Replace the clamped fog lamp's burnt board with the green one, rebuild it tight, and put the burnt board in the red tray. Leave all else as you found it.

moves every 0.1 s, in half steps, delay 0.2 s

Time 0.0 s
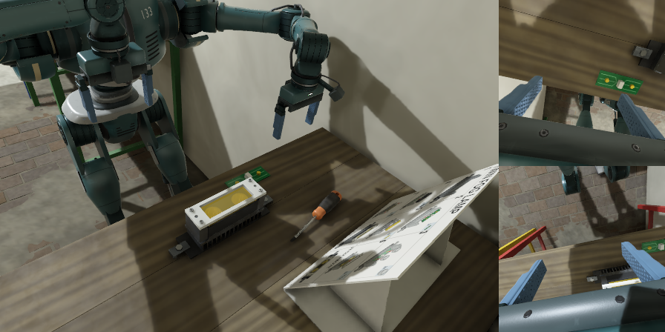C542 R441605396499600500577501564110e377560361 L540626425500600499424500436110e540585499

hold
B502499504
B506496515
B512491529
B519487543
B525484555
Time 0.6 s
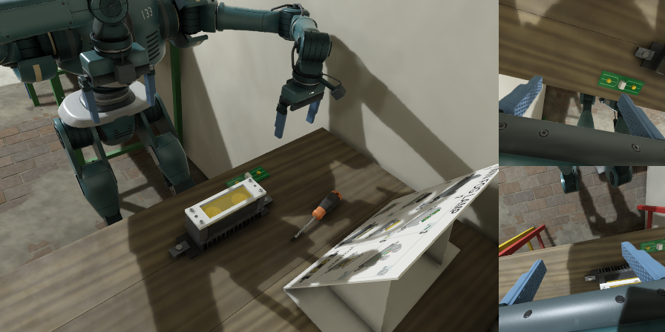C542 R444605396499600499575501566110e379560359 L542626427500600499425500433110e539585500

B528482564
B531481570
B532480574
B532481573
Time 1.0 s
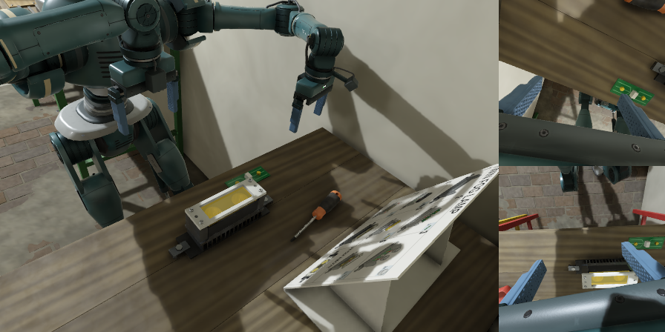C542 R460605390499600499563501578110e399560344 L551626437501600499438500422110e536585508

B531481570
B528483563
B523485553
B518488542
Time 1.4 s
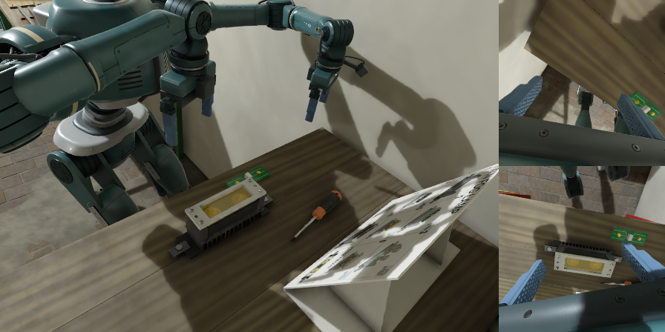C542 R481605387499600499545501589110e432560329 L560626452501600499456500410110e530585519

B512492529
B506496514
hold
hold
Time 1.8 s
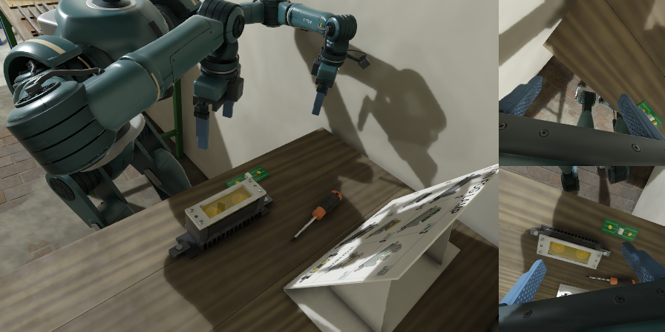C542 R492605387499600499535501594110e453560324 L563626461501600499466500406110e525585524

hold
hold
R522512500500518500460
R547524504500538500460
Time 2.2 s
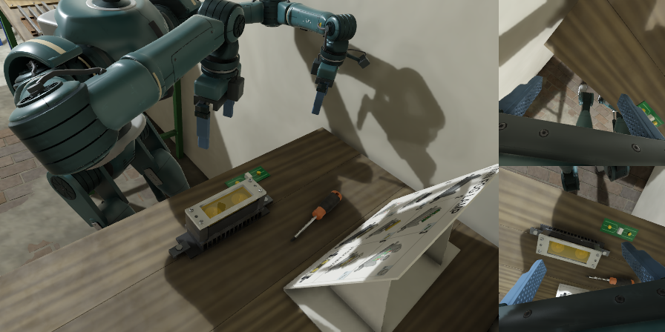C542 R492605387500600499534501594110e454560324 L563626461501600499466500406110e525585524

R573534507500556500460
R587542507500568500460
R596546507501574498466
R597548508501576498500e549508541
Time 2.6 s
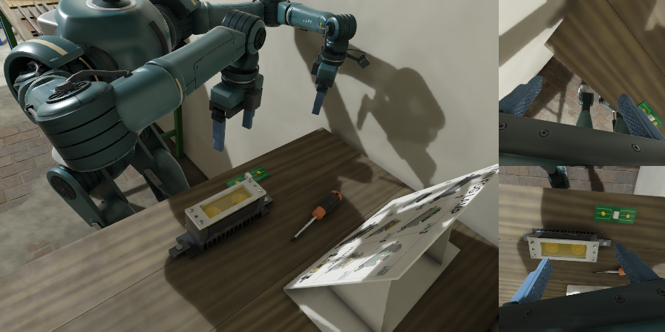C542 R503611388499600499562501579086e459561326 L563626461501600499466500406110e525585524

R601550510501578498500
R601550510501580498500
R600548507501578498500
R598548506501578498500
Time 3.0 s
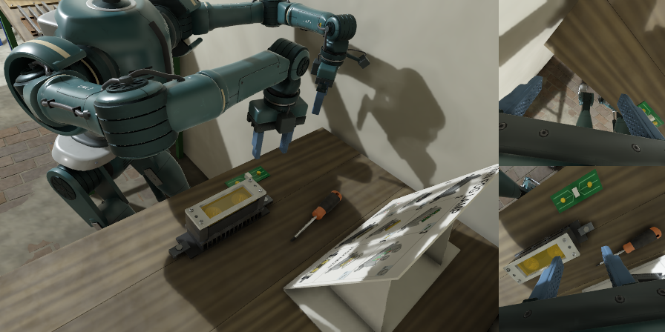C542 R524621389499600499594501533056e470563335 L563626461501600499467500406110e525585524

R599548509501578498500
R599548509500578500500
R596546507500574500500
R588544508501568498500
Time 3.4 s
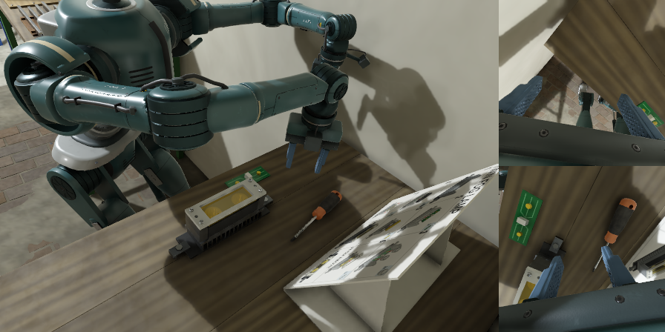C542 R545632390499600500597501476056e481569348 L563626461501600499467500406110e525585524

R571536507501554498500
R547524504501538498500
R526512502499520497500
hold
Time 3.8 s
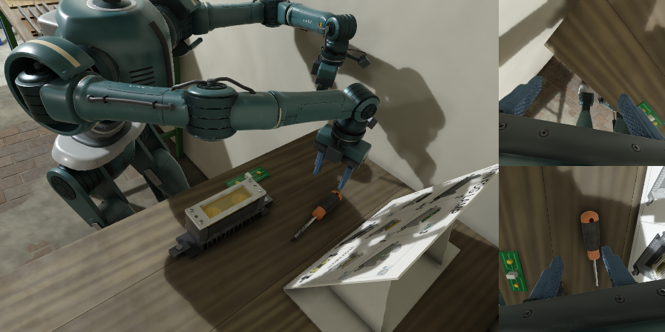C542 R560639392499600500579501439056e490579367 L563626461501600499467500406110e525585524

hold
hold
R497512489
R492526480
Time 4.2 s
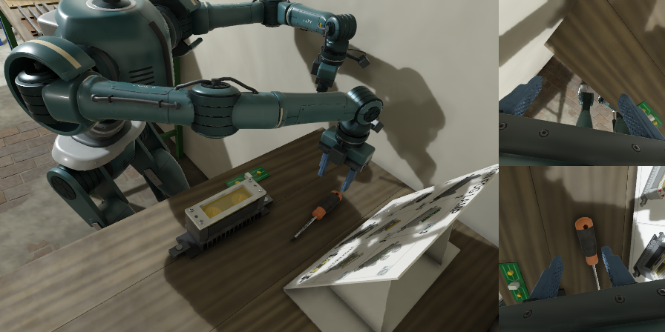C542 R564641392500600500573500432056e492581371 L563626461501600499466500406110e525585524

R488538471
R487542468
R489538474
R491526482
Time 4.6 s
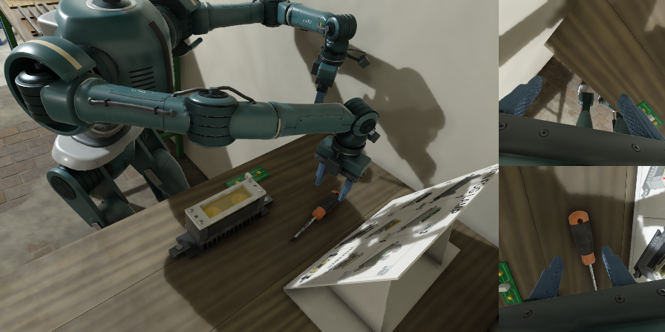C542 R562646388500600500573500432056e491582366 L563626461501600499467500406110e525585524

R496514491
hold
hold
hold
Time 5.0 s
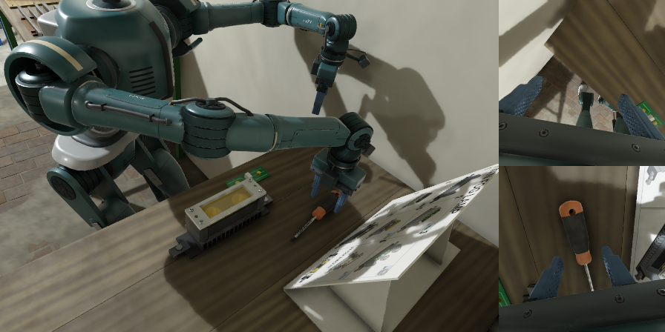C542 R560652384500600500574500432056e490585362 L563626461501600499467500406110e525585524

R496512495
R491526491
R491534491
R493534492
R495532493
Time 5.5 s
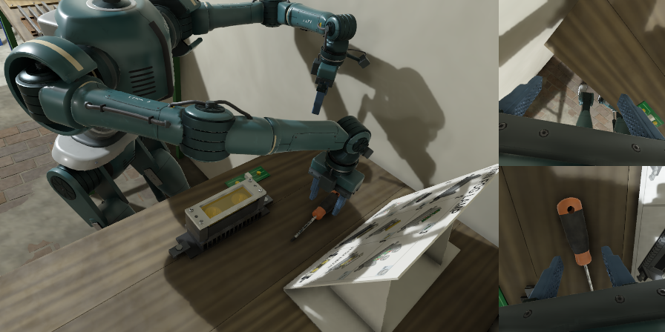C542 R559655383500600500573500432056e489586360 L563626461501600499467500406110e525585524

R494528495
hold
R500504500
hold
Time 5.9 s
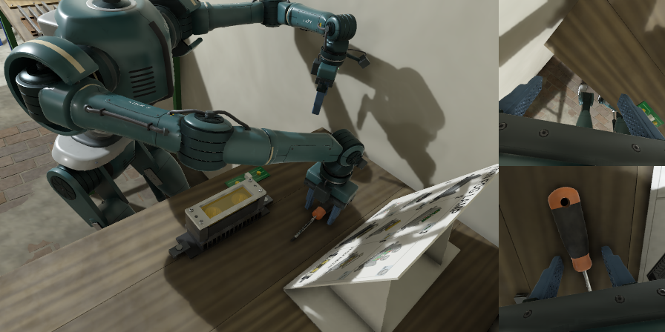C542 R558661382500600500574500432056e489589358 L563626461501600499467500406110e525585524

R500500500500500500460
R500500500500500500460
R500500500500500500460
R500500500500500500460
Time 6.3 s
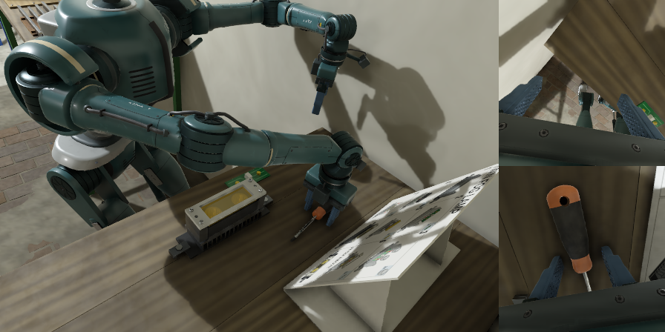C542 R558662382500600500574500432056e489589358 L563626461501600499467500406110e525585524

R500500500500500500461
hold
hold
hold
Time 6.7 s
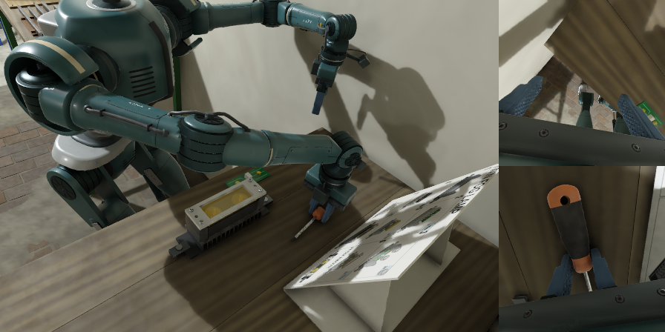C542 R558662382500600500574500432026e489589358 L563626461501600499467500406110e525585524

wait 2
R500474500 L480484492493496501460
R499444502501498498500 L457468482487492500460
R489418508505496498500e489446478 L436450476480488499461
R476408519512492499500 L422438468477486501500
R460418533520486497500 L416434466473486504500
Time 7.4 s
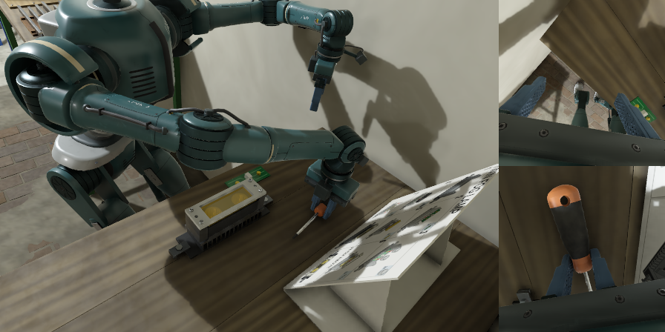C542 R558658381500600500574500432026e488586357 L560624460501600496468496405100e524584527

R446438544526480493500 L415432465472486506500
R441450548530476491500 L411430463472484506500
R440454550532476490500 L411430463472484506500
R440458550531478489500 L413430464472486506500
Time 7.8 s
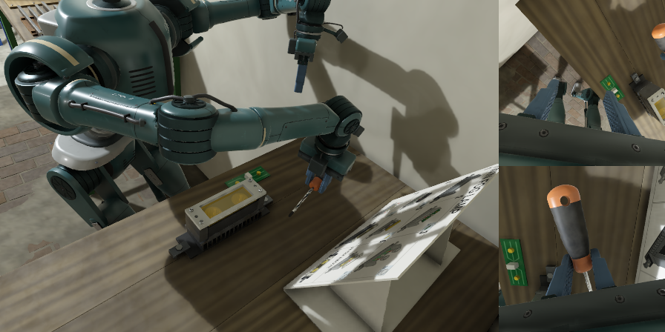C542 R550640388503599513580505440026e482576347 L542609452501597476479477405066e521582532

R439458552531478489500 L413430464471486508500e489476512
R439456552532478487500 L415432465473486509500e490472511
R440456550530480486500 L422438468475488509500
R439456547529480483500 L437450474480492508500
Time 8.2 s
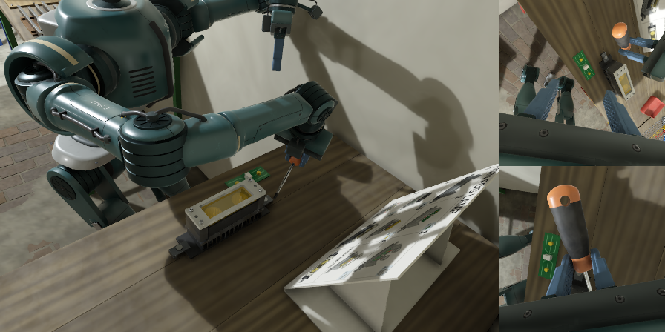C542 R537630399507593535590510457026e473576335 L523594444501590457491457410066e519577535

R439456547529480483500 L456462481486494506500
R441456548530480482500 L476480490492498503500
R440454550530482482500
R442456546528484481500e473514479
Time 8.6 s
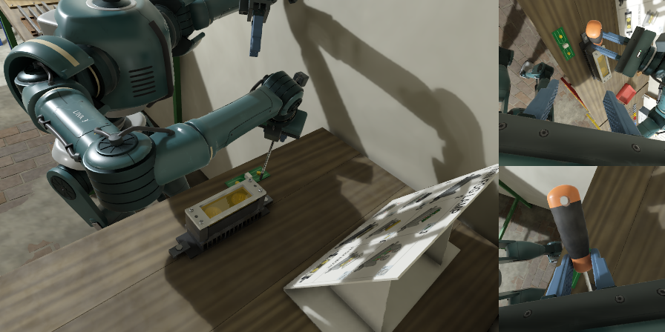C542 R525621410511582556596506472026e465579326 L509583439500583444500444417066e518573535

R448460543525486482500e473508479
R457468534521488486500e482514486
R470476523514492489500e489512492
R485488512507496495500
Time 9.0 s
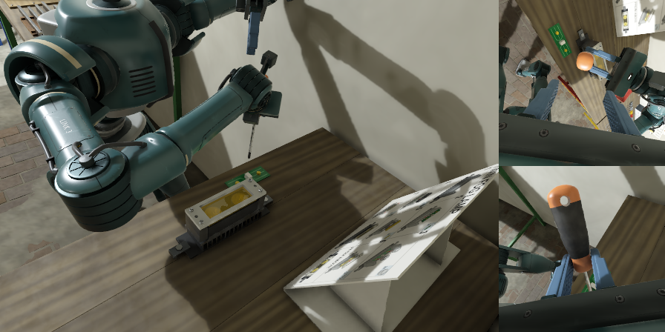C542 R514613419514569571599497483026e459582321 L508582438500582443500443418066e518573535

hold
hold
hold
B499500498
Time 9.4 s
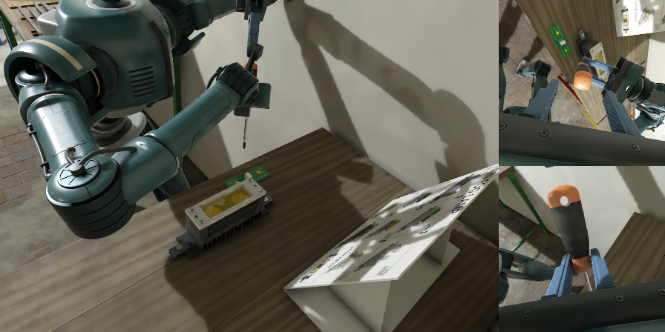C542 R508608423514562578599493488026e458583320 L508582439500582443500443418066e518573535

B497496489
B494489472
R497498496501500498500 B490482455
B488479446
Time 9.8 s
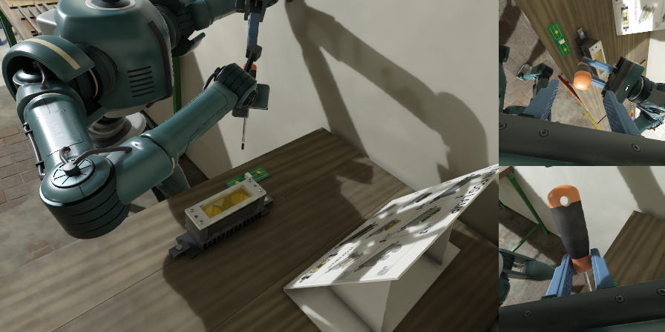C542 R508609422515562577599493487026e456583319 L508582438499582443499443418066e518573534

B489481449
B492486463
B496493482
hold
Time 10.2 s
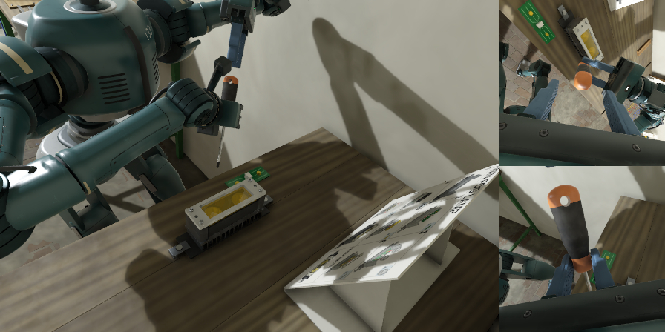C542 R495608402528561574595492471026e430583310 L497582418491582444486443419066e523573513

hold
hold
hold
hold
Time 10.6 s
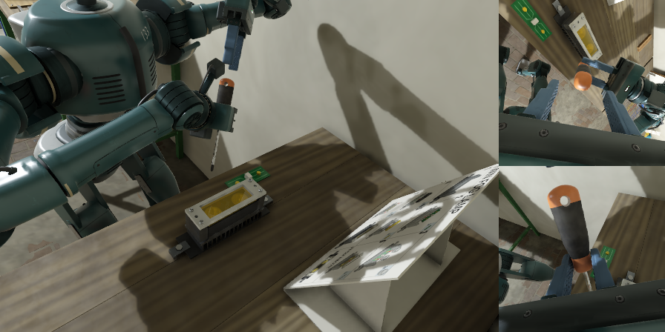C542 R494608401529561574595492470026e425583308 L496582416490582444485443419066e524573509

hold
L497514489499498502500
L494530477499494502500
L492544467
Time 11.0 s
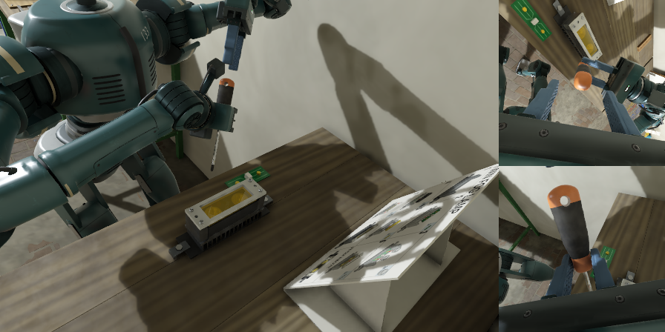C542 R494608401529561574595492470026e425583308 L496582416490582444485443419066e524573509

L493550462497496501500
L493552462
L493550465
L495542470
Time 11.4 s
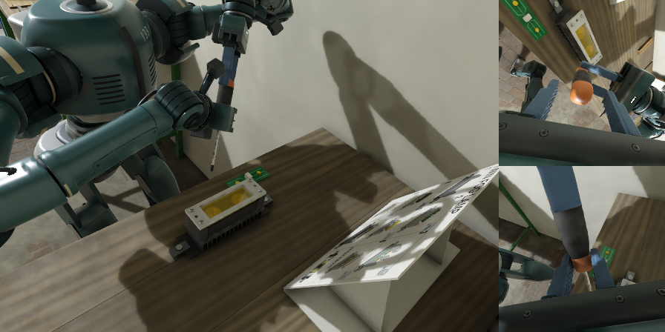C542 R494608401529561574595492470026e425583308 L495591409491582443488442419066e526575505

L496530478
L497516489
L499506497
hold
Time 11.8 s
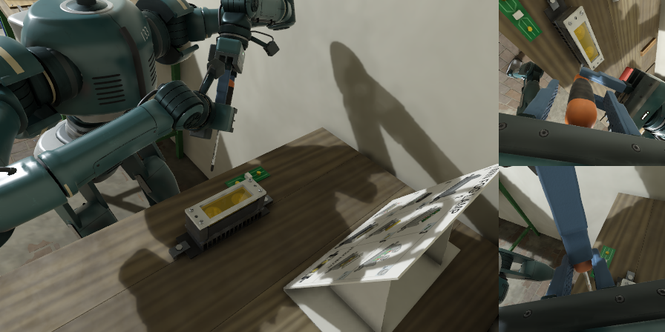C542 R494608401529561574595492470026e425583308 L494600403491581443488442420066e528578500

L500500500500500500460
L500500500500500500460
L500500500500500500460
L500498500500500500460
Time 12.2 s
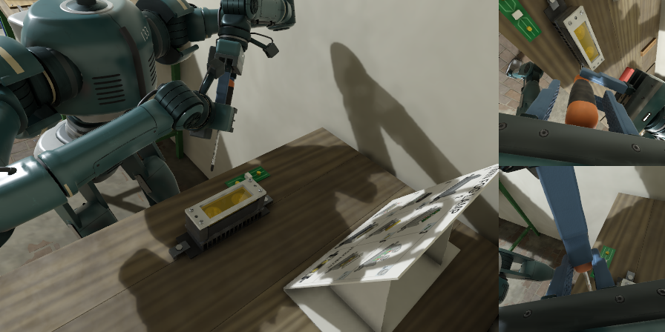C542 R494608401529561574595492470026e425583308 L494600403491581442488442420062e528579499

L500498500500500500460
L500500500500500500465
L500500500
hold
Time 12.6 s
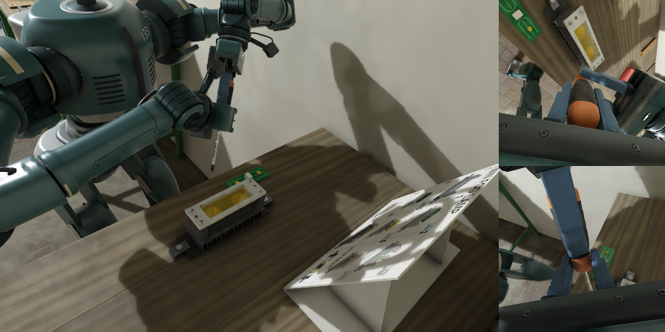C542 R494608401529561574595492470026e425583308 L494600403491581443488442420030e528578499

hold
hold
R500500500500500500530
hold
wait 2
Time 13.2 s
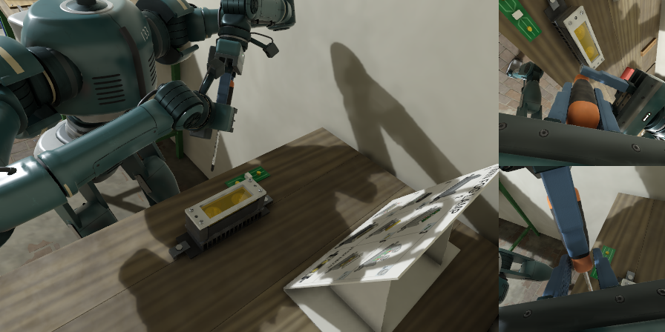C542 R494608401529561574595492470037e425583308 L494600403491581443488442420029e528579499

hold
hold
R496492491
R491478475
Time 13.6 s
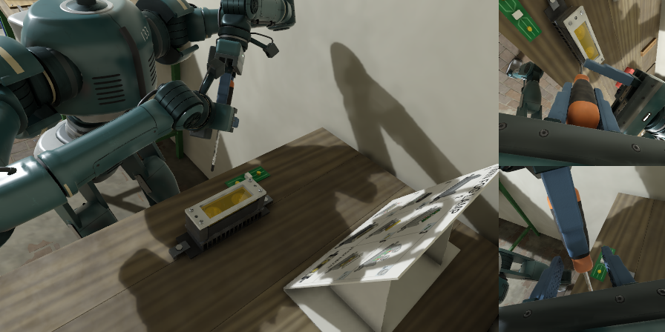C542 R494608401529561574595492470056e425583308 L494600403491581443488442420029e528579499

R483462455
R476450438
R465460428495502504516
R455488422488506514500
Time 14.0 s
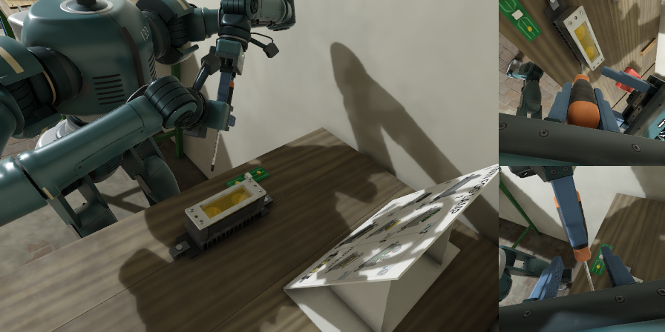C542 R491603394529561573595492469056e420583307 L494600403491581442488442420029e528579499

R448516426482510522500 L499498493504504497500
R449534433479514523500e446486495 L496496478508510493500
R450542436476516524500e448488496 L493494461513516489500
R450544436476516524500e454492498 L492492446517520484500
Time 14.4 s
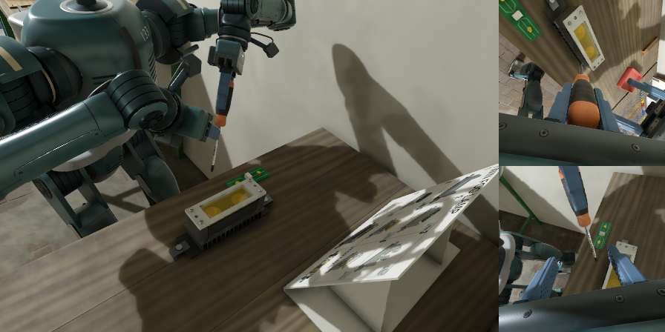C542 R483600380526569567594498466072e407581304 L494600402490582443487443419029e528578498

R451544438475516523500 L492490437520524483500
R450544436476516521500 L491490435520526483500e491458396
R450542436476516521500 L490490436520528483500
R449542437474518520500 L490490436520528483500
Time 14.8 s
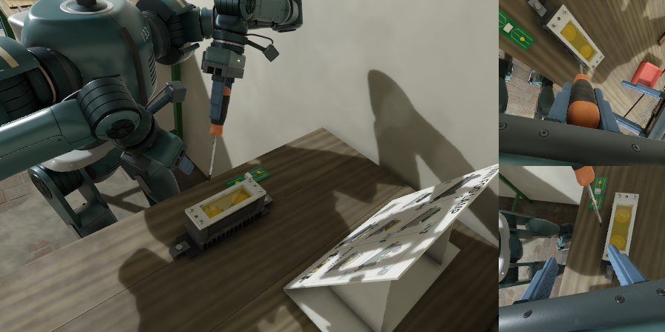C542 R472609366520583551589507454072e396579303 L492599392492589455470455416029e530572479

R451542438475518518500 L491490435521528486500
R450542436475520518500 L491488435522528489500
R448542435473520517500 L489488434522530489500
R450540436474520516500 L490488436521530490500
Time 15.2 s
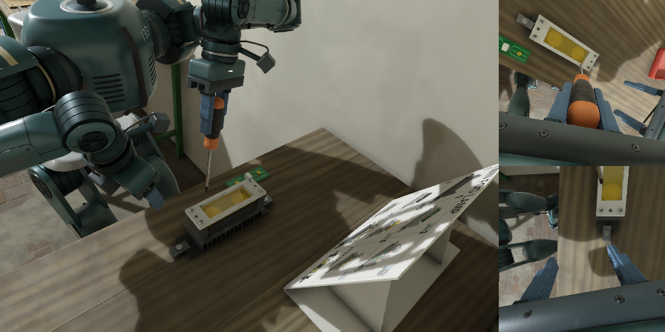C542 R460620351512594531579509440072e387581303 L490596376495596474446476420029e525565458

R451540438475520514500 L490490436523530491500
R454536442476518512500 L492490437522528493500
R461530450477514510500 L493490449516524495500
R470522462483512507500 L495492461513518498500e443480454
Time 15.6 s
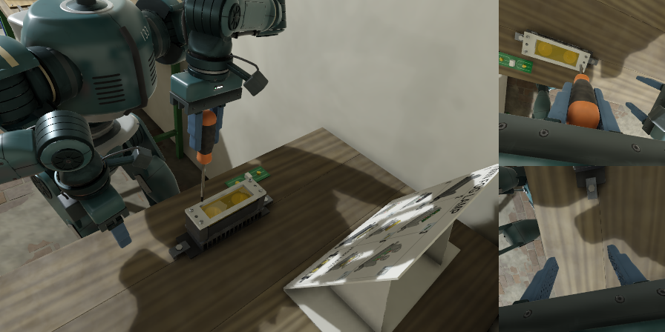C542 R449628337505599511569505427072e378583305 L488594362498600492428493431029e513560437

R482512477489508503500 L499496477508510497500e459480474
hold
R499500497499500502500
R502500501 L502498501
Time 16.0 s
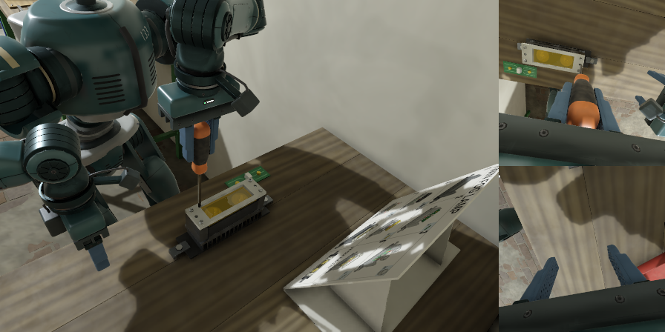C542 R443632330501600500563500422072e372585306 L487593355499600501420500439029e501557426

hold
L501508498
R500500500 L505524498497500501500
L507538499496500503500
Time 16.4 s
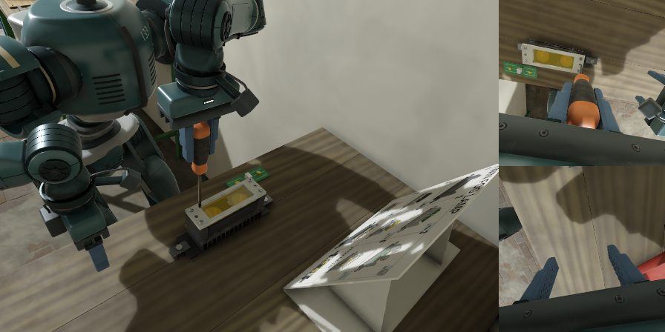C542 R443632330500600500563500422072e373585306 L487593355500600501420500440029e501557425

L506542501
L503532499
hold
L500502500
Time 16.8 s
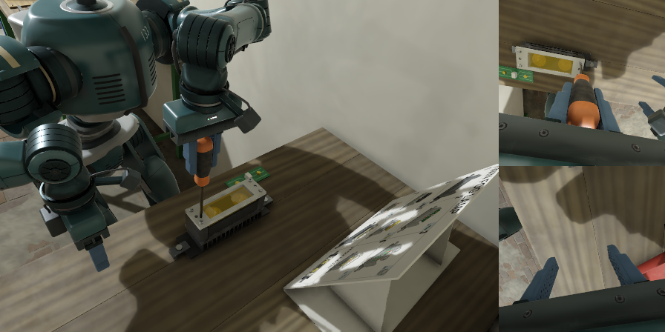C542 R443632330500600500563500422072e373585306 L489600355498600499420498439029e504560426

L500500500
hold
L500502500
L499506502500498500500
L500508500
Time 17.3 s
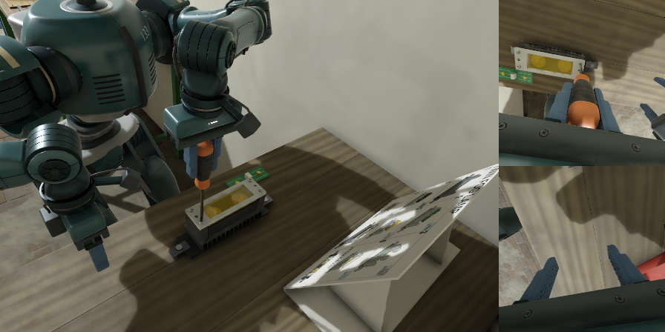C542 R443632330500600500563500422072e373585306 L489601354499600499420498440029e505561427

L500508500
L500510500
L500512500
L500510500
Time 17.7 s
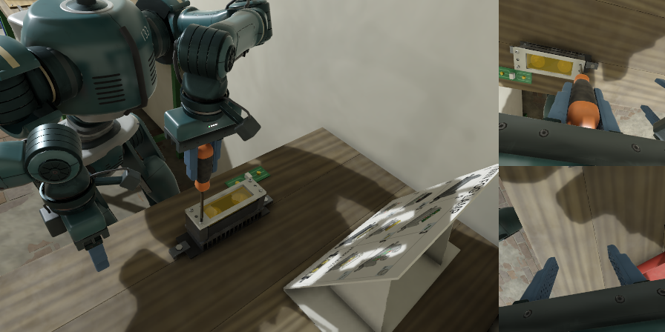C542 R443632330500600500563500422072e373585306 L489603355499600499421498439029e505562427

hold
L501512498
hold
hold
L501510498500456500500
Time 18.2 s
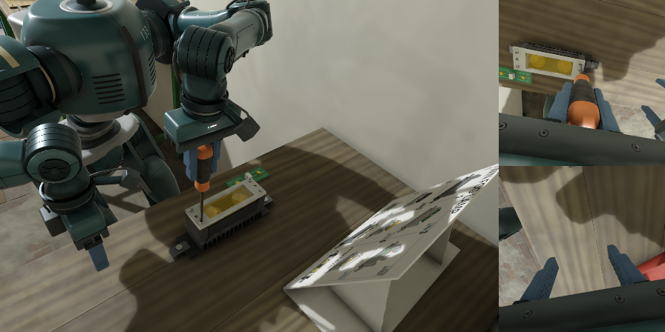C542 R443632330500600500563500422072e373585306 L489603355498600499421498439029e505562427

L501508498501410498500
L501508498501390498500
L501508498501390498500
L500508500501388498500e495482506
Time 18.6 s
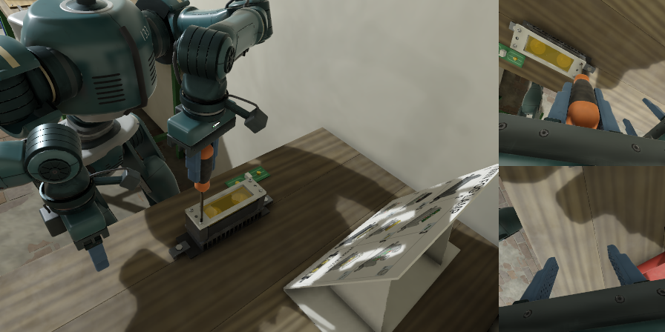C542 R443632330500600500563500422072e373585306 L489603355499600499452498412029e505561427

L500508500501388498500e493480505
L500508500501390498500e492482503
L502508501503392499500
L502508501503388499500
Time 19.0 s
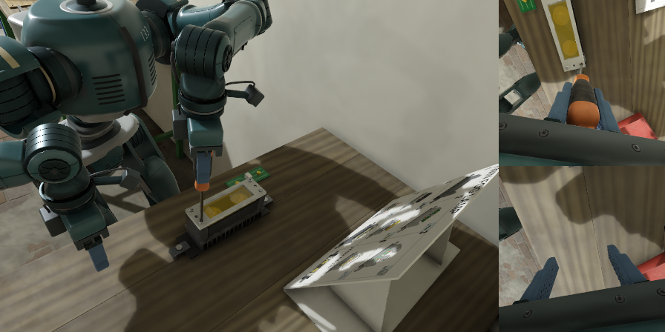C542 R443632330500600500563500422072e373585306 L489603355500600498531498405029e504558428

L500508500503388499500
L500508500503388499500
L499508502503390499500
L499508502501392498500
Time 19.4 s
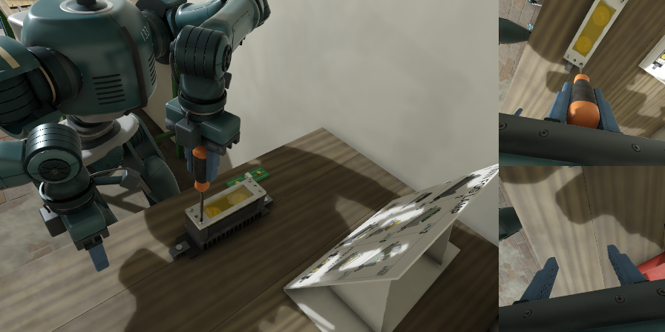C542 R443632330500600500563500422072e373585306 L489603354501600499591499458029e502554428

L499508502503390499500e484480501
L499508502503390499500
L497508501503390499500
L497508501503390499500
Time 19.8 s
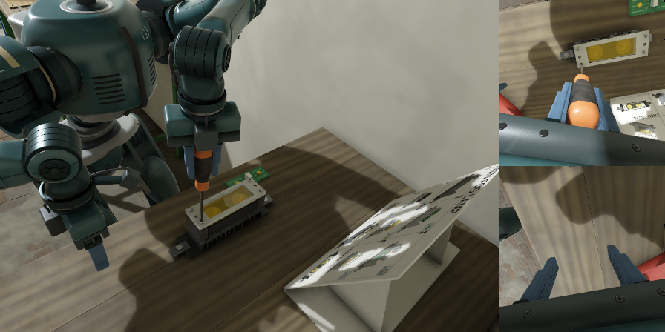C542 R443632330500600500563500422072e373585306 L489603355501600500593499536029e499550428

L497508501502390501500
L497508501502388501500
L497508501502390501500
L497508501503388499500
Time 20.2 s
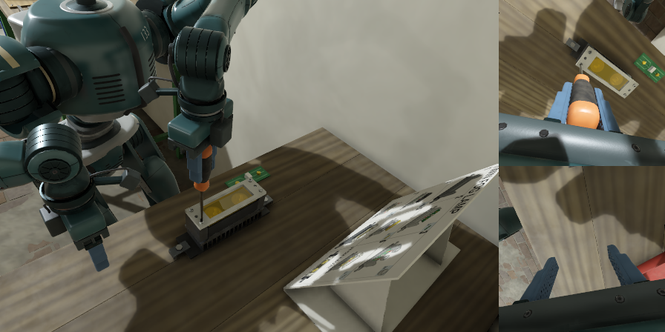C542 R443632330500600500563500422072e373585306 L489603355501600501547499588029e496547428

L498508499503390499500e474482498
L498508499502390501500
L497506501502396501500
L497498501501434498500
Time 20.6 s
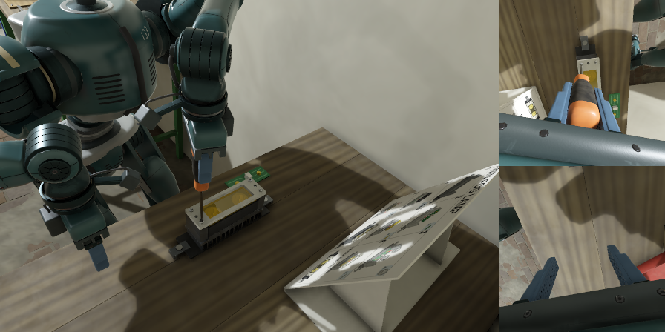C542 R443632330500600500563500422072e373585306 L489603355500600501468499595029e492543428

L497488501500482500500
L498486499502540501500
L500492500501584503500
L500500500499604502500
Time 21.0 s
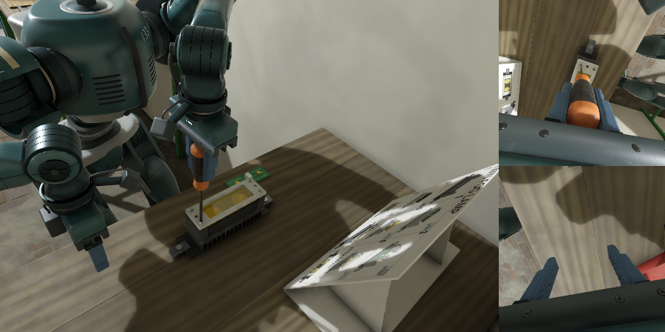C542 R443632330500600500563500422072e373585306 L489602355499600501429499570029e489541429

L502498501499606502500
L502498501499608502500
L501500498499608502500
L501500498497608501500
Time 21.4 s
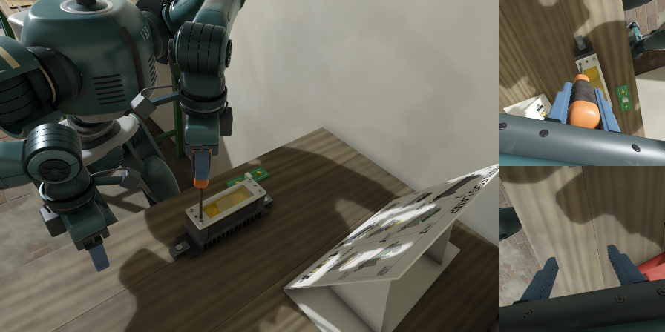C542 R443632330500600500563500422072e373585306 L489601355500600502500498600029e492544428

L500500500497608501500
L500500500499606502500e511510501
L500500500499608502500
L498498499500610500500
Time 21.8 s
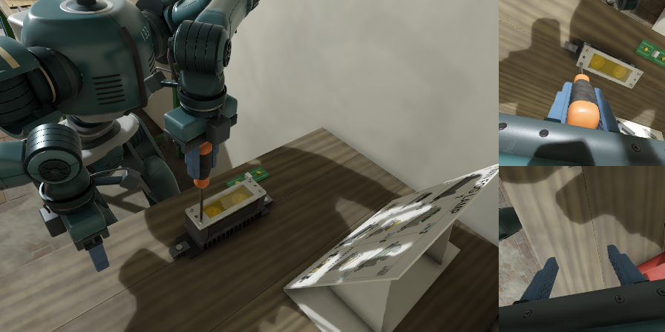C542 R443632330500600500563500422072e373585306 L489601355501600500572499570029e497548428

L500500500500608500500
L500500500499608502500
L500500500499610502500
L500500500499608502500
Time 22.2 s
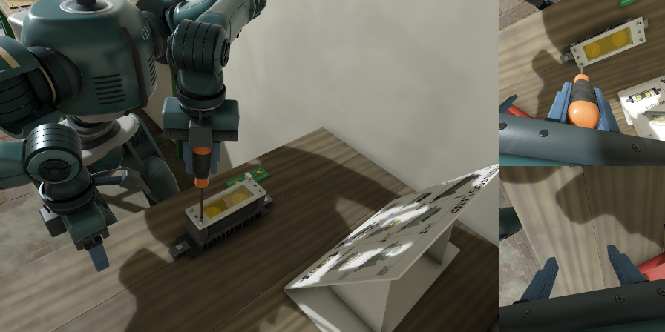C542 R443632330500600500563500422072e373585306 L489601355502600500600498497029e499551428

L500500500499608502500
L500500500499608502500
L498500499499610502500
L498500499500608500500
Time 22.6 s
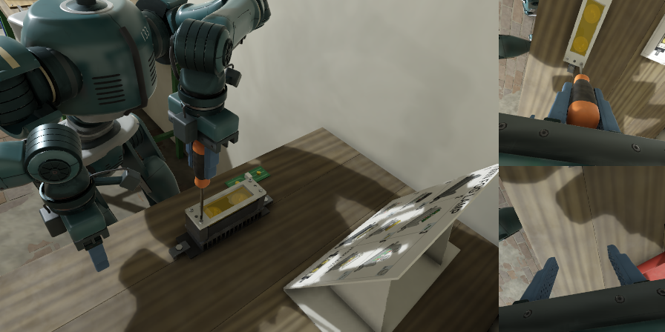C542 R443632330500600500563500422072e373585306 L489601355501600499575499433029e502555428

L500498500500608500500e502510496
L500500500499608502500
L500500500499610502500
L500500500500608500500
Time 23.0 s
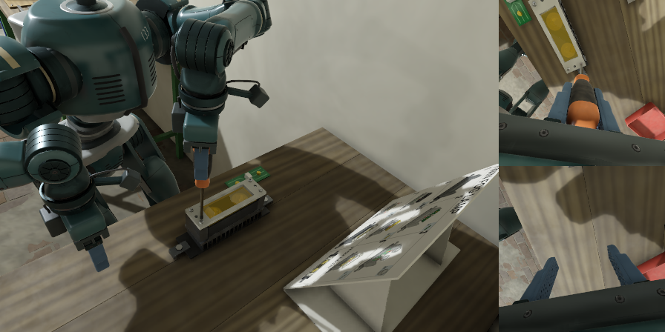C542 R443632330500600500563500422072e373585306 L489601355500600499493499400029e504558427

L498500499500600500500
L499500502500564500500
hold
L500500500500504500500
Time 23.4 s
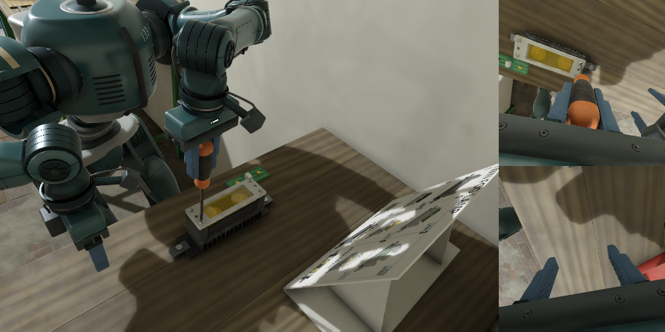C542 R443632330500600500563500422072e373585306 L489601354499600499432499427029e504561426

hold
hold
L500510500500502500500
L499520502500496500500
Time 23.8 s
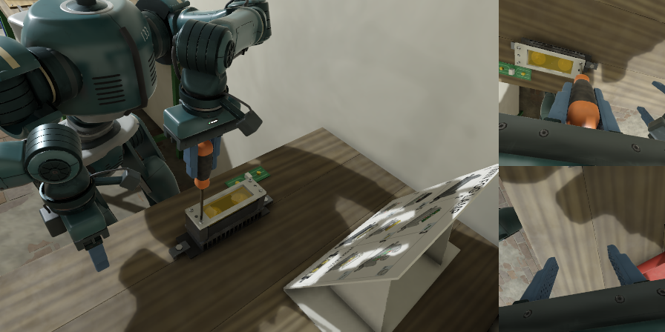C542 R443632330500600500563500422072e373585306 L489601354499600499424499435029e504562426

L499516502500458500500
L498506499500416500500
L498508499501394498500e495484504
L498508499501390498500e494482503
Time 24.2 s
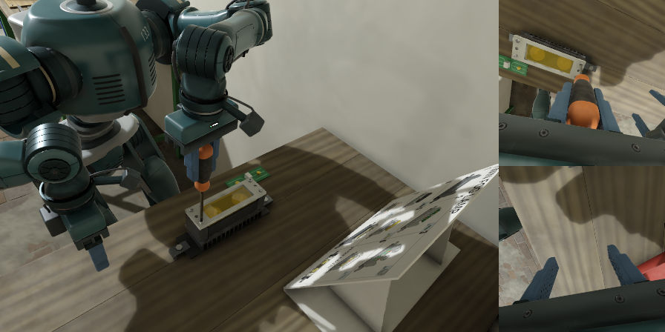C542 R443632330500600500563500422072e373585306 L489603355499600499439498421029e505562427

L500508500500390500500e496486503
L500508500502390501500e495488502
L500508500502392501500
L500508500503390499500
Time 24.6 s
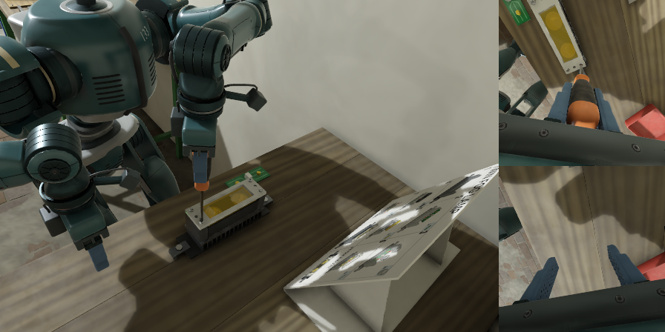C542 R443632330500600500563500422072e373585306 L489603355501600498505498400029e504559428

L500508500503388499500
L500508500503392499500
L499508502503390499500
L499508502503390499500
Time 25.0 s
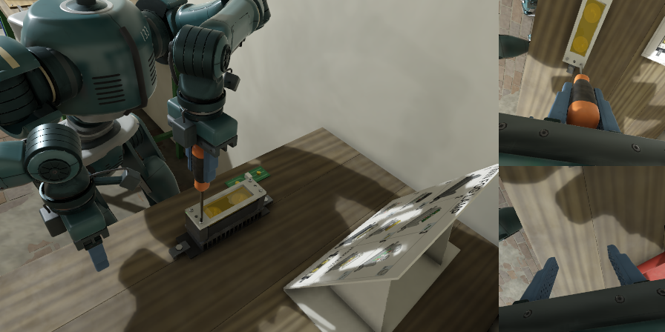C542 R443632330500600500563500422072e373585306 L489603354501600499575498434029e502555428

L499508502502390501500
L497508501502390501500e485482499
L497508501503390499500e483480498
L497508501503388499500e483484498
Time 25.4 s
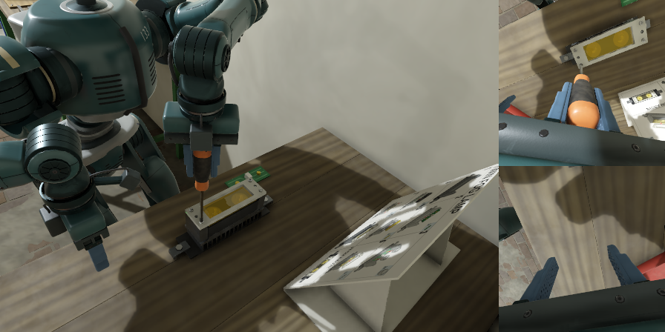C542 R443632330500600500563500422072e373585306 L489603355501600500600499508029e500552428

L497508501502390501500e487486500
L497510501502390501500e485486499
L497510501502392501500
L497510501502390501500
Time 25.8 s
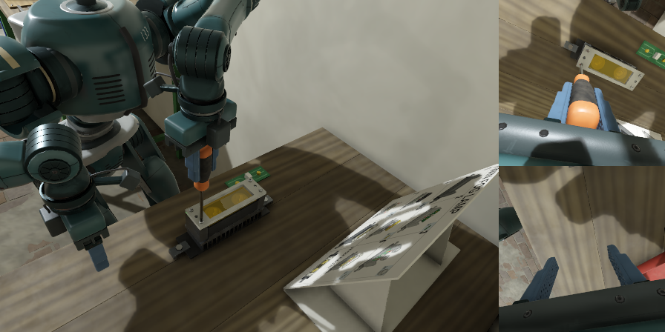C542 R443632330500600500563500422072e373585306 L489603355501600500555499584029e497548428

L497510501502392501500
L497510501503392499500
L497510501503390499500
L498508499502396501500
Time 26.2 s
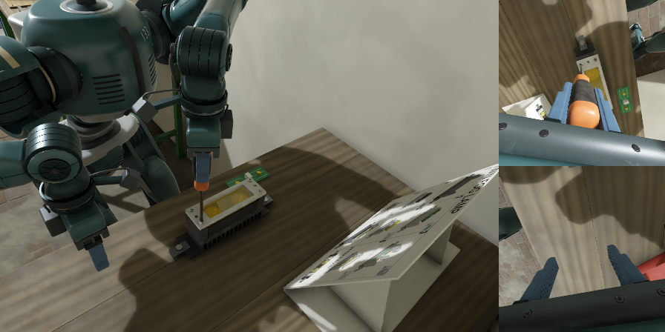C542 R443632330500600500563500422072e373585306 L489603355500600500478500598029e493544429

L498500499502436501500
L496490498502482501500
L498488499502540501500
L499492502499584502500
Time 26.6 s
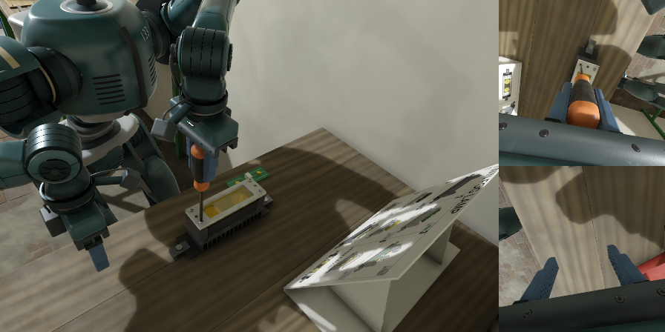C542 R443632330500600500563500422072e373585306 L489603355499600501428499569029e490542429

L502498501499604502500
L500500500499608502500
L500500500499608502500e512512499
L500498500499608502500
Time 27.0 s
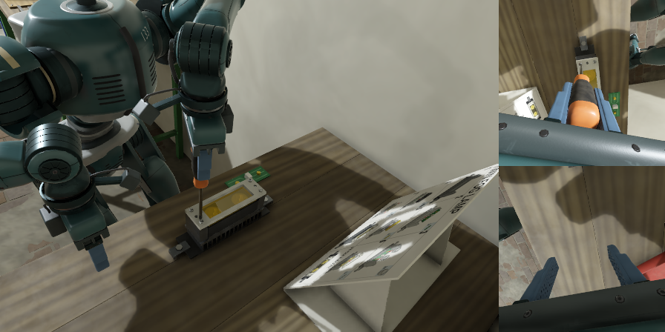C542 R443632330500600500563500422072e373585306 L489601355500600501480498598029e492544428

L500498500499606502500
L501500498499606502500
L501500498499608502500
L500500500499610502500
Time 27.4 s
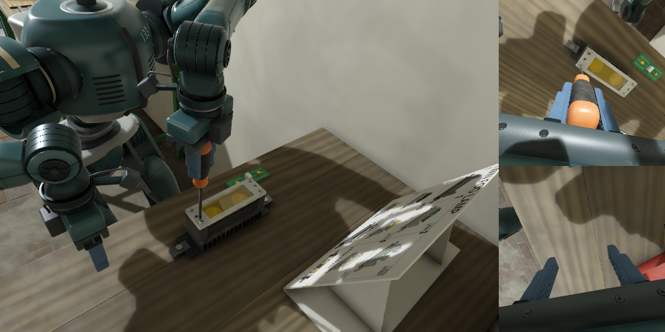C542 R443632330500600500563500422072e373585306 L489601355500600501556499583029e495547428

L500500500497606501500
L500500500499608502500
L500500500499608502500
L500500500499608502500
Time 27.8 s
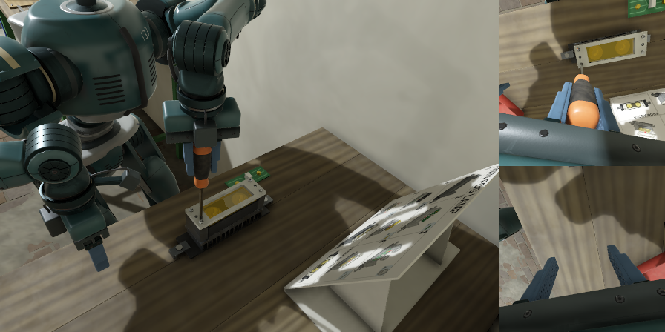C542 R443632330500600500563500422072e373585306 L489601355501600500599499517029e499551428

L500500500499606502500e509510500
L500498500499606502500
L498498499499608502500
L500500500500608500500
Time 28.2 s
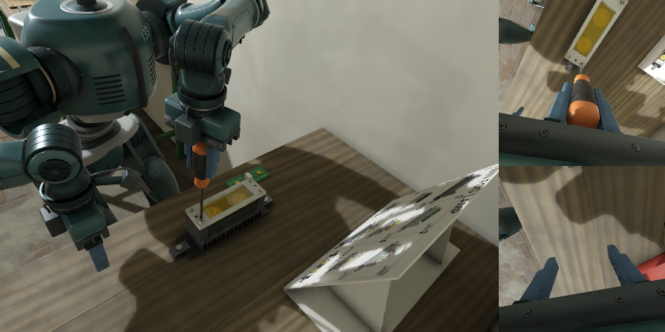C542 R443632330500600500563500422072e373585306 L489601355501600499580499441029e501554428

L500500500500608500500
L498500499499608502500
L500500500499608502500
L500500500499608502500
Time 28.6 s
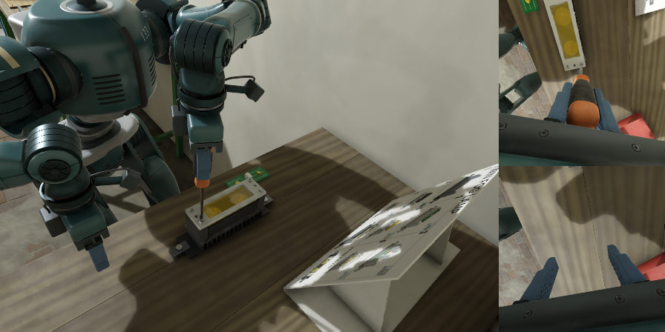C542 R443632330500600500563500422072e373585306 L489601355500600499523499403029e503558427

L500500500499608502500
L500500500500600500500
L500500500500564500500
L497500501500524500500
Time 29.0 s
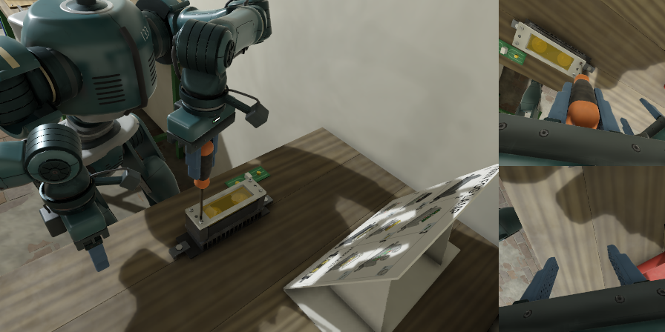C542 R443632330500600500563500422072e373585306 L489601355499600499446499416029e504561427

L500500500500504500500
hold
L500500500
hold
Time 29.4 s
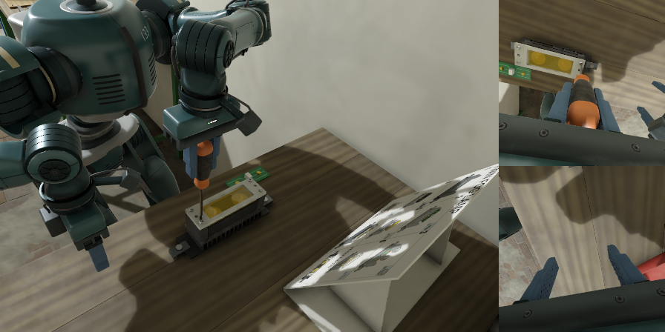C542 R443632330500600500563500422072e373585306 L489601354499600499424499435029e504562426

L500502500
L502506501500498500500
L502512501
L500514500500492500500
L499510502500454500500e502492505
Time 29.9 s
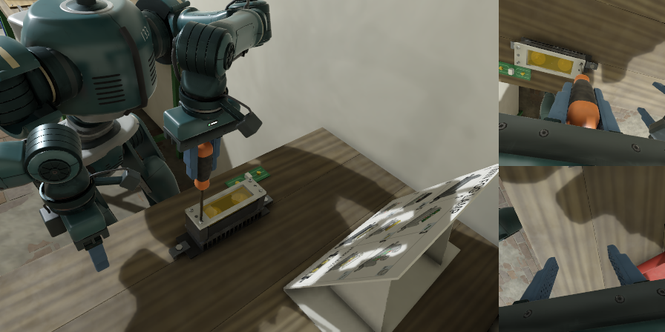C542 R443632330500600500563500422072e373585306 L489602355499600499425499434029e505562426

L497508501501414498500
L498508499501398498500
L498508499503394499500
L500508500502392501500
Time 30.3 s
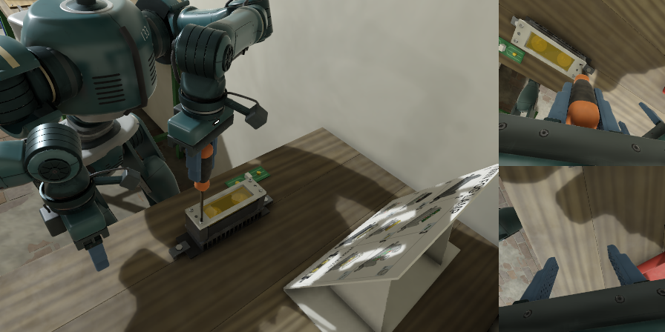C542 R443632330500600500563500422072e373585306 L489603355500600499458499409029e505561427

L500508500502390501500
L500508500503392499500
L500508500503392499500
L500508500503392499500
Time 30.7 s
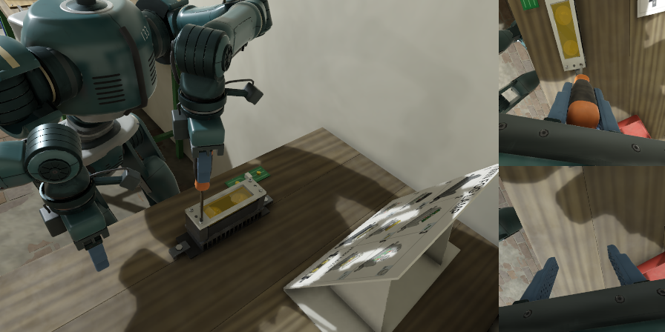C542 R443632330500600500563500422072e373585306 L489603355500600499536498407029e504558428

L500508500503390499500e488482501
L500508500503392499500
L500508500503390499500
L499508502503390499500
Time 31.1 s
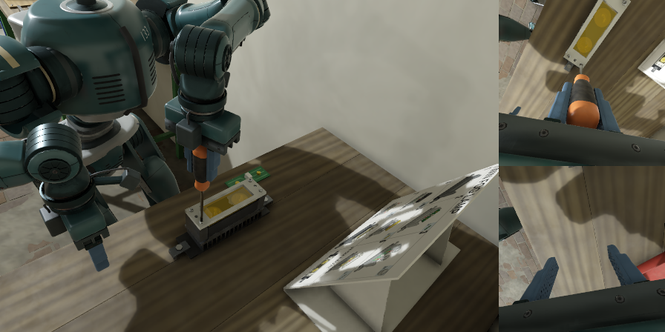C542 R443632330500600500563500422072e373585306 L489603354501600499592499461029e502555428

L499508502503390499500
L499508502503392499500
L499508502503392499500
L499510502503392499500e484482501
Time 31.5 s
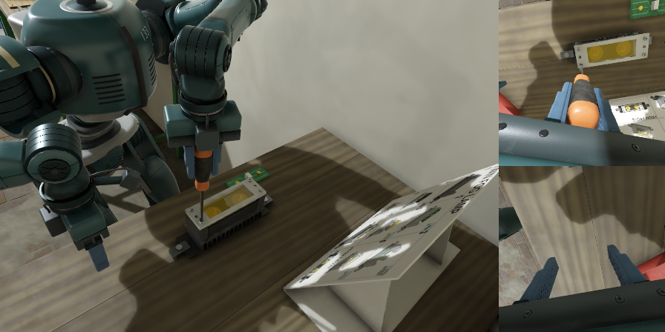C542 R443632330500600500563500422072e373585306 L489603355501600500592499539029e500552428

L499510502503390499500
L499510502503390499500
L497510501503390499500
L497510501503390499500
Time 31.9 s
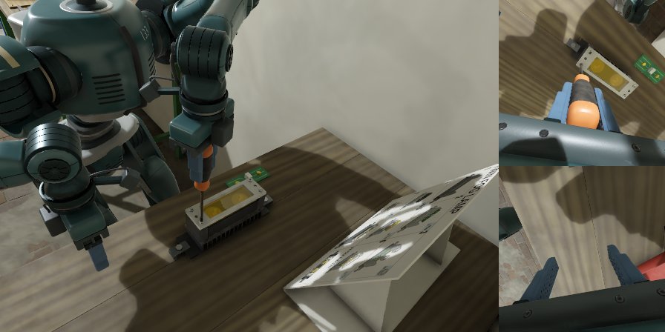C542 R443632330500600500563500422072e373585306 L489603355500600500537500593029e497548428

L497510501503392499500
L497510501503392499500
L497508501503398499500
L497500501502436501500
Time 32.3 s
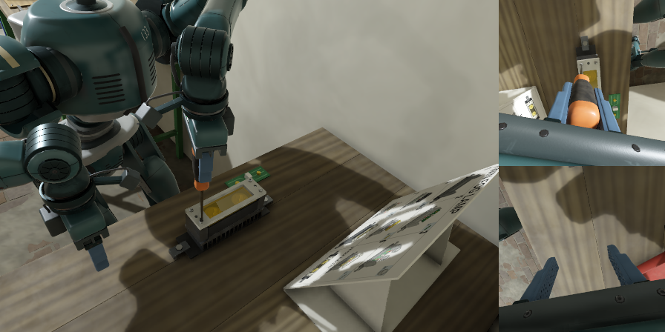C542 R443632330500600500563500422072e373585306 L489603355499600500458499591029e493544429

L498490499502482501500
L498488499502540501500
L498492499499584502500e508508497
L502498501499602502500
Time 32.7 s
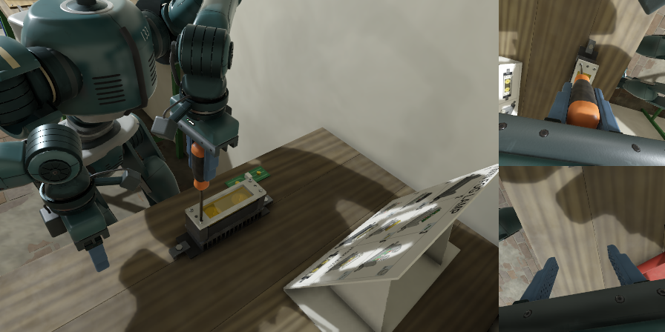C542 R443632330500600500563500422072e373585306 L489601355499600501432499573029e491542429

L502500501499608502500
L500500500499608502500
L500500500499608502500
L500498500499608502500
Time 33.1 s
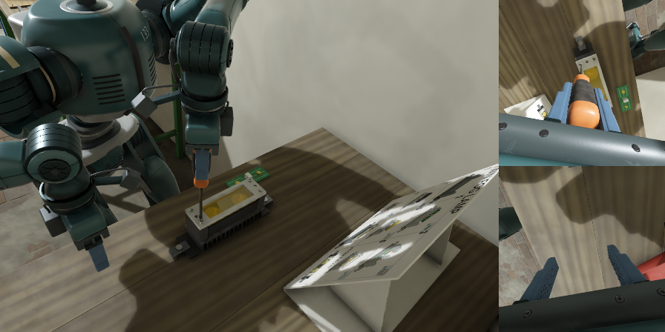C542 R443632330500600500563500422072e373585306 L489601355499600502500498600029e494545428

L500498500497608501500
L500500500497608501500
L500500500499606502500
L500500500500608500500
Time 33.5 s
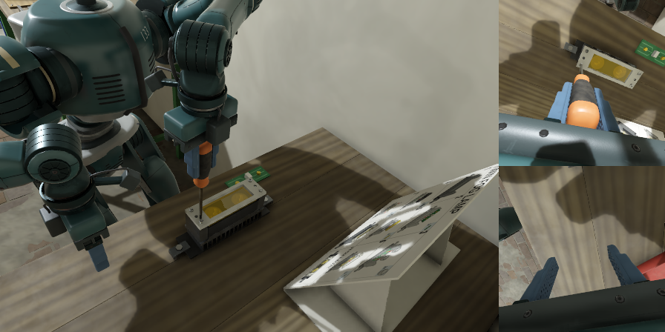C542 R443632330500600500563500422072e373585306 L489601355501600501572499569029e497549428

L501500498500610500500
L500500500499608502500e508512497
L500500500499608502500
L500500500499610502500
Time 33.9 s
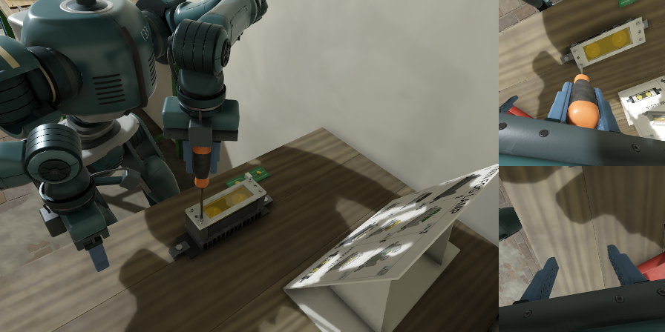C542 R443632330500600500563500422072e373585306 L489601355501600500600499497029e500552428

L500500500499610502500
L500500500499608502500
L500500500500608500500
L500500500500608500500
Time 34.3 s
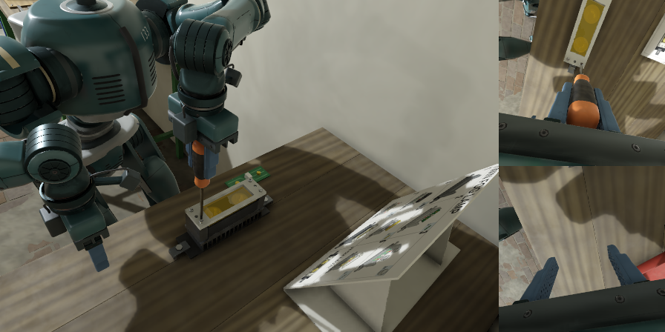C542 R443632330500600500563500422072e373585306 L489601355501600499567499426029e502556428

L498500499499608502500
L500500500499608502500
L500500500499608502500
L500498500500608500500
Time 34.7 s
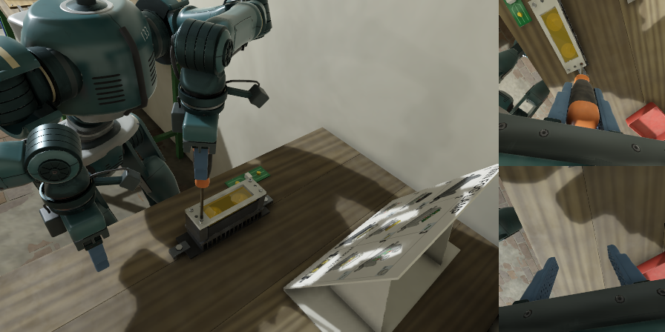C542 R443632330500600500563500422072e373585306 L489601355500600499503499400029e504559427

L500498500500602500500e499504497
L498500499500564500500
hold
L500500500
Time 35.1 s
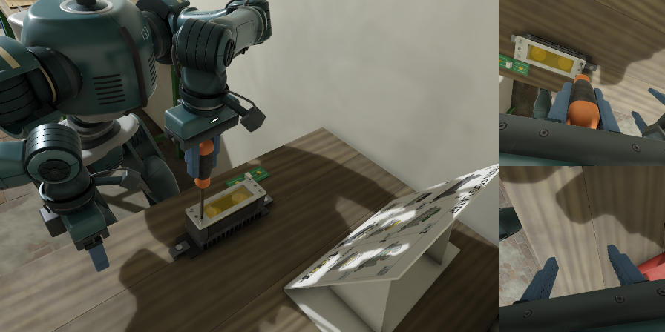C542 R443632330500600500563500422072e373585306 L489601355499600499427499432029e505562427

L500500500500500500500
hold
L500502500500498500500
L499510502500486500500
L501518503500470500500
L499514502500440500500
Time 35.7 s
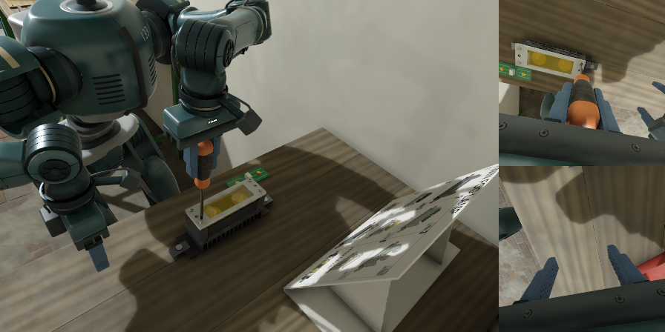C542 R443632330500600500563500422072e373585306 L489601355500600499424499435029e504562426

L499508502501410498500
L498508499503396499500
L501508498502394501500
L500508500502394501500
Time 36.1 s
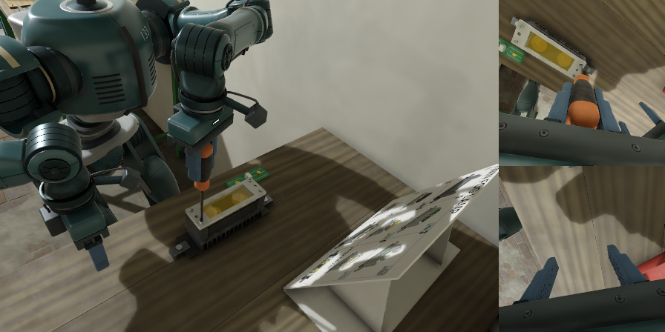C542 R443632330500600500563500422072e373585306 L489603355500600498458498409029e505561427

L500508500503396499500
L500508500503394499500
L500508500503394499500e490484502
L500508500503394499500e488482501
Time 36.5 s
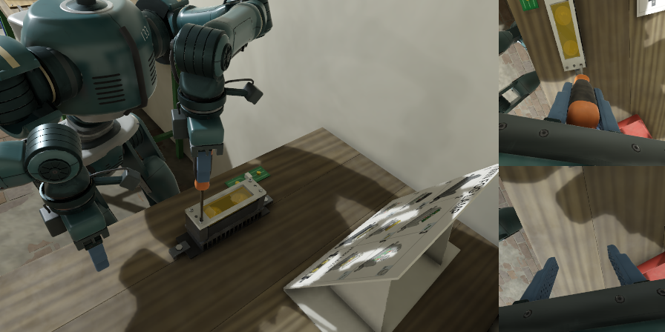C542 R443632330500600500563500422072e373585306 L489603355501600499535498406029e504559428

L500508500503394499500
L500508500503394499500
L500508500503392499500
L500508500503392499500
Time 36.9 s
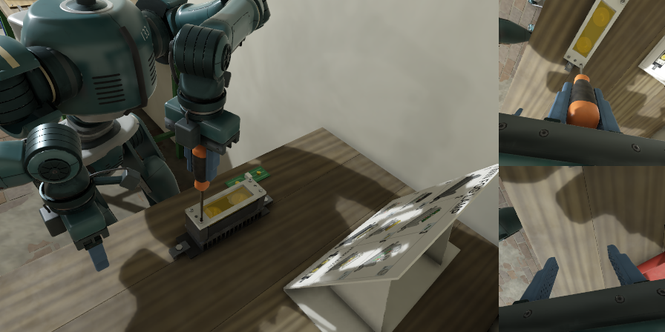C542 R443632330500600500563500422072e373585306 L489603354501600499590499457029e502555428

L499508502503394499500
L501508503503394499500
L501510503503394499500
L499510502503396499500e484482501
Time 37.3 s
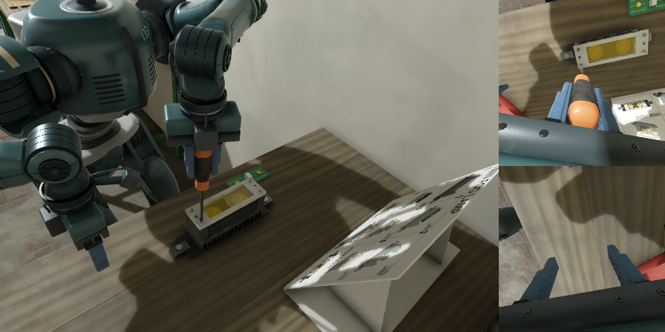C542 R443632330500600500563500422072e373585306 L489603354501600500594499534029e500552428

L499510502503394499500
L499510502503396499500
L499510502503394499500
L499510502503394499500
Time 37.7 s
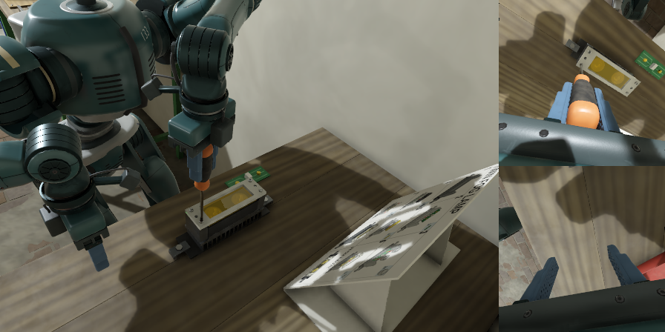C542 R443632330500600500563500422072e373585306 L489603355500600500543500590029e497548429

L497510501503394499500
L497510501503392499500
L497508501503400499500
L497500501503438499500
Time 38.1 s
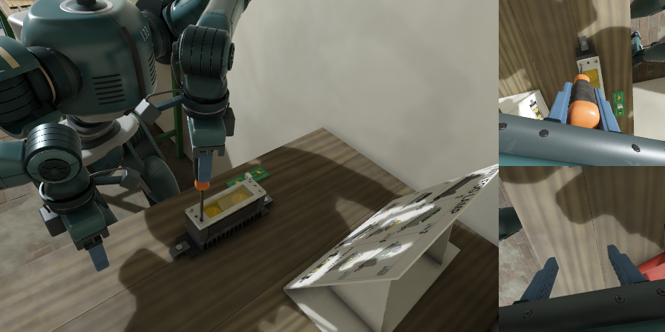C542 R443632330500600500563500422072e373585306 L489603355499600500467500594029e494544429

L497490501502484501500
L498488499502540501500
L500492500501584503500
L500498500499602502500e513512498
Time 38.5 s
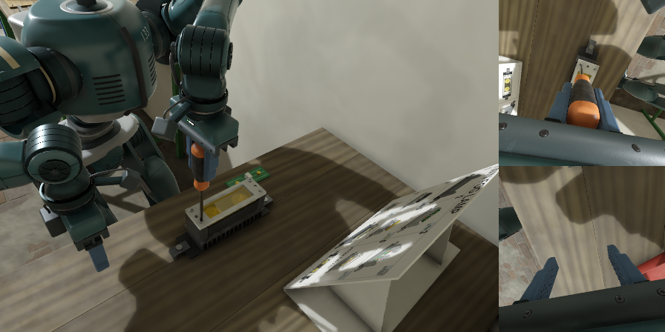C542 R443632330500600500563500422072e373585306 L489602355499600500428499570029e491542429

L502498501497606501500
L500500500498610499500
L500500500499608502500
L500500500499606502500
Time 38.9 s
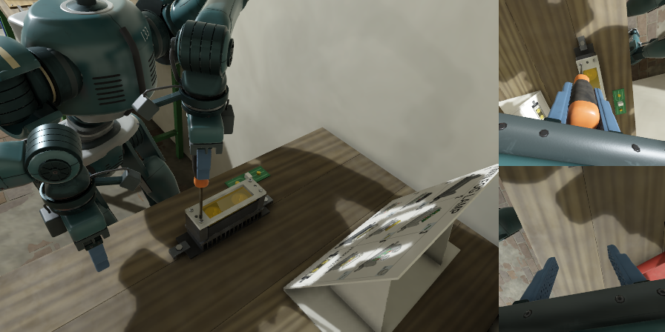C542 R443632330500600500563500422072e373585306 L489601355499600501491499600029e494545429

L502498501499608502500
L500500500500610500500
L501500498499608502500
L500500500499608502500
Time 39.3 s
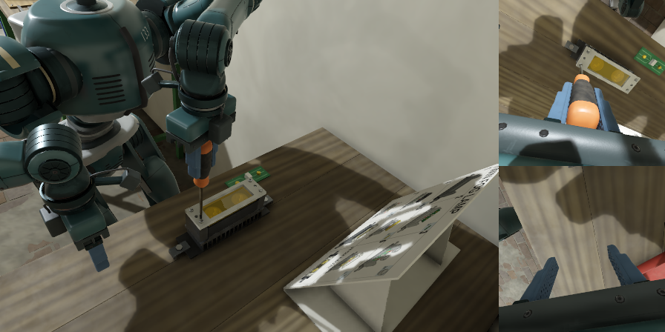C542 R443632330500600500563500422072e373585306 L489601355500600501556499583029e498549428

L500500500499608502500
L498500499499610502500
L500500500499608502500e507510499
L500500500499608502500
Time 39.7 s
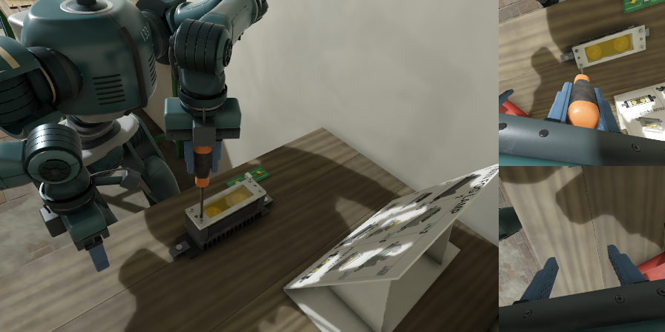C542 R443632330500600500563500422072e373585306 L489601355501600500600499507029e500553428

L500498500499608502500
L500500500499608502500
L500500500499608502500
L500500500500608500500
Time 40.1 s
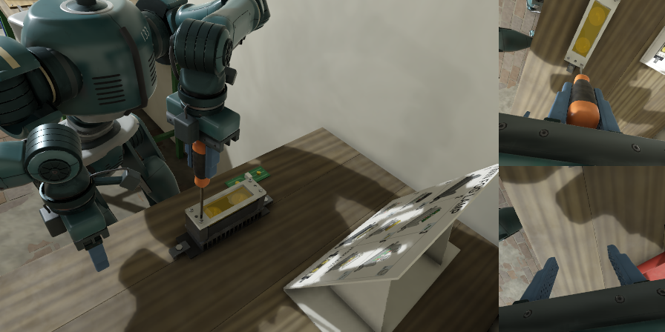C542 R443632330500600500563500422072e373585306 L489601355500600500574499433029e502556428

L500500500500608500500
L498500499499608502500
L498500499499608502500
L500500500499606502500
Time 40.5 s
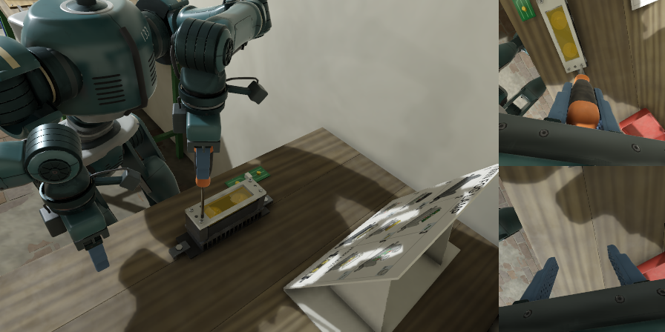C542 R443632330500600500563500422072e373585306 L489601355500600499503499400029e504559427

L500500500499600502500
L500500500500566500500
hold
hold
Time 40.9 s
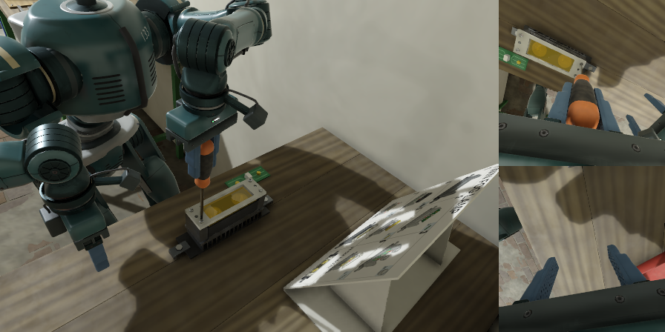C542 R443632330500600500563500422072e373585306 L489601355499600499432499427029e505562426

L500498500500500500500
hold
hold
L497504501500490500500
L497508501500484500500
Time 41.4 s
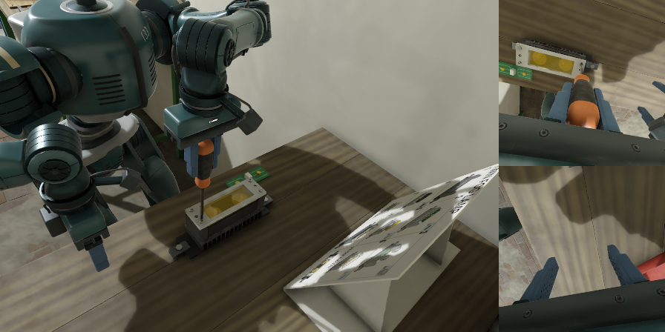C542 R443632330500600500563500422072e373585306 L489601355499600499424499435029e505563426

L500512500500488500500
L500512500500488500500
L499510502500456500500e501492503
L497506501500418500500
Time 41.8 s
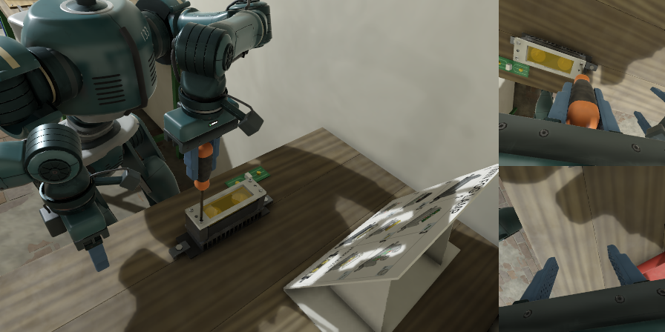C542 R443632330500600500563500422072e373585306 L489603355500600499430499428029e505563426

L497508501503398499500
L498508499503392499500
L498508499502392501500
L498508499502392501500
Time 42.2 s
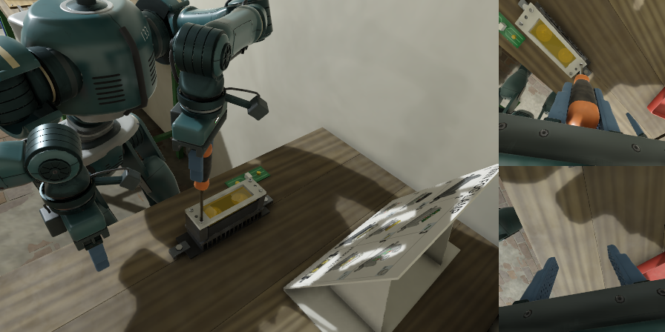C542 R443632330500600500563500422072e373585306 L488603355501600499482499402029e505561427

L498508499502394501500
L498508499502394501500
L500508500502394501500
L500508500502394501500e489484499
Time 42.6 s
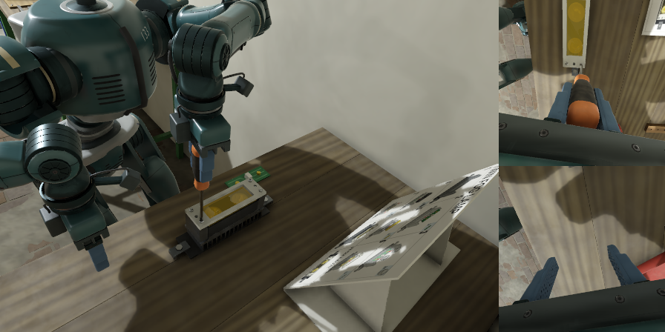C542 R443632330500600500563500422072e373585306 L489603355501600499558498419029e503558427

L500508500502392501500
L498508499503392499500
L498508499503392499500
L500508500503394499500
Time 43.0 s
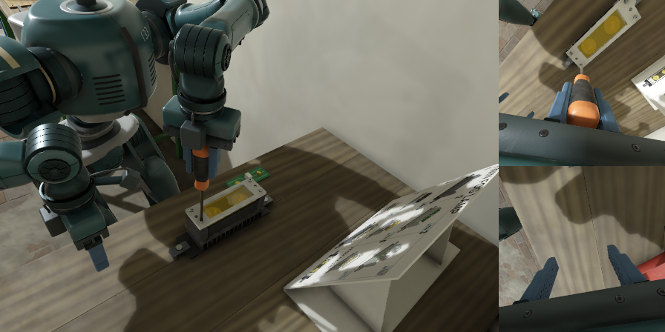C542 R443632330500600500563500422072e373585306 L489603354501600500599499483029e501554428

L499508502502392501500
L499508502502392501500
L499508502503394499500
L499508502503392499500
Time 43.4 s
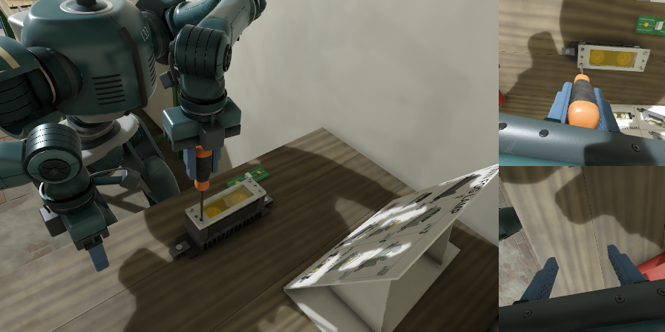C542 R443632330500600500563500422072e373585306 L489602354501600500581499558029e499552428

L499510502503392499500e486480502
L499510502503394499500e483478502
L496510503503392499500
L496510503503394499500
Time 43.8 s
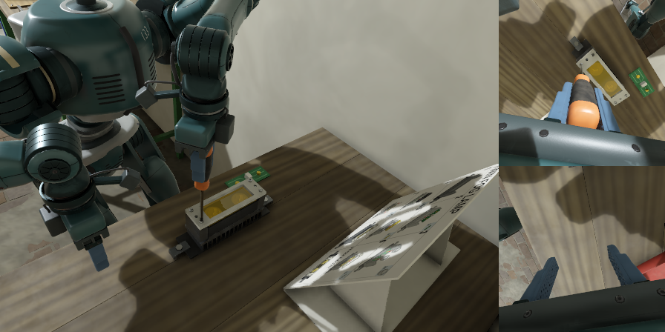C542 R443632330500600500563500422072e373585306 L489602355500600501525500597029e497548428

L498510504503394499500
L499508502502402501500
L497498501502436501500
L496490498502482501500
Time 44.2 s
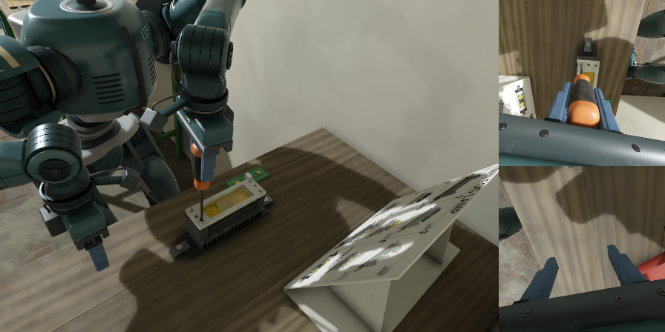C542 R443632330500600500563500422072e373585306 L489602355499600500442500581029e493543429

L496488498502540501500
L498494499501584503500
L502498501499604502500
L502498501499608502500
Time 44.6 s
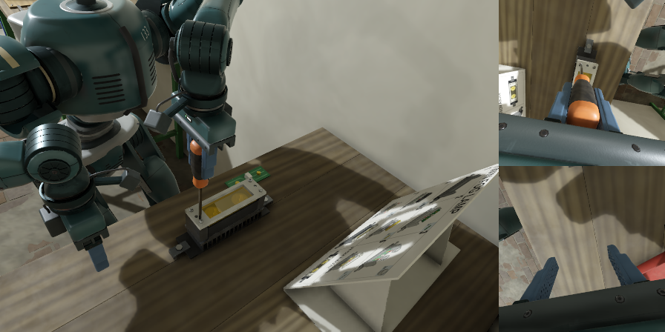C542 R443632330500600500563500422072e373585306 L488601355499600501444499583029e492543429

L500498500499608502500
L500500500499608502500
L500500500497608501500
L500500500497608501500
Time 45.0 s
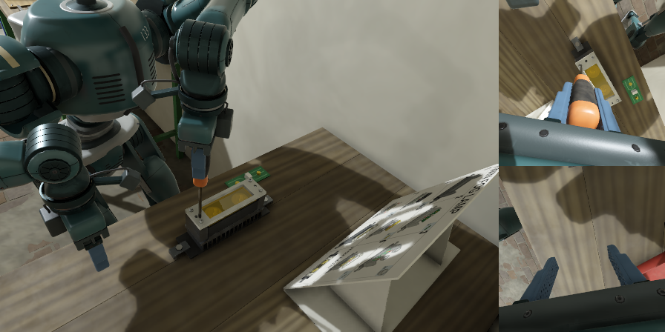C542 R443632330500600500563500422072e373585306 L489601355499600502520499598029e496547428

L500500500499610502500e507512499
L500500500500608500500
L500500500500608500500
L500500500499608502500
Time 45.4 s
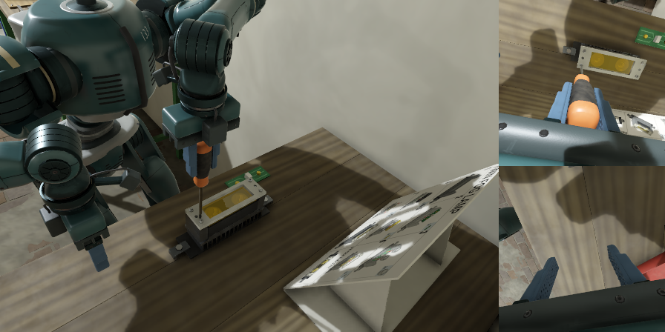C542 R443632330500600500563500422072e373585306 L489601355500600501585499553029e499550428

L500500500499608502500
L500500500499608502500
L501498498499608502500
L501500498499608502500
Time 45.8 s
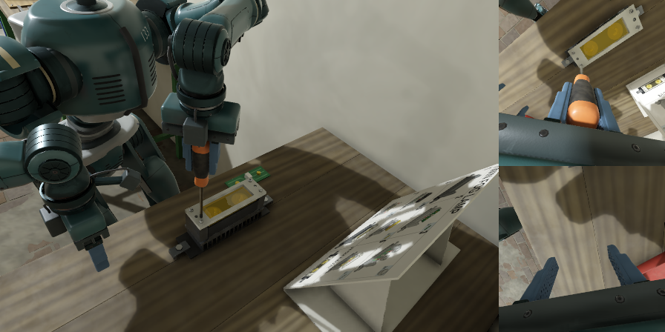C542 R443632330500600500563500422072e373585306 L489601355501600500597499476029e501554428

L500500500499608502500
L499500502499606502500
L500498500499608502500
L500500500500608500500
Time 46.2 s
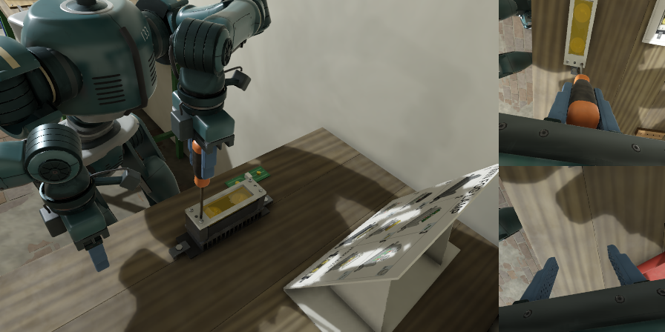C542 R443632330500600500563500422072e373585306 L489601355500600499551499414029e503557427

L498500499500608500500
L498500499499608502500e501506498
L500500500499610502500
L500498500500600500500
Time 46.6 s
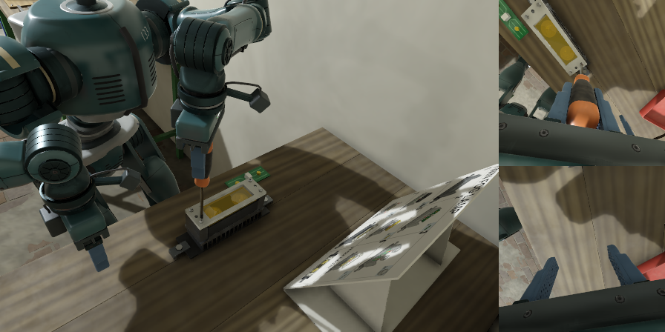C542 R443632330500600500563500422072e373585306 L489601355500600499473499404029e504560427

L500500500500564500500
L500500500500524500500
L500500500500504500500
hold
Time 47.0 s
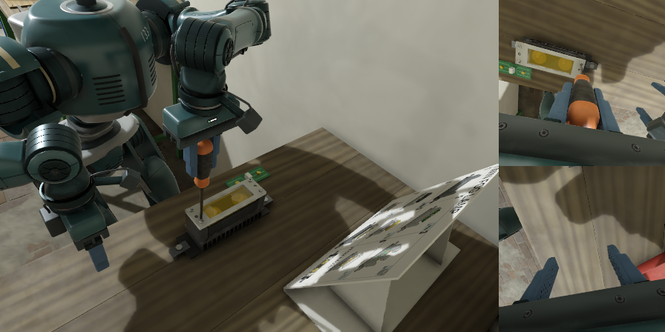C542 R443632330500600500563500422072e373585306 L489601355500600499425499434029e504562426

L500502500
L500510500500502500500
L500518500500498500500
L499514502500460500500
L496506503500418500500
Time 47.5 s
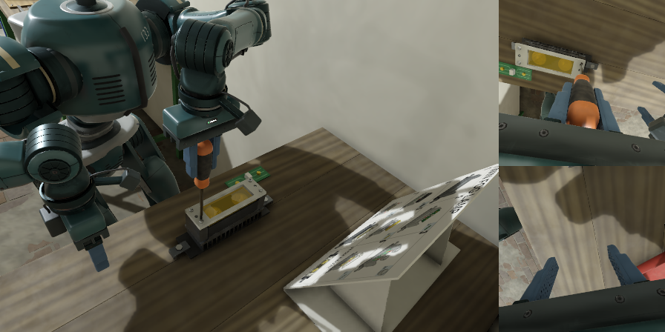C542 R443632330500600500563500422072e373585306 L489602355500600499424499435029e505562426

L497506501503396499500
L498506499502392501500
L498506499502392501500
L498506499502392501500
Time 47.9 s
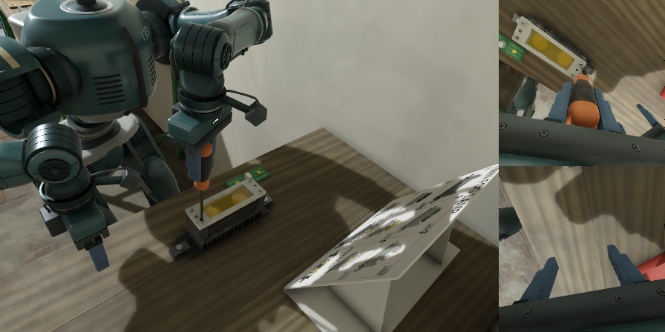C542 R443632330500600500563500422072e373585306 L488603355500600498454499411029e505561427

L498508499502392501500
L498508499502392501500
L498508499502392501500
L498508499502394501500e489482499
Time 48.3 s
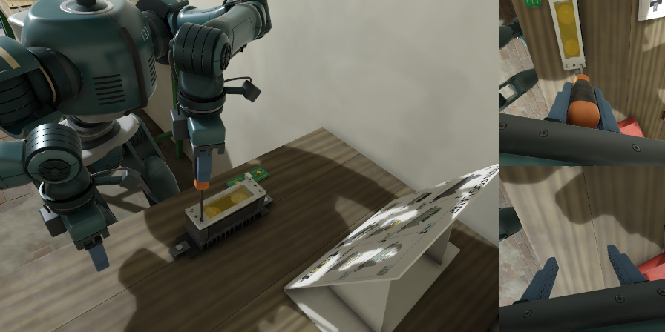C542 R443632330500600500563500422072e373585306 L489602355501600499541498409029e504559427

L498508499502392501500
L500508500503392499500
L500508500503392499500
L500508500502394501500
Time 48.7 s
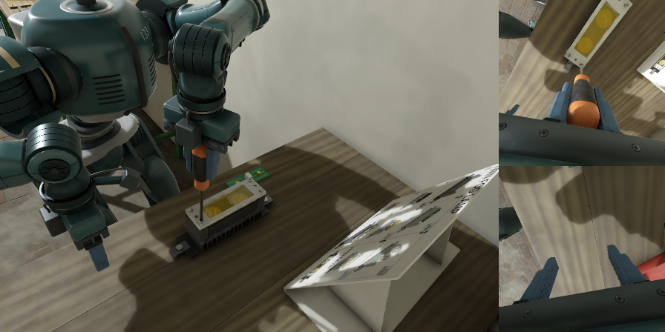C542 R443632330500600500563500422072e373585306 L489602354501600499589499455029e502555428

L500508500500392500500
L499508502503390499500
L499508502503392499500
L499508502503392499500
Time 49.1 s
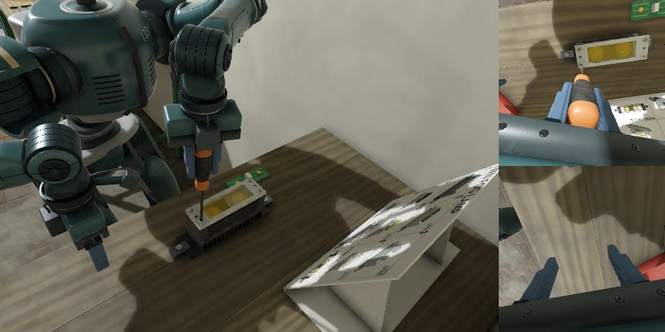C542 R443632330500600500563500422072e373585306 L489602354501600500591499541029e500552428

L499508502501392498500
L499508502503392499500e485480503
L499508502503394499500
L499508502503398499500
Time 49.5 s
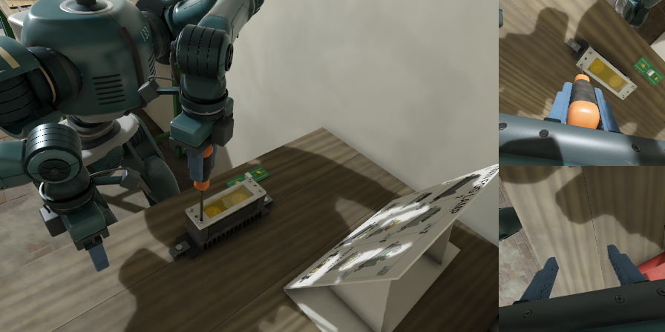C542 R443632330500600500563500422072e373585306 L489602355500600501534499594029e498549428

L499508502503436499500
L499508502502476501500
hold
hold
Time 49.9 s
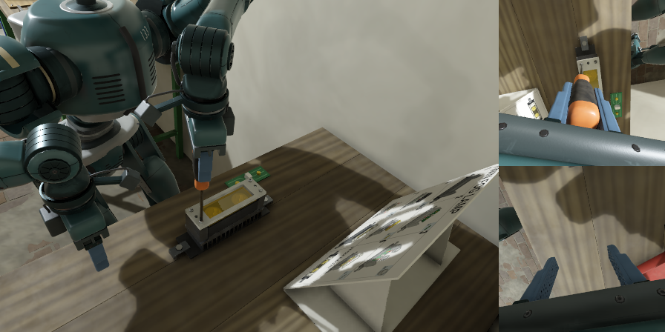C542 R443632330500600500563500422072e373585306 L489602355499600500470499595029e495545429

L500494500
L499484502502506501500
L503482506500544500500
L510490512498584499500
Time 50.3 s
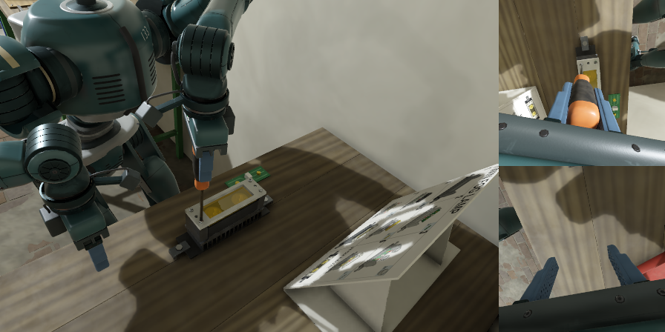C542 R443632330500600500563500422072e373585306 L489602355499600501468499595029e495545429

L515498519499604502500
L518500523499606502500
L519500524499606502500
L522498527500606500500
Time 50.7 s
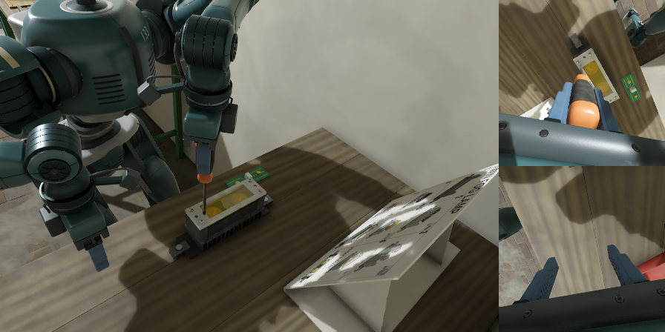C542 R443632330500600500563500422072e373585306 L490600357500600501510499600029e498547431

L523500530499608502500
L525500531499606502500e532510530
L525500534499608502500
L527498534500608500500
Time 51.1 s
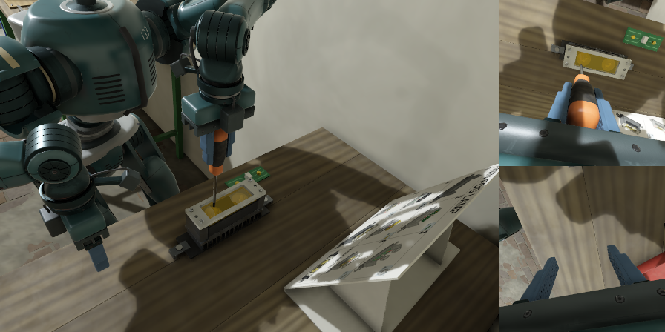C542 R443632330500600500563500422072e373585306 L495600363500600501583499555029e506550436

L527500534500608500500
L527500534501606503500
L527498534501606503500
L527498534499606502500
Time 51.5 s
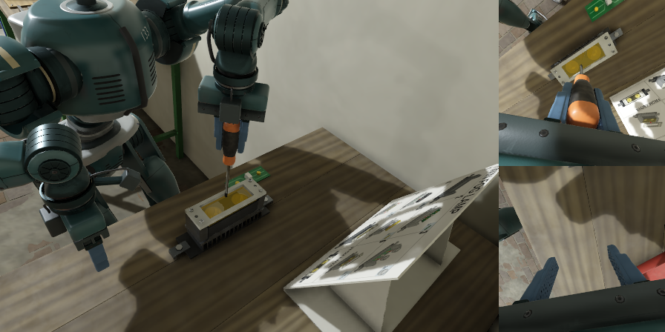C542 R443632330500600500563500422072e373585306 L500600370501600500599499489029e513553443

L525500534499608502500e524516533
L524500533500608500500
L523500530500608500500
L521502529499606502500
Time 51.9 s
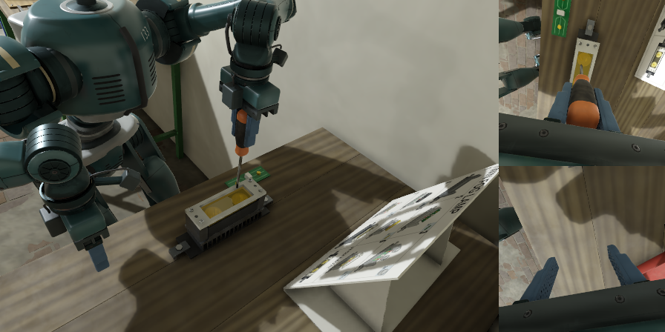C542 R443632330500600500563500422072e373585306 L507600378500600499554499416029e519558451

L520504526501608503500
L518504523500606500500
L513502518500608500500e505498521
L511502514500600500500e501490519
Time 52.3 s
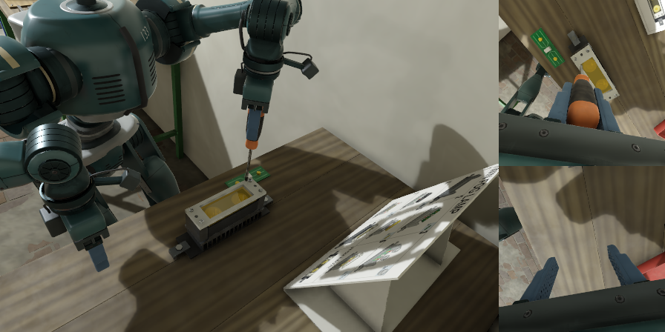C542 R443632330500600500563500422072e373585306 L511600384500600499477499403029e523563456

L505500507500562500500
hold
L500500500500504500500
hold
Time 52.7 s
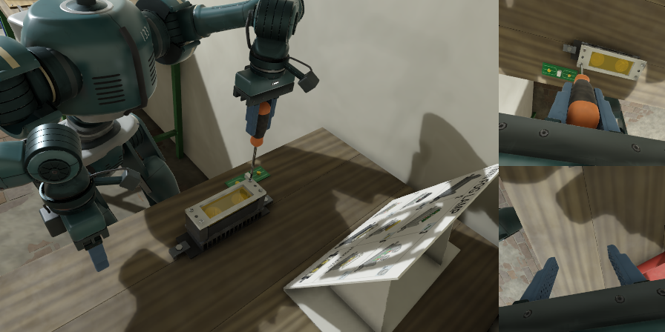C542 R443632330500600500563500422072e373585306 L514601387500600499422499438029e525563459

hold
L499502502
L499506502
L499510502
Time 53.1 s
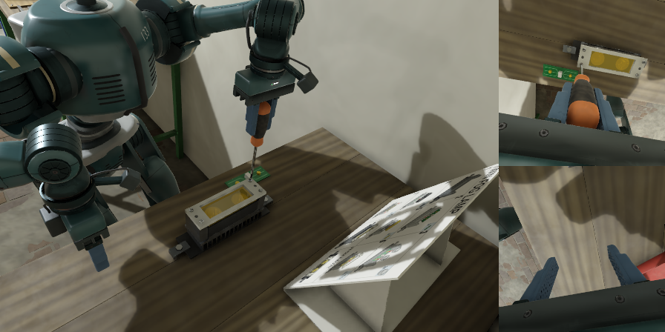C542 R443632330500600500563500422072e373585306 L514601387500600499421499439029e525563459

L500510500
L500510500
L500510500
L500508500
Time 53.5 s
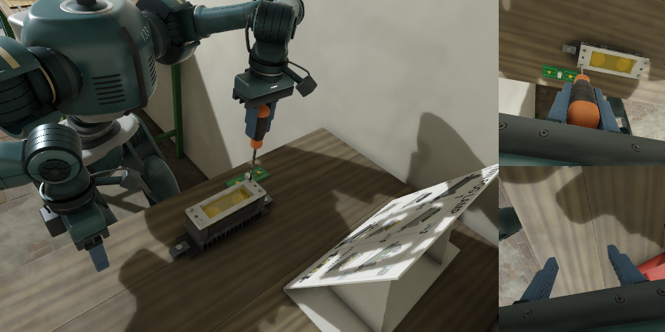C542 R443632330500600500563500422072e373585306 L514603387500600499421499439029e525564460

hold
hold
L499506502500454500500
L497506501500408500500
L497506501500390500500e495482504
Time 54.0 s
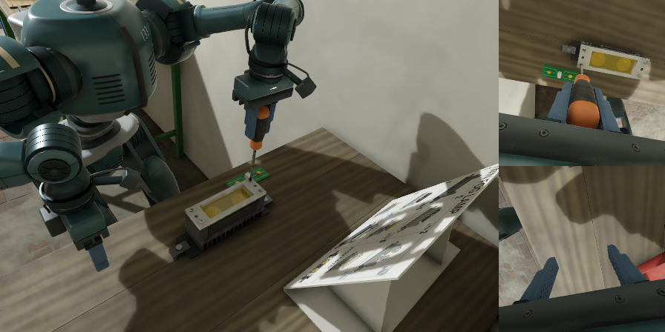C542 R443632330500600500563500422072e373585306 L513603388500600499421499439029e525564460

L498506499502388501500
L500506500502390501500
L500506500502388501500
L500508500502388501500e490478502
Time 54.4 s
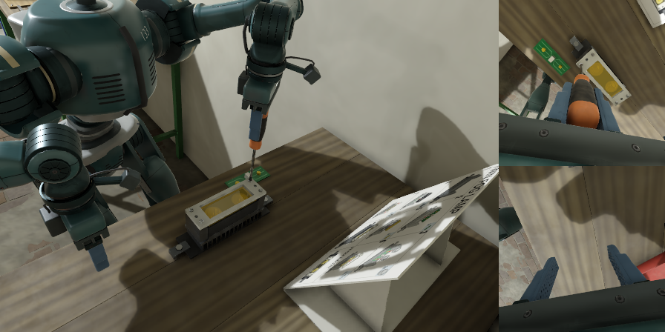C542 R443632330500600500563500422072e373585306 L513603388501600499482499402029e524561461

L498508499502388501500
L498508499502388501500
L500508500502388501500
L500508500502388501500
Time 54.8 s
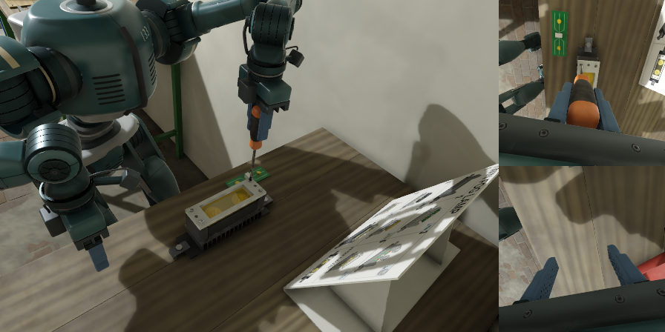C542 R443632330500600500563500422072e373585306 L513603387501600499551498414029e522556461

L500508500502388501500e488476498
L500508500502390501500e485474499
L500508500500388500500
L500508500501386498500
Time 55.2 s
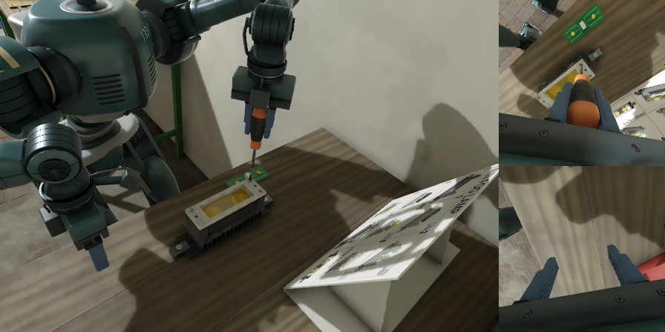C542 R443632330500600500563500422072e373585306 L514603387501600500598499480029e520552461

L500508500502388501500
L502508501502388501500
L499508502500388500500e480472499
L499508502501388498500
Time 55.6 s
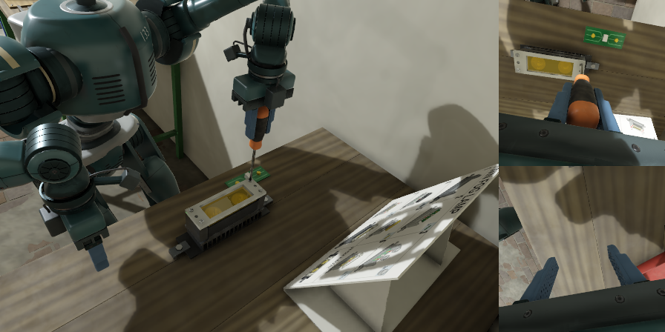C542 R443632330500600500563500422072e373585306 L514603387501600501575499566029e517547461

L499508502503388499500
L502508501502386501500
L499508502503386499500
L499510502503388499500
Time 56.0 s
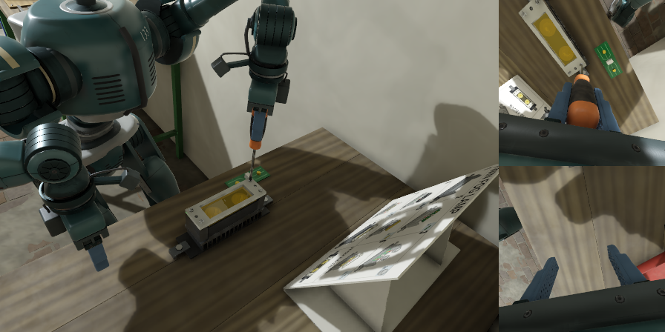C542 R443632330500600500563500422072e373585306 L514603388500600500503500600029e513541461

L499508502503396499500e471472494
L497498501503434499500
L498488499502482501500
L498486499502540501500
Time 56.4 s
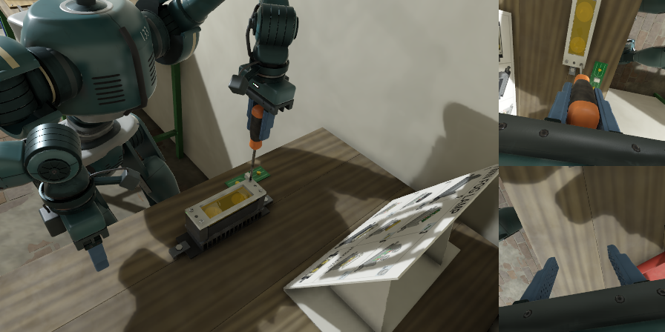C542 R443632330500600500563500422072e373585306 L514603388499600500430499571029e507535461

L500492500499584502500
L500500500499606502500
L500500500499608502500
L500500500500606500500
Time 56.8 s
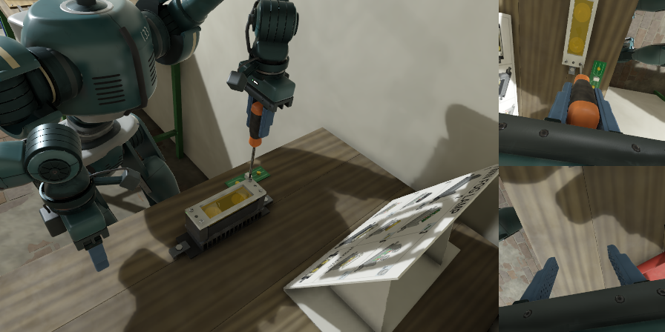C542 R443632330500600500563500422072e373585306 L513601388499600501446499584029e508536461

L502500501499606502500e519522503
L500500500499608502500
L500498500499608502500
L500500500499608502500
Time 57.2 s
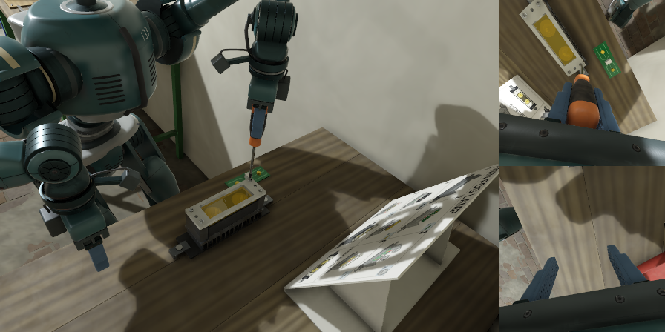C542 R443632330500600500563500422072e373585306 L513601388500600501514499599029e514542461

L500500500499606502500
L500500500499608502500e513520500
L500500500499610502500
L500500500499610502500
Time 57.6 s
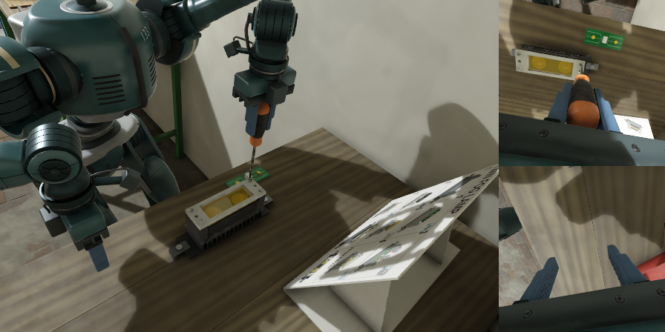C542 R443632330500600500563500422072e373585306 L514601388500600501580499560029e518548461

L500500500499608502500
L500500500499608502500
L500500500499608502500e509518500
L501500498499606502500
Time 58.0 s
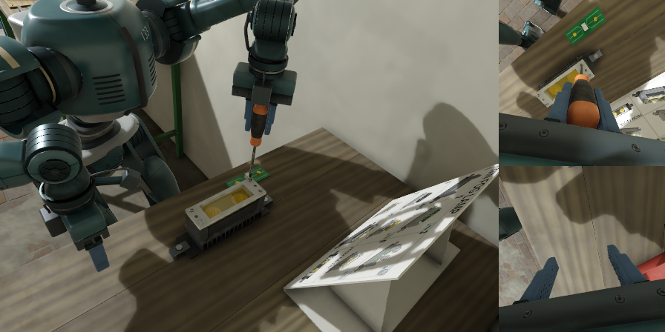C542 R443632330500600500563500422072e373585306 L513601388500600501599500483029e521553461

L498500499500610500500
L500500500500610500500
L500500500499608502500
L500500500499608502500e506516497
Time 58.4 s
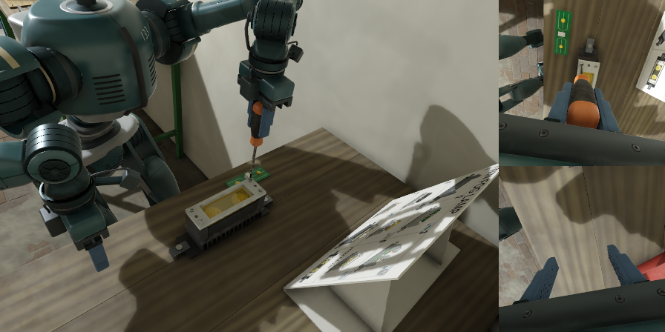C542 R443632330500600500563500422072e373585306 L514601388501600500548500412029e523557461

L500498500499608502500
L500498500499608502500
L500500500499602502500
L500502500500566500500
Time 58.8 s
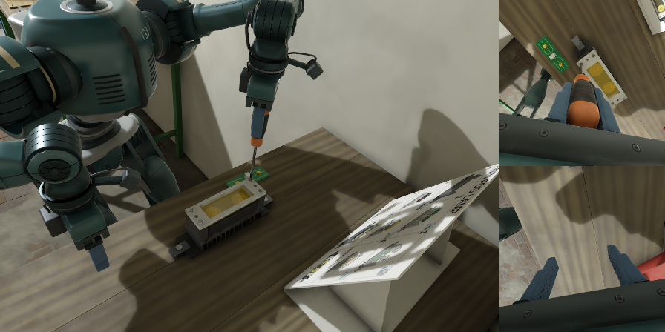C542 R443632330500600500563500422072e373585306 L514601388500600499471499404029e524561460

L498500499
hold
L500498500500500500500
L500500500
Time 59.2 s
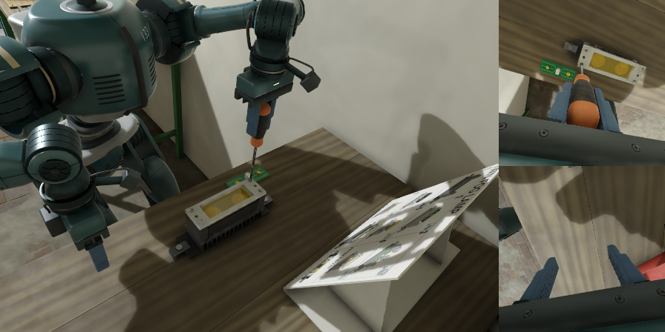C542 R443632330500600500563500422072e373585306 L514602388499600499429499429029e525564460

L500502500
L500510500500502500500
L499518502500496500500
L497514501500458500500e499494506
L497506501501416498500e495482506
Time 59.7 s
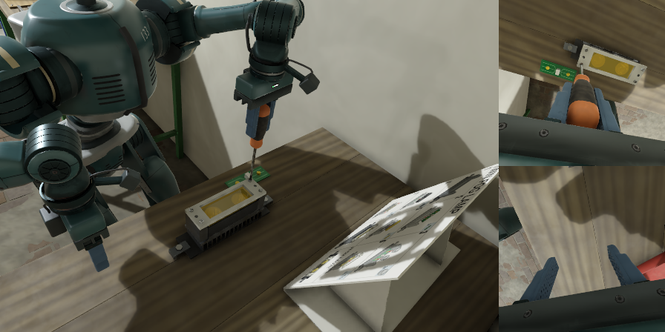C542 R443632330500600500563500422072e373585306 L513603388499600499429499430029e525565460

L497506501503394499500
L498508499502392501500
L500508500502390501500
L500508500502390501500
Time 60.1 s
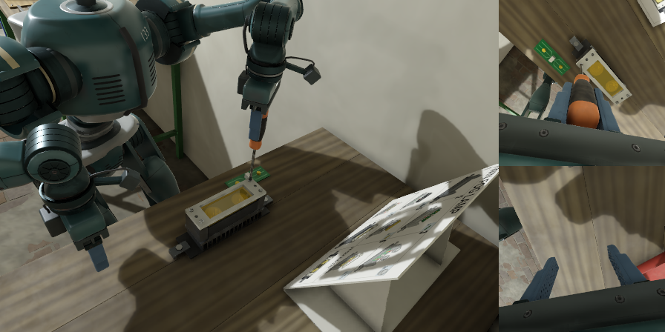C542 R443632330500600500563500422072e373585306 L513603387501600499481499402029e524562461

L500508500502390501500e492478503
L500508500502392501500
L500508500502390501500
L500508500502390501500
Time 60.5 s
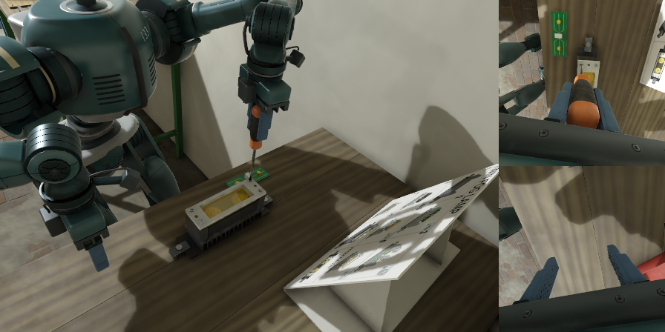C542 R443632330500600500563500422072e373585306 L513603387501600499549499413029e523558461

L500508500503390499500
L500508500503390499500e487476500
L500508500502388501500e486474502
L501508503500388500500
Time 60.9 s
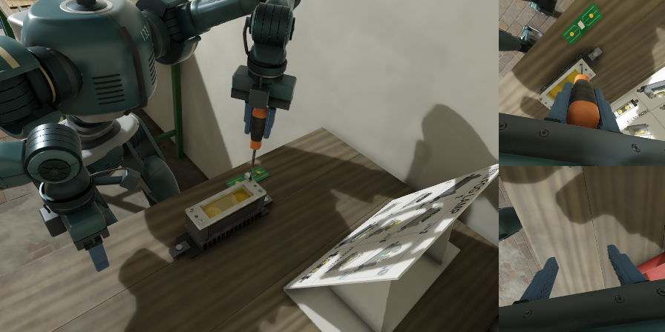C542 R443632330500600500563500422072e373585306 L514603387501600500599499484029e521554461

L501508503500392500500
L501508503502392501500
L500508500503390499500
L499508502503390499500
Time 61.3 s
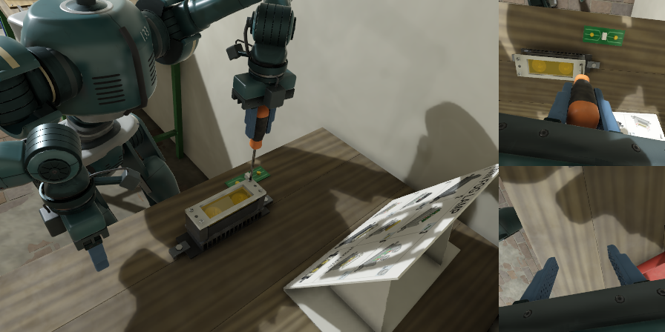C542 R443632330500600500563500422072e373585306 L514603387501600500580500561029e518549462

L499508502503390499500e480472499
L501508503502390501500e479472498
L499508502502390501500e479474498
L498510504503390499500e477474497
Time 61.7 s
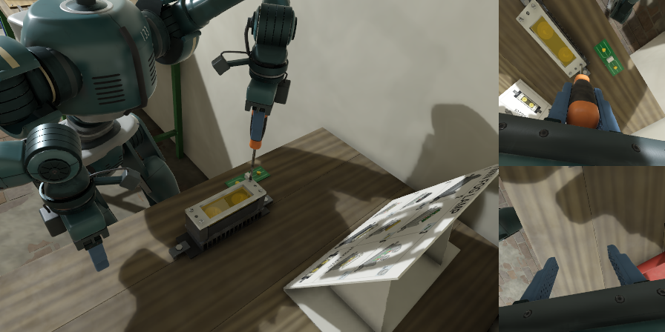C542 R443632330500600500563500422072e373585306 L514603388500600500511500599029e515543461

L498510504503388499500
L499508502503396499500
L497498501502436501500
L498490499502482501500
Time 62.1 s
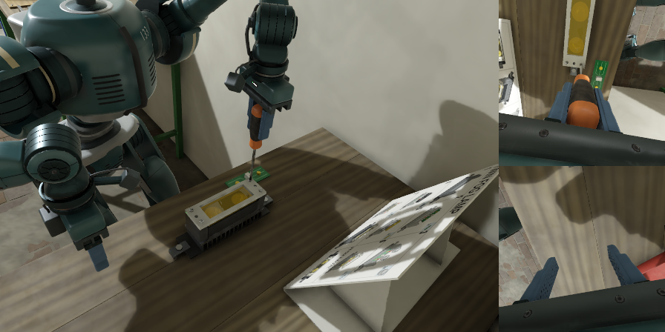C542 R443632330500600500563500422072e373585306 L514603388500600500436500577029e510537461

L498488499502540501500
L498492499501584503500
L500498500499606502500
L502500501499608502500
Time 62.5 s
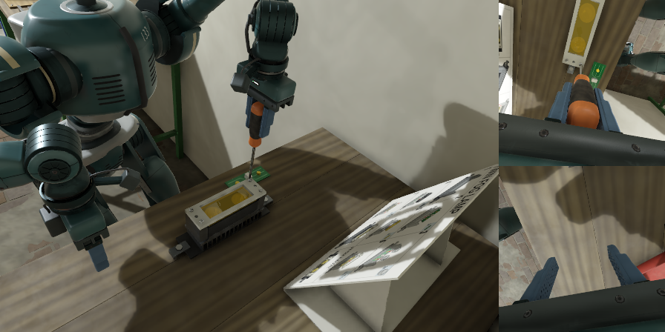C542 R443632330500600500563500422072e373585306 L513601388499600501438499579029e508536461

L500500500500608500500
L500498500499608502500e517520502
L500500500499606502500
L500500500499608502500
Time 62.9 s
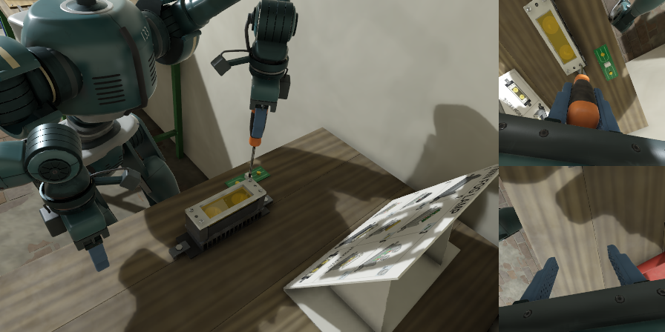C542 R443632330500600500563500422072e373585306 L513601388500600501513499599029e514542461

L500500500499608502500
L500500500499610502500
L500500500499608502500
L500500500499610502500e511518501
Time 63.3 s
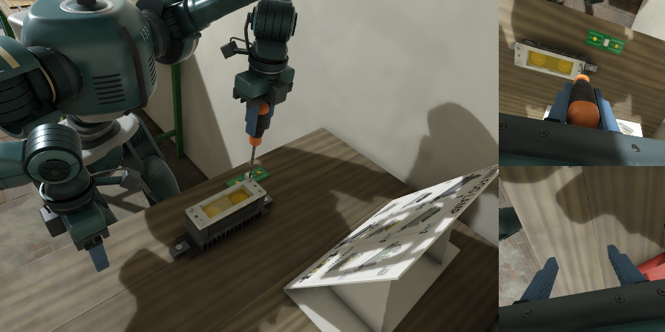C542 R443632330500600500563500422072e373585306 L513601388500600501580499560029e517547461

L500500500499608502500
L500498500499608502500
L501500498499606502500
L500500500499608502500
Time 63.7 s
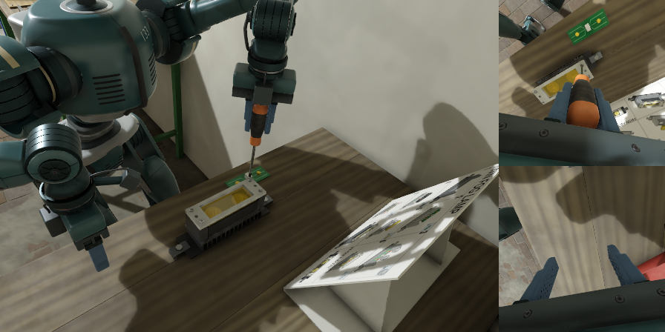C542 R443632330500600500563500422072e373585306 L513601388501600500599500483029e520552461

L500500500499608502500
L500500500500608500500e507516499
L500500500500608500500
L498500499499608502500
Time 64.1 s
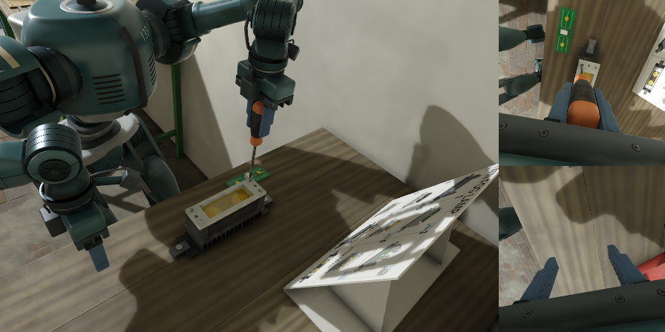C542 R443632330500600500563500422072e373585306 L513601388500600500556500417029e523557461

L500500500499608502500
L500500500499608502500e504514497
L500500500499608502500
L500500500500602500500
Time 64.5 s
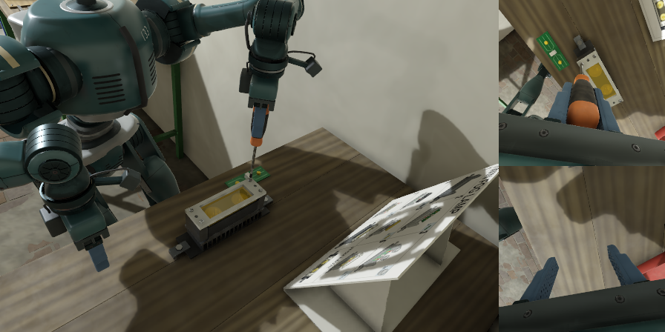C542 R443632330500600500563500422072e373585306 L513601388500600499480499402029e524562460

L500500500500564500500
hold
L500498500500504500500
hold
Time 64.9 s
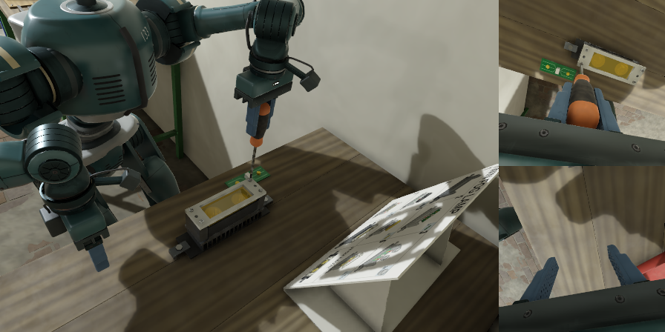C542 R443632330500600500563500422072e373585306 L513601388499600499429499429029e525564460

hold
L498504499500496500500
L498508499
L500512500500496500500
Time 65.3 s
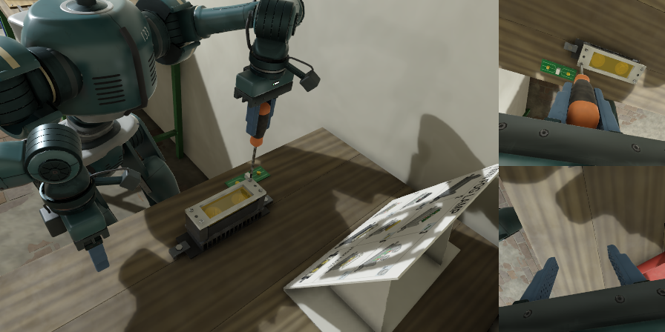C542 R443632330500600500563500422072e373585306 L513601388499600499429499429029e525564459

L500514500500490500500
L497510501500456500500
L497508501500418500500
L498508499502396501500e495482504
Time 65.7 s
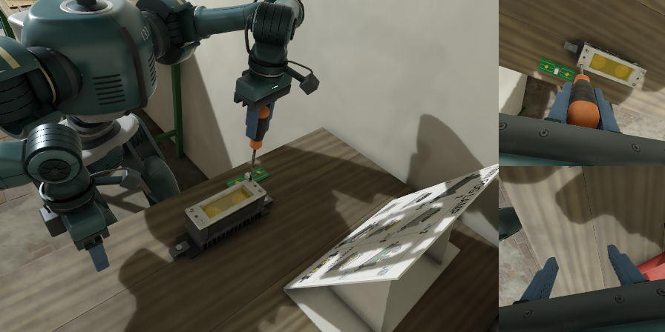C542 R443632330500600500563500422072e373585306 L513603388500600499432499426029e525565460

L498508499502390501500
L498508499502392501500
L498508499502392501500
L500508500502390501500
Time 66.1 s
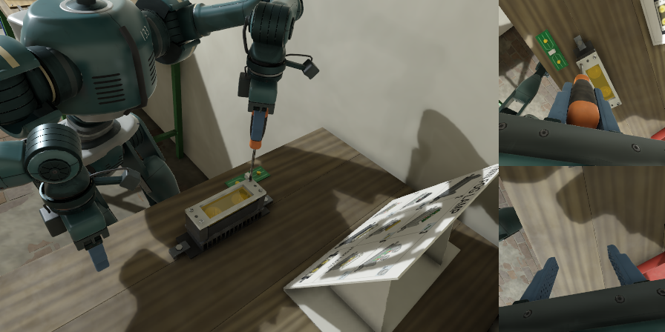C542 R443632330500600500563500422072e373585306 L513603387501600499504499400029e524561460

L500508500500390500500e492482503
L500508500500390500500e490478502
L501508498502392501500e491480500
L501508498502390501500e491482500
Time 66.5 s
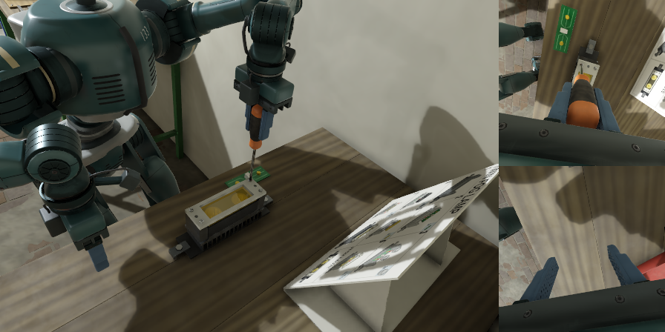C542 R443632330500600500563500422072e373585306 L513603387501600499575498434029e523558461

L500508500500392500500e490482502
L500508500500392500500e490482502
L502508501500390500500e490480502
L502508501500390500500e490480502
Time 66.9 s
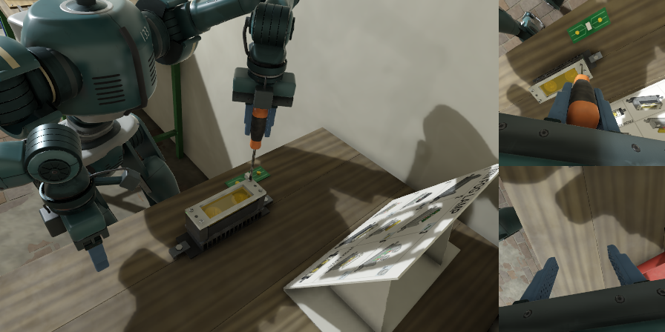C542 R443632330500600500563500422072e373585306 L514603387501600500600499497029e520553461

L502508501500392500500e488480501
L502508501502392501500e487480500
L500508500503392499500
L499510502501392498500
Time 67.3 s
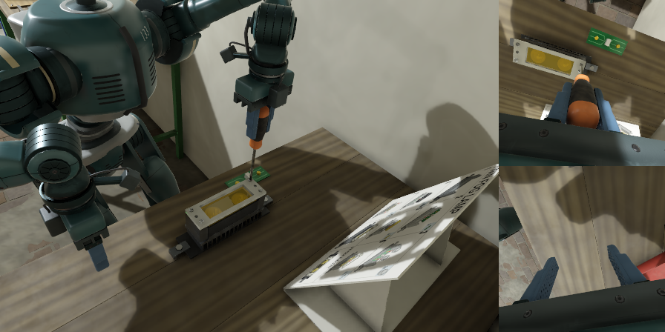C542 R443632330500600500563500422072e373585306 L514603387500600500564500577029e518548461

L499510502501390498500
L501510503500390500500
L501510503502390501500
L499510502503390499500e475470496
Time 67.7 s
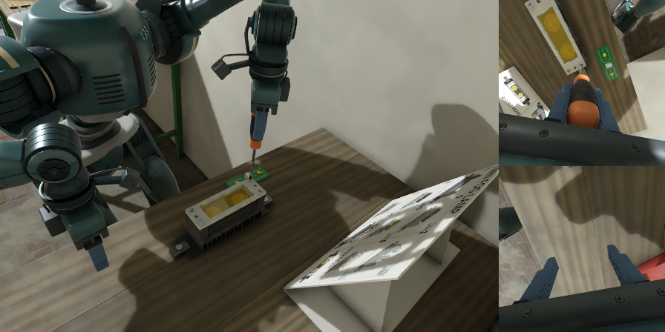C542 R443632330500600500563500422072e373585306 L514603388500600500491500600029e515543461

L499508502503398499500e473470495
L497498501503436499500
L498490499502482501500
L498488499502540501500
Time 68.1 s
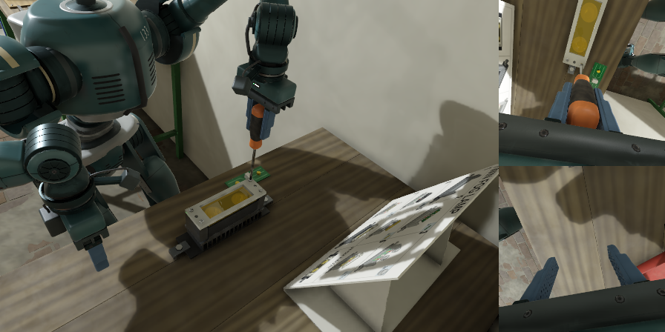C542 R443632330500600500563500422072e373585306 L514603388500600500430500571029e510537461

L498492499499584502500
L500498500499604502500
L500500500499608502500
L500500500499608502500
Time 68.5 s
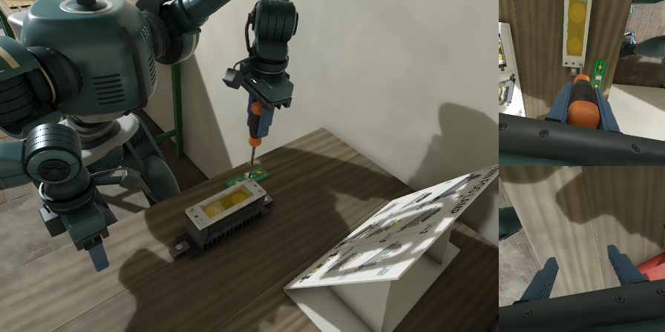C542 R443632330500600500563500422072e373585306 L513601388499600501455499589029e511539461

L500500500499608502500
L502500501500606500500e513520500
L500500500499610502500
L500498500499610502500
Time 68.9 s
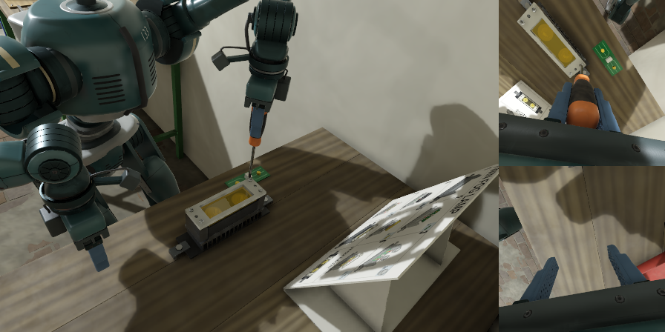C542 R443632330500600500563500422072e373585306 L513601388500600501532499595029e516545461

L500500500499608502500
L500500500499608502500
L500500500499606502500e511518501
L500500500499608502500
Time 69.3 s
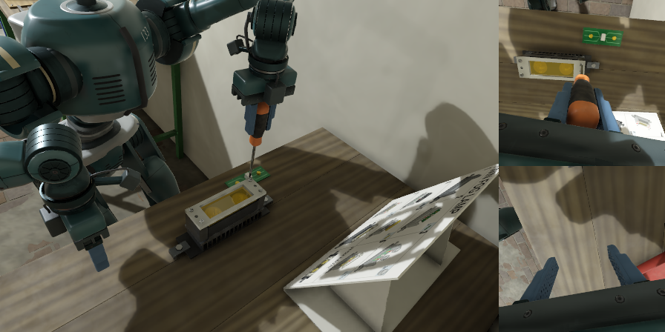C542 R443632330500600500563500422072e373585306 L513601388500600501591499542029e519550461

L500500500499608502500
L500500500499610502500
L500500500499608502500
L500500500500608500500e506516497
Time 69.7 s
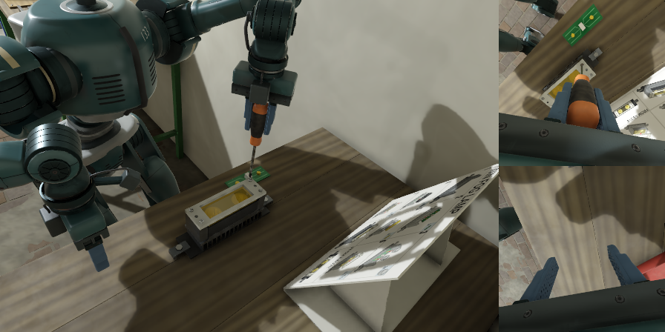C542 R443632330500600500563500422072e373585306 L513601388500600500597500474029e521555461

L500500500500610500500
L498500499499608502500
L498500499499608502500
L500500500499608502500e505514498
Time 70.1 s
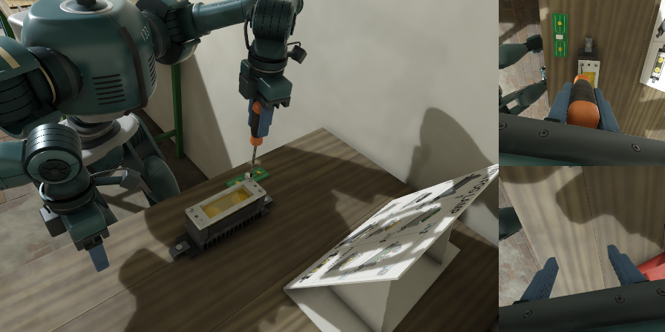C542 R443632330500600500563500422072e373585306 L513601388501600500548499412029e523559460

L500498500499610502500
L500500500500608500500
L500500500500600500500e501506498
L500500500500564500500
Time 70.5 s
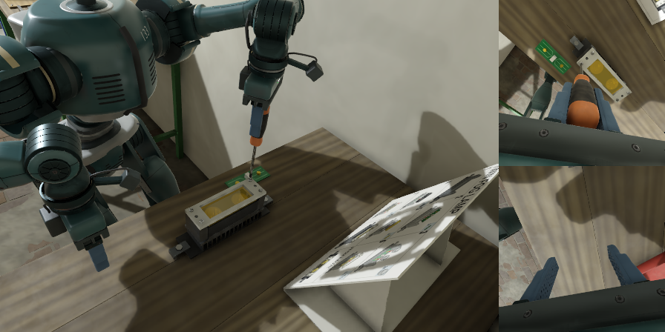C542 R443632330500600500563500422072e373585306 L513601388500600499461499408029e525563460

L500498500500522500500
L500500500500504500500
hold
hold
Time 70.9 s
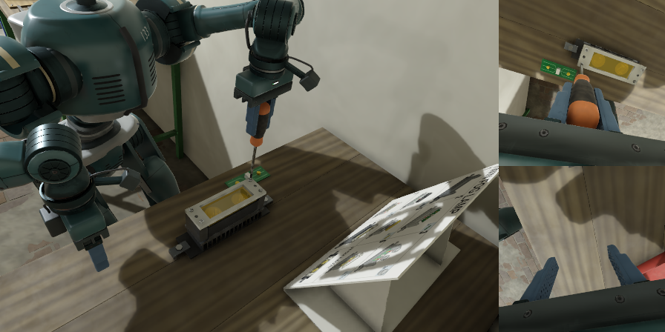C542 R443632330500600500563500422072e373585306 L513601388500600499429500429029e525564460

L498502499500492500500
L498506499500486500500
L498510499
L500514500500490500500
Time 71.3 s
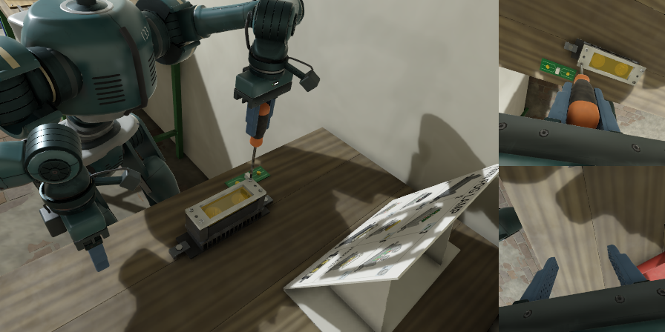C542 R443632330500600500563500422072e373585306 L513601388500600499431499428029e525564460

L499510502500456500500
L497506501500416500500e497486505
L496506500502396501500
L498506499502392501500
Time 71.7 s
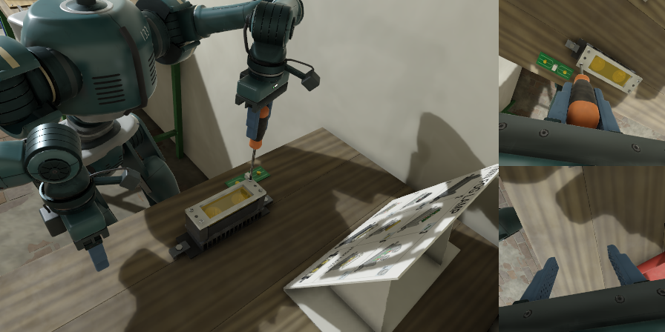C542 R443632330500600500563500422072e373585306 L513603388501600499451499413029e525564460

L498506499502392501500
L498506499501392503500e492480503
L498506499502394501500
L499506497502392501500
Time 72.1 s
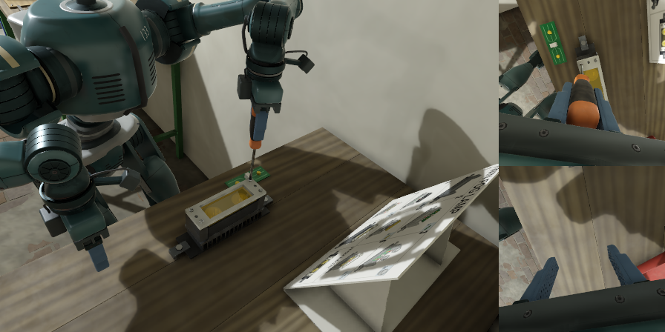C542 R443632330500600500563500422072e373585306 L513603387501600499527499404029e524560460

L501506498502390501500
L500506500500392500500
L500508500500392500500e489480503
L500508500500392500500e488478501
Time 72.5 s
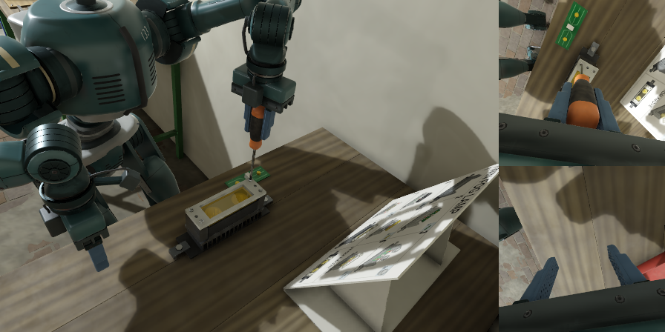C542 R443632330500600500563500422072e373585306 L513603387501600500582499443029e522555460

L500508500500392500500e490480502
L502508501500392500500e490480502
L502508501500392500500e488480501
L502508501500392500500e487480500
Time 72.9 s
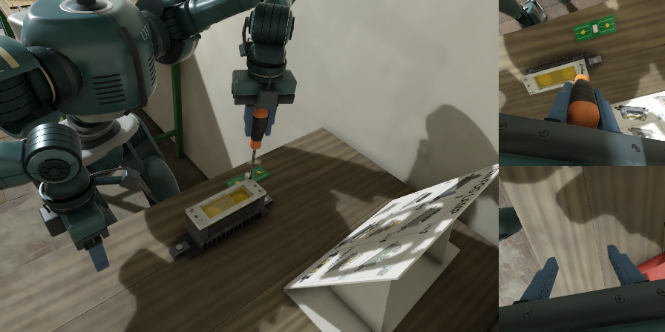C542 R443632330500600500563500422072e373585306 L514603387502600500596498529029e519551461

L500508500500390500500e484478501
L499508502500392500500e484478501
L499508502500392500500e484476501
L499508502502394501500e483476498
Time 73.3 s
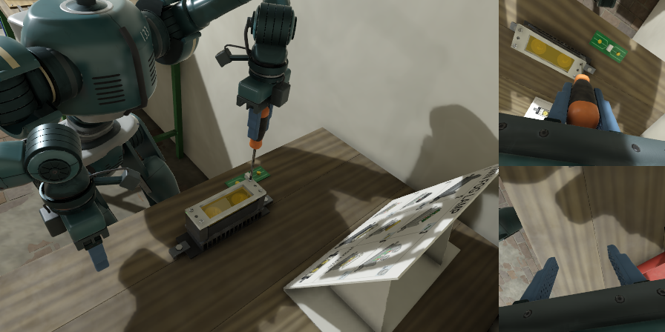C542 R443632330500600500563500422072e373585306 L514603387501600501556499583029e516546461

L499508502502392501500
L499508502502392501500
L498508504500392500500
L497506501502400501500
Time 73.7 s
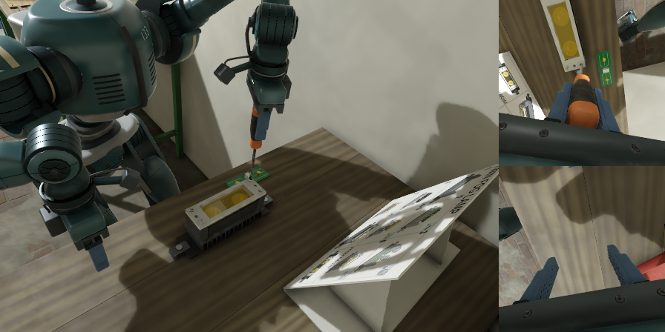C542 R443632330500600500563500422072e373585306 L514603388500600500480499598029e512540461

L496498498502436501500
L496488498502484501500
L496486498502540501500
L498492499499584502500
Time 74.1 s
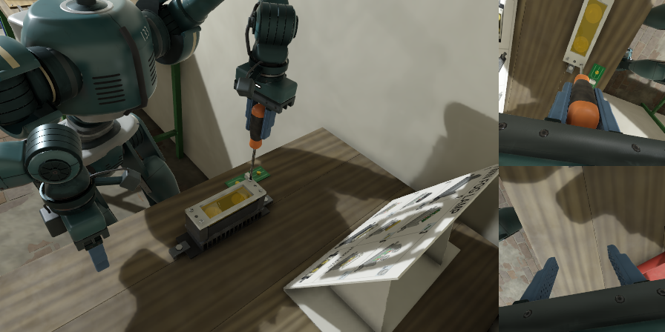C542 R443632330500600500563500422072e373585306 L514602388500600500423500564029e508536461

L502500501499604502500
L502500501499606502500e521522504
L500498500499606502500
L500498500499608502500
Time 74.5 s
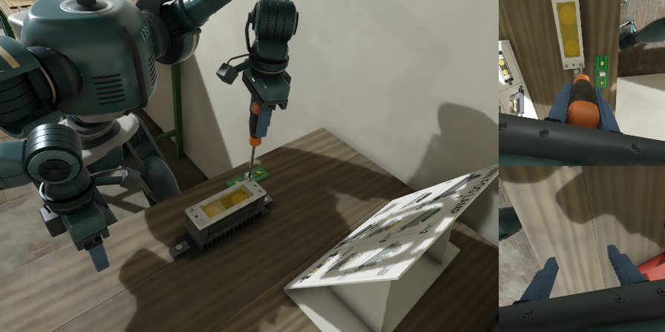C542 R443632330500600500563500422072e373585306 L513601388499600501464499593029e511539461

L500500500499608502500
L500500500499608502500
L500500500499608502500
L500500500499608502500e512520499
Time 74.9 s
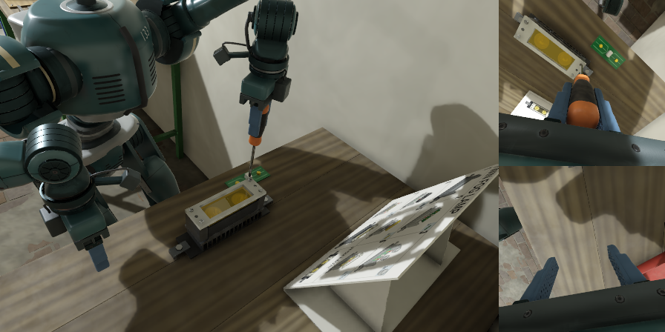C542 R443632330500600500563500422072e373585306 L513601388500600501551499586029e516545461

L500500500500606500500
L500500500498608499500
L500500500499608502500
L500500500499606502500
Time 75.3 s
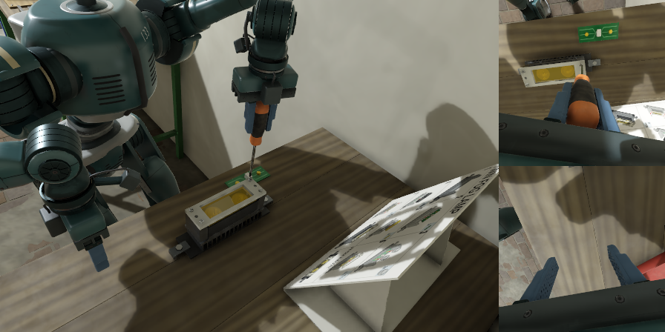C542 R443632330500600500563500422072e373585306 L513601388501600501597499523029e519549461

L500500500499608502500e510518498
L500500500499608502500
L500500500501608503500
L500500500500608500500
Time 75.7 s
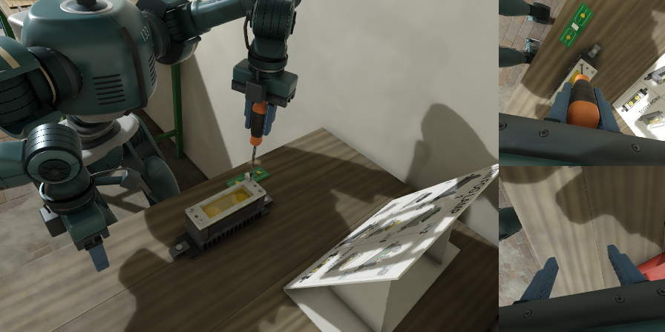C542 R443632330500600500563500422072e373585306 L513601388501600500584499446029e521554461

L498500499500608500500
L498500499499608502500e506516497
L500500500499608502500
L500500500499610502500
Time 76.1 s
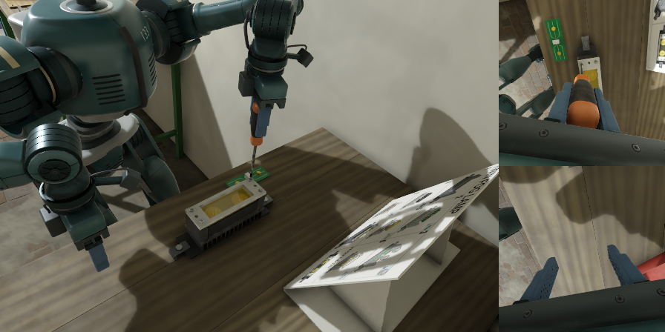C542 R443632330500600500563500422072e373585306 L513601388500600500521499402029e523559460

L500500500500608500500
L500500500500602500500
L500498500500562500500
L500500500500524500500
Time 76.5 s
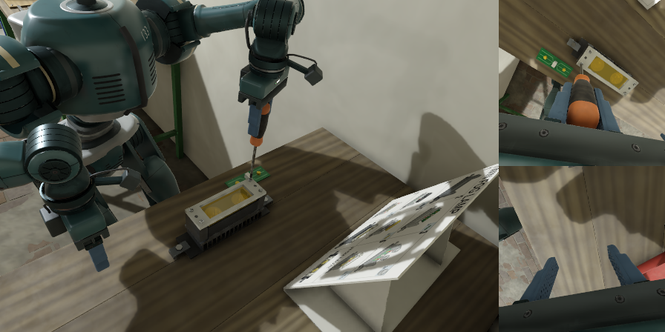C542 R443632330500600500563500422072e373585306 L513601388500600499444499417029e525563460

hold
hold
L500508500500496500500
L498518499500488500500
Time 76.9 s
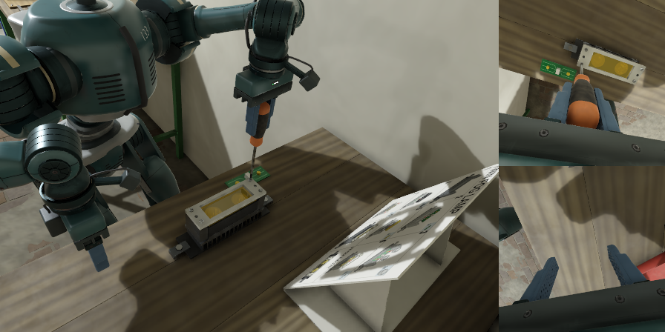C542 R443632330500600500563500422072e373585306 L513601388500600499429499429029e525565459

L497516501502452501500e498494504
L497506501500414500500e495482506
L497506501500396500500
L498506499502392501500
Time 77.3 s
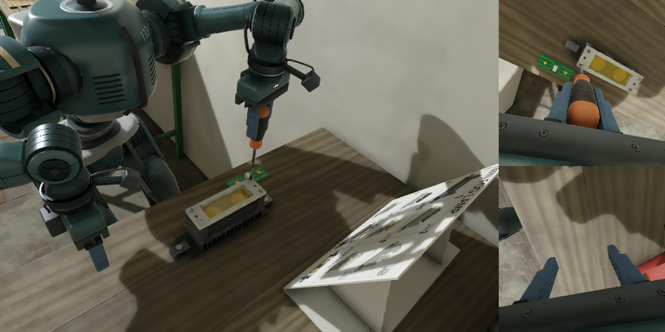C542 R443632330500600500563500422072e373585306 L513603387500600499449499414029e525564459

L498506499502390501500
L498506499502390501500
L498506499500392500500e494480503
L498506499499392502500
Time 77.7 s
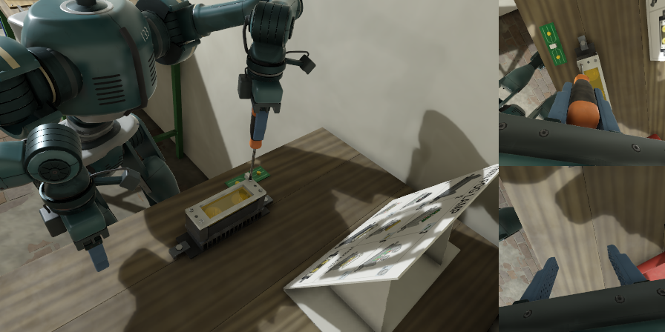C542 R443632330500600500563500422072e373585306 L513603387501600499515499401029e524561460

L499506497499392502500
L499506497502392501500
L499506497500392500500e488478501
L500506500500392500500
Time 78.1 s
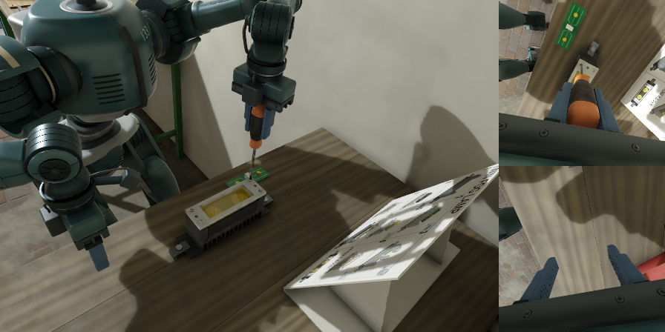C542 R443632330500600500563500422072e373585306 L513603387501600500581499442029e522557461

L502506501499390502500
L502506501500392500500
L500506500500390500500
L500508500500390500500e486474502
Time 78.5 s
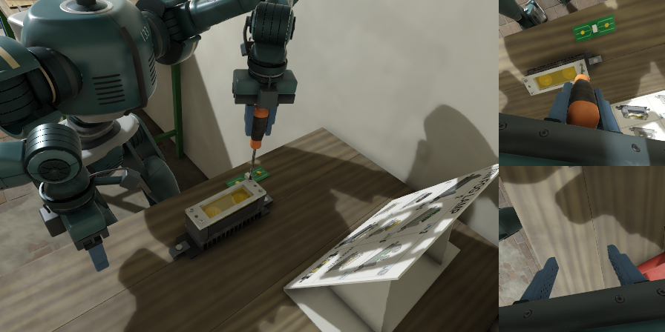C542 R443632330500600500563500422072e373585306 L514603387501600500599499517029e520552461

L500508500500390500500
L500508500500390500500
L499508502501390498500
L499508502501390498500
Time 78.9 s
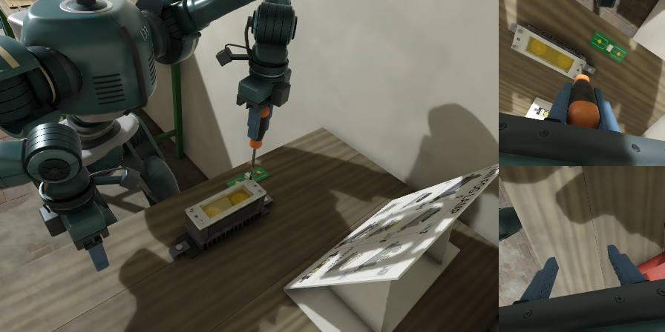C542 R443632330500600500563500422072e373585306 L514603387500600501548499588029e517547461

L499508502500392500500
L501508503502392501500e479474498
L499508502502390501500e473470495
L497506501503400499500
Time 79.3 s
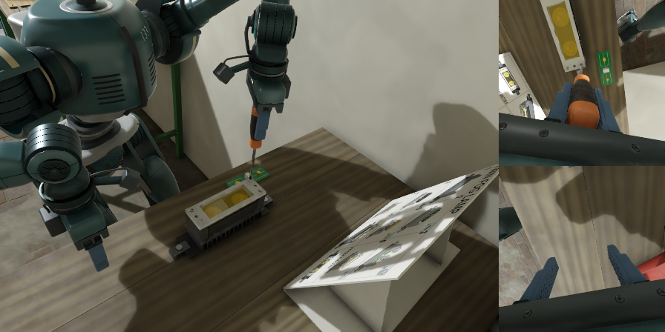C542 R443632330500600500563500422072e373585306 L514603388500600500470500595029e514542462

L497498501503436499500
L496488498502482501500
L498486499502538501500
L498492499499584502500
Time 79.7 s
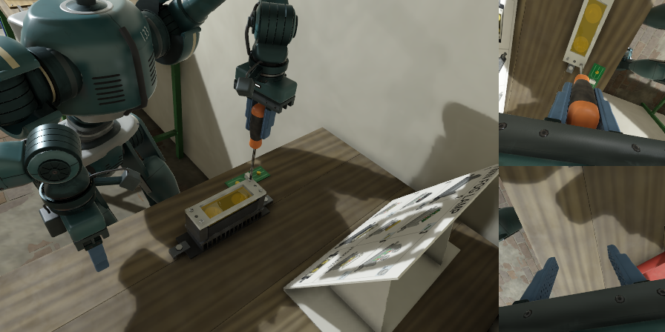C542 R443632330500600500563500422072e373585306 L514602388500600500423499564029e509536461

L500498500499604502500
L502500501499608502500
L500500500499608502500
L500500500499606502500
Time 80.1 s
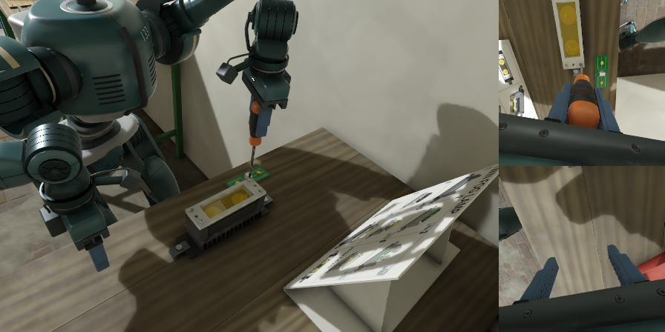C542 R443632330500600500563500422072e373585306 L513601387499600501474499597029e512540461

L500500500499608502500e515520501
L500500500499608502500
L500500500500610500500
L500500500499608502500
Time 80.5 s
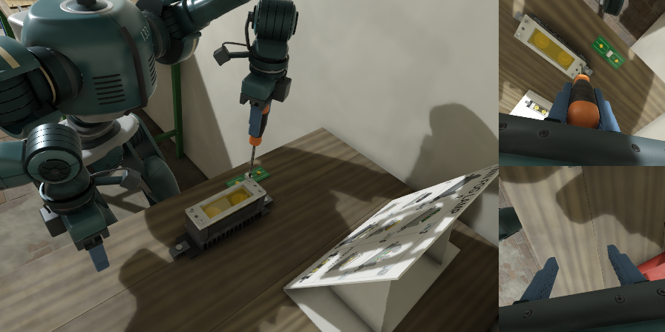C542 R443632330500600500563500422072e373585306 L513601388500600501541499591029e516545461

L500500500499606502500
L500500500499608502500
L500500500499608502500e509518500
L500498500499608502500
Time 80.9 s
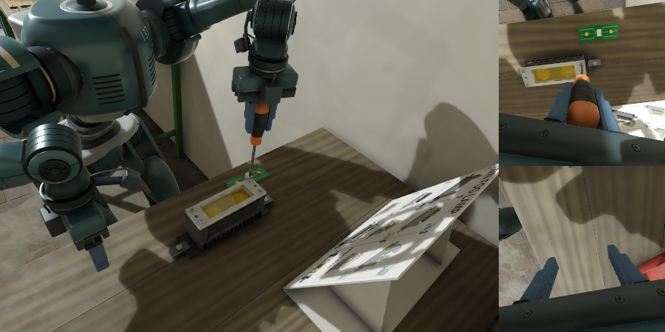C542 R443632330500600500563500422072e373585306 L513601388501600501597499523029e520551461

L498498499499608502500
L500500500499610502500
L500500500499608502500
L500500500499608502500
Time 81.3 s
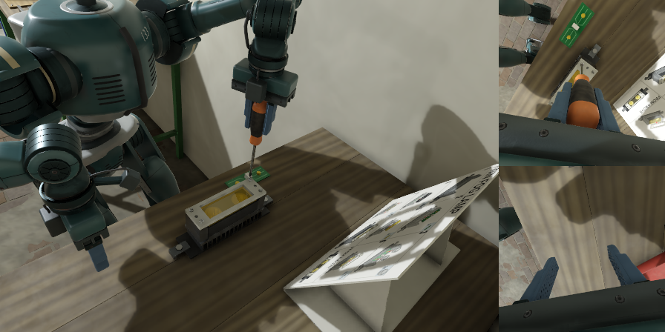C542 R443632330500600500563500422072e373585306 L513601388500600500584500446029e522555461

L500500500500608500500e505514498
L500500500500606500500
L498500499499610502500
L498500499499610502500
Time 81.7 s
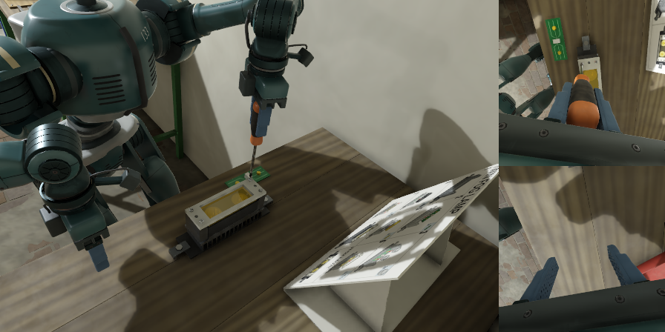C542 R443632330500600500563500422072e373585306 L513601388500600500521500402029e524560460

L500500500500610500500
L500500500500602500500e497492501
L500500500500564500500
L500498500500522500500
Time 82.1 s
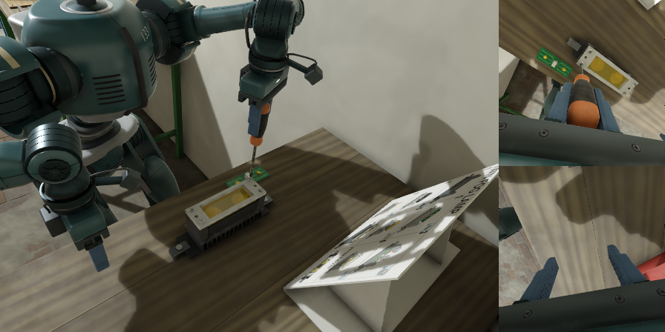C542 R443632330500600500563500422072e373585306 L513601388500600499452499412029e525564459

hold
hold
L500510500500498500500
L500520500500488500500
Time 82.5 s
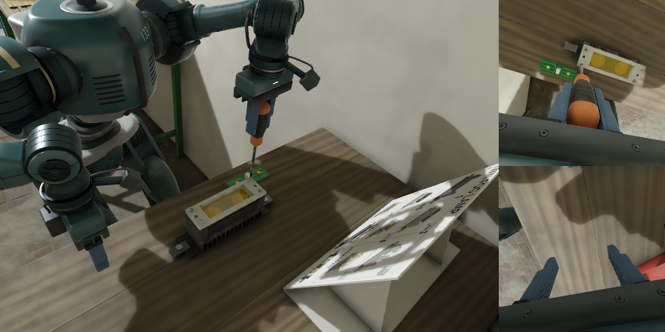C542 R443632330500600500563500422072e373585306 L513601387500600500429500429029e524562460

L499516502500452500500e500494509
L497506501500416500500e495482509
L497506501500400500500
L498508499502396501500
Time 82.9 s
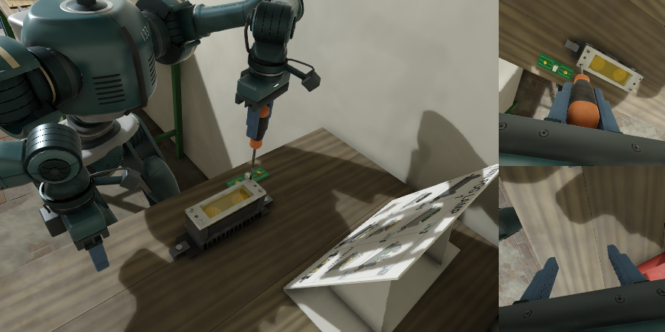C542 R443632330500600500563500422072e373585306 L513603388500600499448499415029e524562460

L498508499502394501500
L498508499502394501500
L498508499502396501500e491480500
L499508497502394501500e489478499
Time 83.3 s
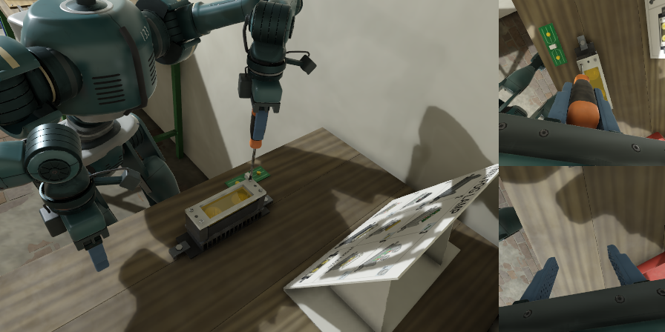C542 R443632330500600500563500422072e373585306 L513603387501600499512499401029e523558461

L501508498500394500500e491480500
L500508500500394500500e490482502
L500508500500394500500e490482502
L501508498500394500500e489482499
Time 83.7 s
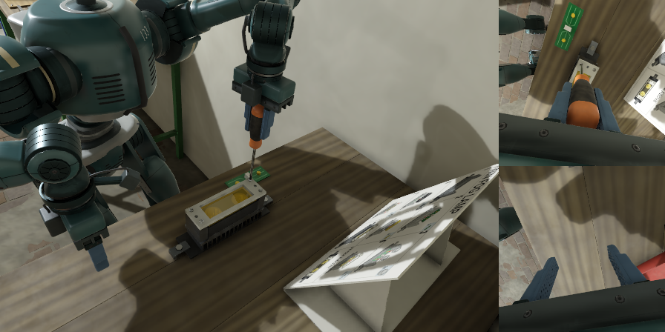C542 R443632330500600500563500422072e373585306 L513603387501600500577499437029e521554461

L503508499500396500500e489480499
L502508501500394500500e488480501
L502508501500394500500e487480500
L502508501500396500500e487480500
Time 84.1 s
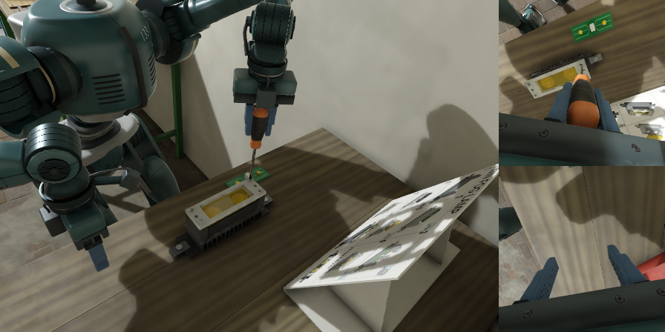C542 R443632330500600500563500422072e373585306 L514603387501600500598499519029e518549461

L502508501501394498500e485478499
L502508501501394498500e483476498
L501508503501394498500e483478498
L501508503501394498500e480476499
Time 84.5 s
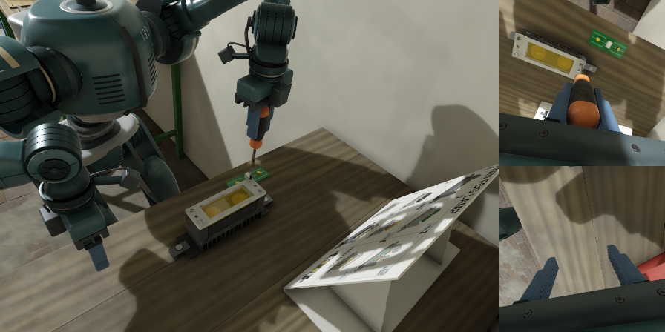C542 R443632330500600500563500422072e373585306 L514603387500600501558499582029e515544461

L501508503503394499500e479474498
L501508503503404499500e479478496
L501508503503438499500e486486497
hold
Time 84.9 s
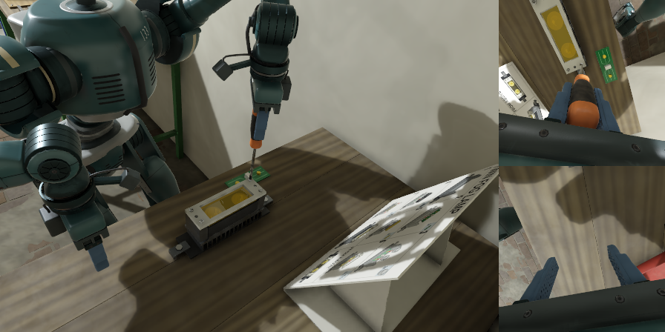C542 R443632330500600500563500422072e373585306 L514602388499600500485500599029e511539461

L501508503502496501500
hold
L499506502
L500494500
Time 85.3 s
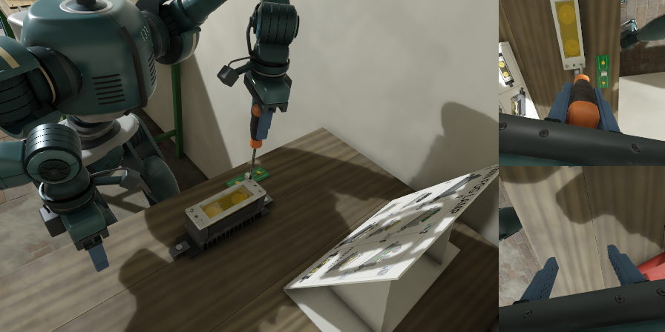C542 R443632330500600500563500422072e373585306 L514602388499600500467500594029e509537461

L500482500503506499500
L501482498500544500500
L501492498499584502500
L505498496499604502500
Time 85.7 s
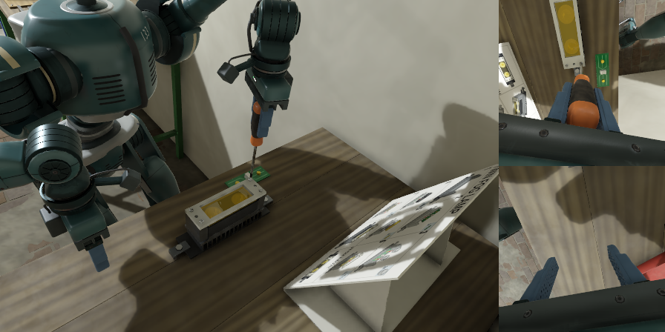C542 R443632330500600500563500422072e373585306 L514601388499600501468499595029e509537461

L505500494499606502500
L505500494499606502500e517524498
L505500494499606502500e513522496
L506498492497608501500e514522494
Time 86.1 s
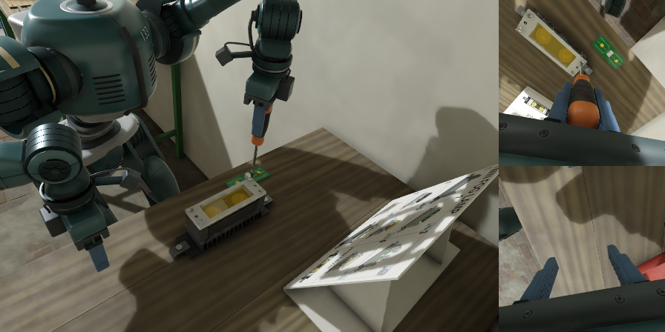C542 R443632330500600500563500422072e373585306 L515600387500600501545499589029e513542460

L506500492499608502500
L506500492499608502500
L505500491500608500500
L506500492497606501500
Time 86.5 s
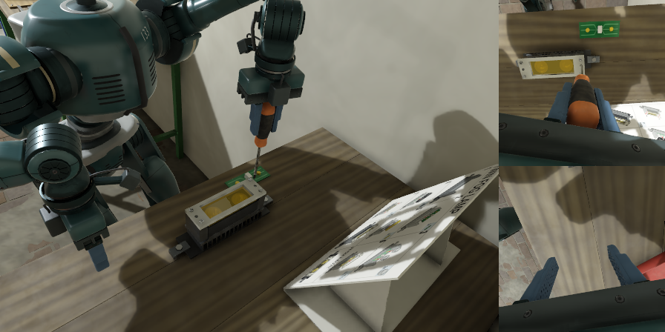C542 R443632330500600500563500422072e373585306 L516600385500600501592500539029e517547459

L506500489499608502500
L506500492499606502500e507518490
L505500491499608502500e505514491
L506500492500608500500
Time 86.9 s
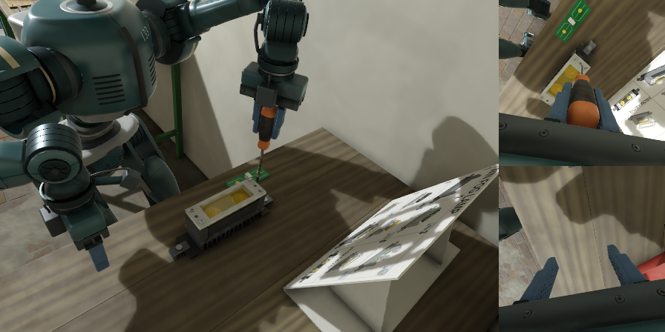C542 R443632330500600500563500422072e373585306 L517600383500600500588500453029e520553457

L505500491500608500500
L505502491499608502500
L505502494499608502500
L505502496499608502500
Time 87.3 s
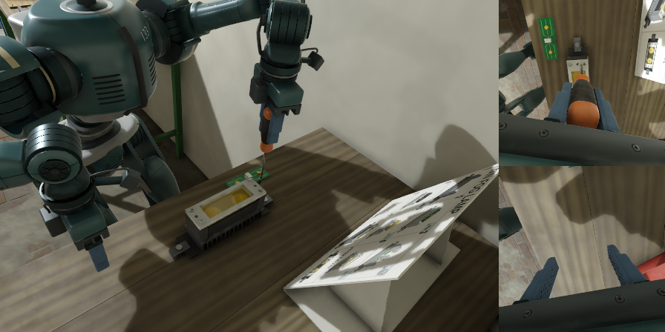C542 R443632330500600500563500422072e373585306 L519600381500600500528500404029e521557455

L503502495499606502500
L503504495499606502500e501510494
L502504496500602500500
L501500498500566500500
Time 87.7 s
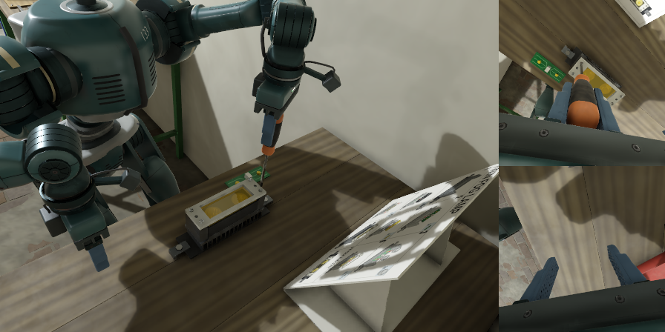C542 R443632330500600500563500422072e373585306 L519600380499600499460499408029e522562453

L500500500500522500500
hold
hold
L497502501500500500500
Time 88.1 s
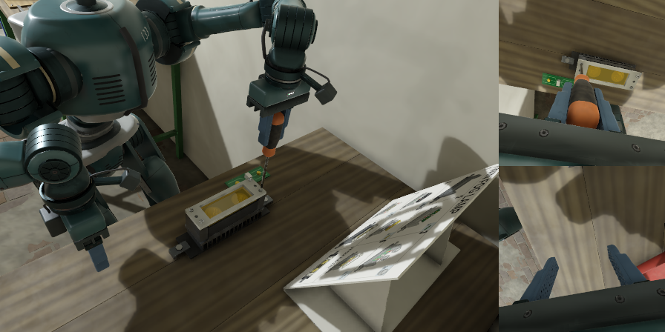C542 R443632330500600500563500422072e373585306 L520601380499600500422499438029e522563453

L496506503
L499510502
L500510500
L500510500
L500510500
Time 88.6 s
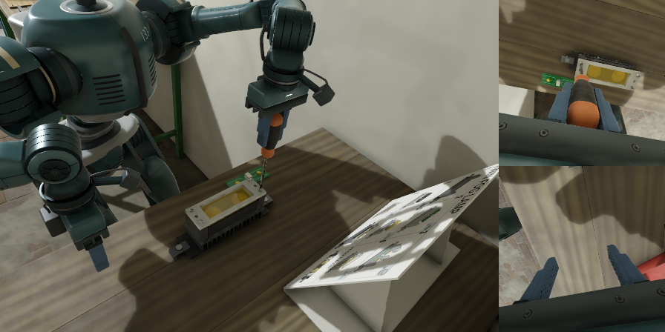C542 R443632330500600500563500422072e373585306 L519602380499600500422499438029e523563453

hold
L500506500
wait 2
L497506501500458500500
L496506503500414500500
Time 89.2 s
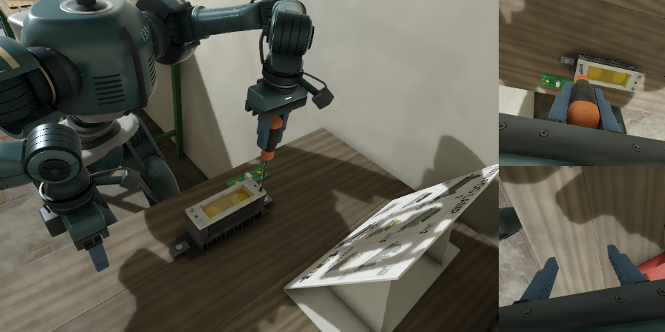C542 R443632330500600500563500422072e373585306 L519603380500600500422499437029e523564453

L497506501502396501500
L498506499501396503500
L498506499502394501500e495484502
L498506499502394501500
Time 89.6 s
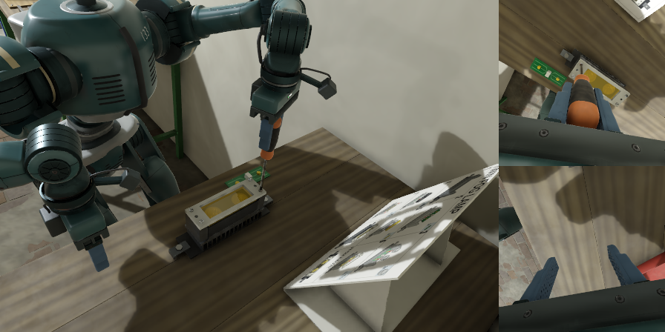C542 R443632330500600500563500422072e373585306 L519603380501600499461499408029e523562454

L498508499502394501500
L498508499501394503500
L499508497502394501500
L499508497502396501500e490482497
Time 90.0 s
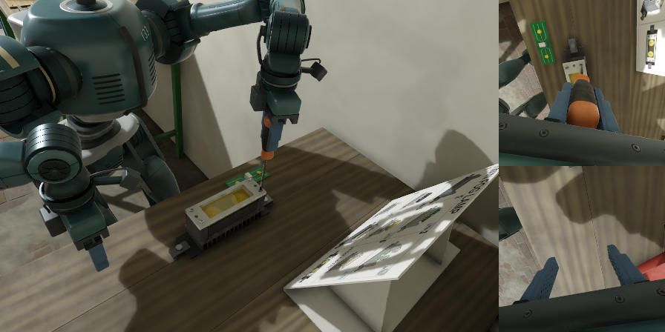C542 R443632330500600500563500422072e373585306 L519603380501600499537499407029e521559454

L499508497502394501500
L500508500500396500500
L500508500500394500500
L502508501500392500500
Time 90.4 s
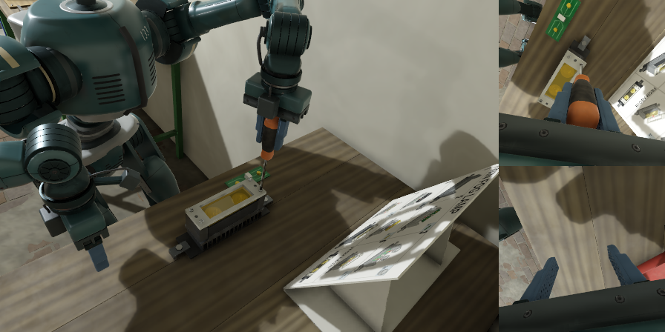C542 R443632330500600500563500422072e373585306 L519603380501600500591499460029e519555454

L502508501500394500500e489482499
L502508501500394500500e488480501
L502508501500394500500e489482499
L500508500502394501500e488482498
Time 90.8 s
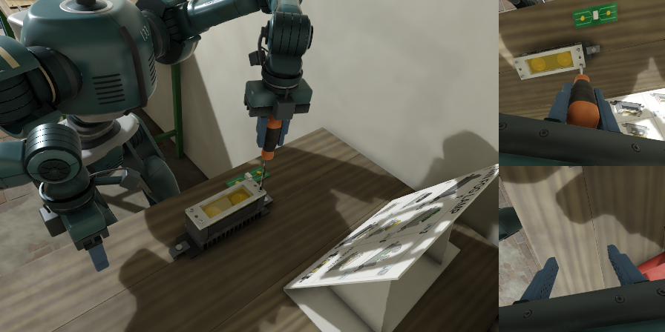C542 R443632330500600500563500422072e373585306 L520603380501600500594499535029e517551454

L500508500502394501500
L499508502503394499500
L499508502501396498500
L499508502501396498500
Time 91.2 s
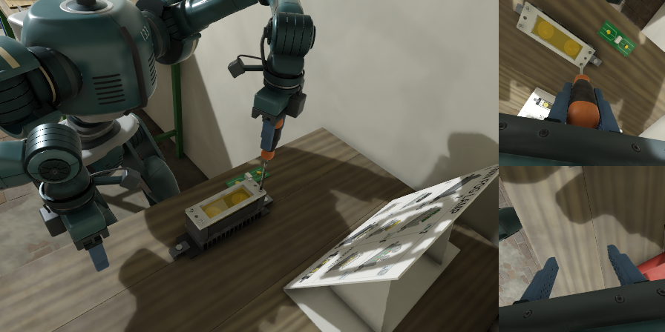C542 R443632330500600500563500422072e373585306 L520603380500600501541499591029e515547454

L499508502503394499500
L499508502502394501500
L498508504503394499500e478476495
L498508504503400499500e476474494
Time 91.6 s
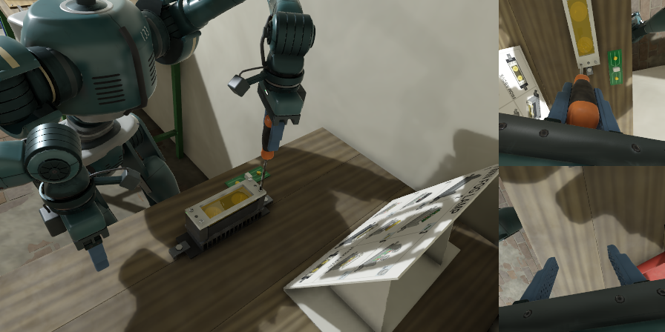C542 R443632330500600500563500422072e373585306 L520603380500600500466500594029e512543454

L497498501503436499500
L496488498502484501500
L496486498502540501500
L498492499501584503500
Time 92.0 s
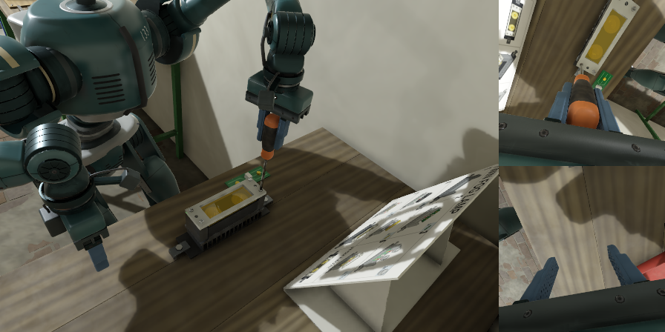C542 R443632330500600500563500422072e373585306 L520603381500600499417500556029e507538453

L502500501499604502500
L502500501499608502500
L500498500499608502500
L500500500499608502500
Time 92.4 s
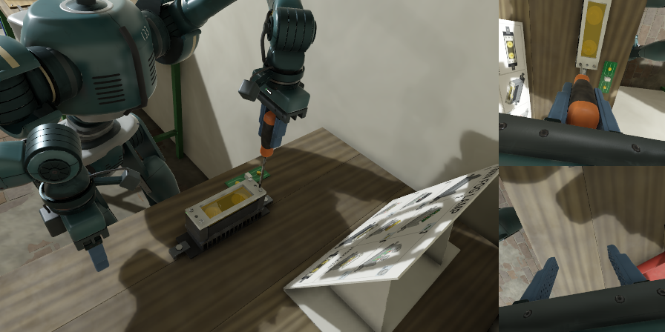C542 R443632330500600500563500422072e373585306 L519601380499600501452499588029e510541453

L500500500499608502500
L500500500499610502500e511516501
L500500500497606501500
L500500500497608501500
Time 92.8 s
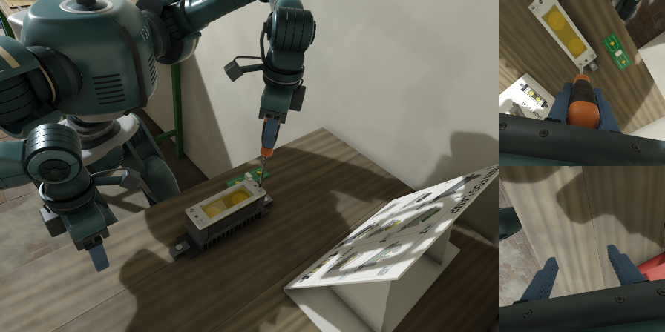C542 R443632330500600500563500422072e373585306 L519601380500600501530499595029e514547454

L500500500499608502500
L501500498500610500500
L501500498500608500500
L500500500499608502500
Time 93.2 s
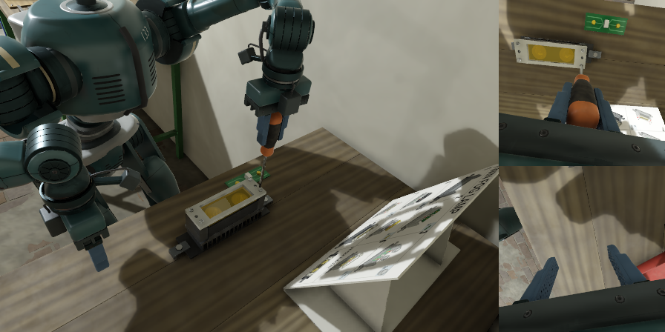C542 R443632330500600500563500422072e373585306 L519601380500600500590500544029e517551454

L500500500499606502500e508514502
L500500500499608502500
L498498499499608502500
L500500500499608502500
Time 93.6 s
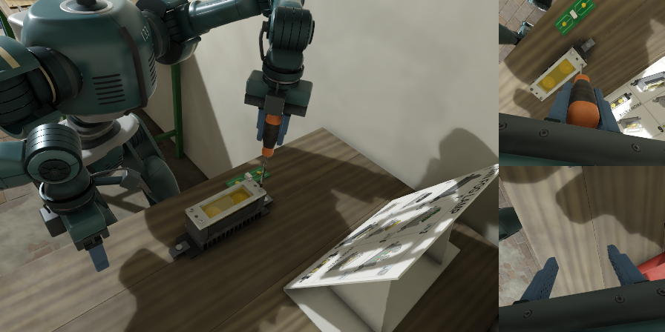C542 R443632330500600500563500422072e373585306 L520601380501600500597499476029e519555454

L500500500500608500500
L500500500500608500500
L498500499499608502500e504510497
L500500500501608503500
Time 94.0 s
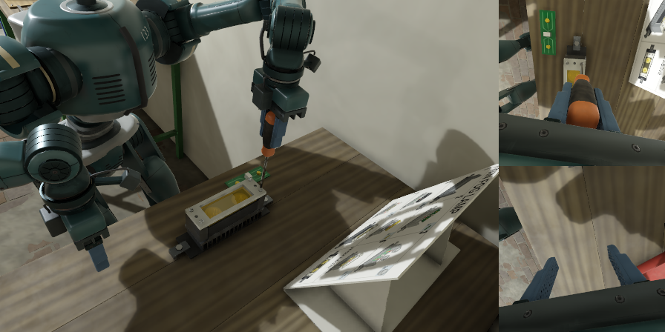C542 R443632330500600500563500422072e373585306 L520601380500600499551499414029e521559454

L500498500500608500500
L500500500500602500500
L499500502500564500500
hold
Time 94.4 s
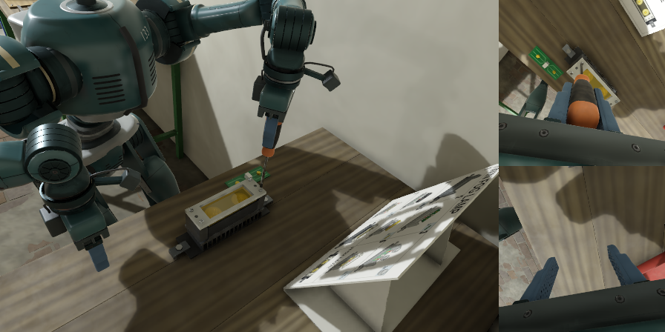C542 R443632330500600500563500422072e373585306 L520601380499600500473500404029e522562453

hold
L500500500500500500500
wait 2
L501504498500496500500
L501508498500492500500
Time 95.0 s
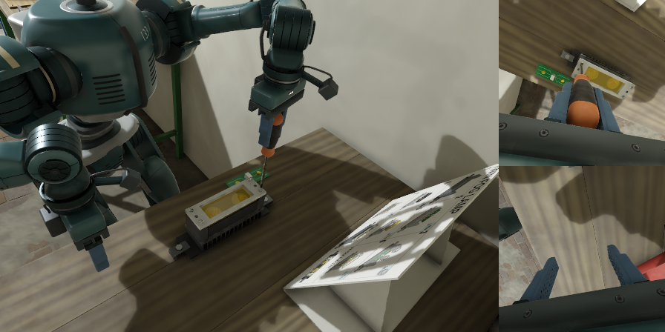C542 R443632330500600500563500422072e373585306 L519601380500600500439500421029e523563453

L501512498500492500500
L500514500500490500500
L497510501500456500500
L497508501500416500500
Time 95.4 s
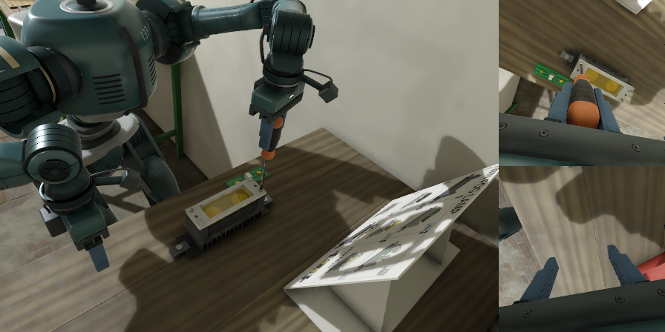C542 R443632330500600500563500422072e373585306 L520603380500600500443499418029e523564453

L497508501500396500500e496486503
L498508499502392501500e493482501
L498508499502392501500
L499508497502394501500
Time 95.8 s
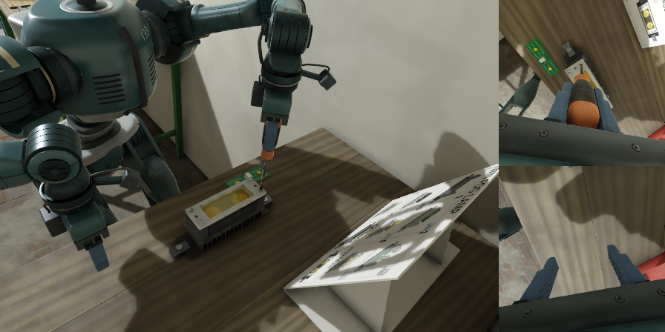C542 R443632330500600500563500422072e373585306 L519603380501600499490499401029e522562454

L499508497500394500500
L499508497500392500500
L501508498500392500500
L501508498500390500500e493482501
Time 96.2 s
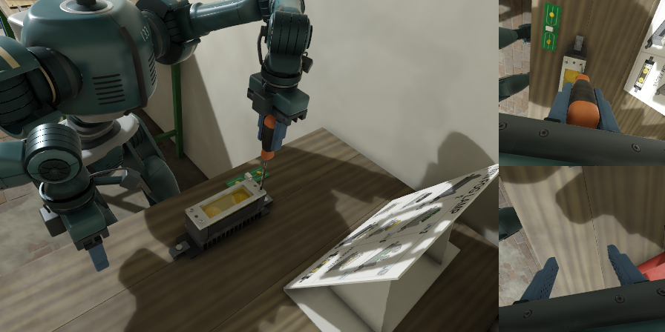C542 R443632330500600500563500422072e373585306 L519603380501600500571499429029e521558454

L501508498500390500500e490480502
L501508498500394500500e491482500
L501508498500394500500
L500508500500392500500
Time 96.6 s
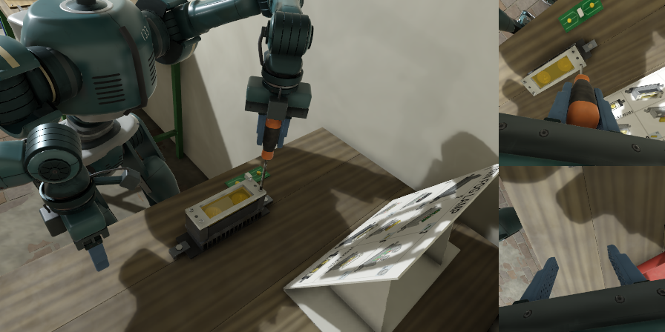C542 R443632330500600500563500422072e373585306 L520603380501600500600499502029e519554454

L500508500501392498500
L502508501501390498500
L502508501501392498500
L501508503501392498500e486478502
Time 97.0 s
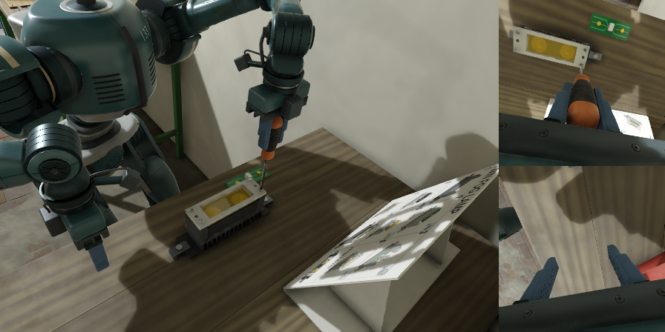C542 R443632330500600500563500422072e373585306 L520603380501600501569499572029e517551453

L501508503501390498500e484476501
L499510502501392498500e484478501
L499510502501392498500e483478498
L499510502501392498500
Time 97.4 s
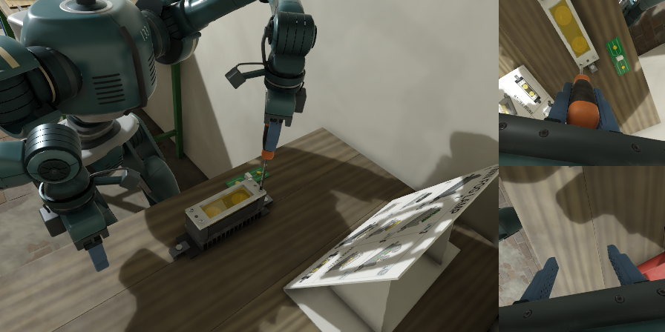C542 R443632330500600500563500422072e373585306 L520603380500600501497499600029e514546454

L499510502503392499500
L499508502503398499500
L498498499503434499500
L496490498502484501500
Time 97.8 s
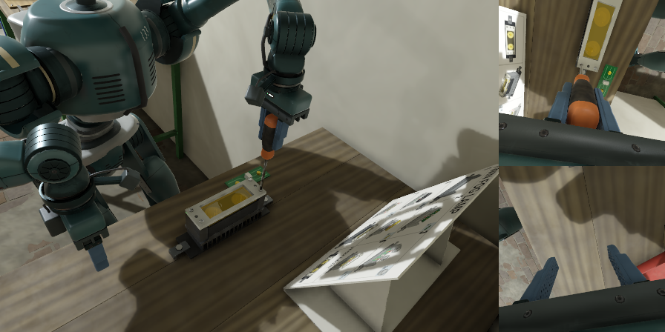C542 R443632330500600500563500422072e373585306 L520603380499600500434500575029e510541454

L498488499502540501500
L498492499499584502500
L500498500499604502500
L502500501499608502500
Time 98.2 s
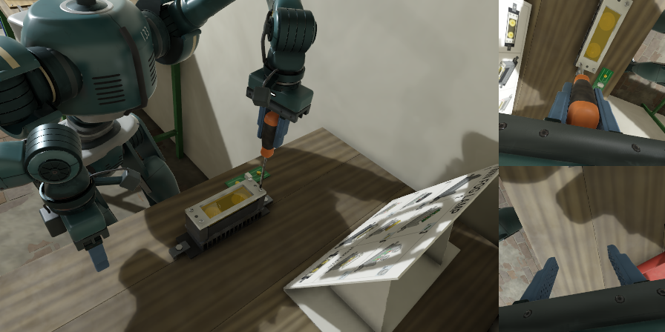C542 R443632330500600500563500422072e373585306 L520601380499600501429499570029e509540453

L500500500499608502500
L500500500499608502500e512516502
L500500500497606501500
L500500500497608501500
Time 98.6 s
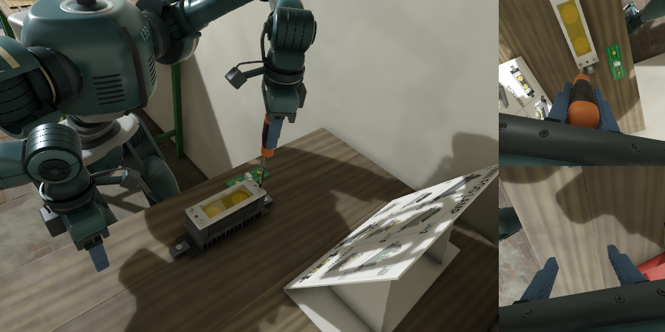C542 R443632330500600500563500422072e373585306 L520601380500600501501499600029e513545454

L500500500499608502500
L500500500500608500500
L500500500499608502500
L500500500499608502500
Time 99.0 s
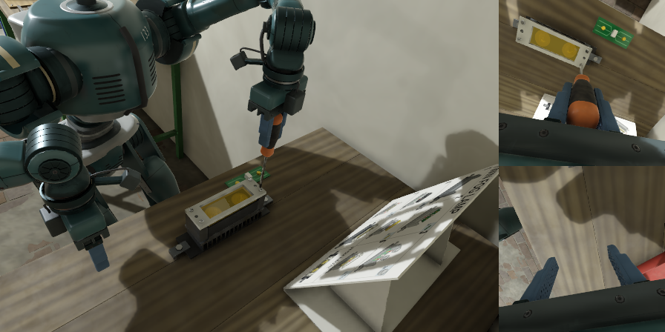C542 R443632330500600500563500422072e373585306 L520601380500600501572499570029e516549454

L501500498499608502500e507514499
L500500500500608500500
L500498500499608502500
L500500500499608502500
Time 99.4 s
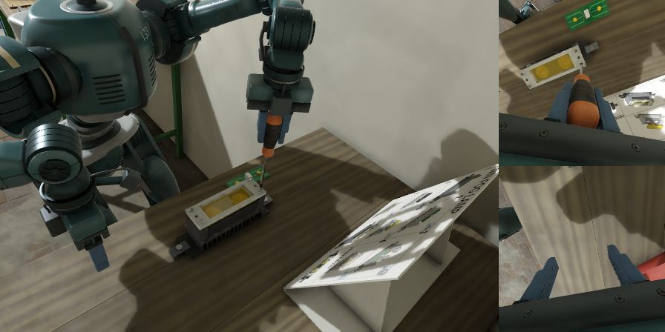C542 R443632330500600500563500422072e373585306 L520601380501600500600499496029e519553454

L500500500499608502500
L498500499499608502500
L500500500500606500500
L500500500500608500500e504510497
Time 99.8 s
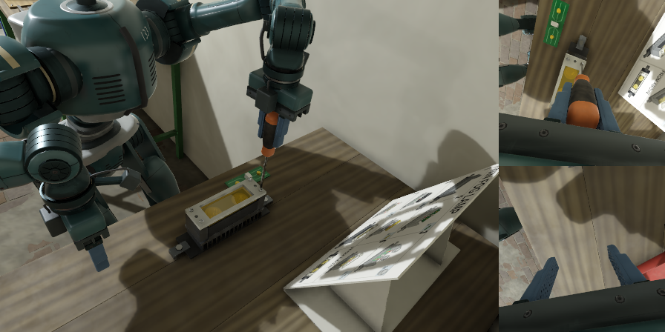C542 R443632330500600500563500422072e373585306 L520601380500600499567499425029e521558454

L500500500499610502500
L500498500499610502500
L500500500499606502500
L500500500500602500500
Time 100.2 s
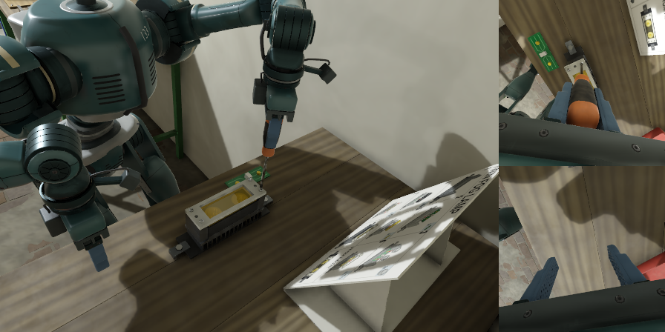C542 R443632330500600500563500422072e373585306 L520601380500600499502499400029e522561453

L500500500500566500500
hold
hold
L498500499500500500500
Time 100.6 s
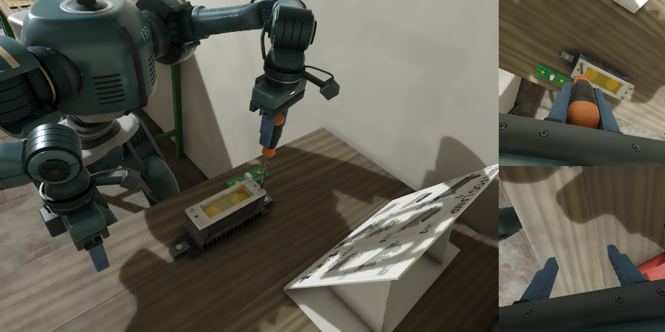C542 R443632330500600500563500422072e373585306 L520601380500600499440499420029e523564453

hold
L497510501
L496518503500492500500
L496514503500454500500
L496506500500414500500e496486503
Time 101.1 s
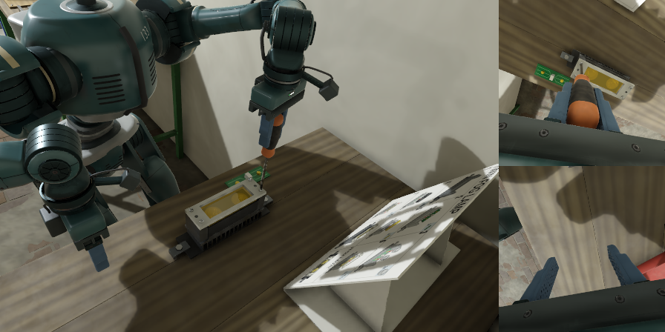C542 R443632330500600500563500422072e373585306 L519602380499600500439499421029e523564453

L497506501502394501500
L498506499502392501500
L498506499502392501500
L498506499502390501500
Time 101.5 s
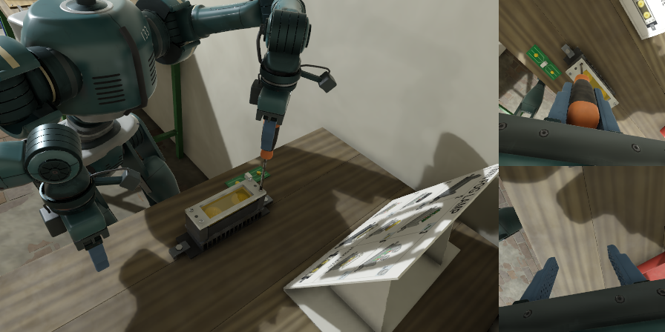C542 R443632330500600500563500422072e373585306 L519603380501600499487499401029e522562454

L500506500501390503500e494484499
L500506500501392503500
L500506500502392501500
L500506500502390501500
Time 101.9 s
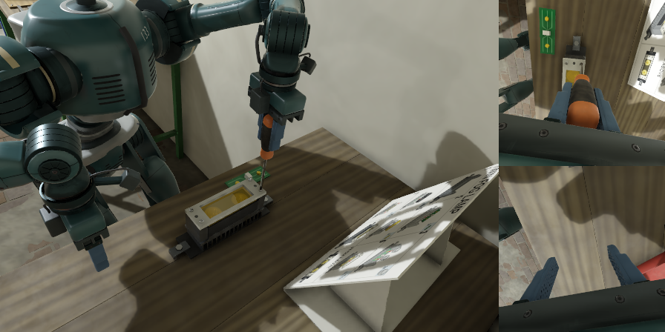C542 R443632330500600500563500422072e373585306 L519603380502600499561498421029e521559454

L500506500502390501500
L500506500501390503500e490482497
L500508500502390501500
L500508500502390501500
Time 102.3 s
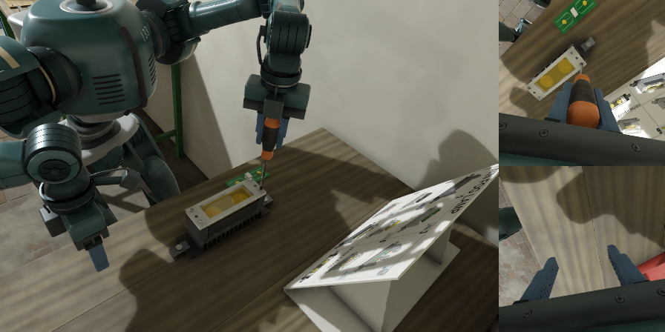C542 R443632330500600500563500422072e373585306 L520603380502600500599498488029e520556454

L502508501502390501500
L501508503502390501500
L499508502500392500500e488480501
L498508504502392501500e486476502
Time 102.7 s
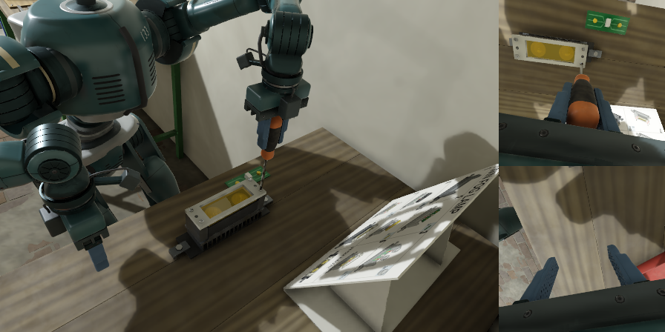C542 R443632330500600500563500422072e373585306 L520603380501600501577499564029e517551454

L499508502502390501500
L499508502502388501500
L498508504502390501500
L498508504502392501500
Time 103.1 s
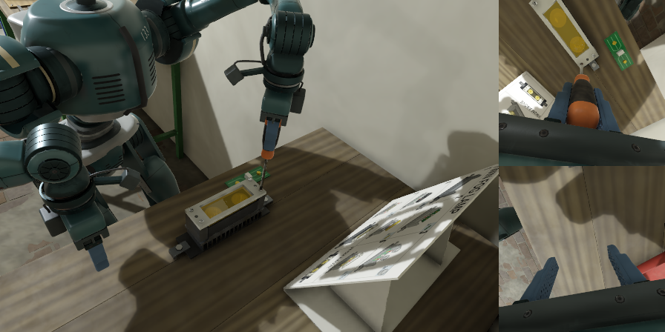C542 R443632330500600500563500422072e373585306 L520603380501600500508500600029e514546454

L496508503502390501500
L496506503502398501500
L496498500502434501500
L495488497502484501500
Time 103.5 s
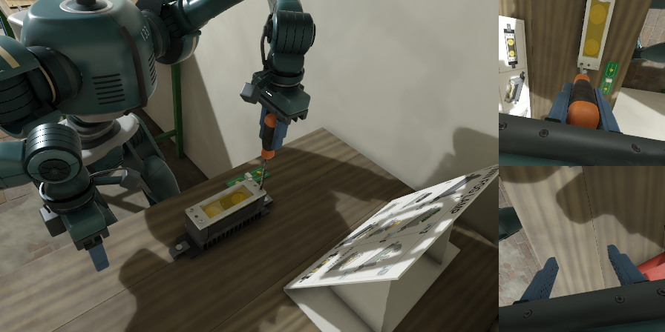C542 R443632330500600500563500422072e373585306 L520603381500600500434500575029e511542454

L497486496501540503500
L498490499501584503500
L502498501499604502500e515518501
L502500501499606502500
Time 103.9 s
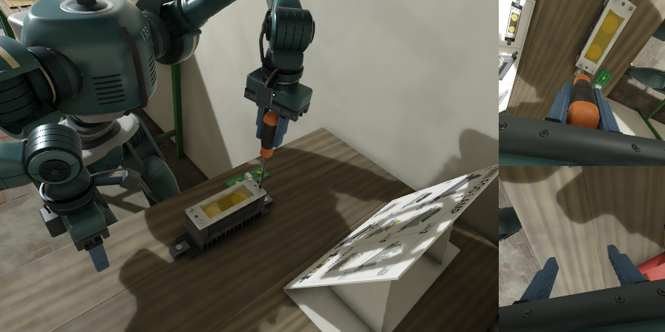C542 R443632330500600500563500422072e373585306 L519601380499600500423499564029e510541454

L500500500500608500500
L500500500499610502500
L500500500499608502500
L500500500499606502500
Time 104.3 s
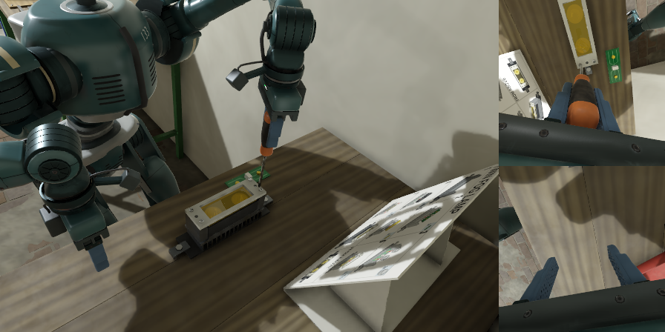C542 R443632330500600500563500422072e373585306 L519601380500600501491499600029e513545454

L500500500499608502500
L500500500499608502500e509514500
L500500500499606502500
L500498500497606501500
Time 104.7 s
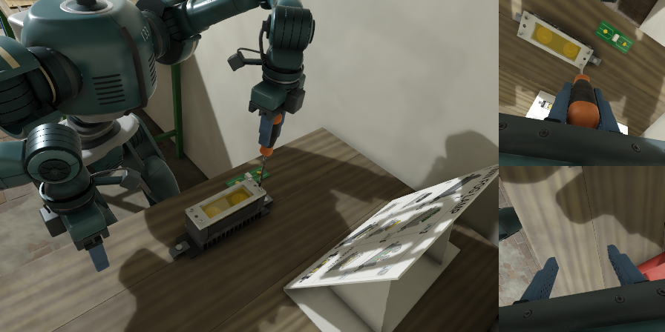C542 R443632330500600500563500422072e373585306 L519601380500600501565499576029e517550454

L500500500499608502500
L500500500499610502500
L501500498499608502500
L500500500499606502500
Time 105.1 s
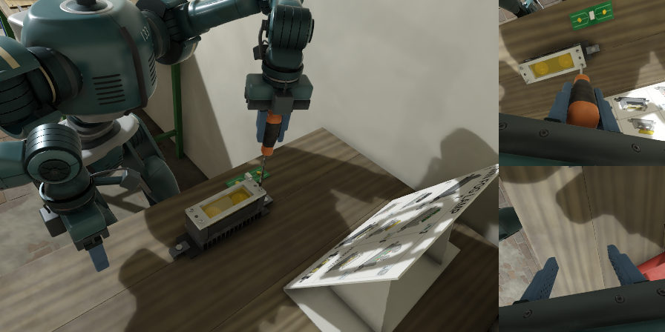C542 R443632330500600500563500422072e373585306 L519601380501600500600499506029e519554454

L500500500499610502500e505512498
L500500500500610500500
L500500500500606500500
L498500499499608502500
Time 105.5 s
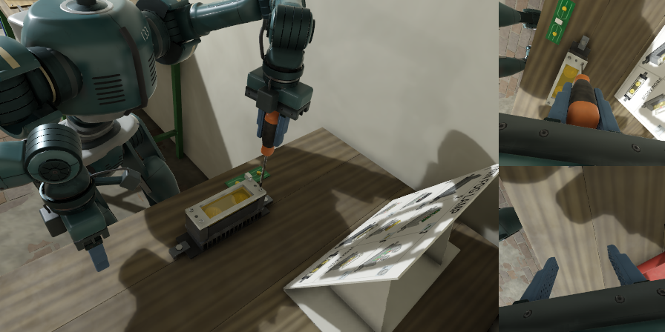C542 R443632330500600500563500422072e373585306 L519601380500600500573500432029e521558454

L500500500499608502500
L500500500499608502500
L500500500499608502500
L500500500499602502500e502508496
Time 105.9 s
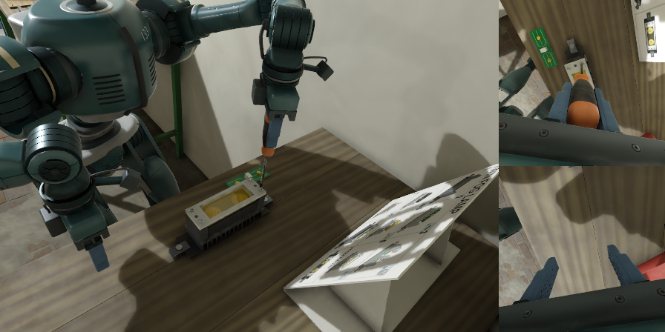C542 R443632330500600500563500422072e373585306 L519601380500600499502499400029e522562453

L500500500500562500500
hold
L500498500500504500500
hold
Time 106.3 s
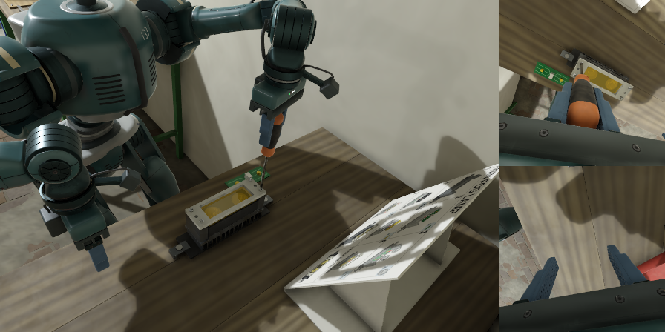C542 R443632330500600500563500422072e373585306 L519601380499600500440499420029e523564453

hold
L500510500500496500500
L500520500500484500500
L497518501500450500500
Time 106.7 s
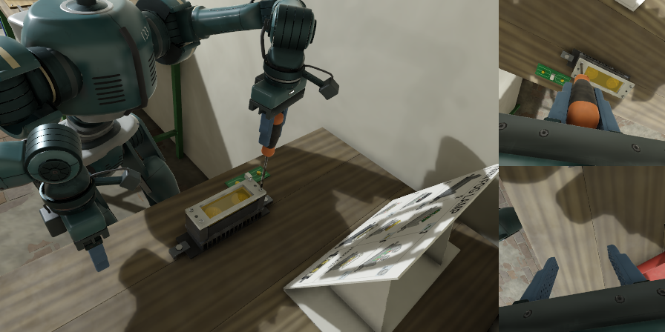C542 R443632330500600500563500422072e373585306 L519601380499600500439499421029e523564453

L497506501500414500500
L498508499502394501500
L498508499502392501500
L498508499502392501500
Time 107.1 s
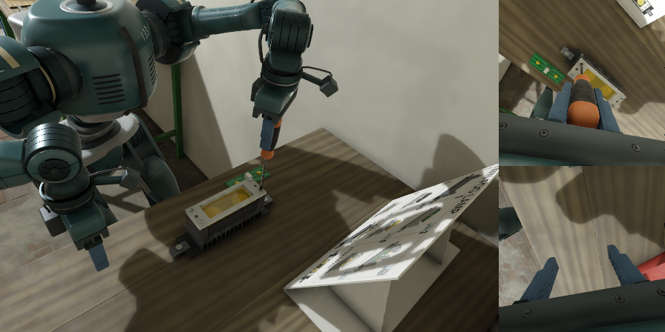C542 R443632330500600500563500422072e373585306 L519603380500600499469499405029e523564454

L498508499502392501500e494482503
L500508500502392501500
L500508500502392501500
L501508498502392501500
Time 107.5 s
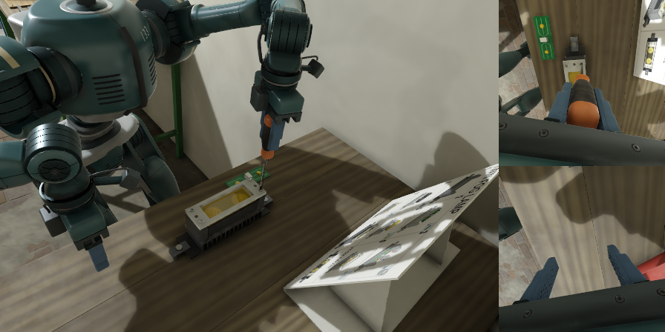C542 R443632330500600500563500422072e373585306 L519603380501600499537499407029e522560454

L501508498502392501500
L500508500502392501500
L500508500500392500500e492482503
L500508500500394500500e490480502
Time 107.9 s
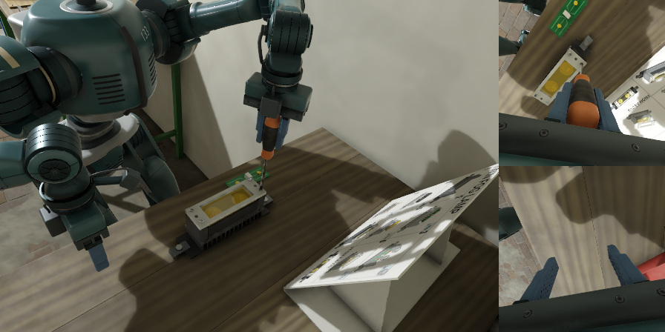C542 R443632330500600500563500422072e373585306 L520603380501600499596499472029e520557454

L500508500502392501500e489482499
L500508500502392501500
L500508500502390501500
L499508502500392500500
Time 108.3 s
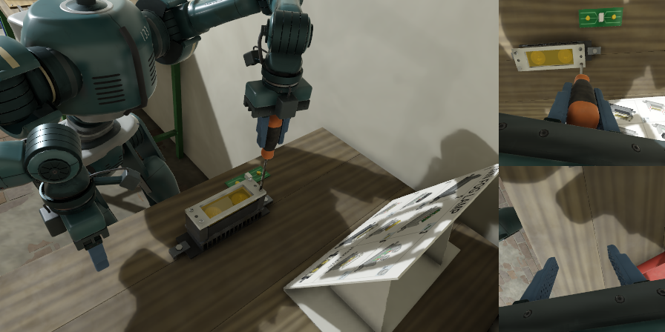C542 R443632330500600500563500422072e373585306 L520603380501600500588499548029e518553454

L499508502500392500500
L499508502500390500500
L499508502502392501500
L499508502502392501500e484478496
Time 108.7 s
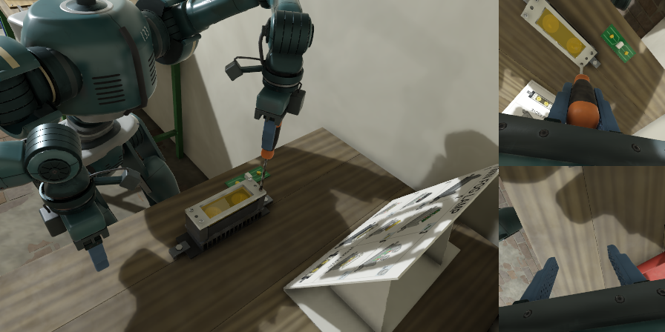C542 R443632330500600500563500422072e373585306 L520603380501600500527500596029e516549454

L499510502502392501500e480476494
L497510501503392499500
L497508501503398499500
L498498499502436501500
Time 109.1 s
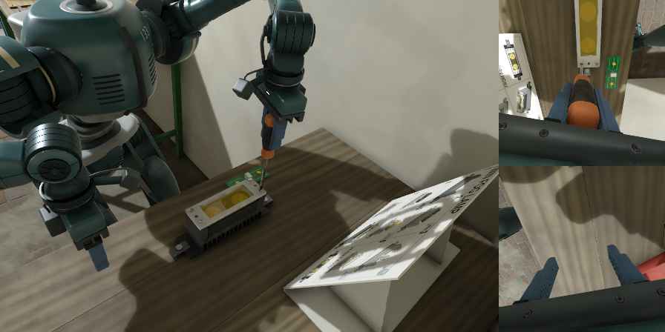C542 R443632330500600500563500422072e373585306 L520603380500600500450500587029e513544454

L498488499502482501500
L498486499502540501500
L498492499499584502500
L500500500499602502500
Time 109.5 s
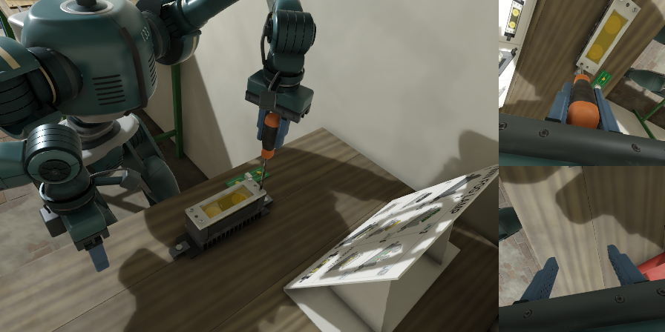C542 R443632330500600500563500422072e373585306 L520602380500600501416499555029e510541453

L502500501499606502500
L500500500499608502500
L500500500499606502500
L500500500499608502500
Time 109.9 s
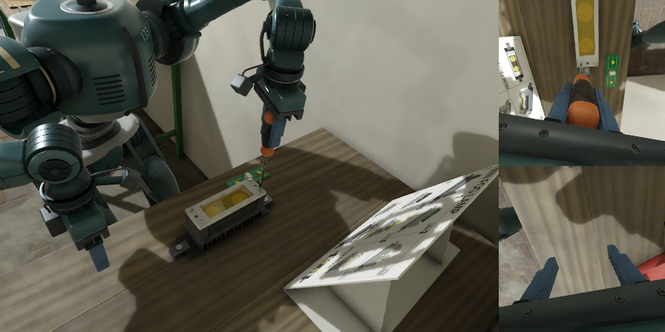C542 R443632330500600500563500422072e373585306 L519601380500600501471499596029e513545454

L500500500499608502500e511514501
L500500500499608502500
L500500500499606502500
L500500500499608502500
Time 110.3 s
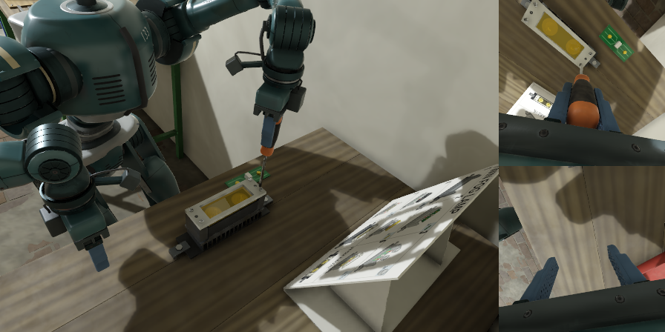C542 R443632330500600500563500422072e373585306 L520601380500600501540499592029e516550454

L501500498497610501500
L500500500497610501500
L500500500499608502500
L500500500500608500500e505512498
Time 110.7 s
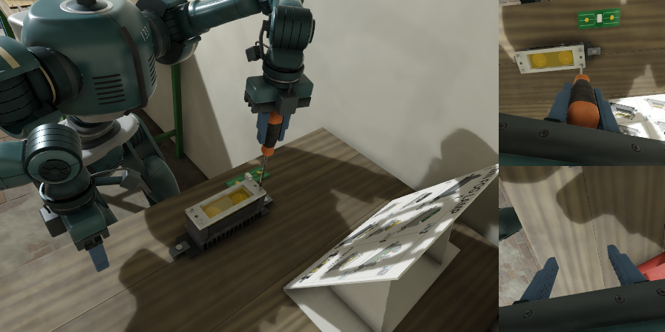C542 R443632330500600500563500422072e373585306 L520601380501600500597500526029e519554454

L500500500500606500500
L498498499499608502500
L500500500499608502500
L500500500499608502500
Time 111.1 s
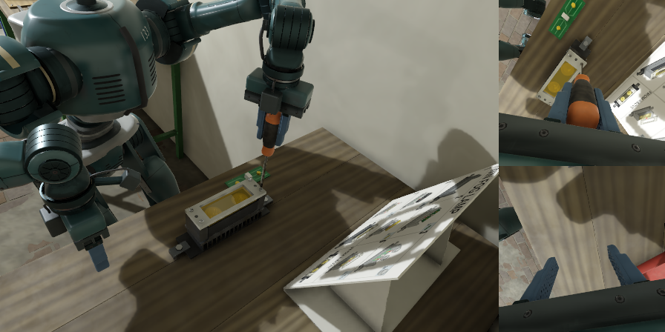C542 R443632330500600500563500422072e373585306 L520601380501600499586499449029e521557454

L500500500500608500500
L500500500500610500500
L500500500499608502500e502508496
L500500500499606502500
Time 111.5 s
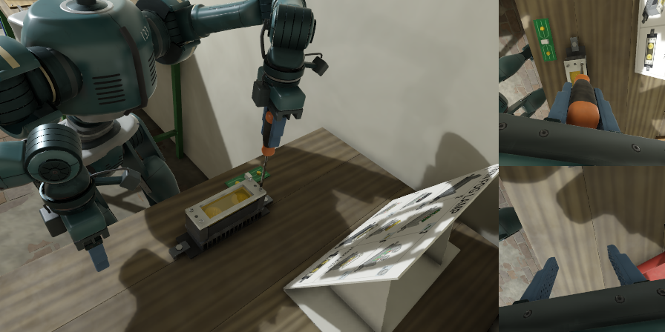C542 R443632330500600500563500422072e373585306 L520601380500600499523499403029e522562454

L500498500500602500500
L498500499500564500500
hold
L500500500500504500500
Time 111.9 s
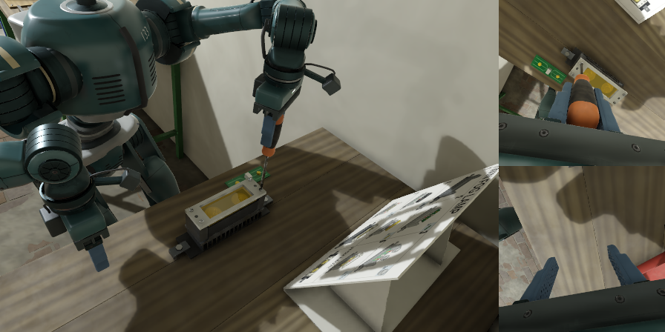C542 R443632330500600500563500422072e373585306 L520601380499600499455499411029e523564453

hold
hold
L499510502500492500500
L499518502500478500500
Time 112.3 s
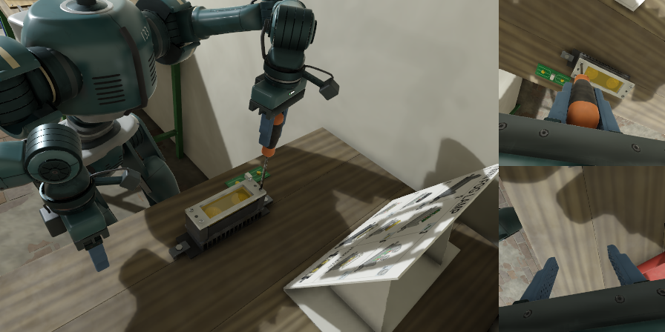C542 R443632330500600500563500422072e373585306 L519601380499600500438499421029e523564452

L499514502500444500500
L500506500503412499500
L498506499503396499500
L500506500502392501500
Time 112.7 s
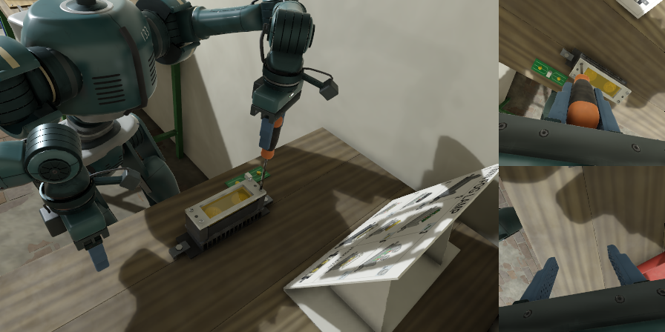C542 R443632330500600500563500422072e373585306 L519603380499600499449499414029e523565453

L500506500502392501500e495484504
L500506500502392501500
L500506500503392499500
L500506500503392499500
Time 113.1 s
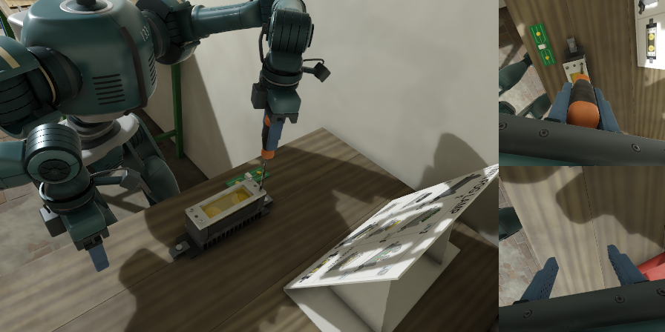C542 R443632330500600500563500422072e373585306 L519603380500600499530499405029e522562454

L500506500502392501500
L500506500502392501500
L500508500502392501500e491482500
L500508500502392501500
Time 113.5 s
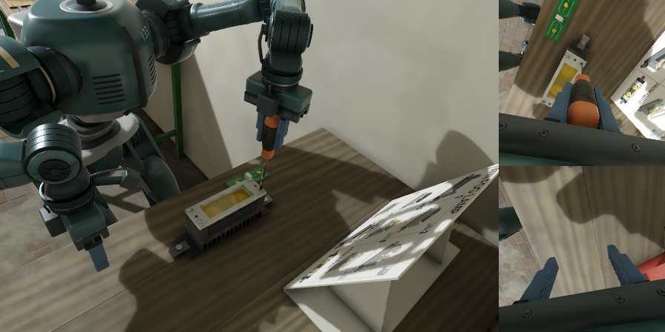C542 R443632330500600500563500422072e373585306 L520603380501600499589499455029e521559454

L499508502502394501500
L500508500502394501500
L499508502502390501500
L499508502502392501500
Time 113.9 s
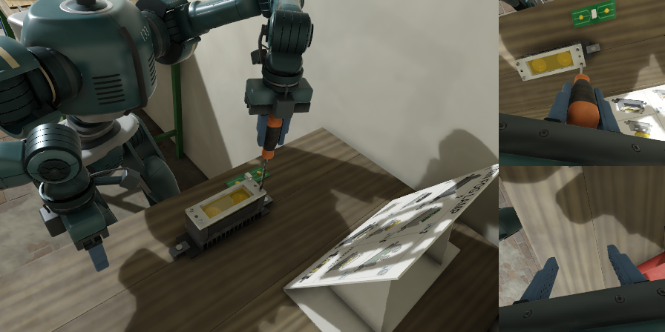C542 R443632330500600500563500422072e373585306 L520603380501600499595499531029e519555454

L499508502502394501500e488480498
L499508502502392501500
L499508502502392501500
L499508502502392501500
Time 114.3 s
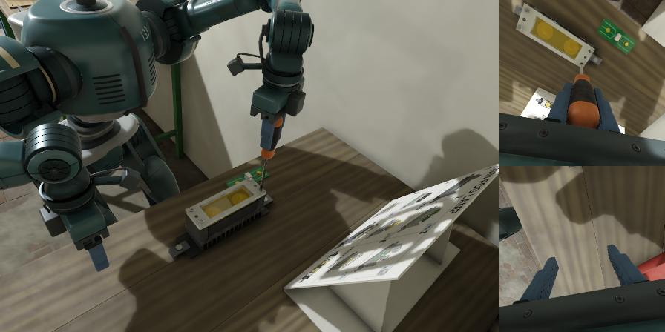C542 R443632330500600500563500422072e373585306 L520603380501600500545499590029e517551454

L499508502503392499500
L497508501503392499500
L499508502503392499500
L499506502502398501500
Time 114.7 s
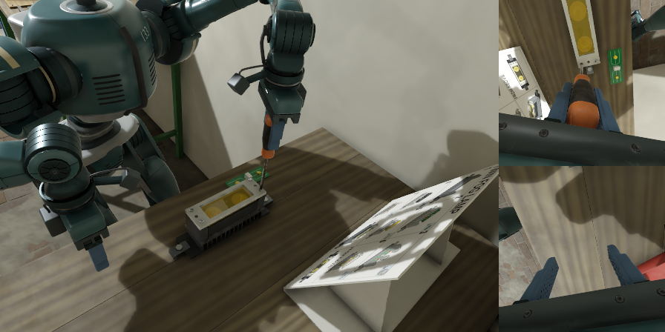C542 R443632330500600500563500422072e373585306 L520603380501600500468500595029e514546454

L500498500502436501500e484482496
L498488499502482501500
L498486499502540501500
L498492499500584500500
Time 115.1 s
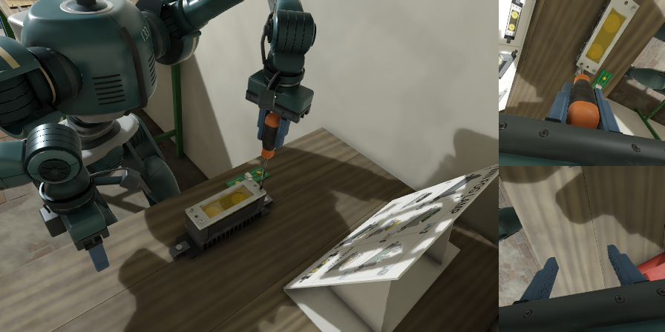C542 R443632330500600500563500422072e373585306 L520602380500600501416499554029e511542454

L500500500499604502500
L500500500499606502500
L500500500499608502500
L500498500499606502500
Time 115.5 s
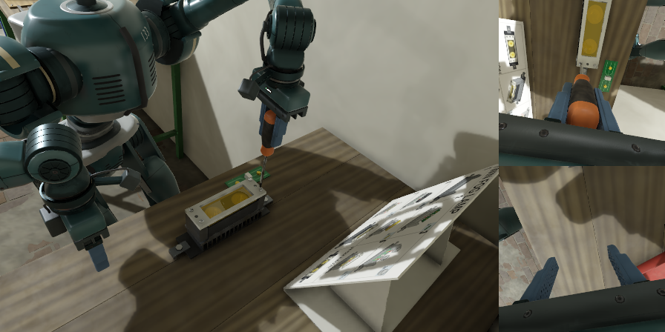C542 R443632330500600500563500422072e373585306 L520601380500600501444499583029e513545454

L500500500499608502500
L501500498499608502500
L500500500499606502500e510514503
L500500500499608502500
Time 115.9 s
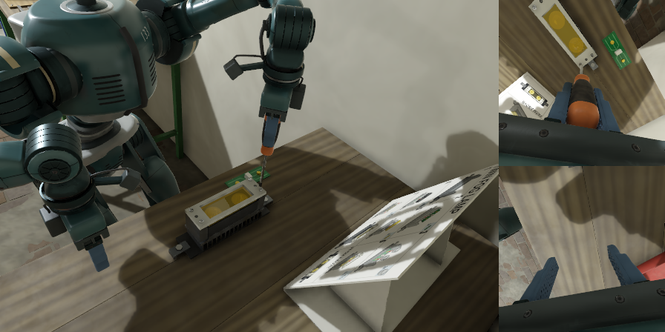C542 R443632330500600500563500422072e373585306 L520601380500600501530499595029e516550454

L500500500499608502500
L500500500499608502500
L500498500499610502500
L500500500499608502500
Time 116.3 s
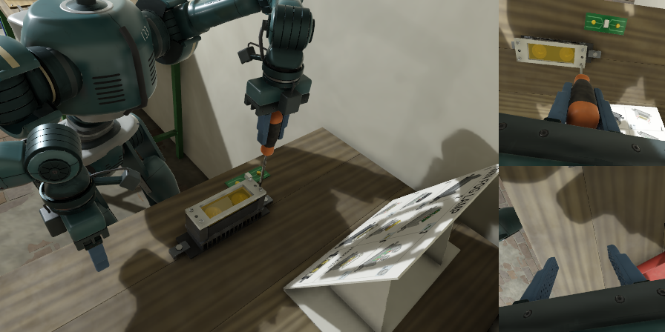C542 R443632330500600500563500422072e373585306 L520601380501600500589499545029e519553454

L501500498499608502500
L500500500499608502500e504512500
L500500500499608502500
L498498499499608502500
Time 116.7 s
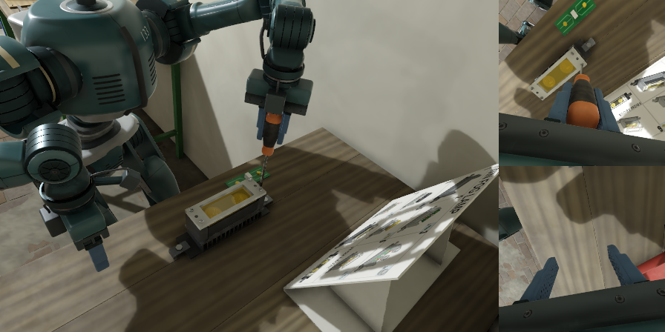C542 R443632330500600500563500422072e373585306 L520601380500600500594500467029e521558454

L500500500499608502500
L500500500499610502500
L500500500499610502500
L500500500500608500500
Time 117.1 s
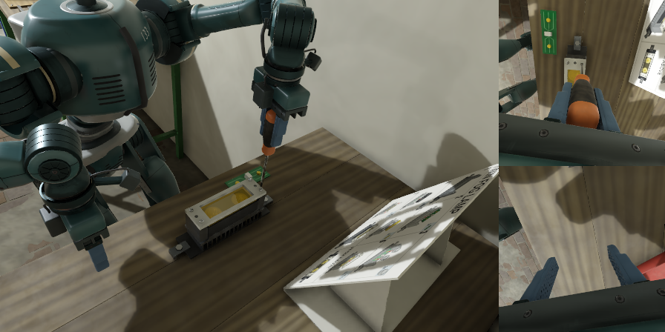C542 R443632330500600500563500422072e373585306 L520601380499600499542500409029e522561453

L500500500500608500500e502508496
L497500501499600502500
L497500501499566502500
L500500500
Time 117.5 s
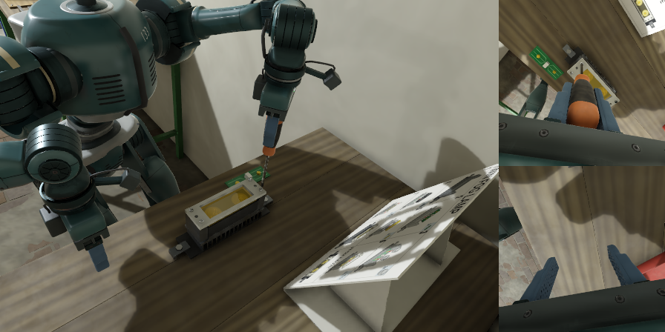C542 R443632330500600500563500422072e373585306 L520601380499600500474500404029e523564453

hold
L500500500500500500500
hold
hold
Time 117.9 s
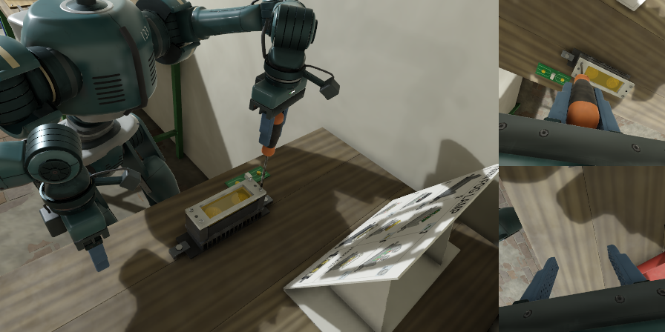C542 R443632330500600500563500422072e373585306 L519601380499600500439499421029e523565452

L500510500500492500500
L500518500500478500500
L498514499500444500500
L497506501501410498500
L498506499501394498500
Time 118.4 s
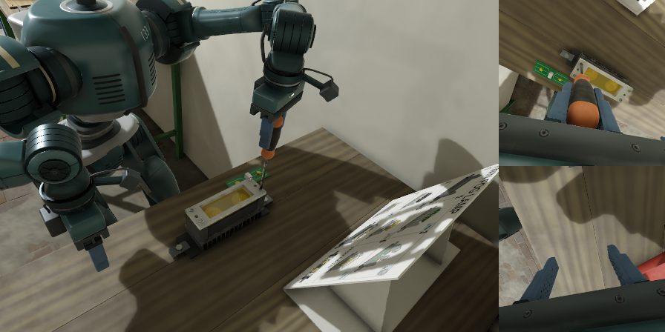C542 R443632330500600500563500422072e373585306 L519603380499600500445499417029e523566453

L500506500502390501500e495484504
L500506500502388501500
L500506500502388501500
L500506500502388501500
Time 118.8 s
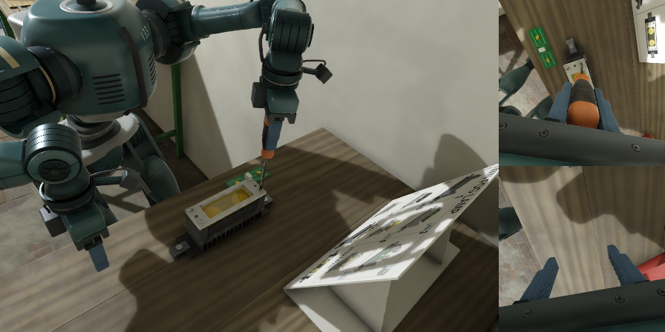C542 R443632330500600500563500422072e373585306 L519603380500600499523499403029e523563453

L500506500502390501500
L500506500503390499500
L500506500503390499500
L502506501502388501500e492480503
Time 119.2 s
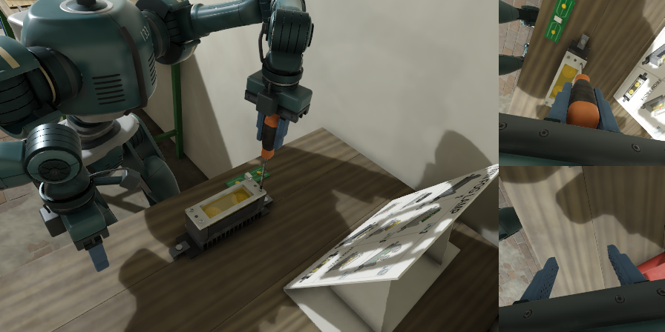C542 R443632330500600500563500422072e373585306 L519603380500600499586499450029e522560454

L501506503502390501500
L499506502503390499500
L499508502503388499500
L499508502503390499500
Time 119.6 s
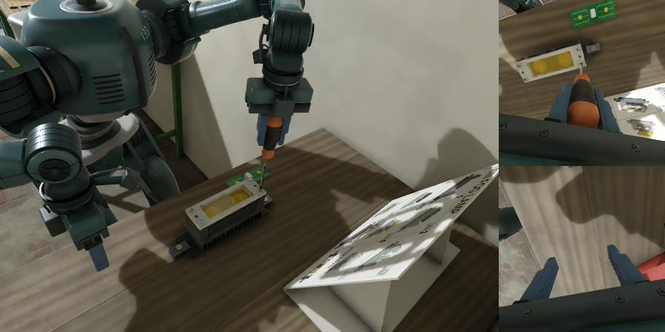C542 R443632330500600500563500422072e373585306 L520603380501600499596499529029e520556454

L501508503502388501500
L499508502502388501500
L499508502502390501500e486478497
L499508502503390499500
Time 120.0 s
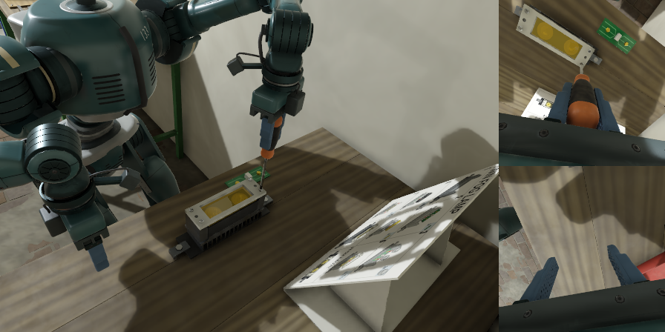C542 R443632330500600500563500422072e373585306 L520603380501600500544500590029e518552454

L499508502502398501500
L499508502502436501500
L500508500502474501500
hold
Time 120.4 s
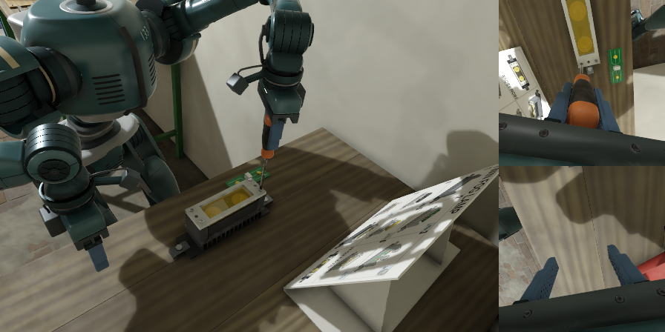C542 R443632330500600500563500422072e373585306 L520602380501600500478500597029e515548454

hold
L499494502
L497482501502508501500
L493480496501544503500
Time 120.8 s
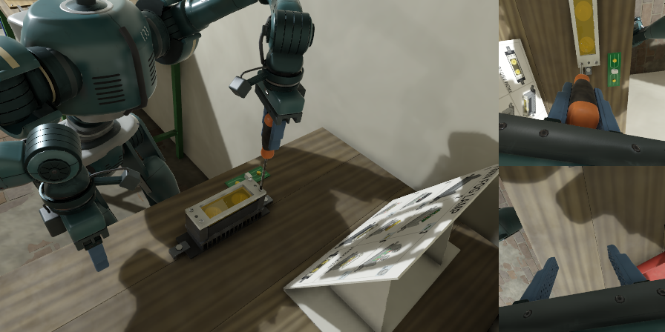C542 R443632330500600500563500422072e373585306 L520602380501600501467500594029e515547454

L486490493499584502500
L480500490499606502500
L477500488499606502500
L471500487499608502500
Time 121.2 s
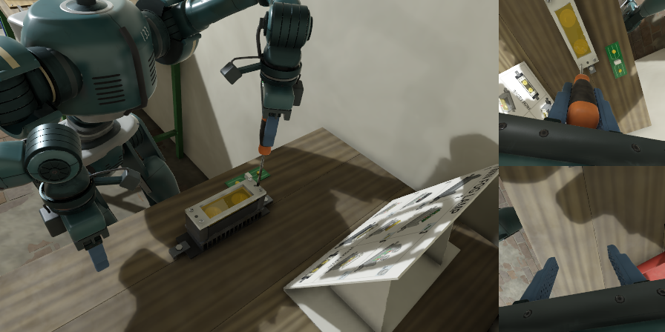C542 R443632330500600500563500422072e373585306 L518600379501600501508499600029e515548453

L467500485499608502500e500510487
L466500482500606500500
L463500481499608502500
L462500482499608502500
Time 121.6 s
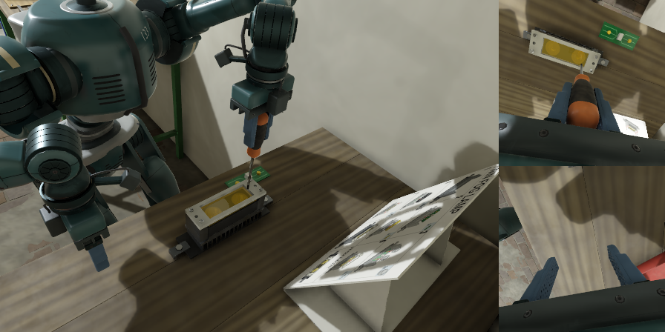C542 R443632330500600500563500422072e373585306 L512600377501600500570499571029e516551451

L460500481499608502500
L460498481499608502500
L459498479499608502500
L461500480499606502500
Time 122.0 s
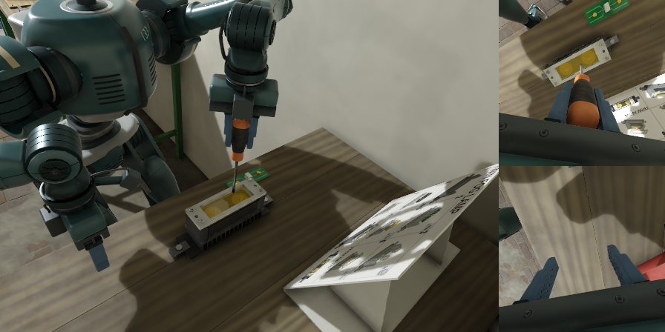C542 R443632330500600500563500422072e373585306 L504600373501600500600499498029e516555446

L458500481499608502500
L460500481499608502500
L462500482499610502500e486508475
L465500484499608502500
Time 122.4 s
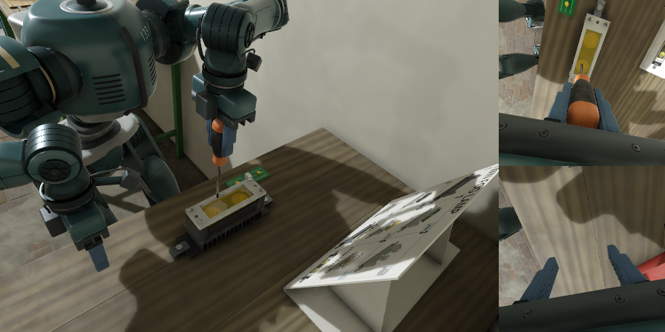C542 R443632330500600500563500422072e373585306 L494600368500600499561500421029e514558440

L467500485499606502500
L469504486499610502500
L473504486499610502500
L479504489499608502500e487496486
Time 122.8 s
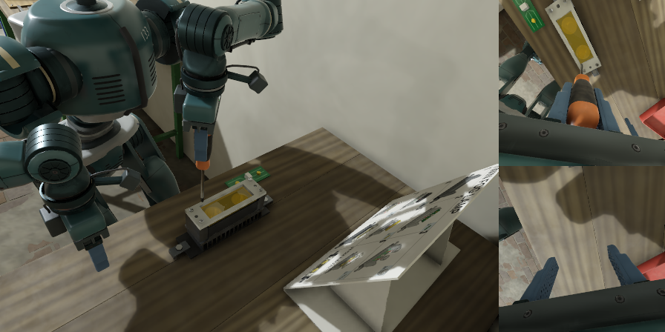C542 R443632330500600500563500422072e373585306 L487600364499600500486499401029e511561434

L482502491500602500500e487490491
L488500496500564500500
L496500498500524500500
hold
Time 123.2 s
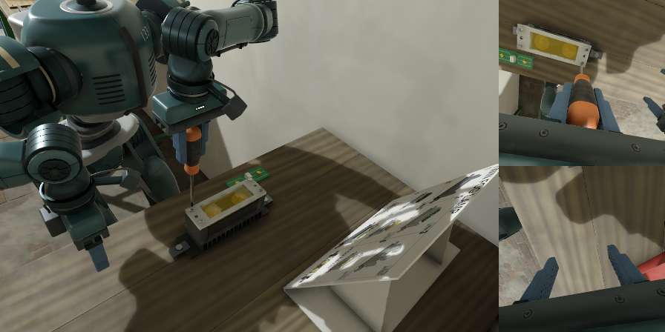C542 R443632330500600500563500422072e373585306 L483601362499600501422500437029e508562431

hold
L500504500500496500500
L500510500500494500500
L500512500
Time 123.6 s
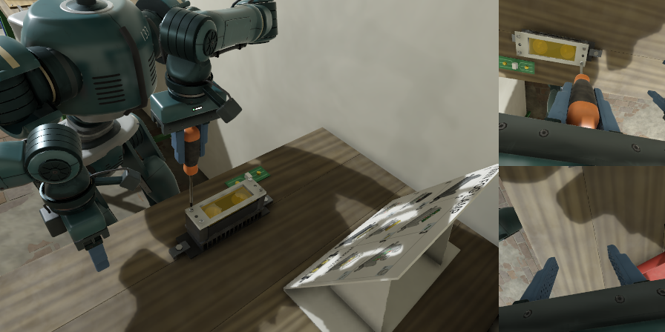C542 R443632330500600500563500422072e373585306 L483601362499600501419500441029e508562430

L500510500500498500500
L500510500
L500510500
hold
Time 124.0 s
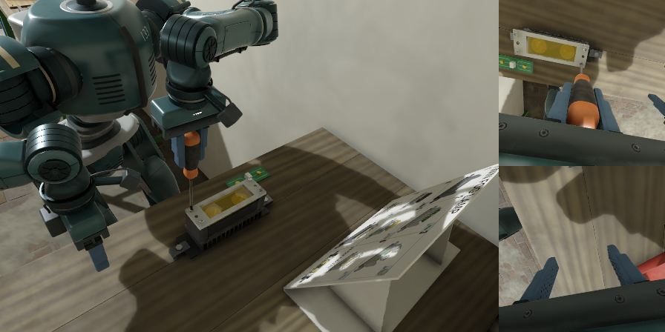C542 R443632330500600500563500422072e373585306 L483603362499600501421500439029e509563430

hold
L500508500500456500500
L499508502500412500500
L499508502500394500500
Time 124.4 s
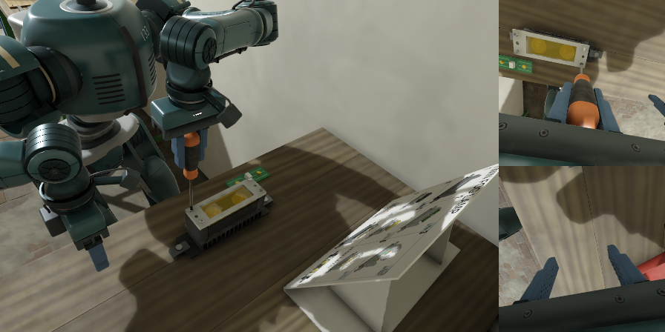C542 R443632330500600500563500422072e373585306 L482603362499600500423499436029e509563430

L498508499502394501500
L498508499502392501500
L498508499503392499500e493480505
L500508500502394501500e491476504
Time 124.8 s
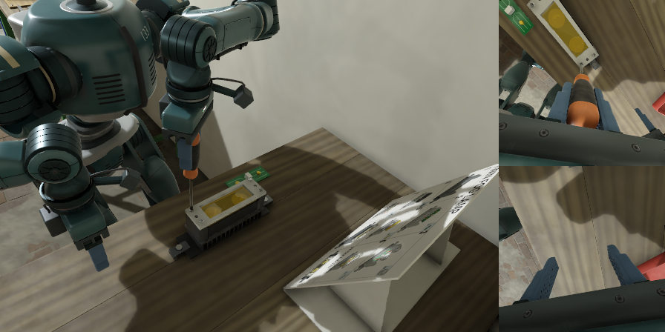C542 R443632330500600500563500422072e373585306 L482603362499600499488499401029e509561432

L500508500502392501500e491480504
L500508500502394501500
L500508500503394499500
L500508500503396499500
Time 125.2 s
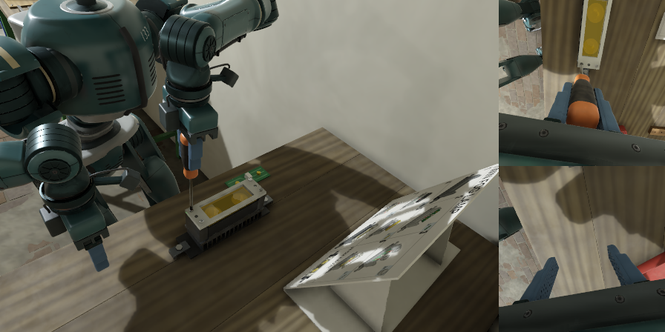C542 R443632330500600500563500422072e373585306 L483603362500600498562499422029e507556433

L500510500503392499500
L500510500503394499500
L499510502503394499500
L499510502502394501500e485474503
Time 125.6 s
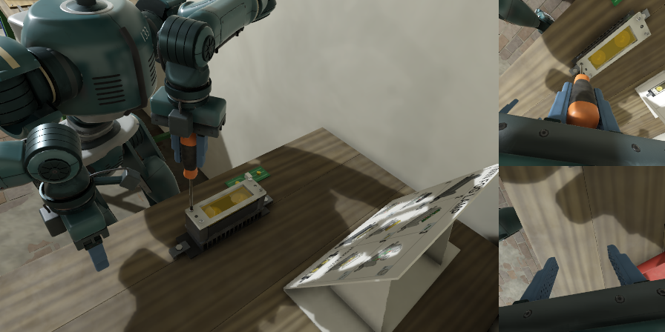C542 R443632330500600500563500422072e373585306 L483603362501600499598499478029e505552433

L499510502502394501500
L499510502503394499500
L499510502503392499500
L499510502503392499500
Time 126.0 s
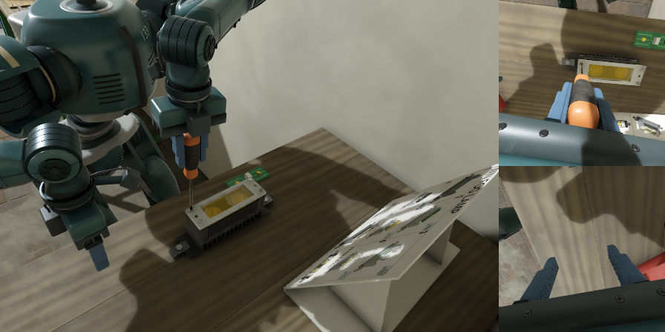C542 R443632330500600500563500422072e373585306 L483603362501600499579500561029e501546434

L499510502503394499500
L499510502503394499500
L498510504503394499500
L498512504503394499500
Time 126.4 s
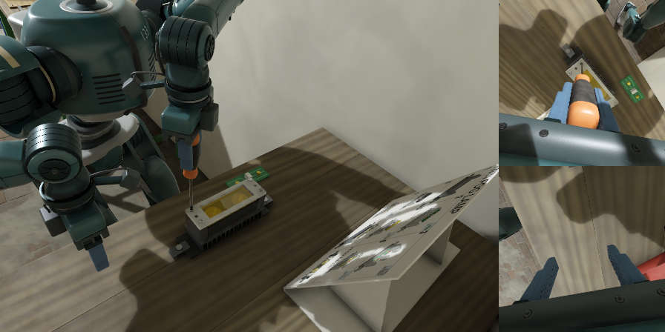C542 R443632330500600500563500422072e373585306 L483603362501600500513500599029e497541435

L499510502503400499500e470480498
L497500501502436501500e474484498
L497492501502482501500
L497488501502540501500
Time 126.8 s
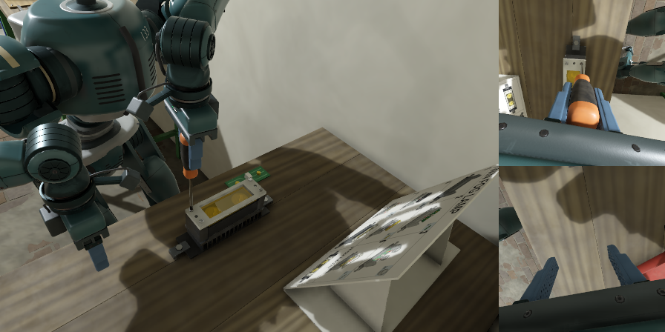C542 R443632330500600500563500422072e373585306 L483603362500600500444500583029e492537435

L497490501501584503500
L500498500501604503500
L503500499499608502500
L501500498497608501500
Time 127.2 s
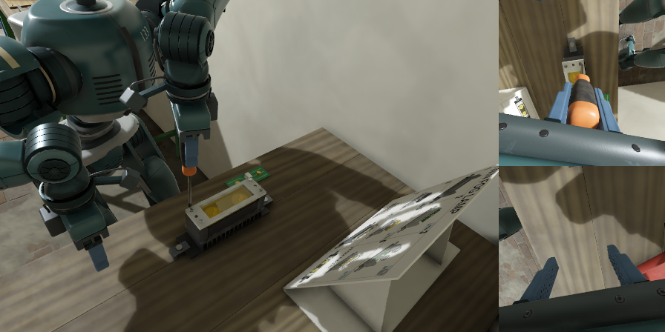C542 R443632330500600500563500422072e373585306 L482601362500600501468499595029e492537435

L500500500499606502500
L500500500499608502500
L501500498499606502500
L500500500499608502500
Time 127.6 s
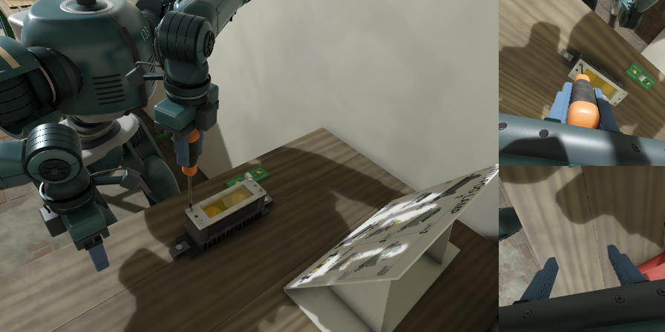C542 R443632330500600500563500422072e373585306 L483602362501600501555499584029e498543434

L500500500499608502500e514518498
L500500500500610500500
L498500499499608502500
L500498500499606502500
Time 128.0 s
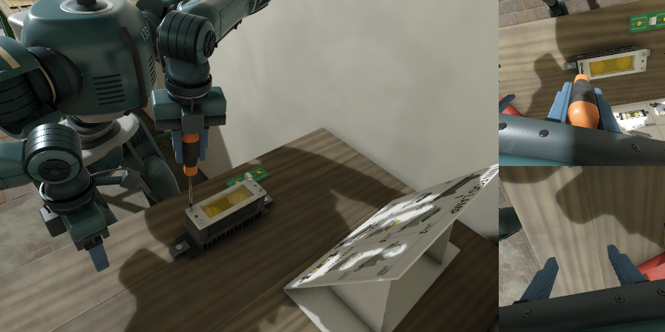C542 R443632330500600500563500422072e373585306 L483602362501600500598500519029e503548434

L502500501499606502500
L500500500499610502500
L498500499499608502500
L500500500499606502500
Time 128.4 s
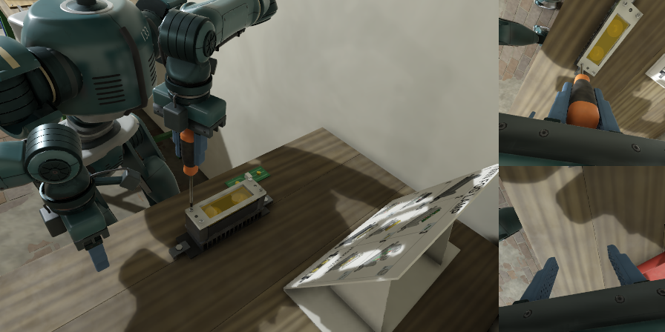C542 R443632330500600500563500422072e373585306 L483602362500600499582500442029e506553433

L500500500499608502500
L500498500499608502500e505514496
L500500500500610500500
L499500502500608500500
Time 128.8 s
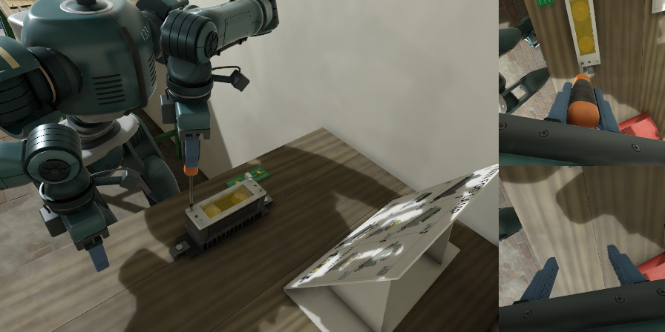C542 R443632330500600500563500422072e373585306 L483602362499600499516500401029e508558432

L500500500499608502500
L500498500499608502500
L500500500499600502500
L497500501500564500500
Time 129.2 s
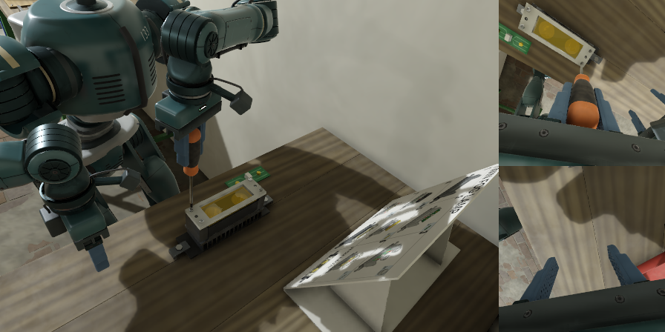C542 R443632330500600500563500422072e373585306 L483602362498600500440499420029e509562431

L500500500500522500500
L500500500
L500500500500500500500
hold
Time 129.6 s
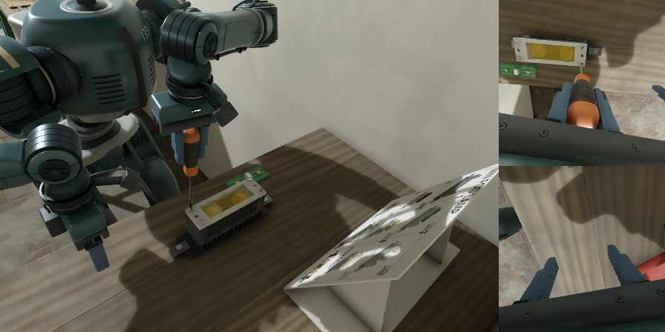C542 R443632330500600500563500422072e373585306 L483602362499600501414499449029e509564430

L500502500500502500500
L500506500500504500500
L500512500
L500514500500494500500
L498510499500456500500
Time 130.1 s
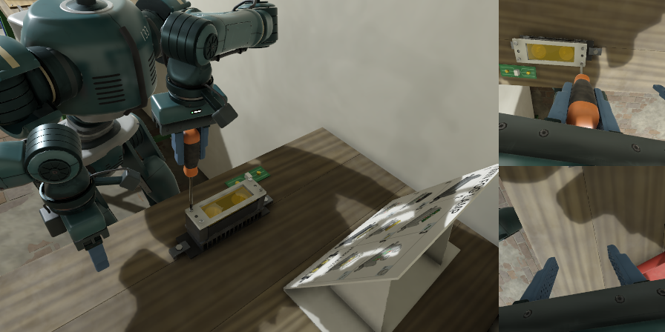C542 R443632330500600500563500422072e373585306 L483602362499600501414499450029e509564430

L498508499501414498500
L498508499501394498500e498482508
L500508500500390500500
L500508500502390501500
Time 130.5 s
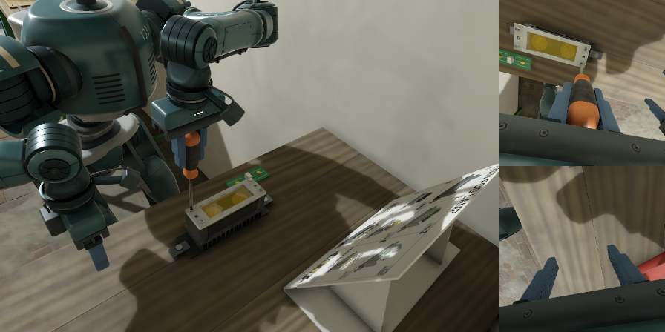C542 R443632330500600500563500422072e373585306 L482603362499600500433499426029e509564430

L501508498502388501500
L500508500503390499500
L500508500503390499500
L500508500502390501500
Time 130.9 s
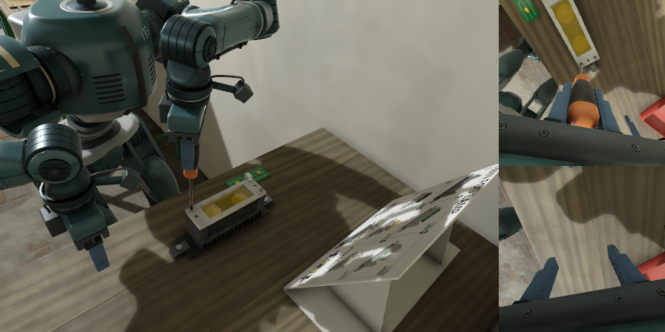C542 R443632330500600500563500422072e373585306 L482603362499600499507499400029e508560432

L500508500502388501500e490478506
L500510500503392499500
L500510500503390499500
L499510502503390499500
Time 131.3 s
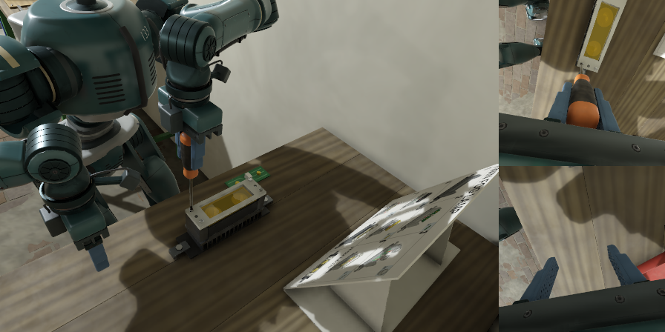C542 R443632330500600500563500422072e373585306 L483603362500600498577499436029e507555433

L499510502502390501500
L499510502502392501500
L499510502503390499500
L499510502503388499500e479474501
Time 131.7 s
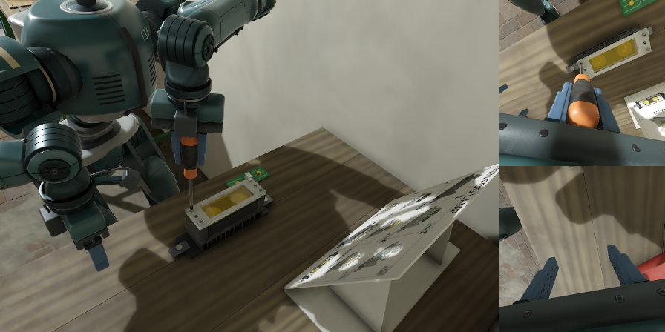C542 R443632330500600500563500422072e373585306 L483603362501600499599499510029e504550434

L499510502502390501500e479474501
L499510502502390501500
L497510501503390499500
L497510501503390499500
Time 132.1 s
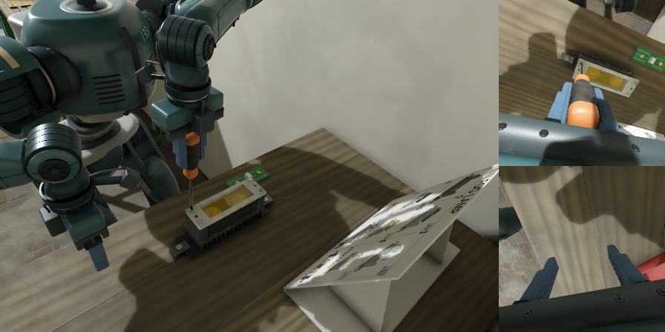C542 R443632330500600500563500422072e373585306 L483603362501600499561500579029e500545435

L499512502502390501500
L499512502502390501500
L497510501502398501500
L497500501503436499500
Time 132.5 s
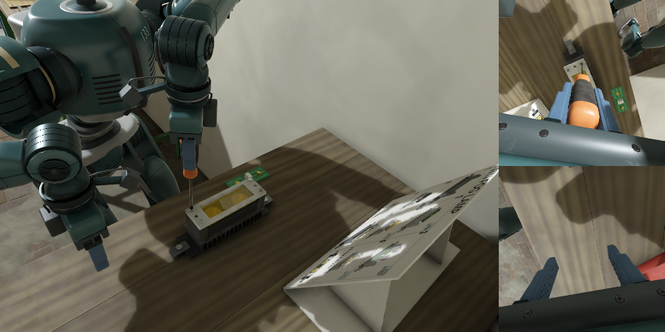C542 R443632330500600500563500422072e373585306 L483603362501600500485500599029e496540435

L497492501502482501500
L498488499501538503500
L500492500501584503500
L500498500499604502500
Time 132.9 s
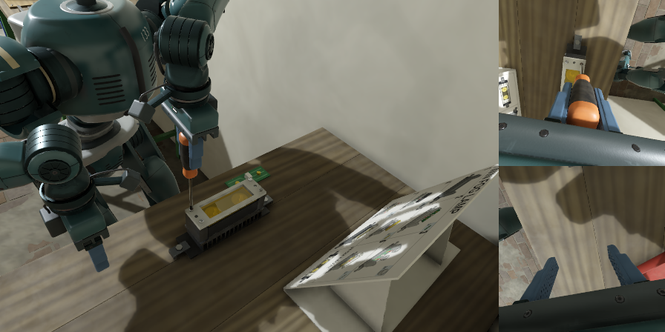C542 R443632330500600500563500422072e373585306 L483603362501600501442500581029e492537435

L500500500499608502500e521518499
L500500500500606500500
L501500498500606500500
L501500498499608502500
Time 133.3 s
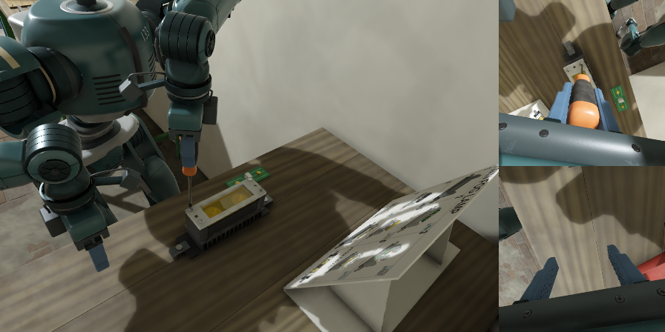C542 R443632330500600500563500422072e373585306 L483601362500600501508499600029e497541435

L500500500499608502500
L500498500499608502500
L500498500499608502500
L500500500499606502500
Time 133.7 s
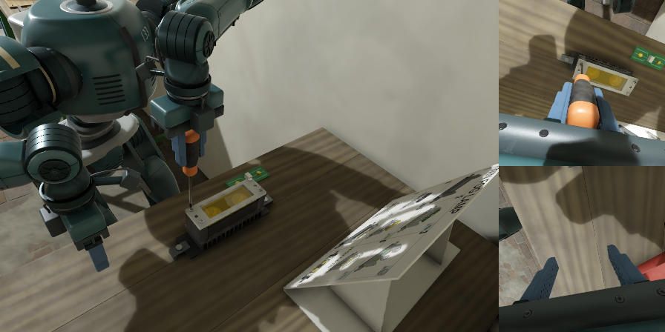C542 R443632330500600500563500422072e373585306 L483602362501600500577499564029e501546434

L500500500499610502500
L500500500499608502500e511518497
L500500500499608502500
L498500499499608502500
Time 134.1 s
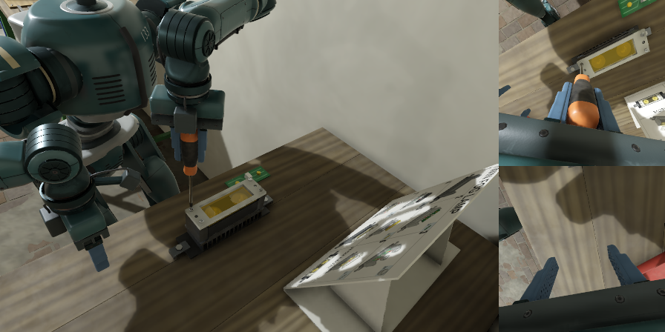C542 R443632330500600500563500422072e373585306 L483601362500600499599499489029e505552433

L500500500499610502500
L500500500500608500500
L500500500500608500500
L498500499499610502500
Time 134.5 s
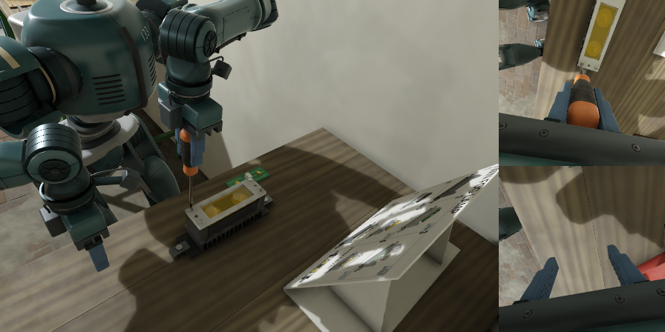C542 R443632330500600500563500422072e373585306 L483601362499600499561500421029e507556432

L500500500499610502500
L500500500499608502500
L499498502500608500500
L499500502500608500500
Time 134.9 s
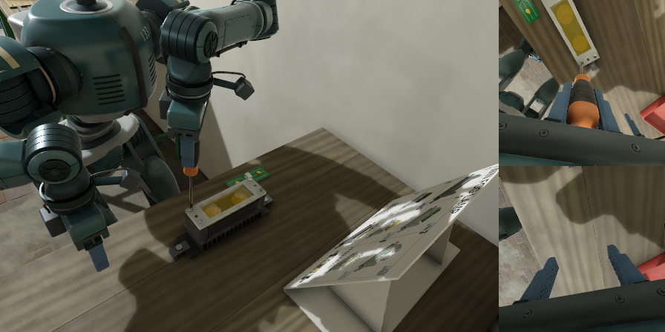C542 R443632330500600500563500422072e373585306 L483602362499600499486499401029e508561431

L499500502500600500500e498500499
L500500500499564502500
L500498500500524500500
L500500500500504500500
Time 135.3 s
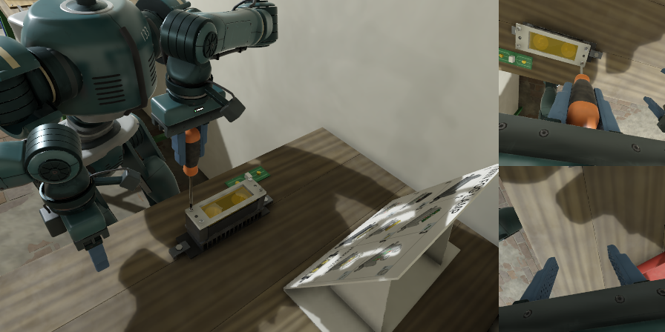C542 R443632330500600500563500422072e373585306 L482602362499600501420499440029e509563430

hold
hold
L500504500500498500500
L501508498500496500500
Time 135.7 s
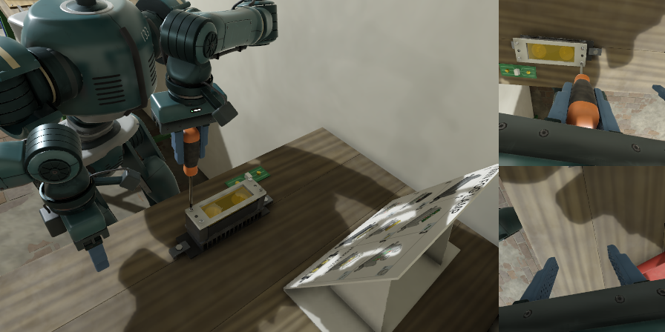C542 R443632330500600500563500422072e373585306 L483601362499600500414499449029e509563430

L501512498
L500514500500492500500
L499510502500456500500
L498508499501416498500e499486506
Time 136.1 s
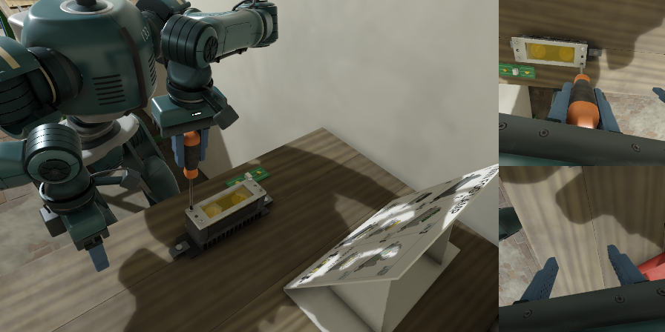C542 R443632330500600500563500422072e373585306 L483603362499600500415499447029e509564430

L498508499503396499500e495482504
L500508500502390501500e497482505
L500510500500390500500
L500510500502392501500
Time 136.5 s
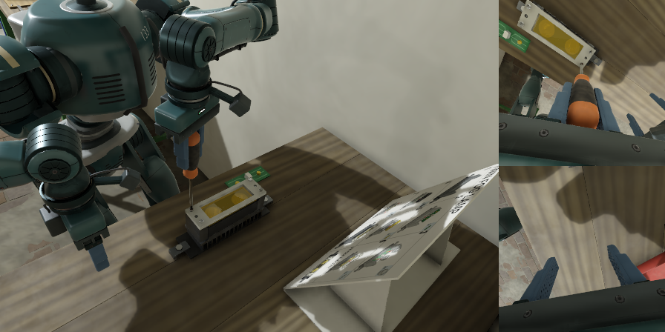C542 R443632330500600500563500422072e373585306 L482603362499600500461499408029e508561431

L500510500503392499500
L500510500503390499500
L500510500503392499500
L500510500502392501500
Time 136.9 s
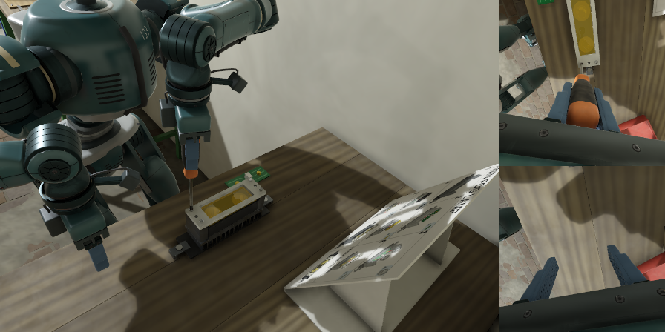C542 R443632330500600500563500422072e373585306 L483603362500600499529499404029e508557432

L500510500503390499500e487478504
L500510500503390499500e485476503
L500510500503392499500e487478504
L500510500503392499500
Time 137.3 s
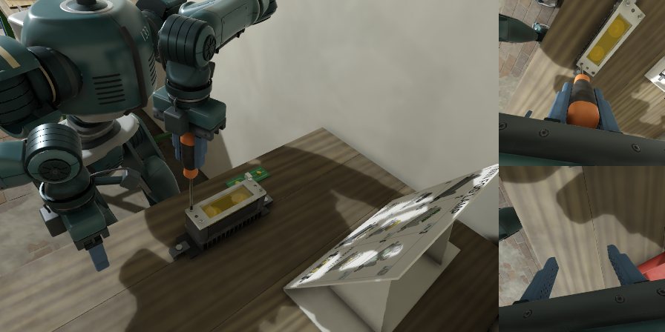C542 R443632330500600500563500422072e373585306 L483603362500600499593499463029e505553433

L499510502503390499500
L499510502501390498500
L499510502501390498500
L499512502503390499500
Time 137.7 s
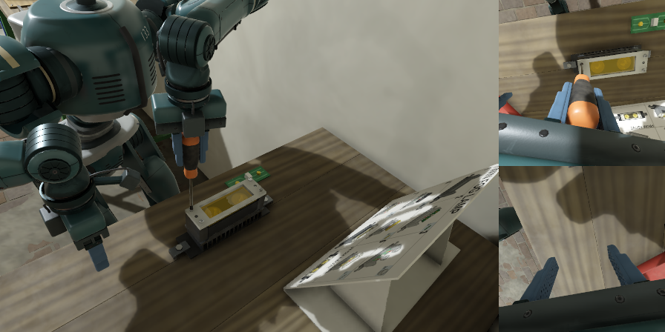C542 R443632330500600500563500422072e373585306 L483603362501600499595499532029e502548434

L499512502502392501500e478476500
L499512502502392501500
L499512502503392499500
L497512501503390499500
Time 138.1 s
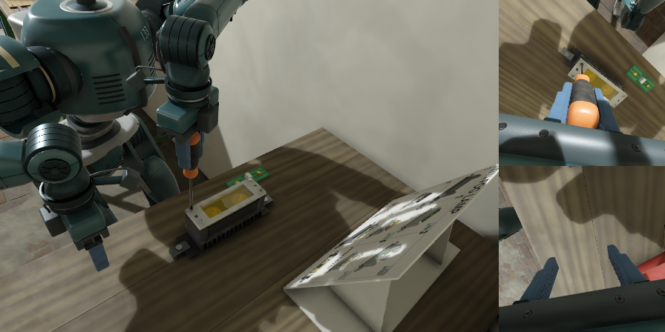C542 R443632330500600500563500422072e373585306 L483603362501600500534500594029e498542435

L497512501503392499500
L497510501503400499500
L497502501502434501500
L497492501502482501500
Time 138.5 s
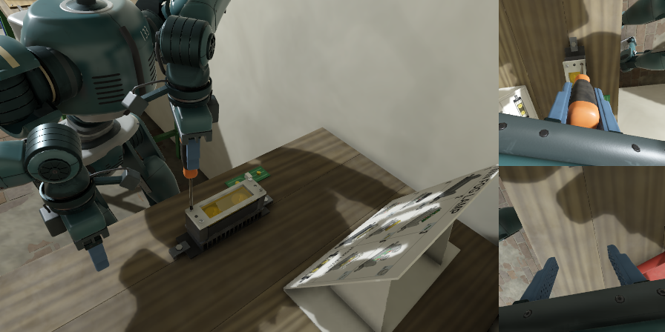C542 R443632330500600500563500422072e373585306 L483603362500600500457500590029e492537435

L497490501502540501500
L499492502501584503500
L501498498499604502500
L501500498499608502500
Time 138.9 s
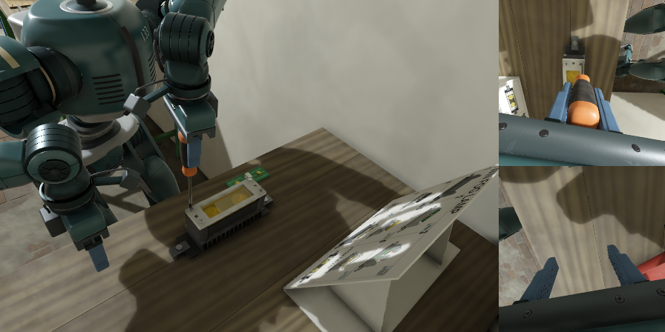C542 R443632330500600500563500422072e373585306 L482601362500600501460499591029e491536435

L500498500499606502500e521518499
L502498501499606502500
L500500500499606502500
L500500500499608502500
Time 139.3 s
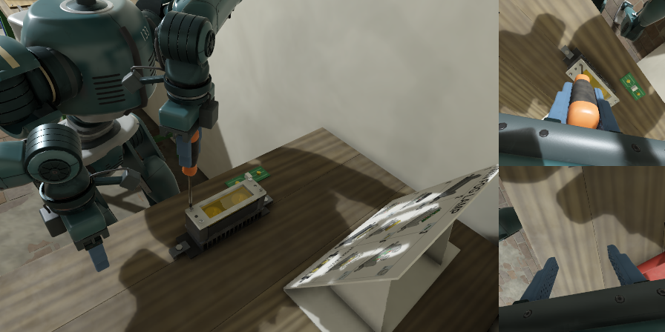C542 R443632330500600500563500422072e373585306 L483601362501600501537499593029e497541435

L500500500499608502500
L500500500499608502500
L498500499499608502500
L498500499499608502500
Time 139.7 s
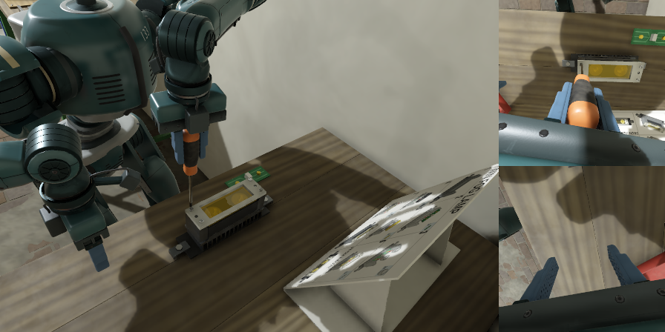C542 R443632330500600500563500422072e373585306 L483601362501600500588499547029e501546434

L500500500499608502500e512518499
L500500500499610502500
L500500500499608502500
L500498500499608502500
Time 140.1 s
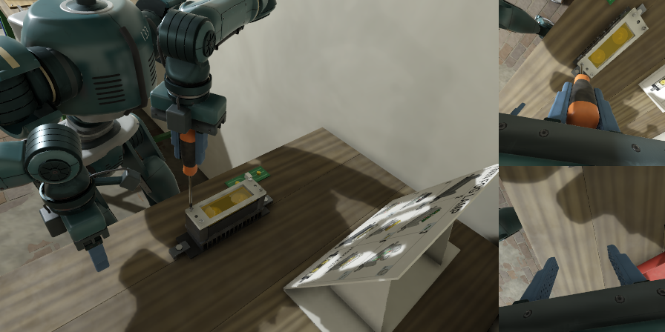C542 R443632330500600500563500422072e373585306 L483601362500600499592500460029e505551433

L500500500499608502500
L500500500499606502500
L500500500500606500500
L500500500499608502500
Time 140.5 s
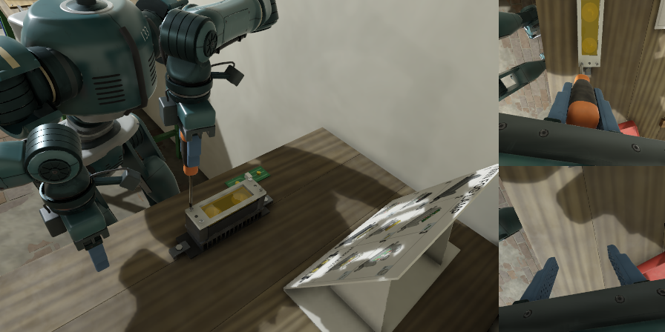C542 R443632330500600500563500422072e373585306 L483601362499600499535500406029e507556432

L500500500499610502500
L500500500499610502500e502512496
L500498500500608500500
L500500500500600500500
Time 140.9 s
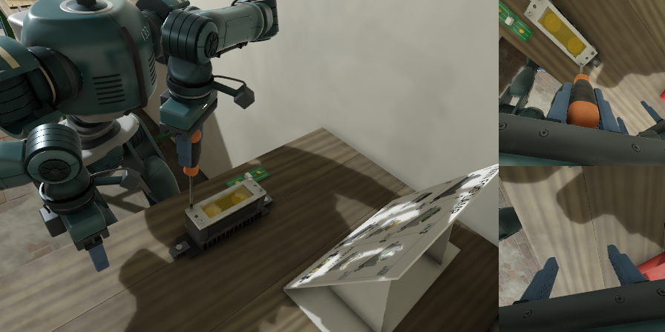C542 R443632330500600500563500422072e373585306 L483601362499600500466499406029e508561431

L500500500500564500500
hold
L498500499500504500500
hold
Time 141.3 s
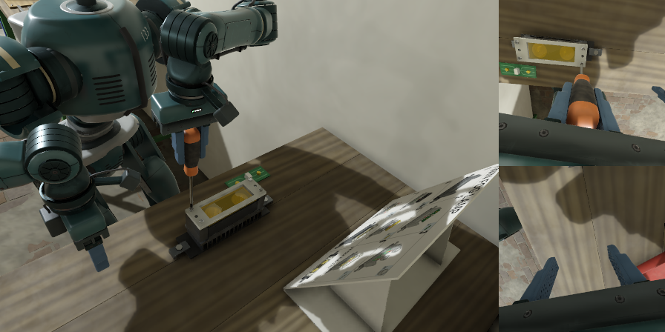C542 R443632330500600500563500422072e373585306 L483601362499600501415500447029e508563430

L500500500
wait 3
L501500503
hold
hold
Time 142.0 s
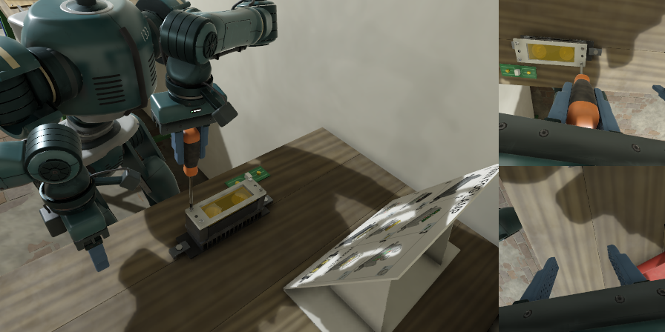C542 R443632330500600500563500422072e373585306 L483601362499600501414500449029e508563430

hold
L499502497500486500500
L499504497500474500500
L500510500498480499500
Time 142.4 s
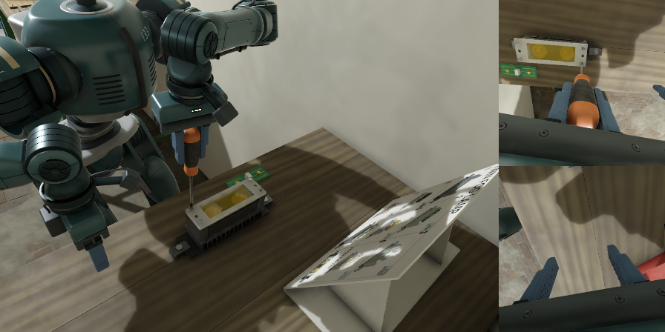C542 R443632330500600500563500422072e373585306 L483602362499600501415500448029e509563430

L499514502498486499500
L499510502500456500500
L498506499502418501500
L498506499502398501500
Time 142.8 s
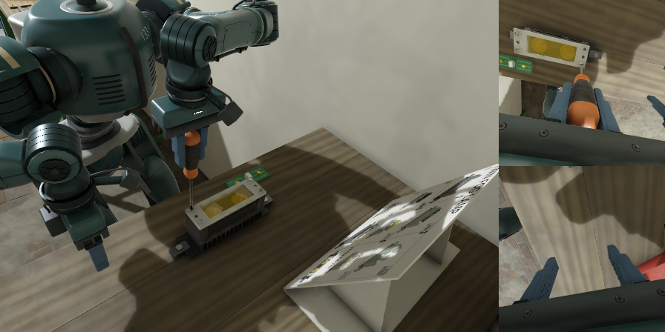C542 R443632330500600500563500422072e373585306 L483603362499600500422499437029e509563431

L498506499503396499500
L500508500502392501500
L500508500502394501500e495480506
L500508500502394501500
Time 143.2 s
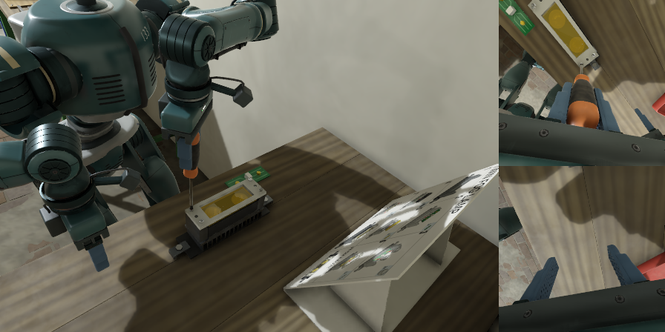C542 R443632330500600500563500422072e373585306 L482603362500600499479499402029e508561431

L498508499503394499500
L500508500503394499500
L500508500502394501500
L500508500502392501500
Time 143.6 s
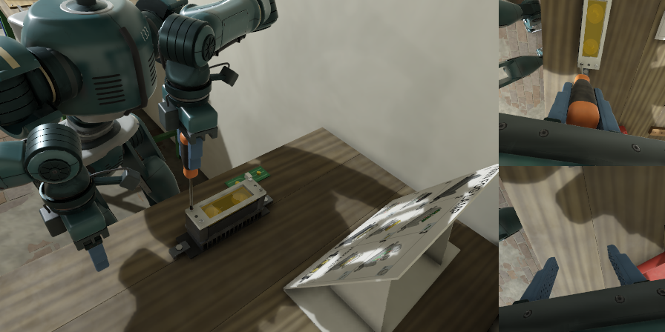C542 R443632330500600500563500422072e373585306 L483603362500600499554499416029e507556432

L500508500503392499500
L500508500503394499500
L499508502501394498500e487476504
L499508502501394498500e485474503
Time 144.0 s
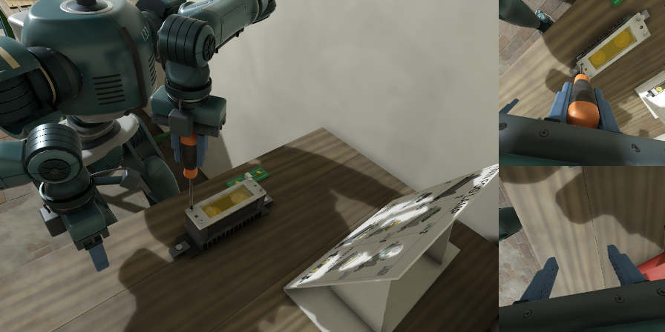C542 R443632330500600500563500422072e373585306 L483603362501600499599499488029e505552433

L499508502503394499500e483476502
L502508501502394501500e481478501
L499510502503394499500
L499510502503392499500
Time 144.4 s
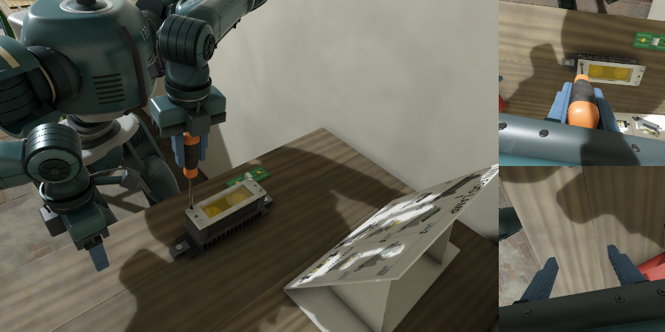C542 R443632330500600500563500422072e373585306 L483603362501600500579500561029e502547434

L499510502503392499500
L499510502503394499500
L499510502503394499500
L499510502503394499500
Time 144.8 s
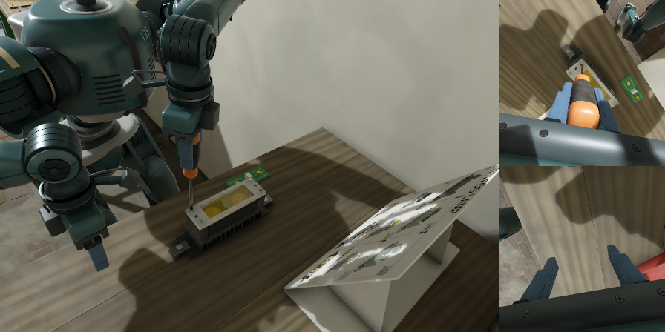C542 R443632330500600500563500422072e373585306 L483603362500600500513500599029e497542435

L499508502503400499500
L497500501503436499500
L497490501503484499500
L497488501502540501500
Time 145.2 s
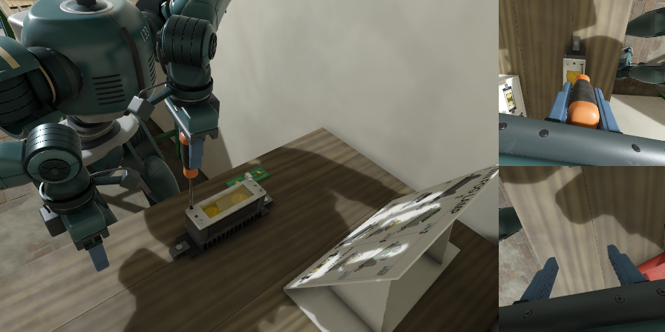C542 R443632330500600500563500422072e373585306 L483603362500600500449500586029e492537435

L497492501499584502500
L500498500499604502500
L503500499499608502500e523520499
L501500498499610502500
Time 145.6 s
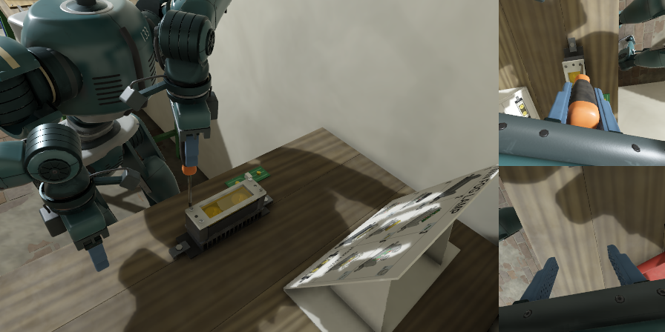C542 R443632330500600500563500422072e373585306 L482601362500600501478499597029e493538435

L500498500499608502500
L500500500499606502500
L500500500499606502500
L500500500499608502500
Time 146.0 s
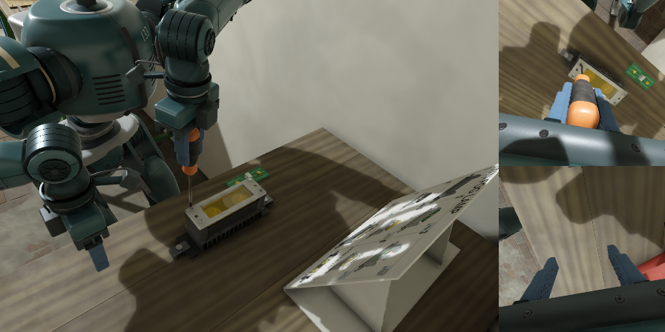C542 R443632330500600500563500422072e373585306 L483601362500600501555499583029e499543434

L500500500499610502500
L500500500499610502500
L500500500499608502500e511518497
L500500500499608502500
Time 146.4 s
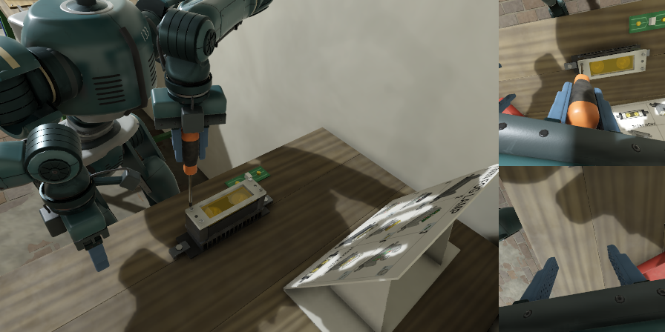C542 R443632330500600500563500422072e373585306 L483601362500600500598500519029e503549434

L500498500499606502500
L500500500499608502500
L500500500499608502500
L500500500499606502500
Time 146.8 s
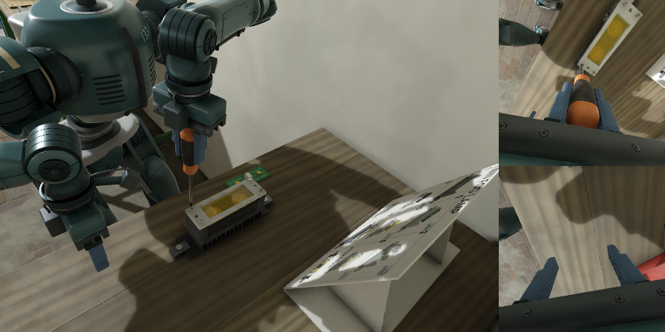C542 R443632330500600500563500422072e373585306 L483601362500600500582500442029e506553433

L500500500500608500500
L500500500498610499500
L498500499499608502500
L500500500499606502500e505512496
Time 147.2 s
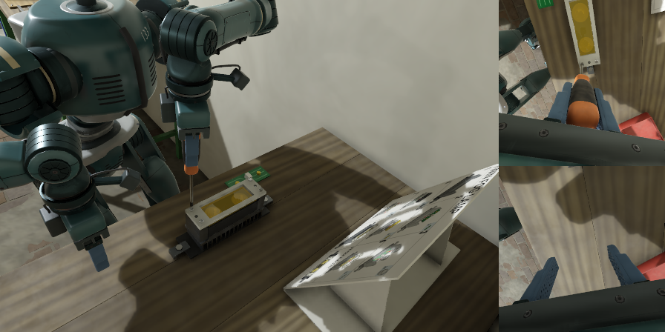C542 R443632330500600500563500422072e373585306 L483601362500600500515500401029e507558432

L500500500499606502500
L500498500499608502500
L500500500500602500500
L500500500500564500500
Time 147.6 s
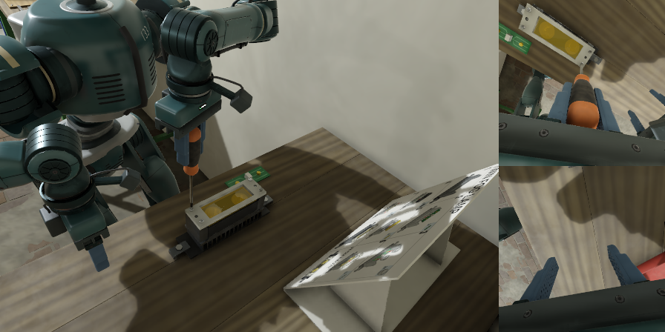C542 R443632330500600500563500422072e373585306 L483601362499600500440499420029e509561431

L497500501500526500500
hold
L500500500
hold
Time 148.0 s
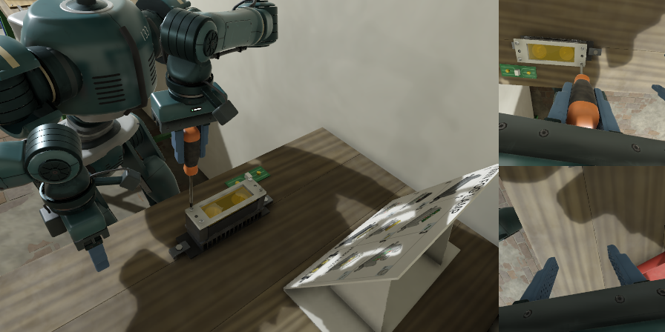C542 R443632330500600500563500422072e373585306 L483601362499600500414499449029e509564430

L500510500500500500500
L499520502500494500500
L499516502500458500500
L497508501500416500500
L498508499503396499500
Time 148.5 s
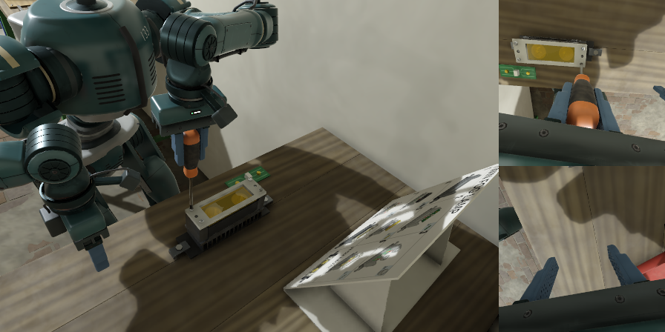C542 R443632330500600500563500422072e373585306 L483603362499600500415499448029e509564430

L498508499502392501500
L500508500502390501500e496482507
L500508500502390501500
L500508500503390499500
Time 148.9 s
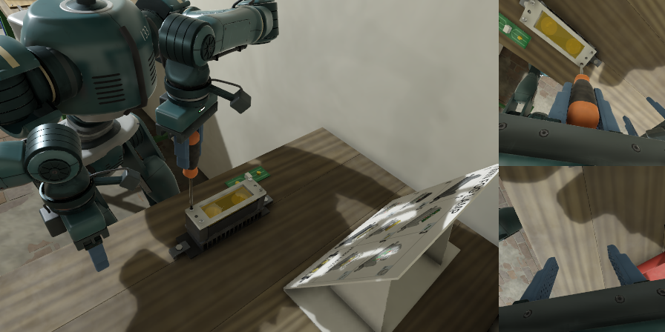C542 R443632330500600500563500422072e373585306 L482603362500600499467499406029e509562431

L498508499503390499500
L500508500503388499500
L500508500502390501500
L502508501502392501500
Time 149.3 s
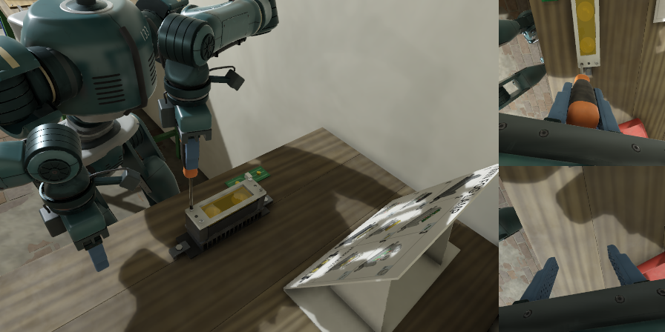C542 R443632330500600500563500422072e373585306 L482603362500600499546499411029e507557432

L500508500502392501500
L500508500503390499500e486476502
L500510500503390499500e483474502
L499510502503390499500
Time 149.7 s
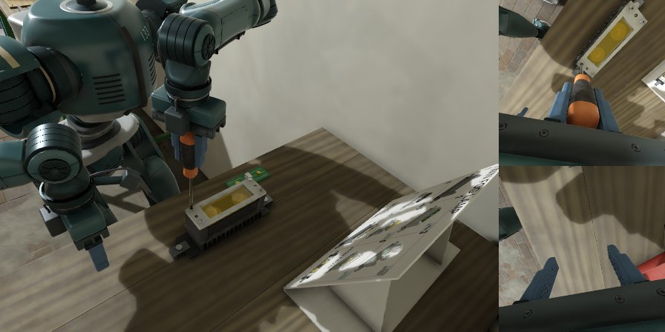C542 R443632330500600500563500422072e373585306 L483603362501600499596499471029e506554433

L501510503502390501500
L501510503502392501500
L499510502503390499500
L499510502503388499500
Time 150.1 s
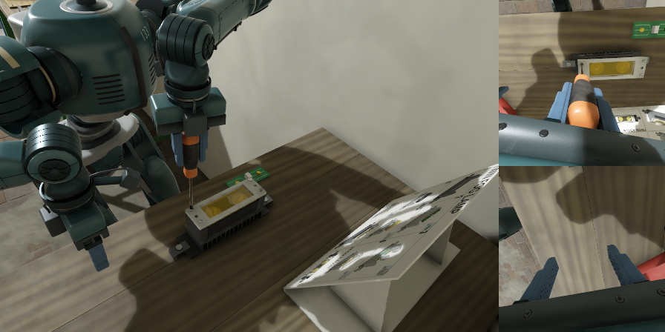C542 R443632330500600500563500422072e373585306 L483603362501600499587500549029e503548434

L499510502503390499500
L499510502502392501500e475476500
L499510502503390499500
L497510501503390499500
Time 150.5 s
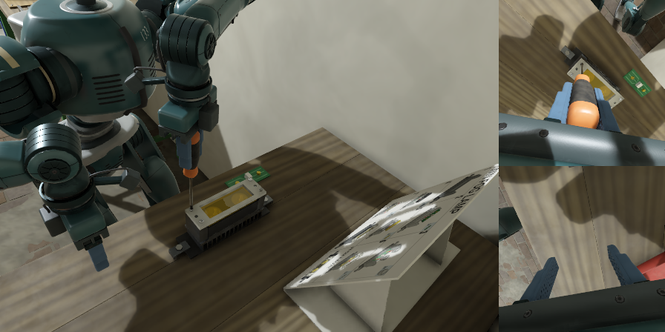C542 R443632330500600500563500422072e373585306 L483603362501600500535500594029e499543435

L497510501503398499500
L497500501502434501500
L497490501502482501500
L497488501502540501500
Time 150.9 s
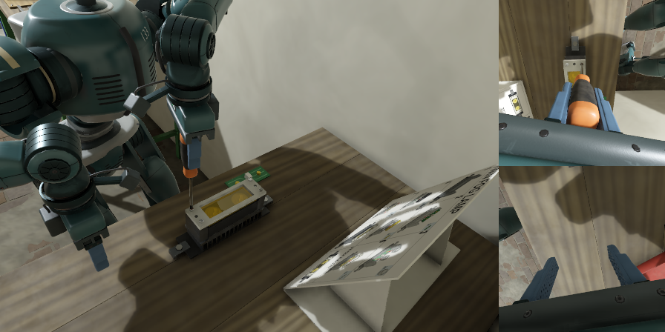C542 R443632330500600500563500422072e373585306 L483602362501600500457500590029e493538435

L497492501501584503500
L503498499501604503500
L503500499499608502500
L500500500499608502500
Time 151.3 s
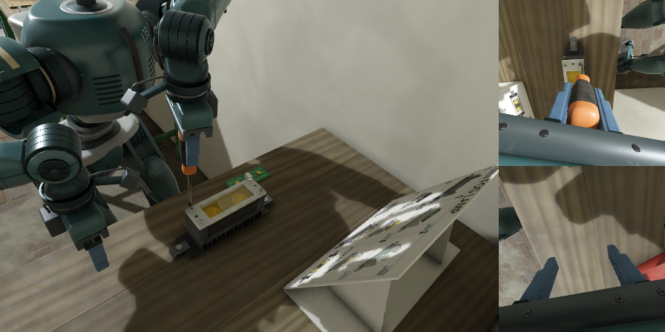C542 R443632330500600500563500422072e373585306 L482601362500600501469499595029e494539435

L500500500499606502500
L501500498499608502500
L501500498499610502500e516518499
L500500500499610502500
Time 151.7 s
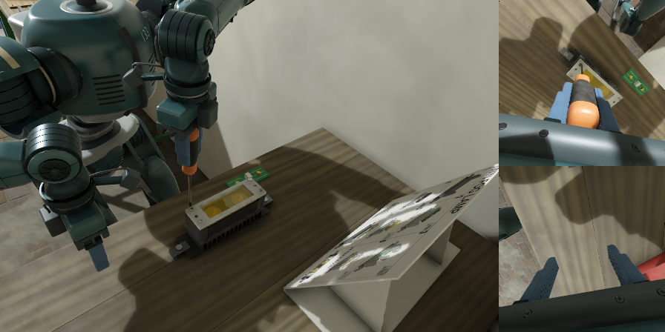C542 R443632330500600500563500422072e373585306 L483601362500600501546499589029e500545434

L499498502499606502500
L500500500499606502500
L500500500499608502500
L500500500499608502500
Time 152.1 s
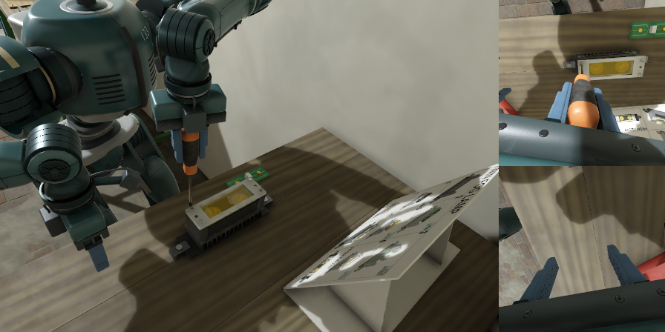C542 R443632330500600500563500422072e373585306 L483601362501600500596499529029e503549434

L500500500499610502500
L500500500499608502500
L500500500499608502500
L500500500499610502500
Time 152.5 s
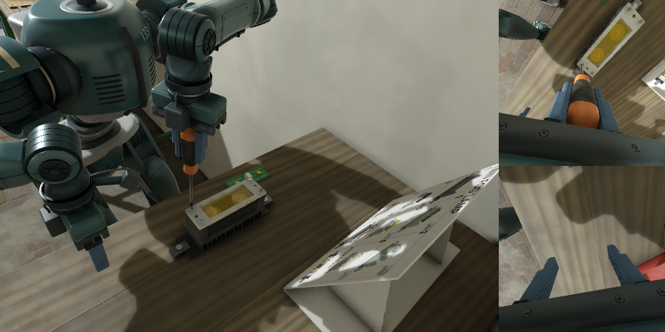C542 R443632330500600500563500422072e373585306 L483601362500600500587500451029e506554433

L498498499499608502500e504512497
L500500500500608500500
L500500500500610500500
L500500500499608502500
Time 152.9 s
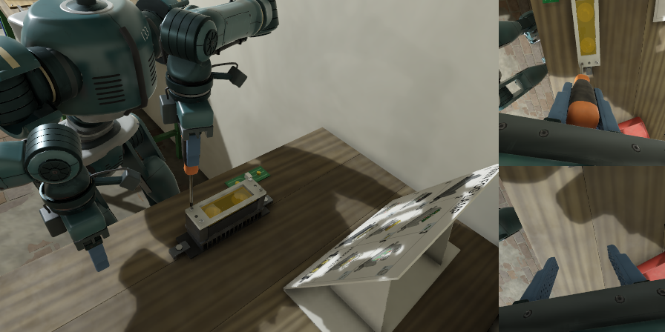C542 R443632330500600500563500422072e373585306 L483601362499600499526500403029e508559432

L500498500499610502500
L500500500499606502500
L497500501500600500500e497494501
L498500499500564500500
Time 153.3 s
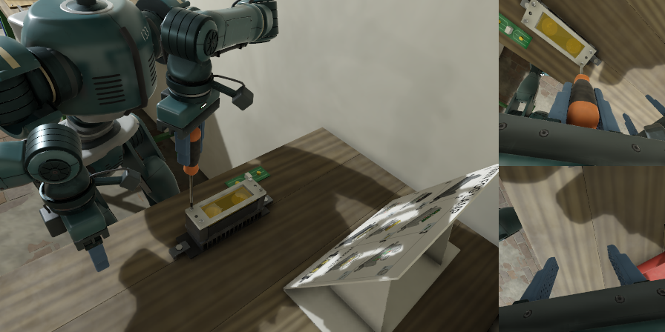C542 R443632330500600500563500422072e373585306 L483601362499600500457499410029e509562431

hold
L500500500500504500500
hold
hold
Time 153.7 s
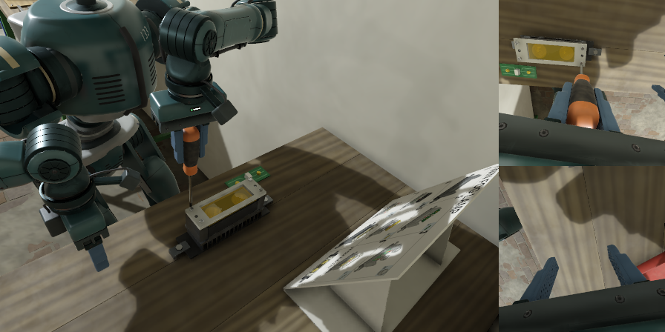C542 R443632330500600500563500422072e373585306 L482601362499600500414499449029e508562430

L500504500500492500500
L502508501500488500500
L502512501500492500500
L500514500500490500500
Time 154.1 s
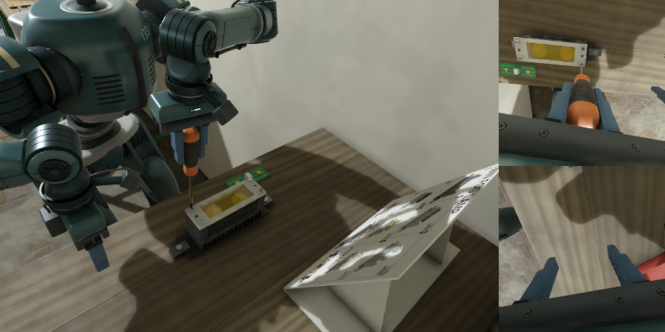C542 R443632330500600500563500422072e373585306 L483602362499600500416500446029e508562430

L499510502500454500500e500490504
L499508502501414498500
L500508500503394499500
L500508500503392499500
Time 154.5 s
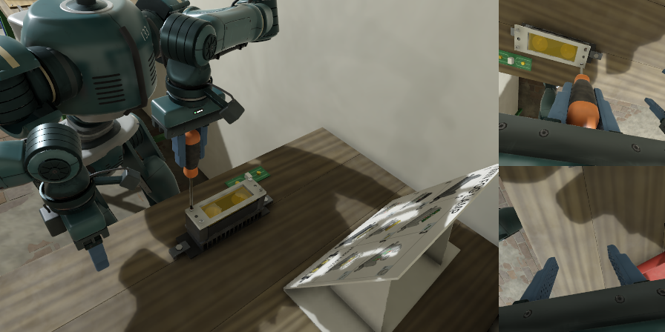C542 R443632330500600500563500422072e373585306 L483603362499600499432499427029e509561431

L500508500503390499500
L500508500503390499500
L500508500503388499500
L500510500503390499500e489478503
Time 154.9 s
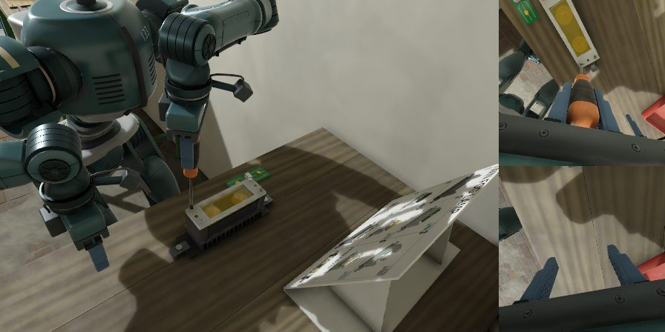C542 R443632330500600500563500422072e373585306 L482603362500600499505499400029e508557432

L500510500503390499500e488476505
L500510500503392499500e487478502
L500510500503390499500e487480502
L502510501503388499500e485480503
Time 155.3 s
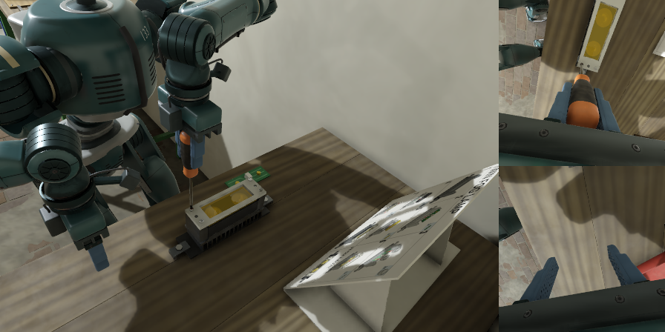C542 R443632330500600500563500422072e373585306 L483603362500600499575499434029e505553433

L502510501503390499500e485480503
L501510503503392499500e483478502
L499510502503392499500
L499510502503390499500
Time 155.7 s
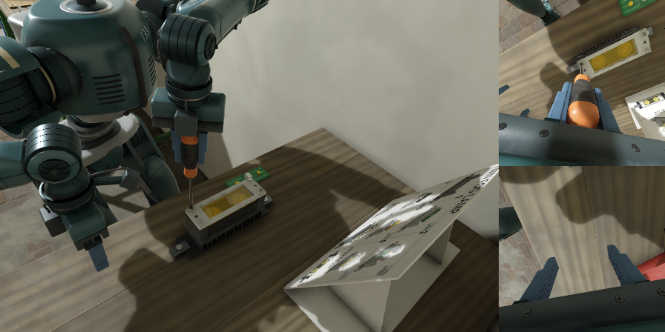C542 R443632330500600500563500422072e373585306 L483602362500600499600500500029e502548434

L499510502503388499500
L499510502503390499500
L499510502503388499500
L499510502503390499500
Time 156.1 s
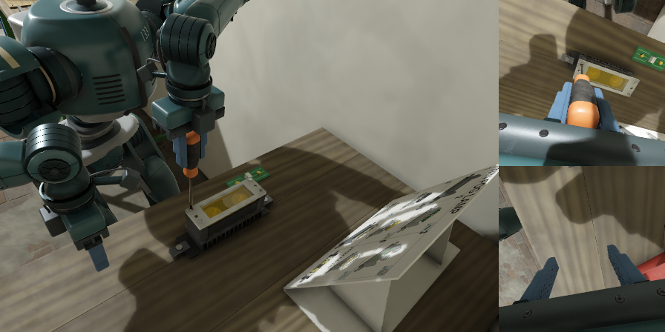C542 R443632330500600500563500422072e373585306 L483602362500600499562500579029e498543435

L499512502503388499500e468476497
L499512502503398499500e468478497
L499512502503436499500e479488496
L499512502504476500500
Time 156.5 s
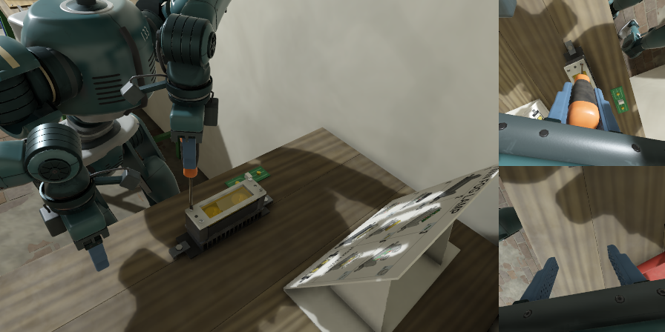C542 R443632330500600500563500422072e373585306 L483602362500600500486501599029e493537435

hold
hold
R519498512 L503488504502498501500
R540496527 L510468507502496501500
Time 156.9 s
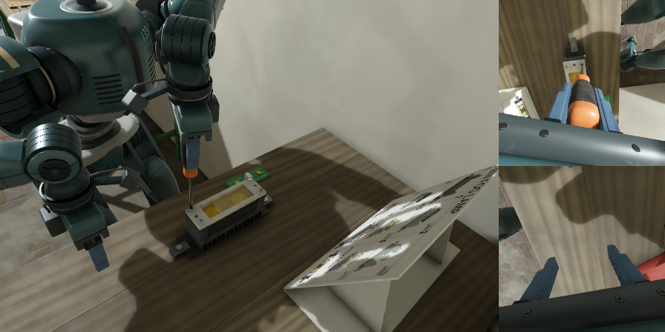C542 R443632330500600500563500422072e373585306 L483602362500600500467500595029e490535435

R561494543e581476483 L538454522502490501500
R572492553 L566456534500480500500
R578490558 L583460543500474500500
R581492560 L587464545500474500500
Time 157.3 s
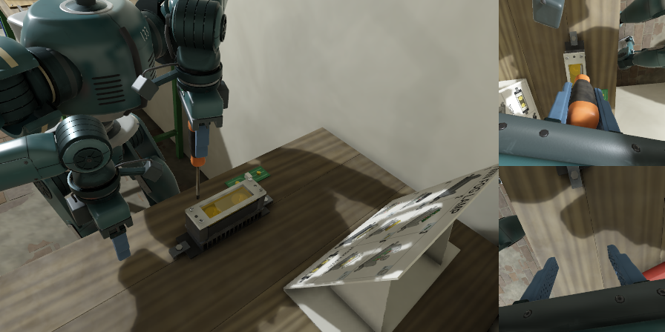C542 R451631335500600500563500422072e383583304 L486597364500600501464499593029e491534438

R584492559 L587466545501474498500
R584492559 L587466545501474498500
R583490561e604480529 L587466545500472500500
R581490560e597482535 L587466545500472500500
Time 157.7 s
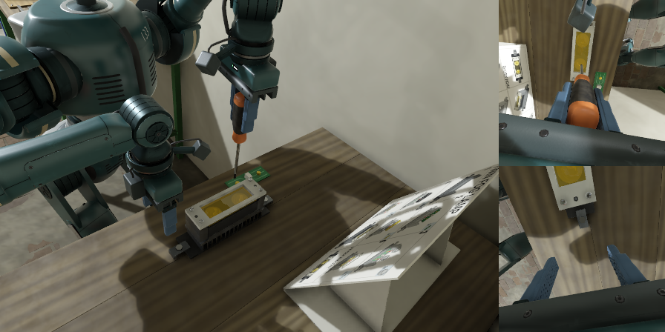C542 R471629349500600500563500422072e408578304 L507588375500600501445499583029e497532448

R583490561e595484543 L588466548501474498500
R580492558 L585468544501474498500
R578492554 L582468542500474500500
R573492551 L575470539500476500500
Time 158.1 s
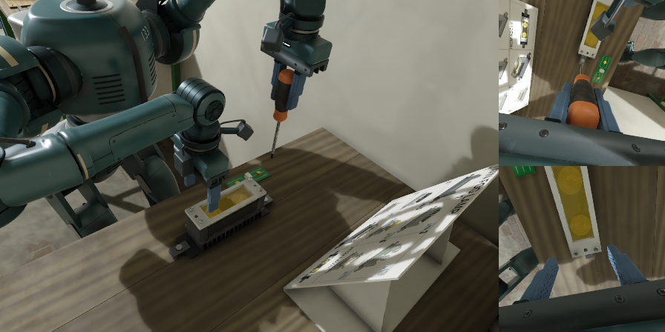C542 R488627362500600499563500422072e430574312 L526581385500600500429499570029e501532455

R556494540 L559476530501482498500e518516505
R538496527 L541484521501488498500
R519498512 L521492511
L507498504500498500500
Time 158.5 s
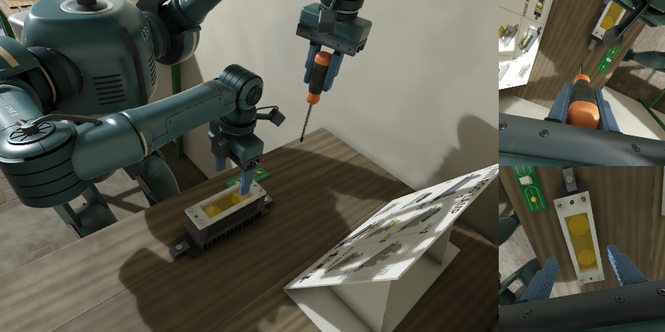C542 R502626372500600499563500422072e445573322 L540575393500600501419499558029e505535457

R500500500
R500500500502500501500 L498500499
hold
R500500500500500500500
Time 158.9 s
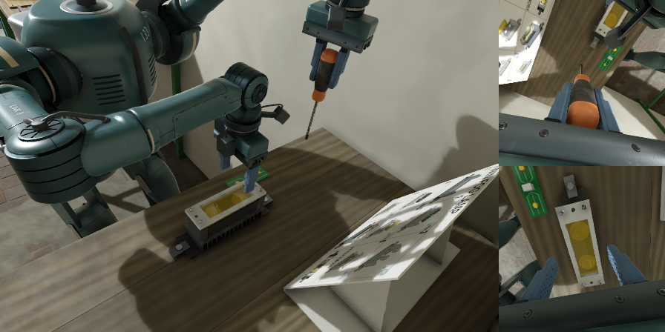C542 R504626373500600499563499422072e447573324 L542574394500600501418499557029e506536457

hold
hold
R492522494
R486544488
R484554487
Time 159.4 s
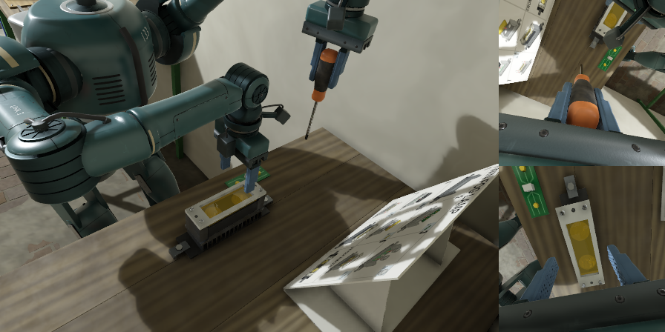C542 R504626373500600500563500422072e447573324 L542574394499600501418499557029e506535457

R488552489
R491548491
R494540495
R496524498
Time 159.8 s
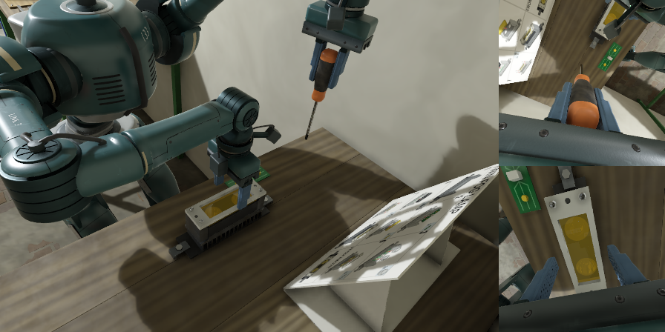C542 R501637371500600500563500422072e445578321 L542574394499600501418499557029e506535457

R498508499
hold
R500500500500500500460
R500500500500500500460
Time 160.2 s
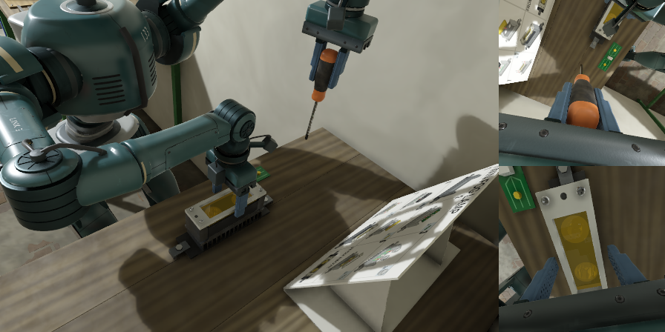C542 R500642370500600500563500422072e444581320 L542574394499600501418499557029e506535457

R500500500500500500460
R500500500500500500460
R501500498500500500490
R501500498500500500490
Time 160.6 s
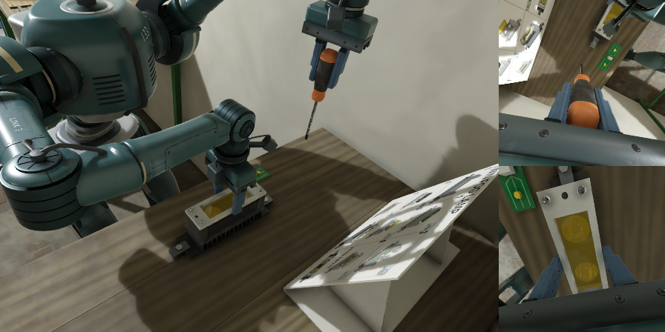C542 R500642370500600500563500422057e444581320 L542574394500600501418499557029e506535457

R501500498500500500490
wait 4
R501492498
R501484498
R501480498
R500482500
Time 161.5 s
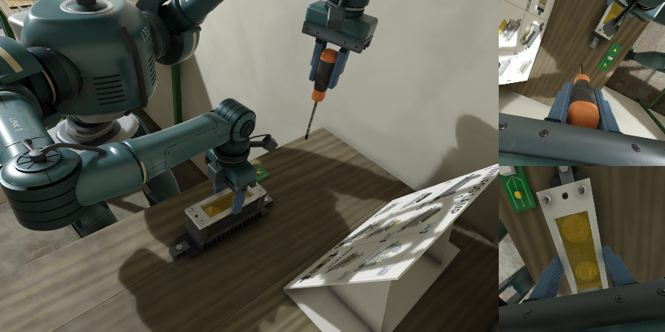C542 R500641370500600500563500422056e444581320 L542574394499600501418499557029e506535457

R500490500
hold
hold
hold
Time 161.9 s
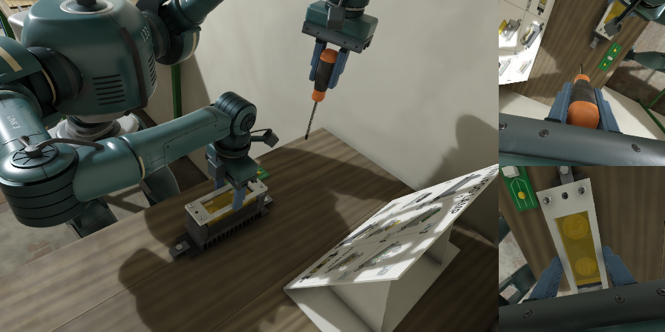C542 R500638370500600500563500422056e444580320 L542574394499600501418499557029e506535457

R509482496
R523466490
R552472478
R581488466e530490529
R594498459499500497500e538500535
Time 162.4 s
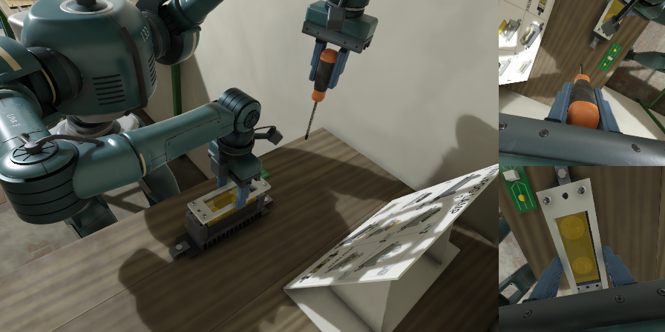C542 R502635369500600500563500422056e445578321 L542574394500600501418499557029e506535457

R595502457e541504542
R578514464e538514540
R562524471e531516536
R541536483e521520524
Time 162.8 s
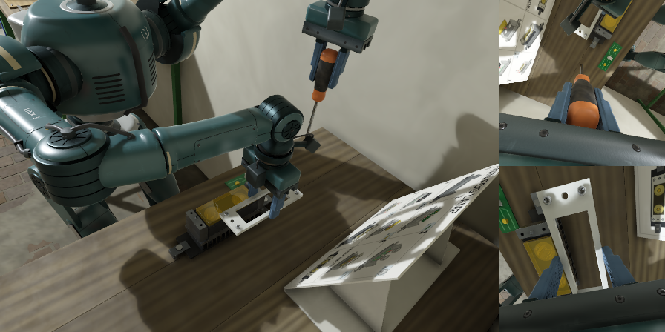C542 R521633361500600500563500422056e453578329 L542574394500600501418499557029e506535457

R523546490
R512550495
R504554497
R503552499
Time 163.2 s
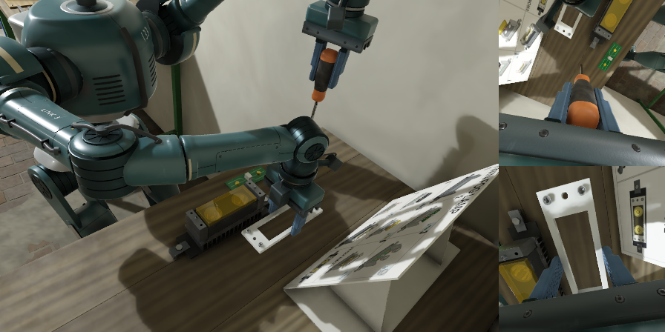C542 R530640356500600500563500422056e458582334 L542574394500600501418499557029e506535457

R500552500
R500550500
R500550500501502498500
R500548500
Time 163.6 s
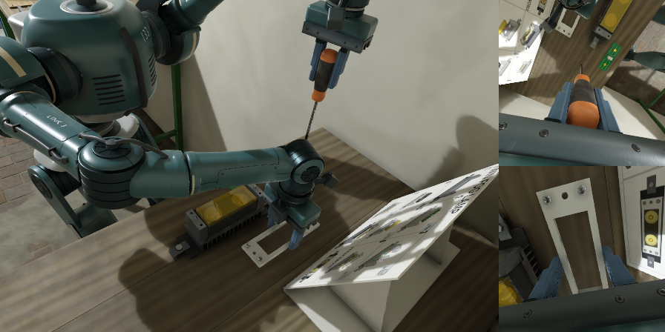C542 R531652356500600500563499422056e459588335 L542574394500600501418499557029e506535457

R500540500
R500524500
hold
R500502500500500500500
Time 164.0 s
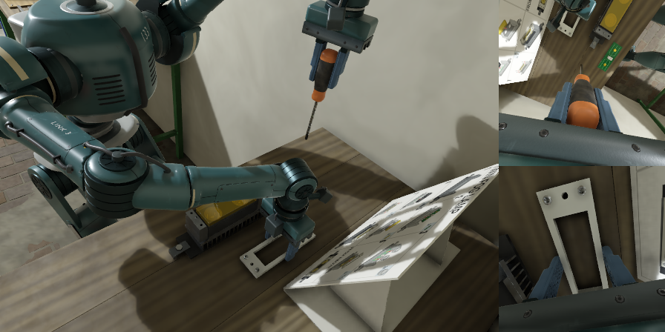C542 R530662356501600500562499422056e459593335 L542574394499600501418499557029e506535457

hold
R500502500500500500515
hold
hold
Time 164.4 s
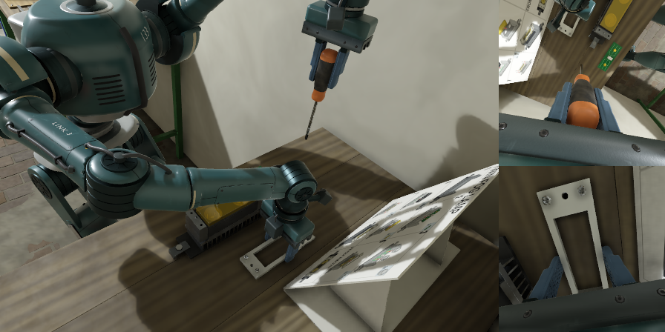C542 R531662356501600500563500422056e459594336 L542574394500600501418499557029e506535457

hold
hold
R500480500
R500454500
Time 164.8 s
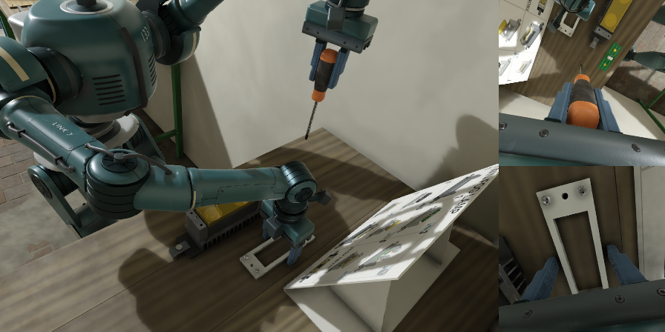C542 R531663356501600500563500422071e459594336 L542574394499600501418499557029e506535457

R500424500
R497402501
R484398510
R466410518
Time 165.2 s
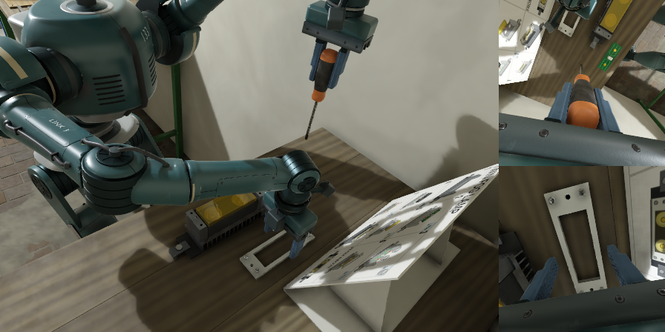C542 R531654356501600500562499422071e459589335 L542574394499600501418499557029e506535457

R439440531
R416474544499498502500
R406496550
R409502550
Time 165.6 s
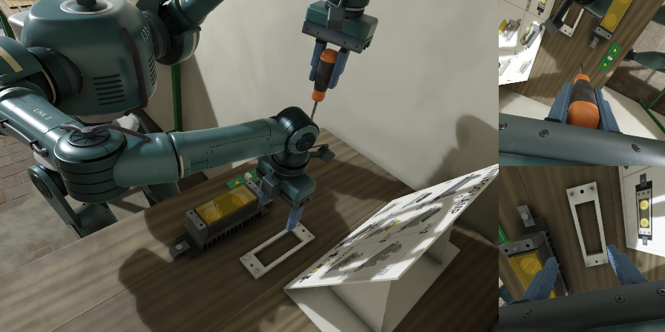C542 R524635360501600500562499422071e454579330 L542574394499600501418499557029e506535457

R427506541501500503500
R449510528
R475510514
hold
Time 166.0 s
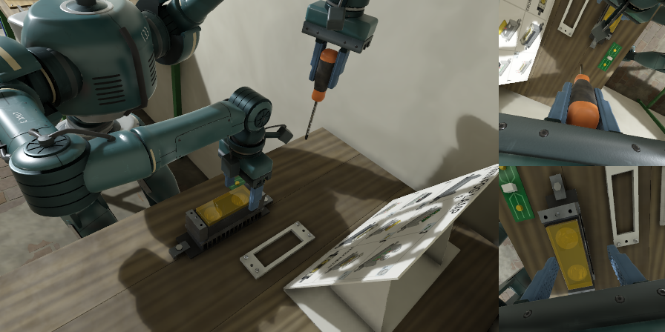C542 R505635370501600499563499422071e447578323 L542574394499600501418499557029e506536457

hold
R500500500
R497502501
R496516498
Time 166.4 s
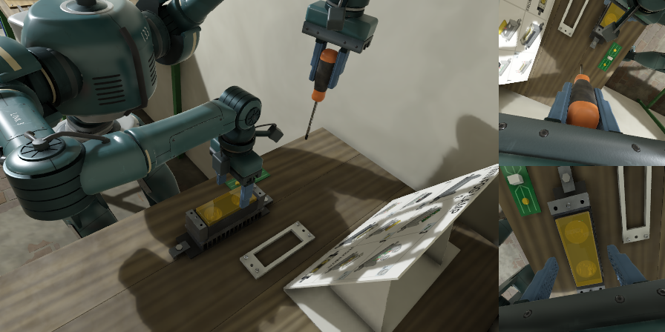C542 R502636371500600500563500422071e446578322 L542574394499600501418499557029e506535457

R493534496
R491546495
R491548495
R496542495
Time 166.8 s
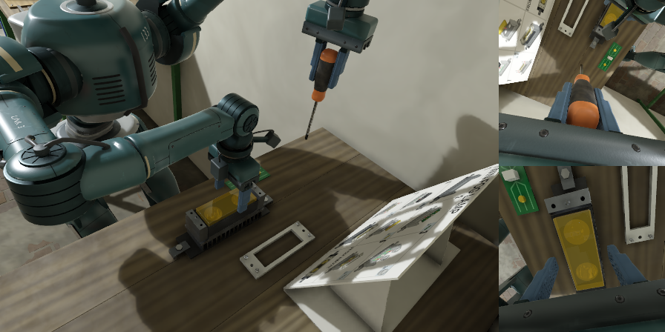C542 R501639371500600500563500422071e446580321 L542574394500600501418499557029e506535457

R497538496
R498524499
R498510499
hold
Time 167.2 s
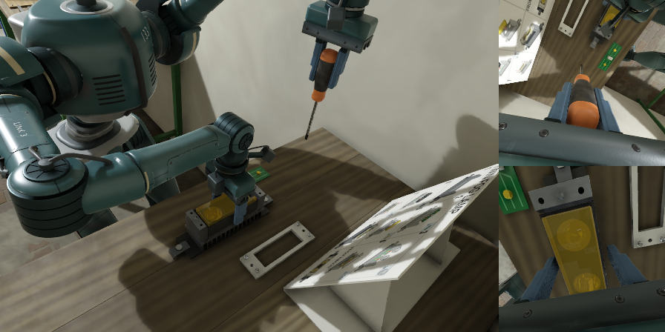C542 R500649370500600500563500422071e445585320 L542574394500600501418499557029e506535457

R500500500500500500460
R500500500500500500460
R500500500500500500460
R500500500500500500460
R500500500500502500490
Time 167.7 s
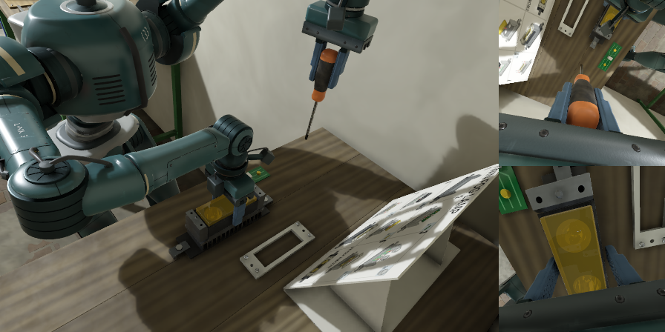C542 R500650370500600500563500422062e445585320 L542574394499600501418499557029e506535457

R500500500500502500490
R500500500500500500490
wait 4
R500474500e501478503
R499446497
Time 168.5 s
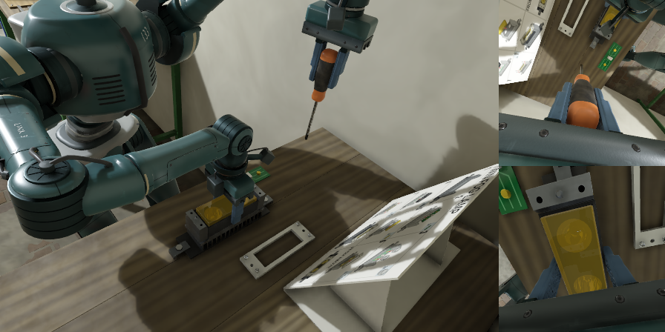C542 R500650370500600500563500422057e445585320 L542574394500600501418499557029e506535457

R496420491
R489414478
R474438446
R462470417
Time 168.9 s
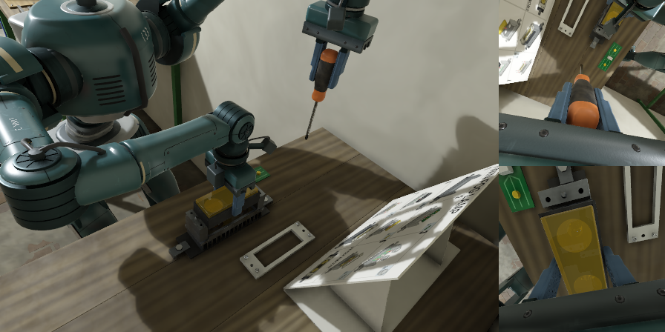C542 R500640370500600500563500422057e444580320 L542574394499600501418499557029e506536457

R456490403500500500500
R455498400
R455500400500500500500
R457500401e416504470
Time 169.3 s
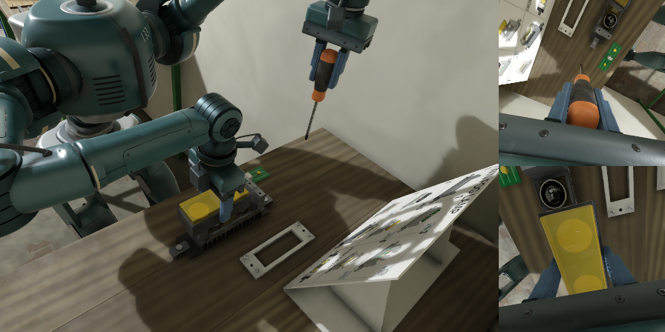C542 R492631354500600500563500422057e430577312 L542574394499600501418499557029e506536457

R460506407
R466514422498500499500
R475528444
R484538465
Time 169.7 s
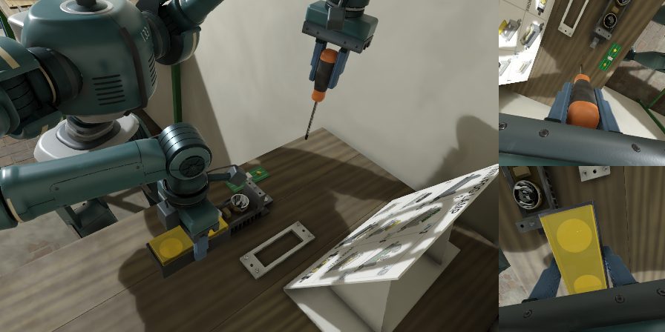C542 R483632333501600501563500422057e413579305 L542574394499600501418499557029e506535457

R493546483
R499552493
R499554497
R500552500
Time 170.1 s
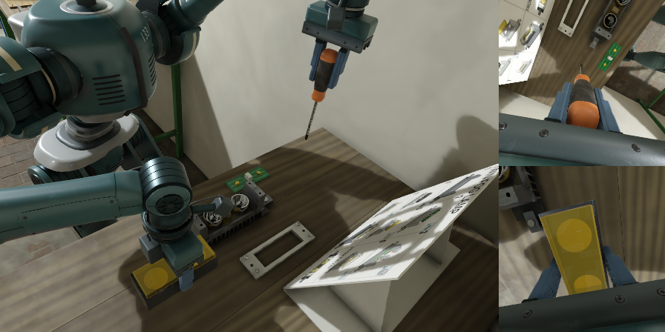C542 R479638325501600500563500422057e407583304 L542574394499600501418499557029e506536457

R500552500
R502552501
R502548501
R500540500e506508501
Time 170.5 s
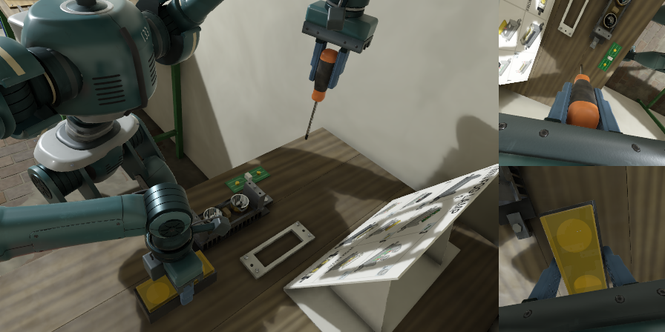C542 R479650324501600500563500422057e407587303 L542574394500600501418499557029e506536457

R500522500
hold
R500500500501500498500
hold
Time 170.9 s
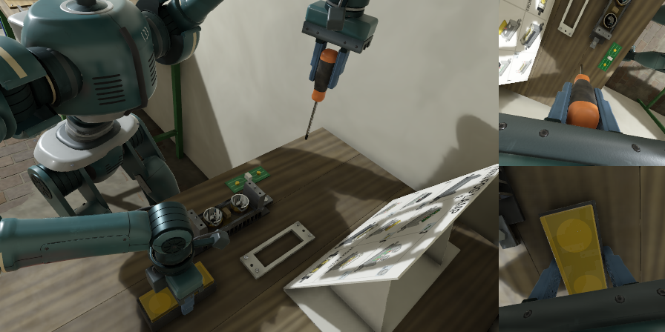C542 R479660324500600500563500422057e408590304 L542574394500600501418499557029e506535457

R500502500501500498515
hold
hold
hold
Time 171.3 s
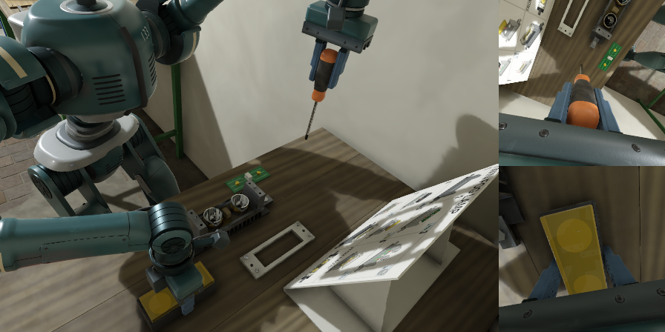C542 R479660324501600500563500422060e408590304 L542574394499600501418499557029e506535457

R500494500
R500474500
R500446500
R499418502
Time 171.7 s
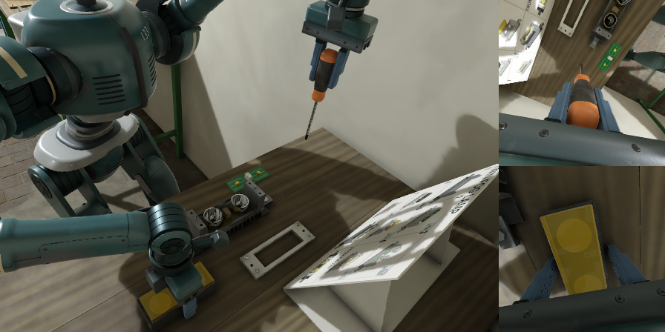C542 R479660324501600500563500422072e408590304 L542574394499600501418499557029e506535457

R501404507499500502485
R512410529
R528430555
R542460580e569476518
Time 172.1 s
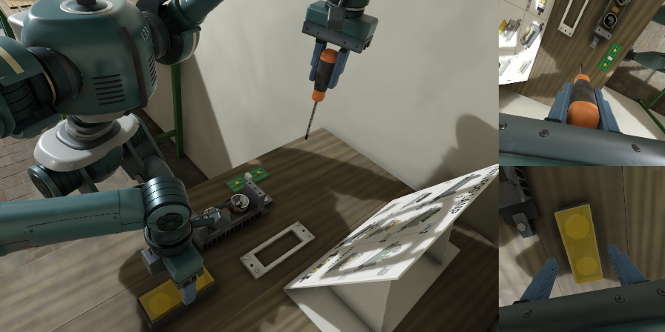C542 R479647324501600500563499422072e407584303 L542574394499600501418499557029e506535457

R550486594e582480525
R553500597
R553502597
R553502602502500501500
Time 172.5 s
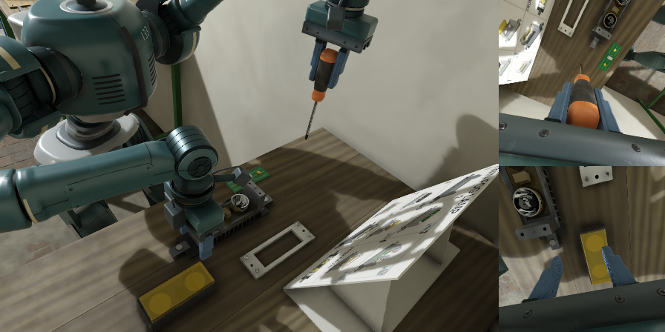C542 R488634340501600500563499422057e420579307 L542574394500600501418499557029e506535457

R552500599
R551500597500500500500
R547502588
R534510565
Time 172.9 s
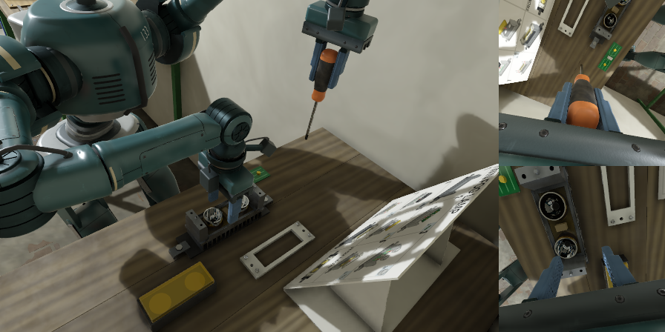C542 R499634361500600500563500422057e439578317 L542574394500600501418499557029e506535457

R521518538
R510516516
hold
hold
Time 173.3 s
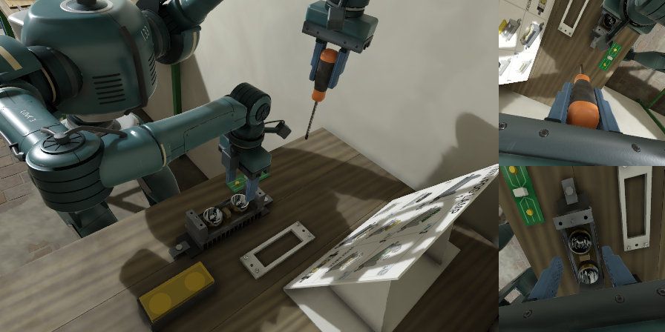C542 R507636375500600499563499422057e451579326 L542574394500600501418499557029e506535457

hold
R501516498
R501534498
R501544498e504514502
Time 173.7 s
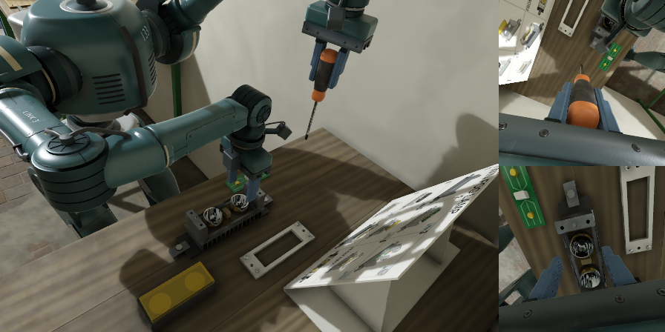C542 R507637376500600499563499422057e451579327 L542574394499600501418499557029e506535457

R500544500
R500536500
R498530499
R500518500
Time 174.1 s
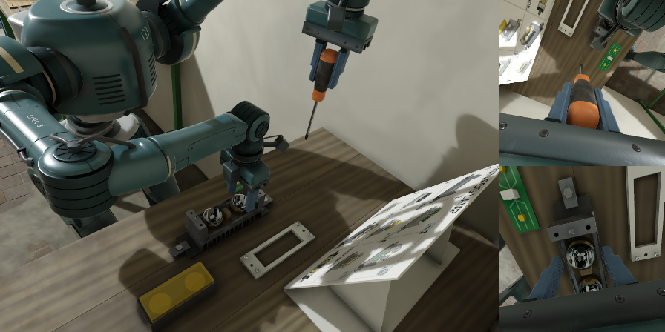C542 R507646376500600499563499422057e451583327 L542574394499600501418499557029e506535457

hold
hold
R500500500500500500460
R500500500500500500460
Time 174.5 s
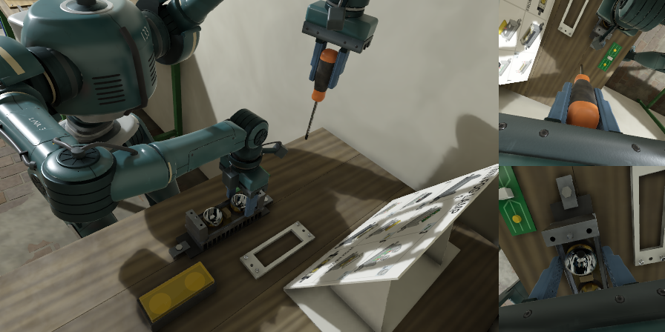C542 R507650376500600500563499422057e452585327 L542574394499600501418499557029e506535457

R500500500500500500460
R500500500500500500460
R500500500500500500490
R500500500500500500490
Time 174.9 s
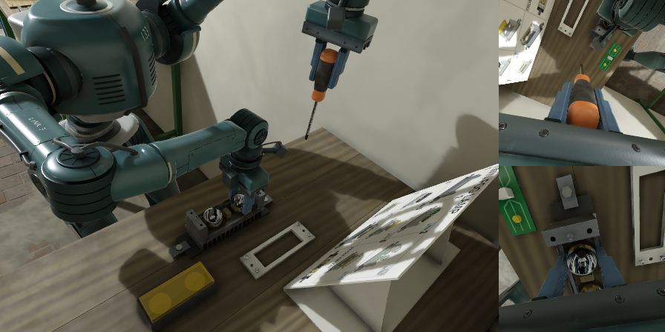C542 R507650376500600500563499422041e452585327 L542574394500600501418499557029e506535457

R500500500500500500490
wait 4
R500474500
R499446497
R498420487
R496414473
R496438439
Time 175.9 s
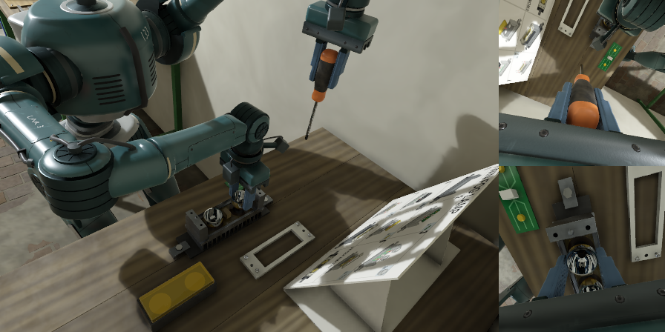C542 R507644376501600500563499422041e451582326 L542574394499600501418499557029e506535457

R493472406
R493492388
R493498388
R494506398
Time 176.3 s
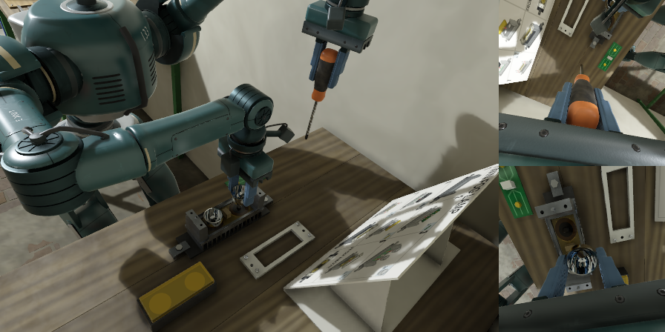C542 R506631363500600500563500422041e444577321 L542574394499600500418499557029e506535457

R494512407
R495526432
R498538456
R500548478
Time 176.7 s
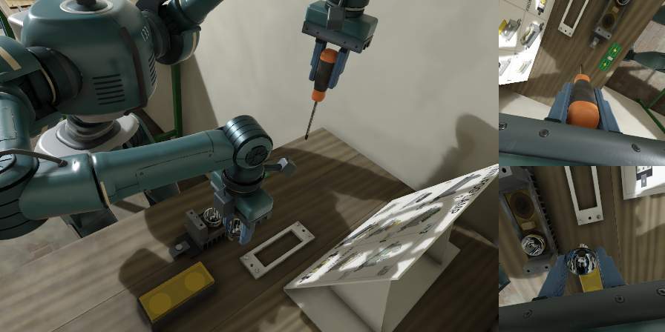C542 R505632341500600500563500422041e435579314 L542574394499600501418499557029e506535457

R500552491
R501556498e496518498
R500556500 Le501500498
R500552500501500498500
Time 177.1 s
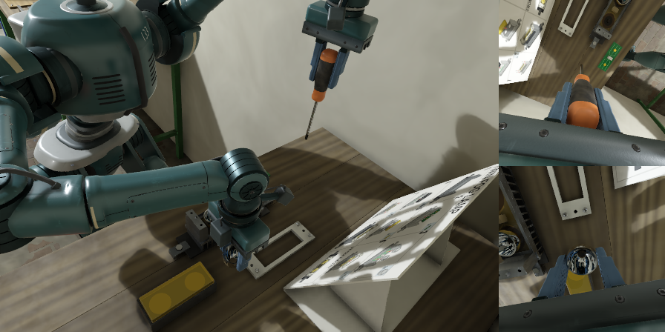C542 R504642335500600500563500422041e433584312 L542574394500600501418499557029e506535457

R500554500
R500552500
R502542501
R500524500
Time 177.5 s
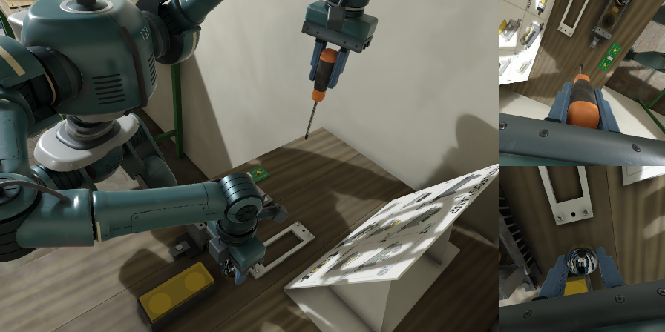C542 R504654335500600500563500422041e433588312 L542574394500600501418499557029e506535457

hold
hold
R500502500500500500517
hold
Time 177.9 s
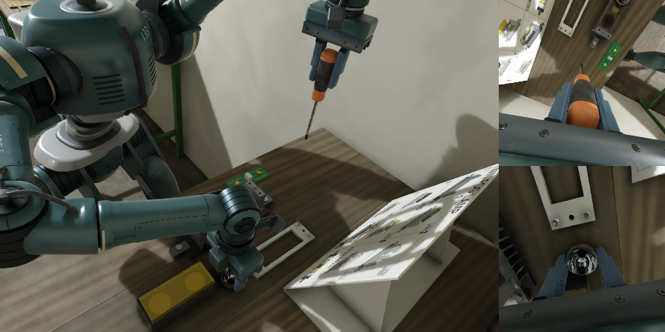C542 R504659335501600500563500422041e434590312 L542574394499600501418499557029e506535457

hold
hold
hold
hold
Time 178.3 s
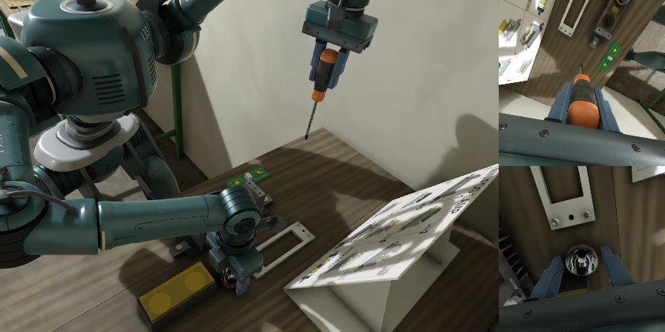C542 R504660335501600500563500422058e434590312 L542574394499600501418499557029e506535457

R500486500
R500462500
R500436500
R500414500
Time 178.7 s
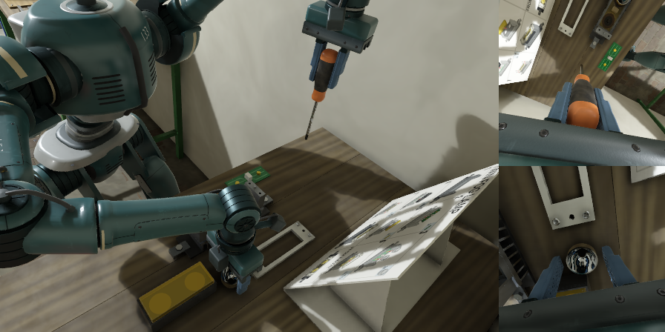C542 R504659335501600500563500422058e433590312 L542574394499600501418499557029e506535457

R494406512
R483414536499500502500
R474440563
R467474584
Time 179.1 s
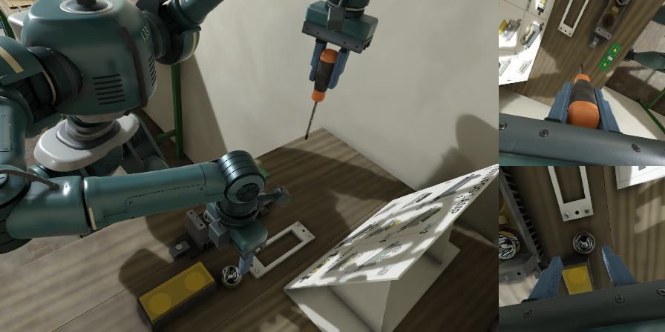C542 R504642336501600500563499422058e432583312 L542574394499600501418499557029e506535457

R463494593
R463500593
R469506576
R480518551
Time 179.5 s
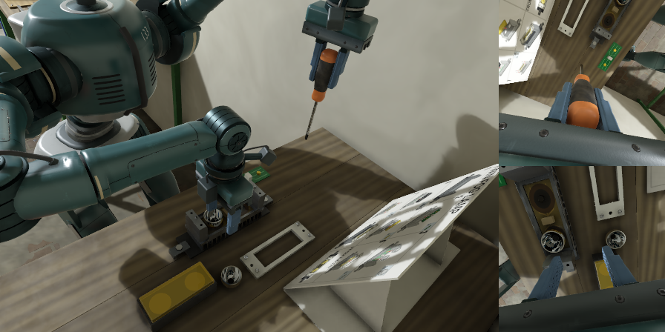C542 R496634354501600499563499422058e433579313 L542574394499600501418499557029e506535457

R491520527
hold
hold
hold
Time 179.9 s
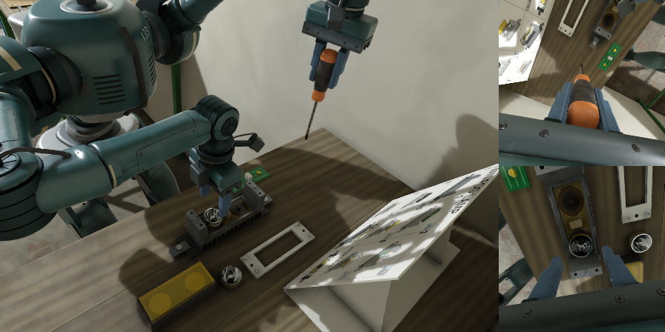C542 R493637364501600500563499422058e436579315 L542574394499600501418499557029e506535457

R501518498
R500536500
R500544500
R502542501
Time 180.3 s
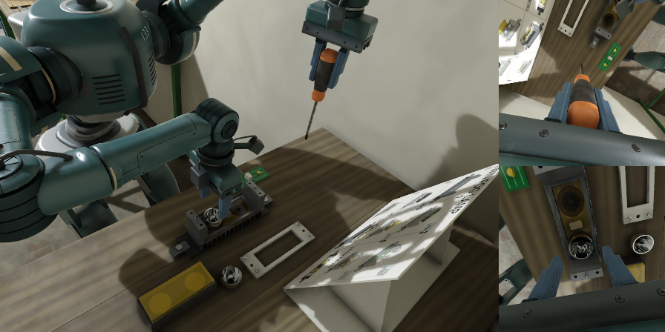C542 R493640364500600500563499422058e436580315 L542574394500600501418499557029e506535457

R500538500e504510502
R501532498
R500518500
hold
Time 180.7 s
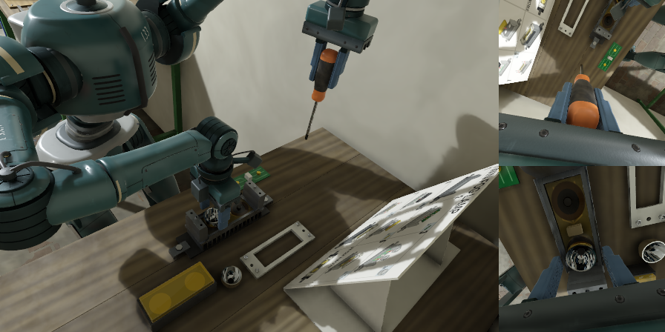C542 R493648364500600500563499422058e437584315 L542574394499600501418499557029e506535457

R500500500
R500500500500500500460
R500500500500500500460
R500500500500500500460
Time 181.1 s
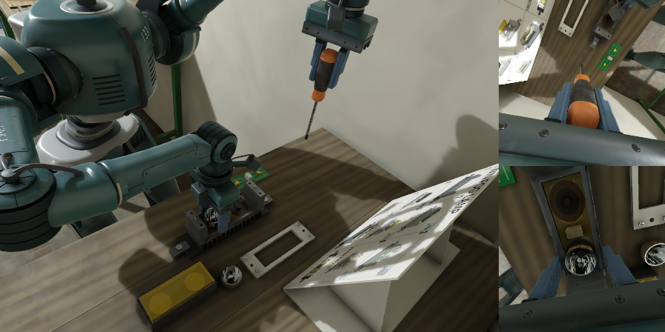C542 R493650364501600500563499422058e437585315 L542574394500600501418499557029e506535457

R500500500500500500460
R501500498500500500490
R501500498500500500490
R501500498500500500490
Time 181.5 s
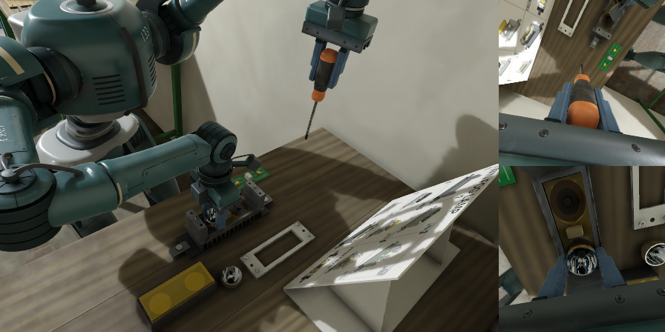C542 R493650364500600500563500422041e437585315 L542574394500600501418499557029e506535457

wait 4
R501474498
R500446500498504499500
R497424510500520500500
R494418520500540500500
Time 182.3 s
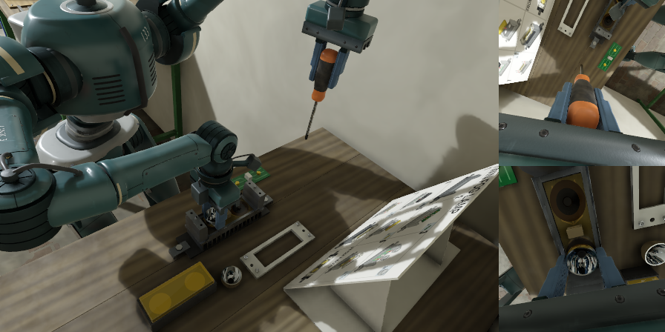C542 R493648364500600500563500422041e437584315 L542574394499600501418499557029e506536457

R492440532499566502500
R489472542501588503500
R489492546502600501500
R489500546502602501500
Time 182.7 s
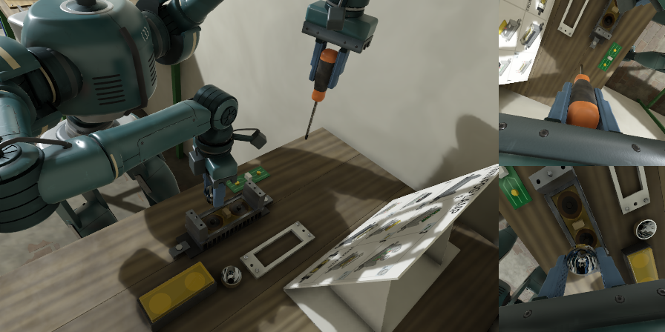C542 R492633368501600499538499407041e438576316 L542574394500600501418499557029e506535457

R489506546502600501500e521482520
R490514545500598500500
R491526538500586500500
R493538530502568501500
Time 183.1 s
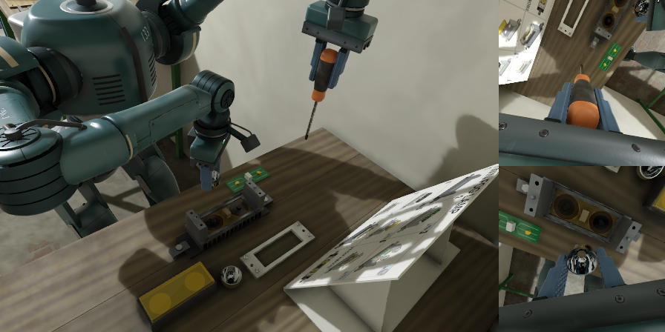C542 R490632378500600500465500406041e442573320 L542574394499600501418499557029e506535457

R495546518502542501500
R498552508500522500500
R501554503
R500556500
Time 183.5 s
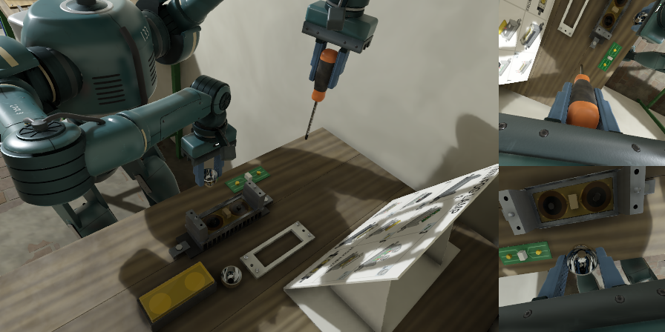C542 R488640384500600500424500435041e447574323 L542574394499600501418499557029e506535457

R500556500
R501554498
R500548500
R500542500
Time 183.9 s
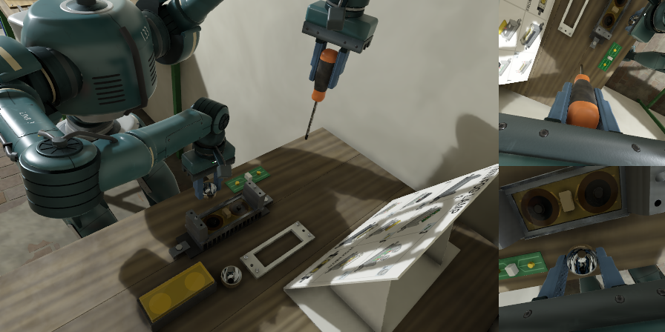C542 R488652385500600499422500437041e448580324 L542574394500600501418499557029e506535457

R500526500
hold
hold
hold
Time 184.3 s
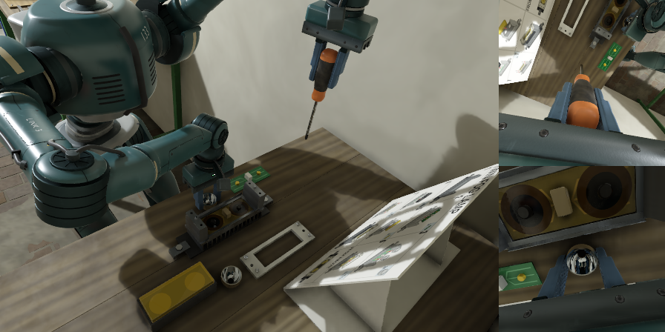C542 R488659385500600499422500437041e449585324 L542574394500600501418499557029e506535457

R500506500500502500517
hold
hold
hold
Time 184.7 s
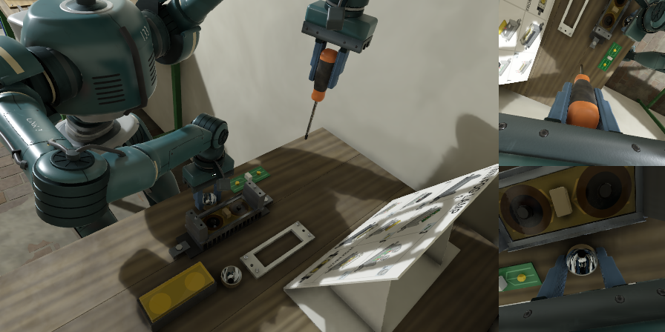C542 R488660385500600499422500437042e449585324 L542574394500600501418499557029e506535457

hold
hold
R501486498
R500460500
R499432502500498500500e494458499
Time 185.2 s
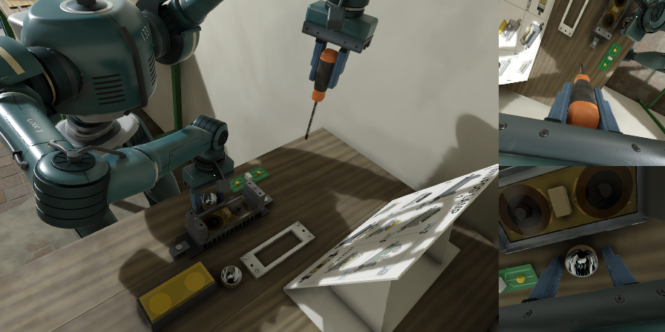C542 R488660385500600499422500438058e449585324 L542574394499600501418499557029e506535457

R497408501e489444499
R505406494500478500478
R517420484500442500500
R526450475500416500500
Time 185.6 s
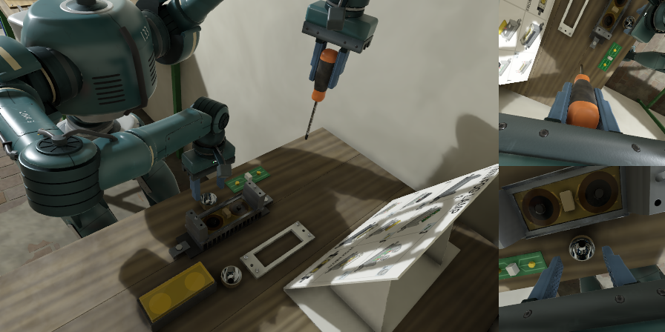C542 R488647385500600499422500437058e448577324 L542574394499600501418499557029e506535457

R531472471500402500500
R531490471500400500500
R531498471498398499500
R531502471498400499500
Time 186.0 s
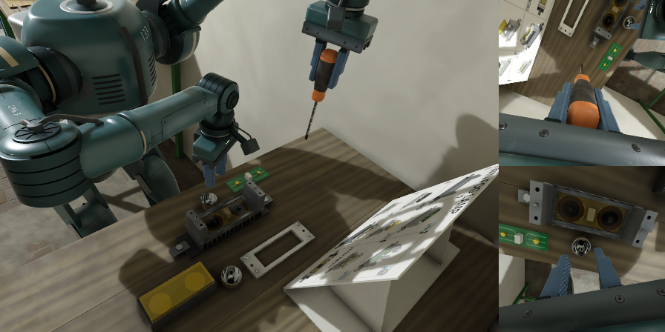C542 R492635381501600500458500409036e446574323 L542574394500600501418499557029e506535457

R528504472498402499500
R524510476498420499500e499508497
R518520482500442500500e502506501
R511520492500468500500e504508502
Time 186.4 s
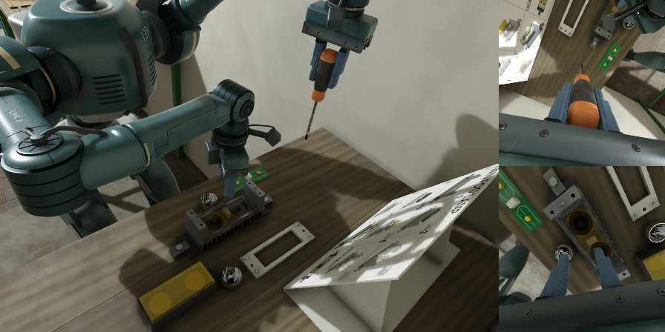C542 R500635374500600500538500408036e446577322 L542574394500600501418499557029e506535457

R504512497
hold
R500500500500500500500
hold
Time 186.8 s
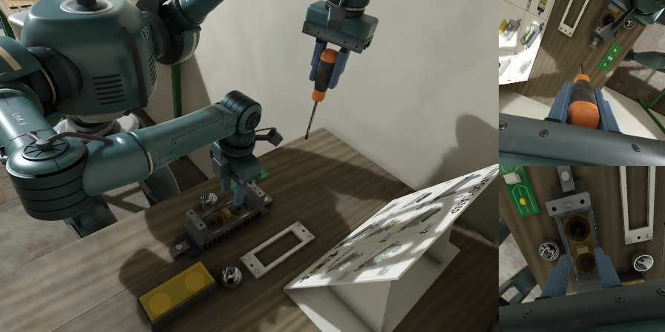C542 R502638372500600500563500422036e446579322 L542574394499600501418499557029e506535457

hold
R495518497
R491538495
R492548494500498500500
R494544495
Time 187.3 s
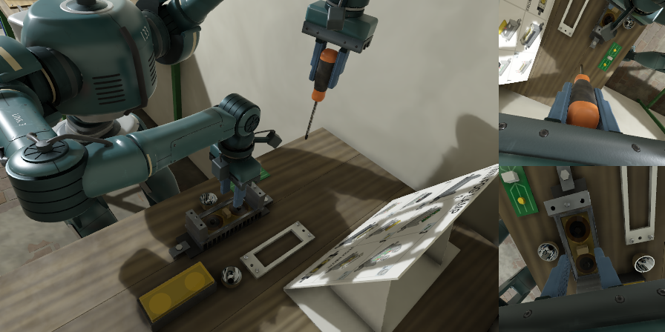C542 R502641371500600499563500422036e446579322 L542574394499600501418499557029e506535457

R496540495
R496534498
R496522498
hold
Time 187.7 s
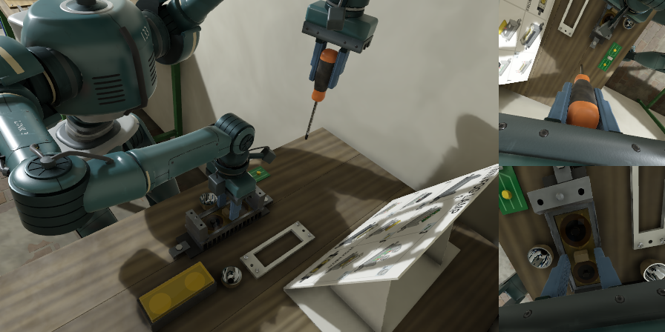C542 R500650370500600500564500423036e445584321 L542574394499600501418499557029e506535457

hold
R502498501500500500464
hold
R500500500
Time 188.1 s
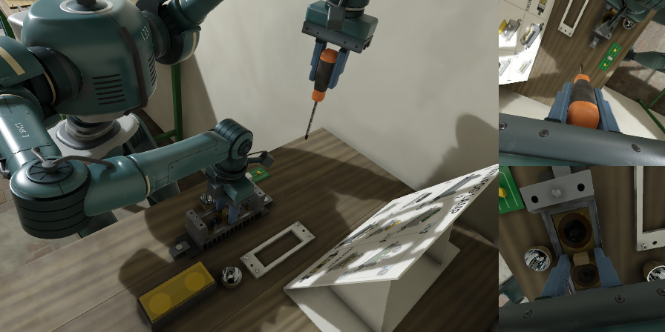C542 R500652370500600500563500423036e445586320 L542574394499600501418499557029e506535457

hold
hold
R501500498
hold
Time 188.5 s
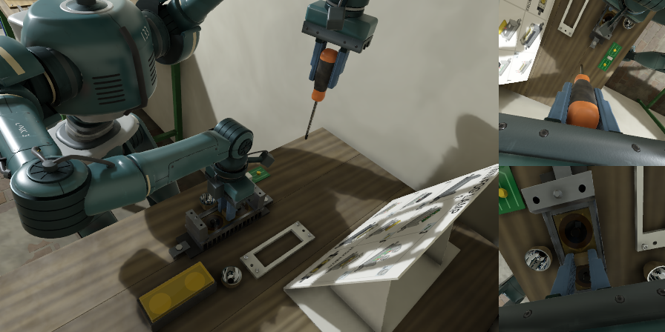C542 R500652370500600500564500423019e445586321 L542574394500600501418499557029e506535457

hold
R501474498
R498446499
R492420498
R477414497
R444436491500500500500
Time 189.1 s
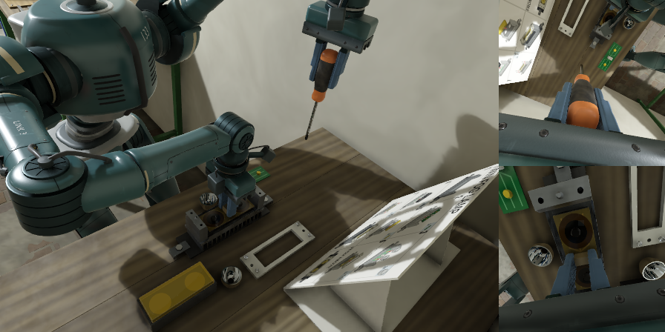C542 R500646370500600500563500423018e445583320 L542574394499600501418499557029e506535457

R411468485
R395490481
R393500480
R401508482e420500463
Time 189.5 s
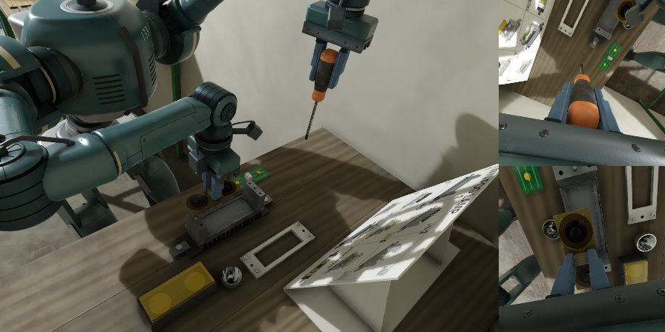C542 R489633368501600499563499423018e436577315 L542574394499600500418499557029e506535457

R411516485
R435530491
R459542492
R479550496500500500500
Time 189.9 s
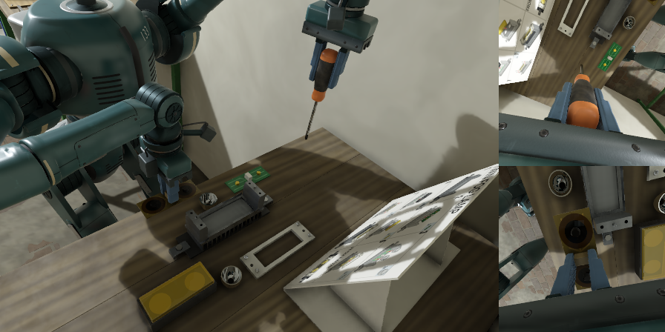C542 R468634365501600500563499423018e419577307 L542574394499600501418499557029e506535457

R494552499
R498552499
R500554500
R500554500
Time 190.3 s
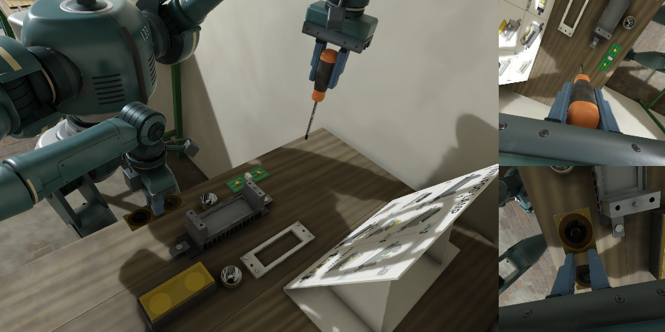C542 R462642364501600500563500423018e415582305 L542574394499600501418499557029e506535457

R502554501e508520502
R501550498
R501540498
R500524500
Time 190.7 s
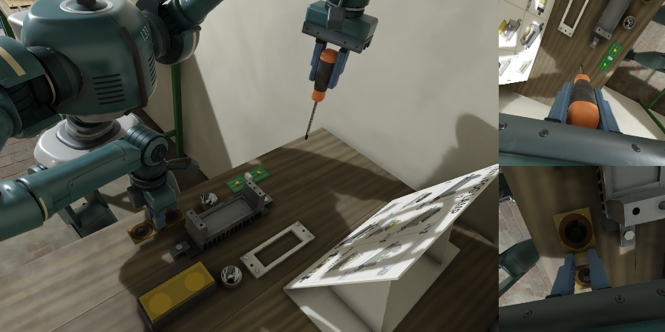C542 R462655364500600500563500423018e416588305 L542574394500600501418499557029e506535457

hold
hold
hold
R500506500500500500510
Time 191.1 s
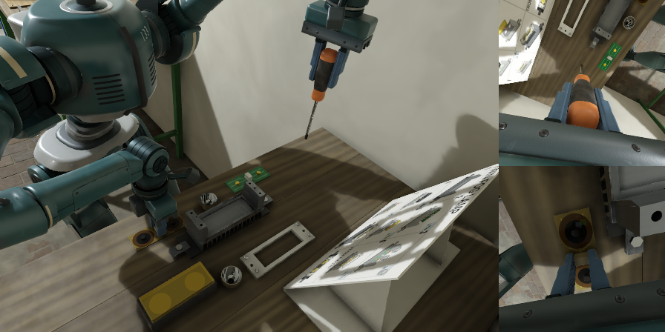C542 R462660364501600500563500423018e417590306 L542574394500600501418499557029e506535457

R500506500500500500505
hold
hold
hold
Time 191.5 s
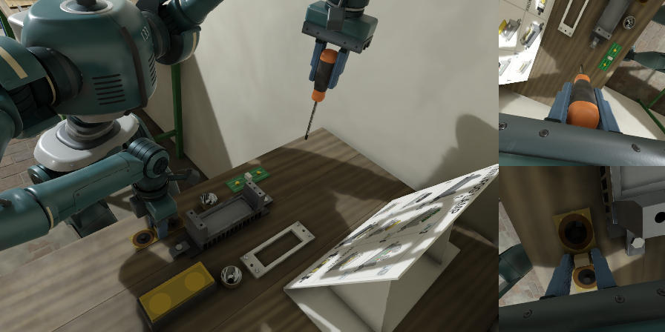C542 R462661364500600500564500423028e417591306 L542574394499600501418499557029e506535457

hold
R500494500500500500512
R503474504
R511456510
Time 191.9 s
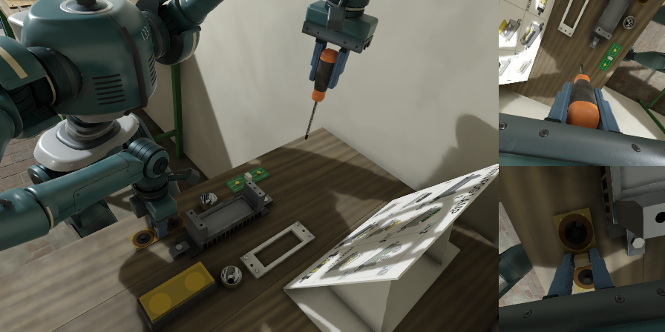C542 R462661364501600500564500423023e417591306 L542574394499600501418499557029e506535457

R536462535
R563476557500502500500
R578486572
R582490576e607494563
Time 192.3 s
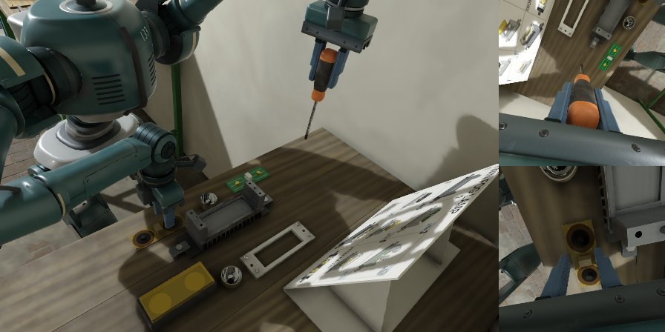C542 R467654368501600500563499423035e421588307 L541574394500600501418499557029e506535457

R580492576
R582492576500502500500
R580492576
R581492574
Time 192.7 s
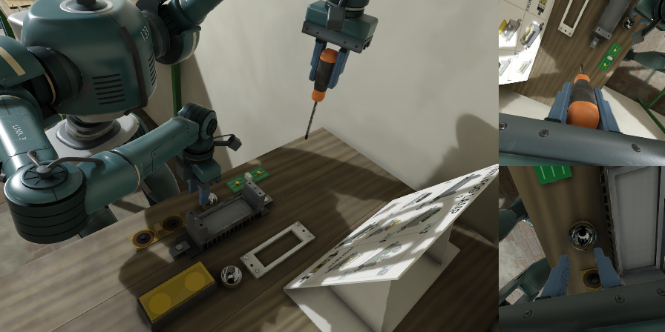C542 R485652384500600499563499422035e444587319 L542574394500600501418499557029e506535457

R583492575
R581492574
R578494572501502498500
R571498564
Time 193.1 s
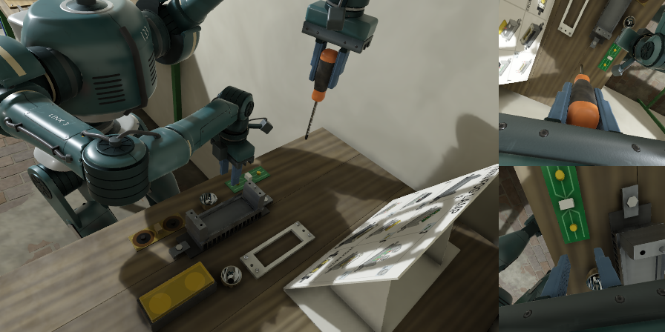C542 R503650400500600499562500422035e460587336 L542574394500600501418499557029e506535457

R549516544
R526530520
R510526503
hold
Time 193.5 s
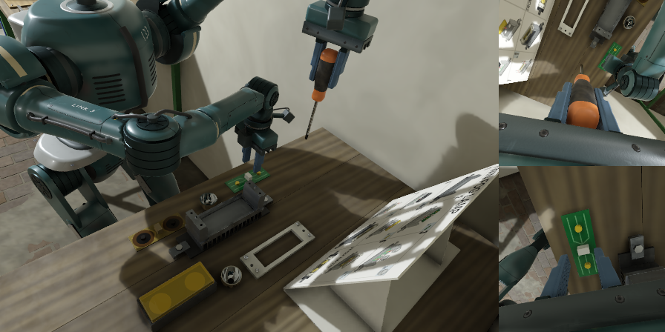C542 R515652412500600499561500421035e468588353 L542574394500600501418499557029e506535457

hold
hold
R496514495
R491528491
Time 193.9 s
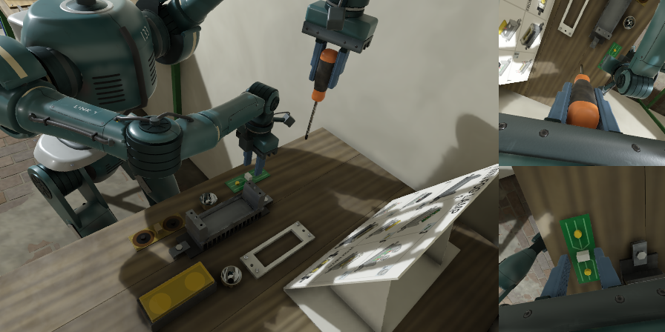C542 R516654412500600499561499421035e469590354 L542574394500600501418499557029e506535457

R489532490
R492528494
R495516497
R498506499
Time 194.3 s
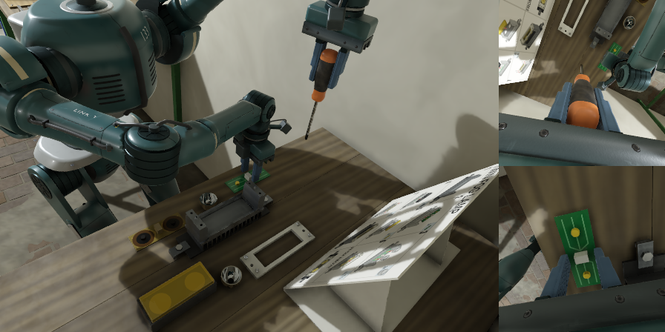C542 R514659411501600499561499421035e468592353 L542574394499600501418499557029e506535457

hold
R500500500500500500464
hold
hold
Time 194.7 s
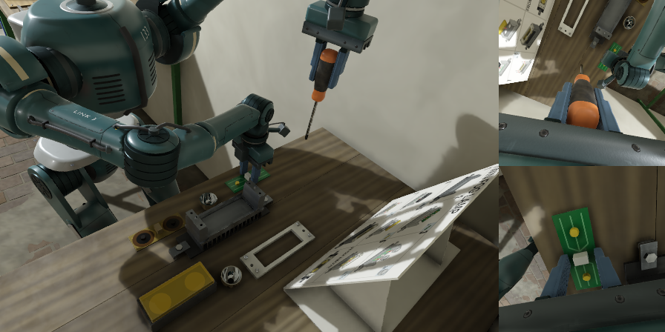C542 R514661410501600499561499421035e468594352 L542574394499600501418499557029e506535457

hold
hold
hold
hold
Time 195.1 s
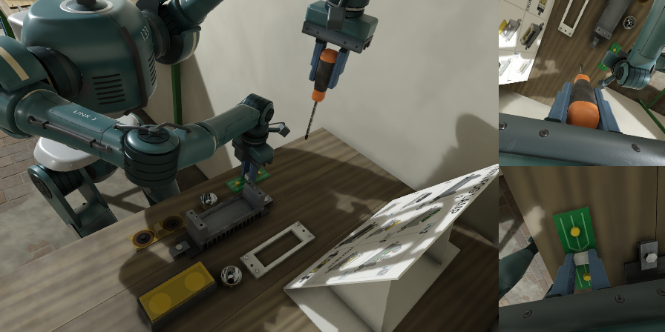C542 R514661410501600499561499421019e468594352 L542574394499600501418499557029e506535457

hold
R500478500
R500452500
R500426500
R498410499
R496404491
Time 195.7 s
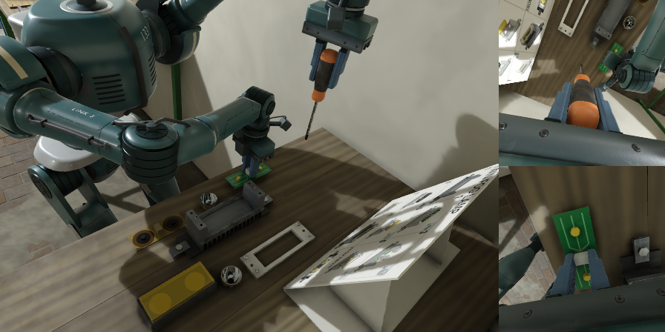C542 R514654410501600499561499421018e468591352 L542574394499600501418499557029e506535457

R490410477
R480438447500498500500
R474470421
R470490406
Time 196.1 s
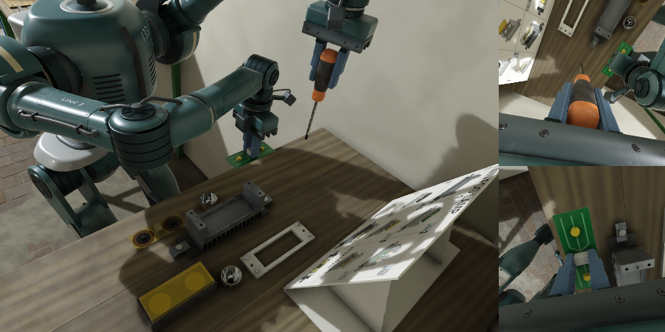C542 R512634407501600500561499421018e466581349 L542574394499600500418499557029e506535457

R468496402
R466500401500500500500
R468504405
R474516416
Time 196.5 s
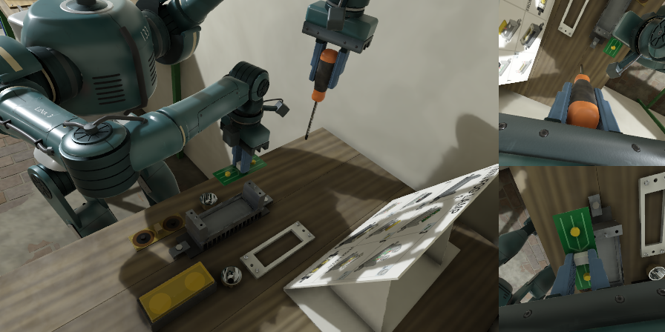C542 R505632387501600500562499422018e457579333 L542574394499600500418499557029e506535457

R479532433500500500500
R487556460
R497570485
R501562498e504526502
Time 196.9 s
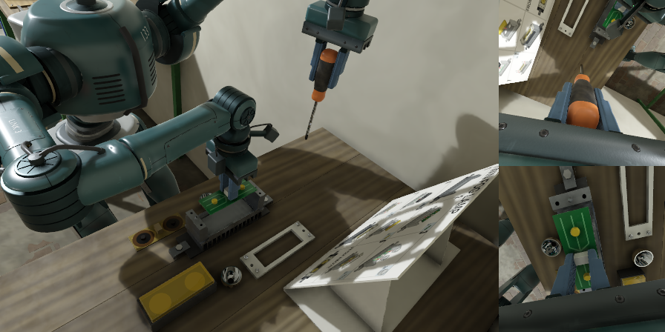C542 R500637370501600500562499422018e445582320 L542574394499600501418499557029e506535457

R502546501e502514501
R500524500
hold
R500500500
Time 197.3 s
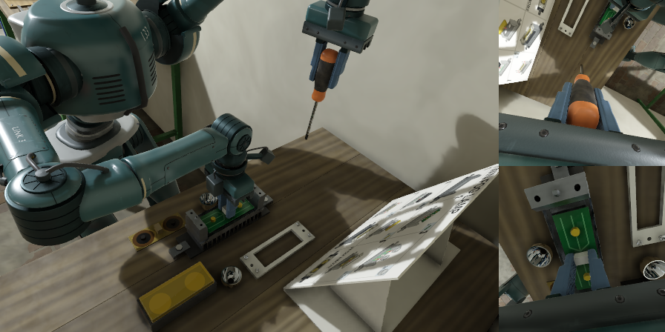C542 R500649370501600500562499422018e444588319 L542574394499600501418499557029e506535457

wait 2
R499500502492500498500
R498502504487500495500
R500504504488500496500
R502506501
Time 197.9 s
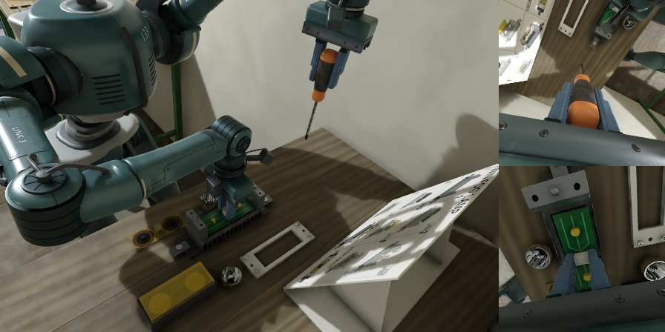C542 R500650370502600498562498422018e444588320 L542574394500600501418499557029e506535457

R502504501
R503502504
R503502504502500496500
R501502503505500496500
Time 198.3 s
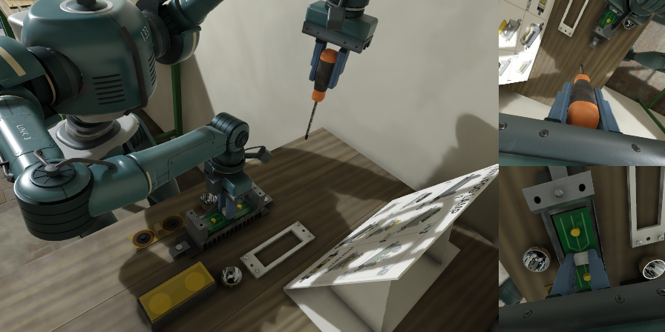C542 R500651370503600493562493422018e446587321 L542574394500600501418499557029e506535457

R498502504
R497500505
R498502504507500504500
R499504502511500508500
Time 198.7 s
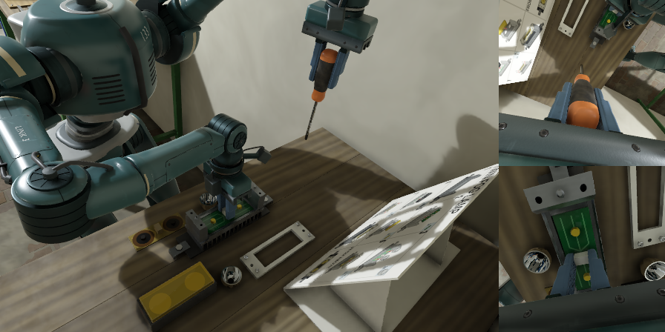C542 R500651371505600495562493422018e445588320 L542574394500600501418499557029e506535457

R500506500
R500506500504502502500
hold
hold
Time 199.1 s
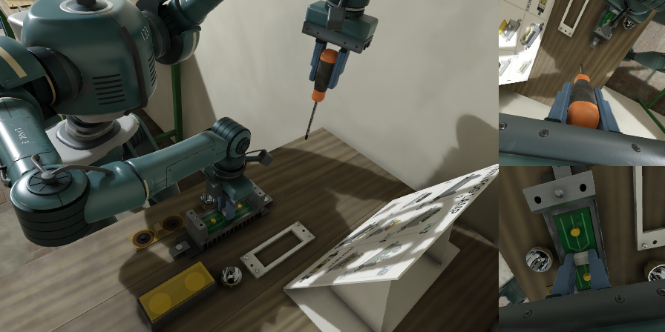C542 R500652371502600499563499422018e445589320 L542574394500600501418499557029e506535457

R500504500501500498510
R500504500501500498505
hold
hold
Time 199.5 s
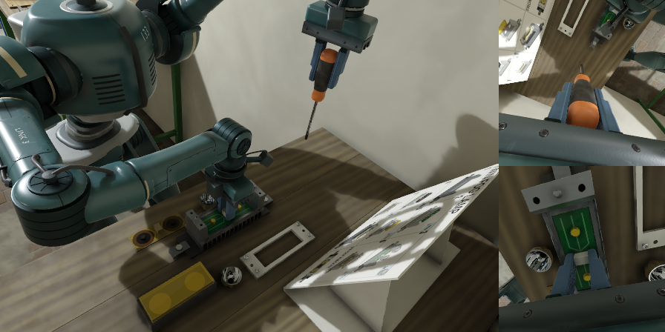C542 R500652371501600500562499422021e445589320 L542574394500600501418499557029e506535457

R500496500
R500478500
R497454501500502500500
R495434506502514501500
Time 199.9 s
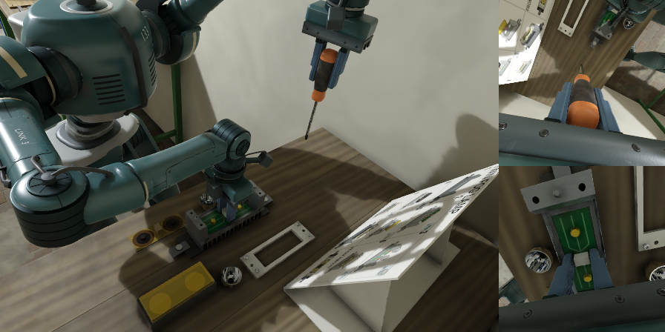C542 R500652371501600500562499422023e444589320 L542574394499600501418499557029e506535457

R490426511501532503534
R484440519501558503500
R480466526499578502500
R479486527499588502500
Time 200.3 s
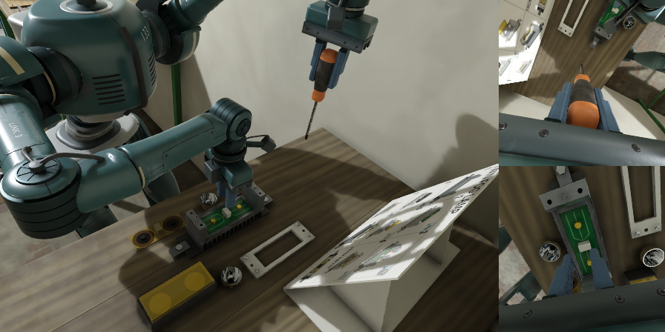C542 R499641371501600501556500417024e444583320 L542574394499600501418499557029e506535457

R476496528501592503500
R476502528502592501500
R476508528502592501500e505488507
R478520529501592503500
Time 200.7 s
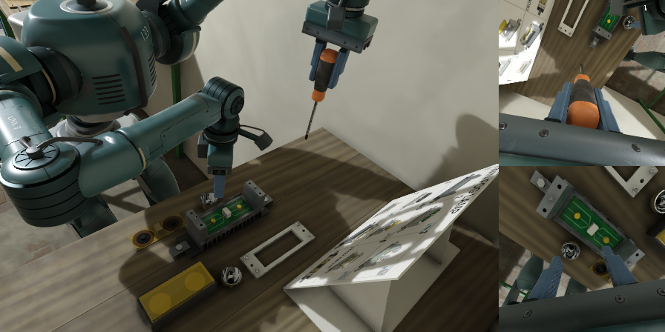C542 R494635377501600500494500400057e445580321 L542574394499600501418499557029e506535457

R479536527501588503500
R484560519500562500500
R493574510500532500500
R498568504500514500500
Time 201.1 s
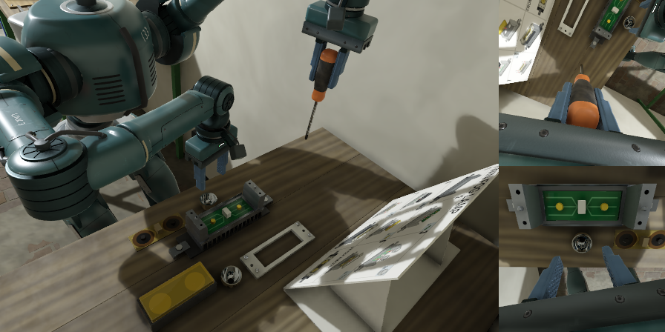C542 R490638383500600500439500421057e447579322 L542574394499600501418499557029e506536457

R500548500
R500524500
hold
hold
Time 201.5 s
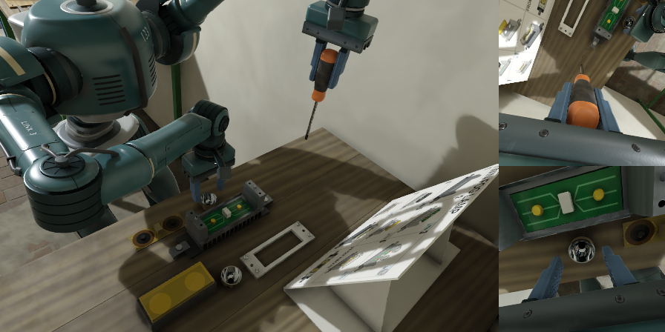C542 R488652385500600499422500437057e448586323 L542574394500600501418499557029e506536457

hold
R501512498
R501526498
R501530498
R501524498
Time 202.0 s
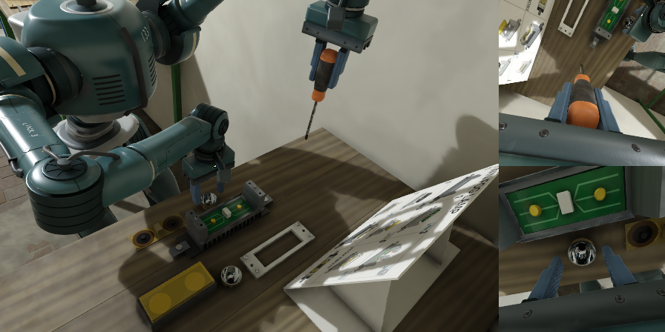C542 R488653385501600499422500437057e448587323 L542574394500600501418499557029e506536457

R500514500
hold
hold
R500500500500500500460
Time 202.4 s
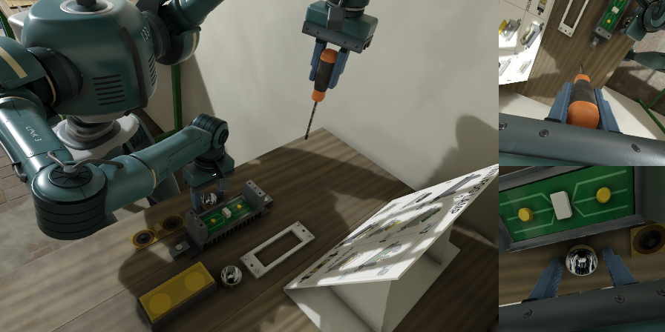C542 R488659384500600499422500437057e448590323 L542574394499600501418499557029e506536457

R500500500500500500460
R500500500500500500460
R500500500500500500460
R500500500500500500460
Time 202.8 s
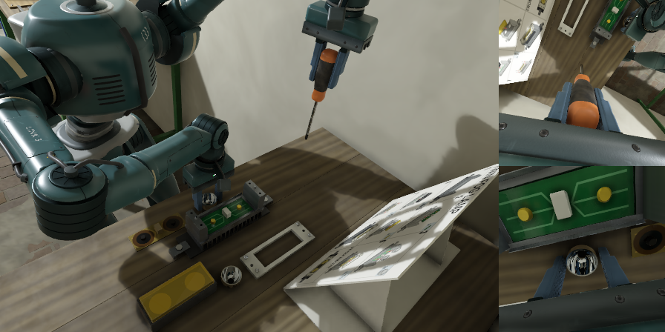C542 R489659385500600499422500437043e448590323 L542574394499600501418499557029e506536457

R500500500500500500490
R500500500500500500490
R500500500500500500490
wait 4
R500478500
R500452500
R499426502
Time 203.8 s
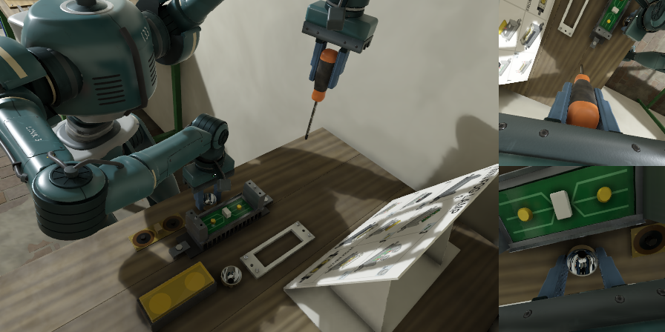C542 R488659385500600499422500437041e448590323 L542574394499600501418499557029e506536457

R498412499500496500500
R500406491500482500500
R502416483499462502500
R505442473499438502500
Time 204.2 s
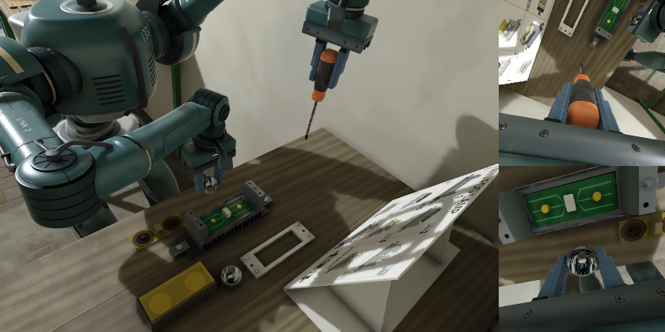C542 R489642384501600499424500435041e447583322 L542574394499600501418499557029e506536457

R507470465500418500500
R510488460500410500500e478500482
R511496458498408499500
R510498460498408499500
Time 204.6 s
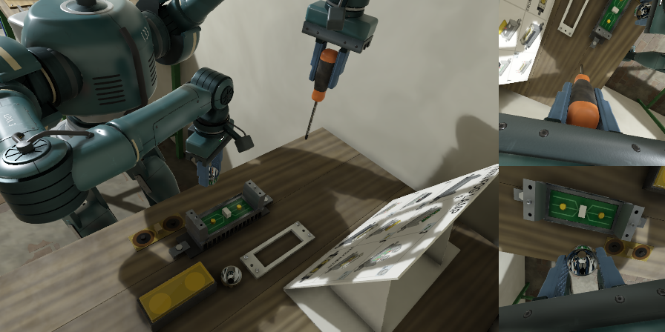C542 R490632378500600500464500407041e444578320 L542574394499600501418499557029e506536457

R510502460498408499500
R510508460500408500500
R508520463500414500500
R506544476500440500500
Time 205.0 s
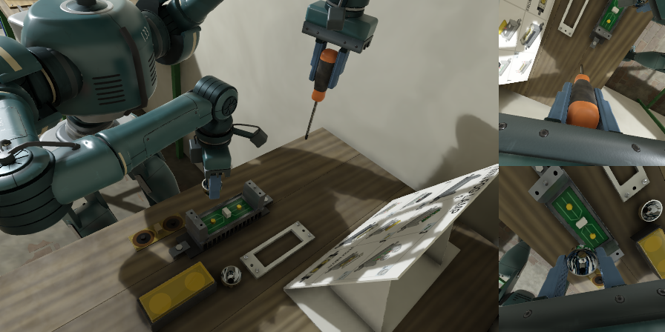C542 R492632369500600499530499405041e440579317 L542574394500600501418499557029e506535457

R505564487498472499500
R503562495498490499500
R500546500
R499524502
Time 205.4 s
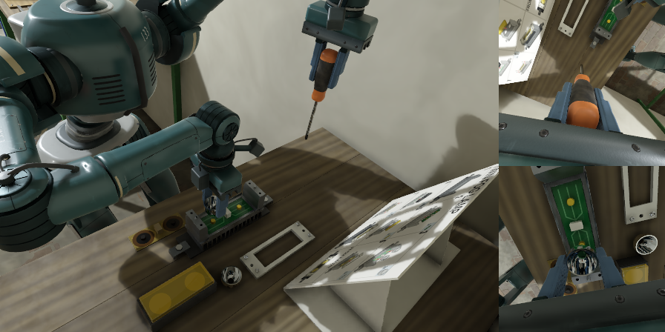C542 R493642365500600499562499422041e438585315 L542574394499600501418499557029e506535457

hold
R500500500
hold
R500500500
R500506500
R500514500
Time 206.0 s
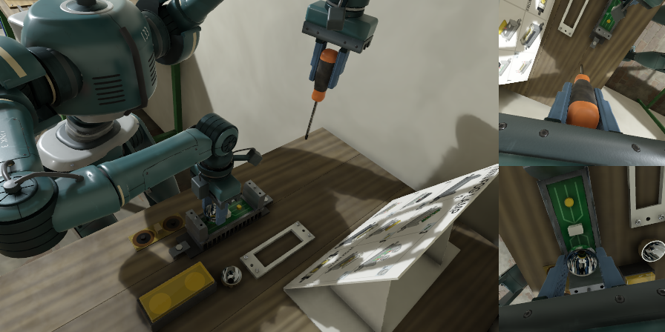C542 R493646365500600499563499422041e438588315 L542574394499600501418499557029e506535457

R500516500e501500498
R500512500
R500510500
R500510500
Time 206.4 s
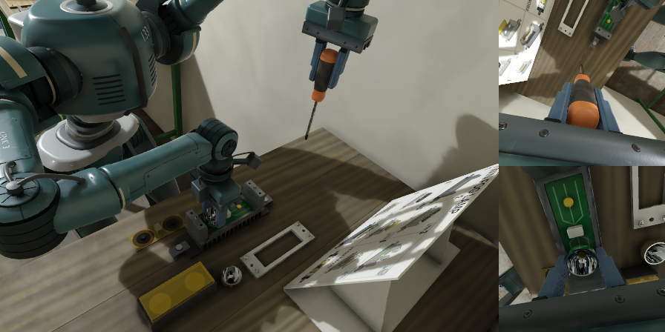C542 R493649365500600499563499422041e438589315 L542574394500600501418499557029e506535457

hold
hold
R500506500500500500517
hold
hold
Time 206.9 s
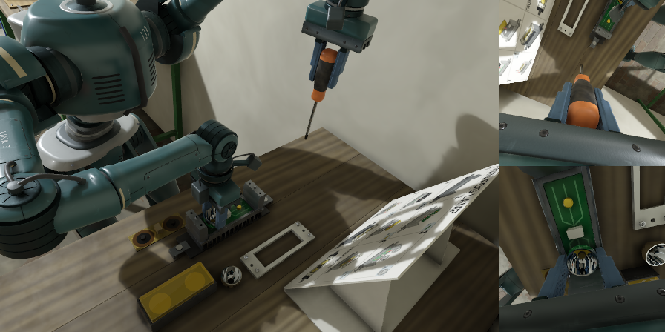C542 R493650365500600499563499422041e438589315 L542574394500600501418499557029e506535457

hold
R500494500
R500478500
R499456497
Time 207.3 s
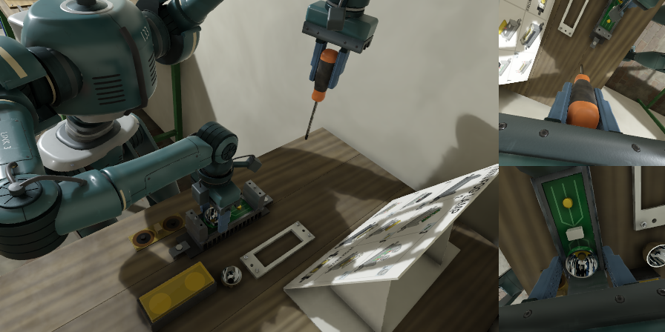C542 R493651365500600499563499422058e438589315 L542574394499600501418499557029e506535457

R503436490
R508426477
R520444449
R530472425
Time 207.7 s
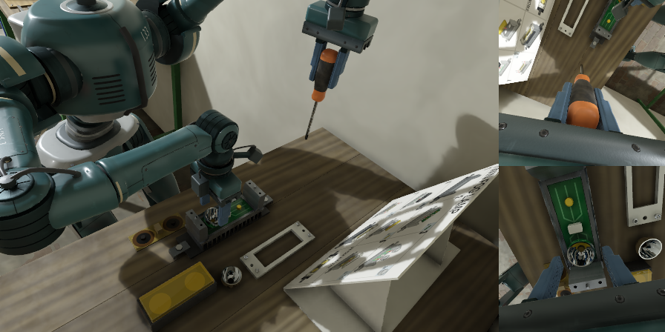C542 R493644364500600499563499422058e437585315 L542574394499600501418499557029e506535457

R535490410
R535500410501500498500
R533522416
R527546431
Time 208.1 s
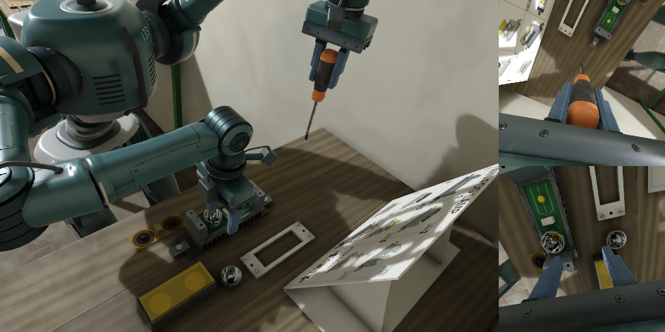C542 R498634352500600499563500422058e434582313 L542574394500600501418499557029e506535457

R518568457
R507576481
R502566496
R500544500
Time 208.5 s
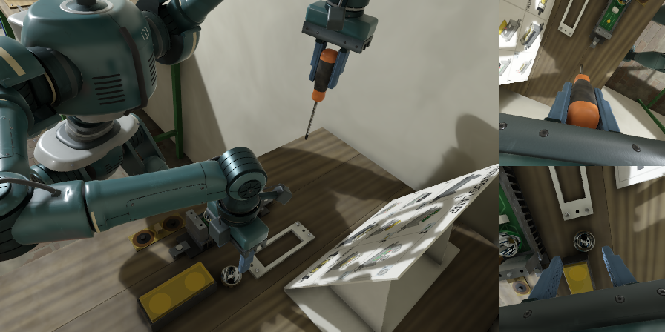C542 R504643335500600500563500422058e433587312 L542574394500600501418499557029e506535457

R502522501
R500508500
hold
hold
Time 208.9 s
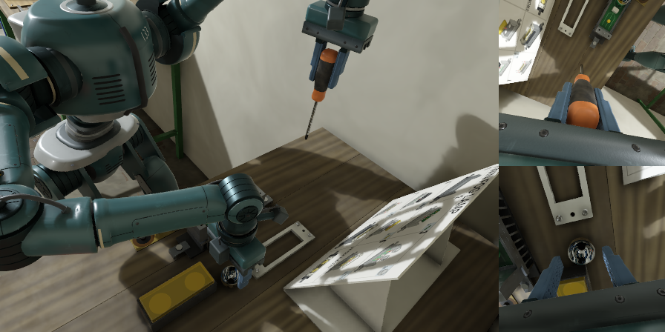C542 R504653335500600500563500422058e433592312 L542574394500600501418499557029e506535457

R500514500
R500526500
R500530500
R500526500
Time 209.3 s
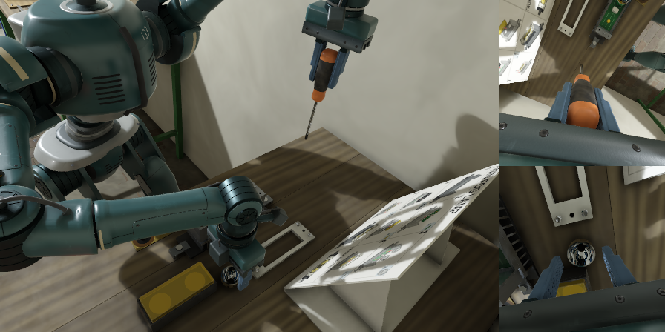C542 R504655335500600500563500422058e433592312 L542574394500600501418499557029e506535457

R500516500
hold
hold
R499498502500500500460
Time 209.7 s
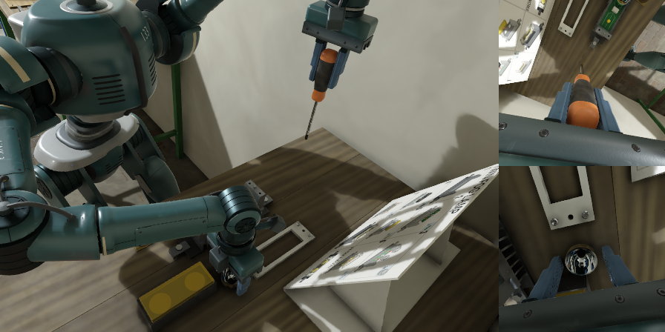C542 R504660335500600500563499422058e433595313 L542574394499600501418499557029e506535457

R500498500500500500460
R500500500500500500460
R500500500500500500460
R500500500500500500490
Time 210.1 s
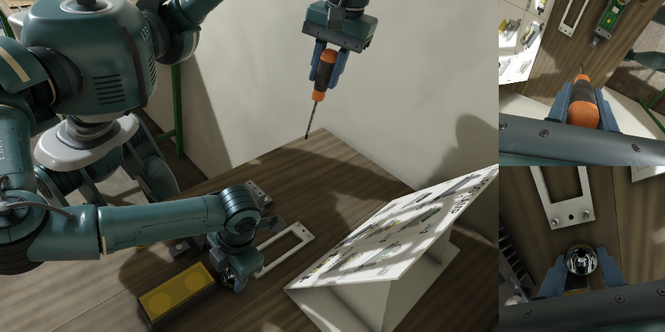C542 R504660335500600499563499422041e433595313 L542574394499600501418499557029e506535457

R500500500500500500490
R500500500500500500490
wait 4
R500476500e503480499
R499446502
R499418502
R500402504
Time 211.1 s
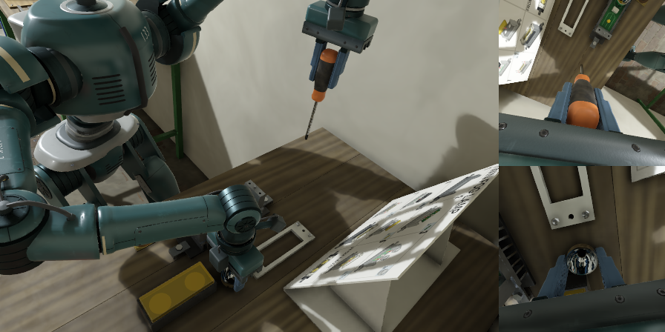C542 R504658335500600500563500422041e433593312 L542574394499600501418499557029e506536457

R500402518
R501410541
R502446573
R506478598
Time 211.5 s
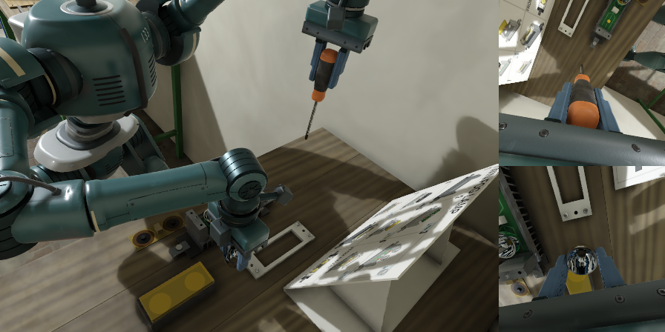C542 R504638336501600500563499422041e433584312 L542574394500600501418499557029e506536457

R505498611
R507502612
R506504609503500499500
R506512602
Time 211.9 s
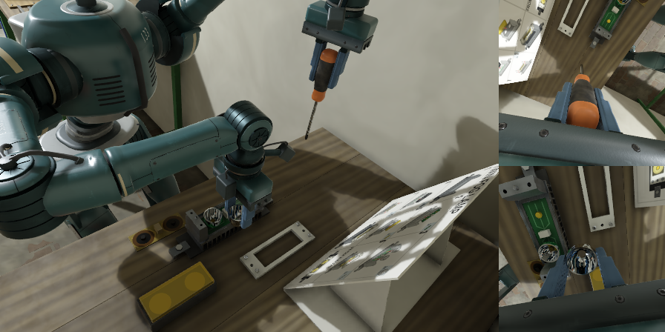C542 R505631355500600499563499422041e441581318 L542574394500600501418499557029e506536457

R503540567
R502568530
R501568507
R502552501
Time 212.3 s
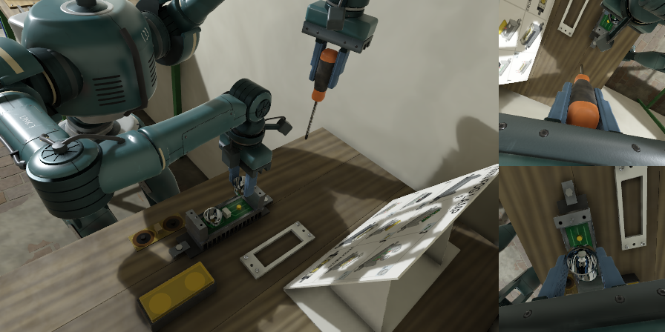C542 R507635375501600500563499422041e450582326 L542574394500600501418499557029e506536457

R500528500
hold
hold
hold
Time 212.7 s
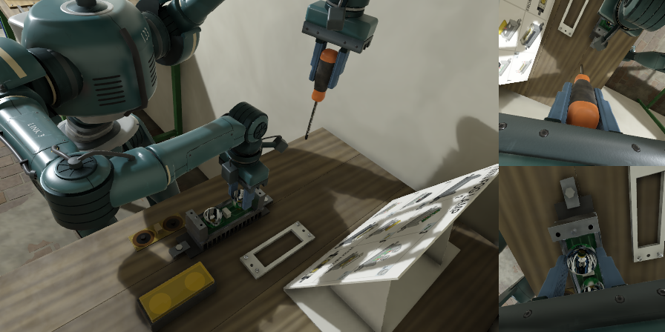C542 R507646377501600500563500422041e451588326 L542574394499600501418499557029e506536457

R503506499
R503512499499500502500
R501514498
R498512499
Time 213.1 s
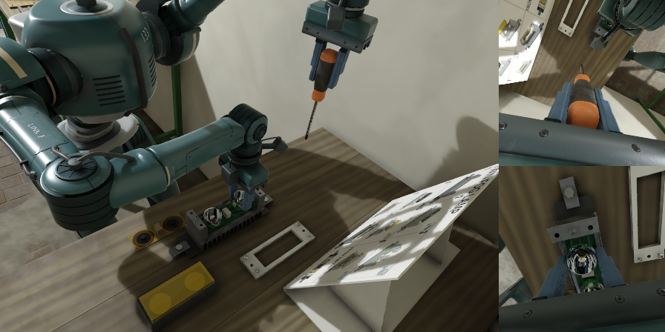C542 R507647376501600500563500422041e451588326 L542574394500600501418499557029e506536457

R500512500
R500510500
R500506500
hold
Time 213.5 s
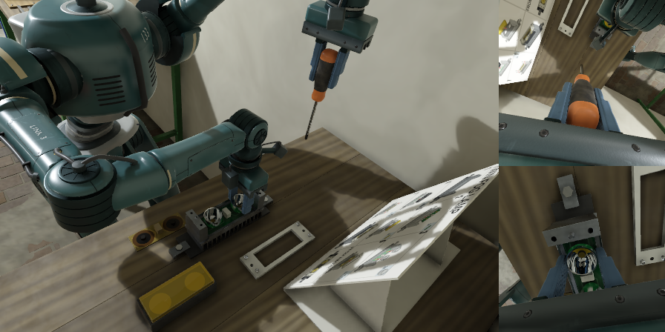C542 R507650376500600500563500422041e451589326 L542574394500600501418499557029e506536457

hold
R500506500500500500517
hold
hold
hold
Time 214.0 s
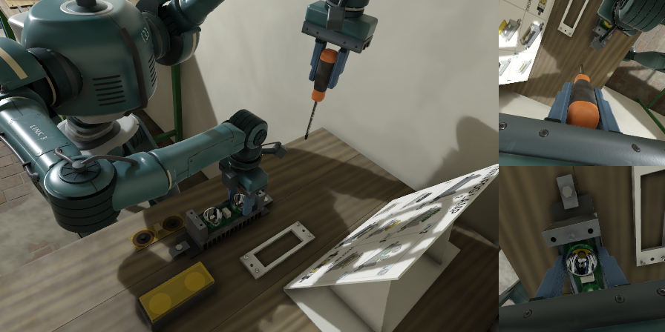C542 R507650376500600500563499422050e451590326 L542574394500600501418499557029e506536457

R500486500
R500462500
R494438490500500500514
R486424475
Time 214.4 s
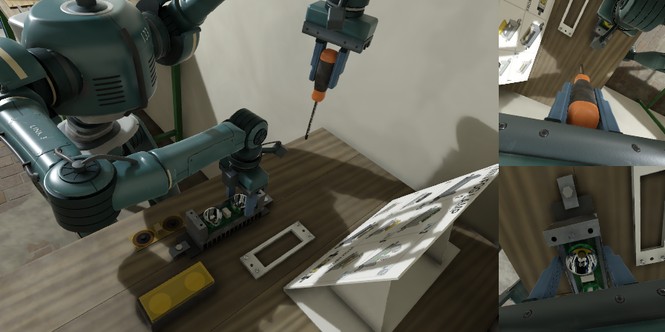C542 R507649376501600500563499422058e451589326 L542574394499600501418499557029e506536457

R474436450
R461464423e440478451
R451490407e422492442
R450500402e419498447
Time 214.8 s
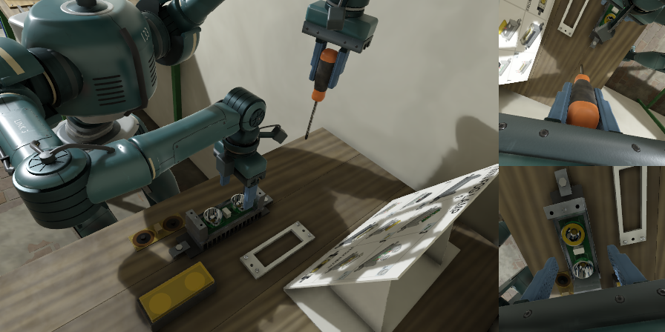C542 R503635369501600500563499422072e447583322 L542574394499600500418499557029e506536457

R450502402
R451500403
R451500400
R450506402
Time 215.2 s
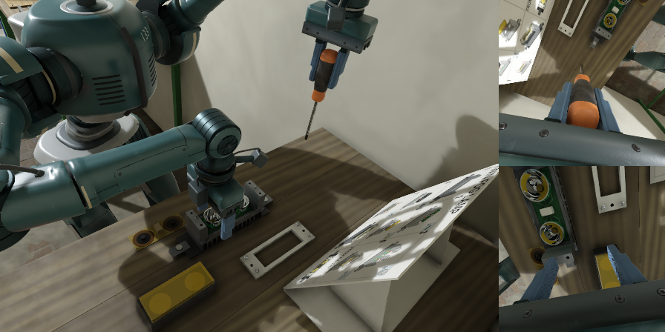C542 R494634351501600500563500422072e430582311 L542574394499600501418499557029e506536457

R457526417
R471556440498500499500
R486568466
R494560486
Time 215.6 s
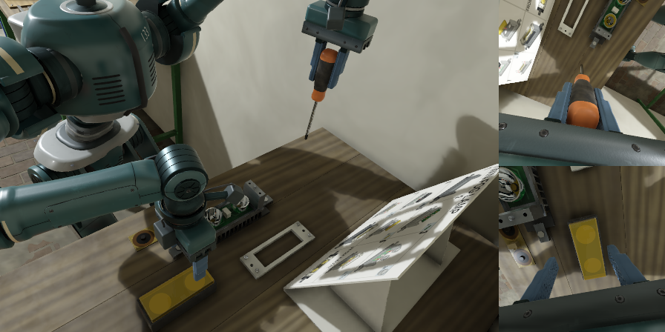C542 R483637330500600500563500422072e413585305 L542574394499600500418499557029e506536457

R499538497
R500518500
hold
hold
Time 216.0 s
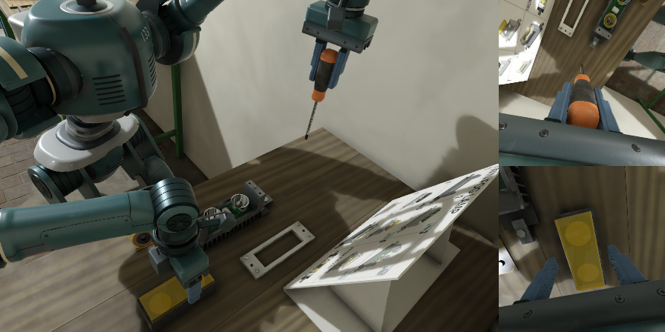C542 R481649326500600500563500422072e409589304 L542574394499600501418499557029e506536457

hold
R496512498
R494526495
R492536494
R494536495
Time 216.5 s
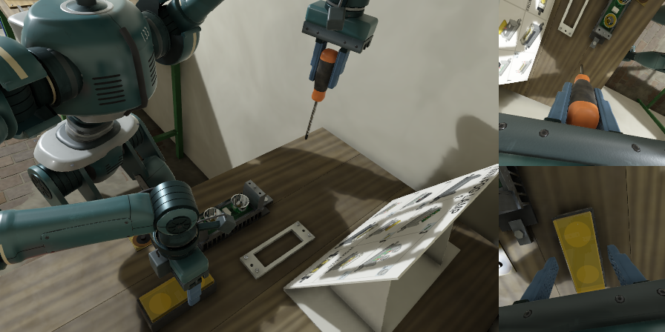C542 R481651326500600499563499422072e409590304 L542574394500600501418499557029e506536457

R496532495
R496526498e502504501
R496514498e500496500
R498504499e500496500
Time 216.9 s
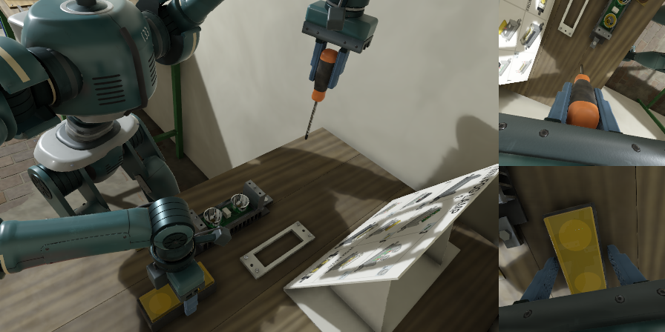C542 R479658325500600500563499422072e408593304 L542574394500600501418499557029e506536457

hold
R500500500500500500460
R500500500500500500460
R500500500500500500460
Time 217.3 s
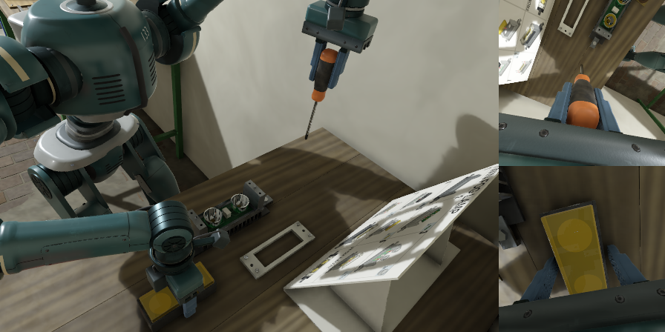C542 R479659324500600500563499422071e408592304 L542574394500600501418499557029e506535457

R500500500500500500460
R500500500500500500490
R500500500500500500490
R500500500500500500490
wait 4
R500476500
R500448500
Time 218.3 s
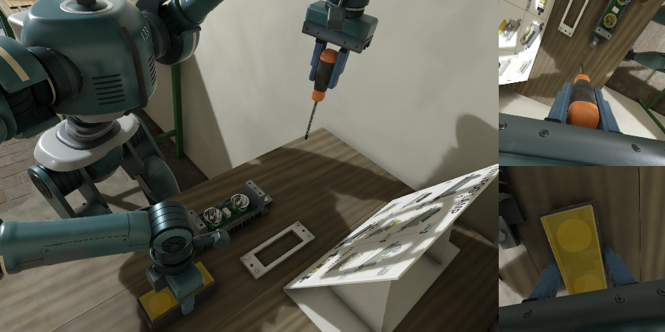C542 R479659324500600500563499422057e408592304 L542574394499600501418499557029e506535457

R500418500
R500402504
R505400516
R512408533
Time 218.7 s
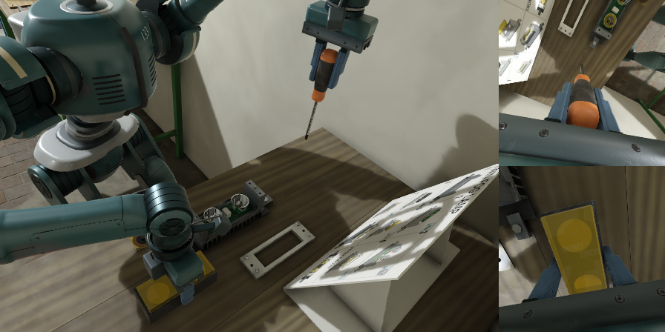C542 R479650324501600499563499422057e407589303 L542574394499600501418499557029e506535457

R525440560
R539474586
R543496599e577484524
R545500600
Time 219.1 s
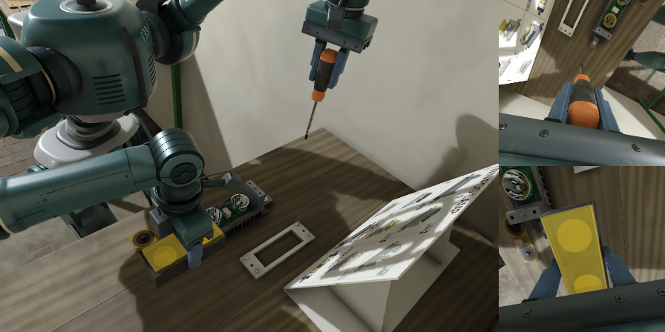C542 R483631334501600499563499422057e412583305 L542574394500600501418499557029e506535457

R543500599503500499500
R543500599
R541504595
R537508585
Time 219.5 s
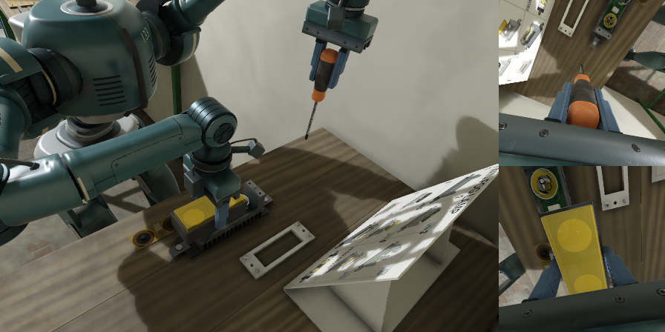C542 R493631355501600500563500422057e429580311 L542574394500600501418499557029e506536457

R525522556
R512532524
R503524506
hold
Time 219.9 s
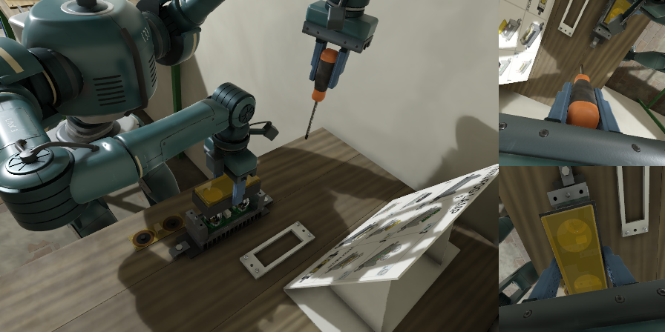C542 R499633370501600500563500422057e443581320 L542574394500600501418499557029e506536457

hold
hold
R498514499
R499530497
R501540498
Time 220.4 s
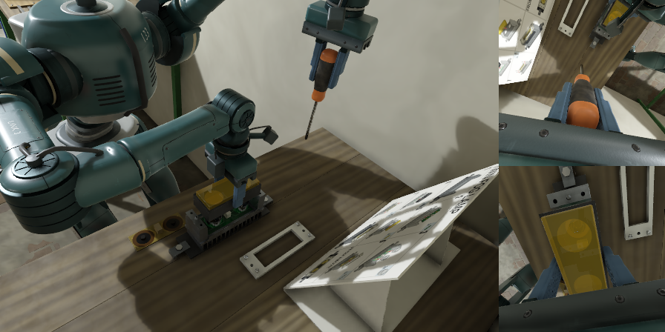C542 R500637371501600500563500422057e444582320 L542574394500600501418499557029e506536457

R500536500
R500532500
R500528500
R500520500
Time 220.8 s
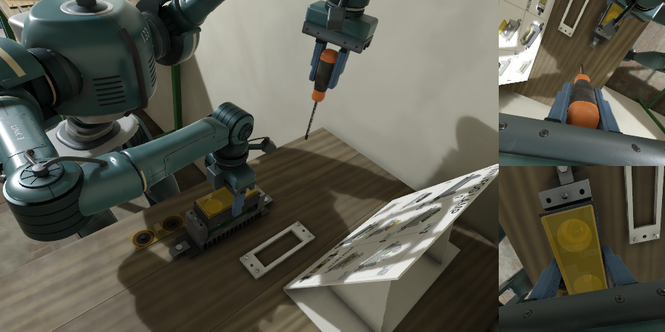C542 R500644370501600500563500422057e444586320 L542574394499600501418499557029e506536457

R500512500
R500508500
R500508500
R500506500
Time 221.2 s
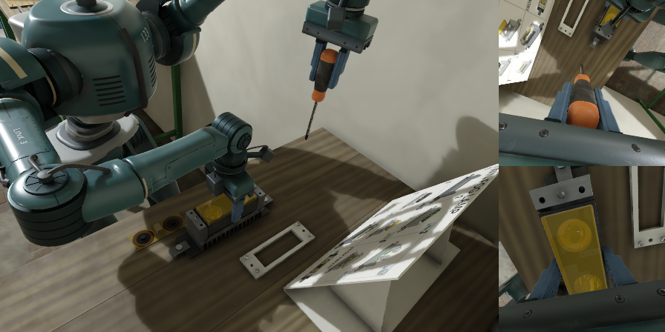C542 R500649370501600500563500422057e444588320 L542574394499600501418499557029e506536457

hold
hold
R500504500503500499515
hold
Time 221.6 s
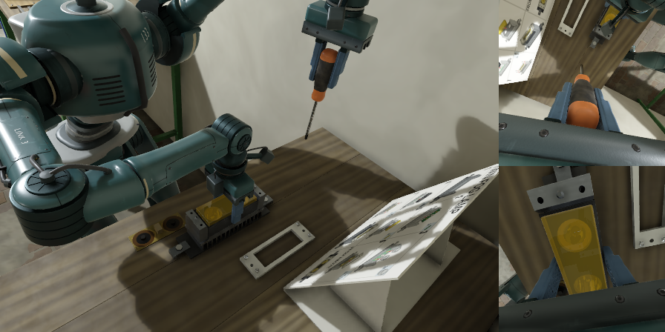C542 R500649370501600500563499422057e444589320 L542574394500600501418499557029e506536457

hold
hold
hold
hold
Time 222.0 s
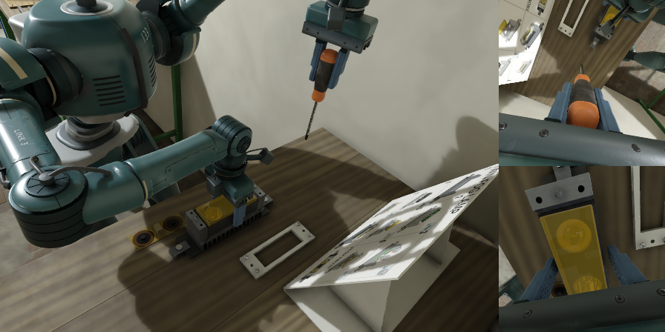C542 R500650370501600500563500422072e444589320 L542574394499600501418499557029e506536457

R500488500
R500464500
R507440499
R520424492
R545438483
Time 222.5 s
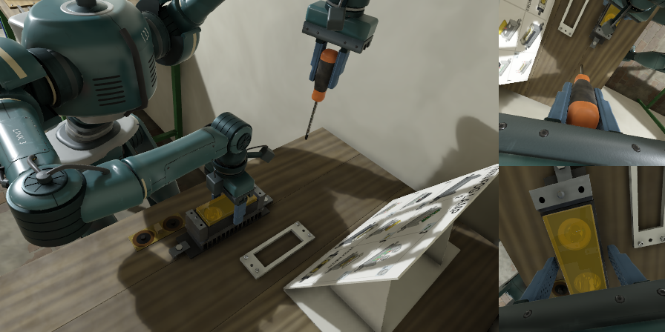C542 R500647370501600501563500422072e444588319 L542574394499600501418499557029e506536457

R576464472499500502500
R594490466
R600500464
R594516466498500499500
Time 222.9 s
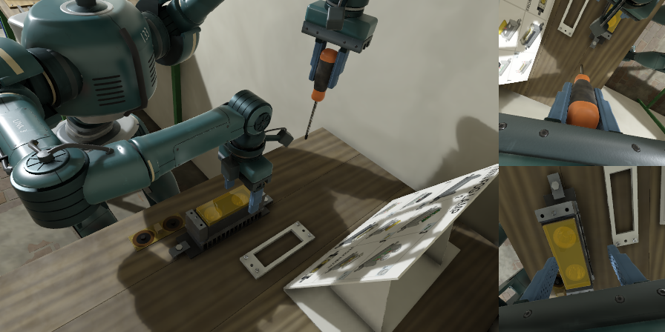C542 R509634367501600501563500422072e448582323 L542574394500600501418499557029e506536457

R584538469
R561564478
R530584486
R510584494
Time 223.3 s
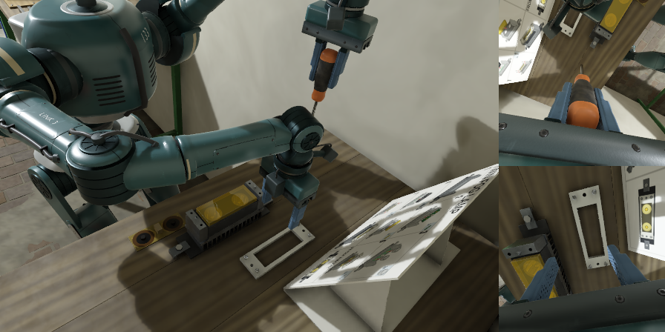C542 R529638359500600500563500422072e458584335 L542574394500600501418499557029e506536457

R503566499
R500538500
R500518500
hold
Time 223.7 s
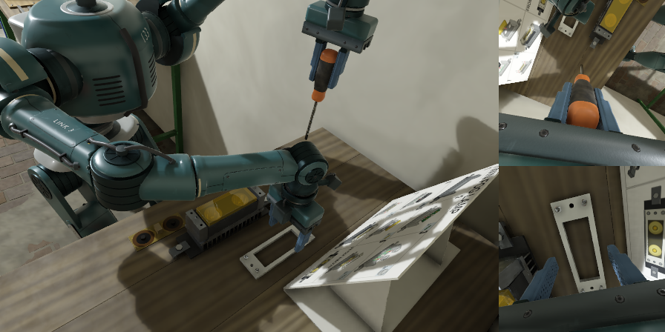C542 R533654358500600500563500422072e461592338 L542574394500600501418499557029e506536457

hold
hold
R494514495
R489526492
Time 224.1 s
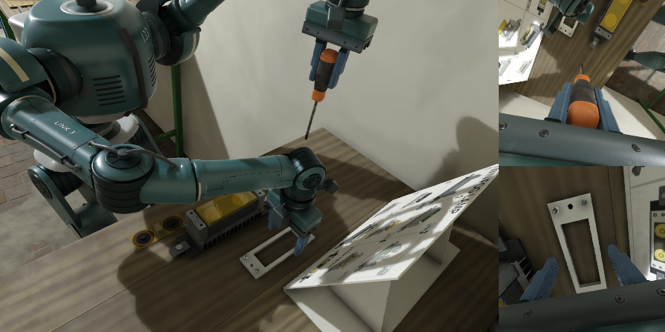C542 R533656358500600500563499422072e461593338 L542574394500600501418499557029e506536457

R488532489
R493526492
R496516495
hold
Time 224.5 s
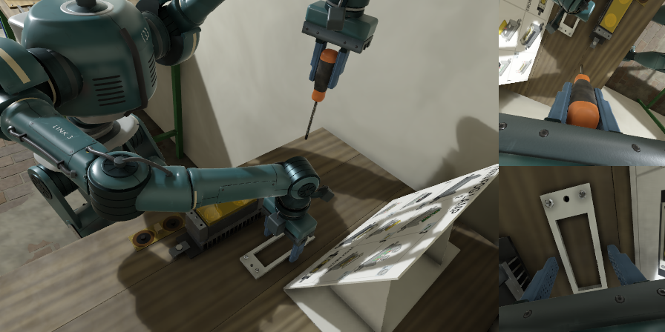C542 R531661356500600500563499422072e459596336 L542574394499600501418499557029e506536457

hold
R499500502500502500460
R499500502500502500460
R500500500500500500460
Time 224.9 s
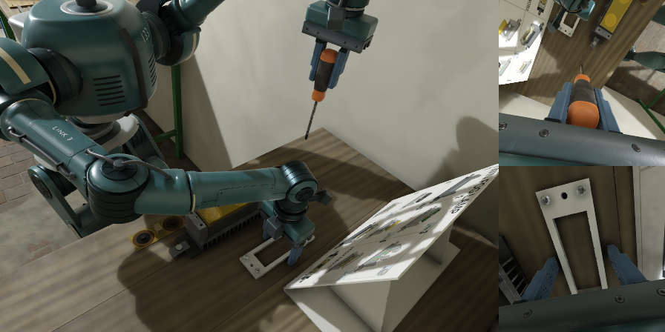C542 R531662356500600500563499422072e459597336 L542574394500600501418499557029e506536457

R501500498500500500460
R500498500500500500490
R500498500500500500490
R500500500500500500490
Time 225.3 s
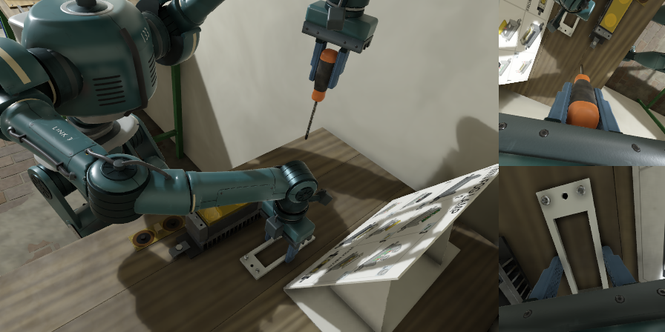C542 R531662356500600500562499422056e459597336 L542574394499600501418499557029e506536457

R500500500
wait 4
R500478500
R500452500
R500426500
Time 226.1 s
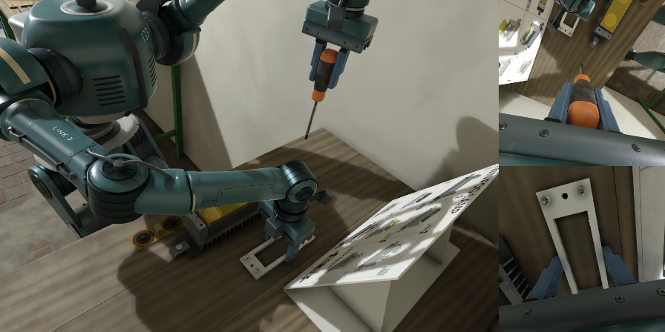C542 R531662356500600500562499422056e459597336 L542574394499600501418499557029e506536457

R497410501
R493402505
R482406509
R453430521e476454472
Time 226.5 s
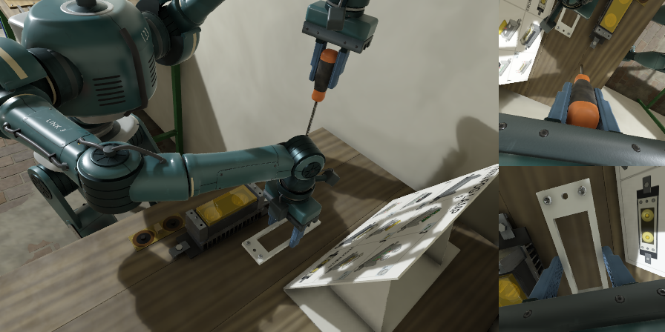C542 R530645356501600500562499422056e458589335 L542574394499600501418499557029e506536457

R426462534e459474454
R409486541e457488453
R405498543
R412504540
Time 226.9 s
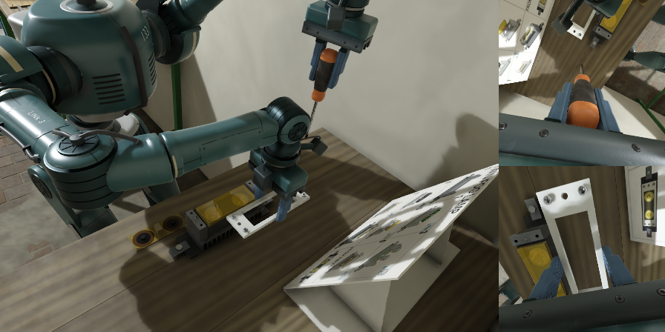C542 R519632362501600499562499422056e453581329 L542574394499600501418499557029e506535457

R420506537
R447518524
R475530514
R493524505
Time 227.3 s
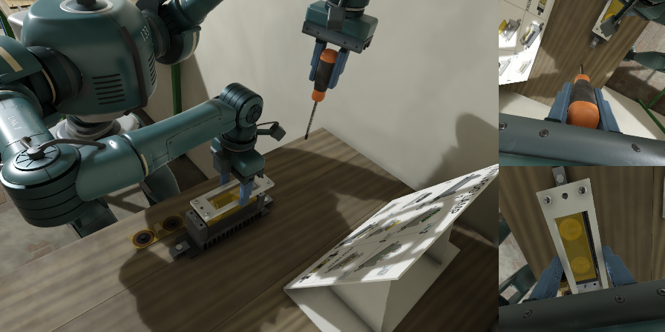C542 R501633370501600499562499422056e445580321 L542574394499600501418499557029e506535457

hold
hold
hold
R501508498
R501516498
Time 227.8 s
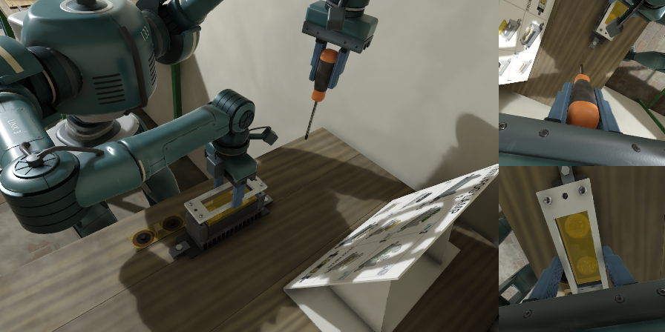C542 R500637371501600500562499422056e444582320 L542574394500600501418499557029e506535457

R500520500
R500520500
R500518500
R502512501501500498500
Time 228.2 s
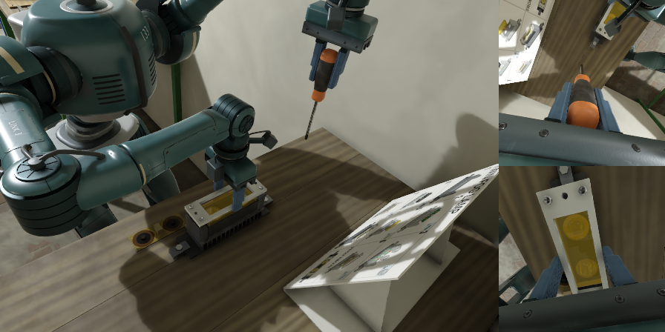C542 R500640370501600500562499422056e444584320 L542574394500600501418499557029e506535457

hold
R500506500
hold
hold
R500506500501500498515
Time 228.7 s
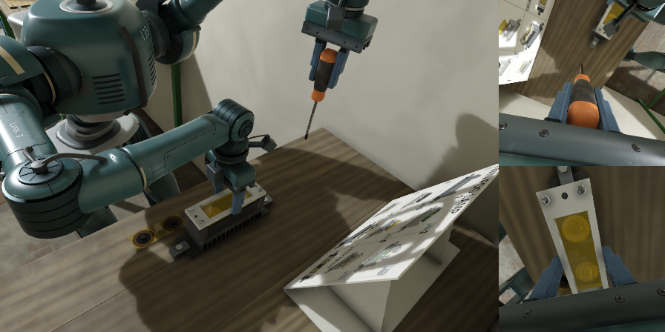C542 R500642370501600500562499422056e444585320 L542574394500600501418499557029e506535457

hold
hold
hold
R500488500 L489502494500504500500
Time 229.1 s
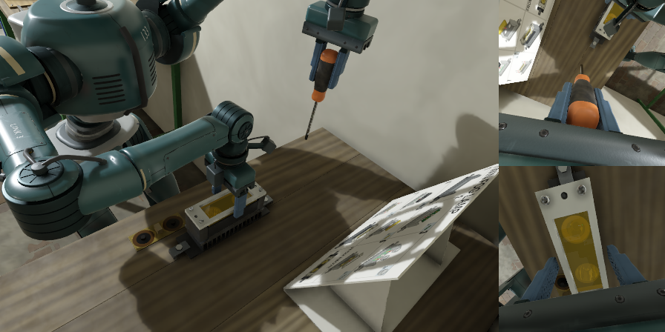C542 R500643370501600500562499422071e444585320 L542574394499600501418499557029e506535457

R496468498 L473510483500510500500
R478460486 L449516473500516500500
R450470465 L431522464500522500500
R426484448 L418526458500526500500
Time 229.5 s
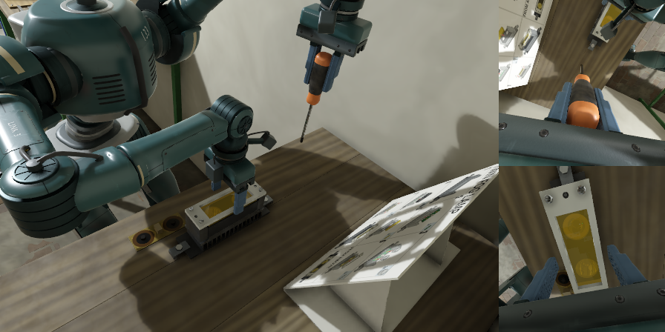C542 R499638370502600500562499422071e444584319 L538576392500600501421499561029e506535457

R419492440499498502500 L415528456500526500500
R417494439 L413528455500528500500
R416496441 L415528456499528502500
R414496440e394496470 L411530454499528502500
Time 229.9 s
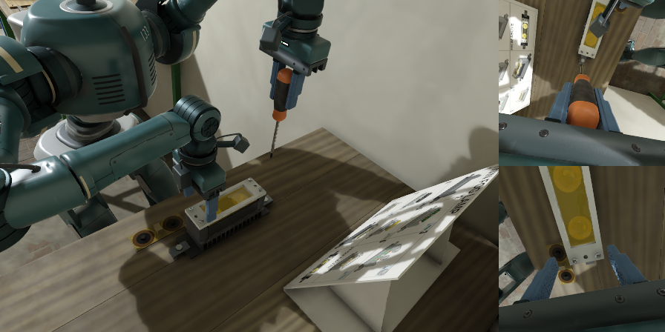C542 R486635361502600500563499422071e429582310 L523581384500600501432500573029e503533455

R414496440 L411530454499528502500e476502460
R417494439 L413530455500528500500e473500457
R419494440499500502500 L415528456500528500500e474502455
R420496442 L417532457500528500500e474510455
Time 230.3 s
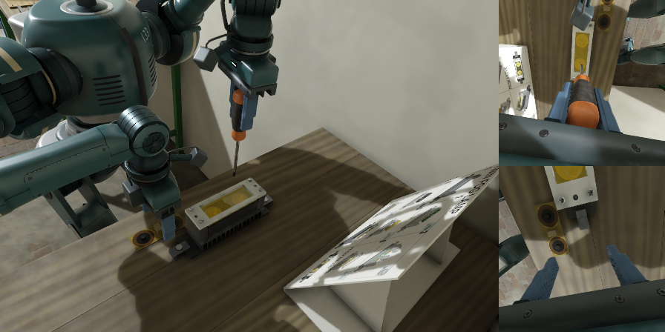C542 R465634346501600500563499422071e406582304 L502588372500600501451499587029e498533447

R423496444 L424534460499526502500e473512457
R436498453 L445536471499518502500e482514466
R452498466 L472536485
R472498481 L493530496500502500500
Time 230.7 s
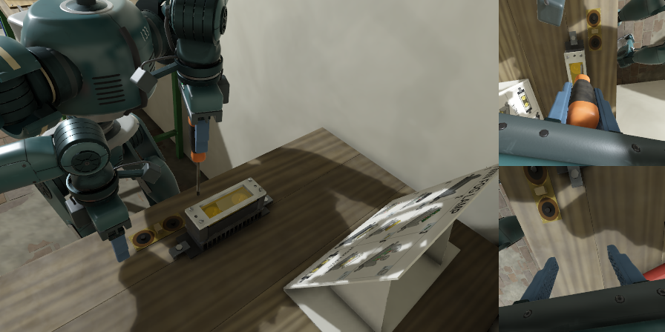C542 R448633334501600500563500422071e382584304 L485595363500600501469499595029e492535438

R489498492 L500514500
hold
hold
hold
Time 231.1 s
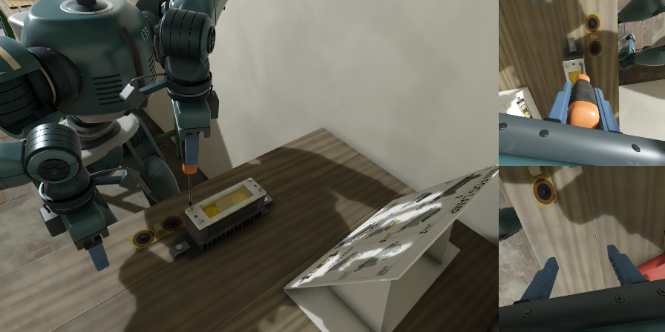C542 R443632330500600500563500422071e372586306 L483600362500600501471499596029e492537435

hold
L501504498500496500500
L503510499498492499500
L503512499498492499500
L501510498
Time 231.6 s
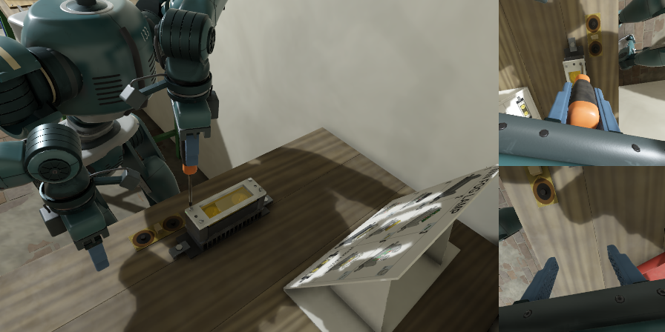C542 R443632330500600500563500422071e373586306 L483601362500600501469499595029e492537435

L500510500
L500510500
L500510500
hold
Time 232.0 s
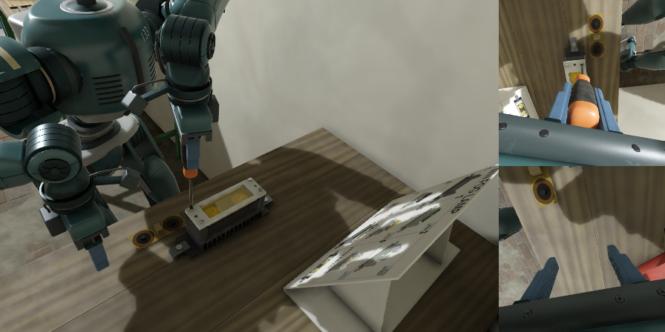C542 R443632330500600500563500422071e373585306 L483602362500600500466500594029e492537435

hold
L502510501499546502500
L504508502499592502500
L504508500501610503500
L503508499502610501500
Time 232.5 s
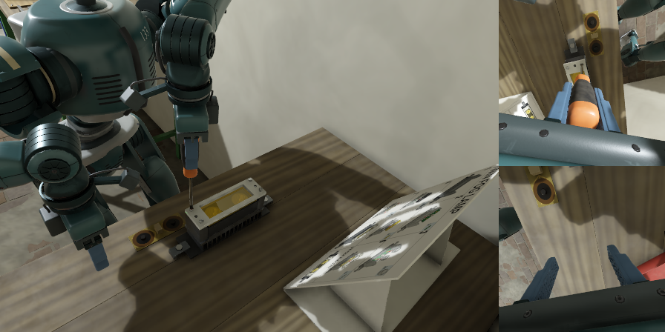C542 R443632331500600500563500422071e373586306 L483602362500600500488500599029e493538435

L500506500500612500500
L500506500499610502500
L502506501501612503500
L500506500501612503500e518524496
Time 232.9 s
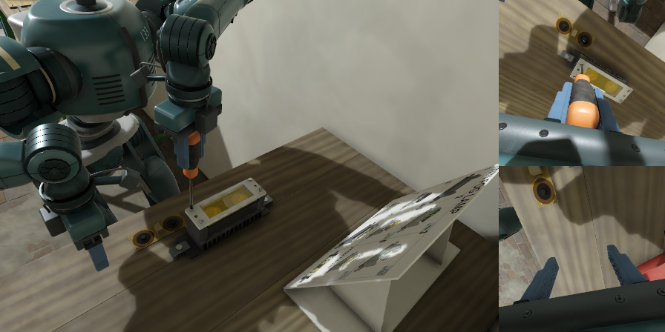C542 R443632330500600500563500422071e373586306 L483602362501600500563500577029e499543434

L500506500499612502500
L499506502500612500500
L500506500499610502500
L502506501501612503500
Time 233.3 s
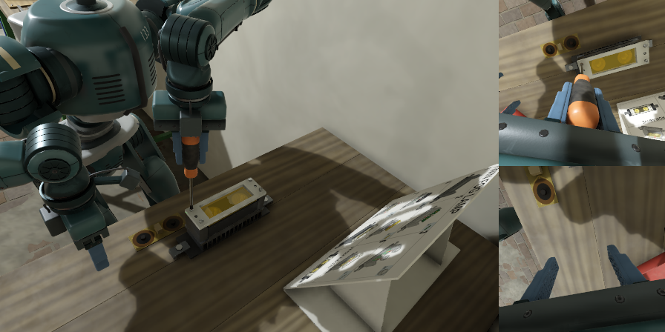C542 R443632330500600500563500422071e373585306 L483603362500600499600500507029e503548434

L502506501501612503500
L501506503500610500500
L501506503500612500500
L502506501502610501500e505518494
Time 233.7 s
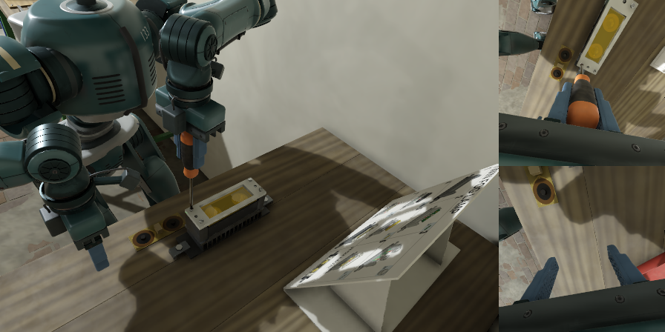C542 R443632330500600500563500422071e373585306 L483603362500600499573500432029e506554433

L502504501502610501500
L501504503500612500500
L503504504500610500500
L504504502501612503500
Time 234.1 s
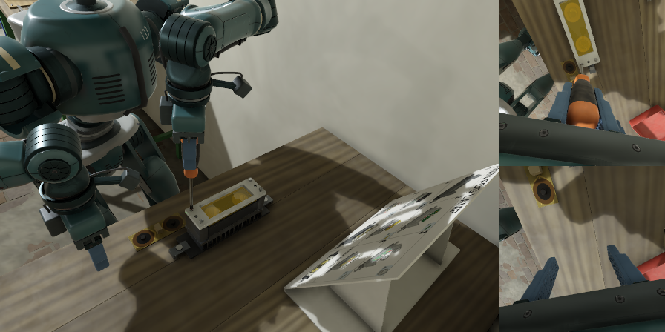C542 R443632330500600500563500422071e373585306 L483603362500600500502500400029e507558432

L504504502502612501500
L502504501500612500500
L502504501500610500500
L504502502500604500500
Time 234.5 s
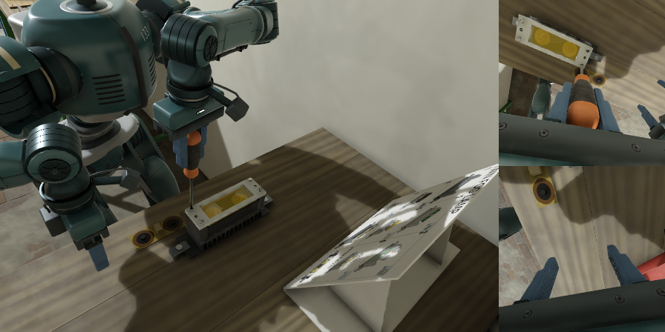C542 R443632330500600500563500422071e373585306 L483603362499600500428499431029e509562431

L503494499500564500500
L503484499500518500500
L503484499501460498500
L500492500501416498500e494478503
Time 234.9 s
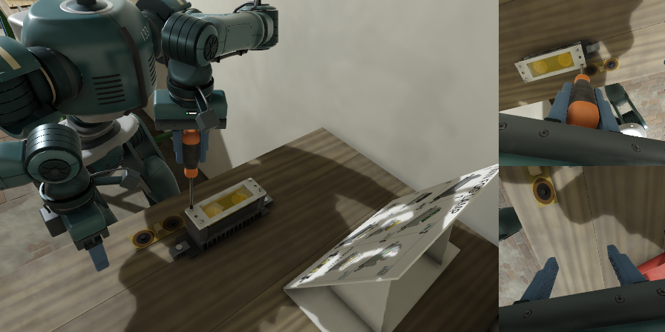C542 R443632330500600500563500422071e373585306 L483602362499600500402499482029e509565430

L498500499501396498500e495478506
L500500500500392500500
L500500500500394500500
L500498500501392498500
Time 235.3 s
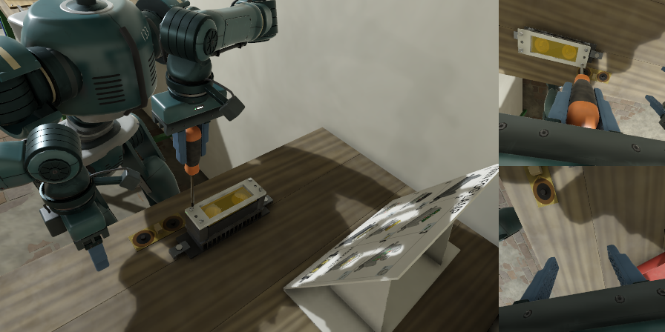C542 R443632330500600500563500422071e373585306 L483601362500600500429500429029e508561430

L500498500501392498500
L500500500500390500500
L500500500500392500500
L500500500501392498500e490476506
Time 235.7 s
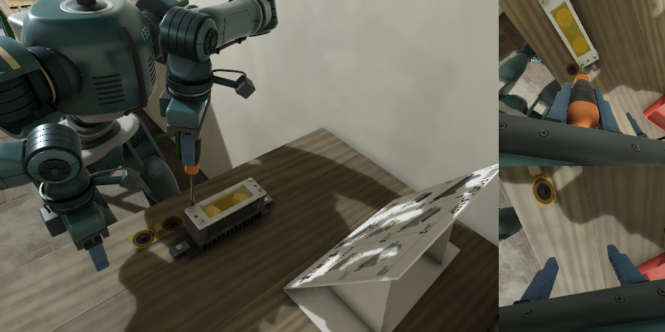C542 R443632330500600500563500422071e373585306 L483600362500600500501500400029e507558431

L500500500501392498500
L500500500501390498500
L500500500501392498500
L500500500501392498500
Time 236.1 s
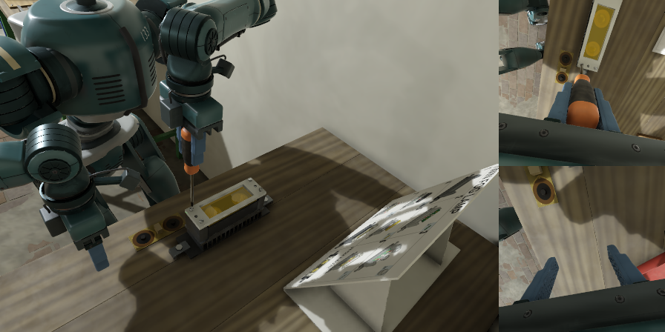C542 R443632330500600500563500422071e373585306 L483601362500600500573500432029e506554433

L500498500499394497500
L500500500501392498500e483472507
L500500500500392500500
L500498500501392498500
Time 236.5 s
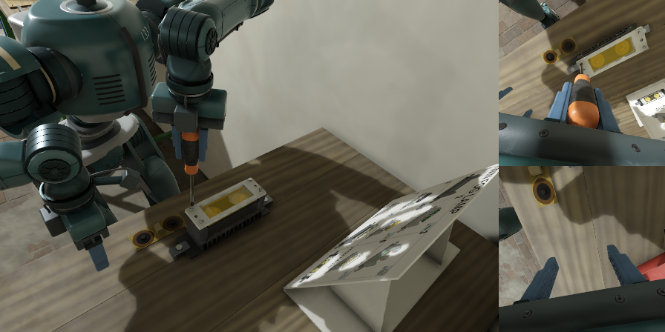C542 R443632330500600500563500422071e373585306 L483601362500600500600500495029e503549434

L500498500501392498500
L500500500501392498500
L500500500501392498500
L499500502501394498500e473472504
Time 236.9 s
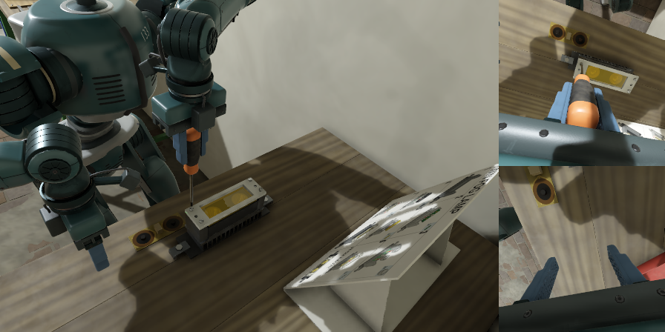C542 R443632330500600500563500422071e373585306 L483600362500600500573500568029e500544435

L500500500501390498500
L500500500501400498500
L500500500501436498500
L500498500500476500500
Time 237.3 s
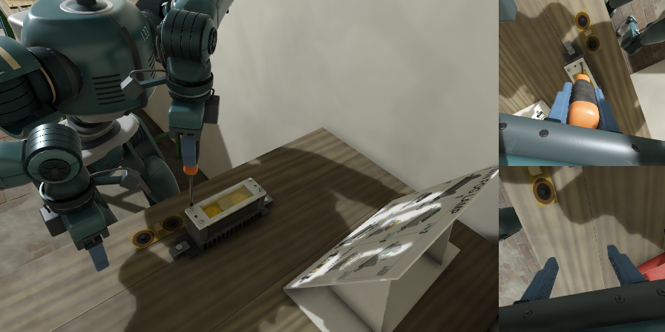C542 R443632330500600500563500422071e373585306 L483601362500600501492499600029e494539435

hold
hold
L498504499500500500500
L498510499500498500500
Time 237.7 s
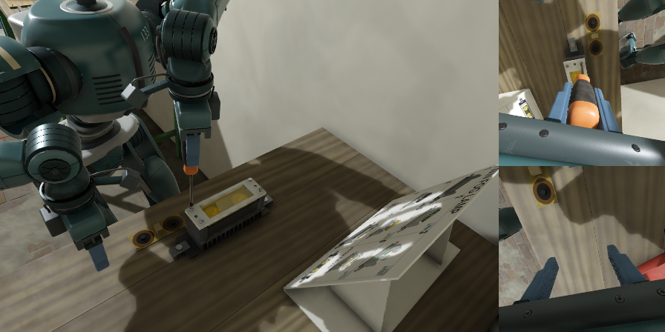C542 R443632330500600500563500422071e373585306 L483600362500600501473499596029e492537435

L498514499
L500514500500508500500
L500510500500544500500
L502508501499584502500
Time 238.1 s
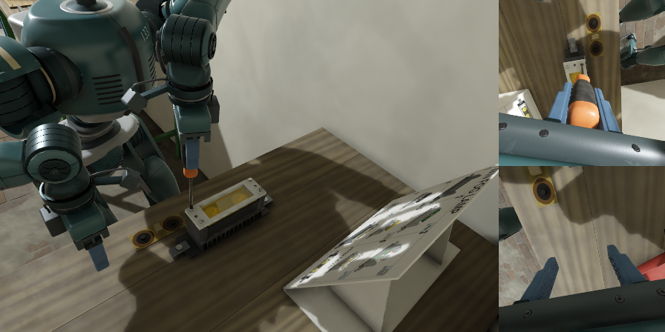C542 R443632330500600500563500422071e373585306 L483602362500600501473500596029e492537435

L503508499499606502500
L503508499499612502500
L501508498499610502500
L501506498499610502500
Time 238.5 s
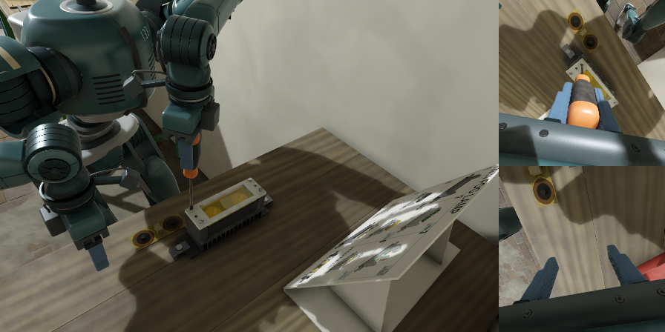C542 R443632331500600500563500422071e373585306 L483603362500600500533500595029e497541435

L500506500499608502500e518522496
L500506500499610502500
L500506500499610502500
L500506500499612502500
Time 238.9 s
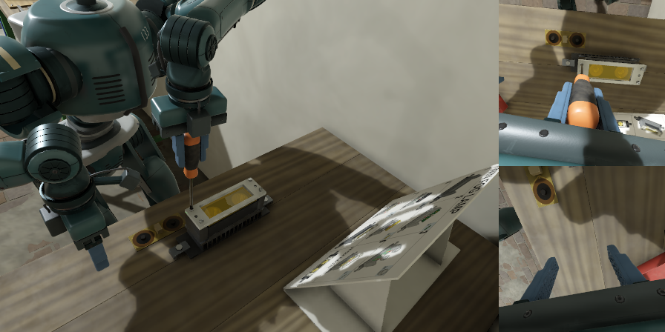C542 R443632330500600500563500422071e373585306 L483603362500600500590500543029e501546434

L500506500499610502500
L500506500499608502500
L500506500501612503500
L500506500501612503500e509520496
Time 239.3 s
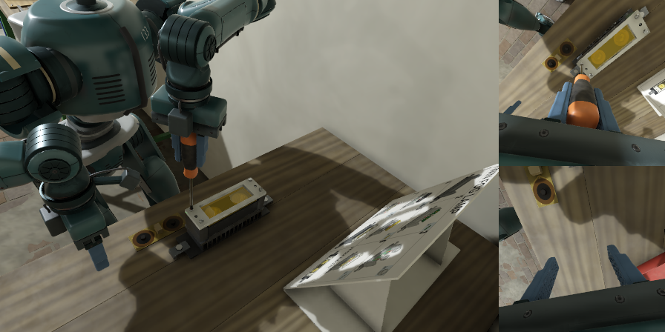C542 R443632330500600500563500422071e373585306 L483603362500600500593500464029e504551433

L499506502499610502500
L499506502499610502500
L499506502499610502500
L500506500501610503500
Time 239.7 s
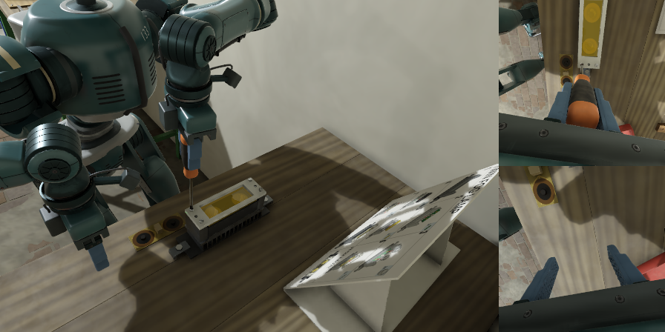C542 R443632330500600500563500422071e373585306 L483603362500600500538500408029e507556432

L502504501499610502500
L502504501499610502500
L501504503499610502500
L502504501500610500500
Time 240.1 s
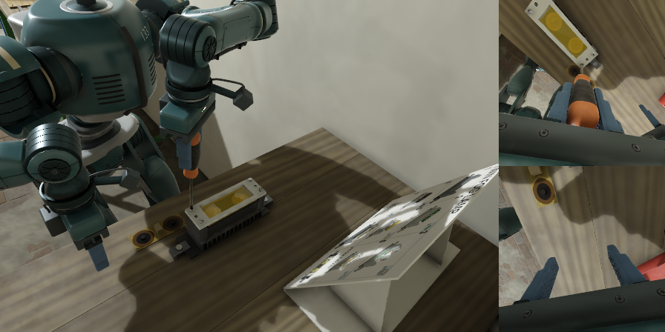C542 R443632330500600500563500422071e373585306 L483603362500600500470500405029e508560431

L502504501500610500500
L502502501500600500500
L503494499500564500500
L501484498500518500500
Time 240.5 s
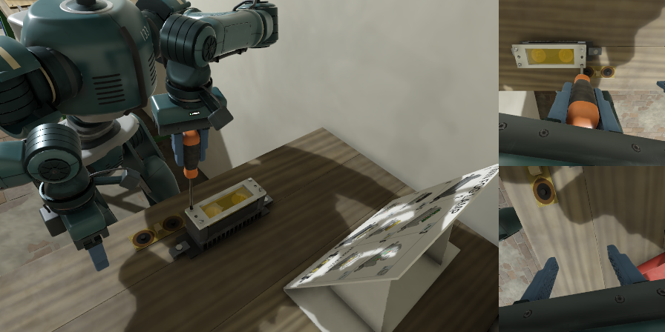C542 R443632330500600500563500422071e373585306 L483603362500600500406500465029e509564430

L501484498500460500500e493480501
L500492500501416498500
L500498500501396498500
L500500500500392500500
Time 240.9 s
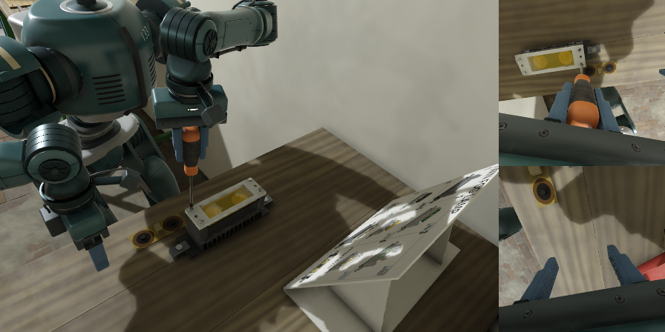C542 R443632330500600500563500422071e373585306 L483601362500600500408500462029e509563430

L500500500500392500500
L500500500501394498500
L500500500501392498500
L500500500500392500500
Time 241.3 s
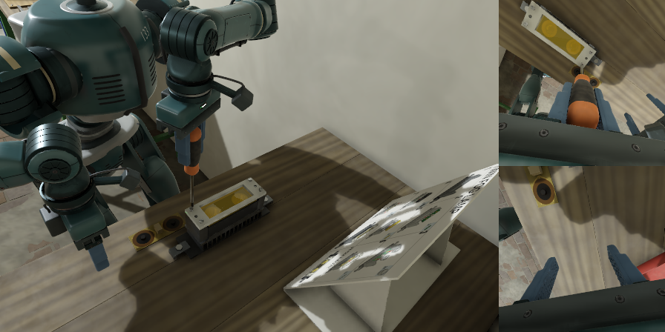C542 R443632330500600500563500422071e373585306 L483601362500600500454500411029e508560431

L500500500500392500500e492476507
L500500500501392498500
L500498500501390498500
L500498500501392498500
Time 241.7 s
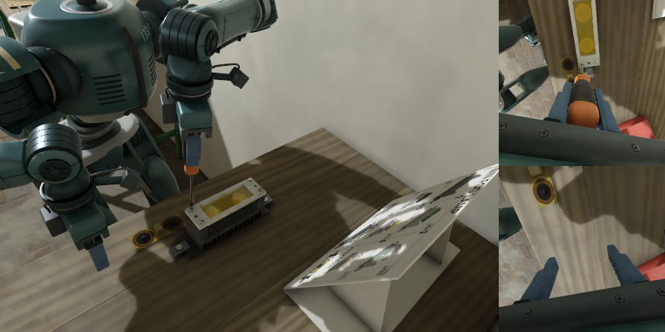C542 R443632330500600500563500422071e373585306 L483601362500600500541500409029e507556432

L500500500501392498500
L500500500501392498500
L500500500499392497500
L500500500501392498500e483472507
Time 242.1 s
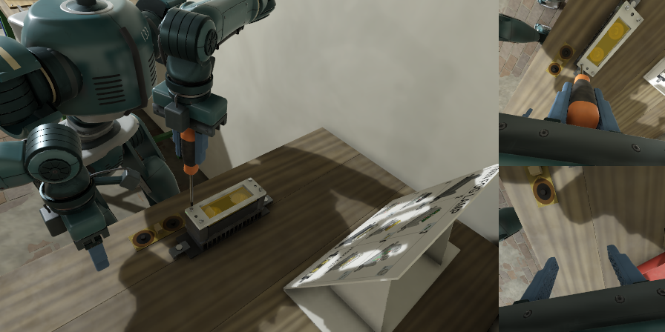C542 R443632330500600500563500422071e373585306 L483601362500600500594500465029e504552433

L500500500500392500500
L500498500501390498500
L500500500501392498500
L500500500501392498500
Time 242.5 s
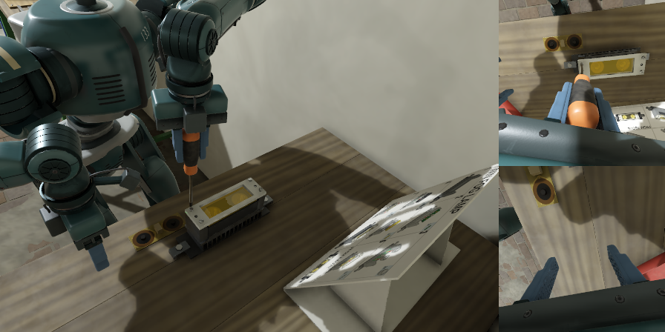C542 R443632330500600500563500422071e373585306 L483601362500600500594500534029e501546434

L499500502501392498500
L500498500501390498500
L500500500501392498500e470472502
L500500500501400498500
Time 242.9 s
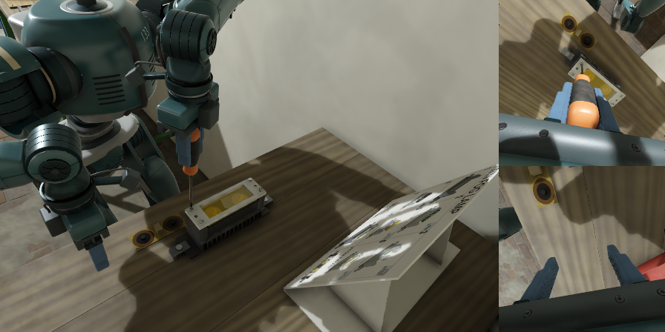C542 R443632330500600500563500422071e373585306 L483601362500600500540500591029e497542435

L500500500501438498500
L500500500500476500500
hold
hold
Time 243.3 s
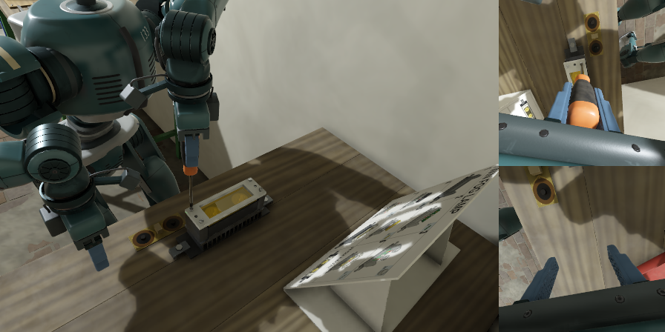C542 R443632330500600500563500422071e373585306 L483601362500600501474500596029e492537435

L500510500500500500500
L500520500500506500500
L502516501499542502500
L502506501499584502500
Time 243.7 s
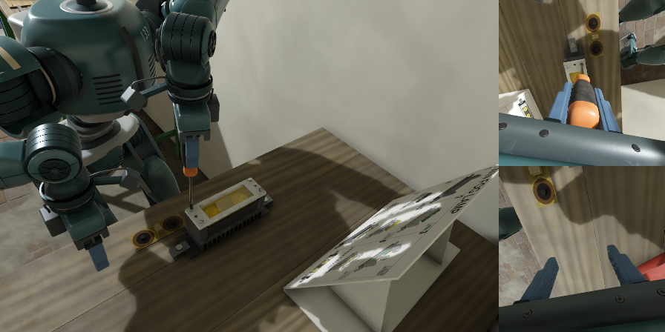C542 R443632330500600500563500422071e373585306 L483602362500600500473500596029e492537435

L503506499499606502500
L501506498499608502500
L501506498499610502500
L500506500499610502500
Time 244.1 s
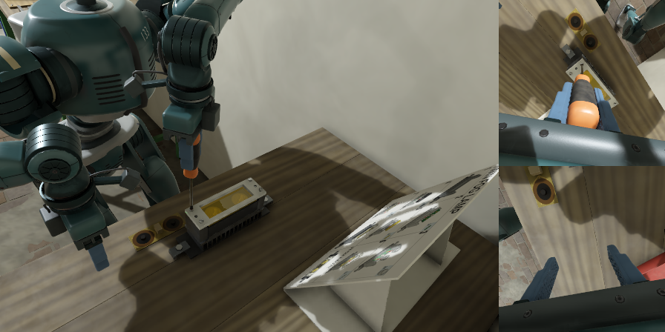C542 R443632330500600500563500422071e373585306 L483603362500600500523500597029e496541435

L500506500499610502500
L500506500499610502500e515520497
L500506500499610502500
L498506499499608502500
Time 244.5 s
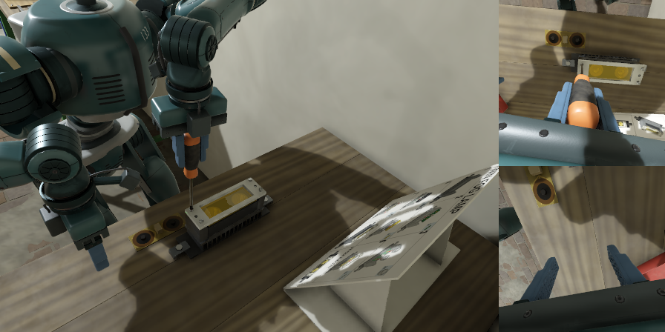C542 R443632330500600500563500422071e373585306 L483603362500600500586500551029e501547434

L498506499499610502500
L500506500499610502500
L500504500499610502500
L500504500499610502500
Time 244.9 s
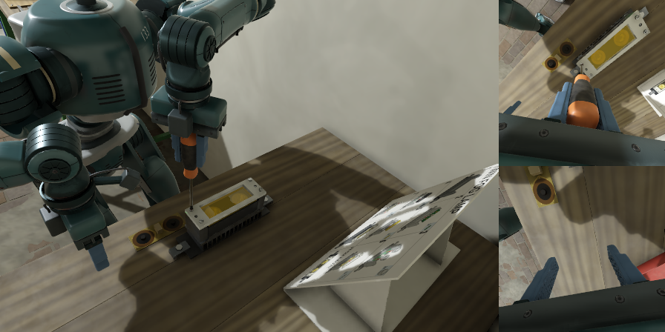C542 R443632330500600500563500422071e373585306 L483603362500600500593500464029e504551433

L500504500499610502500
L499504502499610502500
L499504502499610502500
L501504503501610503500e506516497
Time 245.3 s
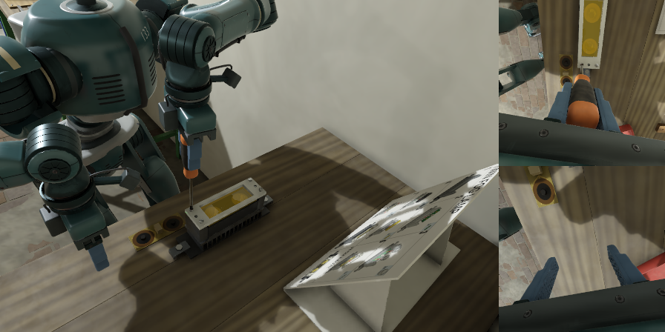C542 R443632330500600500563500422071e373585306 L483603362500600500548500412029e507556432

L502504501501610503500
L501504503501612503500
L501504503500608500500
L501504503500610500500
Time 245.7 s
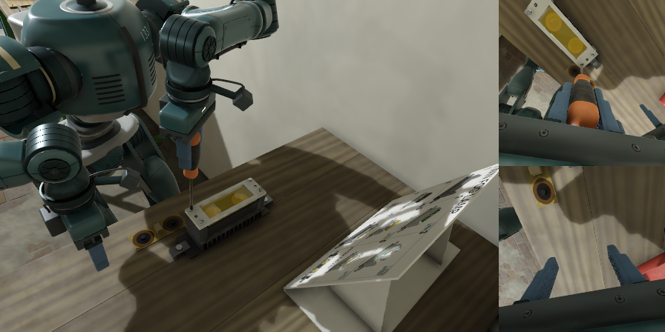C542 R443632330500600500563500422071e373585306 L483603362500600500469500405029e508560431

L502504501502610501500
L502502501502602501500
L503492499502566501500
L503484499500518500500
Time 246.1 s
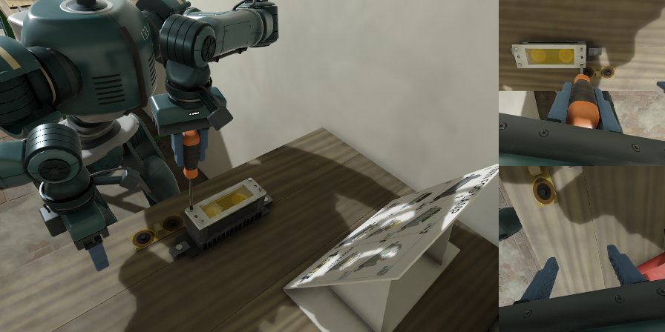C542 R443632330500600500563500422071e373585306 L483603362500600500406500465029e509564430

L501484498500460500500
L500494500501416498500
L500500500501396498500
L500500500500394500500e496478507
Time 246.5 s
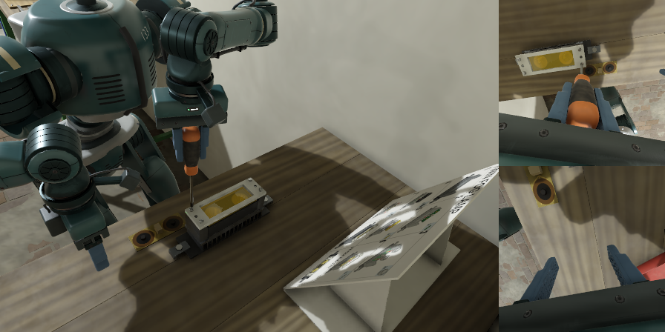C542 R443632330500600500563500422071e373585306 L483601362500600500408500462029e509563430

L500498500500392500500
L500498500501392498500
L500500500501392498500
L500500500500392500500
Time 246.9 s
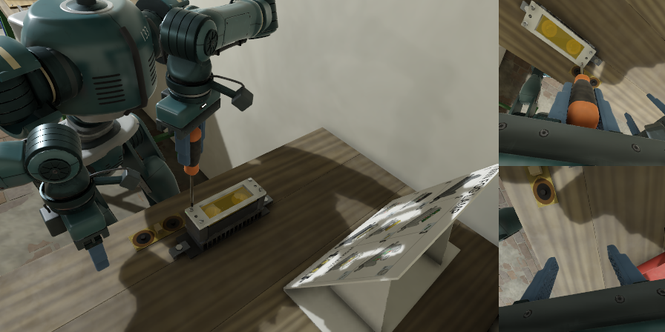C542 R443632330500600500563500422071e373585306 L483601362500600500454500411029e508559431

L500500500500392500500
L500500500501390498500
L500498500501392498500
L500500500501394498500e487474507
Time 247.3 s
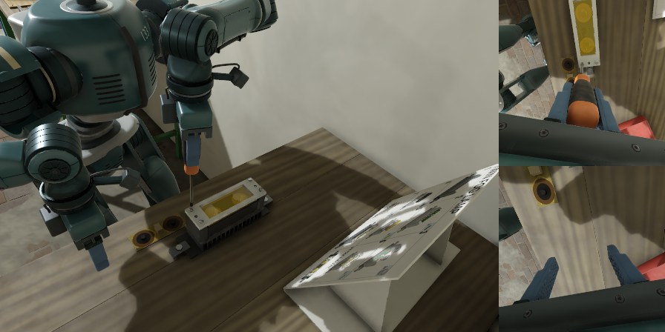C542 R443632330500600500563500422071e373585306 L483601362499600500541500409029e507556432

L500500500501392498500
L500500500501392498500
L500500500501392498500
L500500500501390498500
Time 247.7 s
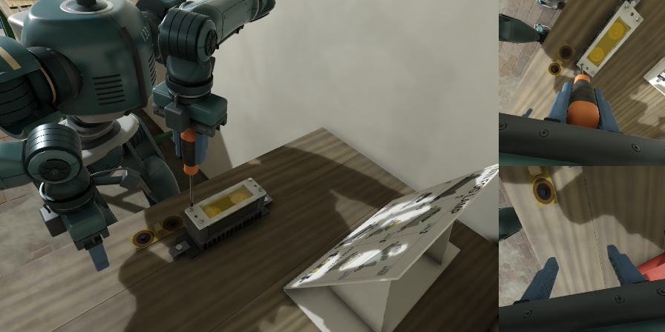C542 R443632330500600500563500422071e373586306 L483601362500600500590500456029e504551433

L500498500501390498500
L500498500501392498500
L500500500499392497500e479470505
L500500500501392498500
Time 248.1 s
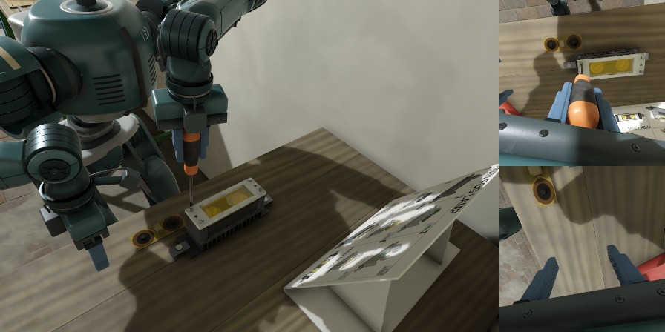C542 R443632330500600500563500422071e373585306 L483601362500600500594500534029e501547434

L499500502501392498500
L500500500501390498500
L500500500501392498500
L500500500501400498500
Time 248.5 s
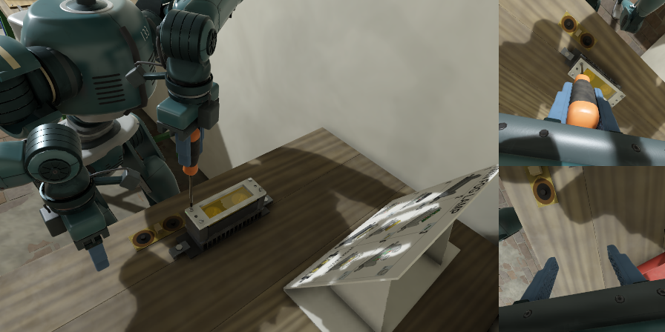C542 R443632330500600500563500422071e373585306 L483601362500600500541500591029e497541435

L500498500500438500500e478482502
L500498500500476500500
hold
hold
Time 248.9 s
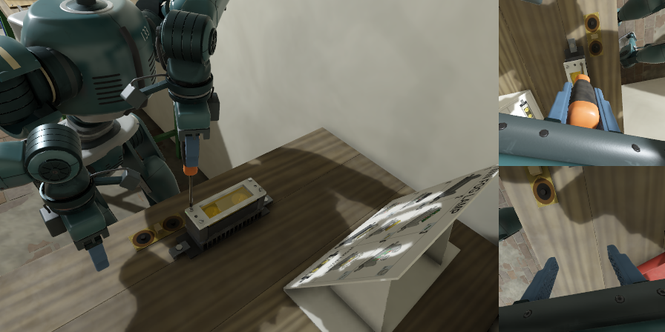C542 R443632330500600500563500422071e373585306 L483601362500600500475500597029e492537435

L500512500500500500500
L500522500500506500500
L502518501499542502500
L504510502499584502500
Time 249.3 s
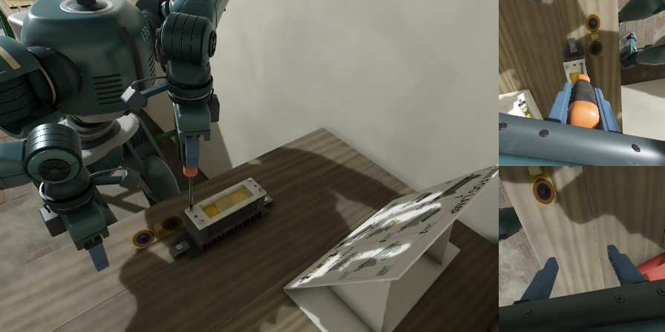C542 R443632330500600500563500422071e373585306 L483602362500600500473500596029e492537435

L503508499499606502500
L503508499502610501500
L501508498500610500500
L501508498499610502500
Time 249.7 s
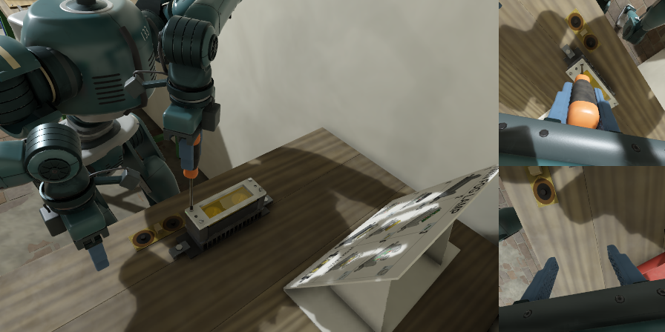C542 R443632331500600500563500422071e372585306 L483603362500600500523500597029e496540435

L501508498499610502500
L500508500499610502500
L500508500499610502500
L500508500499610502500e513522496
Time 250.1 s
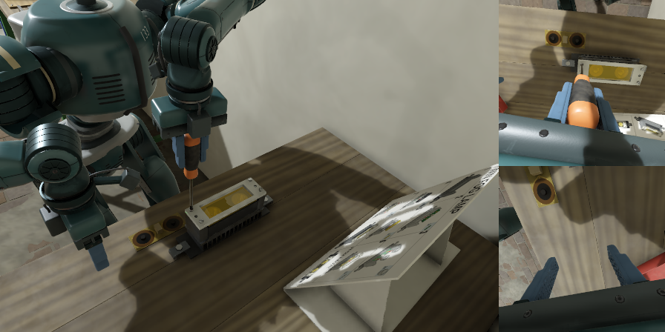C542 R443632331500600500563500422071e373585306 L483603362500600500586500551029e501546434

L500508500499610502500
L500508500499612502500
L500508500500610500500
L500506500499610502500
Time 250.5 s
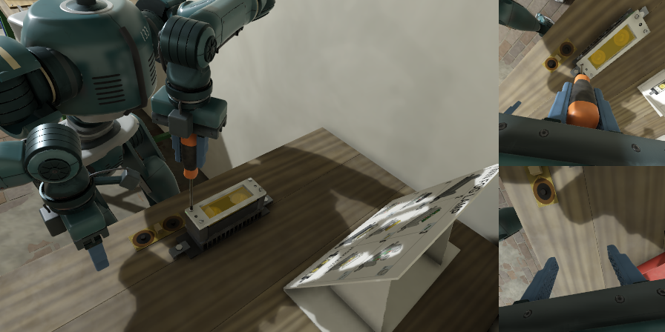C542 R443632331500600500563500422071e373585306 L483603362500600500593500464029e504551433

L499506502499610502500
L499506502499612502500
L499506502499610502500
L502506501501610503500e506518497
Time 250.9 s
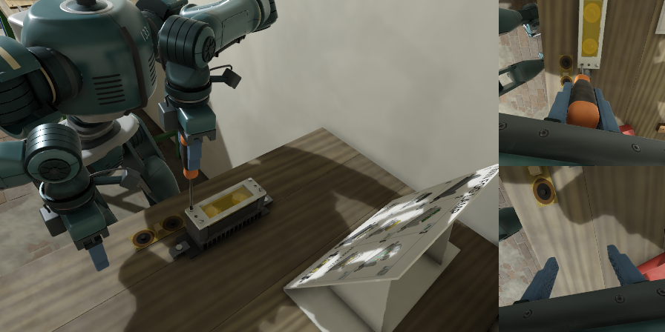C542 R443632330500600500563500422071e373585306 L483603362500600500539500408029e507556432

L502506501501610503500
L501506503500610500500
L501506503500610500500
L504506502502610501500
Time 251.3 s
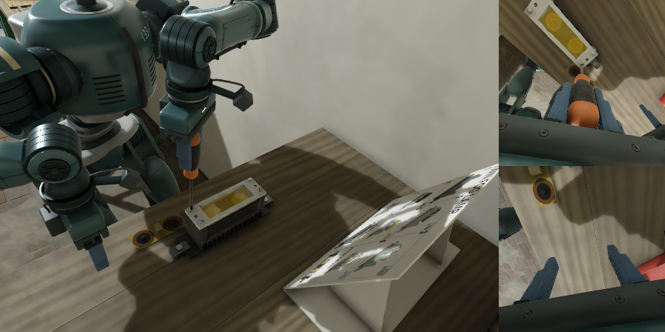C542 R443632330500600500563500422071e373586306 L483603362500600500460500408029e508560431

L504506502502612501500
L504504502500602500500
L503494499500566500500
L504486497502518501500
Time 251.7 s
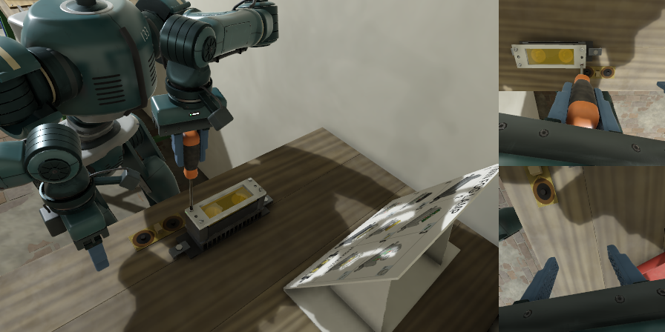C542 R443632330500600500563500422071e373586306 L483603362500600500407500464029e509564431

L501486498501460498500
L498492499501416498500
L500498500501396498500e496480507
L500500500500392500500
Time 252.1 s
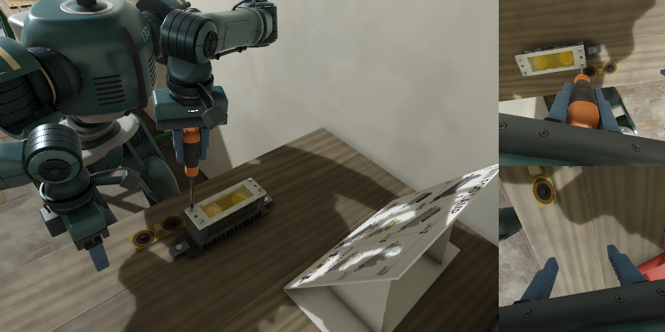C542 R443632330500600500563500422071e373586306 L483601362500600500408500462029e509564430

L500500500500392500500
L500500500501394498500
L500498500501392498500
L500500500501392498500
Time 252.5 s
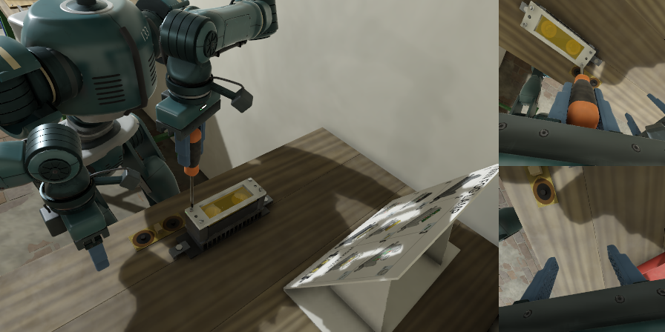C542 R443632330500600500563500422071e373585306 L483601362500600500453500412029e508560431

L500500500500390500500e494476508
L500500500500390500500
L500498500499390497500
L500500500501392498500
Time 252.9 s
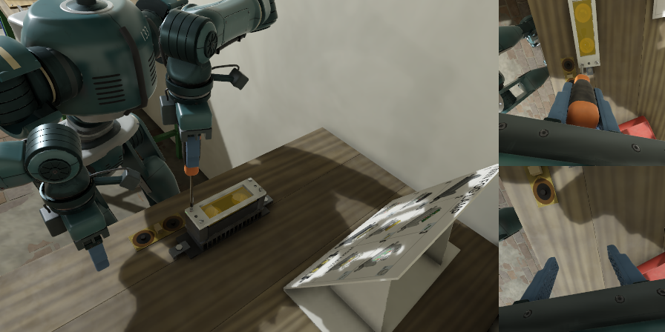C542 R443632330500600500563500422071e373585306 L483601362500600500540500409029e506556432

L500500500501394498500
L502500501501392498500
L500500500501392498500
L499500502501394498500e481472506
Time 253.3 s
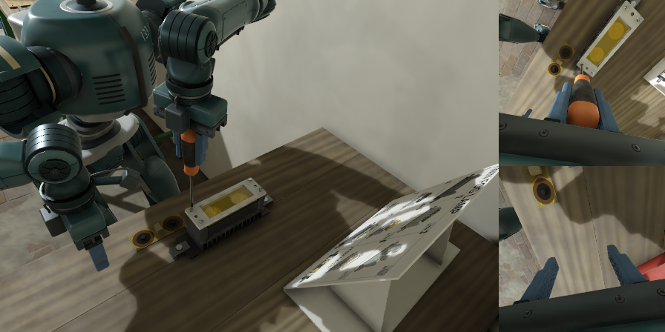C542 R443632330500600500563500422071e373585306 L483601362500600500594500466029e505552433

L500500500501392498500
L500498500501392498500
L500498500501392498500
L500500500501392498500
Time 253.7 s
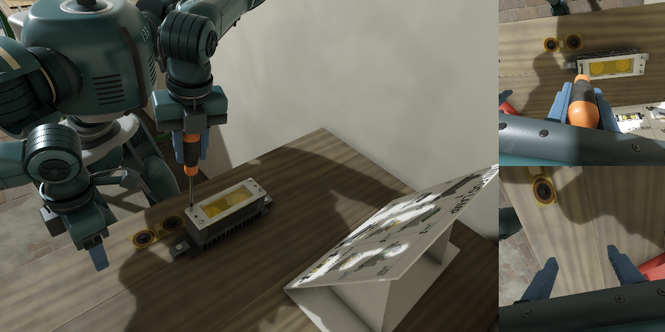C542 R443632330500600500563500422071e373585306 L483601362500600501590500544029e501546434

L500500500501392498500
L500500500499392497500
L500500500501392498500e471472503
L500500500501398498500
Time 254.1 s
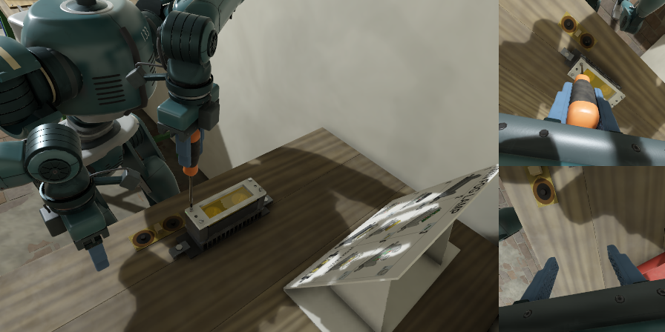C542 R443632330500600500563500422071e373585306 L483601362500600501532500595029e497542435

L500498500500438500500
L500500500500478500500
L500500500500496500500
hold
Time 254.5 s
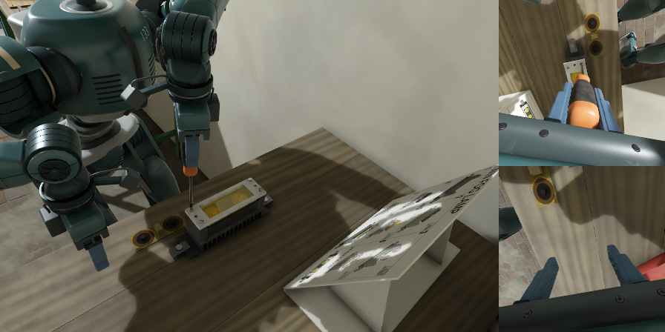C542 R443632330500600500563500422071e373585306 L483601362500600500474500596029e492537435

hold
L500510500500500500500
L500520500500506500500
L502516501500542500500
L502508501499584502500
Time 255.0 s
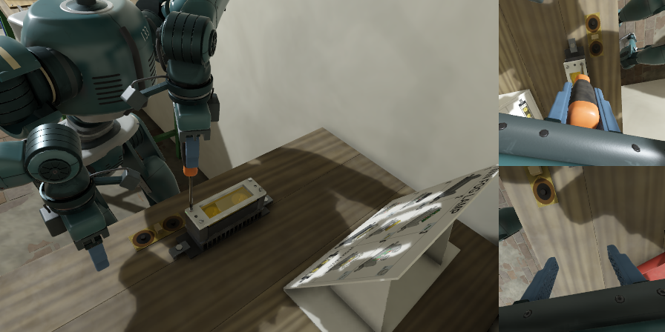C542 R443632330500600500563500422071e373585306 L483601362500600500473500596029e492537435

L504508500499606502500
L503508499499610502500
L501508498500610500500
L501508498500610500500
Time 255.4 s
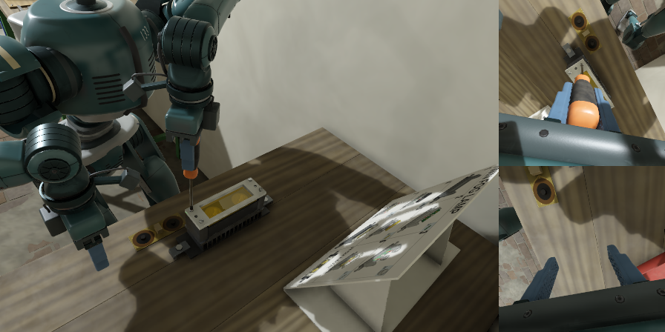C542 R443632330500600500563500422071e372585306 L483603362500600500523500597029e496541435

L501508498499608502500e518524496
L501508498499610502500
L498506499499612502500
L498506499499610502500
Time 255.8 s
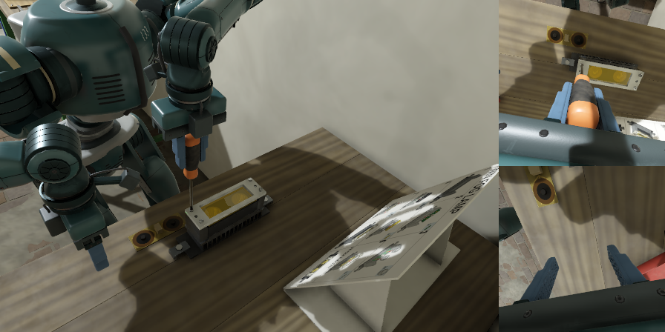C542 R443632330500600500563500422071e372585306 L483603362500600500586500551029e501546434

L500506500499610502500
L500506500499610502500
L499506502499612502500
L499506502499610502500
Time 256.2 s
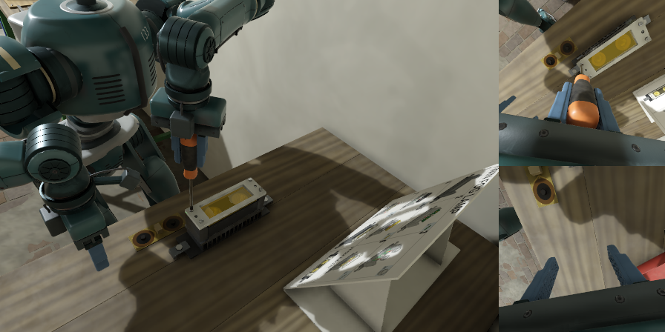C542 R443632330500600500563500422071e373585306 L483603362500600500597500474029e504551433

L499506502501610503500e511522497
L500506500501610503500
L499506502501612503500
L501506503501610503500
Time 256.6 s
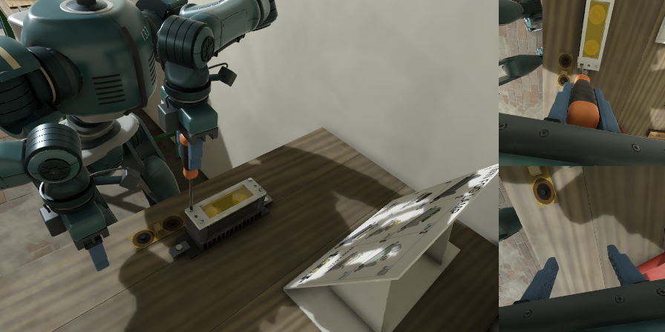C542 R443632330500600500563500422071e373585306 L483603362501600500557499418029e506556432

L501506503501610503500
L501506503501608503500
L501506503501610503500e505514498
L501506503501610503500
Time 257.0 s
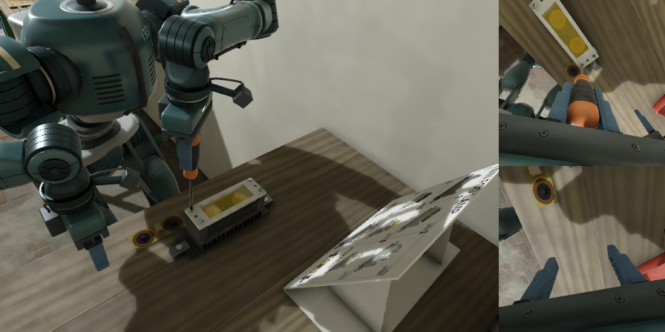C542 R443632330500600500563500422071e373585306 L483603362500600500479500402029e508560431

L501506503502612501500
L502504501502604501500
L503494499502564501500
L503484499502516501500
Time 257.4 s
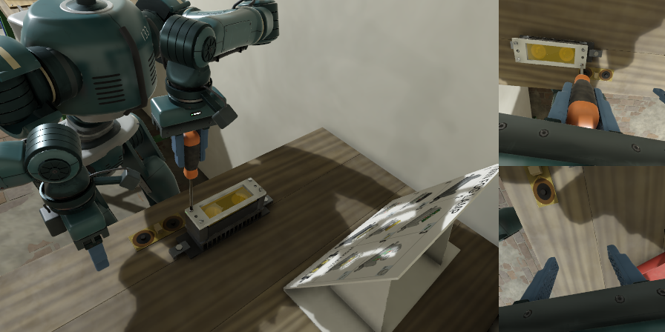C542 R443632330500600500563500422071e373585306 L483603362500600499410500456029e509563431

L501484498500460500500
L498494499501416498500
L500500500501394498500
L500500500501392498500
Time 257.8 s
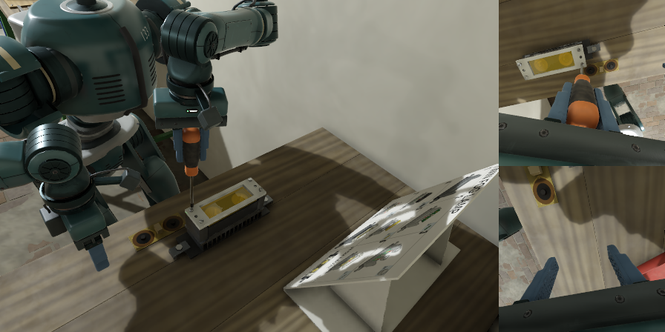C542 R443632330500600500563500422071e373585306 L483601362500600500403500478029e509563430

L500498500500392500500
L500500500500390500500e495478509
L500500500501390498500
L502500501501390498500
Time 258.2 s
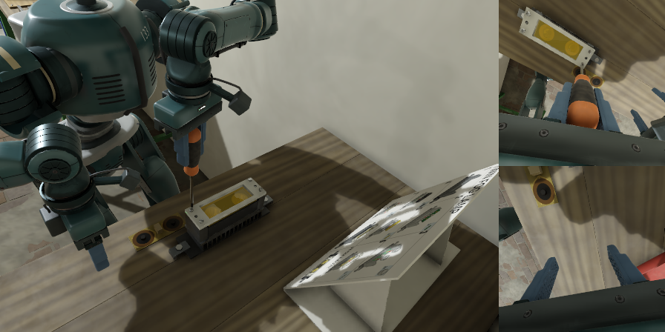C542 R443632330500600500563500422071e373585306 L483601362500600500453500412029e508560431

L500500500501390498500
L500498500501390498500
L500498500501390498500
L500500500499390497500
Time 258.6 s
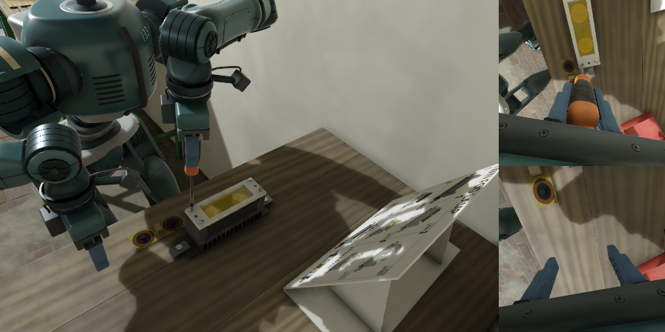C542 R443632330500600500563500422071e373585306 L483601362500600500533500405029e506556432

L500500500499392497500
L500500500501392498500e484472505
L500500500500392500500
L500500500500398500500
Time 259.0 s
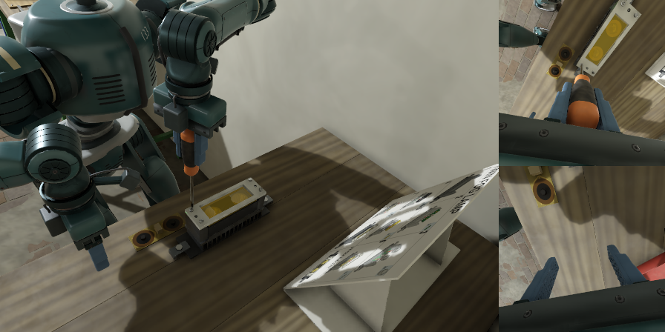C542 R443632330500600500563500422071e373585306 L483601362500600500591500459029e504551433

L500500500501434498500
L500498500501476498500
hold
hold
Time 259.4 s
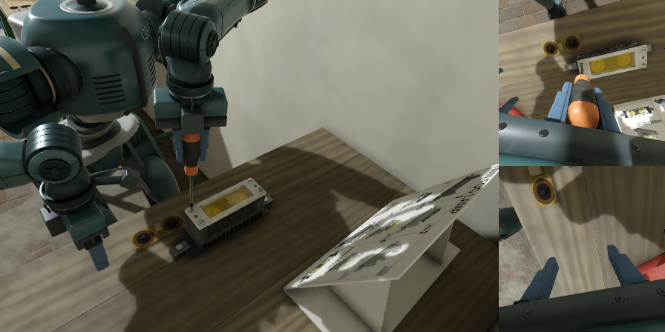C542 R443632330500600500563500422071e373585306 L483601362500600500597500525029e502547434

L500504500500498500500
L499510497499496502500
L500516500
L500516500500506500500
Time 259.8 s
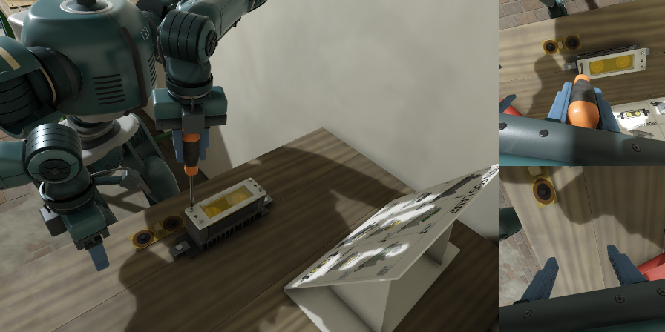C542 R443632330500600500563500422071e373585306 L483601362500600500596500527029e501547434

L499510497500544500500
L498508495502586501500
L500508496501606503500
L498508499499608502500
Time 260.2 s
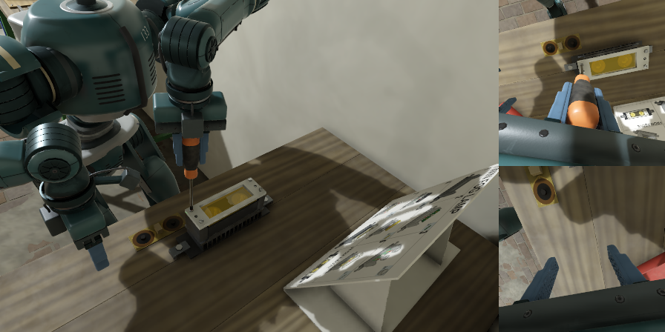C542 R443632331500600500563500422071e373585306 L483603362500600500599500516029e503548434

L498508499498610504500
L498508499498610504500e512520499
L500508500498608504500
L499506502499608502500
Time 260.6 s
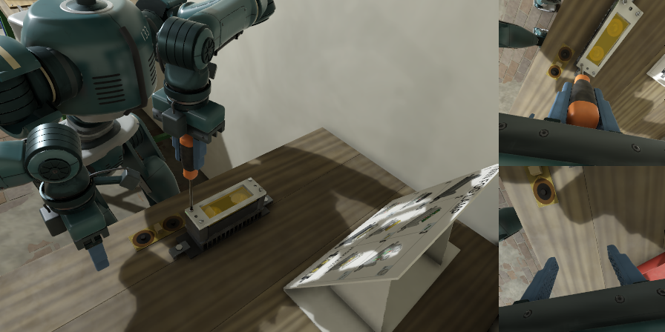C542 R443632331500600500563500422071e373585306 L483603362501600501586500450029e505554432

L499506502499610502500
L499506502499610502500
L499506502499612502500
L501506503501610503500
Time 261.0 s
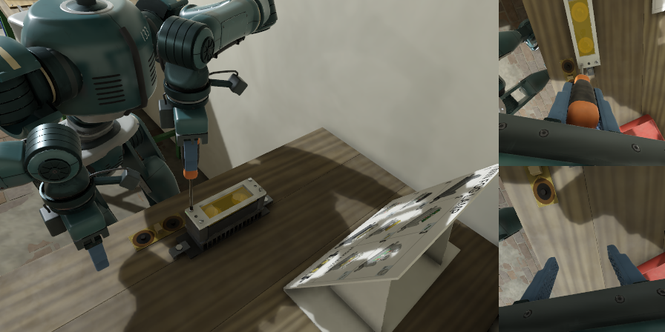C542 R443632330500600500563500422071e373586306 L482603362501600500515500401029e507557431

L502506501501612503500
L502506501501606503500
L502506501502568501500
L501506503500528500500
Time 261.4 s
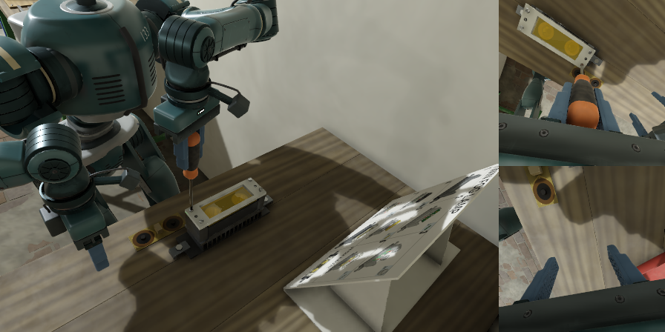C542 R443632330500600500563500422071e373585306 L483603362500600500440500420029e509562431

hold
L500506500
L500506500503504499500
L500504500503496499500
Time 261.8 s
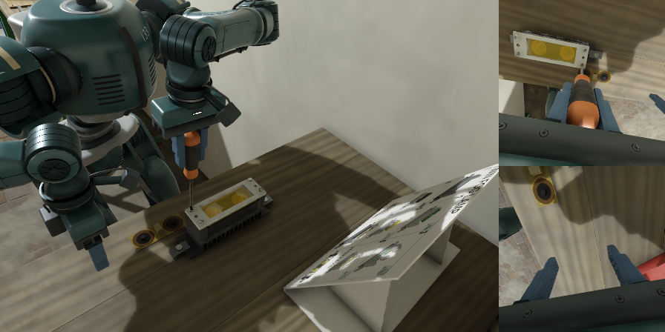C542 R443632330500600500563500422071e373585306 L483603362500600499420499440029e509563431

L500498500502490501500
L502484501502492501500
L502472501500490500500
L507478504501456498500e495476509
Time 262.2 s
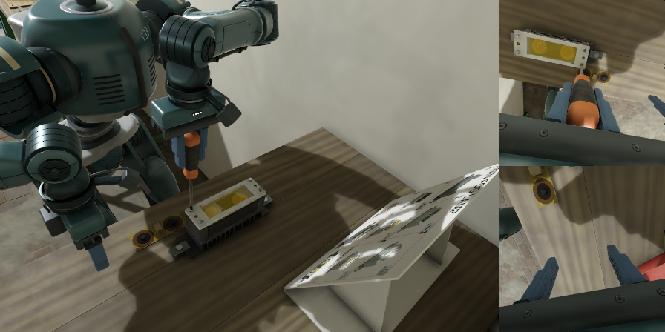C542 R443632330500600500563500422071e373586306 L483603362500600500422500438029e509563431

L514490507501418498500e500476513
L521498511501400498500e506482519
L525500513500396500500e508484520
L528500512500394500500
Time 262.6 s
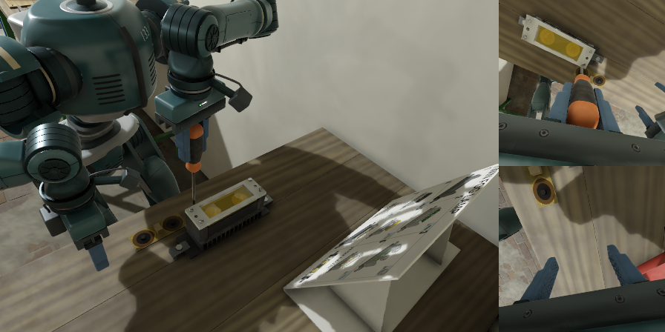C542 R443632330500600500563500422071e373585306 L484599363500600500446501416029e508559432

L531500514501394498500
L533500515501396498500
L538500518501394498500
L537500519501396498500
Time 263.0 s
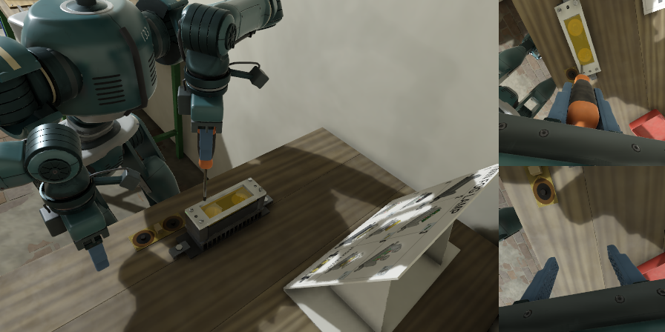C542 R443632330500600500563500422071e373586306 L489600365500600500510500401029e510556437

L540500519501396498500
L540498519501394498500e505478530
L540498519501394498500e503478529
L540498519501396498500e502480526
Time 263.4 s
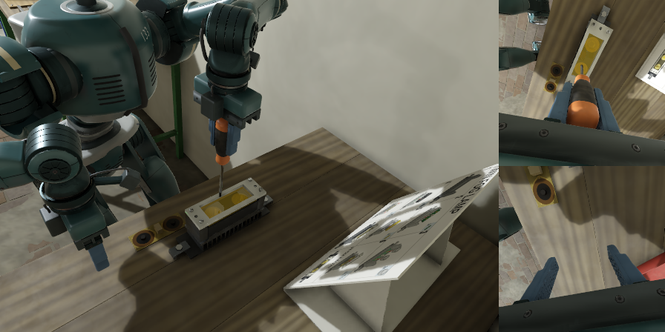C542 R443632330500600500563500422071e373586306 L497600369500600501577500436029e512553442

L540502519501396498500
L538500518499396497500
L535500518501394498500
L534500518501396498500
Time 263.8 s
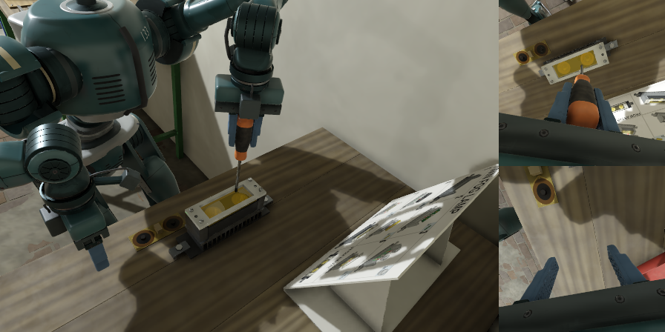C542 R443632330500600500563500422071e373585306 L506599373499600501600501509029e513549448

L533500515501396498500
L529502513501398498500e491480513
L526504511501398498500e488478510
L521504511501396498500e487480507
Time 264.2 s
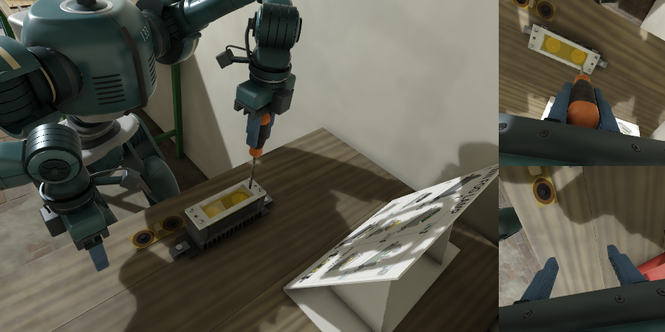C542 R443632330500600500563500422071e373585306 L514600378500600500557500583029e513546452

L518502509501402498500
L511500506501438498500
L504500502500476500500
hold
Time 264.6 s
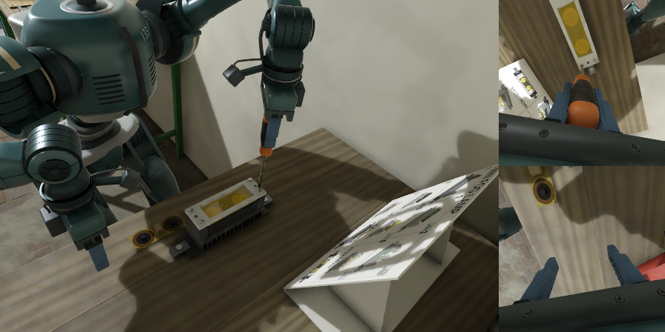C542 R443632330500600500563500422071e373585306 L519600380500600500493500600029e510542454

hold
L500502500500498500500
L500504500500494500500
L500508500
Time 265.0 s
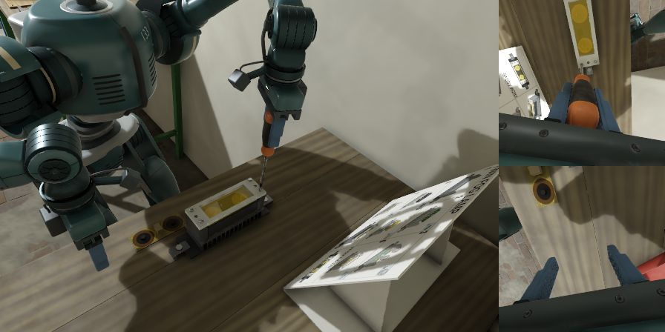C542 R443632330500600500563500422071e373585306 L520601380500600500475500597029e510541454

L500510500
L500510500
L500510500
L500508500
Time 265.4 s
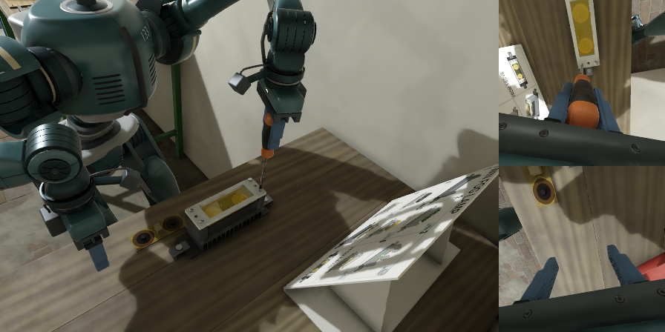C542 R443632330500600500563500422071e373585306 L520602380500600500472500596029e510541454

hold
hold
L503508499499546502500
L503506499499592502500
L504506497499612502500
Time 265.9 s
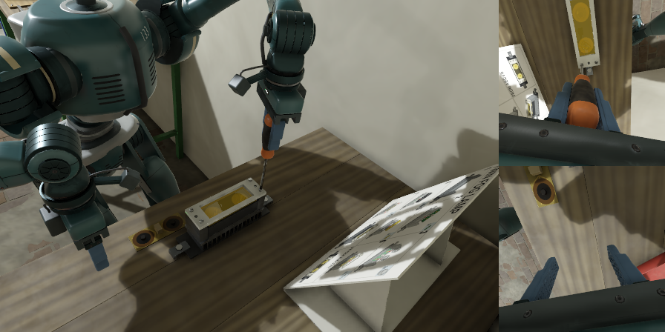C542 R443632330500600500563500422071e373585306 L520602380500600500472500596029e510541454

L502506496499614502500
L501506498499614502500e514522498
L501506498499612502500
L501506498499614502500
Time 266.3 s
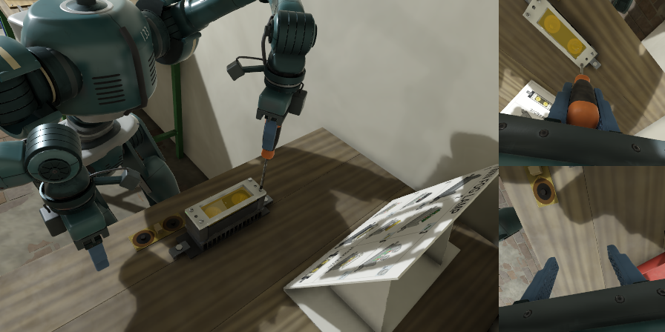C542 R443632330500600500563500422071e373585306 L520602380500600501544500590029e514547454

L499506497499614502500
L498506499498612504500
L498506499498614504500
L497506501498614504500e512518504
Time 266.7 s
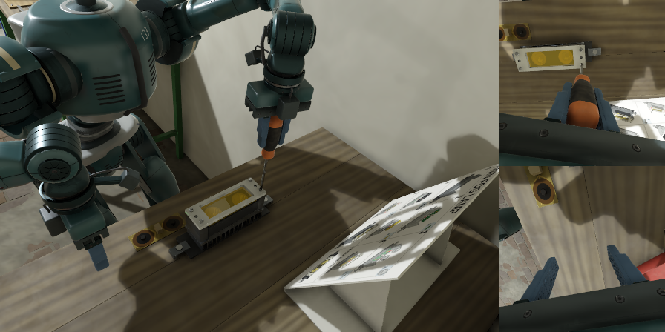C542 R443632330500600500563500422071e373586306 L520603380500600501596500529029e517551453

L497506501499612502500
L497506501499612502500
L499506502500612504500
L499506502500614504500
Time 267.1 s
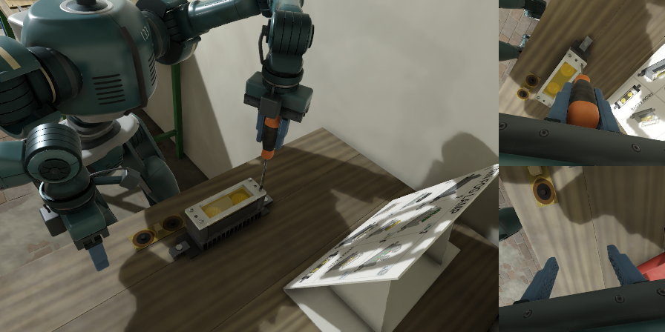C542 R443632330500600500563500422071e373585306 L520603380501600501591500458029e519555453

L499506502500614504500e508518502
L499506502501612503500
L499506502501612503500
L501506503501612503500
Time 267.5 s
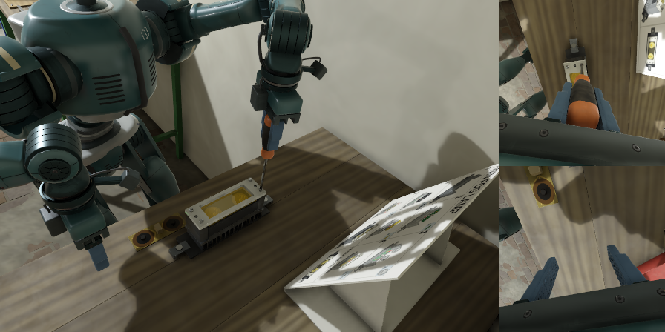C542 R443632330500600500563500422071e373585306 L519603380501600500520500402029e521559453

L501506503501612503500
L501506503501612503500
L501504503501606503500e504512500
L502496501501568503500
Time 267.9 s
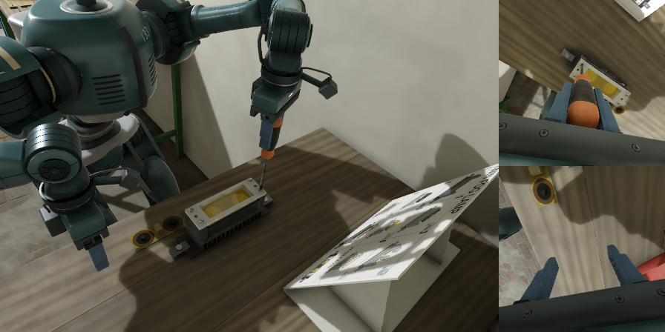C542 R443632330500600500563500422071e373586306 L519603380501600500442500418029e522562453

L503486499502520501500
L501486498502460501500
L499492497501416498500
L501498498501396498500
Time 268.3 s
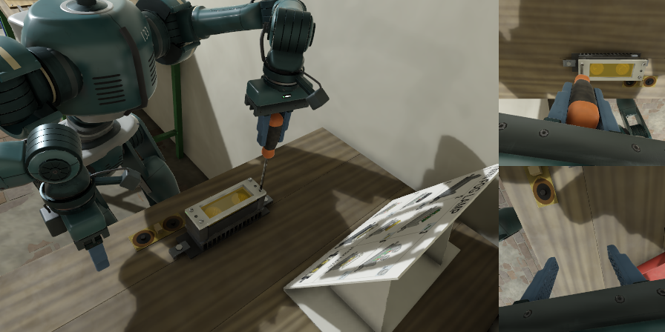C542 R443632330500600500563500422071e373585306 L520602380500600500411500455029e523563453

L500498500499392497500
L500500500501390498500e493480505
L500500500500392500500
L500500500500394500500
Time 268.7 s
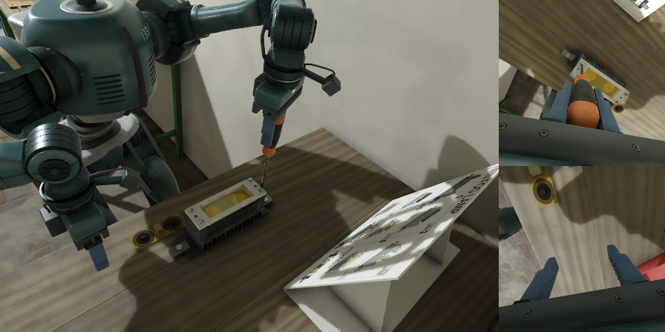C542 R443632330500600500563500422071e373585306 L520601380500600500460500408029e522561453

L502500501501392498500
L500498500501390498500
L498500499501392498500
L500498500501392498500e489478503
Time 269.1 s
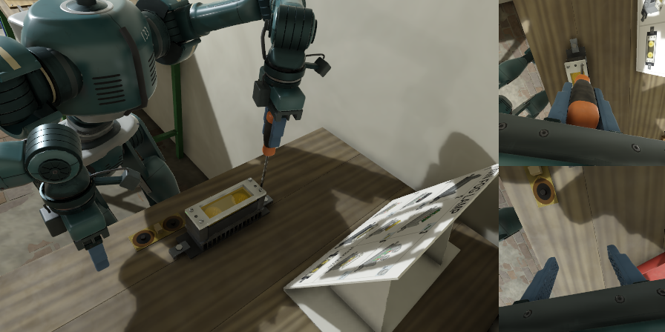C542 R443632330500600500563500422071e373585306 L520601380500600501538501407029e520557453

L500500500501392498500
L500498500501392498500
L500500500501392498500
L500500500499392497500e489476503
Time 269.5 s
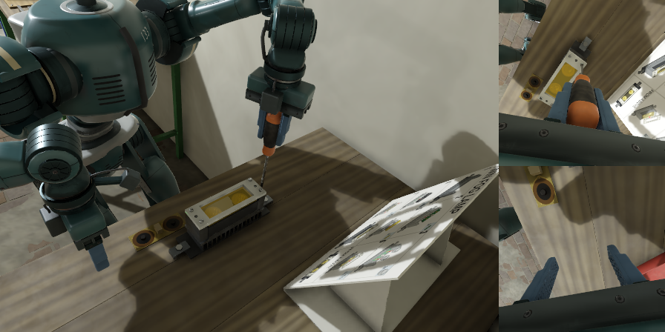C542 R443632330500600500563500422071e373586306 L520601380500600501593500463029e518553454

L499500502501392498500
L500498500500392500500
L500500500500392500500
L500500500501390498500
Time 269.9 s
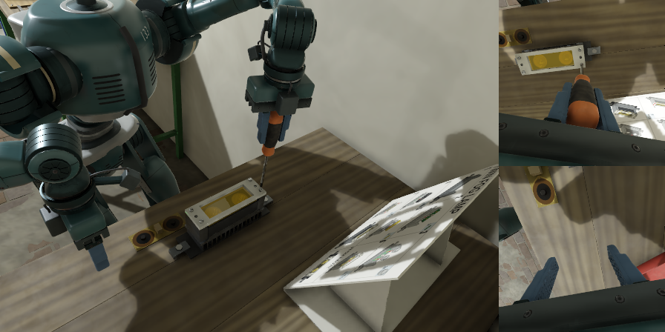C542 R443632330500600500563500422071e373585306 L520601380500600501591500542029e516549454

L498500499501392498500e479474498
L498498499501392498500
L500498500501392498500
R500500500 L502500501501394498500
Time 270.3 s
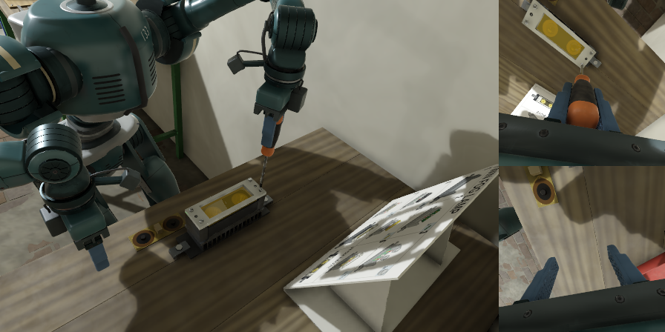C542 R443632330500600500563500422071e373585306 L520601380499600500534500594029e513545454

L500500500501398498500
L500500500500436500500
L500500500500478500500
hold
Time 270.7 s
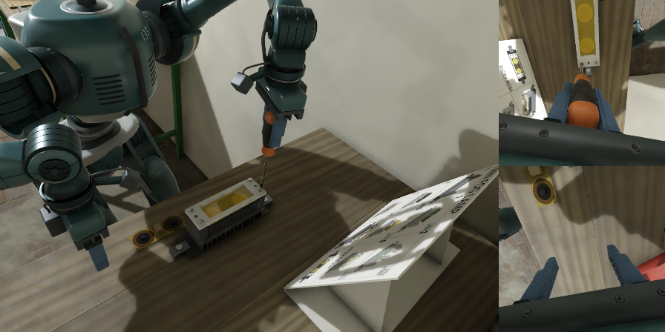C542 R443632330500600500563500422071e372586306 L520601380500600500465500594029e509540453

hold
L499502502500498500500
L501506503
L502512501
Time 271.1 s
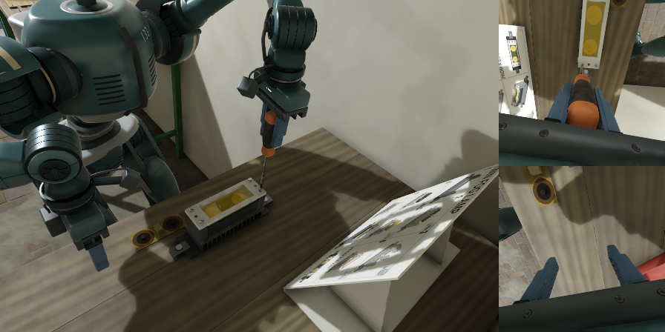C542 R443632330500600500563500422071e372586306 L520601380500600500448500586029e508540453

L502514501500508500500
L503510499500544500500
L504506500499584502500
L504506500501604503500e520522501
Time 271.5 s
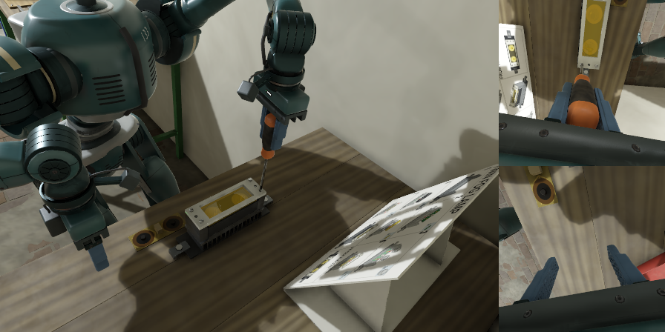C542 R443632330500600500563500422071e372586306 L520603380500600500449500586029e509540454

L504506500499610502500
L501506498500610500500
L501506498500608500500
L501506498500610500500
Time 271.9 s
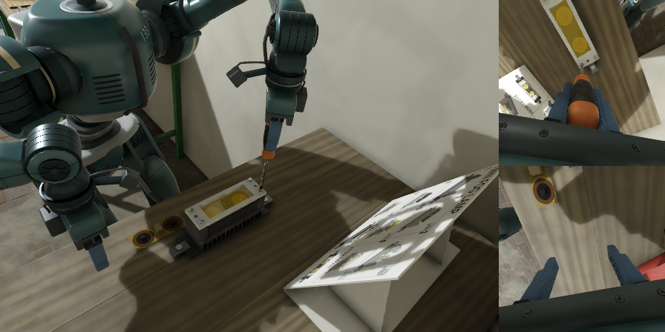C542 R443632330500600500563500422071e372585306 L520603380499600500516500599029e513544454

L501506498499610502500
L501506498499610502500e511518501
L500506500499612502500
L498506499499610502500
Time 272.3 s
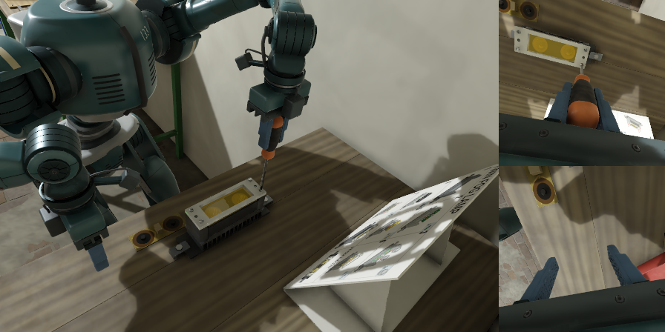C542 R443632330500600500563500422071e372585306 L520603380500600501576500565029e516550453

L498506499499608502500
L499506502499610502500
L499506502499612502500
L499506502499612502500e510518503
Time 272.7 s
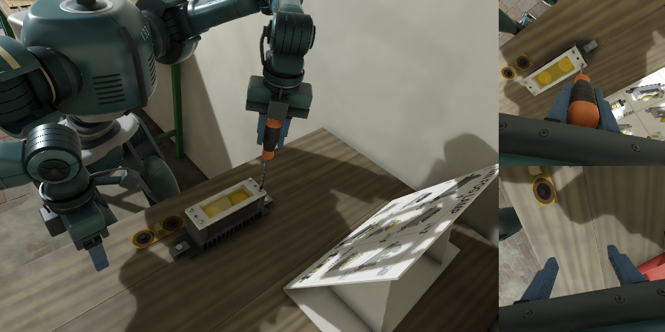C542 R443632330500600500563500422071e372585306 L520603380500600501600500491029e518553453

L499506502499610502500
L499506502501608503500
L499506502501610503500
L501506503501610503500
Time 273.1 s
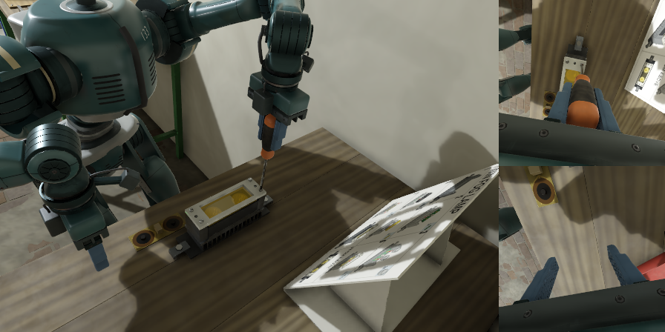C542 R443632330500600500563500422071e372585306 L519603380501600500554500416029e520557454

L500506504501612503500e507516504
L500506504501610503500
L500506504501610503500
L503506504501610503500
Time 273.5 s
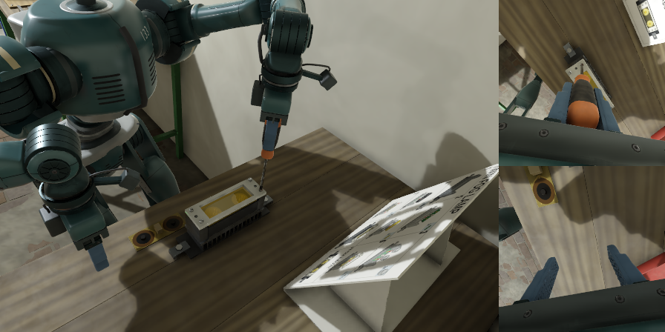C542 R443632330500600500563500422071e372585306 L519603380501600500477500403029e522561454

L503504504502602501500
L502494501502566501500
L504486497502518501500
L503486499503460499500e491482495
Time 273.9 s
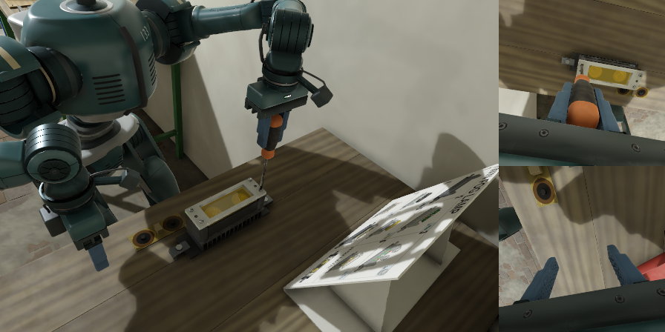C542 R443632330500600500563500422071e372585306 L520603381500600499415500448029e523564454

L500492500501416498500e493480501
L498498499501398498500e495484502
L500500500500392500500
L500500500500392500500
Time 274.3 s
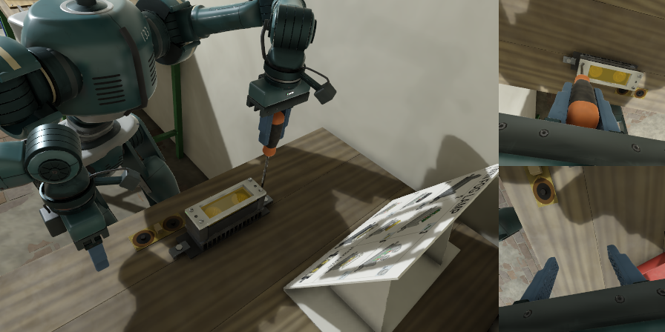C542 R443632330500600500563500422071e372586306 L520601380501600500428501431029e522562453

L500500500501394498500
L500500500501394498500e492480503
L500500500501392498500
L500498500499390497500
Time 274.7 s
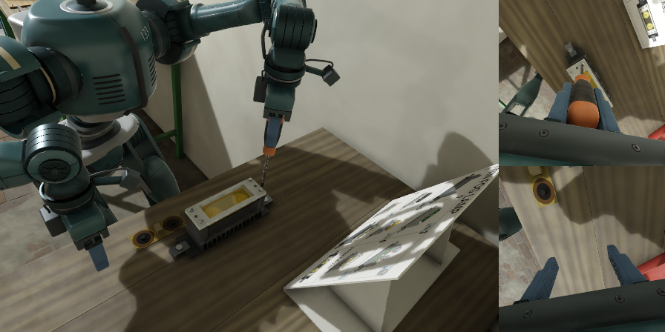C542 R443632330500600500563500422071e372585306 L520601380500600500489500401029e521559453

L500498500501392498500
L500500500500392500500
L498500499500392500500e490480502
L500500500501392498500
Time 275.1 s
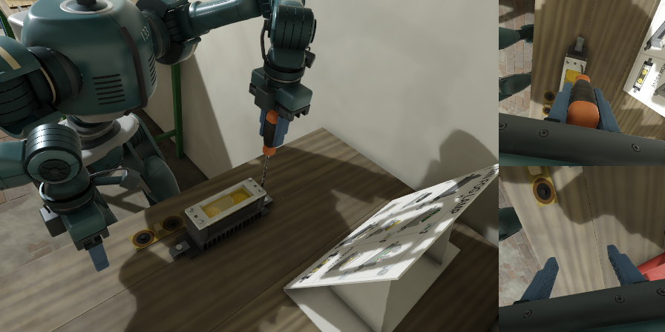C542 R443632330500600500563500422071e372585306 L520601380500600501571500430029e519555454

L500498500501392498500
L500500500501392498500
L500500500501392498500
L500498500501392498500e484474501
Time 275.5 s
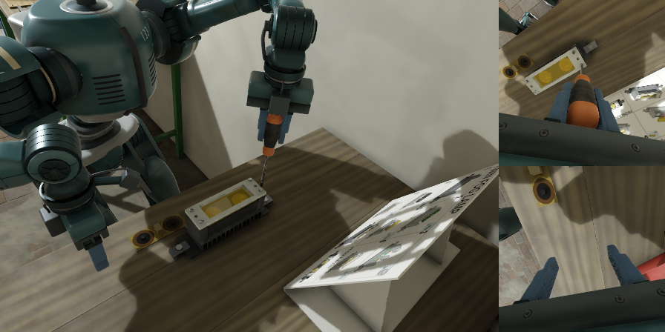C542 R443632330500600500563500422071e372585306 L520601380500600501600500502029e517551454

L500500500501390498500
L500500500501392498500
L500500500501392498500
L500498500501392498500
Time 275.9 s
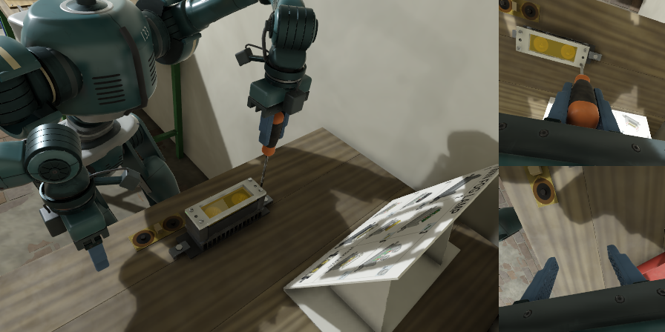C542 R443632330500600500563500422071e372585306 L520601380499600500568500573029e515547454

L500498500501392498500
L500500500501390498500e477474497
L500500500501400498500
L499500502500438500500
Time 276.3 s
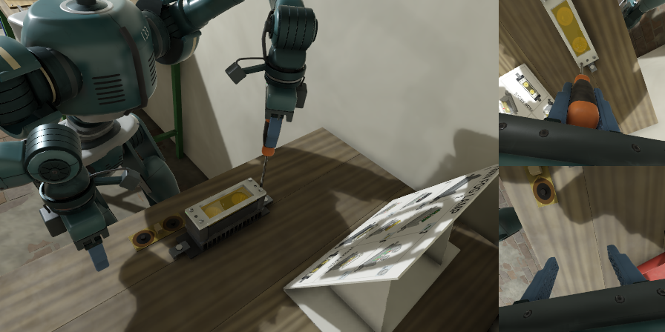C542 R443632330500600500563500422071e372585306 L520601380500600500494500600029e511543454

L500500500500476500500
hold
hold
L498510499
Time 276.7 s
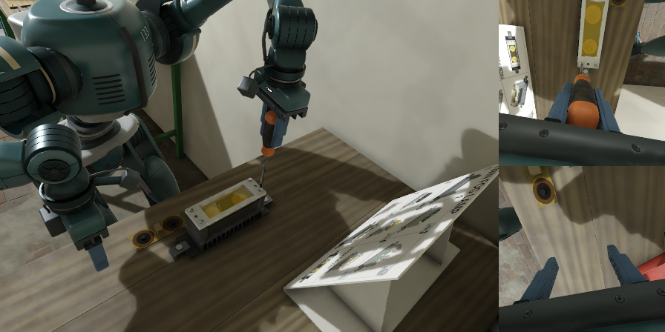C542 R443632330500600500563500422071e372585306 L520601380500600500448500585029e508539453

L500518500500506500500
L504514502500544500500
L504506500499584502500
L504506500499604502500
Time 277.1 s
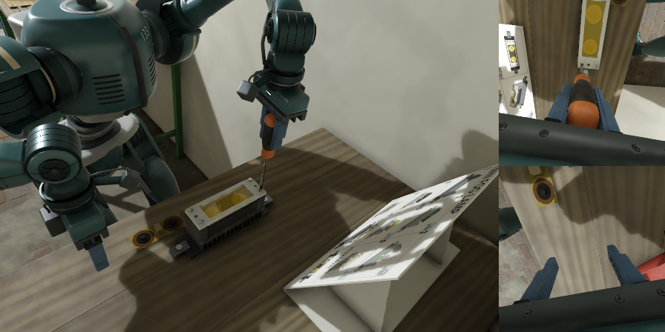C542 R443632330500600500563500422071e372585306 L520603380500600500449500586029e509540453

L504506500499610502500
L503506499500610500500e515520501
L501506498500610500500
L501506498498610499500
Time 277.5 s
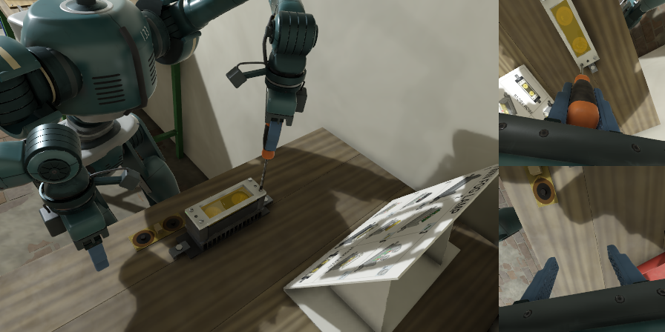C542 R443632330500600500563500422071e372585306 L520603380499600500515500599029e513545454

L501506498497610501500
L501506498499610502500
L499506497499610502500
L498506499499610502500e511518501
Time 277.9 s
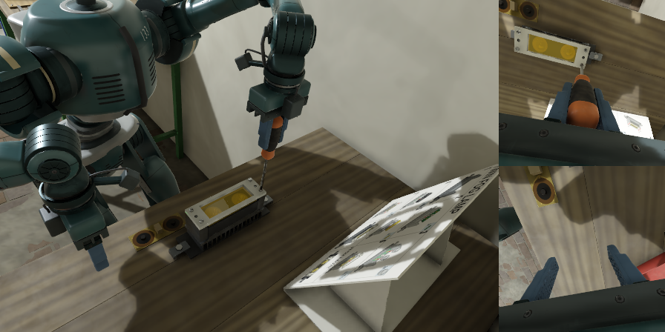C542 R443632330500600500563500422071e372585306 L520603380500600501576500565029e516549454

L498506499499610502500
L500506500498610504500
L499506502498612504500
L499506502498610504500
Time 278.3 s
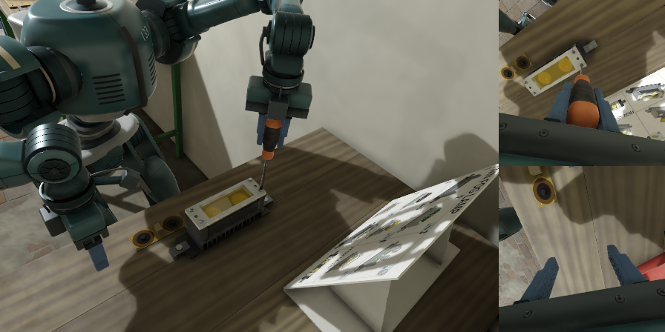C542 R443632330500600500563500422071e372585306 L520603380500600501598500481029e518553453

L497506501499610502500e508516502
L499506502499610502500
L499506502501610503500
L501506503501610503500
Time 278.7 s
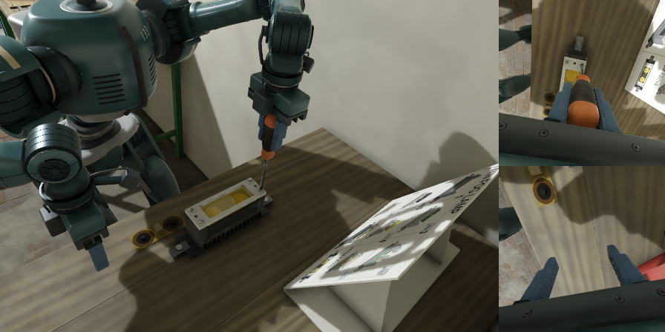C542 R443632330500600500563500422071e372585306 L519603380501600500554500416029e520557454

L500506504501608503500
L500506504501610503500
L501506503501612503500e504514500
L503506504501610503500
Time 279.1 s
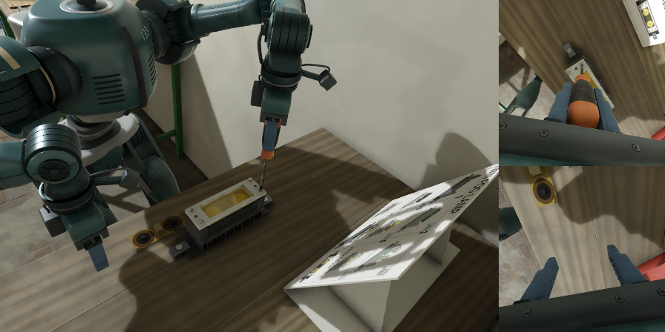C542 R443632330500600500563500422071e372585306 L519603380501600500487500401029e522561454

L503504504501602503500
L502494501502564501500
L504486497502518501500
L501486498503460499500
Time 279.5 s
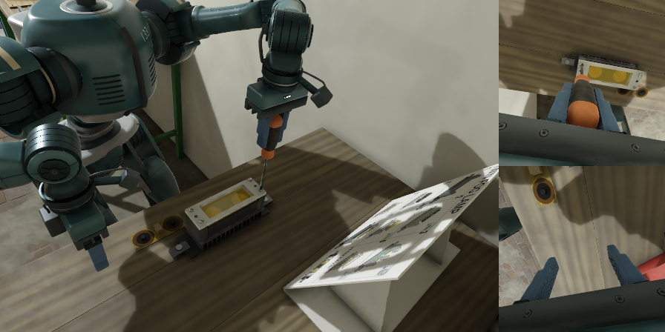C542 R443632330500600500563500422071e372586306 L520603381500600499415500448029e523564454

L501494498501416498500
L500498500501398498500
L500498500500392500500e495480506
L500500500500392500500
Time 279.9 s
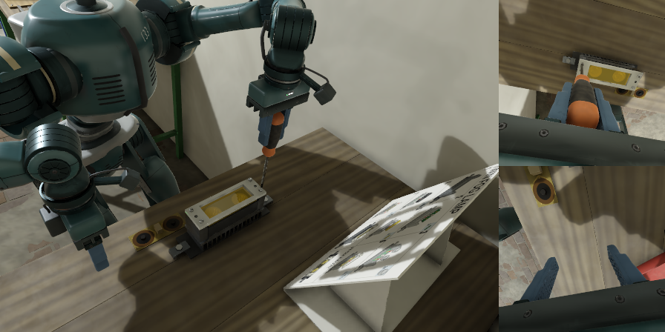C542 R443632330500600500563500422071e372586306 L520601380500600500421500438029e522562453

L500498500501390498500
L500500500501394498500
L500500500501392498500
L500500500501390498500
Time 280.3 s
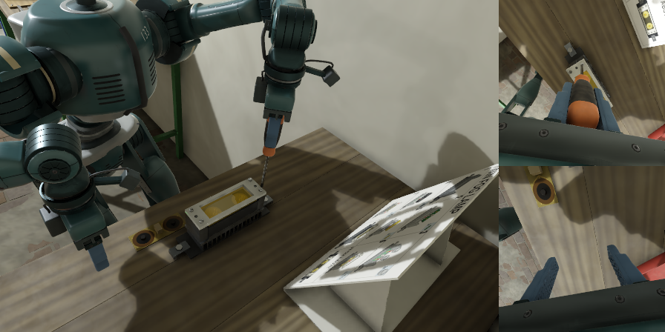C542 R443632330500600500563500422071e372585306 L520601380500600500499500400029e521559453

L500500500501392498500e490478506
L500498500500394500500
L500498500499390497500
L500500500501392498500
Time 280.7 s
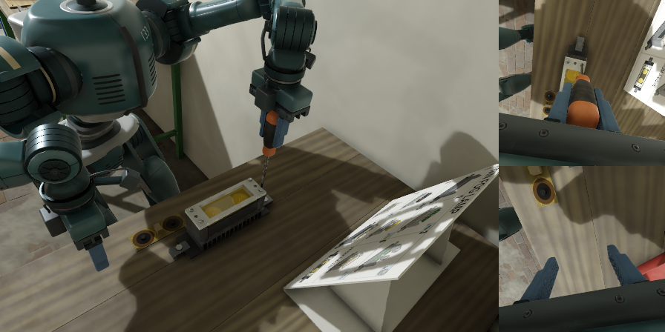C542 R443632330500600500563500422071e372585306 L520601380500600501564501423029e519555454

L498500499501392498500
L500500500501390498500e486476502
L500500500501392498500
L499498502501392498500
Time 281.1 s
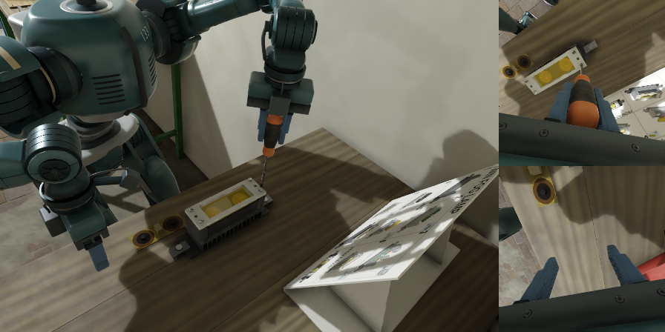C542 R443632330500600500563500422071e372585306 L520601380500600501600500503029e517552454

L500498500501392498500
L500500500501390498500
L500500500501392498500e482476500
L500500500501392498500
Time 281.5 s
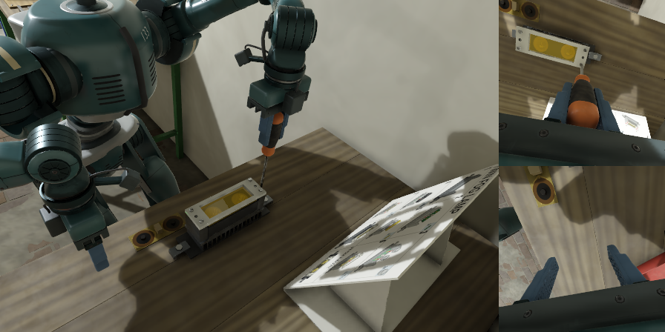C542 R443632330500600500563500422071e372585306 L520601380500600501568500574029e515547454

L500498500501394498500
L500500500501394498500
L500500500501400498500
L500500500500434500500
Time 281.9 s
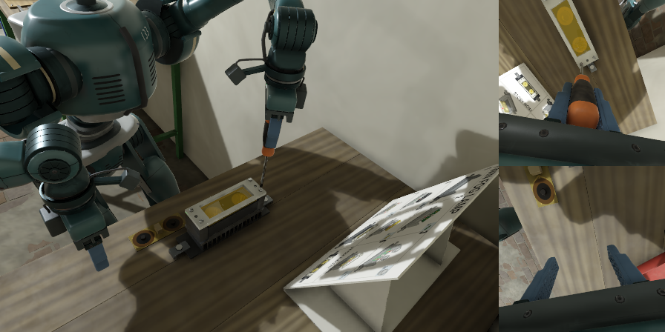C542 R443632330500600500563500422071e372585306 L520601380500600501493499600029e511542454

hold
hold
L500498500
hold
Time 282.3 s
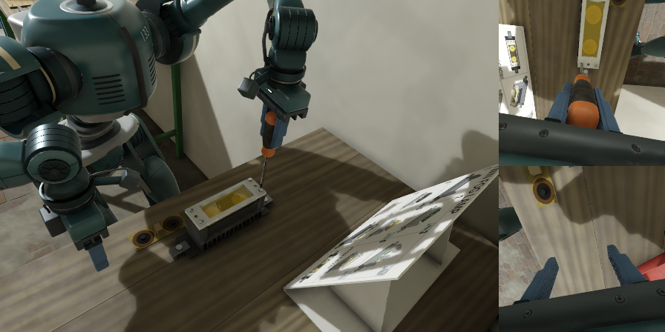C542 R443632330500600500563500422071e372585306 L520601380499600500448500585029e509540453

hold
L499510502500498500500
L499520502500506500500
L502516501500544500500e508508502
L504508500500584500500e514516503
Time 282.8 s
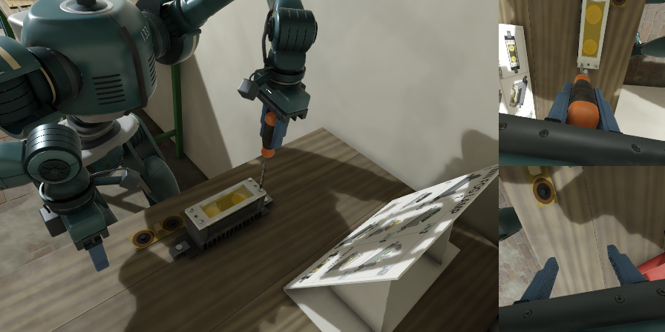C542 R443632330500600500563500422071e372585306 L520602380499600500448500585029e509540453

L504506500499606502500e521524502
L505506498499610502500
L501506498500610500500
L501506498500610500500
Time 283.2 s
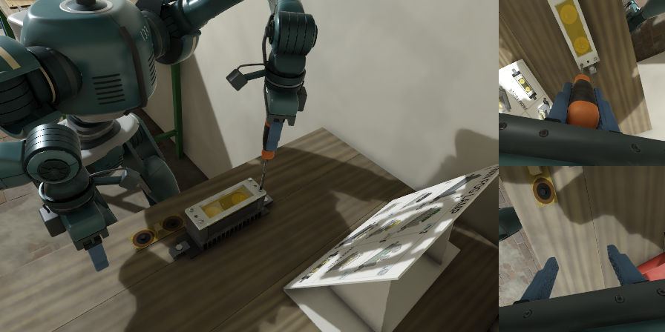C542 R443632330500600500563500422071e372585306 L520603380499600500506500600029e511543454

L501506498499608502500
L501506498499610502500
L499506497497610501500e512520502
L498506499497610501500
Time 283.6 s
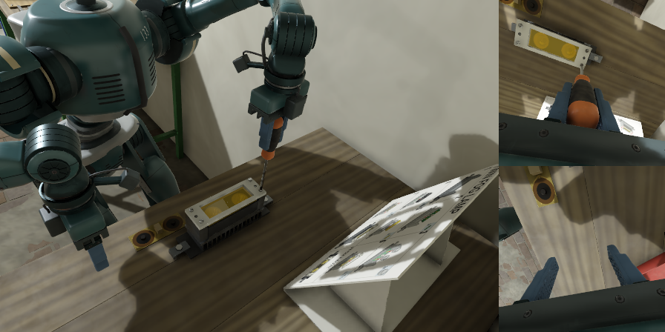C542 R443632330500600500563500422071e372585306 L520603380499600501576500565029e515548453

L498506499499608502500
L498506499499610502500
L498506499498610504500
L497506501498612504500e511518501
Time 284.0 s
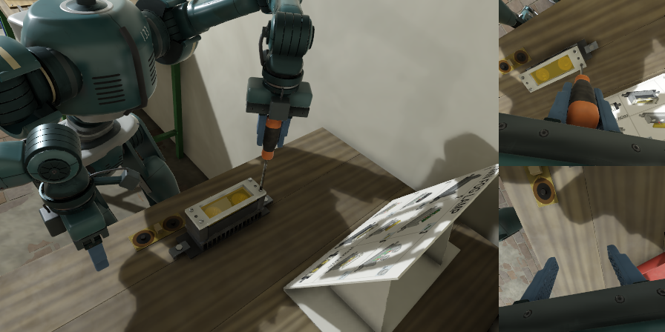C542 R443632330500600500563500422071e372585306 L520603380501600501600500491029e518552453

L497506501498610504500
L497506501500610504500
L496506503500610504500
L496506503500612504500
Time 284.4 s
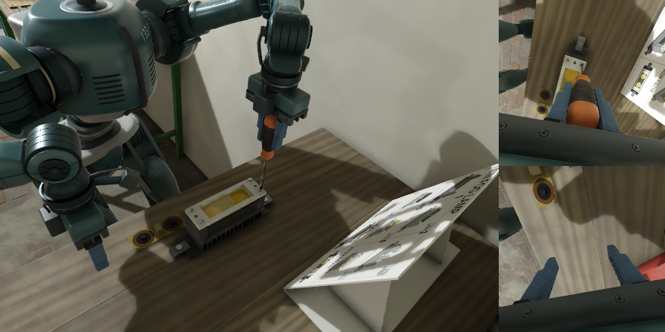C542 R443632330500600500563500422071e372585306 L519603380501600500563499422029e520556454

L498506504501610503500e508516502
L498506504501608503500
L500506504501608503500
L500506504503608504500
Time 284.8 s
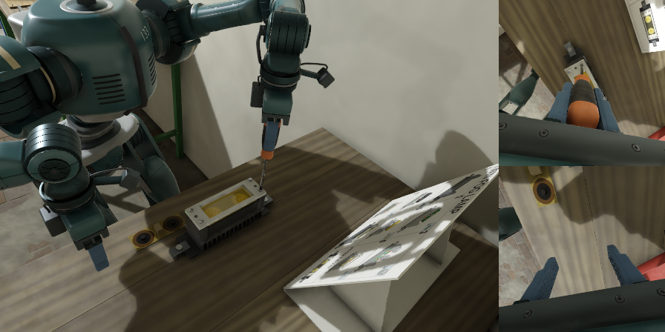C542 R443632330500600500563500422071e372585306 L519603380501600500496500400029e521559454

L501506503503612504500
L501504503503604504500
L502494501503564504500
L503486499502518501500
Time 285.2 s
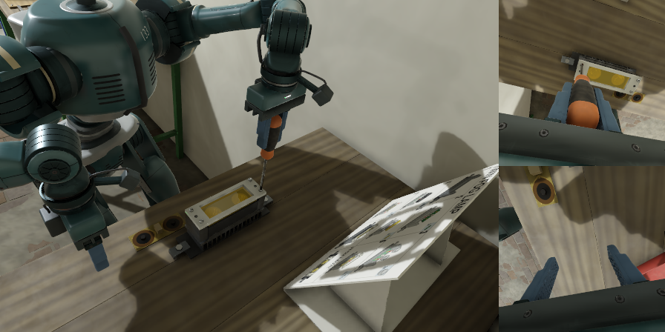C542 R443632330500600500563500422071e372585306 L519603380501600499420500440029e523563454

L501486498502460501500e492482498
L501492498501416498500
L501498498501396498500
L500500500500392500500
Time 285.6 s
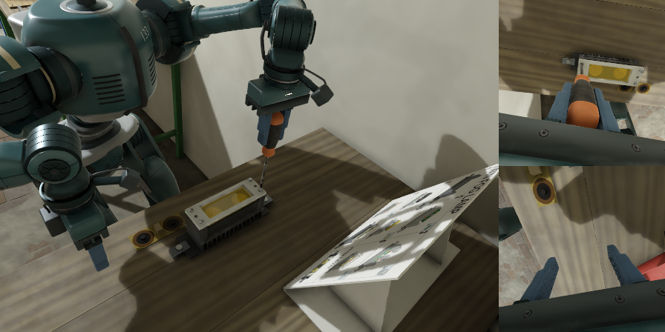C542 R443632330500600500563500422071e372585306 L520601380500600500416500445029e522563453

L500500500500394500500
L500500500501392498500
L498500499501390498500e491478504
L499498502501392498500
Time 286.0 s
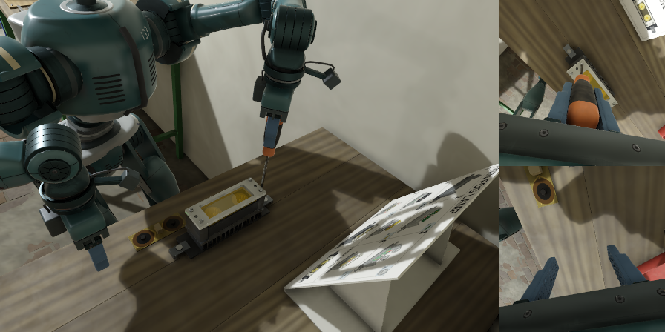C542 R443632330500600500563500422071e372585306 L520601380500600500489500401029e521560453

L499498502501394498500
L500500500500392500500
L501500498500392500500
L500500500501392498500e490480502
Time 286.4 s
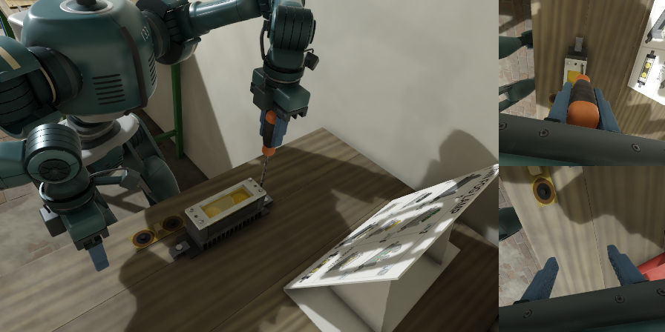C542 R443632330500600500563500422071e372585306 L520601380500600501564500423029e520556454

L500498500501392498500
L500498500501392498500
L500500500501392498500
L500500500501394498500e486476502
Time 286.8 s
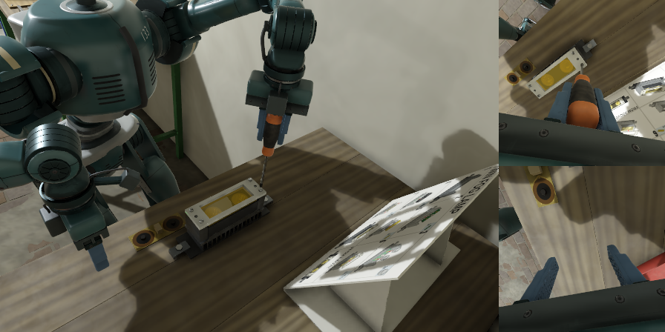C542 R443632330500600500563500422071e372585306 L520601380500600500600500493029e518552454

L499500502501394498500
L500500500501392498500
L498500499501392498500
L500498500501392498500
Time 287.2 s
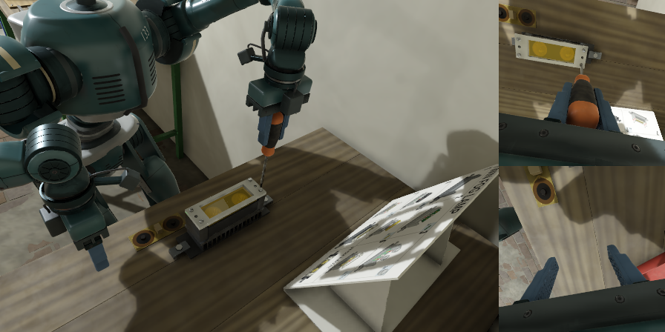C542 R443632330500600500563500422071e372585306 L520601380500600500575500566029e515548454

L500500500501390498500e479474498
L500500500501390498500
L500498500501394498500
L500498500500398500500
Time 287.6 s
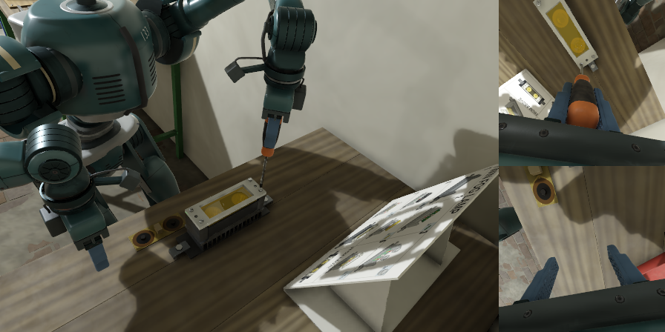C542 R443632330500600500563500422071e372585306 L520601380500600500504500600029e512543454

L500500500500436500500
L500500500500478500500
L500500500
hold
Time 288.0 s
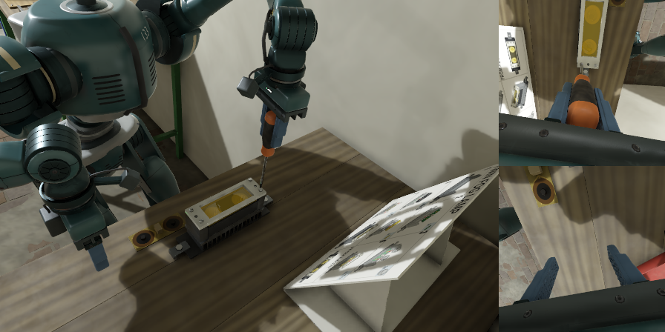C542 R443632330500600500563500422071e372585306 L520601380499600500448500586029e508539453

L500500500500500500500
L500502500500498500500
L500506500
L500512500
L500514500500506500500
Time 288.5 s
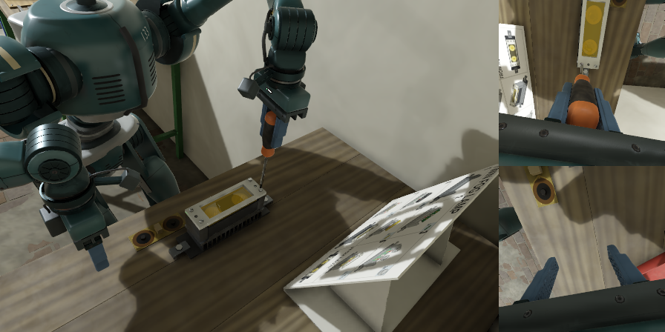C542 R443632330500600500563500422071e372585306 L520601380499600500447500585029e508539453

L503510499500544500500
L506506501500586500500
L506506501499604502500e519522503
L505506498499608502500
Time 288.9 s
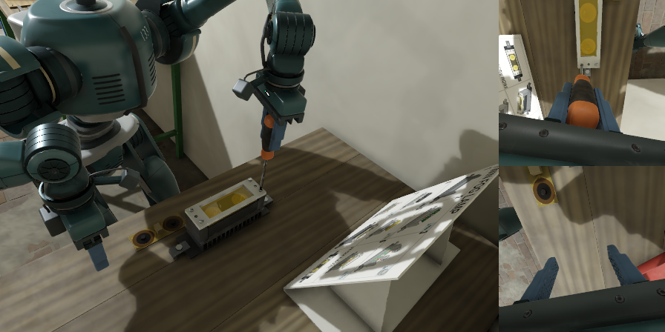C542 R443632330500600500563500422071e372585306 L520603380500600500459500591029e509541453

L502506496500610500500
L502506496498610499500
L501506498497610501500
L501506498497610501500
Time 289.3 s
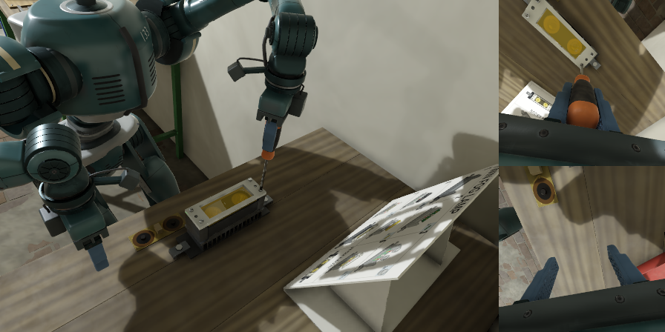C542 R443632330500600500563500422071e372586306 L520603380499600501544500590029e513545453

L499506497497610501500e513518500
L499506497497610501500
L499506497497610501500
L498506499499612502500
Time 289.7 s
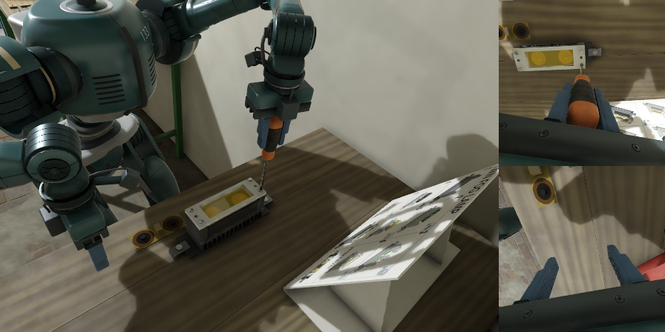C542 R443632330500600500563500422071e372585306 L520603380500600501592500540029e516550453

L498506499498610504500
L497506501498610504500
L497506501498610504500e509516505
L497506501498610504500
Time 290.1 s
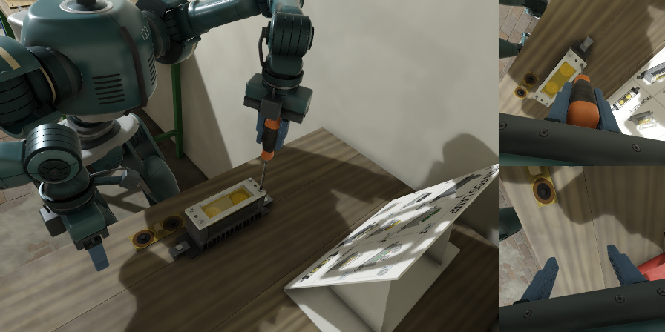C542 R443632330500600500563500422071e372585306 L520603380501600501588500453029e519554453

L497506501500608504500
L498506504500610504500
L498506504500610504500
L498506504501610503500
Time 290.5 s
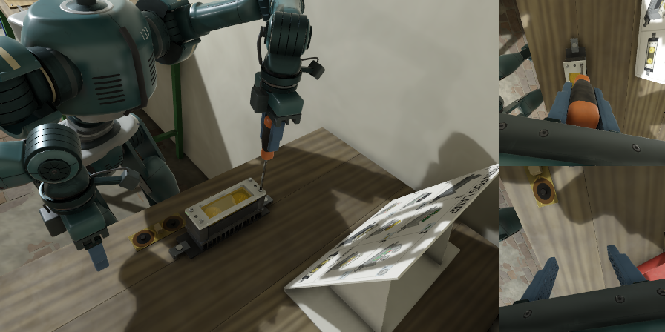C542 R443632330500600500563500422071e372585306 L519603380501600500527500404029e520558453

L498506504501610503500e506516501
L500506504501610503500
L502506505501610503500
L503504504503602504500
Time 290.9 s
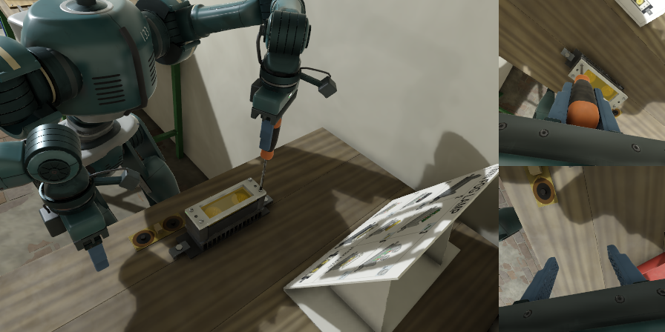C542 R443632330500600500563500422071e372586306 L519603380501600499449500414029e522561454

L503494499504564502500
L504486497504518502500
L501486498502460501500
L501494498501414498500e494480503
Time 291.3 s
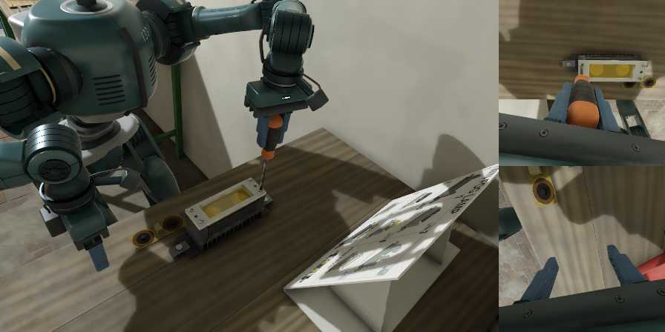C542 R443632330500600500563500422071e372586306 L520603380500600499411500455029e523564454

L500498500501396498500
L500498500501392498500
L500500500501390498500
L500500500498392499500
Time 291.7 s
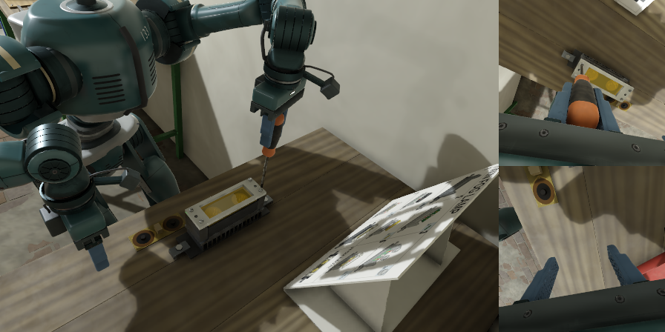C542 R443632330500600500563500422071e372585306 L520601380500600500452500412029e522561453

L500500500498390499500e493480505
L500498500501390498500
L500498500503392499500
L500500500501390498500
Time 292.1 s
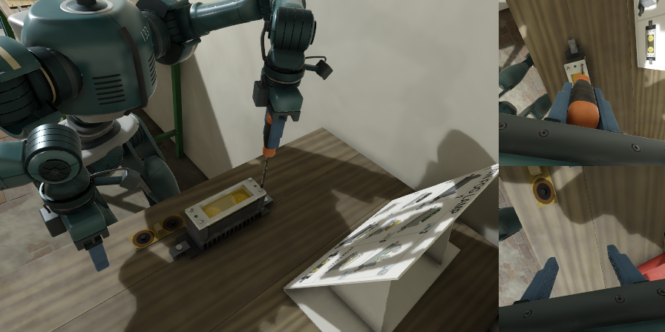C542 R443632330500600500563500422071e372585306 L520601380500600500521500402029e521558454

L500500500501390498500
L499500502501392498500
L500498500501392498500e489478503
L500500500498392499500
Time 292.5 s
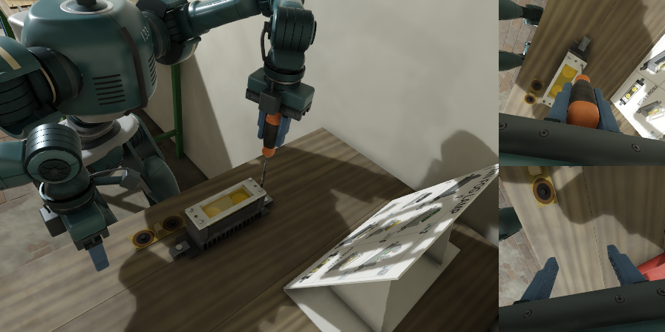C542 R443632330500600500563500422071e372586306 L520601380500600501590500456029e519554454

L500500500499392497500
L500500500501398498500
L500498500500436500500
L500498500500476500500
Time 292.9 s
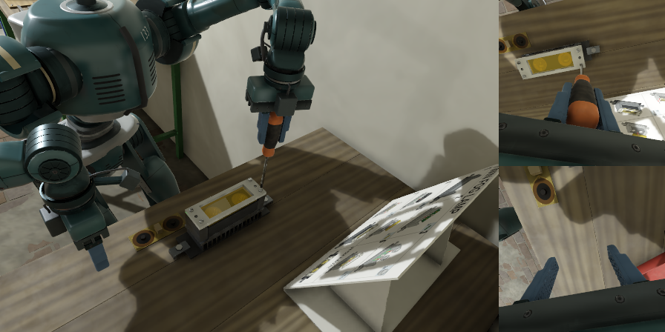C542 R443632330500600500563500422071e372585306 L520601380500600500594500534029e517550454

hold
hold
L500512500500494500500e498498499
L499520497500498500500e499502497
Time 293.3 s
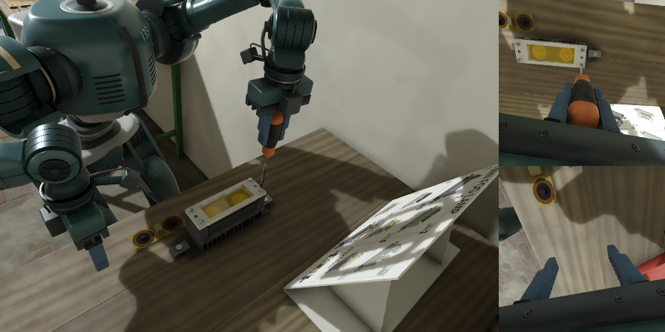C542 R443632330500600500563500422071e372585306 L520601380500600500586500552029e516549454

L501516494500538500500e505512494
L501506494499582502500e511520492
L501506494499604502500
L500506496497608501500
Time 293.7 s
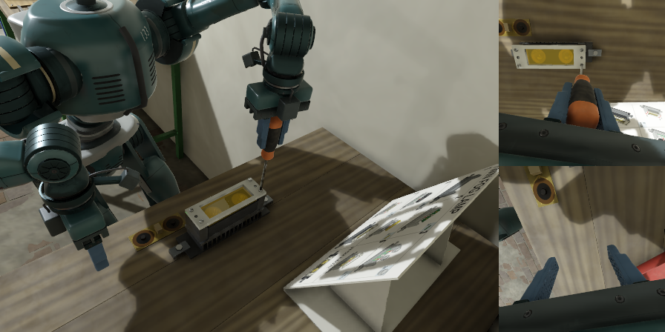C542 R443632330500600500563500422071e372585306 L520603380500600501593500537029e516549454

L499506497496610503500
L498506499496610503500
L498506499496608503500e510516503
L497506501498608504500
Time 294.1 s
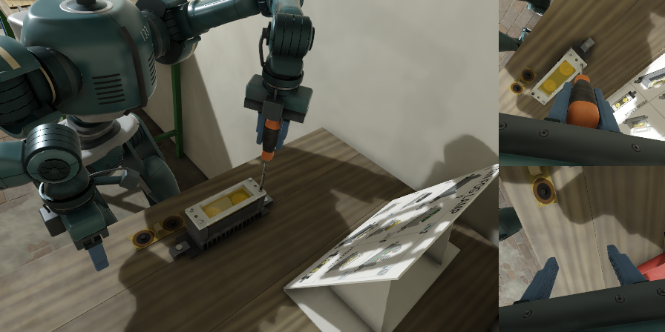C542 R443632331500600500563500422071e372585306 L520603379500600501591500460029e518554453

L497506501498608504500
L497506501498610504500
L499506502498608504500
L499506502500610504500
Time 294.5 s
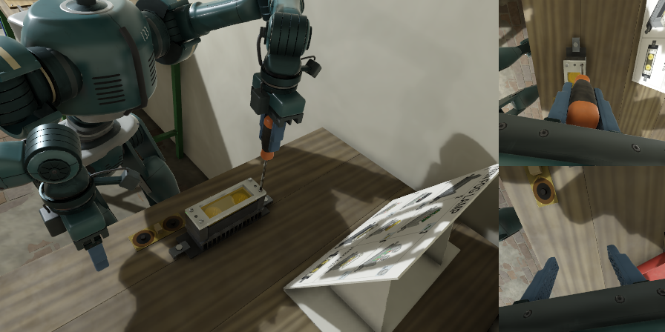C542 R443632330500600500563500422071e372585306 L519603380501600501536500407029e520557453

L499506502501610503500e507516504
L500506504501610503500
L500506504501610503500
L503506504501602503500
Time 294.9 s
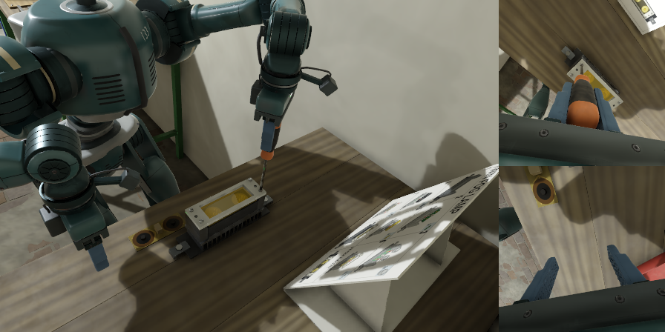C542 R443632330500600500563500422071e372585306 L519603380501600500459500409029e522561454

L503506504501568503500
hold
hold
hold
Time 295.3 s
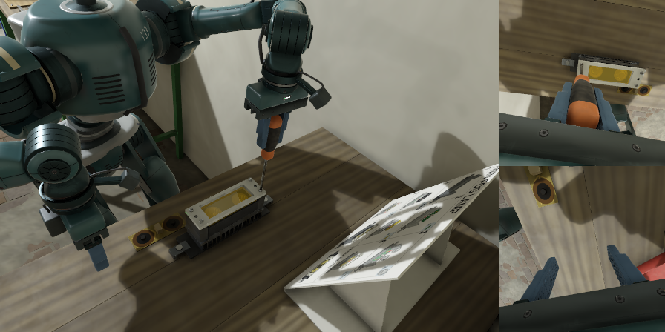C542 R443632330500600500563500422071e372585306 L520603380500600499417500444029e523564454

L499502502503496499500
L499498502503490499500
L501484503502492501500
L501470503502488501500
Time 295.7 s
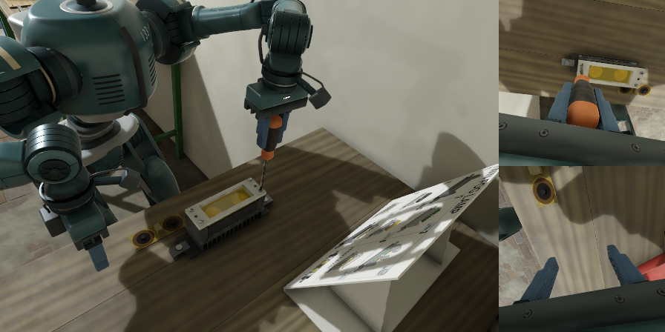C542 R443632330500600500563500422071e372585306 L519603380501600499417500444029e523564454

L499476502502454501500
L497490501501416498500e492478503
L496500503501398498500e494478508
L495500504501392498500
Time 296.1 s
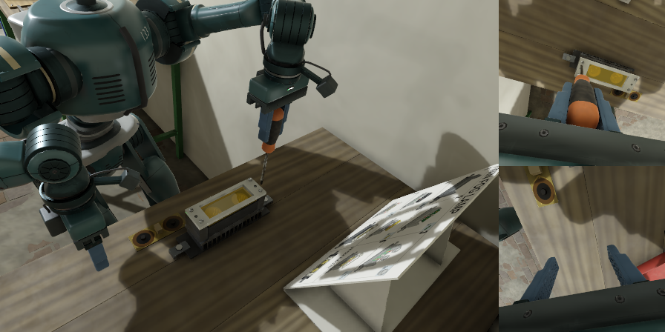C542 R443632330500600500563500422071e372585306 L519599381500600500434500425029e522561454

L496500507500392500500
L495498506500390500500
L495500506501392498500e493478510
L495500506501392498500e490474511
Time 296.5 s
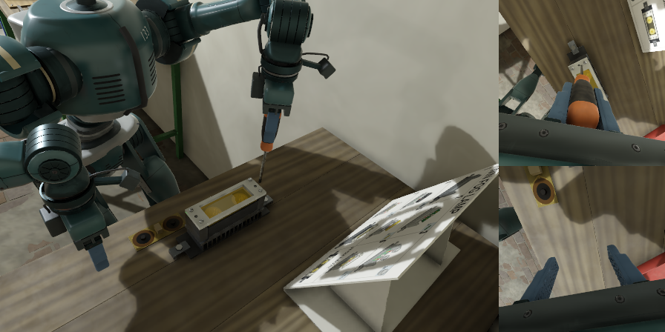C542 R443632330500600500563500422071e372585306 L518599382500600500508500400029e521557455

L494498508501392498500
L494498508500392500500
L494500508501390498500
L494500508501390498500
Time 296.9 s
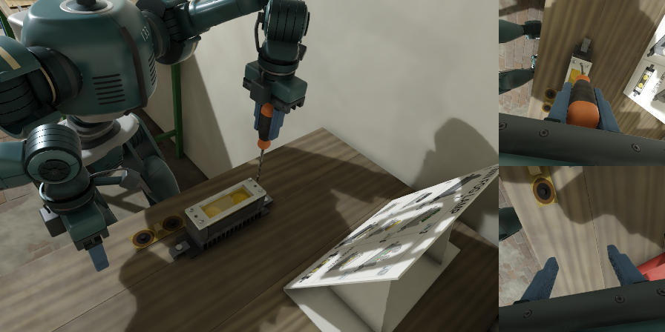C542 R443632330500600500563500422071e372585306 L517599383500600501570500429029e519553457

L492500507501392498500e486472511
L492500507501390498500e484470510
L492498507501392498500e484472510
L494498508501392498500e482472509
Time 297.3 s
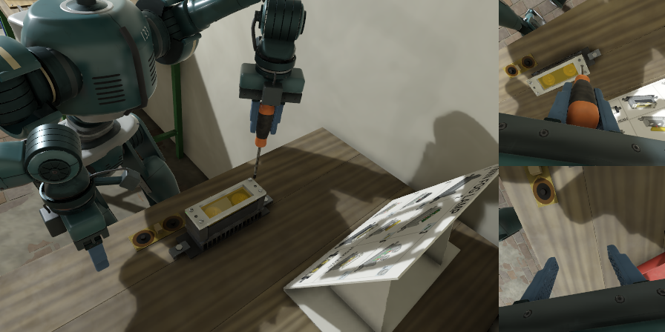C542 R443632330500600500563500422071e372585306 L516599385500600501599500512029e517548459

L495500506501392498500
L495502506501394498500
L495504504501394498500
L495504504501392498500
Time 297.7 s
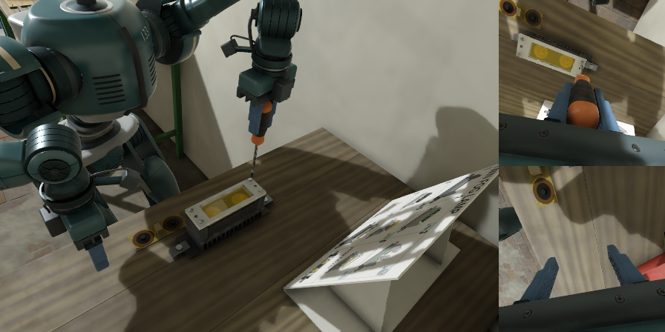C542 R443632330500600500563500422071e372585306 L514599386499600500568500574029e513542461

L498502504501390498500e472470501
L498502504501396498500
L499500502500436500500
L500500500500476500500
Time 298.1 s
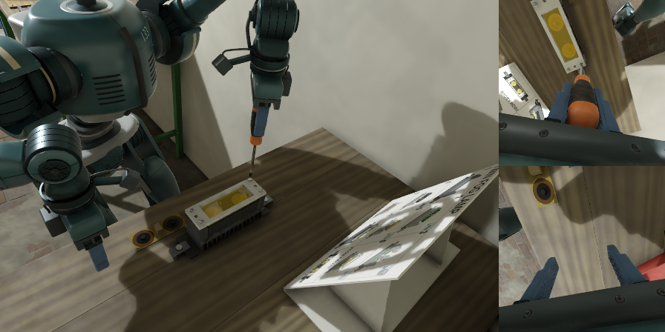C542 R443632330500600500563500422071e372585306 L514600387500600500495500600029e509537461

hold
hold
L500502500500500500500
L503506499
L503510499
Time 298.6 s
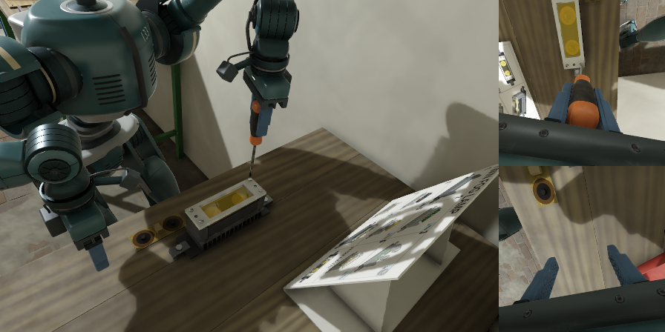C542 R443632330500600500563500422071e372585306 L514600388499600500466500594029e507534461

L500510500
L500510500
L500510500
L500508500
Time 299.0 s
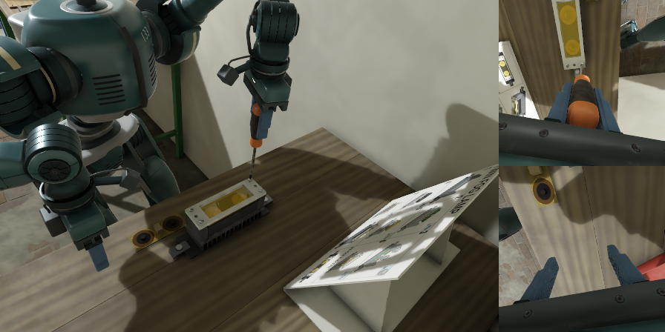C542 R443632330500600500563500422071e372585306 L514602387499600500466500594029e507535460

hold
hold
L504508500499542502500
L507506499499586502500
L505506498499604502500
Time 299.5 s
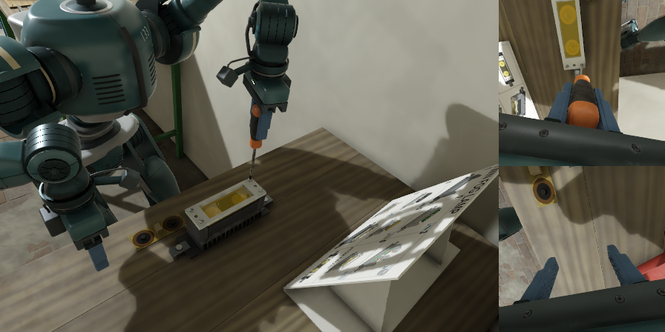C542 R443632330500600500563500422071e372585306 L514602387500600500466500594029e507535460

L504506497500604500500e521524499
L502506496498606499500
L502506496497608501500
L501506498497606501500
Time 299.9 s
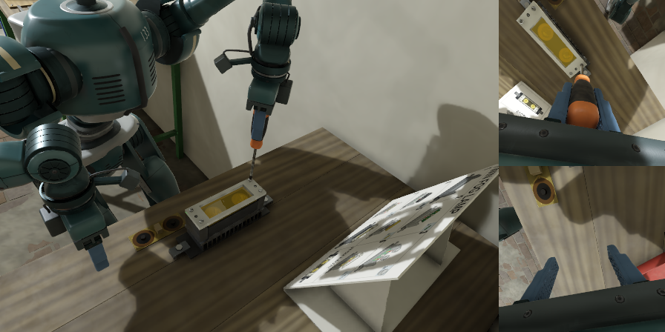C542 R443632330500600500563500422071e372585306 L514603387499600501533500594029e512541461

L499506497497606501500e517522502
L499506497497606501500
L499506497497606501500
L498506499499606502500
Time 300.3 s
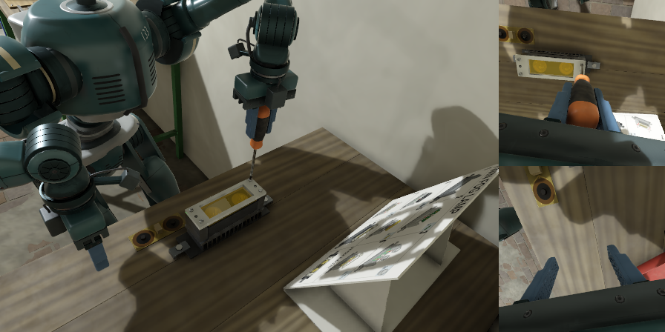C542 R443632330500600500563500422071e372585306 L514603387499600501585500552029e516546461

L498504499498608504500
L498504499498608504500e512522502
L497504501498606504500
L496504503499606502500
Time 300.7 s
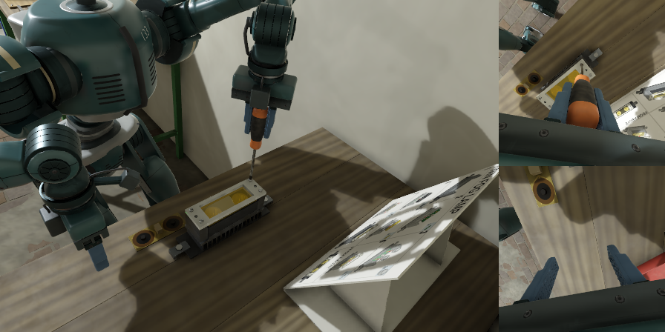C542 R443632330500600500563500422071e372585306 L514603387500600501595500468029e519551460

L496504503499606502500
L498504504498608504500e512522504
L499504502500606504500
L499504502501608503500
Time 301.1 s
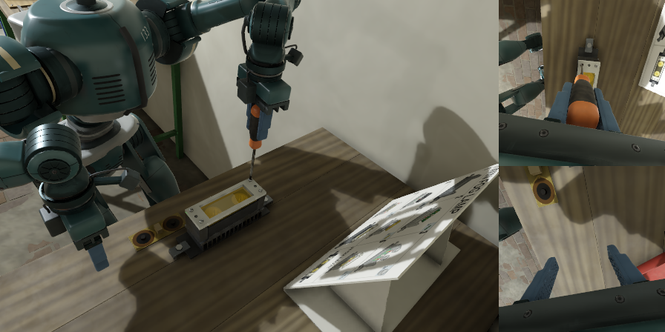C542 R443632330500600500563500422071e372585306 L513603387502600500544500410029e522555460

L498504504501608503500
L500504504501606503500e508518502
L500504504501606503500
L503504504501604503500
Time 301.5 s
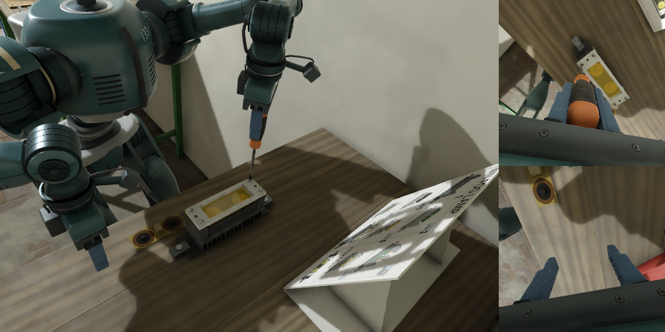C542 R443632330500600500563500422071e372585306 L513603388501600500468500405029e524560461

L503502504501598503500
L503492499502564501500
L502484496502518501500
L502484496503460499500
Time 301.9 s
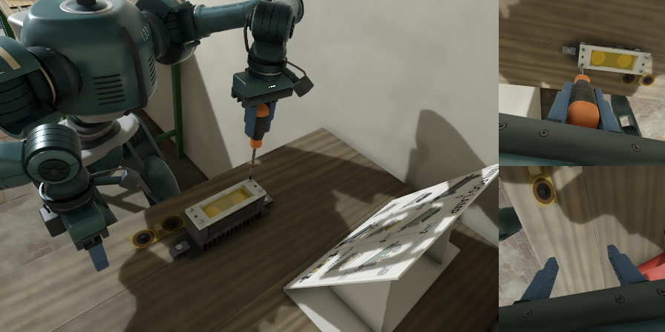C542 R443632330500600500563500422071e372585306 L513603388500600499412500453029e525564461

L501494498501416498500e493478501
L500498500501396498500
L500500500500390500500
L500500500500392500500
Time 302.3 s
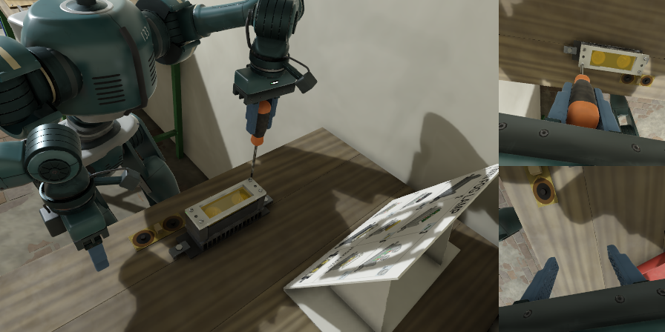C542 R443632330500600500563500422071e372585306 L514600387500600500423500436029e524561460

L500500500500394500500e491478504
L500498500501392498500
L500498500501390498500
L500500500499394497500
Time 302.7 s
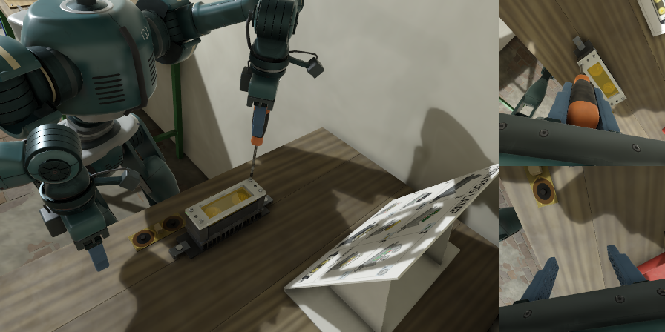C542 R443632330500600500563500422071e372585306 L514601387500600500482500402029e523557460

L500500500499392497500e488476505
L500500500500392500500
L500498500500390500500
L500500500501392498500
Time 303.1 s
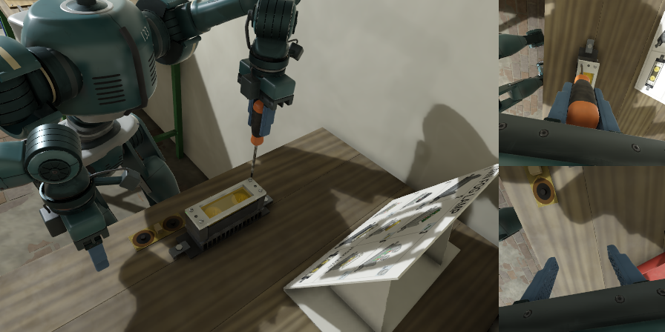C542 R443632330500600500563500422071e372585306 L514601388501600500566500425029e520553461

L500500500501394498500e484472501
L500500500501392498500
L500498500501390498500
L500500500501390498500
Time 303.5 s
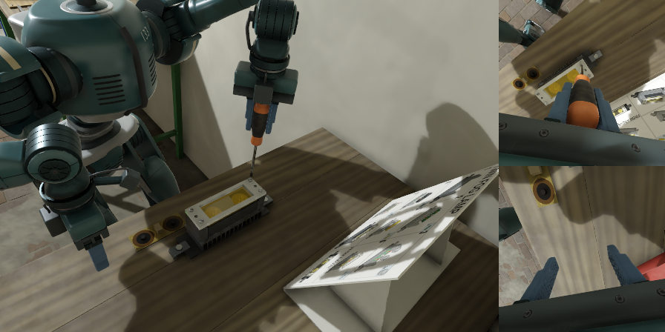C542 R443632330500600500563500422071e372585306 L514601387500600501599500486029e518548461

L500500500501392498500e479472501
L500500500501392498500
L499498502501390498500
L498498499501392498500
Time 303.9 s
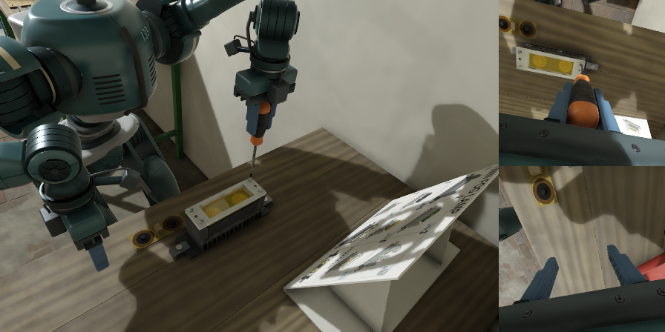C542 R443632330500600500563500422071e372585306 L514601387500600501573500569029e514543461

L500500500501392498500e472470497
L500500500501392498500
L500500500499400497500
L500500500500436500500
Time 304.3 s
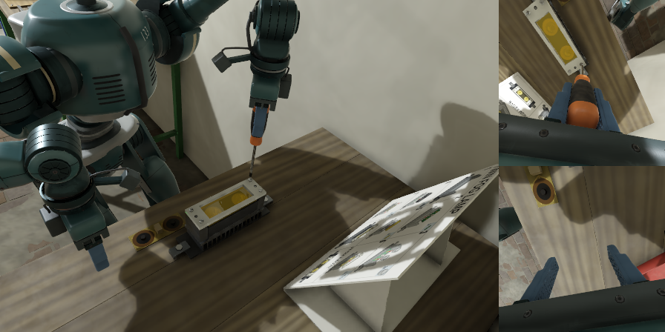C542 R443632330500600500563500422071e372585306 L514601387499600501500499600029e509537461

L500500500500476500500
L500500500
hold
L500500500500500500500
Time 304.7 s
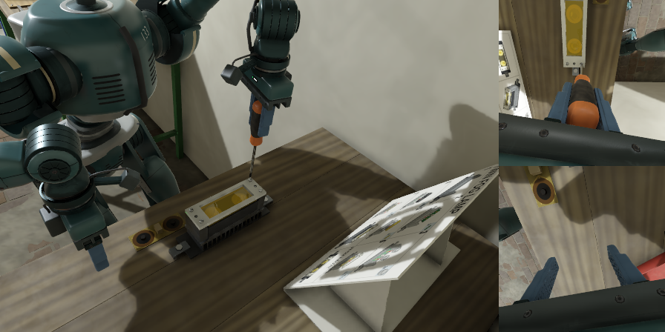C542 R443632330500600500563500422071e372585306 L514601387499600500453500589029e505533460

L502502501500496500500
L502508501500492500500
L500512500
L500514500500506500500
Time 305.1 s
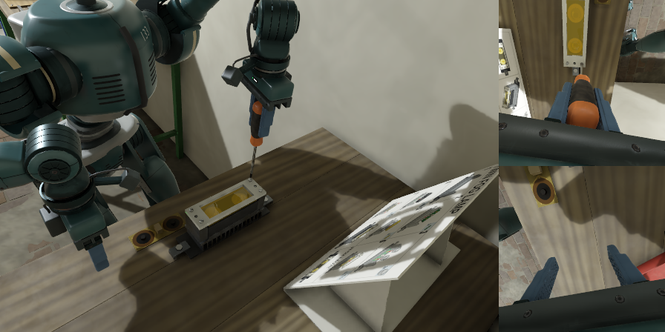C542 R443632330500600500563500422071e372585306 L514601387500600500452500588029e505533460

L504510500500544500500
L506506501499584502500
L507506499499606502500
L505506498500612500500e524528501
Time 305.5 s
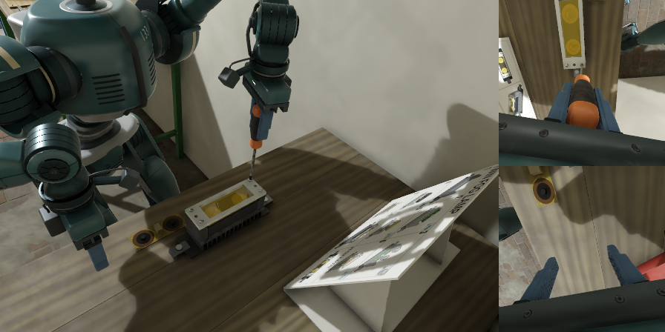C542 R443632330500600500563500422071e372585306 L514603387499600500462500592029e507535460

L504506497498610499500
L502506496498610499500
L502506496498610499500
L502506496498610499500e518524500
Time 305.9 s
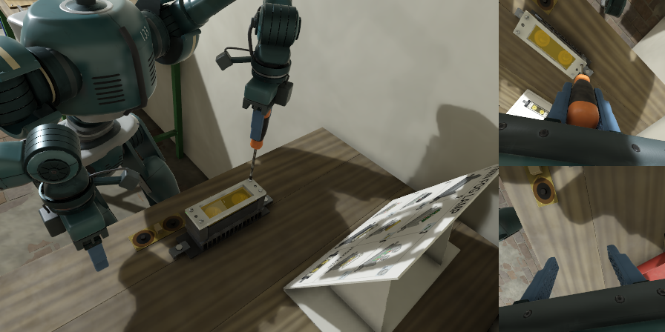C542 R443632330500600500563500422071e372585306 L514603387499600501548500588029e512541461

L501506498497612501500
L499506497497610501500
L498506499497610501500
L498506499497610501500e512520502
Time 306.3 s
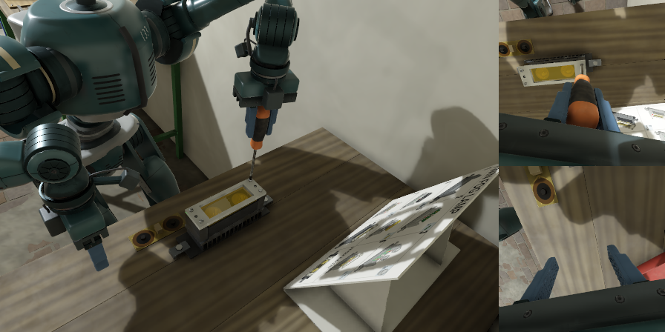C542 R443632330500600500563500422071e372585306 L514603387499600501597500526029e516546460

L498506499499610502500
L498506499499610502500
L499506502499612502500
L498506504498610504500
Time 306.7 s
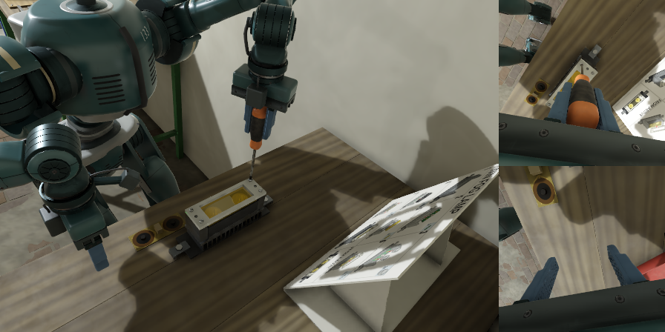C542 R443632330500600500563500422071e372585306 L513603387501600501585500448029e519551460

L498506504498612504500e512522504
L499506502499610502500
L501506503501610503500
L501506503501610503500
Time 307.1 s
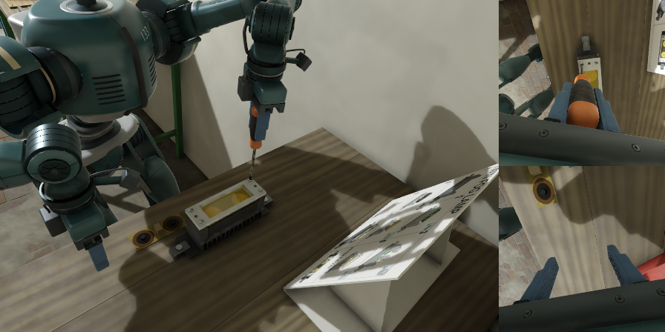C542 R443632330500600500563500422071e372585306 L513603387501600500521500402029e522556461

L502506505501608503500
L502506505499612502500e508518502
L503506504501612503500
L504504502502604501500
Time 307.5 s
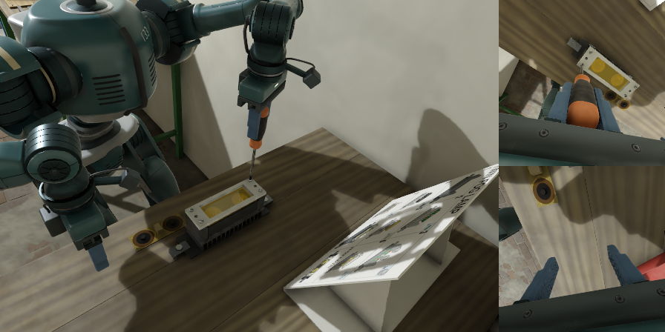C542 R443632330500600500563500422071e372586306 L513603388500600499445500417029e524561461

L503494499502566501500
L504486497502518501500
L502486496501460498500
L501492498501416498500
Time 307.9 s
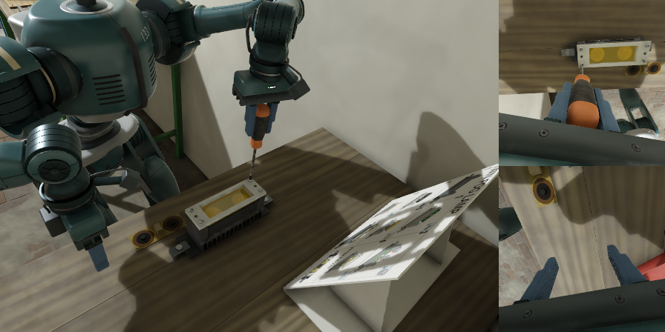C542 R443632330500600500563500422071e372586306 L514603388499600499408499461029e525564460

L500498500501398498500e493478505
L500500500501394498500
L500498500499394497500
L500500500500390500500
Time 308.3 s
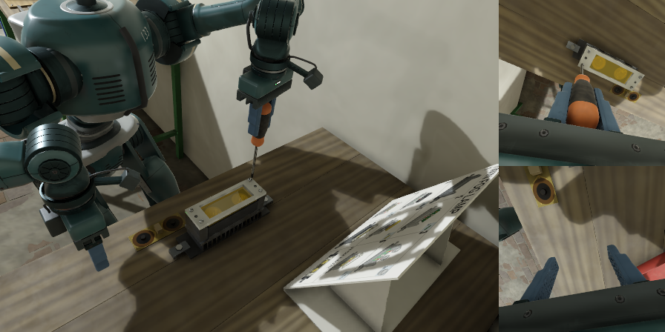C542 R443632330500600500563500422071e372586306 L514601388500600500446500416029e524560460

L500500500500392500500e491478504
L500500500500392500500
L500498500501394498500
L500500500501392498500
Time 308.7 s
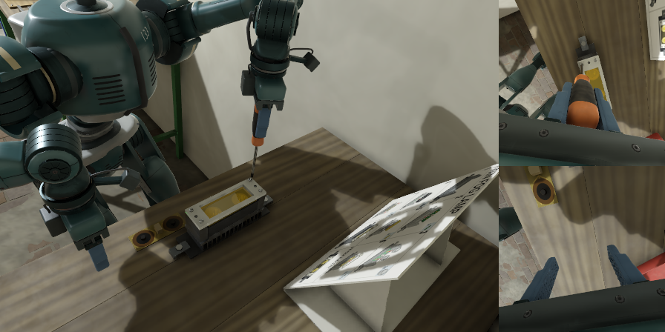C542 R443632330500600500563500422071e372586306 L514601387500600500523500403029e522556461

L500500500501392498500e487474502
L500500500501392498500
L500498500501392498500
L500500500499392497500
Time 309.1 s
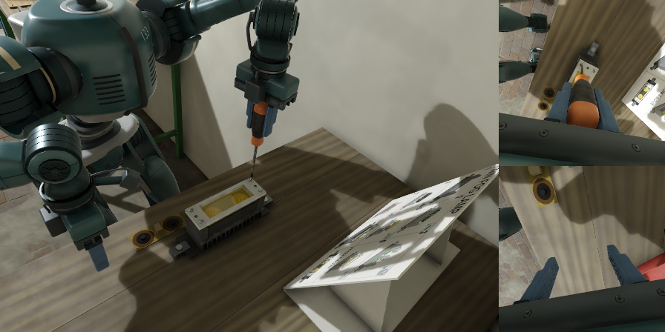C542 R443632330500600500563500422071e372585306 L514601387500600501580501440029e520552461

L500500500499390497500e483472502
L499500502501392498500
L498498499500394500500
L498498499500392500500
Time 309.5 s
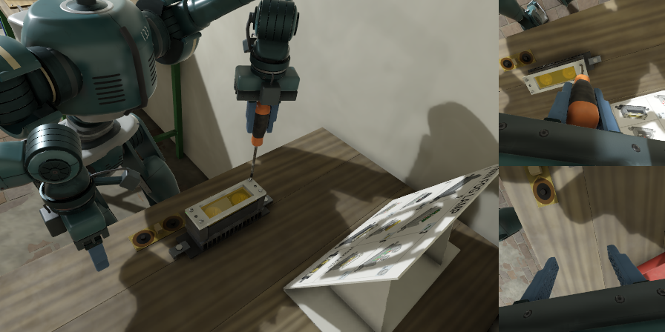C542 R443632330500600500563500422071e372585306 L514601387500600500597500526029e517546462

L500500500501392498500e476470499
L500500500501390498500
L500500500501390498500
L500500500501392498500
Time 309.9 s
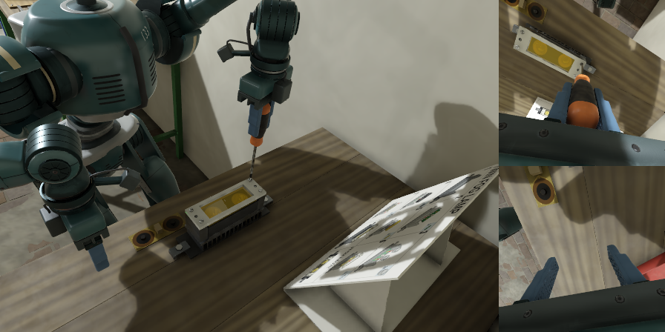C542 R443632330500600500563500422071e372585306 L514601387500600500548500588029e513541461

L500498500501392498500e470470493
L499498502501402498500
L500498500500438500500
L500500500500476500500
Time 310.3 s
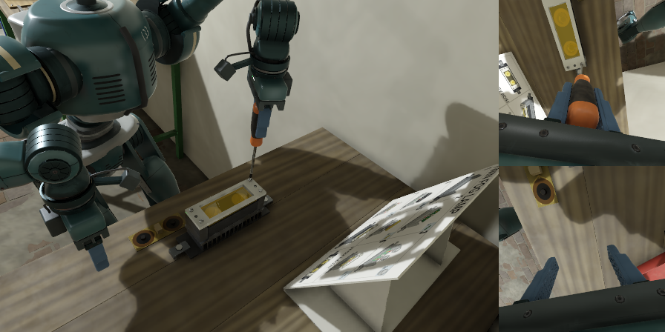C542 R443632330500600500563500422071e372585306 L514601387500600500471500596029e507535460

hold
L500500500500500500500
L500502500
L500510500
L501520503500508500500
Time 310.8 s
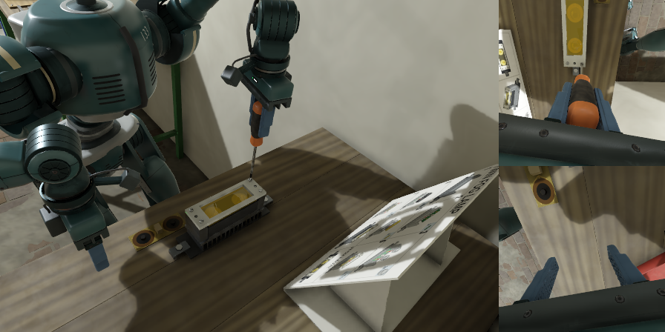C542 R443632330500600500563500422071e372585306 L514601387500600500454500589029e505533460

L504516502500546500500
L506508501500586500500
L507508499500604500500
L505506498500606500500
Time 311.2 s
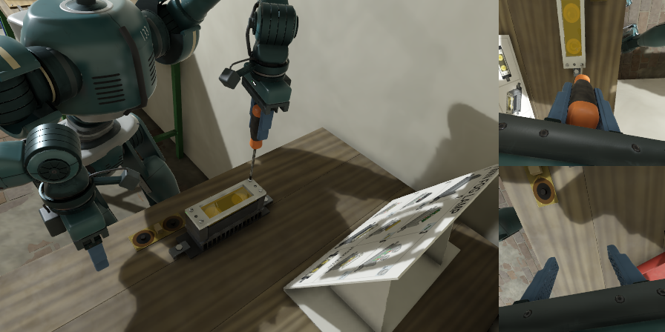C542 R443632330500600500563500422071e372585306 L514603388500600500466500594029e507535460

L504506497500610500500e521526499
L502506496500608500500
L501506498498610499500
L501506498498608499500
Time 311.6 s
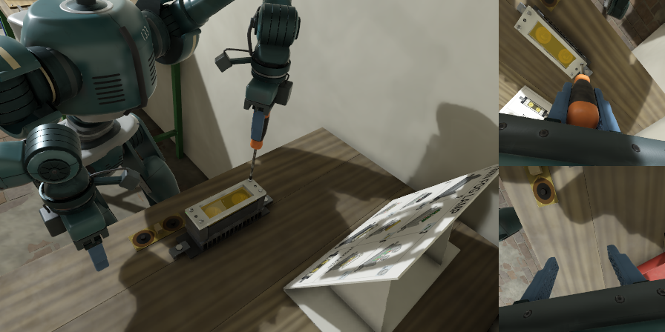C542 R443632330500600500563500422071e372585306 L514603387499600500542500591029e512541461

L501506498499608502500
L499506497499610502500e516524499
L498506499497610501500
L497506501497608501500
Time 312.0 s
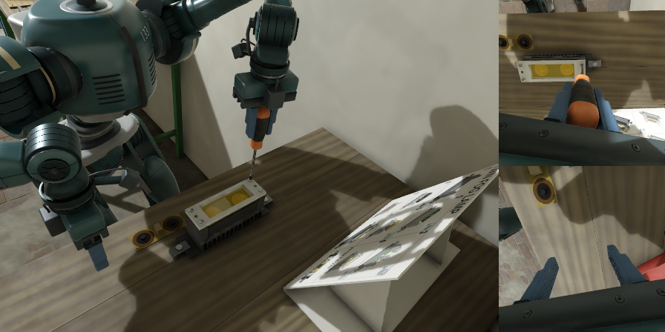C542 R443632330500600500563500422071e372585306 L514603387499600501594500533029e517547461

L497506501499610502500
L499506502499610502500e512522502
L499506502499610502500
L499506502499608502500
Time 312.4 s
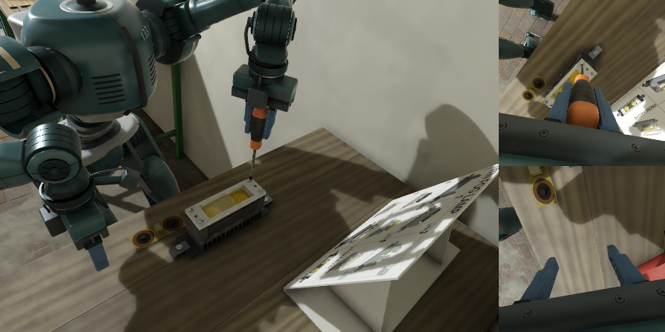C542 R443632330500600500563500422071e372585306 L513603387500600500589500455029e520551461

L499506502499610502500
L501506503501610503500
L500506504501610503500e509520500
L500504504499610502500
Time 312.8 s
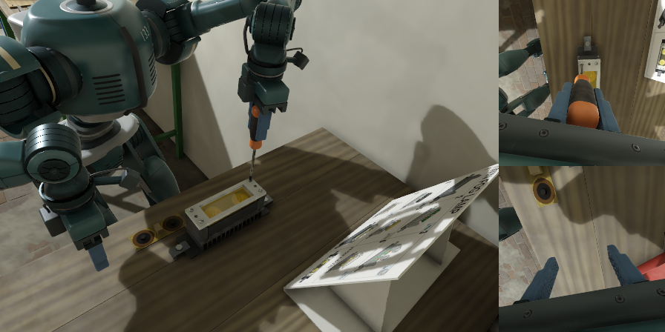C542 R443632330500600500563500422071e372585306 L513603387500600500540500408029e522556461

L500504504500610500500
L503504504502610501500
L504504502502610501500e506518497
L504502502502602501500
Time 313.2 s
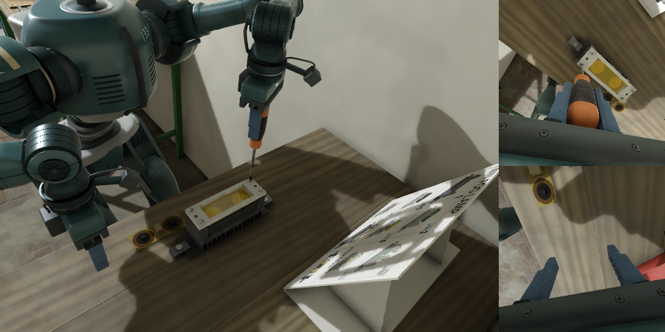C542 R443632330500600500563500422071e372585306 L513603388500600499461499408029e524560461

L504494500502566501500
L504484497502516501500
L502484496501460498500
L499492497501416498500
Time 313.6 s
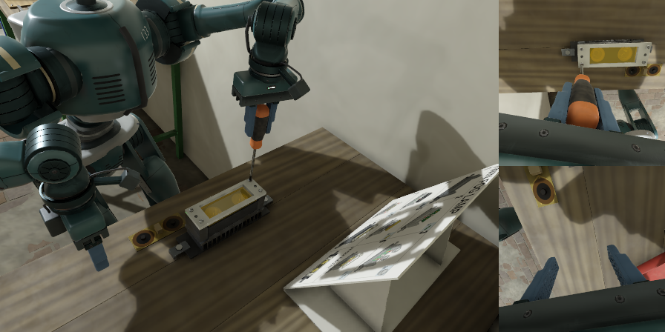C542 R443632330500600500563500422071e372585306 L514603388499600500408499461029e525563460

L500500500501396498500e493478505
L500500500501394498500
L500498500500392500500
L500500500500392500500
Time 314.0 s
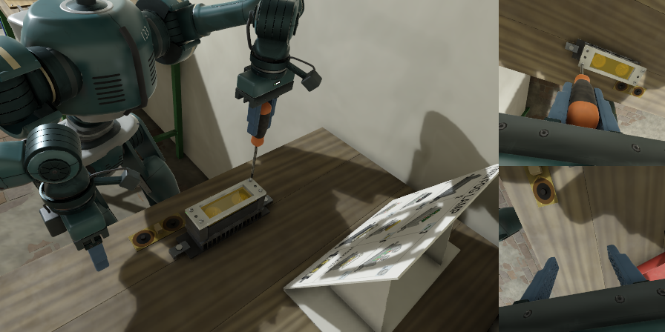C542 R443632330500600500563500422071e372585306 L514601388500600500438500422029e524560460

L500500500501394498500e490478506
L500500500501392498500
L500498500499392497500
L500498500501392498500
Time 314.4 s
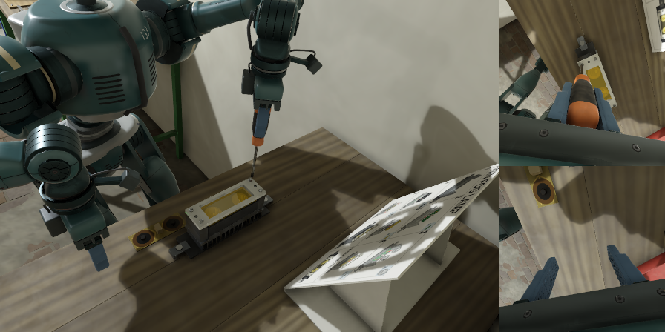C542 R443632330500600500563500422071e372585306 L514601388500600501513501401029e522556461

L500500500500392500500e487474502
L500500500500392500500
L500500500501392498500
L500500500501392498500
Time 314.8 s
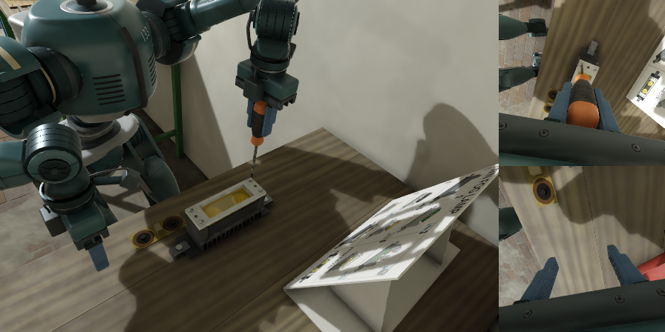C542 R443632330500600500563500422071e372585306 L514601387500600500580501440029e520551461

L500498500501394498500
L499500502501392498500e479470501
L500500500501392498500
L498498499501392498500
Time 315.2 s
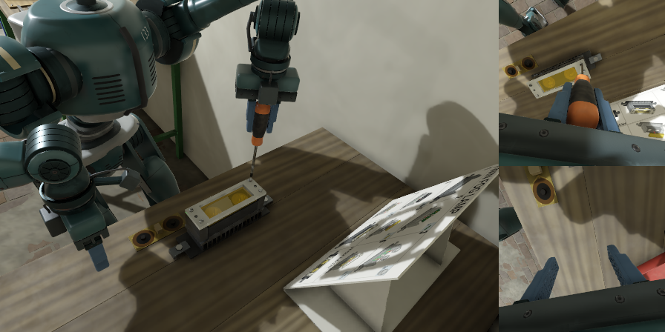C542 R443632330500600500563500422071e372585306 L514601387500600500600500506029e517547462

L500498500501390498500
L500500500501392498500
L500500500501394498500e473470495
L500500500501392498500
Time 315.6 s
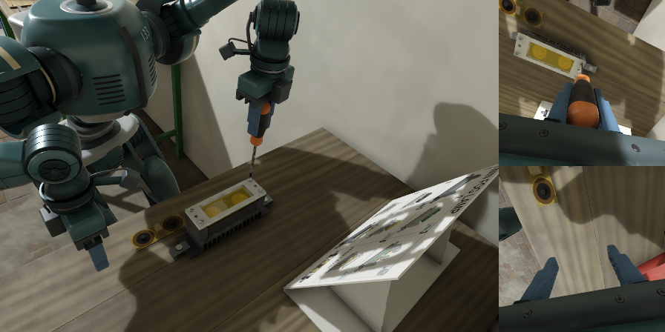C542 R443632330500600500563500422071e372585306 L514601388500600500557500582029e513541462

L500500500501392498500
L500500500501398498500
L500498500500436500500
L500498500500476500500
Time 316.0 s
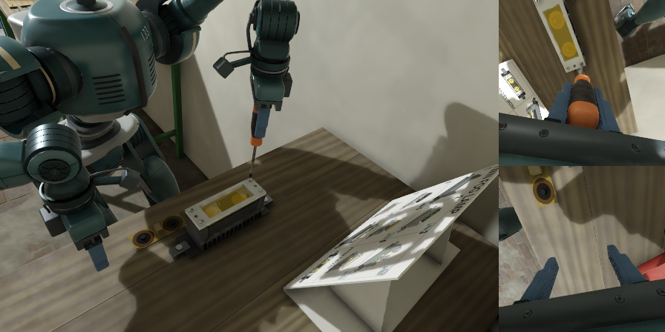C542 R443632330500600500563500422071e372585306 L514601388500600500480500598029e507535460

hold
L500500500
hold
hold
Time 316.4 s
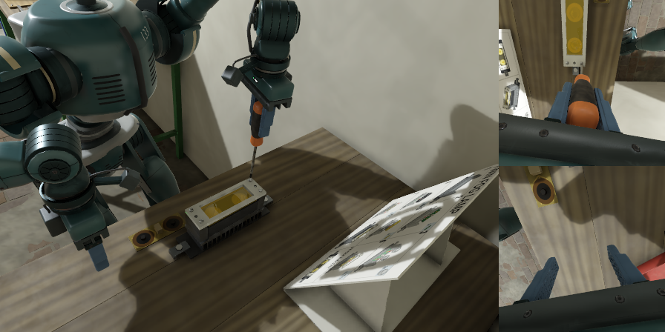C542 R443632330500600500563500422071e372585306 L514601388500600500454500589029e505533460

hold
L498500499
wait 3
L499512502498494499500
L499520502499498497500
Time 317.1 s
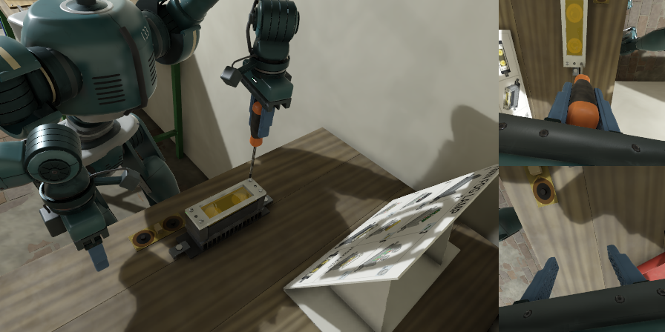C542 R443632330500600500563500422071e372585306 L514601387500600500454500589029e505533460

L504516502500538500500
L506508501500584500500
L507508499499604502500e527526505
L505508498500610500500
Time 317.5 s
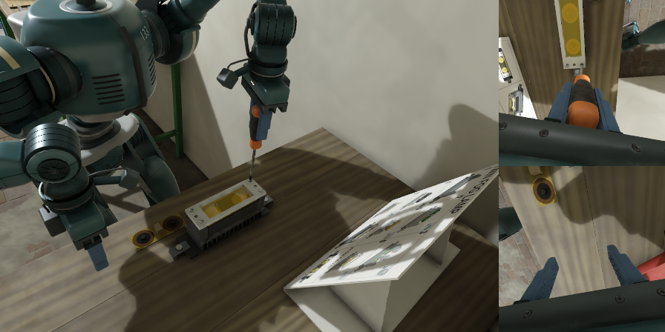C542 R443632330500600500563500422071e372585306 L514603388500600500470500595029e506534460

L502508496500610500500
L502508496498610499500
L501508498498612499500
L501508498497612501500
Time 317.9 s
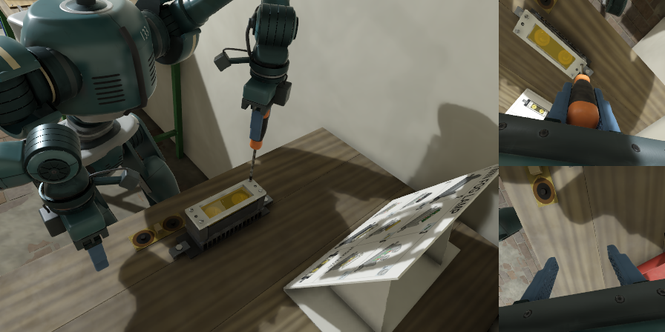C542 R443632330500600500563500422071e372585306 L514603387500600500547500588029e511540461

L501508498499610502500e518526500
L501508498499610502500e516524499
L499508497499610502500e518526500
L498508499499612502500e518528500
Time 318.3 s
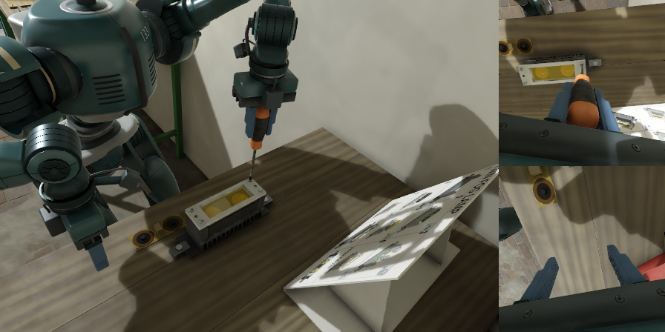C542 R443632330500600500563500422071e372585306 L514603387500600500593500536029e516545461

L498508499499610502500e517528502
L497508501499610502500e517528502
L499508502499610502500e515528501
L499508502499610502500e513526500
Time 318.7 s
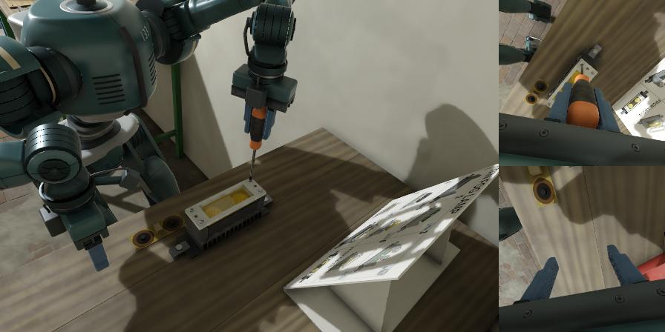C542 R443632330500600500563500422071e372585306 L513603387500600500586500449029e519550461

L499508502501612503500e513526500
L499508502501612503500e512526499
L501508503501612503500e512526499
L501508503501610503500e512526499
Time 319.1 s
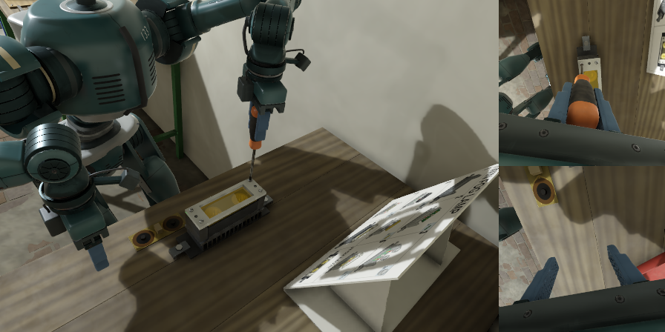C542 R443632330500600500563500422071e372585306 L513603387501600500523500403029e522555461

L501508503501608503500e510524498
L501508503501610503500e508522497
L503508504502610501500
L503506504502602501500
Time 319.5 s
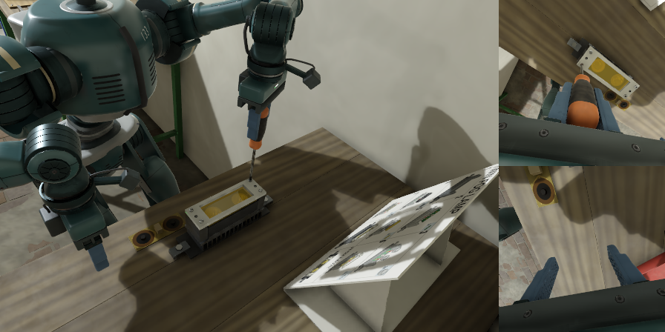C542 R443632330500600500563500422071e372585306 L513603388500600499454500411029e524559461

L504496500502566501500
L504486497502520501500
L502486496501460498500
L499492497501416498500
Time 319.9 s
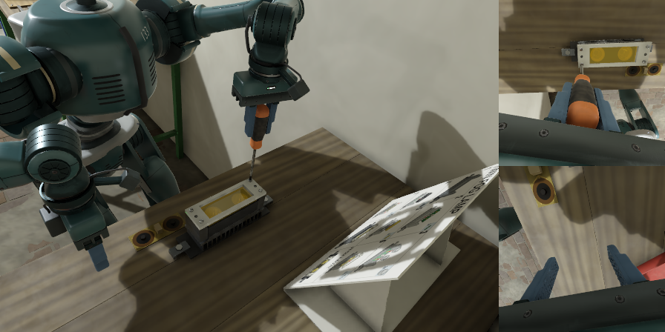C542 R443632330500600500563500422071e372585306 L514603388499600500408499460029e525563460

L500500500500396500500e493480505
L500500500500392500500
L500500500500392500500
L500498500500394500500
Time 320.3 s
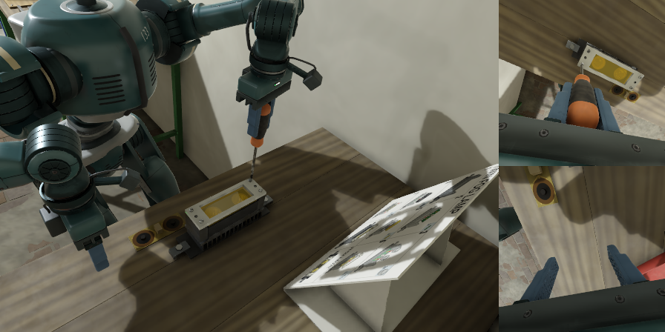C542 R443632330500600500563500422071e372585306 L514601387500600500439500421029e523560460

L500500500501392498500e492476507
L500500500501394498500
L498500499499392497500
L500500500498390499500
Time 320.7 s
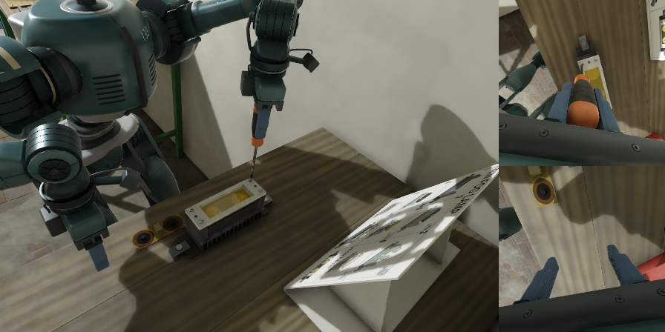C542 R443632330500600500563500422071e372585306 L514601387500600500523500403029e522556461

L500498500500392500500e487474504
L500498500500392500500
L500500500501392498500
L502500501501392498500
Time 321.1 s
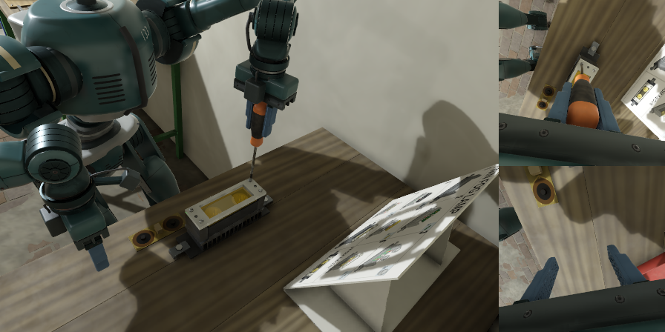C542 R443632330500600500563500422071e372585306 L514601387500600500586500449029e520551462

L500500500500392500500e481472501
L500500500500392500500
L500500500501392498500
L500498500501392498500
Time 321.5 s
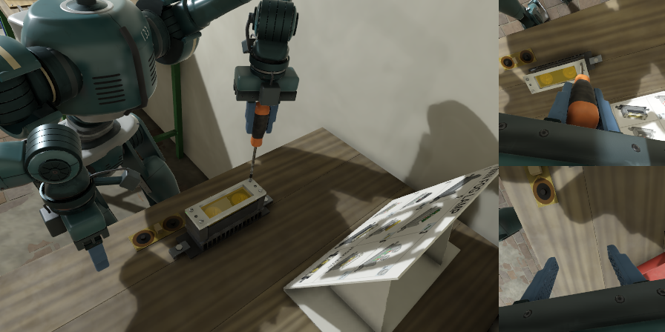C542 R443632330500600500563500422071e372585306 L514601387500600499598500518029e516546462

L500498500501392498500
L499500502501392498500e472470497
L500500500501390498500
L500500500500392500500
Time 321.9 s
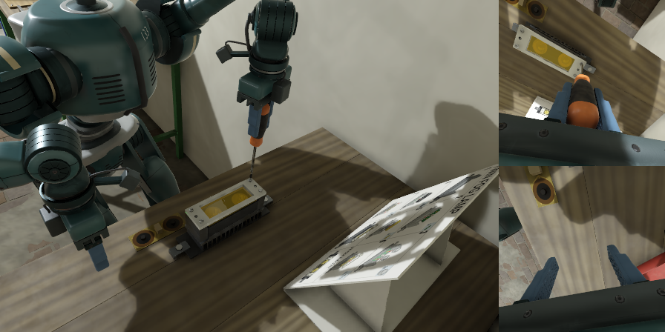C542 R443632330500600500563500422071e372585306 L514601387500600500547500588029e512540462

L500500500500392500500
L500500500501398498500
L500498500501438498500
L500498500500476500500
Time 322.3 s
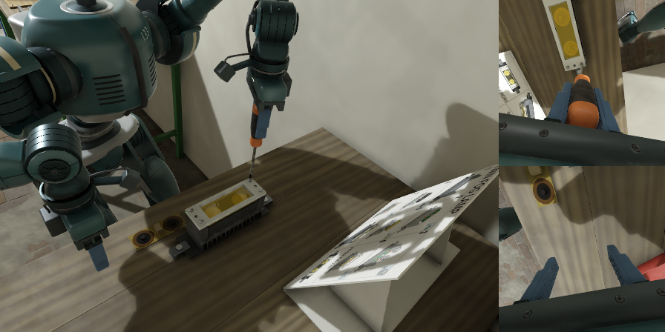C542 R443632330500600500563500422071e372586306 L514601388500600500470500595029e507535461

hold
L500500500
L497502501e496494500
L497510501
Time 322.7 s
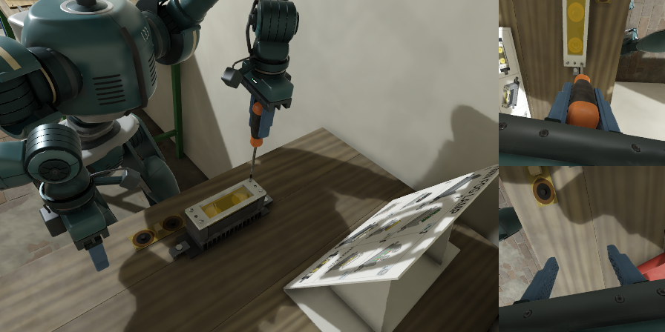C542 R443632330500600500563500422071e372586306 L514601387500600500452500588029e504533460

L500518500500508500500
L504516500500546500500
L506508501500586500500
L506508501499604502500
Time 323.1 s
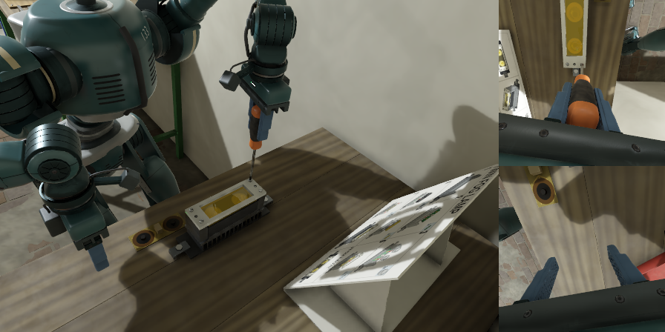C542 R443632330500600500563500422071e372585306 L514603387501600500454500589029e504532460

L505508498500608500500
L504508497500610500500
L502508496500610500500e520526501
L501508498498610499500e519524503
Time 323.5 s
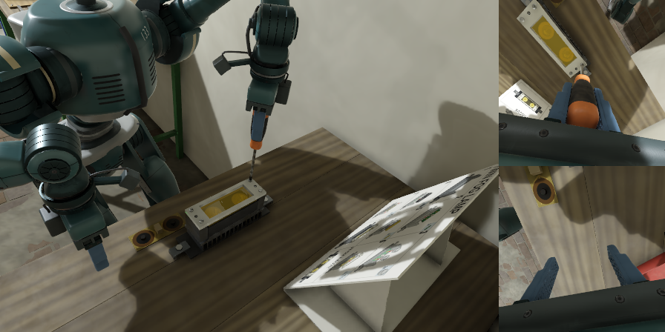C542 R443632330500600500563500422071e372585306 L514603387500600500531500595029e511538461

L501508498498610499500e521526502
L501506498498610499500e521528502
L501506498499610502500
L501506498499608502500
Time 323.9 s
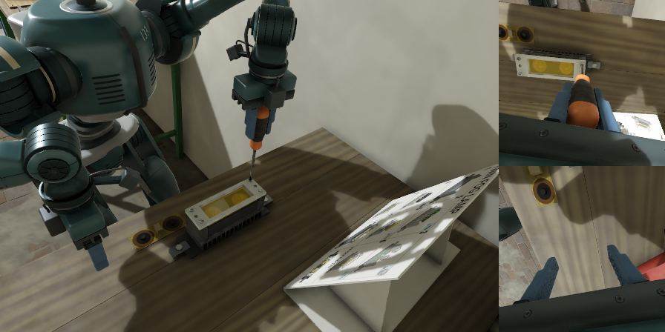C542 R443632330500600500563500422071e372585306 L514603387500600500590500543029e515544461

L498506499499610502500e517524502
L498506499497610501500
L497506501499610502500
L500506500499610502500
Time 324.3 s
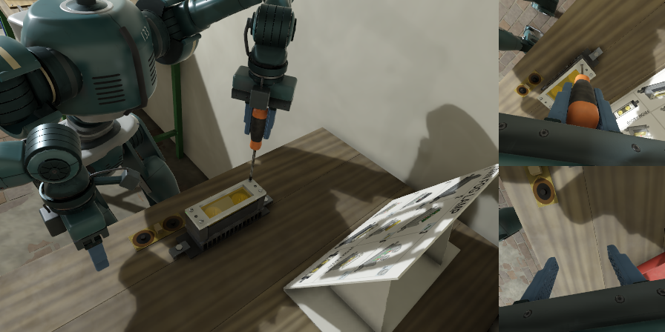C542 R443632330500600500563500422071e372585306 L514603387500600500597500475029e518549461

L499506502499610502500e512524502
L499506502499608502500
L499506502499608502500
L501506503501608503500
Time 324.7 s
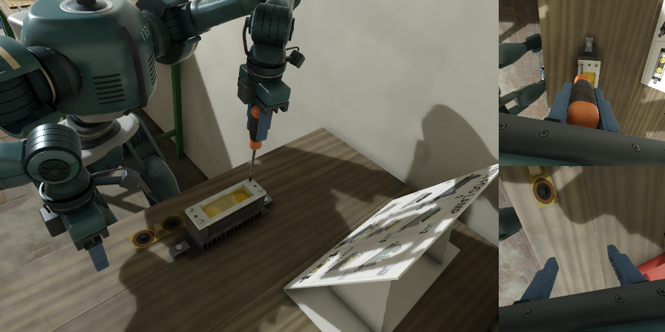C542 R443632330500600500563500422071e372585306 L513603387501600500549500413029e521554461

L501506503501610503500e509520500
L501506503501612503500
L501506503501610503500
L503506504501610503500
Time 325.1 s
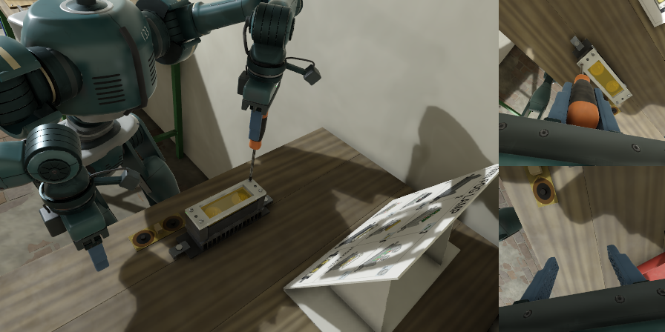C542 R443632330500600500563500422071e372585306 L513603388500600500462500407029e523558461

L503504504501602503500
L503494499502564501500
L502484496502518501500
L501486498501460498500e492480498
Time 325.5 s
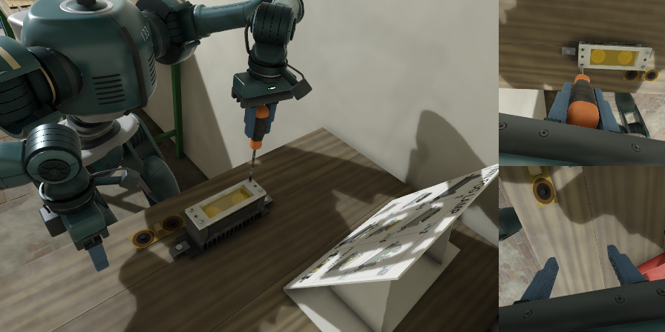C542 R443632330500600500563500422071e372585306 L513603388500600499410500457029e525563460

L501492498499414497500e491474504
L500498500500394500500e493478505
L500500500500392500500
L500500500500392500500
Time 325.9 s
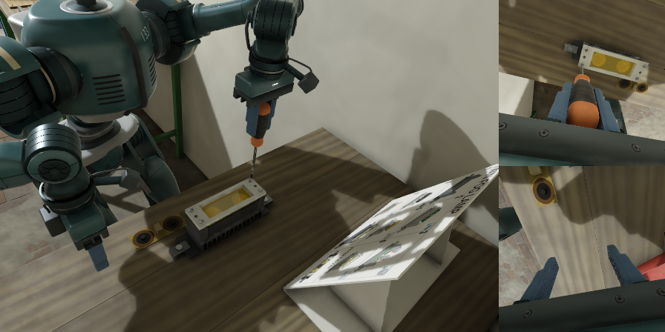C542 R443632330500600500563500422071e372586306 L514601387500600500432500427029e524560460

L500500500500392500500
L500500500501390498500e490476506
L500500500501390498500
L498498499501392498500
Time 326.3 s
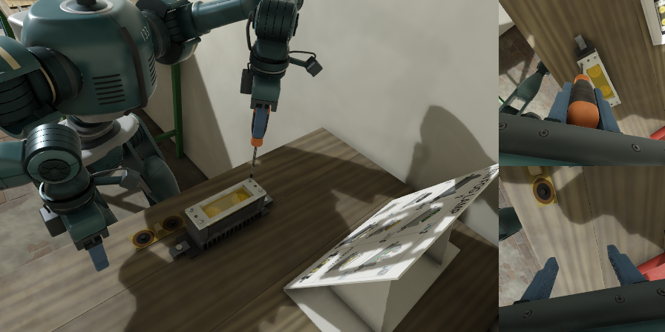C542 R443632330500600500563500422071e372585306 L514601387499600500495500400029e522557461

L500500500498392499500
L500500500498390499500e487474504
L500500500500390500500
L500498500501390498500
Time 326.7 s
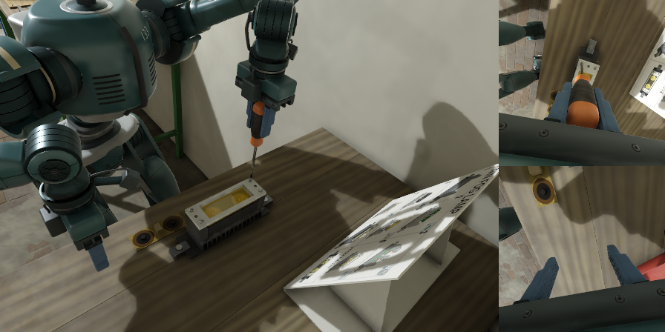C542 R443632330500600500563500422071e372585306 L514601387500600499576500435029e520552462

L500498500501390498500
L500500500500390500500e481472501
L500500500500396500500
L500498500501436498500
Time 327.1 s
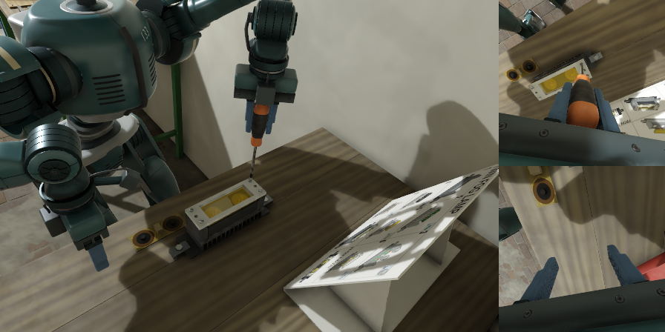C542 R443632330500600500563500422071e372585306 L514601387500600500599500511029e517547462

hold
L502500501500496500500
hold
hold
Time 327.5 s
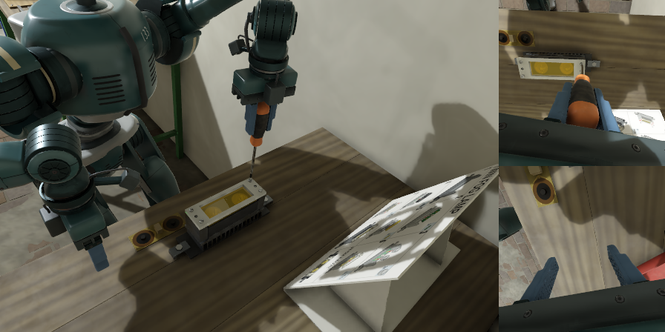C542 R443632330500600500563500422071e372585306 L514601387501600500588500547029e514543462

L498504499500496500500
L499508497500494500500
L501514498500496500500
L501514498500504500500
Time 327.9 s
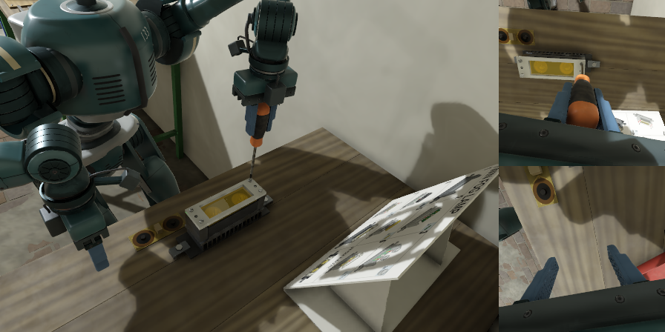C542 R443632330500600500563500422071e372585306 L514602387500600500587500550029e514543462

L501510498500542500500
L500506496499580502500
L500506496499600502500
L499506497499604502500e514522498
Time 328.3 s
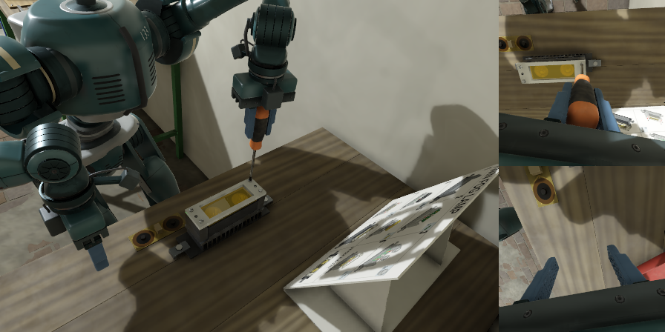C542 R443632330500600500563500422071e372585306 L514603387500600500595500532029e515545461

L499506497497604501500
L498506499497604501500
L498506499496604503500
L500506500498604504500e512522502
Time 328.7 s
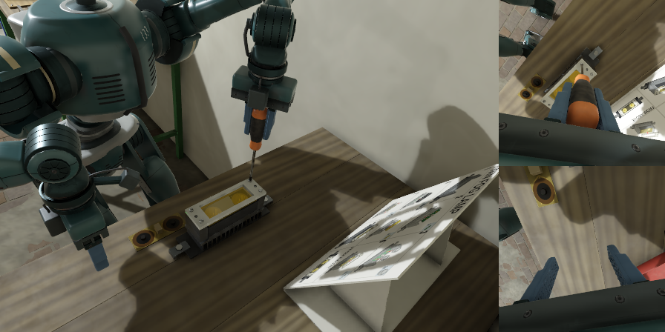C542 R443632330500600500563500422071e372585306 L513603387500600501595500468029e518549461

L498506499499604502500
L497506501499604502500
L499506502499604502500
L501506503498602504500
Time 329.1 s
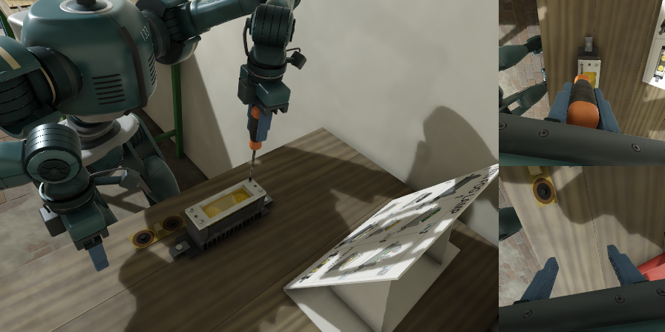C542 R443632330500600500563500422071e372585306 L513603387500600501546500411029e521554460

L501506503499602502500e510520503
L501506503499604502500
L502506501499608502500
L502506501500600500500
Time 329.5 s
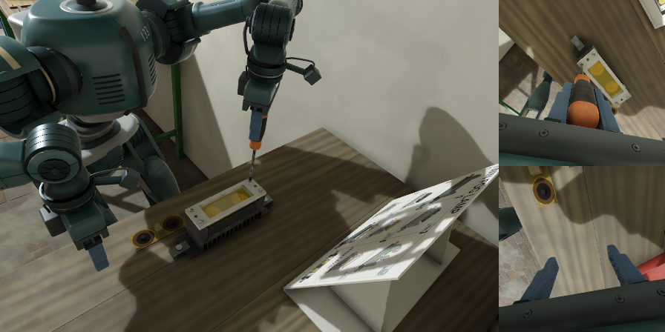C542 R443632330500600500563500422071e372585306 L513603388500600500465500406029e523558461

L502506501500564500500
hold
L500506500500510500500
hold
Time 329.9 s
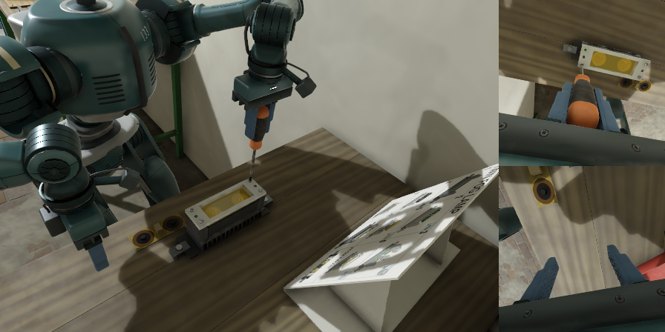C542 R443632330500600500563500422071e372585306 L513603388500600500422500438029e524562460

hold
L500502500500498500500
L500498500500490500500
L500482500e494484499
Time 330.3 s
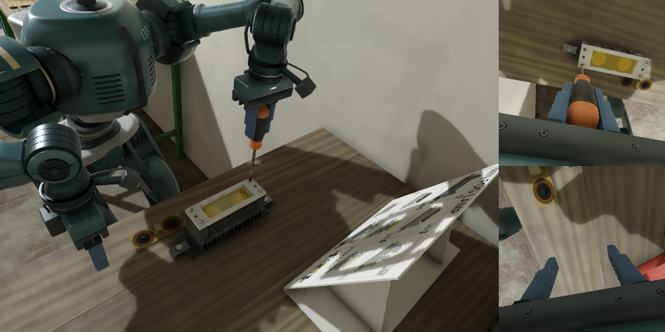C542 R443632330500600500563500422071e372585306 L513603388500600500421500439029e525562460

L498468499501490498500e490476497
L494476495501456498500e489476492
L491492486500416500500e488480489
L488500480500398500500e485480485
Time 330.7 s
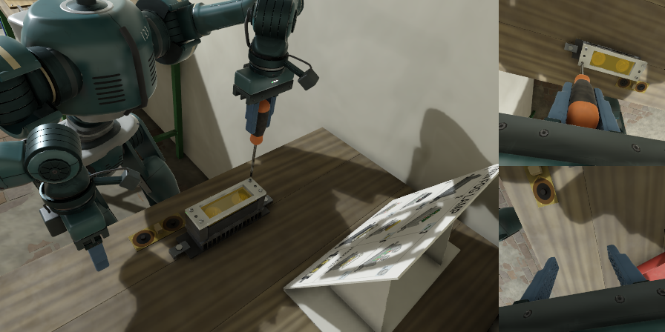C542 R443632330500600500563500422071e372585306 L513599388500600500428500431029e523560460

L482500477500394500500e484478483
L479498476500394500500e482476479
L478498473500394500500e479476476
L478500468501394498500e476476472
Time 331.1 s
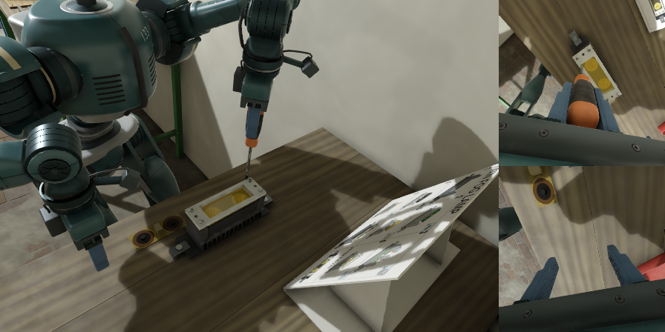C542 R443632330500600500563500422071e372586306 L510599383500600500494500400029e520555457

L476500467501394498500e475476471
L473500466499392497500e471476469
L473500466499394497500e469478468
L474500464500392500500e467478467
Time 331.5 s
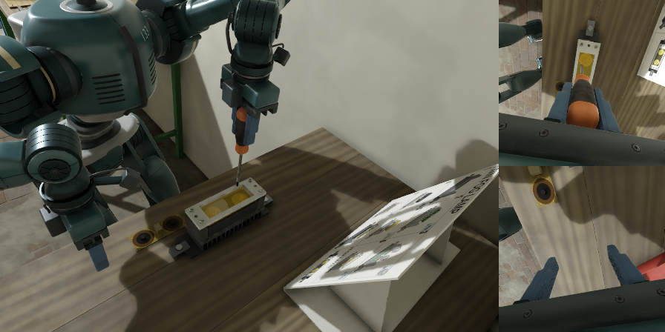C542 R443632330500600500563500422071e372585306 L505599377500600500566500425029e515550451

L472500463500392500500
L473500466500396500500
L473500466499396497500
L475500466501394498500
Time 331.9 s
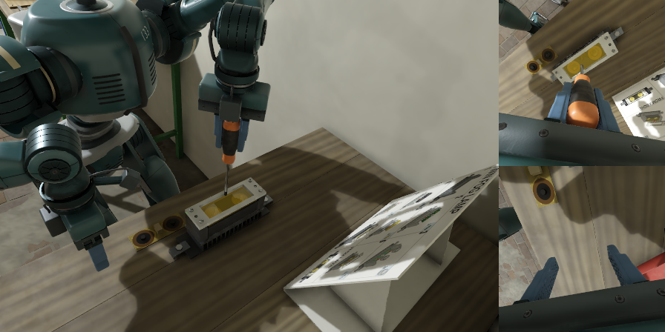C542 R443632330500600500563500422071e372585306 L499599369500600500600500495029e508545444

L475500466501392498500
L477500470500396500500e456484472
L479500471498394499500
L480502474499394497500
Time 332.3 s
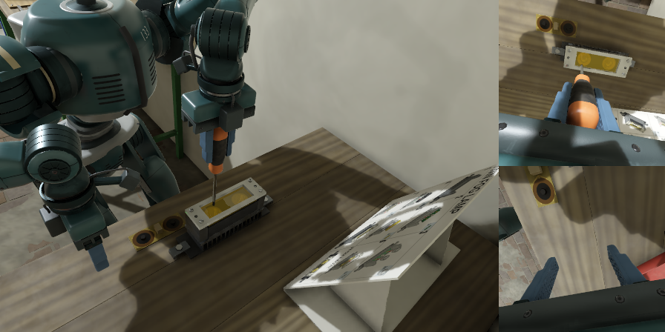C542 R443632330500600500563500422071e372585306 L494599362500600500575500567029e500542437

L482504477501394498500
L485504481500394500500
L488502485500400500500e480500483
L493502492501440498500e494504490
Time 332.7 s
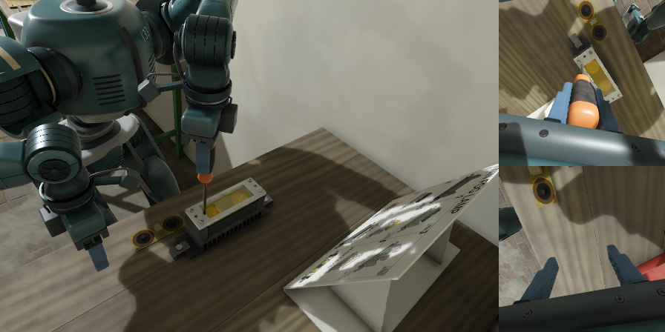C542 R443632330500600500563500422071e372586306 L490600356500600499505501600029e491540431

L499502497500478500500
L500500500
hold
hold
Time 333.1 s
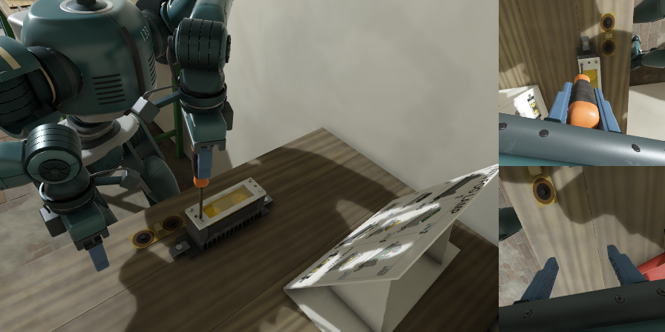C542 R443632330500600500563500422071e372585306 L489600355500600499468501595029e489540429

L502502501
L503506499
L503510499
L500510500
L500510500
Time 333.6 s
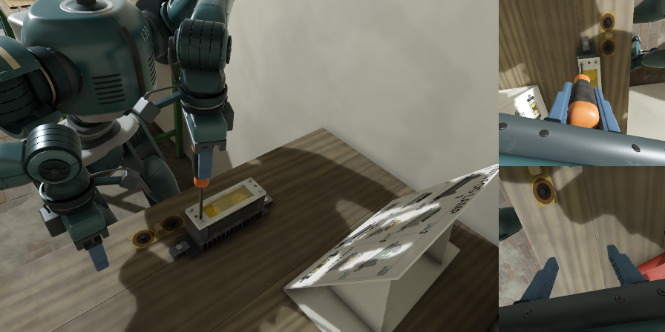C542 R443632330500600500563500422071e372585306 L489601355500600499468501595029e489540429

L500510500
L500508500500500500500
hold
hold
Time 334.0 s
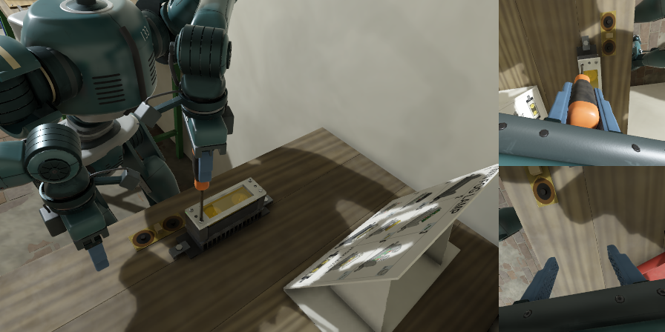C542 R443632330500600500563500422071e372585306 L489602355500600500468500595029e489540429

L503508499500542500500
L505506498500586500500
L506506497499606502500
L504506497500608500500
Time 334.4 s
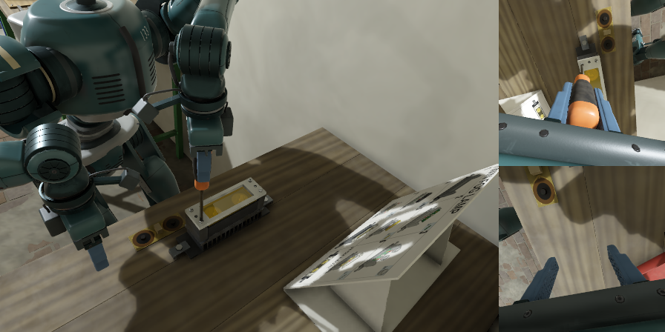C542 R443632330500600500563500422071e372585306 L489602355501600500488501599029e490541429

L502506496498608499500
L502506496498608499500
L502506496500608500500e513518498
L499504497497606501500
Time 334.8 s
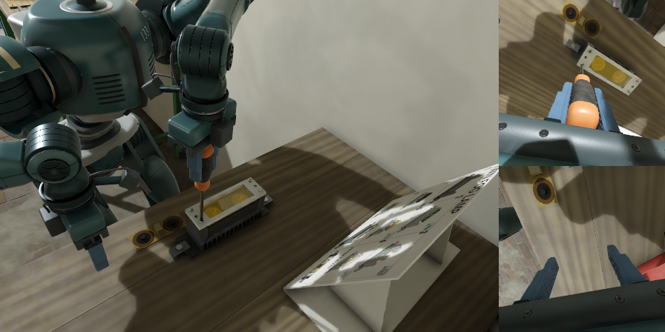C542 R443632330500600500563500422071e372585306 L489602354500600500554500584029e495546429

L499504497497606501500
L499504497497608501500
L499504497497606501500
L498504499497606501500
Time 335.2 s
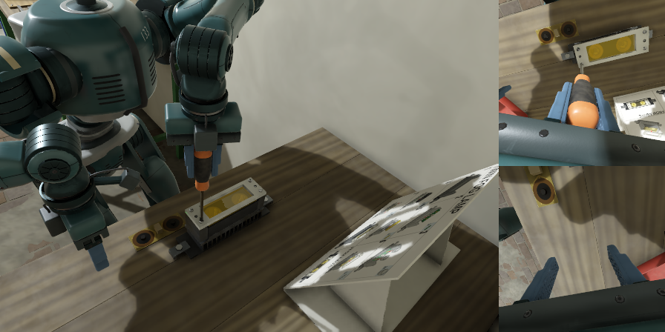C542 R443632330500600500563500422071e372585306 L489602354500600500598500521029e498550428

L498504499497606501500
L498504499499608502500e509512500
L500504500499608502500
L499504502499608502500
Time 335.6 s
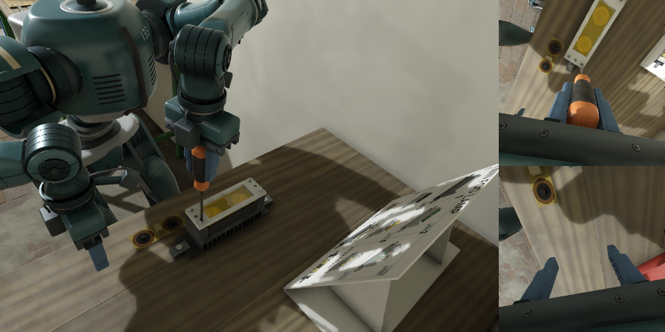C542 R443632330500600500563500422071e372585306 L489603354500600500579500438029e500553427

L499504502499608502500
L499504502499606502500
L501504503499606502500
L501504503499608502500
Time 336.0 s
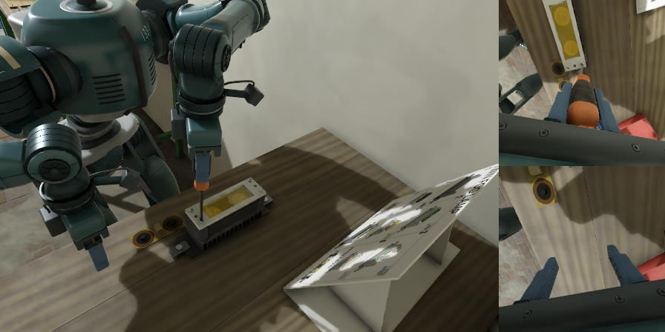C542 R443632330500600500563500422071e372585306 L488603354500600500521500402029e502556427

L501504503499606502500
L501504503500606500500
L502504501502608501500
L504502502502602501500
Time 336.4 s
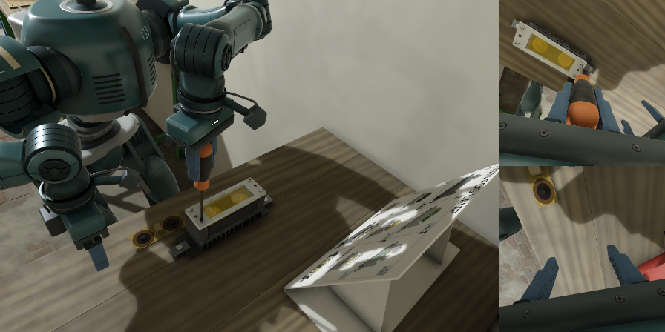C542 R443632330500600500563500422071e372585306 L489603355500600499439500421029e504560427

L503492499500566500500
L504482497500516500500
L502484496501460498500e488482498
L499494497501416498500e490482502
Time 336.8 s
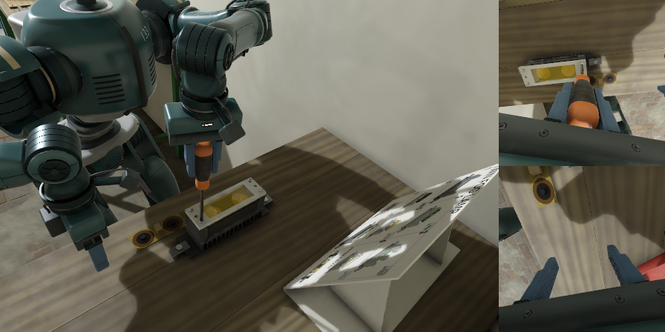C542 R443632330500600500563500422071e372585306 L489602355500600500405500467029e505562427

L500498500500396500500
L500500500500392500500
L500500500500392500500
L498500499500392500500
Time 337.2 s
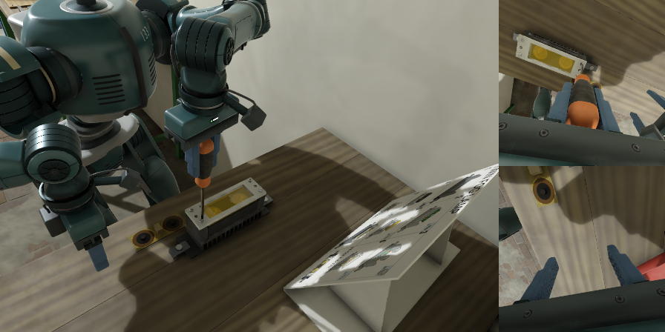C542 R443632330500600500563500422071e372585306 L489600355500600500441500419029e503559427

L500500500500390500500
L502500501501392498500e491480504
L500498500501392498500
L498498499501392498500
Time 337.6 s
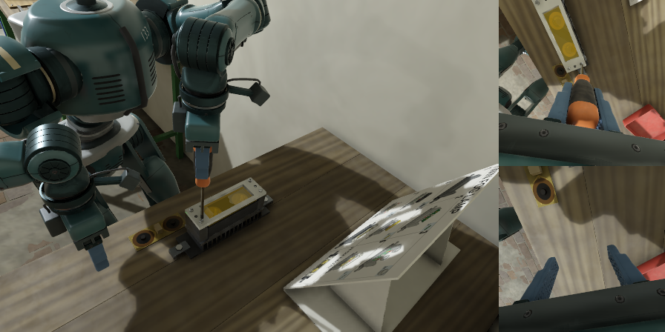C542 R443632330500600500563500422071e372585306 L489600354499600500507500400029e502557427

L500500500500392500500
L500500500500392500500
L502500501501390498500
L500500500501392498500e485478503
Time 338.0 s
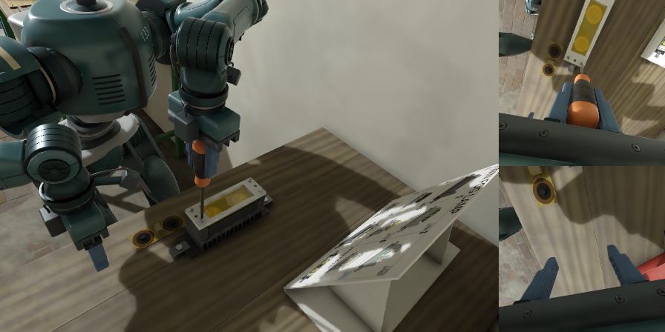C542 R443632330500600500563500422071e372585306 L489600354500600500576500436029e500553428

L500498500501394498500
L500498500501392498500
L500500500501392498500
L500500500501390498500
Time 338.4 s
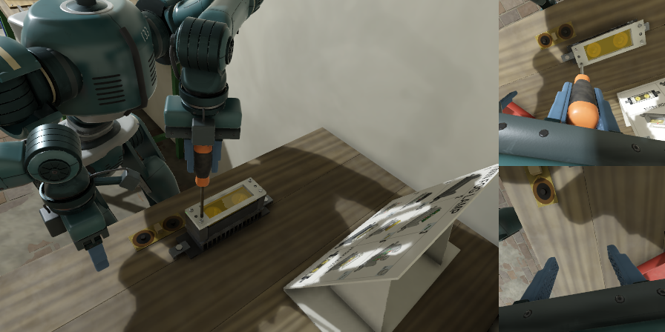C542 R443632330500600500563500422071e372586306 L489600355500600500599500510029e498549429

L500500500500392500500
L500500500498392499500e480476503
L499500502501394498500
L499500502501392498500
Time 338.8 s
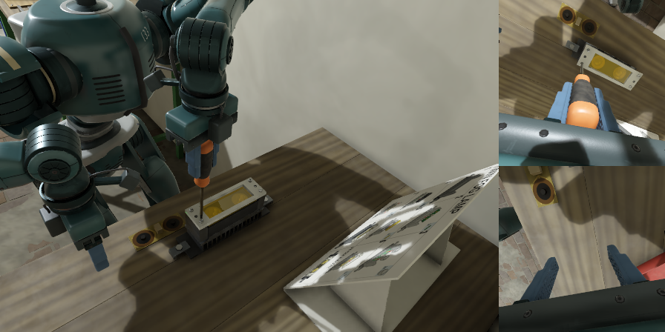C542 R443632330500600500563500422071e372586306 L489600354500600500553500585029e495546429

L500500500501392498500
L500500500501398498500
L500498500500436500500
L500500500500476500500
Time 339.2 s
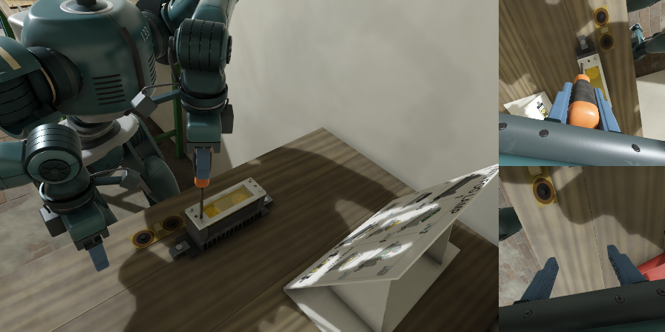C542 R443632330500600500563500422071e372585306 L489600355501600500486500599029e490541429

hold
hold
L500502500500496500500
L500508500500494500500
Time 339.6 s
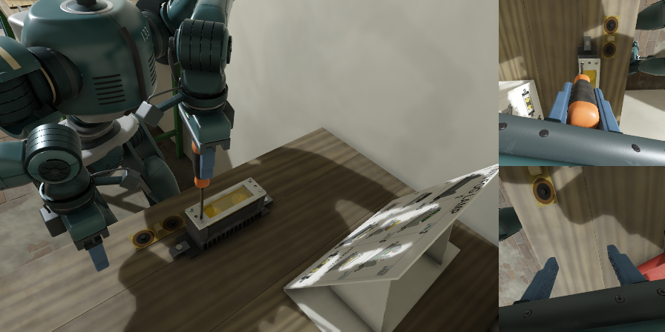C542 R443632330500600500563500422071e372585306 L489600355501600500458500591029e488540429

L499514502500496500500e512508499
L501516503500506500500e518512500
L504508500500544500500
L505506498499584502500
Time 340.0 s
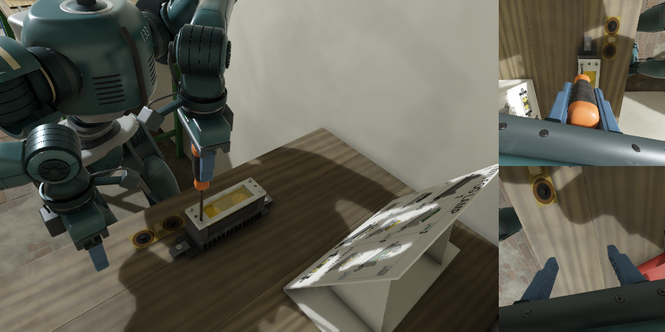C542 R443632330500600500563500422071e372585306 L489602355501600500456500590029e489541429

L505506498500606500500
L504506497500610500500
L504506497500612500500
L504506497500612500500
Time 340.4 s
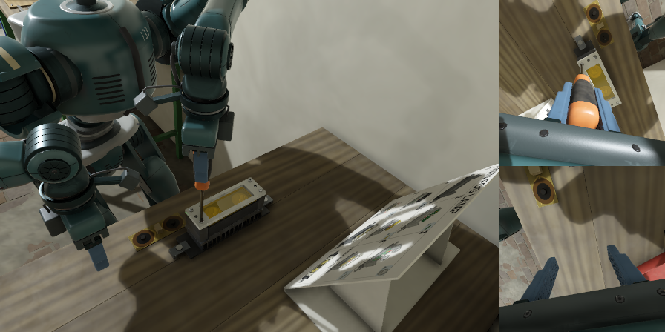C542 R443632330500600500563500422071e372585306 L489602355500600500505500600029e494544429

L501504498498610499500
L501504498498610499500
L501504498497612501500
L501504498499610502500e512514499
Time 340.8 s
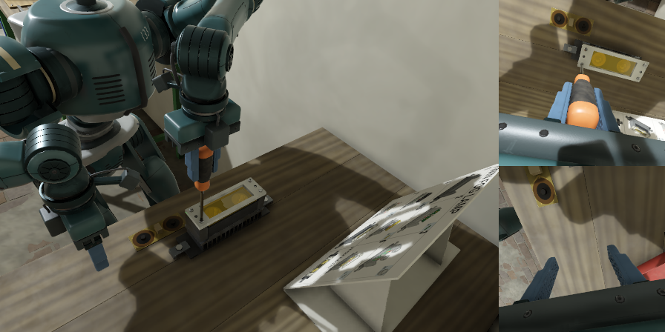C542 R443632330500600500563500422071e372586306 L489603354500600500582500557029e498549428

L499504497499610502500
L498504499498610499500
L498504499497610501500
L500504500499610502500e506510501
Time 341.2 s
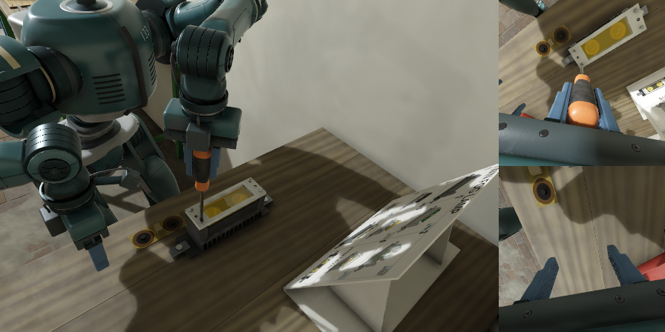C542 R443632330500600500563500422071e372585306 L489603354500600500599500490029e500552428

L500504500499610502500
L499504502499610502500
L499504502499610502500
L501504503499612502500
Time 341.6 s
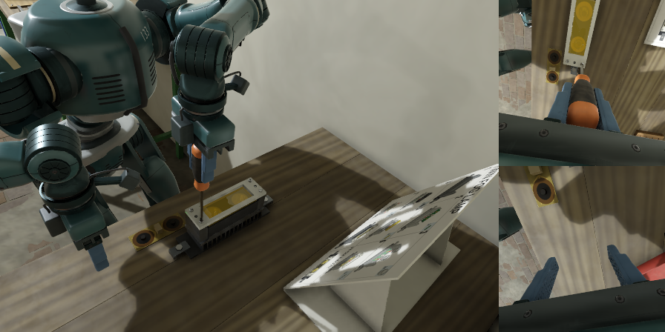C542 R443632330500600500563500422071e372585306 L489603354500600500553500415029e501555427

L501504503499610502500
L501504503499610502500
L501504503500608500500
L502504501502612501500e502512496
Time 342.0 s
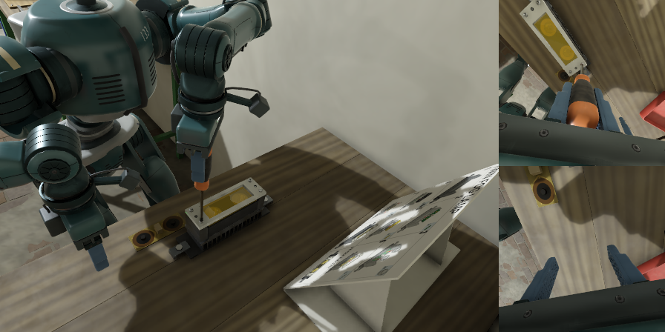C542 R443632330500600500563500422071e372585306 L489603355500600499476499403029e504559427

L504502502502612501500
L504502502500604500500
L503492499500566500500
L504482497500516500500
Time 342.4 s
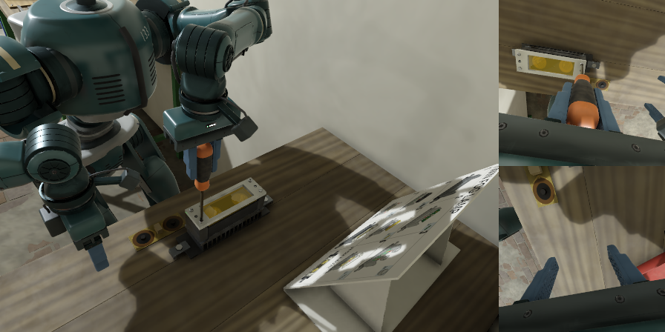C542 R443632330500600500563500422071e372585306 L489603355500600500413500451029e505561427

L501484498501460498500
L498494499501416498500
L498500499501394498500
L500500500500392500500
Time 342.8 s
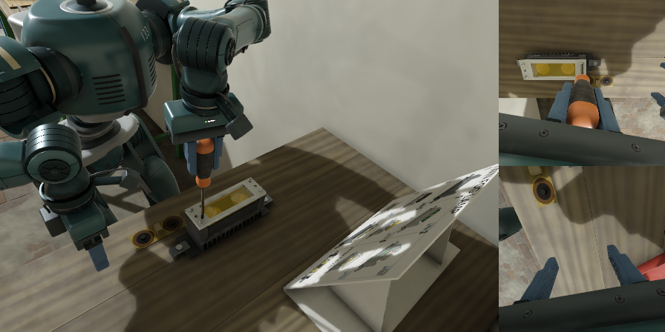C542 R443632330500600500563500422071e372585306 L489600355500600500414500448029e504561426

L500500500500394500500e495482506
L500498500500394500500
L500498500501390498500
L502500501501390498500
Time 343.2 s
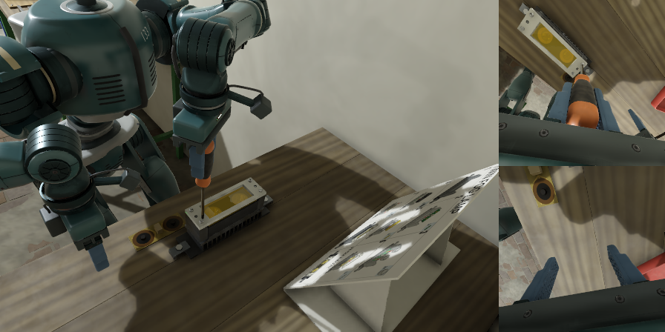C542 R443632330500600500563500422071e372586306 L489600355500600500477500403029e503558427

L500500500500392500500
L501500498500392500500
L500498500501394498500
L500500500501392498500
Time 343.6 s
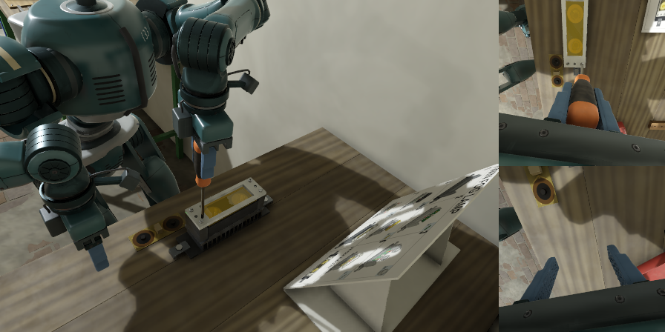C542 R443632330500600500563500422071e372586306 L489600355499600500546500411029e502555428

L500500500501390498500
L500500500500392500500
L500500500499392497500
L500498500501390498500
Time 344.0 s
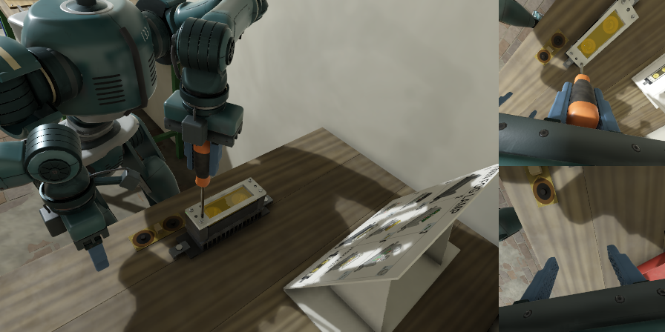C542 R443632330500600500563500422071e372586306 L489600355500600500598500480029e500552428

L498498499500392500500
L500500500501392498500
L499500502501392498500
L500500500501392498500
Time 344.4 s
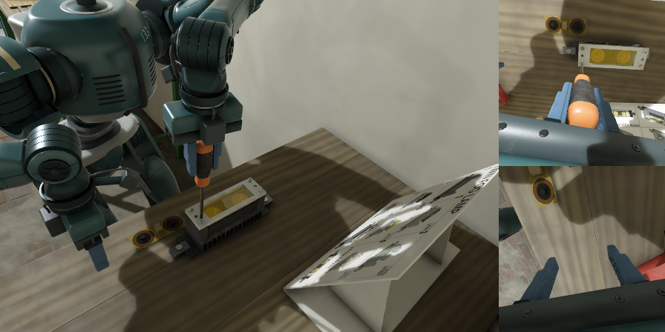C542 R443632330500600500563500422071e372586306 L489600354500600499582500557029e498549429

L500500500501392498500e479478501
L500500500501392498500
L500498500500392500500
L500500500500398500500
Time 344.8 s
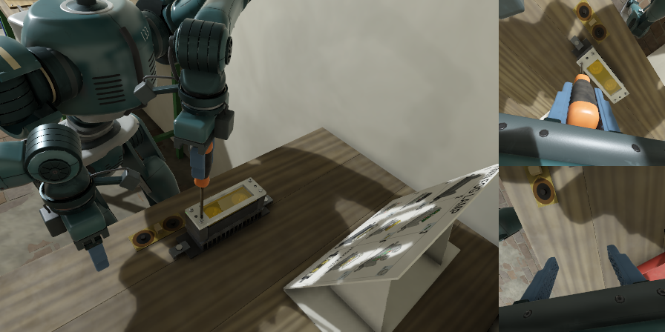C542 R443632330500600500563500422071e372585306 L489600355501600500516500599029e494545429

L500500500500434500500
hold
hold
hold
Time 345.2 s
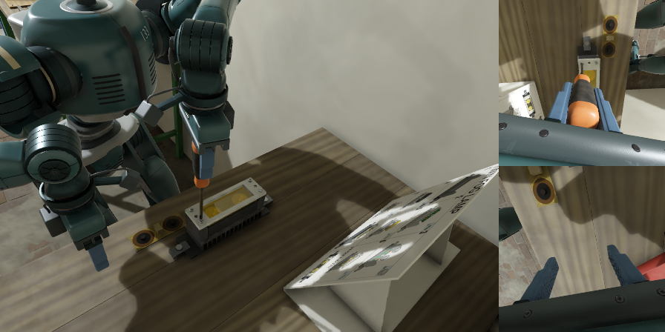C542 R443632330500600500563500422071e372585306 L489600355500600500459500591029e491542429

L502504501501496498500
L502508501501492498500
L500512500500494500500
L500514500500504500500
L502510501500544500500
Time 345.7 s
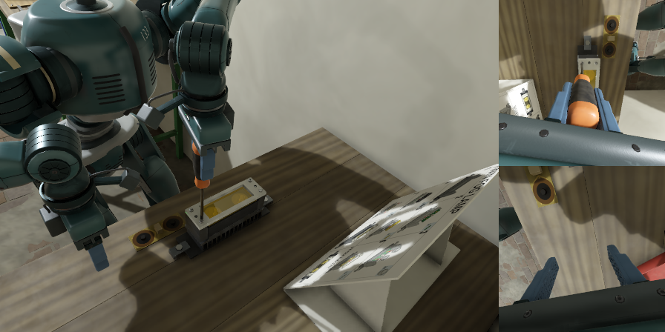C542 R443632330500600500563500422071e372585306 L489601355501600500457500590029e491542429

L504506500499586502500
L504506500499606502500
L503506499500608500500e516518499
L501506498500610500500
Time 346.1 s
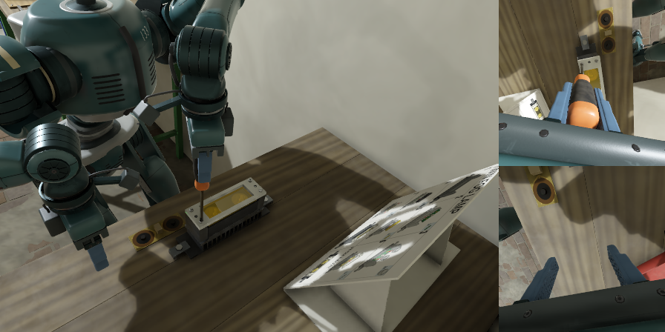C542 R443632330500600500563500422071e372585306 L489603355500600500486500599029e493544429

L502506496500610500500
L501506498500612500500
L501504498498612499500
L500504500498612499500
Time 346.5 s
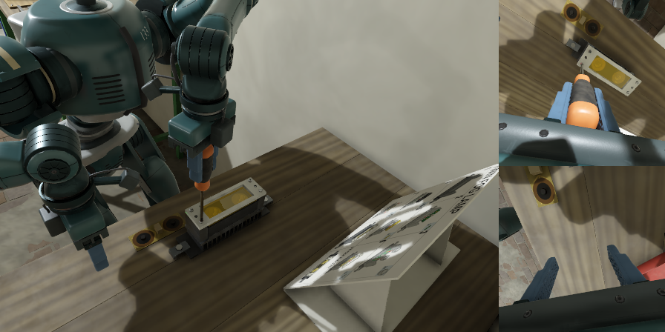C542 R443632330500600500563500422071e372585306 L489603354500600500560500580029e497548429

L501504498499612502500
L501504498499612502500e510516498
L500504500500610500500
L499504502498612499500
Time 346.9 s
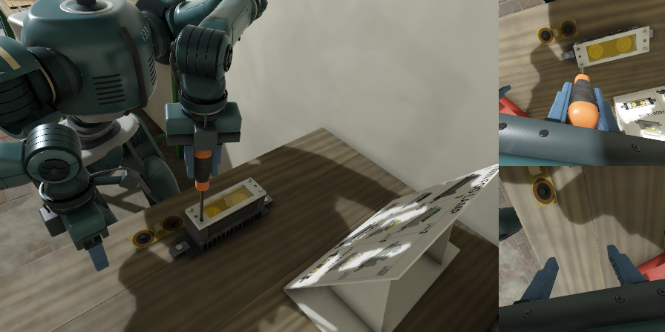C542 R443632330500600500563500422071e372585306 L489603354500600499598500521029e500552428

L499504502499612502500
L500504500499610502500
L499504502500610500500
L499504502500612500500
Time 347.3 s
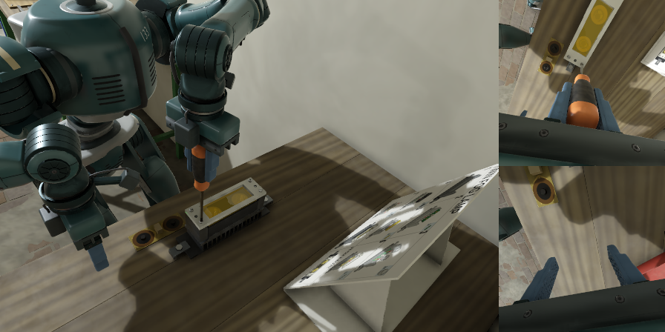C542 R443632330500600500563500422071e372586306 L489603354500600499576500435029e502555428

L501504503500610500500
L501504503501612503500
L501504503502610501500
L501504503500610500500e504508497
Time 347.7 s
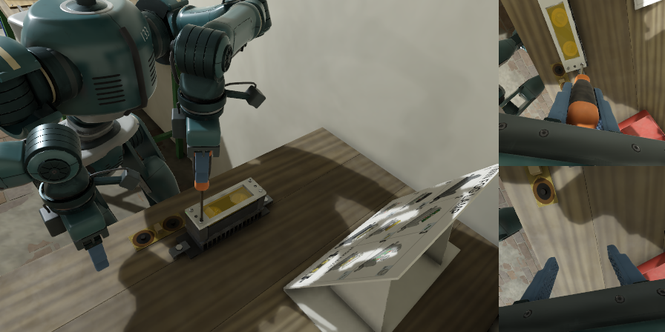C542 R443632330500600500563500422071e372586306 L489603355500600499505499400029e504559427

L503504504500612500500
L504504502502610501500
L504502502502602501500
L503492499501566498500
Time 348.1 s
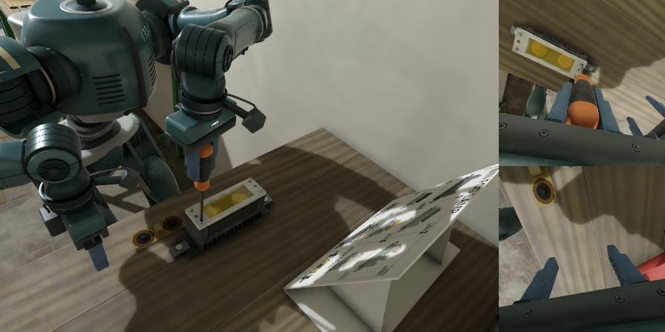C542 R443632330500600500563500422071e372585306 L489603355500600499432499427029e505561427

L503482499501520498500
L503484499501460498500
L499494497500416500500
L498500499500396500500
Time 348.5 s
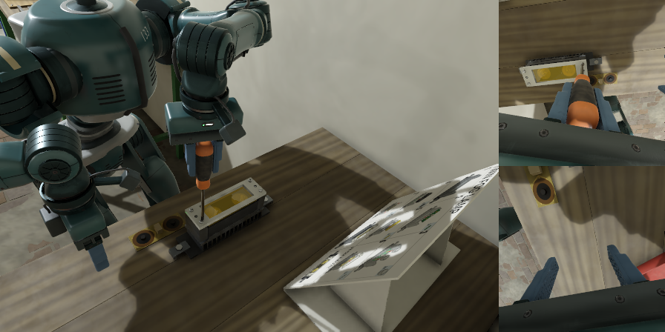C542 R443632330500600500563500422071e372585306 L489602355500600500406500467029e504562426

L500498500500392500500
L500498500501392498500
L500500500500392500500e495482504
L500500500500390500500
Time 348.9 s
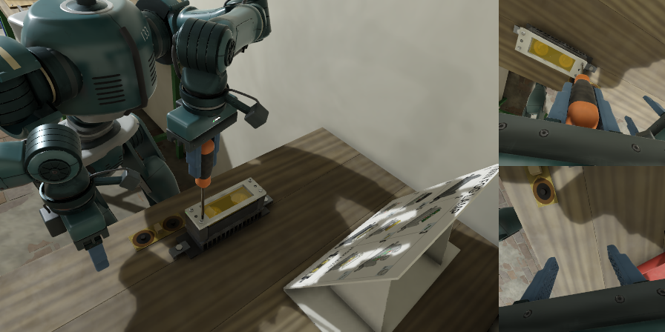C542 R443632330500600500563500422071e372585306 L489601355500600500450500414029e504560427

L500498500500392500500
L500500500501392498500
L500500500501392498500
L500500500500392500500
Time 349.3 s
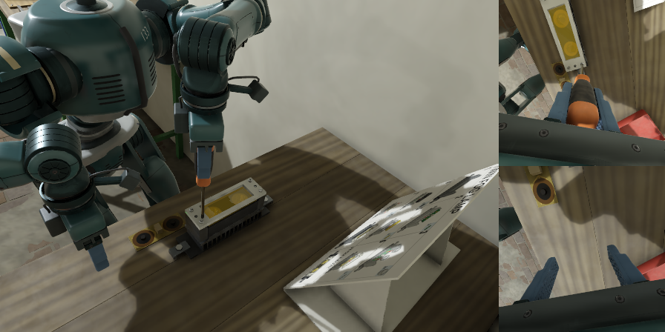C542 R443632330500600500563500422071e372585306 L489600355499600499527500404029e503557428

L500500500500392500500
L500500500501392498500e487478504
L498500499501392498500
L500498500501392498500
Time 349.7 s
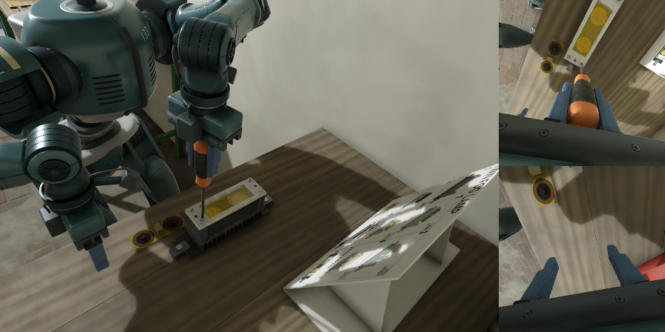C542 R443632330500600500563500422071e372585306 L489601355500600499588500452029e502554428

L500498500500392500500
L500500500500392500500
L500500500501392498500
L500500500501392498500
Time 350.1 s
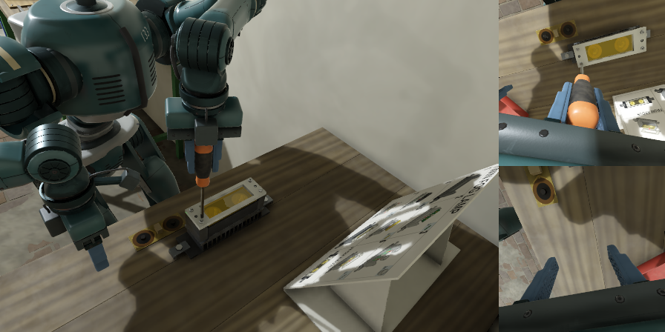C542 R443632330500600500563500422071e372586306 L489600355500600499598500521029e499550429

L500500500501392498500e481478501
L499500502501392498500
L500498500501392498500
L500500500500392500500
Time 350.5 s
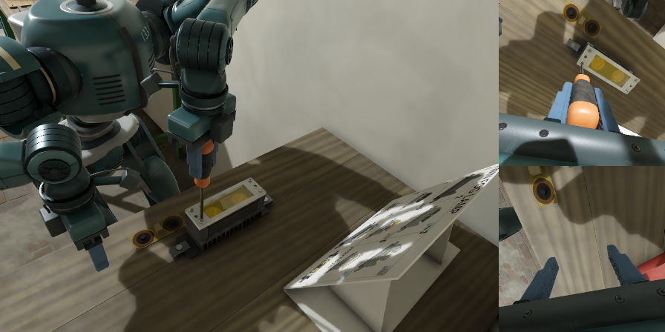C542 R443632330500600500563500422071e372585306 L489601355501600499553500585029e496546429

L502500501500400500500
L502500501501436498500
L500498500501476498500
hold
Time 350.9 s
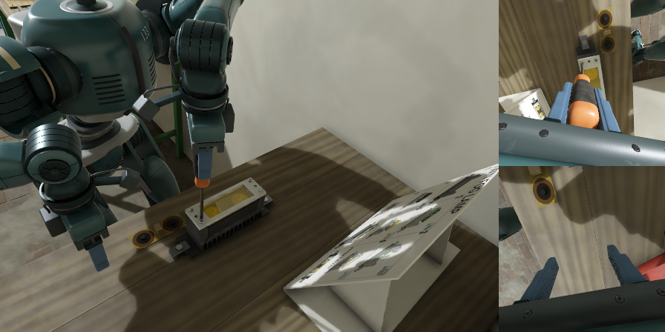C542 R443632330500600500563500422071e372585306 L489601355500600500468500595029e492542429

hold
L500506500500492500500
L498510499500486500500
L498514499500490500500
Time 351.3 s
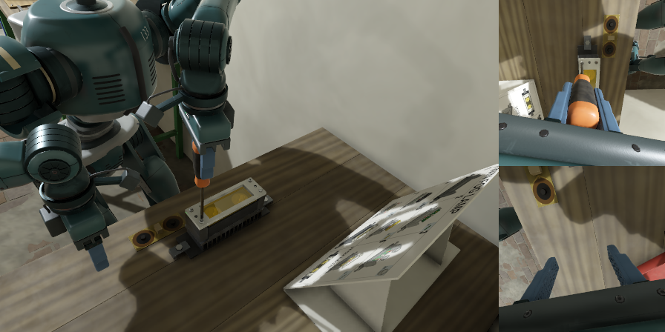C542 R443632330500600500563500422071e372585306 L489600355501600500458500591029e491542429

L500514500500504500500
L502510501500544500500
L504508500499586502500e517512502
L504508500499606502500
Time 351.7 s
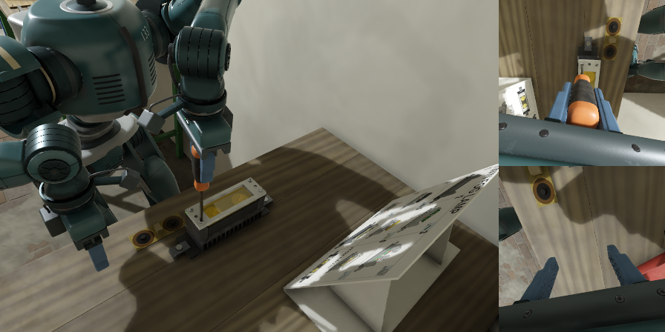C542 R443632330500600500563500422071e372585306 L489603355501600500453500588029e491542429

L503506499500610500500
L501506498500610500500
L502506496500610500500
L501506498500610500500
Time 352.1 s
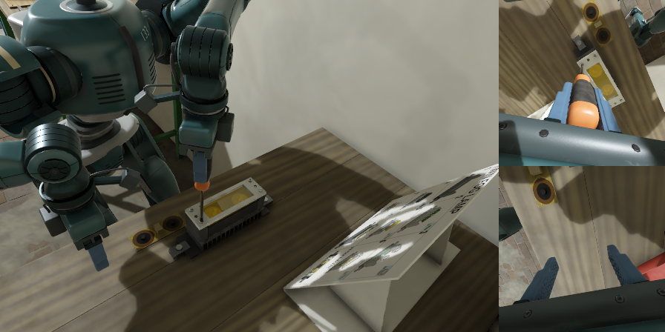C542 R443632330500600500563500422071e372585306 L489603355500600499512501599029e495545429

L501506498499612502500
L501506498499612502500
L501506498499612502500
L498506499497612501500
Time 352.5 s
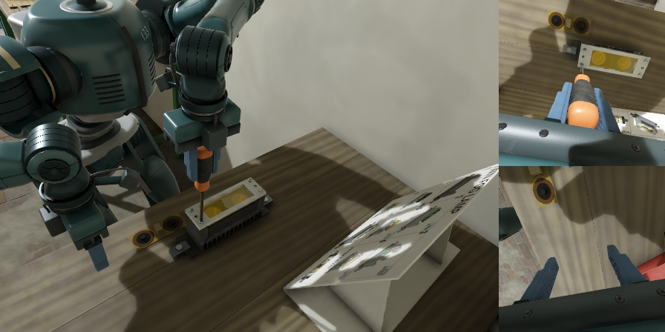C542 R443632330500600500563500422071e372585306 L489603354500600500586500551029e499550428

L498506499497612501500e511514501
L500506500499612502500
L500506500499612502500
L499506502499612502500
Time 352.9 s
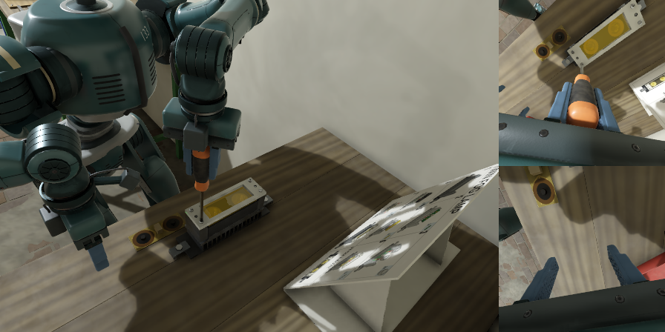C542 R443632331500600500563500422071e372585306 L489603354500600499596500473029e501553428

L499506502499612502500
L499504502499612502500
L499504502500612500500
L499504502500610500500
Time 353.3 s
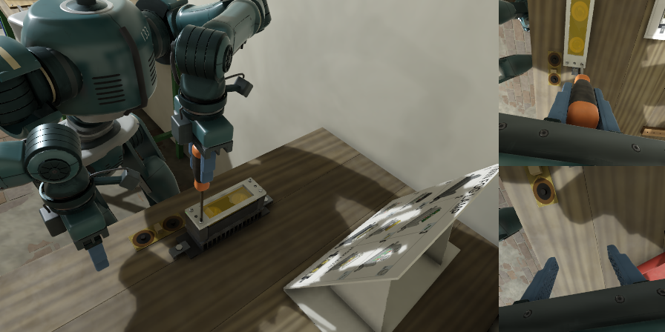C542 R443632330500600500563500422071e372585306 L489603355500600499546499411029e503557428

L501504503501612503500
L502504501501612503500
L502504501502612501500e503512499
L501504503500612500500
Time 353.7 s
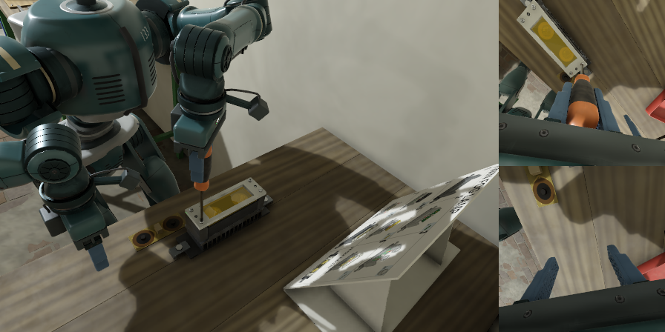C542 R443632330500600500563500422071e372585306 L488603355500600499477499403029e504561427

L502502501500604500500
L503494499502566501500
L504484497502518501500
L501484498501460498500
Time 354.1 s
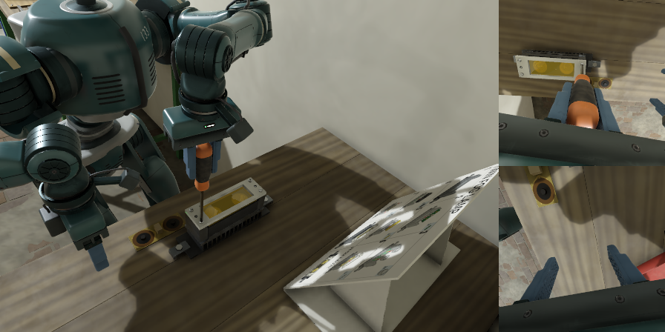C542 R443632330500600500563500422071e372585306 L489603355500600500409500458029e505563427

L500492500499416497500
L500498500501396498500
L500500500500392500500
L498500499500392500500e496482507
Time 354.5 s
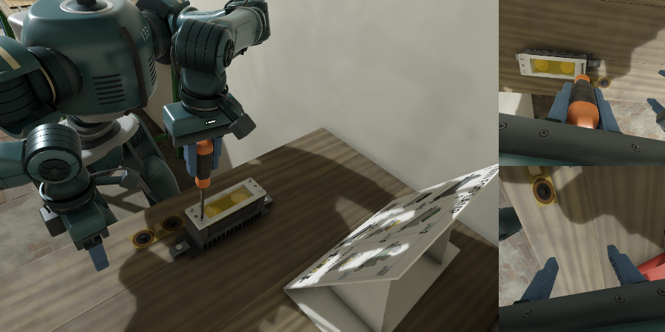C542 R443632330500600500563500422071e372585306 L489601355500600500420500440029e504561426

L500500500500392500500
L500500500500390500500
L500500500501392498500
L500500500501394498500
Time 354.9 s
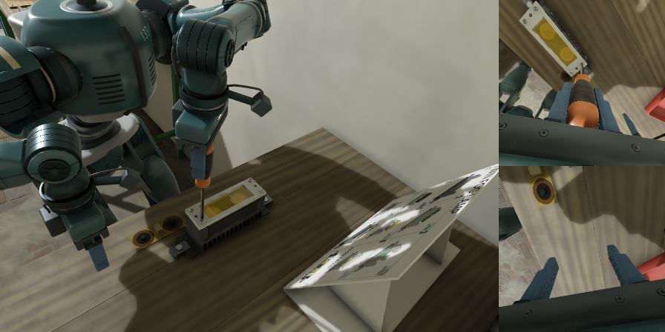C542 R443632330500600500563500422071e372585306 L489601355499600500487500401029e503558427

L500498500501392498500
L500498500500390500500
L500500500500392500500
L500500500501392498500e488478505
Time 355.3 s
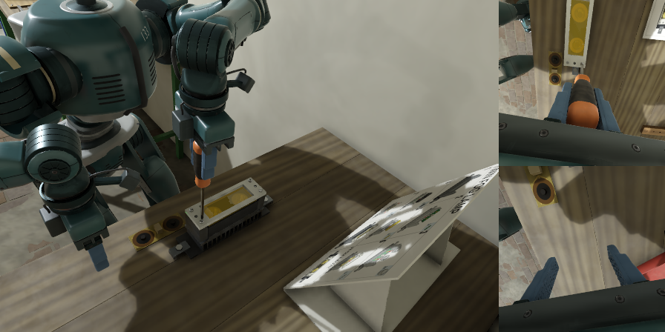C542 R443632330500600500563500422071e372585306 L489601355500600500562500422029e502556428

L500500500501392498500
L500498500501392498500
L500500500501394498500
L500500500501392498500
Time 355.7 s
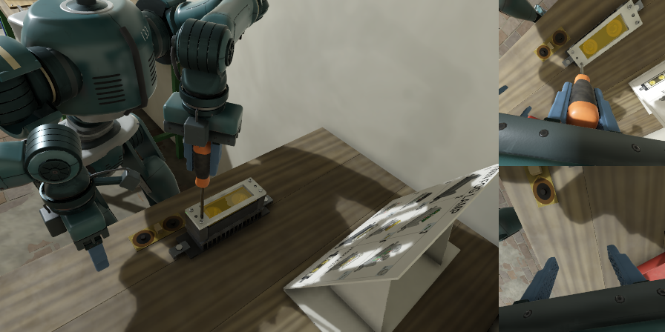C542 R443632330500600500563500422071e372585306 L489601355500600499600500491029e500552429

L500500500501392498500
L500498500501392498500
L500500500500392500500e480478503
L500500500498392499500
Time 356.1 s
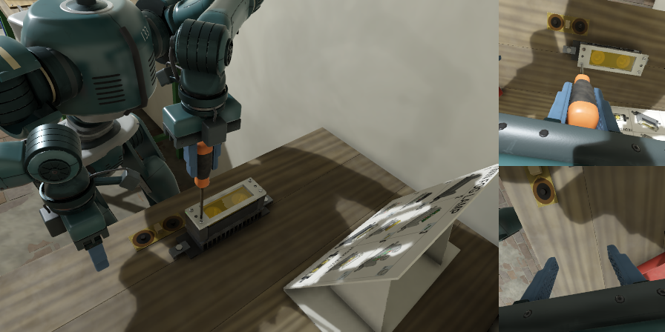C542 R443632330500600500563500422071e372585306 L489601355501600500576500565029e498548429

L499500502501392498500
L499500502501392498500
L500500500501400498500
L500498500500438500500
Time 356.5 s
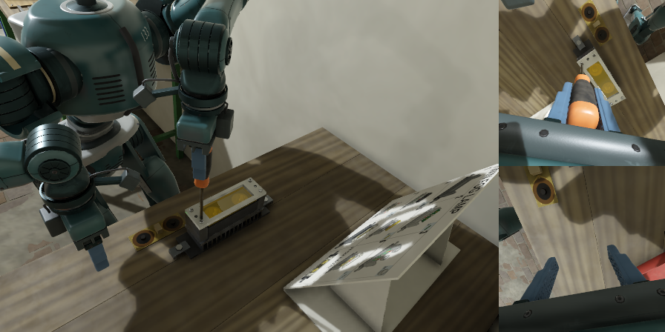C542 R443632330500600500563500422071e372586306 L489601355501600499516501599029e493544429

L500498500500476500500
hold
hold
L502512501500496500500
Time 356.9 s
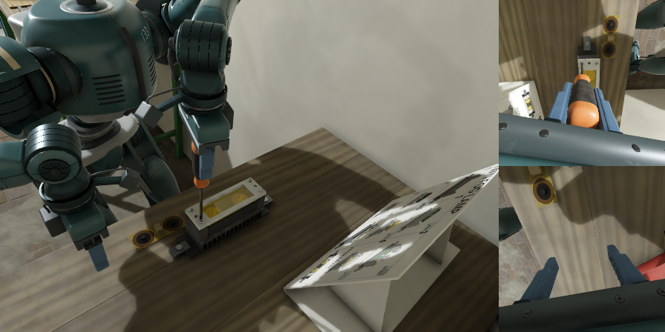C542 R443632330500600500563500422071e372586306 L489601355501600500459500591029e491542429

L503522499500500500500
L504518500500538500500
L504508500500582500500
L504508500500606500500
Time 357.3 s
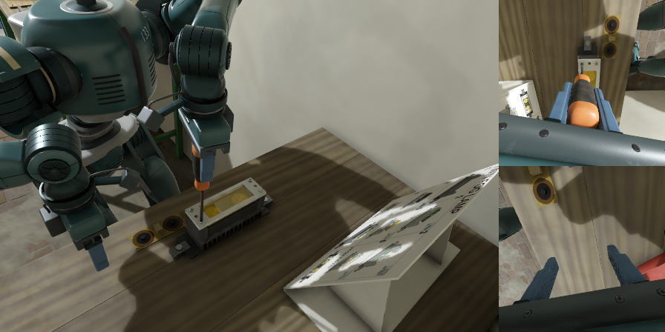C542 R443632330500600500563500422071e372586306 L489602355501600500457500590029e491542429

L504508497500612500500
L503508499500610500500
L501508498500610500500e514516498
L501508498500610500500
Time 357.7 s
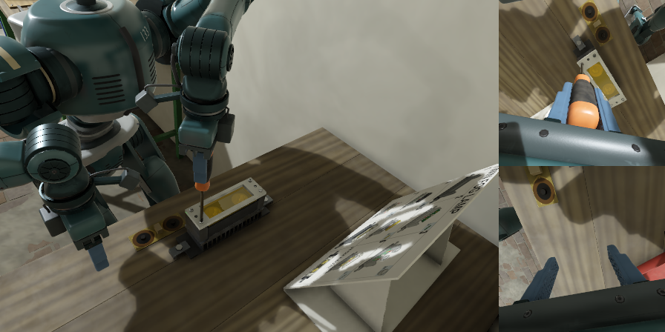C542 R443632330500600500563500422071e372586306 L490603355500600499525501597029e496546429

L501508498500612500500
L501508498500610500500
L500508500500612500500
L500508500500612500500
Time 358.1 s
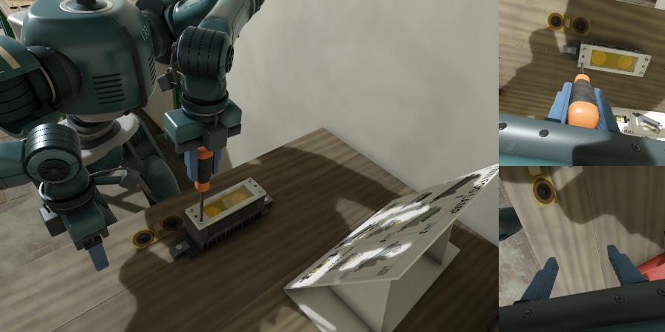C542 R443632330500600500563500422071e372585306 L489603354500600499587500549029e499550428

L500508500499610502500
L502508501499612502500
L499508502500610500500
L499508502500610500500
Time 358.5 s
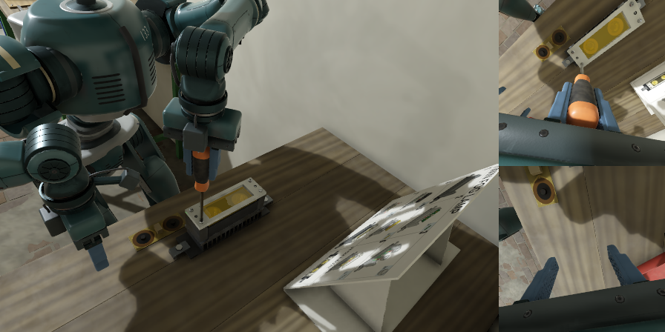C542 R443632330500600500563500422071e372585306 L489603354500600499596500471029e501554428

L501508503500612500500e506514497
L501508503500612500500e505512498
L501508503500610500500e507514499
L502508501500610500500
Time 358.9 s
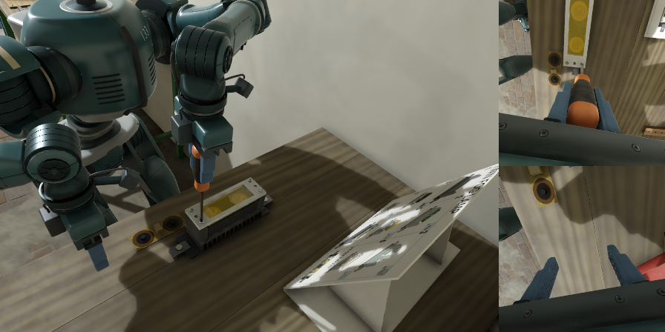C542 R443632330500600500563500422071e372585306 L489603354500600499553500415029e503557427

L504508502502610501500
L504508502500612500500
L504508502500612500500
L504508502500610500500
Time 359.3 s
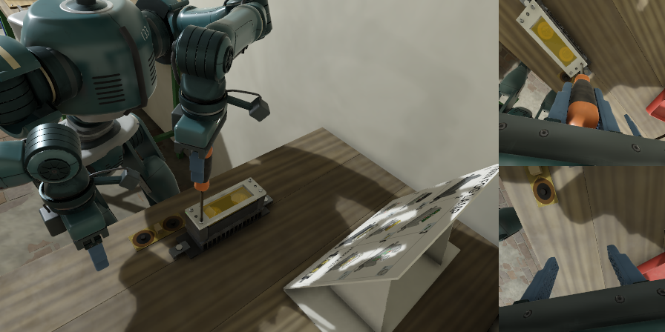C542 R443632330500600500563500422071e372585306 L489603355499600500466499406029e504560427

L504506502501602498500
L503496499501568498500
L504486497501520498500
L504486497501460498500
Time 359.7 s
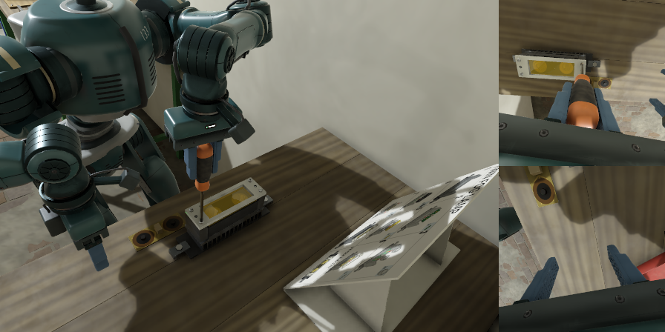C542 R443632330500600500563500422071e372585306 L489603355499600500410499457029e506563427

L498492499501414498500
L498500499501396498500
L500500500500392500500e497484505
L500500500500390500500
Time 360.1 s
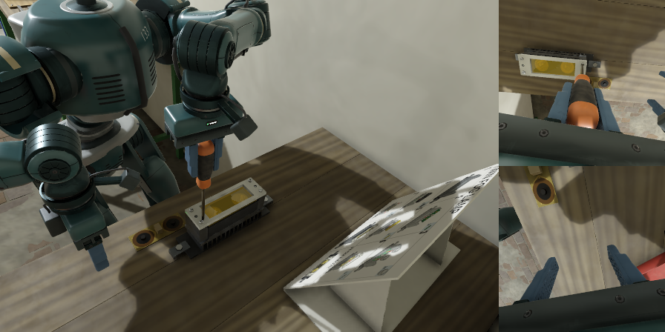C542 R443632330500600500563500422071e372585306 L489601355500600501420500440029e504562426

L500498500500392500500
L500500500501390498500
L500500500501390498500
L500500500500392500500
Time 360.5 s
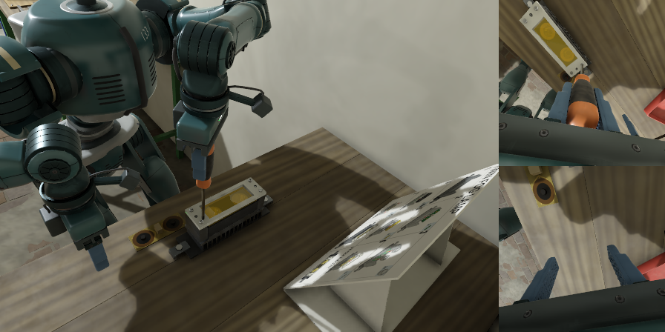C542 R443632330500600500563500422071e372585306 L489601355499600500488500401029e503559427

L500500500500392500500
L500498500501392498500e490478506
L500500500501390498500
L500500500501392498500
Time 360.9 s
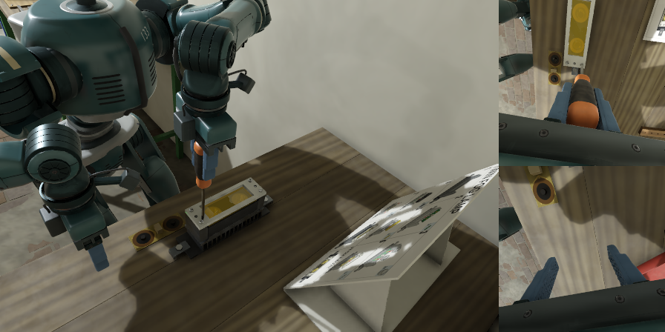C542 R443632330500600500563500422071e372585306 L489601355499600500564500423029e503556428

L500500500501390498500
L500498500501390498500
L500500500501396498500
L500500500500436500500
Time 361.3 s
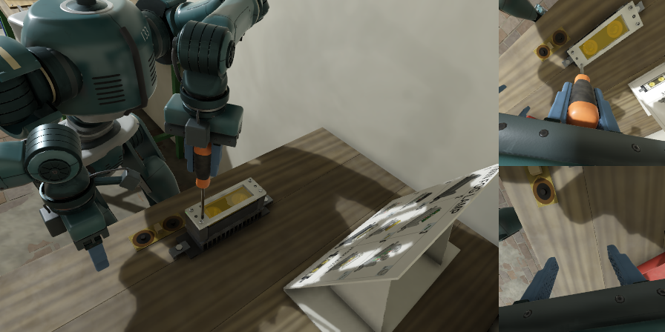C542 R443632330500600500563500422071e372585306 L489601355500600500598500483029e500552428

L500500500500476500500
hold
hold
L501500498498496499500
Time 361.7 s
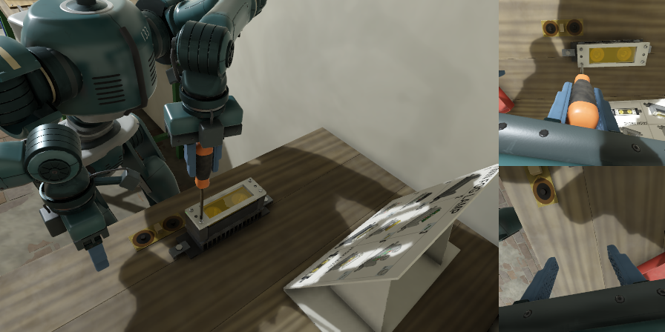C542 R443632330500600500563500422071e372585306 L489601355500600500591500541029e499550429

L501504498498492499500
L500510500
L500514500500506500500
L499510497499542502500
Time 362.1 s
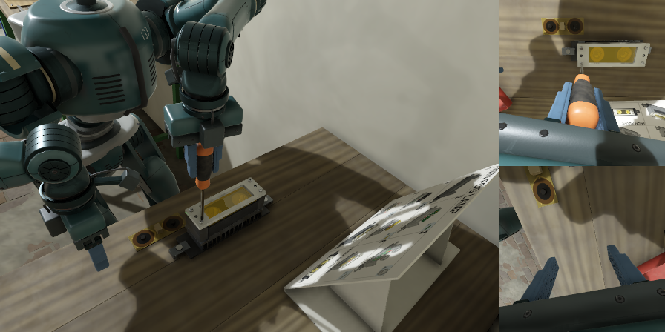C542 R443632330500600500563500422071e372585306 L489602354500600499590500543029e499550429

L501506498500578500500e506512497
L501504498500598500500
L501504498500604500500
L500504500499604502500
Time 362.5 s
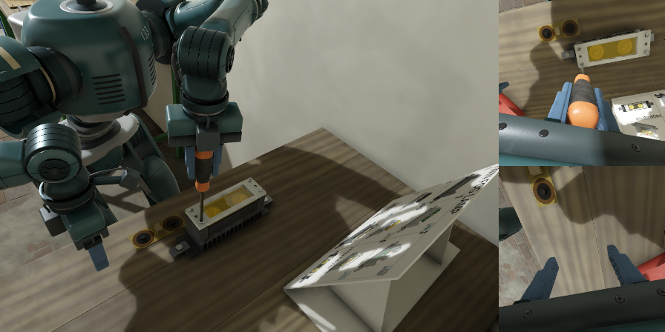C542 R443632330500600500563500422071e372585306 L489603354500600499598501518029e500552428

L500504500499602502500
L500504500498602499500
L500504500500602500500
L502504501500602500500
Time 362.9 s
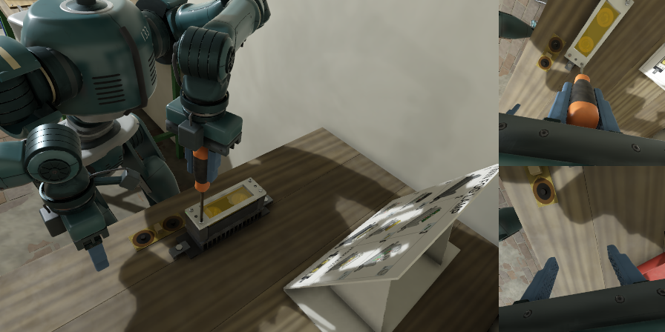C542 R443632330500600500563500422071e372585306 L489603354499600499584501446029e502556428

L502504501500604500500
L502504501500602500500e503510499
L502504501500602500500
L502504501498602499500
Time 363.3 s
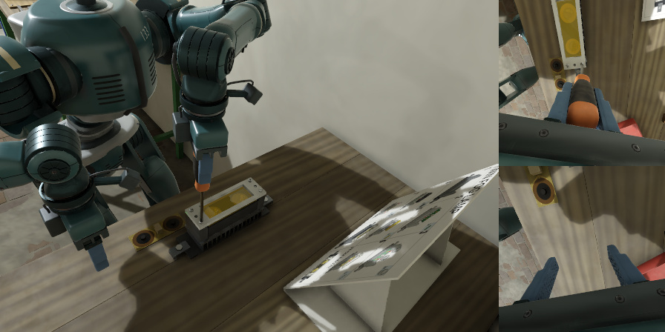C542 R443632330500600500563500422071e372585306 L489603354499600500524500403029e504559427

L502504501498604499500
L504504502500606500500
L503504499500600500500
L502504501501564498500
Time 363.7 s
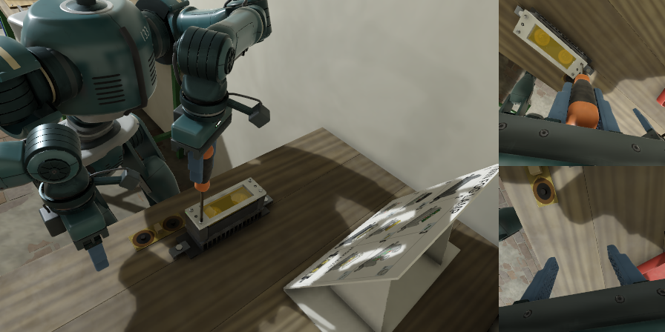C542 R443632330500600500563500422071e372585306 L489603355499600500461500408029e504561427

L502504501499528497500
hold
hold
L501500498501496498500
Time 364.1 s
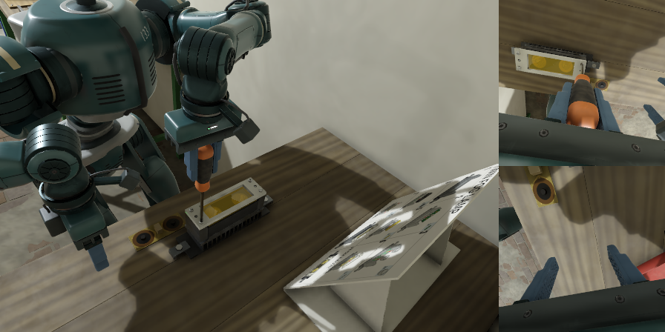C542 R443632330500600500563500422071e372585306 L489603355499600501419499441029e505563426

R502502501500500500464 L502494501501490498500
R510508516 L502474505499488497500
R519516533 L503458515494490499500
R529524549 L504472540485482503500
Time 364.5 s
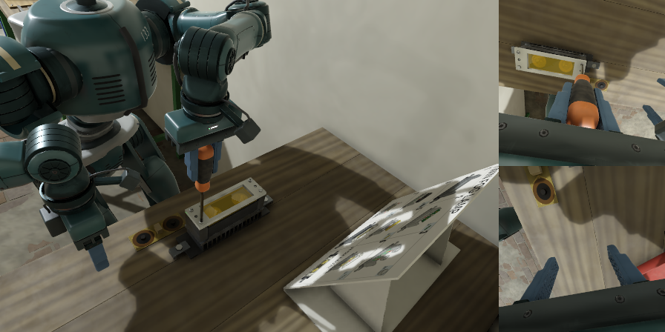C542 R443632330500600500563500422070e373586306 L489603355499600501421499439029e505563426

R536528557 L510494568476470508500e576492601
R540534566 L510508589469462511500
R543536574500500500500 L510510598468458515500
R543538577 L509512599467456519500
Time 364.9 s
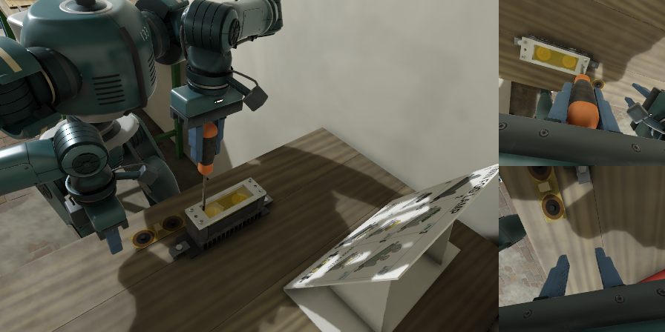C542 R449637340500600500563500422035e383585304 L490598363498599490431491429029e513559438

R546538576 L509512599466458523500
R543538570500500500500 L509512599467460524500
R537540564 L507510594471464525500
R525540542e560516515 L505508577477470522500e496538629
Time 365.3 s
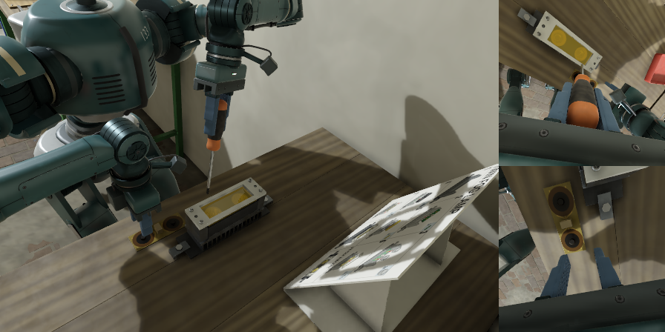C542 R457644354500600499563499422035e405588303 L492600381494594467454468417029e527565470

R512538520e526512507 L504506556485478517500e488526597
R503526504 L504502531490488511500
L501500512
hold
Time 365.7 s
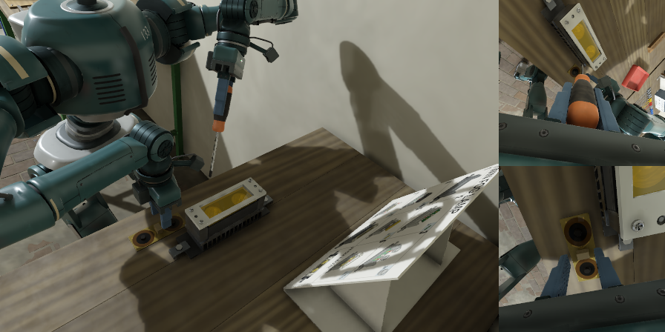C542 R464654365500600499563499422035e419591306 L493602401490583445484444418029e528573497

hold
hold
L502500501
R498504499
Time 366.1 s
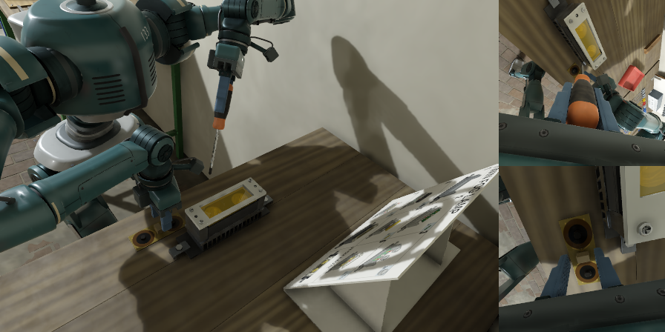C542 R464655365500600499563499422035e419592306 L493602402489582444486443419029e527574500

R496514495
R491524491
R491526491
R494520495
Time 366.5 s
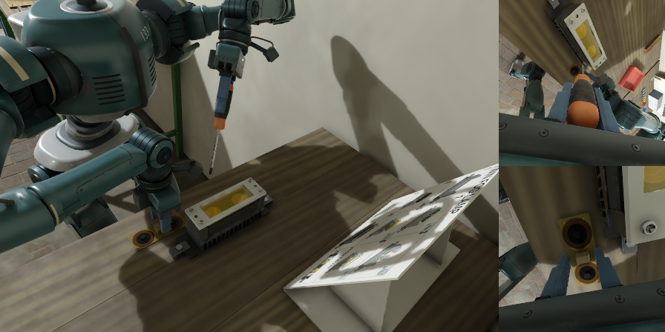C542 R463657364500600499563499422035e418592306 L493602402489582444486443419029e527574501

R496510498
hold
hold
R500500500500500500464
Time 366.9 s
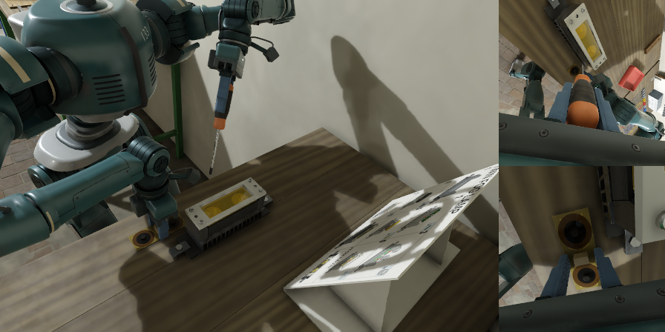C542 R462660363500600499563499422035e416594306 L493602402489582444486443419029e527574501

hold
hold
hold
hold
hold
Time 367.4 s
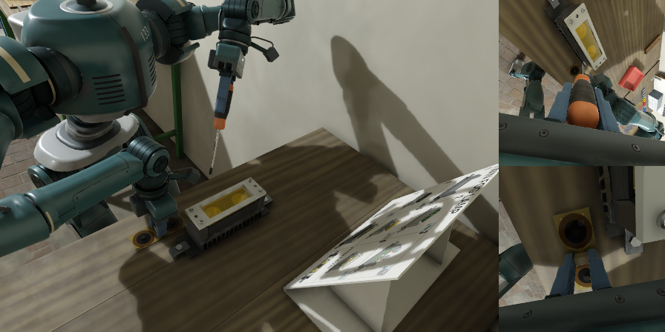C542 R462660363500600499563499422019e416595306 L493602402489582444486443419029e527574501

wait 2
R499476497
R497454489
R490456459
R481466425
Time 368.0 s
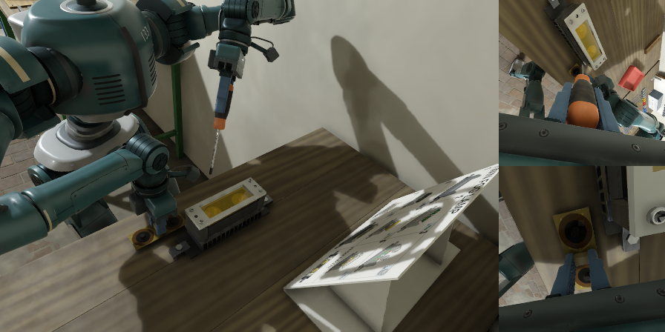C542 R462657363500600499563499422018e416594305 L493602402489582444486443419029e527574501

R476476404
R473480396
R475482397
R475482397498498499500
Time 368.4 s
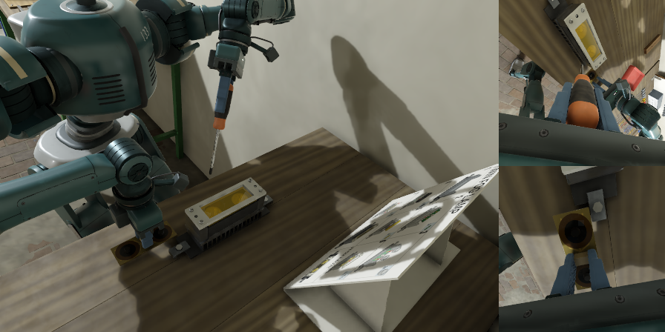C542 R458650347500600500563500422018e400590303 L493602402489582444486443419029e527574501

R473482396
R473480396
R475480397
R474482398
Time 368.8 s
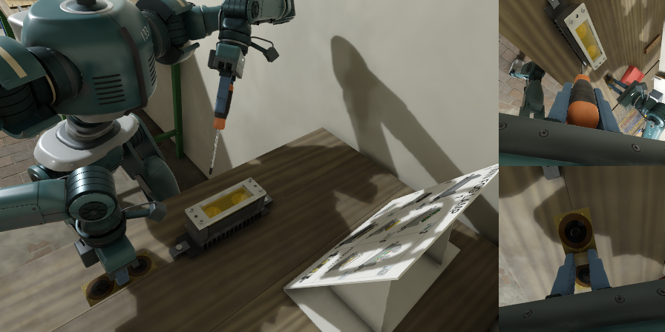C542 R452646324500600500564499423018e381589304 L493602402489582444486443419029e527574501

R474482398
R474482398
R475482397
R475482397498500499500
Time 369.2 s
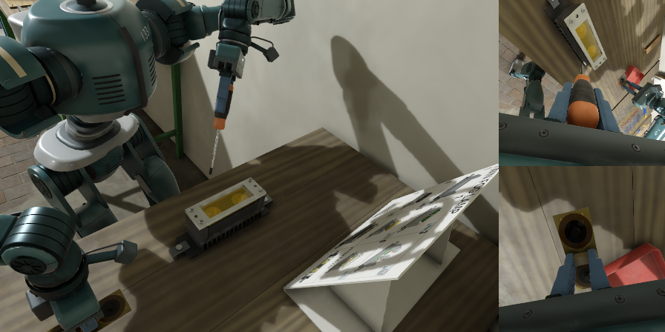C542 R446642302500600500564500423018e372588306 L493602402489582444486443419029e527574501

R473482396
R474482398498498499500e508490497 Le500500500
R477484400
R480482408
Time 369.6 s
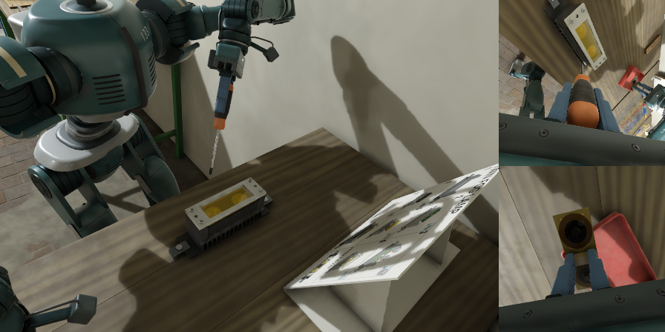C542 R440639280500600500564500423018e370588307 L493602402489582444486443419029e527574501

R482488430
R487492451
R496496473
R500498491
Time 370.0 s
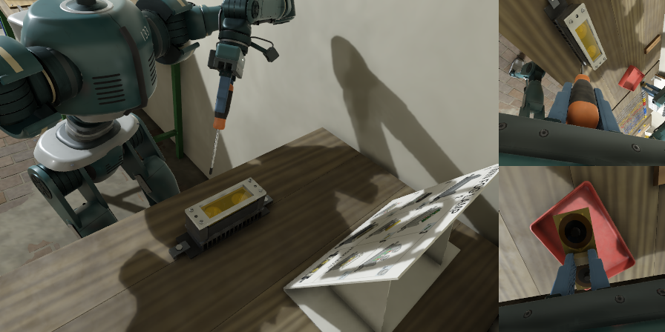C542 R436636263500600500564500423018e374586306 L493602402489582444486443419029e527574501

hold
hold
R499500502
R497508501
R495536497
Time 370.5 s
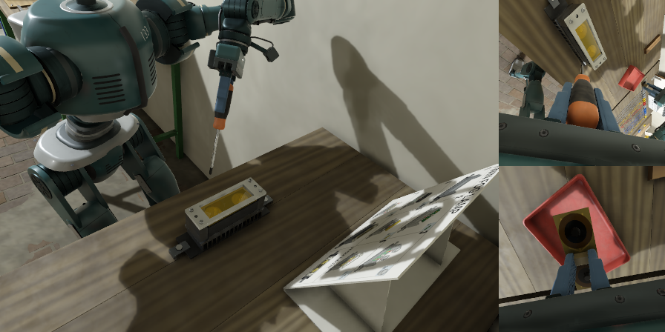C542 R435635260500600499564499423018e375586305 L493602402489582444486443419029e527574501

R493566496
R495570497
R496562498
R500552500
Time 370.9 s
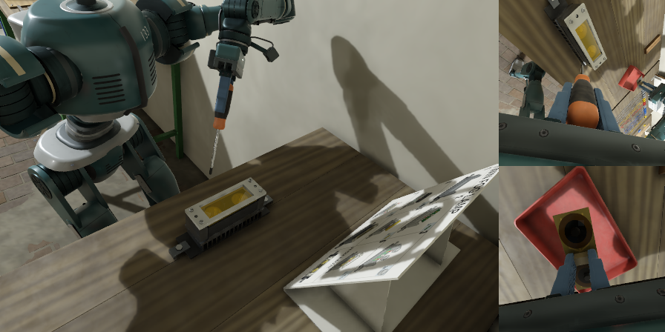C542 R434645260500600500564500423018e374588306 L493602402489582444486443419029e527574501

R500550500
R500546500
R500536500
R500522500
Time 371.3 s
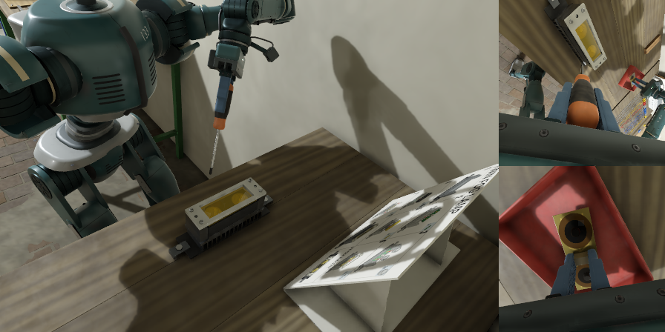C542 R434656260500600500565500424018e375590305 L493602402489582444486443419029e527574501

R500506500
hold
hold
R500504500501500498510
R500504500501500498505
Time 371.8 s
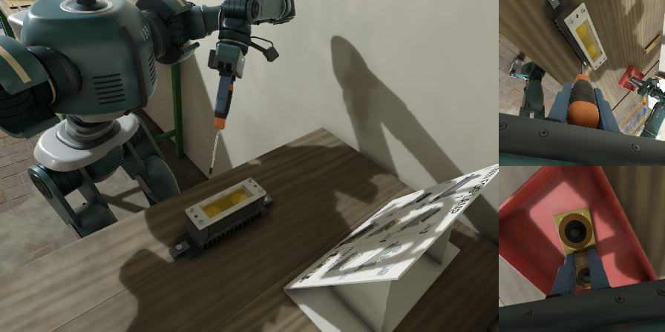C542 R434660260500600499565500424018e375591305 L493602402489582444486443419029e527574501

hold
hold
R499486502500500500536
R502464505
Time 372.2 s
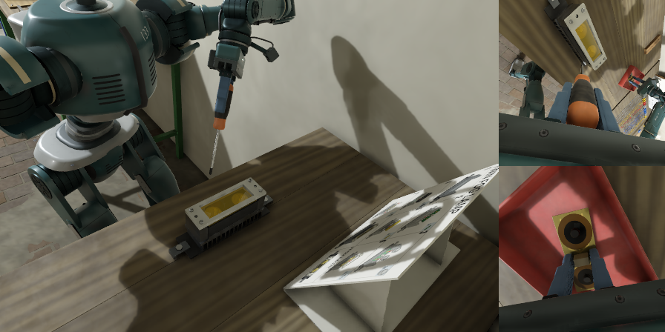C542 R434660260501600500565499424023e375591305 L493602402489582444486443419029e527574501

R511448526505496498500
R525448560511492497500
R534454586516488495500
R540458593519486494500
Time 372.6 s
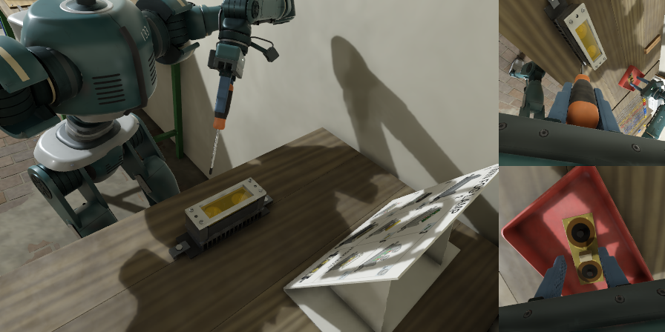C542 R435654262501600501565500424047e374590306 L493602402489582444486443419029e527574501

R541460598519486494500
R543460599519486494500e503488499 Le500502500
R543458599518486491500
R541458598518486491500
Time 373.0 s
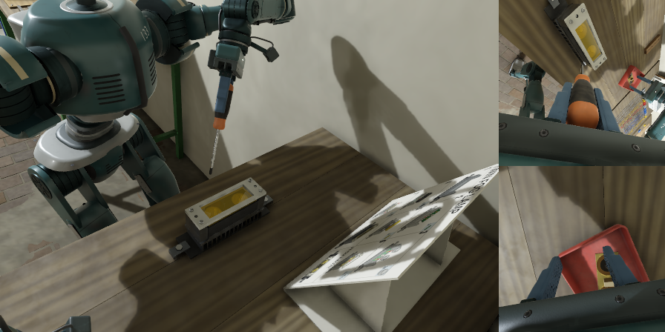C542 R444644284505599515573507432059e373589306 L493602402489582444486443419029e527574501

R540458600520486492500
R541458598519486490500
R541458598519486490500
R541458598519486490500
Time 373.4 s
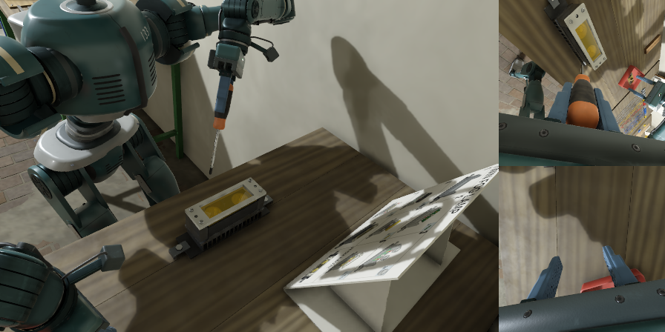C542 R452636303509596527579510440059e375587305 L493602402489582444486443419029e527575500

R542458596519486490500
R542460596517488489500
R541458598517488489500e537490494
R541456598518488487500e539486495
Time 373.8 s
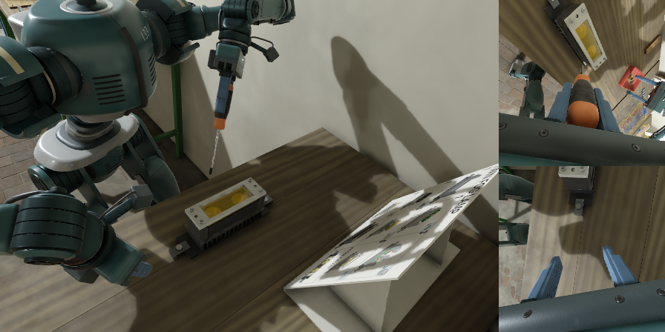C542 R461627323513591540586511450059e380586304 L493602402489582444486443419029e527575500

R541456595518488487500e545488496 L500500500
R541458598518488487500e545492496
R542456596518488487500
R542456596516488486500
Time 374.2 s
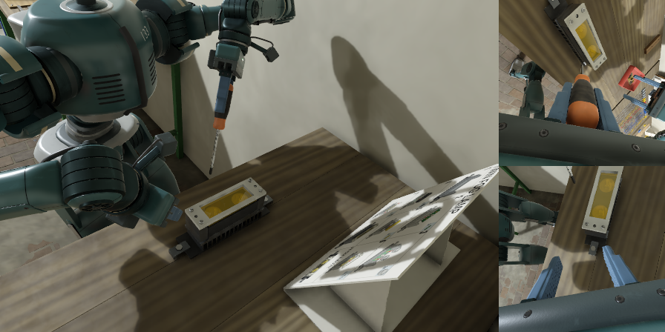C542 R472616347517583554591508460059e389584303 L493602402489582444486443419029e527575500

R541456598517490484500
R541456598517490484500
R540458593516490486500
R538460587516492486500e562490512
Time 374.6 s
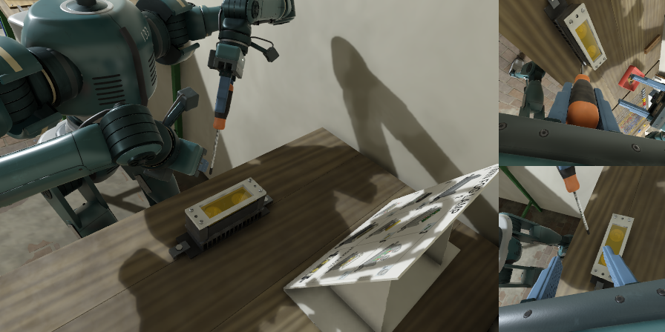C542 R481607368520573565595502468059e401583303 L493602402489582444486443419029e527575500

R531466575514494487500e548486512
R522472557510494489500e537490510
R515484532505496494500e524500506
R509492514
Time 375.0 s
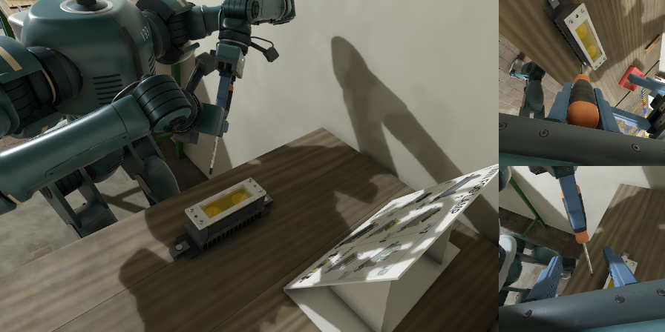C542 R488600384522565573596497473059e414580305 L493602402489582444486443419029e527575500

hold
hold
hold
R502522513
R507544526500502500500
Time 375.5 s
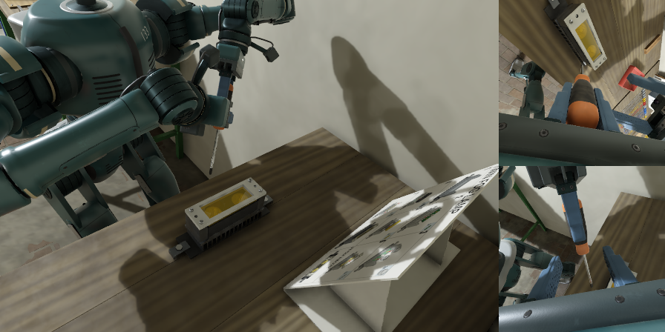C542 R490598388523563575597495475059e417580306 L493602402489582444486443419029e527575500

R509550534
R510546537
R510540537
R511530531
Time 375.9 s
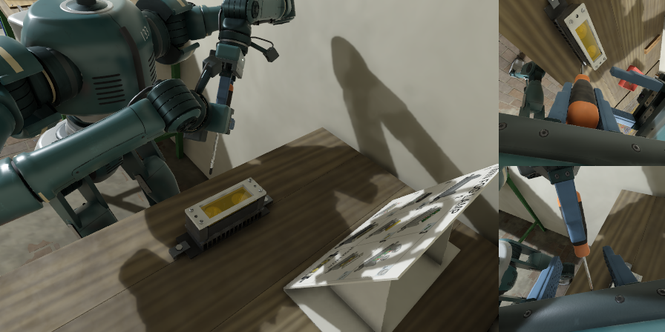C542 R491605393523563574597495474059e420583307 L493602402489582444486443419029e527575500

R506516519
hold
hold
R500500500502500501460
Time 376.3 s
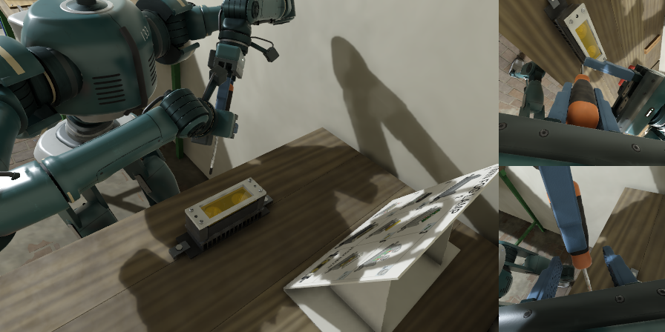C542 R493611399523563574597495474059e425584308 L493602402489582444486443419029e527575500

R500500500501500503460
R500500500500500500460
R500500500498500499460
R500500500500500500464
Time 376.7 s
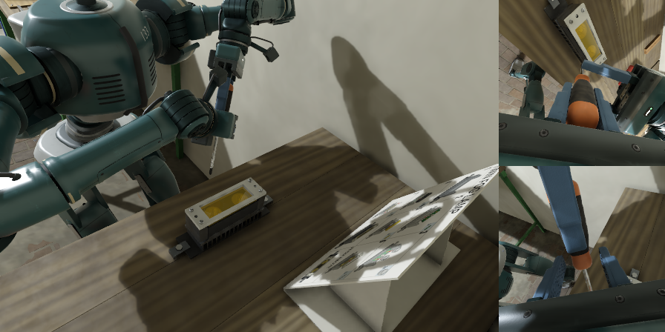C542 R493611399523562575597496474044e425585308 L493602402489582444486443419029e527575500

hold
hold
hold
L500500500500500500537
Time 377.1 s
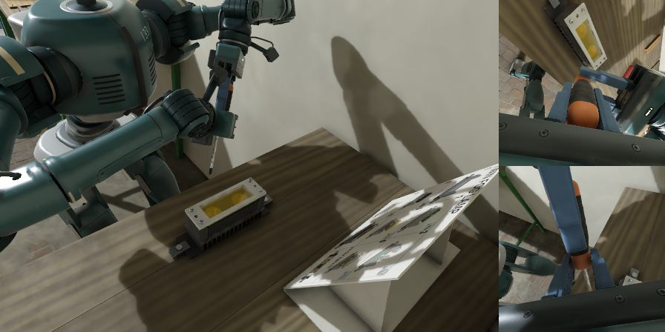C542 R493611399523563575597495474025e425585308 L493602402489582444486443419029e527575500

hold
hold
hold
hold
hold
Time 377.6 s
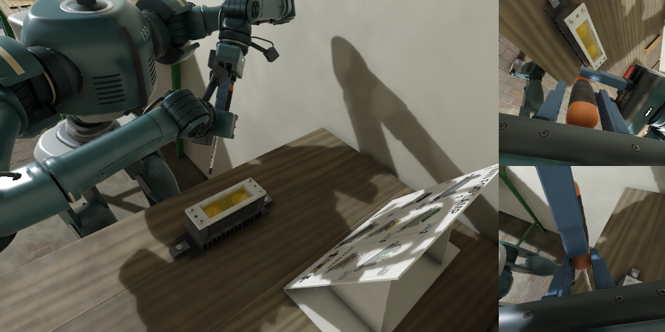C542 R493611399523563575597496474025e425585308 L493602402489582444486443419051e527575500

hold
hold
L502490505
L504474518
L508454533
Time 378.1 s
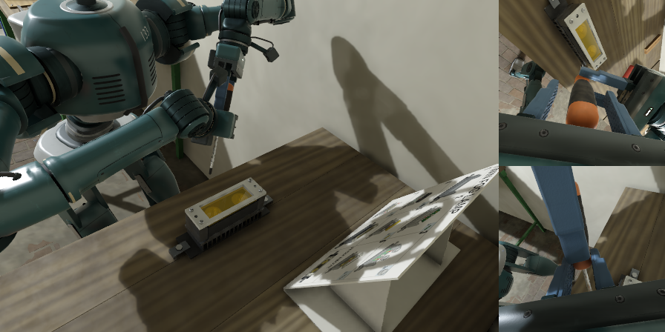C542 R493611399523563575597496474025e425585308 L493602402489582444486443419066e527575500

L509436543
L509430548
L508428549
L509438543e483484529
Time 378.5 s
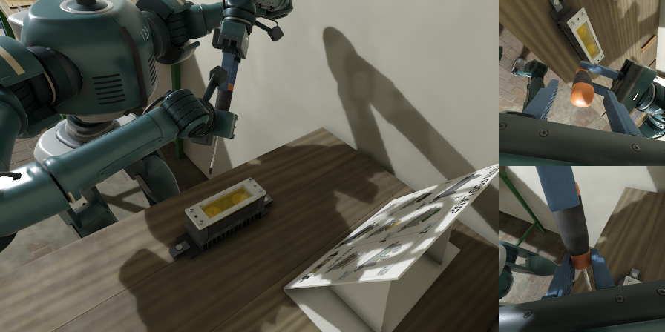C542 R493611399523563575597496474025e425585308 L495593408489582444486443419066e525573506

L507456531e486486522
L504474518
L501488507
hold
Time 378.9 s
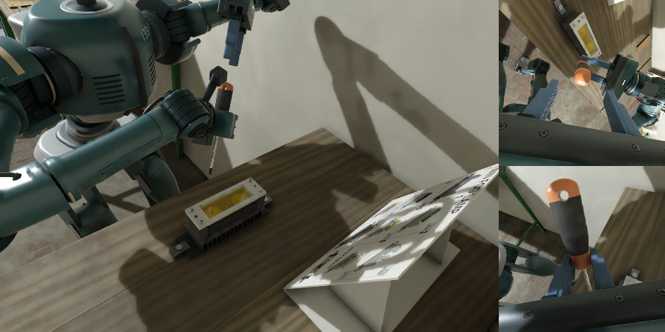C542 R493611399523563575597496474025e425585308 L497579418489582443486442419066e521569512

hold
hold
B501502505
B504508519
L502502501 B508516537
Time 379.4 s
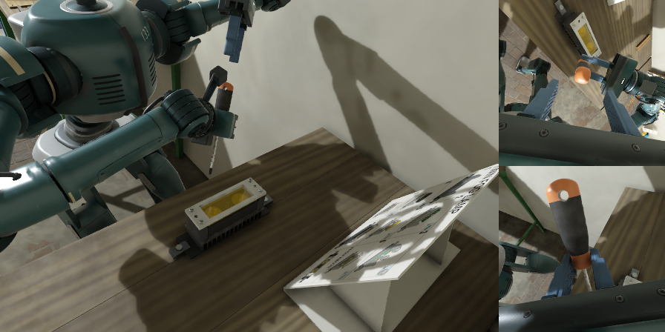C542 R493611399523563575597496474025e425585308 L497579418489582444486443419066e521569513

B511522550
B512523551
B509518541
B505510523
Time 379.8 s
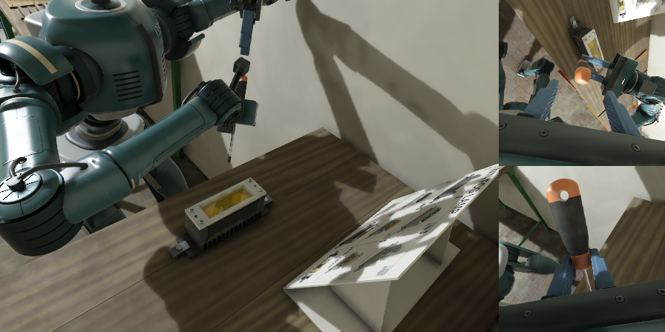C542 R501611411516562577599496484025e443585314 L503579430494582443494443418066e519569526

hold
hold
hold
hold
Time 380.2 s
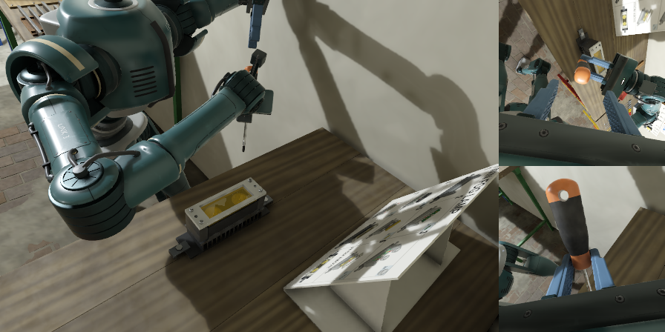C542 R508611421509563577600496492025e458585320 L509579440499582442501442418066e516569538

hold
hold
R501500498
R512506490495502504500
R526512480488506510500
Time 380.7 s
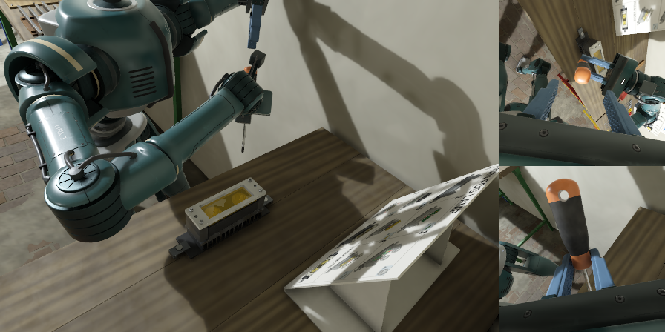C542 R508611421510563577600496491025e457585319 L508579440499582443501443418066e516569537

R541518469481510515500
R549522462476512519500
R553524458476514521500
R556526457474516520500
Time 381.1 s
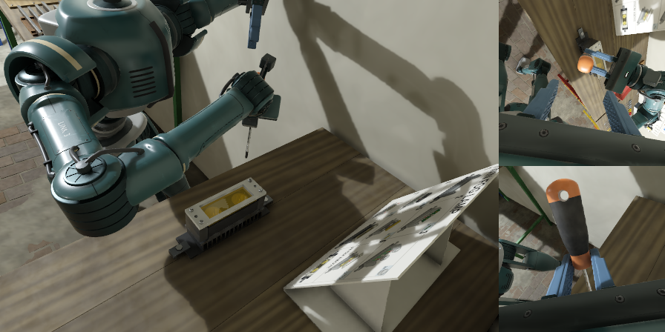C542 R513614417508569572599501488025e459583321 L508579440499582443501443418066e516569537

R556526457475518518500
R556524457473518517500
R556524457474518516500
R557524455472518515500
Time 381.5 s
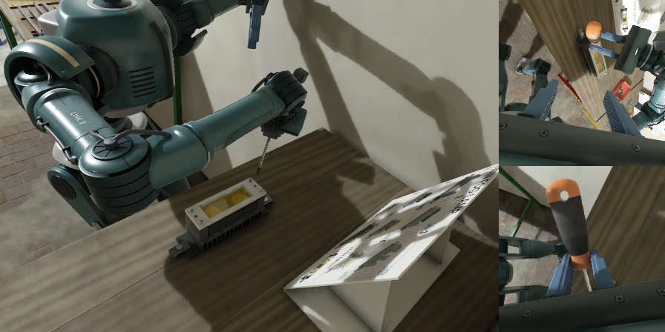C542 R525619407504582557596513475025e466578327 L508579440499582443501443418066e516569537

R555524454472518515500e535476545
R555522454473520513500
R557524455473520513500
R557524455472520510500
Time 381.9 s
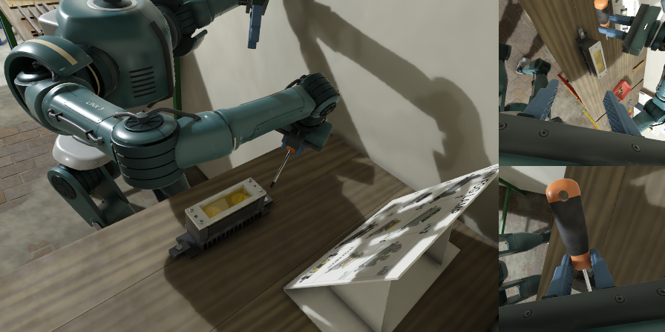C542 R537625398499592539590518460025e474574336 L508579440499582443501443418066e516569537

R557528455471520508500
R554534456471520508500
R549556462476518508500
R541578469482514504500
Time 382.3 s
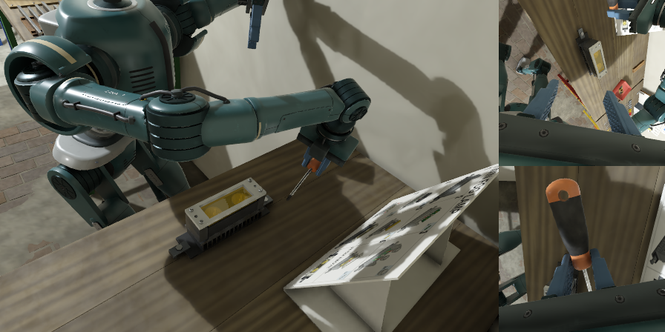C542 R547629389496597523582516445025e482573348 L508579440499582443501443418066e516569537

R523592482488508501500
R508592493
R500574500
R500554500
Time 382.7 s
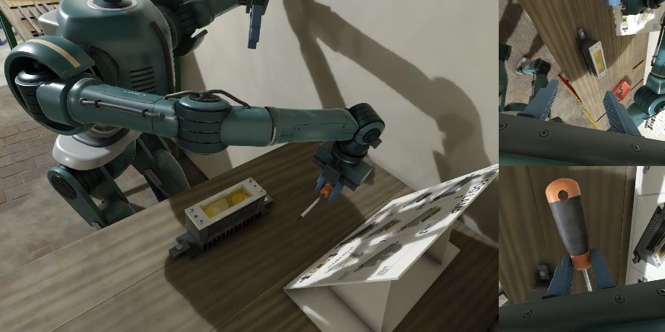C542 R557642381493599507574510433025e488581359 L508579440499582443501443418066e516569537

R500526500500500500500
hold
R499500502
hold
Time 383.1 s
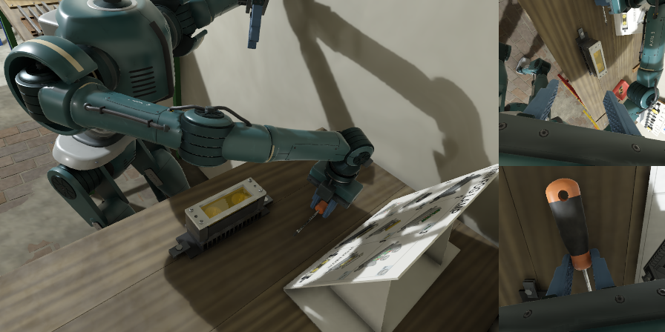C542 R557656381493600506574509433025e489587360 L508579440499582443501443418066e516569537

R500502500
R500512500
R500524500498500499500
R500528500
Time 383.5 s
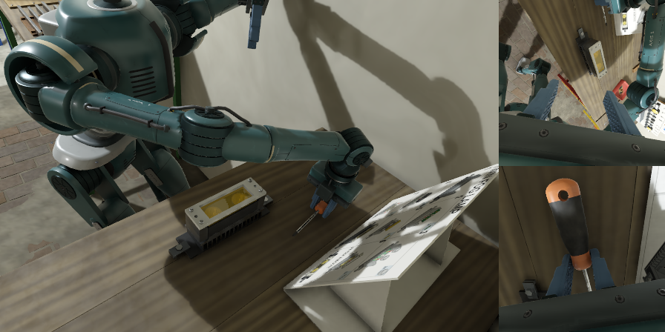C542 R557656381493600506574509433025e489588360 L508579440499582443501443418066e516569537

R500524500497500501500
R500514500
hold
hold
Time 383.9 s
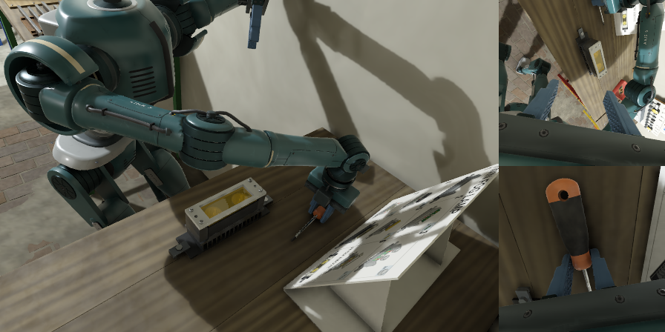C542 R557662381493600505574508433025e489590361 L508579440499582443501443418066e516569537

R500502500500500500522
hold
hold
hold
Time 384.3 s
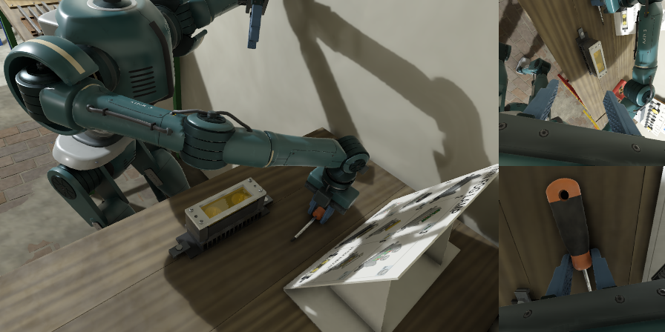C542 R557662381493600504574508433031e489591361 L508579440499582443501443418066e516569537

hold
hold
R502500496
R502482496
R499460497500500500532
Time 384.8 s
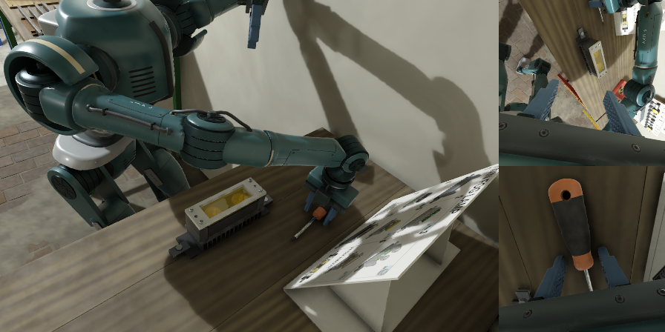C542 R557662381493600504574508433047e489591361 L508579440499582443501443418066e516569537

R484438501
R465426502
R452422502e469436443
R447422502e464436448
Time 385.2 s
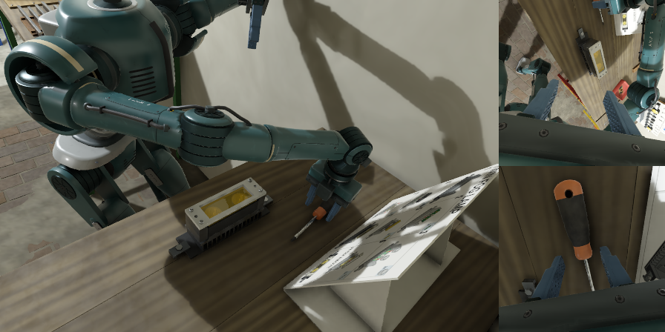C542 R556654381493600504574508433056e488586358 L508579440499582443501443418066e516569537

R447428502e466444457
R452432502
R462448500
R475464500
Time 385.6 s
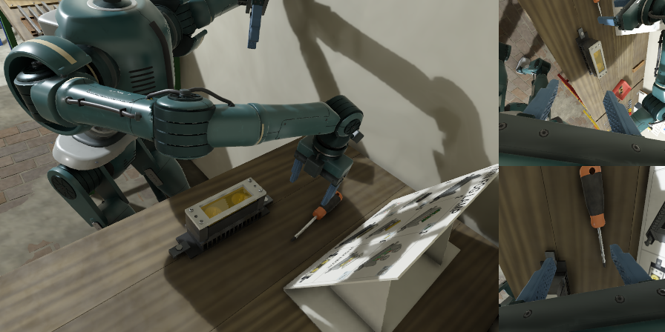C542 R545638381494600504574507433079e481573347 L508579440499582443501443418066e516569537

R486482502
hold
R500500500
hold
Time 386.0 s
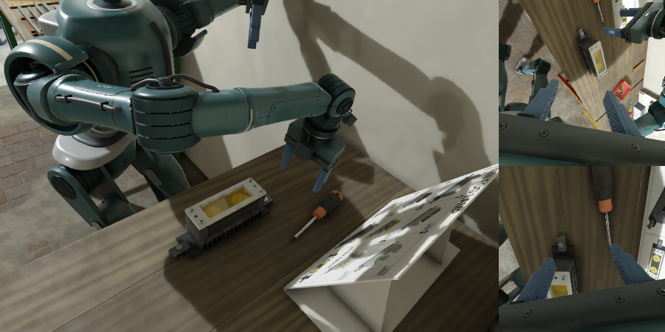C542 R540630381494600504574508433079e477567343 L508579440499582443501443418066e516569537

hold
hold
hold
hold
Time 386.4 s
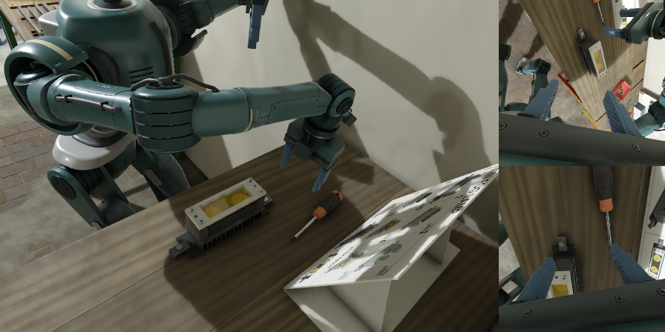C542 R539630381493600504574508433079e477567343 L508579440499582443501443418066e516569537

hold
hold
hold
hold
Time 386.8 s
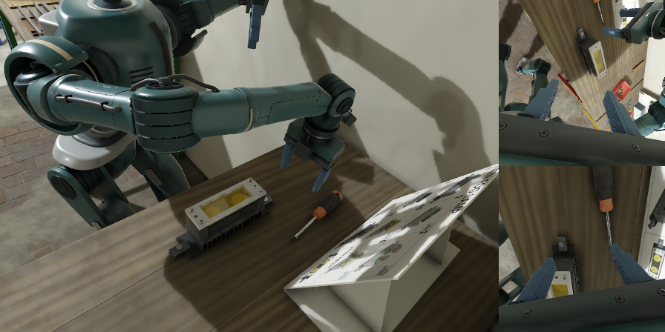C542 R539630381493600504574508433079e477567343 L508579440499582443501443418066e516569537

hold
hold
hold
hold
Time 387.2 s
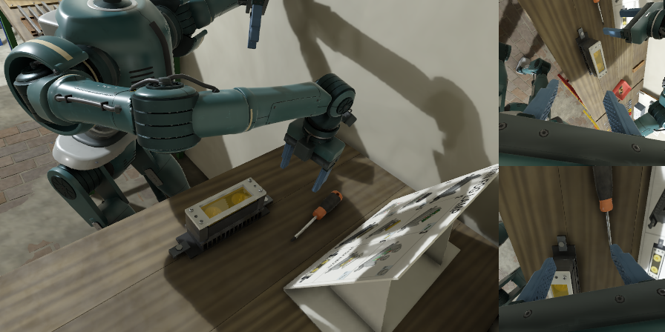C542 R539630381493600504574508433079e477567343 L508579440499582443501443418066e516569537

done
